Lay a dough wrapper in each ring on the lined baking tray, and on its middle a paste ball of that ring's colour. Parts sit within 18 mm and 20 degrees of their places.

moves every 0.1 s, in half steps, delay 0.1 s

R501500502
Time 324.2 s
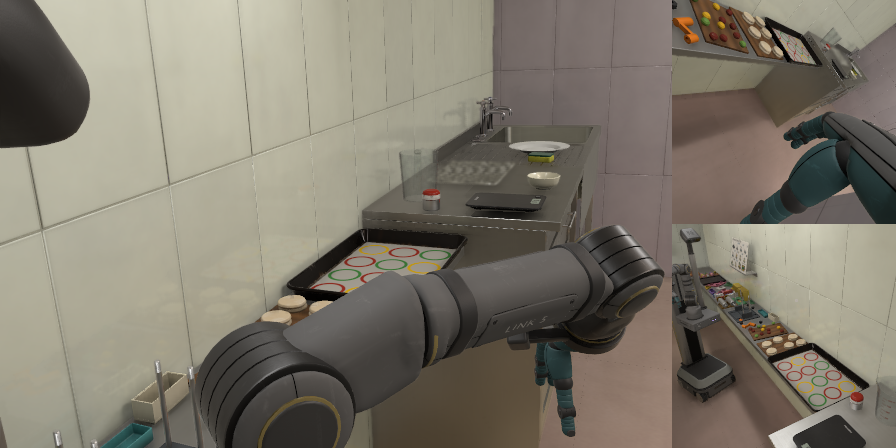C516 R553599407500600500507500600081t513490603i518589604m503590605e484558347

B500500502
B501498508
B503496517
B504494526
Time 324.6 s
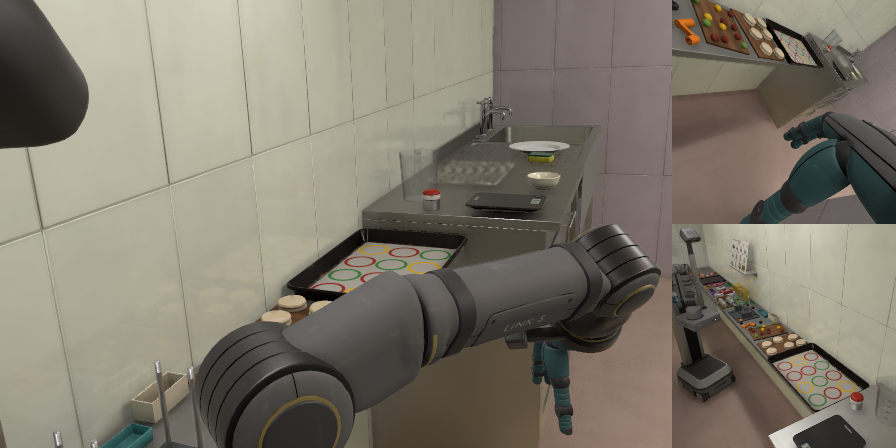C516 R552599409500600500506500600081t513490603i518589604m503590605e485558347

B505493534
B506492542
B508490549
B509488556
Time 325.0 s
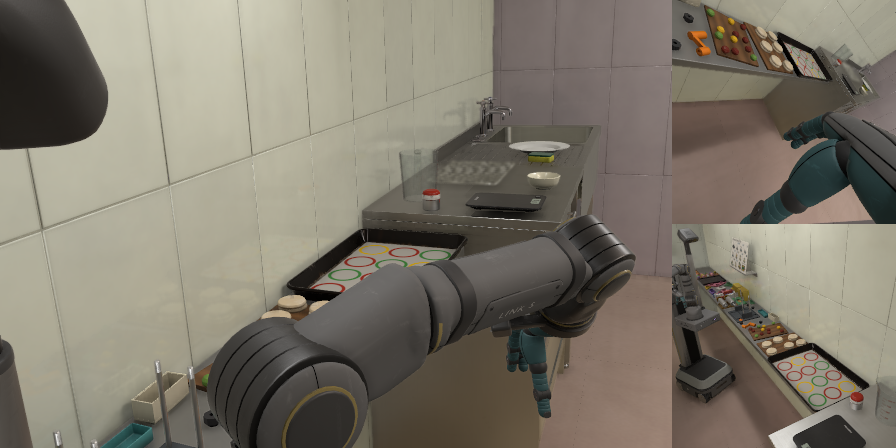C516 R548599418500600500495500600081t513490603i518589604m503590605e487558349

B510487563
B511486568
B512485573
B512485577
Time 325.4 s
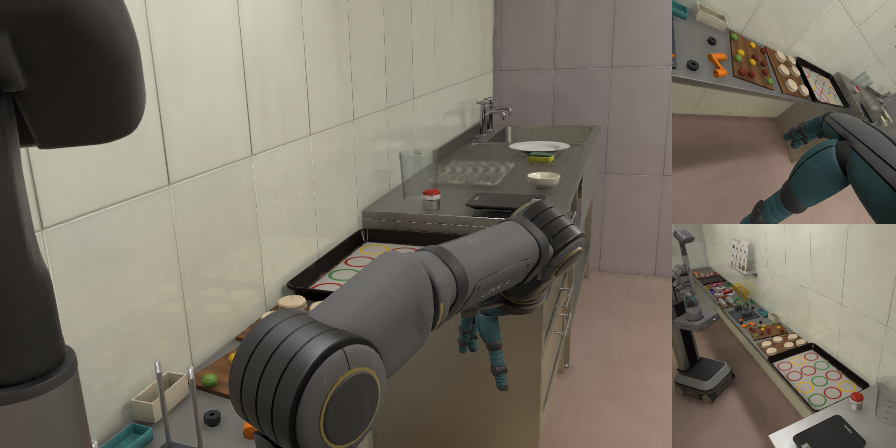C516 R537599432500600500476500597081t513490603i518589604m503590605e490558353

B513484580
B514483582
B514483584
B513483584
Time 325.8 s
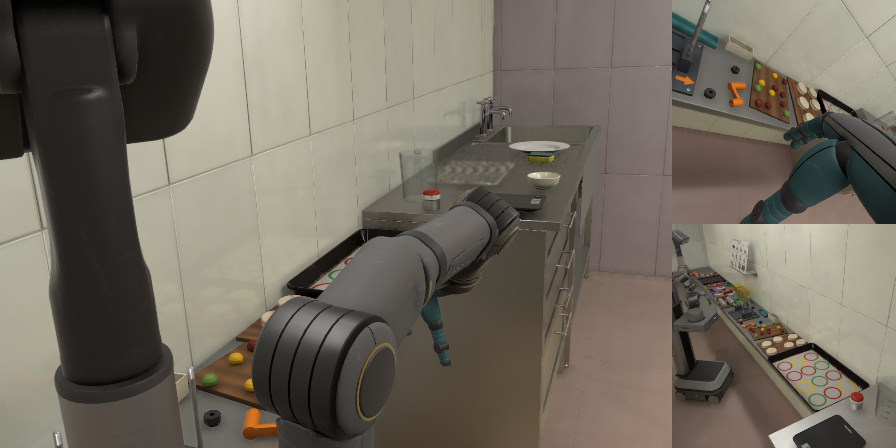C516 R520599447500600500454500589081t513490603i518589604m503590605e493558359

B513483583
B513484582
B513484580
B513484577
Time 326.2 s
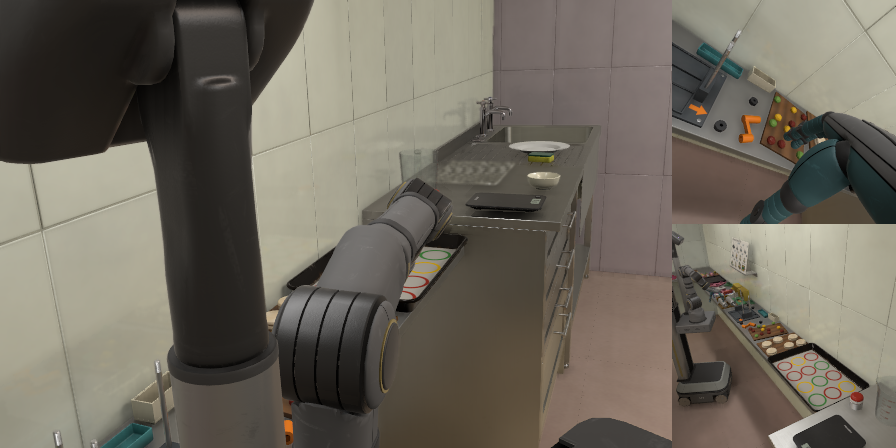C516 R499599458500600500433500575081t513490603i518589604m503590605e495558366

B512485573
B511486568
B510488562
B509489556
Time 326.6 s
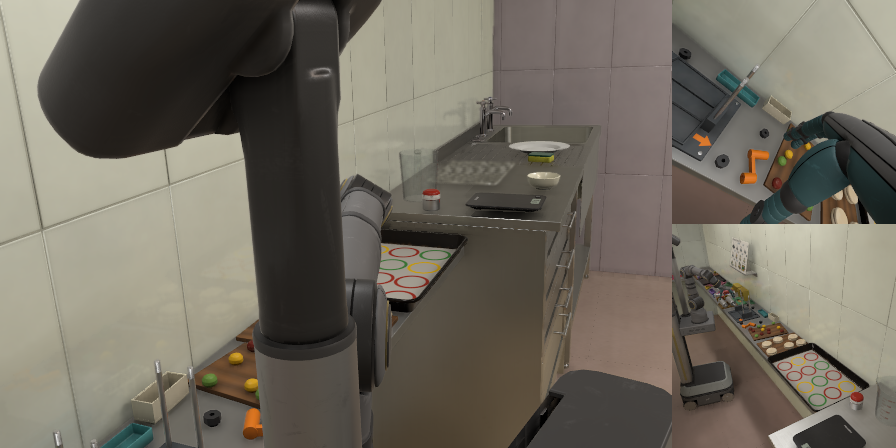C516 R479599463500600500419500559081t513490603i518589604m503590605e494558372

B507490549
B506491542
B505493534
B504495525
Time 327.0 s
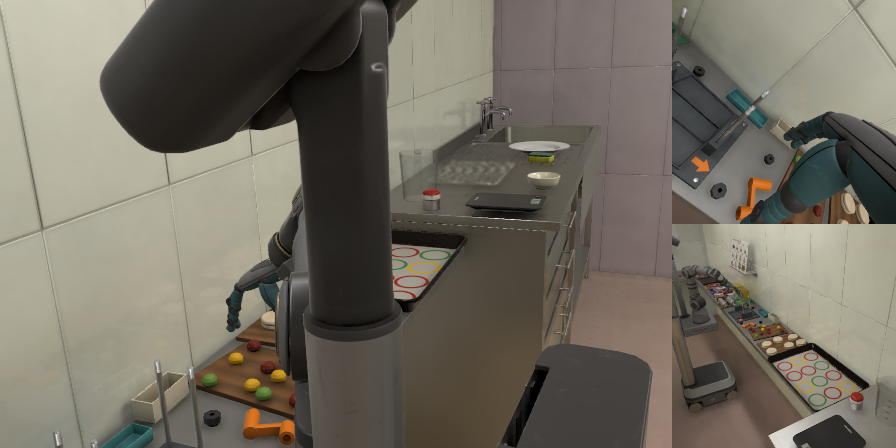C516 R466599464500600500412500547081t513490603i518589604m503590605e494558376

B503496517
B501498508
B500498502
B500495500
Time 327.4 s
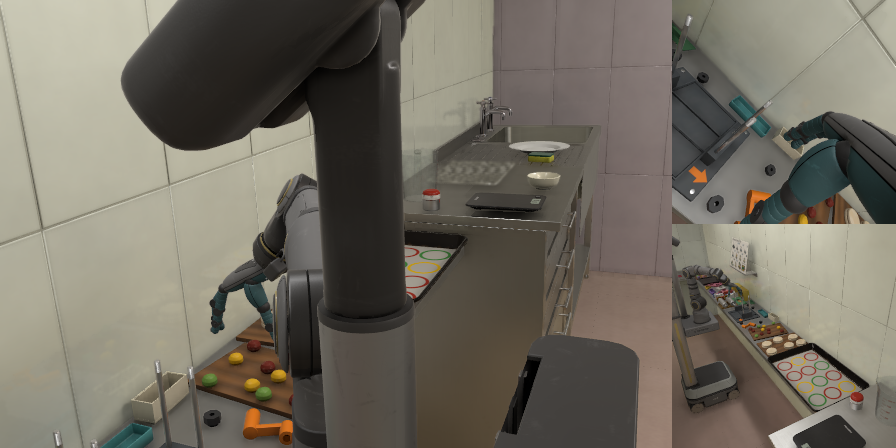C516 R462599464500600500410500543081t513490603i518589604m503590605e493558378

B499490500
B499484499
B498479499
B498474500
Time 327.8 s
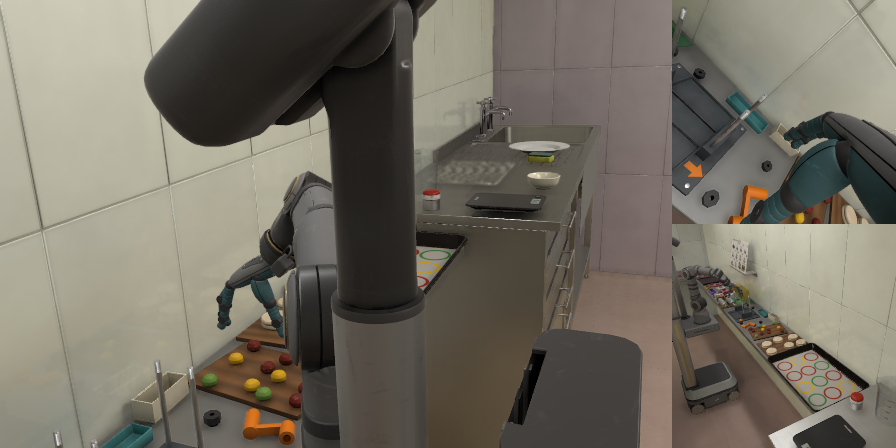C516 R465599468500600500410500543081t513490603i518589604m503590605e495558381

B498469500
B498464500
B497460500
B496456500
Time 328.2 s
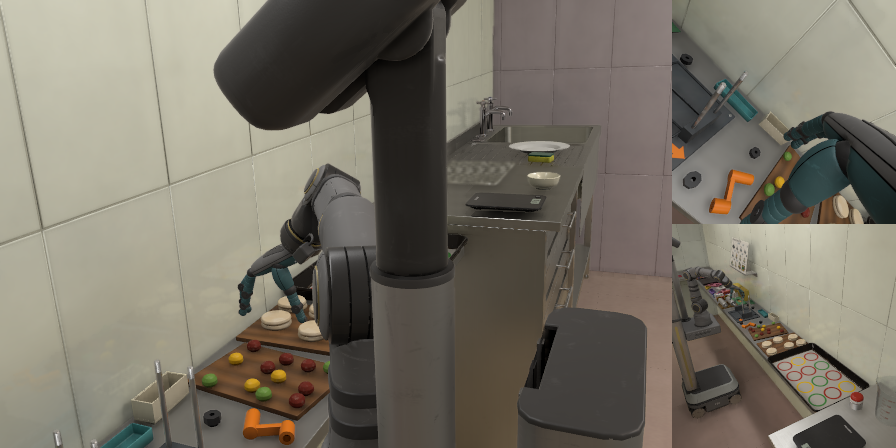C516 R471599480500600500410500543081t513490603i518589604m503590605e502558392

B496451499
B496447499
B496444500
B496441500
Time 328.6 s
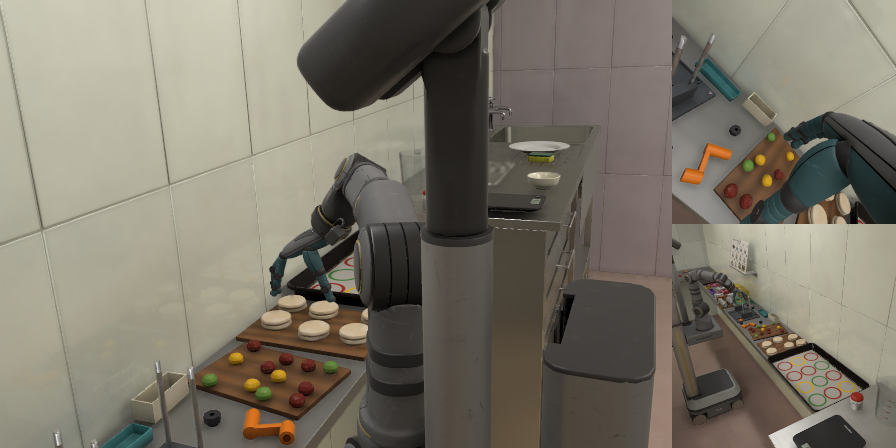C516 R482599499500600500410500543081t513490603i518589604m503590605e512558410

B495438500
B495434499
B495432499
B495430499
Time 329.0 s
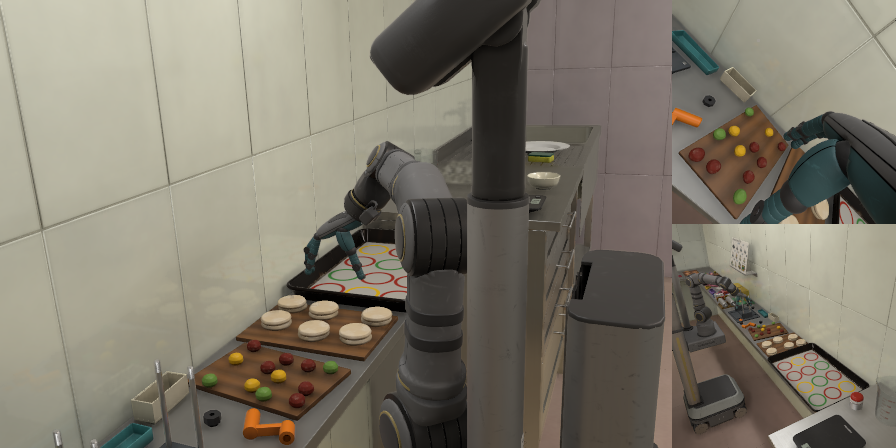C516 R496599522500600500410500544081t513490603i518589604m503590605e525558433

B494428500
B494426500
B494425500
B494425499
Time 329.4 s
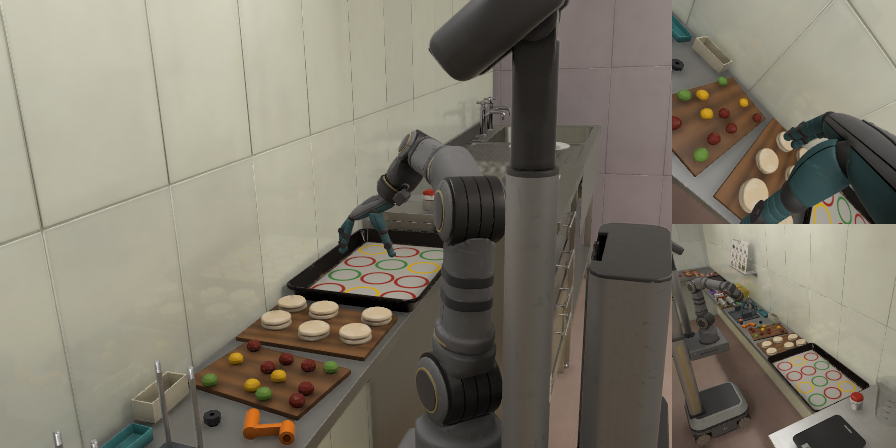C516 R512599549500600500410500544081t513490603i518589604m503590605e541558459

B494424499
B494424499
B495424500
B495425500
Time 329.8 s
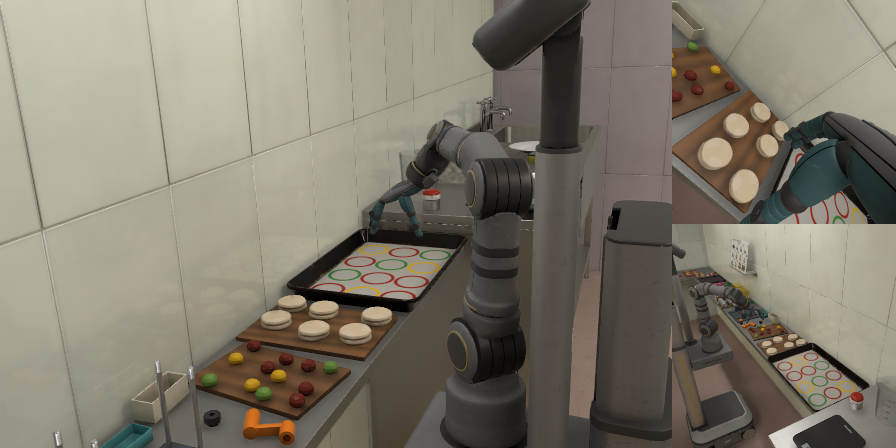C516 R529599577500600500410500544081t513490603i518589604m503590605e557558487

B494425500
B494427499
B494428499
B495430499
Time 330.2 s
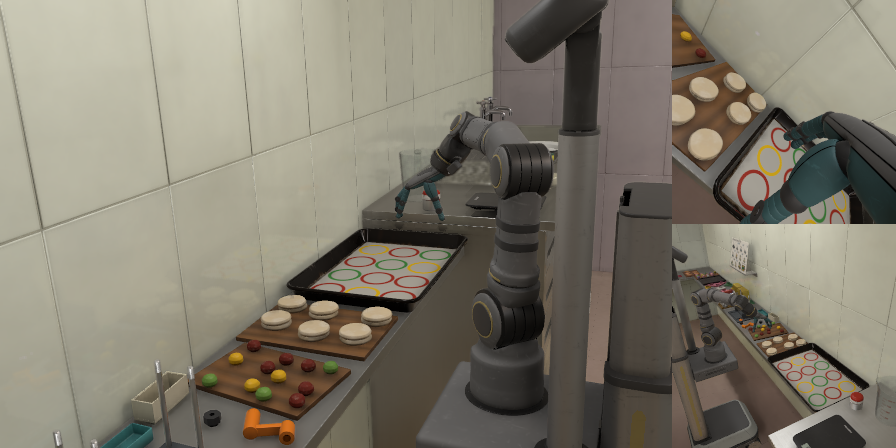C516 R545599605500600500410500544081t513490603i518589604m503590605e573558515

B495433500
B495436500
B495438500
B496441499
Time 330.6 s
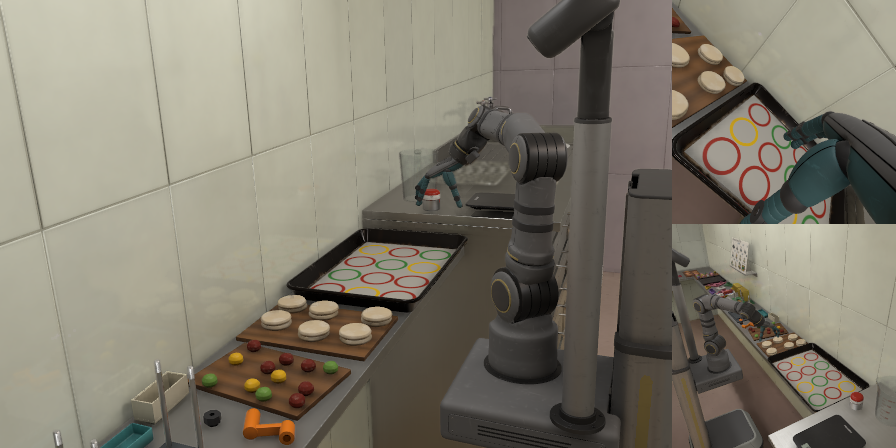C516 R559599629500600500410500544081t513490603i518589604m503590605e588558540

B496445499
B496449500
B496452500
B497456500
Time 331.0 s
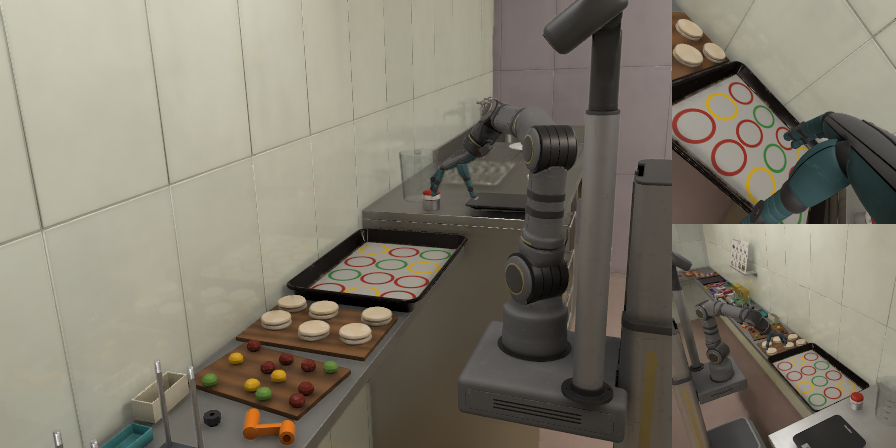C516 R571599649500600500410500544081t513490603i518589604m503590605e600558561

B497461499
B497466500
B498471500
B498476500
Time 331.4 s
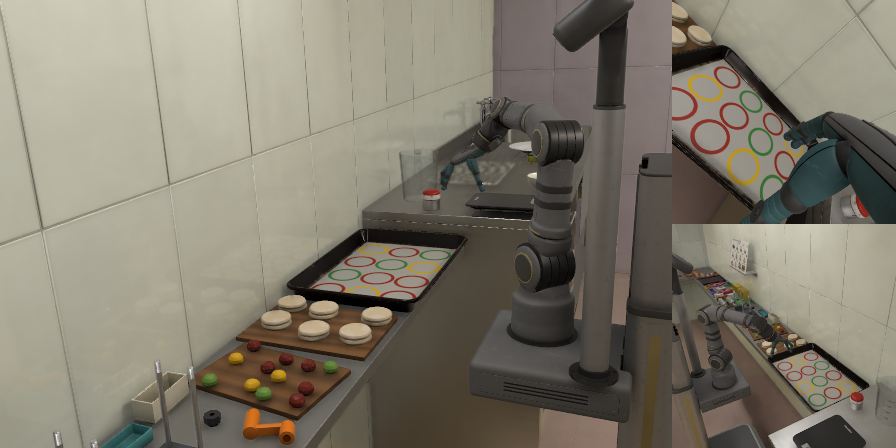C516 R579599663500600500410500544081t513490603i518589604m503590605e609558576

B499480499
B499485500
B499490500
hold
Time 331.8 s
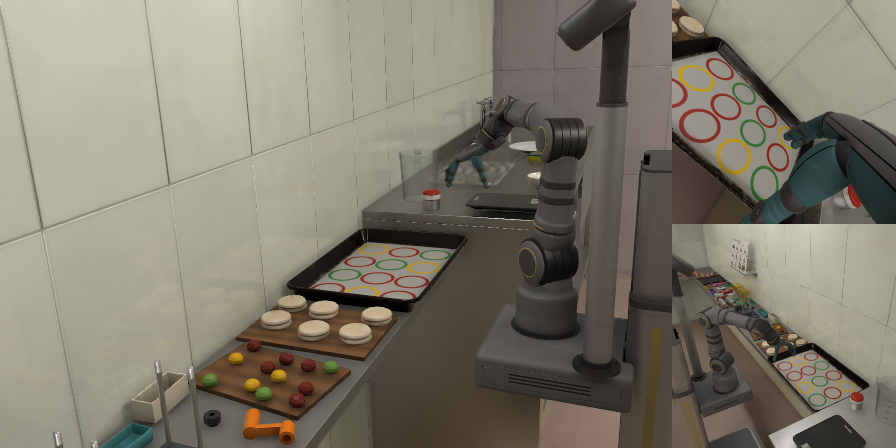C516 R583599670500600500410500544081t513490603i518589604m503590605e613558583

hold
hold
hold
hold
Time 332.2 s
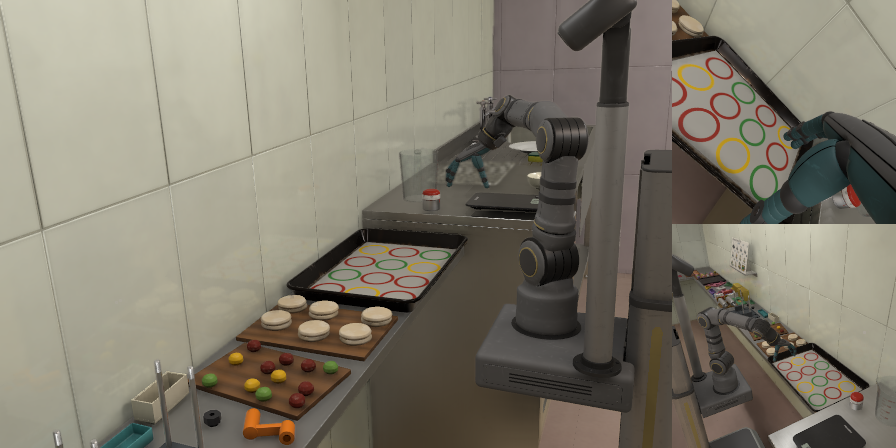C516 R584599671500600500410500544081t513490603i518589604m503590605e614558584

R488502488500496500500t500504501i500496501m500496500
R473504471500492500500t500505501i500497501m500498500
R450508442500486500500t500517504i500490503m500494501
R433510419500480500500t500502500i500499500m500499500
R418514401500474500500t500498500m500498500
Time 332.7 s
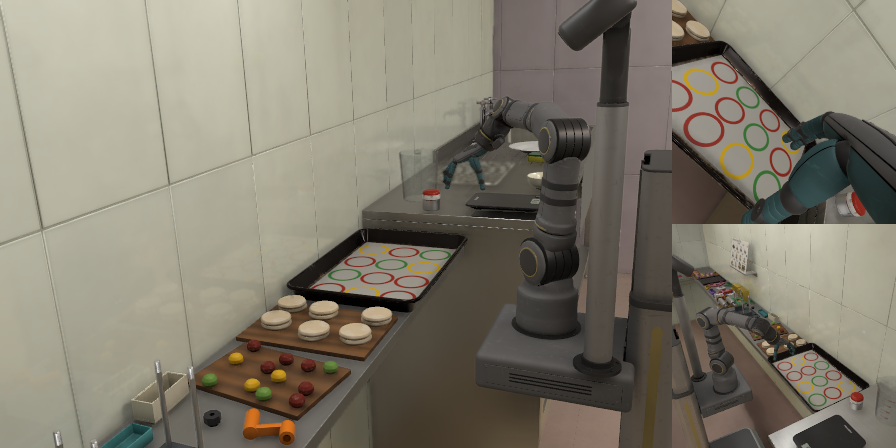C516 R580600667500600500409500541077t513496605i518584606m503586605e615559581

R411516391500472500500i500503499
R408516389500472500500
R407518387498470501500
R407520387498470501500
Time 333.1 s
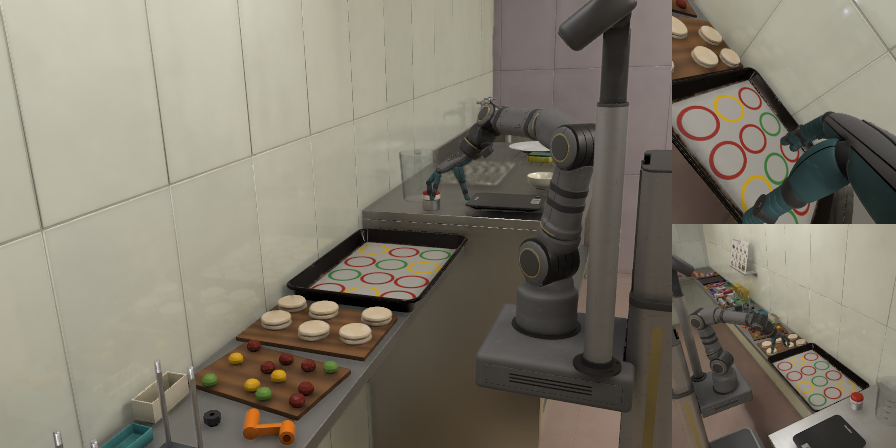C516 R566602650500600501404500527075t513495605i518582606m503585605e619561572

R407522387497470499500e515510475
R407522387498470501500e511508481
R407522387500472500500
R407524387498470501500
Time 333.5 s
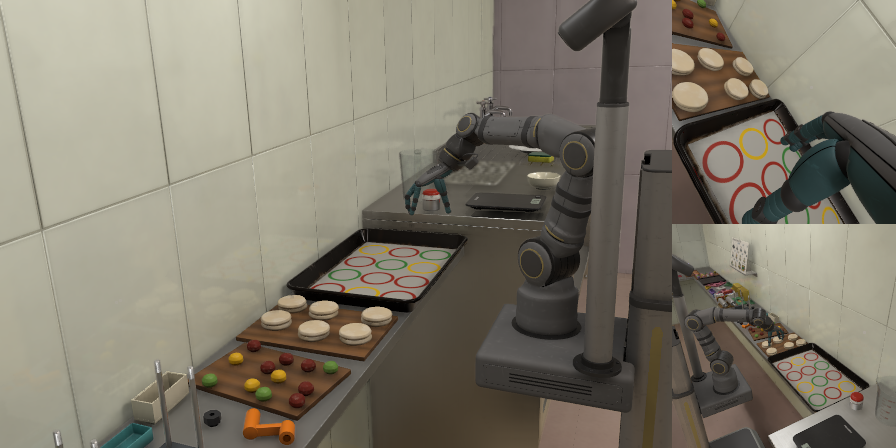C516 R551605631500600500401500511076t512494605i518582606m503585605e622562567

R407526387498470501500
R408530389498470501500
R408534389498472501500
R408536389498472501500
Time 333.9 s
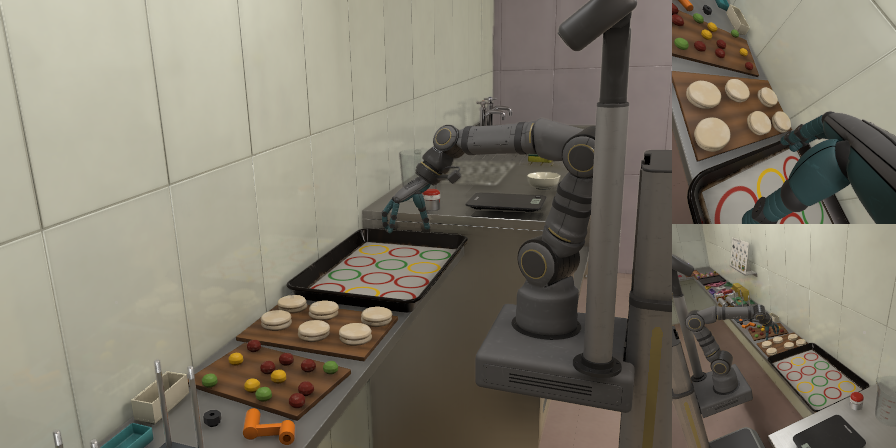C516 R535610612500600500400500494076t512494605i518582606m503585605e622562568

R409538390498470501500
R409544390499470503500
R410550394499470503500
R414562397499472503500
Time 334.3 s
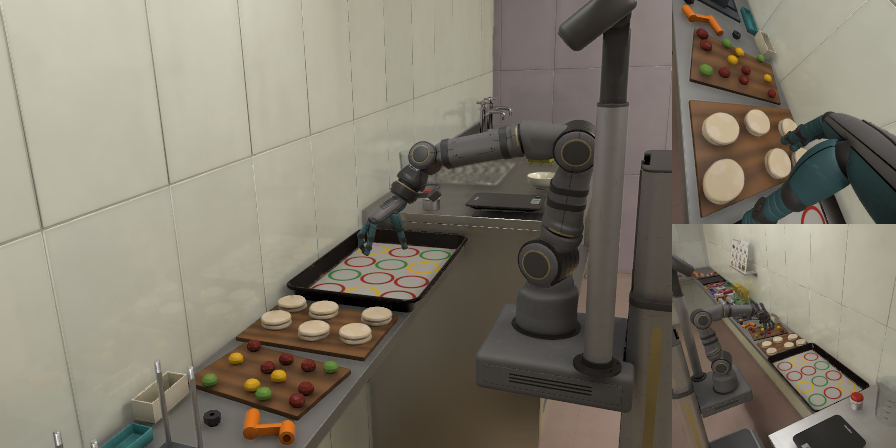C516 R520616594501600500403501477077t512494605i518583606m503585605e617560575

R421574407498472501500
R435588422498472501500
R451598443498474501500
R469594468499478503500
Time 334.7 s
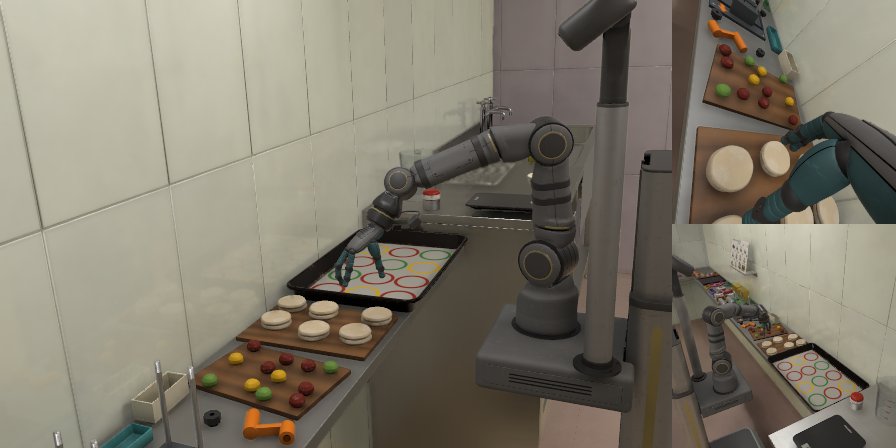C516 R507628578501600500408501462077t513494605i518583606m503585605e605558585

R484580485501484502500
R494552496501490502500
hold
hold
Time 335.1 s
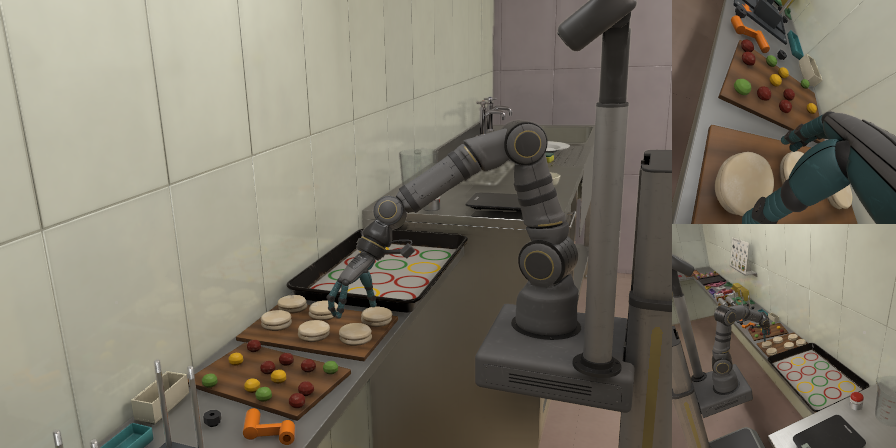C516 R503641574500600500412500452077t513494605i518583606m503585605e595560593

hold
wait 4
R500498504
hold
hold
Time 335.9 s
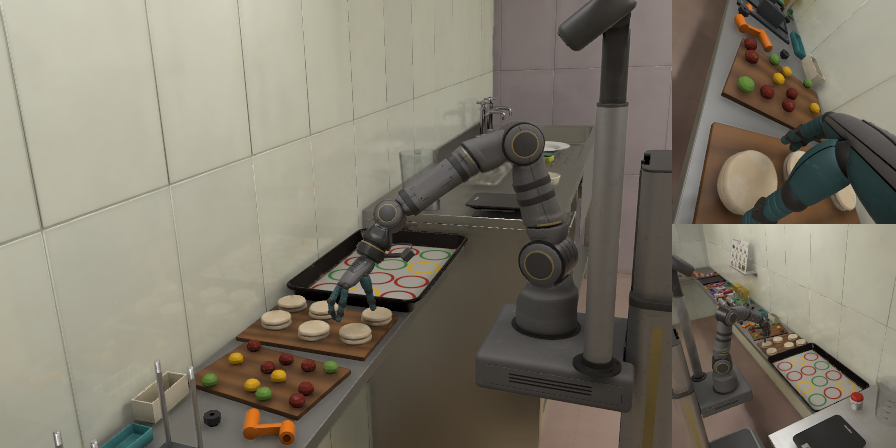C516 R503642574500600500412500452077t513494605i518583606m503585605e595560593

hold
hold
R499524498
R498546496
R498560496e466514531
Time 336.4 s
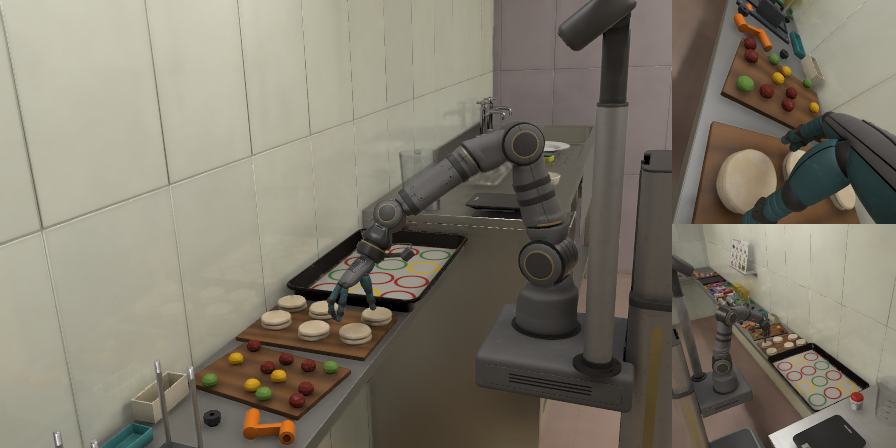C516 R503643574500600500412500452077t513494605i518583606m503585605e594560593

R497554499e468514531
R498536501e479510521
hold
hold
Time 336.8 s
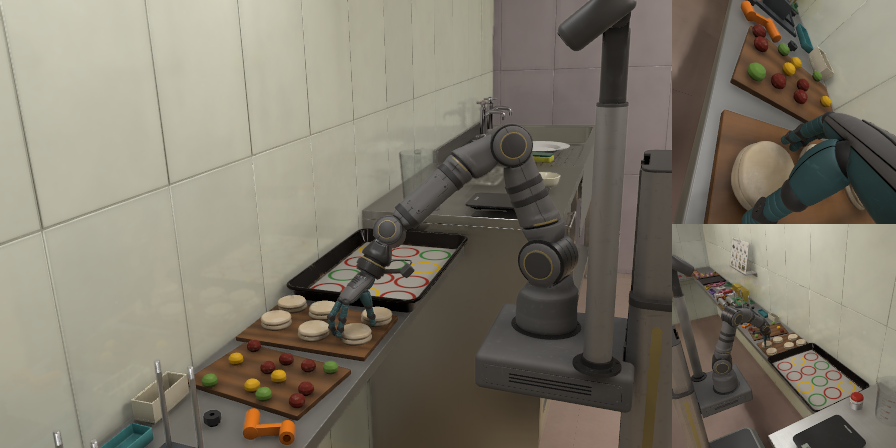C516 R503652573500600500412500452077t513494605i518583606m503585605e590562598

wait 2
Rt500502500m500498500
Rt500508500i500496499m500492500
Rt500511500i500492499m500489500
Ri500492499m500490500
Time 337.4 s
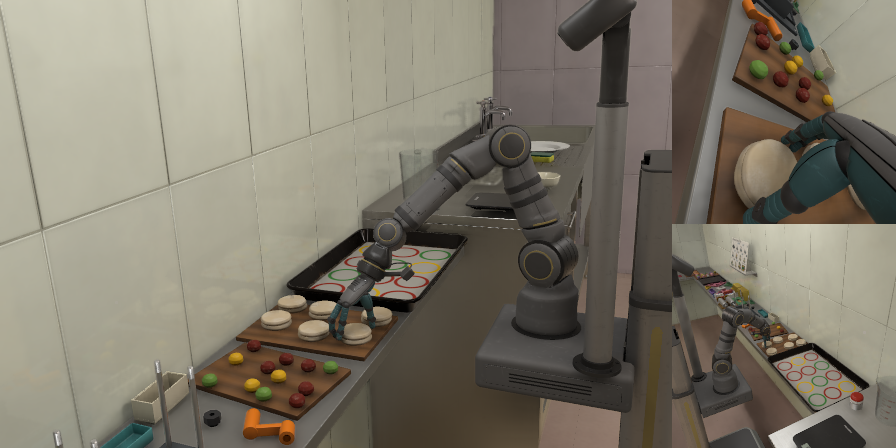C516 R503653573500600500412500452072t513498605i518582606m503582605e589563598

Rt500499500i500501500m500501500
Rt500505501i500501501m500500499
Rt500512501i500497501m500498500
Rt500515501i500492501m500495500
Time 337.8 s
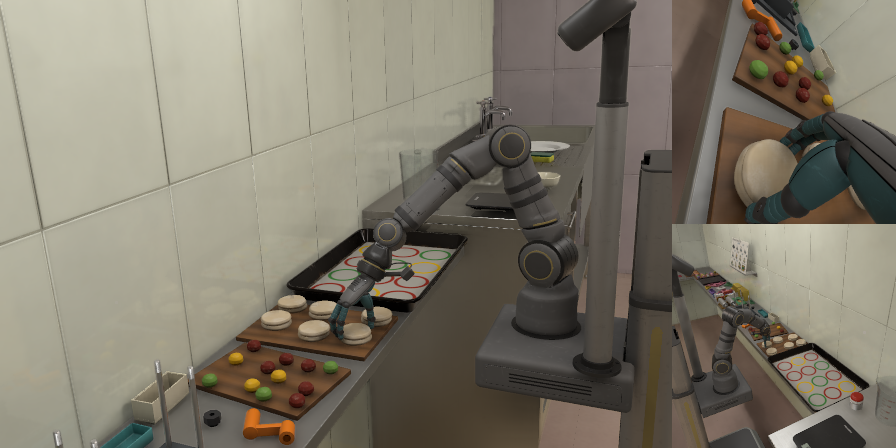C516 R503653573500600500412500452065t513501605i518579606m503578605e589563598

R501496502t500512500m500494500
R501482502m500493500
R503464505t501511500
R511442524i499492500m500493499
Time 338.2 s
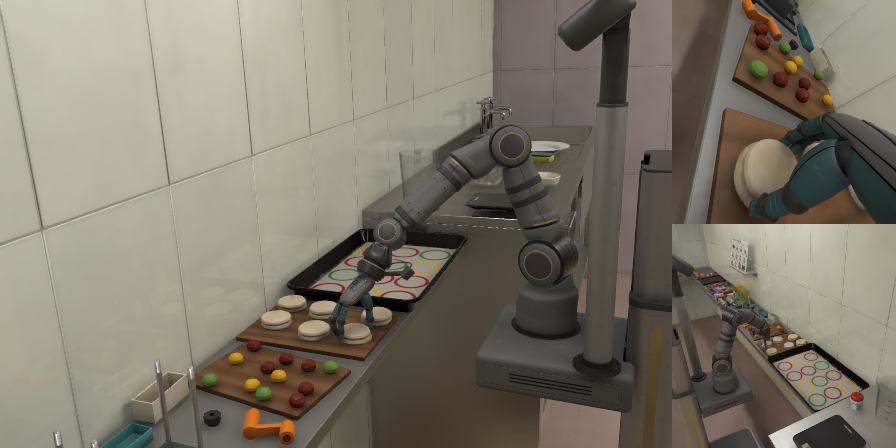C516 R503652573500600500412500452060t513504605i518577606m503577605e590563598

R523430549t500511499
R538440581
R549460605t500513499
R559482620t500514499i500492500m500493500
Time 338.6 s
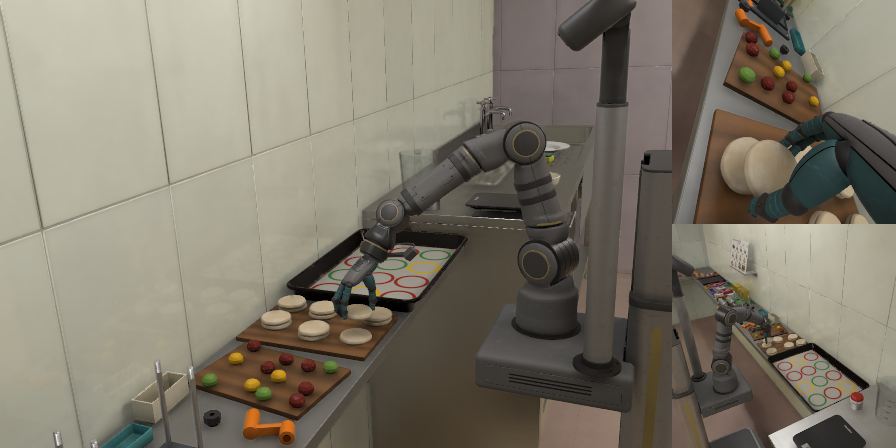C516 R506642580500600501412500452057t513505605i517575606m503575605e597560593

R560492627
R563498629
R561498630t500514499i500491499m500493499
R563500629
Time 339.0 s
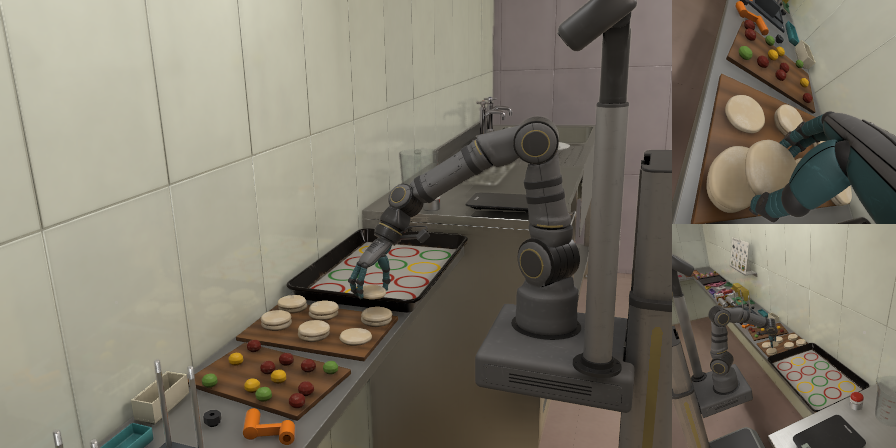C516 R516640599499600500412500452054t513507605i517574606m503573605e603559590

R561502630
R561516624t501512499i500494500
R556534615t501509499i501496500m500496500
R542562584t500506499i501498500m500497500
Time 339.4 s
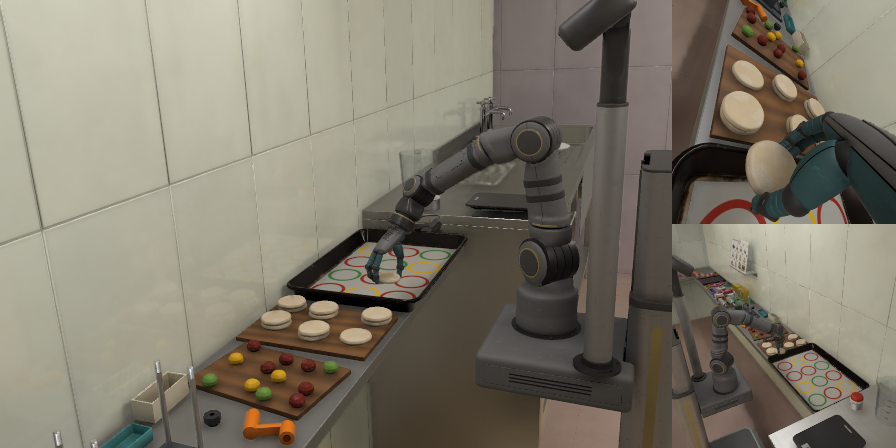C516 R526641620499600500413499452052t512508605i517572605m503572605e603559594

R524580551t500504500i501499500m500498500
R510580522t500502500i500499500
R503564507t500501500i500501500m500499500
R501540502t500501500
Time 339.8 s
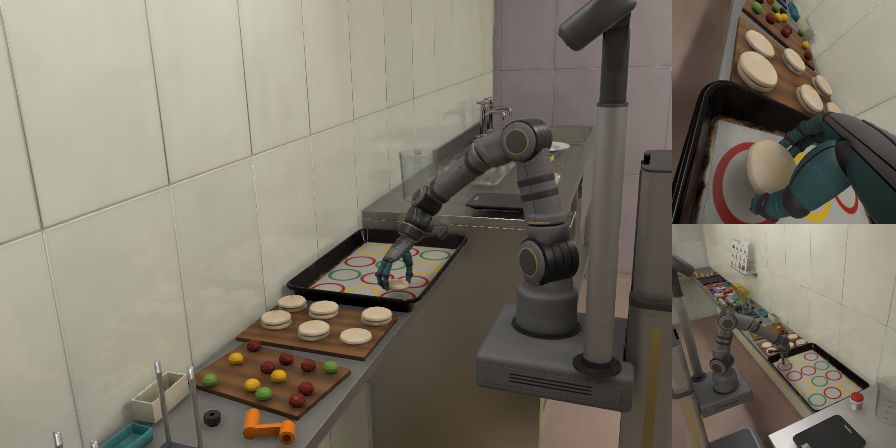C516 R532652631500600500413500451053t513507604i518573605m503572605e601561603

hold
Rt500502500m500498500
Rt500505500i500498500m500497500
Rt500507500i500497500
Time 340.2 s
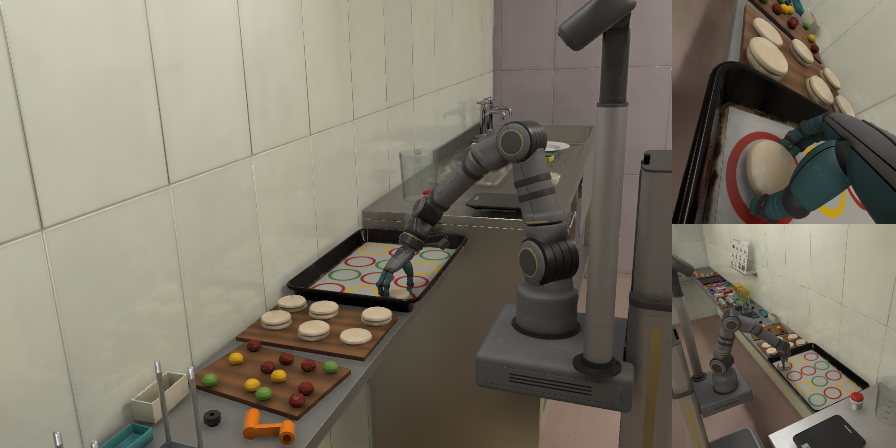C516 R532657631500600500412500452055t513506604i518574605m503573605e600562607

Ri500496500m500496500
Rt500503500i500498500m500498500
R499502503t500499500i500501500m500500499
R499504503i500502500m500501500
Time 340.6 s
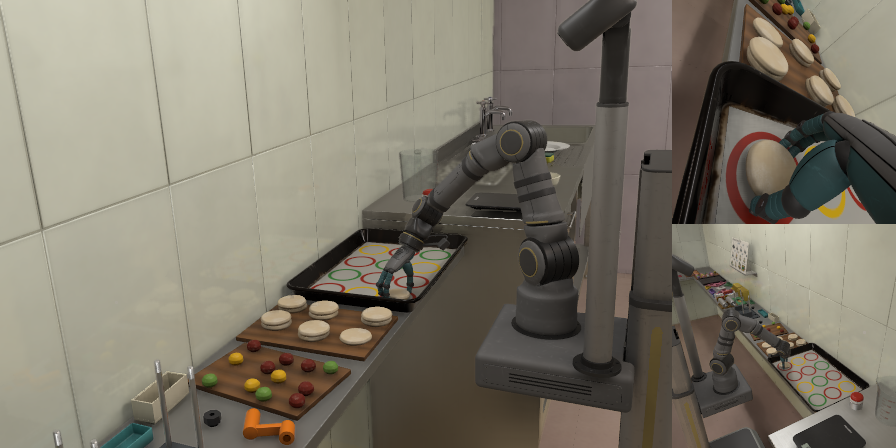C516 R532657631500600500412500452055t513506604i518574605m503573606e600562606

Rt500498500i500502500m500502500
Rt500498500i500503500m500503500
Rt500497500i500503500m500503500
R500492500t500492500i500508500m500510500
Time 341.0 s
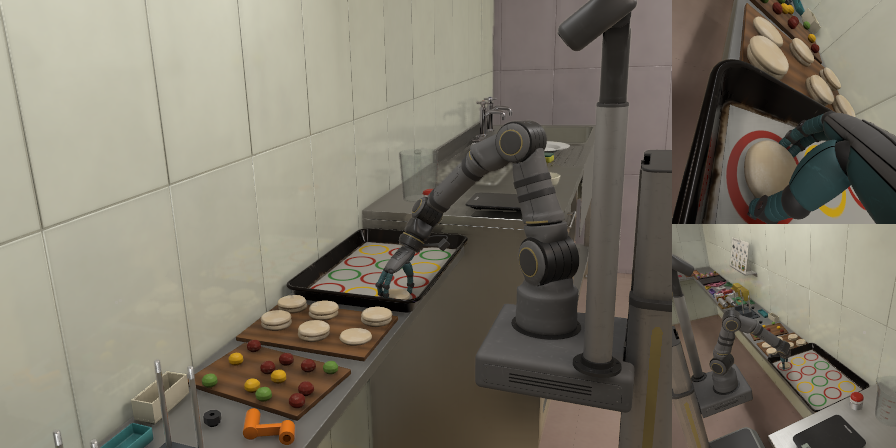C516 R532657632500600500412500452059t513503604i518576605m503574605e600562607

R500476500t500491500i500508500m500513500
R496448497i500505500m500509500
R492418493m500502500
R475410474
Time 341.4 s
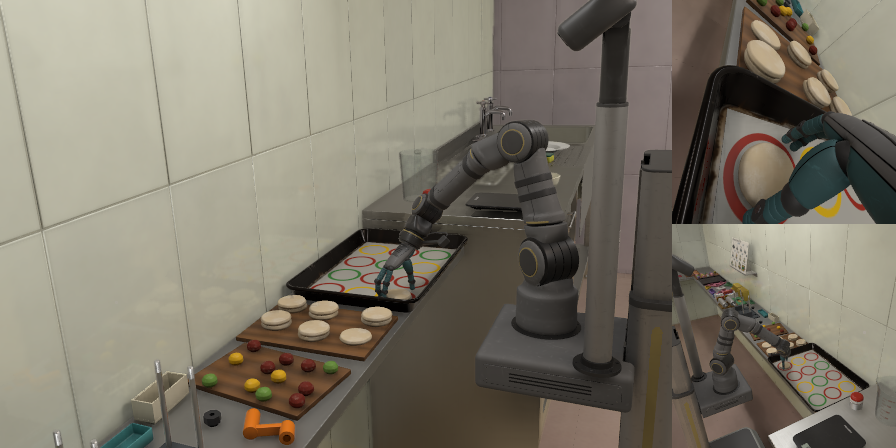C516 R532654632500600500412500452078t513494604i518585605m503586605e600561605

R449422449
R424448423
R408474408
R402490400
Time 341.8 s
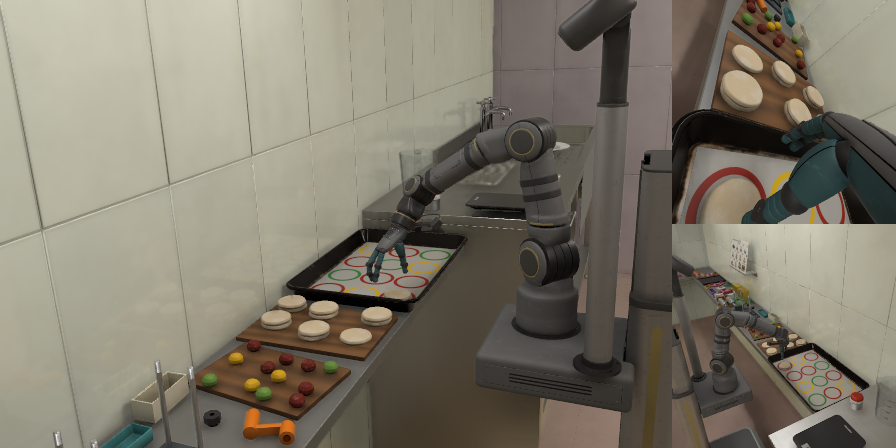C516 R525641625500600501412500452079t513494604i518585605m503585605e602560597

R401496398
R401498398498500501500
R401500398
R399500399
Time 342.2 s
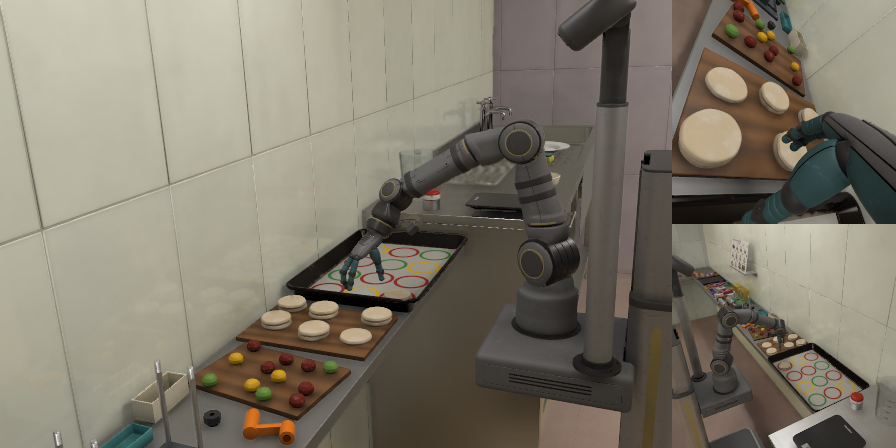C516 R509640608501600500412501452079t513494604i518585605m503585605e597561599

R399500397
R402500400
R407504405
R423514421
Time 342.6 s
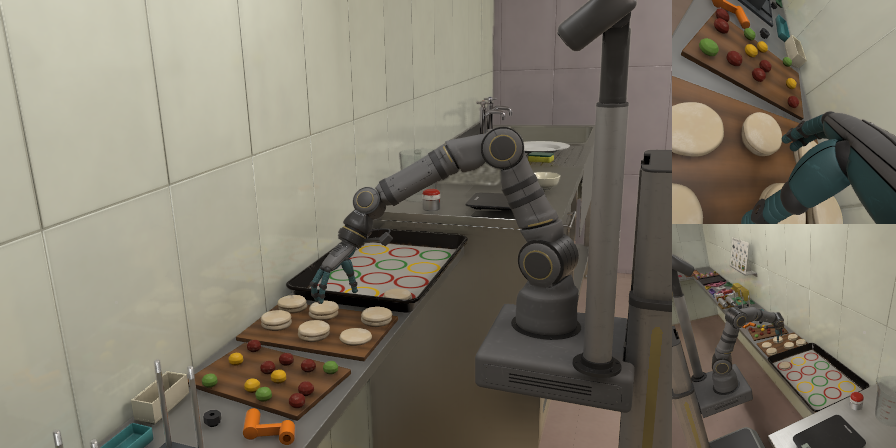C516 R492640592501600500413501451079t513494604i518585605m503585605e586565602

R442528443
R466530465
R483520484
hold
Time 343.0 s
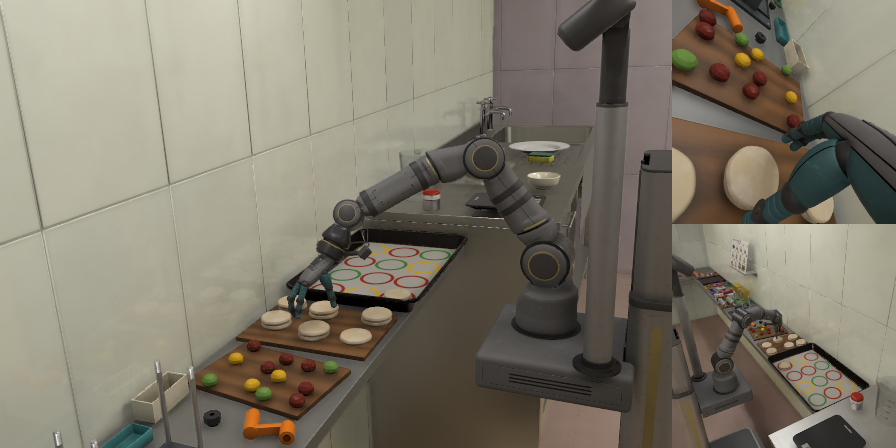C516 R481644581501600500413500451079t513494604i518585605m503585605e576570601

hold
hold
R501518502
R501536502
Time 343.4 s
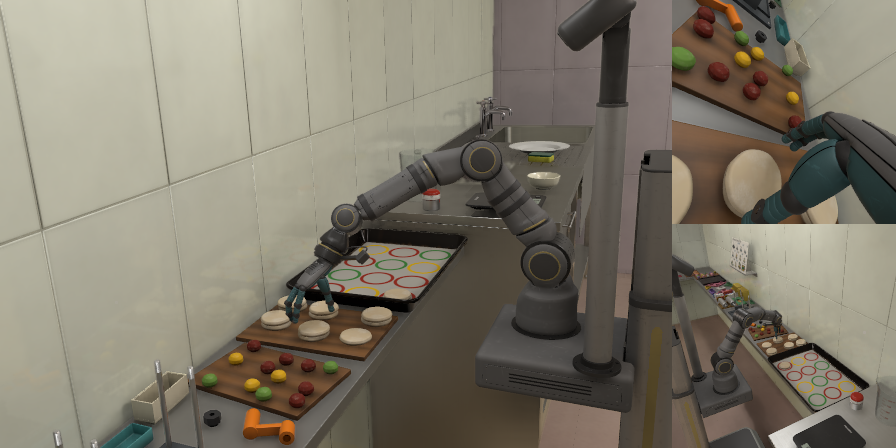C516 R480645580500600500412500452079t513494604i518585605m503585605e575570601

R501546502
R501542502
R501528502
hold
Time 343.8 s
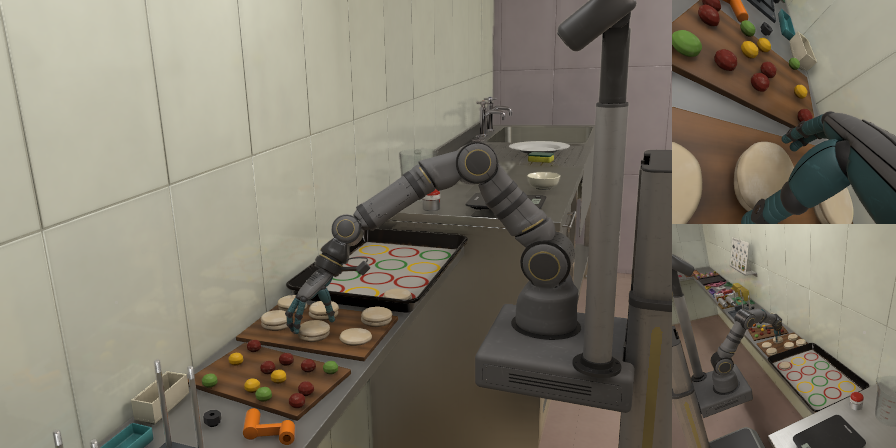C516 R480652580500600500413500452079t513494604i518585605m503585605e573572602

R501506502
hold
hold
hold
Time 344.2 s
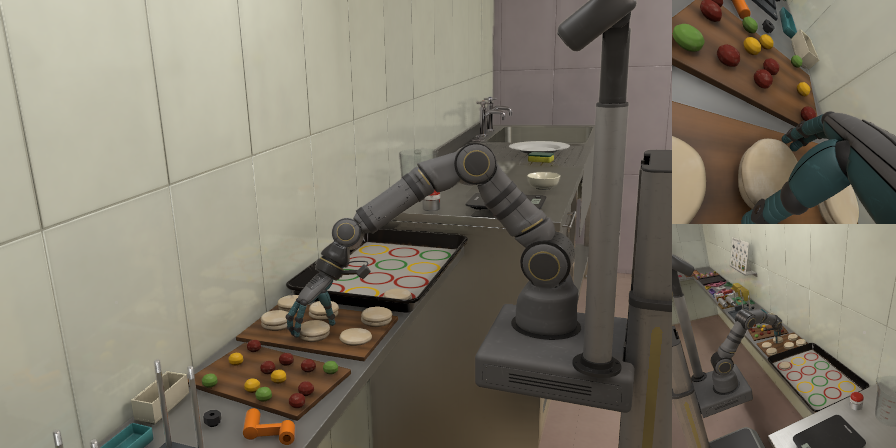C516 R480653580500600500413500452079t513494604i518585605m503585605e572572602

Rt500506500i500494500m500495500
Rt500512500i500489500m500489500
Rt500511500i500489500m500488500
Rt500502500i500501500m500500499
Rt500507501i500498501m500502500
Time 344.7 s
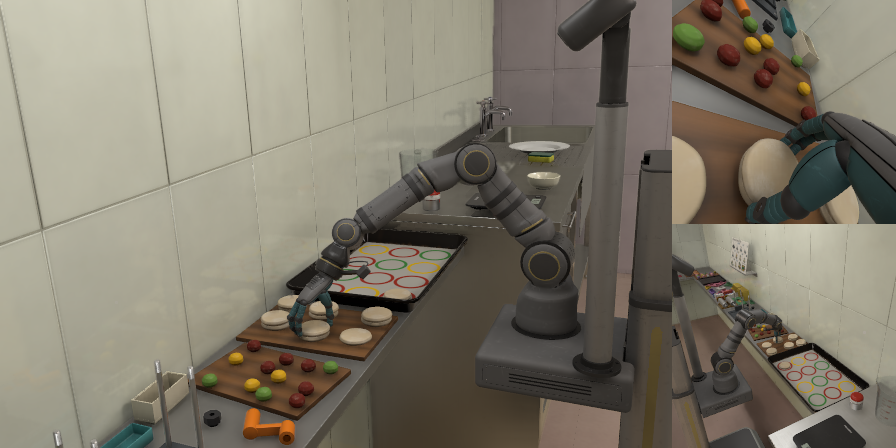C516 R480653580500600500413500452064t513500604i518577605m503576605e572572602

Rt500514501i499494501m501500500
R500488500i499491501m500497500
R500472500t501513500i499488500m500494500
R507450514
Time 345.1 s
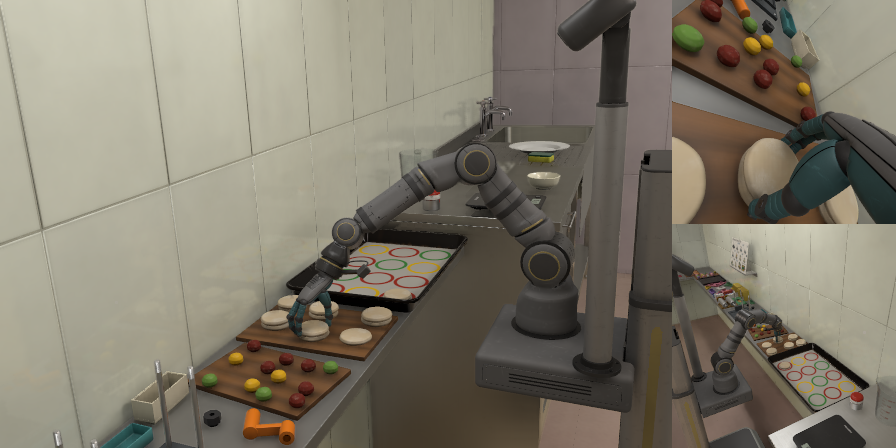C516 R480652580500600500412500452061t512504605i518578606m503578605e572572602

R518430538t501513500i500489500
R533430571m500496500
R546448602t501514500
R555472622
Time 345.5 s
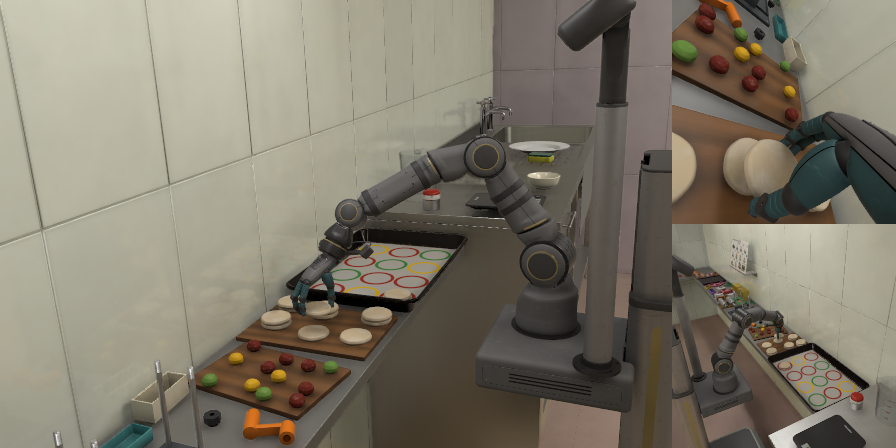C516 R484642587500600500412500452057t513505605i518575606m503576605e578569602

R560488631
R563496634t501512499i500490500m500496500
R563498634
R564498636
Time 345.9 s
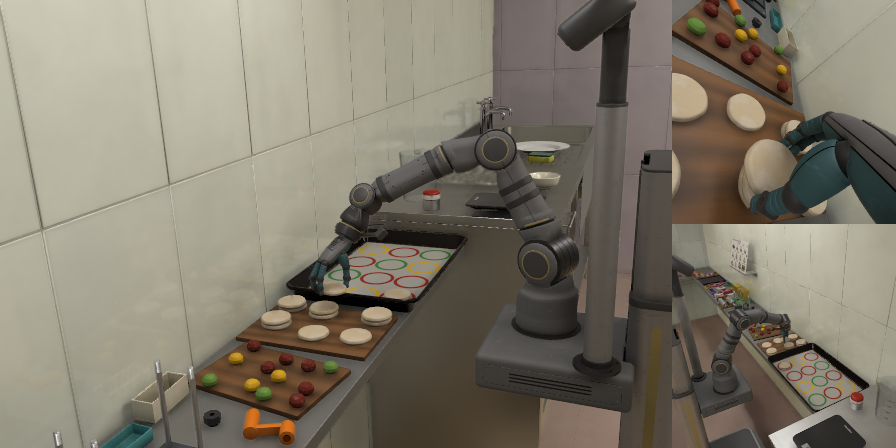C516 R493640608500600500413500452054t513507605i518574606m503575606e586566607

R564498636t500512499i500489499m500495499
R563508634
R559522629t500513498i500489499m500494499
R548546608
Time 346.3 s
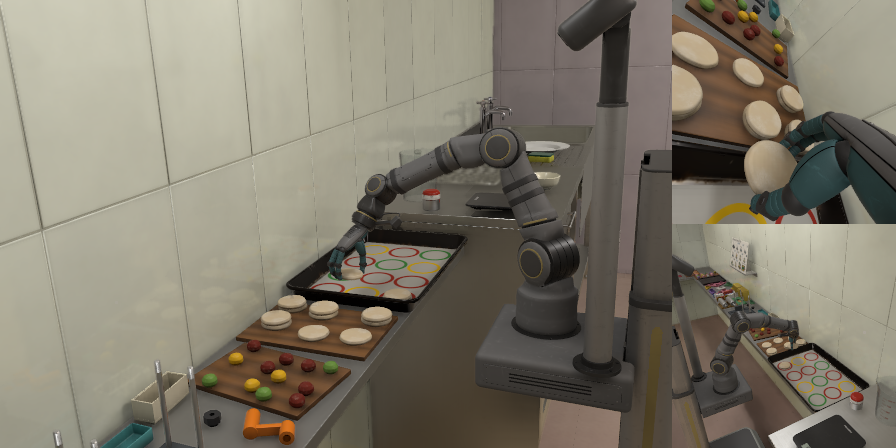C516 R504640630500600500413500452052t513507605i518572605m504573605e591566612

R534572572t500511499i500493500m500497500
R518584538t500507500i500496500m500499500
R508578516t500504500i500497500
R503556505t500502500i500498500m499500500
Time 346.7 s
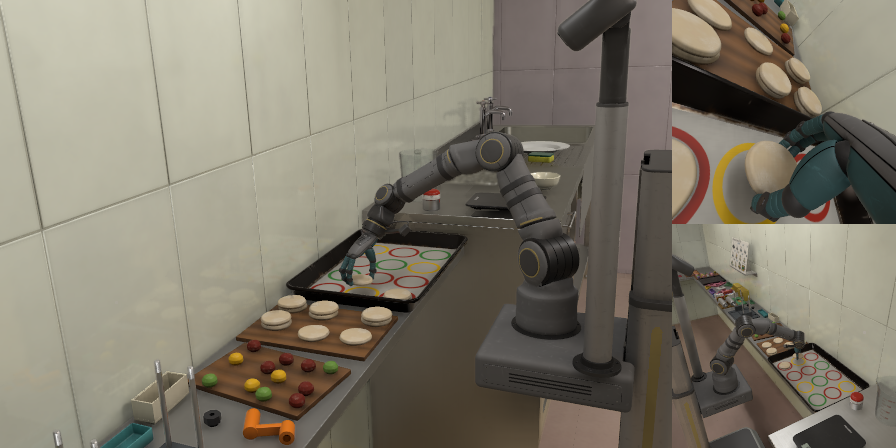C516 R510652642500600500413500451052t513508605i518572605m504572605e591570620

R501530502t500502500i500499500
R500512500t500501500m500501500
Ri500499500
Rt501503500i500498500
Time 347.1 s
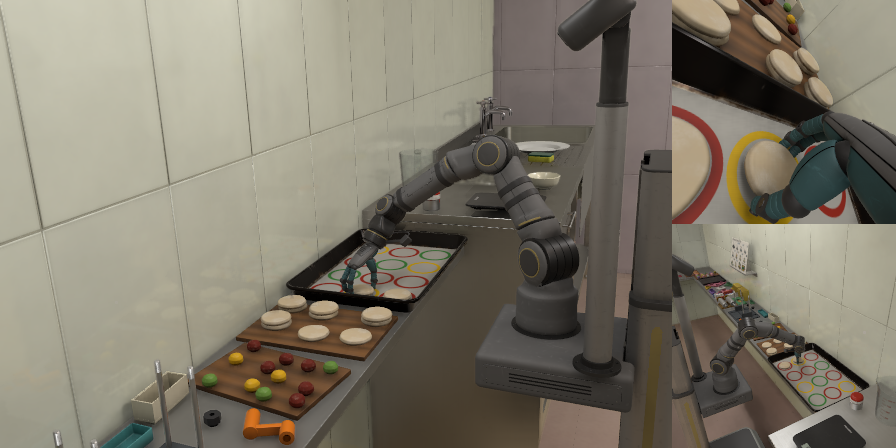C516 R510657642500600500413500452054t512506604i518573605m503574605e590572623

Rt501506500i500496500m500498500
Rt501508500i500495500m500497500
Ri500494500
R500500500t500504500i500497500m500499500
R500502500t500499500i500501500m500501500
Rm500502500
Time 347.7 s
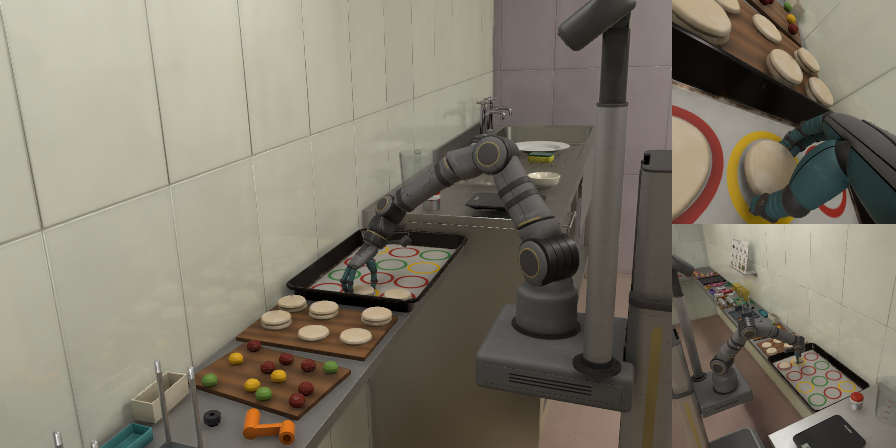C516 R510657642500600500413500452054t513506605i518573605m503573605e590572623

R500502500t500498500i500502500m500502500
Rt500498500i500502500m500503500
Rt500497500i500503500m500504500
R500492500t500492500i500508500m500511500
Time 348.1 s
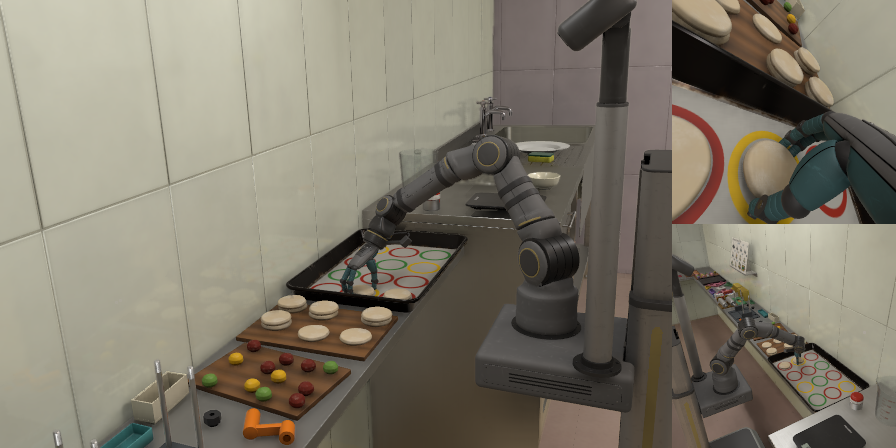C516 R510657642500600500412500452058t513504605i518575605m503574605e590572623

R500476500t500491500i500509500m500514500
R497450499
R495420494m500502500
R486410471m500498500
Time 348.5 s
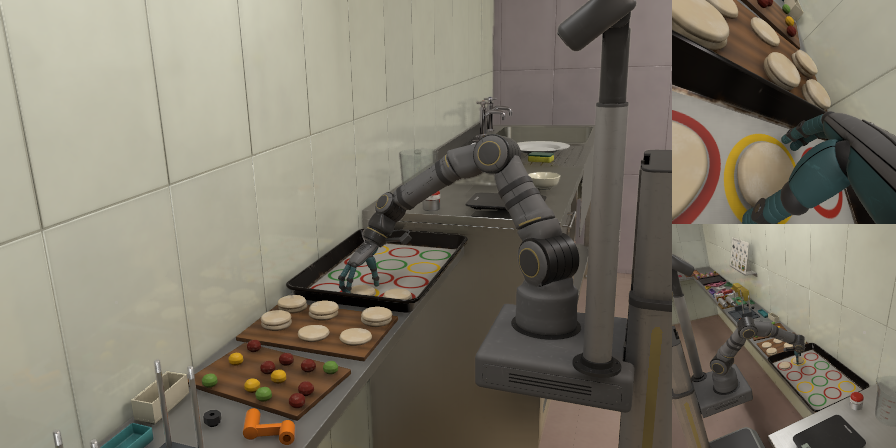C516 R510654642500600500412500452079t513494605i518584605m503587605e591571622

R472420436m500497500
R457446405
R446470386
R442488377
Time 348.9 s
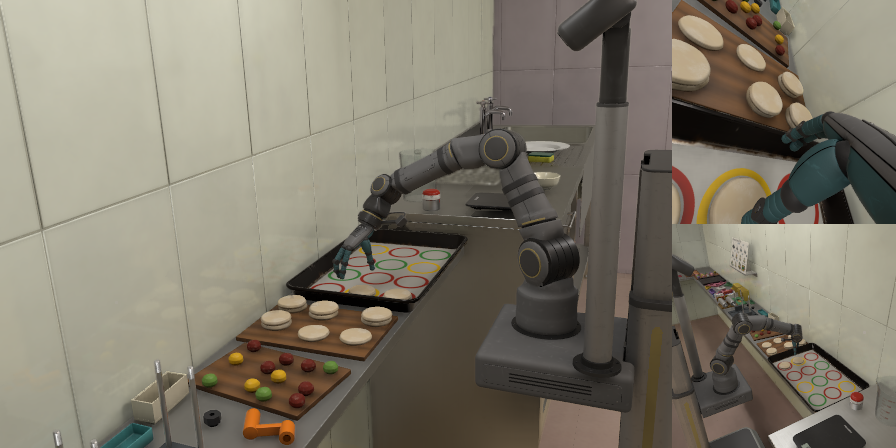C516 R506641633500600500412500452079t513494604i518585605m503585605e592567614

R441496375
R442498372
R442500372
R442500372
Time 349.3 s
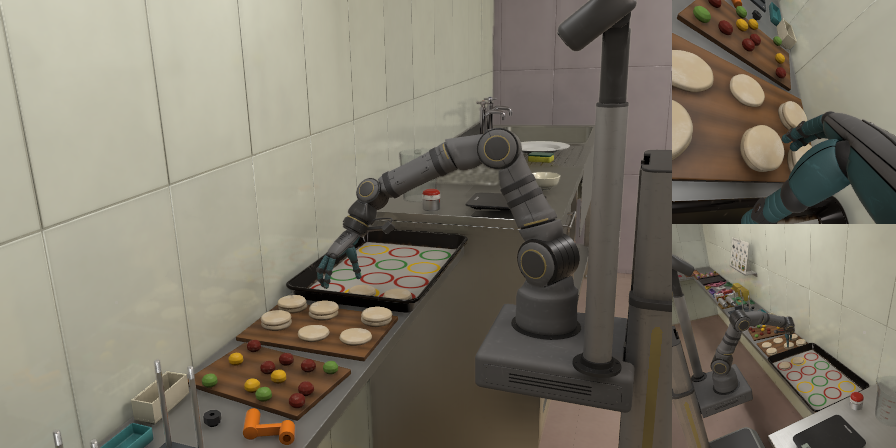C516 R496640613500600500412500452079t513494604i518585605m503585605e588566609

R440500373
R442504377
R447512383
R458526407
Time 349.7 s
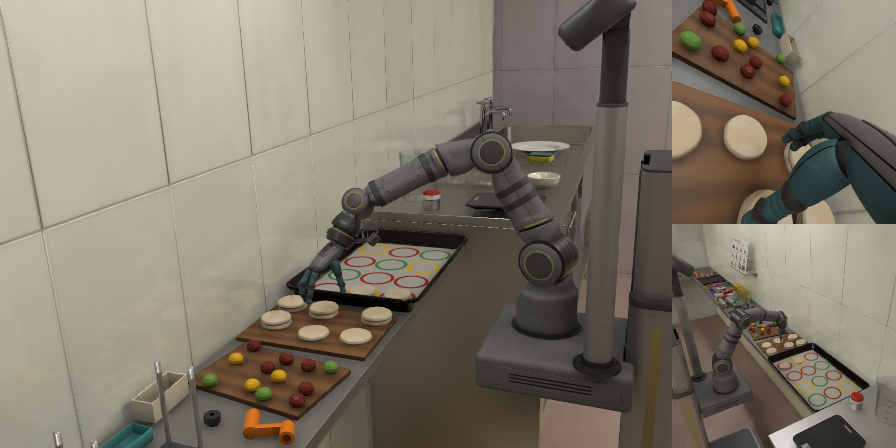C516 R486640592500600500413500452079t513494604i518585605m503585605e581567604

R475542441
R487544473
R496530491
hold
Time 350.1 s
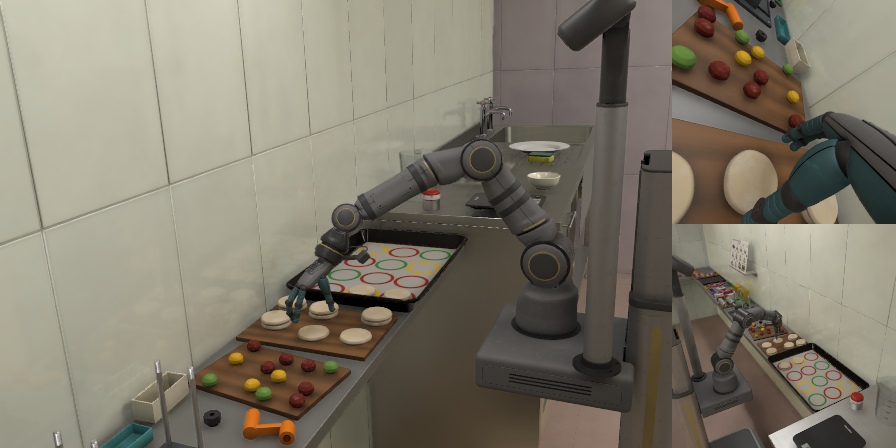C516 R481646580500600500412500452079t513494604i518585605m503585605e575570601

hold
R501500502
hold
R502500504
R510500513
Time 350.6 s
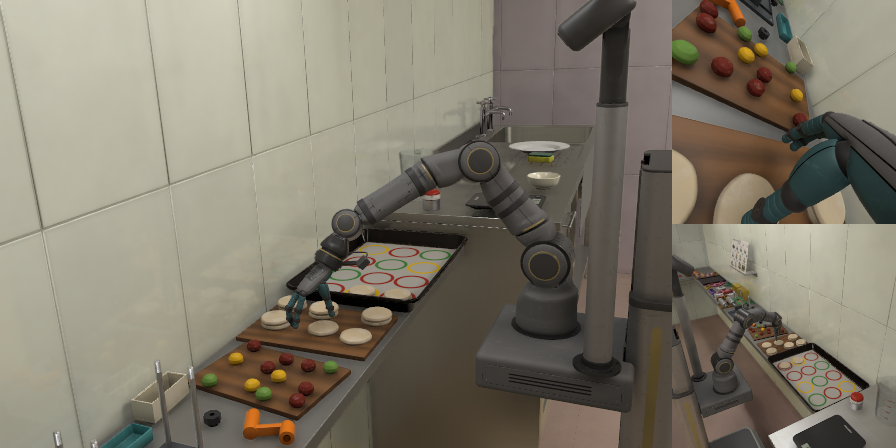C516 R480648580500600500413500452079t513494604i518585605m503585605e574571601

R520500524
R526498532
R527498534
R521500526
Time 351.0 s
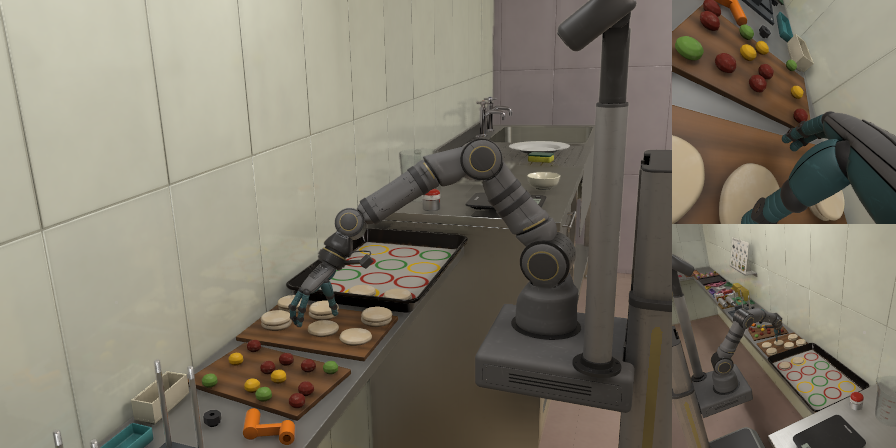C516 R483648582500600500413500452079t513494604i518585605m503585605e576570602

hold
R505500506
hold
hold
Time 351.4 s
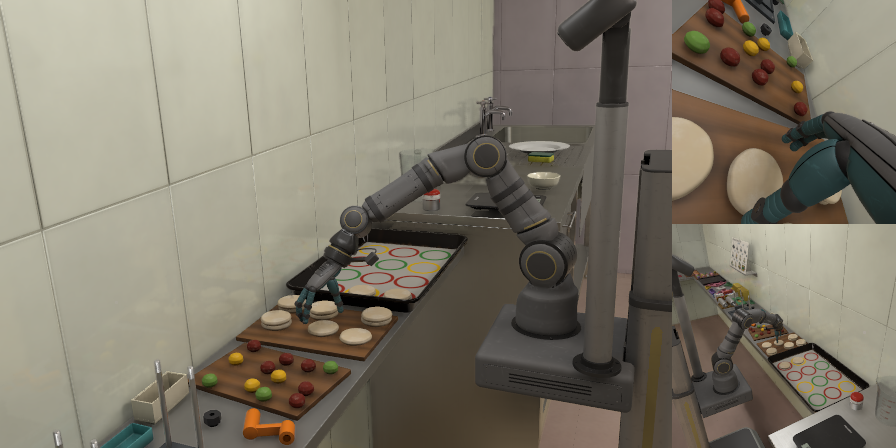C516 R485648585500600500413500452079t513494604i518585605m503585605e578569604

R501516502
R501534502
R501544502
R501542502
R501528502
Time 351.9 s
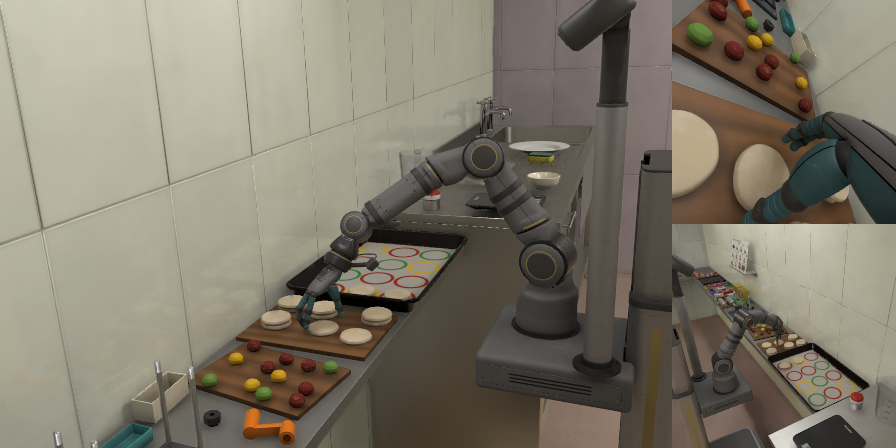C516 R485652586500600500412500452079t513494604i518585605m503585605e577570605

hold
R500504500
hold
hold
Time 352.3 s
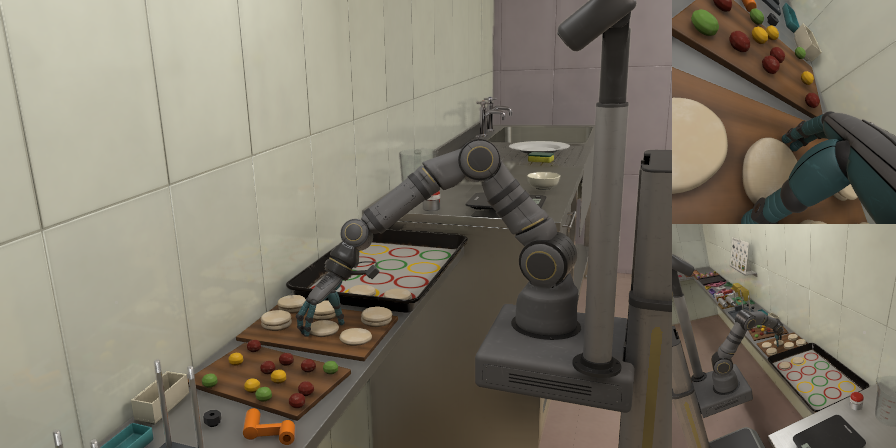C516 R485656586500600500413500452079t513494604i518585605m503585605e576571606

hold
Rt500506500i500494500m500494500
Rt500511500i500489500m500488500
Rt500511500i500489500m500488500
Rt500501500i499500500m500499500
Rt500507501i499498501m500501500
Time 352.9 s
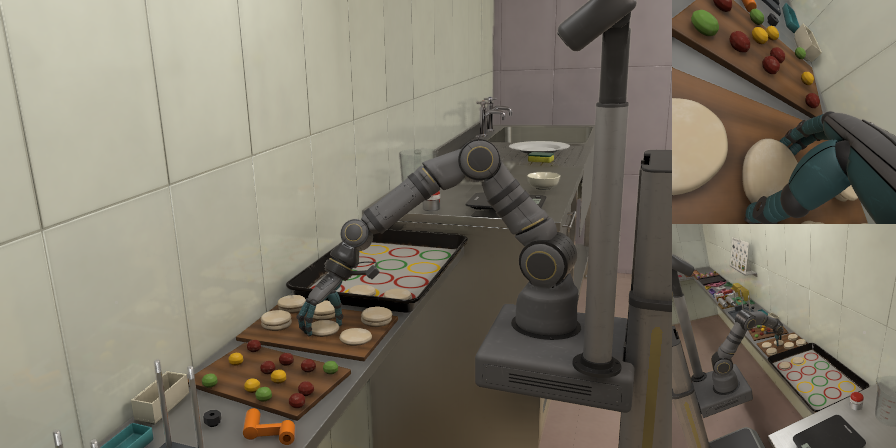C516 R485656585500600500413500452064t513500605i518577605m503577605e576571605

Rt500514501i500494501m500499500
R501490502t500514501i500492501m500497500
R501472502t500514500i500490500m500494500
R501446511t501512500
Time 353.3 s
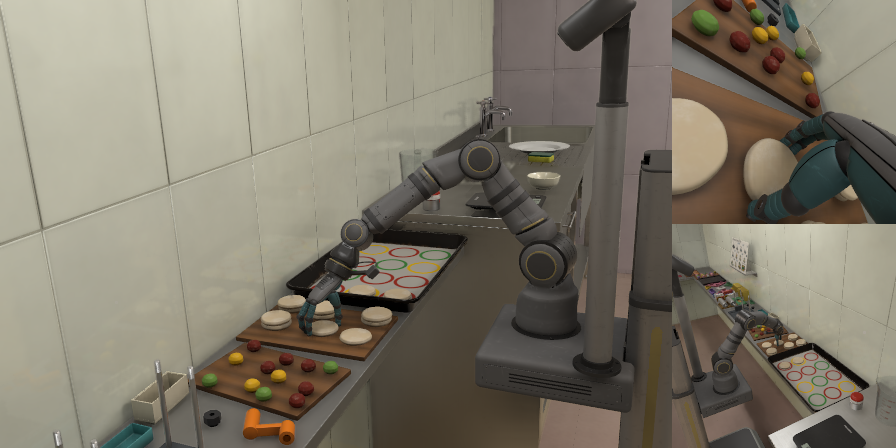C516 R486655586500600500413500452062t513503605i518577606m503578605e576571605

R500420529t501512500
R502416561t501513500i500491500m500495500
R502434598
R504460626
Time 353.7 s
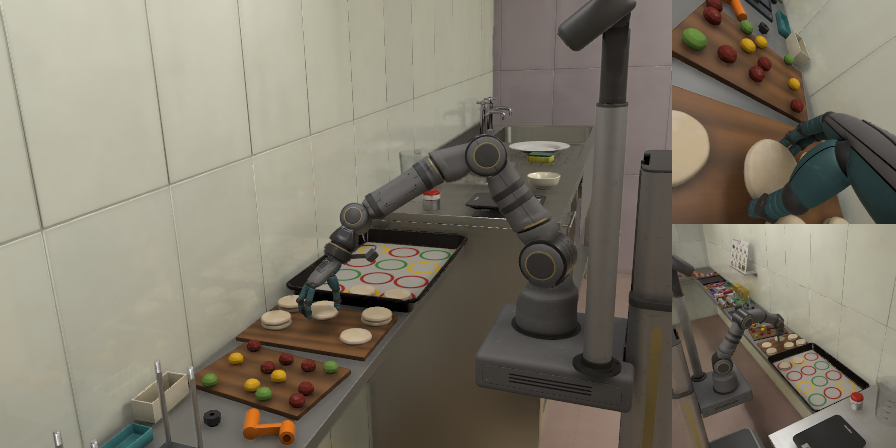C516 R486645589500600500412500452058t513504605i518575606m503576605e580568604

R503482642
R504494649t500513499i500491500m500495500
R505498650
R505500650500502500500
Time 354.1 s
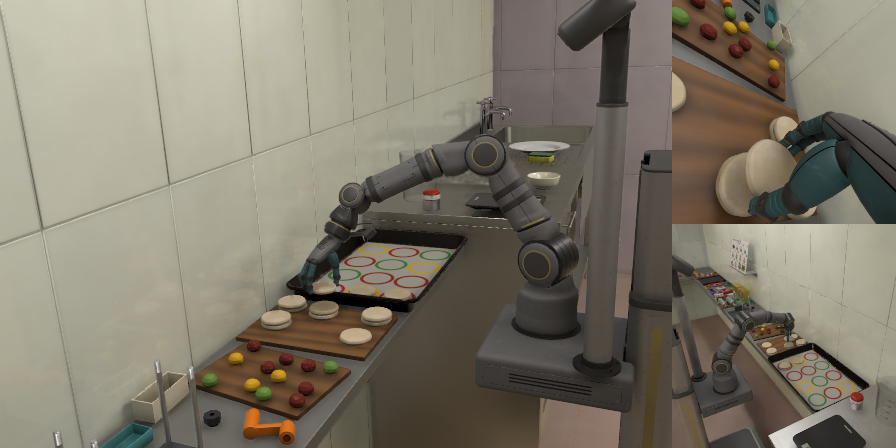C516 R486640611500600500413500451056t513506605i518574606m503575605e581570611

R505500652t501513499i500490499m500494499
R505508648
R504520644
R503544620
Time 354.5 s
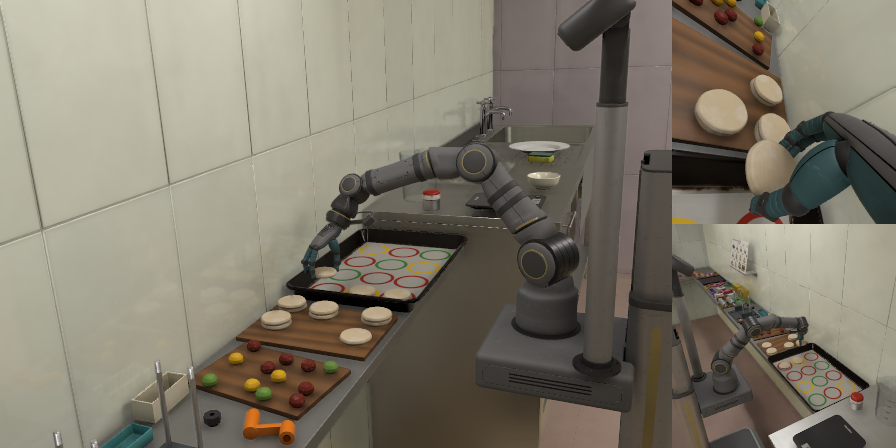C516 R487640635500600500412500452053t513507605i518572605m504573605e579577621

R503572582i500493500
R502584546t500509499i500495500m500497500
R502578519t500507499i500496500
R501554506t500504500i500497500m500498500
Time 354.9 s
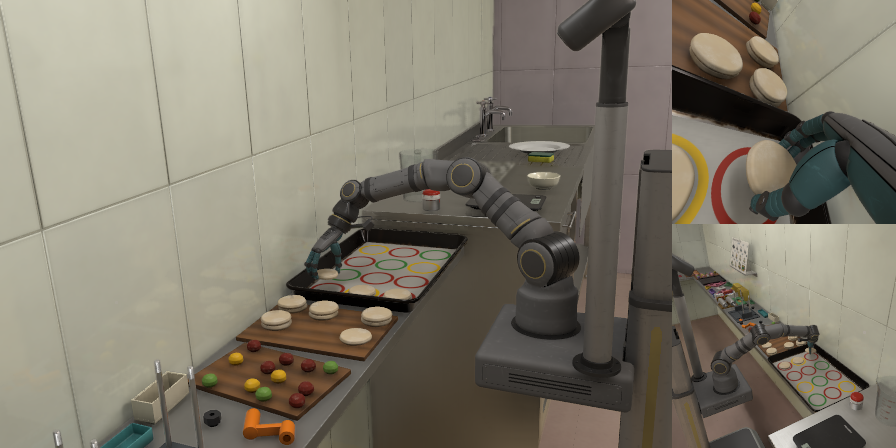C516 R488650651500600499412500452052t513508605i518572605m504572605e575587629

R501530502t500502500i500499500m500499500
R500512500t500501500
Rt500501500i500500501
Rm499500500
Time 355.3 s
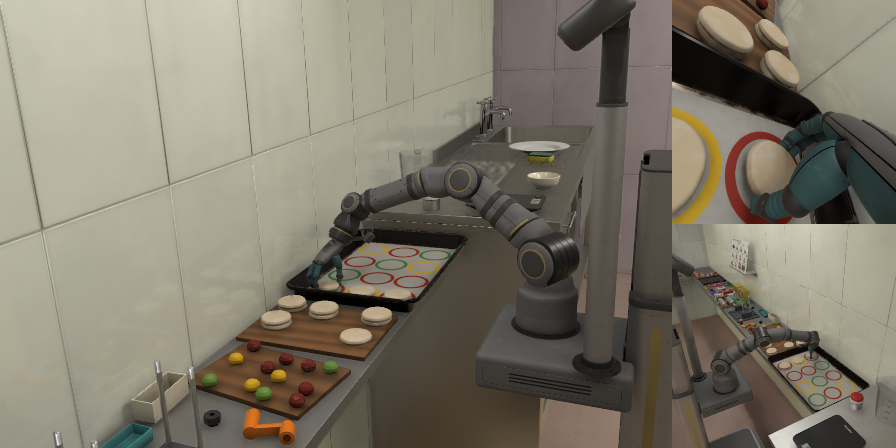C516 R488657652500600500412500452054t513506605i518572605m504573605e575589630

Rt500503500i500498500
Rt500507500i500495500m500498500
Rt501512499i500492499m500496499
Rt501514499i500492499m500495499
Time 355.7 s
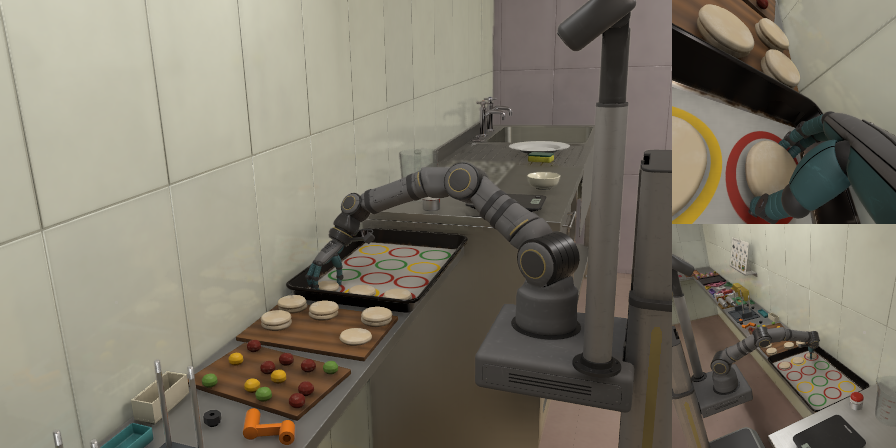C516 R488657652500600500412500452055t513506605i518573606m503573605e575589630

R501498497i500491499m500494499
Rt500510500i500494500m500496500
Rt500507500i500496500m500497500
Rt500505500i500497500m500498500
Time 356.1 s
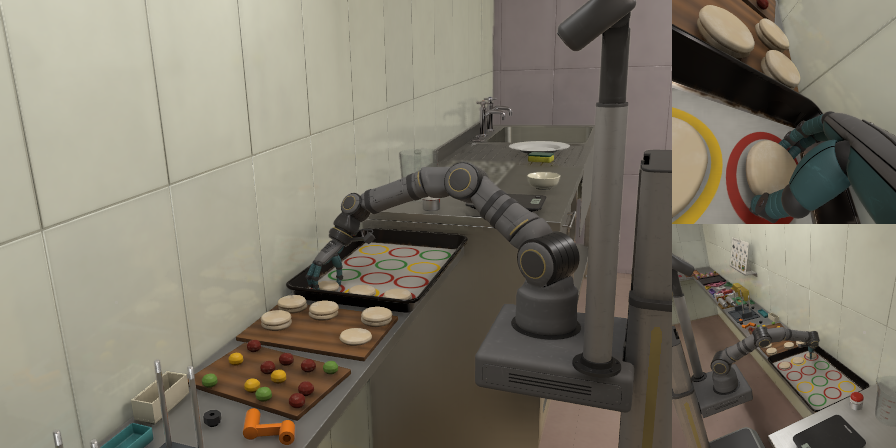C516 R488657652500600500412500452052t513507604i518572605m503572605e575589630

Rt500503500i500498500
Rt500502500i500499500m500499500
Rt500502500
R501502502t500501500i500499500
Rt500501500i500501500m500501500
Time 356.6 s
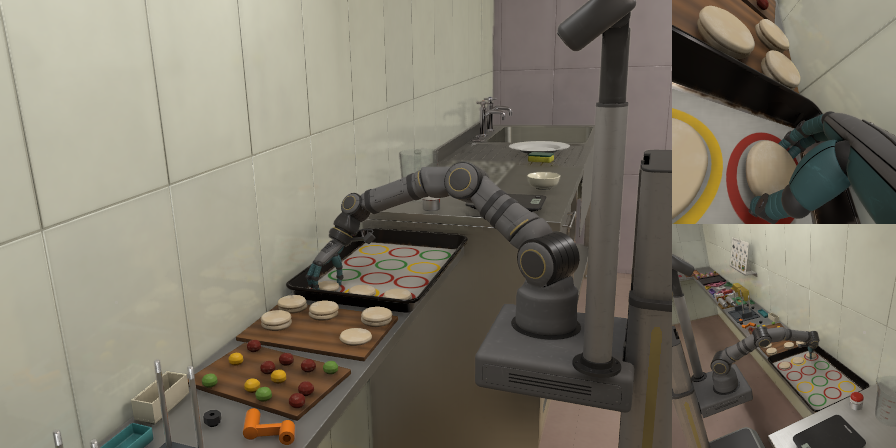C516 R488657652500600500412500452054t513506604i518572605m503572605e575589630

Rt500499500
R500502500t500499500i500502500m500502500
R500500500t500498500i500502500m500503500
R500498500t500495500i500506500m500506500
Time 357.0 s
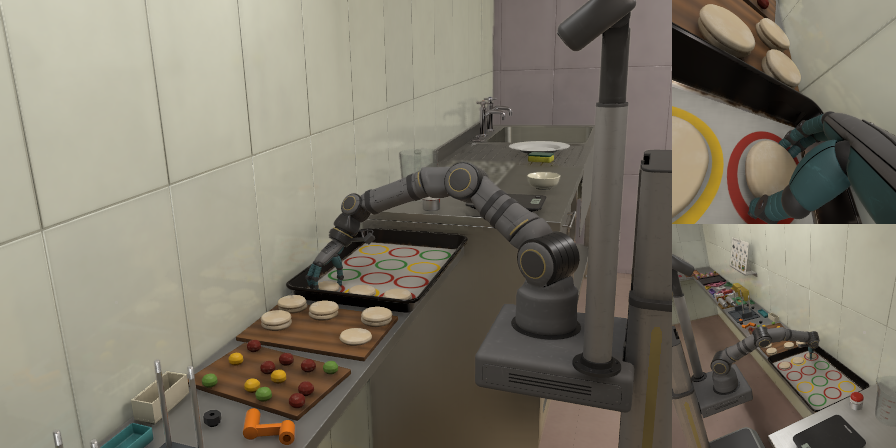C516 R488657652500600500412500452057t513504604i518574605m503574605e575589630

R500482500t500489500i500510500m500512500
R499462498t500491500
R497430493m500505500
R491408480
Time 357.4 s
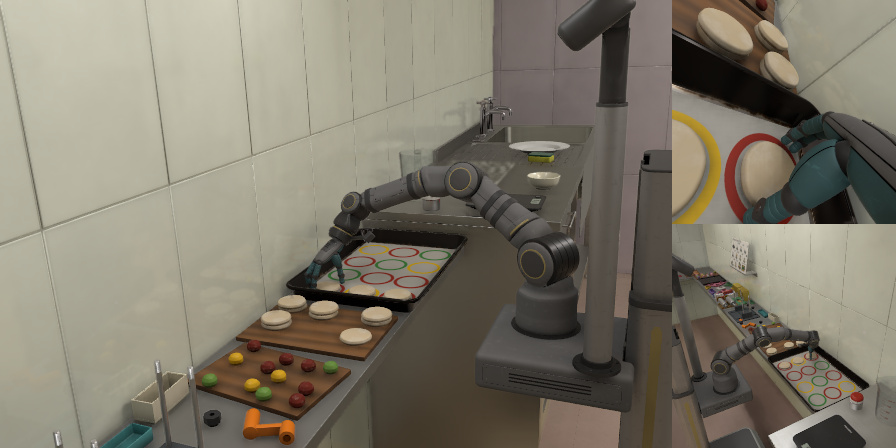C516 R488655652500600500412500452077t512494605i518584605m503584605e575588630

R474414450
R456436417
R442464390
R436484378
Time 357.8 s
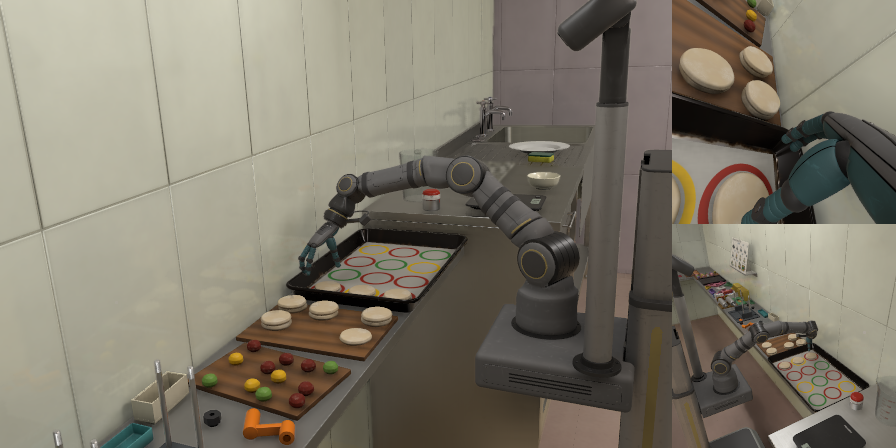C516 R484642645500600500412500452079t512493604i518585605m503585605e574584625

R434494374
R435498371
R433498372500498500500
R434500374
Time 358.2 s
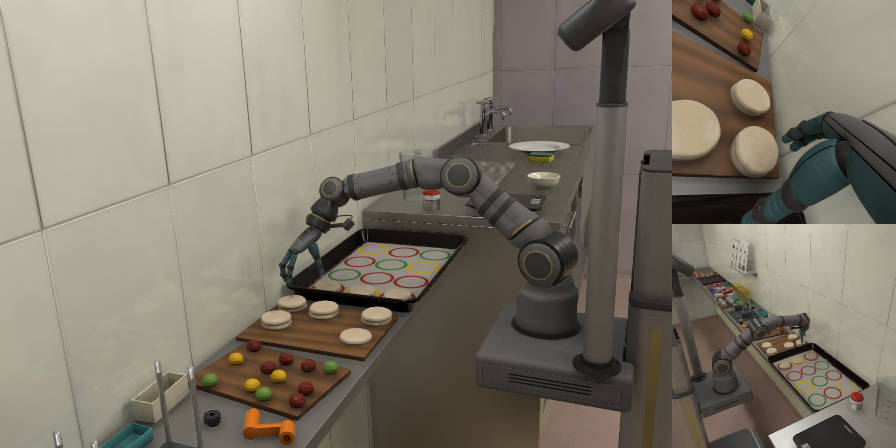C516 R473640625500600500412500452079t512493604i518585605m503585605e569583617

R437502380
R443508388
R455520413
R469530439
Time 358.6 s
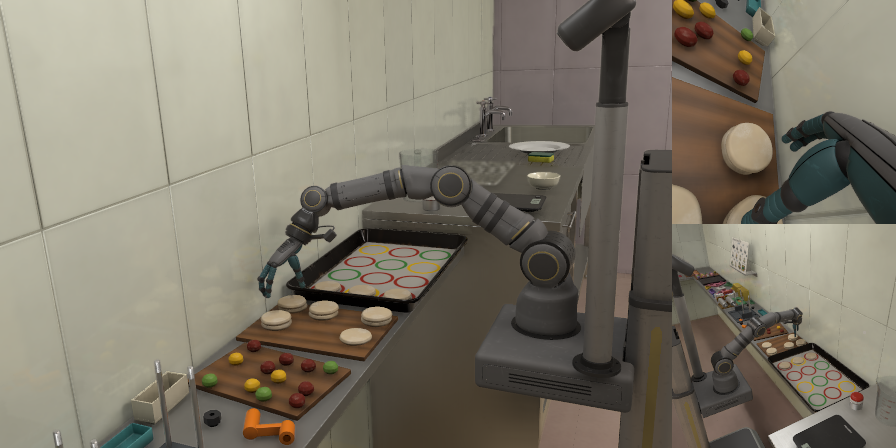C516 R462641605501600500413501452079t512493604i518585605m503585605e561587609

R483526468
hold
hold
R501500502
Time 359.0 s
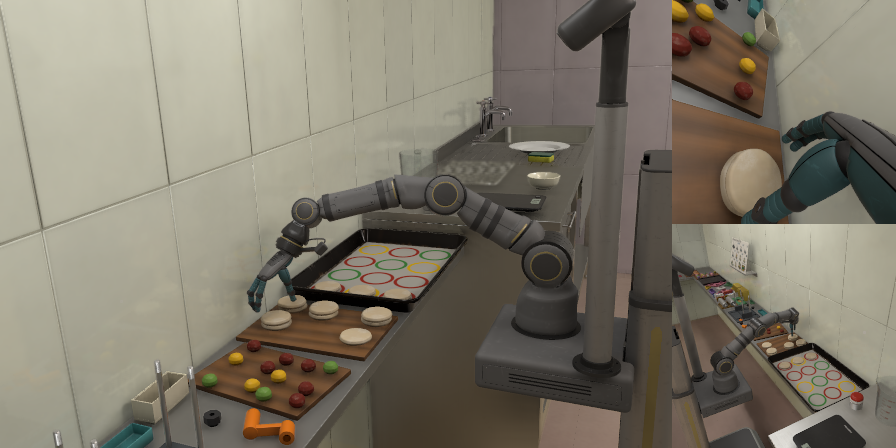C516 R458645597501600500413501451079t512493604i518585605m503585605e557590605

hold
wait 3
R502498504
hold
hold
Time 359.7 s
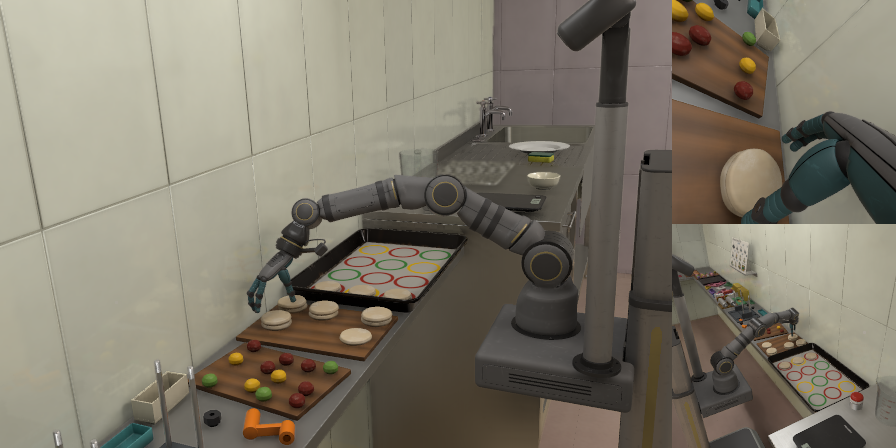C516 R458645597500600500413500452079t513493604i518585605m503585605e557590606

hold
R502518499
R502536499
R502546499
R500542500
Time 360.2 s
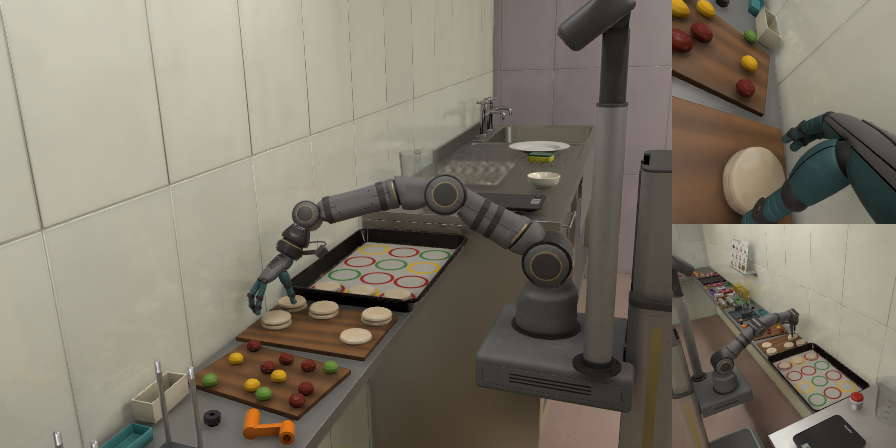C516 R458647597500600500413500452079t513493604i518585605m503585605e557590606

R500528500
hold
hold
hold
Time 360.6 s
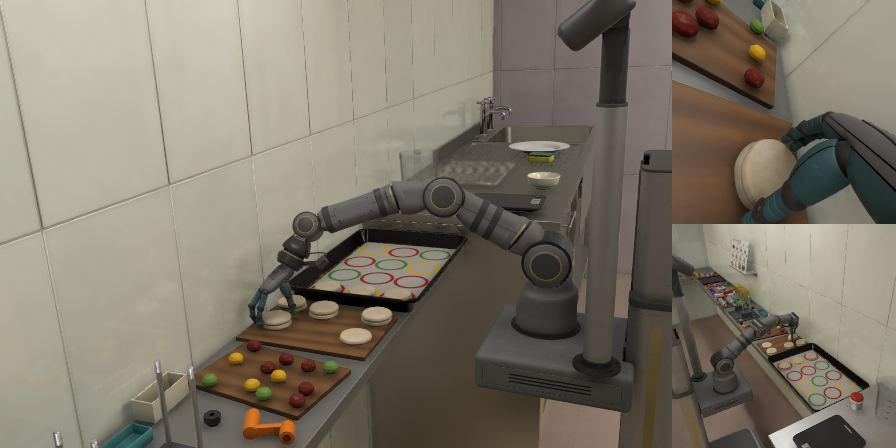C516 R458653597500600500413500452079t513493604i518585605m503585605e556592607

hold
Rt500506500i500494500m500494500
Rt500511500i500488500m500489500
Rt500511500i500489500m500488500
Rt500501500i499500500m501500500
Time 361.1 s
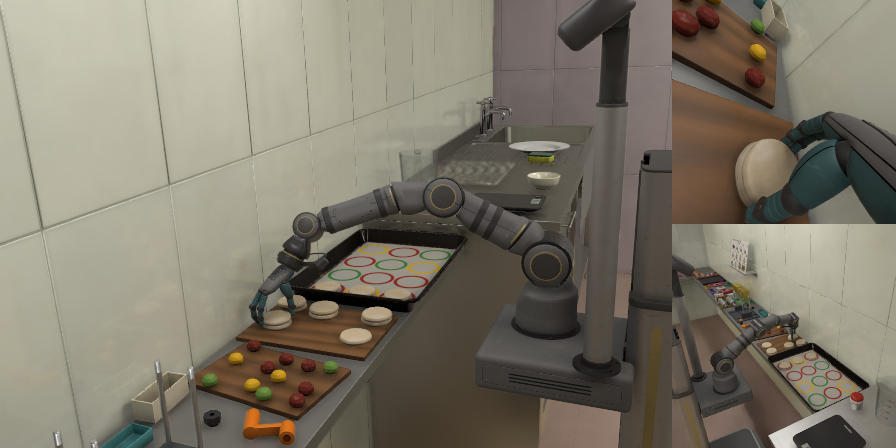C516 R458653597500600500413500452065t513500605i518577605m503578605e556592607

Rt500506501i500498501m501502500
Rt500513501i500494501m501500500
R503488501t501514501i500492501m500497500
R503470501t501514500i499489500m500494500
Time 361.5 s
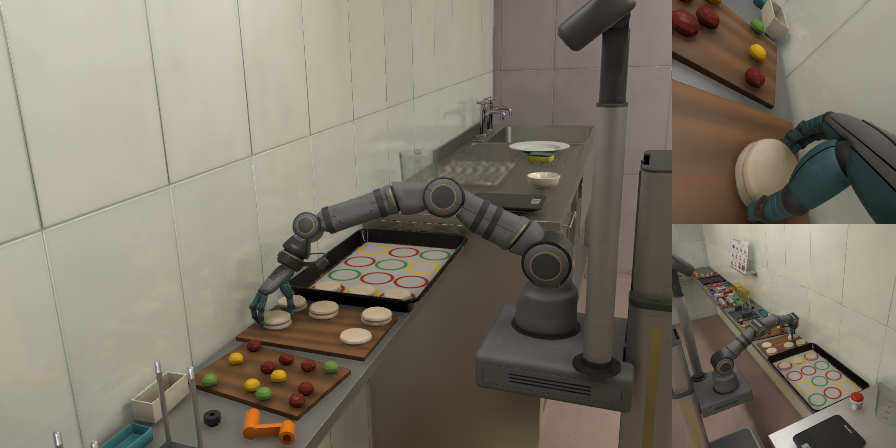C516 R458653597500600500413500452063t512502605i518577606m504578605e556592607

R512448512
R529430533
R553432561t501513500i500490500m500495500
R576450586i500490500
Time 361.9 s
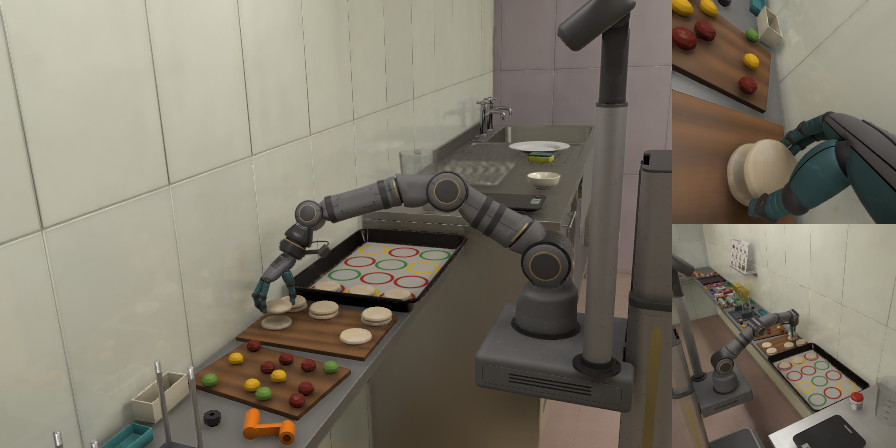C516 R461645600500600500413500452058t513504605i517575606m504576605e559588607

R591472603
R598488609500500500500t500513499i500490499m500496499
R599496612
R599498612t500513499m500495499
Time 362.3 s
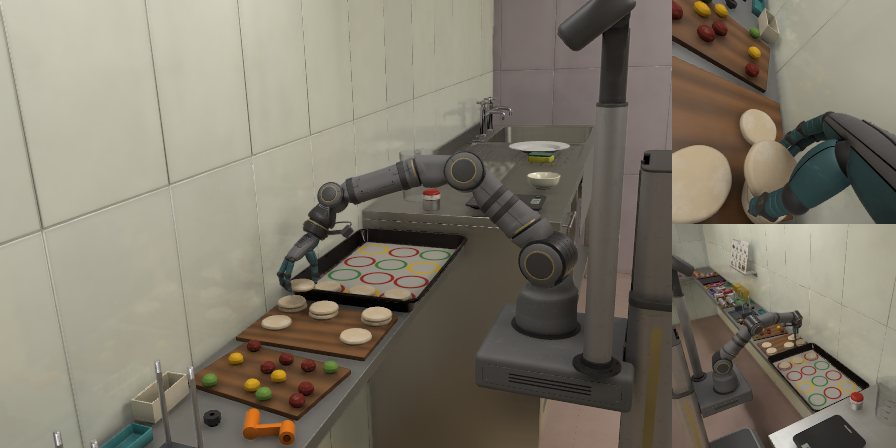C516 R475640616500600500412500452055t513506605i518573605m504574605e570579613

R599500612t500514499i500489500m500494500
R599500612
R601500612
R599498612t501512499i500492499m500496499
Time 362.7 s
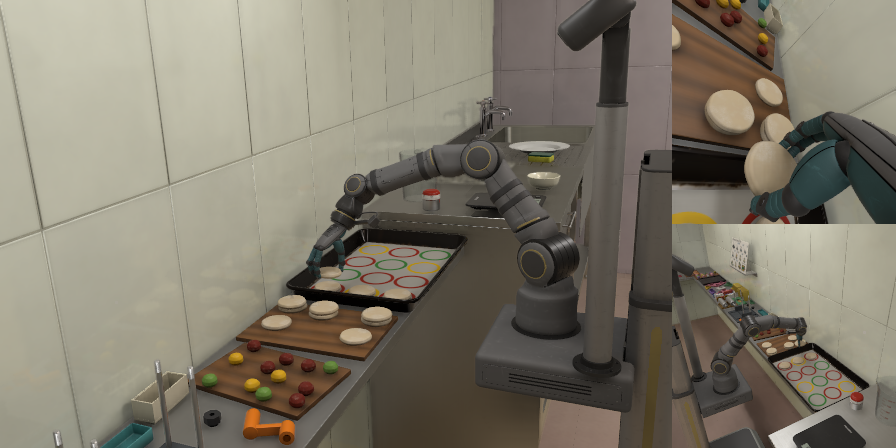C516 R492640634500600500412500452052t512507605i518571606m504572605e582574619

R599498612t501510499i500493499m500497499
R600498614t501508500i500495500m500498500
R599506611t500505500i500497500m500499500
R598520609t500503500i500498500m499500500
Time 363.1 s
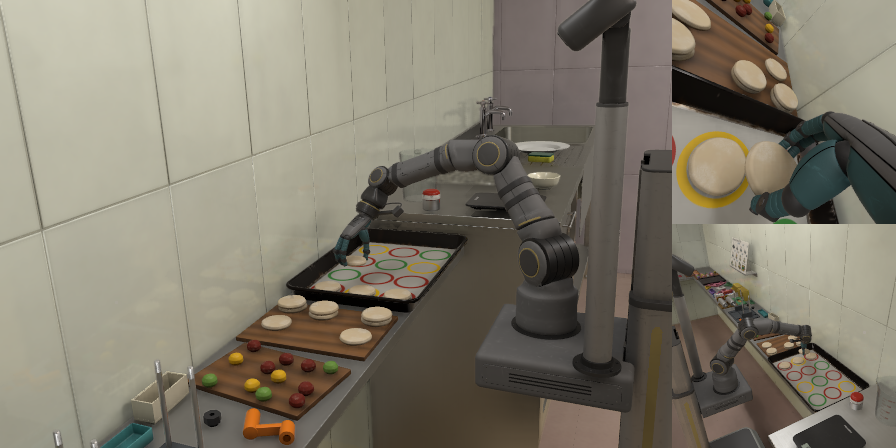C516 R508640653500600500412500452052t513507605i518571605m504572605e590573623

R580544590t500502500i500499500
R556572562t500501500
R529584533t500502500
R512580512t500505500i500497500m500499500
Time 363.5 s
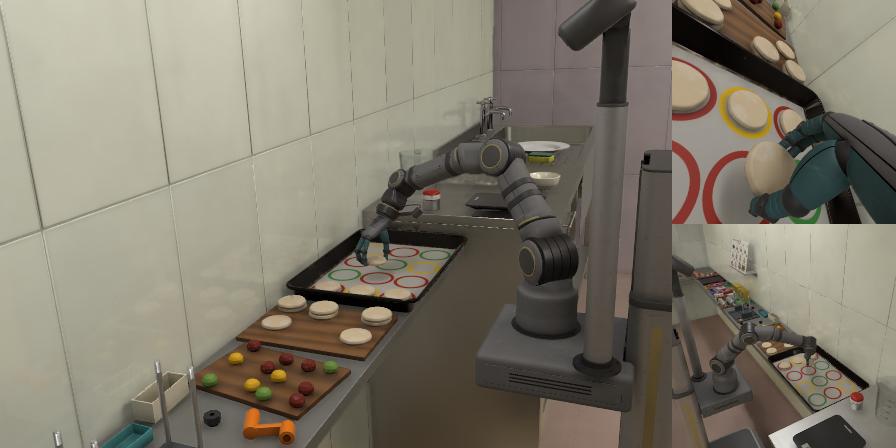C516 R521648666500600500412500452054t513505605i518572605m503573605e595575629

R504558503t500509500i500494500m500498500
Rt500510500m500497500
Ri500493500
R500502500
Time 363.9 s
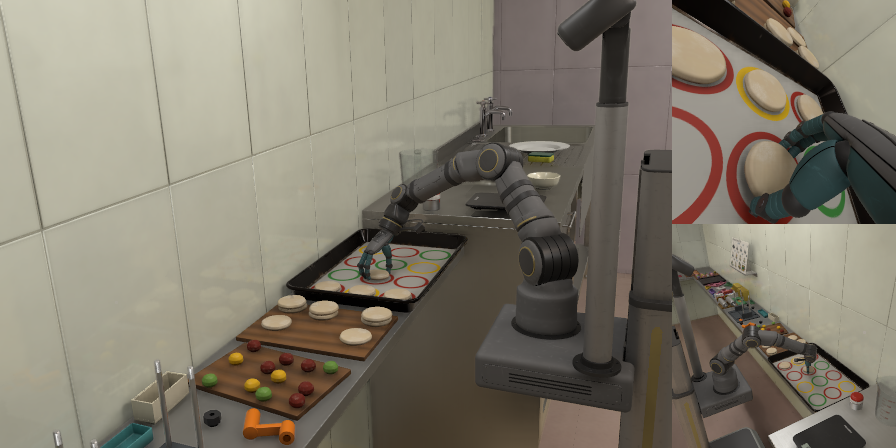C516 R522657667500600500412500452054t512506605i518572605m503573605e595579633

hold
Ri500494500
hold
hold
Rt501508500i500495500
R499500498
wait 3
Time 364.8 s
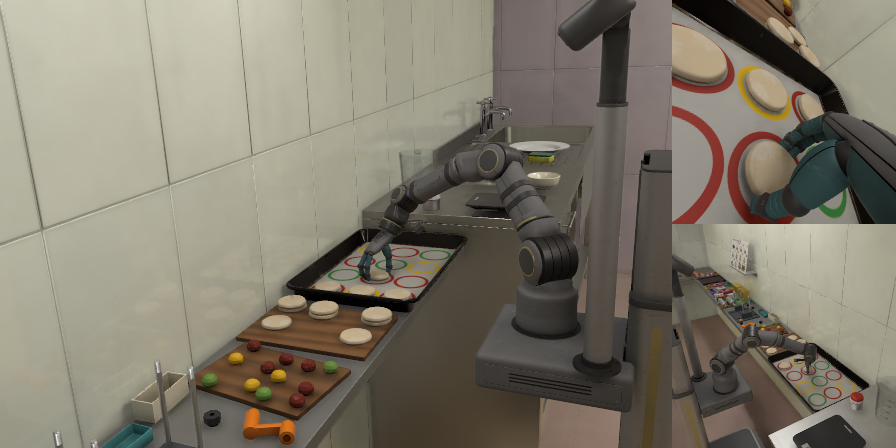C516 R522657667500600500412500452053t513506605i518571606m503572605e595579633

hold
R498502501t500504500i500497500m500499500
R497502504t499500500i500499500m500499500
R497502504t500499500i500501500m500501500
Rt500499500i500502500m500502500
R498502501t500498500i500503500m500503500
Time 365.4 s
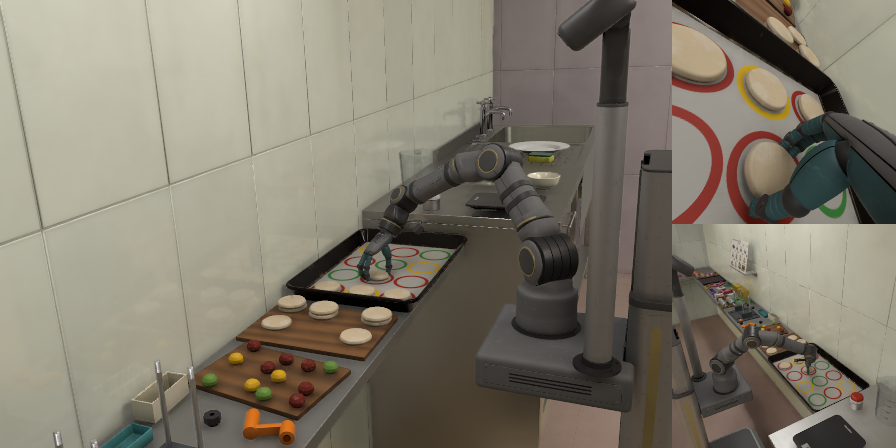C516 R521657667500600500413500452055t512504605i518572606m503572605e594579633

R498500501t500498500i500503500m500504500
R500484500t500491500i500509500m500512500
R499462498t500490500i500510500m500515500
R498430492t500493500m500510500
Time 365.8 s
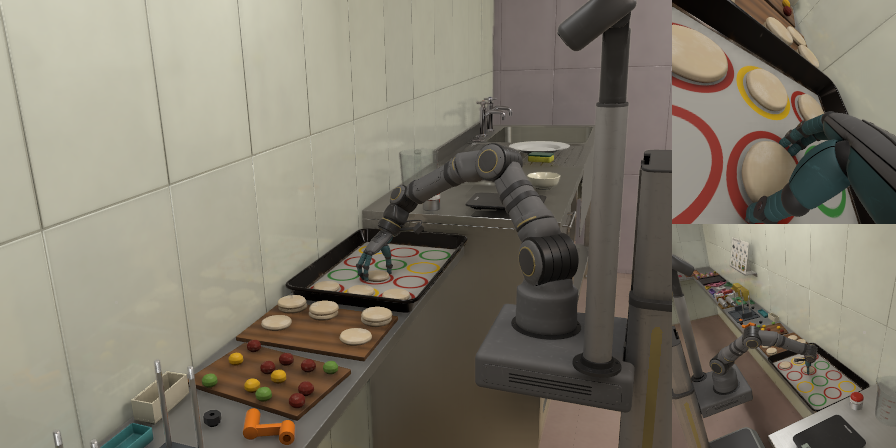C516 R521656667500600500413500452070t512498605i518580606m503581605e594579633

R495408480m500502500
R489412443
R483434407500498500500m500498500
R477464376
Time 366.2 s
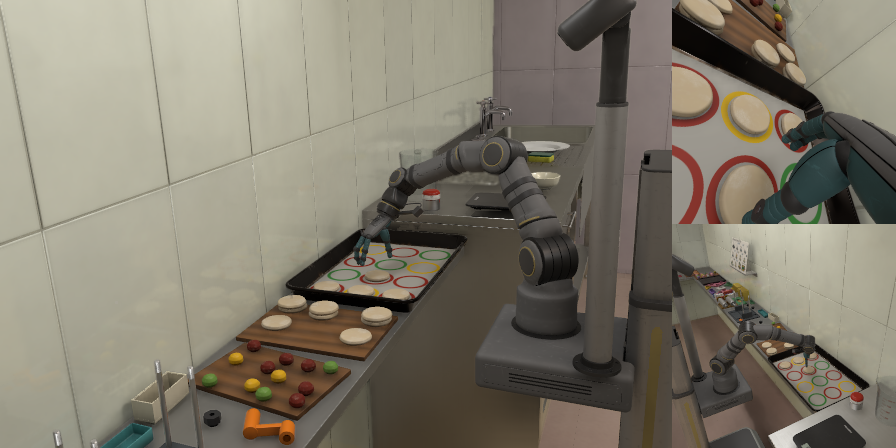C516 R520643662500600500412500452079t512494604i518585606m503586605e596574628

R475484363500496500500
R474496360
R475498357498496501500
R475500357
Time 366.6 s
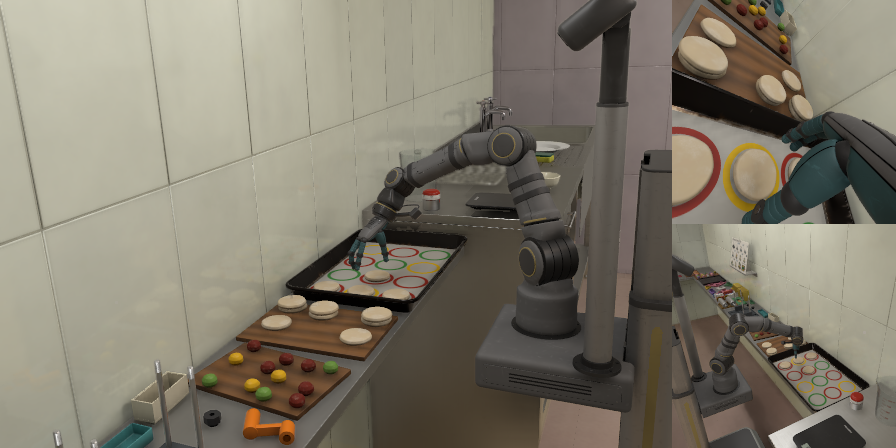C516 R516640640500600501413500450079t512494604i518585606m503585605e597566615

R475500357499496498500
R475500357
R473500358500496500500
R474500360
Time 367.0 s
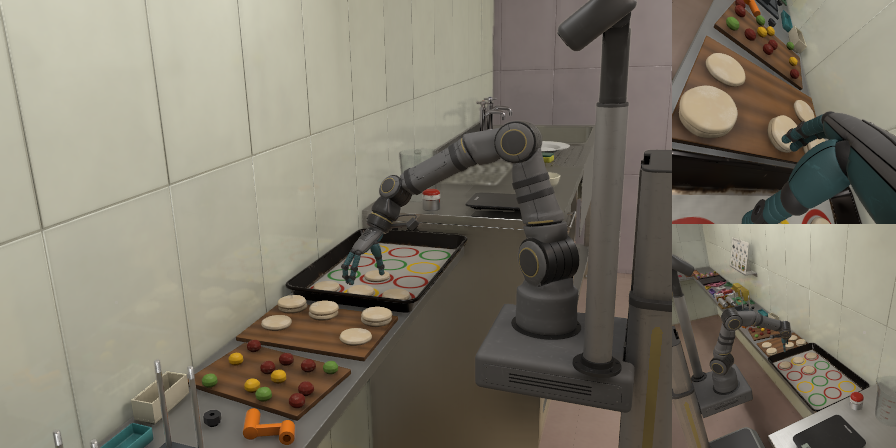C516 R511640617500600501414501449079t512494604i518585606m503585605e598562605

R474500360498496501500
R475500357
R474500360
R476508365500498500500
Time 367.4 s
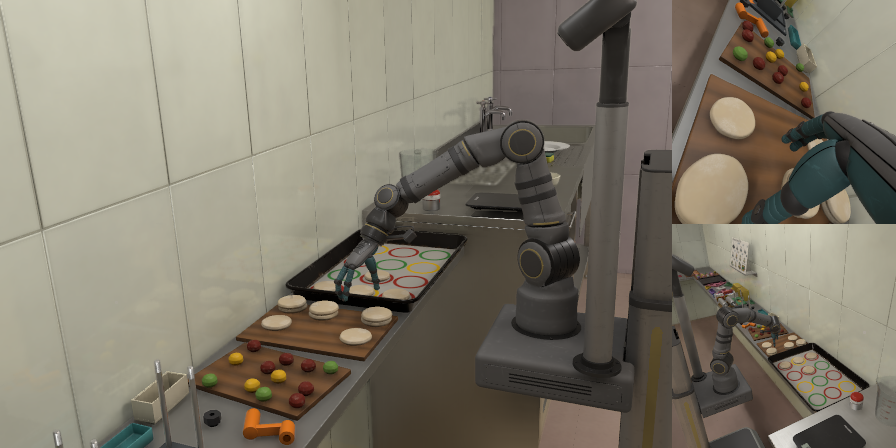C516 R507640593500600500415500447079t512494604i518585606m503585605e597560598

R478518378
R483534413498496501500
R490544450
R495538480
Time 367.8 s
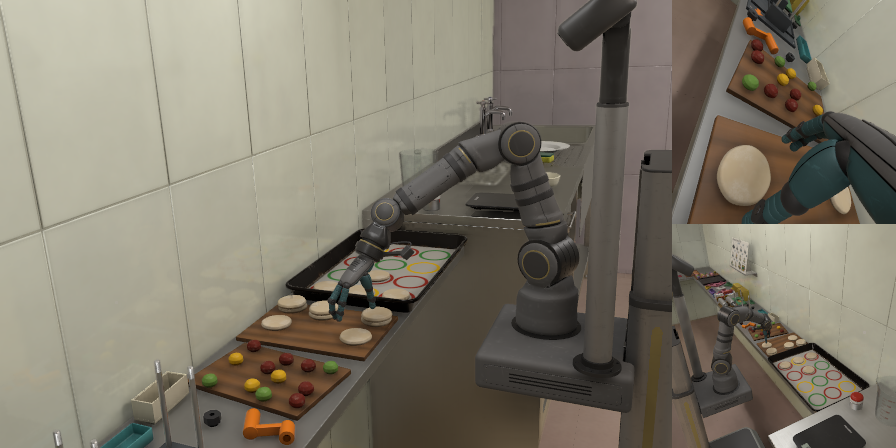C516 R503644574500600500416500446079t512494604i518585606m503585605e594561596

R499522494
R500508500
hold
hold
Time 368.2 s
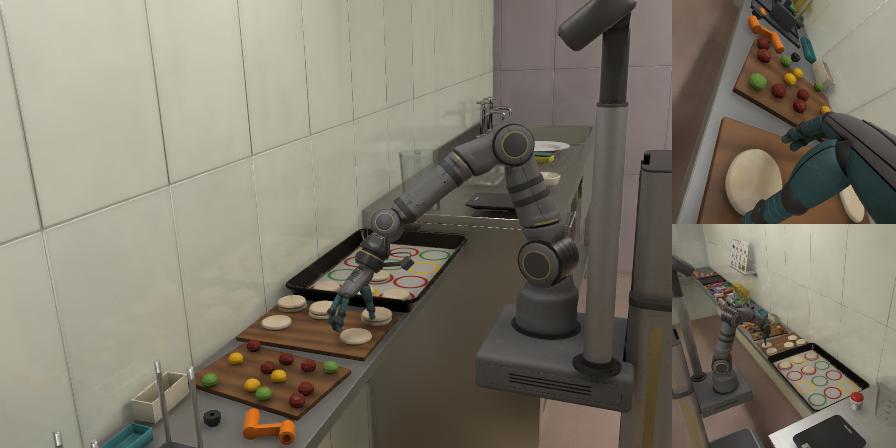C516 R503648573500600500416500445079t512494604i518585606m503585605e591562598

hold
hold
hold
R500498504
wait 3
R500518500
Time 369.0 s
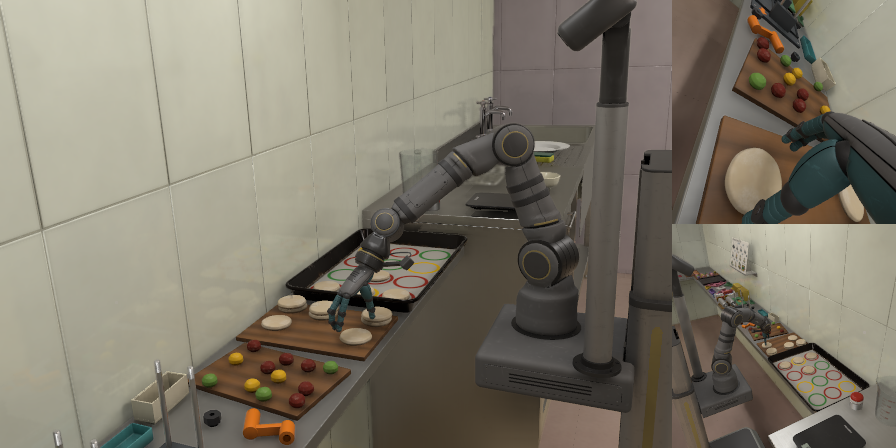C516 R503648573500600500416500445079t512494604i518585606m503585605e591562598

R500536500
R500546500
R500544500
R500528500
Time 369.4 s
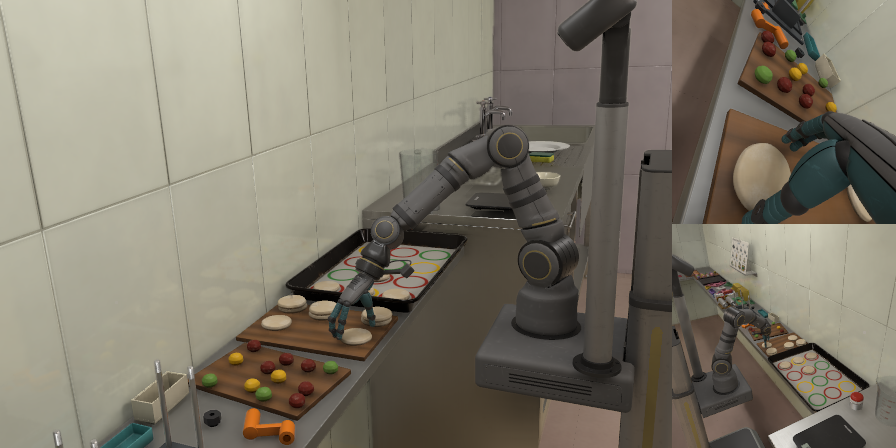C516 R503653573500600500416500445079t512494604i518585606m503585605e589563600

R500514500
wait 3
R501500502
Rt500506500i500495500m500495500
Rt500512500i500489500m500489500
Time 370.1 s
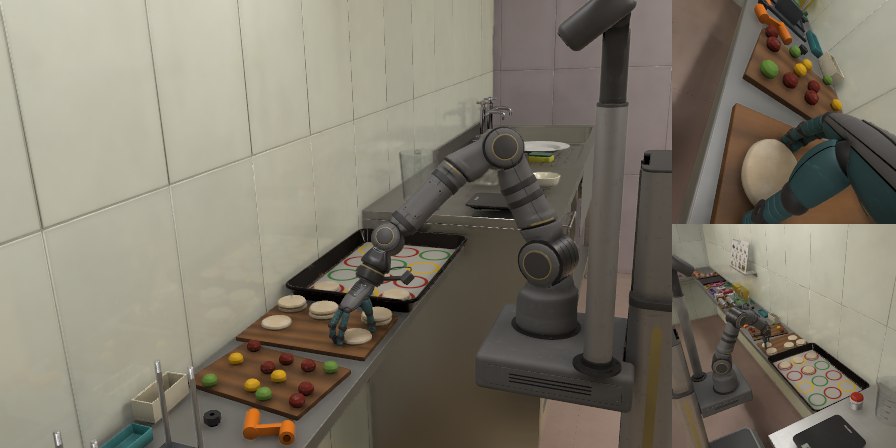C516 R503656573500600500416500445078t512494604i518584606m503585605e587564602

Rt500511500i500489500m500488500
Rt500502500i500501500m500499500
Rt501508501i500498501m500501500
Rt501514501i499494501m501500500
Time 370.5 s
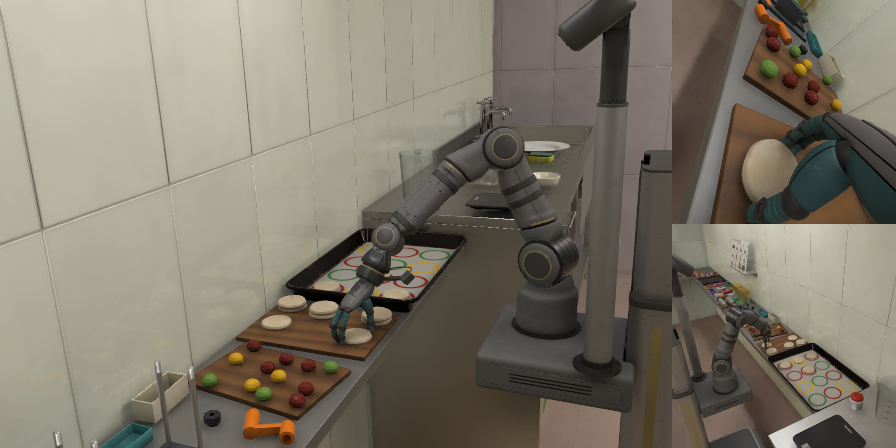C516 R503656573500600500416500445065t513500604i518578606m503578605e587564602

R500492500t500514501i499491501m500498500
R500476500t500514500i499489500m500494500
R502450508
R508424521500502500500i500489500
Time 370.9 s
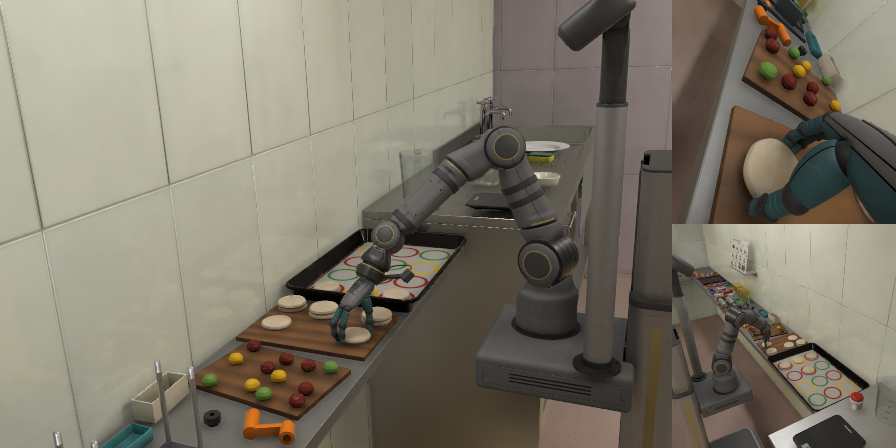C516 R503654573500600500416500445060t513505605i517577606m503577605e587564601

R519418544500504500500i500491500
R535432574500506500500
R548458601500508500500t500513499i500490500m500496500
R555478618500508500500
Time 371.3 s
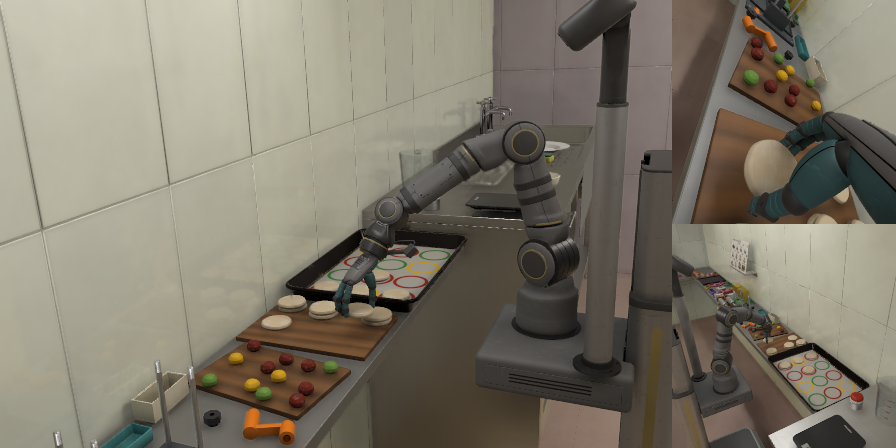C516 R507642581500600500415500447057t513506605i517575606m503576605e596560595

R559492625499508498500t501513499i500490500m500495500
R560496627499508498500
R560498627500508500500t501513498i500489499m500494499
R560500627500510500500
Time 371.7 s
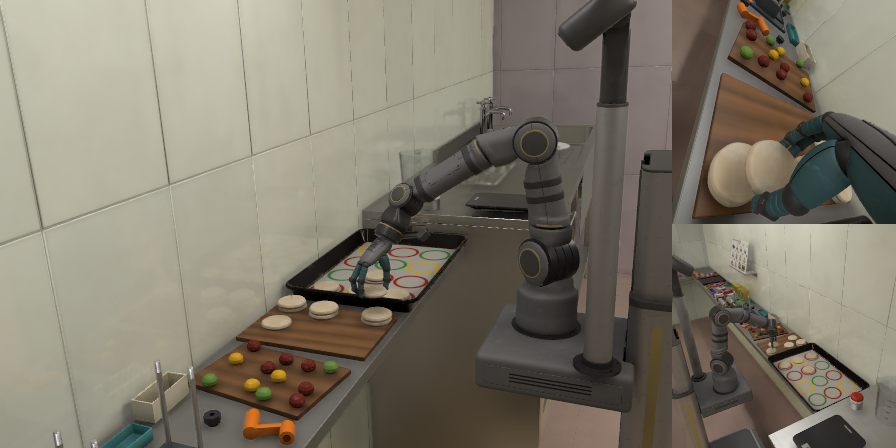C516 R516640601500600500413500451054t513508605i518573606m503574605e602559590

R560500627502510499500
R560500627501510497500t500511500i500494500m500497500
R561500628502508499500t500507500i500496500m500498500
R560500627500508500500t500504500i500498500m500499500
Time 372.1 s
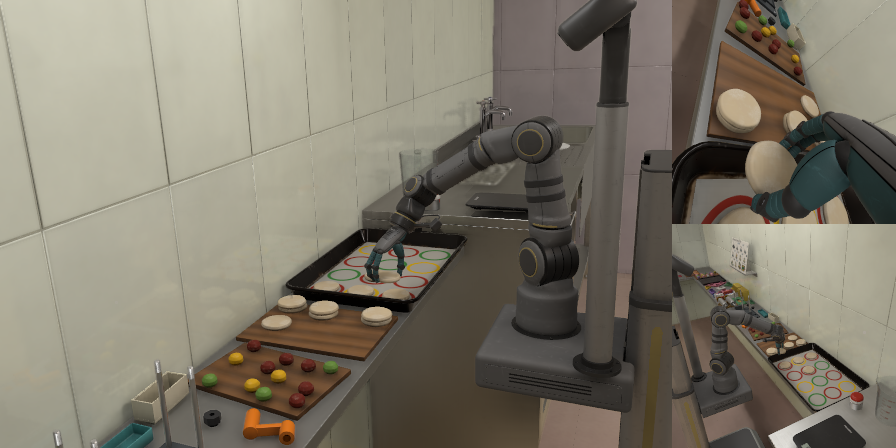C516 R526640621500600500410500456052t512508604i518572605m503573605e604559592

R560500627500508500500t500502500i500499500
R560500627499510498500t500501500i500499500m500500501
R558510623501510497500t500501500i501500500
R555528618502510499500t500501500i500499500e508518574
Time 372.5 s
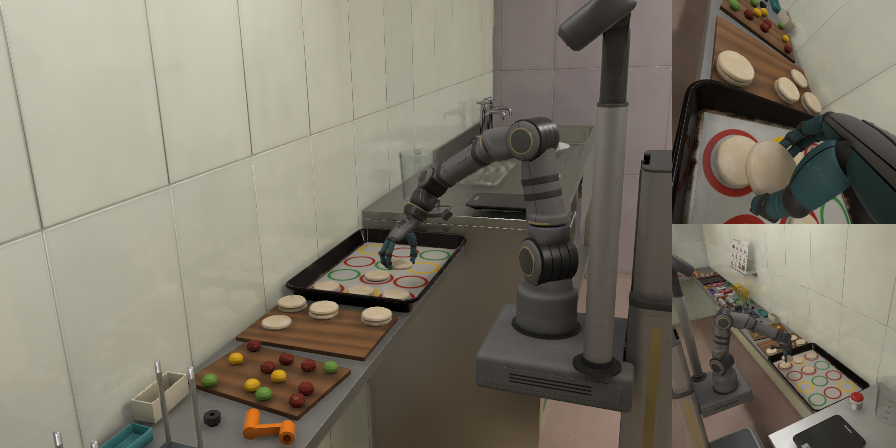C516 R536640642500600499408499461054t512507604i518573605m503574606e604560599

R544552594t500503500i500497500m500499499
R529574562500504500500t501506500i500496500m500498499
R513578532t501508500i500495500
R503570512t501507500
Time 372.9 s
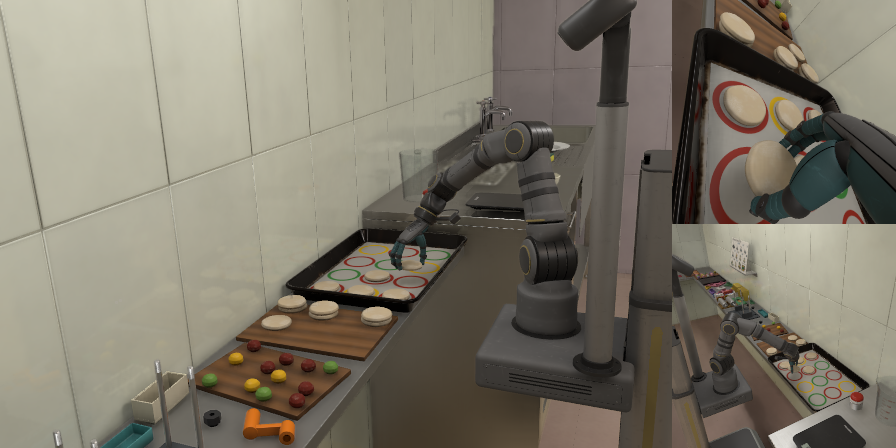C516 R543649656500600500407500464055t512506604i518573605m503574605e605563611

R501550502t500508500i500494500m500497500
R500528500t500507500i500495500
hold
Rm500498500
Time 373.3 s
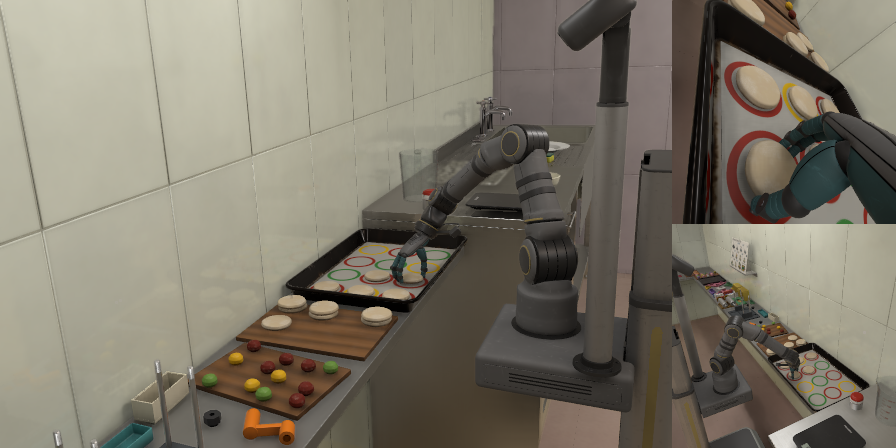C516 R544657657500600500407500464054t513507605i518573605m503573605e604566617

R500500500t500506500i500496500
hold
Rt500505500
hold
hold
R499500498
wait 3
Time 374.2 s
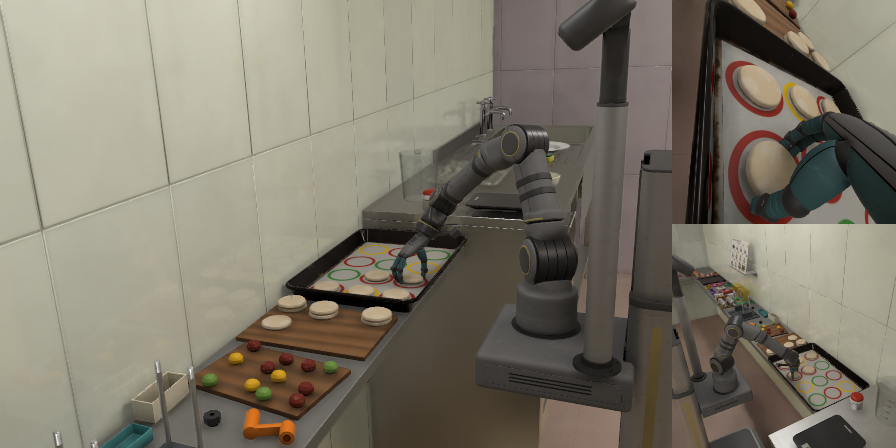C516 R544657657500600500407500464054t512506605i518573605m503573605e604566617

R496502502t500504500i500497500m500499500
R495504503t500501500i500499500
Rt500499500i500501500m500501500
Rt500499500i500502500m500502500
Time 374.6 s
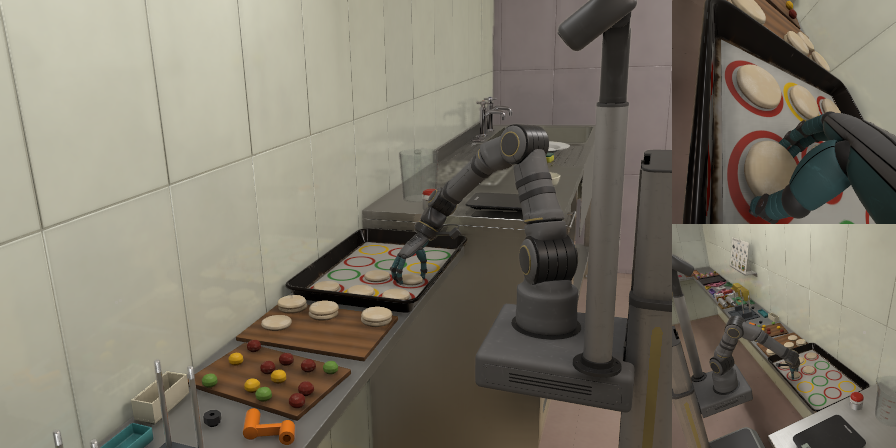C516 R543657657500600500407500464055t512505604i518573605m504573605e604566618

Rt500499500i500502500m500503500
R498498501t500498500i500503500m500504500
R498484501t500494500i500506500m500507500
R497462499t500489500i500509500m500513500
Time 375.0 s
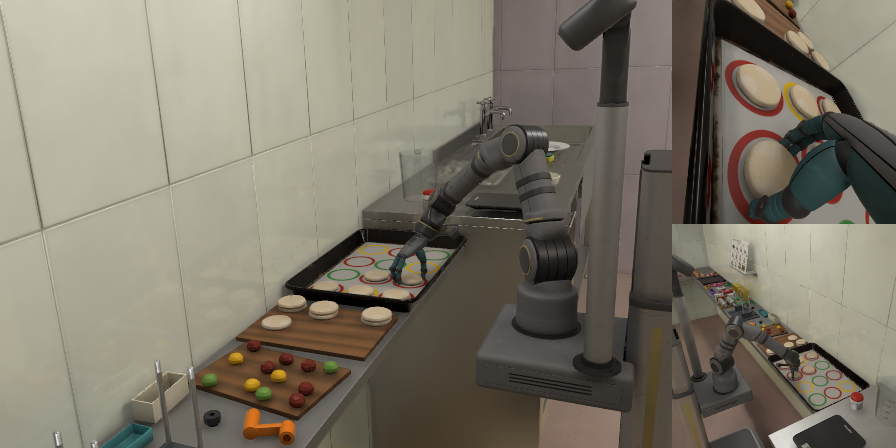C516 R543657657500600500407500464060t512503604i518576605m504576605e604566618

R493430494t500491500i500508500m500508500
R483406484t500496500
R454414460
R427436435
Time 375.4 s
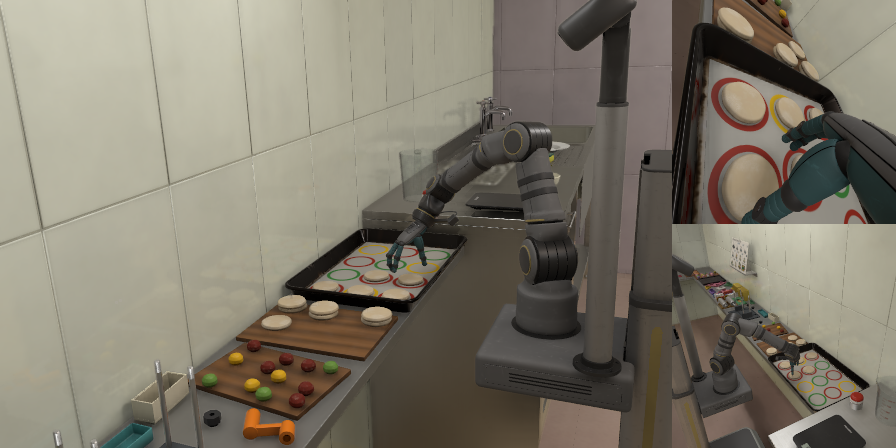C516 R541646656500600500407500464079t512494604i518585605m504585605e604563613

R405466416
R395484408
R390494403
R390498402
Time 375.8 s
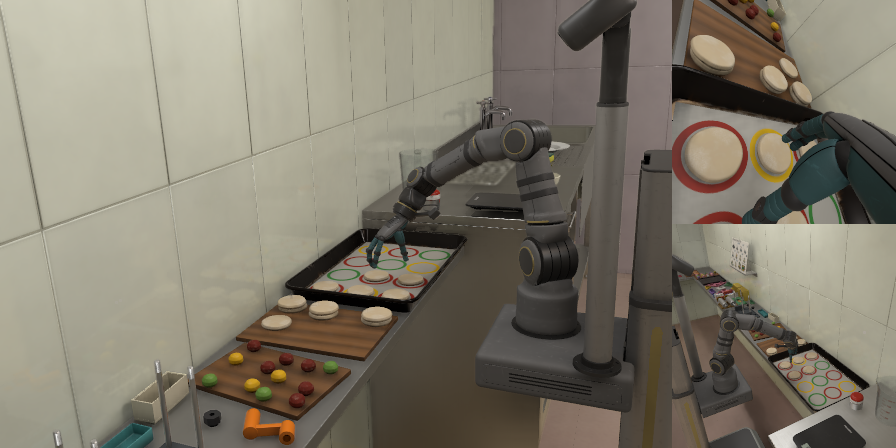C516 R526640643500600500407500464079t512494605i518585605m504585605e602561606

R391500401
R390500402
R390498403
R390500403
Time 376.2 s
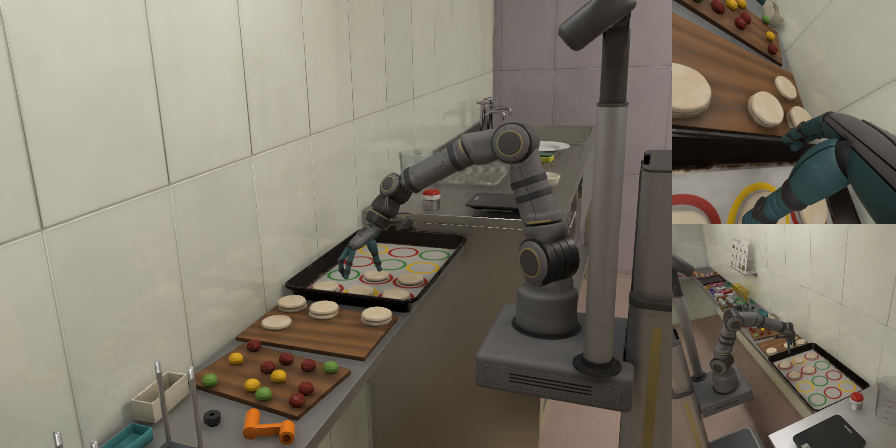C516 R508640627501600500407501464079t512494605i518585605m504585605e597563607

R396502405
R404508413
R424520432
R447530454
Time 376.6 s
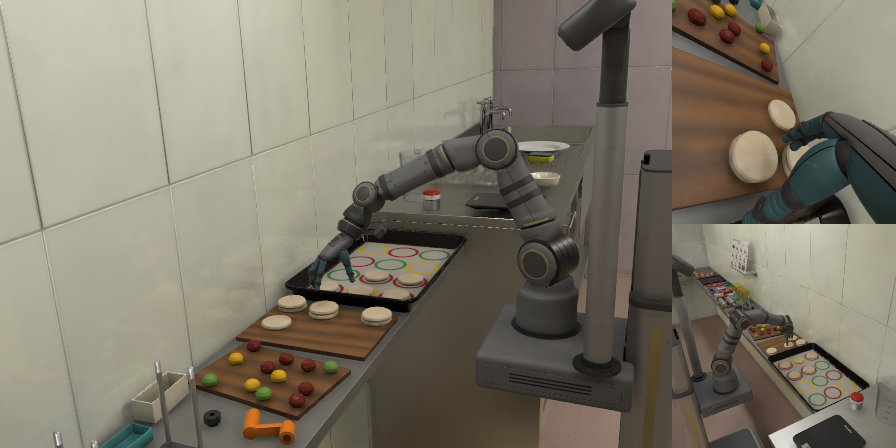C516 R491641612501600500407501464079t512494605i518585605m504585605e587566608

R471526476
hold
R496506497
hold
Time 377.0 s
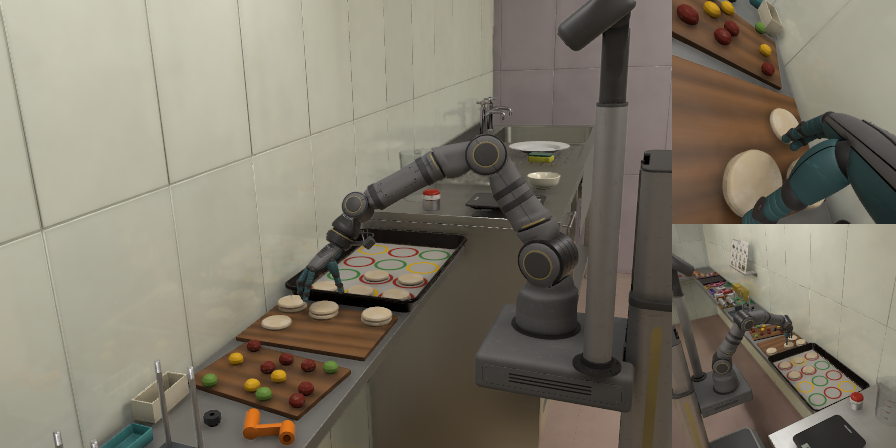C516 R486645607500600500407500464079t512494605i518585605m504585605e581569608

hold
hold
R501518502
R502534504
R502544504
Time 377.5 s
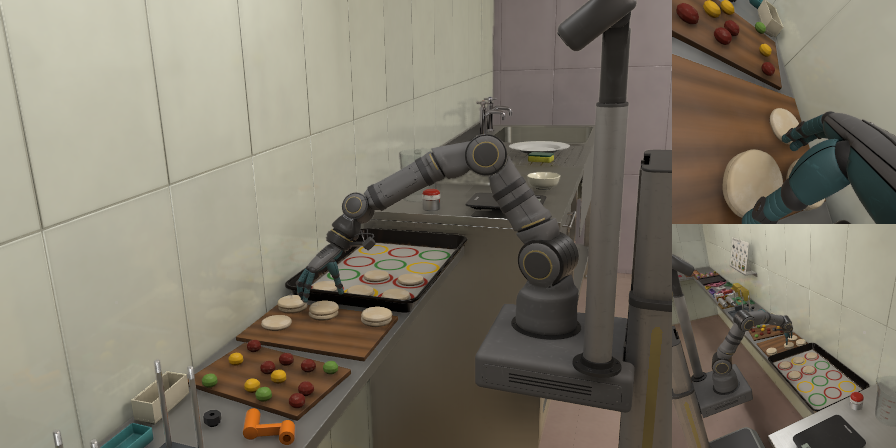C516 R486645607500600500407500464079t512494605i518585605m504585605e581569609

R501542502
R500528500
R500514500
hold
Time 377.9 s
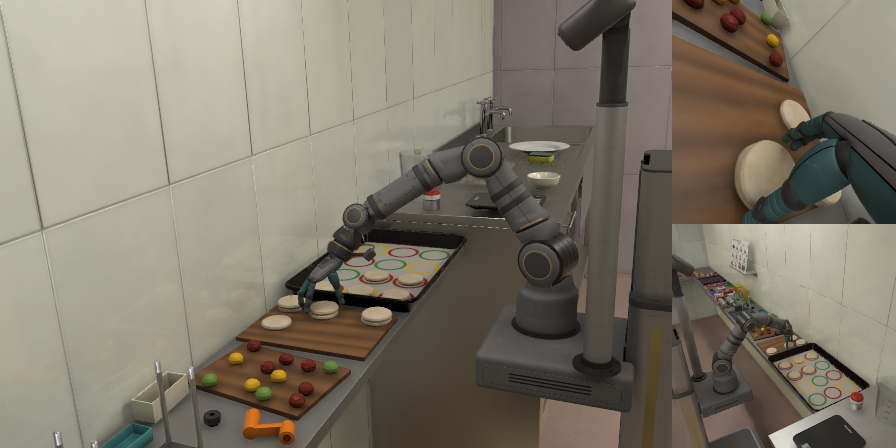C516 R486652607500600500407500464079t512494605i518585605m504585605e579571611

hold
hold
Rt500505500i500494500m500494500
Rt500510500i500489500m500488500
Rt500510500i500489500m500488501
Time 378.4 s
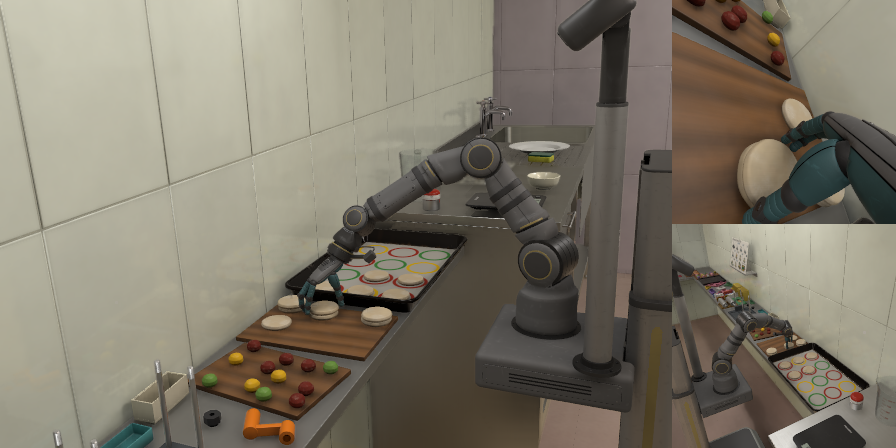C516 R486653607500600500407500464072t512497605i518581606m504582605e579571611

Rt501500500i500501500m500499500
Rt500506501i499500501m500501500
Rt500513502i499495501m500499500
R501490502t500514501i499492501m500496500
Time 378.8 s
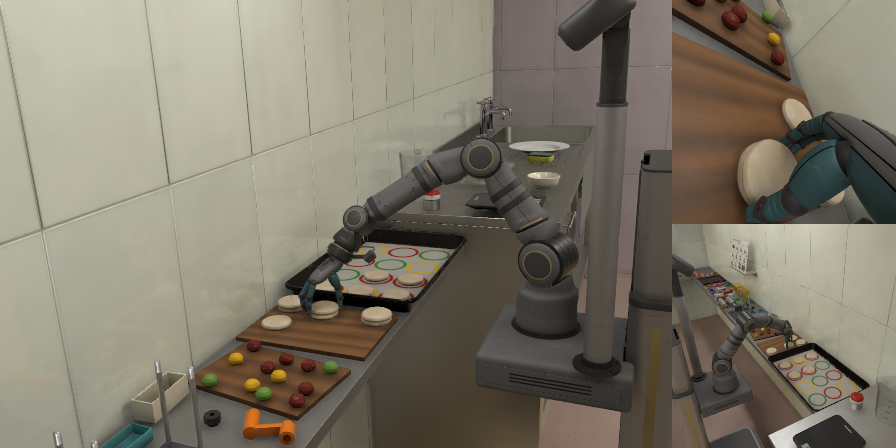C516 R486653607500600500407500464064t513501605i518578606m504578605e579571611

R501476502i500491500m500494500
R501456513
R506436532
R512432563
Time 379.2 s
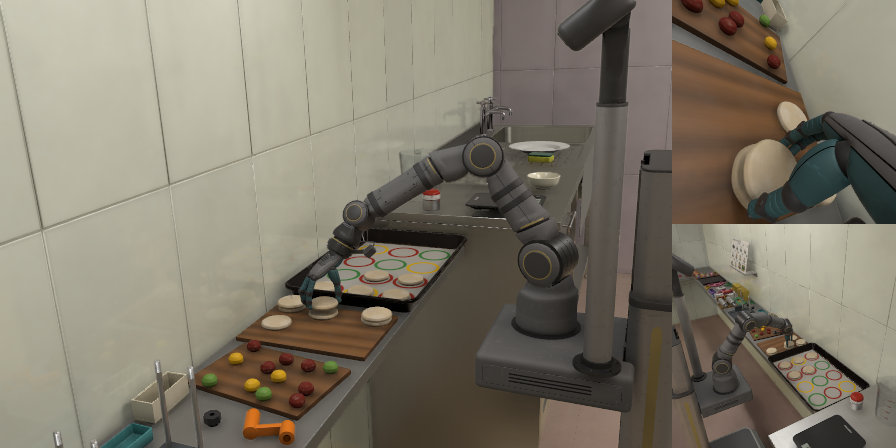C516 R486649608500600500407500464060t513503606i518576606m504576606e580570610

R518446595t500511499m500495499
R522468618
R524486630t500511499i500492500
R525494634t501512500i500491500m500494500
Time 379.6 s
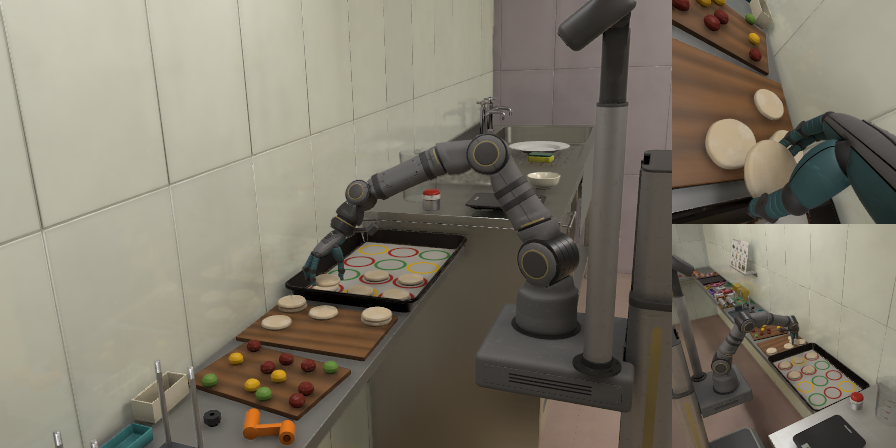C516 R489640623500600500407500464057t513505605i518575606m504575605e583569612

R526498636t501513500i500490500m500493500
R526500636
R526500636
R526500636
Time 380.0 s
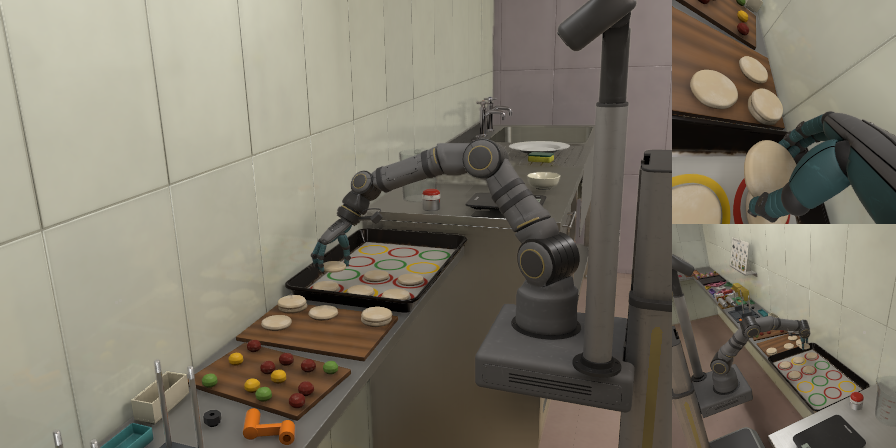C516 R493640645500600500407500464055t513506605i518573606m504573605e584574621

R526500636t500513499
R525512632
R523530624
R519554597t500513499i500491499m500494499
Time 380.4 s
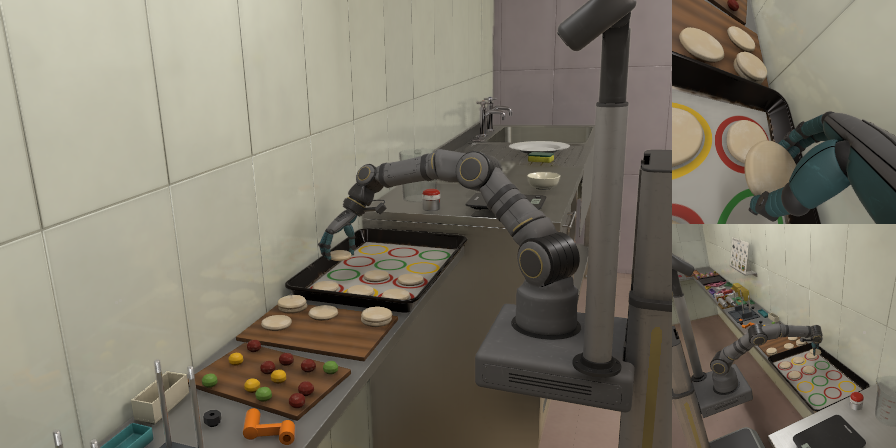C516 R498641667500600499407500464053t513507605i518572606m504572605e582583630

R512574563
R506578531
R503570512t500510499i500494500
R502550504t500508499i500496500m500497500
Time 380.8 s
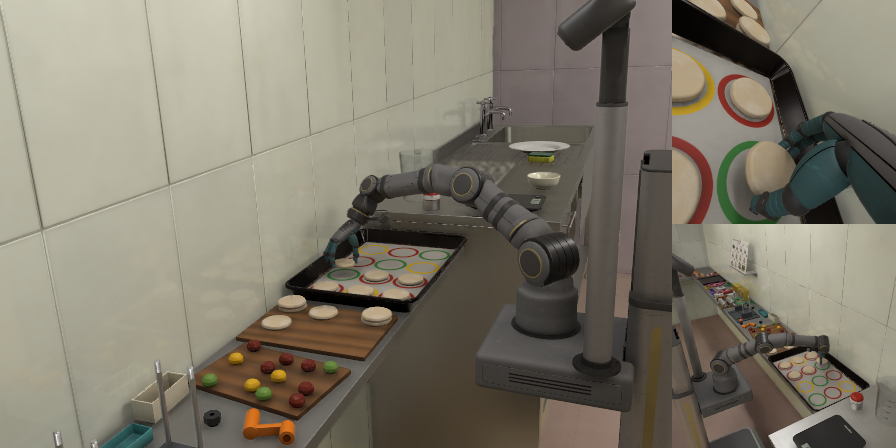C516 R500652678500600499407500464051t513507605i518571605m504571605e579593637

Rt500505500i500498500m500498500
Rt500503500i500499500m500499500
Rt500502500i500499500
Rt500501500i500499500m499500500
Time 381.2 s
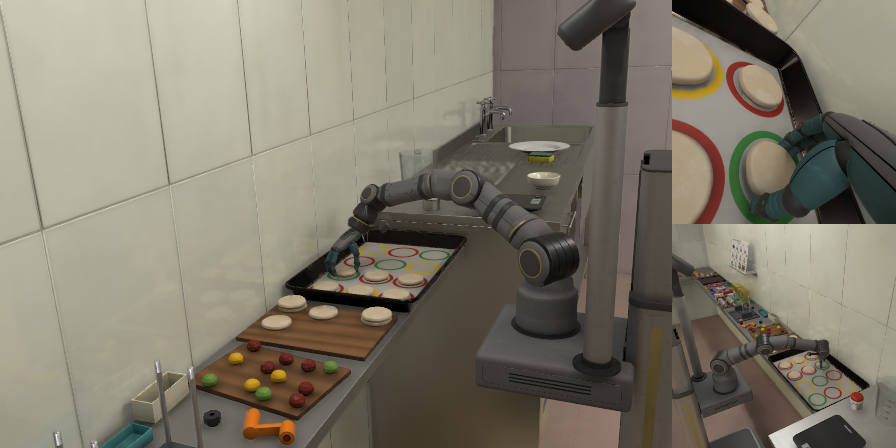C516 R500657678500600500407500464053t513506605i518572606m504572605e579595638

Rm499499500
Ri500499500m500499500
R496502500t500501500i500499500
R491504500t500501500i500501500m501500500
Rt500499500m500501500
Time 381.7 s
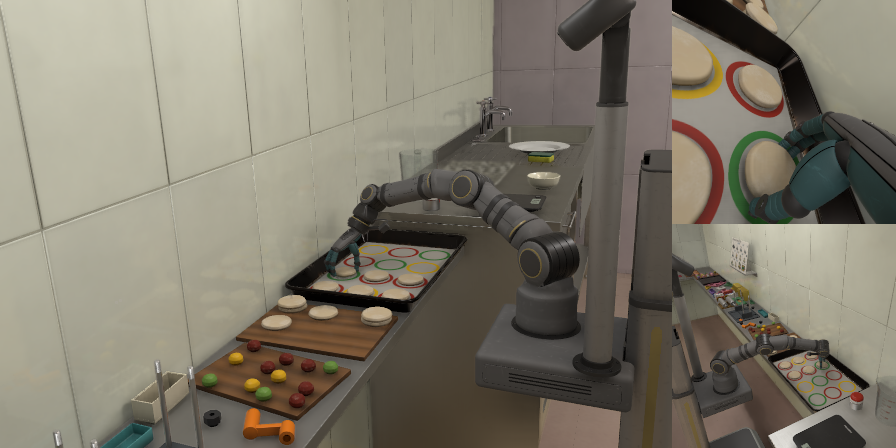C516 R499657678500600500407500464055t513505605i518572606m504572605e579595638

Rt500499500i500502500m500502500
R498502501500502500500t500498500i500503500m500503500
R498498501t500495500i500506500m500508500
R498486501t500489499i500510500m500515500
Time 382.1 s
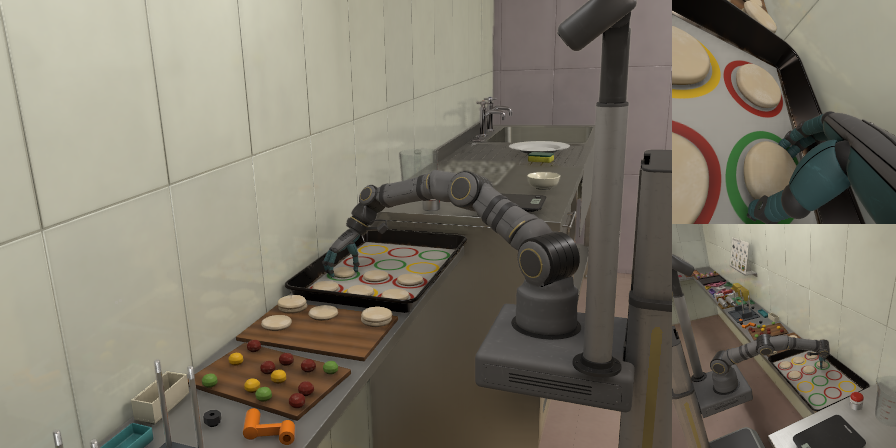C516 R499657678500600500406500465059t513502605i518575606m504573605e578596638

R499466498t500492500m499515500
R498436496m500507500
R494414487m500499500
R479414461500502500500
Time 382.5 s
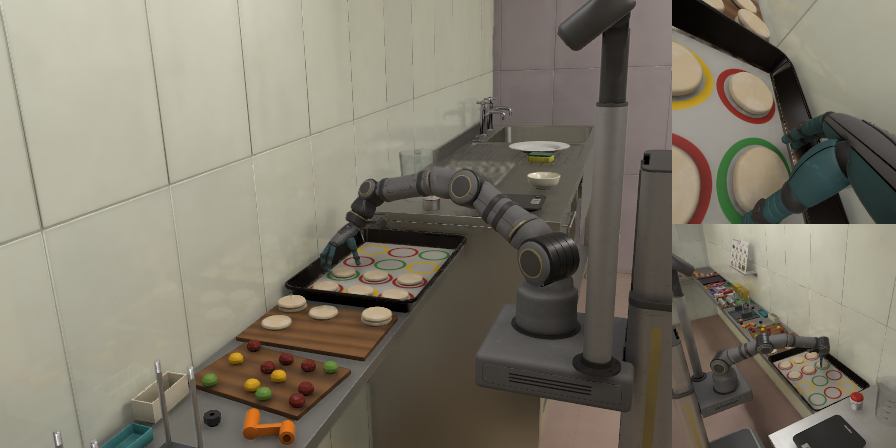C516 R498651678500600500406500465080t512493604i518584606m504588605e579595637

R462430429500504500500
R448456403500506500500
R441478389500508500500
R438492383500508500500
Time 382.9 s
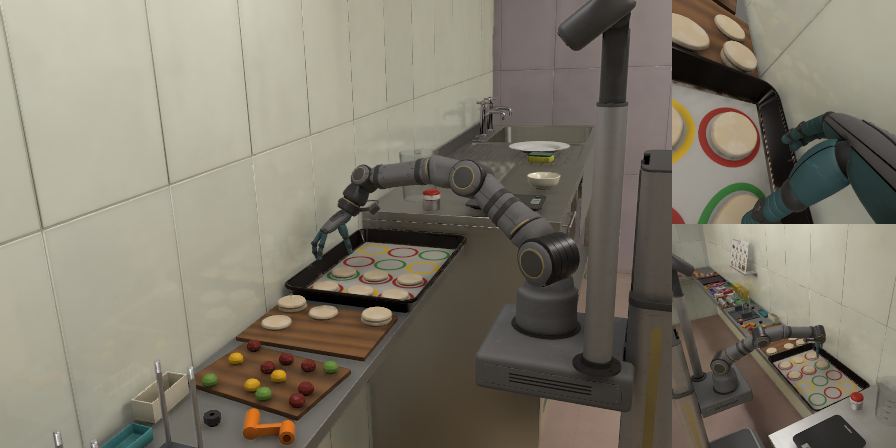C516 R492641666500600500406500467079t512493604i518584606m504585605e578588632

R437496381500508500500
R437498381500508500500
R436498382500508500500
R436500382500508500500
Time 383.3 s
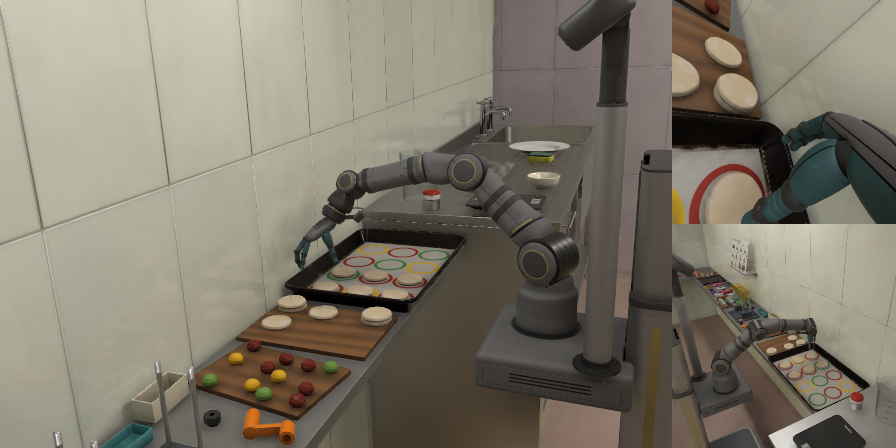C516 R481640647500600500404500472079t512493604i518584606m504585605e575581623

R436500382498508501500
R440502387
R448508399500506500500
R459520422
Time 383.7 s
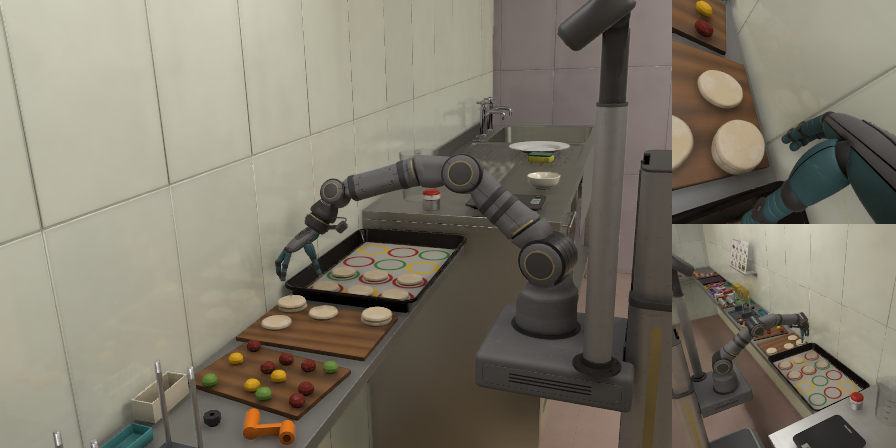C516 R471640628500600500403500476079t512493604i518584606m504585605e570580615

R473530448501504502500
R485526474
hold
hold
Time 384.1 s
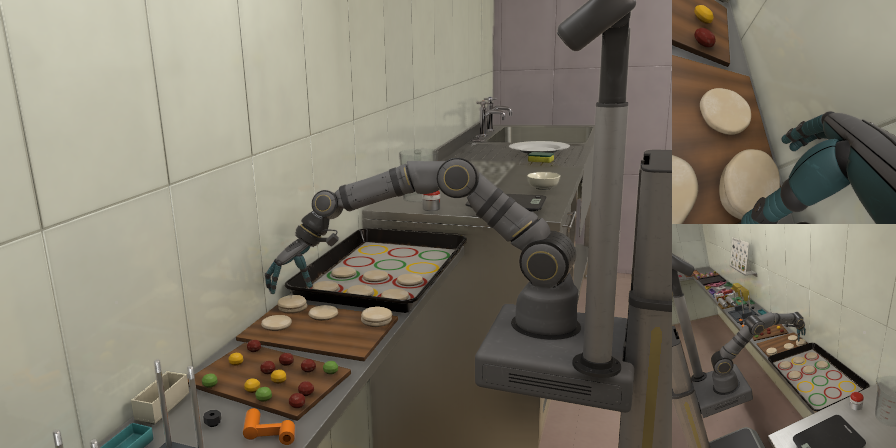C516 R466644619500600500403500478079t512493604i518584606m504585605e566581611

hold
hold
R503518501
R503536501
R503546501
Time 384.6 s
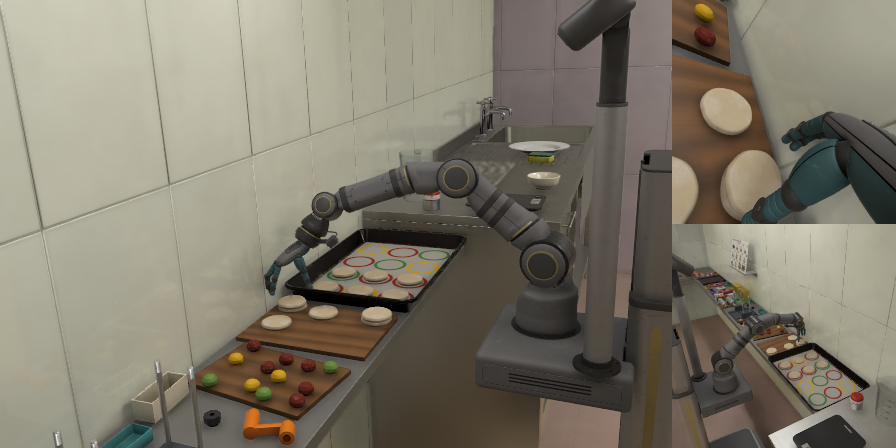C516 R466645619500600500403500478079t512493604i518584606m504585605e566582611

R501542502
R501528502
hold
hold
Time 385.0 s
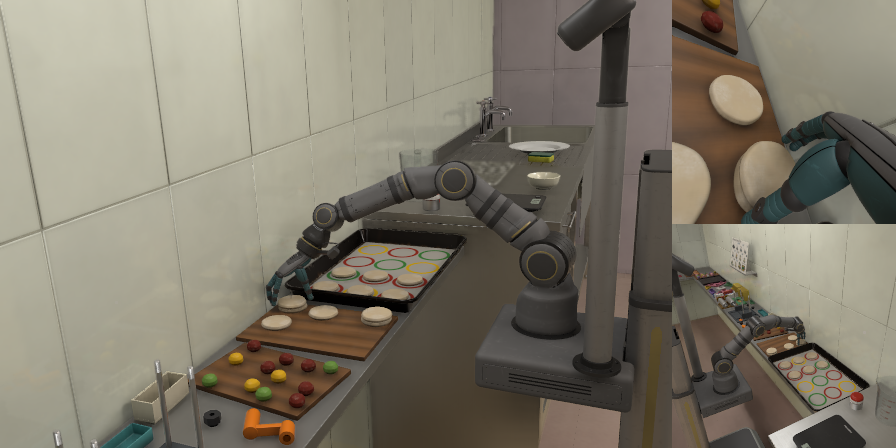C516 R466652619500600500402500478079t512493604i518584606m504585605e565583612

hold
hold
Rt500505500i500495500m500495500
Rt500511500i500489500m500489500
Rt500511500i500489500m500488500
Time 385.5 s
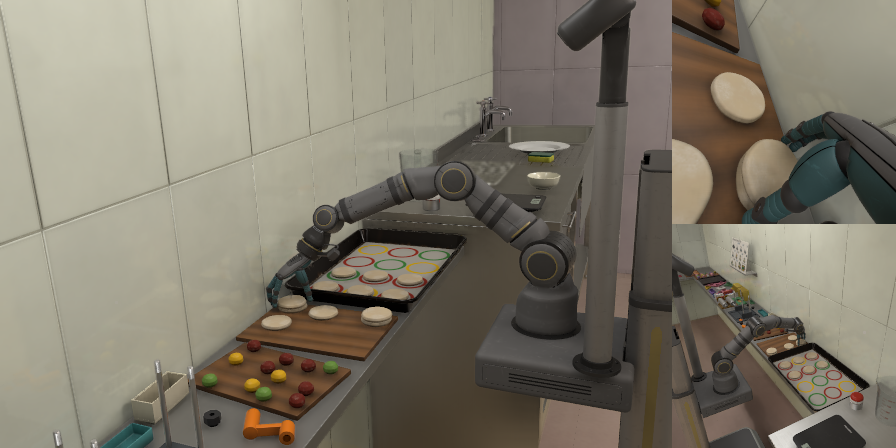C516 R466653619500600500402500478072t513497605i518581606m504582605e565584612

Rt500499500i500501500m500501500
Rt500505501i500500501m500503500
Rt500512502i500496501m500501500
R500490500t500514501i500492501m500497500
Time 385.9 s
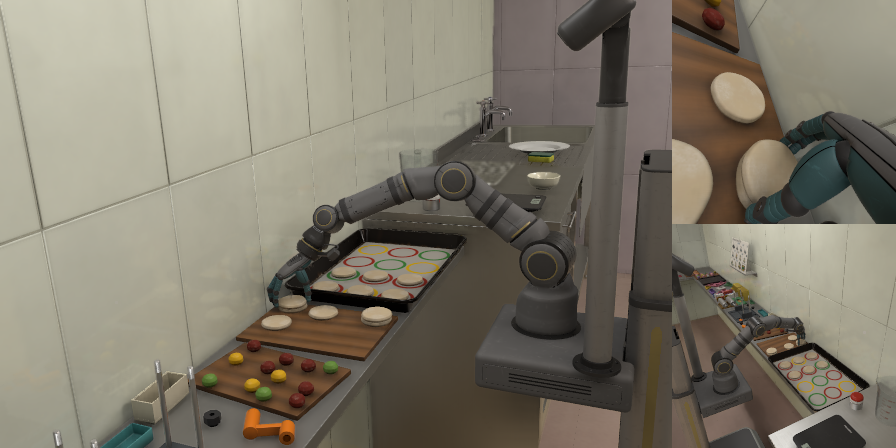C516 R466653619500600500402500478065t513501605i518578606m504579606e565584612

R500474500t501512500i500491500m500495500
R509452509i499490500
R524430526500502500500
R546430551t501512500i499491500m500496500
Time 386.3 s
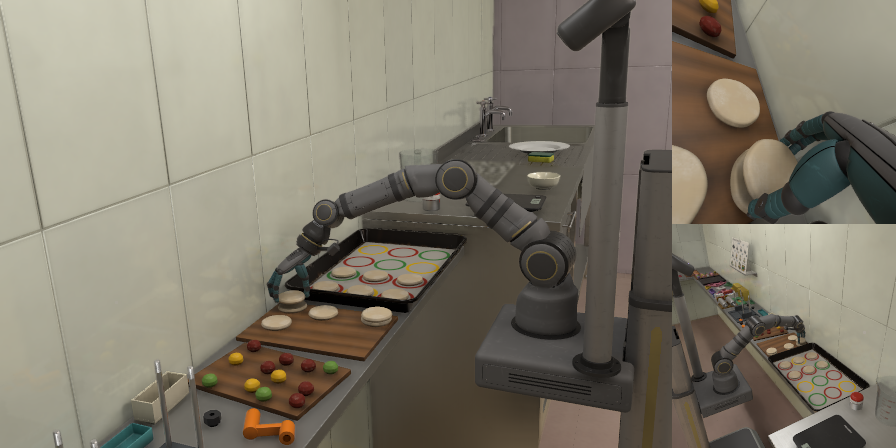C516 R467648620500600500402500478060t513504605i518576606m504577606e565582612

R569448576t501512500i500491500m500495500
R585472595499502498500
R593488604499504498500t500512499i500491500m500496499
R594494606
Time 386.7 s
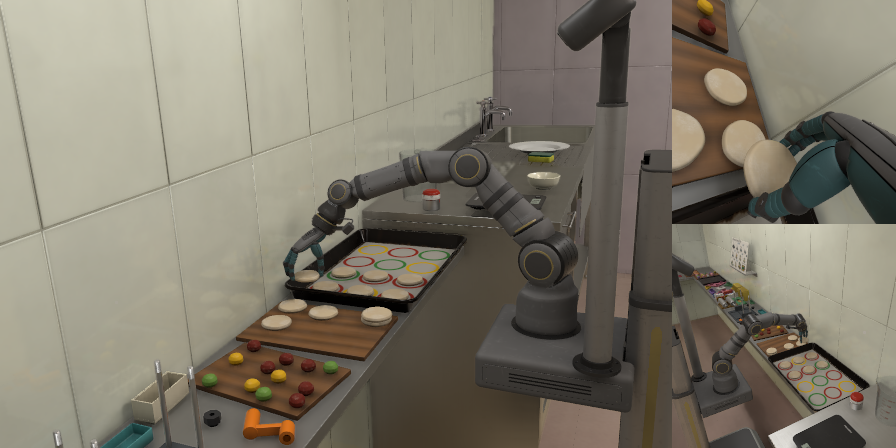C516 R478640632500600500402500479057t513505605i518575606m504575606e574576614

R597498607t500513499i500490500m500496499
R597498607500502500500t501513499i500489500m500495500
R597500607
R596500605500504500500t501513499i500489499m500494500
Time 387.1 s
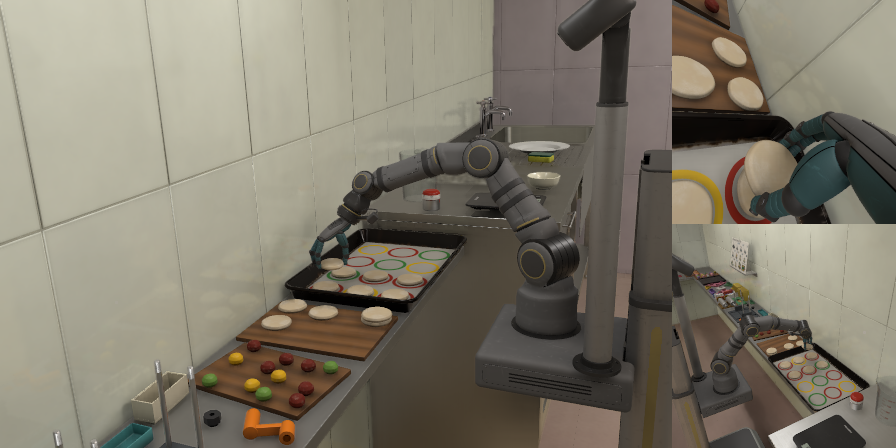C516 R494640649500600500402500481054t513507605i518573606m504574605e583573619

R594500606
R595500608
R595500608500502500500t500511499i500494499m500497499
R597500607t500508500i500496500m500499500
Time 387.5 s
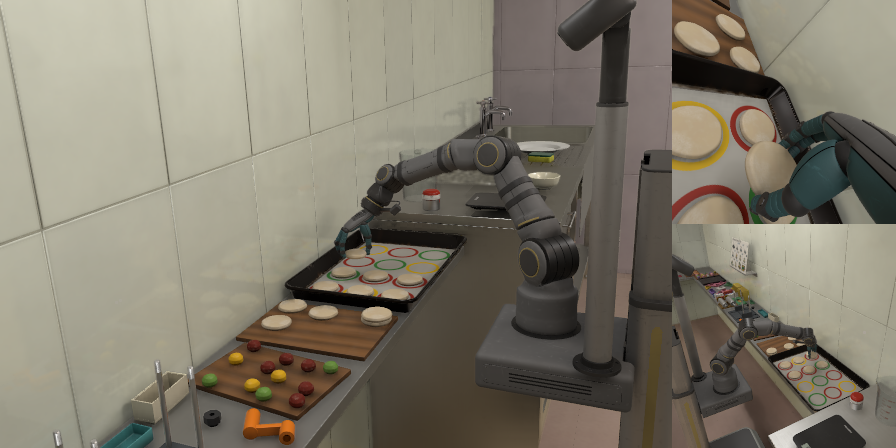C516 R509640667500600500402500482052t513507605i518571605m504572605e591573624

R596498605500504500500t500505500i500498500m499500500
R592508602t500502500i500499500
R589524600t500501500i500499500
R574550582499502498500t500501500m500500499
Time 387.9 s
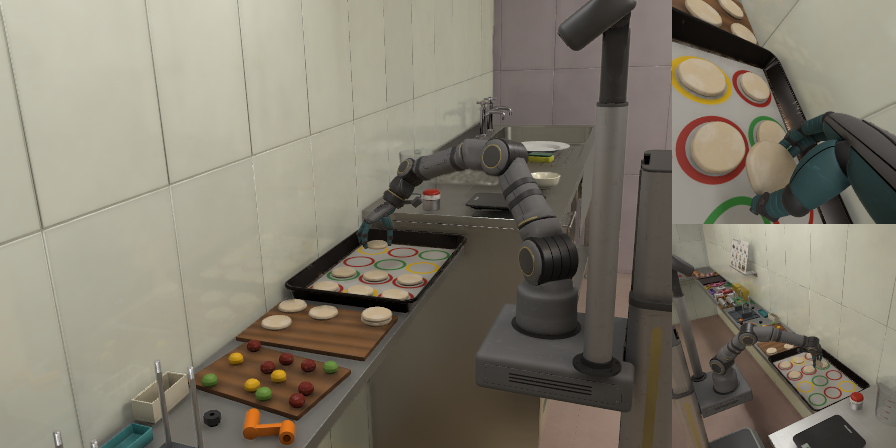C516 R525641684499600500401499484053t512507605i518573605m503573605e596575629

R550574554t501502500i500498500
R524582526t501505500i500496500m500499500
R509574509t501509500i500494500m500498500
R502554504t500510499i500493500m500497500
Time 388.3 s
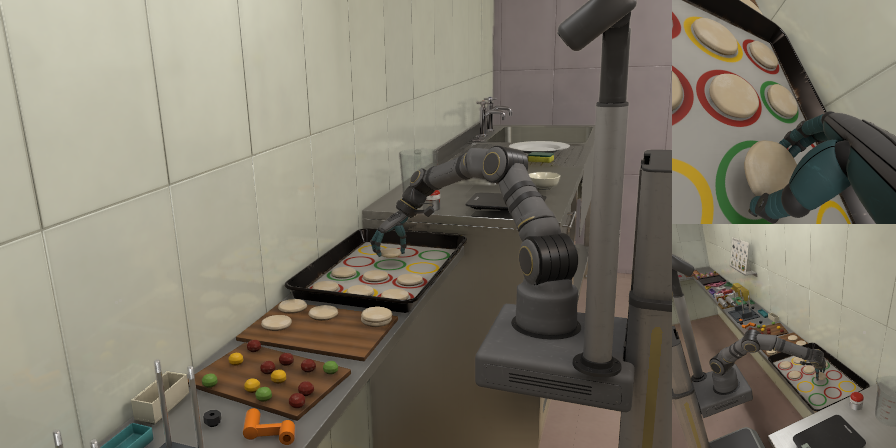C516 R533652693500600499401500485054t513506605i518573605m503573605e599581636

R500528500t500510500
Ri500492500m500496500
R499502498t500508500i500494500
Rt500506500i500495500m500497500
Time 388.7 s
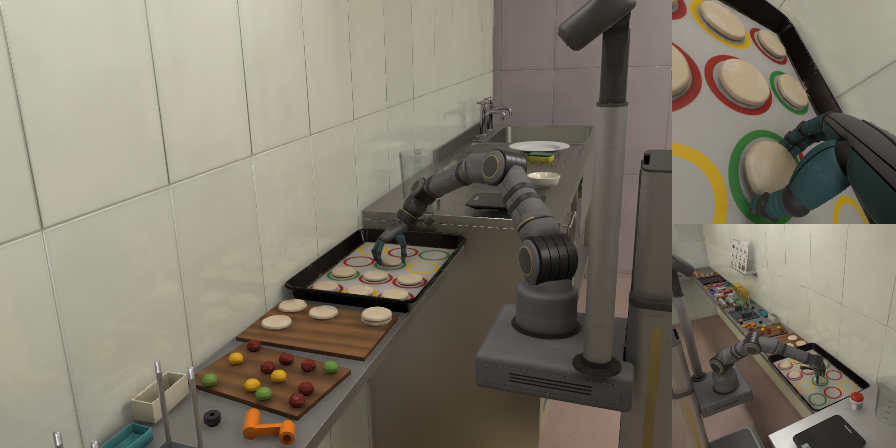C516 R534657693500600500401500485053t512507605i518572605m503572605e599584638

Ri500496500m500498500
Rt500504500i500497500m500499500
R496502500t500501500i500499500
R492502502t500499500i500501500m500501500
R492502502t500499500
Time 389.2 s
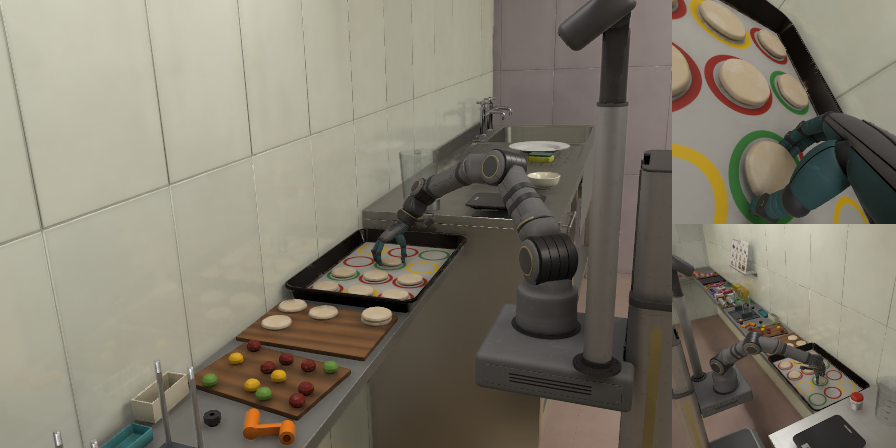C516 R533657693500600500401500485054t512505605i518572605m503572605e599584638

Rt500499500i500502500m500502500
Rt500498500i500503500m500503500
R498498501t500495500i500506500m500507500
R500484500t500490500i500509500m500513500
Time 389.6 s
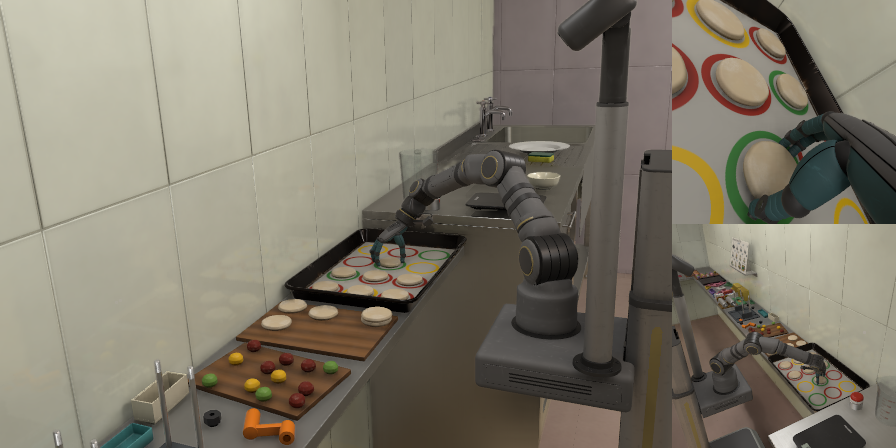C516 R532657693500600500401500485059t512503605i518575605m503575605e598584638

R499462498i500508500
R497428493m500505500
R488406479
R471414447500502500500m500499500
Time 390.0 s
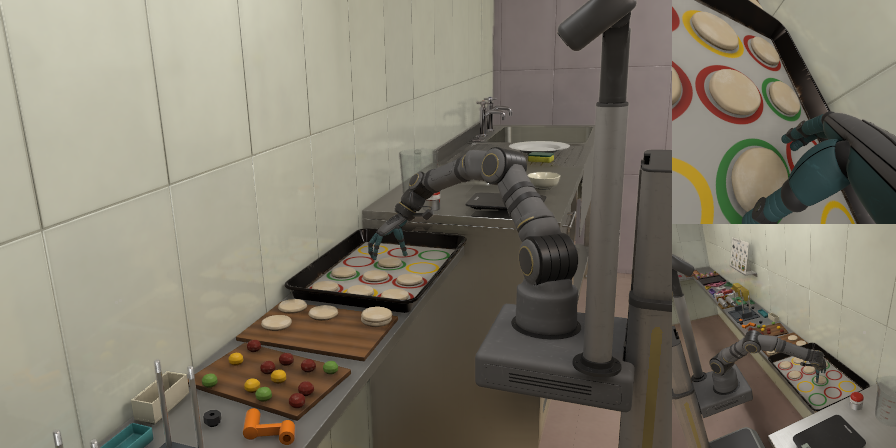C516 R532650692500600500401500485079t512494605i518584605m503586605e598582637

R453436414
R438466388500502500500
R432484375500502500500
R432496370500504500500
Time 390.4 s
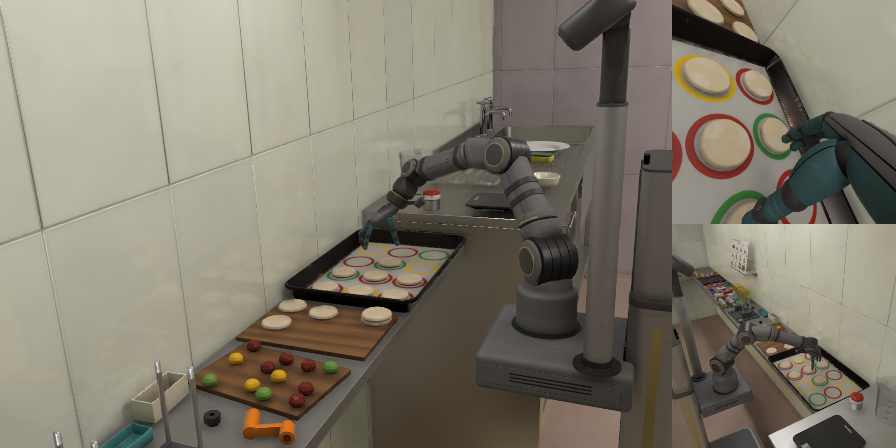C516 R524640679500600500401500486078t512494605i518584605m503585605e597574628

R432498369
R432500369
R431500371500502500500
R430500370
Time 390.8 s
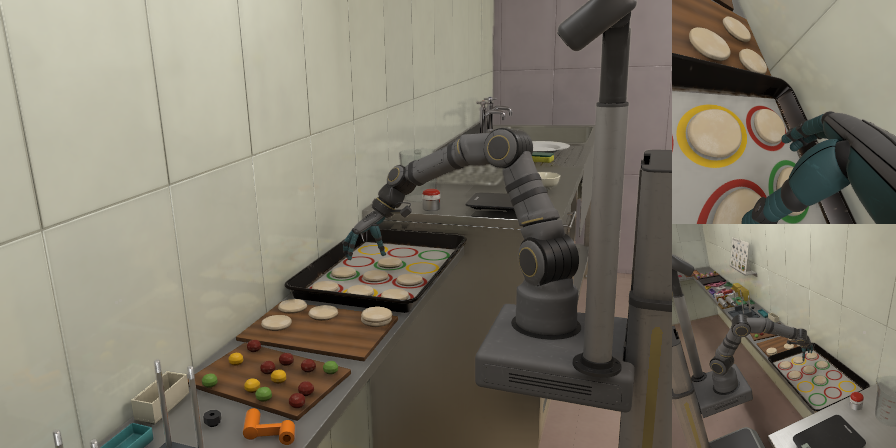C516 R513640657500600500401500487078t512494605i518584605m503585605e596567618

R431500371500504500500
R431498371
R431498371
R431498371498502501500
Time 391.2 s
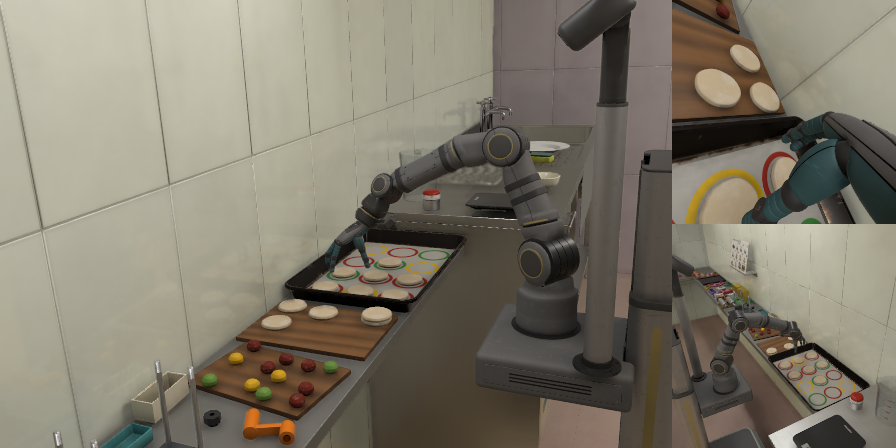C516 R501640636500600501401500489078t512494605i518584605m503585605e592565610

R432502370
R435508376498504501500
R440518387
R456534421
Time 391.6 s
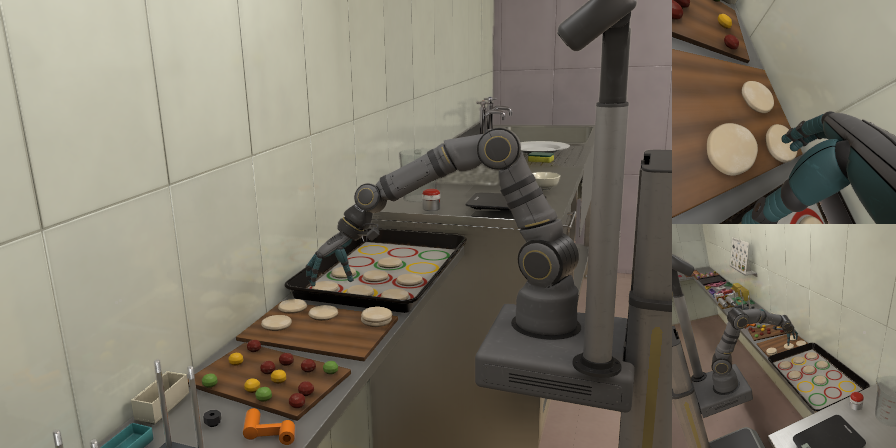C516 R490641615500600500400500491078t512494605i518584605m503585605e587565604

R474546455
R490540483
R497522495
hold
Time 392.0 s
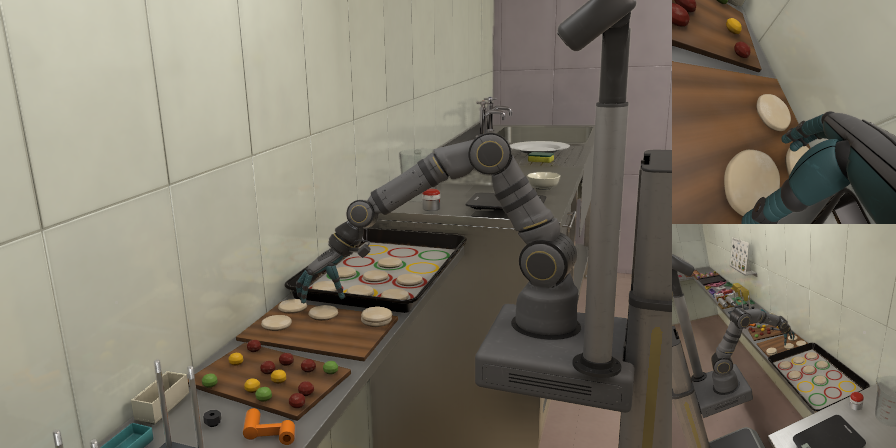C516 R485647607500600500400500491078t512494605i518584605m503585605e582567603

hold
hold
R501518502
R501536502
R501546502
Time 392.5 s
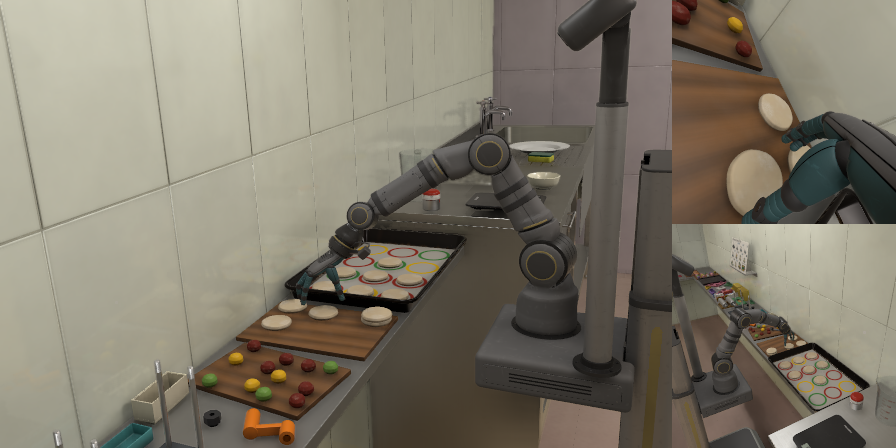C516 R485648607500600500400500491078t512494605i518584605m503585605e581567603

R501542502
R499528503
hold
hold
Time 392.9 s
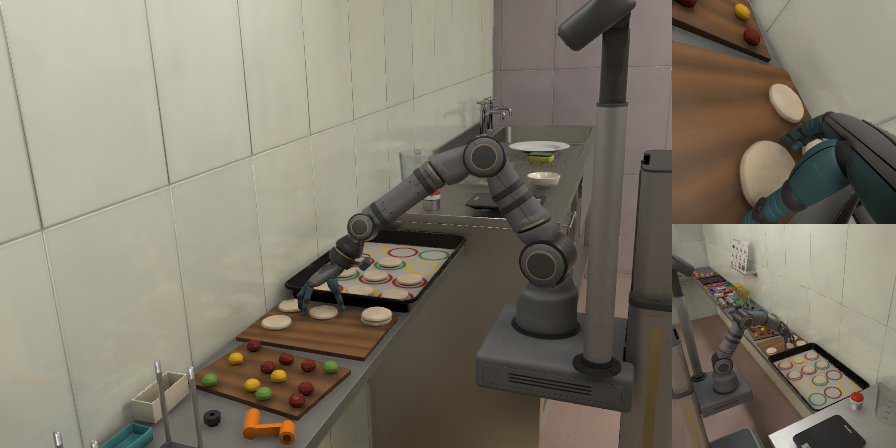C516 R485655607500600500400500491078t512494605i518584605m503585605e579569605

hold
Rt500502500i500497500m500497500
Rt500508500i500492500m500491500
Rt500511500i500489500m500488500
Rt500504500i500499500m500499500
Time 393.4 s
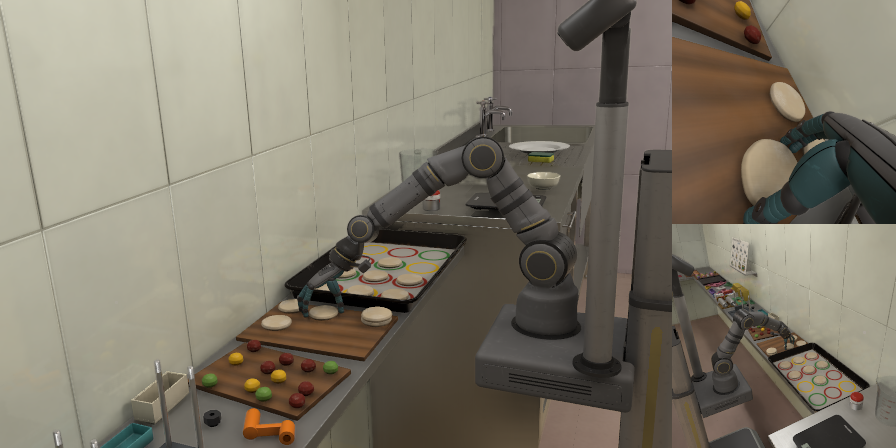C516 R485656607500600500400500491068t512499605i518578606m503580605e578569605

Rt500504500i500498500m500501500
Rt501511501i499494501m500499500
R501498502t501514501i499490501m500496500
R501484502t501512501
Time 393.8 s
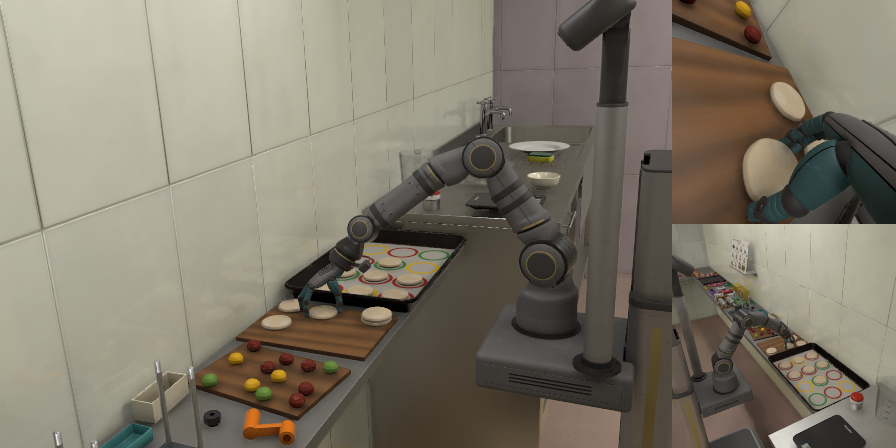C516 R485656607500600500400500491063t513502605i518578606m503579605e578569605

R502464504500502500500t500513500i500488500m500494500
R503434516500506500500
R510416535500512500500
R518422571500522500500t500513500
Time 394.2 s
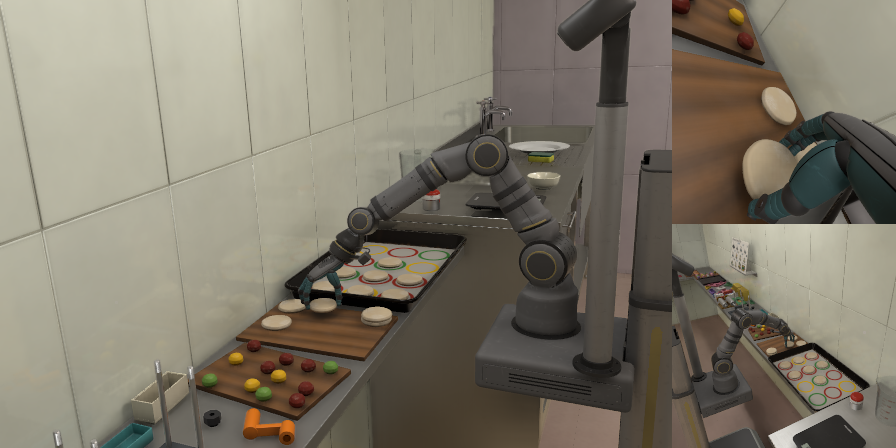C516 R485649608500600500400500493059t512504605i518575606m503576605e580568604

R527444604500532500500t501514500m500496500
R534470628500540500500
R536486638500542500500
R538496641500544500500t501512499i500490500m500496500
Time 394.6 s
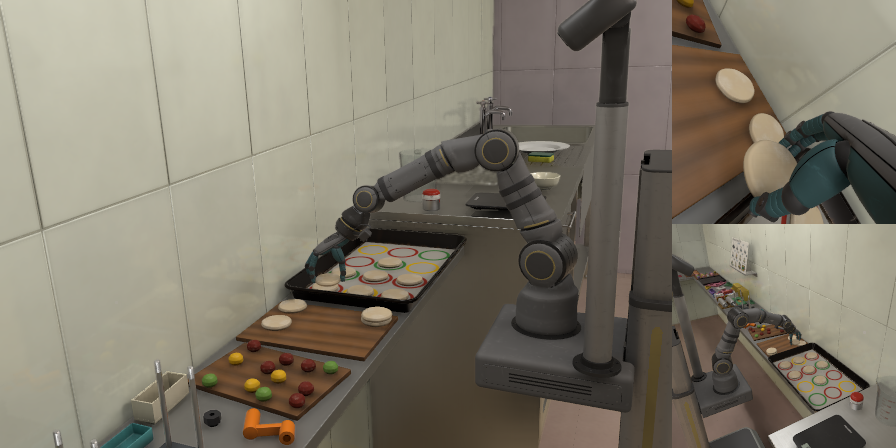C516 R490640625500600500401500511056t512506605i518574606m503575605e586565603

R536500642502544499500
R538500641502544499500
R538500641502544499500t500513499i500489499m500495499
R538498641500544500500
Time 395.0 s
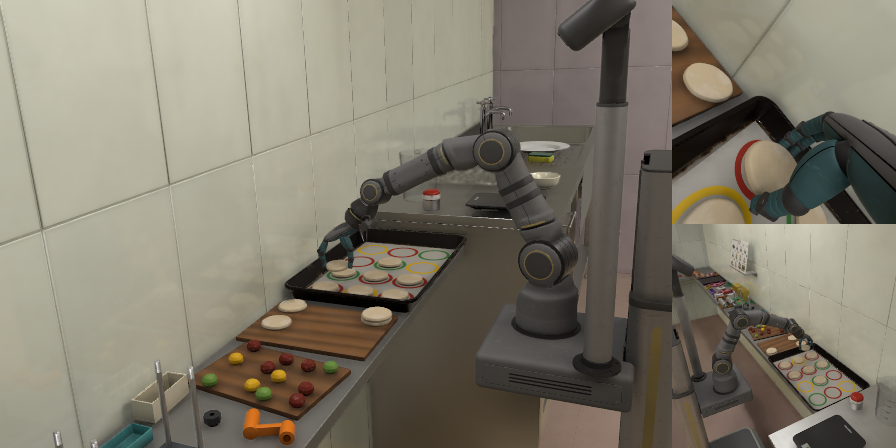C516 R496640648500600500406500535053t513507605i518573606m504574605e586566606

R536500642500544500500t500513499m500494499
R536498642500542500500
R537500640500542500500t501511499i499493500m500497500
R538500641502544499500t501508499i500495500m500498500
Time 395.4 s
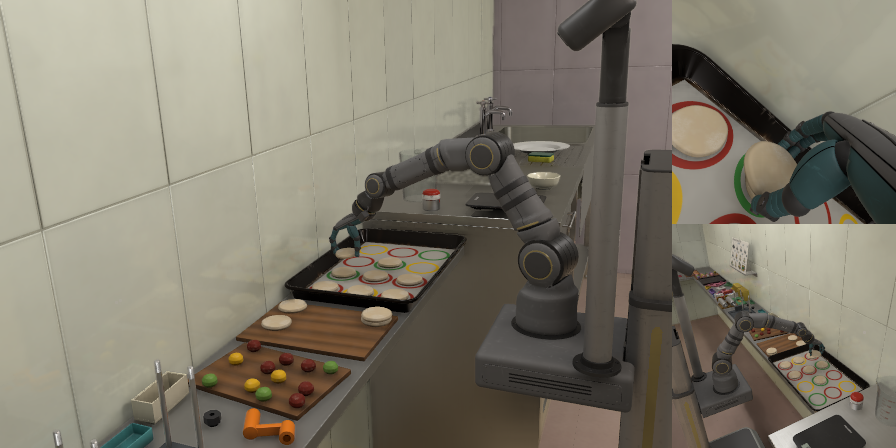C516 R502640671500600499418500557051t512507605i518571605m504572605e584569611

R537502640502544499500t501505500i500497500m500499500
R535514636502544499500t500502500i500498500m500499500
R532532624501540502500t500501500i500499500m499500500
R524560593503530501500t500501500
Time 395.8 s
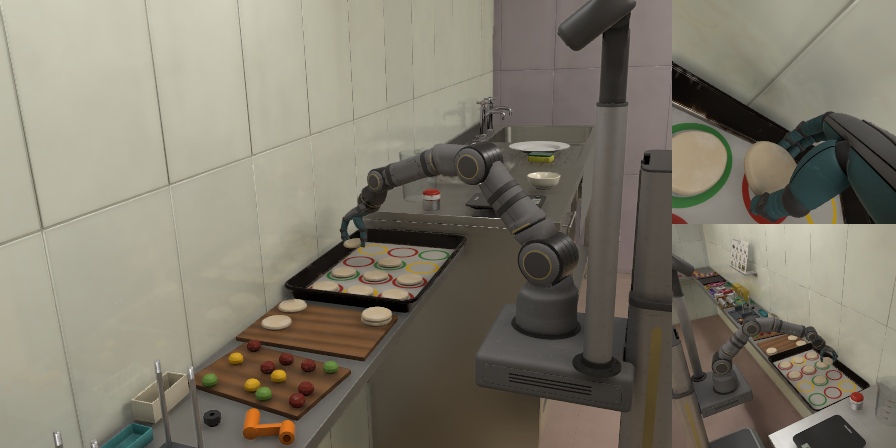C516 R508641694500600499435501576053t513506605i518572606m504572605e579575618

R515580555503518501500t500502500
R507580523t500504500i500497500m500499500
R504566509t500507500i500496500
R501540502t500508500i500495500m501498500
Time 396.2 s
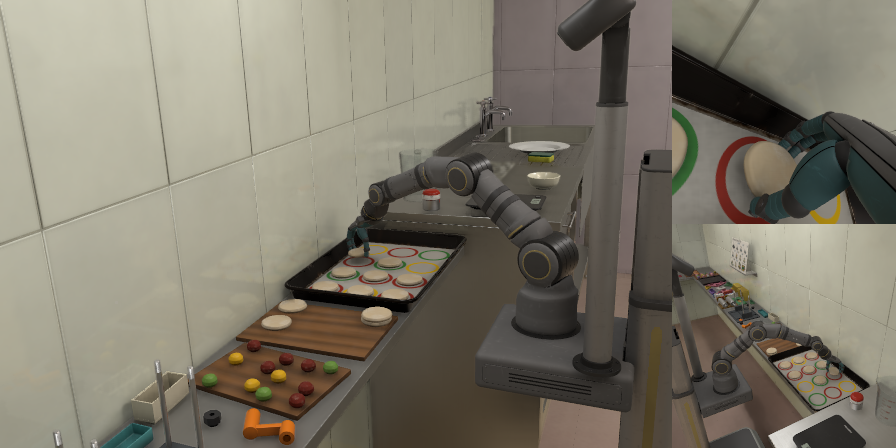C516 R511653703500600500443500582054t513505605i518572606m503573605e575582624

R500520500t500509500i500494500m500497500
Rm500497500
hold
R500500500t500508500
hold
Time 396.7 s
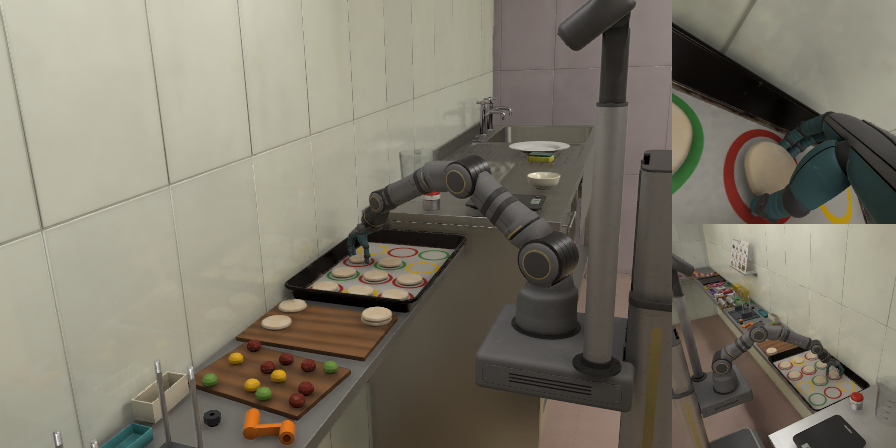C516 R511657703500600501443500582053t512506605i518572606m503572605e574584625

R498500501t500504500i500497500m500499500
R496502500t501500500i500501500m500501500
R494504501t500499500
Rt500498500i500502500m500502500
Rt500498500i500502500m500503500
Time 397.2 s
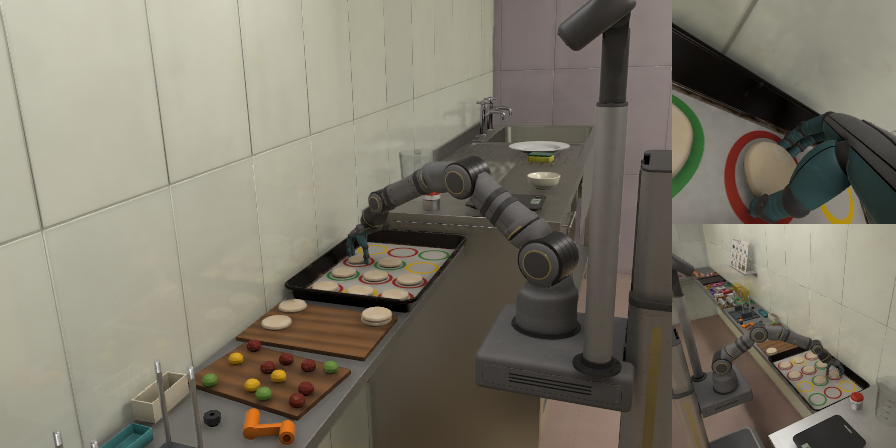C516 R510657703500600501443499582056t513504605i518573606m503573605e574585625

Rt500497500i500503500m500504500
R500492500t500491500i500508500m500511500
R500476500t500488499i500510500m500514500
R498448496t500491499
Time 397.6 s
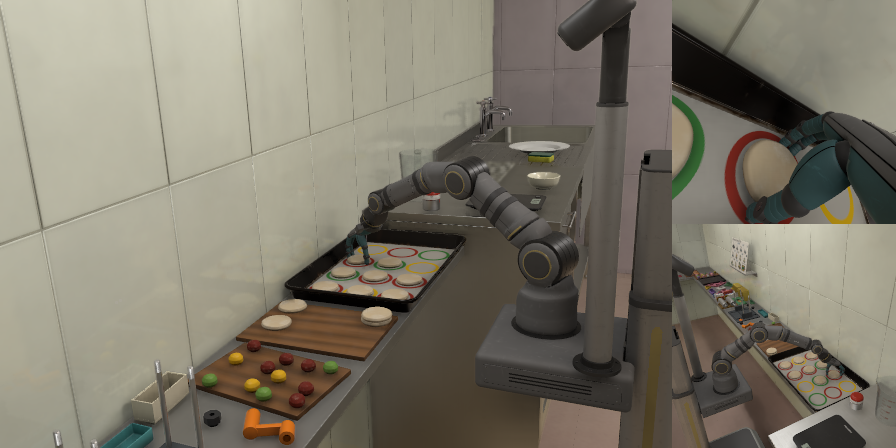C516 R510657703500600500443500582069t512498605i518580606m503580605e573585625

R495416489t500498500m500503500
R482406466500502500500m500498500
R467422434500506500500
R450450402499508498500
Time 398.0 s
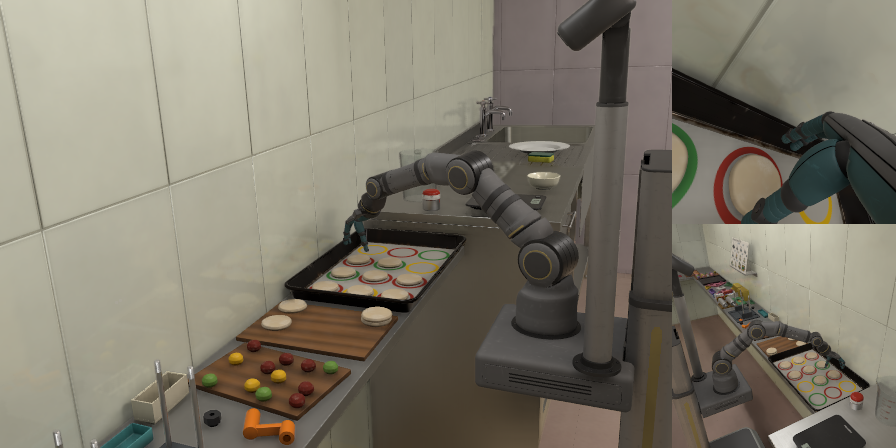C516 R509645700500600501443499582080t512493604i518585606m503586605e575581622

R440474382497508499500
R437488375498508501500
R436496373500508500500
R435500371500508500500
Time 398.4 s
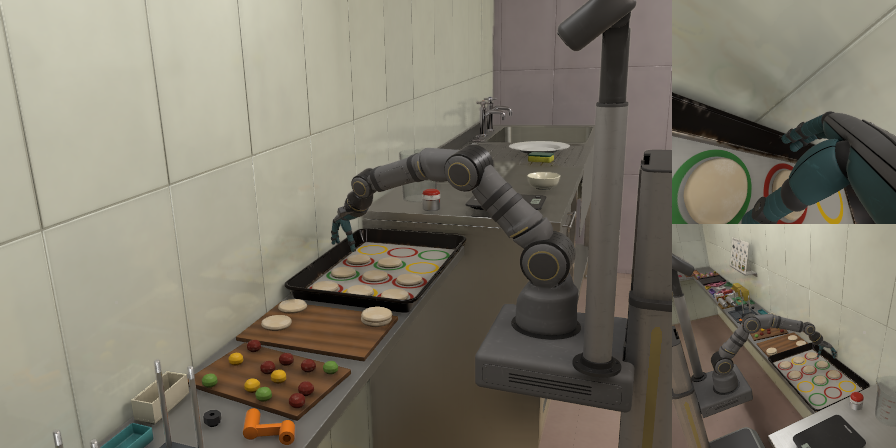C516 R499640682500600500447500585079t512494605i518585606m503585605e572576611

R433500372500508500500
R433500372500510500500
R433500372500510500500
R433500372500508500500
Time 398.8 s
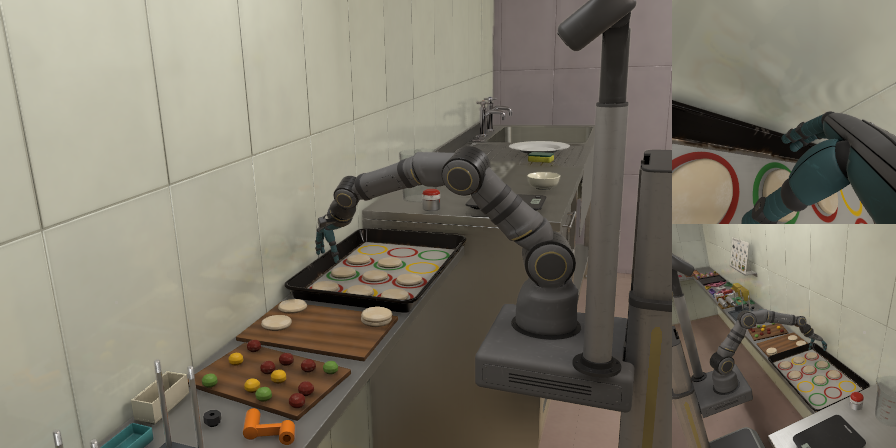C516 R488640661500600500452500588079t512494605i518585606m503585605e568575600

R433498372500508500500
R435500371500508500500
R436500373500508500500
R438504377500508500500
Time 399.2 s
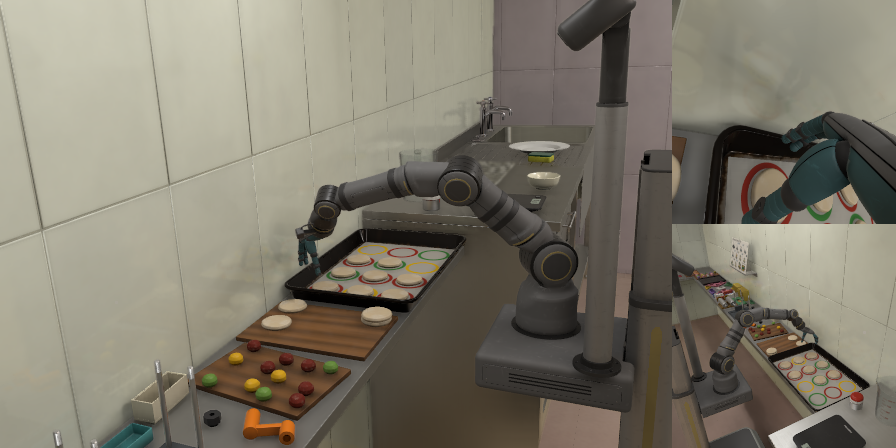C516 R476640640500600500456500590079t512494605i518585606m503585605e563578590

R441512384500508500500
R452526408498508501500
R470544441
R486544471498504501500
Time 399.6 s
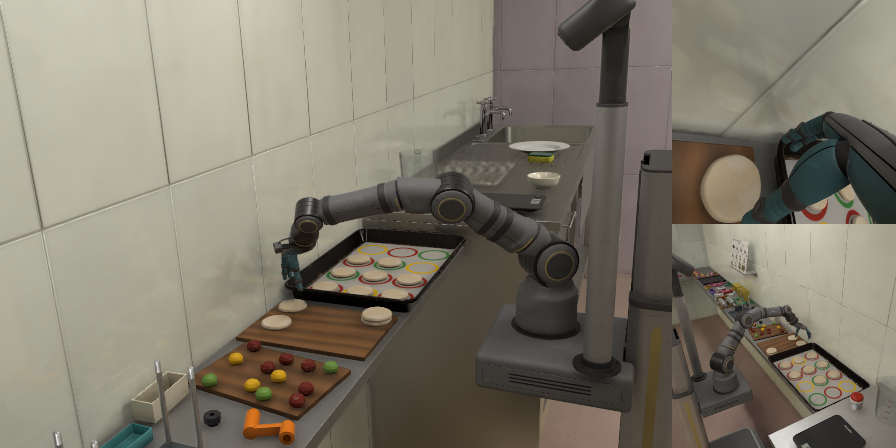C516 R467643622500600500460500592079t512494605i518585606m503585605e557586584

R496532491
hold
hold
R501500502
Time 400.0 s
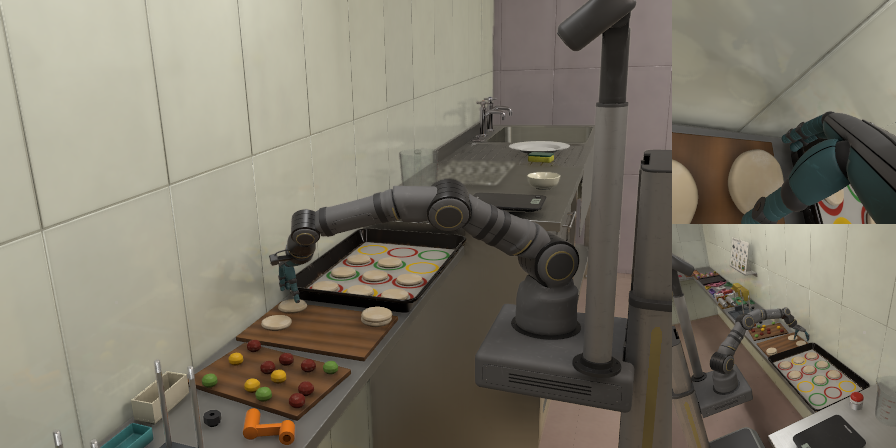C516 R466648619500600500461500592079t512494605i518585606m503585605e555589582

hold
hold
hold
hold
R502498504
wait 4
R501518502
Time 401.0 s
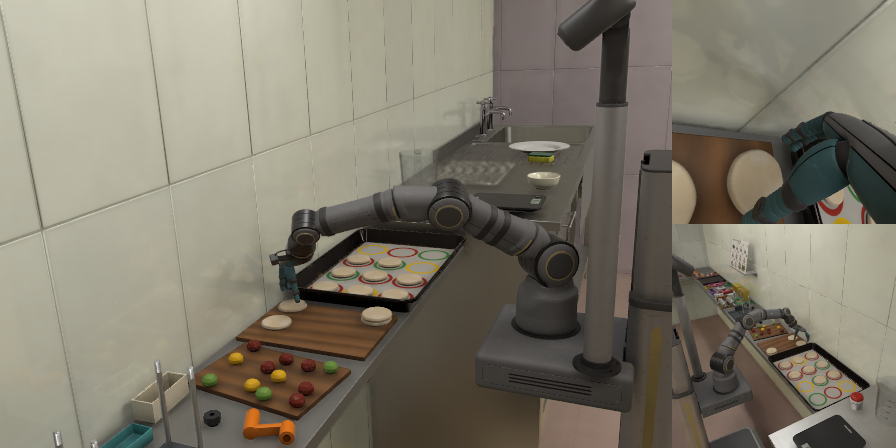C516 R466648620500600500461500592079t512494605i518585606m503585605e555589582

R501534502
R501546502
R501542502
R501526502
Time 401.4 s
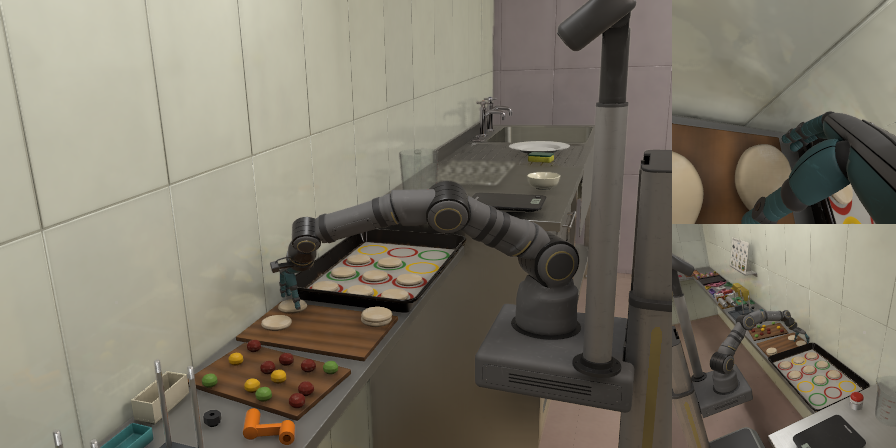C516 R466653620500600500461500592079t512494605i518585606m503585605e554590582

R501514502
hold
hold
hold
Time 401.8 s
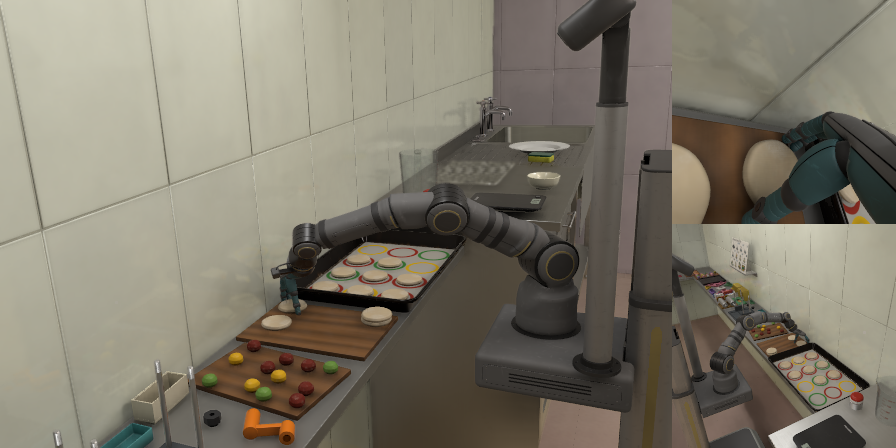C516 R466656620500600500461500592079t512494605i518585606m503585605e554591581

Rt500502500i500499500m500497500
Rt500508500i500493500m500492500
Rt500511500i500489500m500488500
Rt500510500i500490500m500501500
Rt500501500i500501500m501501500
Rt501507501i499499501m501500500
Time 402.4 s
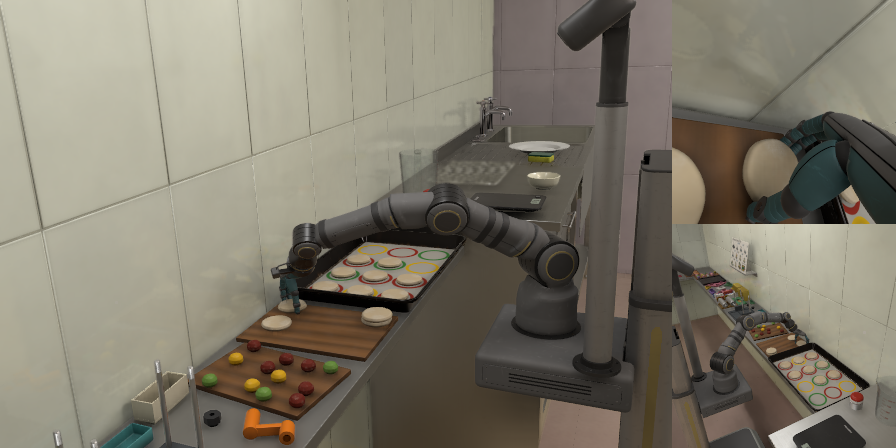C516 R466656620500600500461500592065t512501605i518578605m503580605e554591582

R501496502t501512502i499494502m500495500
R501482502t501511501
R502462504t500512500i500489500m500493500
R511432510
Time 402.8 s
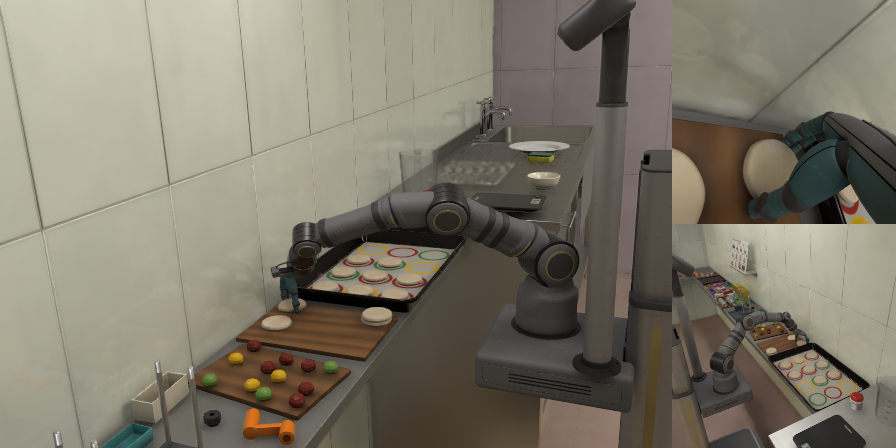C516 R466654620500600500461500592062t513504606i517578607m503579605e554591582

R525414519500504500500i500491500
R555422541500508500500t500513500
R584444560500512500500
R605470577499514498500
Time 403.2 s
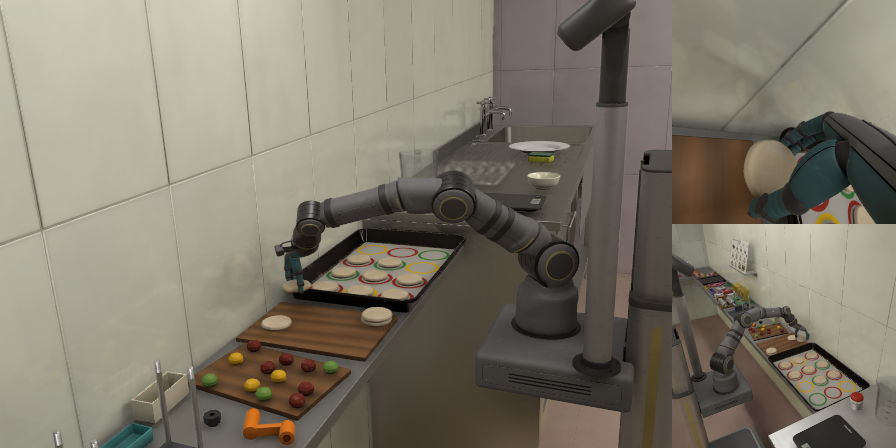C516 R471642623499600500464500593059t512505605i518576606m503576606e558585582

R614486583499514498500
R618496586501516497500t501511499i500492500
R617500584500516500500
R617500584500516500500i500491499m500496499
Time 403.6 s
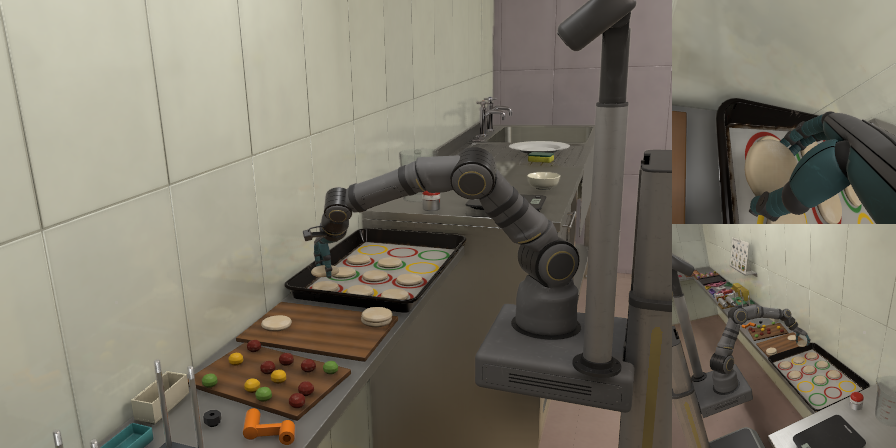C516 R489640637500600500472500596056t512507605i518575606m504576606e569573584

R617500584500516500500t501512499i500490499m500494499
R618500586499516498500
R618500586501516497500t501514499i500490500m500494500
R618500586499516498500
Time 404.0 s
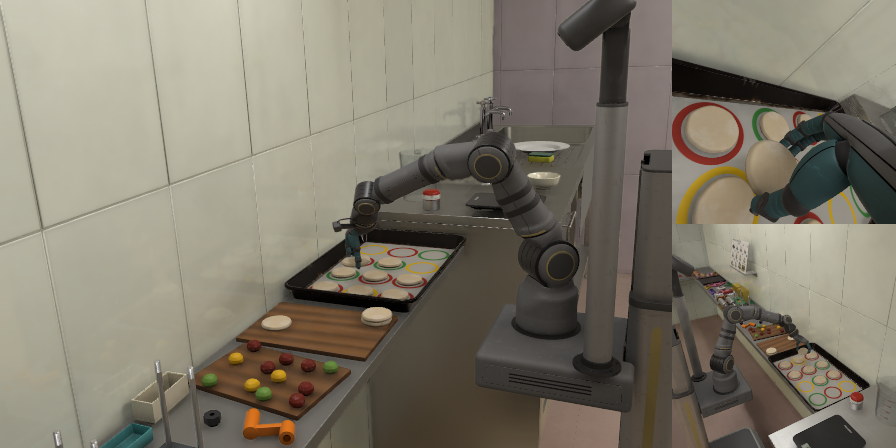C516 R509640650499600500480500598054t512507605i518573605m504574605e579566587

R617500584500516500500
R617498584500516500500t501512499
R615498585500516500500t501510499i500494500m500497500
R615500585499516498500t501508500i500495500
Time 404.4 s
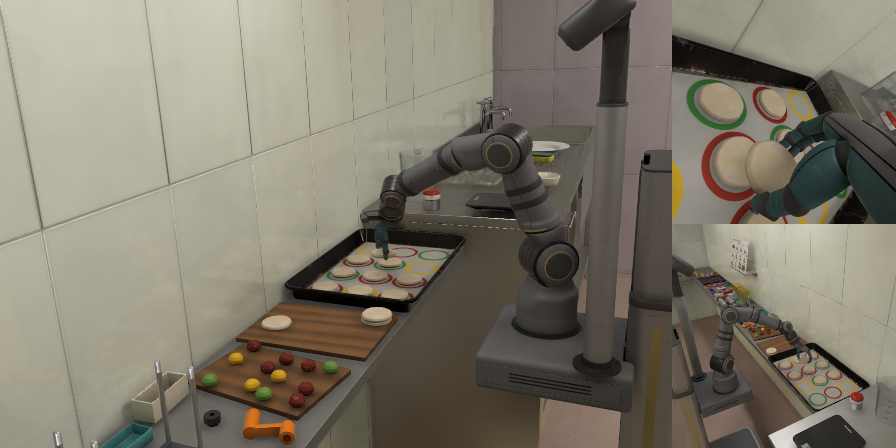C516 R528640664499600500489500599052t513508605i518572606m504572605e588562591

R615502585499516498500t500506500i500496500m500498500
R612516582502516499500t500504500i500498500m499499500
R603534573502514499500t500503500
R576562553502510499500
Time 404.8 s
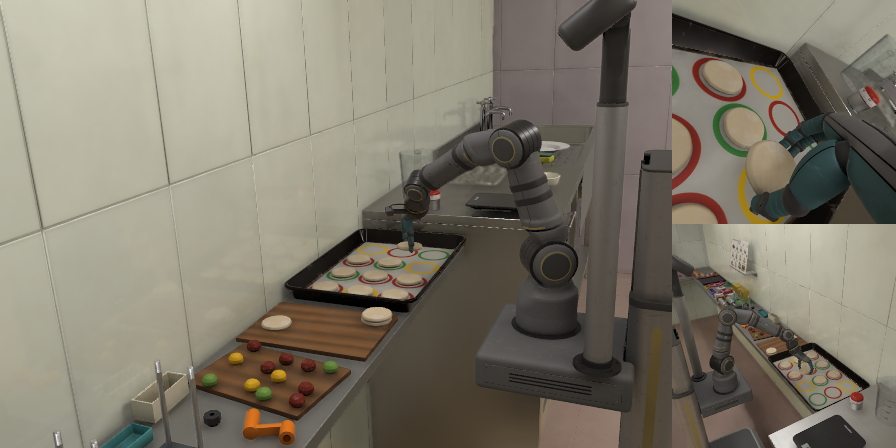C516 R547641678500600500498500600053t513507605i518573606m503573605e593561594

R544580532t500505500i500496500
R518580516t500507500m500498500
R507566506500502500500t500508500i500495500
R504540503
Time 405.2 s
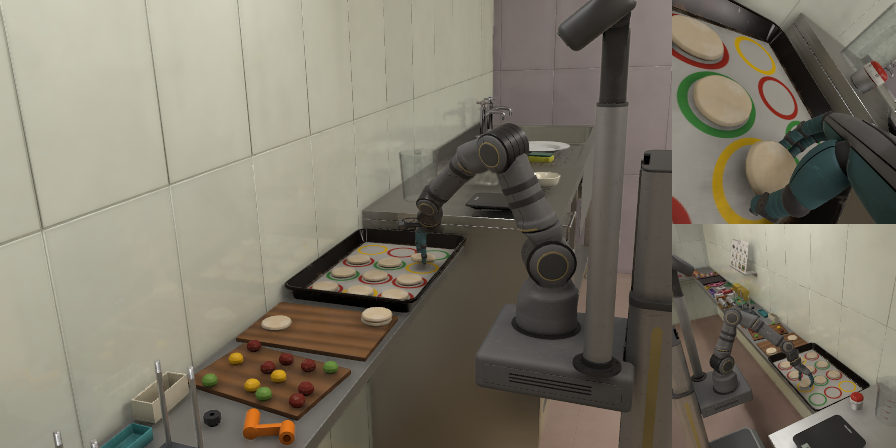C516 R555653683500600500501500600053t513507605i518573606m503573605e587563597

R500520500i500494500m500497500
hold
hold
hold
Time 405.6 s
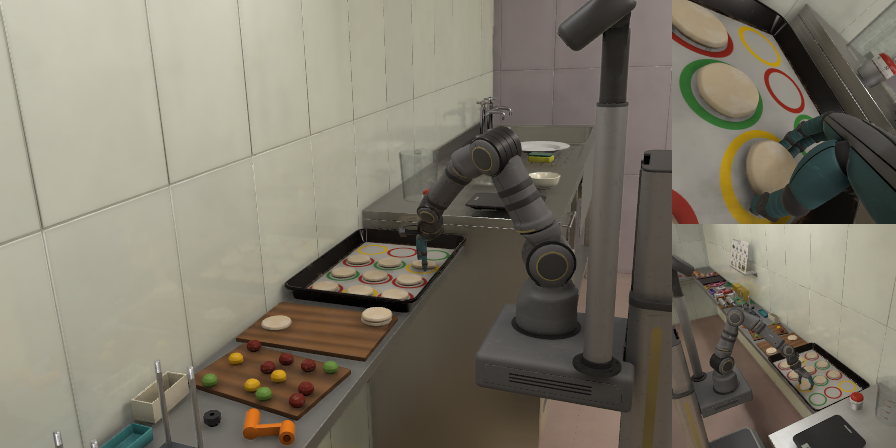C516 R555657683500600500502500600053t512507605i518572606m503573606e583565598

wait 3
R498500501
hold
Ri500496500
hold
hold
R497502499t500504500i500498500m500499500
R495504498t500499500i500499500m500499500
Ri500501500m500501500
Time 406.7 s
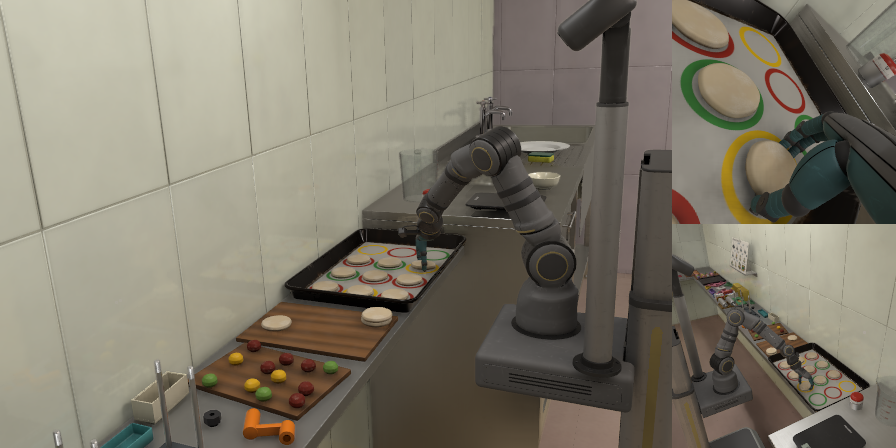C516 R555657683500600500502500600053t512507605i518573606m503573606e583565598

R495502498t500498500i500502500m500502500
Rt500498500i500503500m500503500
R497500499t500498500i500503500m500504500
R498484501t500491500i500508500m500511500
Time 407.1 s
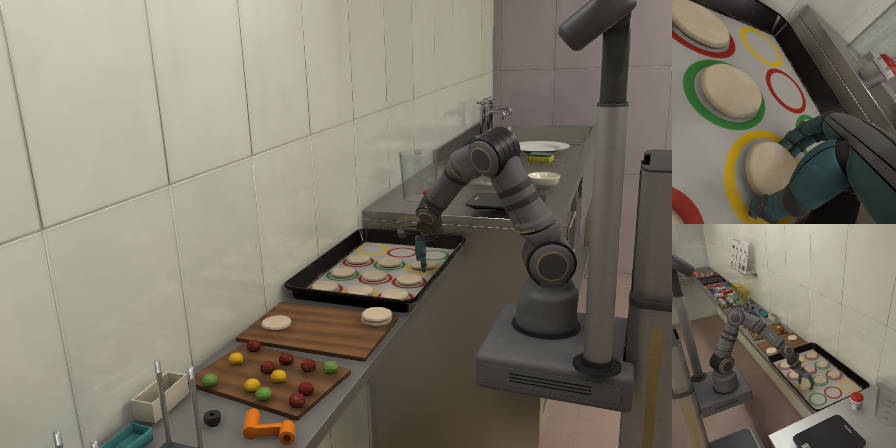C516 R554657683500600501502499600058t512504605i518575606m503574605e583565598

R500464500t500488499i500509500m501514500
R497432495t500492500m501509500
R491410482500498500500m500502500
R479414450500496500500m500498500
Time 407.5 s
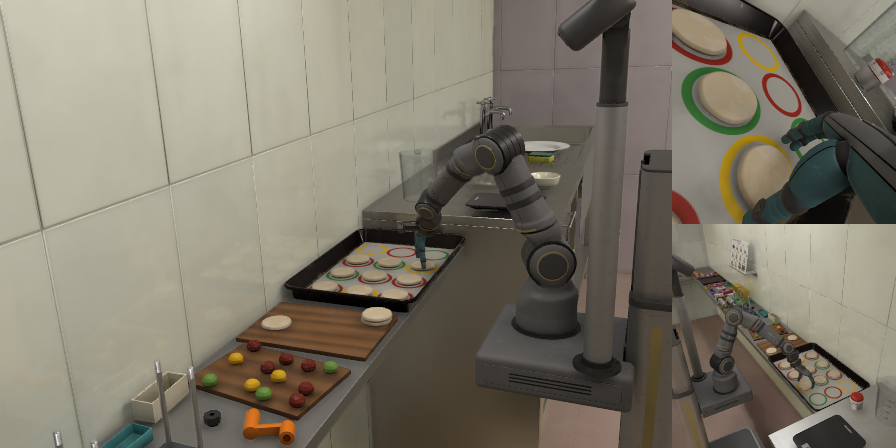C516 R554653682500600500502500600079t512494604i518584606m504587606e586564597

R465434417500494500500
R455462391499492498500
R447482377499492498500
R445494373499492498500
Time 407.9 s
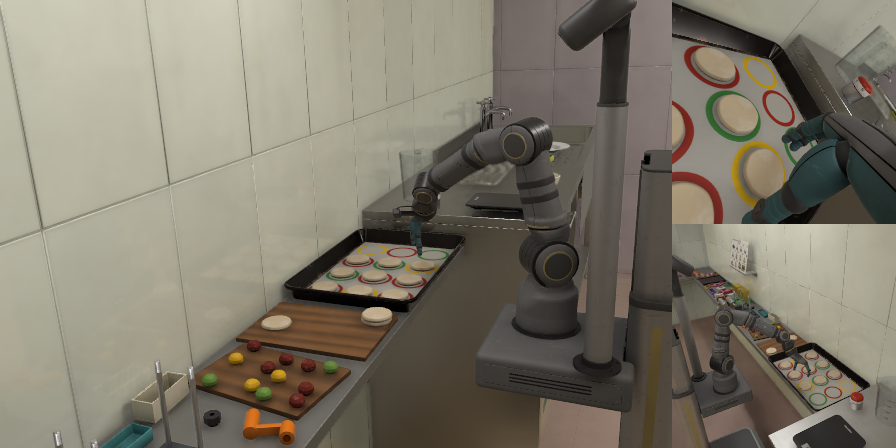C516 R549641671500600501499499600079t512493604i518585606m504585605e600559593

R443498370500492500500
R445500369498492501500
R445500369498492501500
R445500369498490501500
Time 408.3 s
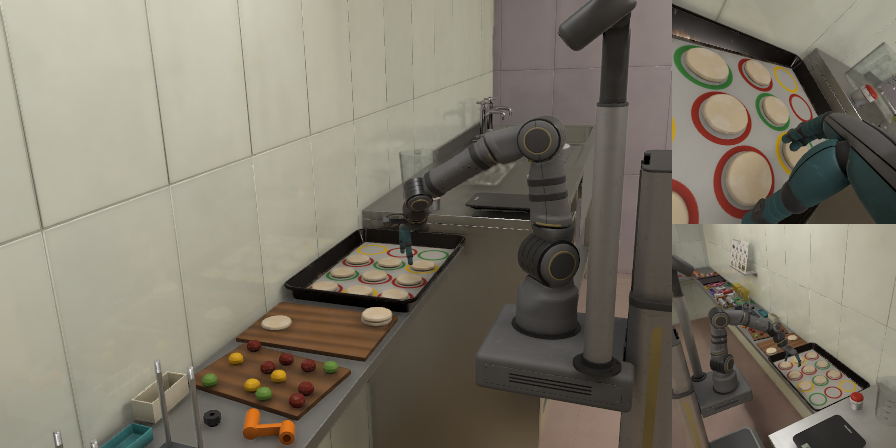C516 R539640650500600501494499600079t512493604i518585606m504585605e607558593

R445500369500490500500
R445500369499490498500
R443500370497492499500
R443500370498492501500
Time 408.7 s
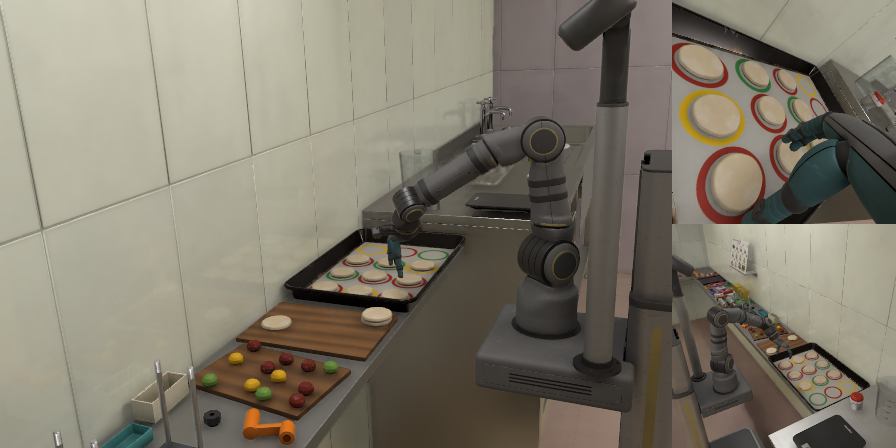C516 R530640628500600501489499599079t512493604i518585606m504585605e605558590

R446502371498492501500
R448504376500492500500
R451510386497492499500
R463522411497492499500
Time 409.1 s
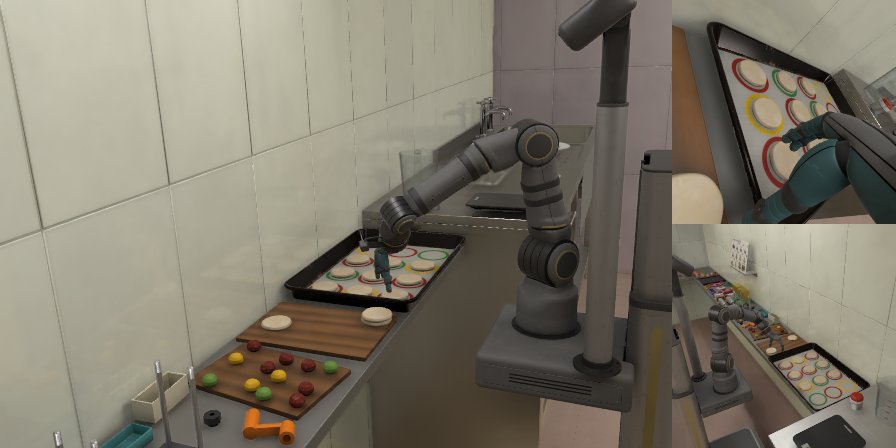C516 R521640607500600501485499599079t512493604i518585606m504585605e598559585

R474530439
R487526468
hold
hold
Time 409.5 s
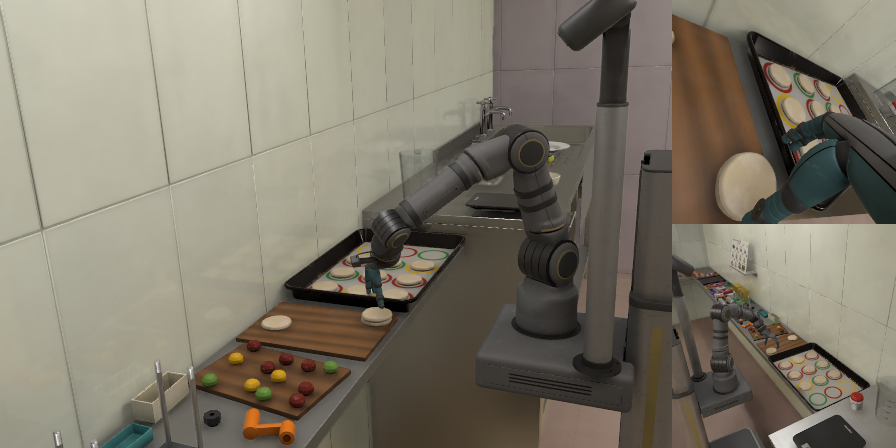C516 R516644595500600500481500598079t512493604i518585606m504585605e592561580

hold
R499500503
hold
R499510503
R498528501
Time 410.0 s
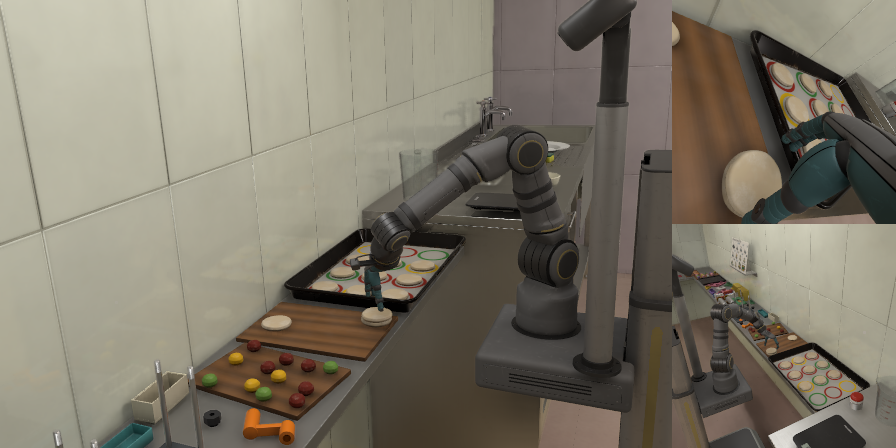C516 R515645594500600500481500598079t512493604i518585606m504585605e592561580

R500540500
R500544500
R501534502
R499522503
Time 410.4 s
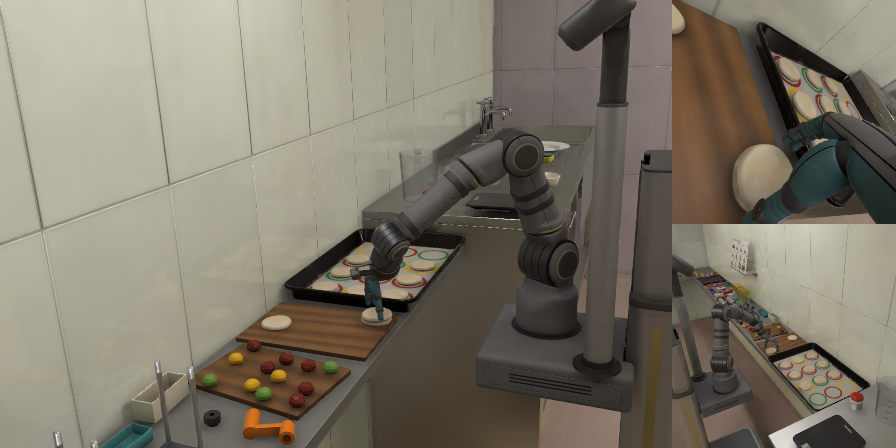C516 R515651594500600500481500598079t512493604i518585606m504585605e589562578

hold
hold
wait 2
Rt500506500i500495500m500495500
R501498502t500512500i500490500m500489500
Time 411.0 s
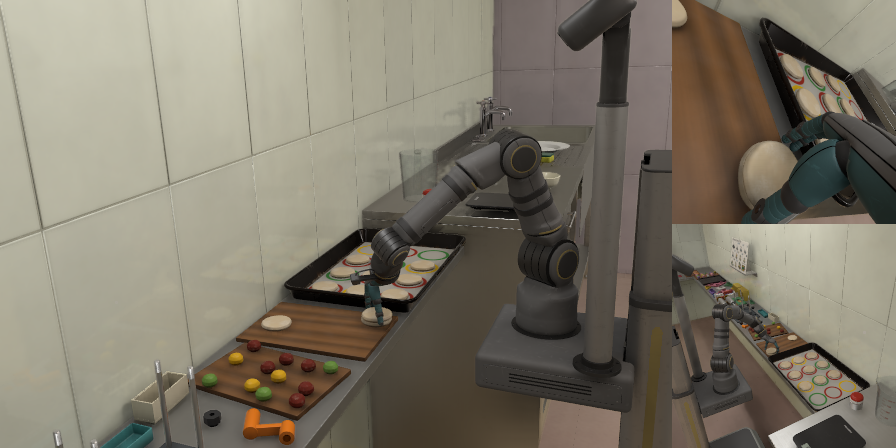C516 R515653594500600500481500598079t512493604i518585606m504585605e588563578

Rt500511500i500490500m500489500
Rt500501500i500501500m500500499
Rt500506501i500499501m500501500
Rt501513501i499495501m500499500
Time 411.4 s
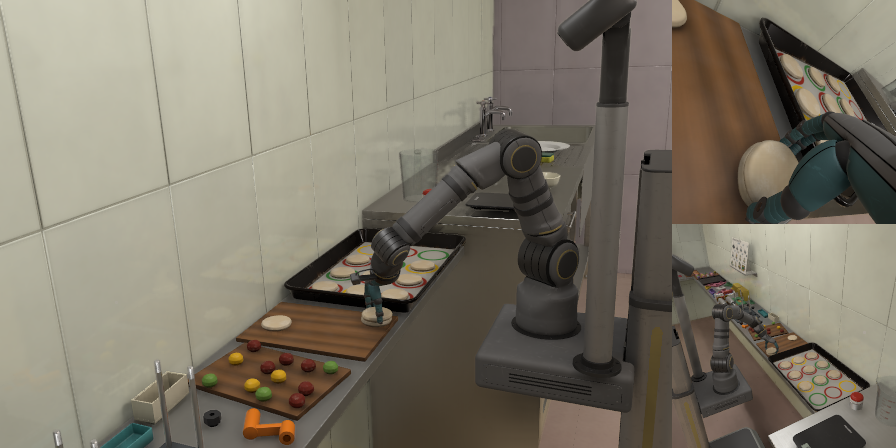C516 R515653594500600500481500598065t513500604i518577606m504578605e588563578

R501490502t501514500i499492500m500496500
R501474502i500491500m500493500
R505452515t500512500i500490500
R515432537501502502500t500512500i500490500m500493500
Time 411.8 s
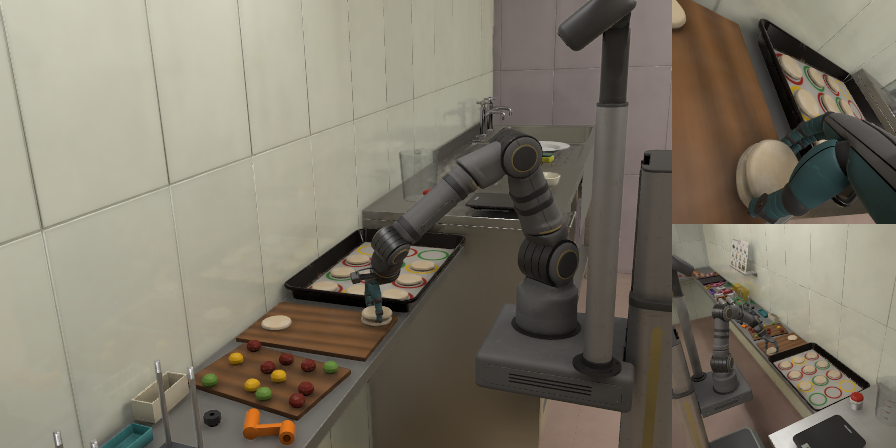C516 R515651594500600500481500598060t513505605i518577606m503578605e589563578

R530432568500506500500t500513499i500490500
R542448598500508500500t500513499m500494499
R551472618500508500500
R557488630502508499500t500514499i500490499m500493499
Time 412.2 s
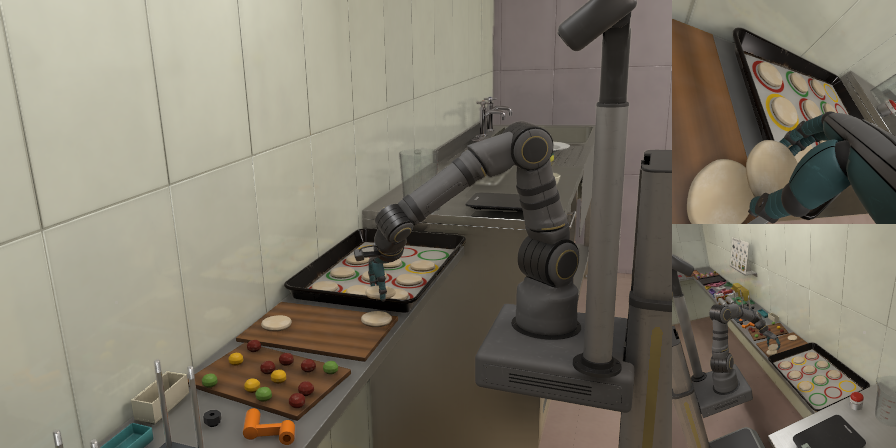C516 R519641603500600500484500599056t513506605i518574606m503575605e596560584

R559496634502510499500
R559498634500510500500t501515499i500490500m500493500
R559500634500510500500t501514499i500492500m500495500
R560500633500508500500t501511499i500494500m500496500
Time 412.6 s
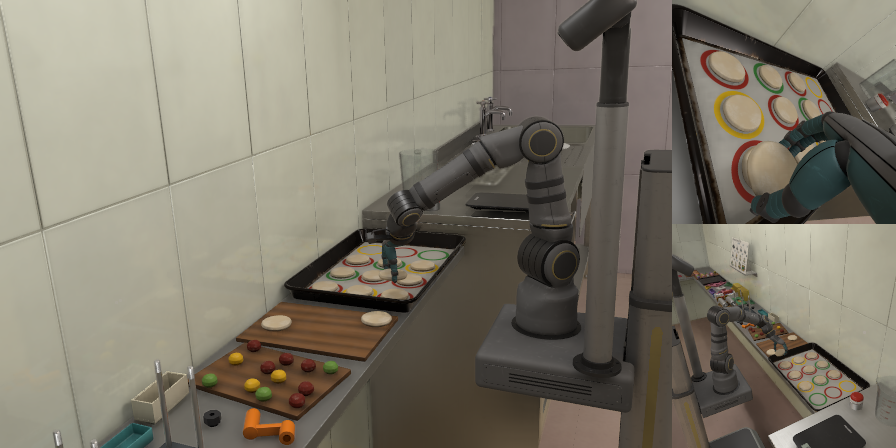C516 R528640624500600500489500599053t512507605i518572605m504573605e604558590

R559500634502508499500t500508500i500496500m500498500
R559500634502508499500t500505500i500497500
R559500634502510499500t500503500i500498500m500499500
R559498634500510500500t500502500i500499500
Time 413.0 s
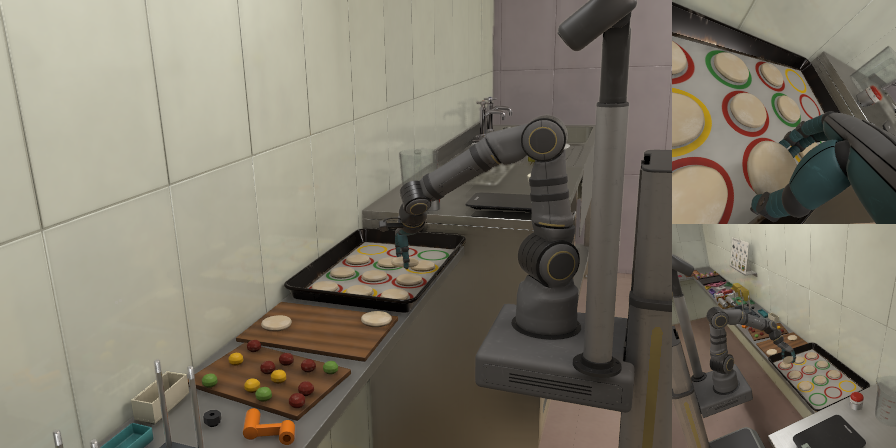C516 R538640646500600500493500600052t512507605i518572606m504573605e608558592

R559498634500510500500
R559498634500508500500t501503500
R559498634502508499500t501506500i500497500m500498500
R559498634503508501500t501508500i500496500e427516519
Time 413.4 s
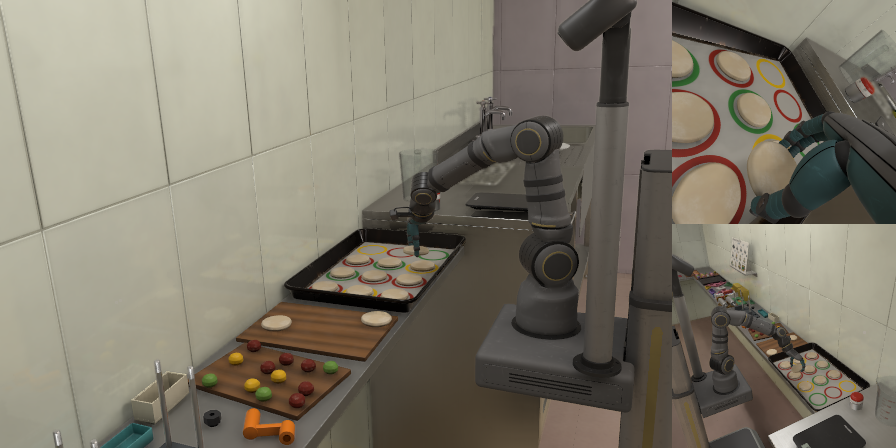C516 R548640667500600499499501600054t512506605i518573605m504573605e603559593

R559498634503510501500i500495500m500497500e424522531
R559498634503510501500t500509500
R558508632502508499500m500496499
R555524627502508499500
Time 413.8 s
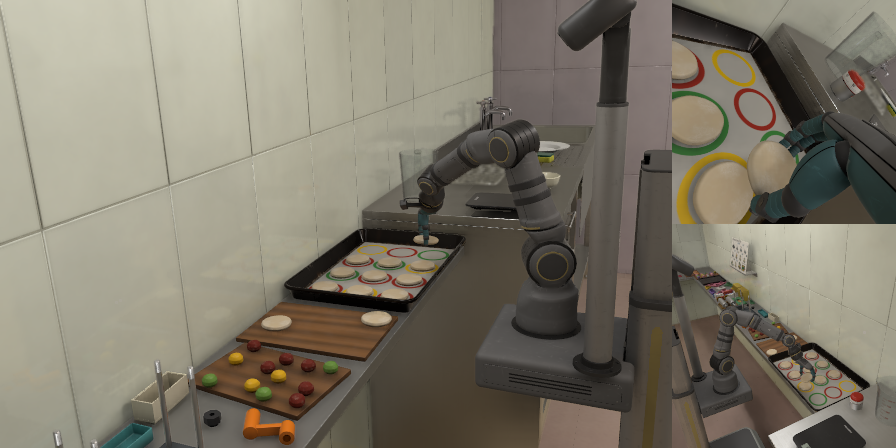C516 R558640689500600500504500600053t513507605i518573605m504573606e591562598

R545550605
R531576570500504500500
R514584535t500507500
R503576512
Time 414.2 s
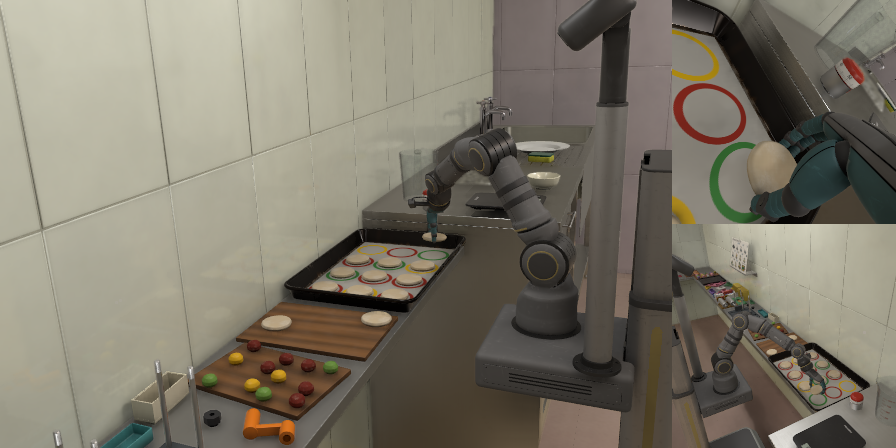C516 R566646707500600500508500600053t513507605i518573605m504573605e584568611

R499556503t500506500
Ri500496500m500497500
hold
hold
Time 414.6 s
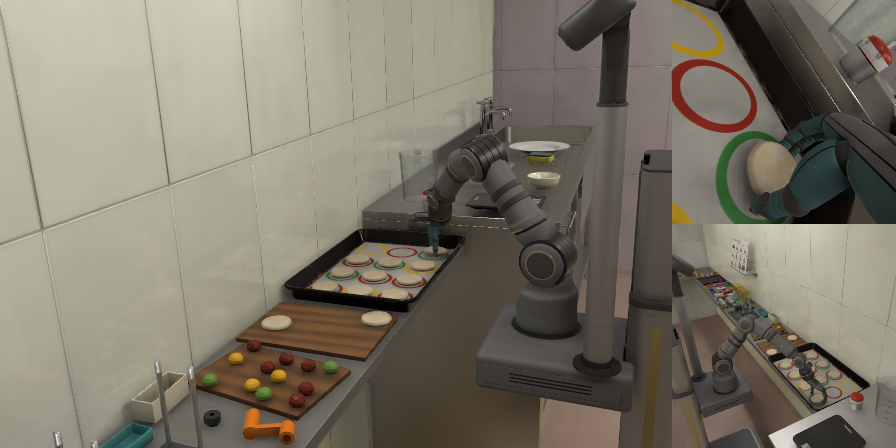C516 R567657709500600500508500600053t513507605i518572605m504572605e581572615

hold
R494502496t500505500i500497500m500498500
R489504496t500502500i500499500m500499500
R489504496t500499500i500501500m500501500
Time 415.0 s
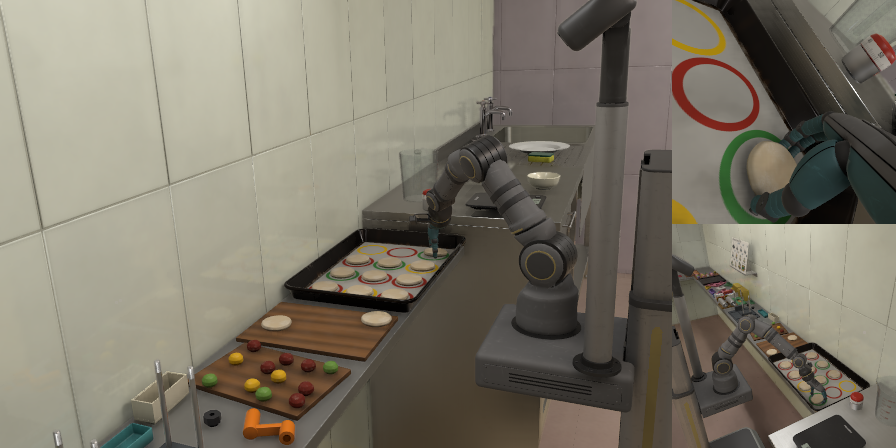C516 R566657708500600500508500600053t513507605i518572605m504573605e581572615

Rt500499500i500501500m500501500
R497502499t500498500i500502500m500502500
R500498500t500498500i500503500m500503500
R500486500t500494500i500506500m500507500
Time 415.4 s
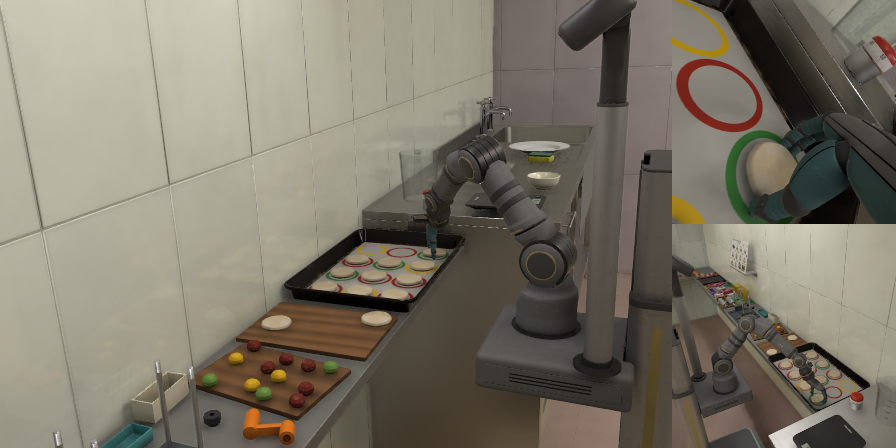C516 R565657708500600500508500600057t512504605i518574605m504574605e580572615

R500466500t500489500i500509500m500513500
R497434495t500491500i500508500m500509500
R492412484m500504500
R481412454500496500500
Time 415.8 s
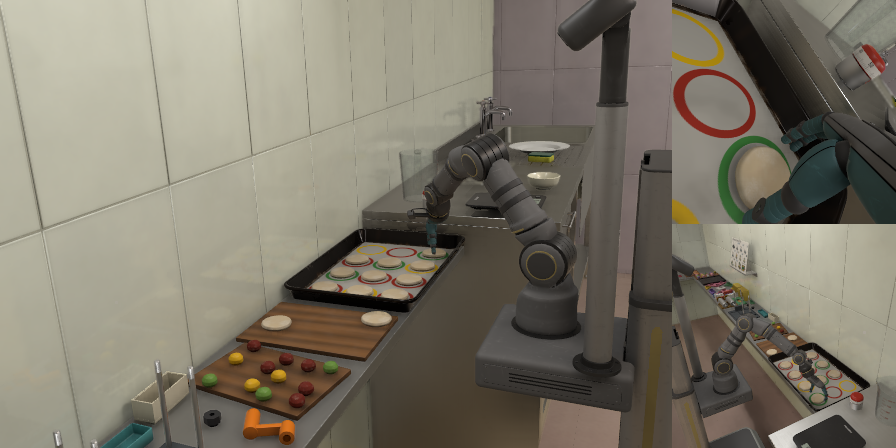C516 R565651708500600500508500600078t512494605i518584605m503585605e581571613

R467432420500494500500
R454460393500492500500
R448482381500490500500
R446494375500490500500
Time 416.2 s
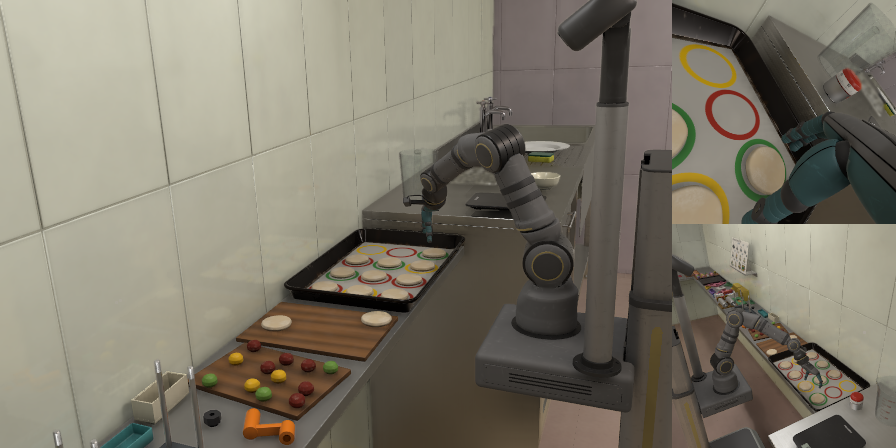C516 R560640695500600501505499600079t512494604i518585606m503585605e587564603

R447500373498490501500
R446502371497490499500
R446502371497488499500
R444500372499488498500
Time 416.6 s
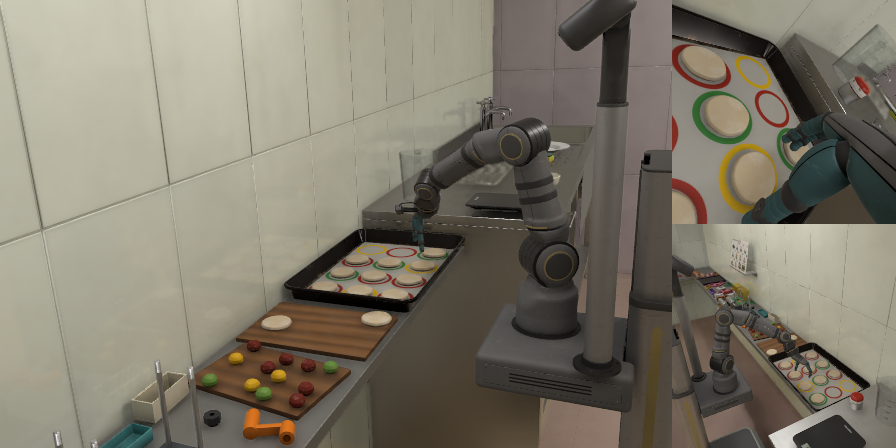C516 R551640674500600500499500600079t512494604i518585606m503585605e597560593

R445500373500490500500
R445498373500490500500
R445500373500490500500
R445500373500490500500
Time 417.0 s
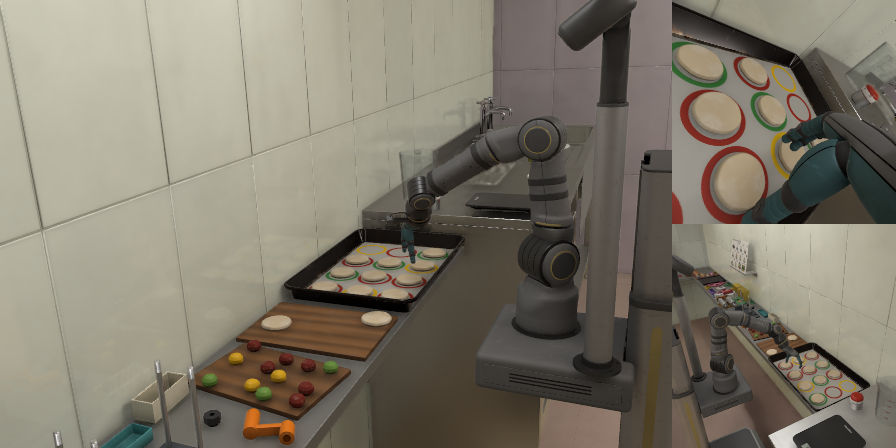C516 R541640653500600501493499600079t512494604i518585606m503585605e607559593

R447500373498490501500
R447500373498488501500
R445500373498488501500
R445500373497488499500
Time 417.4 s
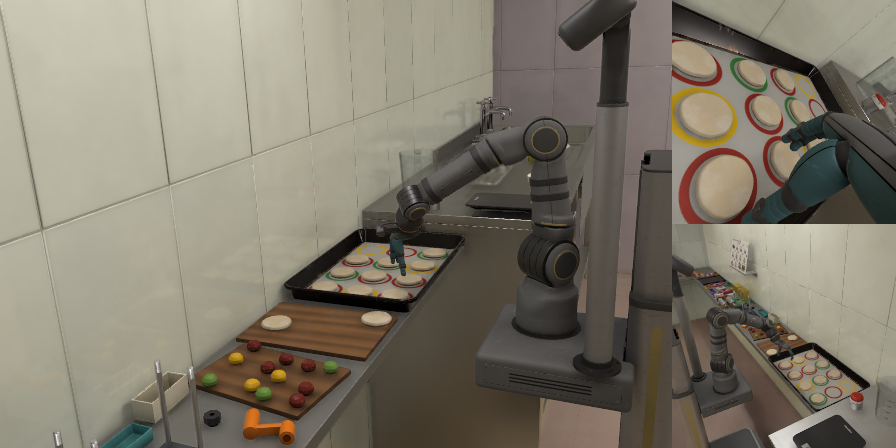C516 R532640632500600501487499599079t512494604i518585606m503585605e608558592

R445500373499490498500
R447500373499490498500
R447502373500490500500
R448510381498490501500
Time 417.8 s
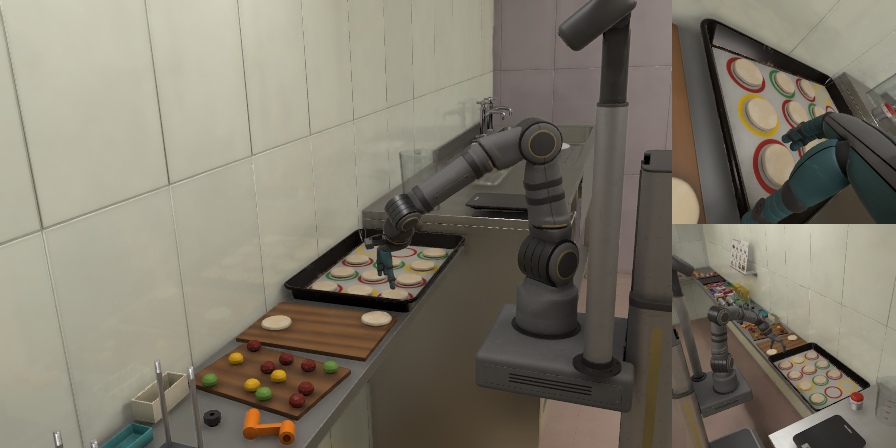C516 R523640611500600501481499598079t512494604i518585606m503585605e602559588

R454520393498490501500
R468536427498492501500
R483546459
R493538486498496501500
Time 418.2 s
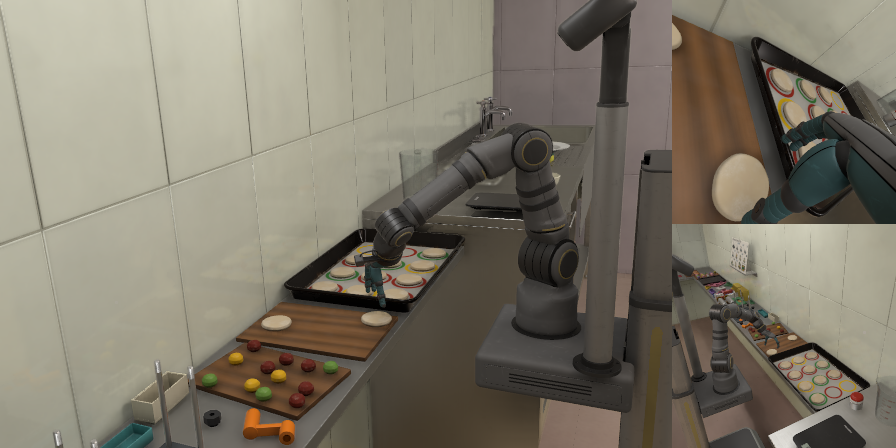C516 R516644595500600501476499597079t512494604i518585606m503585605e594561581

hold
hold
hold
hold
hold
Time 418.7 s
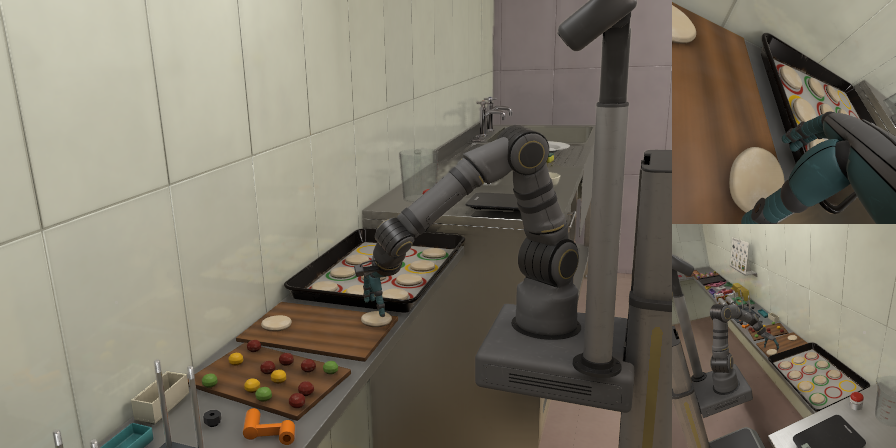C516 R515648593500600500474500597079t512494604i518585606m503585605e592561579

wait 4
R499518507
R498536510
R498546510
R498542505
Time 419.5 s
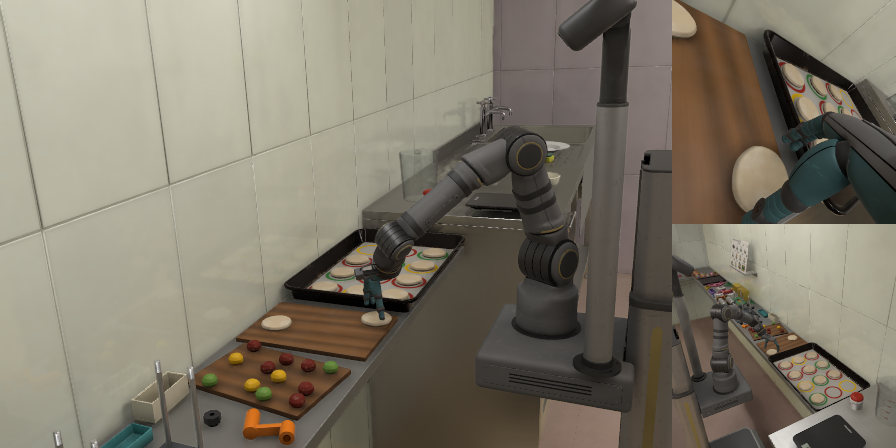C516 R515651594500600500474500597079t512494604i518585606m503585605e591562579

R499528503
hold
hold
hold
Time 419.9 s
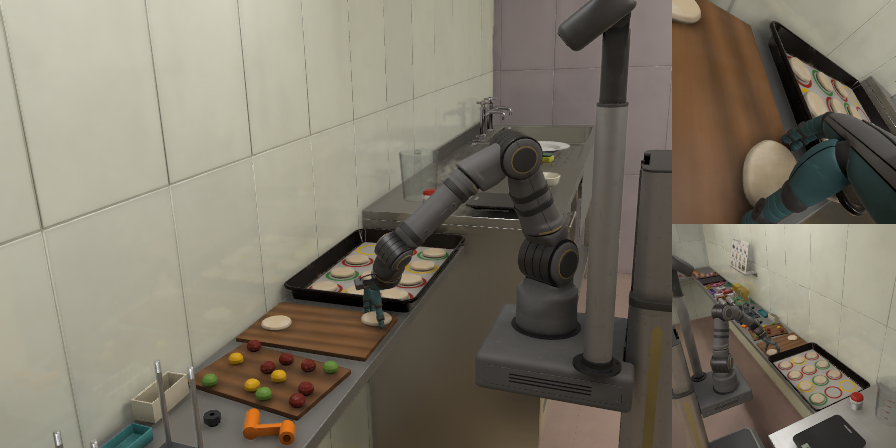C516 R515656594500600500474500597079t512494604i518585606m503585605e588563577

R501500502t500503500i500498500m500497500
Rt500508500i500492500m500492500
Rt500512500i500489500m500488500
Rt500504500i500498500m500499500
Rt500504500i499500500m500500501
Rt500510501i499496501m500499500
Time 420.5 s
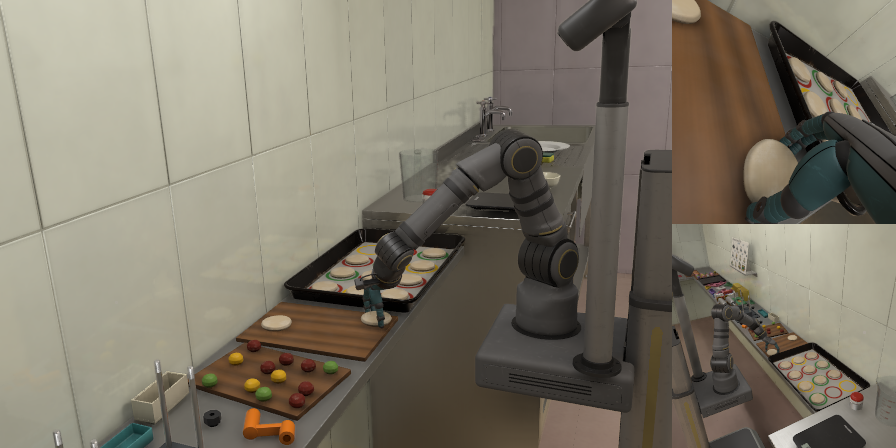C516 R515656594500600500474500597065t513500604i518578606m503578605e588563577

R499498503t501514501i500491501m500496500
R499482503t501512501i500491501
R500462504t501513500i500489500m500493500
R505432520
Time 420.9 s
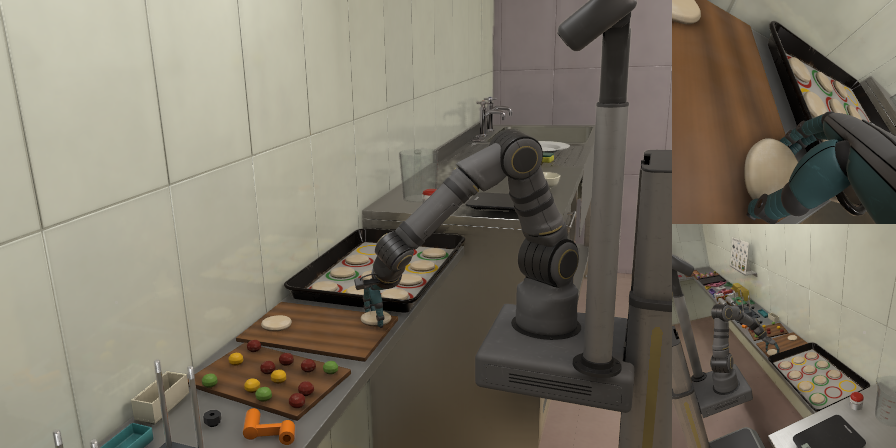C516 R515655594500600500474500597062t513504605i518578606m503579605e588563577

R511414541
R519424577
R525448610t500514499i500491500
R530474634
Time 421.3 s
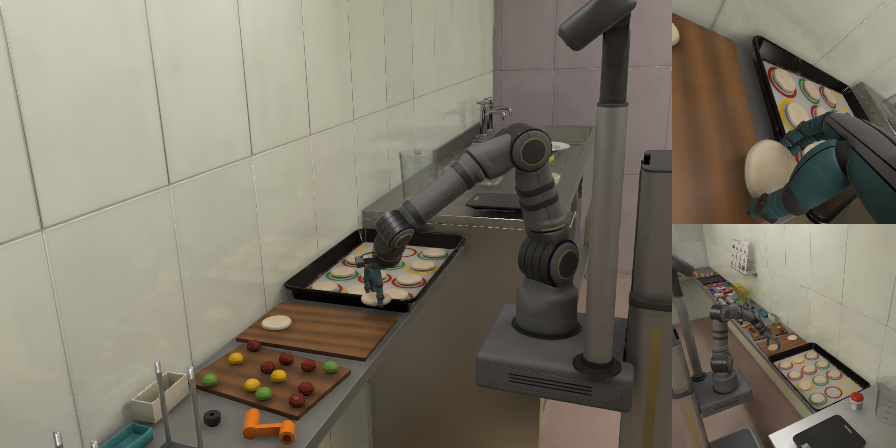C516 R516643600500600500474500597058t513505605i518575606m503576605e595560582

R532488644i500491500m500495499
R533496646t500513499i500490500m500494499
R533500646
R533500646t500514499i500489500m500494500
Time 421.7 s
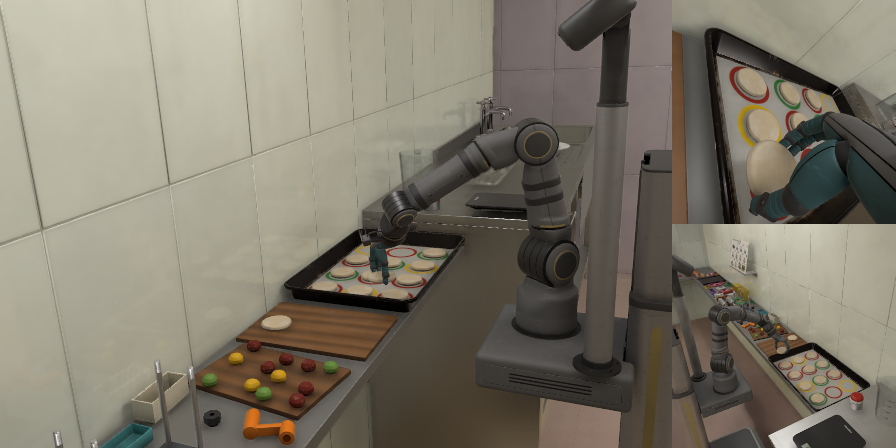C516 R521640622500600500474500597055t513507605i518574606m504575605e601559588

R533500646
R535498645
R536498647
R534498648
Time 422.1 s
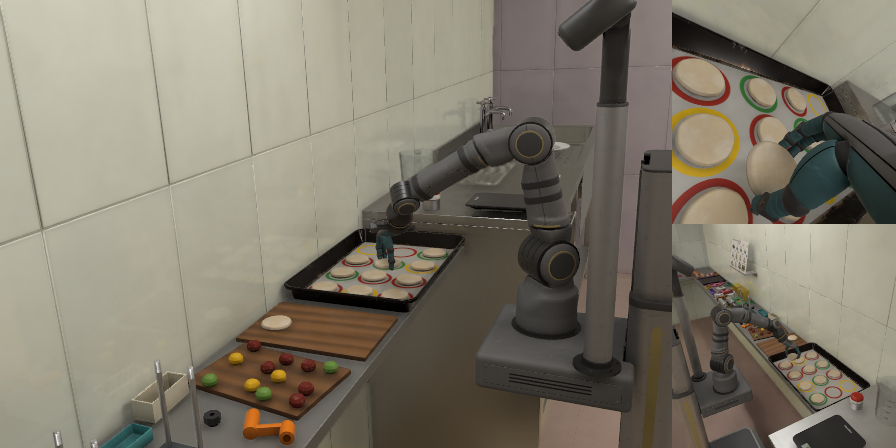C516 R527640646500600499474501597053t512507605i518572606m504573605e600559591

R534498648e441516515
R533500646t501511499i500493499e435520526
R533498646t501509499i500494499e438524542
R534498648t501508500i500496500m500497500e448528562
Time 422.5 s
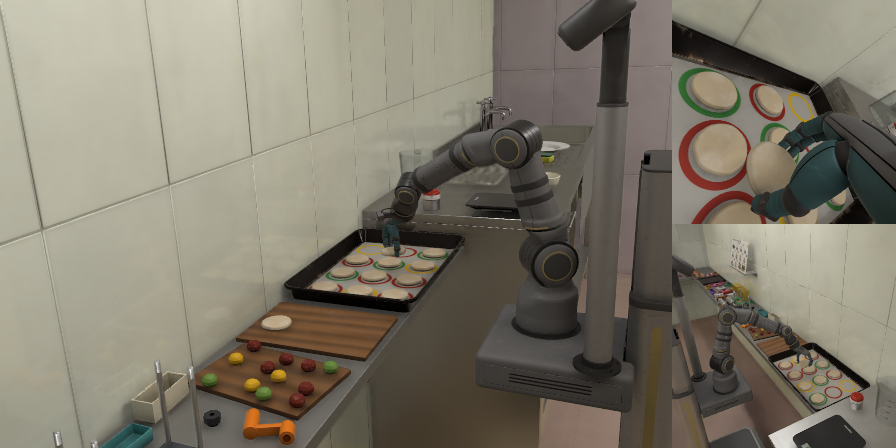C516 R533640670500600499475501597052t512508605i518571606m504573605e592561593

R534500648t501505500i500498500m500498500
R533500646t501503500i500499500m500499500
R532504644t500501500i500499500m499500500
R532514642
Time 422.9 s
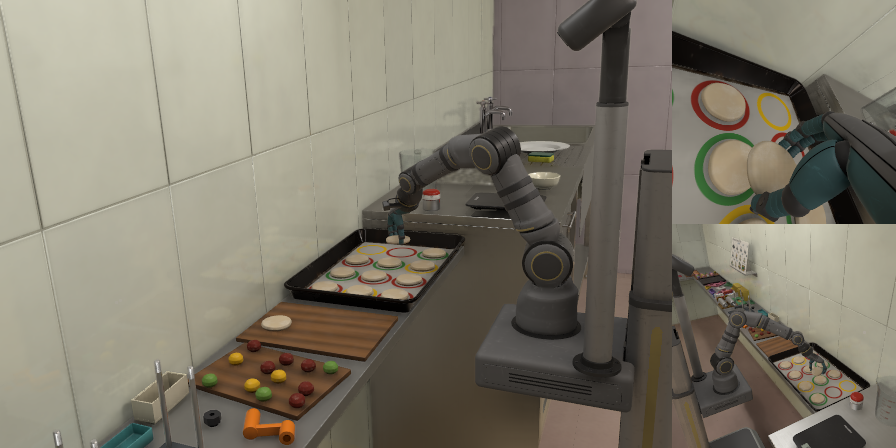C516 R539640694500600500475500597053t513507605i518572606m504573606e584566605

R531530631
R524558597t500505500i500497500m500498500
R515580559t500508500i500495500m500497499
R504584527t500510500i500494500
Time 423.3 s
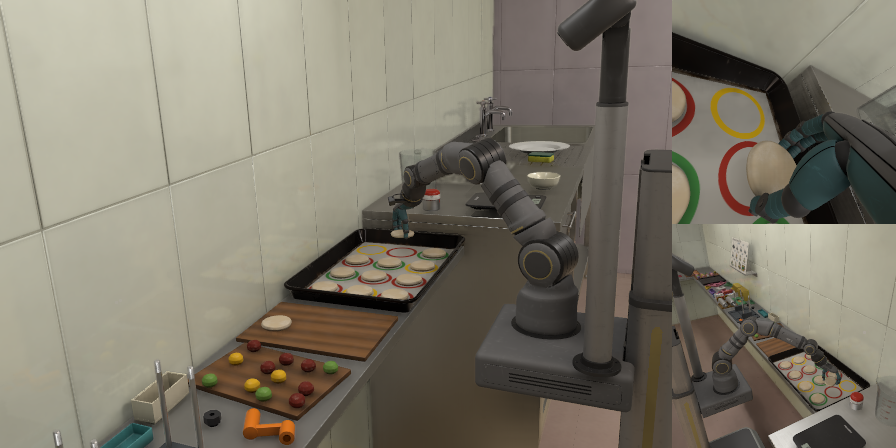C516 R544644715500600499475501597054t513506605i518573606m503574606e581575621

R500570509i500493500m500496500
R498544501m500496500
Ri500494500
hold
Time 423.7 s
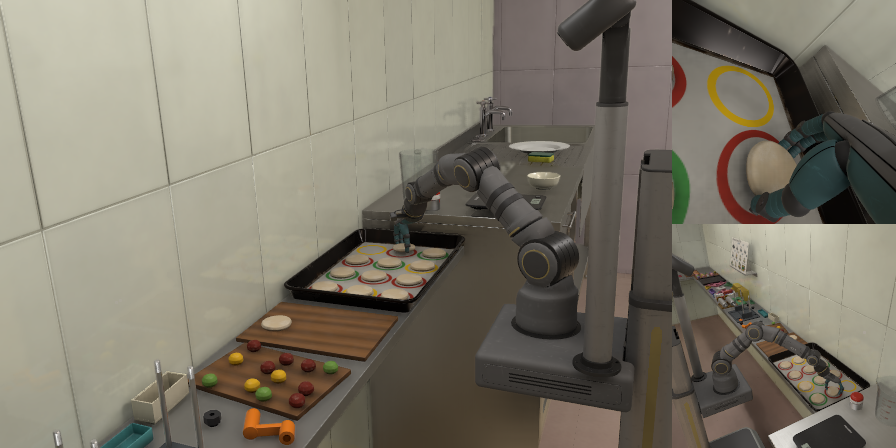C516 R545656719500600500474500597053t513507605i518572606m503573605e579580626

Rt500508500i500495500
Rm500497500
hold
Rt500507500
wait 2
Rt500509499i500494500m500497499
Rt500511499
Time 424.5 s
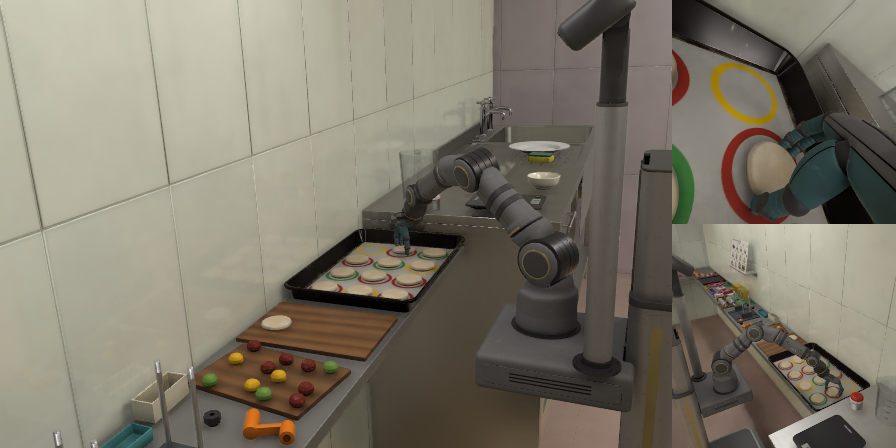C516 R545657719500600500474500597053t513507605i518572606m503573606e579581626

Rt500510499
Rt500508500i500495500
Rt500505500i500497500m500498500
Rt500504500i500498500
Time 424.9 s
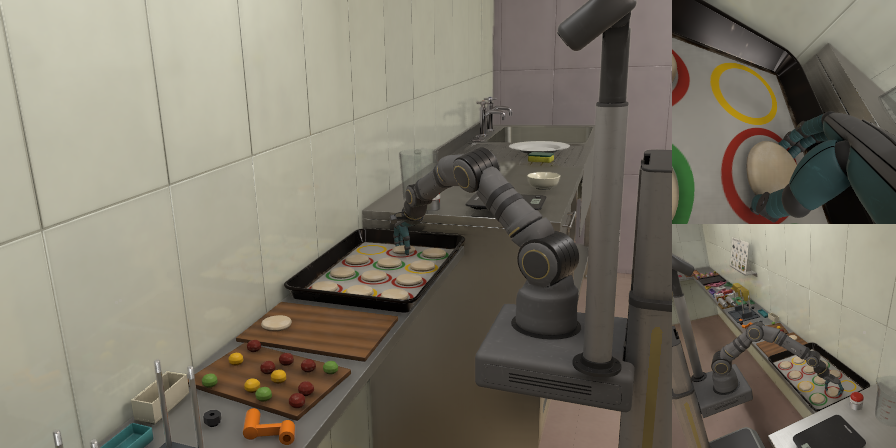C516 R545657719500600500474500597052t512508605i518572606m503573605e579581626

R497500499t500502500i500499500m500499500
R493502499t500501500i500499500m500499500
R490504498t500499500i500501500m500501500
Rt500499500i500502500m500502500
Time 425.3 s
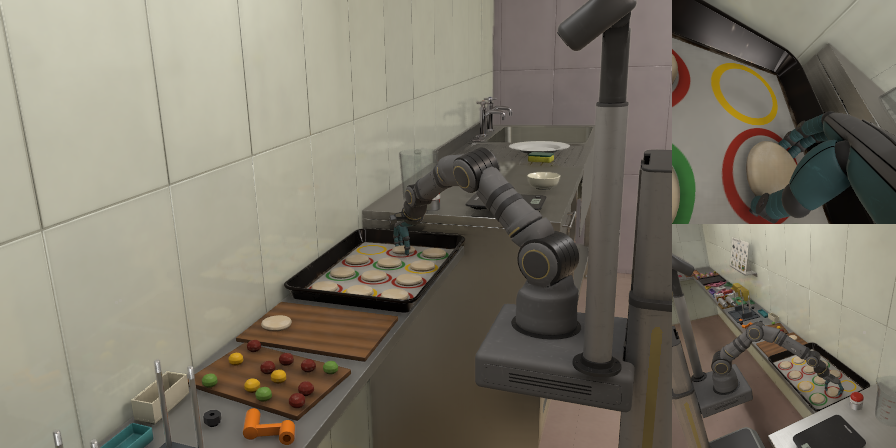C516 R544657718500600500474500597054t512506605i518572606m503573605e579581626

Rt500499500i500502500m500503500
Rt500498500i500503500m500503500
R500492500t500491500i500508500m500510500
R500474500t500489500i500511500m500514500
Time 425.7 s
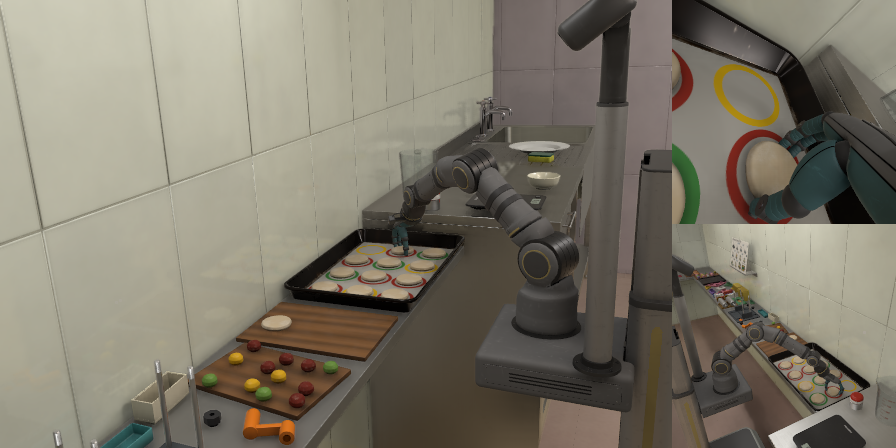C516 R543657718500600500474500597058t512504605i518575606m503575605e578581626

R496444497i500507500
R490412489m500503500
R475406465500498500500m500498500
R455422433500496500500
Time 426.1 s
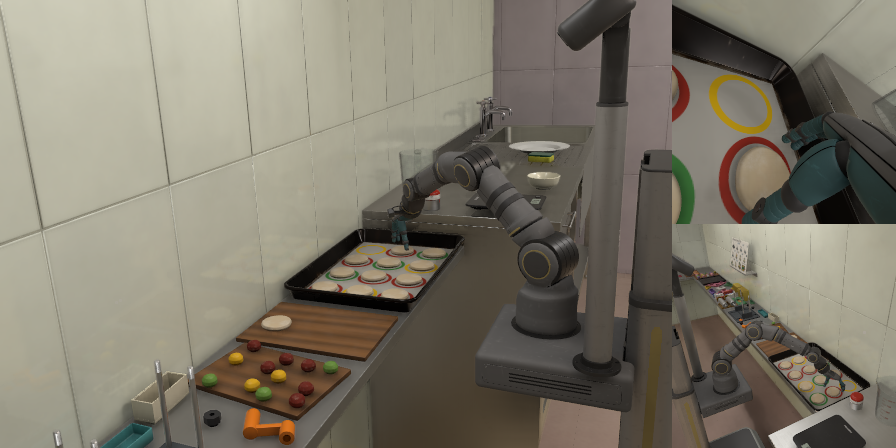C516 R543650718500600500474500597080t512493604i518585606m503588605e579579624

R434452403500494500500
R422476386500492500500
R417492380499492498500
R416498378499492498500
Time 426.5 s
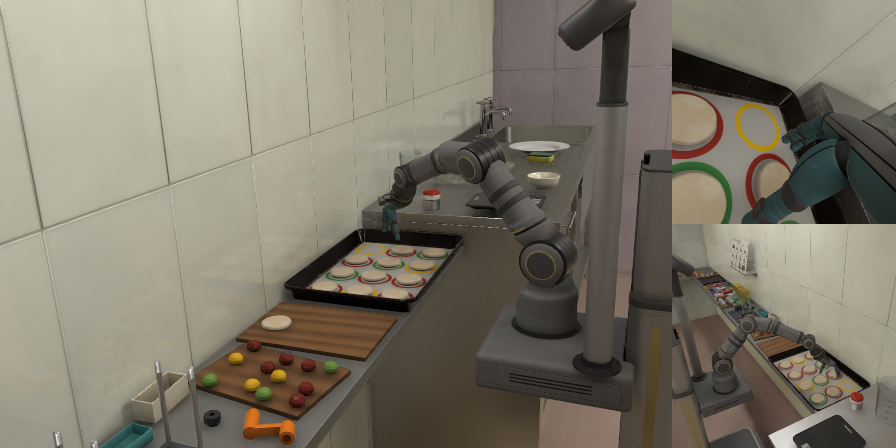C516 R534640705499600500471499596079t512493604i518585606m503585605e579572613

R416500378500492500500
R416500378500492500500
R416500378500492500500
R416500378499492498500
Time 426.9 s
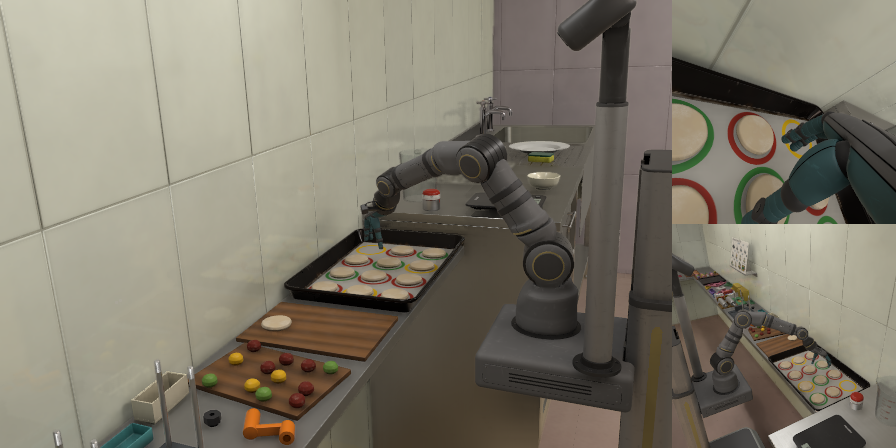C516 R520640685500600501467499594079t512493604i518585606m503585605e577569602

R415498376498492501500
R415500376498492501500
R416500378500492500500
R416500378500492500500
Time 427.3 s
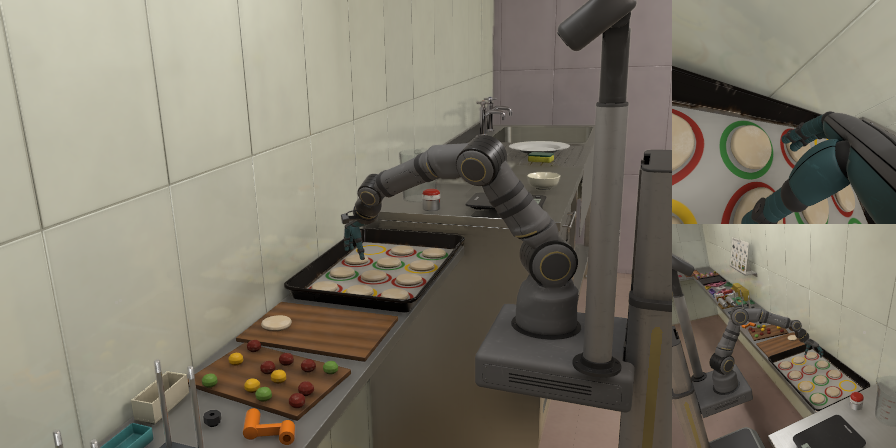C516 R505640664500600500463500593079t512493604i518585606m503585605e575569593

R416500378500492500500
R416500378500492500500
R416500378500492500500
R416500378498492501500
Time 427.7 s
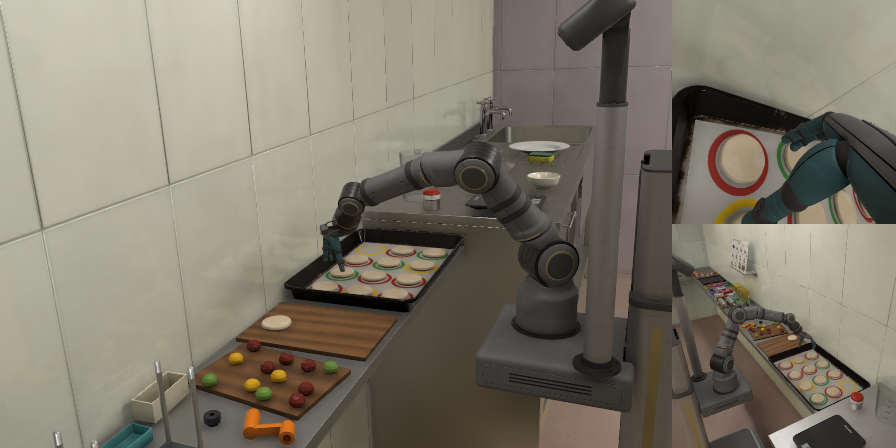C516 R491640644500600501459499591079t512493604i518585606m503585605e571571585

R416500378498492501500
R416500378498492501500
R416500378500492500500
R418500377500492500500
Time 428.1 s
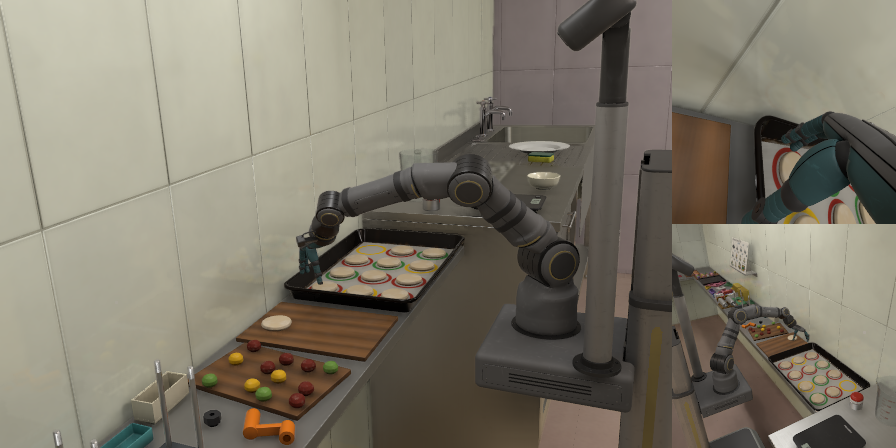C516 R477640624500600500455500589079t512493604i518585606m503585605e565577579

R420504381500492500500
R423512388498492501500
R438526410
R459544442498494501500
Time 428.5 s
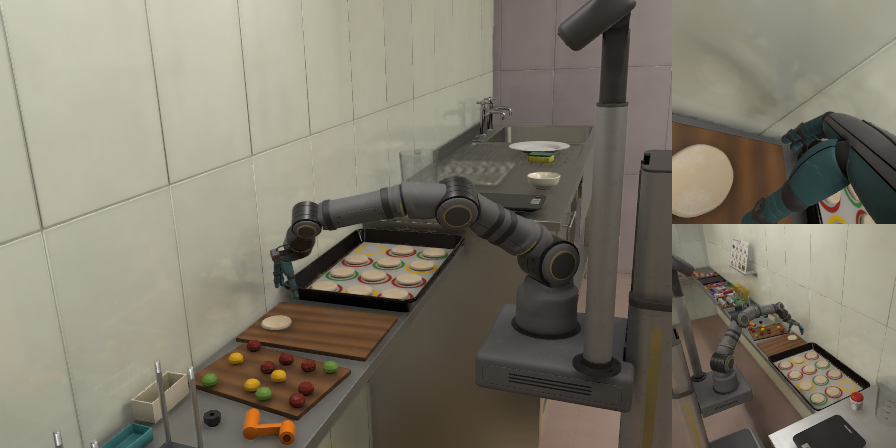C516 R463641604500600501451500587079t512493604i518585606m503585605e557588575

R480544472
R493530490
hold
hold
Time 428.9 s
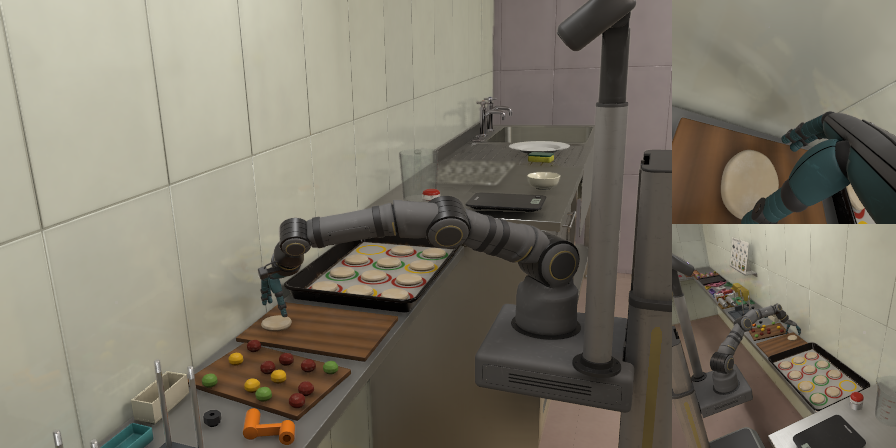C516 R458647597500600500449500586079t512493604i518585606m503585605e552596574

R501500502
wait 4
R502498504
hold
hold
hold
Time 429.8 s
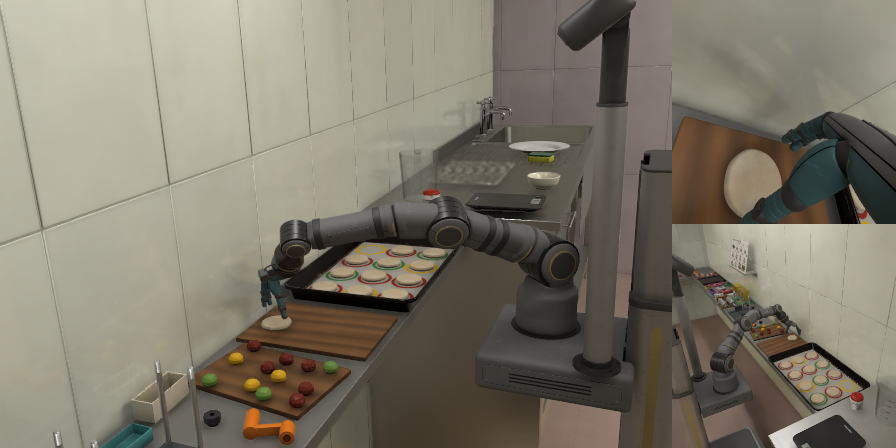C516 R458648597500600500449500586079t512493604i518585606m503585605e552596574

R500518500
R499536498
R499546498
R499540498
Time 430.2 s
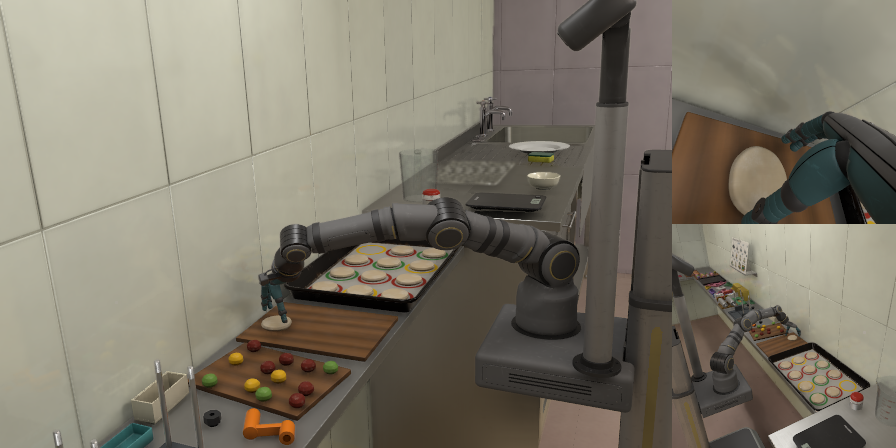C516 R458651597500600500449500586079t512493604i518585606m503585605e552597574

R500526500
hold
hold
hold
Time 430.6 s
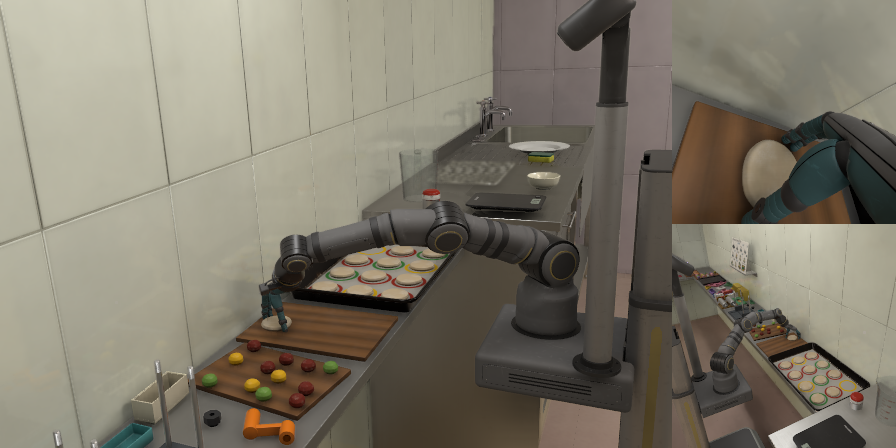C516 R458656596500600500449500586079t512493604i518585606m503585605e552598573

Rt500503500m500497500
Rt500508500i500494500m500491500
Rt500512500i500490500m500488500
Ri500491499m500493500
Rt500499500i500499500m501500500
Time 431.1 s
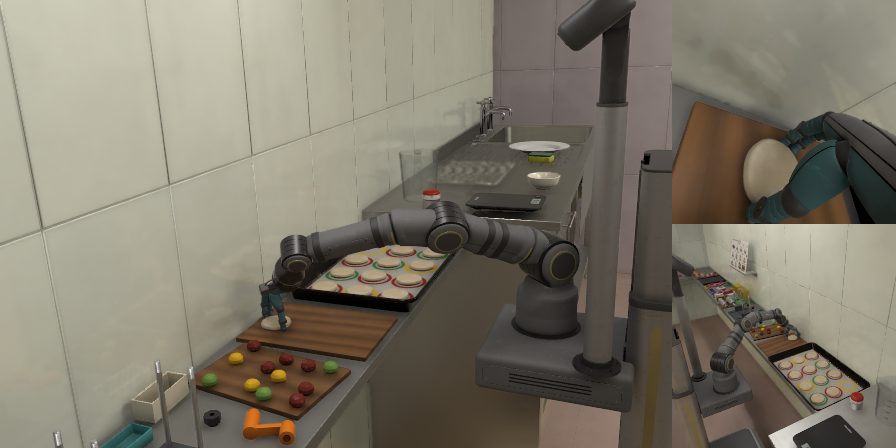C516 R458656596500600500449500586065t513501605i518578606m503578605e552598573

Rt500505501i500501501m500499501
Rt501512501i500497501m500497500
Rt501516500i499493501m500495500
R501498502m500494500
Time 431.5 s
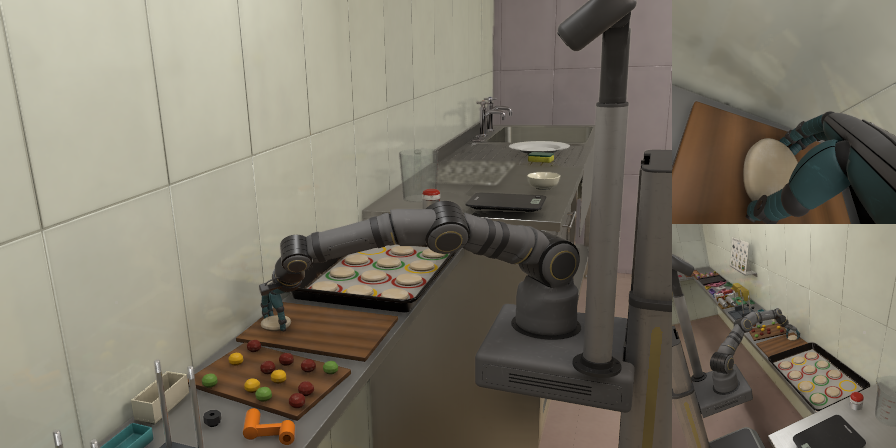C516 R458655596500600500449500586063t513503605i518578606m503578605e552598573

R501484502t500513500i500492501m500493500
R503462505i500491500m500492499
R509432518t500512500
R517414536t500513500
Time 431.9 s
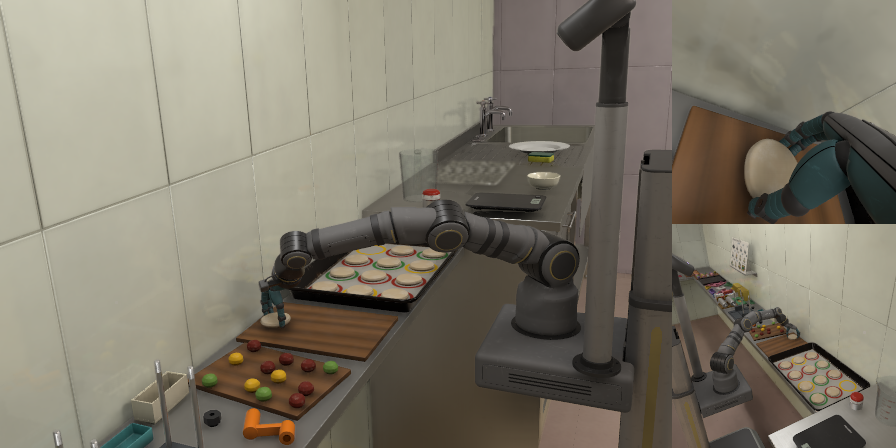C516 R458652596500600500449500586059t513504605i518576606m503576605e552598573

R532422569
R548446597500502500500t500514499i500493500m501494500
R558472619
R563486629
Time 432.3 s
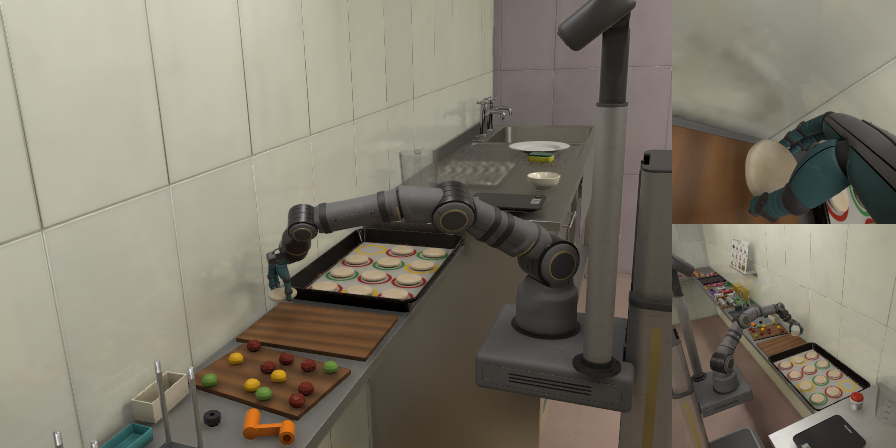C516 R463641608500600500449500586056t513506605i518575606m503575605e556589576

R565494633500502500500
R565498633t500513499i500492500m500492500
R564500631500502500500
R564500631502502499500t500513498i500491499m499492499
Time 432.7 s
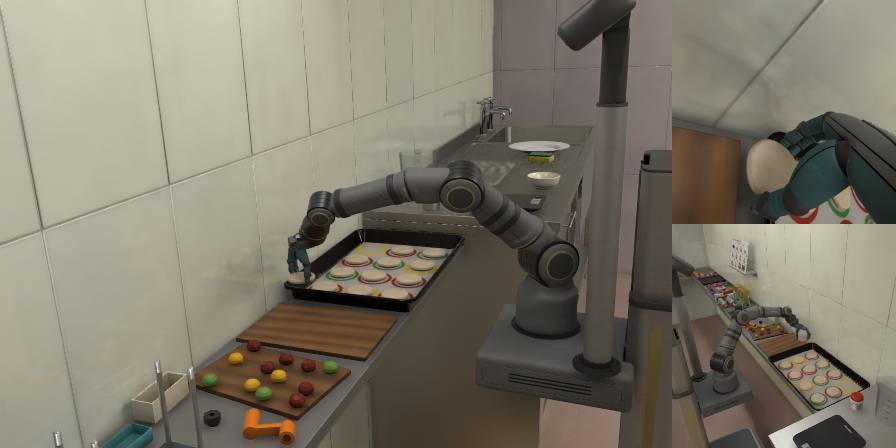C516 R474640629500600500450500587053t513508605i518574606m504574605e562580582

R564498631
R565498633500504500500
R565498633t500509500i500496500m500496500
R565500633t500506500i500499500m500497500
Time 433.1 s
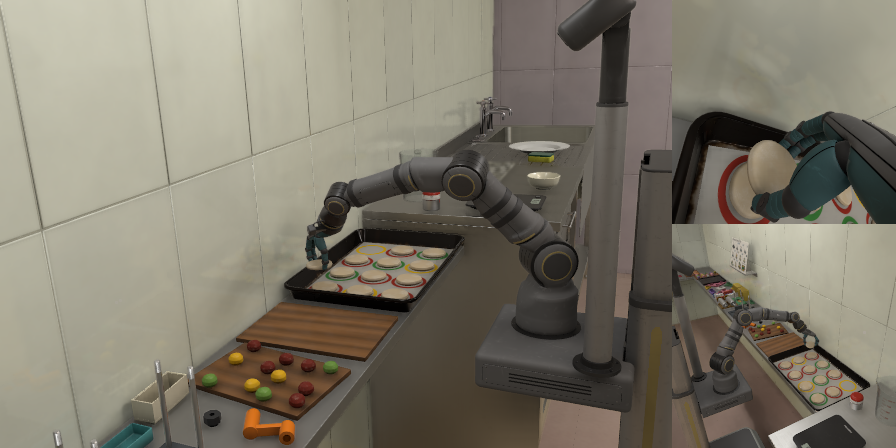C516 R484640650500600500451500587051t512508604i518572605m503572605e566576590

R564498631t500504500i501500500m500498500
R564500631502502499500t500502500i500501500m500498500
R564498631t500501500
R562498632i500501500m500499500
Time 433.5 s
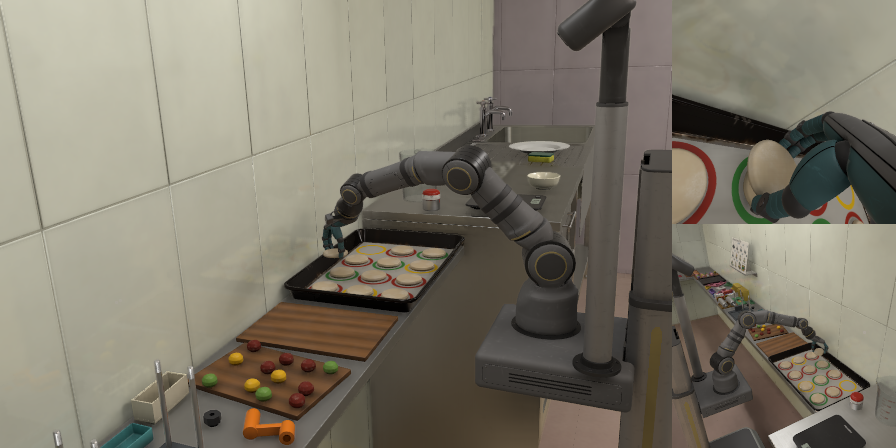C516 R495640672500600500452500588054t512507604i518574605m503573605e569575600

R562498632500502500500t500501500
R565498633t500502500m500498500
R564500631t500504500i500498500m500497499
R564500631501502502500t500507500i500497500m500496499
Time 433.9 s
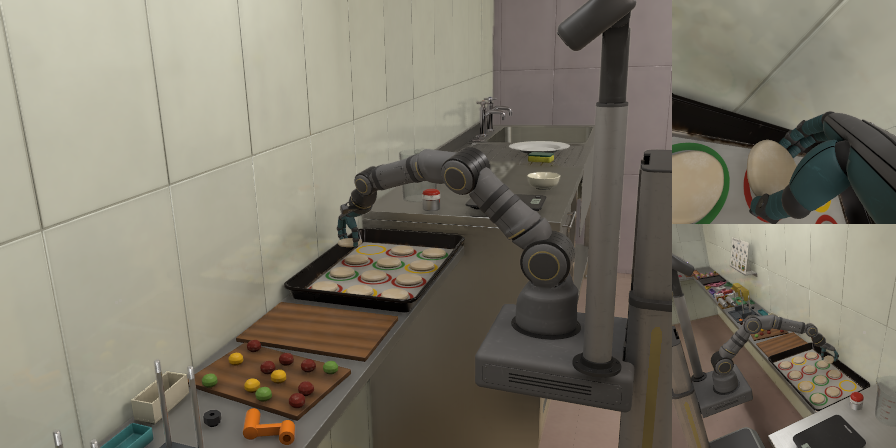C516 R505640693500600500453500588055t512506604i518574605m503573605e570578612

R564500631
R564502631501504502500t500508500i500496500m500495500
R562514628i500497500
R557532617t500507500
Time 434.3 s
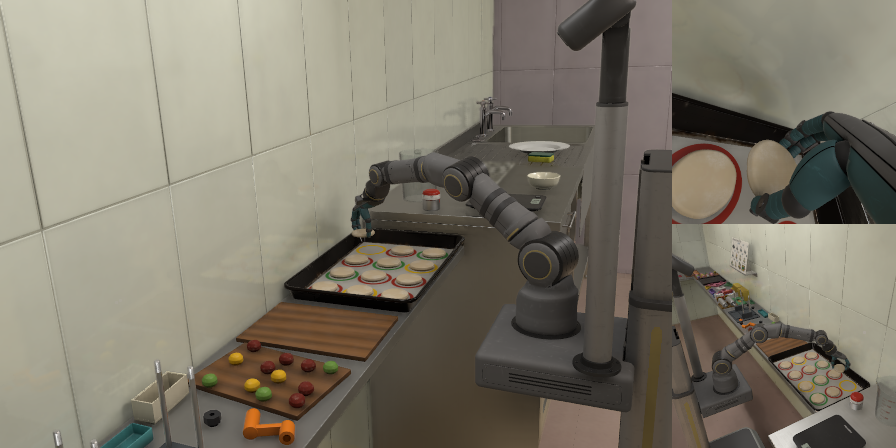C516 R516640715500600500454500589054t512506604i518573605m503573605e573586626

R543560586t500506500i500498500m500496500
R527578552
R511578524t500505500i500499500
R502566508
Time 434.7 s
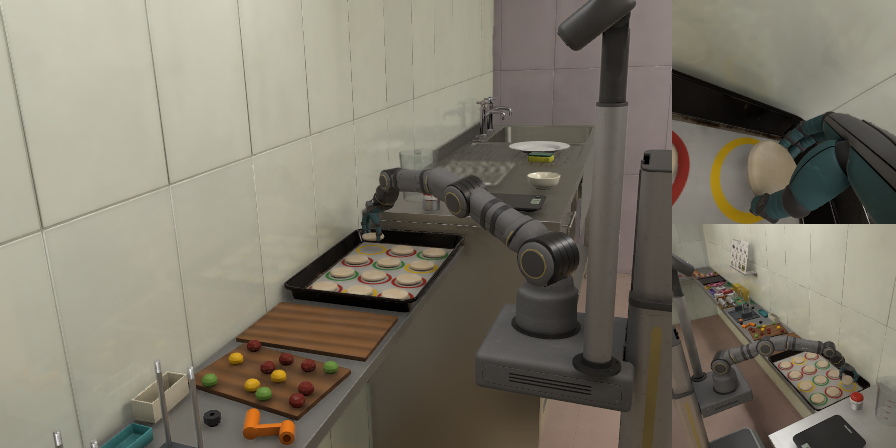C516 R523650728500600500454500589054t512506604i518573605m503573605e576599638

R501542502t500504500
R500520500
hold
hold
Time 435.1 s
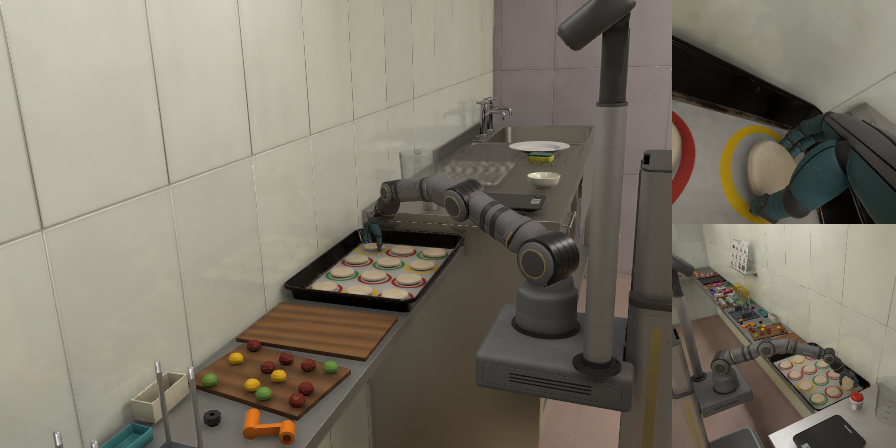C516 R523657729500600500454500589054t512506604i518574605m503573605e576602639

hold
Rt500506500
hold
hold
R499498498
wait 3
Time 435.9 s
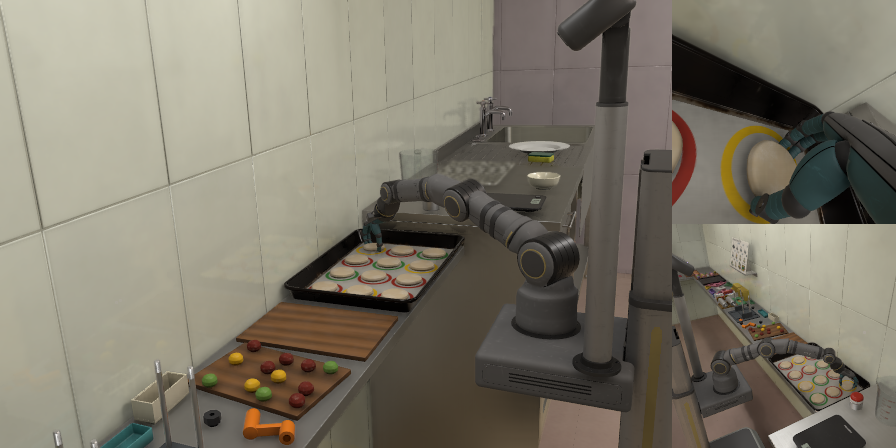C516 R523657729500600500455500589055t512506604i518574605m503573605e576602639

R495502498t500504500m500497499
R490504498t500501500i500499500m500499500
R490504498t500499500i500501500m500501500
Rt500499500i500502500m500501500
Rt500498500i500503500m500502500
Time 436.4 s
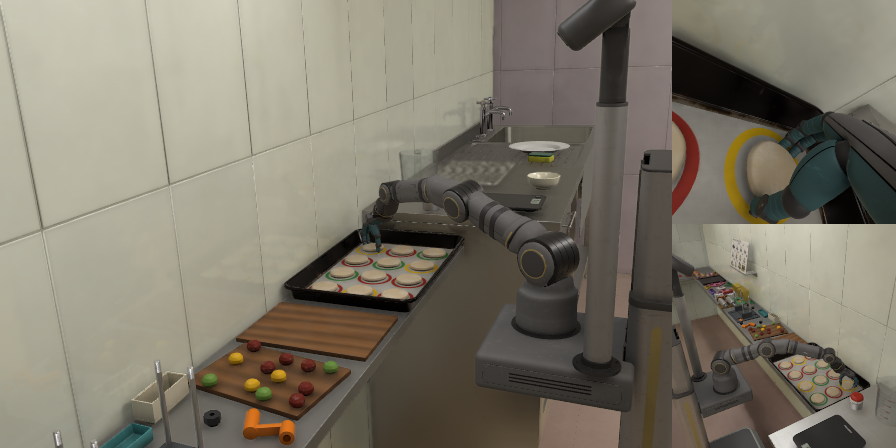C516 R522657729500600500455499589056t512505604i518574605m503573605e575603639

R498498501t500498500i500503500m500503500
R498482501t500494500i500505500m500507500
R499460498t500490500i500508500m500513500
R498428490t500492500i500507500m501509500
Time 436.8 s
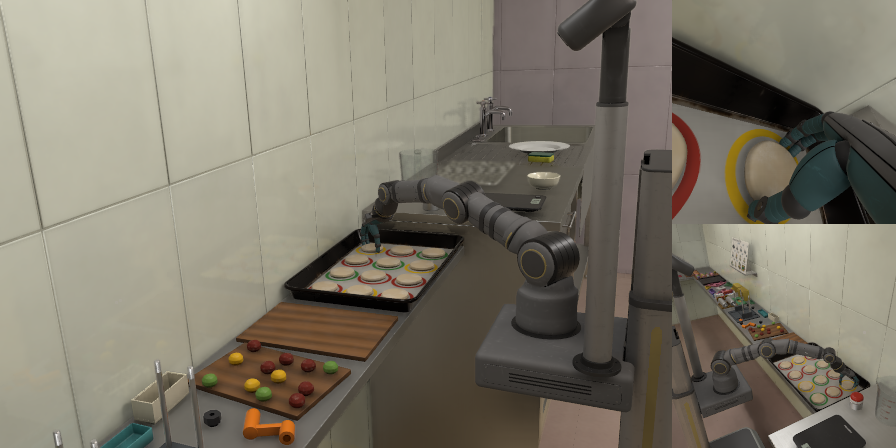C516 R521657729500600500455499589063t512502604i518578605m503577605e575603639

R493406477500498500500m501504500
R480412443500492500500
R469436406499488498500
R460464377499484498500
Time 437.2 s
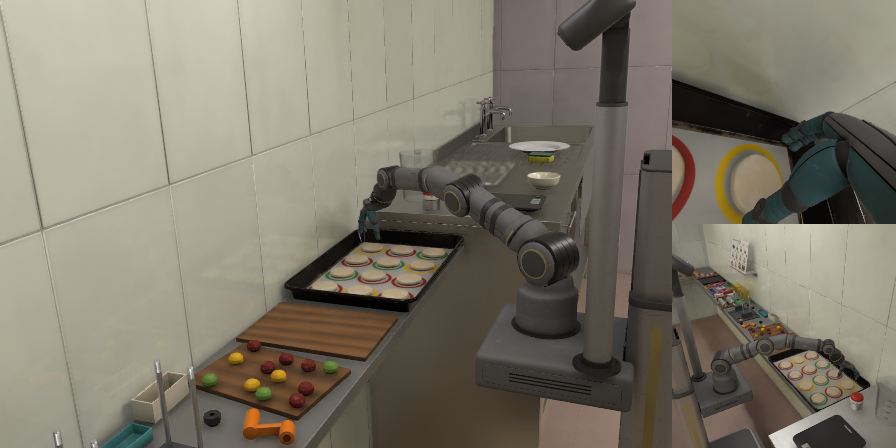C516 R520644725500600500453499589079t512494604i518585605m504585605e575597636

R457484361499482498500
R455496358500482500500
R455500358498482501500
R455500358498482501500
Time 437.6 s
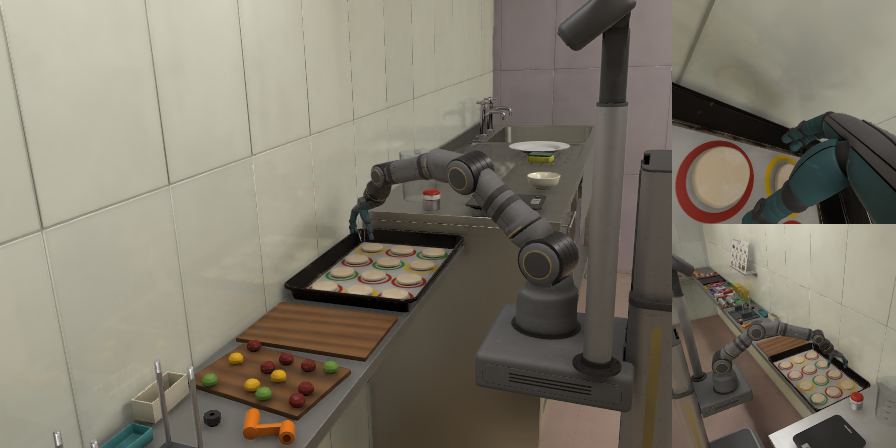C516 R513640705500600501445499584079t512494604i518585605m504585605e575580621

R456500359497482499500
R456500359499482498500
R456500359499482498500
R456500359499482498500
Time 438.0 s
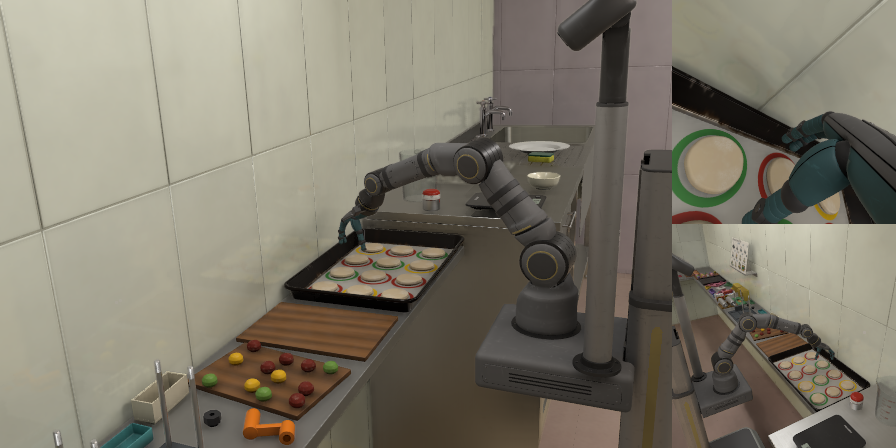C516 R505640681500600501437499578079t512494604i518585605m504585605e577571609

R454500360498482501500
R454500360498482501500
R454500360498482501500
R454500360500482500500
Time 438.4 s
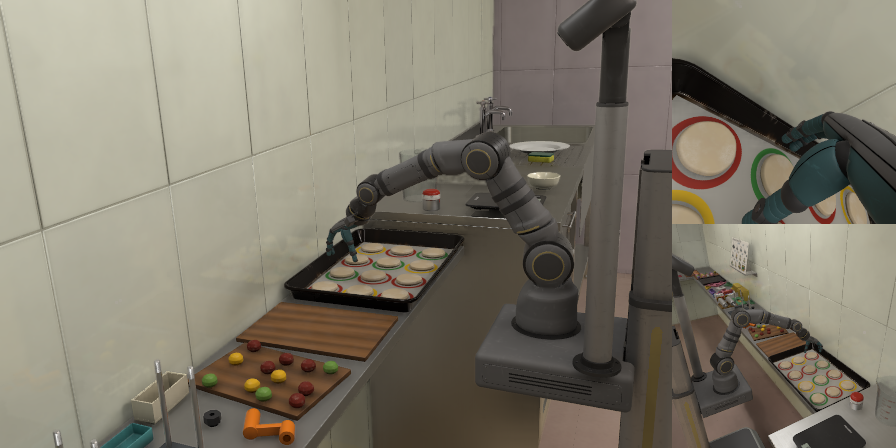C516 R498640658500600500429499571079t512494604i518585605m504585605e579567599

R454500360499482498500e499496447
R454500360499484498500e497498451
R453498358500484500500e496500453
R456498359500482500500e494502459
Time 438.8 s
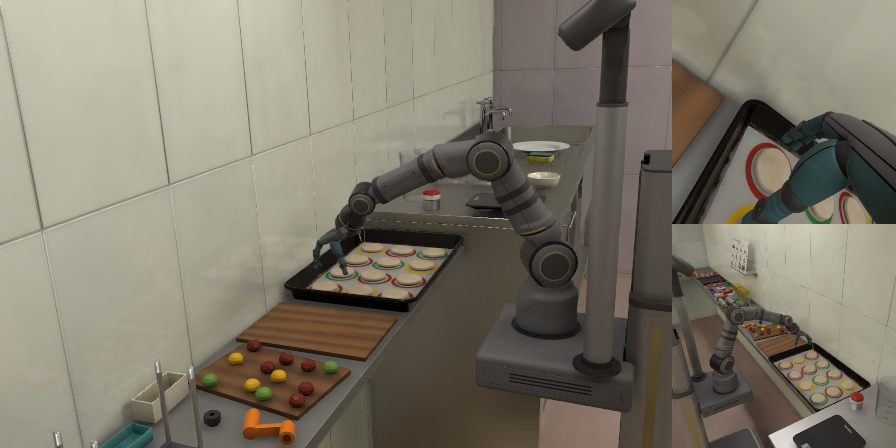C516 R490640635500600500423500563079t512494604i518585605m504585605e579566591

R456498359500482500500
R454500360498482501500
R454500360498482501500
R454500360498482501500
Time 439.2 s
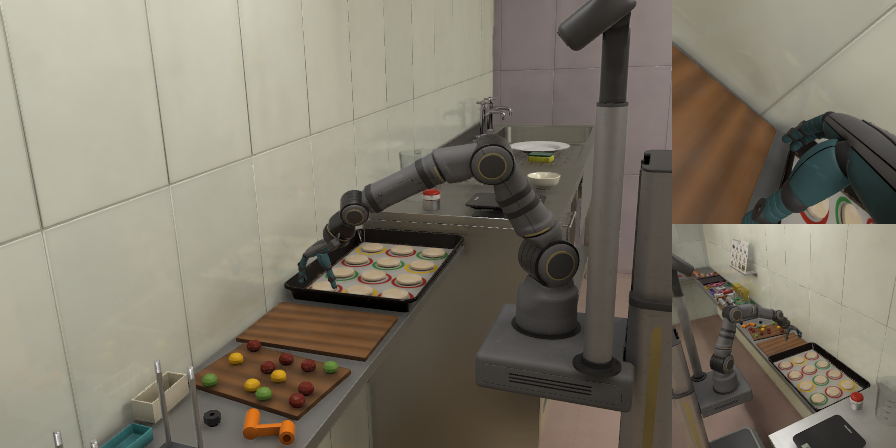C516 R482640612500600501417500556079t512494604i518585605m504585605e578567584

R457500361500482500500
R456500359500482500500
R454500360500482500500
R454500360500482500500
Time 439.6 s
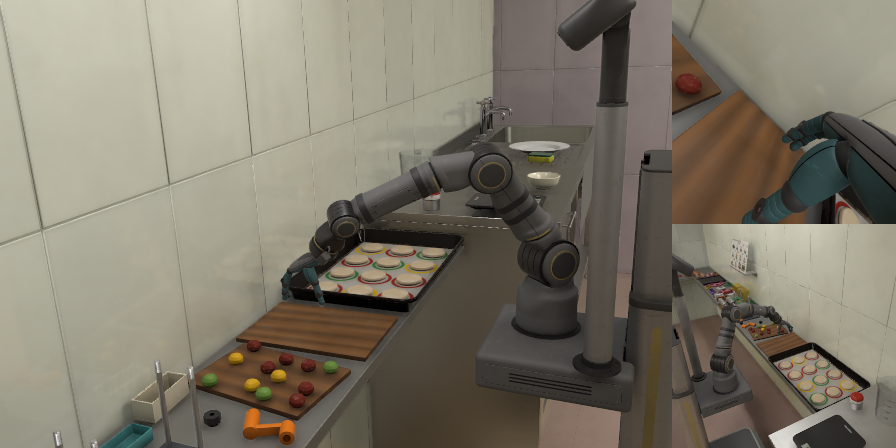C516 R474640588500600500412500547079t512494604i518585605m504585605e574570578

R454500360498482501500
R455500362498482501500
R455500362498482501500
R457504367500482500500
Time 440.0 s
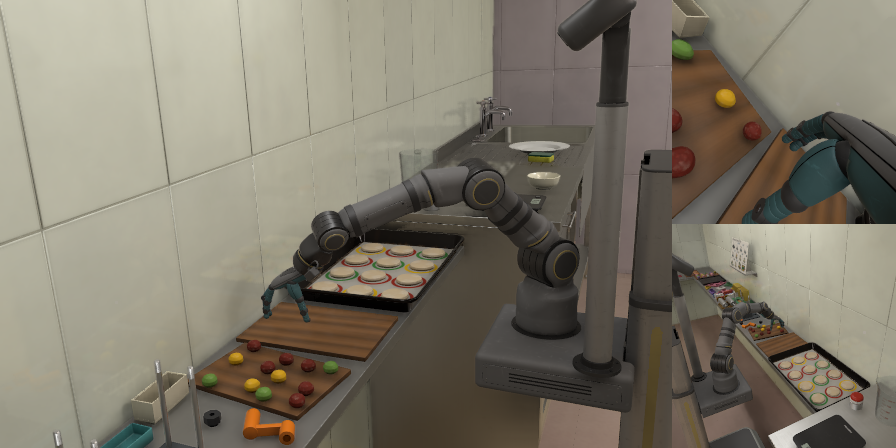C516 R466640565500600500407500538079t512494604i518585605m504585605e567577571

R460510377498484501500
R473526409498486501500
R482536442498490501500
R492532473
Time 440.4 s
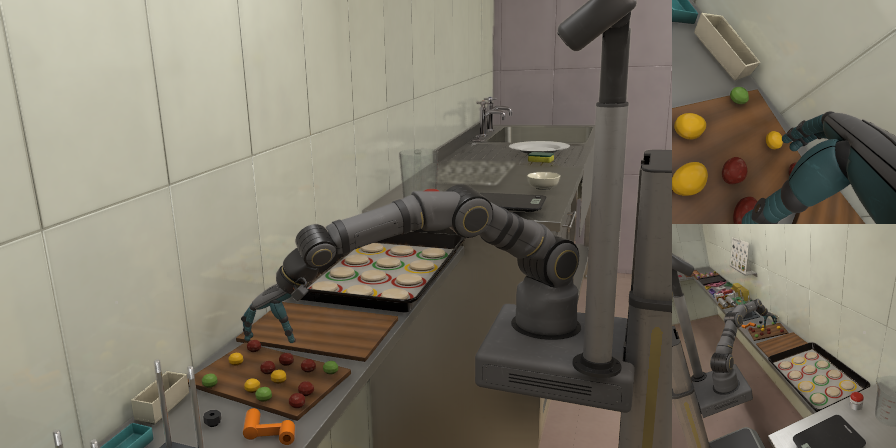C516 R459642545500600500404500529079t512494604i518585605m504585605e560589564

hold
R499506498
hold
hold
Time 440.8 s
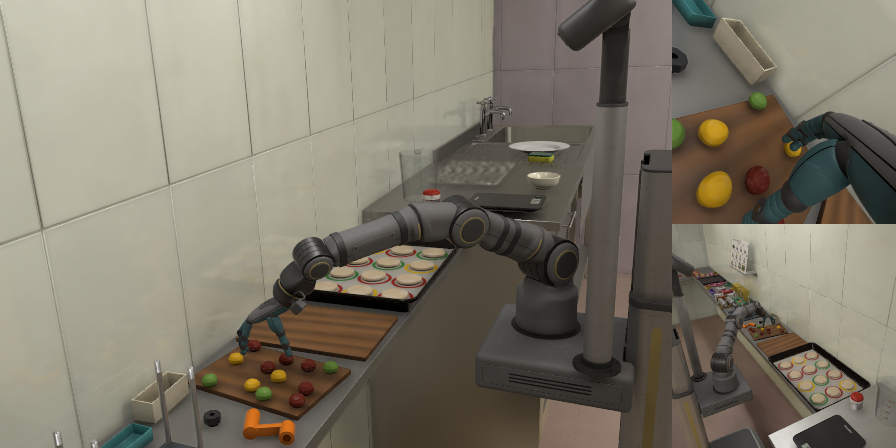C516 R458646541500600500404500526079t512494604i518585605m504585605e558593563

hold
hold
hold
R500498504
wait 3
R501500502t501503500i500497500m500497500
R501502502t501508500i500491500m500492500
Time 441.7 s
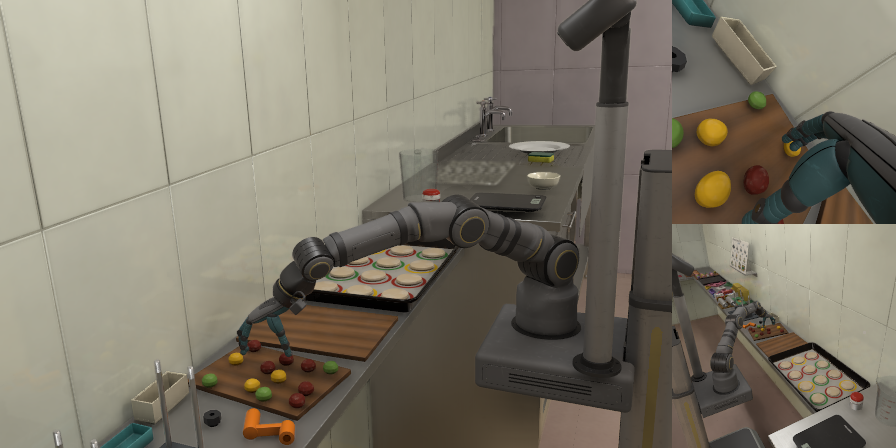C516 R458646541500600500404500526078t512494604i518585605m504585605e558593563

R501504502t500512500i500488500m500488500
R501504502t500511500i500488500m500488500
R501504502t500511500i500490500m500488500
R501504502t500504500i500495500m500495500
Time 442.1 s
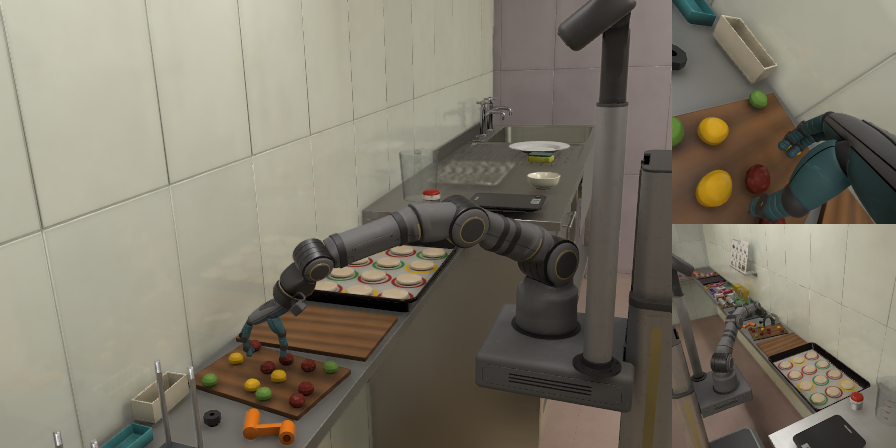C516 R458647541500600500404500526053t513506605i518571605m504572605e558593563

R499506503t500504500i500496500m500496500
R499508503t500500499i500499500m500499500
R501518502t500505499i500496499m500497499
R501528502t500502500i500499500m500499500
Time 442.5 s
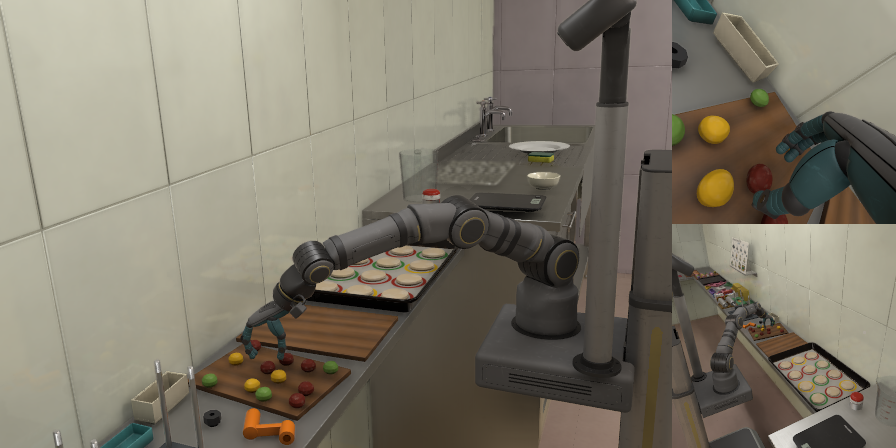C516 R458648541500600500404500526043t513511604i518566605m504567605e558593563

R501532502t500505500i500496500m500498500
R501530502t500500501i500501500m499500500
R501518502
Rt500499500i500502500m500501500
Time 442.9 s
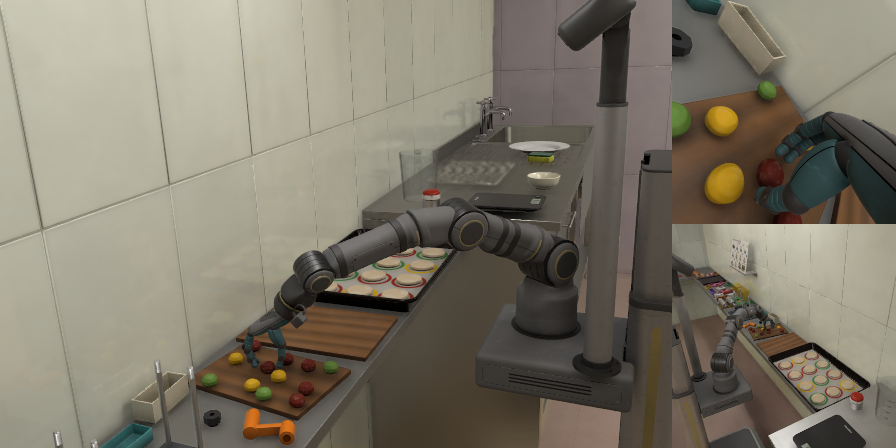C516 R458653542500600500404500526038t513514605i518564605m503565605e558594562

R501502502
hold
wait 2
R501500502t500506500i500495500m500495500
R501502502t500511500i500489500m500489500
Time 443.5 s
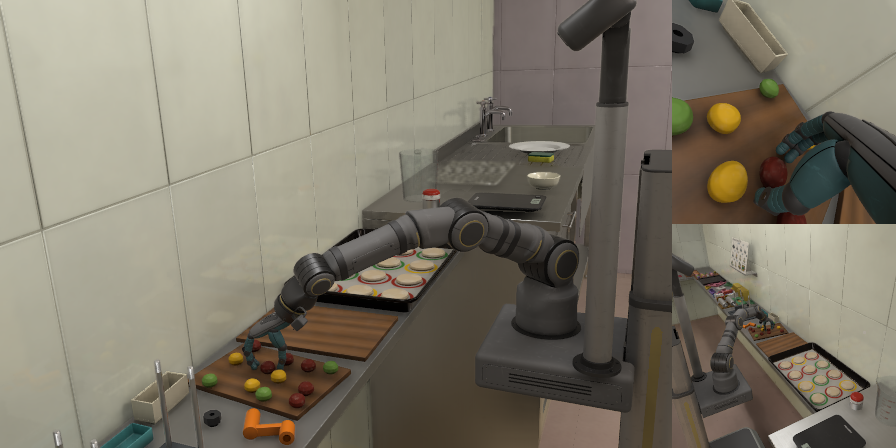C516 R458654542500600500404500526040t513513604i518566605m504566605e558594562

Rt500504500i500498500m500499500
Rt500506499i500497500m500499500
Rt500499500m500496500
Ri499500500m500495500
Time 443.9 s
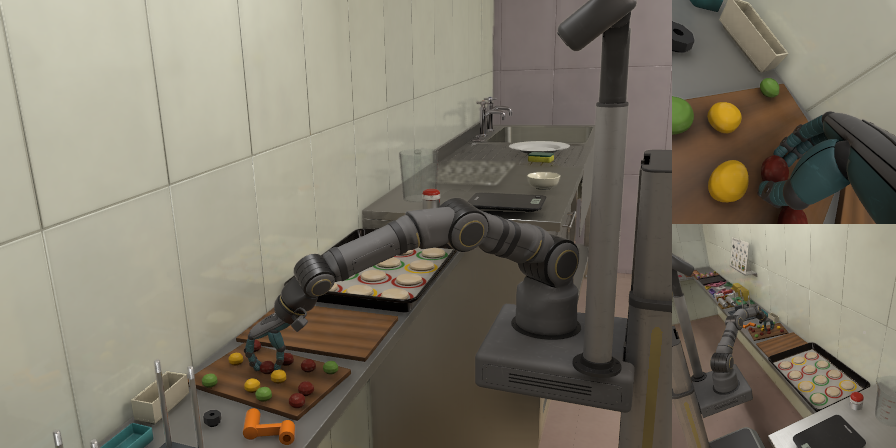C516 R458654542500600500404500526028t513520604i518560605m503561605e558594562

Ri500501500m500495500
R501496502t500503500i500498500m500500499
R501480502t500506499i500496499m500500499
R502460504t500505499
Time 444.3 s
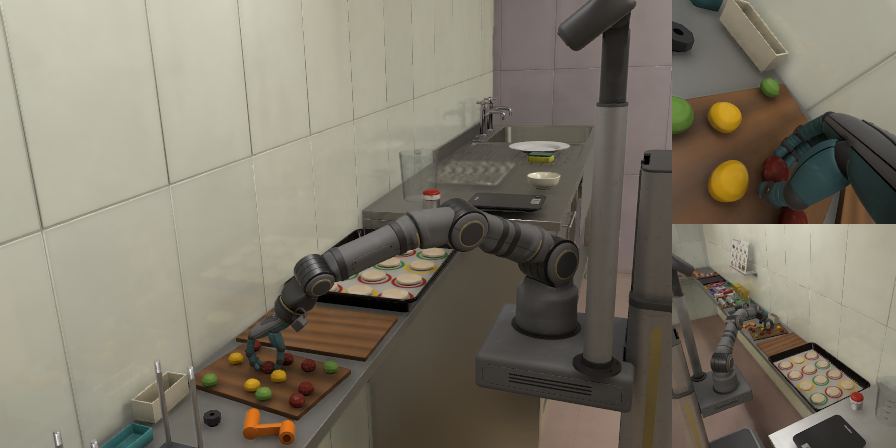C516 R458654542500600500404500526026t513520605i518559605m504556605e558594562

R508434523m500499500
R519420546i500497500m500498500
R536430580500502500500
R551452609
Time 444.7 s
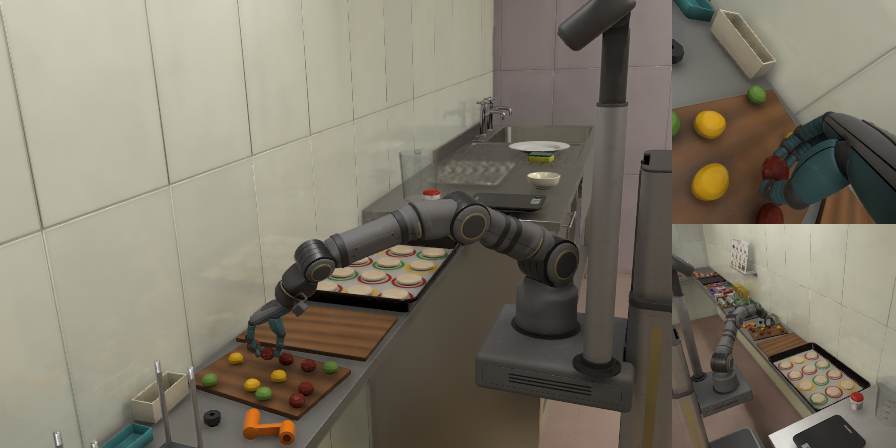C516 R459646544500600500404500526023t513522604i517558605m503557605e560589564

R560476627
R566490635500502500500t500504499i500497499
R565496638
R567500637500504500500t500505499i500497499
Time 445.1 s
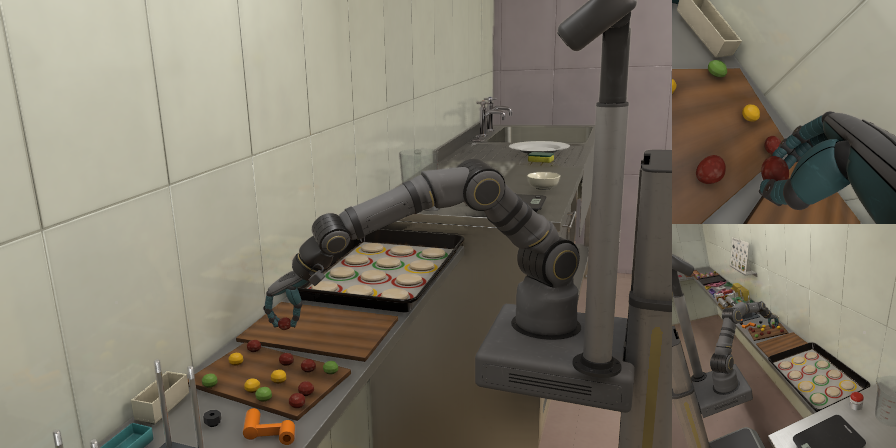C516 R468640563499600500404500527022t513522604i518557605m503556605e569575572

R567500637
R565500638501504497500m500498500
R565500638
R564500636501504497500
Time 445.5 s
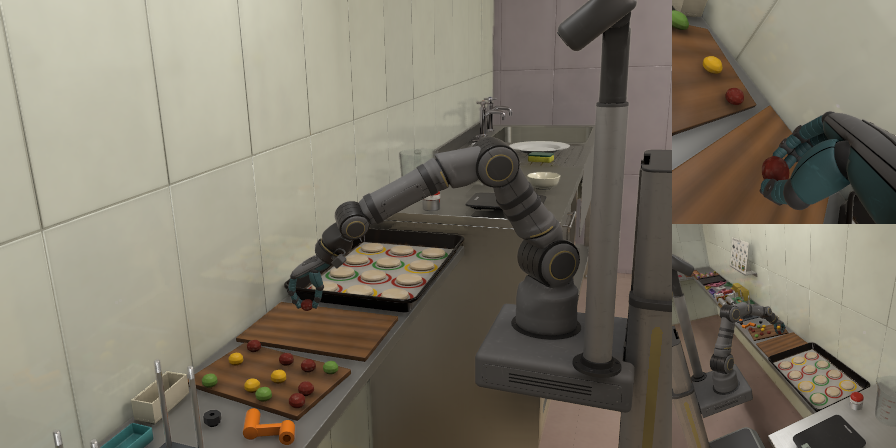C516 R479640585499600500404499529021t512523604i518557605m503556605e579566581

R564498636
R564498636500504500500
R563498638
R563500638
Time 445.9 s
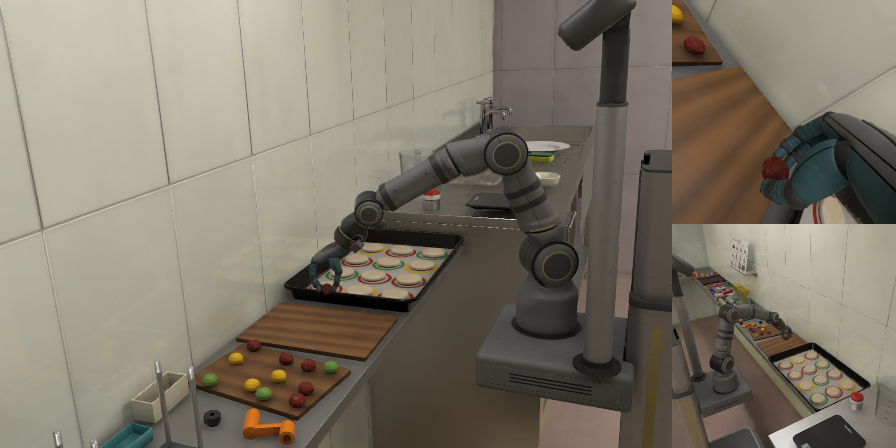C516 R490640607500600500405500531021t512523604i518556605m503556605e586563589

R565500638500502500500
R564500636
R564498636502504499500
R564498636
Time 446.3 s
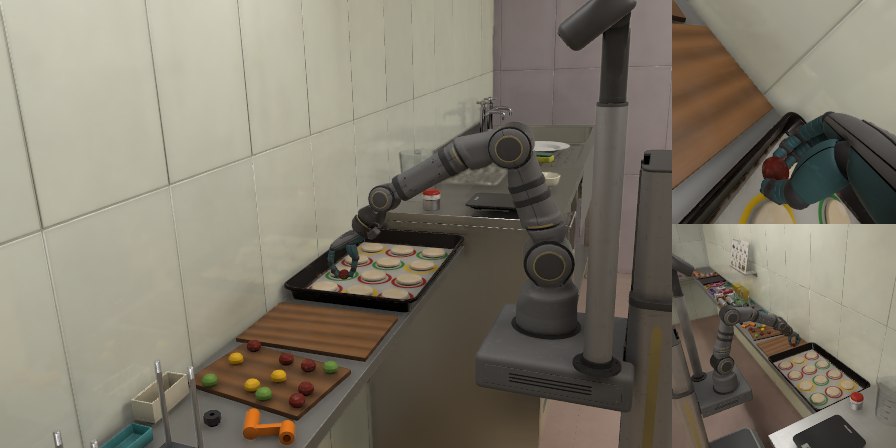C516 R500640630500600500405500532020t513523604i518556605m503556605e591561595

R565500638
R563500638500502500500
R563500638500502500500
R562500637500504500500
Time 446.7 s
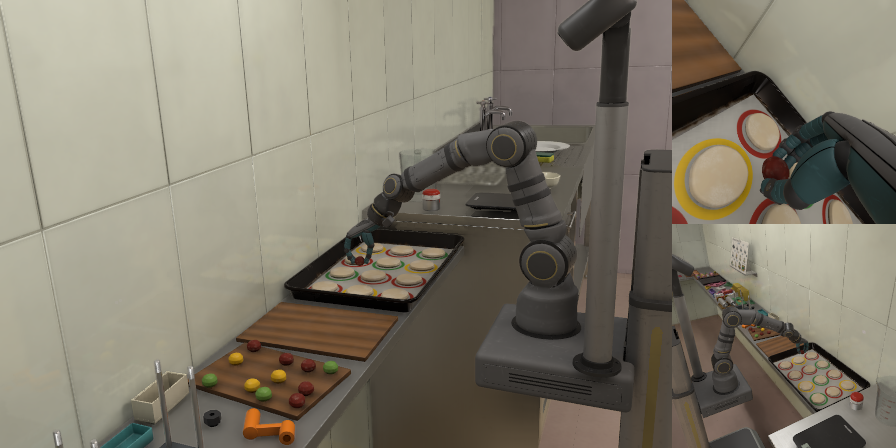C516 R511640652500600500406500534020t513523604i518556605m503555605e592562601

R564500636
R564500636
R565500638502502499500
R564500636502504499500t501504500i500497500m500498499e485536567
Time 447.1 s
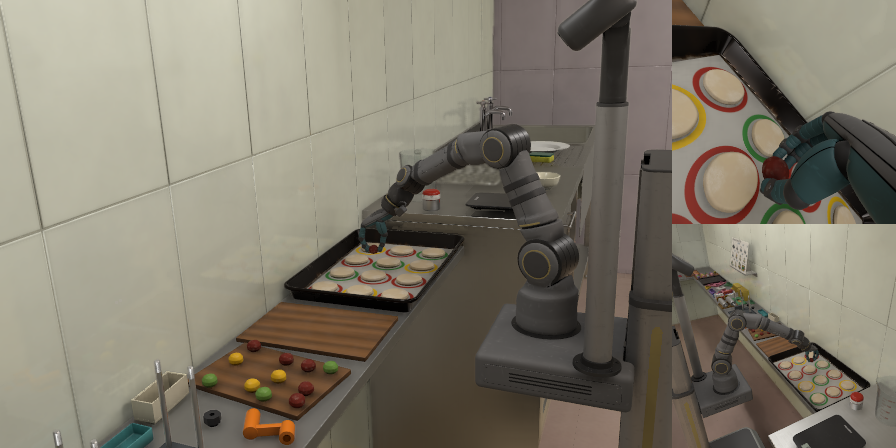C516 R521640674500600500406500535020t513523604i518556605m503555605e591565610

R564500636e488544572
R564500636e490552578
R564504636501502502500t501505499i500496499m500498499
R561512630501504502500
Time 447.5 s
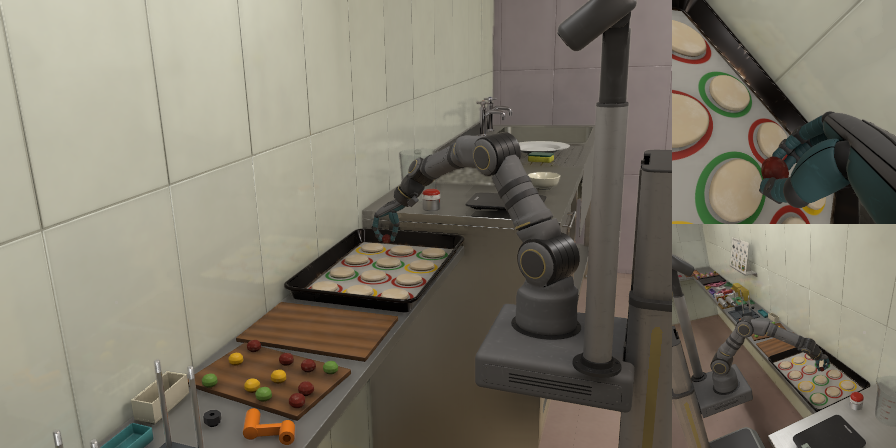C516 R532640696500600500407500537020t513523605i518556605m503555605e589572621

R551536609
R538560580
R522570547
R510562522
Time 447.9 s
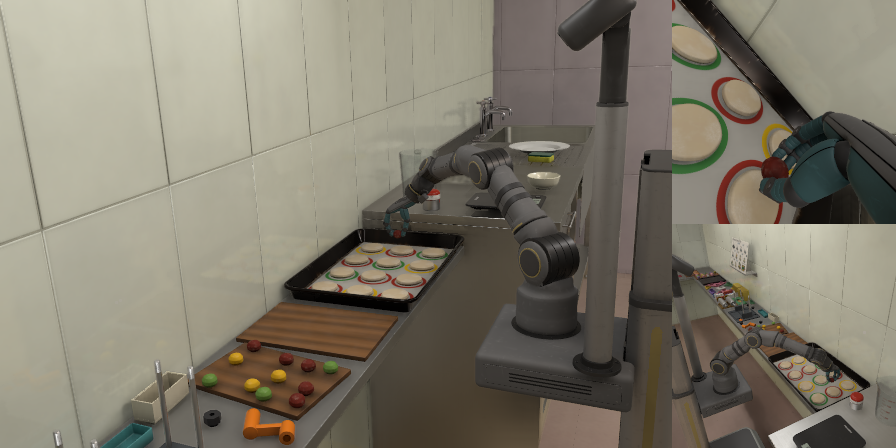C516 R541645715500600500407500538019t513523605i518556605m503555605e590583635

R503540507
hold
hold
hold
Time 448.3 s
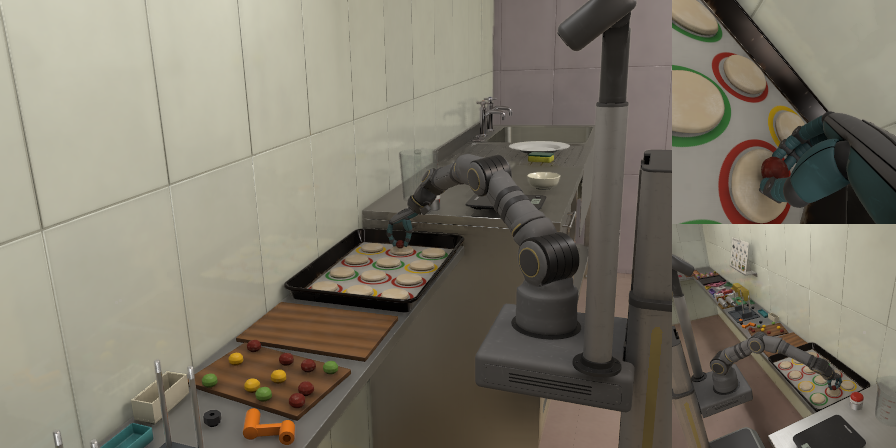C516 R543653718500600500408500538019t513523605i518556605m503555604e590587638

hold
hold
R500500500
R499500498
R499502498
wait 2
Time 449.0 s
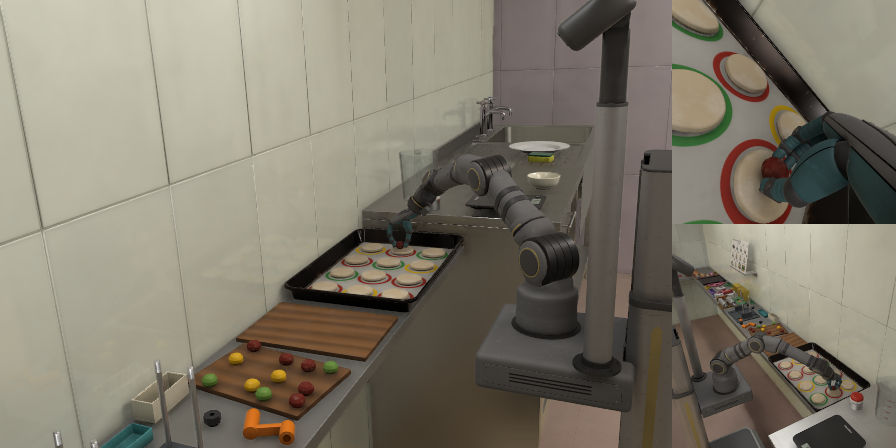C516 R543653718500600500408499538019t513523605i518555605m503555604e590587638

hold
R505502502t500504499m500499500
R508502503t500501500i500499500
R508502503t500499500i500501500m500501500
R505502502t500499500i500502500
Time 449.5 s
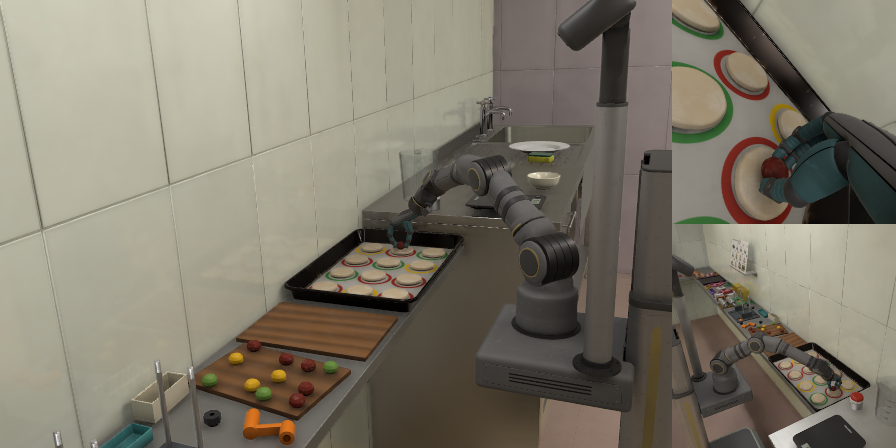C516 R543654718500600500408499538020t513523605i518556605m503555605e590587638

Rt500498500i500502500m500502500
R501498502t500497500i500503500m500503500
R500482500t500494500i500505500m500506500
R498460496t500492500i500508500m500508500
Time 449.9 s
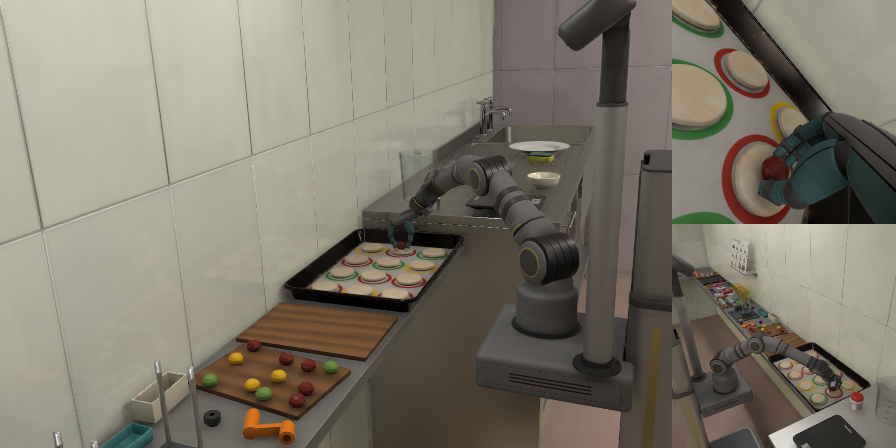C516 R544654718500600500408499538026t513520605i518559605m503558605e590587638

R490434478i500506500
R481420454m500504500
R466434419
R455458391499498498500
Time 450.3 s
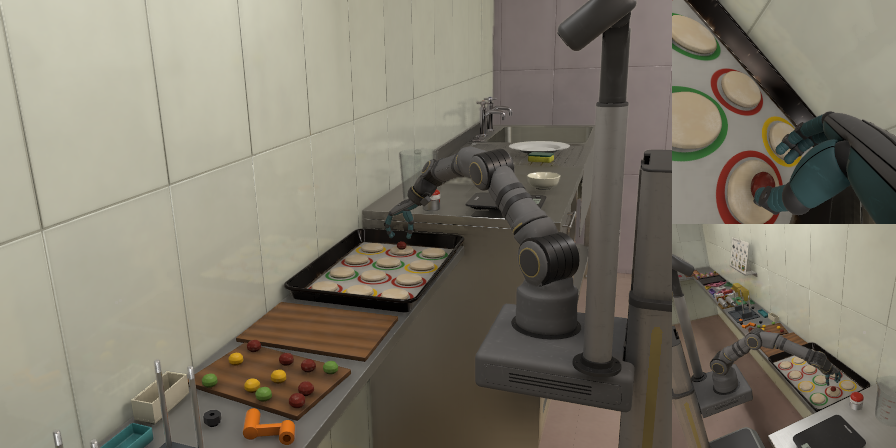C516 R542644714500600501408499538039t513513605i518566605m503565605e590583635

R447482373
R443492365
R443498361498498501500
R443500361
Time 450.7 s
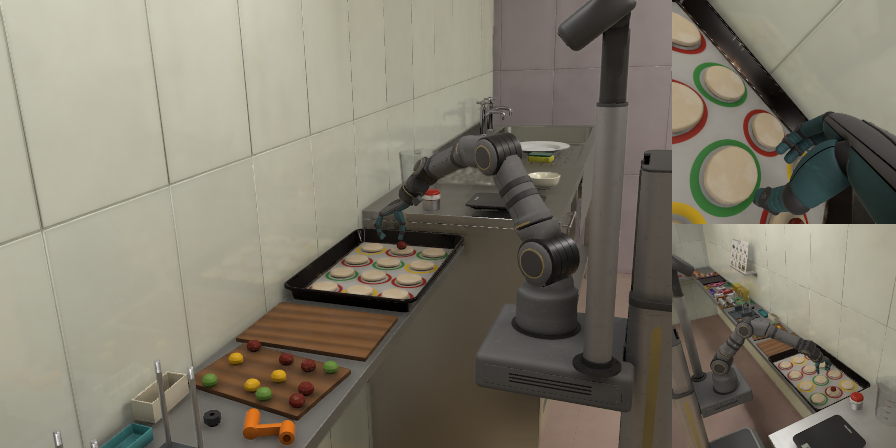C516 R533640694500600501407500538040t513513605i518566605m503565605e591571621

R443500361
R442500362
R444500363499498498500
R444500363
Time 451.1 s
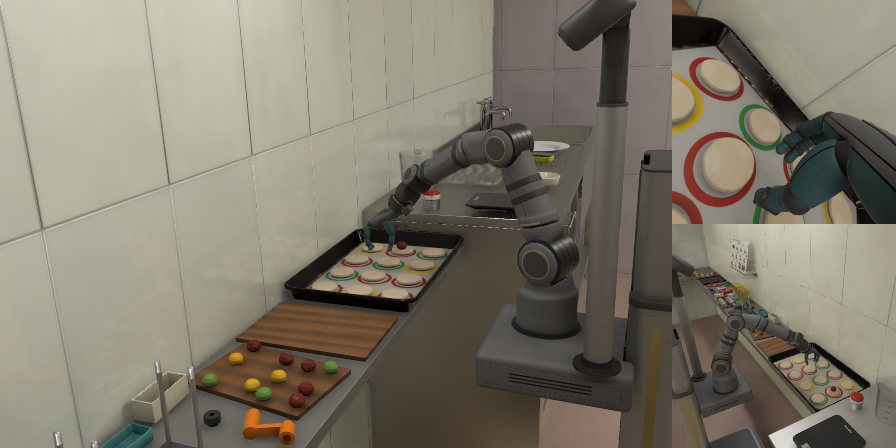C516 R523640671500600500407499537040t513513605i518566605m503565605e593564608

R444500363
R442500364500498500500
R442498364
R442498364498496501500
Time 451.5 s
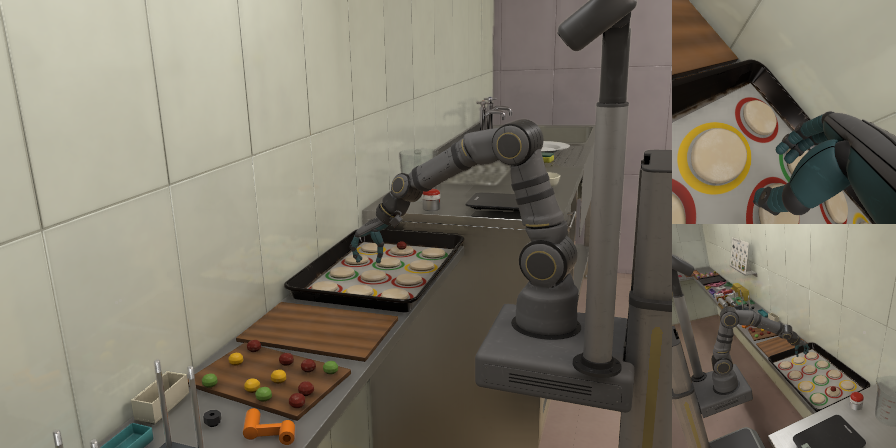C516 R514640648500600501407500536040t513513605i518566605m503565605e595561599

R442498362
R442500364
R442500364
R444500363
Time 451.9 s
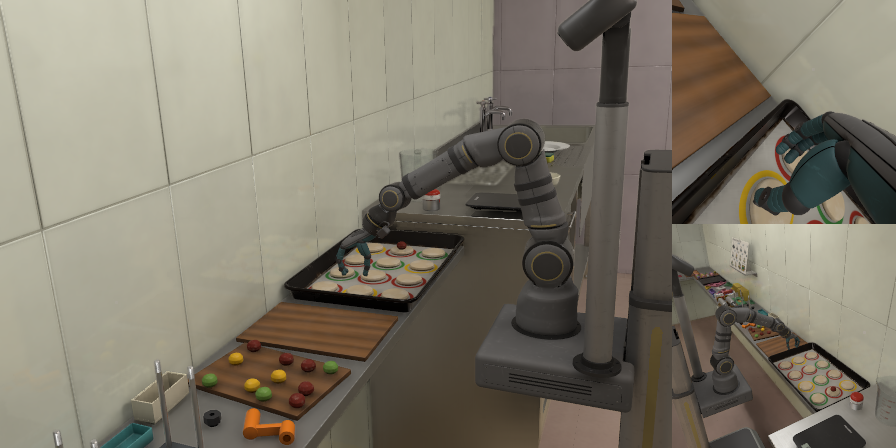C516 R504640626500600500406500535040t513513605i518566605m503565605e596560593

R444498363
R442498364500498500500
R442500364
R442500364
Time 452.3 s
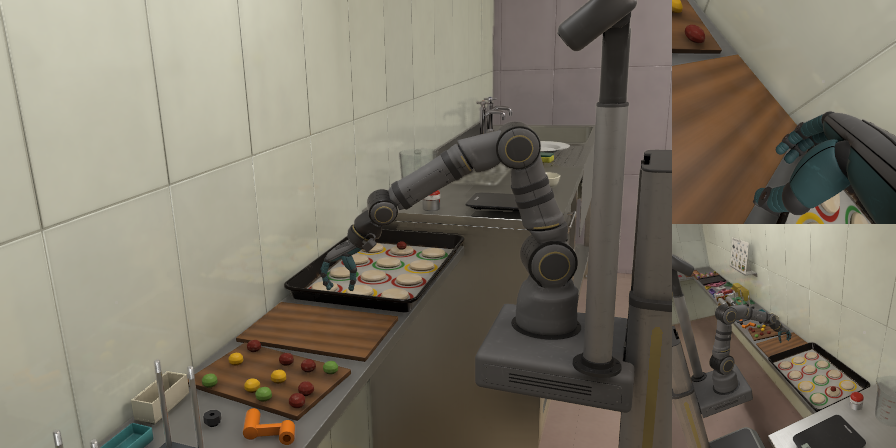C516 R495640603501600500406500534040t513513605i518566605m503565605e592561589

R444500363
R444500363
R442500364499498503500
R442500364
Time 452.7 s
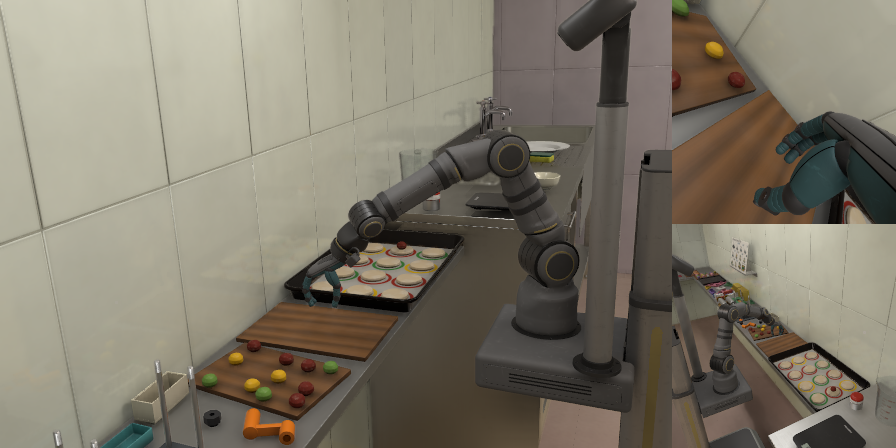C516 R485640580501600500406501534040t513513605i518566605m503565605e584564584

R444498363
R444500363
R445500365
R443500365500498500500
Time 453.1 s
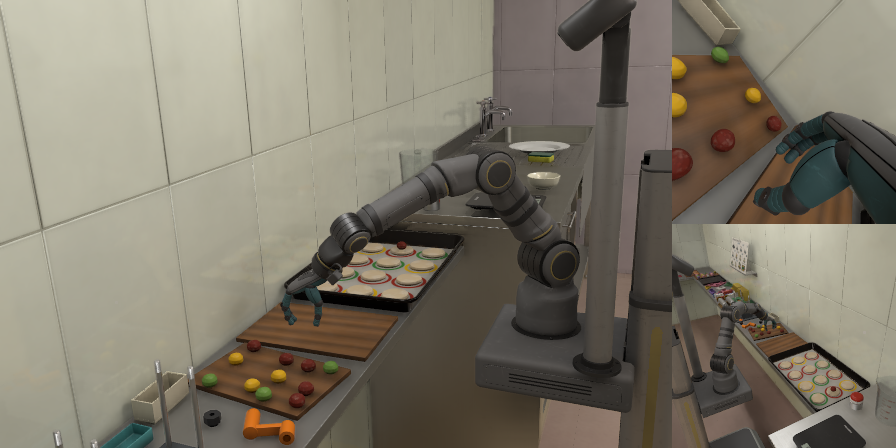C516 R475640558500600500406500533040t513513605i518566605m503565605e574570576

R448504370
R450510380
R463524411
R476536445
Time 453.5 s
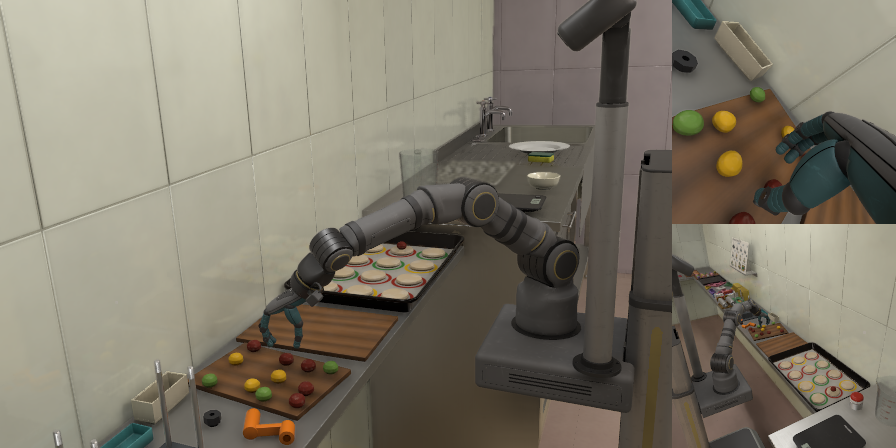C516 R466641537501600501405501532040t513513605i518566605m503565605e563584566

R489532472
hold
hold
hold
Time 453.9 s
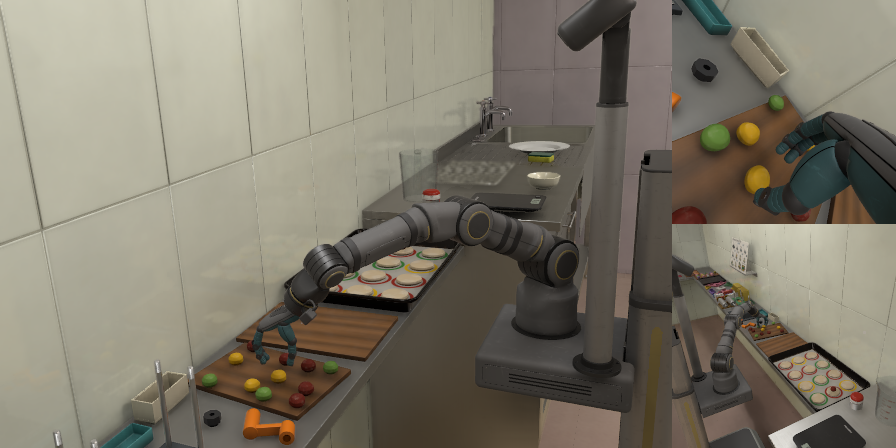C516 R464646531500600501405500532040t513513605i518566605m503565605e559592561

hold
hold
hold
R500496504
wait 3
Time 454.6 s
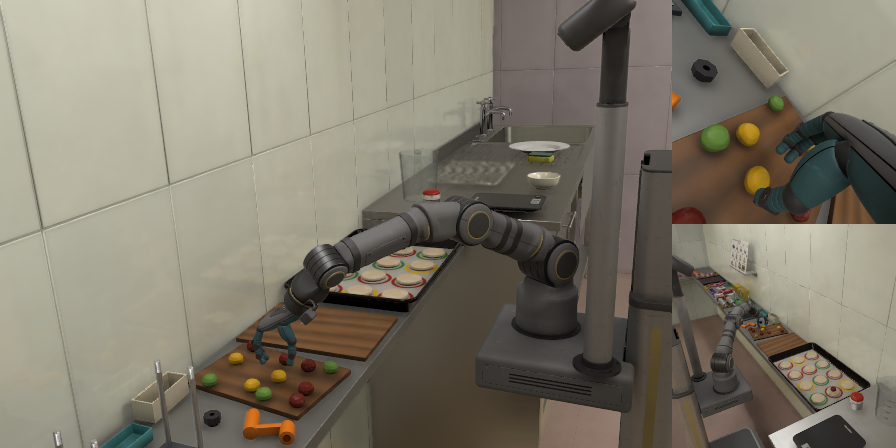C516 R464646531500600500405500532040t513513605i518566605m503565605e559592561

R500518504
R500536504
R500546504
R499542503
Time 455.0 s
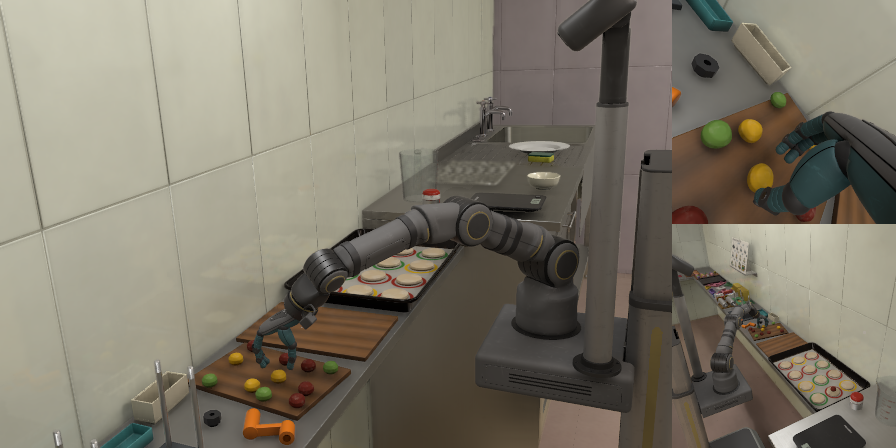C516 R464649532500600500405500532040t513513605i518566605m503565605e559592561

R501528502
hold
hold
hold
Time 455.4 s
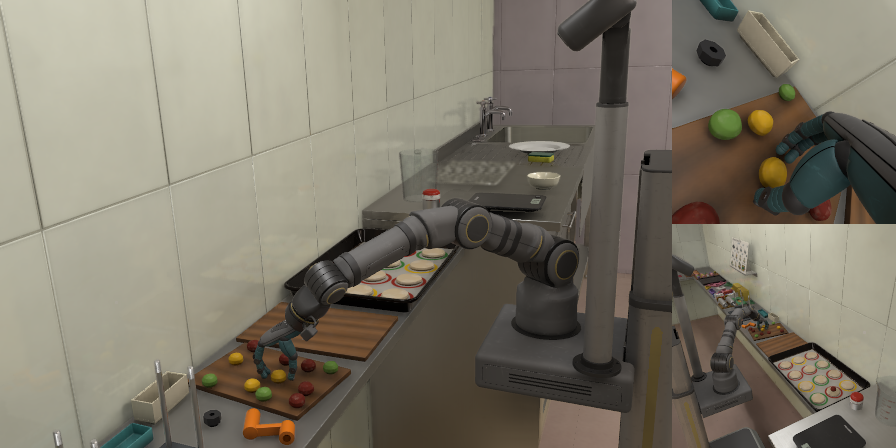C516 R464654532500600500405500532040t513513605i518566605m503565605e559593561

hold
R501500502t500506500i500494500m500495500
R501502502i500489500m500489500
Rt500506500i500490500
Rt500505500i500495500m500496500
Rt500505500i500498500m500498500
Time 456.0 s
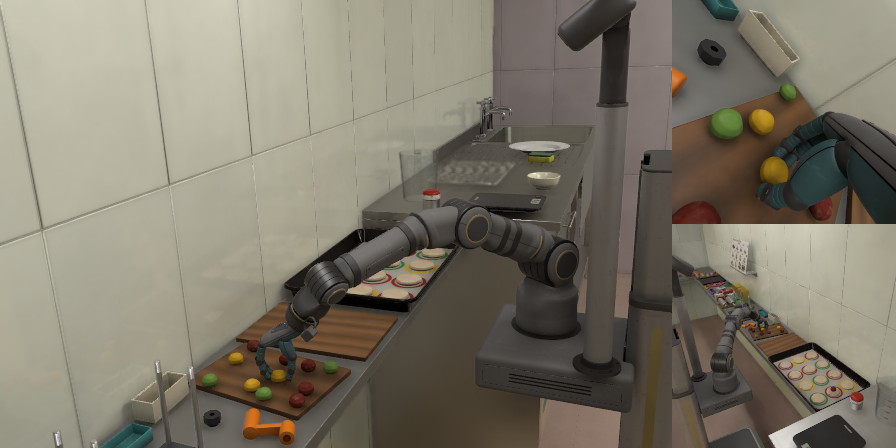C516 R464654532500600500405500532026t513518605i518557605m503557605e559593561

Rt500503499i500498499m500499500
Rt500504499i500496499
R501496502t500505499i500494499m500497500
R501482502
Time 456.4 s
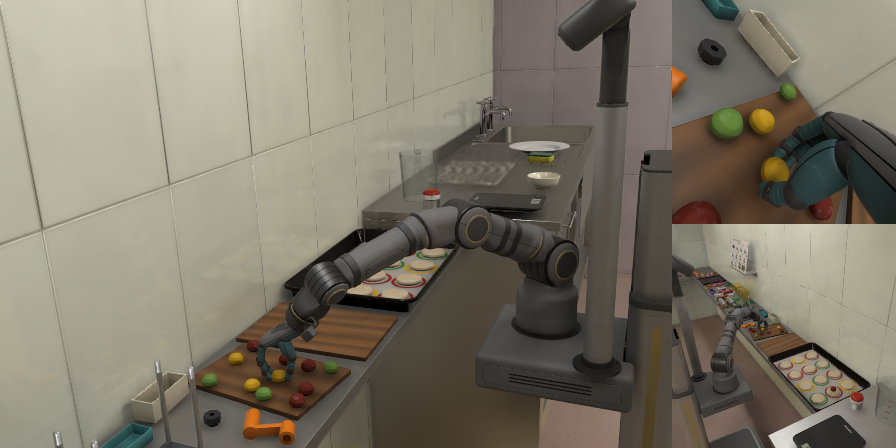C516 R464654532500600500405500532023t513520605i518555605m503556605e559593561

R501460506i499496499
R506434522t501506499
R512418545498504501500m500499499
R523430582500508500500
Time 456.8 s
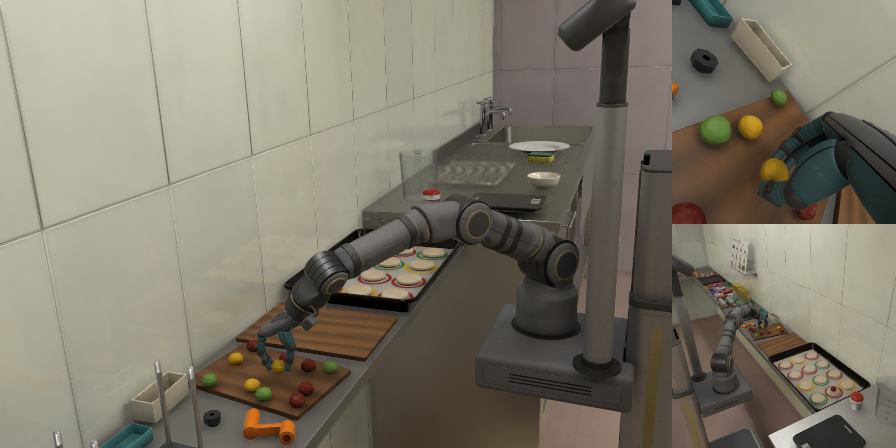C516 R464648533500600500405500532021t513520605i517554605m503554605e560591562

R531452613500512500500
R536476633500514500500
R541488642500514500500
R541496644500514500500
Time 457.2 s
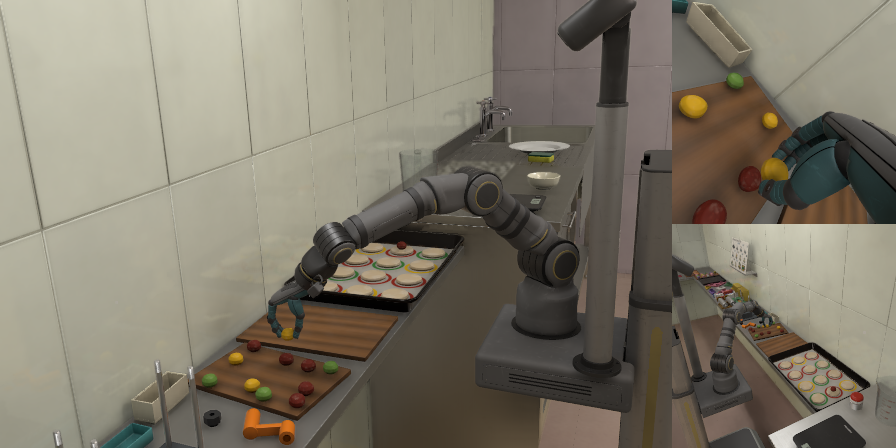C516 R469640551499600500408500538020t513521604i517554605m503554605e566579569

R541498644499514498500
R540500645499514498500
R540500645501514497500
R541500644502514499500
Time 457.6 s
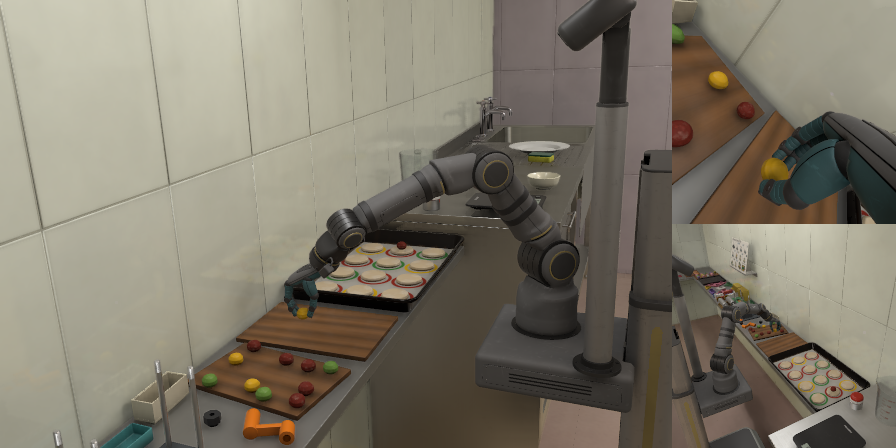C516 R476640574500600500411500545020t513521604i517554605m503554605e574570578

R541498644500514500500
R541498642500514500500
R540498645500514500500
R540500645500516500500t500505499i500496499m500498500
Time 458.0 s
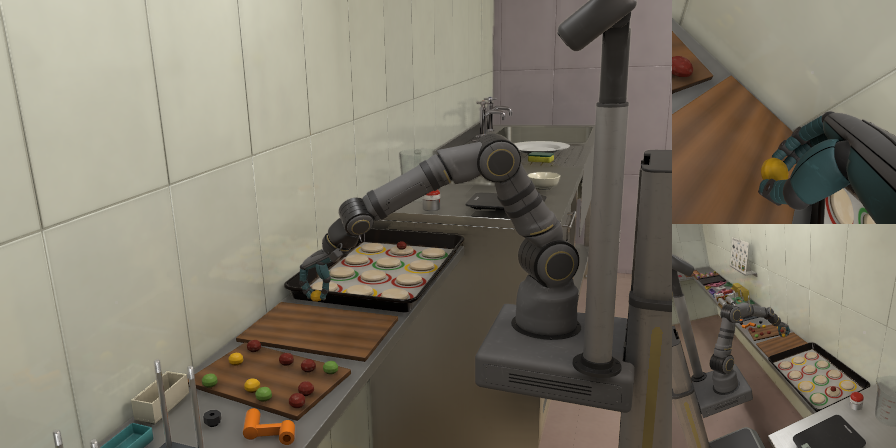C516 R483640598500600500415500552020t513522604i517554605m503554605e580566584

R541500644500516500500
R541500642502516499500
R541498642502514499500
R541500642502514499500
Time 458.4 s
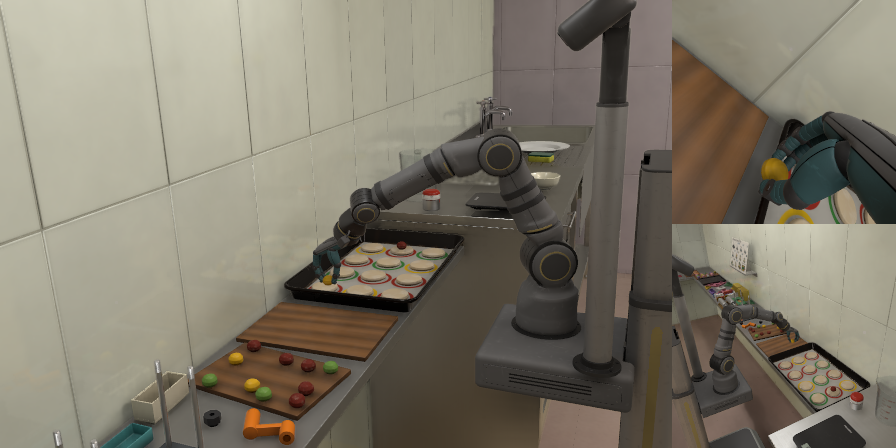C516 R490640621500600500420500559019t513522604i517554605m503553605e583564590

R539500643500514500500
R540500645500514500500
R540498645500514500500
R541498644500514500500
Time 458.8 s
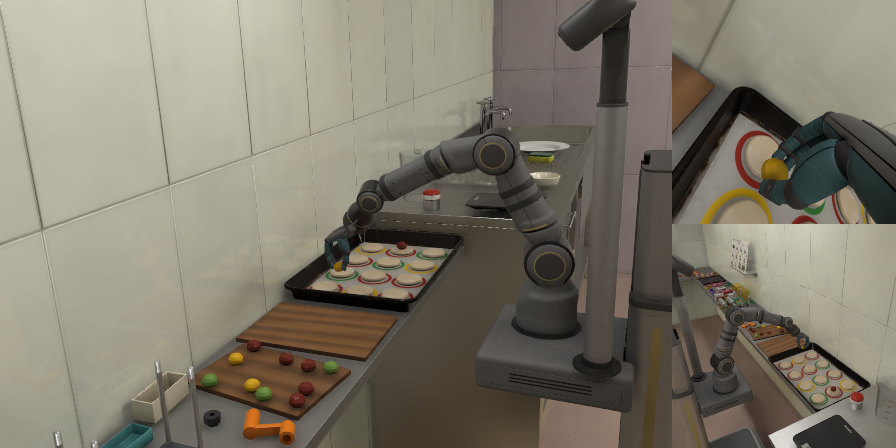C516 R496640645500600500424500565019t513522604i517554605m503553605e584565596

R541500642500514500500
R541500642500514500500
R541500642500514500500
R541500644500514500500
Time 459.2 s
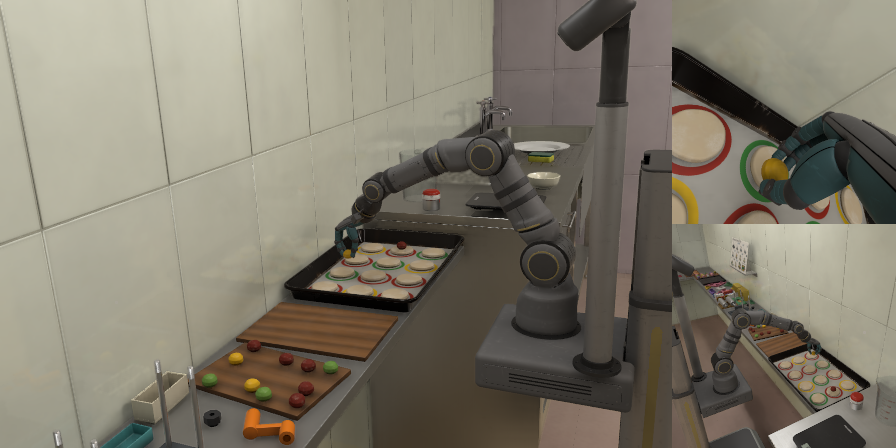C516 R503640668500600500430500571019t513522604i517554605m503553605e582567605

R541500642500514500500
R539500643503514501500
R541500642503514501500
R541498642503514501500
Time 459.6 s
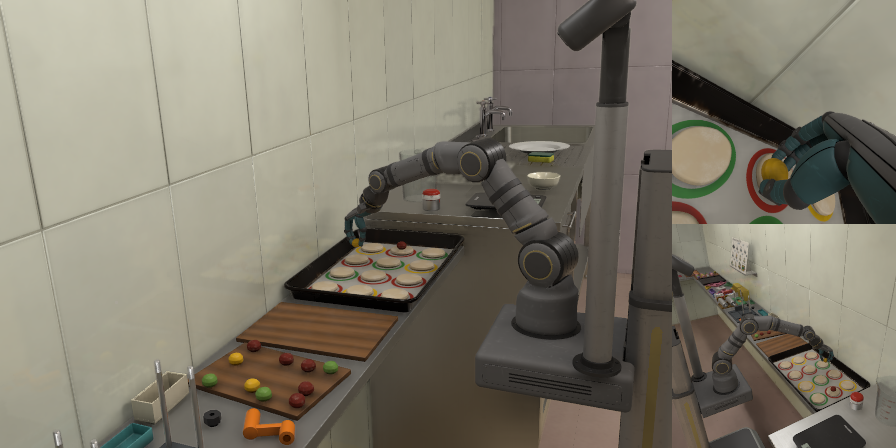C516 R510640691500600500436500577019t513522604i517554605m503553605e580573616

R541500642500514500500
R539504643500514500500
R538514637500514500500
R533536613503514501500
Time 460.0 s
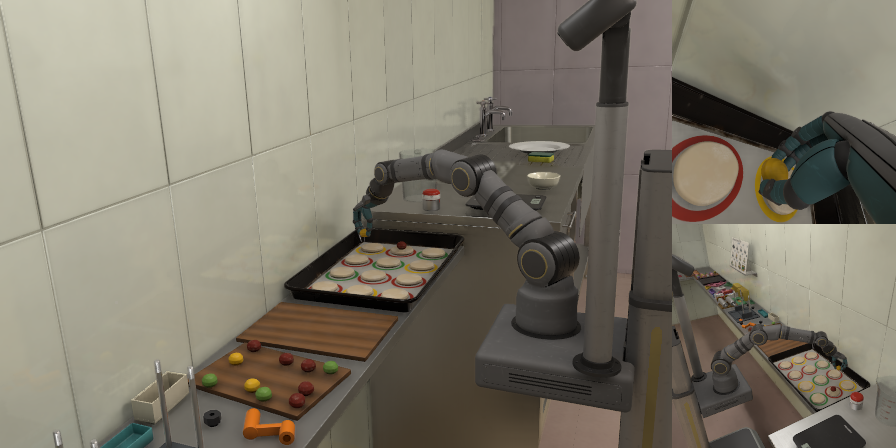C516 R517640715501600499442501582019t513522604i517554605m503553605e578584629

R526558583503512501500
R513564547
R505558524
R499538507
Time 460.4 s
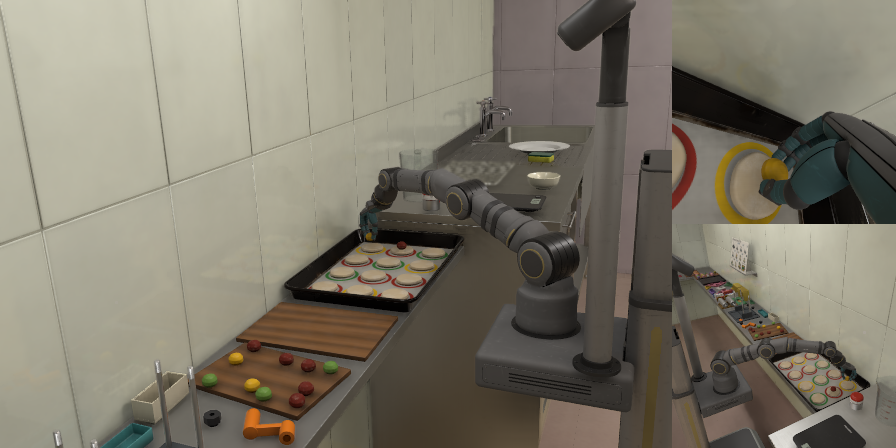C516 R521649728500600500447500585019t513522604i517554605m503553605e577602640

hold
R500506500
R500500500
hold
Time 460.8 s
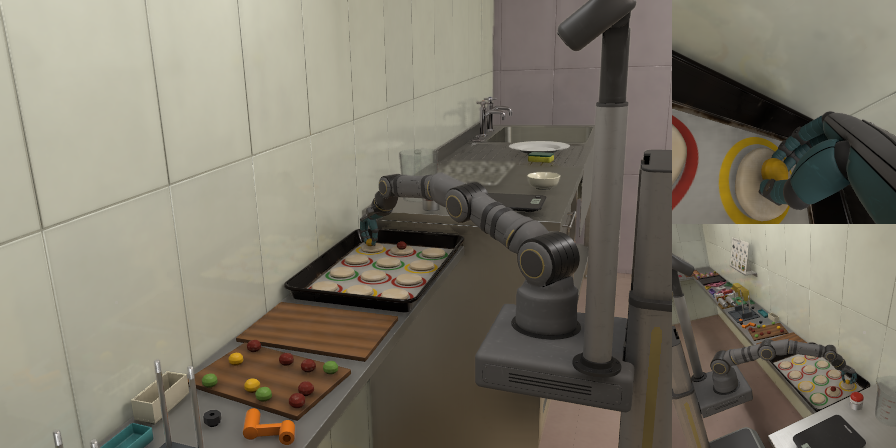C516 R521653729500600500447500585019t513522604i517554605m503553605e577604640

hold
hold
hold
R499500498
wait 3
R503500501t500503499i500498500
R505502502t500501500i500499500m500499500
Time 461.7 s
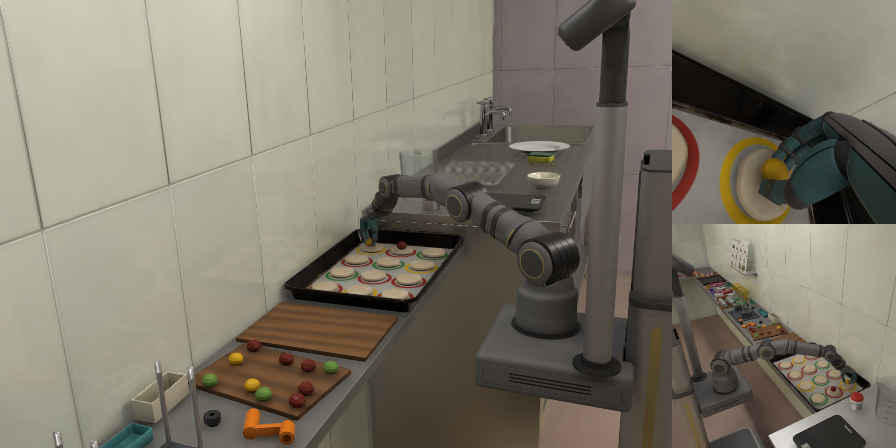C516 R521653728500600500447500585019t513522604i517554605m503553605e577603640

Rt500499500i500501500m500501500
R504502503t500499500i500501500m500502500
Rt500498500i500502500m500503500
R501498502t500498500i500503500m500503500
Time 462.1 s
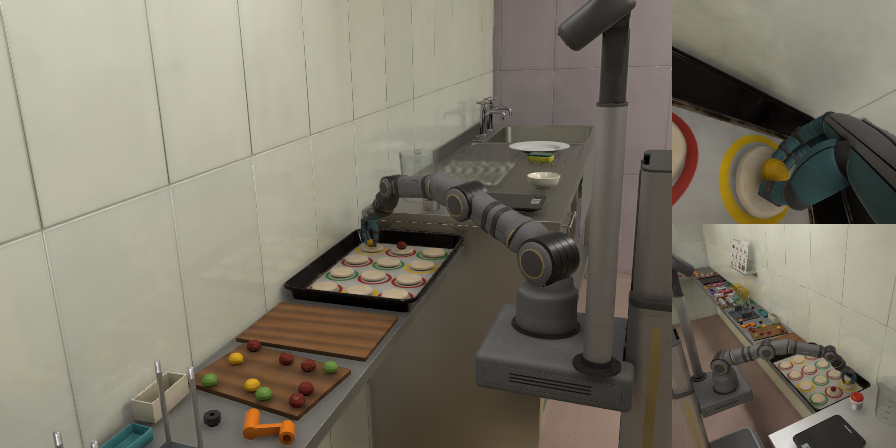C516 R521653729500600500447500585022t513520604i518555605m503554605e577603640

R500482500t500495500i500506500m500507500
R498462496t500492500i500509500m500510500
R494436478t500495500m500508500
R485422454500498500500t500497500
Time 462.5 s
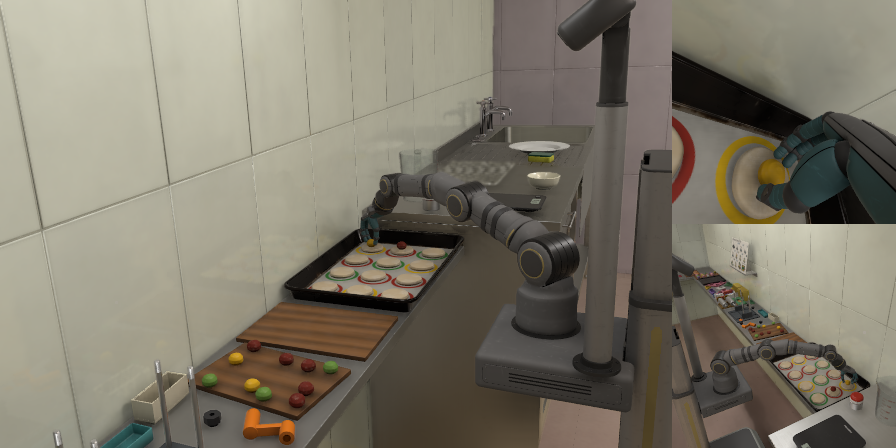C516 R521651729500600500447500585033t513516604i518561605m503562605e577603640

R475432419i500502500
R468456389500496500500
R464480367500496500500
R462492359498494501500
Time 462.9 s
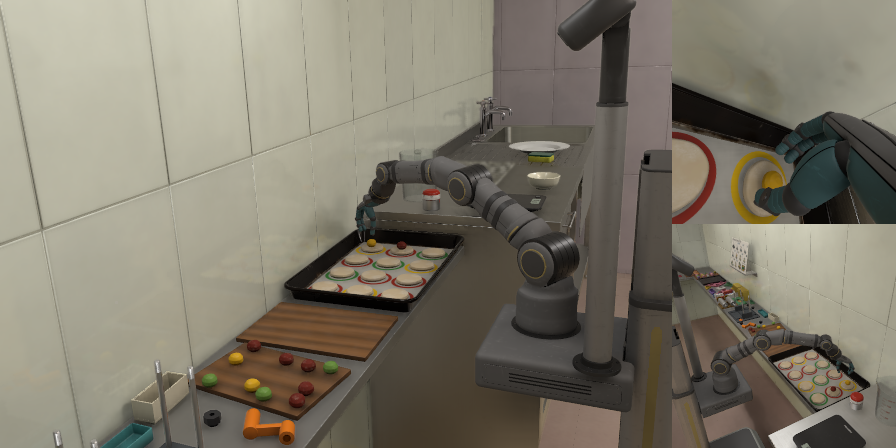C516 R518641718500600501446499584040t512513604i518565605m503566605e577589632

R461500357
R459502358497496499500
R459502358499496498500
R459500358499496498500
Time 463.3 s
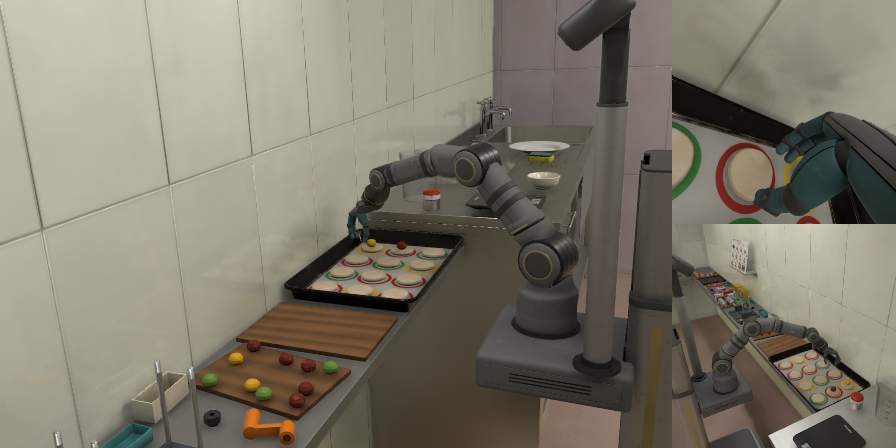C516 R511640695499600500444499583040t512513604i518566605m503566605e578575617

R460500360499496498500
R460500360500494500500
R459500360
R459500360498496501500
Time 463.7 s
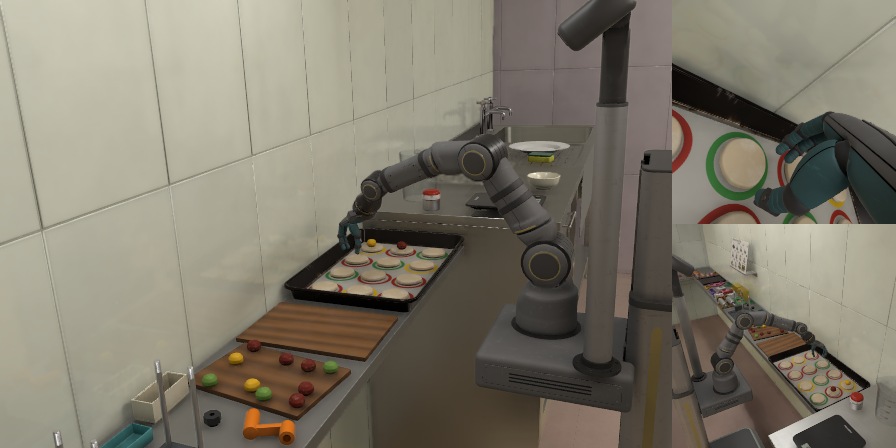C516 R504640672500600501442499582040t512513604i518566605m503566605e579569604

R459500360497496499500
R460500360497496499500
R459500358499494498500
R459498360
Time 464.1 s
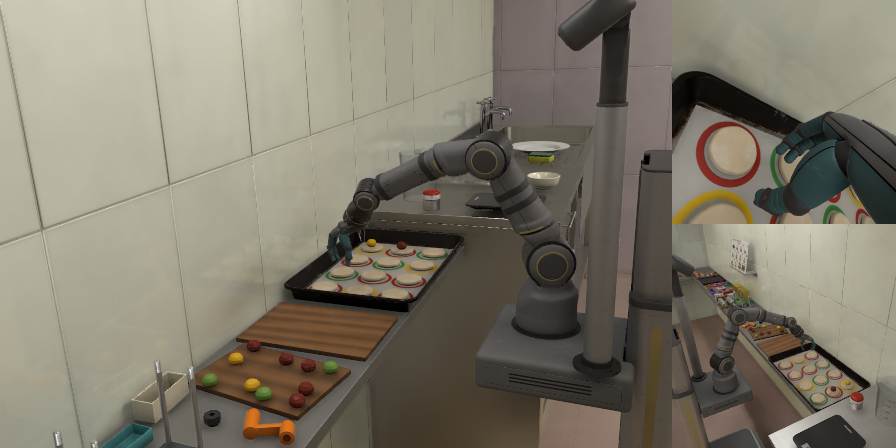C516 R497640648500600500440500580040t512513604i518566605m503566605e580566594

R459498360500496500500
R459500360500496500500
R460500360500496500500
R459500360500494500500
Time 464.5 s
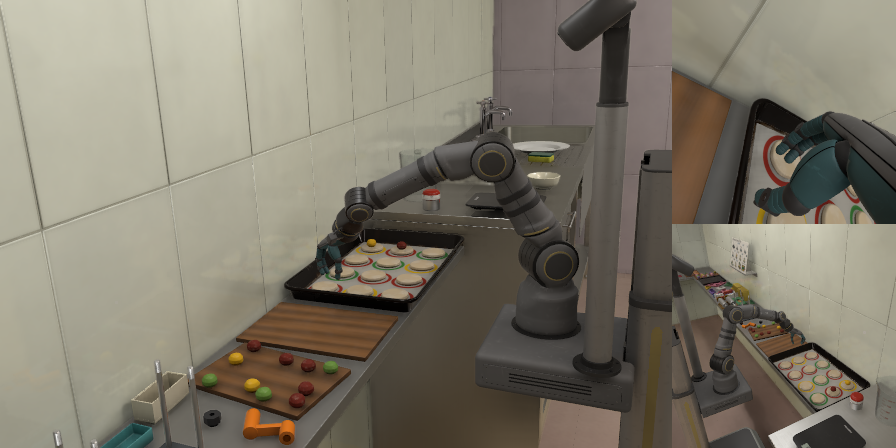C516 R490640625500600500438500579040t512513604i518566605m503566605e579566587

R459500360
R459500360498496501500
R459500360498496501500
R460498360500494500500
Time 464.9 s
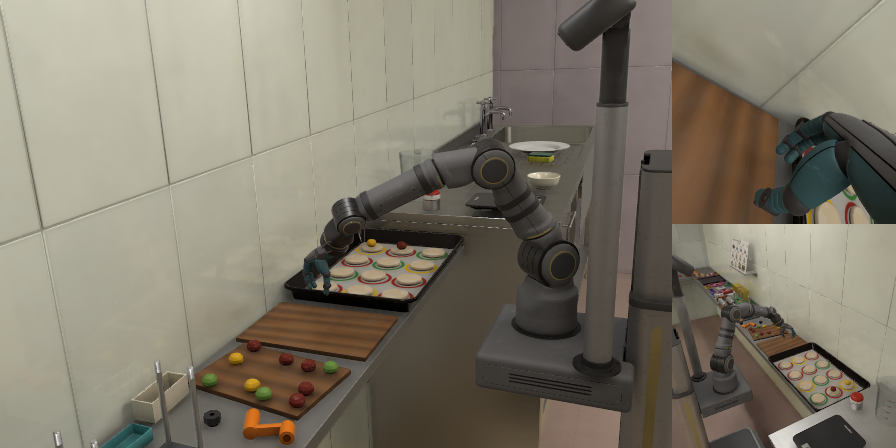C516 R482640602500600501436500577040t512513604i518566605m503566605e576569580

R460500360
R460500360500494500500
R459500360
R459500362498496501500
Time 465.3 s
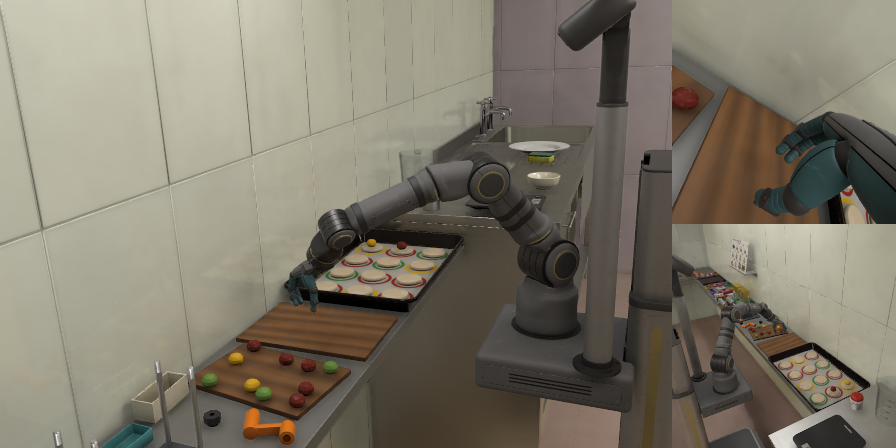C516 R475640579500600501434499575040t512513604i518566605m503566605e570574572

R461504366498496501500
R465512379498496501500
R474526408498496501500
R484538443
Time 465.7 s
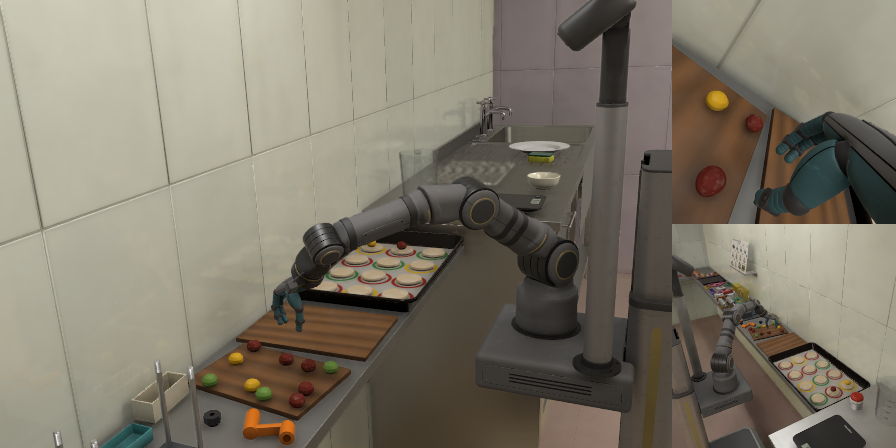C516 R469641556500600501433500574040t512513604i518566605m503566605e563586564

R492532473
R498518490500498500500
hold
hold
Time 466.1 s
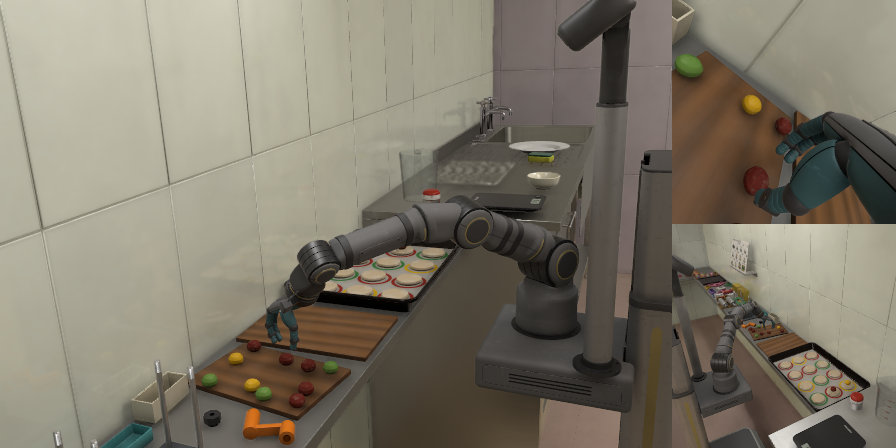C516 R466646549500600500432500573040t512513604i518566605m503566605e559592561

hold
hold
hold
R500498504
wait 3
R502518504
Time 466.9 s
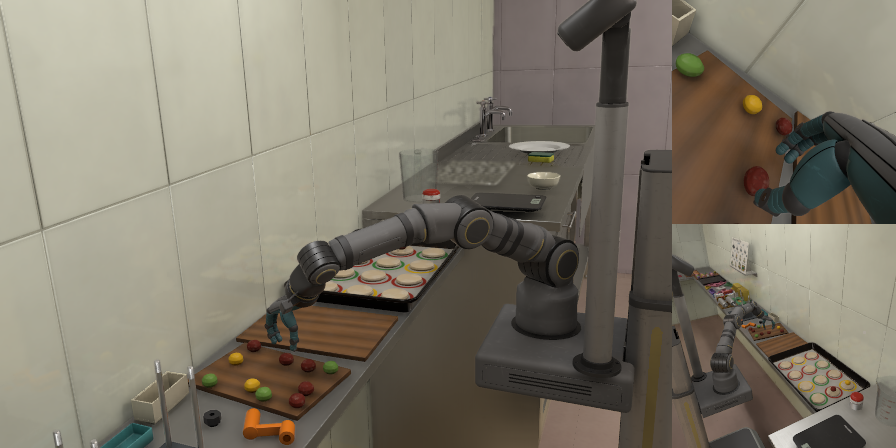C516 R466646549500600500431500573040t512513604i518566605m503566605e559592561

R500534504
R500544504
R501542502
R501528502
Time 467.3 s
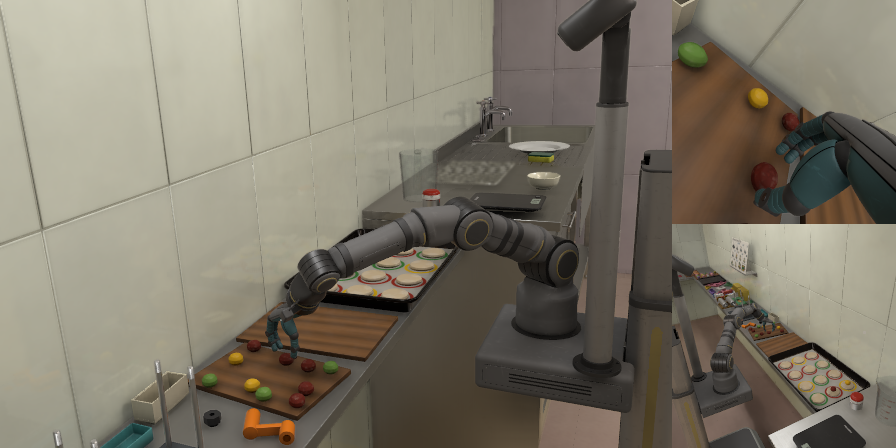C516 R466651549500600500431500573040t512513604i518566605m503566605e559593560

hold
hold
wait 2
R501502502t500506500i500494500m500494500
R501504502t500512500i500489500m500489500
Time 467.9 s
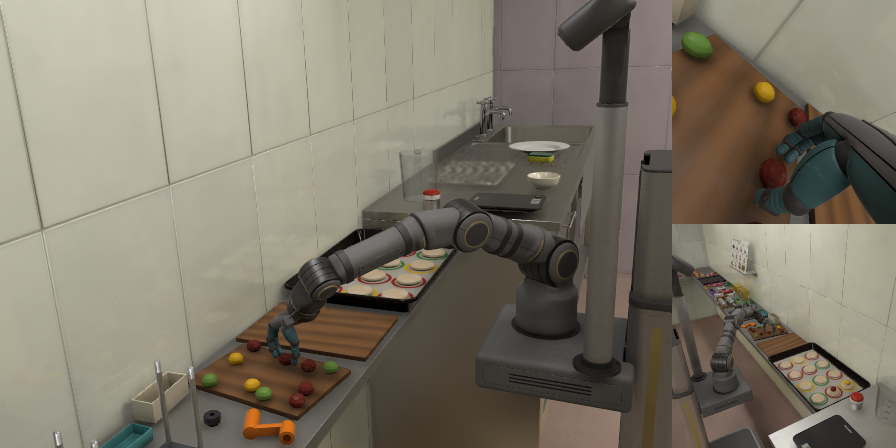C516 R466654549500600500431500573040t512513604i518566605m503566605e559594560

Rt500504500i500498500m500499500
Ri500498500m500499500
Rt500499500i500499500m500496500
Rt501504499i500495499m500496499
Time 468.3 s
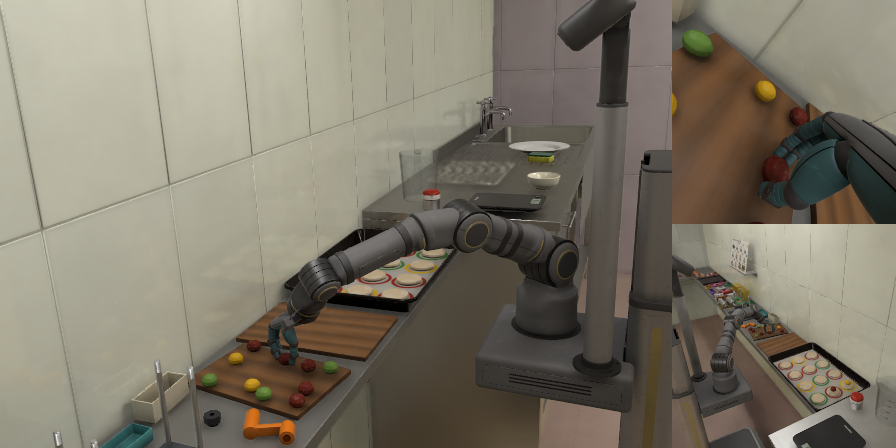C516 R466655549500600500431500573029t512519605i518560606m503561605e559594560

Rt501507499i500495499
R501496502t500501500i500499500m500498500
R501482502t500503500i500498500
R500462504t500504499i500496499m500498500
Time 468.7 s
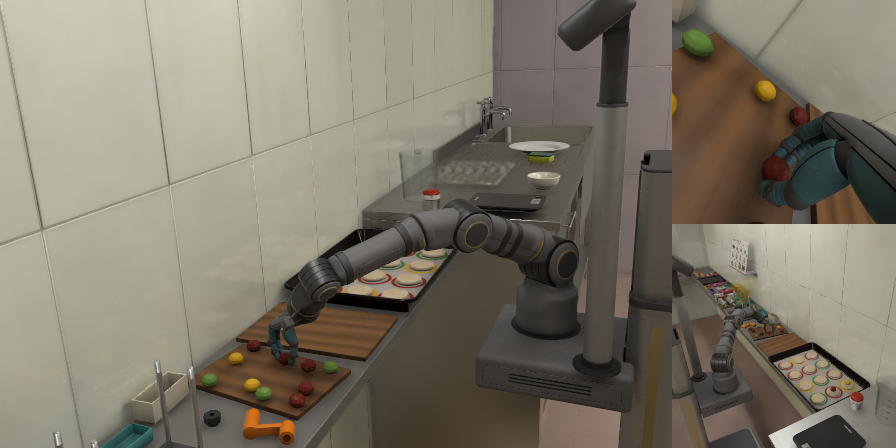C516 R466655549500600500431500573024t513521604i518557605m503557605e559594560

R504438518t500506499i500495499m500498499
R510422540m500498499
R520430575500502500500
R527448604500504500500
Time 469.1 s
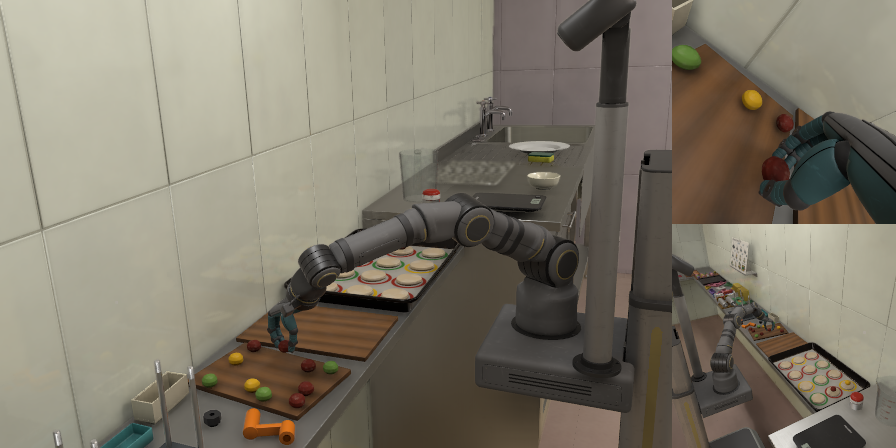C516 R467647552500600500431500573022t512521604i518556605m503555605e560590562

R535472625
R537488635500504500500
R538496637500504500500
R537498640
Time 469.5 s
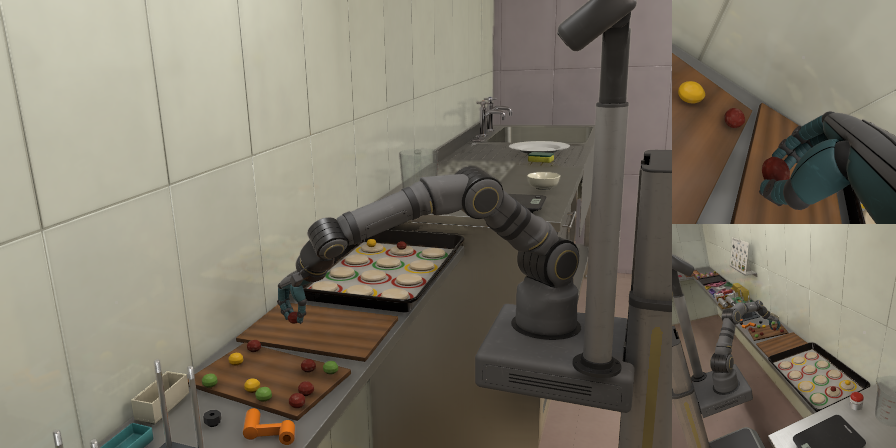C516 R472640570500600500433500574021t512522604i518555605m503555605e567578569

R539500639499504498500
R537500640
R539500639500504500500
R536498638500504500500
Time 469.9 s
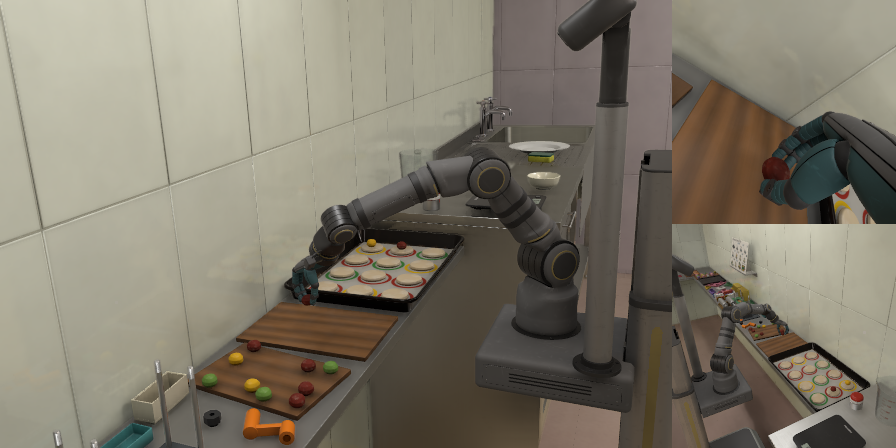C516 R478640592500600500434500575020t512522604i518555605m503555605e573571577

R538498637
R536498638502504499500
R536498638502504499500
R536500638500504500500
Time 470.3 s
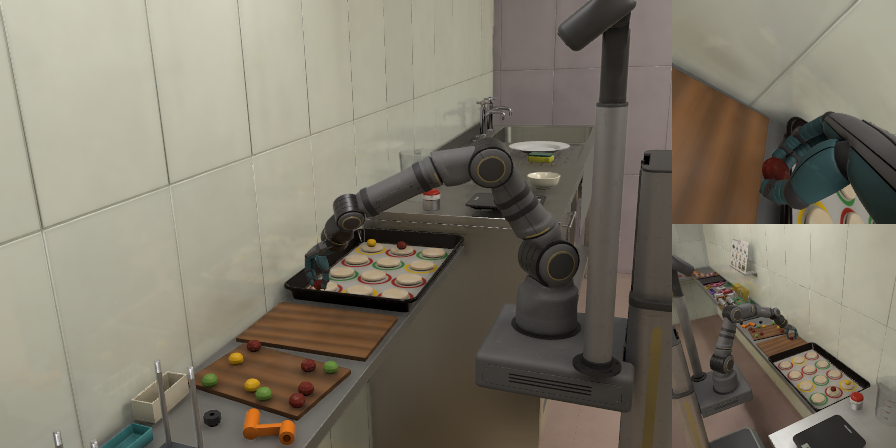C516 R484640615500600500436500576020t512522604i518555605m503555605e577568584

R537500640500504500500
R539500639500504500500
R538500637
R536498638500504500500
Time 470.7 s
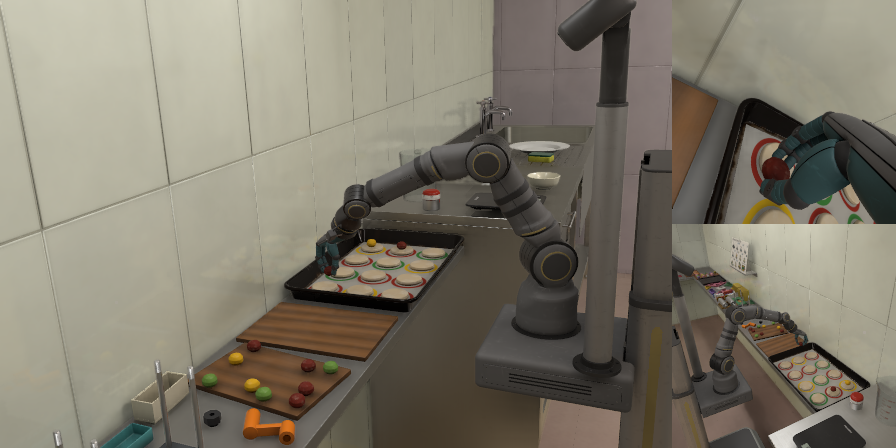C516 R491640637500600500437500578020t512522604i518555605m503555605e578567591

R536498638
R537498640501504502500
R538500637501504502500
R538500637
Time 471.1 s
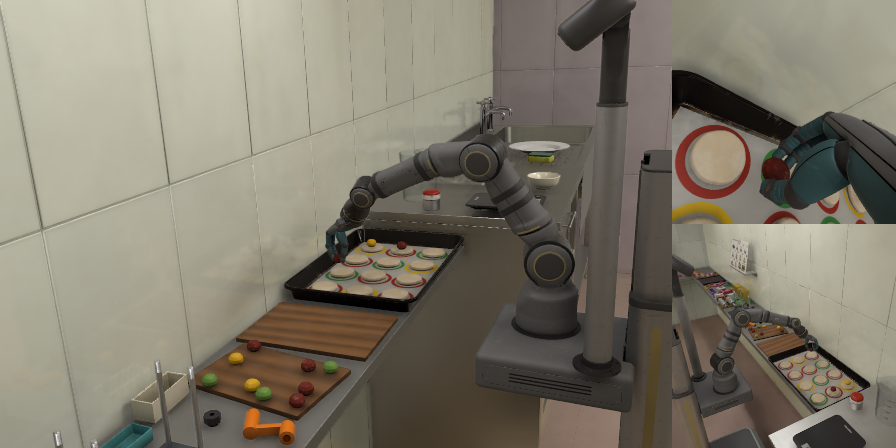C516 R497640660500600500439500579020t512522604i518555605m503555605e577569600

R536500638500504500500
R536500638500504500500
R536506638
R535516631500504500500
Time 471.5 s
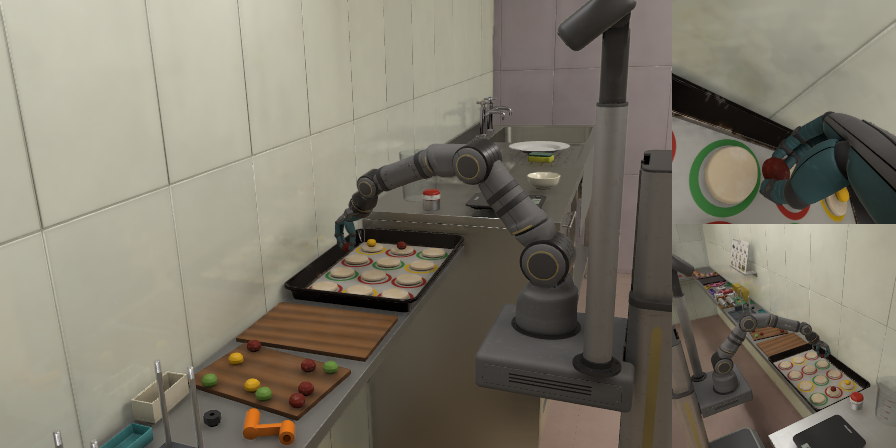C516 R503640682500600500440500580020t512522604i518555605m503555605e576573611

R530540605
R522560574
R512566541503502501500
R505558520t501504499m500498500
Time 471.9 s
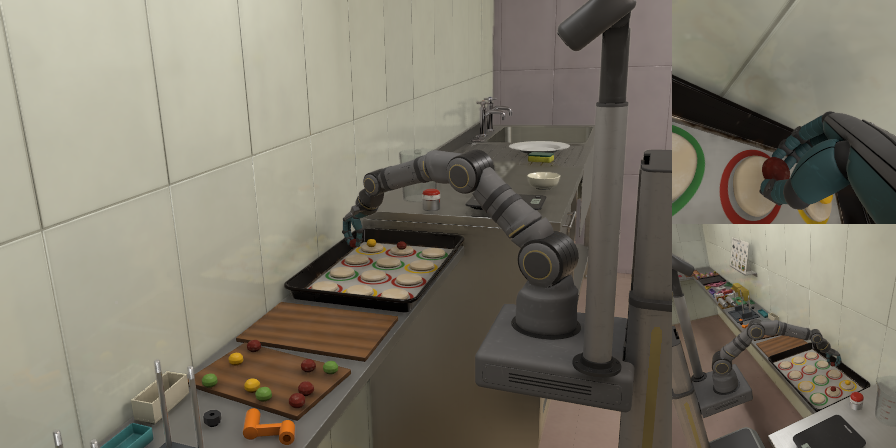C516 R508645701500600499442501581020t512522604i518555605m503555605e575581623

R501538506
hold
hold
hold
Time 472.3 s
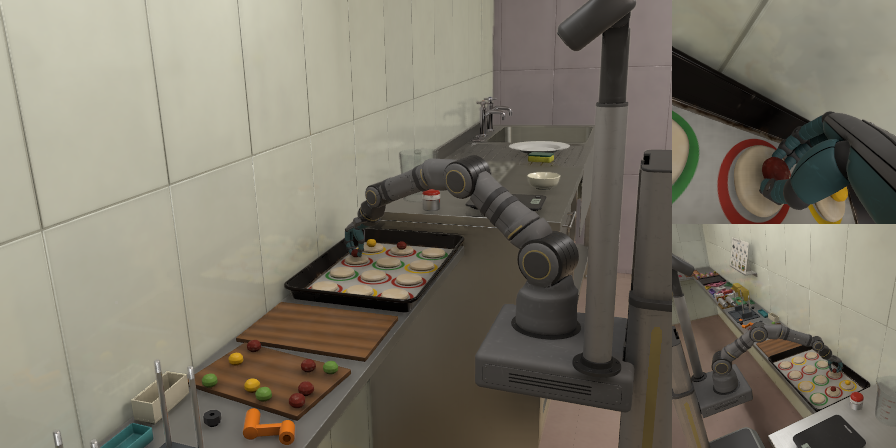C516 R509653703500600501442500582020t513523604i518555605m503554605e574584625

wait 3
R499500498
R501500497
hold
hold
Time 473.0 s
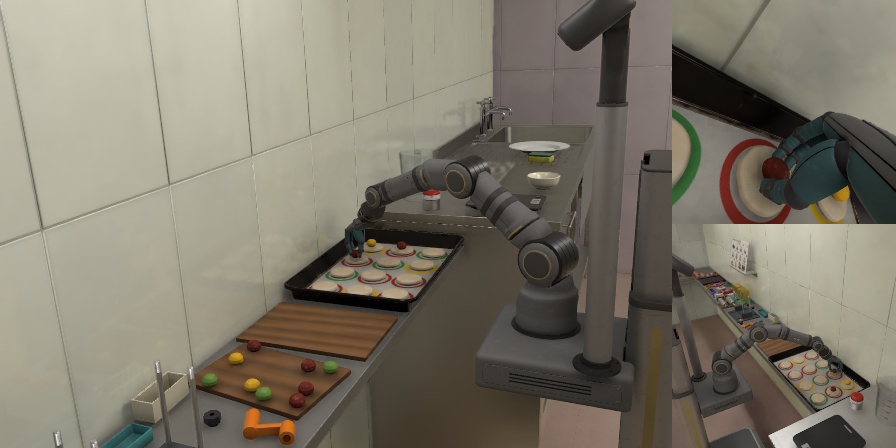C516 R509653703500600501442500582019t513523604i518555605m503554605e574584625

hold
R500502504
R501504506t500501500i500499500m500499500
Rt500499500i500501500m500501500
Rt500499500i500502500m500502500
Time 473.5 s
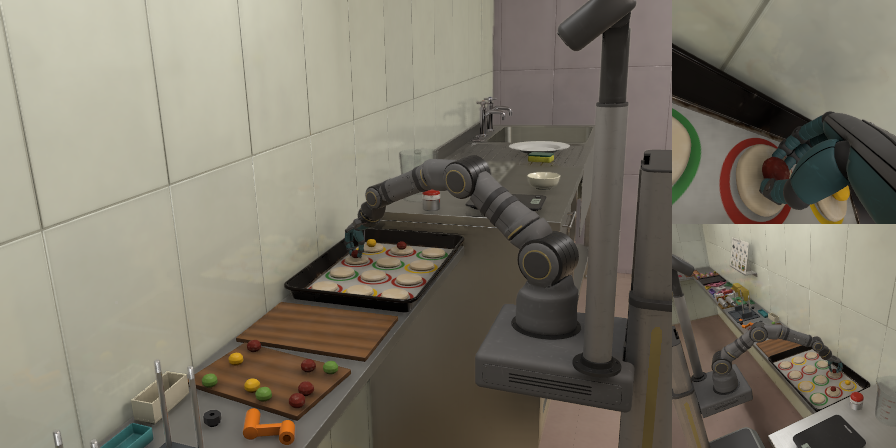C516 R509653703500600501442499582020t513522604i518555605m503554605e574584625

R501500502t500498500i500502500m500503500
R501496502t500497500i500503500m500503500
R500480500t500494500i500506500m500507500
R498460496t500493500i500508500m500509500
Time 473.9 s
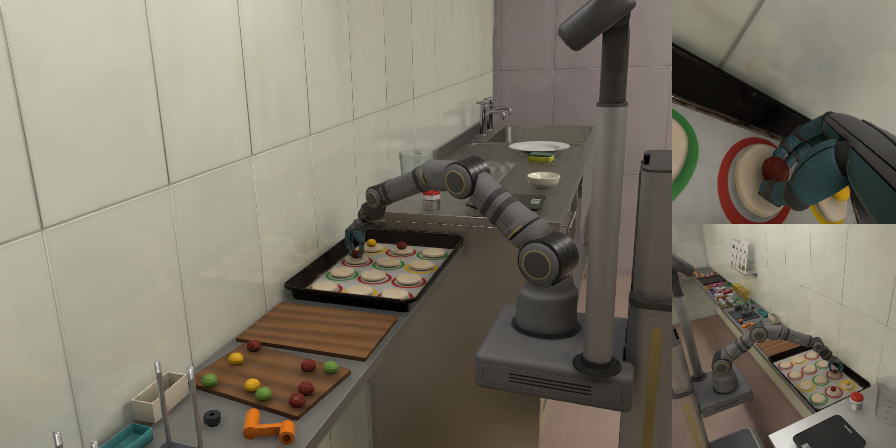C516 R509654704500600501442499582025t513520604i518558605m503557605e574585625

R498436477
R495422452
R492434413498502501500
R488458382
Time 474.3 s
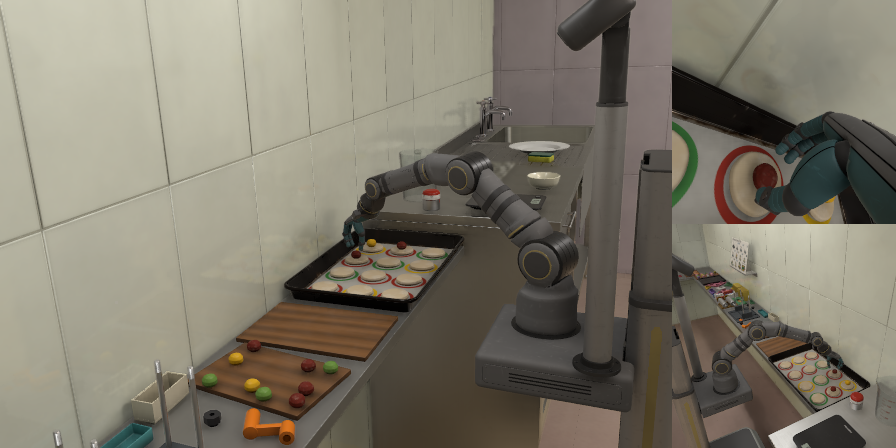C516 R508645700500600501442499582039t513514604i518565605m503566605e575581622

R487482360
R488494353499502498500
R488498353
R487498351499504498500
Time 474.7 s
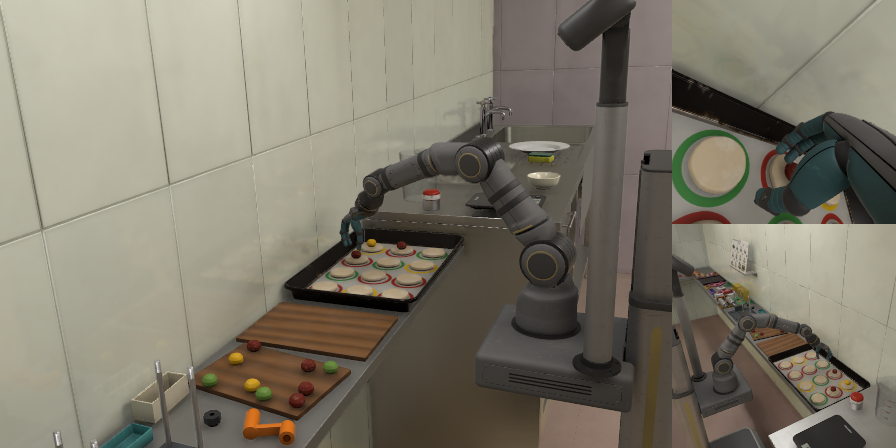C516 R506640680499600500443499582040t513513604i518566605m503566605e578570608

R487500351
R487500351
R486500352
R486500352500502500500
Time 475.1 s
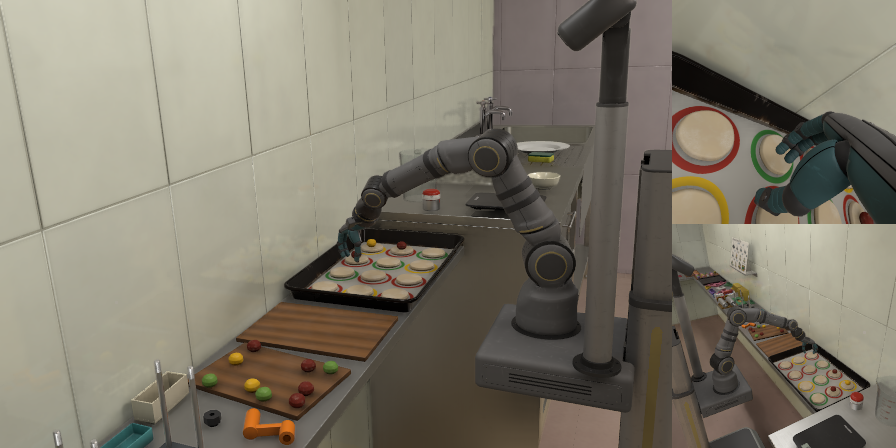C516 R504640655500600500444499583040t513513604i518566605m503566605e582565595

R486500352
R486500354500504500500
R486500354
R486498352
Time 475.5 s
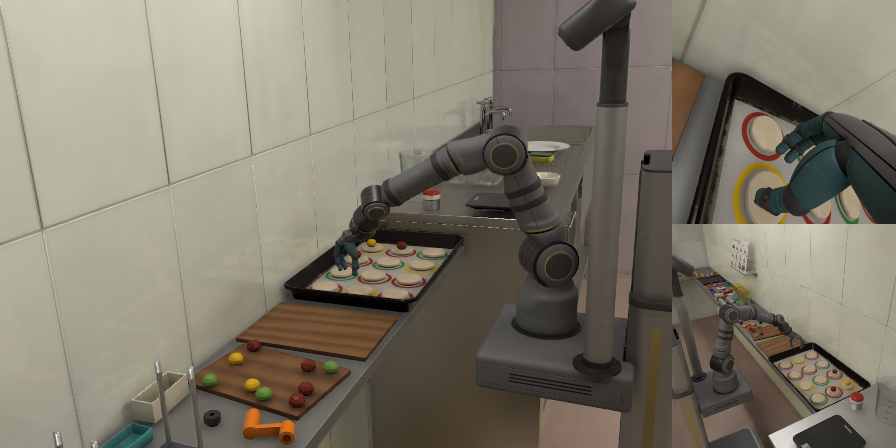C516 R501640631500600501445499584040t513513604i518566605m503566605e587563588

R486498352497502499500
R486498354
R487500356497502499500
R488500362500502500500
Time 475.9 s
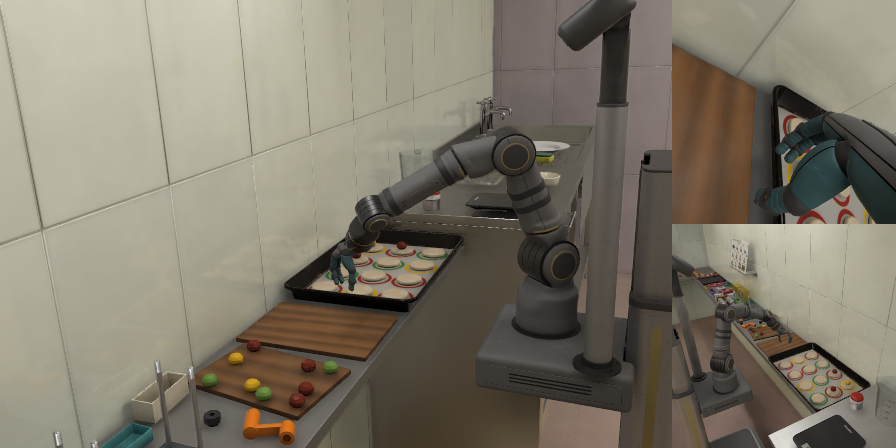C516 R498640606500600500446500584040t513513604i518566605m503566605e587563582

R489500379500502500500
R491500400500502500500
R494500436
R498500468
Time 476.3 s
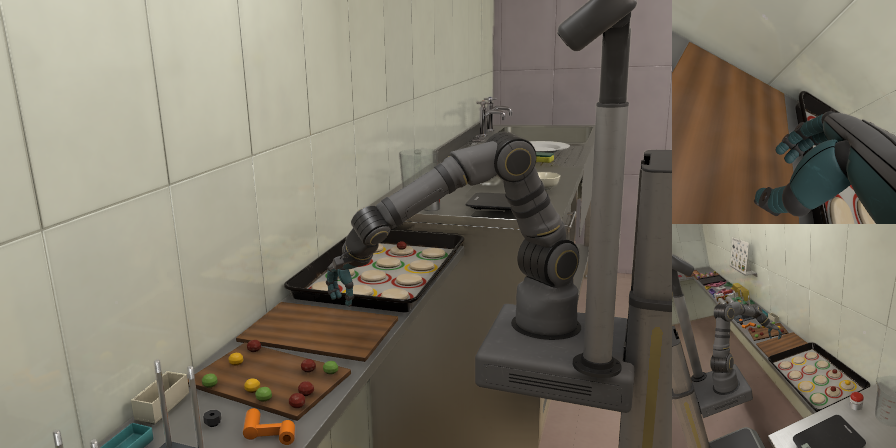C516 R496640585500600501448499585040t513513604i518566605m503566605e585564577

hold
hold
hold
hold
hold
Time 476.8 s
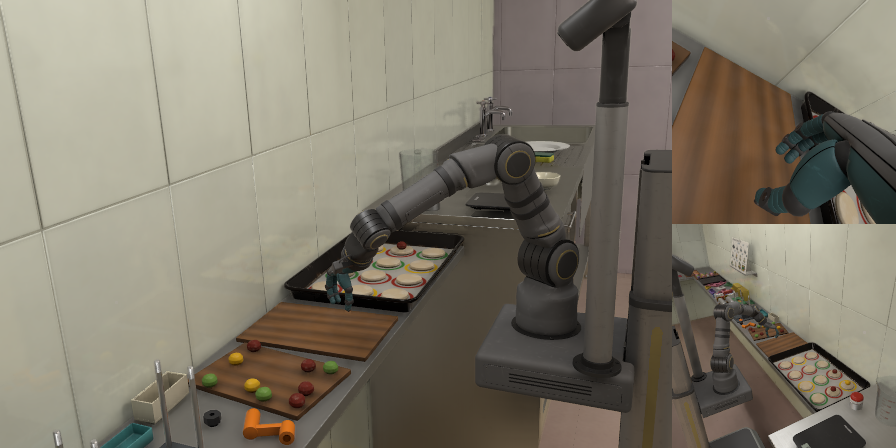C516 R496640581500600500448500585040t513513604i518566605m503566605e584565575

hold
R500500504
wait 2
B501504500
B502514501
R498500501 B505529503
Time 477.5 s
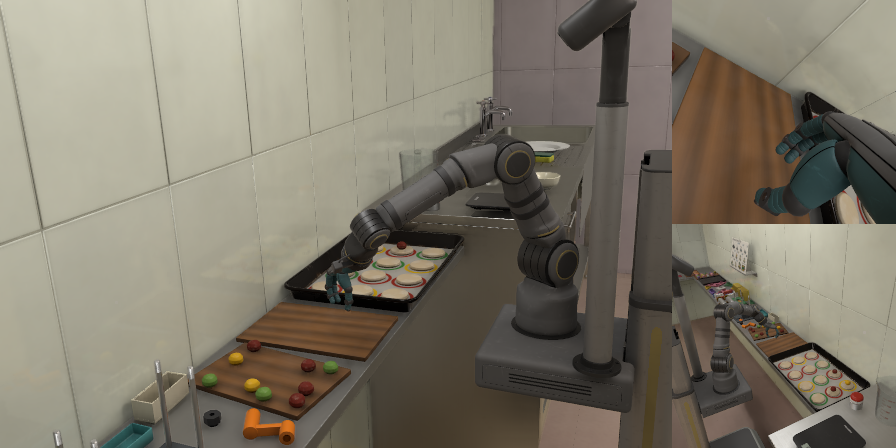C516 R496640581500600500448500585040t513513604i518566605m503566605e584565575

B507543504
B508553505
B509557505
B509557505
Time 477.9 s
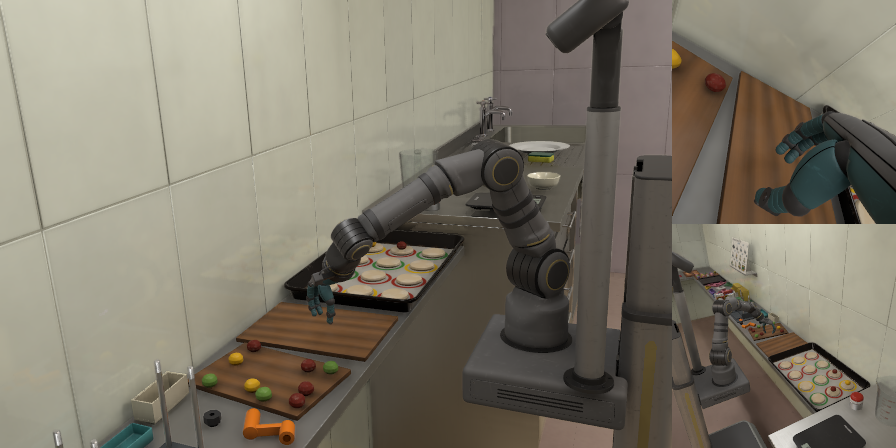C516 R484640563500600500447500585040t513513604i518566605m503566605e574565561

B509552504
B507544504
B505531503
B502516501
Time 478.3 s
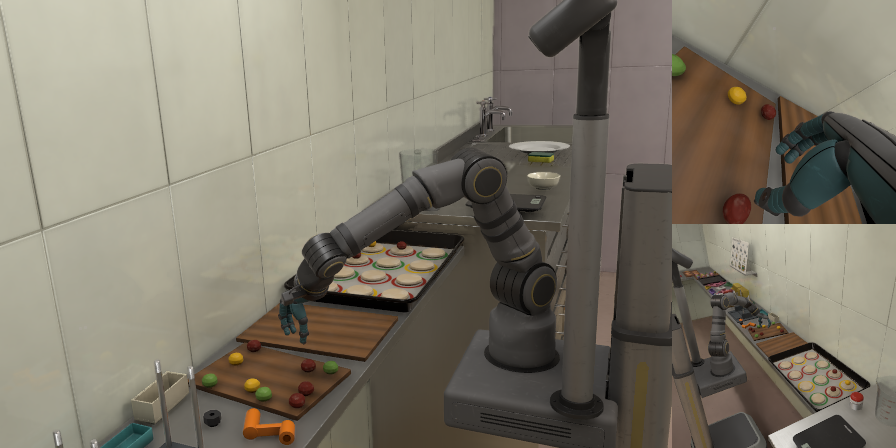C516 R472640544500600500446500584040t513513604i518566605m503566605e561565542

hold
hold
hold
hold
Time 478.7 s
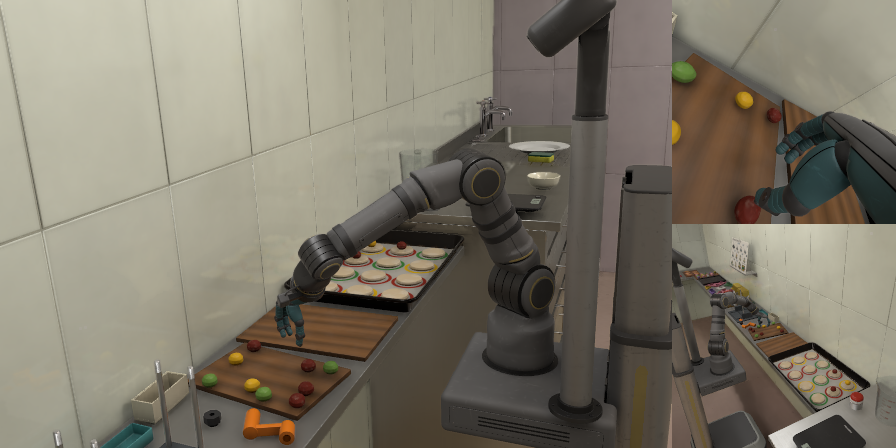C516 R471640542500600500446500584040t513513604i518566605m503566605e559565539

hold
hold
R516508501500502500500
R532518498500504500500
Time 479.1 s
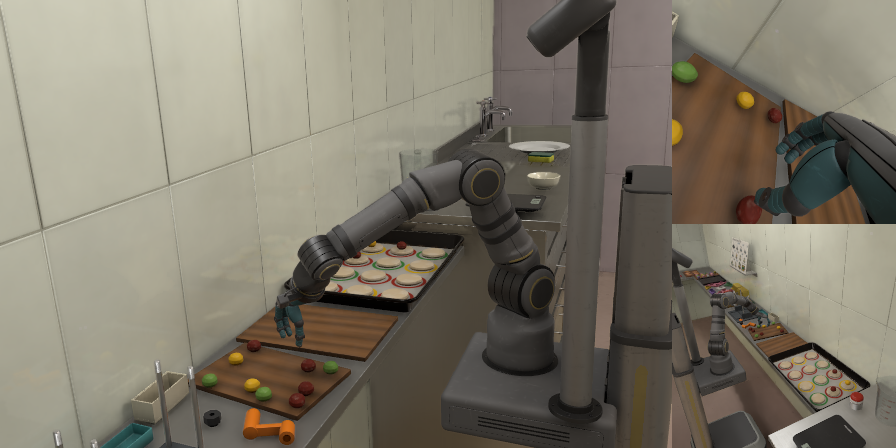C516 R471640542500600500446500584040t513513604i518566605m503566605e559565539

R539530497
R536534496500504500500
R524526500
hold
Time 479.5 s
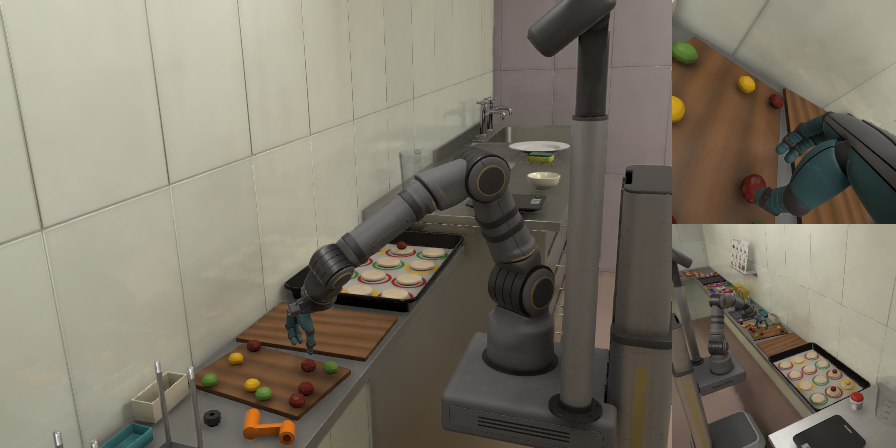C516 R477645541500600501447499585040t513513604i518566605m503566605e561564539

hold
hold
hold
R498518501
R498536501
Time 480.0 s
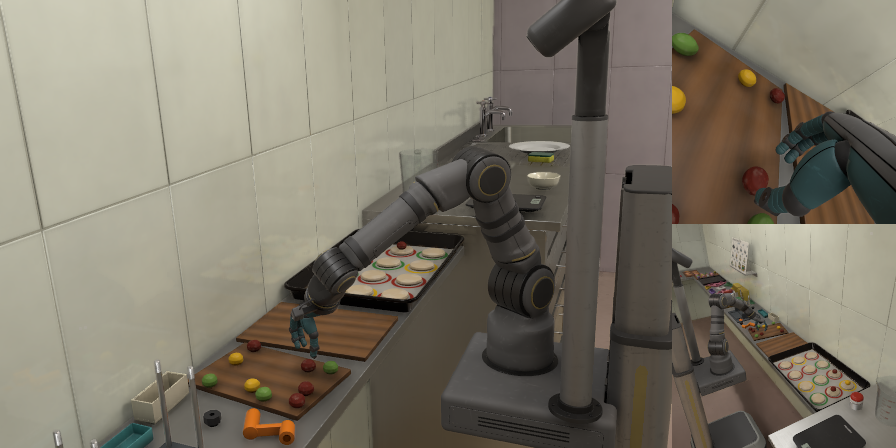C516 R478646541500600501448499585040t513513604i518566605m503566605e562564539

R498546501
R499542503
R501528502
R501514502
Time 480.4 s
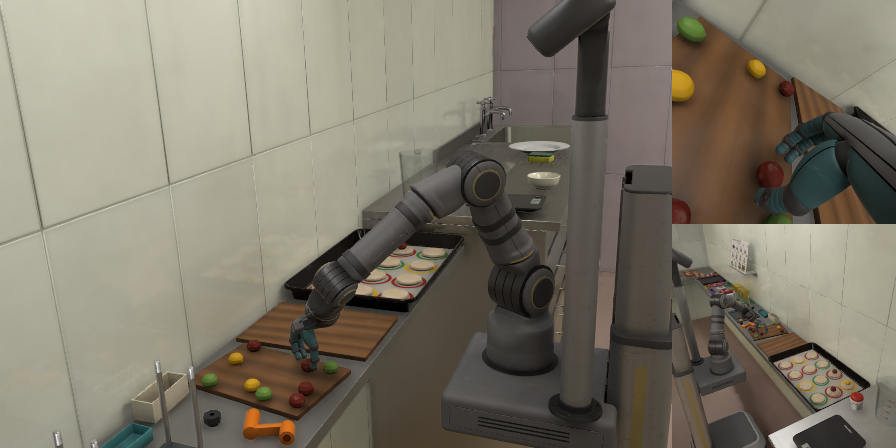C516 R478653541500600501448499585040t513513604i518566605m503566605e559565537

hold
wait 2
R501502502t500506500i500494500m500494500
R501504502t500511500i500489500m500489500
Rt500504500i500498500m500499500
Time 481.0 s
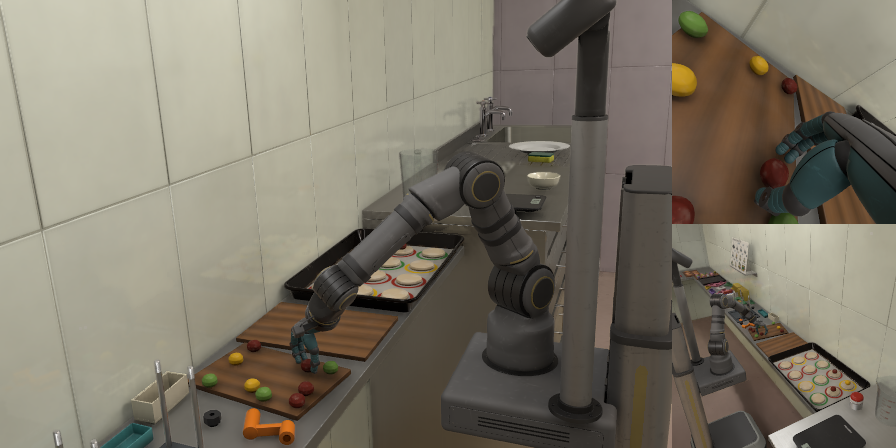C516 R478654541500600501448499585038t513514604i518564605m503565605e558566537

Rt500506499i500497499m500499499
Rt500502500i500496500m500495500
Rt500503500i500496500m500495500
Rt500498500i500502500m500495500
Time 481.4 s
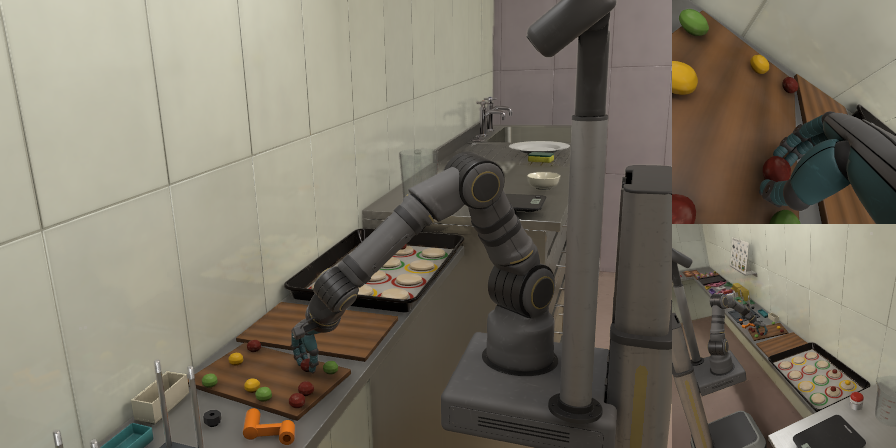C516 R478655541500600501448499585024t513522604i518558605m503559605e558566536

R499496503t500503499i500500499m500501499
R499482503t501506499i500498499m500501499
R501460506t500504500
R507434523
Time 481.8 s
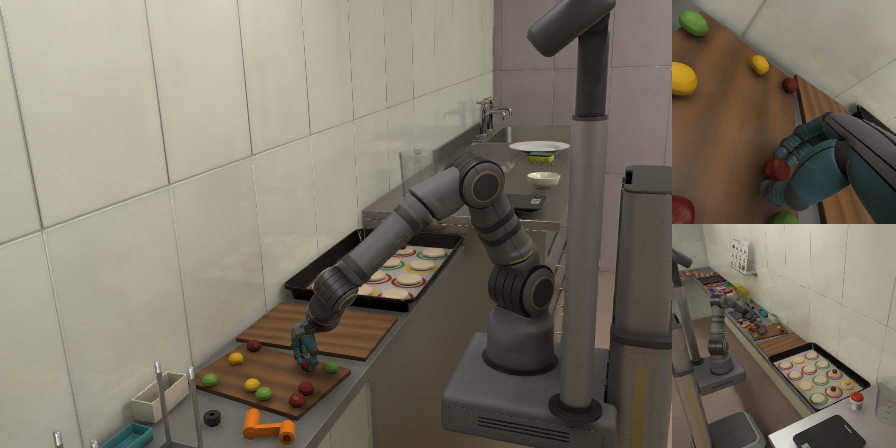C516 R478654541500600501448499585023t513522604i518557605m503558605e558566537

R513420547500502500500m501498500
R526430583500504500500
R536454614500506500500t500503499
R541476633500506500500
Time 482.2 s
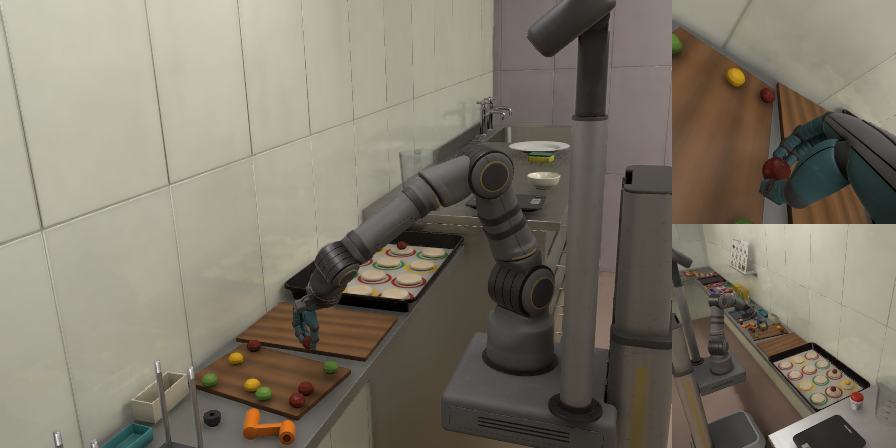C516 R480643547500600500449499586022t513522604i518557605m504558605e565562542

R544490641500506500500t501504499i499498500
R545498642500506500500i499497500
R546500644500508500500m500498500
R546500644t500504499
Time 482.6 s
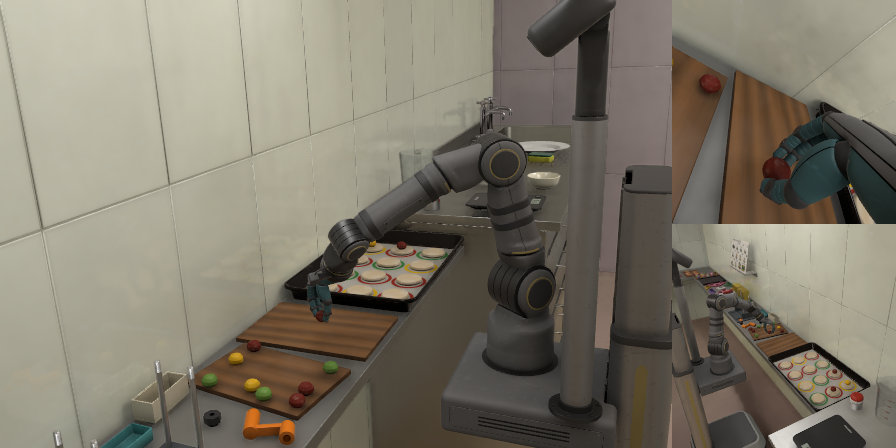C516 R487640569500600500451500587021t513523604i517557605m504558605e573559549

R546500644500508500500
R546500644
R546500644500508500500i500497499
R544500645
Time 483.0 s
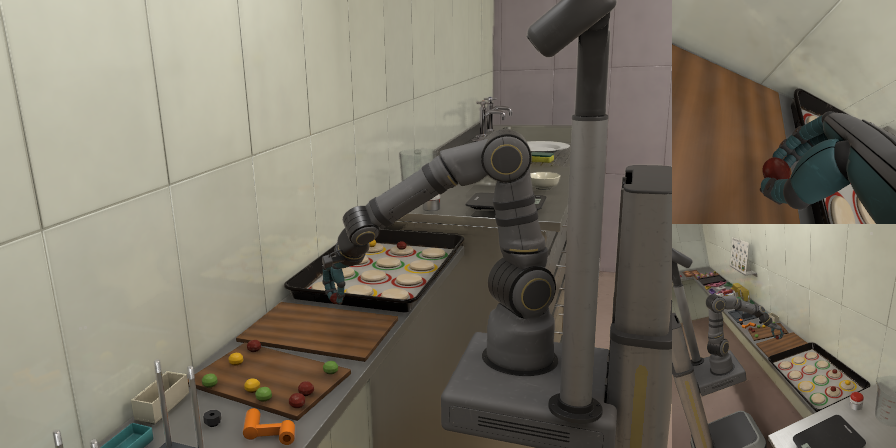C516 R494640593500600500455500589021t513523604i517556605m504557605e577559553

R543498643502508499500
R543498643
R546498644502508499500
R546500644
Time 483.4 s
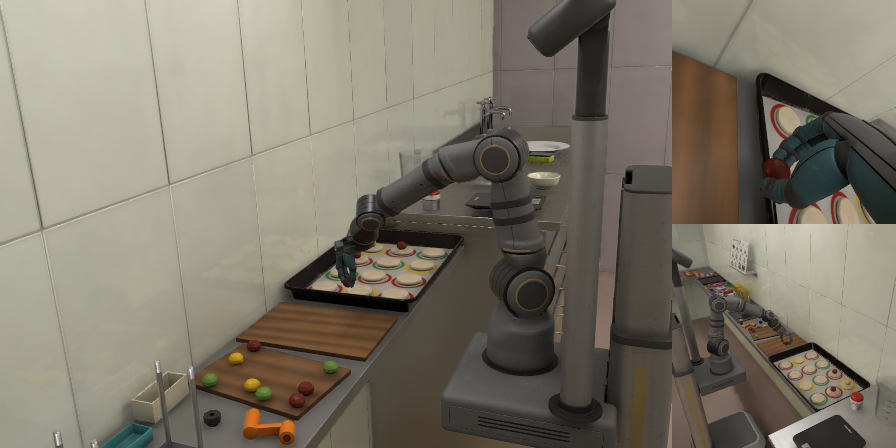C516 R502640616500600500458500591020t513524604i517556605m504557605e575559556

R546500644500506500500
R544500645500506500500
R544500645502508499500
R544504645m499498499
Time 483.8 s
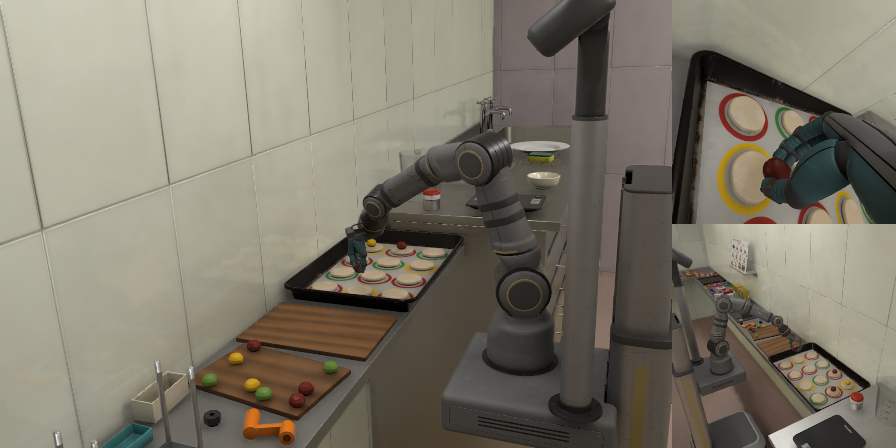C516 R509640639500600499462501592020t513524604i517556605m504557605e567562561

R543512639503506501500
R537536615501506502500
R528560584
R516570548
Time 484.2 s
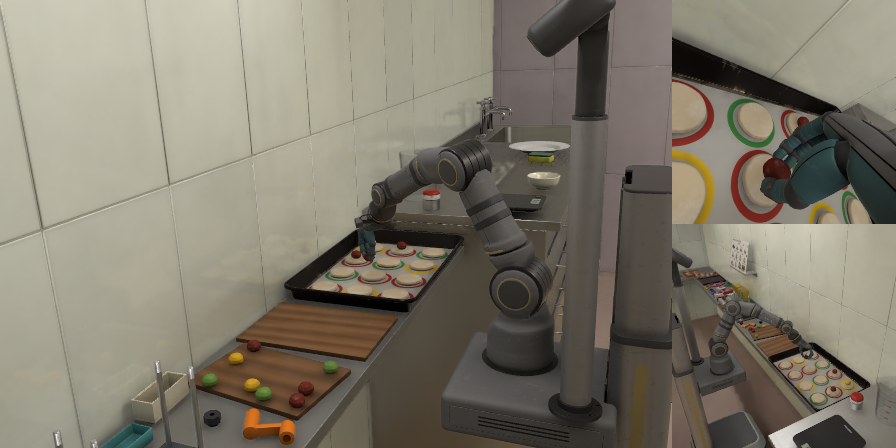C516 R517642662500600500465500594019t513524604i517556605m503556605e561567573

R508562523
R502540508
R501520502
hold
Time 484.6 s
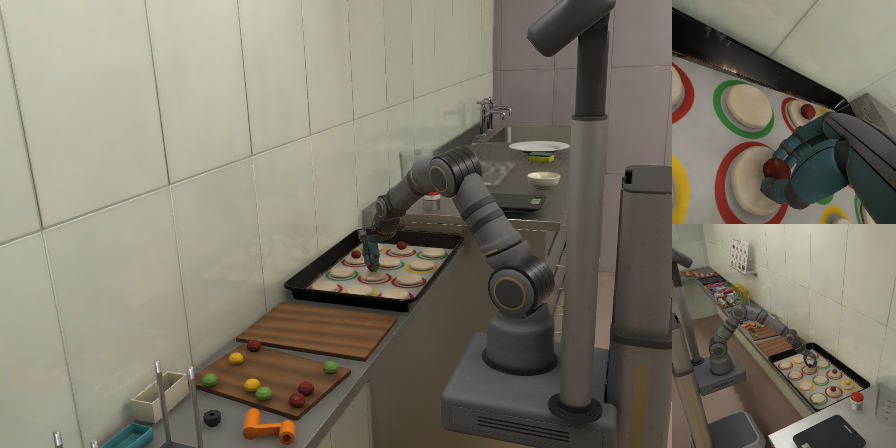C516 R519652668500600500466500594019t513524604i517556605m503556605e558571580

hold
hold
hold
R500500500500502500500
Rt500502500i500499500m500499500
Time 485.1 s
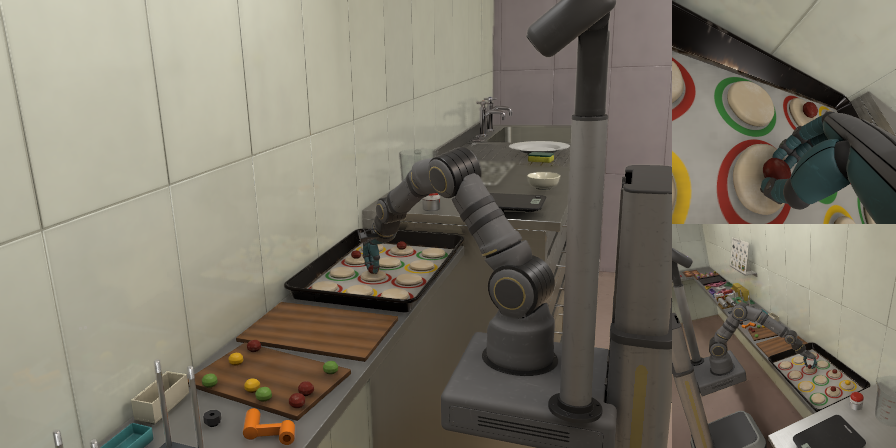C516 R519653668500600500466500594019t513524604i517556605m503556605e558571580

R500502500t500499500i500499500m500499500
R500504500i500501500m500501500
Rt500498500i500502500m500502500
Rt500498500i500503500m500503500
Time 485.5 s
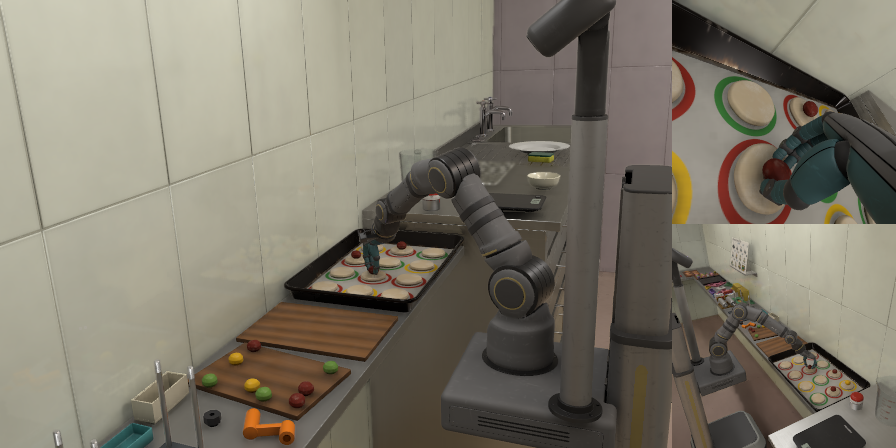C516 R519654668500600500467500594022t513522604i517556605m503556605e557572580

Rt500497500i500503500m500504500
R500490500t500493500i500507500m500508500
R501474502t500493500i500507500
R494448492500498500500
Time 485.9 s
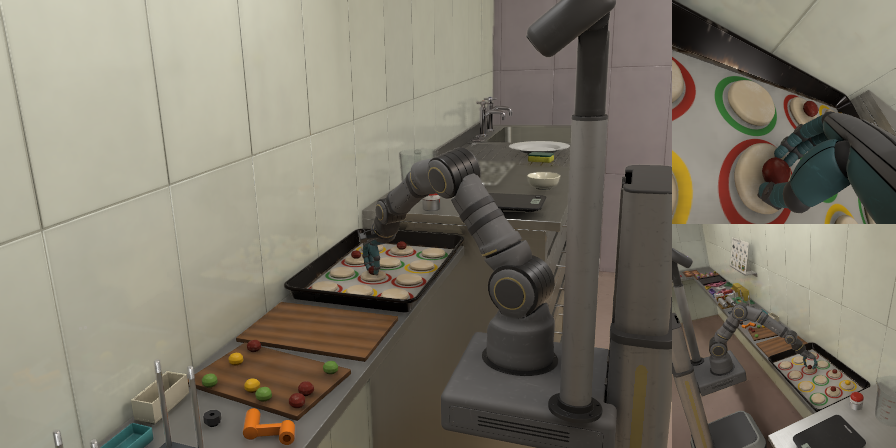C516 R519653668500600500467500594032t512517604i517562605m503563605e557572580

R483426477500494500500t500497500m501502500
R463424449500490500500
R445444420500488500500
R432470397499488498500
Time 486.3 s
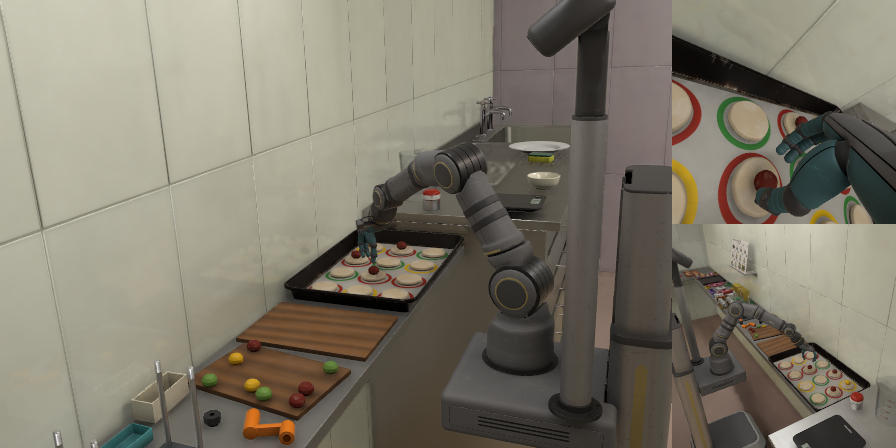C516 R515642663500600500464500593040t512514604i517565605m504566605e560568575

R424488385499488498500
R420496381500488500500
R420500381500486500500
R420500381500486500500
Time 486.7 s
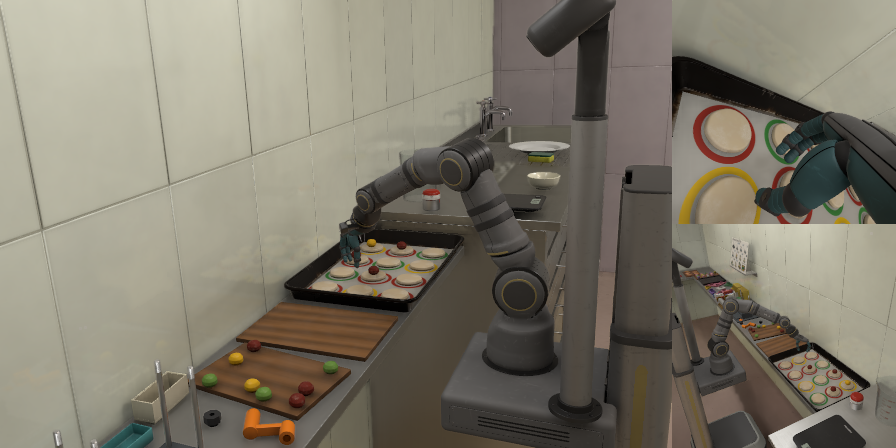C516 R503640645500600501458499591040t512513604i517565605m504566605e561565565

R420500381500486500500
R419500379498486501500
R421500380498488501500
R420500381498488501500
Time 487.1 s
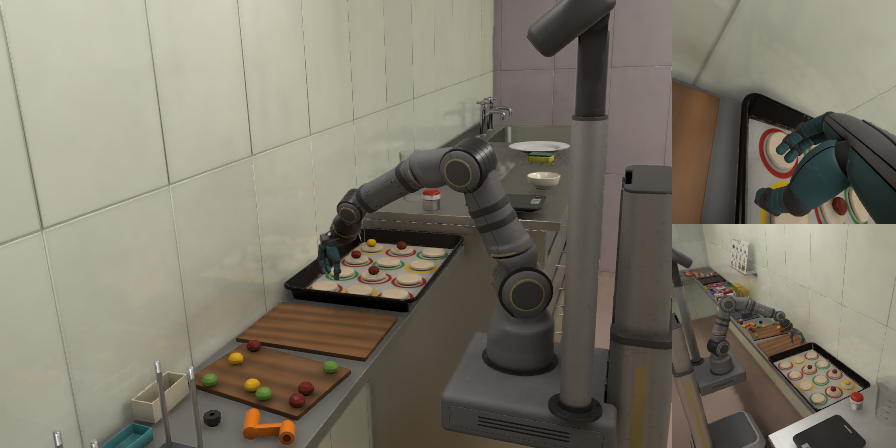C516 R489640625500600501451499587040t512513604i517565605m504566605e560563558

R420500381500488500500
R420500381500486500500
R420500381499486498500e472514460
R420500381500486500500
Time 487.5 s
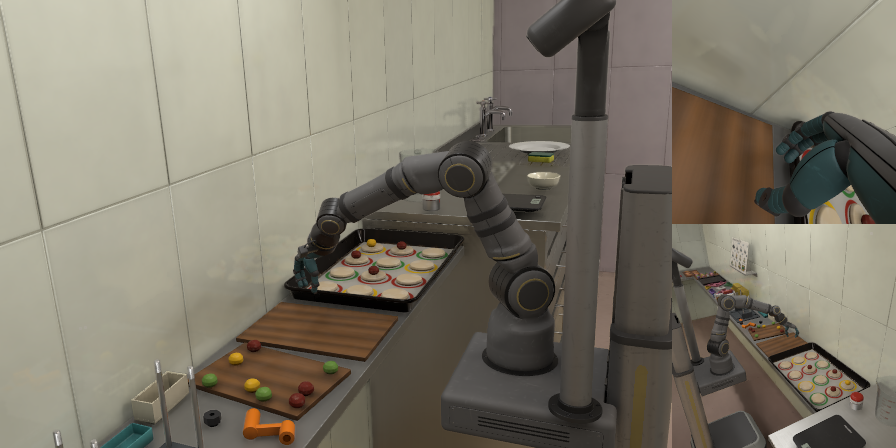C516 R476640606500600501444499583040t512513604i517565605m504566605e558564552

R420500381500486500500
R420500381500486500500
R420500381498488501500
R421502385498488501500
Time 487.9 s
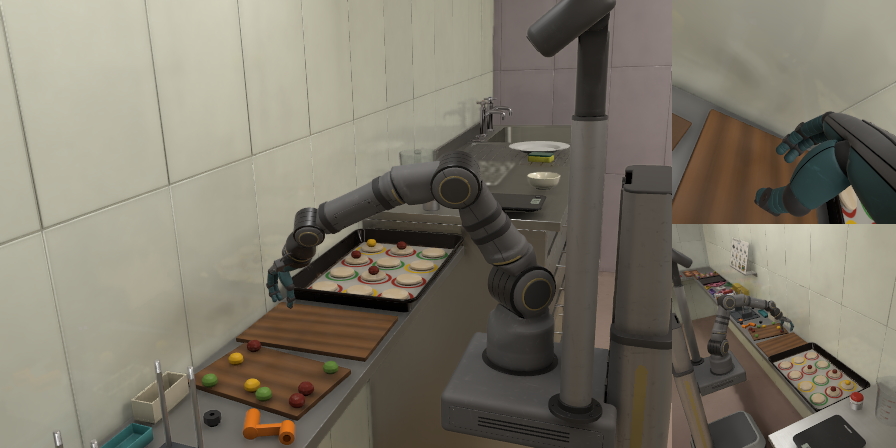C516 R462640586500600501438499579040t512513604i517565605m504566605e552567546

R426508389498488501500
R440520409500488500500
R460534439500490500500
R478538468
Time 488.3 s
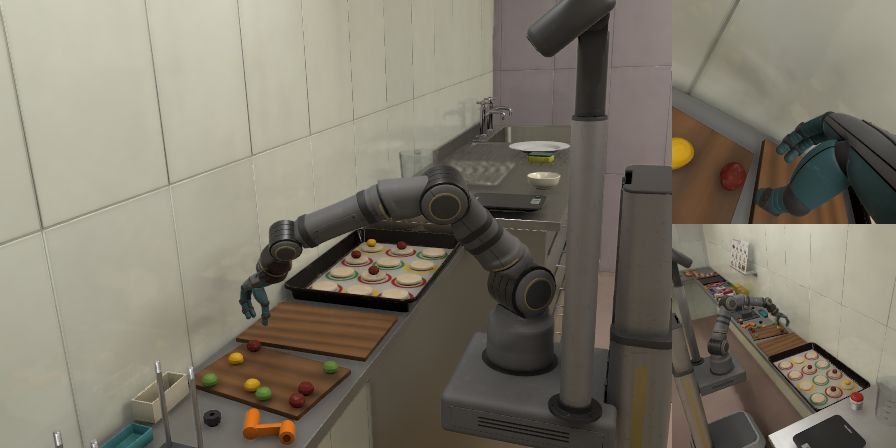C516 R450642569500600501433500574040t512513604i517565605m504566605e545573540

R491526486
hold
hold
hold
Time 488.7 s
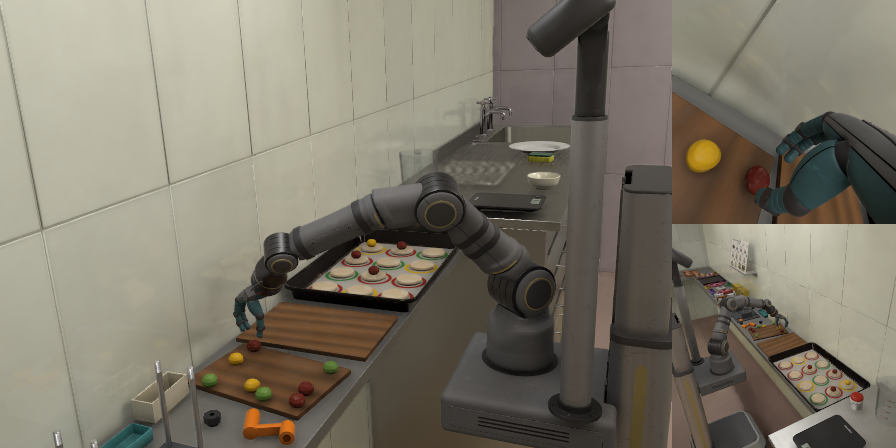C516 R448646566500600500432500573040t512513604i517565605m504566605e543576539

R500518504
R500534504
R500546504
R501542502
R501528502
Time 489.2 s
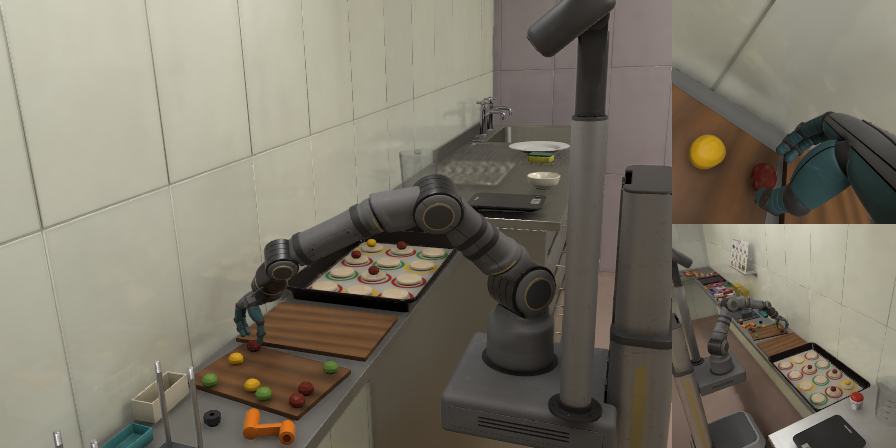C516 R448650566500600500432500573040t512513604i517565605m504566605e541577538

R501514502
hold
hold
hold
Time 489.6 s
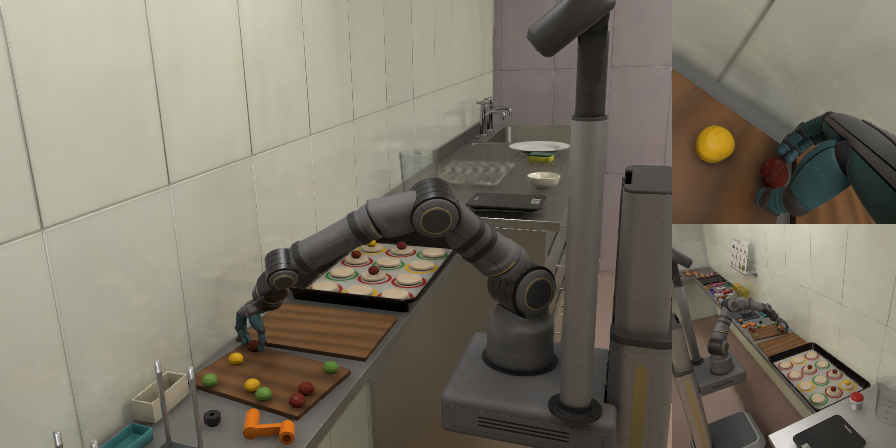C516 R448654566500600500432500573040t512513604i517565605m504566605e540578538

R501500502t500503500i500498500m500497500
R501502502t500508500i500492500m500492500
Rt500503500i500496500m500496500
Rt501505500i500498500m500499500
Rt500500501i500499500m500498500
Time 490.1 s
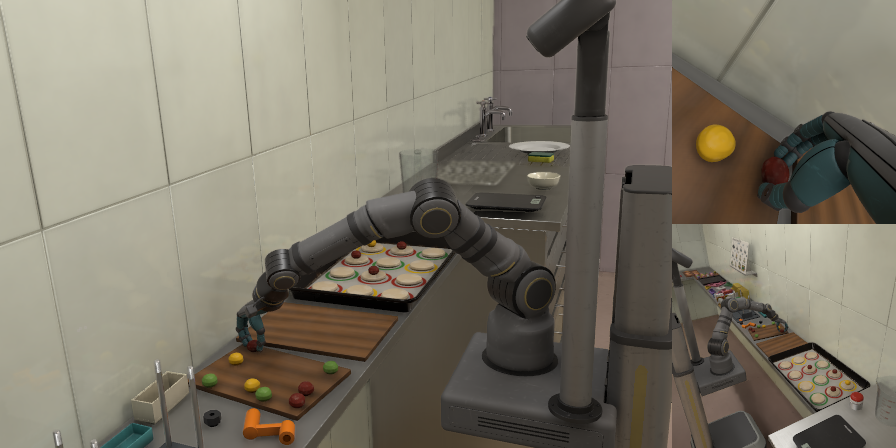C516 R448654566500600500432500573030t513518604i517561605m504561605e540578538

Rt500503500i500496500m500495500
Rt500504500
R501496502t500505500i500496500m500495500
R501482502t500502500i500501500m500499500
R502462504t500505499i500498500m500499499
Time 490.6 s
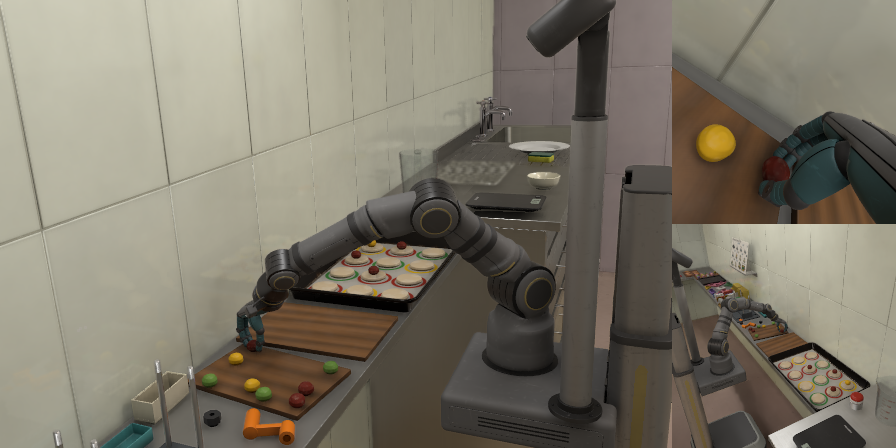C516 R448654566500600500432500573024t513521605i517557605m504557606e540578538

R508436521500498500500
R518420542500496500500t500506498i500496499m500497499
R531428576500494500500t500505499m500496499
R545452605500490500500
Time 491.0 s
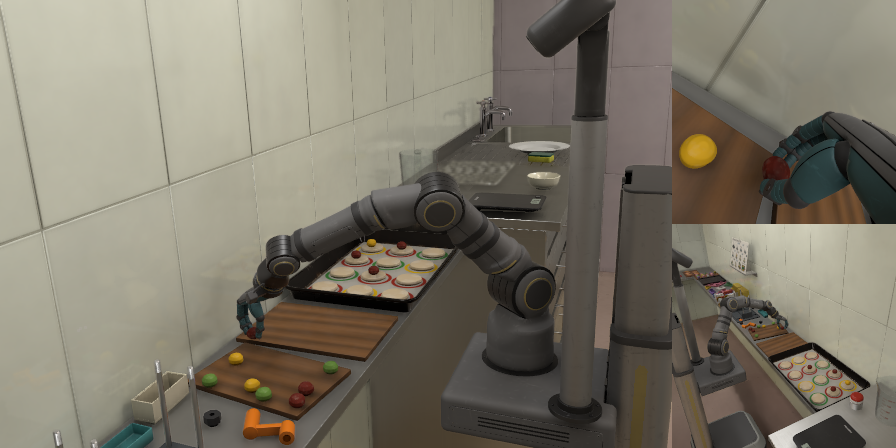C516 R449646568500600501431500572022t513522604i518557605m504557605e543575540

R553476626500488500500
R556490633500488500500
R558496636500488500500
R558498636500488500500
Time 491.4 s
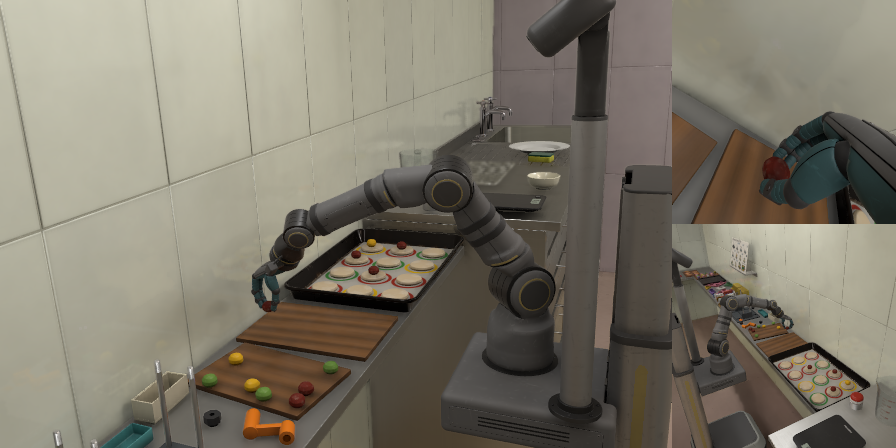C516 R457640587500600500427500568021t513522604i518556605m504556605e550569549

R558498636500488500500
R558498636500488500500
R558498636500488500500
R558500636500488500500
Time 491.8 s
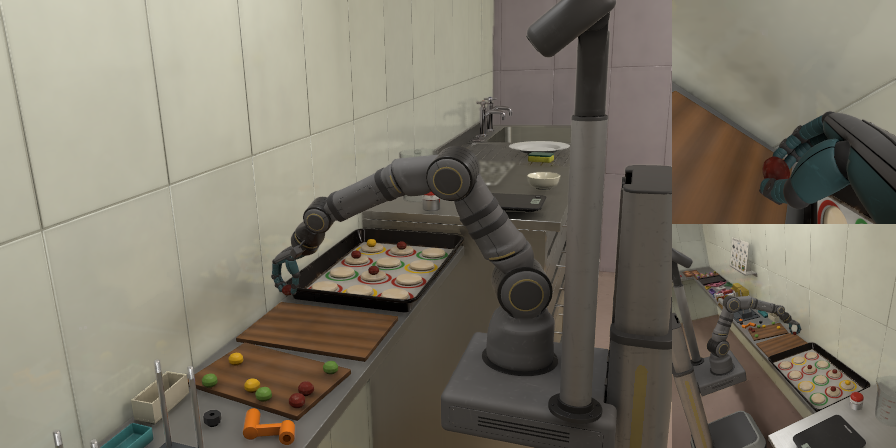C516 R467640609500600500422500563021t513523604i518556605m504556605e554567559

R558500636500488500500
R559500636500488500500
R559504636500488500500
R557514630500488500500
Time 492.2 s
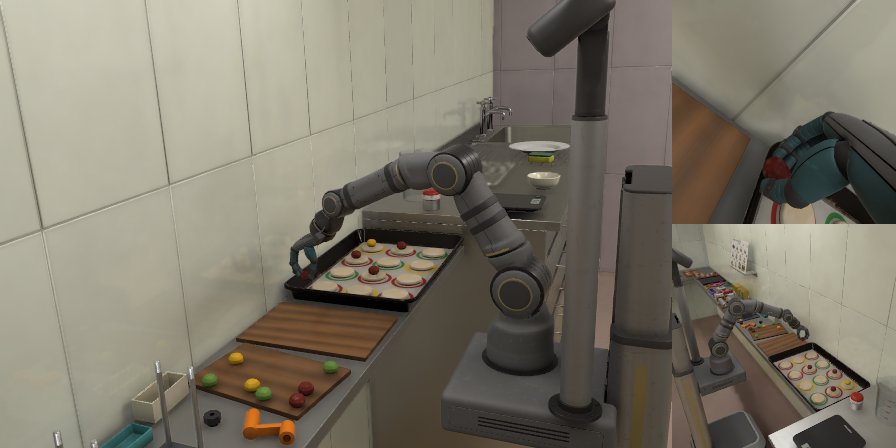C516 R476640631500600500418500558020t513523604i518556605m504555605e556568571

R547536608501488502500
R533558580501490502500
R519568546
R508562523
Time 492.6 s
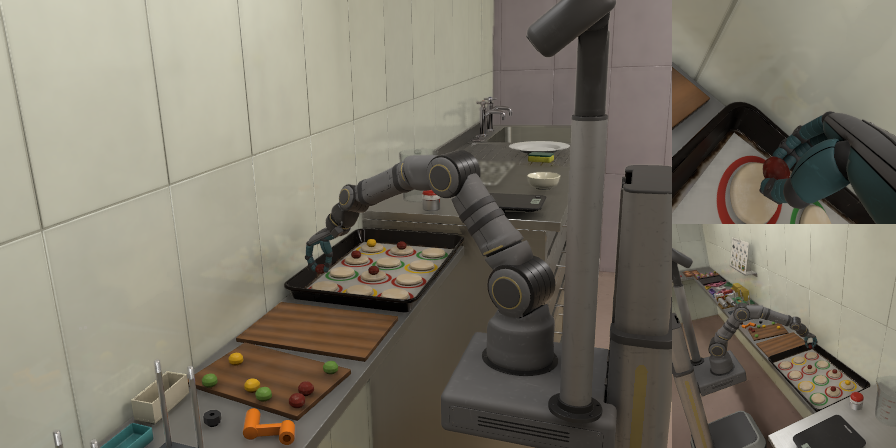C516 R484645649500600500415500552020t513523604i518556605m504555605e558573583

R503540505
R501520502
hold
hold
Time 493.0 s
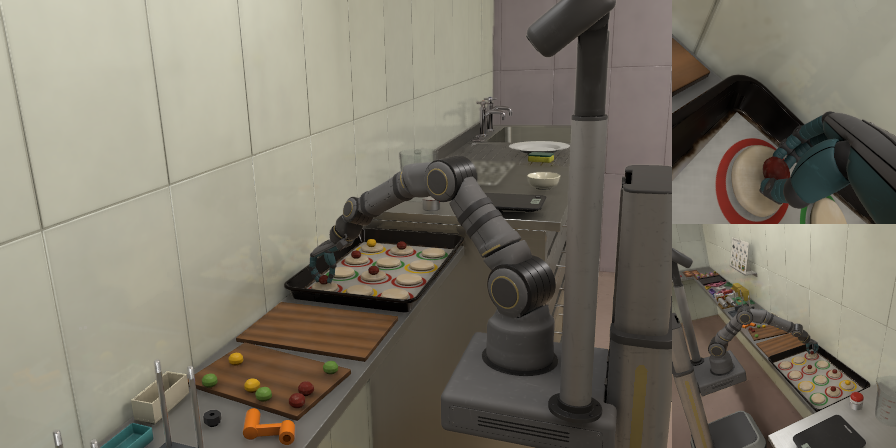C516 R486653652500600500414500551020t513523604i518556605m504555605e557576587

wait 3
R499498498
hold
R501500497
hold
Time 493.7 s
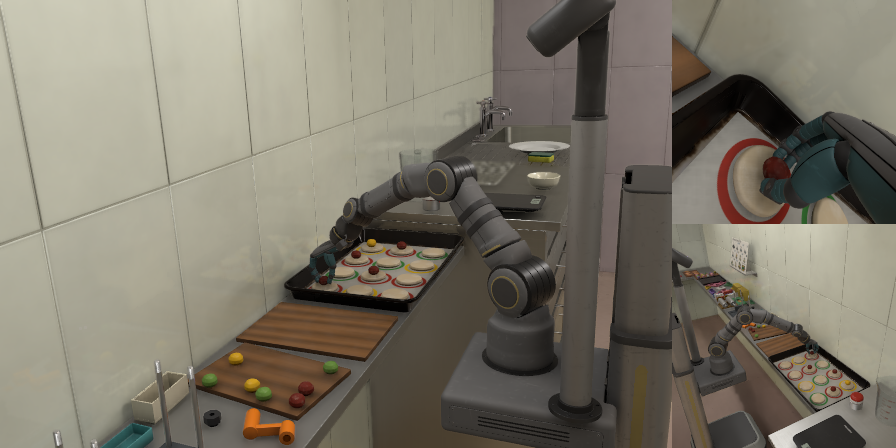C516 R485653652500600500414500551020t513523604i518556605m504555605e557576586

hold
hold
Rm500499500
R500502500t500501500i500499500
Rt500499500i500501500m500501500
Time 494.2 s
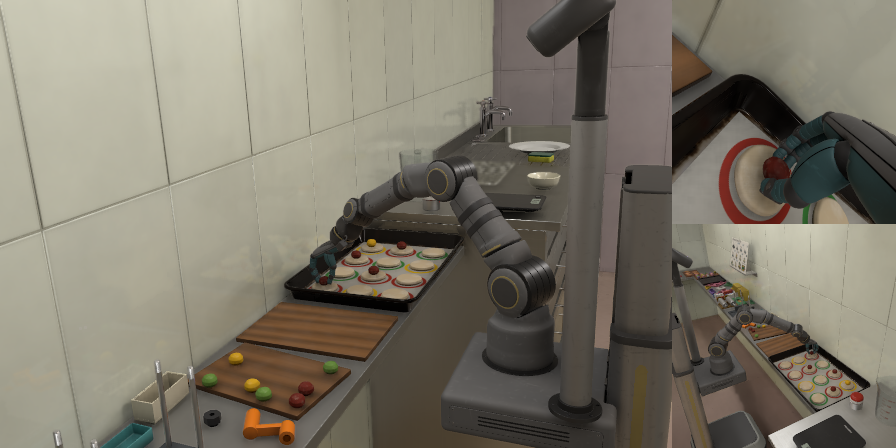C516 R486653652500600500414500551020t513523604i518556605m504555605e557576586

Rt500498500i500502500m500501500
Rt500498500i500502500m500502500
R498498501t500497500i500503500m500503500
R498484501t500494500i500506500m500506500
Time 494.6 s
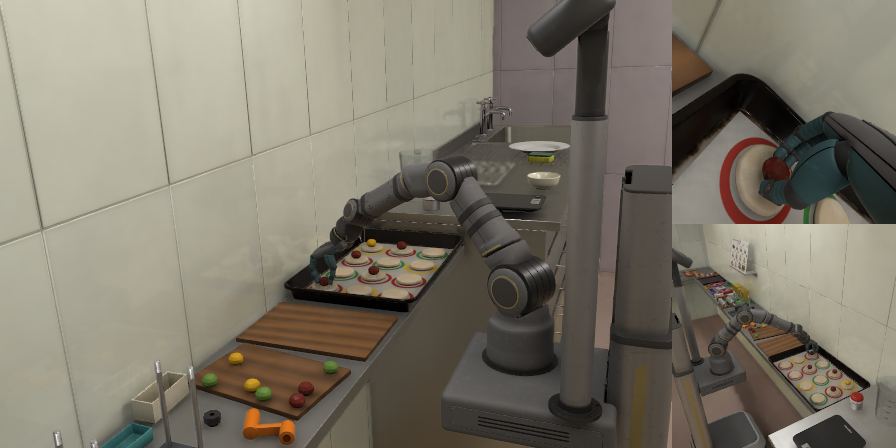C516 R486653652500600500414500551024t513521604i518558605m504557605e557576586

R499466498500498500500t500493500i500507500m500508500
R497438484500496500500t500494500
R491424462500494500500
R481432427500492500500
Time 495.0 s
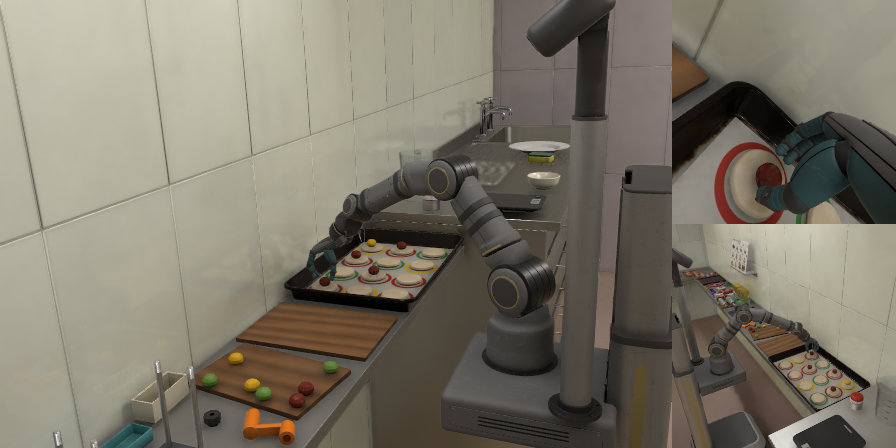C516 R485649651500600500414500550037t512515604i518564605m504565605e558575585

R475456395500492500500
R470478375499490498500
R466492368499490498500
R466498366499490498500
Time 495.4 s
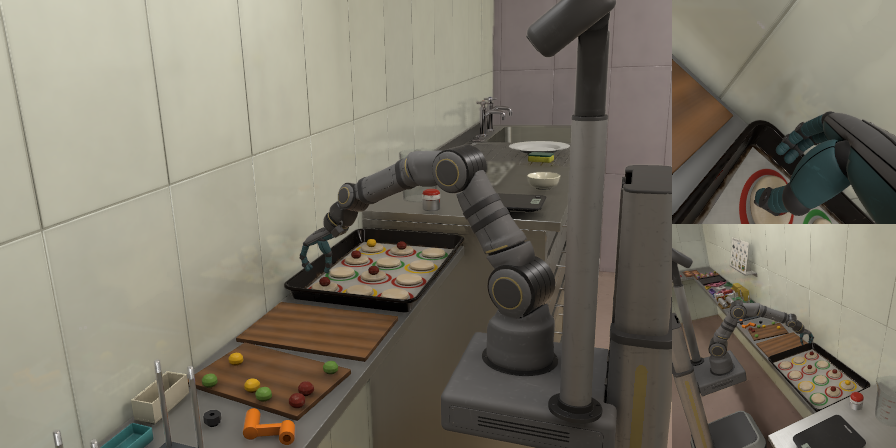C516 R482640637499600500411499547040t512513604i518565605m504566605e560568576

R466500366500490500500
R467498363500490500500
R467498363500490500500
R467498363500490500500
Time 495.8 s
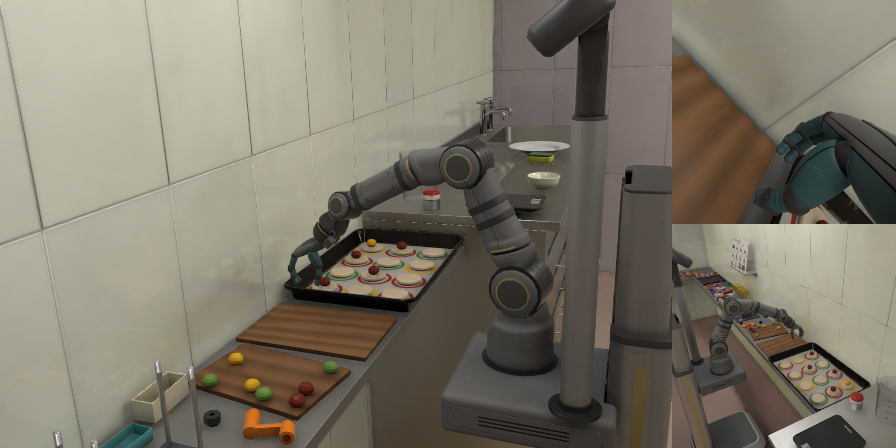C516 R476640614500600501409500541040t512513604i518565605m504566605e562564566

R467500365498488501500
R467500365498488501500
R466500366498490501500
R465500364500490500500
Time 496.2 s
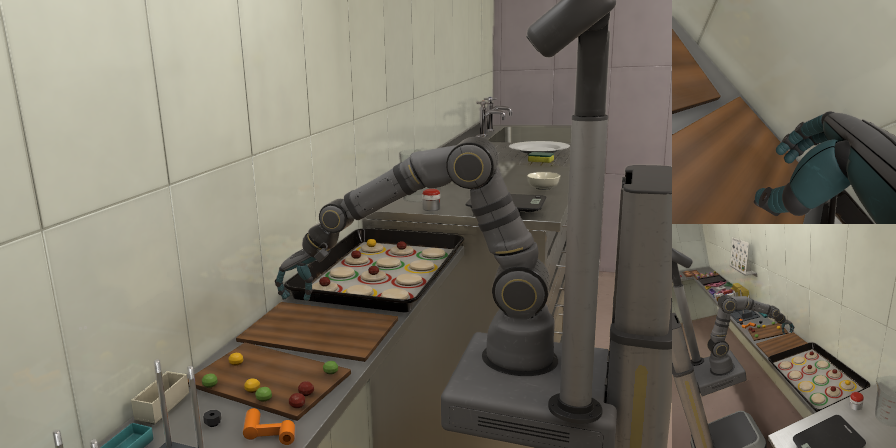C516 R470640592500600500407499536040t512513604i518565605m504566605e563563559

R465500364499490498500
R467500365500490500500
R467500365500490500500
R467500365500490500500
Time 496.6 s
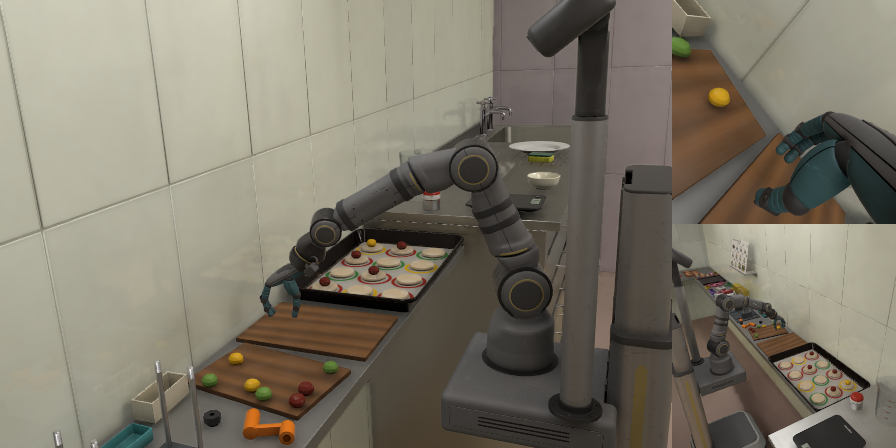C516 R464640569500600500405500530040t512513604i518565605m504566605e561563554

R466498366498490501500
R466498366498490501500
R466500366498490501500
R468506371500490500500
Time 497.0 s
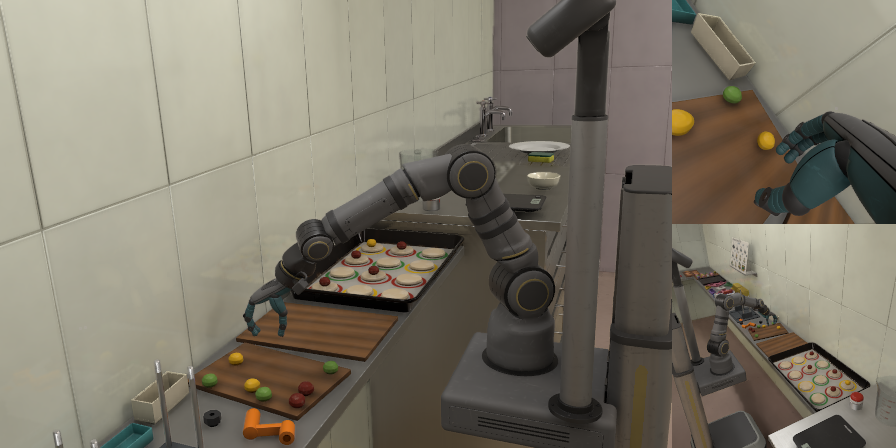C516 R458640547500600500403500525040t512513604i518565605m504566605e557565548

R471512383500490500500
R480526415500492500500
R487538449498494501500
R494532478
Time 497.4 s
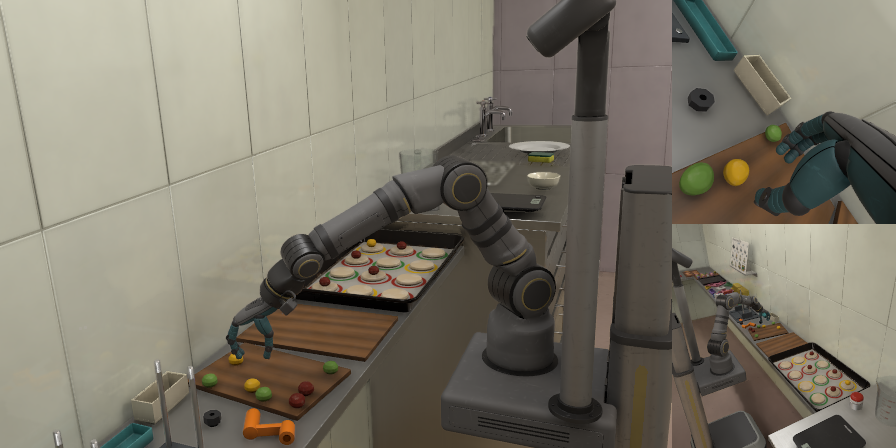C516 R453642527500600501402500520040t512513604i518565605m504566605e552568541

hold
R500506500
hold
hold
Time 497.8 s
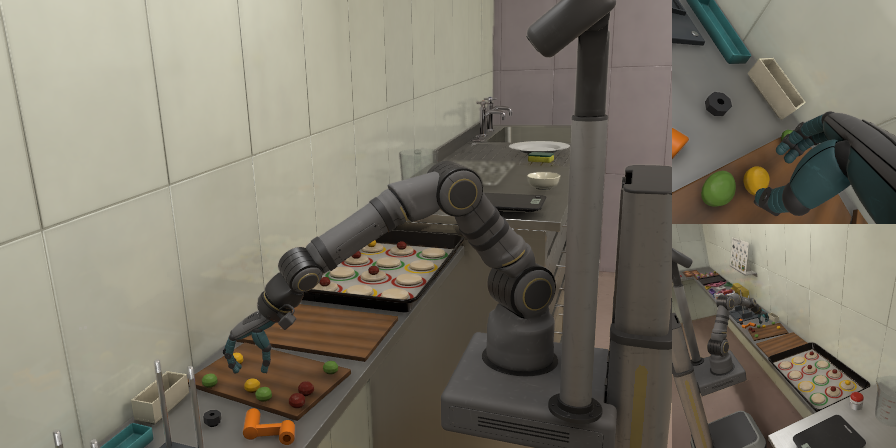C516 R452646524500600500402500518040t512513604i518565605m504566605e550570540

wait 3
R502498504
hold
R500498504
hold
hold
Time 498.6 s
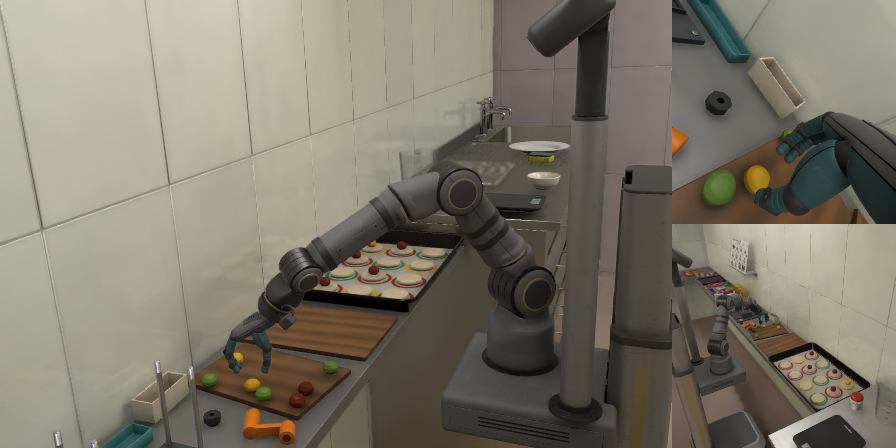C516 R452646524500600500402500518040t512513604i518565605m504566605e550570540

hold
R501518502
R501536502
R501546502
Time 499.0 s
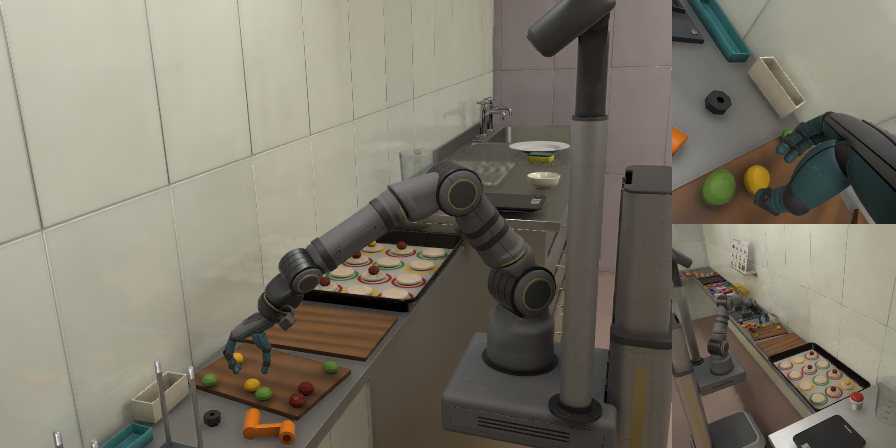C516 R452647525500600500402500518040t512513604i518565605m504566605e549570540

R499542503
R501528502
hold
R500504500
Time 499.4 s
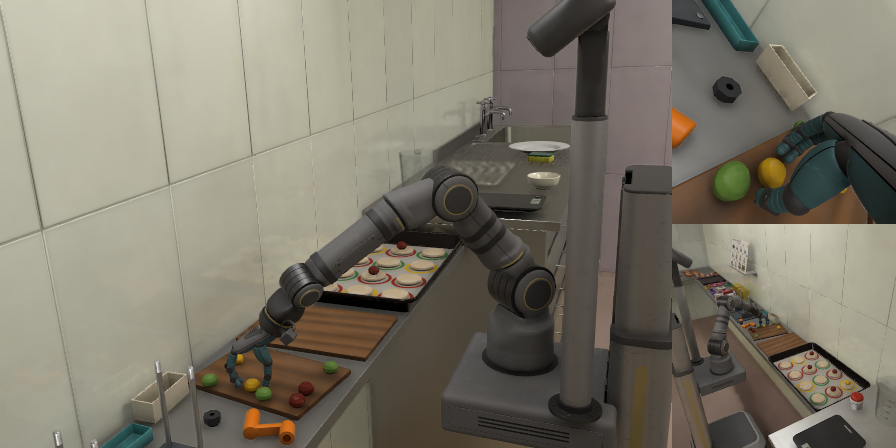C516 R452654525500600500402500518040t512513604i518565605m504566605e547572539

hold
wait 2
R501500502t500507500i500495501m500495500
R501502502t500511500i500489501m500489500
Rt500504500i500498500m500499500
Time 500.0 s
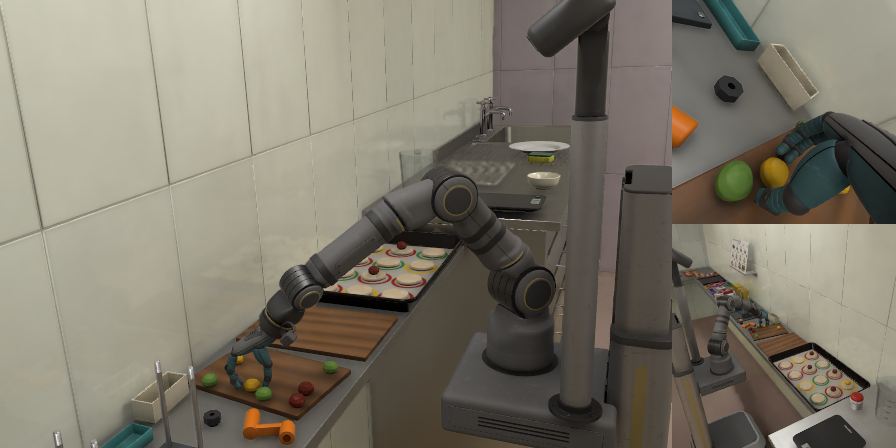C516 R452654524500600500402500518038t512514605i518564605m504565605e547572538

Rt501506499i500497499m500498499
Rt500503500i500496500m500496500
Rt500502500i500496500m500498500
Rt500503499i500496499m500499500
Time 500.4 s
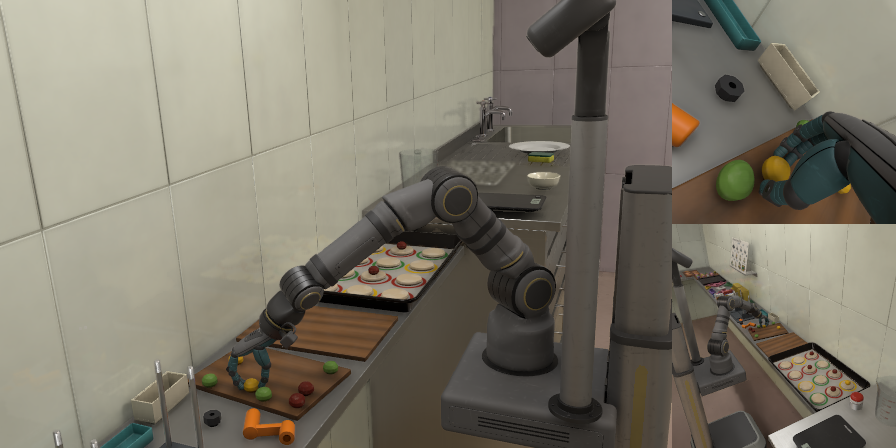C516 R452654524500600500402500518024t513522604i518559605m504559605e547572538

R499496503i500498499
R499482503t501506499i500496500m500498500
R501462506i500496500
R509436520t501504499
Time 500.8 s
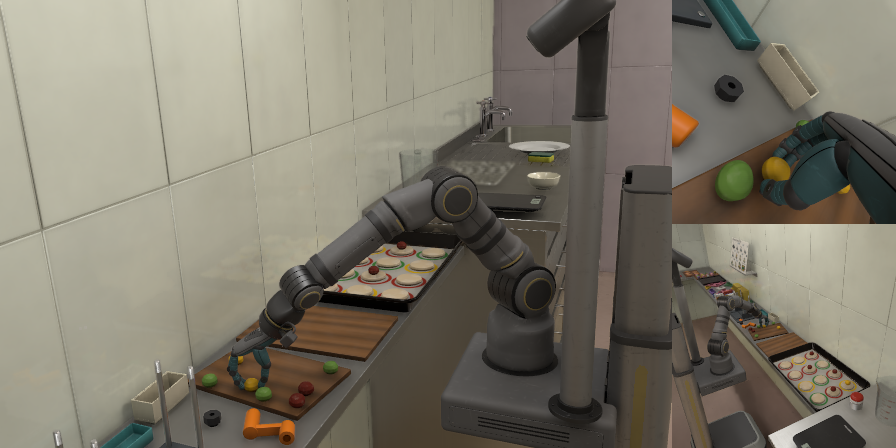C516 R452654525500600500402500518023t513522604i518557605m504558605e547572538

R520420542500502500500
R535428574500504500500
R549450603500506500500t500505499m500498499
R558476623500508500500i500496499
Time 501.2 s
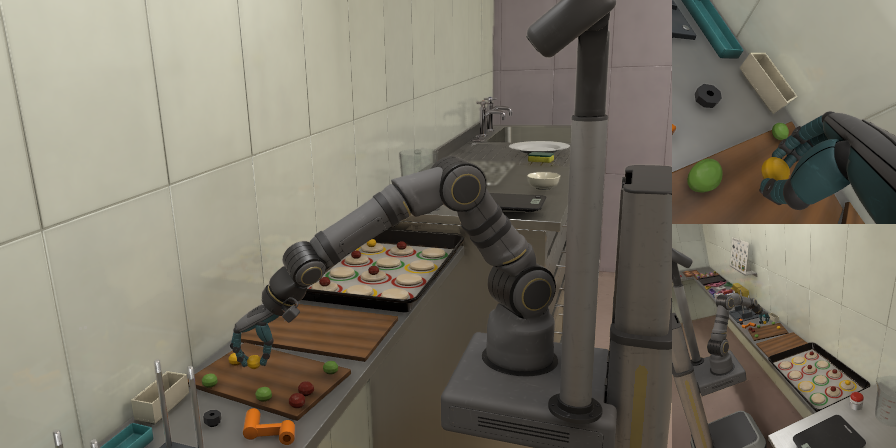C516 R455643530499600500402499519021t513523604i518556606m504557605e553567543

R560490631500510500500
R561496635501510497500
R561500635501510497500
R561500635501508497500
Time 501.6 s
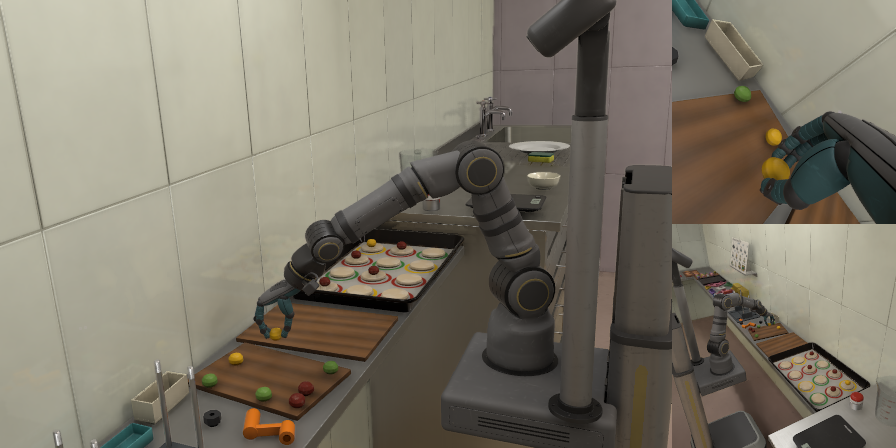C516 R464640550499600500403499524020t513523604i518556606m504557605e563562549

R563500634500508500500
R561498635500508500500
R561498635500510500500
R561500635500510500500
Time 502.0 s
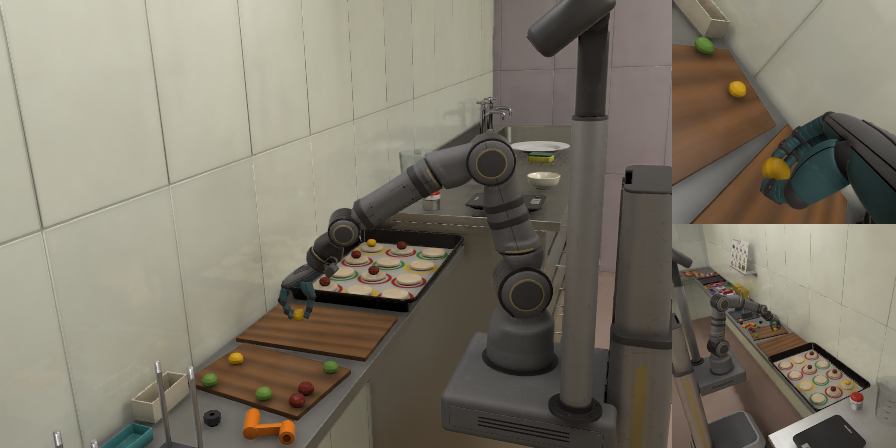C516 R475640572500600500404500528020t513523604i518555606m504556605e571560554

R561500635502510499500
R563500634502508499500
R560498633502508499500
R561500635500508500500
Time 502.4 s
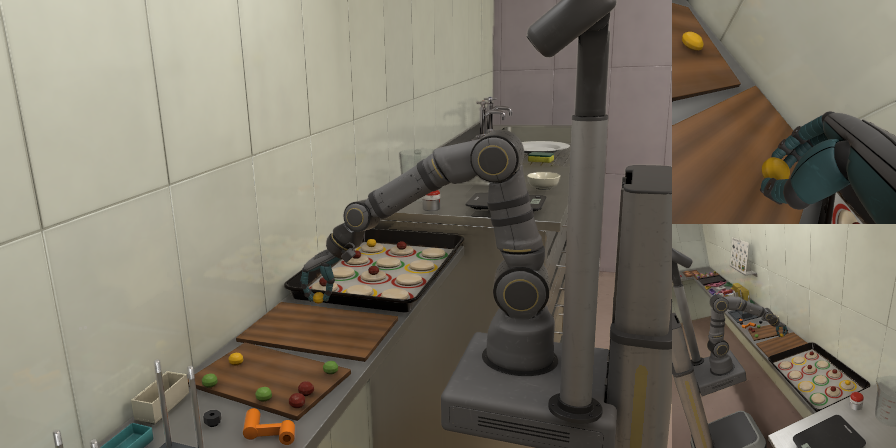C516 R485640594500600500406500534020t513523604i518555606m504556605e574559556

R561500635500508500500
R561500635500508500500
R562500632502508499500
R562506632502510499500
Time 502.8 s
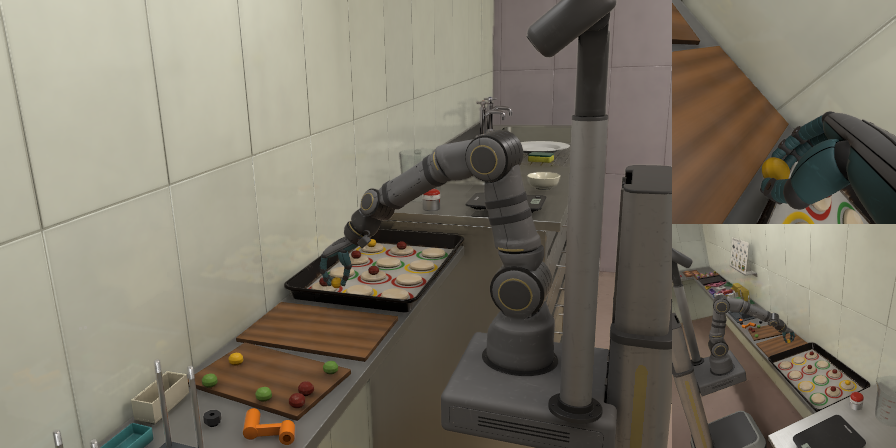C516 R495640616500600500408500538020t513524604i518555606m504556605e573560561

R560514627502510499500
R548538606500508500500
R534560577500506500500e465524547
R521568545
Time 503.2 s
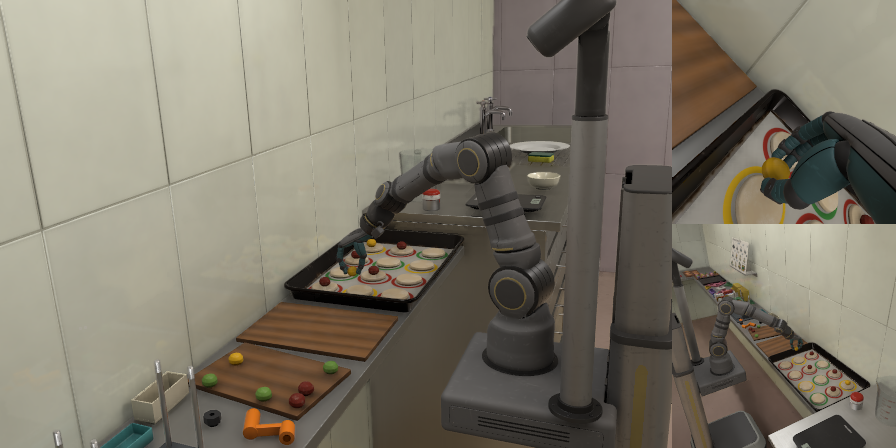C516 R505642636500600500410500543020t513524604i518555606m504556605e569563568

R510560522
R503540507502502499500t501504500i499496499m500499500
hold
hold
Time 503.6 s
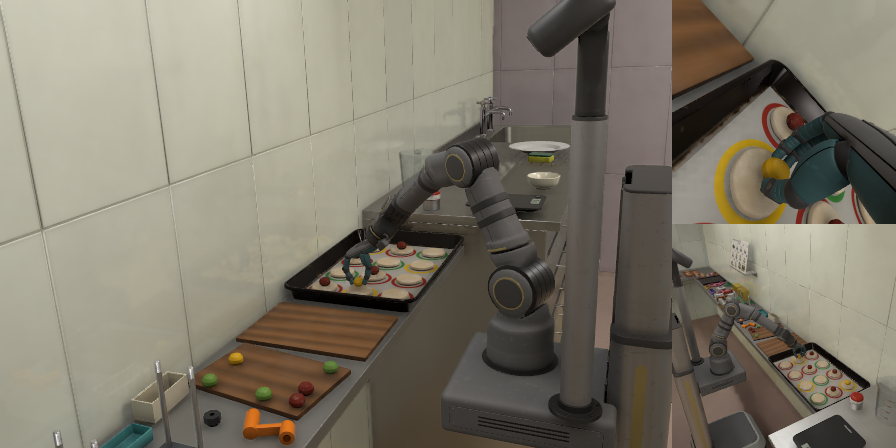C516 R508652642500600500410500544020t513524604i518555606m504556605e565566574

hold
R500500500t501506499i500495499m500498500
hold
R502500499t500503499i500498499m500499500
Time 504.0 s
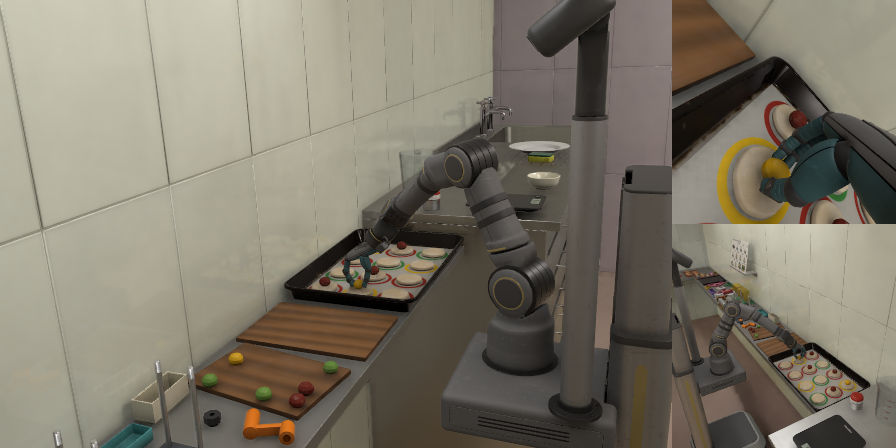C516 R508653642500600500411500545019t513524605i517555605m504556605e565566574

R502502499t500499500i500501500m500501500
R504504500m500502500
Rt500498500i500502500m500502500
Rt500498500i500502500m500503500
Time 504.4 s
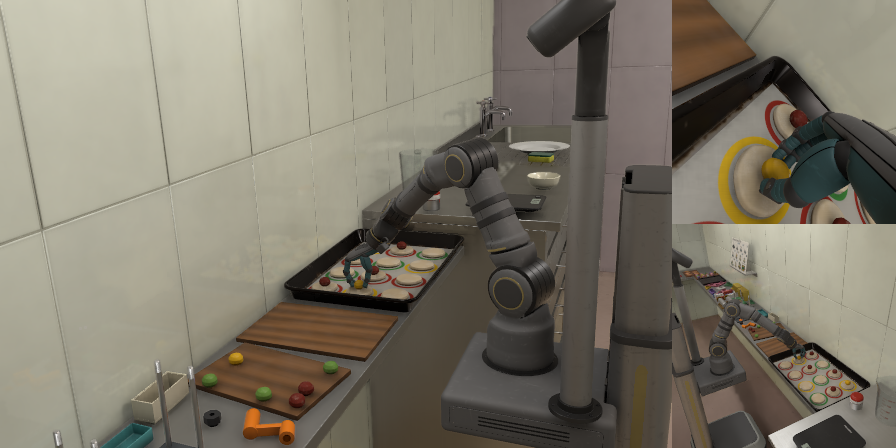C516 R508653642500600501411500545021t513523605i518556606m504557605e565566574

R500500500t500497500i500503500m500503500
R500490500t500492500i500508500m500508500
R500474500t500492500i500508500
R497450488500498500500
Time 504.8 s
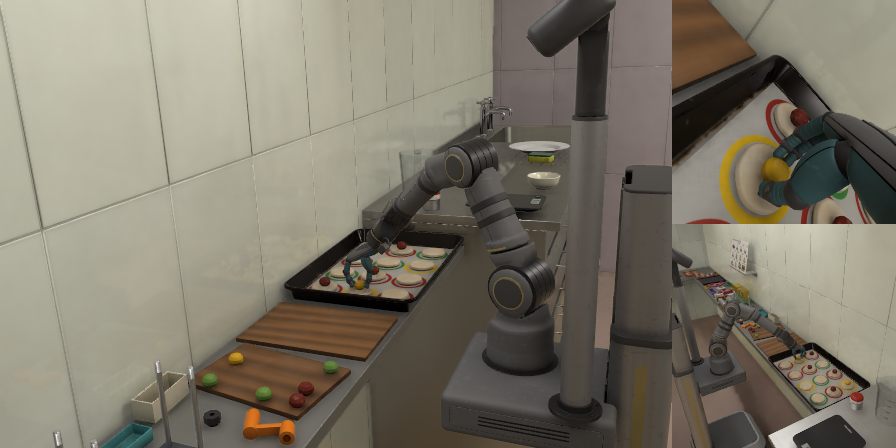C516 R508653642500600500411500545029t513519605i518560606m504561605e565566574

R492426468500496500500
R484426437498492501500
R476446403498490501500
R471472377500490500500
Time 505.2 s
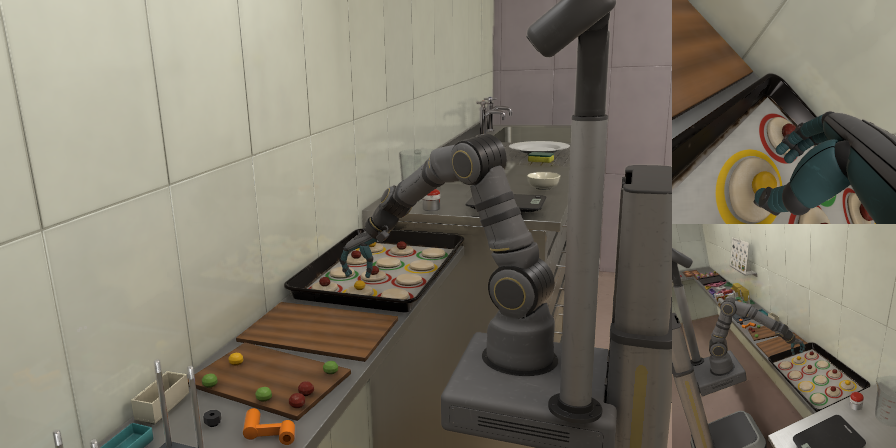C516 R507643637500600501410500543040t513513605i518566606m503566605e569563568

R467490363500490500500
R465496360500490500500
R467500359500488500500
R467500359499488498500
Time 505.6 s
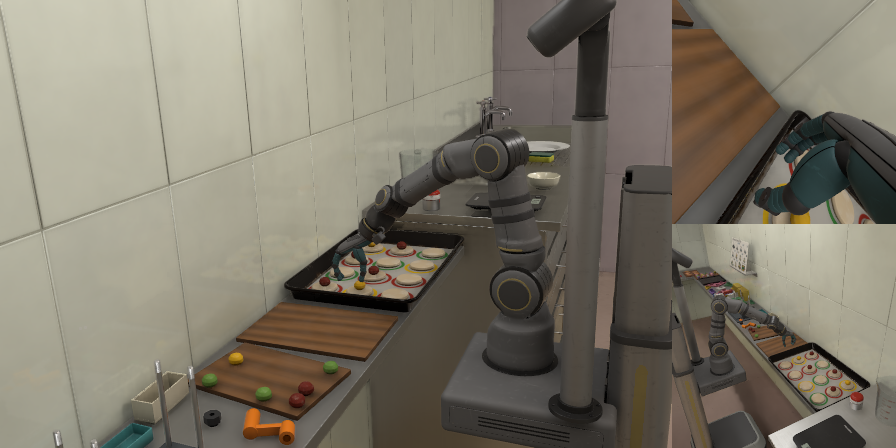C516 R502640616500600501407499538040t513513605i518566606m503566605e577559559

R467500359497488499500
R467498359498488501500
R466498357498490501500
R466500357500490500500
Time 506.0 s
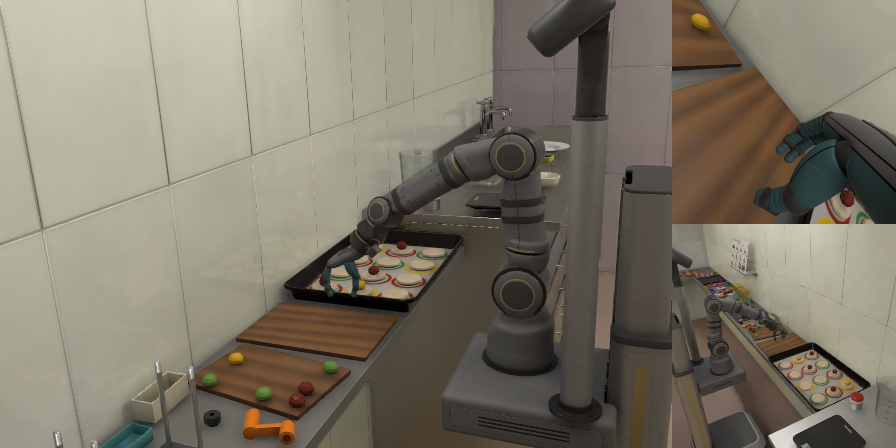C516 R496640593500600500405500531040t513513605i518566606m503566605e583558553

R465500360500490500500
R465500360498488501500
R465500360498488501500
R466500357498490501500
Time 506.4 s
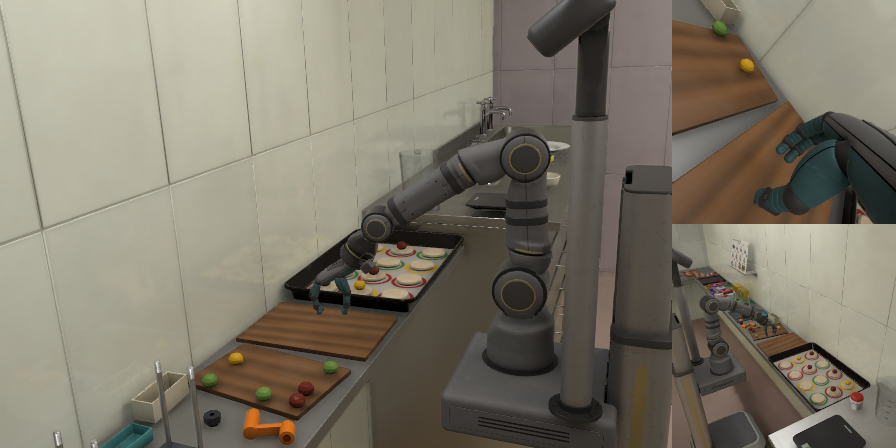C516 R490640570500600501403500526040t513513605i518566606m503566605e585558550

R467500359498490501500
R467500359498490501500
R467500359497490499500
R466502361497490499500
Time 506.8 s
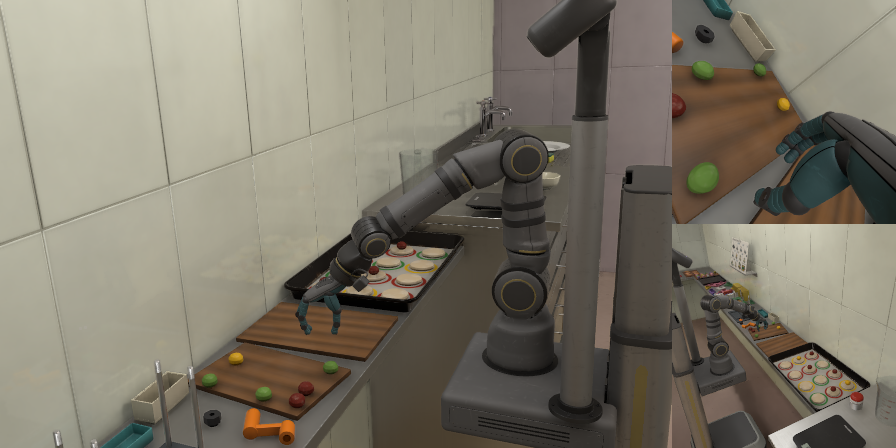C516 R485640546500600501402500519040t513513605i518566606m503566605e581558549

R466506368498490501500
R473518391498490501500
R482534424
R490538460498496501500
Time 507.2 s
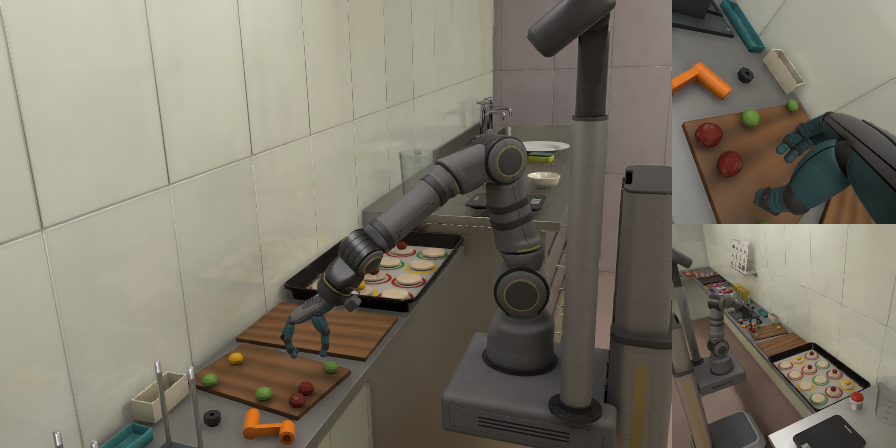C516 R479641524500600501401500514040t513513605i518566606m503566605e571560550

R497526484
hold
R500502500500498500500
hold
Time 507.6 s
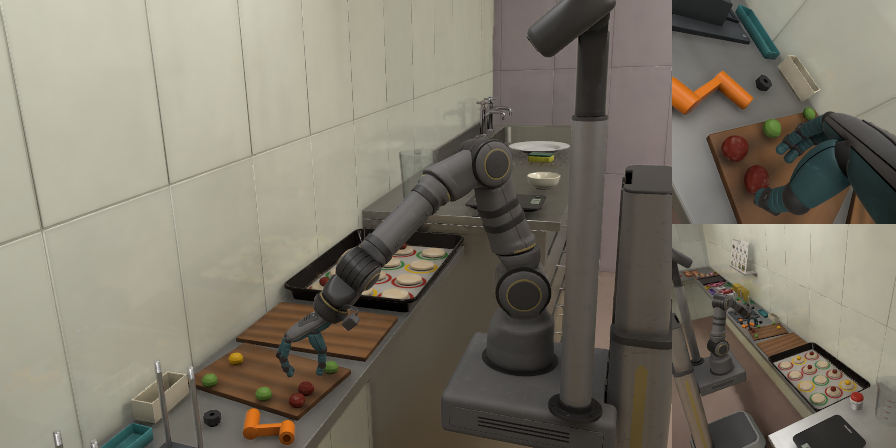C516 R478646519500600500401500512040t513513605i518566606m503566605e566561550

hold
hold
R499518503
R497536504
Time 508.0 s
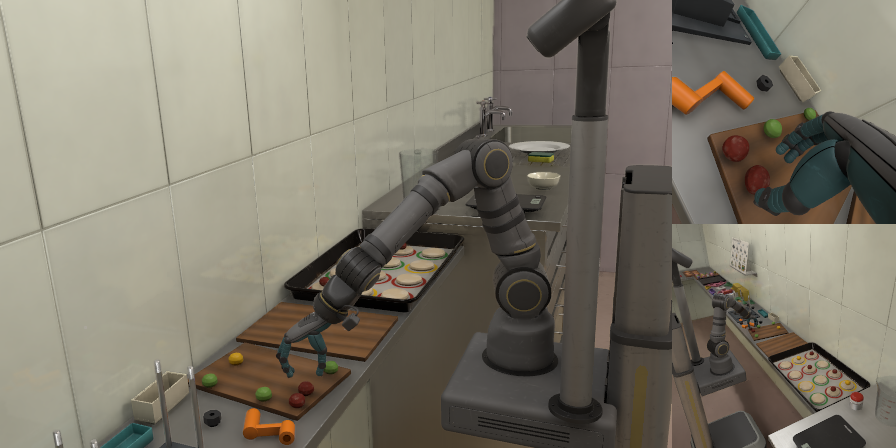C516 R478646519500600500401500511040t513513605i518566606m503566605e565561550

R497546504
R497542504
R501528502
hold
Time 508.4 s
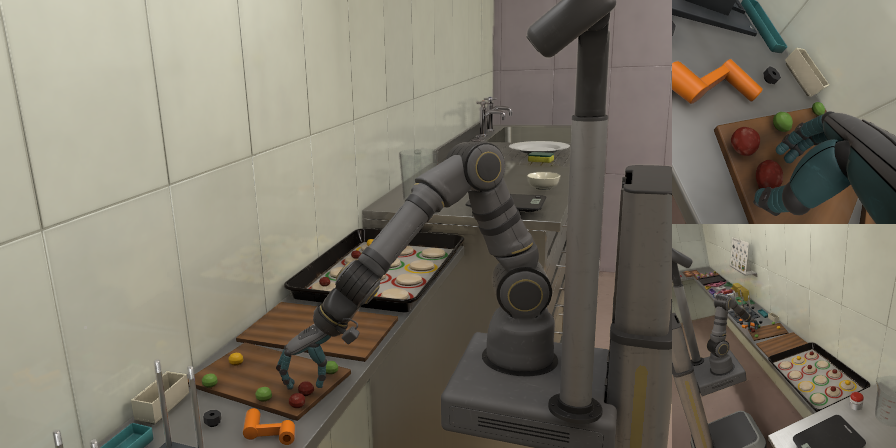C516 R477653519500600500401500511040t513513605i518566606m503566605e562563550

hold
hold
hold
R499500503t500507500i500494500m500494500
R499502503t500511500i500488500m500489500
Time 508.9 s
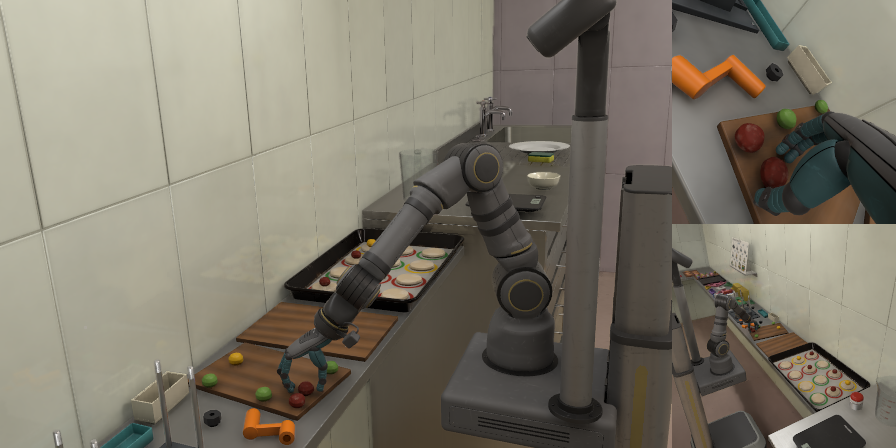C516 R478654519500600500401500511040t513513605i518566606m503566605e561563550

Rt500505499i500497499m500499499
Rt500501500i500498500m500499500
Ri500499500m500496500
Rt500504500i500496500m500497500
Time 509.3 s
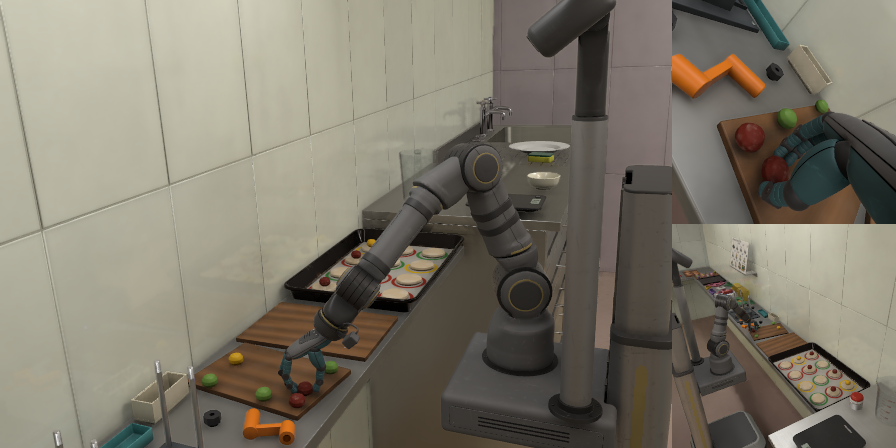C516 R477654519500600500401500511028t513520604i518559605m503561605e561563550

Rt501506499i500495499m500498499
R501496502t500501500i500499500m500499500
R501482502t500504499i500497499m500498500
R502464504t500505499i500496499
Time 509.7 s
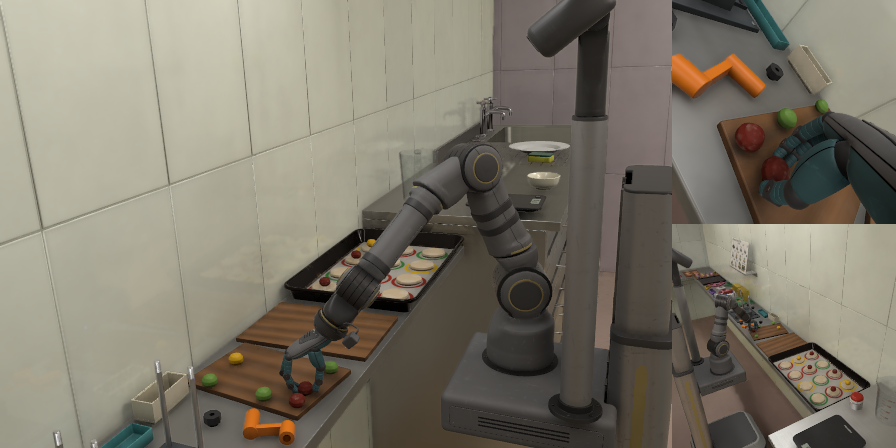C516 R477654519500600500401500511024t513521605i518558605m504557605e561563550

R506438517i500495499m500498499
R515420537500502500500
R531428570t501505499
R543450597500504500500
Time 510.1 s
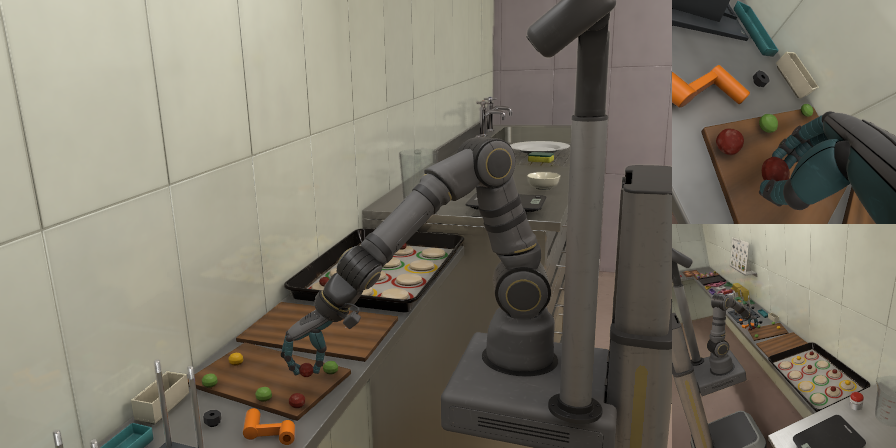C516 R479645522500600500401500512022t512521604i518556605m504556605e567561550

R553474617500504500500m500499500
R555488627500504500500
R557494630500504500500
R558498632500506500500
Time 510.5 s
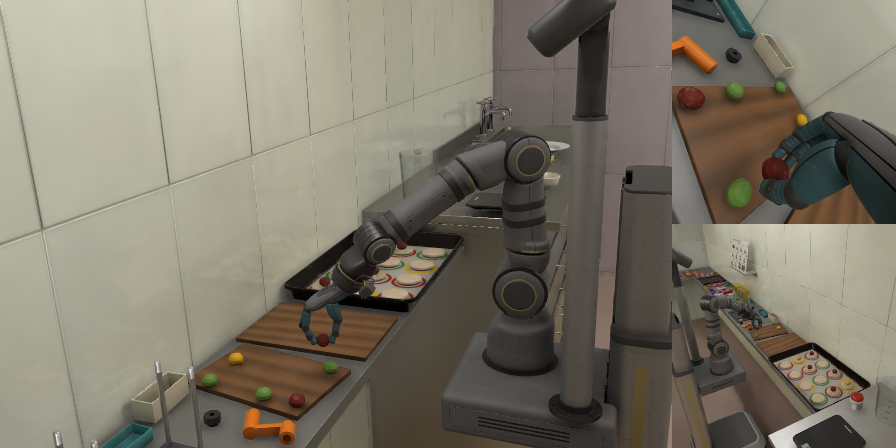C516 R487640541500600500401500514021t513522604i518556605m504556605e582558548

R558498632
R560500631500504500500
R559500629500504500500
R559500629502504499500
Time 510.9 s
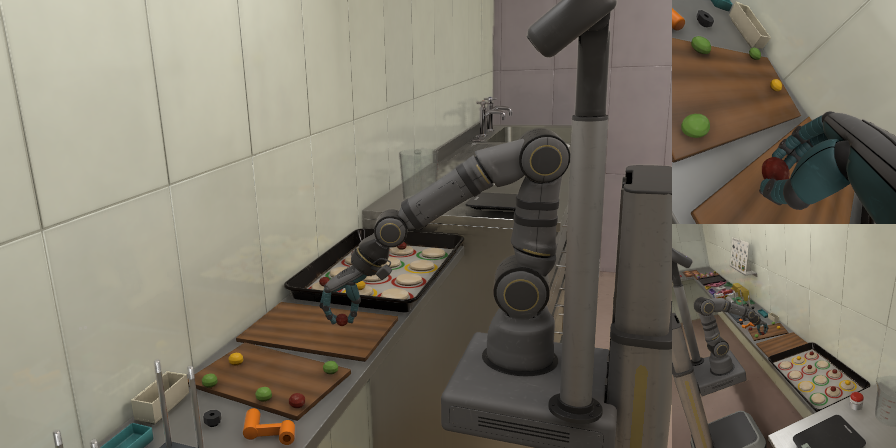C516 R497640562499600500401499517020t513522604i518555605m504556605e592559548

R558500632502504499500
R558500632502504499500
R558502632501504497500
R558500632501504497500
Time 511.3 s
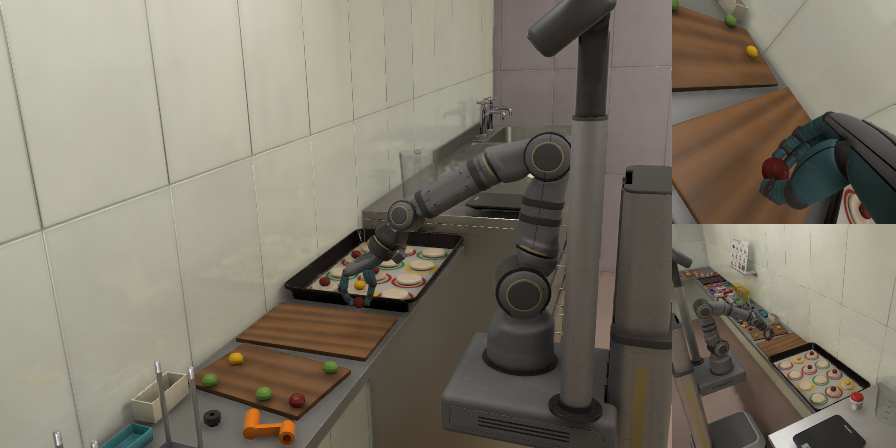C516 R507640583499600500402499519020t513523604i518555605m504556605e597559551

R558500632502506499500
R558500632
R558500632502506499500
R560502631
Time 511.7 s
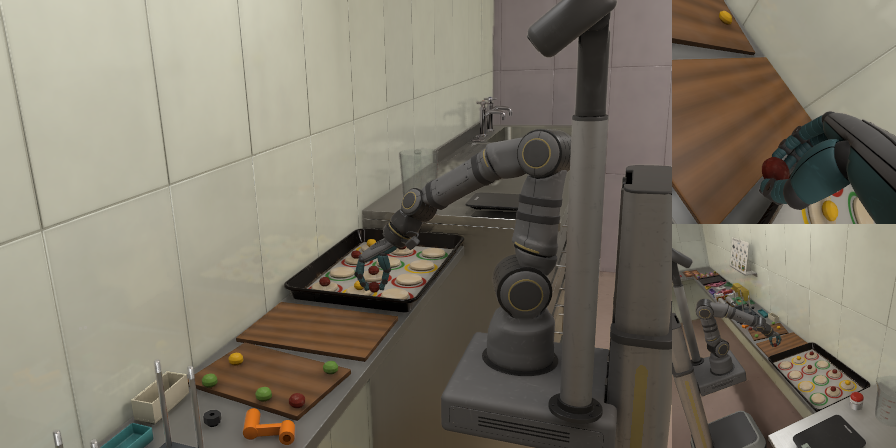C516 R517640605499600500402499522020t513523604i518555605m504556605e597559555

R559508629499504498500
R556518624502504499500
R543538601502504499500
R530558574504504500500
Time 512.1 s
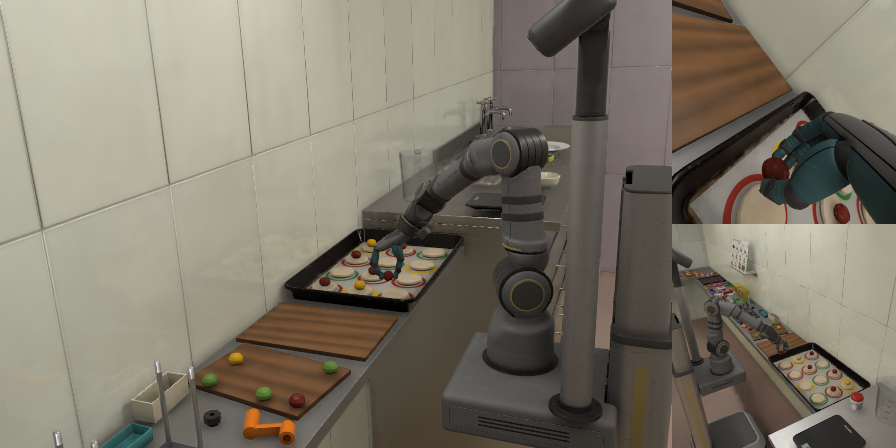C516 R527642625500600499403500524020t513523604i518555605m504556605e585559559

R516566543
R508560521
R503538507
hold
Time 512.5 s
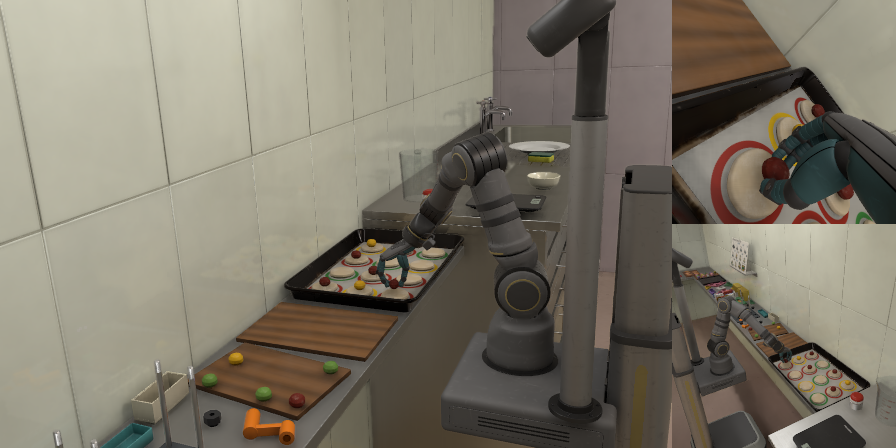C516 R529651632500600500403500525020t513523604i518555605m504556605e567562563

R500506500
hold
hold
R498500501
Rt500502500i500498500
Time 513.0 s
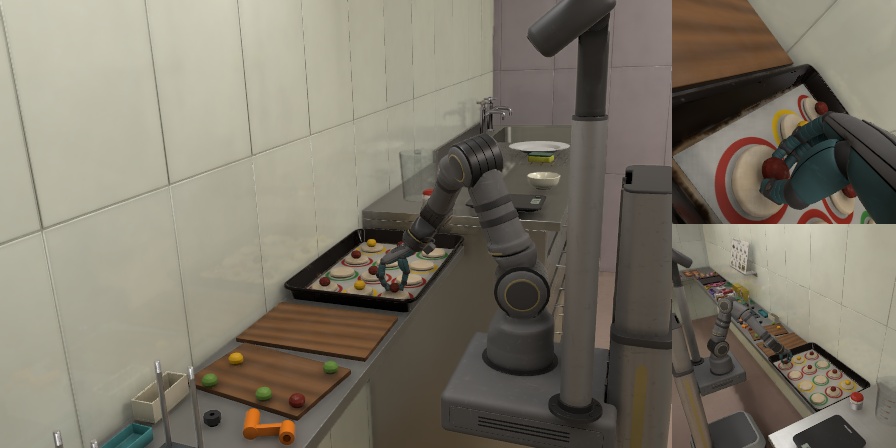C516 R530653632500600500403500525020t513523604i518555605m504556605e565563564

R498502501t500499500i500499500
R498504501i500501500m500501500
Rt500498500i500502500m500502500
R500502500t500498500i500503500m500503500
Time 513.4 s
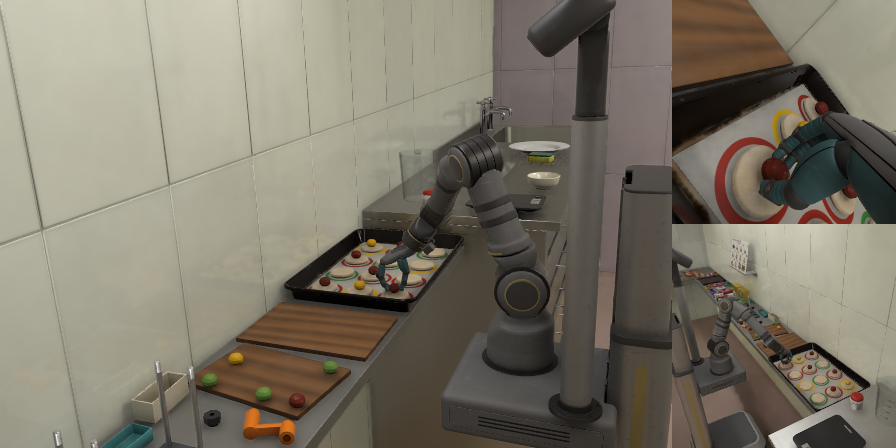C516 R529653632500600500403500525022t513521604i518556605m504556605e565563564

Rt500497500i500503500m500504500
R500490500t500493500i500508500m500508500
R500474500
R496450491500498500500t500495500m500505500
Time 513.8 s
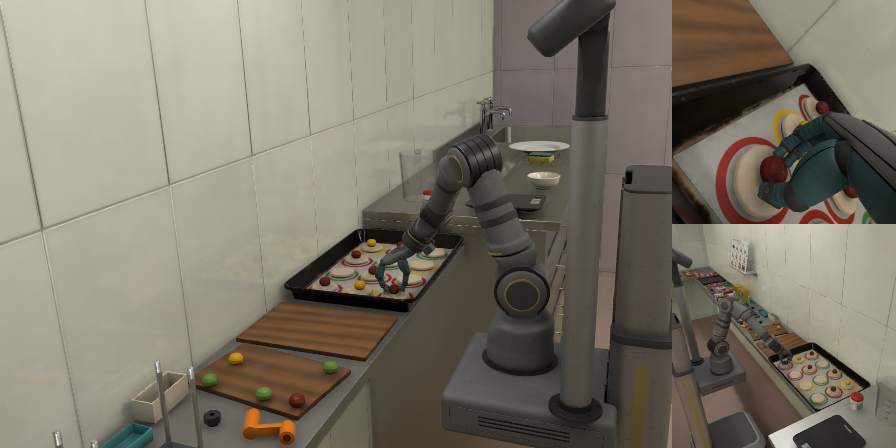C516 R530653632500600500403500525030t512518604i518560605m503561605e565563564

R487428473500496500500
R474428444500492500500
R461448412498490501500
R450472389498488501500
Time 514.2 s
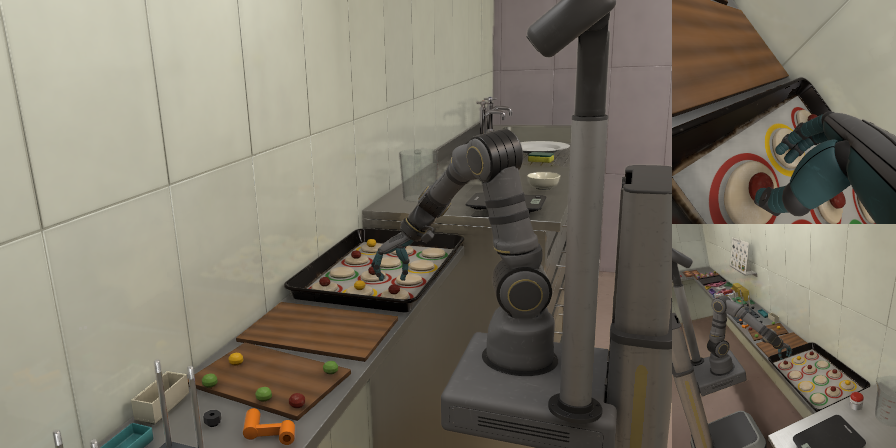C516 R528644628500600501403500524040t512513604i518565605m503565605e576559560

R444486376500488500500
R442492372500488500500
R443496370500488500500
R443498370500488500500
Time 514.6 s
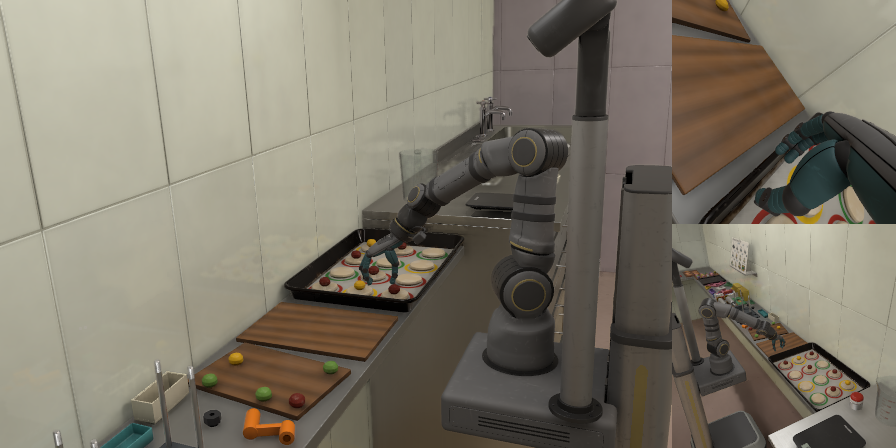C516 R519640609500600500401500517040t512513604i518565605m503566605e595559558

R443500370500488500500
R443500370498488501500
R443500370498488501500
R443500370498488501500
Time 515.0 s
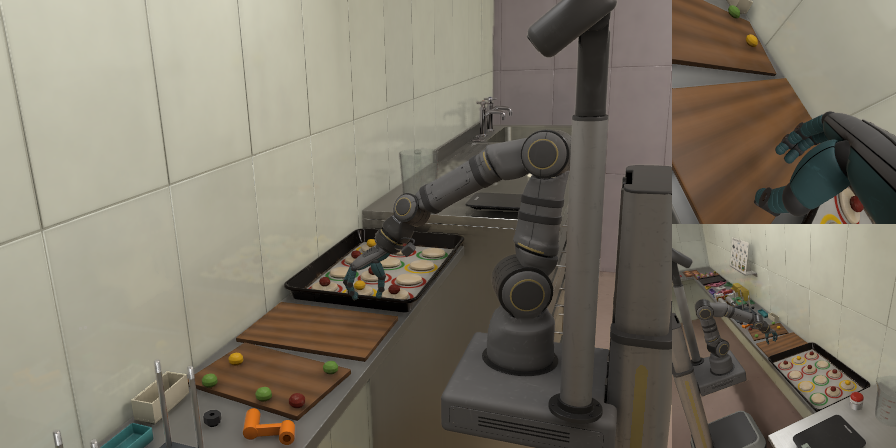C516 R509640588500600501401500510040t512513604i518565605m503566605e598560555

R443500370498488501500
R442500368498488501500
R442500368498488501500
R442500368498486501500
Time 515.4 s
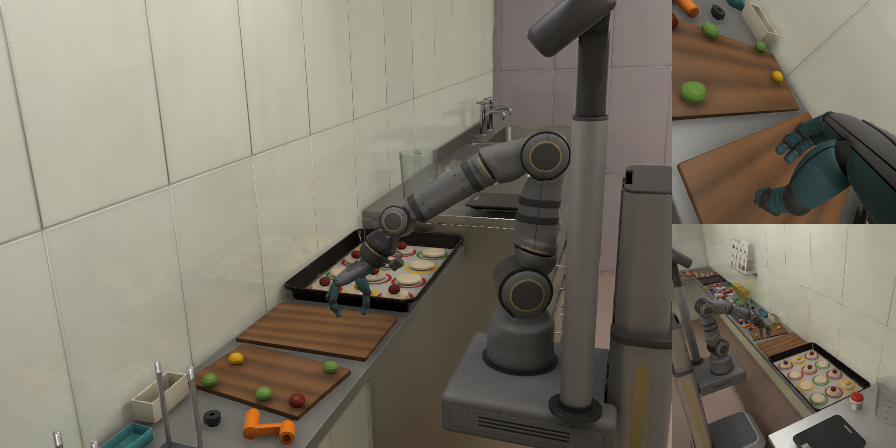C516 R500640566500600501400500504040t512513604i518565605m503566605e595559552

R443500370498486501500
R443500370498488501500
R442500368498488501500
R442498368498488501500
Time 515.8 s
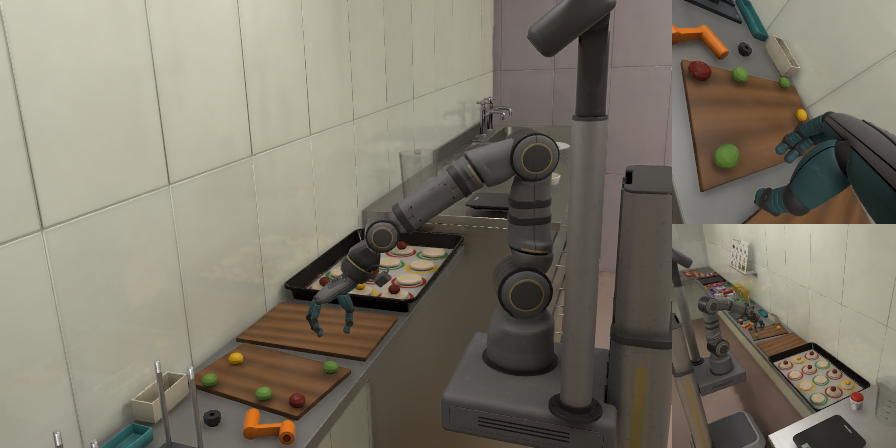C516 R490640545500600501400500496040t512513604i518565605m503566605e586558550

R442500368498488501500
R445502373498488501500
R446508380498488501500
R456518401498490501500
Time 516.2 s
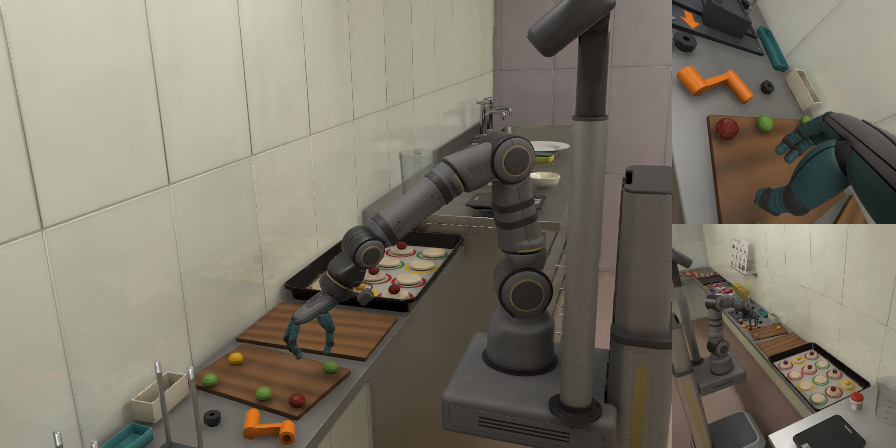C516 R480640523500600501401500489040t512513604i518565605m503566605e574559549

R470534432498492501500
R483538464
R493526486
hold
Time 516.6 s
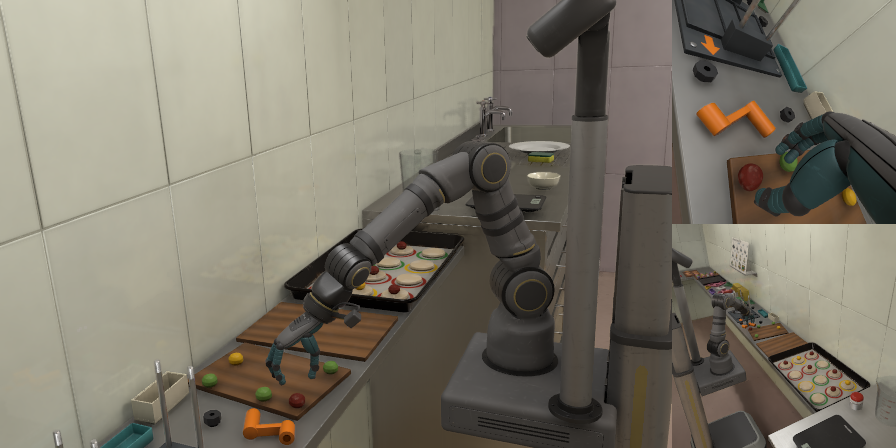C516 R474645510500600501401501484040t512513604i518565605m503566605e563562547

hold
hold
hold
R500518504
R500534504
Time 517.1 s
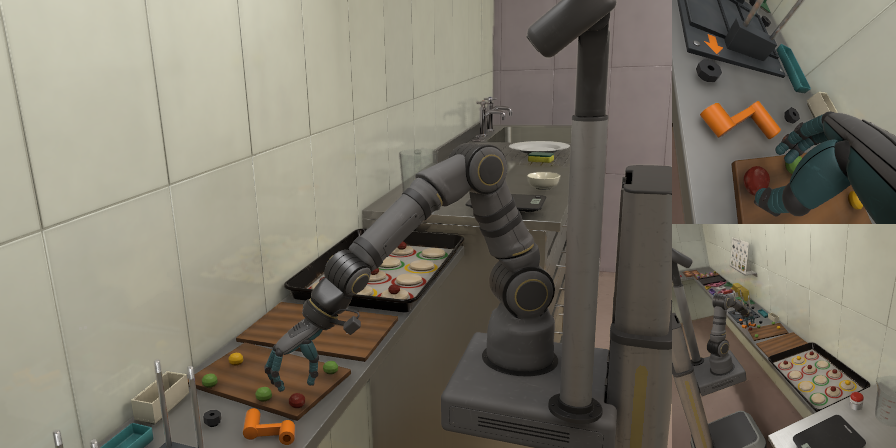C516 R474646509500600500401500484040t512513604i518565605m503566605e562563547

R500544504
R501540502
R501528502
hold
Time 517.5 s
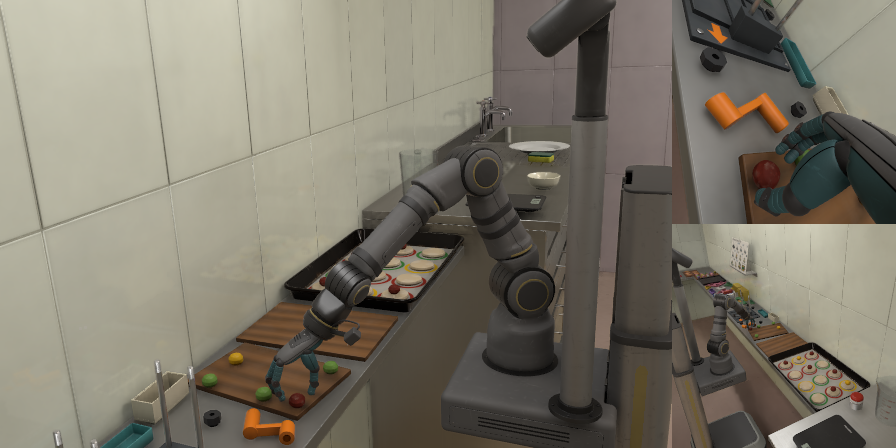C516 R474652509500600500401500484040t512513604i518565605m503566605e559564546

hold
hold
hold
R499502503t500506500i500494500m500495500
R499504503t500511500i500489500m500489500
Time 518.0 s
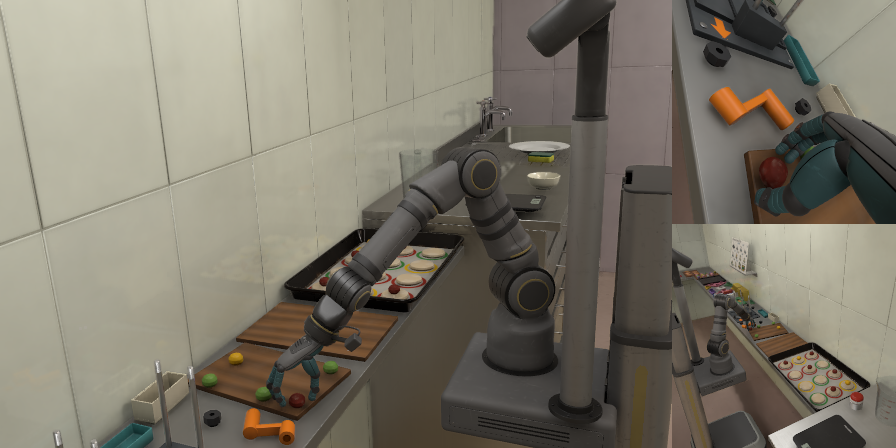C516 R474654509500600500401500484040t512513604i518565605m503566605e559564545

Rt500504500i500498500m500499500
Rt501506499i500497499m500499500
Rt500498500i500499500m500497500
Rt500498500i499500500
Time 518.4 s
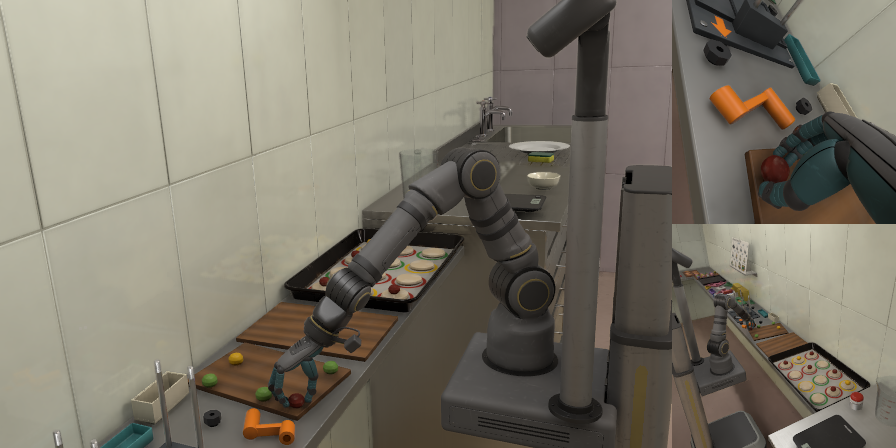C516 R474655509500600500401500484027t513520604i518559605m503561605e558564545

Ri500501500m500495500
R501496502t500503500i500498500m500501500
R501482502t501507499i500496499m500501499
R502462504t501506499
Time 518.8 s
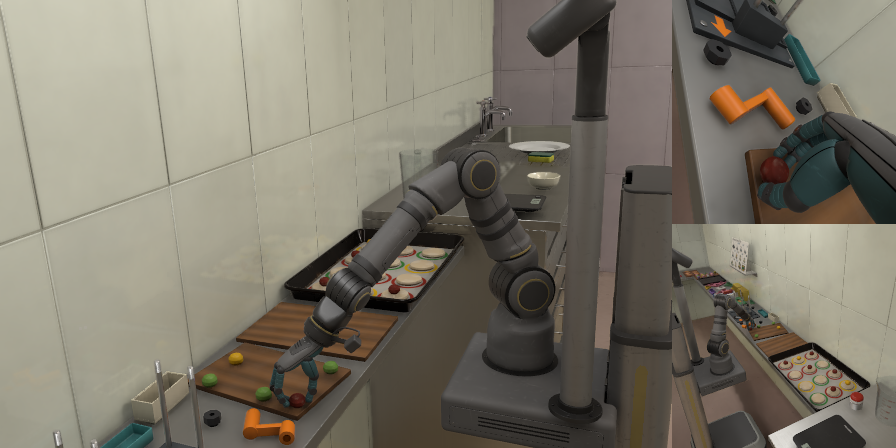C516 R474655509500600500401500484026t512519604i518559605m503556605e558564545

R507436519t500504500m500499500
R516420539500504500500t500503500
R532428573500506500500
R545450600500510500500i500497500
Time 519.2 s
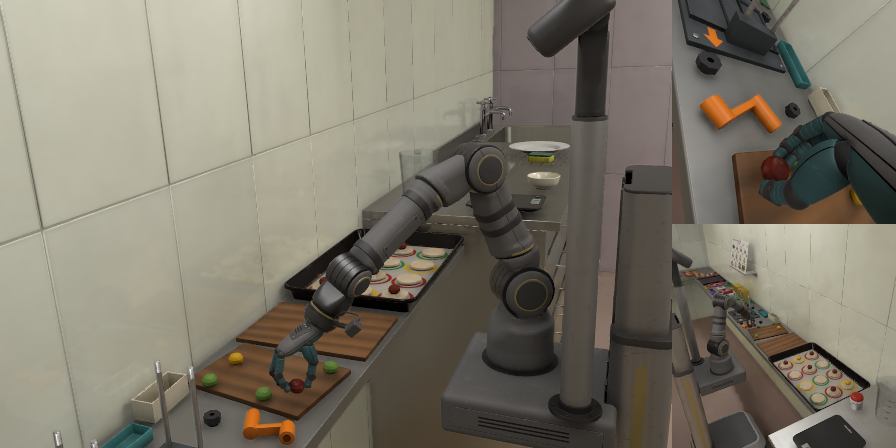C516 R475646512500600500401500485023t513521604i518557605m503557605e563562547

R553474621500510500500
R557490630500512500500t500504499i500496500m500499500
R559496634500512500500t500505499m500498500
R559500634500512500500i500496499
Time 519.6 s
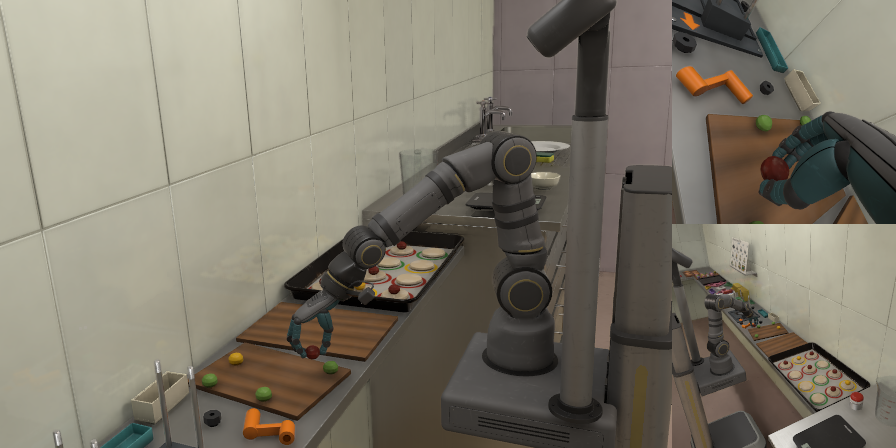C516 R483640529499600500400499490023t513522604i518557605m503557605e578559549

R559500634500512500500t500506499
R558500632501512497500m500498499
R558498632501512497500t501506499
R558500632502512499500
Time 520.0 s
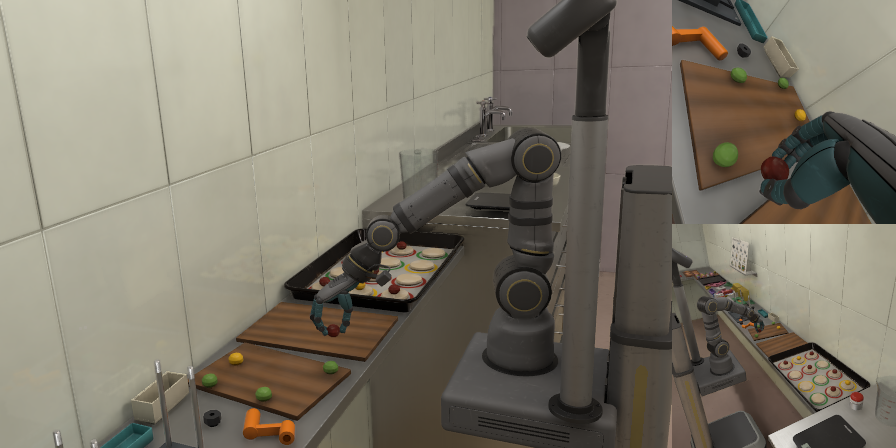C516 R493640551499600500400499497021t512523604i518556605m503556605e589558550

R559500634500512500500
R559500634500512500500
R559500634501510497500
R558500632502510499500
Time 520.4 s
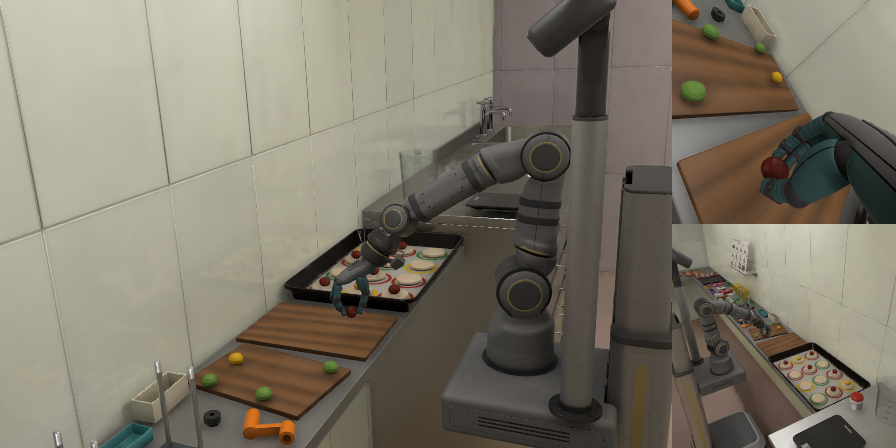C516 R503640572499600499400499504020t513523604i518556605m503556605e596559552

R558500632502512499500
R557500635502512499500e494500520
R557500635502512499500
R557500635502512499500
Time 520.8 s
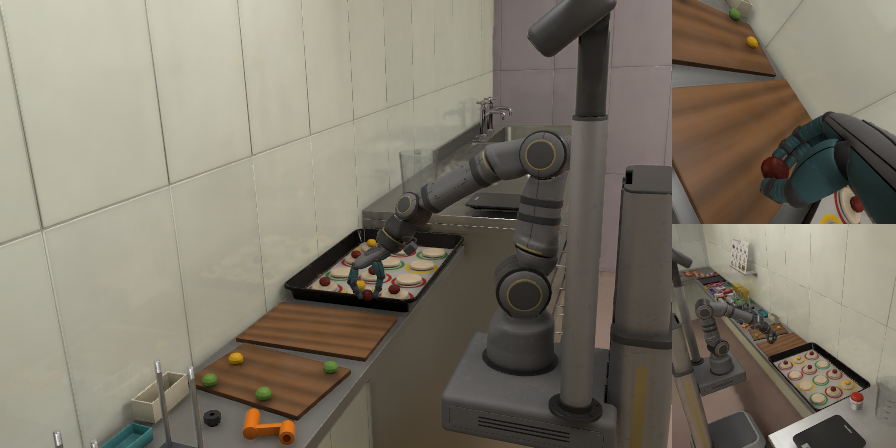C516 R512640594499600500401499511020t513523604i518556605m503556605e597559554

R559502634502512499500
R558500632502512499500
R558500632502512499500
R558500632502512499500
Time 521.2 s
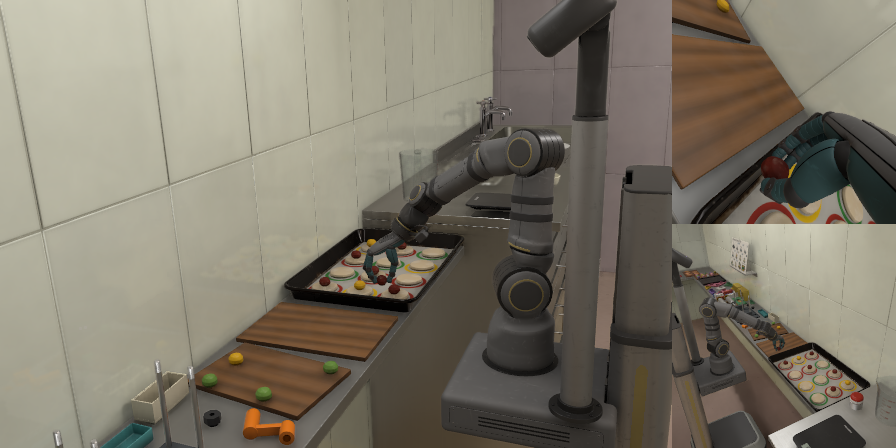C516 R522640616499600500401499517020t513523604i518556605m503556605e590559558

R557500635502512499500
R557500635502512499500
R556506633500512500500
R555516627500512500500
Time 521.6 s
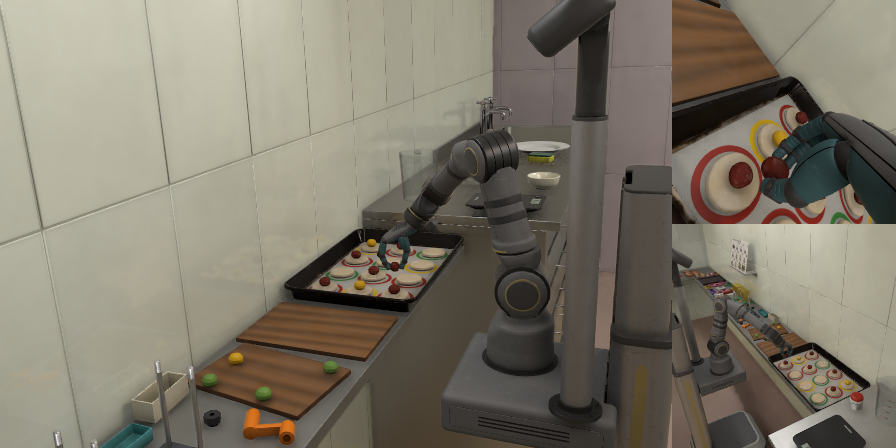C516 R532640637500600500403500524020t513523604i518556605m503556605e570561564

R546540602500512500500
R532562573500510500500
R520570542
R509560520
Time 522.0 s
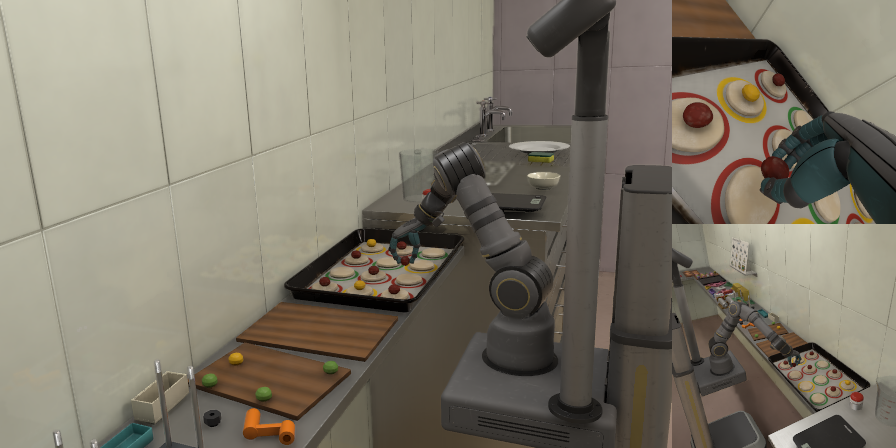C516 R540645655500600499405500530020t513523604i518556605m503556605e559570578

R503540505
hold
hold
hold
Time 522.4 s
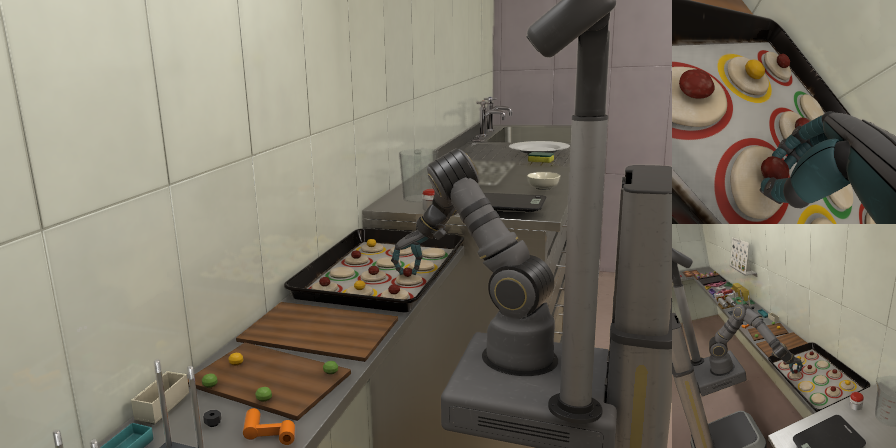C516 R541653658500600500405500531020t513523604i518556605m503556605e557573582

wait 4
R499500498
hold
hold
hold
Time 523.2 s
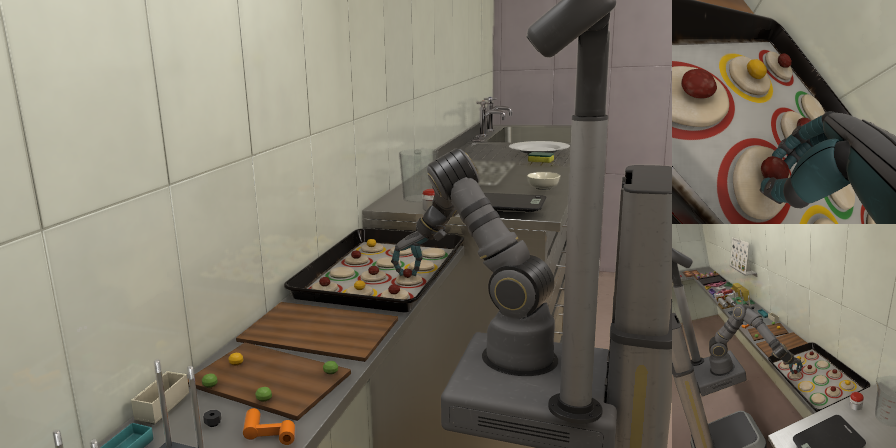C516 R541653657500600500405500531020t513523604i518556605m503556605e557573582

R501500502t500503499m500499500
R504502503t500501500i500499500
Rt500499500i500501500m500501500
R503502501t500499500i500502500m500502500
Rt500498500i500502500m500503500
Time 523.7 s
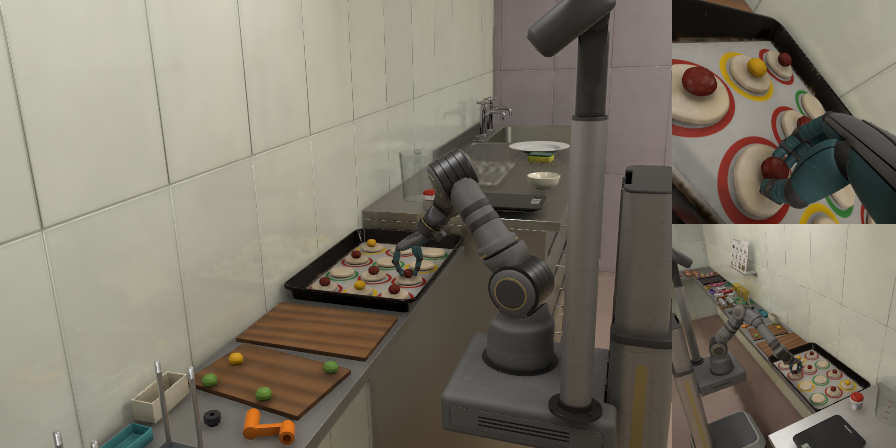C516 R542653658500600500405500531022t512522604i518557605m503556605e558573582

R500498500t500497500i500503500m500503500
R500482500t500494500i500505500m500505500
R498462496t500492500i500507500m500507500
R489436481
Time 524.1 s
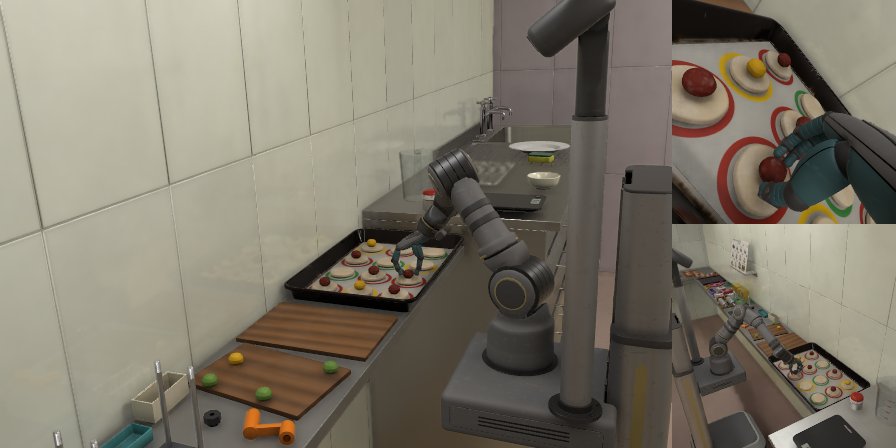C516 R542652658500600500405500531030t512518604i518561605m503561605e558573582

R476422458500498500500e521460441
R457434427500496500500e531452419
R442458399500496500500m500501500
R431482382500496500500
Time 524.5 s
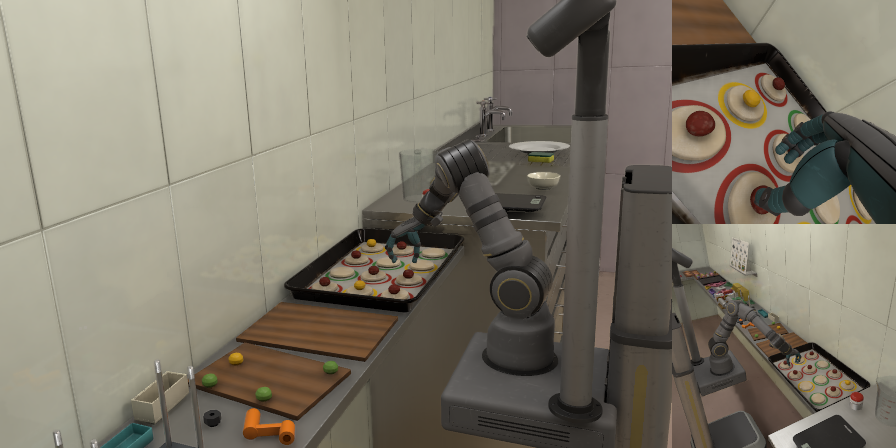C516 R537641650500600500405500530040t512513604i518565605m503565605e561567574

R428494375500494500500
R427500373
R425500374498494501500
R424500372498494501500
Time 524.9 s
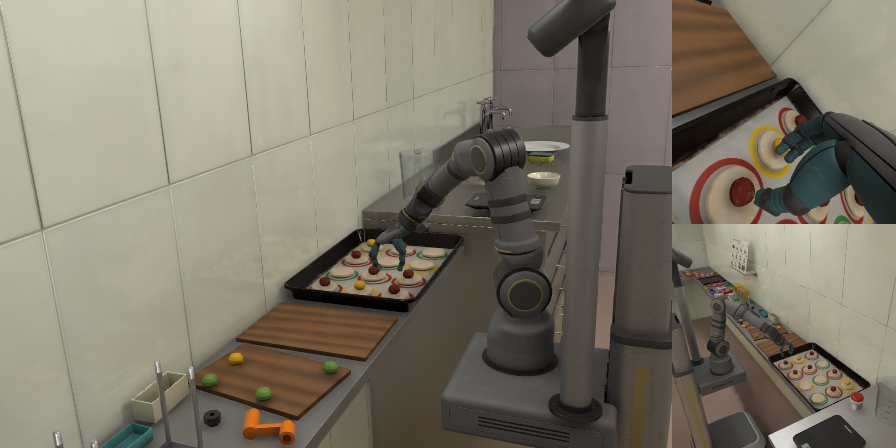C516 R525640630500600501404500528040t512513604i518565605m503566605e575560560

R424498372500494500500
R424498372500494500500
R425498374500494500500
R425498374498494501500
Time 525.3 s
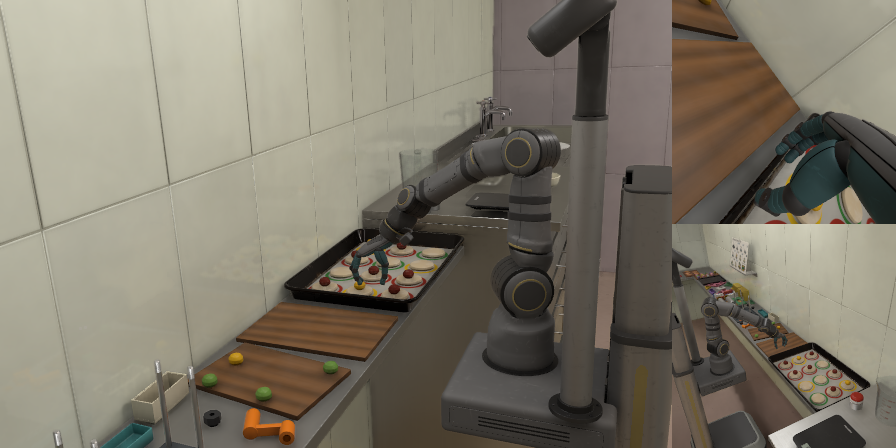C516 R513640609500600500403500525040t512513604i518565605m503566605e590559558

R427500373
R427498373499496503500
R427500373498496501500
R426500371498494501500
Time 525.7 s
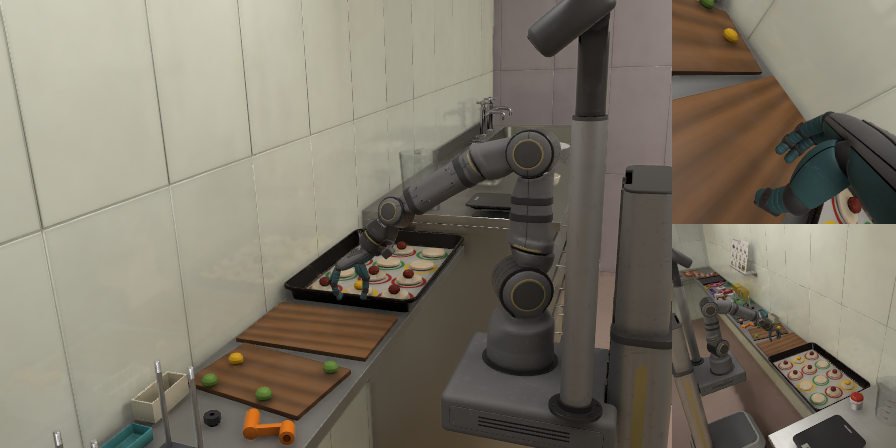C516 R500640588500600501402500522040t512513604i518565605m503566605e591559555

R424500372498494501500
R426500371498494501500
R426500371
R426500371498496501500
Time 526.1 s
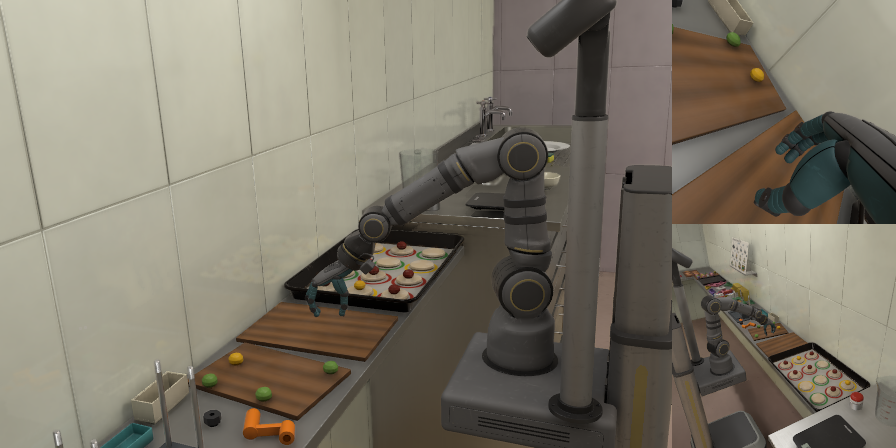C516 R488640567500600501402500519040t512513604i518565605m503566605e584558553

R426500371498496501500
R426500371498494501500
R427500373
R425500374498496501500
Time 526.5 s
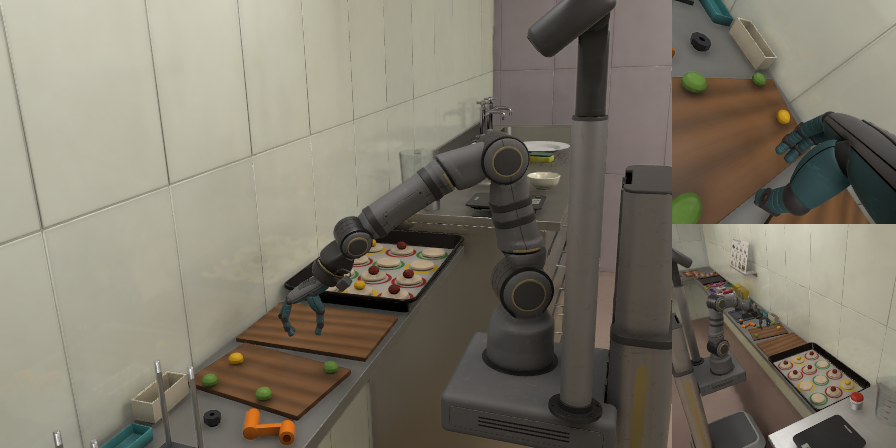C516 R476640546501600501401501516040t512513604i518565605m503566605e574559551

R426500376499496503500
R430504380499494503500
R436510388
R453526418498496501500
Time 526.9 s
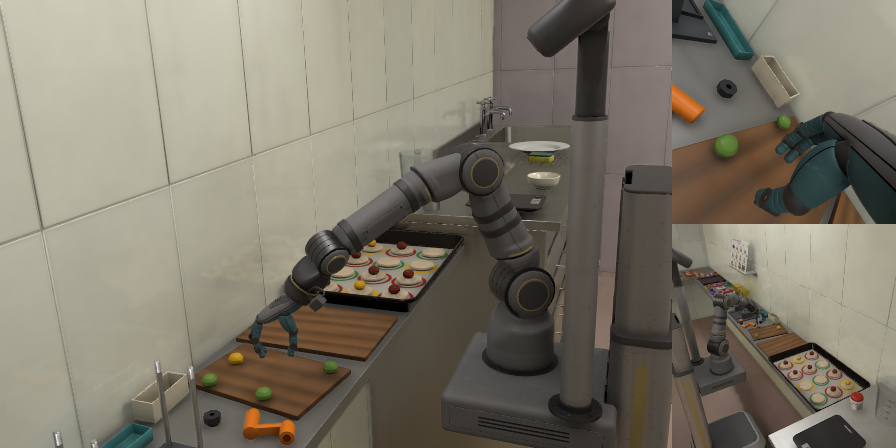C516 R463640525500600500401500513040t512513604i518565605m503566605e561563547

R469538448
R485534478500498500500
hold
hold
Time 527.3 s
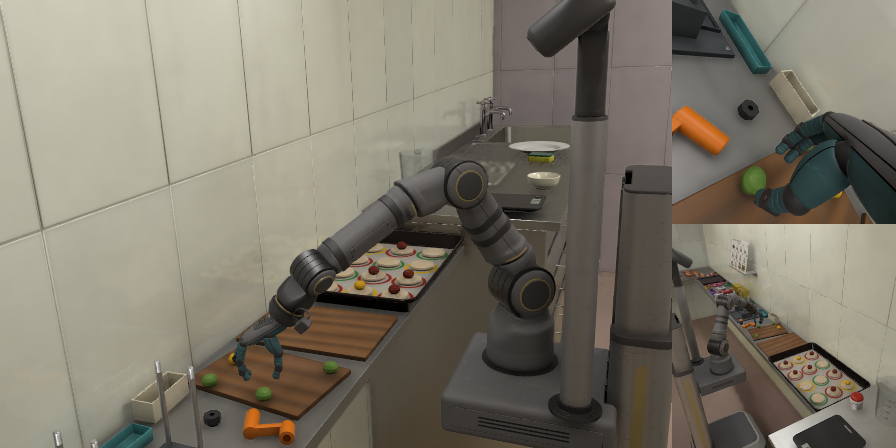C516 R458646516500600500401500512040t512513604i518565605m503566605e552568542

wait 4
R502498504
hold
hold
hold
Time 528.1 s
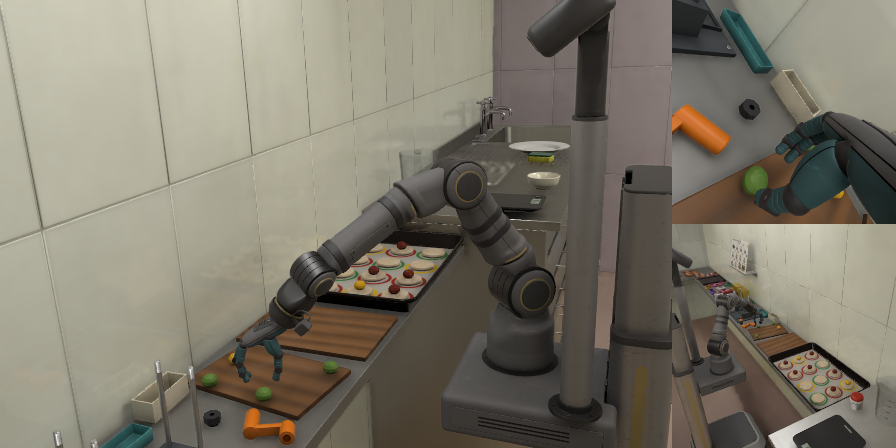C516 R458646516500600500401500512040t512513604i518565605m503566605e552568542

R501518502
R500536500
R500546500
R501542502
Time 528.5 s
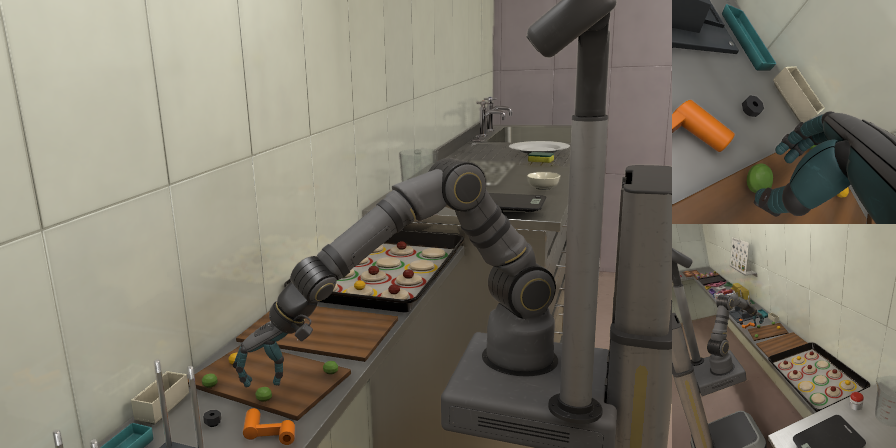C516 R458649516500600500401500512040t512513604i518565605m503566605e551569542

R502528504
R501514502
hold
hold
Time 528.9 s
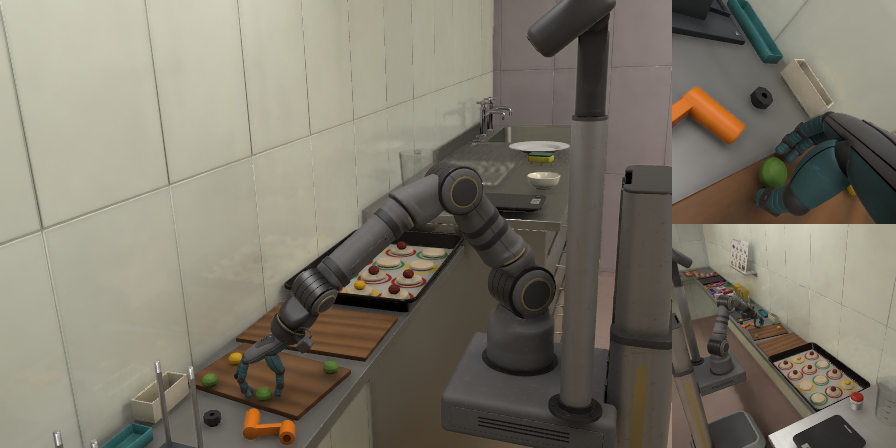C516 R458654516500600500401500512040t512513604i518565605m503566605e550570540

hold
R501500502t500503500i500497500m500497500
R501502502t500509500i500492500m500492500
Rt500503500i500496500m500496500
Rt501506500i499497500
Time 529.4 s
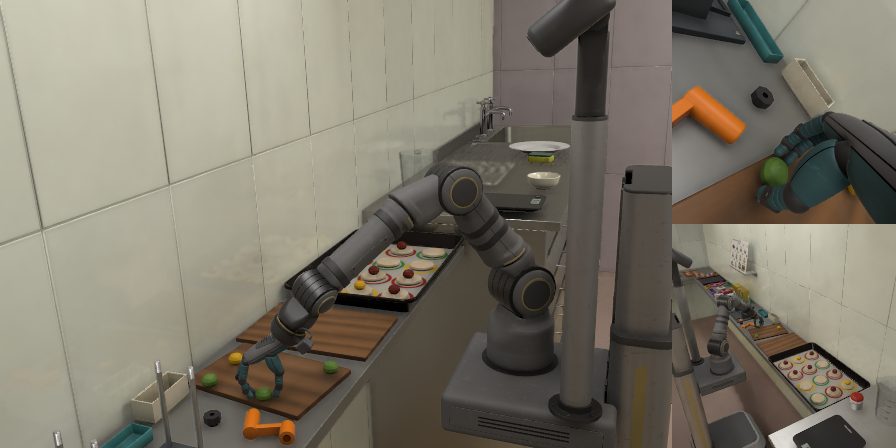C516 R458654516500600500401500512031t512518605i518561605m503561605e549570540

Rt500501500i500498500m500498500
Rt500504500i500495500m500495500
Rt500504500i500495500
R499496503t500502500i500498500m500498500
R499482503t500504499i500498499
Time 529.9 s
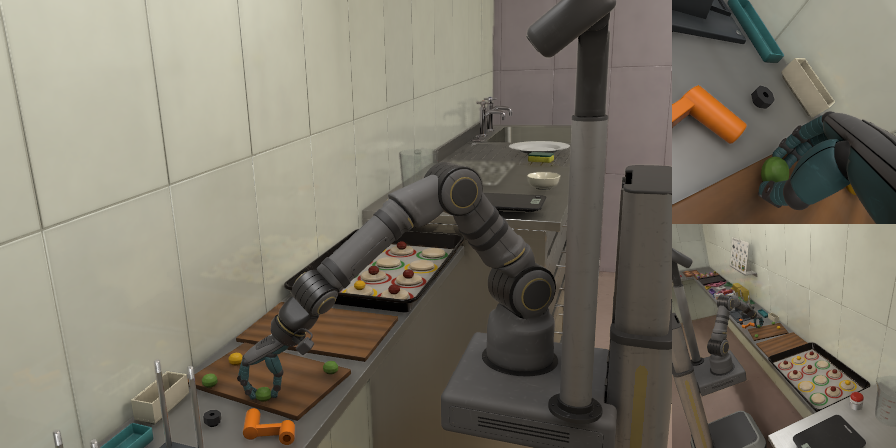C516 R458654516500600500401500512024t513520605i518557606m503557605e549570540

R501462506m500501500
R506436522t501506498i500496499m500498499
R510418544500502500500t501506499
R518428580500506500500
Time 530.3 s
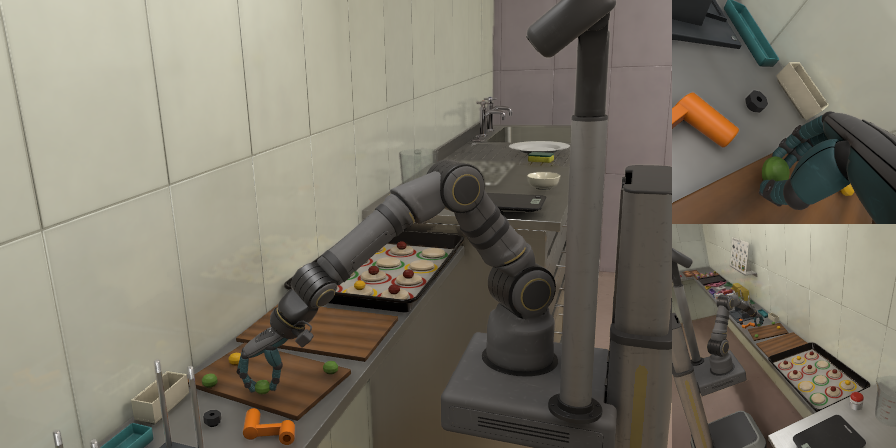C516 R458650517500600500401500512023t513522604i518557605m503558605e551569542

R526450612500508500500i499496499
R532476633500510500500t500505499
R533490641500510500500
R532496644500510500500i500496499m500499500
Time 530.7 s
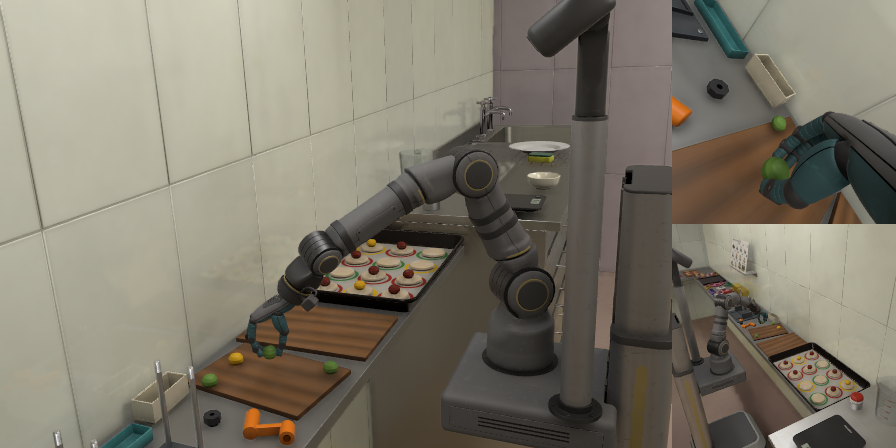C516 R462640532500600500401500515021t513522604i518556605m503557605e559564548

R532498644500510500500
R535500645500512500500
R535500645500512500500
R535500645500510500500
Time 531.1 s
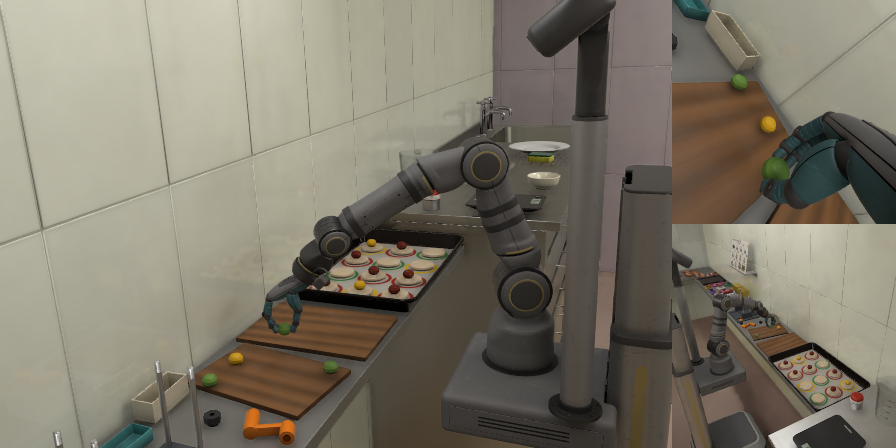C516 R468640556500600500402500521021t513523604i518556605m503557605e566561553

R532498644500510500500
R532498644502510499500
R532500644502510499500
R532500644502510499500
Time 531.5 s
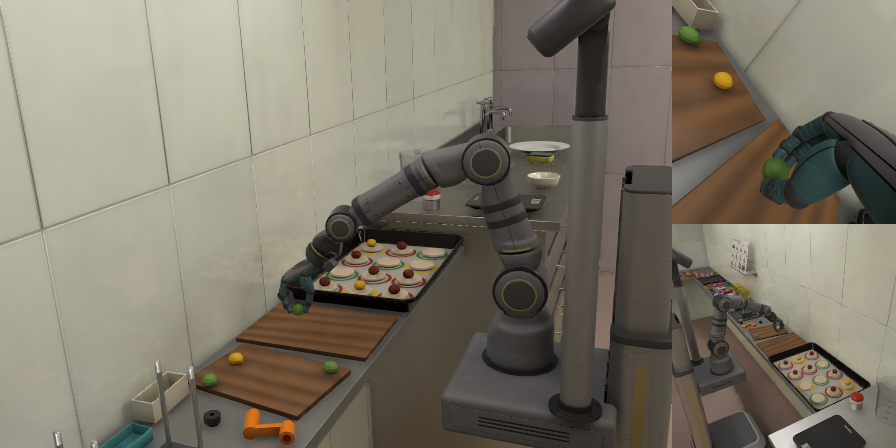C516 R473640579499600500404500527021t513523604i518556605m503557605e569561557

R533500646500510500500
R535500645500510500500
R535500645500510500500
R534498643502510499500
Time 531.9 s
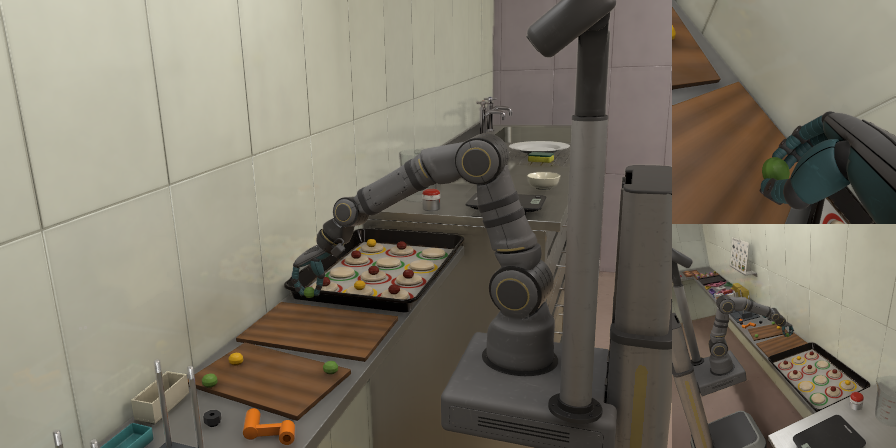C516 R479640603500600500405500533021t513523604i518556605m503556605e568562563

R534500643502510499500
R532500644500512500500
R532500644500512500500
R534500643500510500500
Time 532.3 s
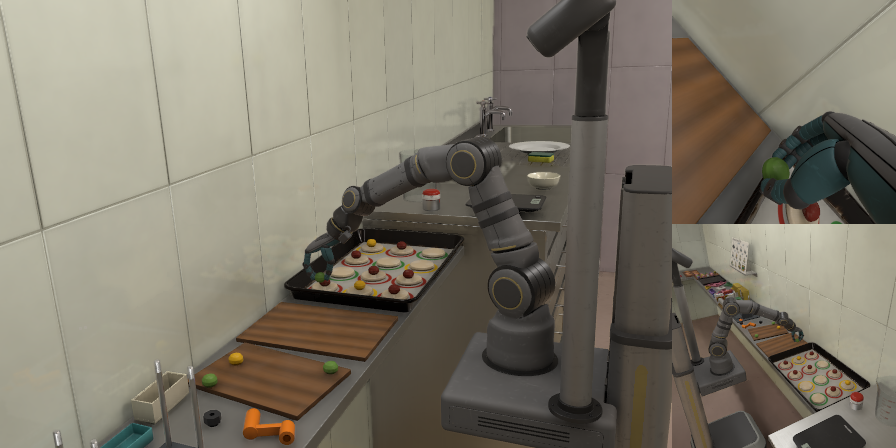C516 R485640626500600500408500538020t513523604i518556605m503556605e565565571

R534500643501510502500
R534500643501510502500
R534500643501510502500
R533506641502510499500
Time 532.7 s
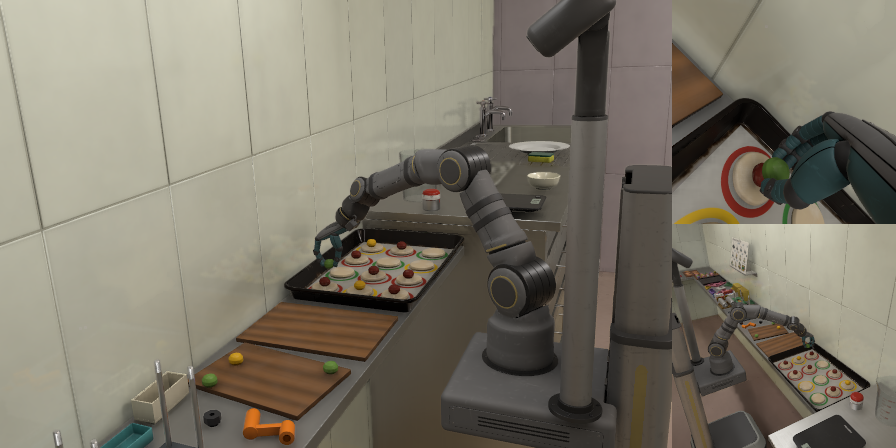C516 R490640650500600500410500544020t513523604i518556605m503556605e563571583

R533514637502510499500
R527538613502510499500
R519560582501510502500
R511568546
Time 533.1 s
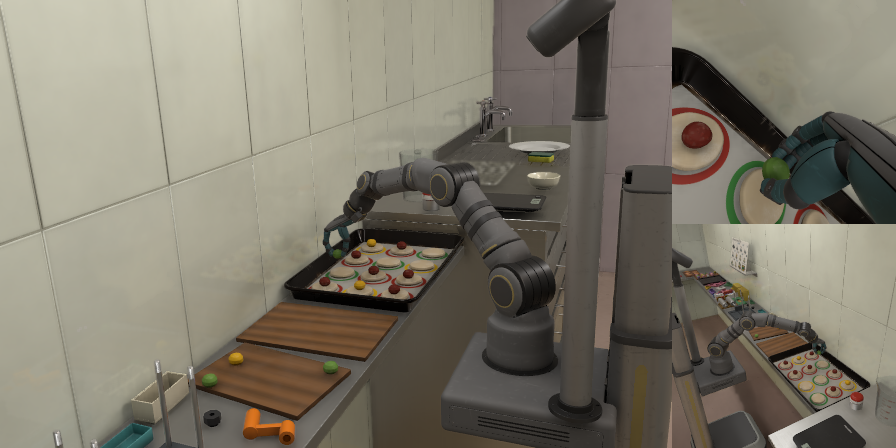C516 R496642672500600500413500549020t513523604i518556605m503556605e560583596

R505560520
R501538506
R500520500502500499500
hold
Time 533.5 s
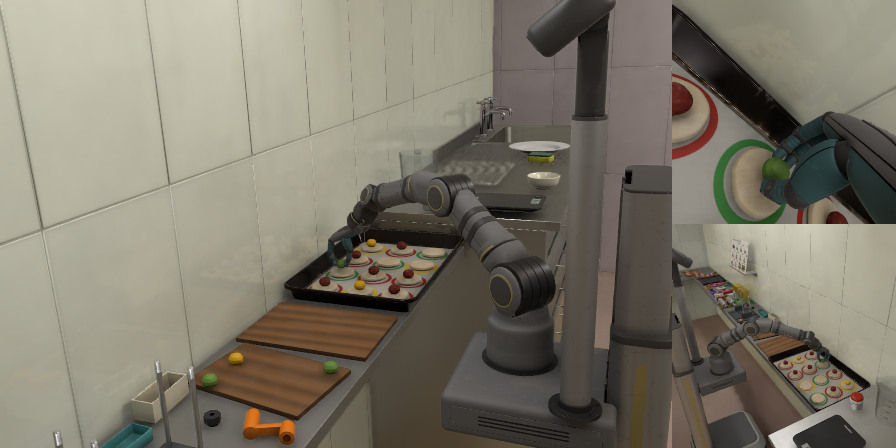C516 R497652678500600500414500551020t513523604i518556605m503556605e560589601

hold
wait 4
R499498498
hold
hold
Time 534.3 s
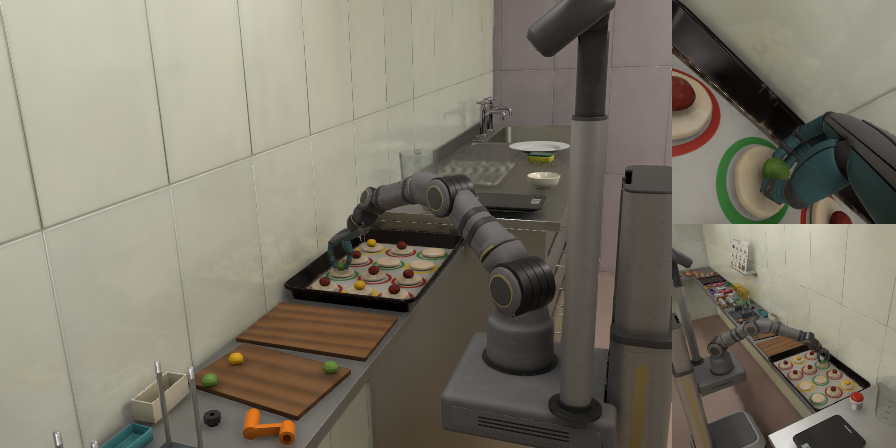C516 R497653678500600501414500551020t513523604i518556605m503556605e559589600

hold
R501502502t500503500i500498500
R502504504t500501500i500499500
Rt500499500i500501500m500501500
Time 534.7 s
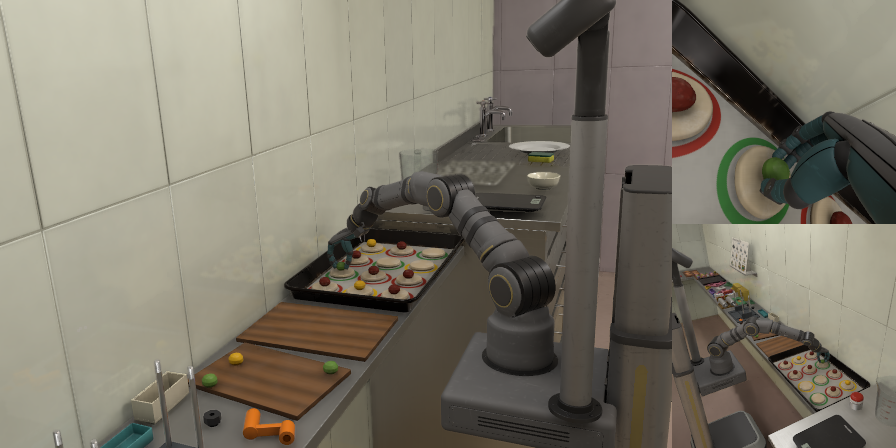C516 R497653678500600501414500551021t512523604i518556605m503556605e559589600

R501502502t500499500i500501500m500502500
Rt500498500i500502500m500503500
R500496500t500497500i500503500m500503500
R500482500t500494500i500506500m500506500
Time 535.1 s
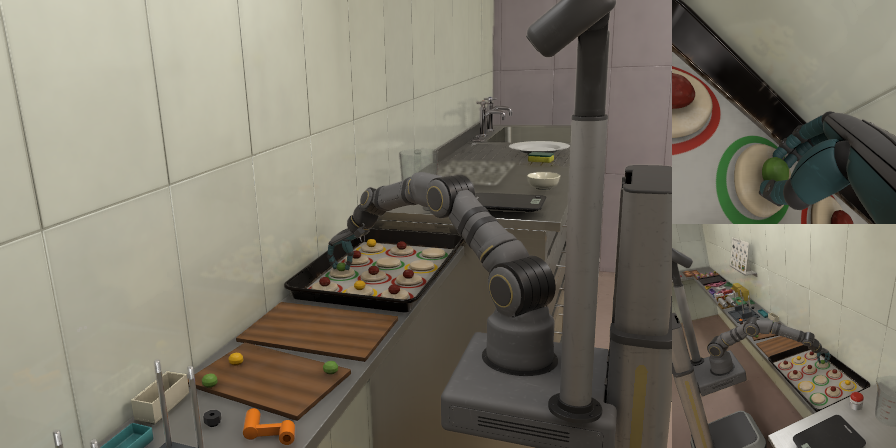C516 R498653678500600501414500551025t512521604i518558605m503559605e560589601

R499460498t500493500i500507500m500506500
R495432485m500505500
R486414465t500496500i500503500
R469426430498498501500
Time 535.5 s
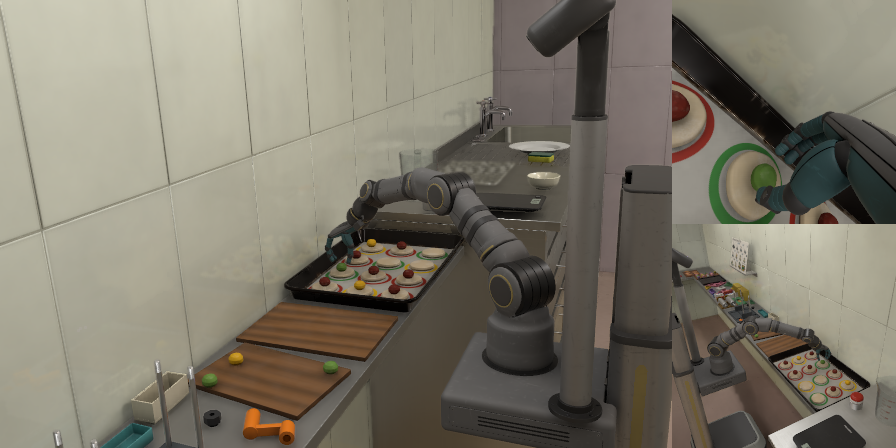C516 R497646677500600501414499551038t512514604i518565605m503565605e560587600

R455450400i500501500
R445476378
R442490368499498498500
R441496366
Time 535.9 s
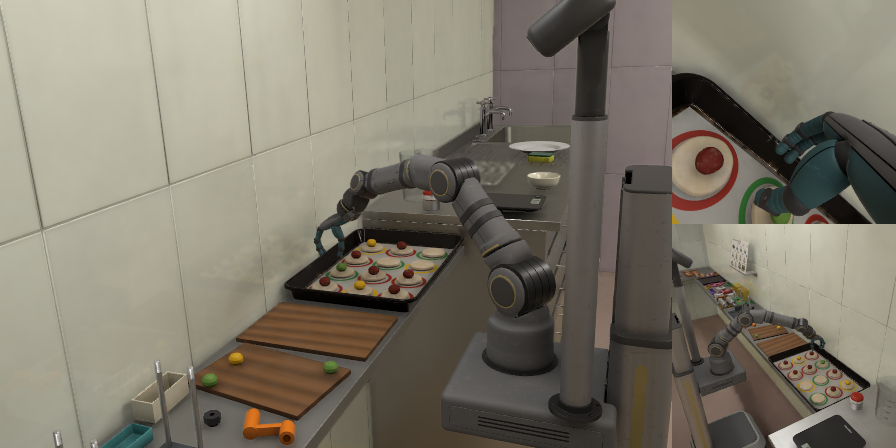C516 R490638661499600500414499550040t512513604i518566605m503566605e560578590

R441498366
R441500364500498500500
R441500364
R441500366500498500500
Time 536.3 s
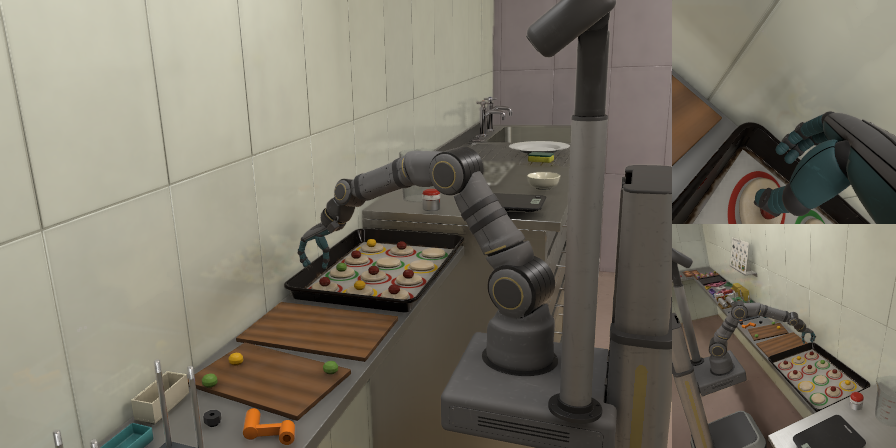C516 R480638639500600501413500550040t512513604i518566605m503566605e559570578

R441500366
R441500366498496501500
R441498364
R441500364
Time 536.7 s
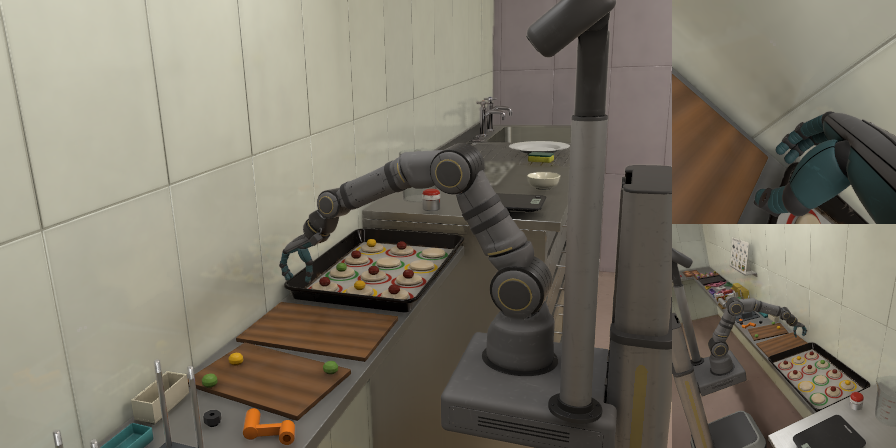C516 R470638617500600500413500549040t512513604i518566605m503566605e557567568

R440498367500498500500
R440500367
R440500367500498500500
R441498366
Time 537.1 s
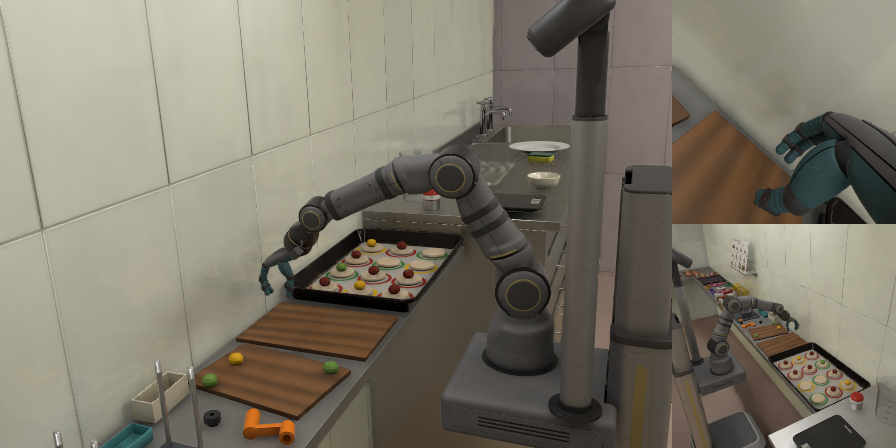C516 R460638595500600500412500547040t512513604i518566605m503566605e554567559

R441498366500498500500
R441498364
R441500366500498500500
R441500366
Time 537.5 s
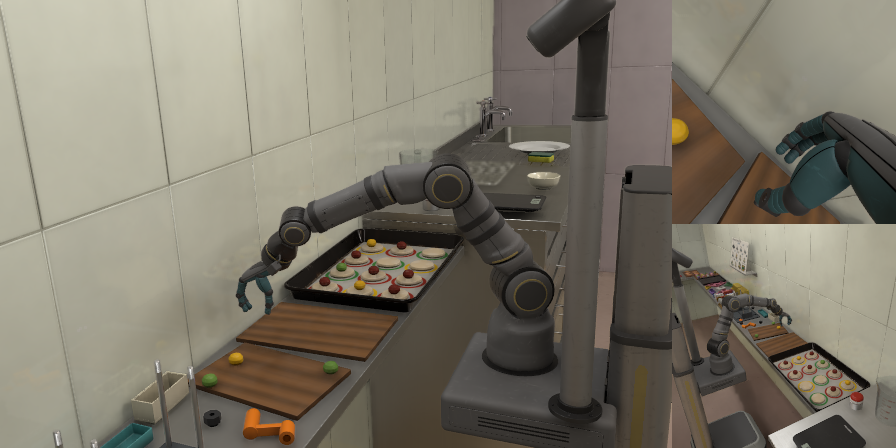C516 R450638573500600501412500547040t512513604i518566605m503566605e549569551

R441500366498498501500e458540443
R441500366
R441502366500498500500
R443508374500498500500
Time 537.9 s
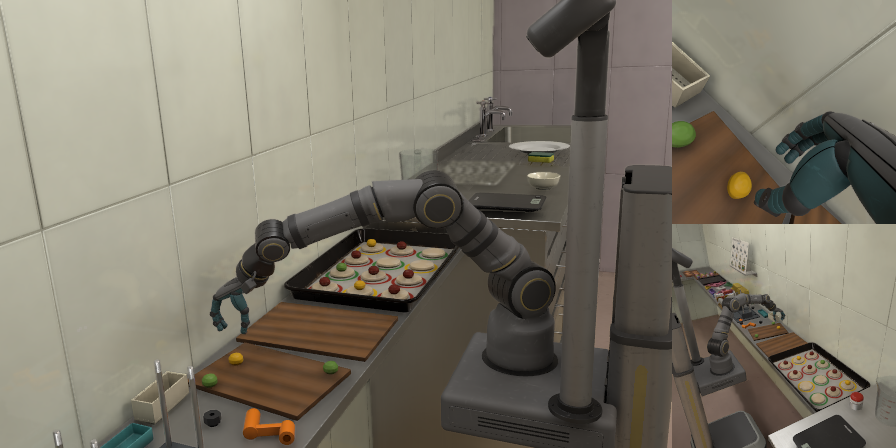C516 R439638550500600500411500546040t512513604i518566605m503566605e542575542

R449520387
R464538420498498501500
R481548454
R493540481
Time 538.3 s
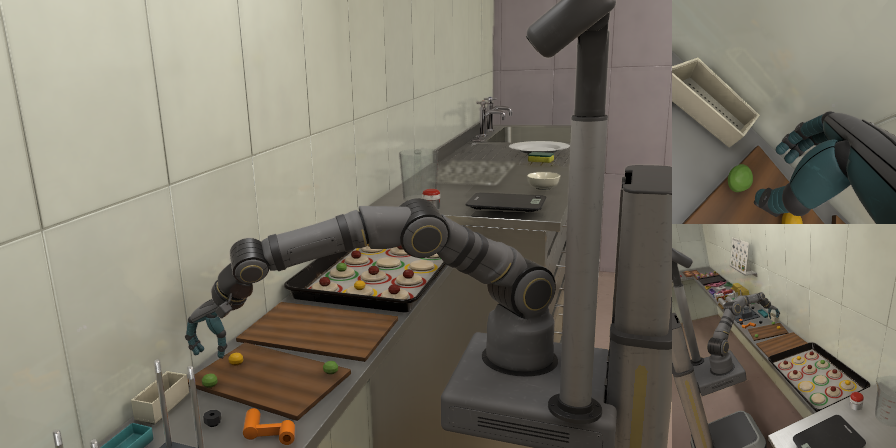C516 R431642533501600500411500545040t512513604i518566605m503566605e534586535

hold
hold
hold
hold
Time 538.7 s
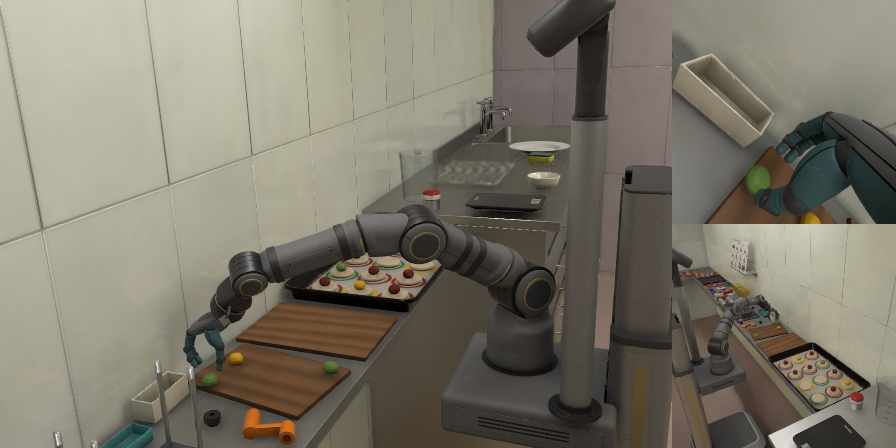C516 R431646531500600500411500545040t512513604i518566605m503566605e533589534

hold
hold
R500498504
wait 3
R501516502
R499534503
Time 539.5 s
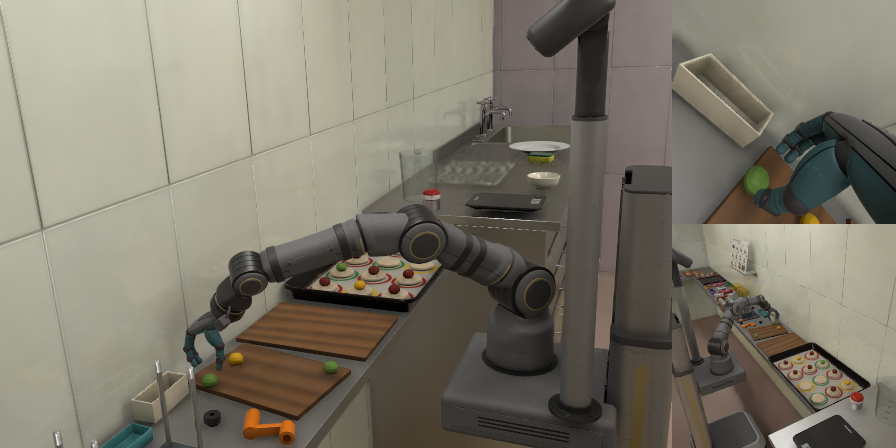C516 R431646532500600500411500545040t512513604i518566605m503566605e533589534

R499544503
R501540502
R501528502
hold
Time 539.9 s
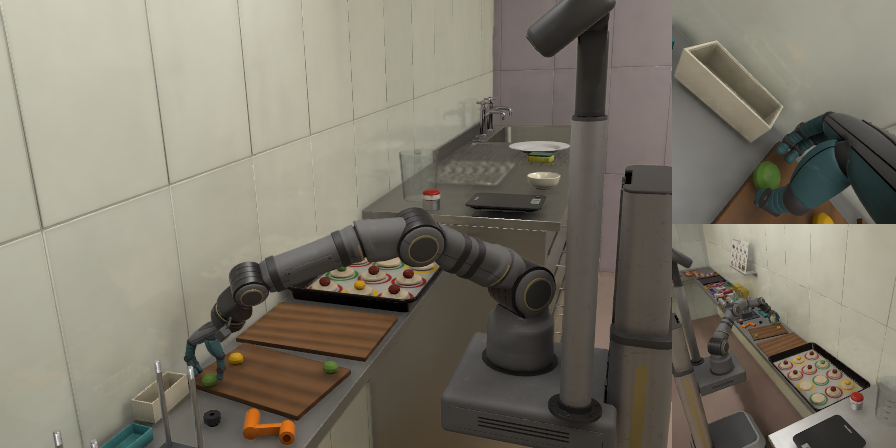C516 R431652532500600500411500545040t512513604i518566605m503566605e532590533

hold
hold
hold
R501500502t501506500i500494500m500495500
R501502502t501511500i500489500m500489500
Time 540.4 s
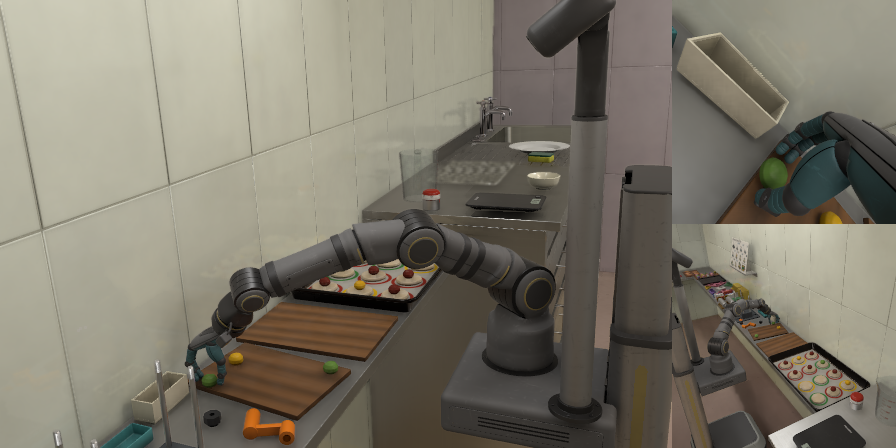C516 R431654532500600500411500545040t512513604i518566605m503566605e532591533

Rt501504500i500498500m500499500
R501502502t500506499i500497499m500499499
Rt500503500i500496500m500496500
Ri500496500m500496500
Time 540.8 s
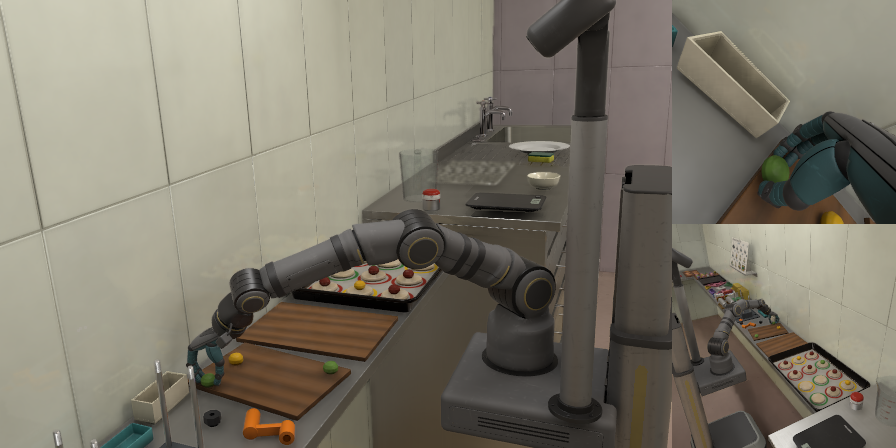C516 R431654532500600500411500545026t513521604i518559605m503560605e532591533

Rt500498500i500502500m500496500
R501496502t500503500i500499500m500501500
R501482502t500506499i500497500
R502460504t500505499
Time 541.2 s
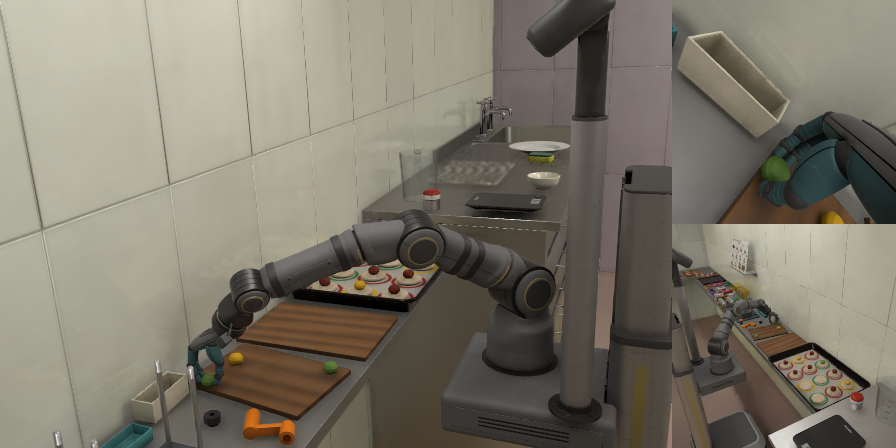C516 R431654532500600500411500545024t513521605i518558605m503558605e532591533

R509430514t500504499i500496499m500498499
R519410531
R539418564500502500500m500498500
R555440593t501504499
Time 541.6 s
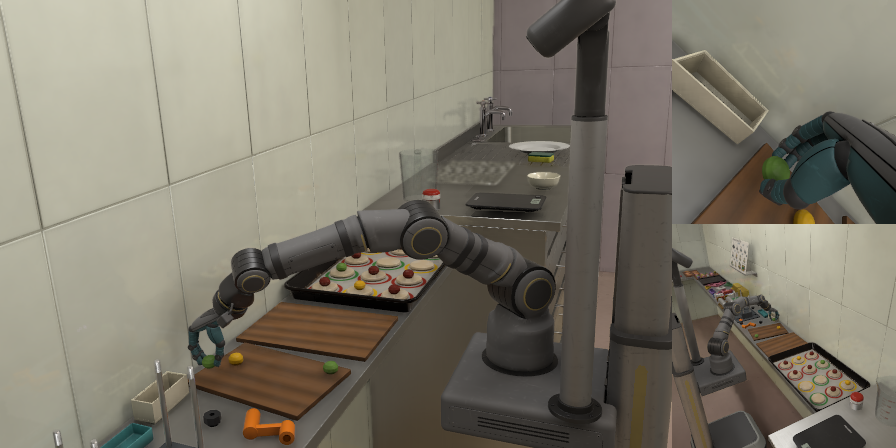C516 R432643534500600500411500545022t513522604i518557605m503557605e534587535

R570468615500504500500
R576486623500504500500
R579496626502506499500t501504499
R578498629t501505499i499496499
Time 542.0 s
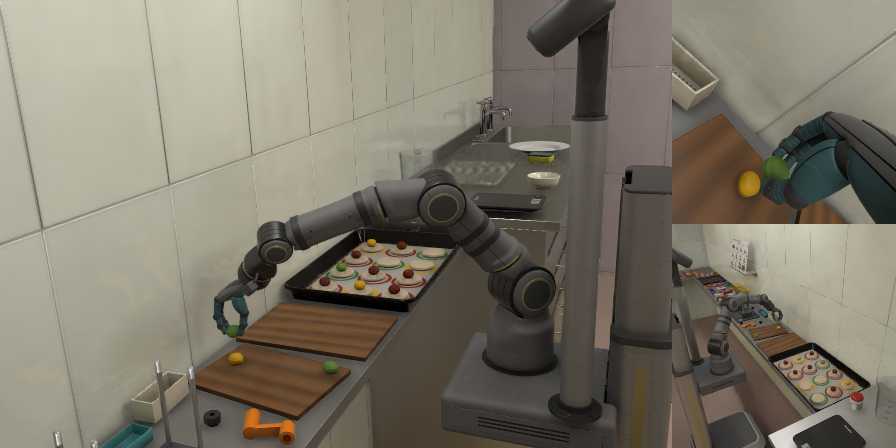C516 R443638552499600500412499547021t513523604i518556605m503557605e543575541

R578500629499506498500
R578500629499506498500
R579500626
R578498627500504500500
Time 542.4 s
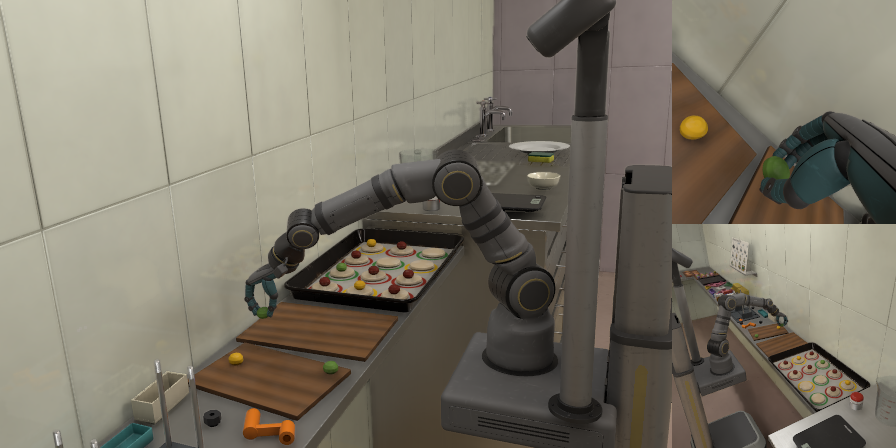C516 R456638573500600500413500549021t513523604i517556605m503557605e553567548

R578498627500504500500
R578498629500506500500
R578500629
R578500627502506499500
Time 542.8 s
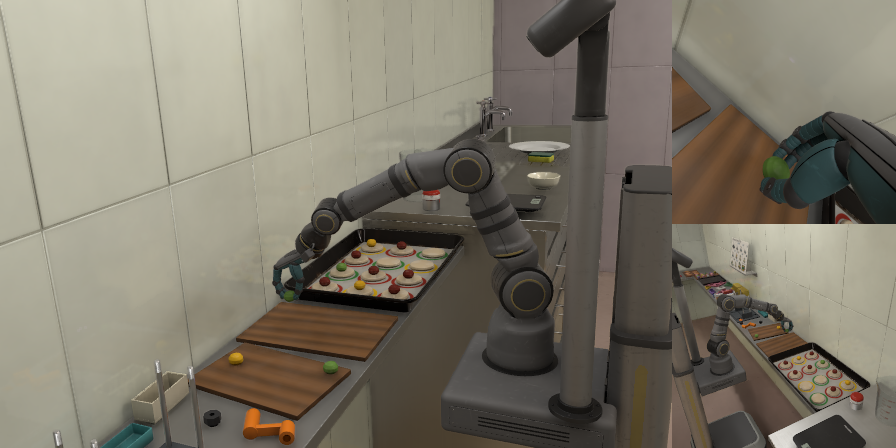C516 R469638594499600500414500552020t513524604i517556605m503557605e561563555

R578500627
R578500627501506497500
R578498627
R578498627500506500500
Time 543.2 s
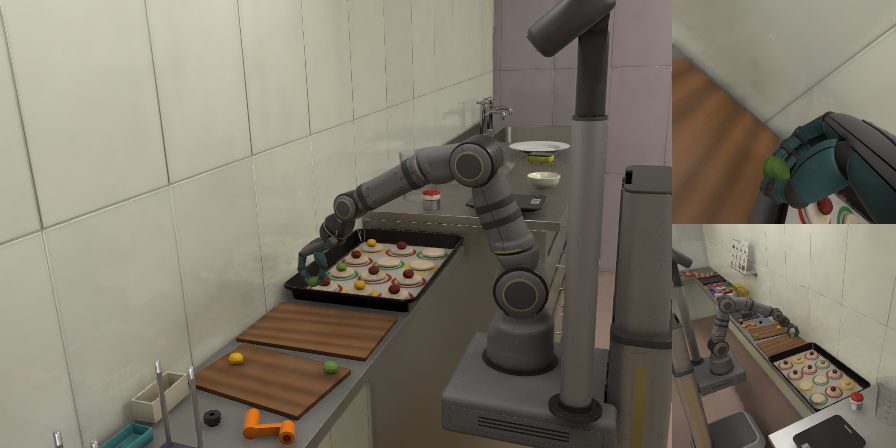C516 R482638615500600500416500554020t513524604i517556605m503557605e565562560

R578500627
R578500629500504500500t499504499m500499499
R578500629500504500500
R576500628500504500500
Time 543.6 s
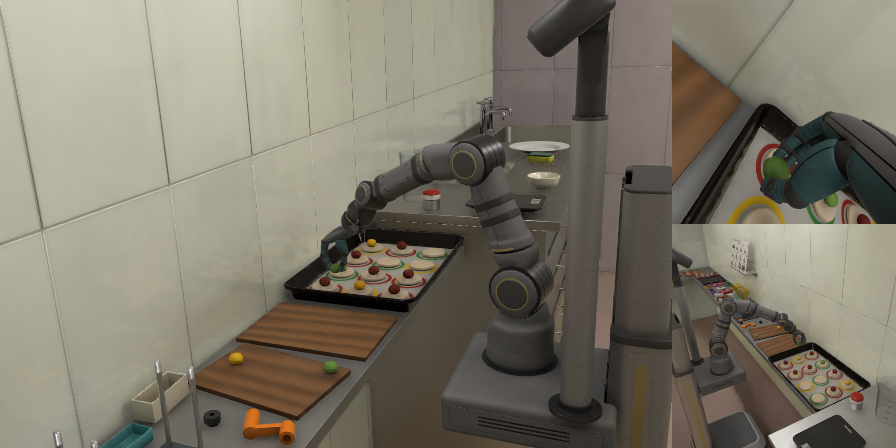C516 R495638635500600500417500556020t513524604i517556605m503557605e566563567

R578500627502506499500
R578500627
R578500627502506499500
R578500627
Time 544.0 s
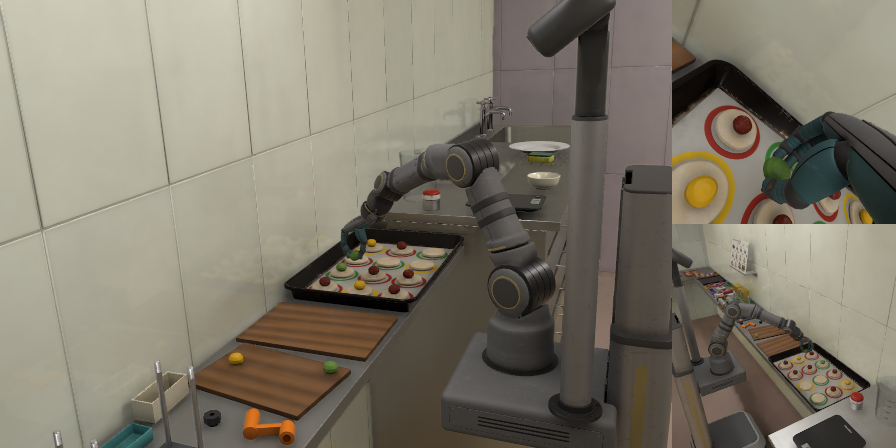C516 R508638656500600500419500558020t512524604i517556605m503557605e566566576

R578500627500504500500
R578500627501504502500
R577508625501506502500t502503499m500499500
R573520618
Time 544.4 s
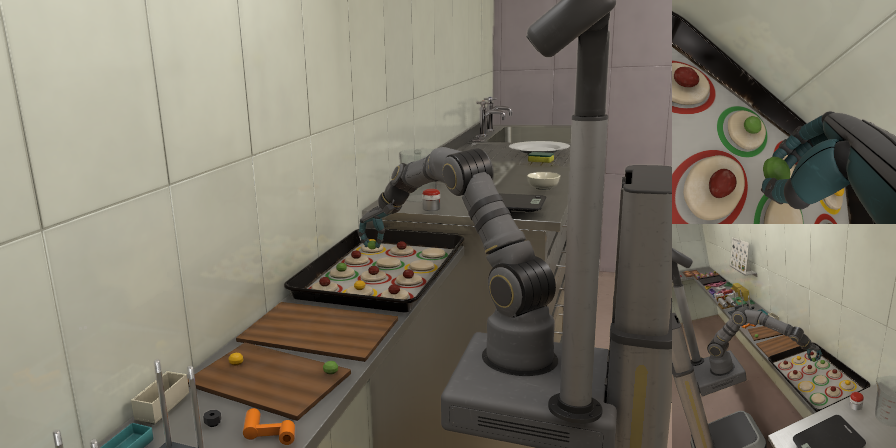C516 R521638677500600500420500560020t512524604i517556605m503557605e567574589

R559548592500504500500
R541570563
R520576533
R507566514
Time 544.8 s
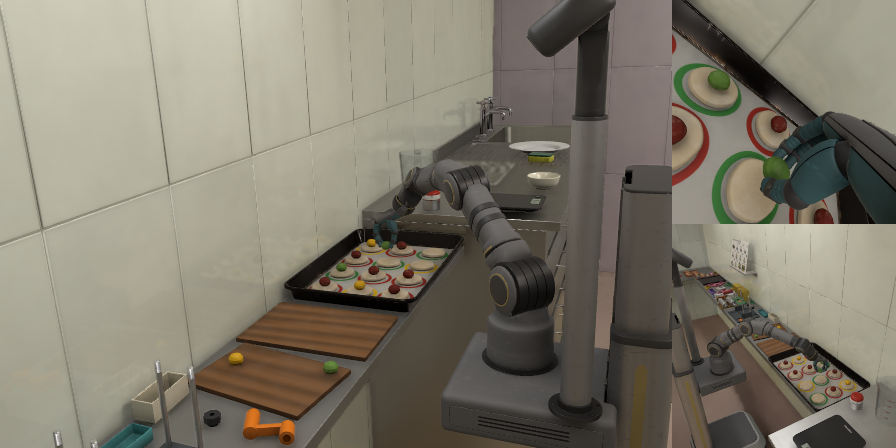C516 R531646692500600499421500562020t513524604i517556605m503556605e569585602

R503542505
hold
hold
hold
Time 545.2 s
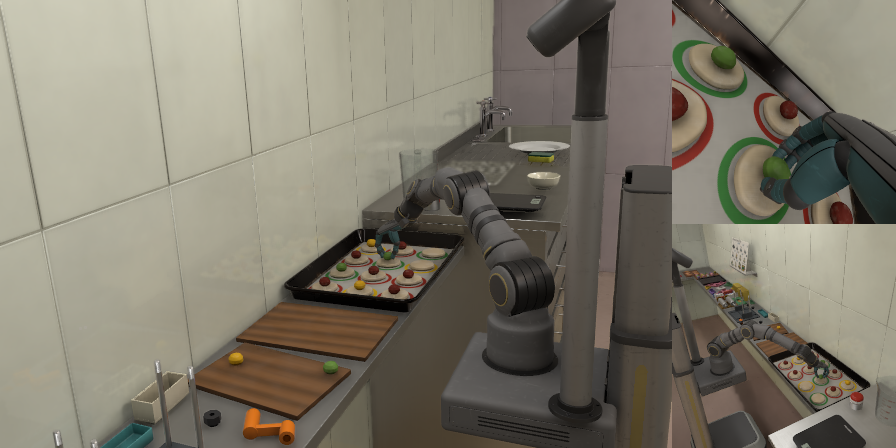C516 R531653693500600500422500562020t513524604i517556605m503556605e569589604

Rt500504499
hold
hold
hold
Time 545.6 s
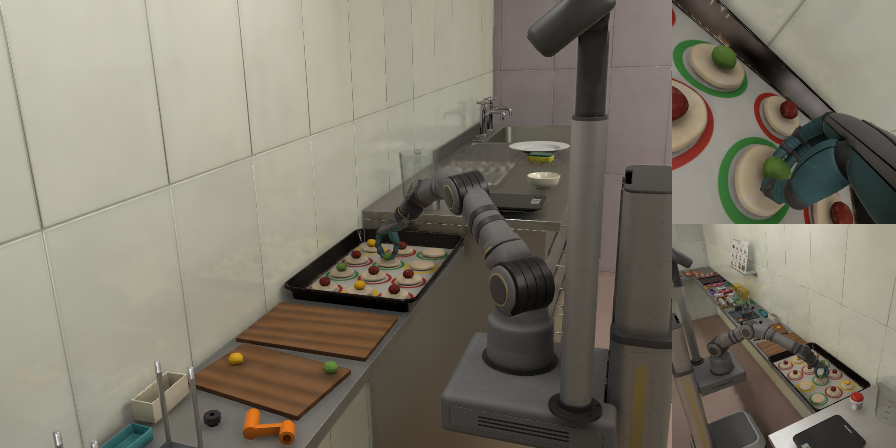C516 R531653693500600500422500562020t513524604i517556605m503556605e569589604

R498500496
hold
hold
hold
hold
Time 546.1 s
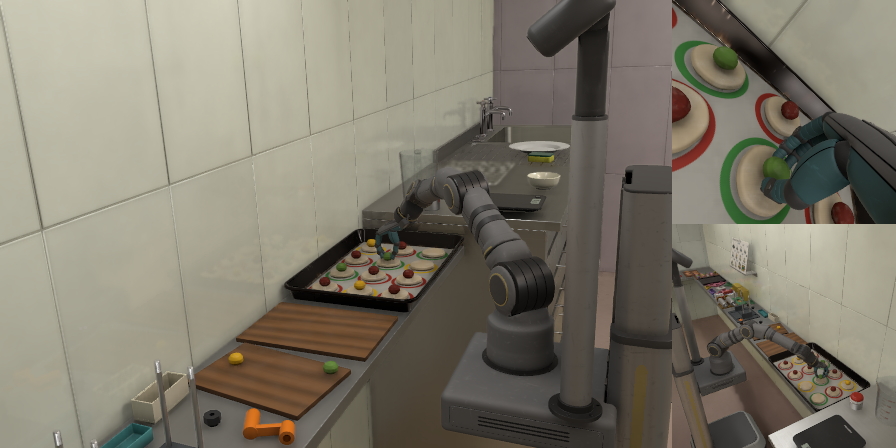C516 R531653692500600500422500562020t513524604i517556605m503556605e569588604

R501502502t500502500i500498500
R502502504t500499500i500499500
R503502505i500501500m500501500
Rt500498500i500502500m500502500
Rt500498500i500503500m500503500
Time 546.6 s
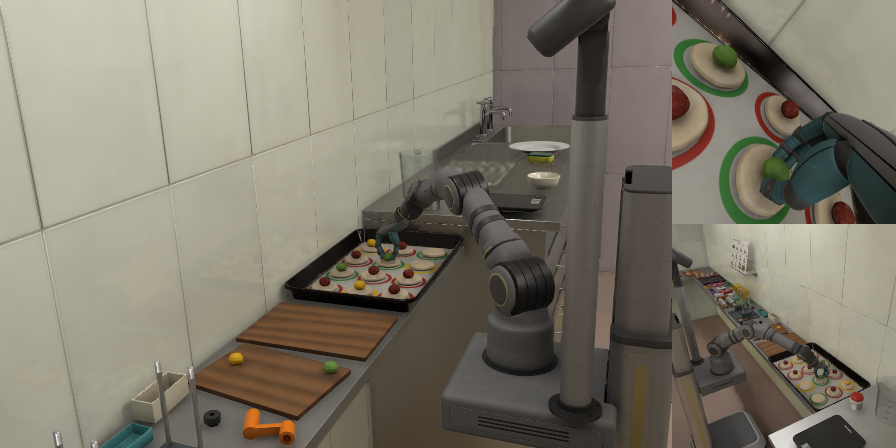C516 R531653693500600500422500562021t513522604i517556605m503556605e569589604

R500498500t500497500i500503500m500504500
R499484498t500493500i500507500m500507500
R496464497t500493500i500507500m500506500
R488438484500498500500t500494501
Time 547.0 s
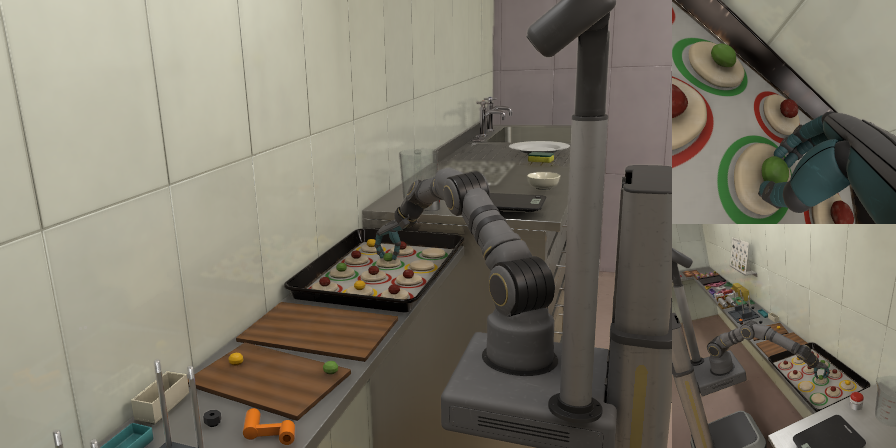C516 R532653693500600500422500562029t513519604i517561605m503561605e569589604

R477422465
R459434436500496500500m500501500e484438443
R443456407500494500500e481430427
R431480391500494500500
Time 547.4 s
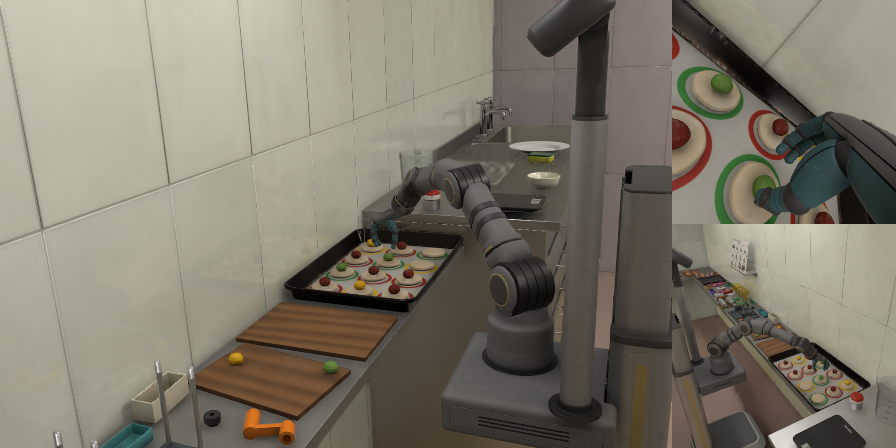C516 R528642688500600500421500561040t512513605i517566605m503565605e568583599

R427492382500494500500
R426496380500494500500
R425498378499492498500
R426500380
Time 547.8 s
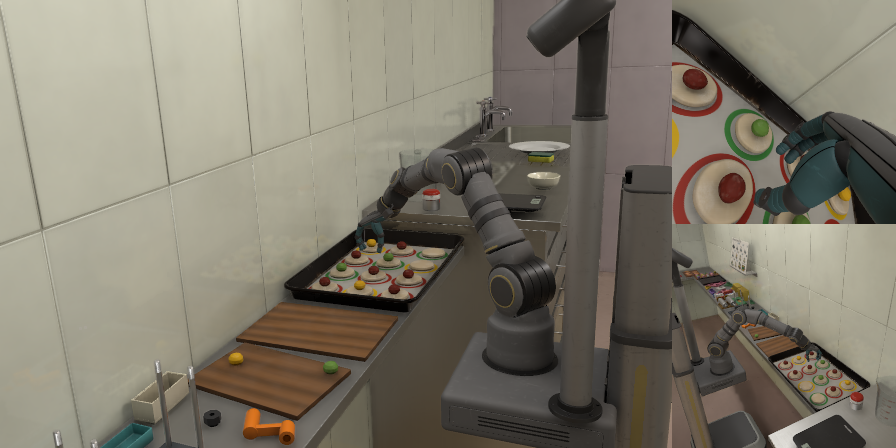C516 R516640670499600501419499558040t512513605i517566605m503566605e566572586

R424500381499494498500
R424500381498494501500
R424500381498492501500
R424498381498492501500
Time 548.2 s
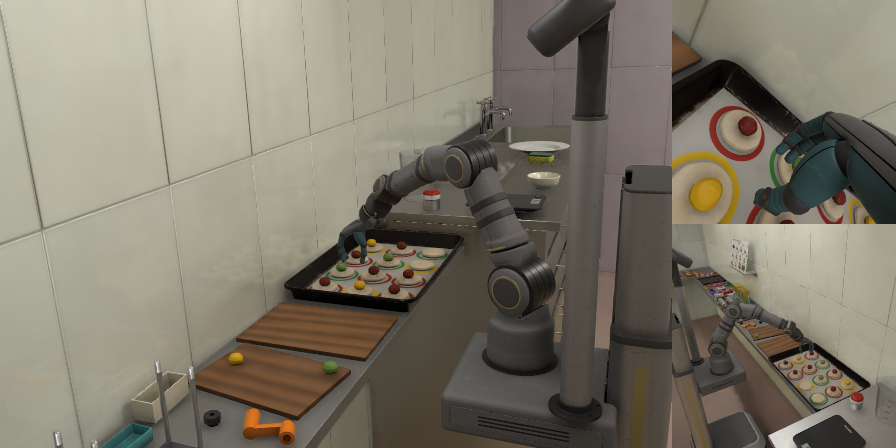C516 R504640650500600501417500556040t512513605i517566605m503566605e565566575

R424498381500492500500
R426500380500494500500
R426500380500494500500
R426500380500494500500
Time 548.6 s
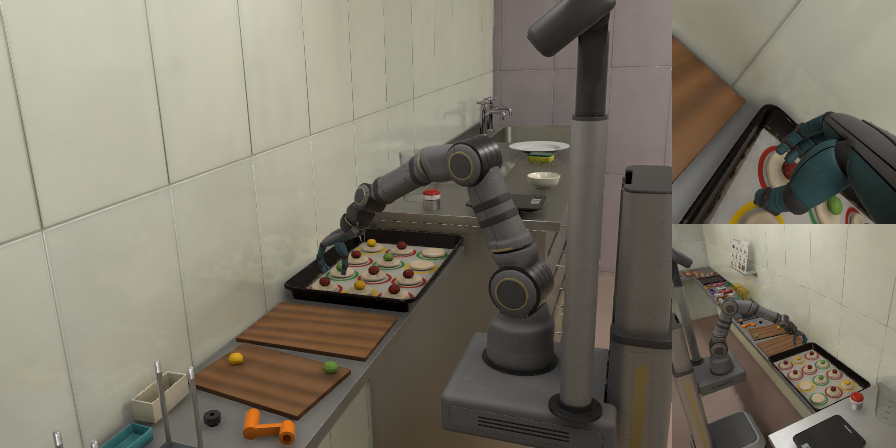C516 R491640631500600500415500552040t512513605i517566605m503566605e565563567

R424500381500494500500
R424500381498494501500
R424498381498494501500
R424498381498492501500
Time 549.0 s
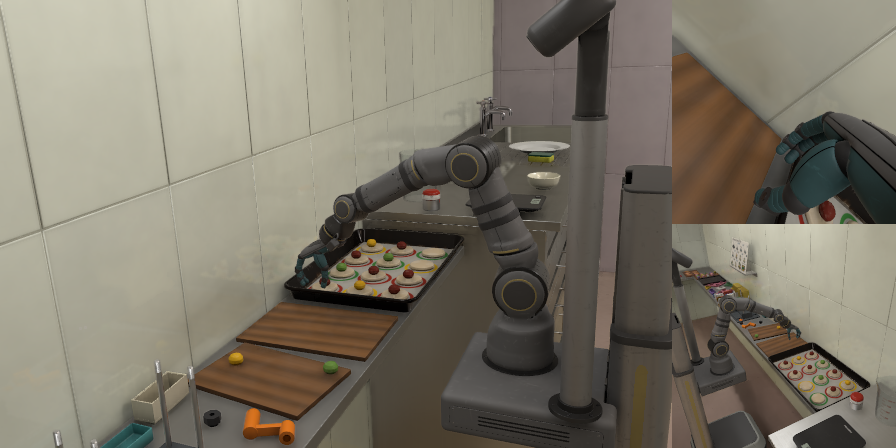C516 R479640611500600501413500549040t512513605i517566605m503566605e563563561

R424500381
R424500381500494500500
R426500380500494500500
R426500380500494500500
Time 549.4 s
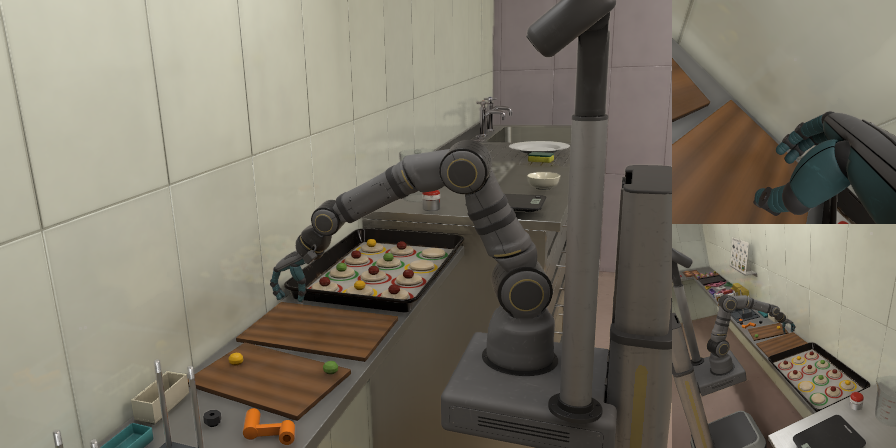C516 R466640592500600500411500546040t512513605i517566605m503566605e558564556

R426500380500494500500
R424500381500494500500
R425500383500492500500
R429504387
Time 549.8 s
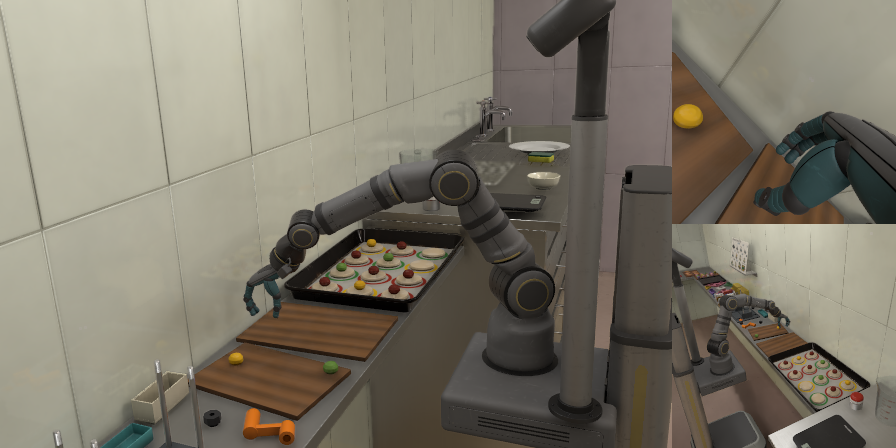C516 R453640572501600500410500543040t512513605i517566605m503566605e551568549

R436512397499494503500
R453526425499496503500
R472538454499496503500
R486532480
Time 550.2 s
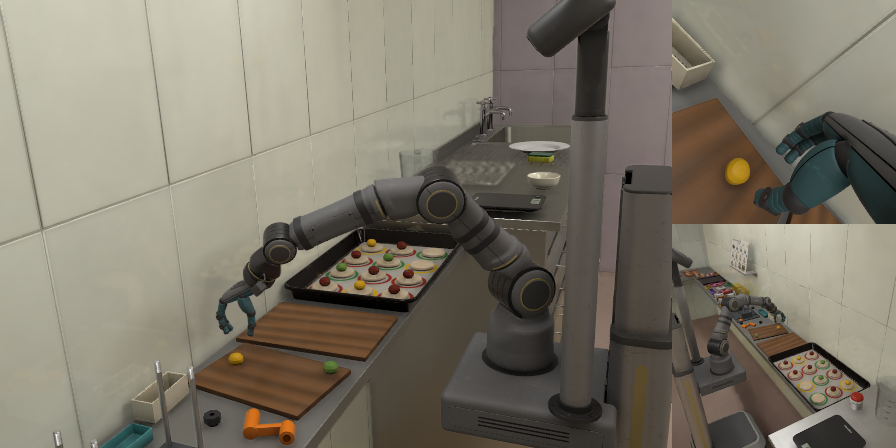C516 R442642555500600500408500540040t512513605i517566605m503566605e543574543

hold
R500506500
hold
hold
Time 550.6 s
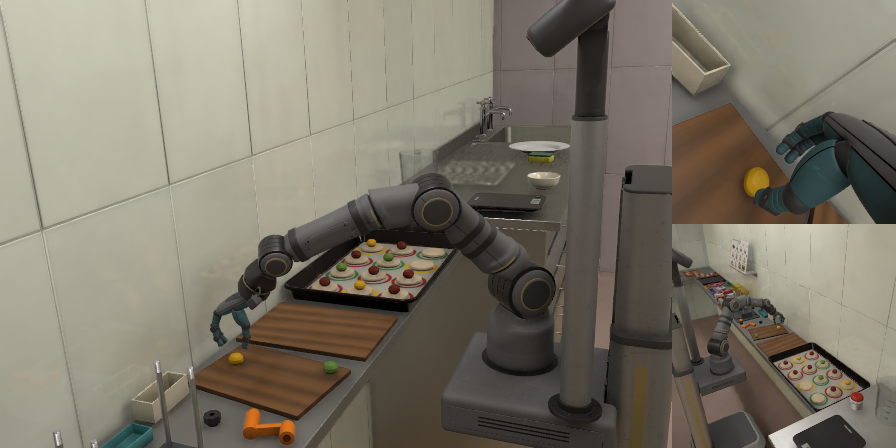C516 R440646552500600500408500539040t512513605i517566605m503566605e541576542

hold
hold
hold
R502498504
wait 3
R500518504
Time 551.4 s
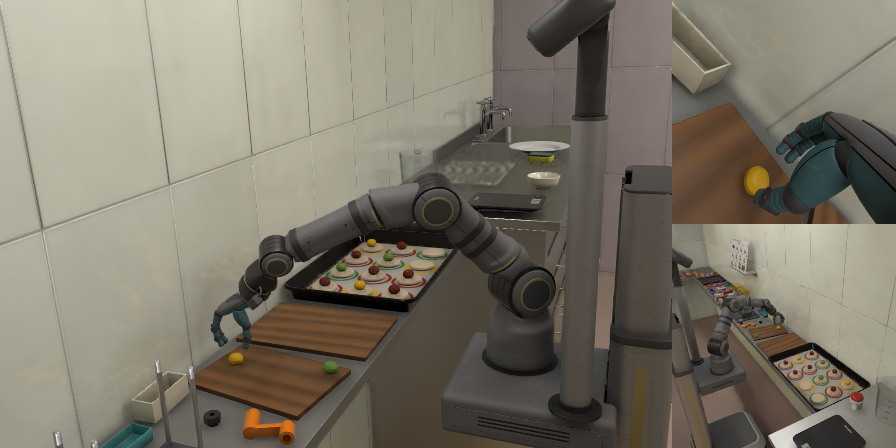C516 R441646552499600500408499539040t512513605i517566605m503566605e541576542

R500534504
R500546504
R500542504
R501528502
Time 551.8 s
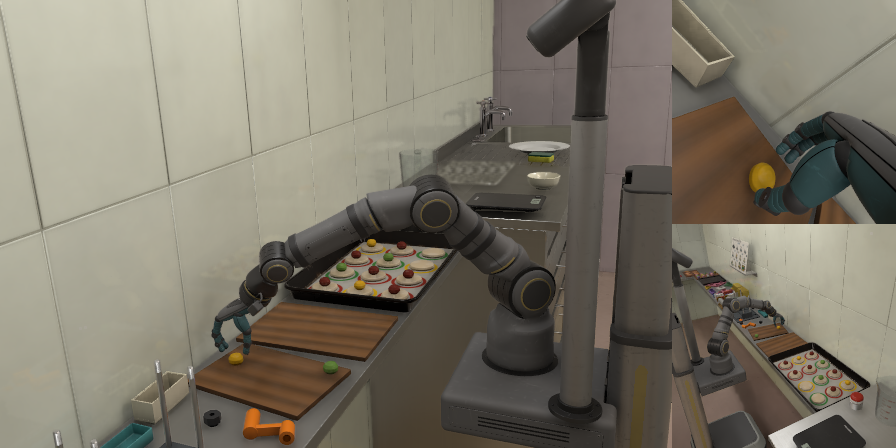C516 R441650552500600500408499539040t512513605i517566605m503566605e540577541

hold
hold
hold
hold
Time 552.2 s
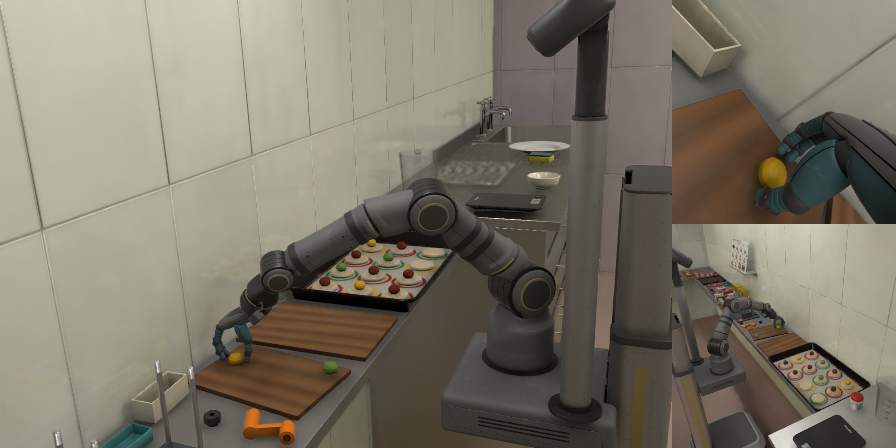C516 R441654552499600500408499539040t512513605i517566605m503566605e539578541

R501502502t500507500i500494500m500495501
R501504502t500511500i500489500m500489501
Rt500504499i500498500m500499500
Rt501507498i500496499m500498499
Rt500500499i500499500m500496500
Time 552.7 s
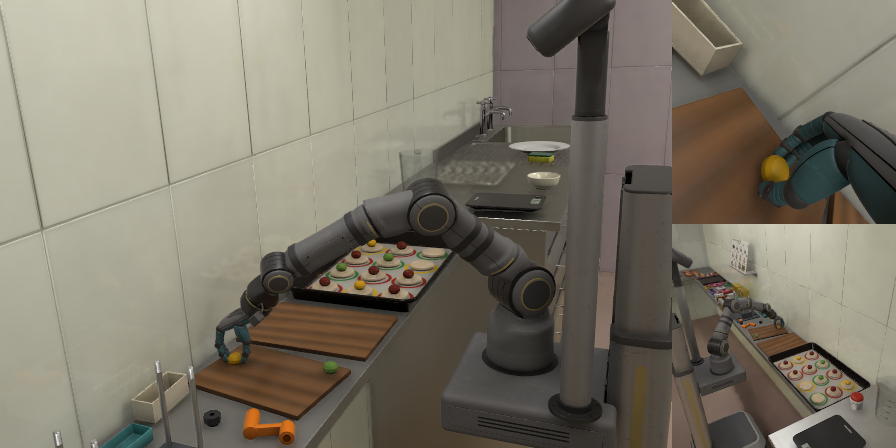C516 R441655552500600500408499539027t513520604i518560605m503560605e539579541

Rt500503500i500496500m501496500
Rt500504500i500496500
R499496503
R499482503t501506499i500496499m500498499
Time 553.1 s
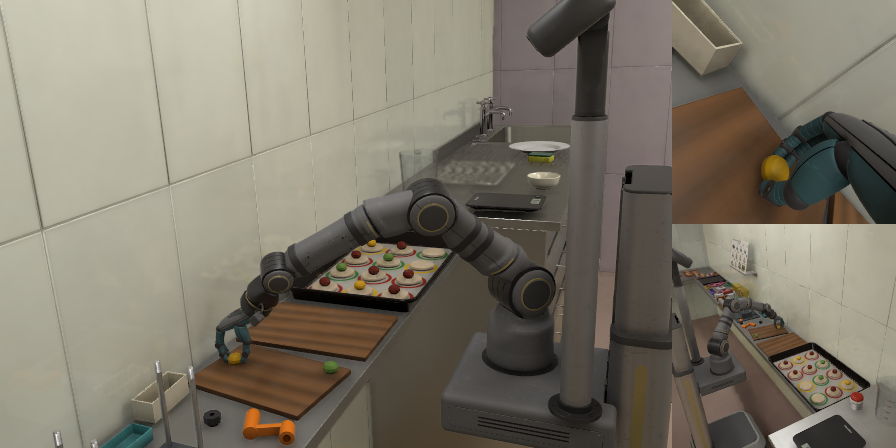C516 R441655552499600500408499539023t513521604i518558606m504557605e539579541

R502464504
R511436515
R526420532
R550428560
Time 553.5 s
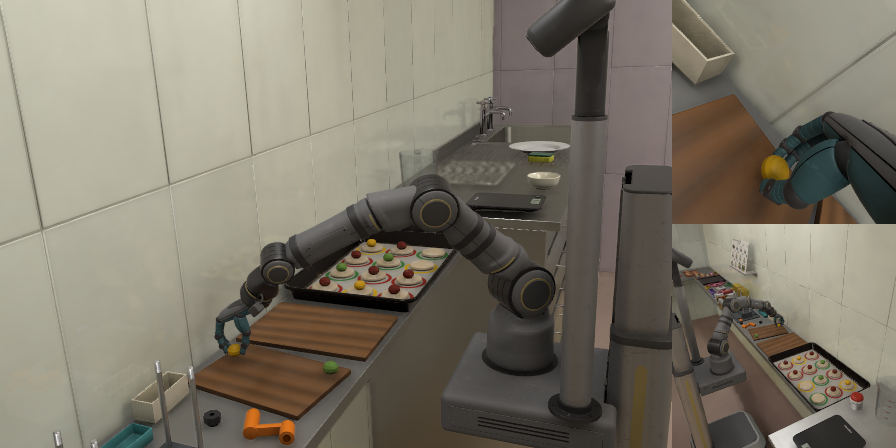C516 R441648553499600500408499539022t513522604i518557605m504556605e540577542

R571450584499502498500
R584474599
R590488606499504498500
R593496609
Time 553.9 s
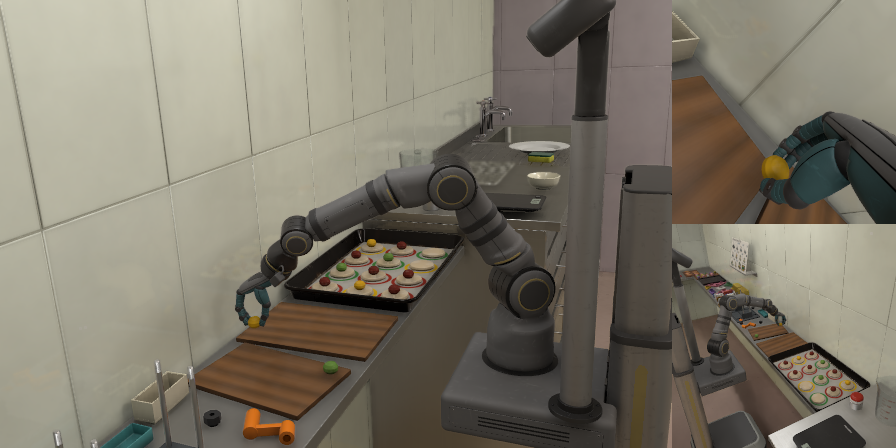C516 R453640567500600500408500540021t513523604i518557605m504556605e550569547

R593498609500504500500
R593500609
R591500610502504499500
R592500611
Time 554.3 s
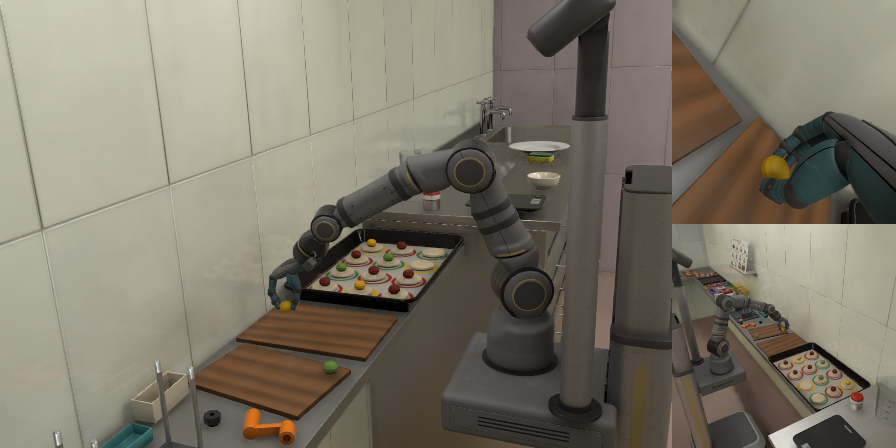C516 R468640584499600500409500541021t513523604i518557605m504556605e561563553

R591500610499504498500
R592498611500504500500
R591498610500504500500
R591498610
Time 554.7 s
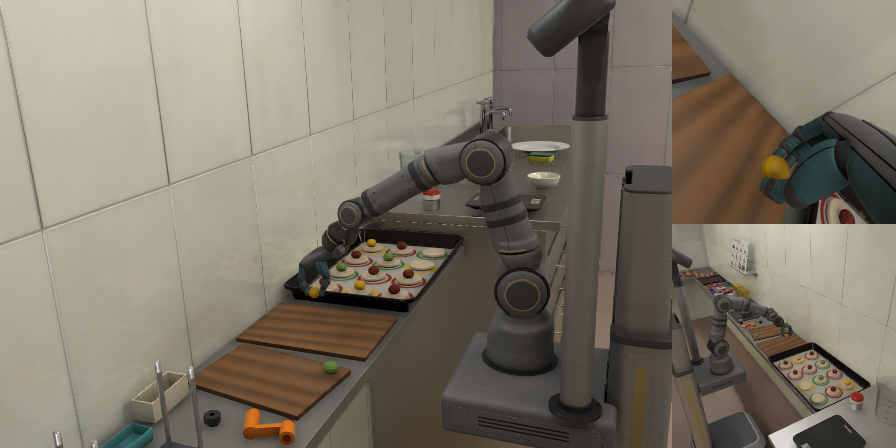C516 R483640602499600500410500543020t513523604i518557605m504556605e569561558

R591500610
R594500610501502497500
R593500609502504499500
R591500610
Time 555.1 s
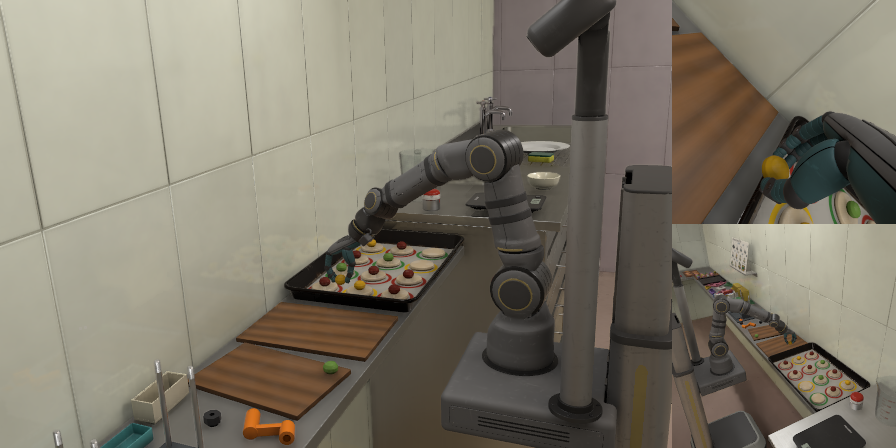C516 R499640620500600500410500545020t513523604i518557605m504556605e573560560

R591500610500504500500
R591500610
R592500611500504500500
R591500610
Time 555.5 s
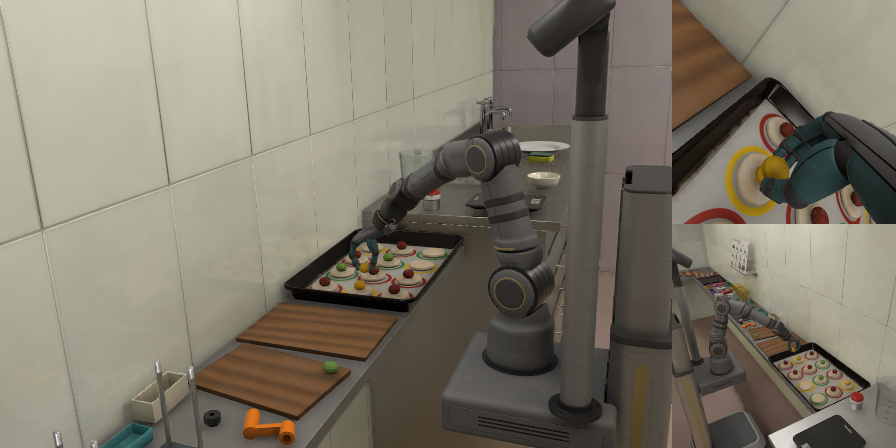C516 R514640638500600500411500546020t513524604i518557605m504556605e574561565

R593500609502504499500e481520553
R593500609
R593500609
R591500610500504500500
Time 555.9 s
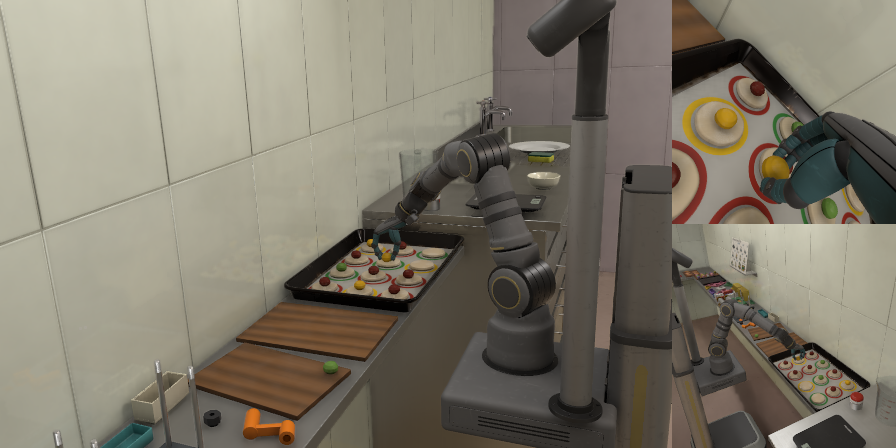C516 R529640655500600500412500548020t513524604i518556605m504556605e571564573

R591502610500504500500
R591506608
R588516602502504499500
R570540582
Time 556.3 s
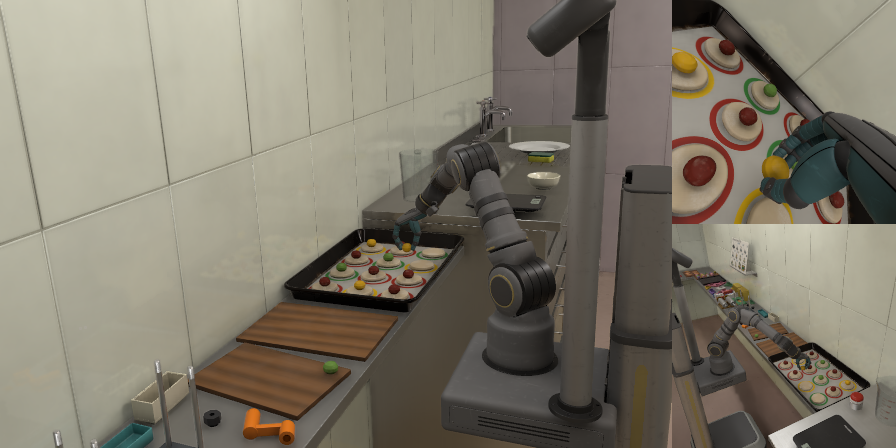C516 R545640673500600500413500549020t513524604i518556605m504556605e570570586

R550560558
R527566534500502500500
R514558516
R504538505
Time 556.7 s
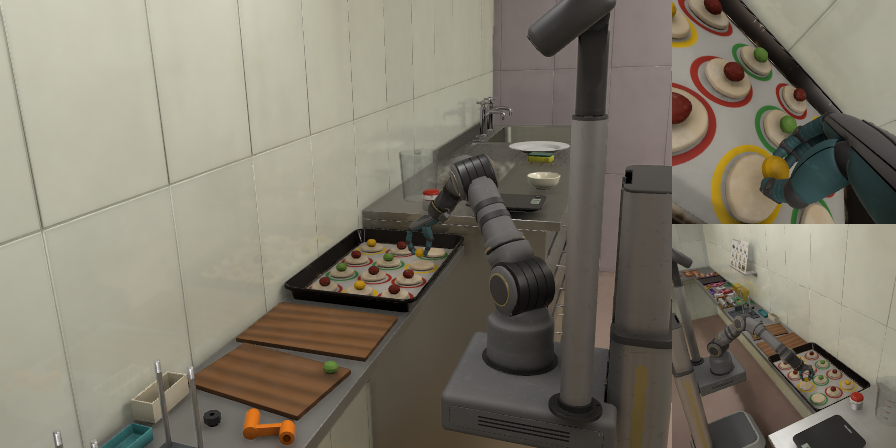C516 R553649683500600500414500551020t513524604i518556605m504556605e572579597

R500520500
hold
hold
hold
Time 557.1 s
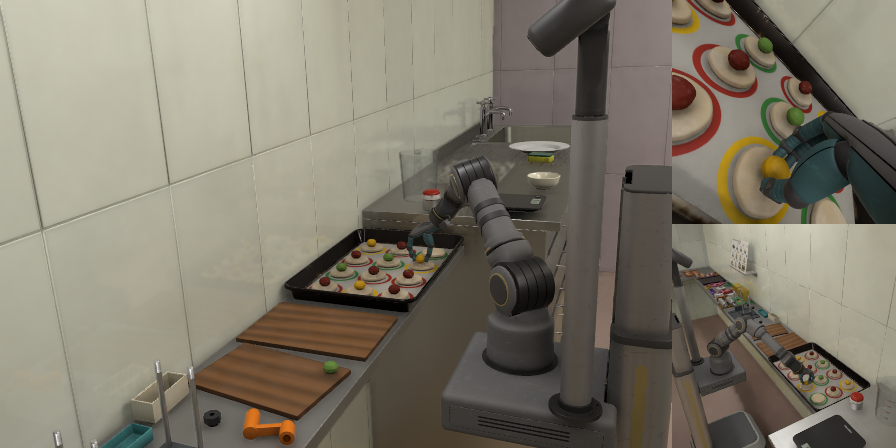C516 R553653683500600500414500551020t513524604i518556605m504556605e572580599

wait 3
R497500499
hold
hold
R501500497t500502500i500498500
R504502498t499500500i500499500m500499500
R504502498t500499500i500501500m500501500
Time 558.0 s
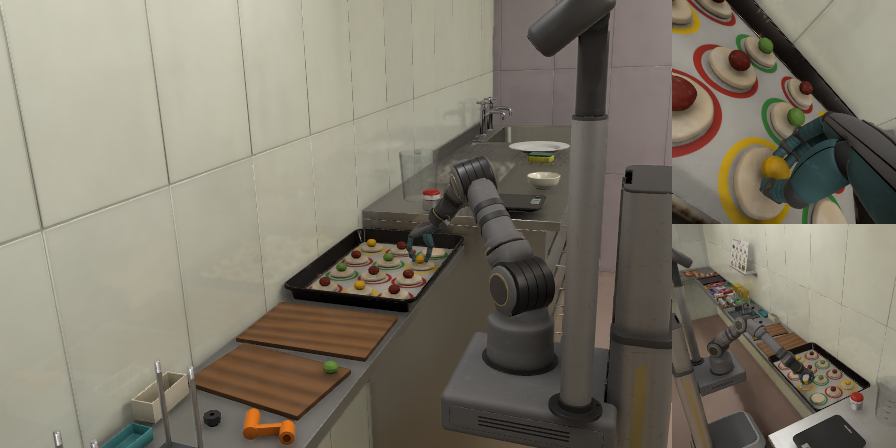C516 R553653683500600500414500551020t513523604i518557605m504556605e572580599

Rt500498500i500502500m500502500
Rt500498500i500503500m500503500
R500498500t500497500i500503500m500504500
R500482500t500493500i500507500m500508500
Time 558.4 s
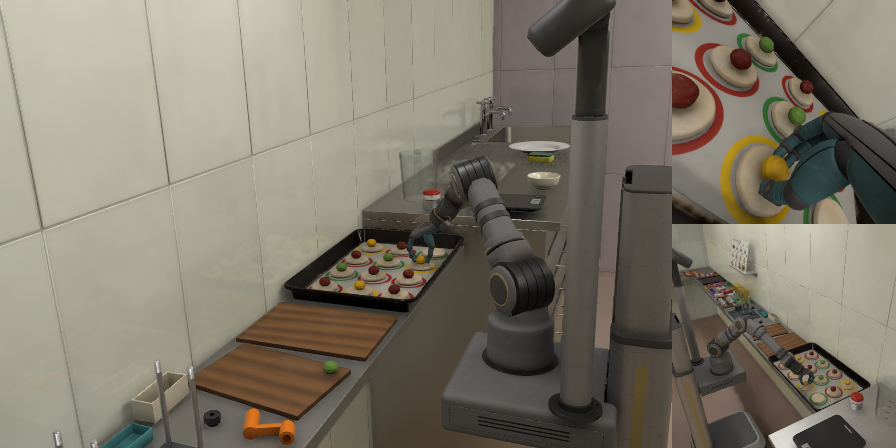C516 R554653683500600500414500551025t513521604i518559605m504558605e572580599

R498464496t500493500
R491438482t500494500
R481424460i500502500
R466434428
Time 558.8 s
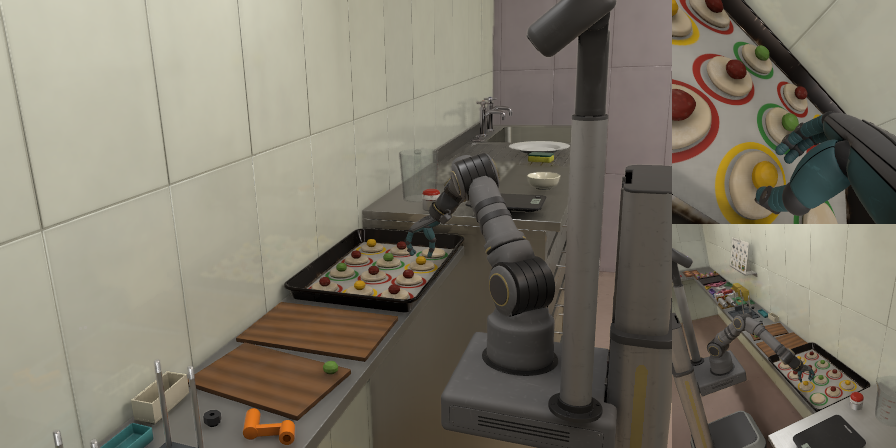C516 R553647681500600500414500551039t513514604i518565605m504565605e572578597

R454456398500502500500
R447480377
R443492370
R442498368
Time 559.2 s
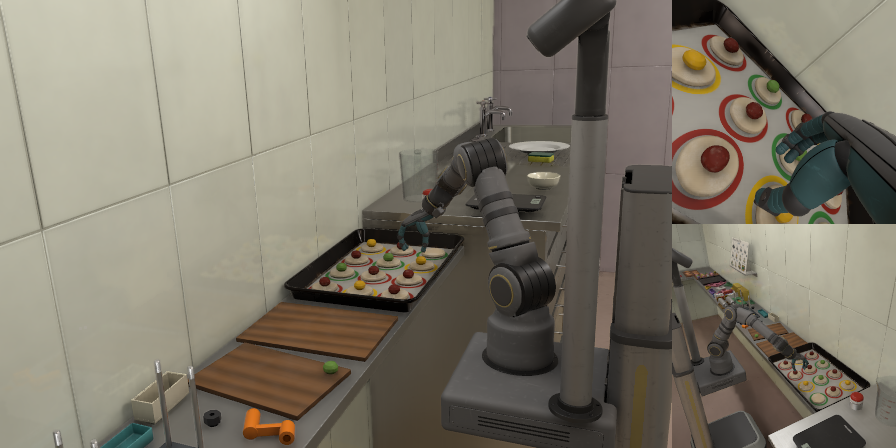C516 R546640665500600501415499552040t513513604i518566605m504566605e573568583

R442500368
R442500368498502501500
R442500368
R442500368
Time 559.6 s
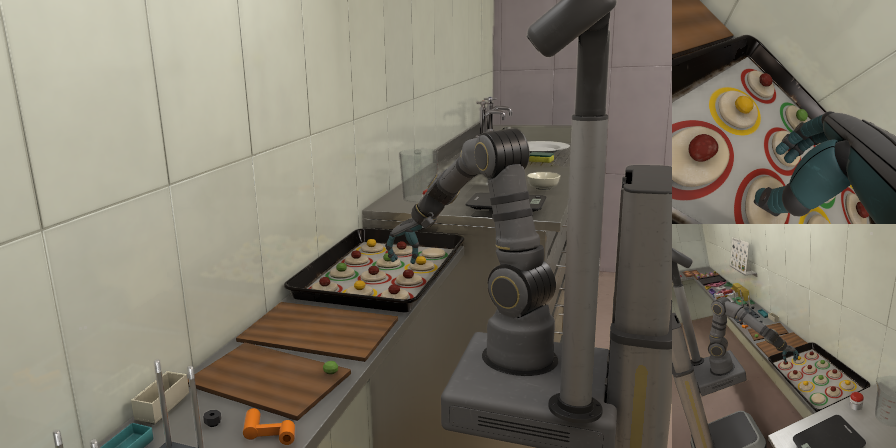C516 R536640643500600501415499553040t513513604i518566605m504566605e578560566

R442500368
R442500368499502498500
R443500370
R441500371
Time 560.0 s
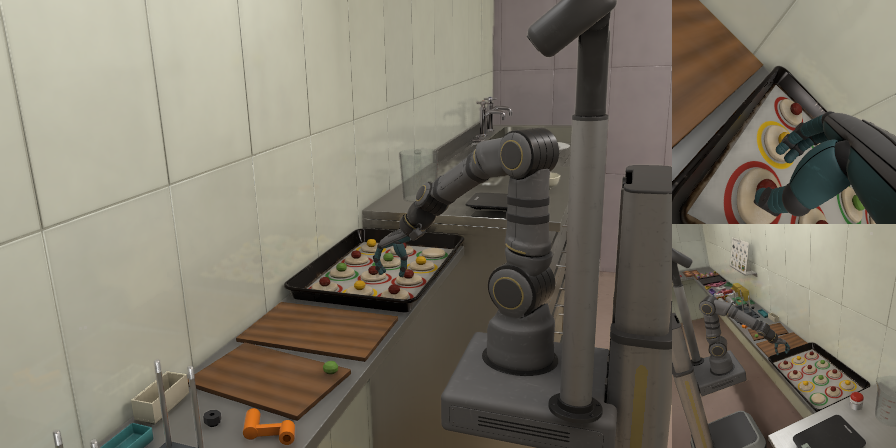C516 R526640622500600501415500553040t513513604i518566605m504566605e587558553

R441498371498502501500
R443498370
R443500370498502501500
R443500370
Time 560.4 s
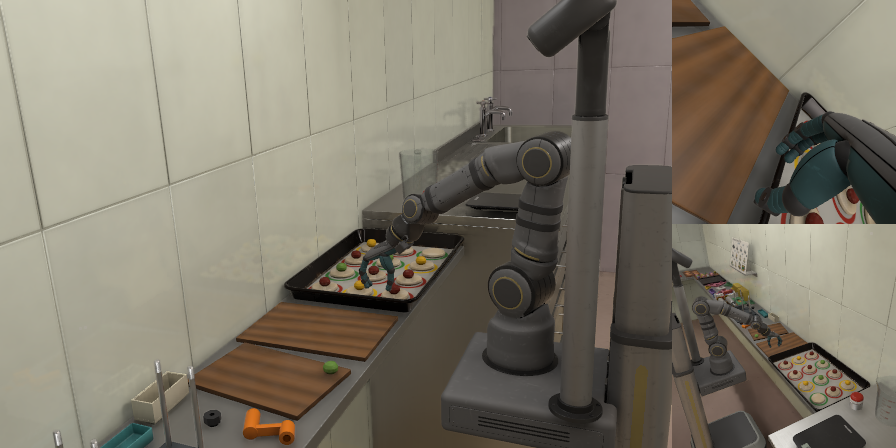C516 R517640600500600501416500554040t513513604i518566605m504566605e593559543

R440502369498502501500
R440500369
R442500368498502501500
R442500368
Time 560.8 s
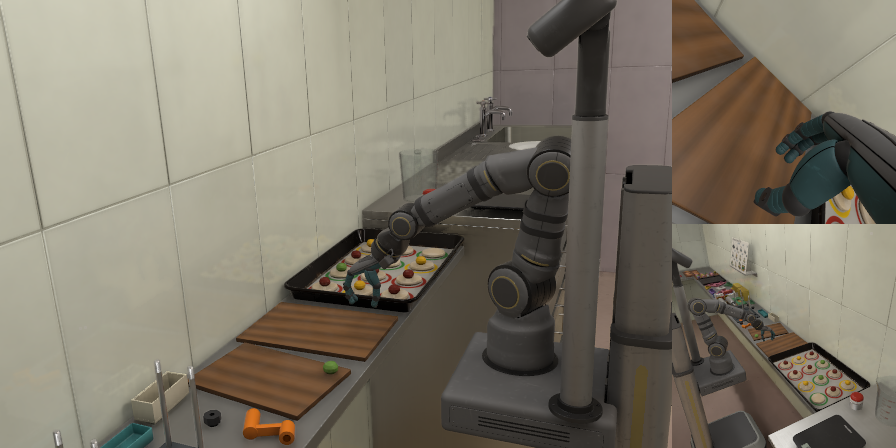C516 R507640579500600501416499555040t513513604i518566605m504566605e594561534

R442502368
R440502369498502501500
R442504368e470508474
R445506373e464504484
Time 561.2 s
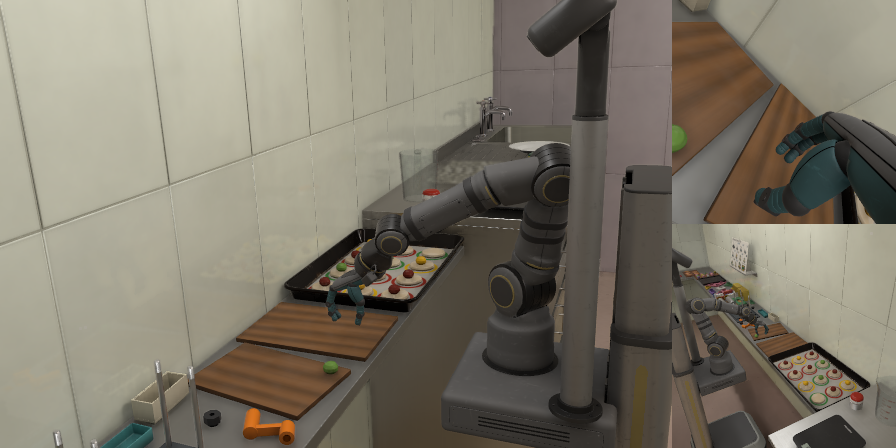C516 R497640557500600501417499556040t513513604i518566605m504566605e591563526

R450512384e460504486
R463526416e461506487
R477538447497500499500e466508485
R489534476e478506491
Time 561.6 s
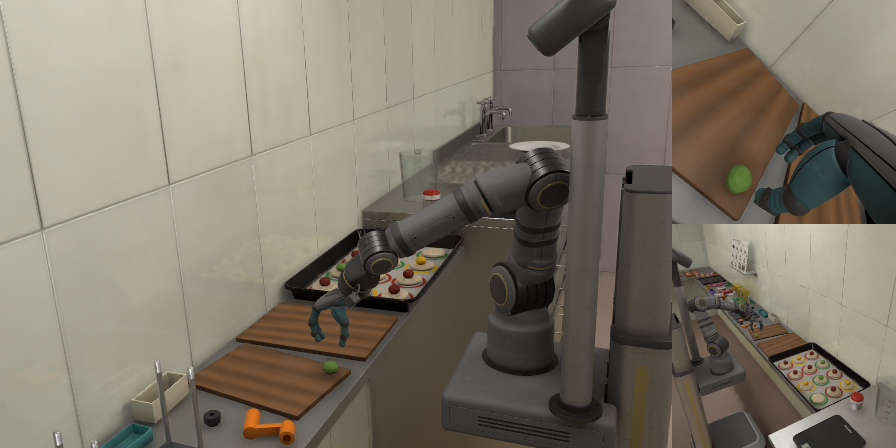C516 R490643539500600501417499556040t513513604i518566605m504566605e585564523

Re487504495
R497508499498500501500
hold
hold
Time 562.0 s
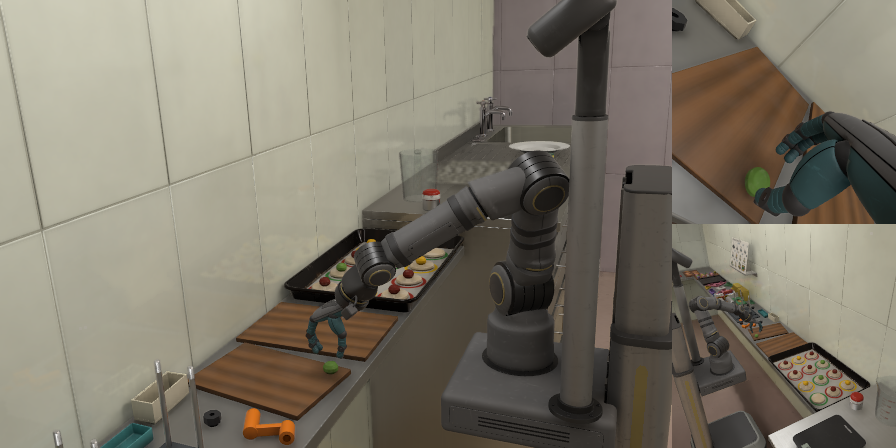C516 R489646537500600500417500556040t513513604i518566605m504566605e583565522

hold
hold
hold
R500498504
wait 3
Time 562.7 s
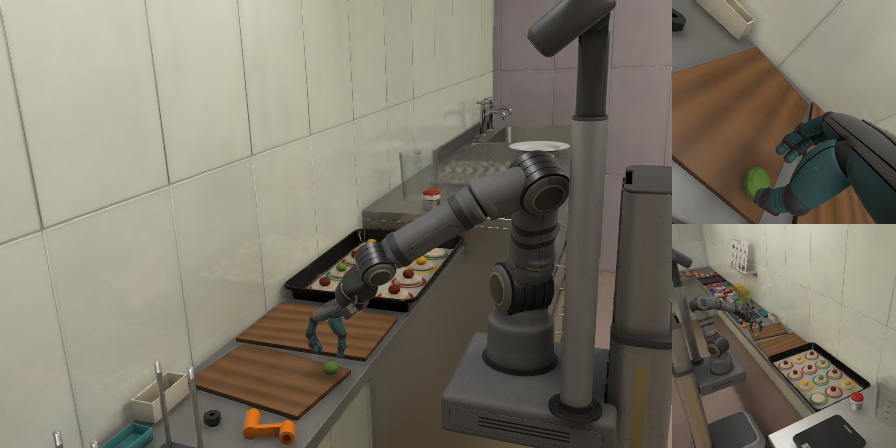C516 R489646538500600500417500556040t513513604i518566605m504566605e583565522

R502518504
R502536504
R502546504
R502542504
R502528504
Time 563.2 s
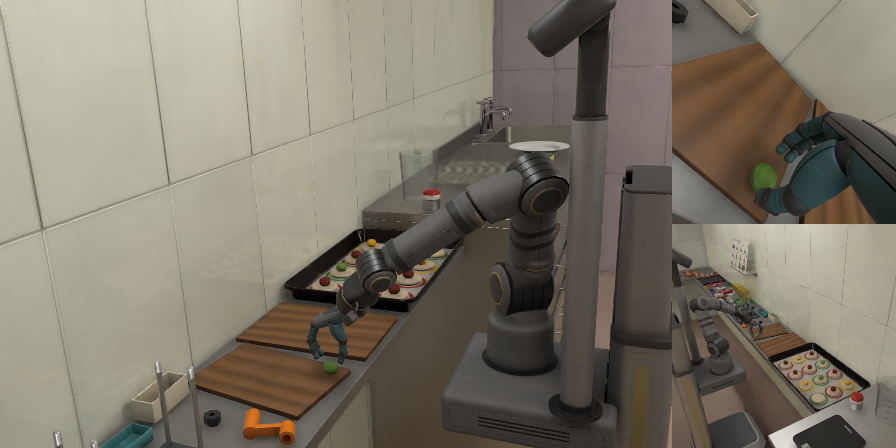C516 R489650538500600500417500556040t513513604i518566605m504566605e581566520

hold
hold
R499500503
hold
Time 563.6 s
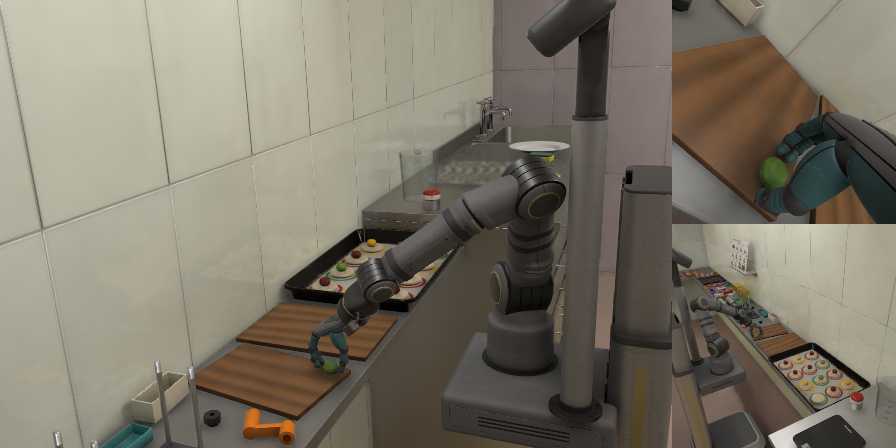C516 R489654538500600500417500556040t513513604i518566605m504566605e579567519

hold
R499502503t500506500i500494500m500495500
Rt500511500i500489500m500489500
Rt500504500i500498500m500499500
Rt500506499i500497499m500499500
Rt500498500i500496500m500496500
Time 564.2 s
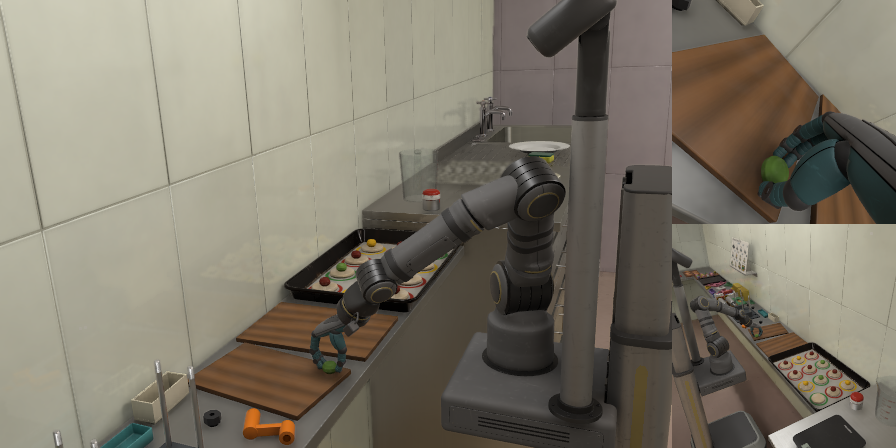C516 R489654538500600500417500556026t513520604i518559606m504559605e579567519

Rm500495500
Ri500501500m500495500
R501498502t500504500i500500499m500501500
R501484502t501506499i500498499m500501500
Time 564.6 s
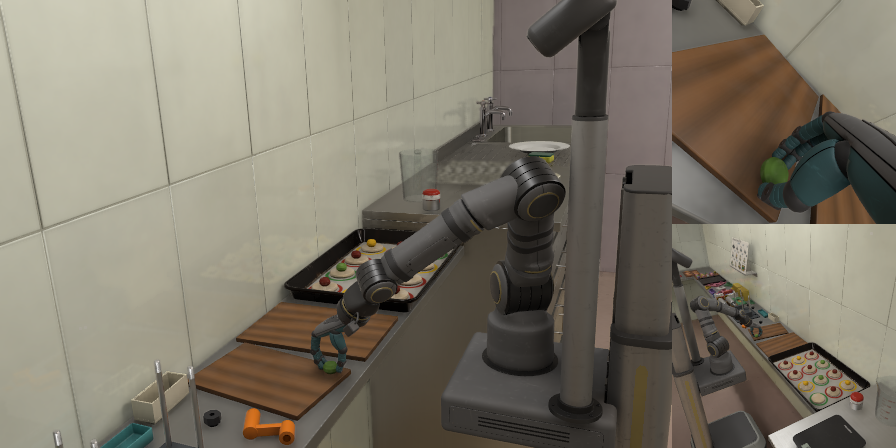C516 R489654538500600500417500556025t513518604i518557606m504556605e579567519

R502464504
R507436519500502500500
R516420539500504500500t500502500i500497500
R530430574500510500500
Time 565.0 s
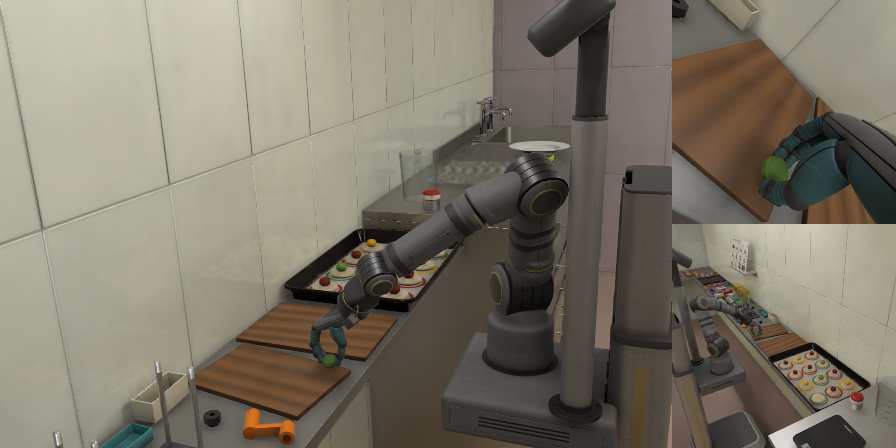C516 R489649538500600500418500557023t513521604i518557605m504557605e582566521

R544452603500512500500t500503500
R552478624500514500500t500505499i499496499m500498499
R555490631500516500500
R557498635502516499500i500495499
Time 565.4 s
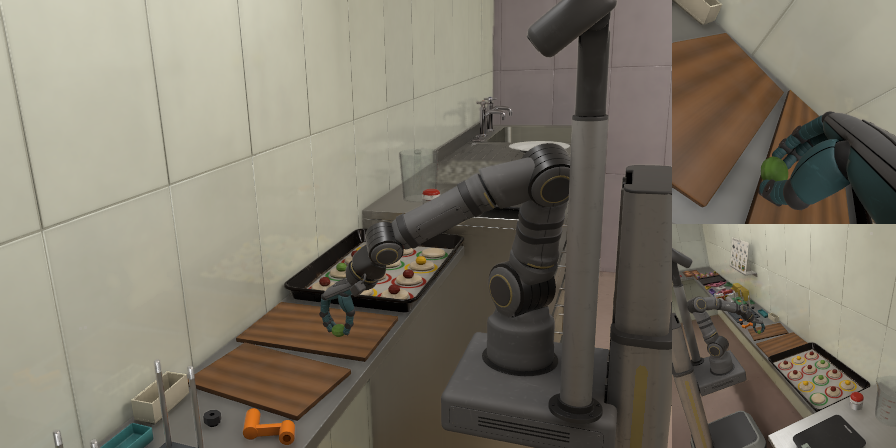C516 R495640552499600500421500561023t513521604i518557605m504557605e589563527

R559500634502516499500
R559500634502516499500m500499500
R559500634500516500500
R559500634500516500500
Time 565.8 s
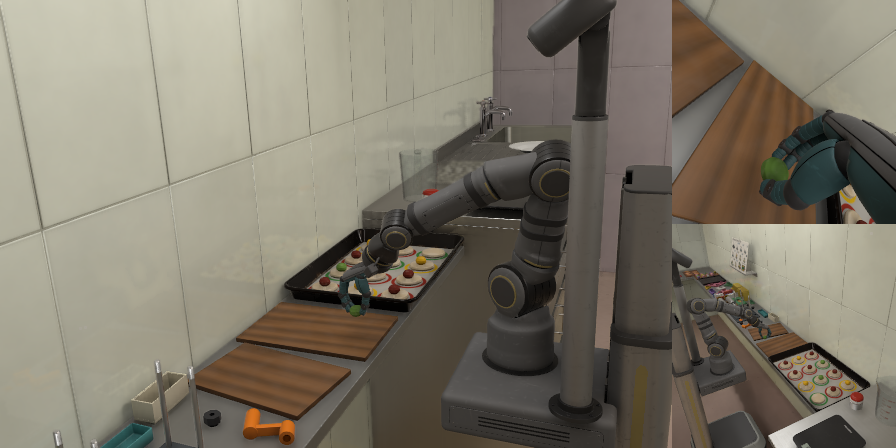C516 R505640574500600500426500568021t513522604i518555605m504556605e592562530

R557500635500516500500
R559500634502516499500
R557500635502516499500
R559500634502516499500
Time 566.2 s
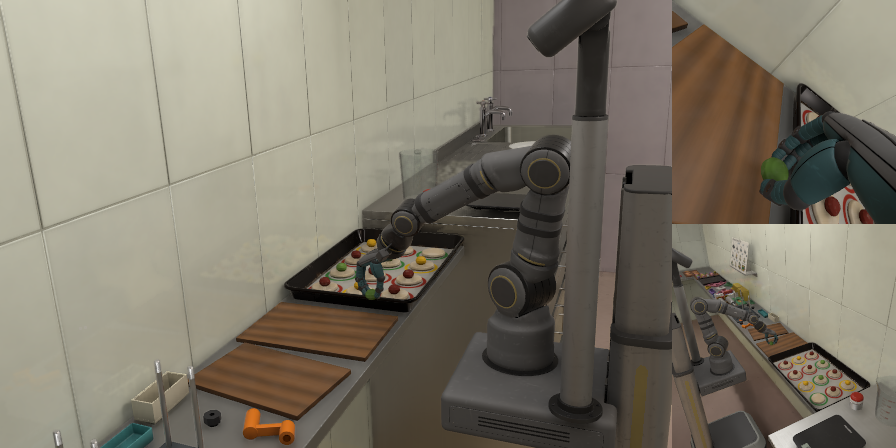C516 R514640596499600499433500574021t512522604i518555605m504556605e591560536

R558498636502516499500
R559498636502516499500
R559498634502516499500
R559500634502516499500
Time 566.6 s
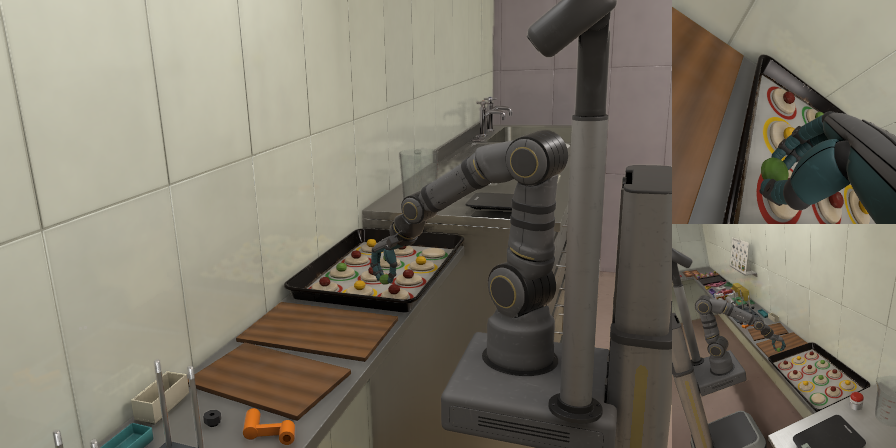C516 R524640617500600500439500580020t512522604i518555605m504556605e588559545

R557500635502516499500
R557500635502516499500
R559500634502516499500
R559500634502516499500
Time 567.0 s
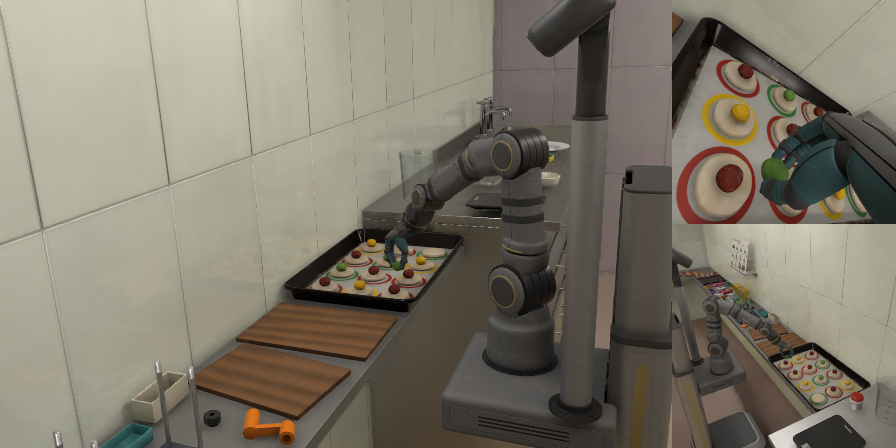C516 R534640639500600500447500585020t512522604i518555605m504556605e583558556

R558500632500516500500
R558500632500516500500
R558500632500514500500
R558500632502516499500
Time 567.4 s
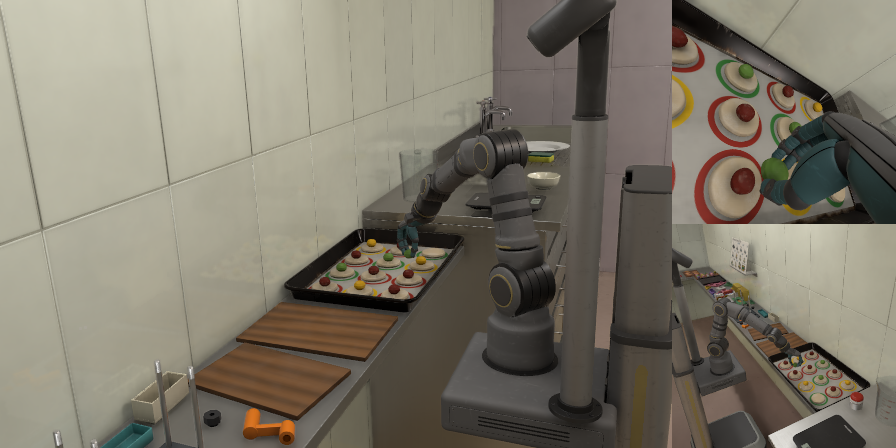C516 R544640661500600499454501589020t512522604i518555605m504556605e578561570

R556500633503516501500
R556500633503516501500
R556502633503516501500
R557506630502516499500
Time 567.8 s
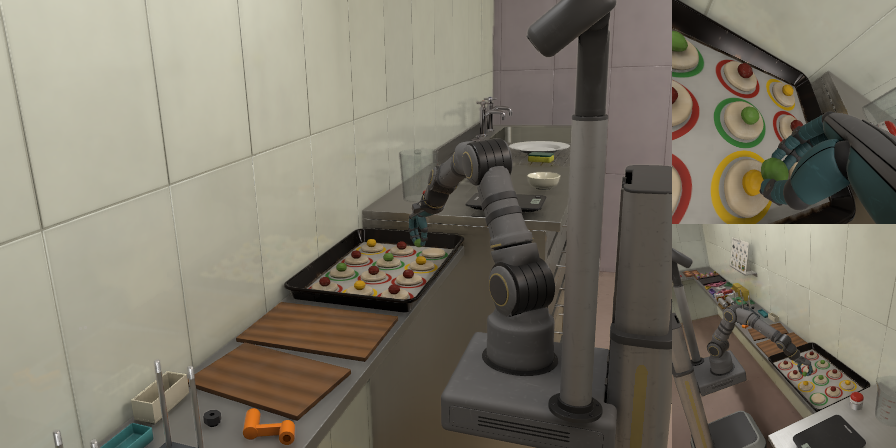C516 R553640683500600500462500593020t512522604i518555605m504556605e575569586

R554516625502514499500
R543538601502514499500
R530560574501512502500
R515566542
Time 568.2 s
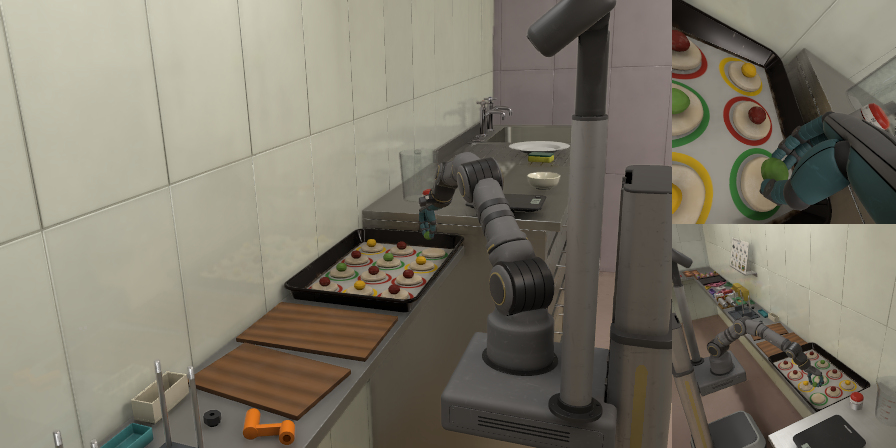C516 R563642703500600500470501595020t512522604i518555605m504556605e576583602

R507560519
R501538506502502499500
hold
R497506499
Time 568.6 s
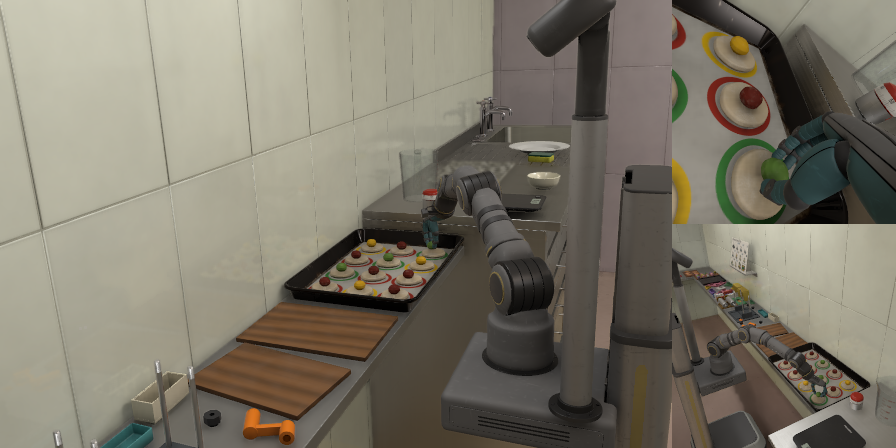C516 R565652708500600500474500596020t512522604i518555605m504556605e577590607

hold
hold
hold
Rt501504500m500499500
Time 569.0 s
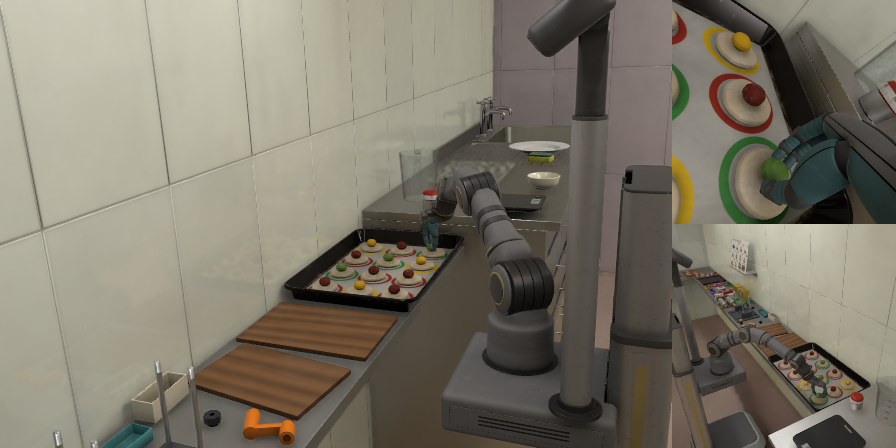C516 R565653708500600500474500596020t512522604i518555605m504556605e576590607

hold
R499498498
hold
Rt501505499i499495499m500498500
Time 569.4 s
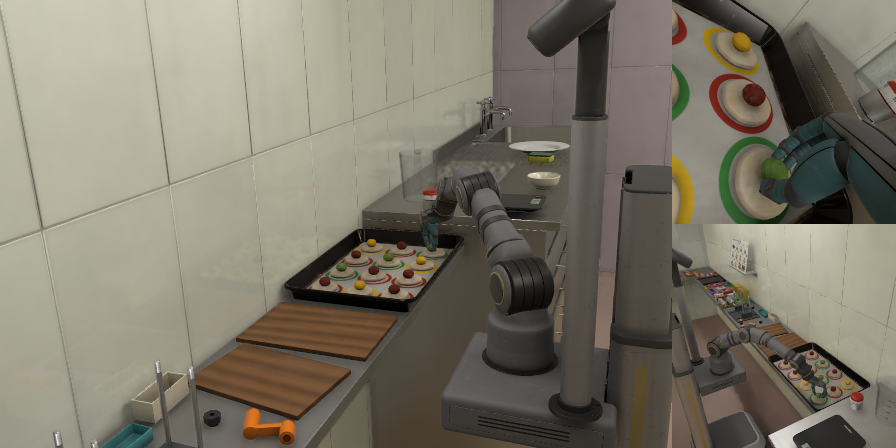C516 R565653708500600500474500596020t513522605i518555605m504556605e576590607

hold
hold
R503502501t500503500i500498500m500499500
R505504502t499500500i501500500m500501500
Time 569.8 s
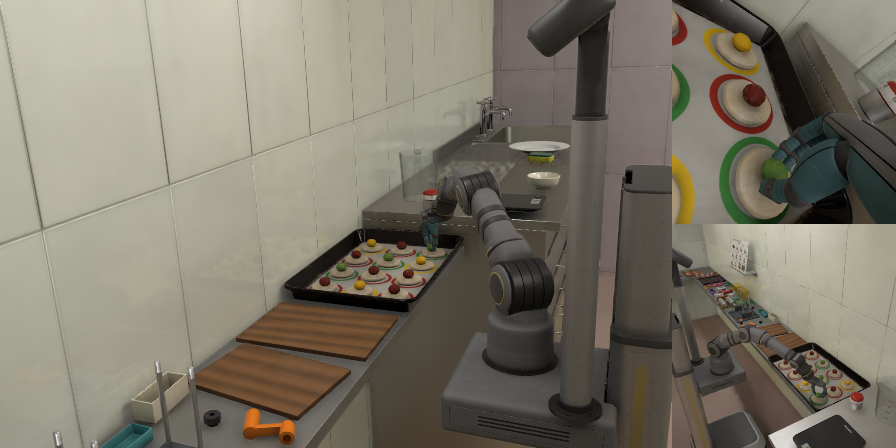C516 R565653708500600500474500596019t513522605i517554605m504555605e576590607

Rt500499500i500501500m500502500
Rt500498500i500502500m500503500
Rt500498500i500503500m500503500
R500498500t500497500i500503500m500503500
R500486500t500492500i500508500m500508500
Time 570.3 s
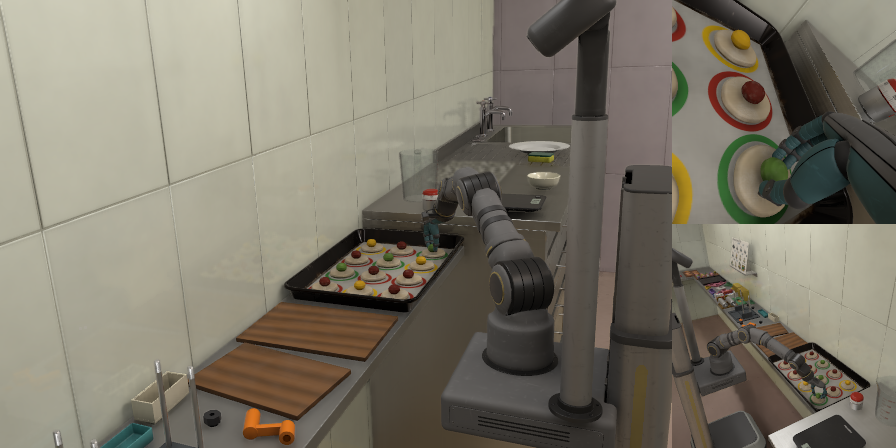C516 R565653708500600500474500596024t513520605i518557606m504557605e577590607

R498468501t500488500i500513500m500513500
R497440499t500488500i500513500m500512500
R498416496
R498396486
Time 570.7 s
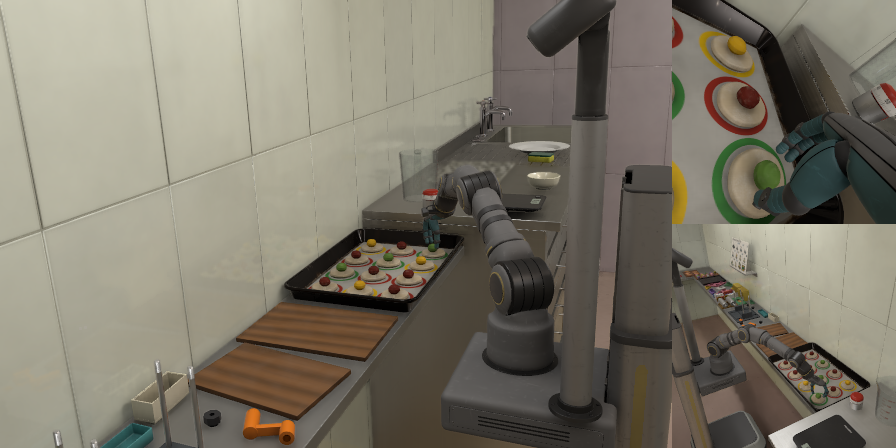C516 R565649709500600500474500596047t512510605i518569606m503569605e577589607

R494386469
R488392446
R485402425
R481422414
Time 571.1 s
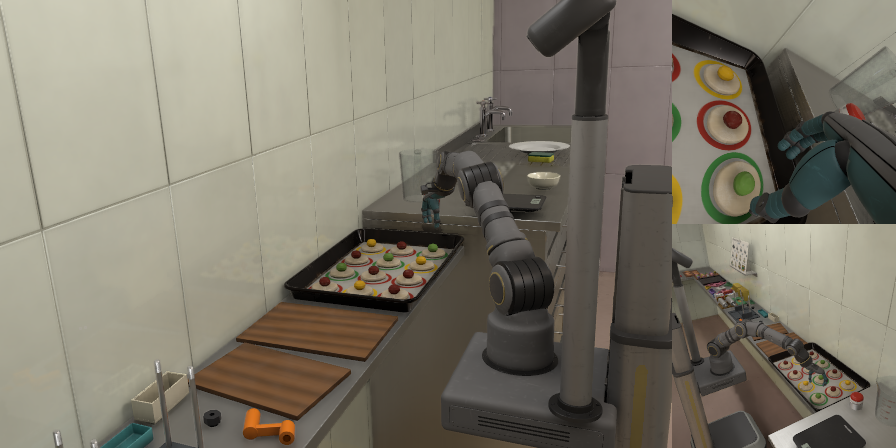C516 R565632705500600500474500596054t512506605i518572606m503572605e576582601

R481440412
R484460424
R487472440
R493484461
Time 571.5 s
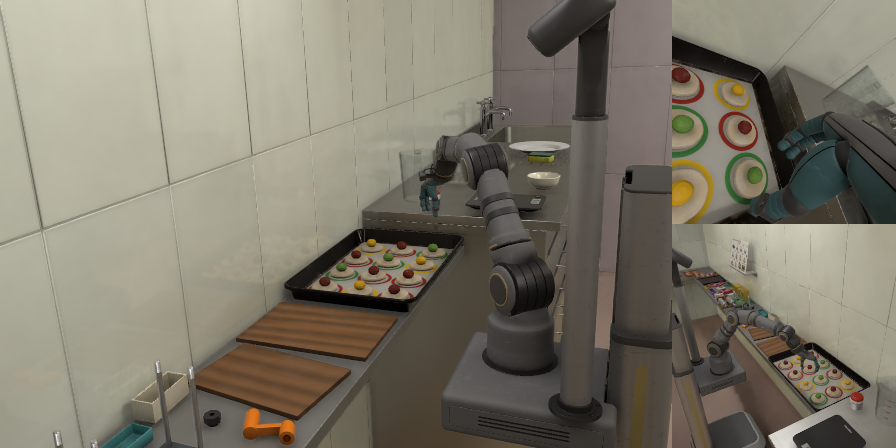C516 R562621691500600501474499597054t512506605i518572606m503572605e576570588

R495492480
hold
hold
hold
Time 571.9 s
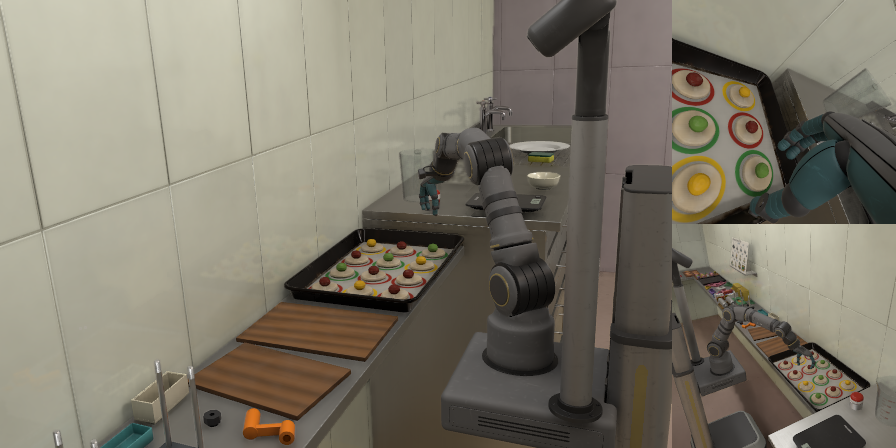C516 R561619686500600500474500596054t512506605i518572606m503572605e576567583

hold
hold
hold
hold
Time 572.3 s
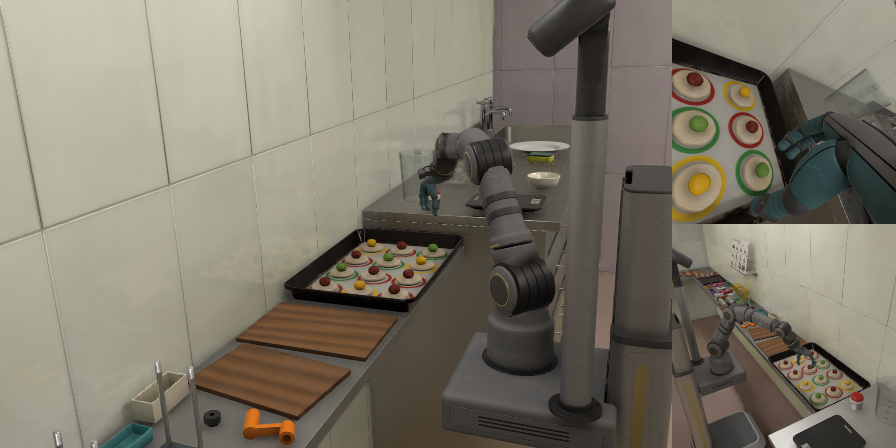C516 R561619686500600500474500596054t512506605i518572606m503572605e576567583

hold
hold
hold
hold
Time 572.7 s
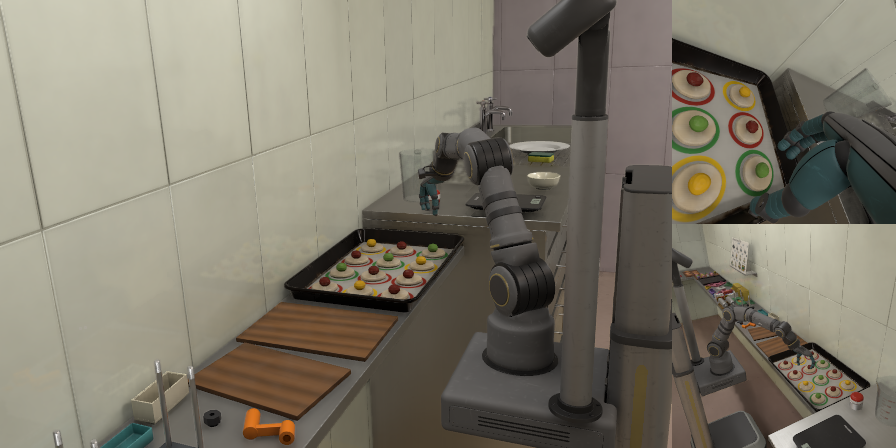C516 R561619686500600500474500596054t512506605i518572606m503572605e576567583

done
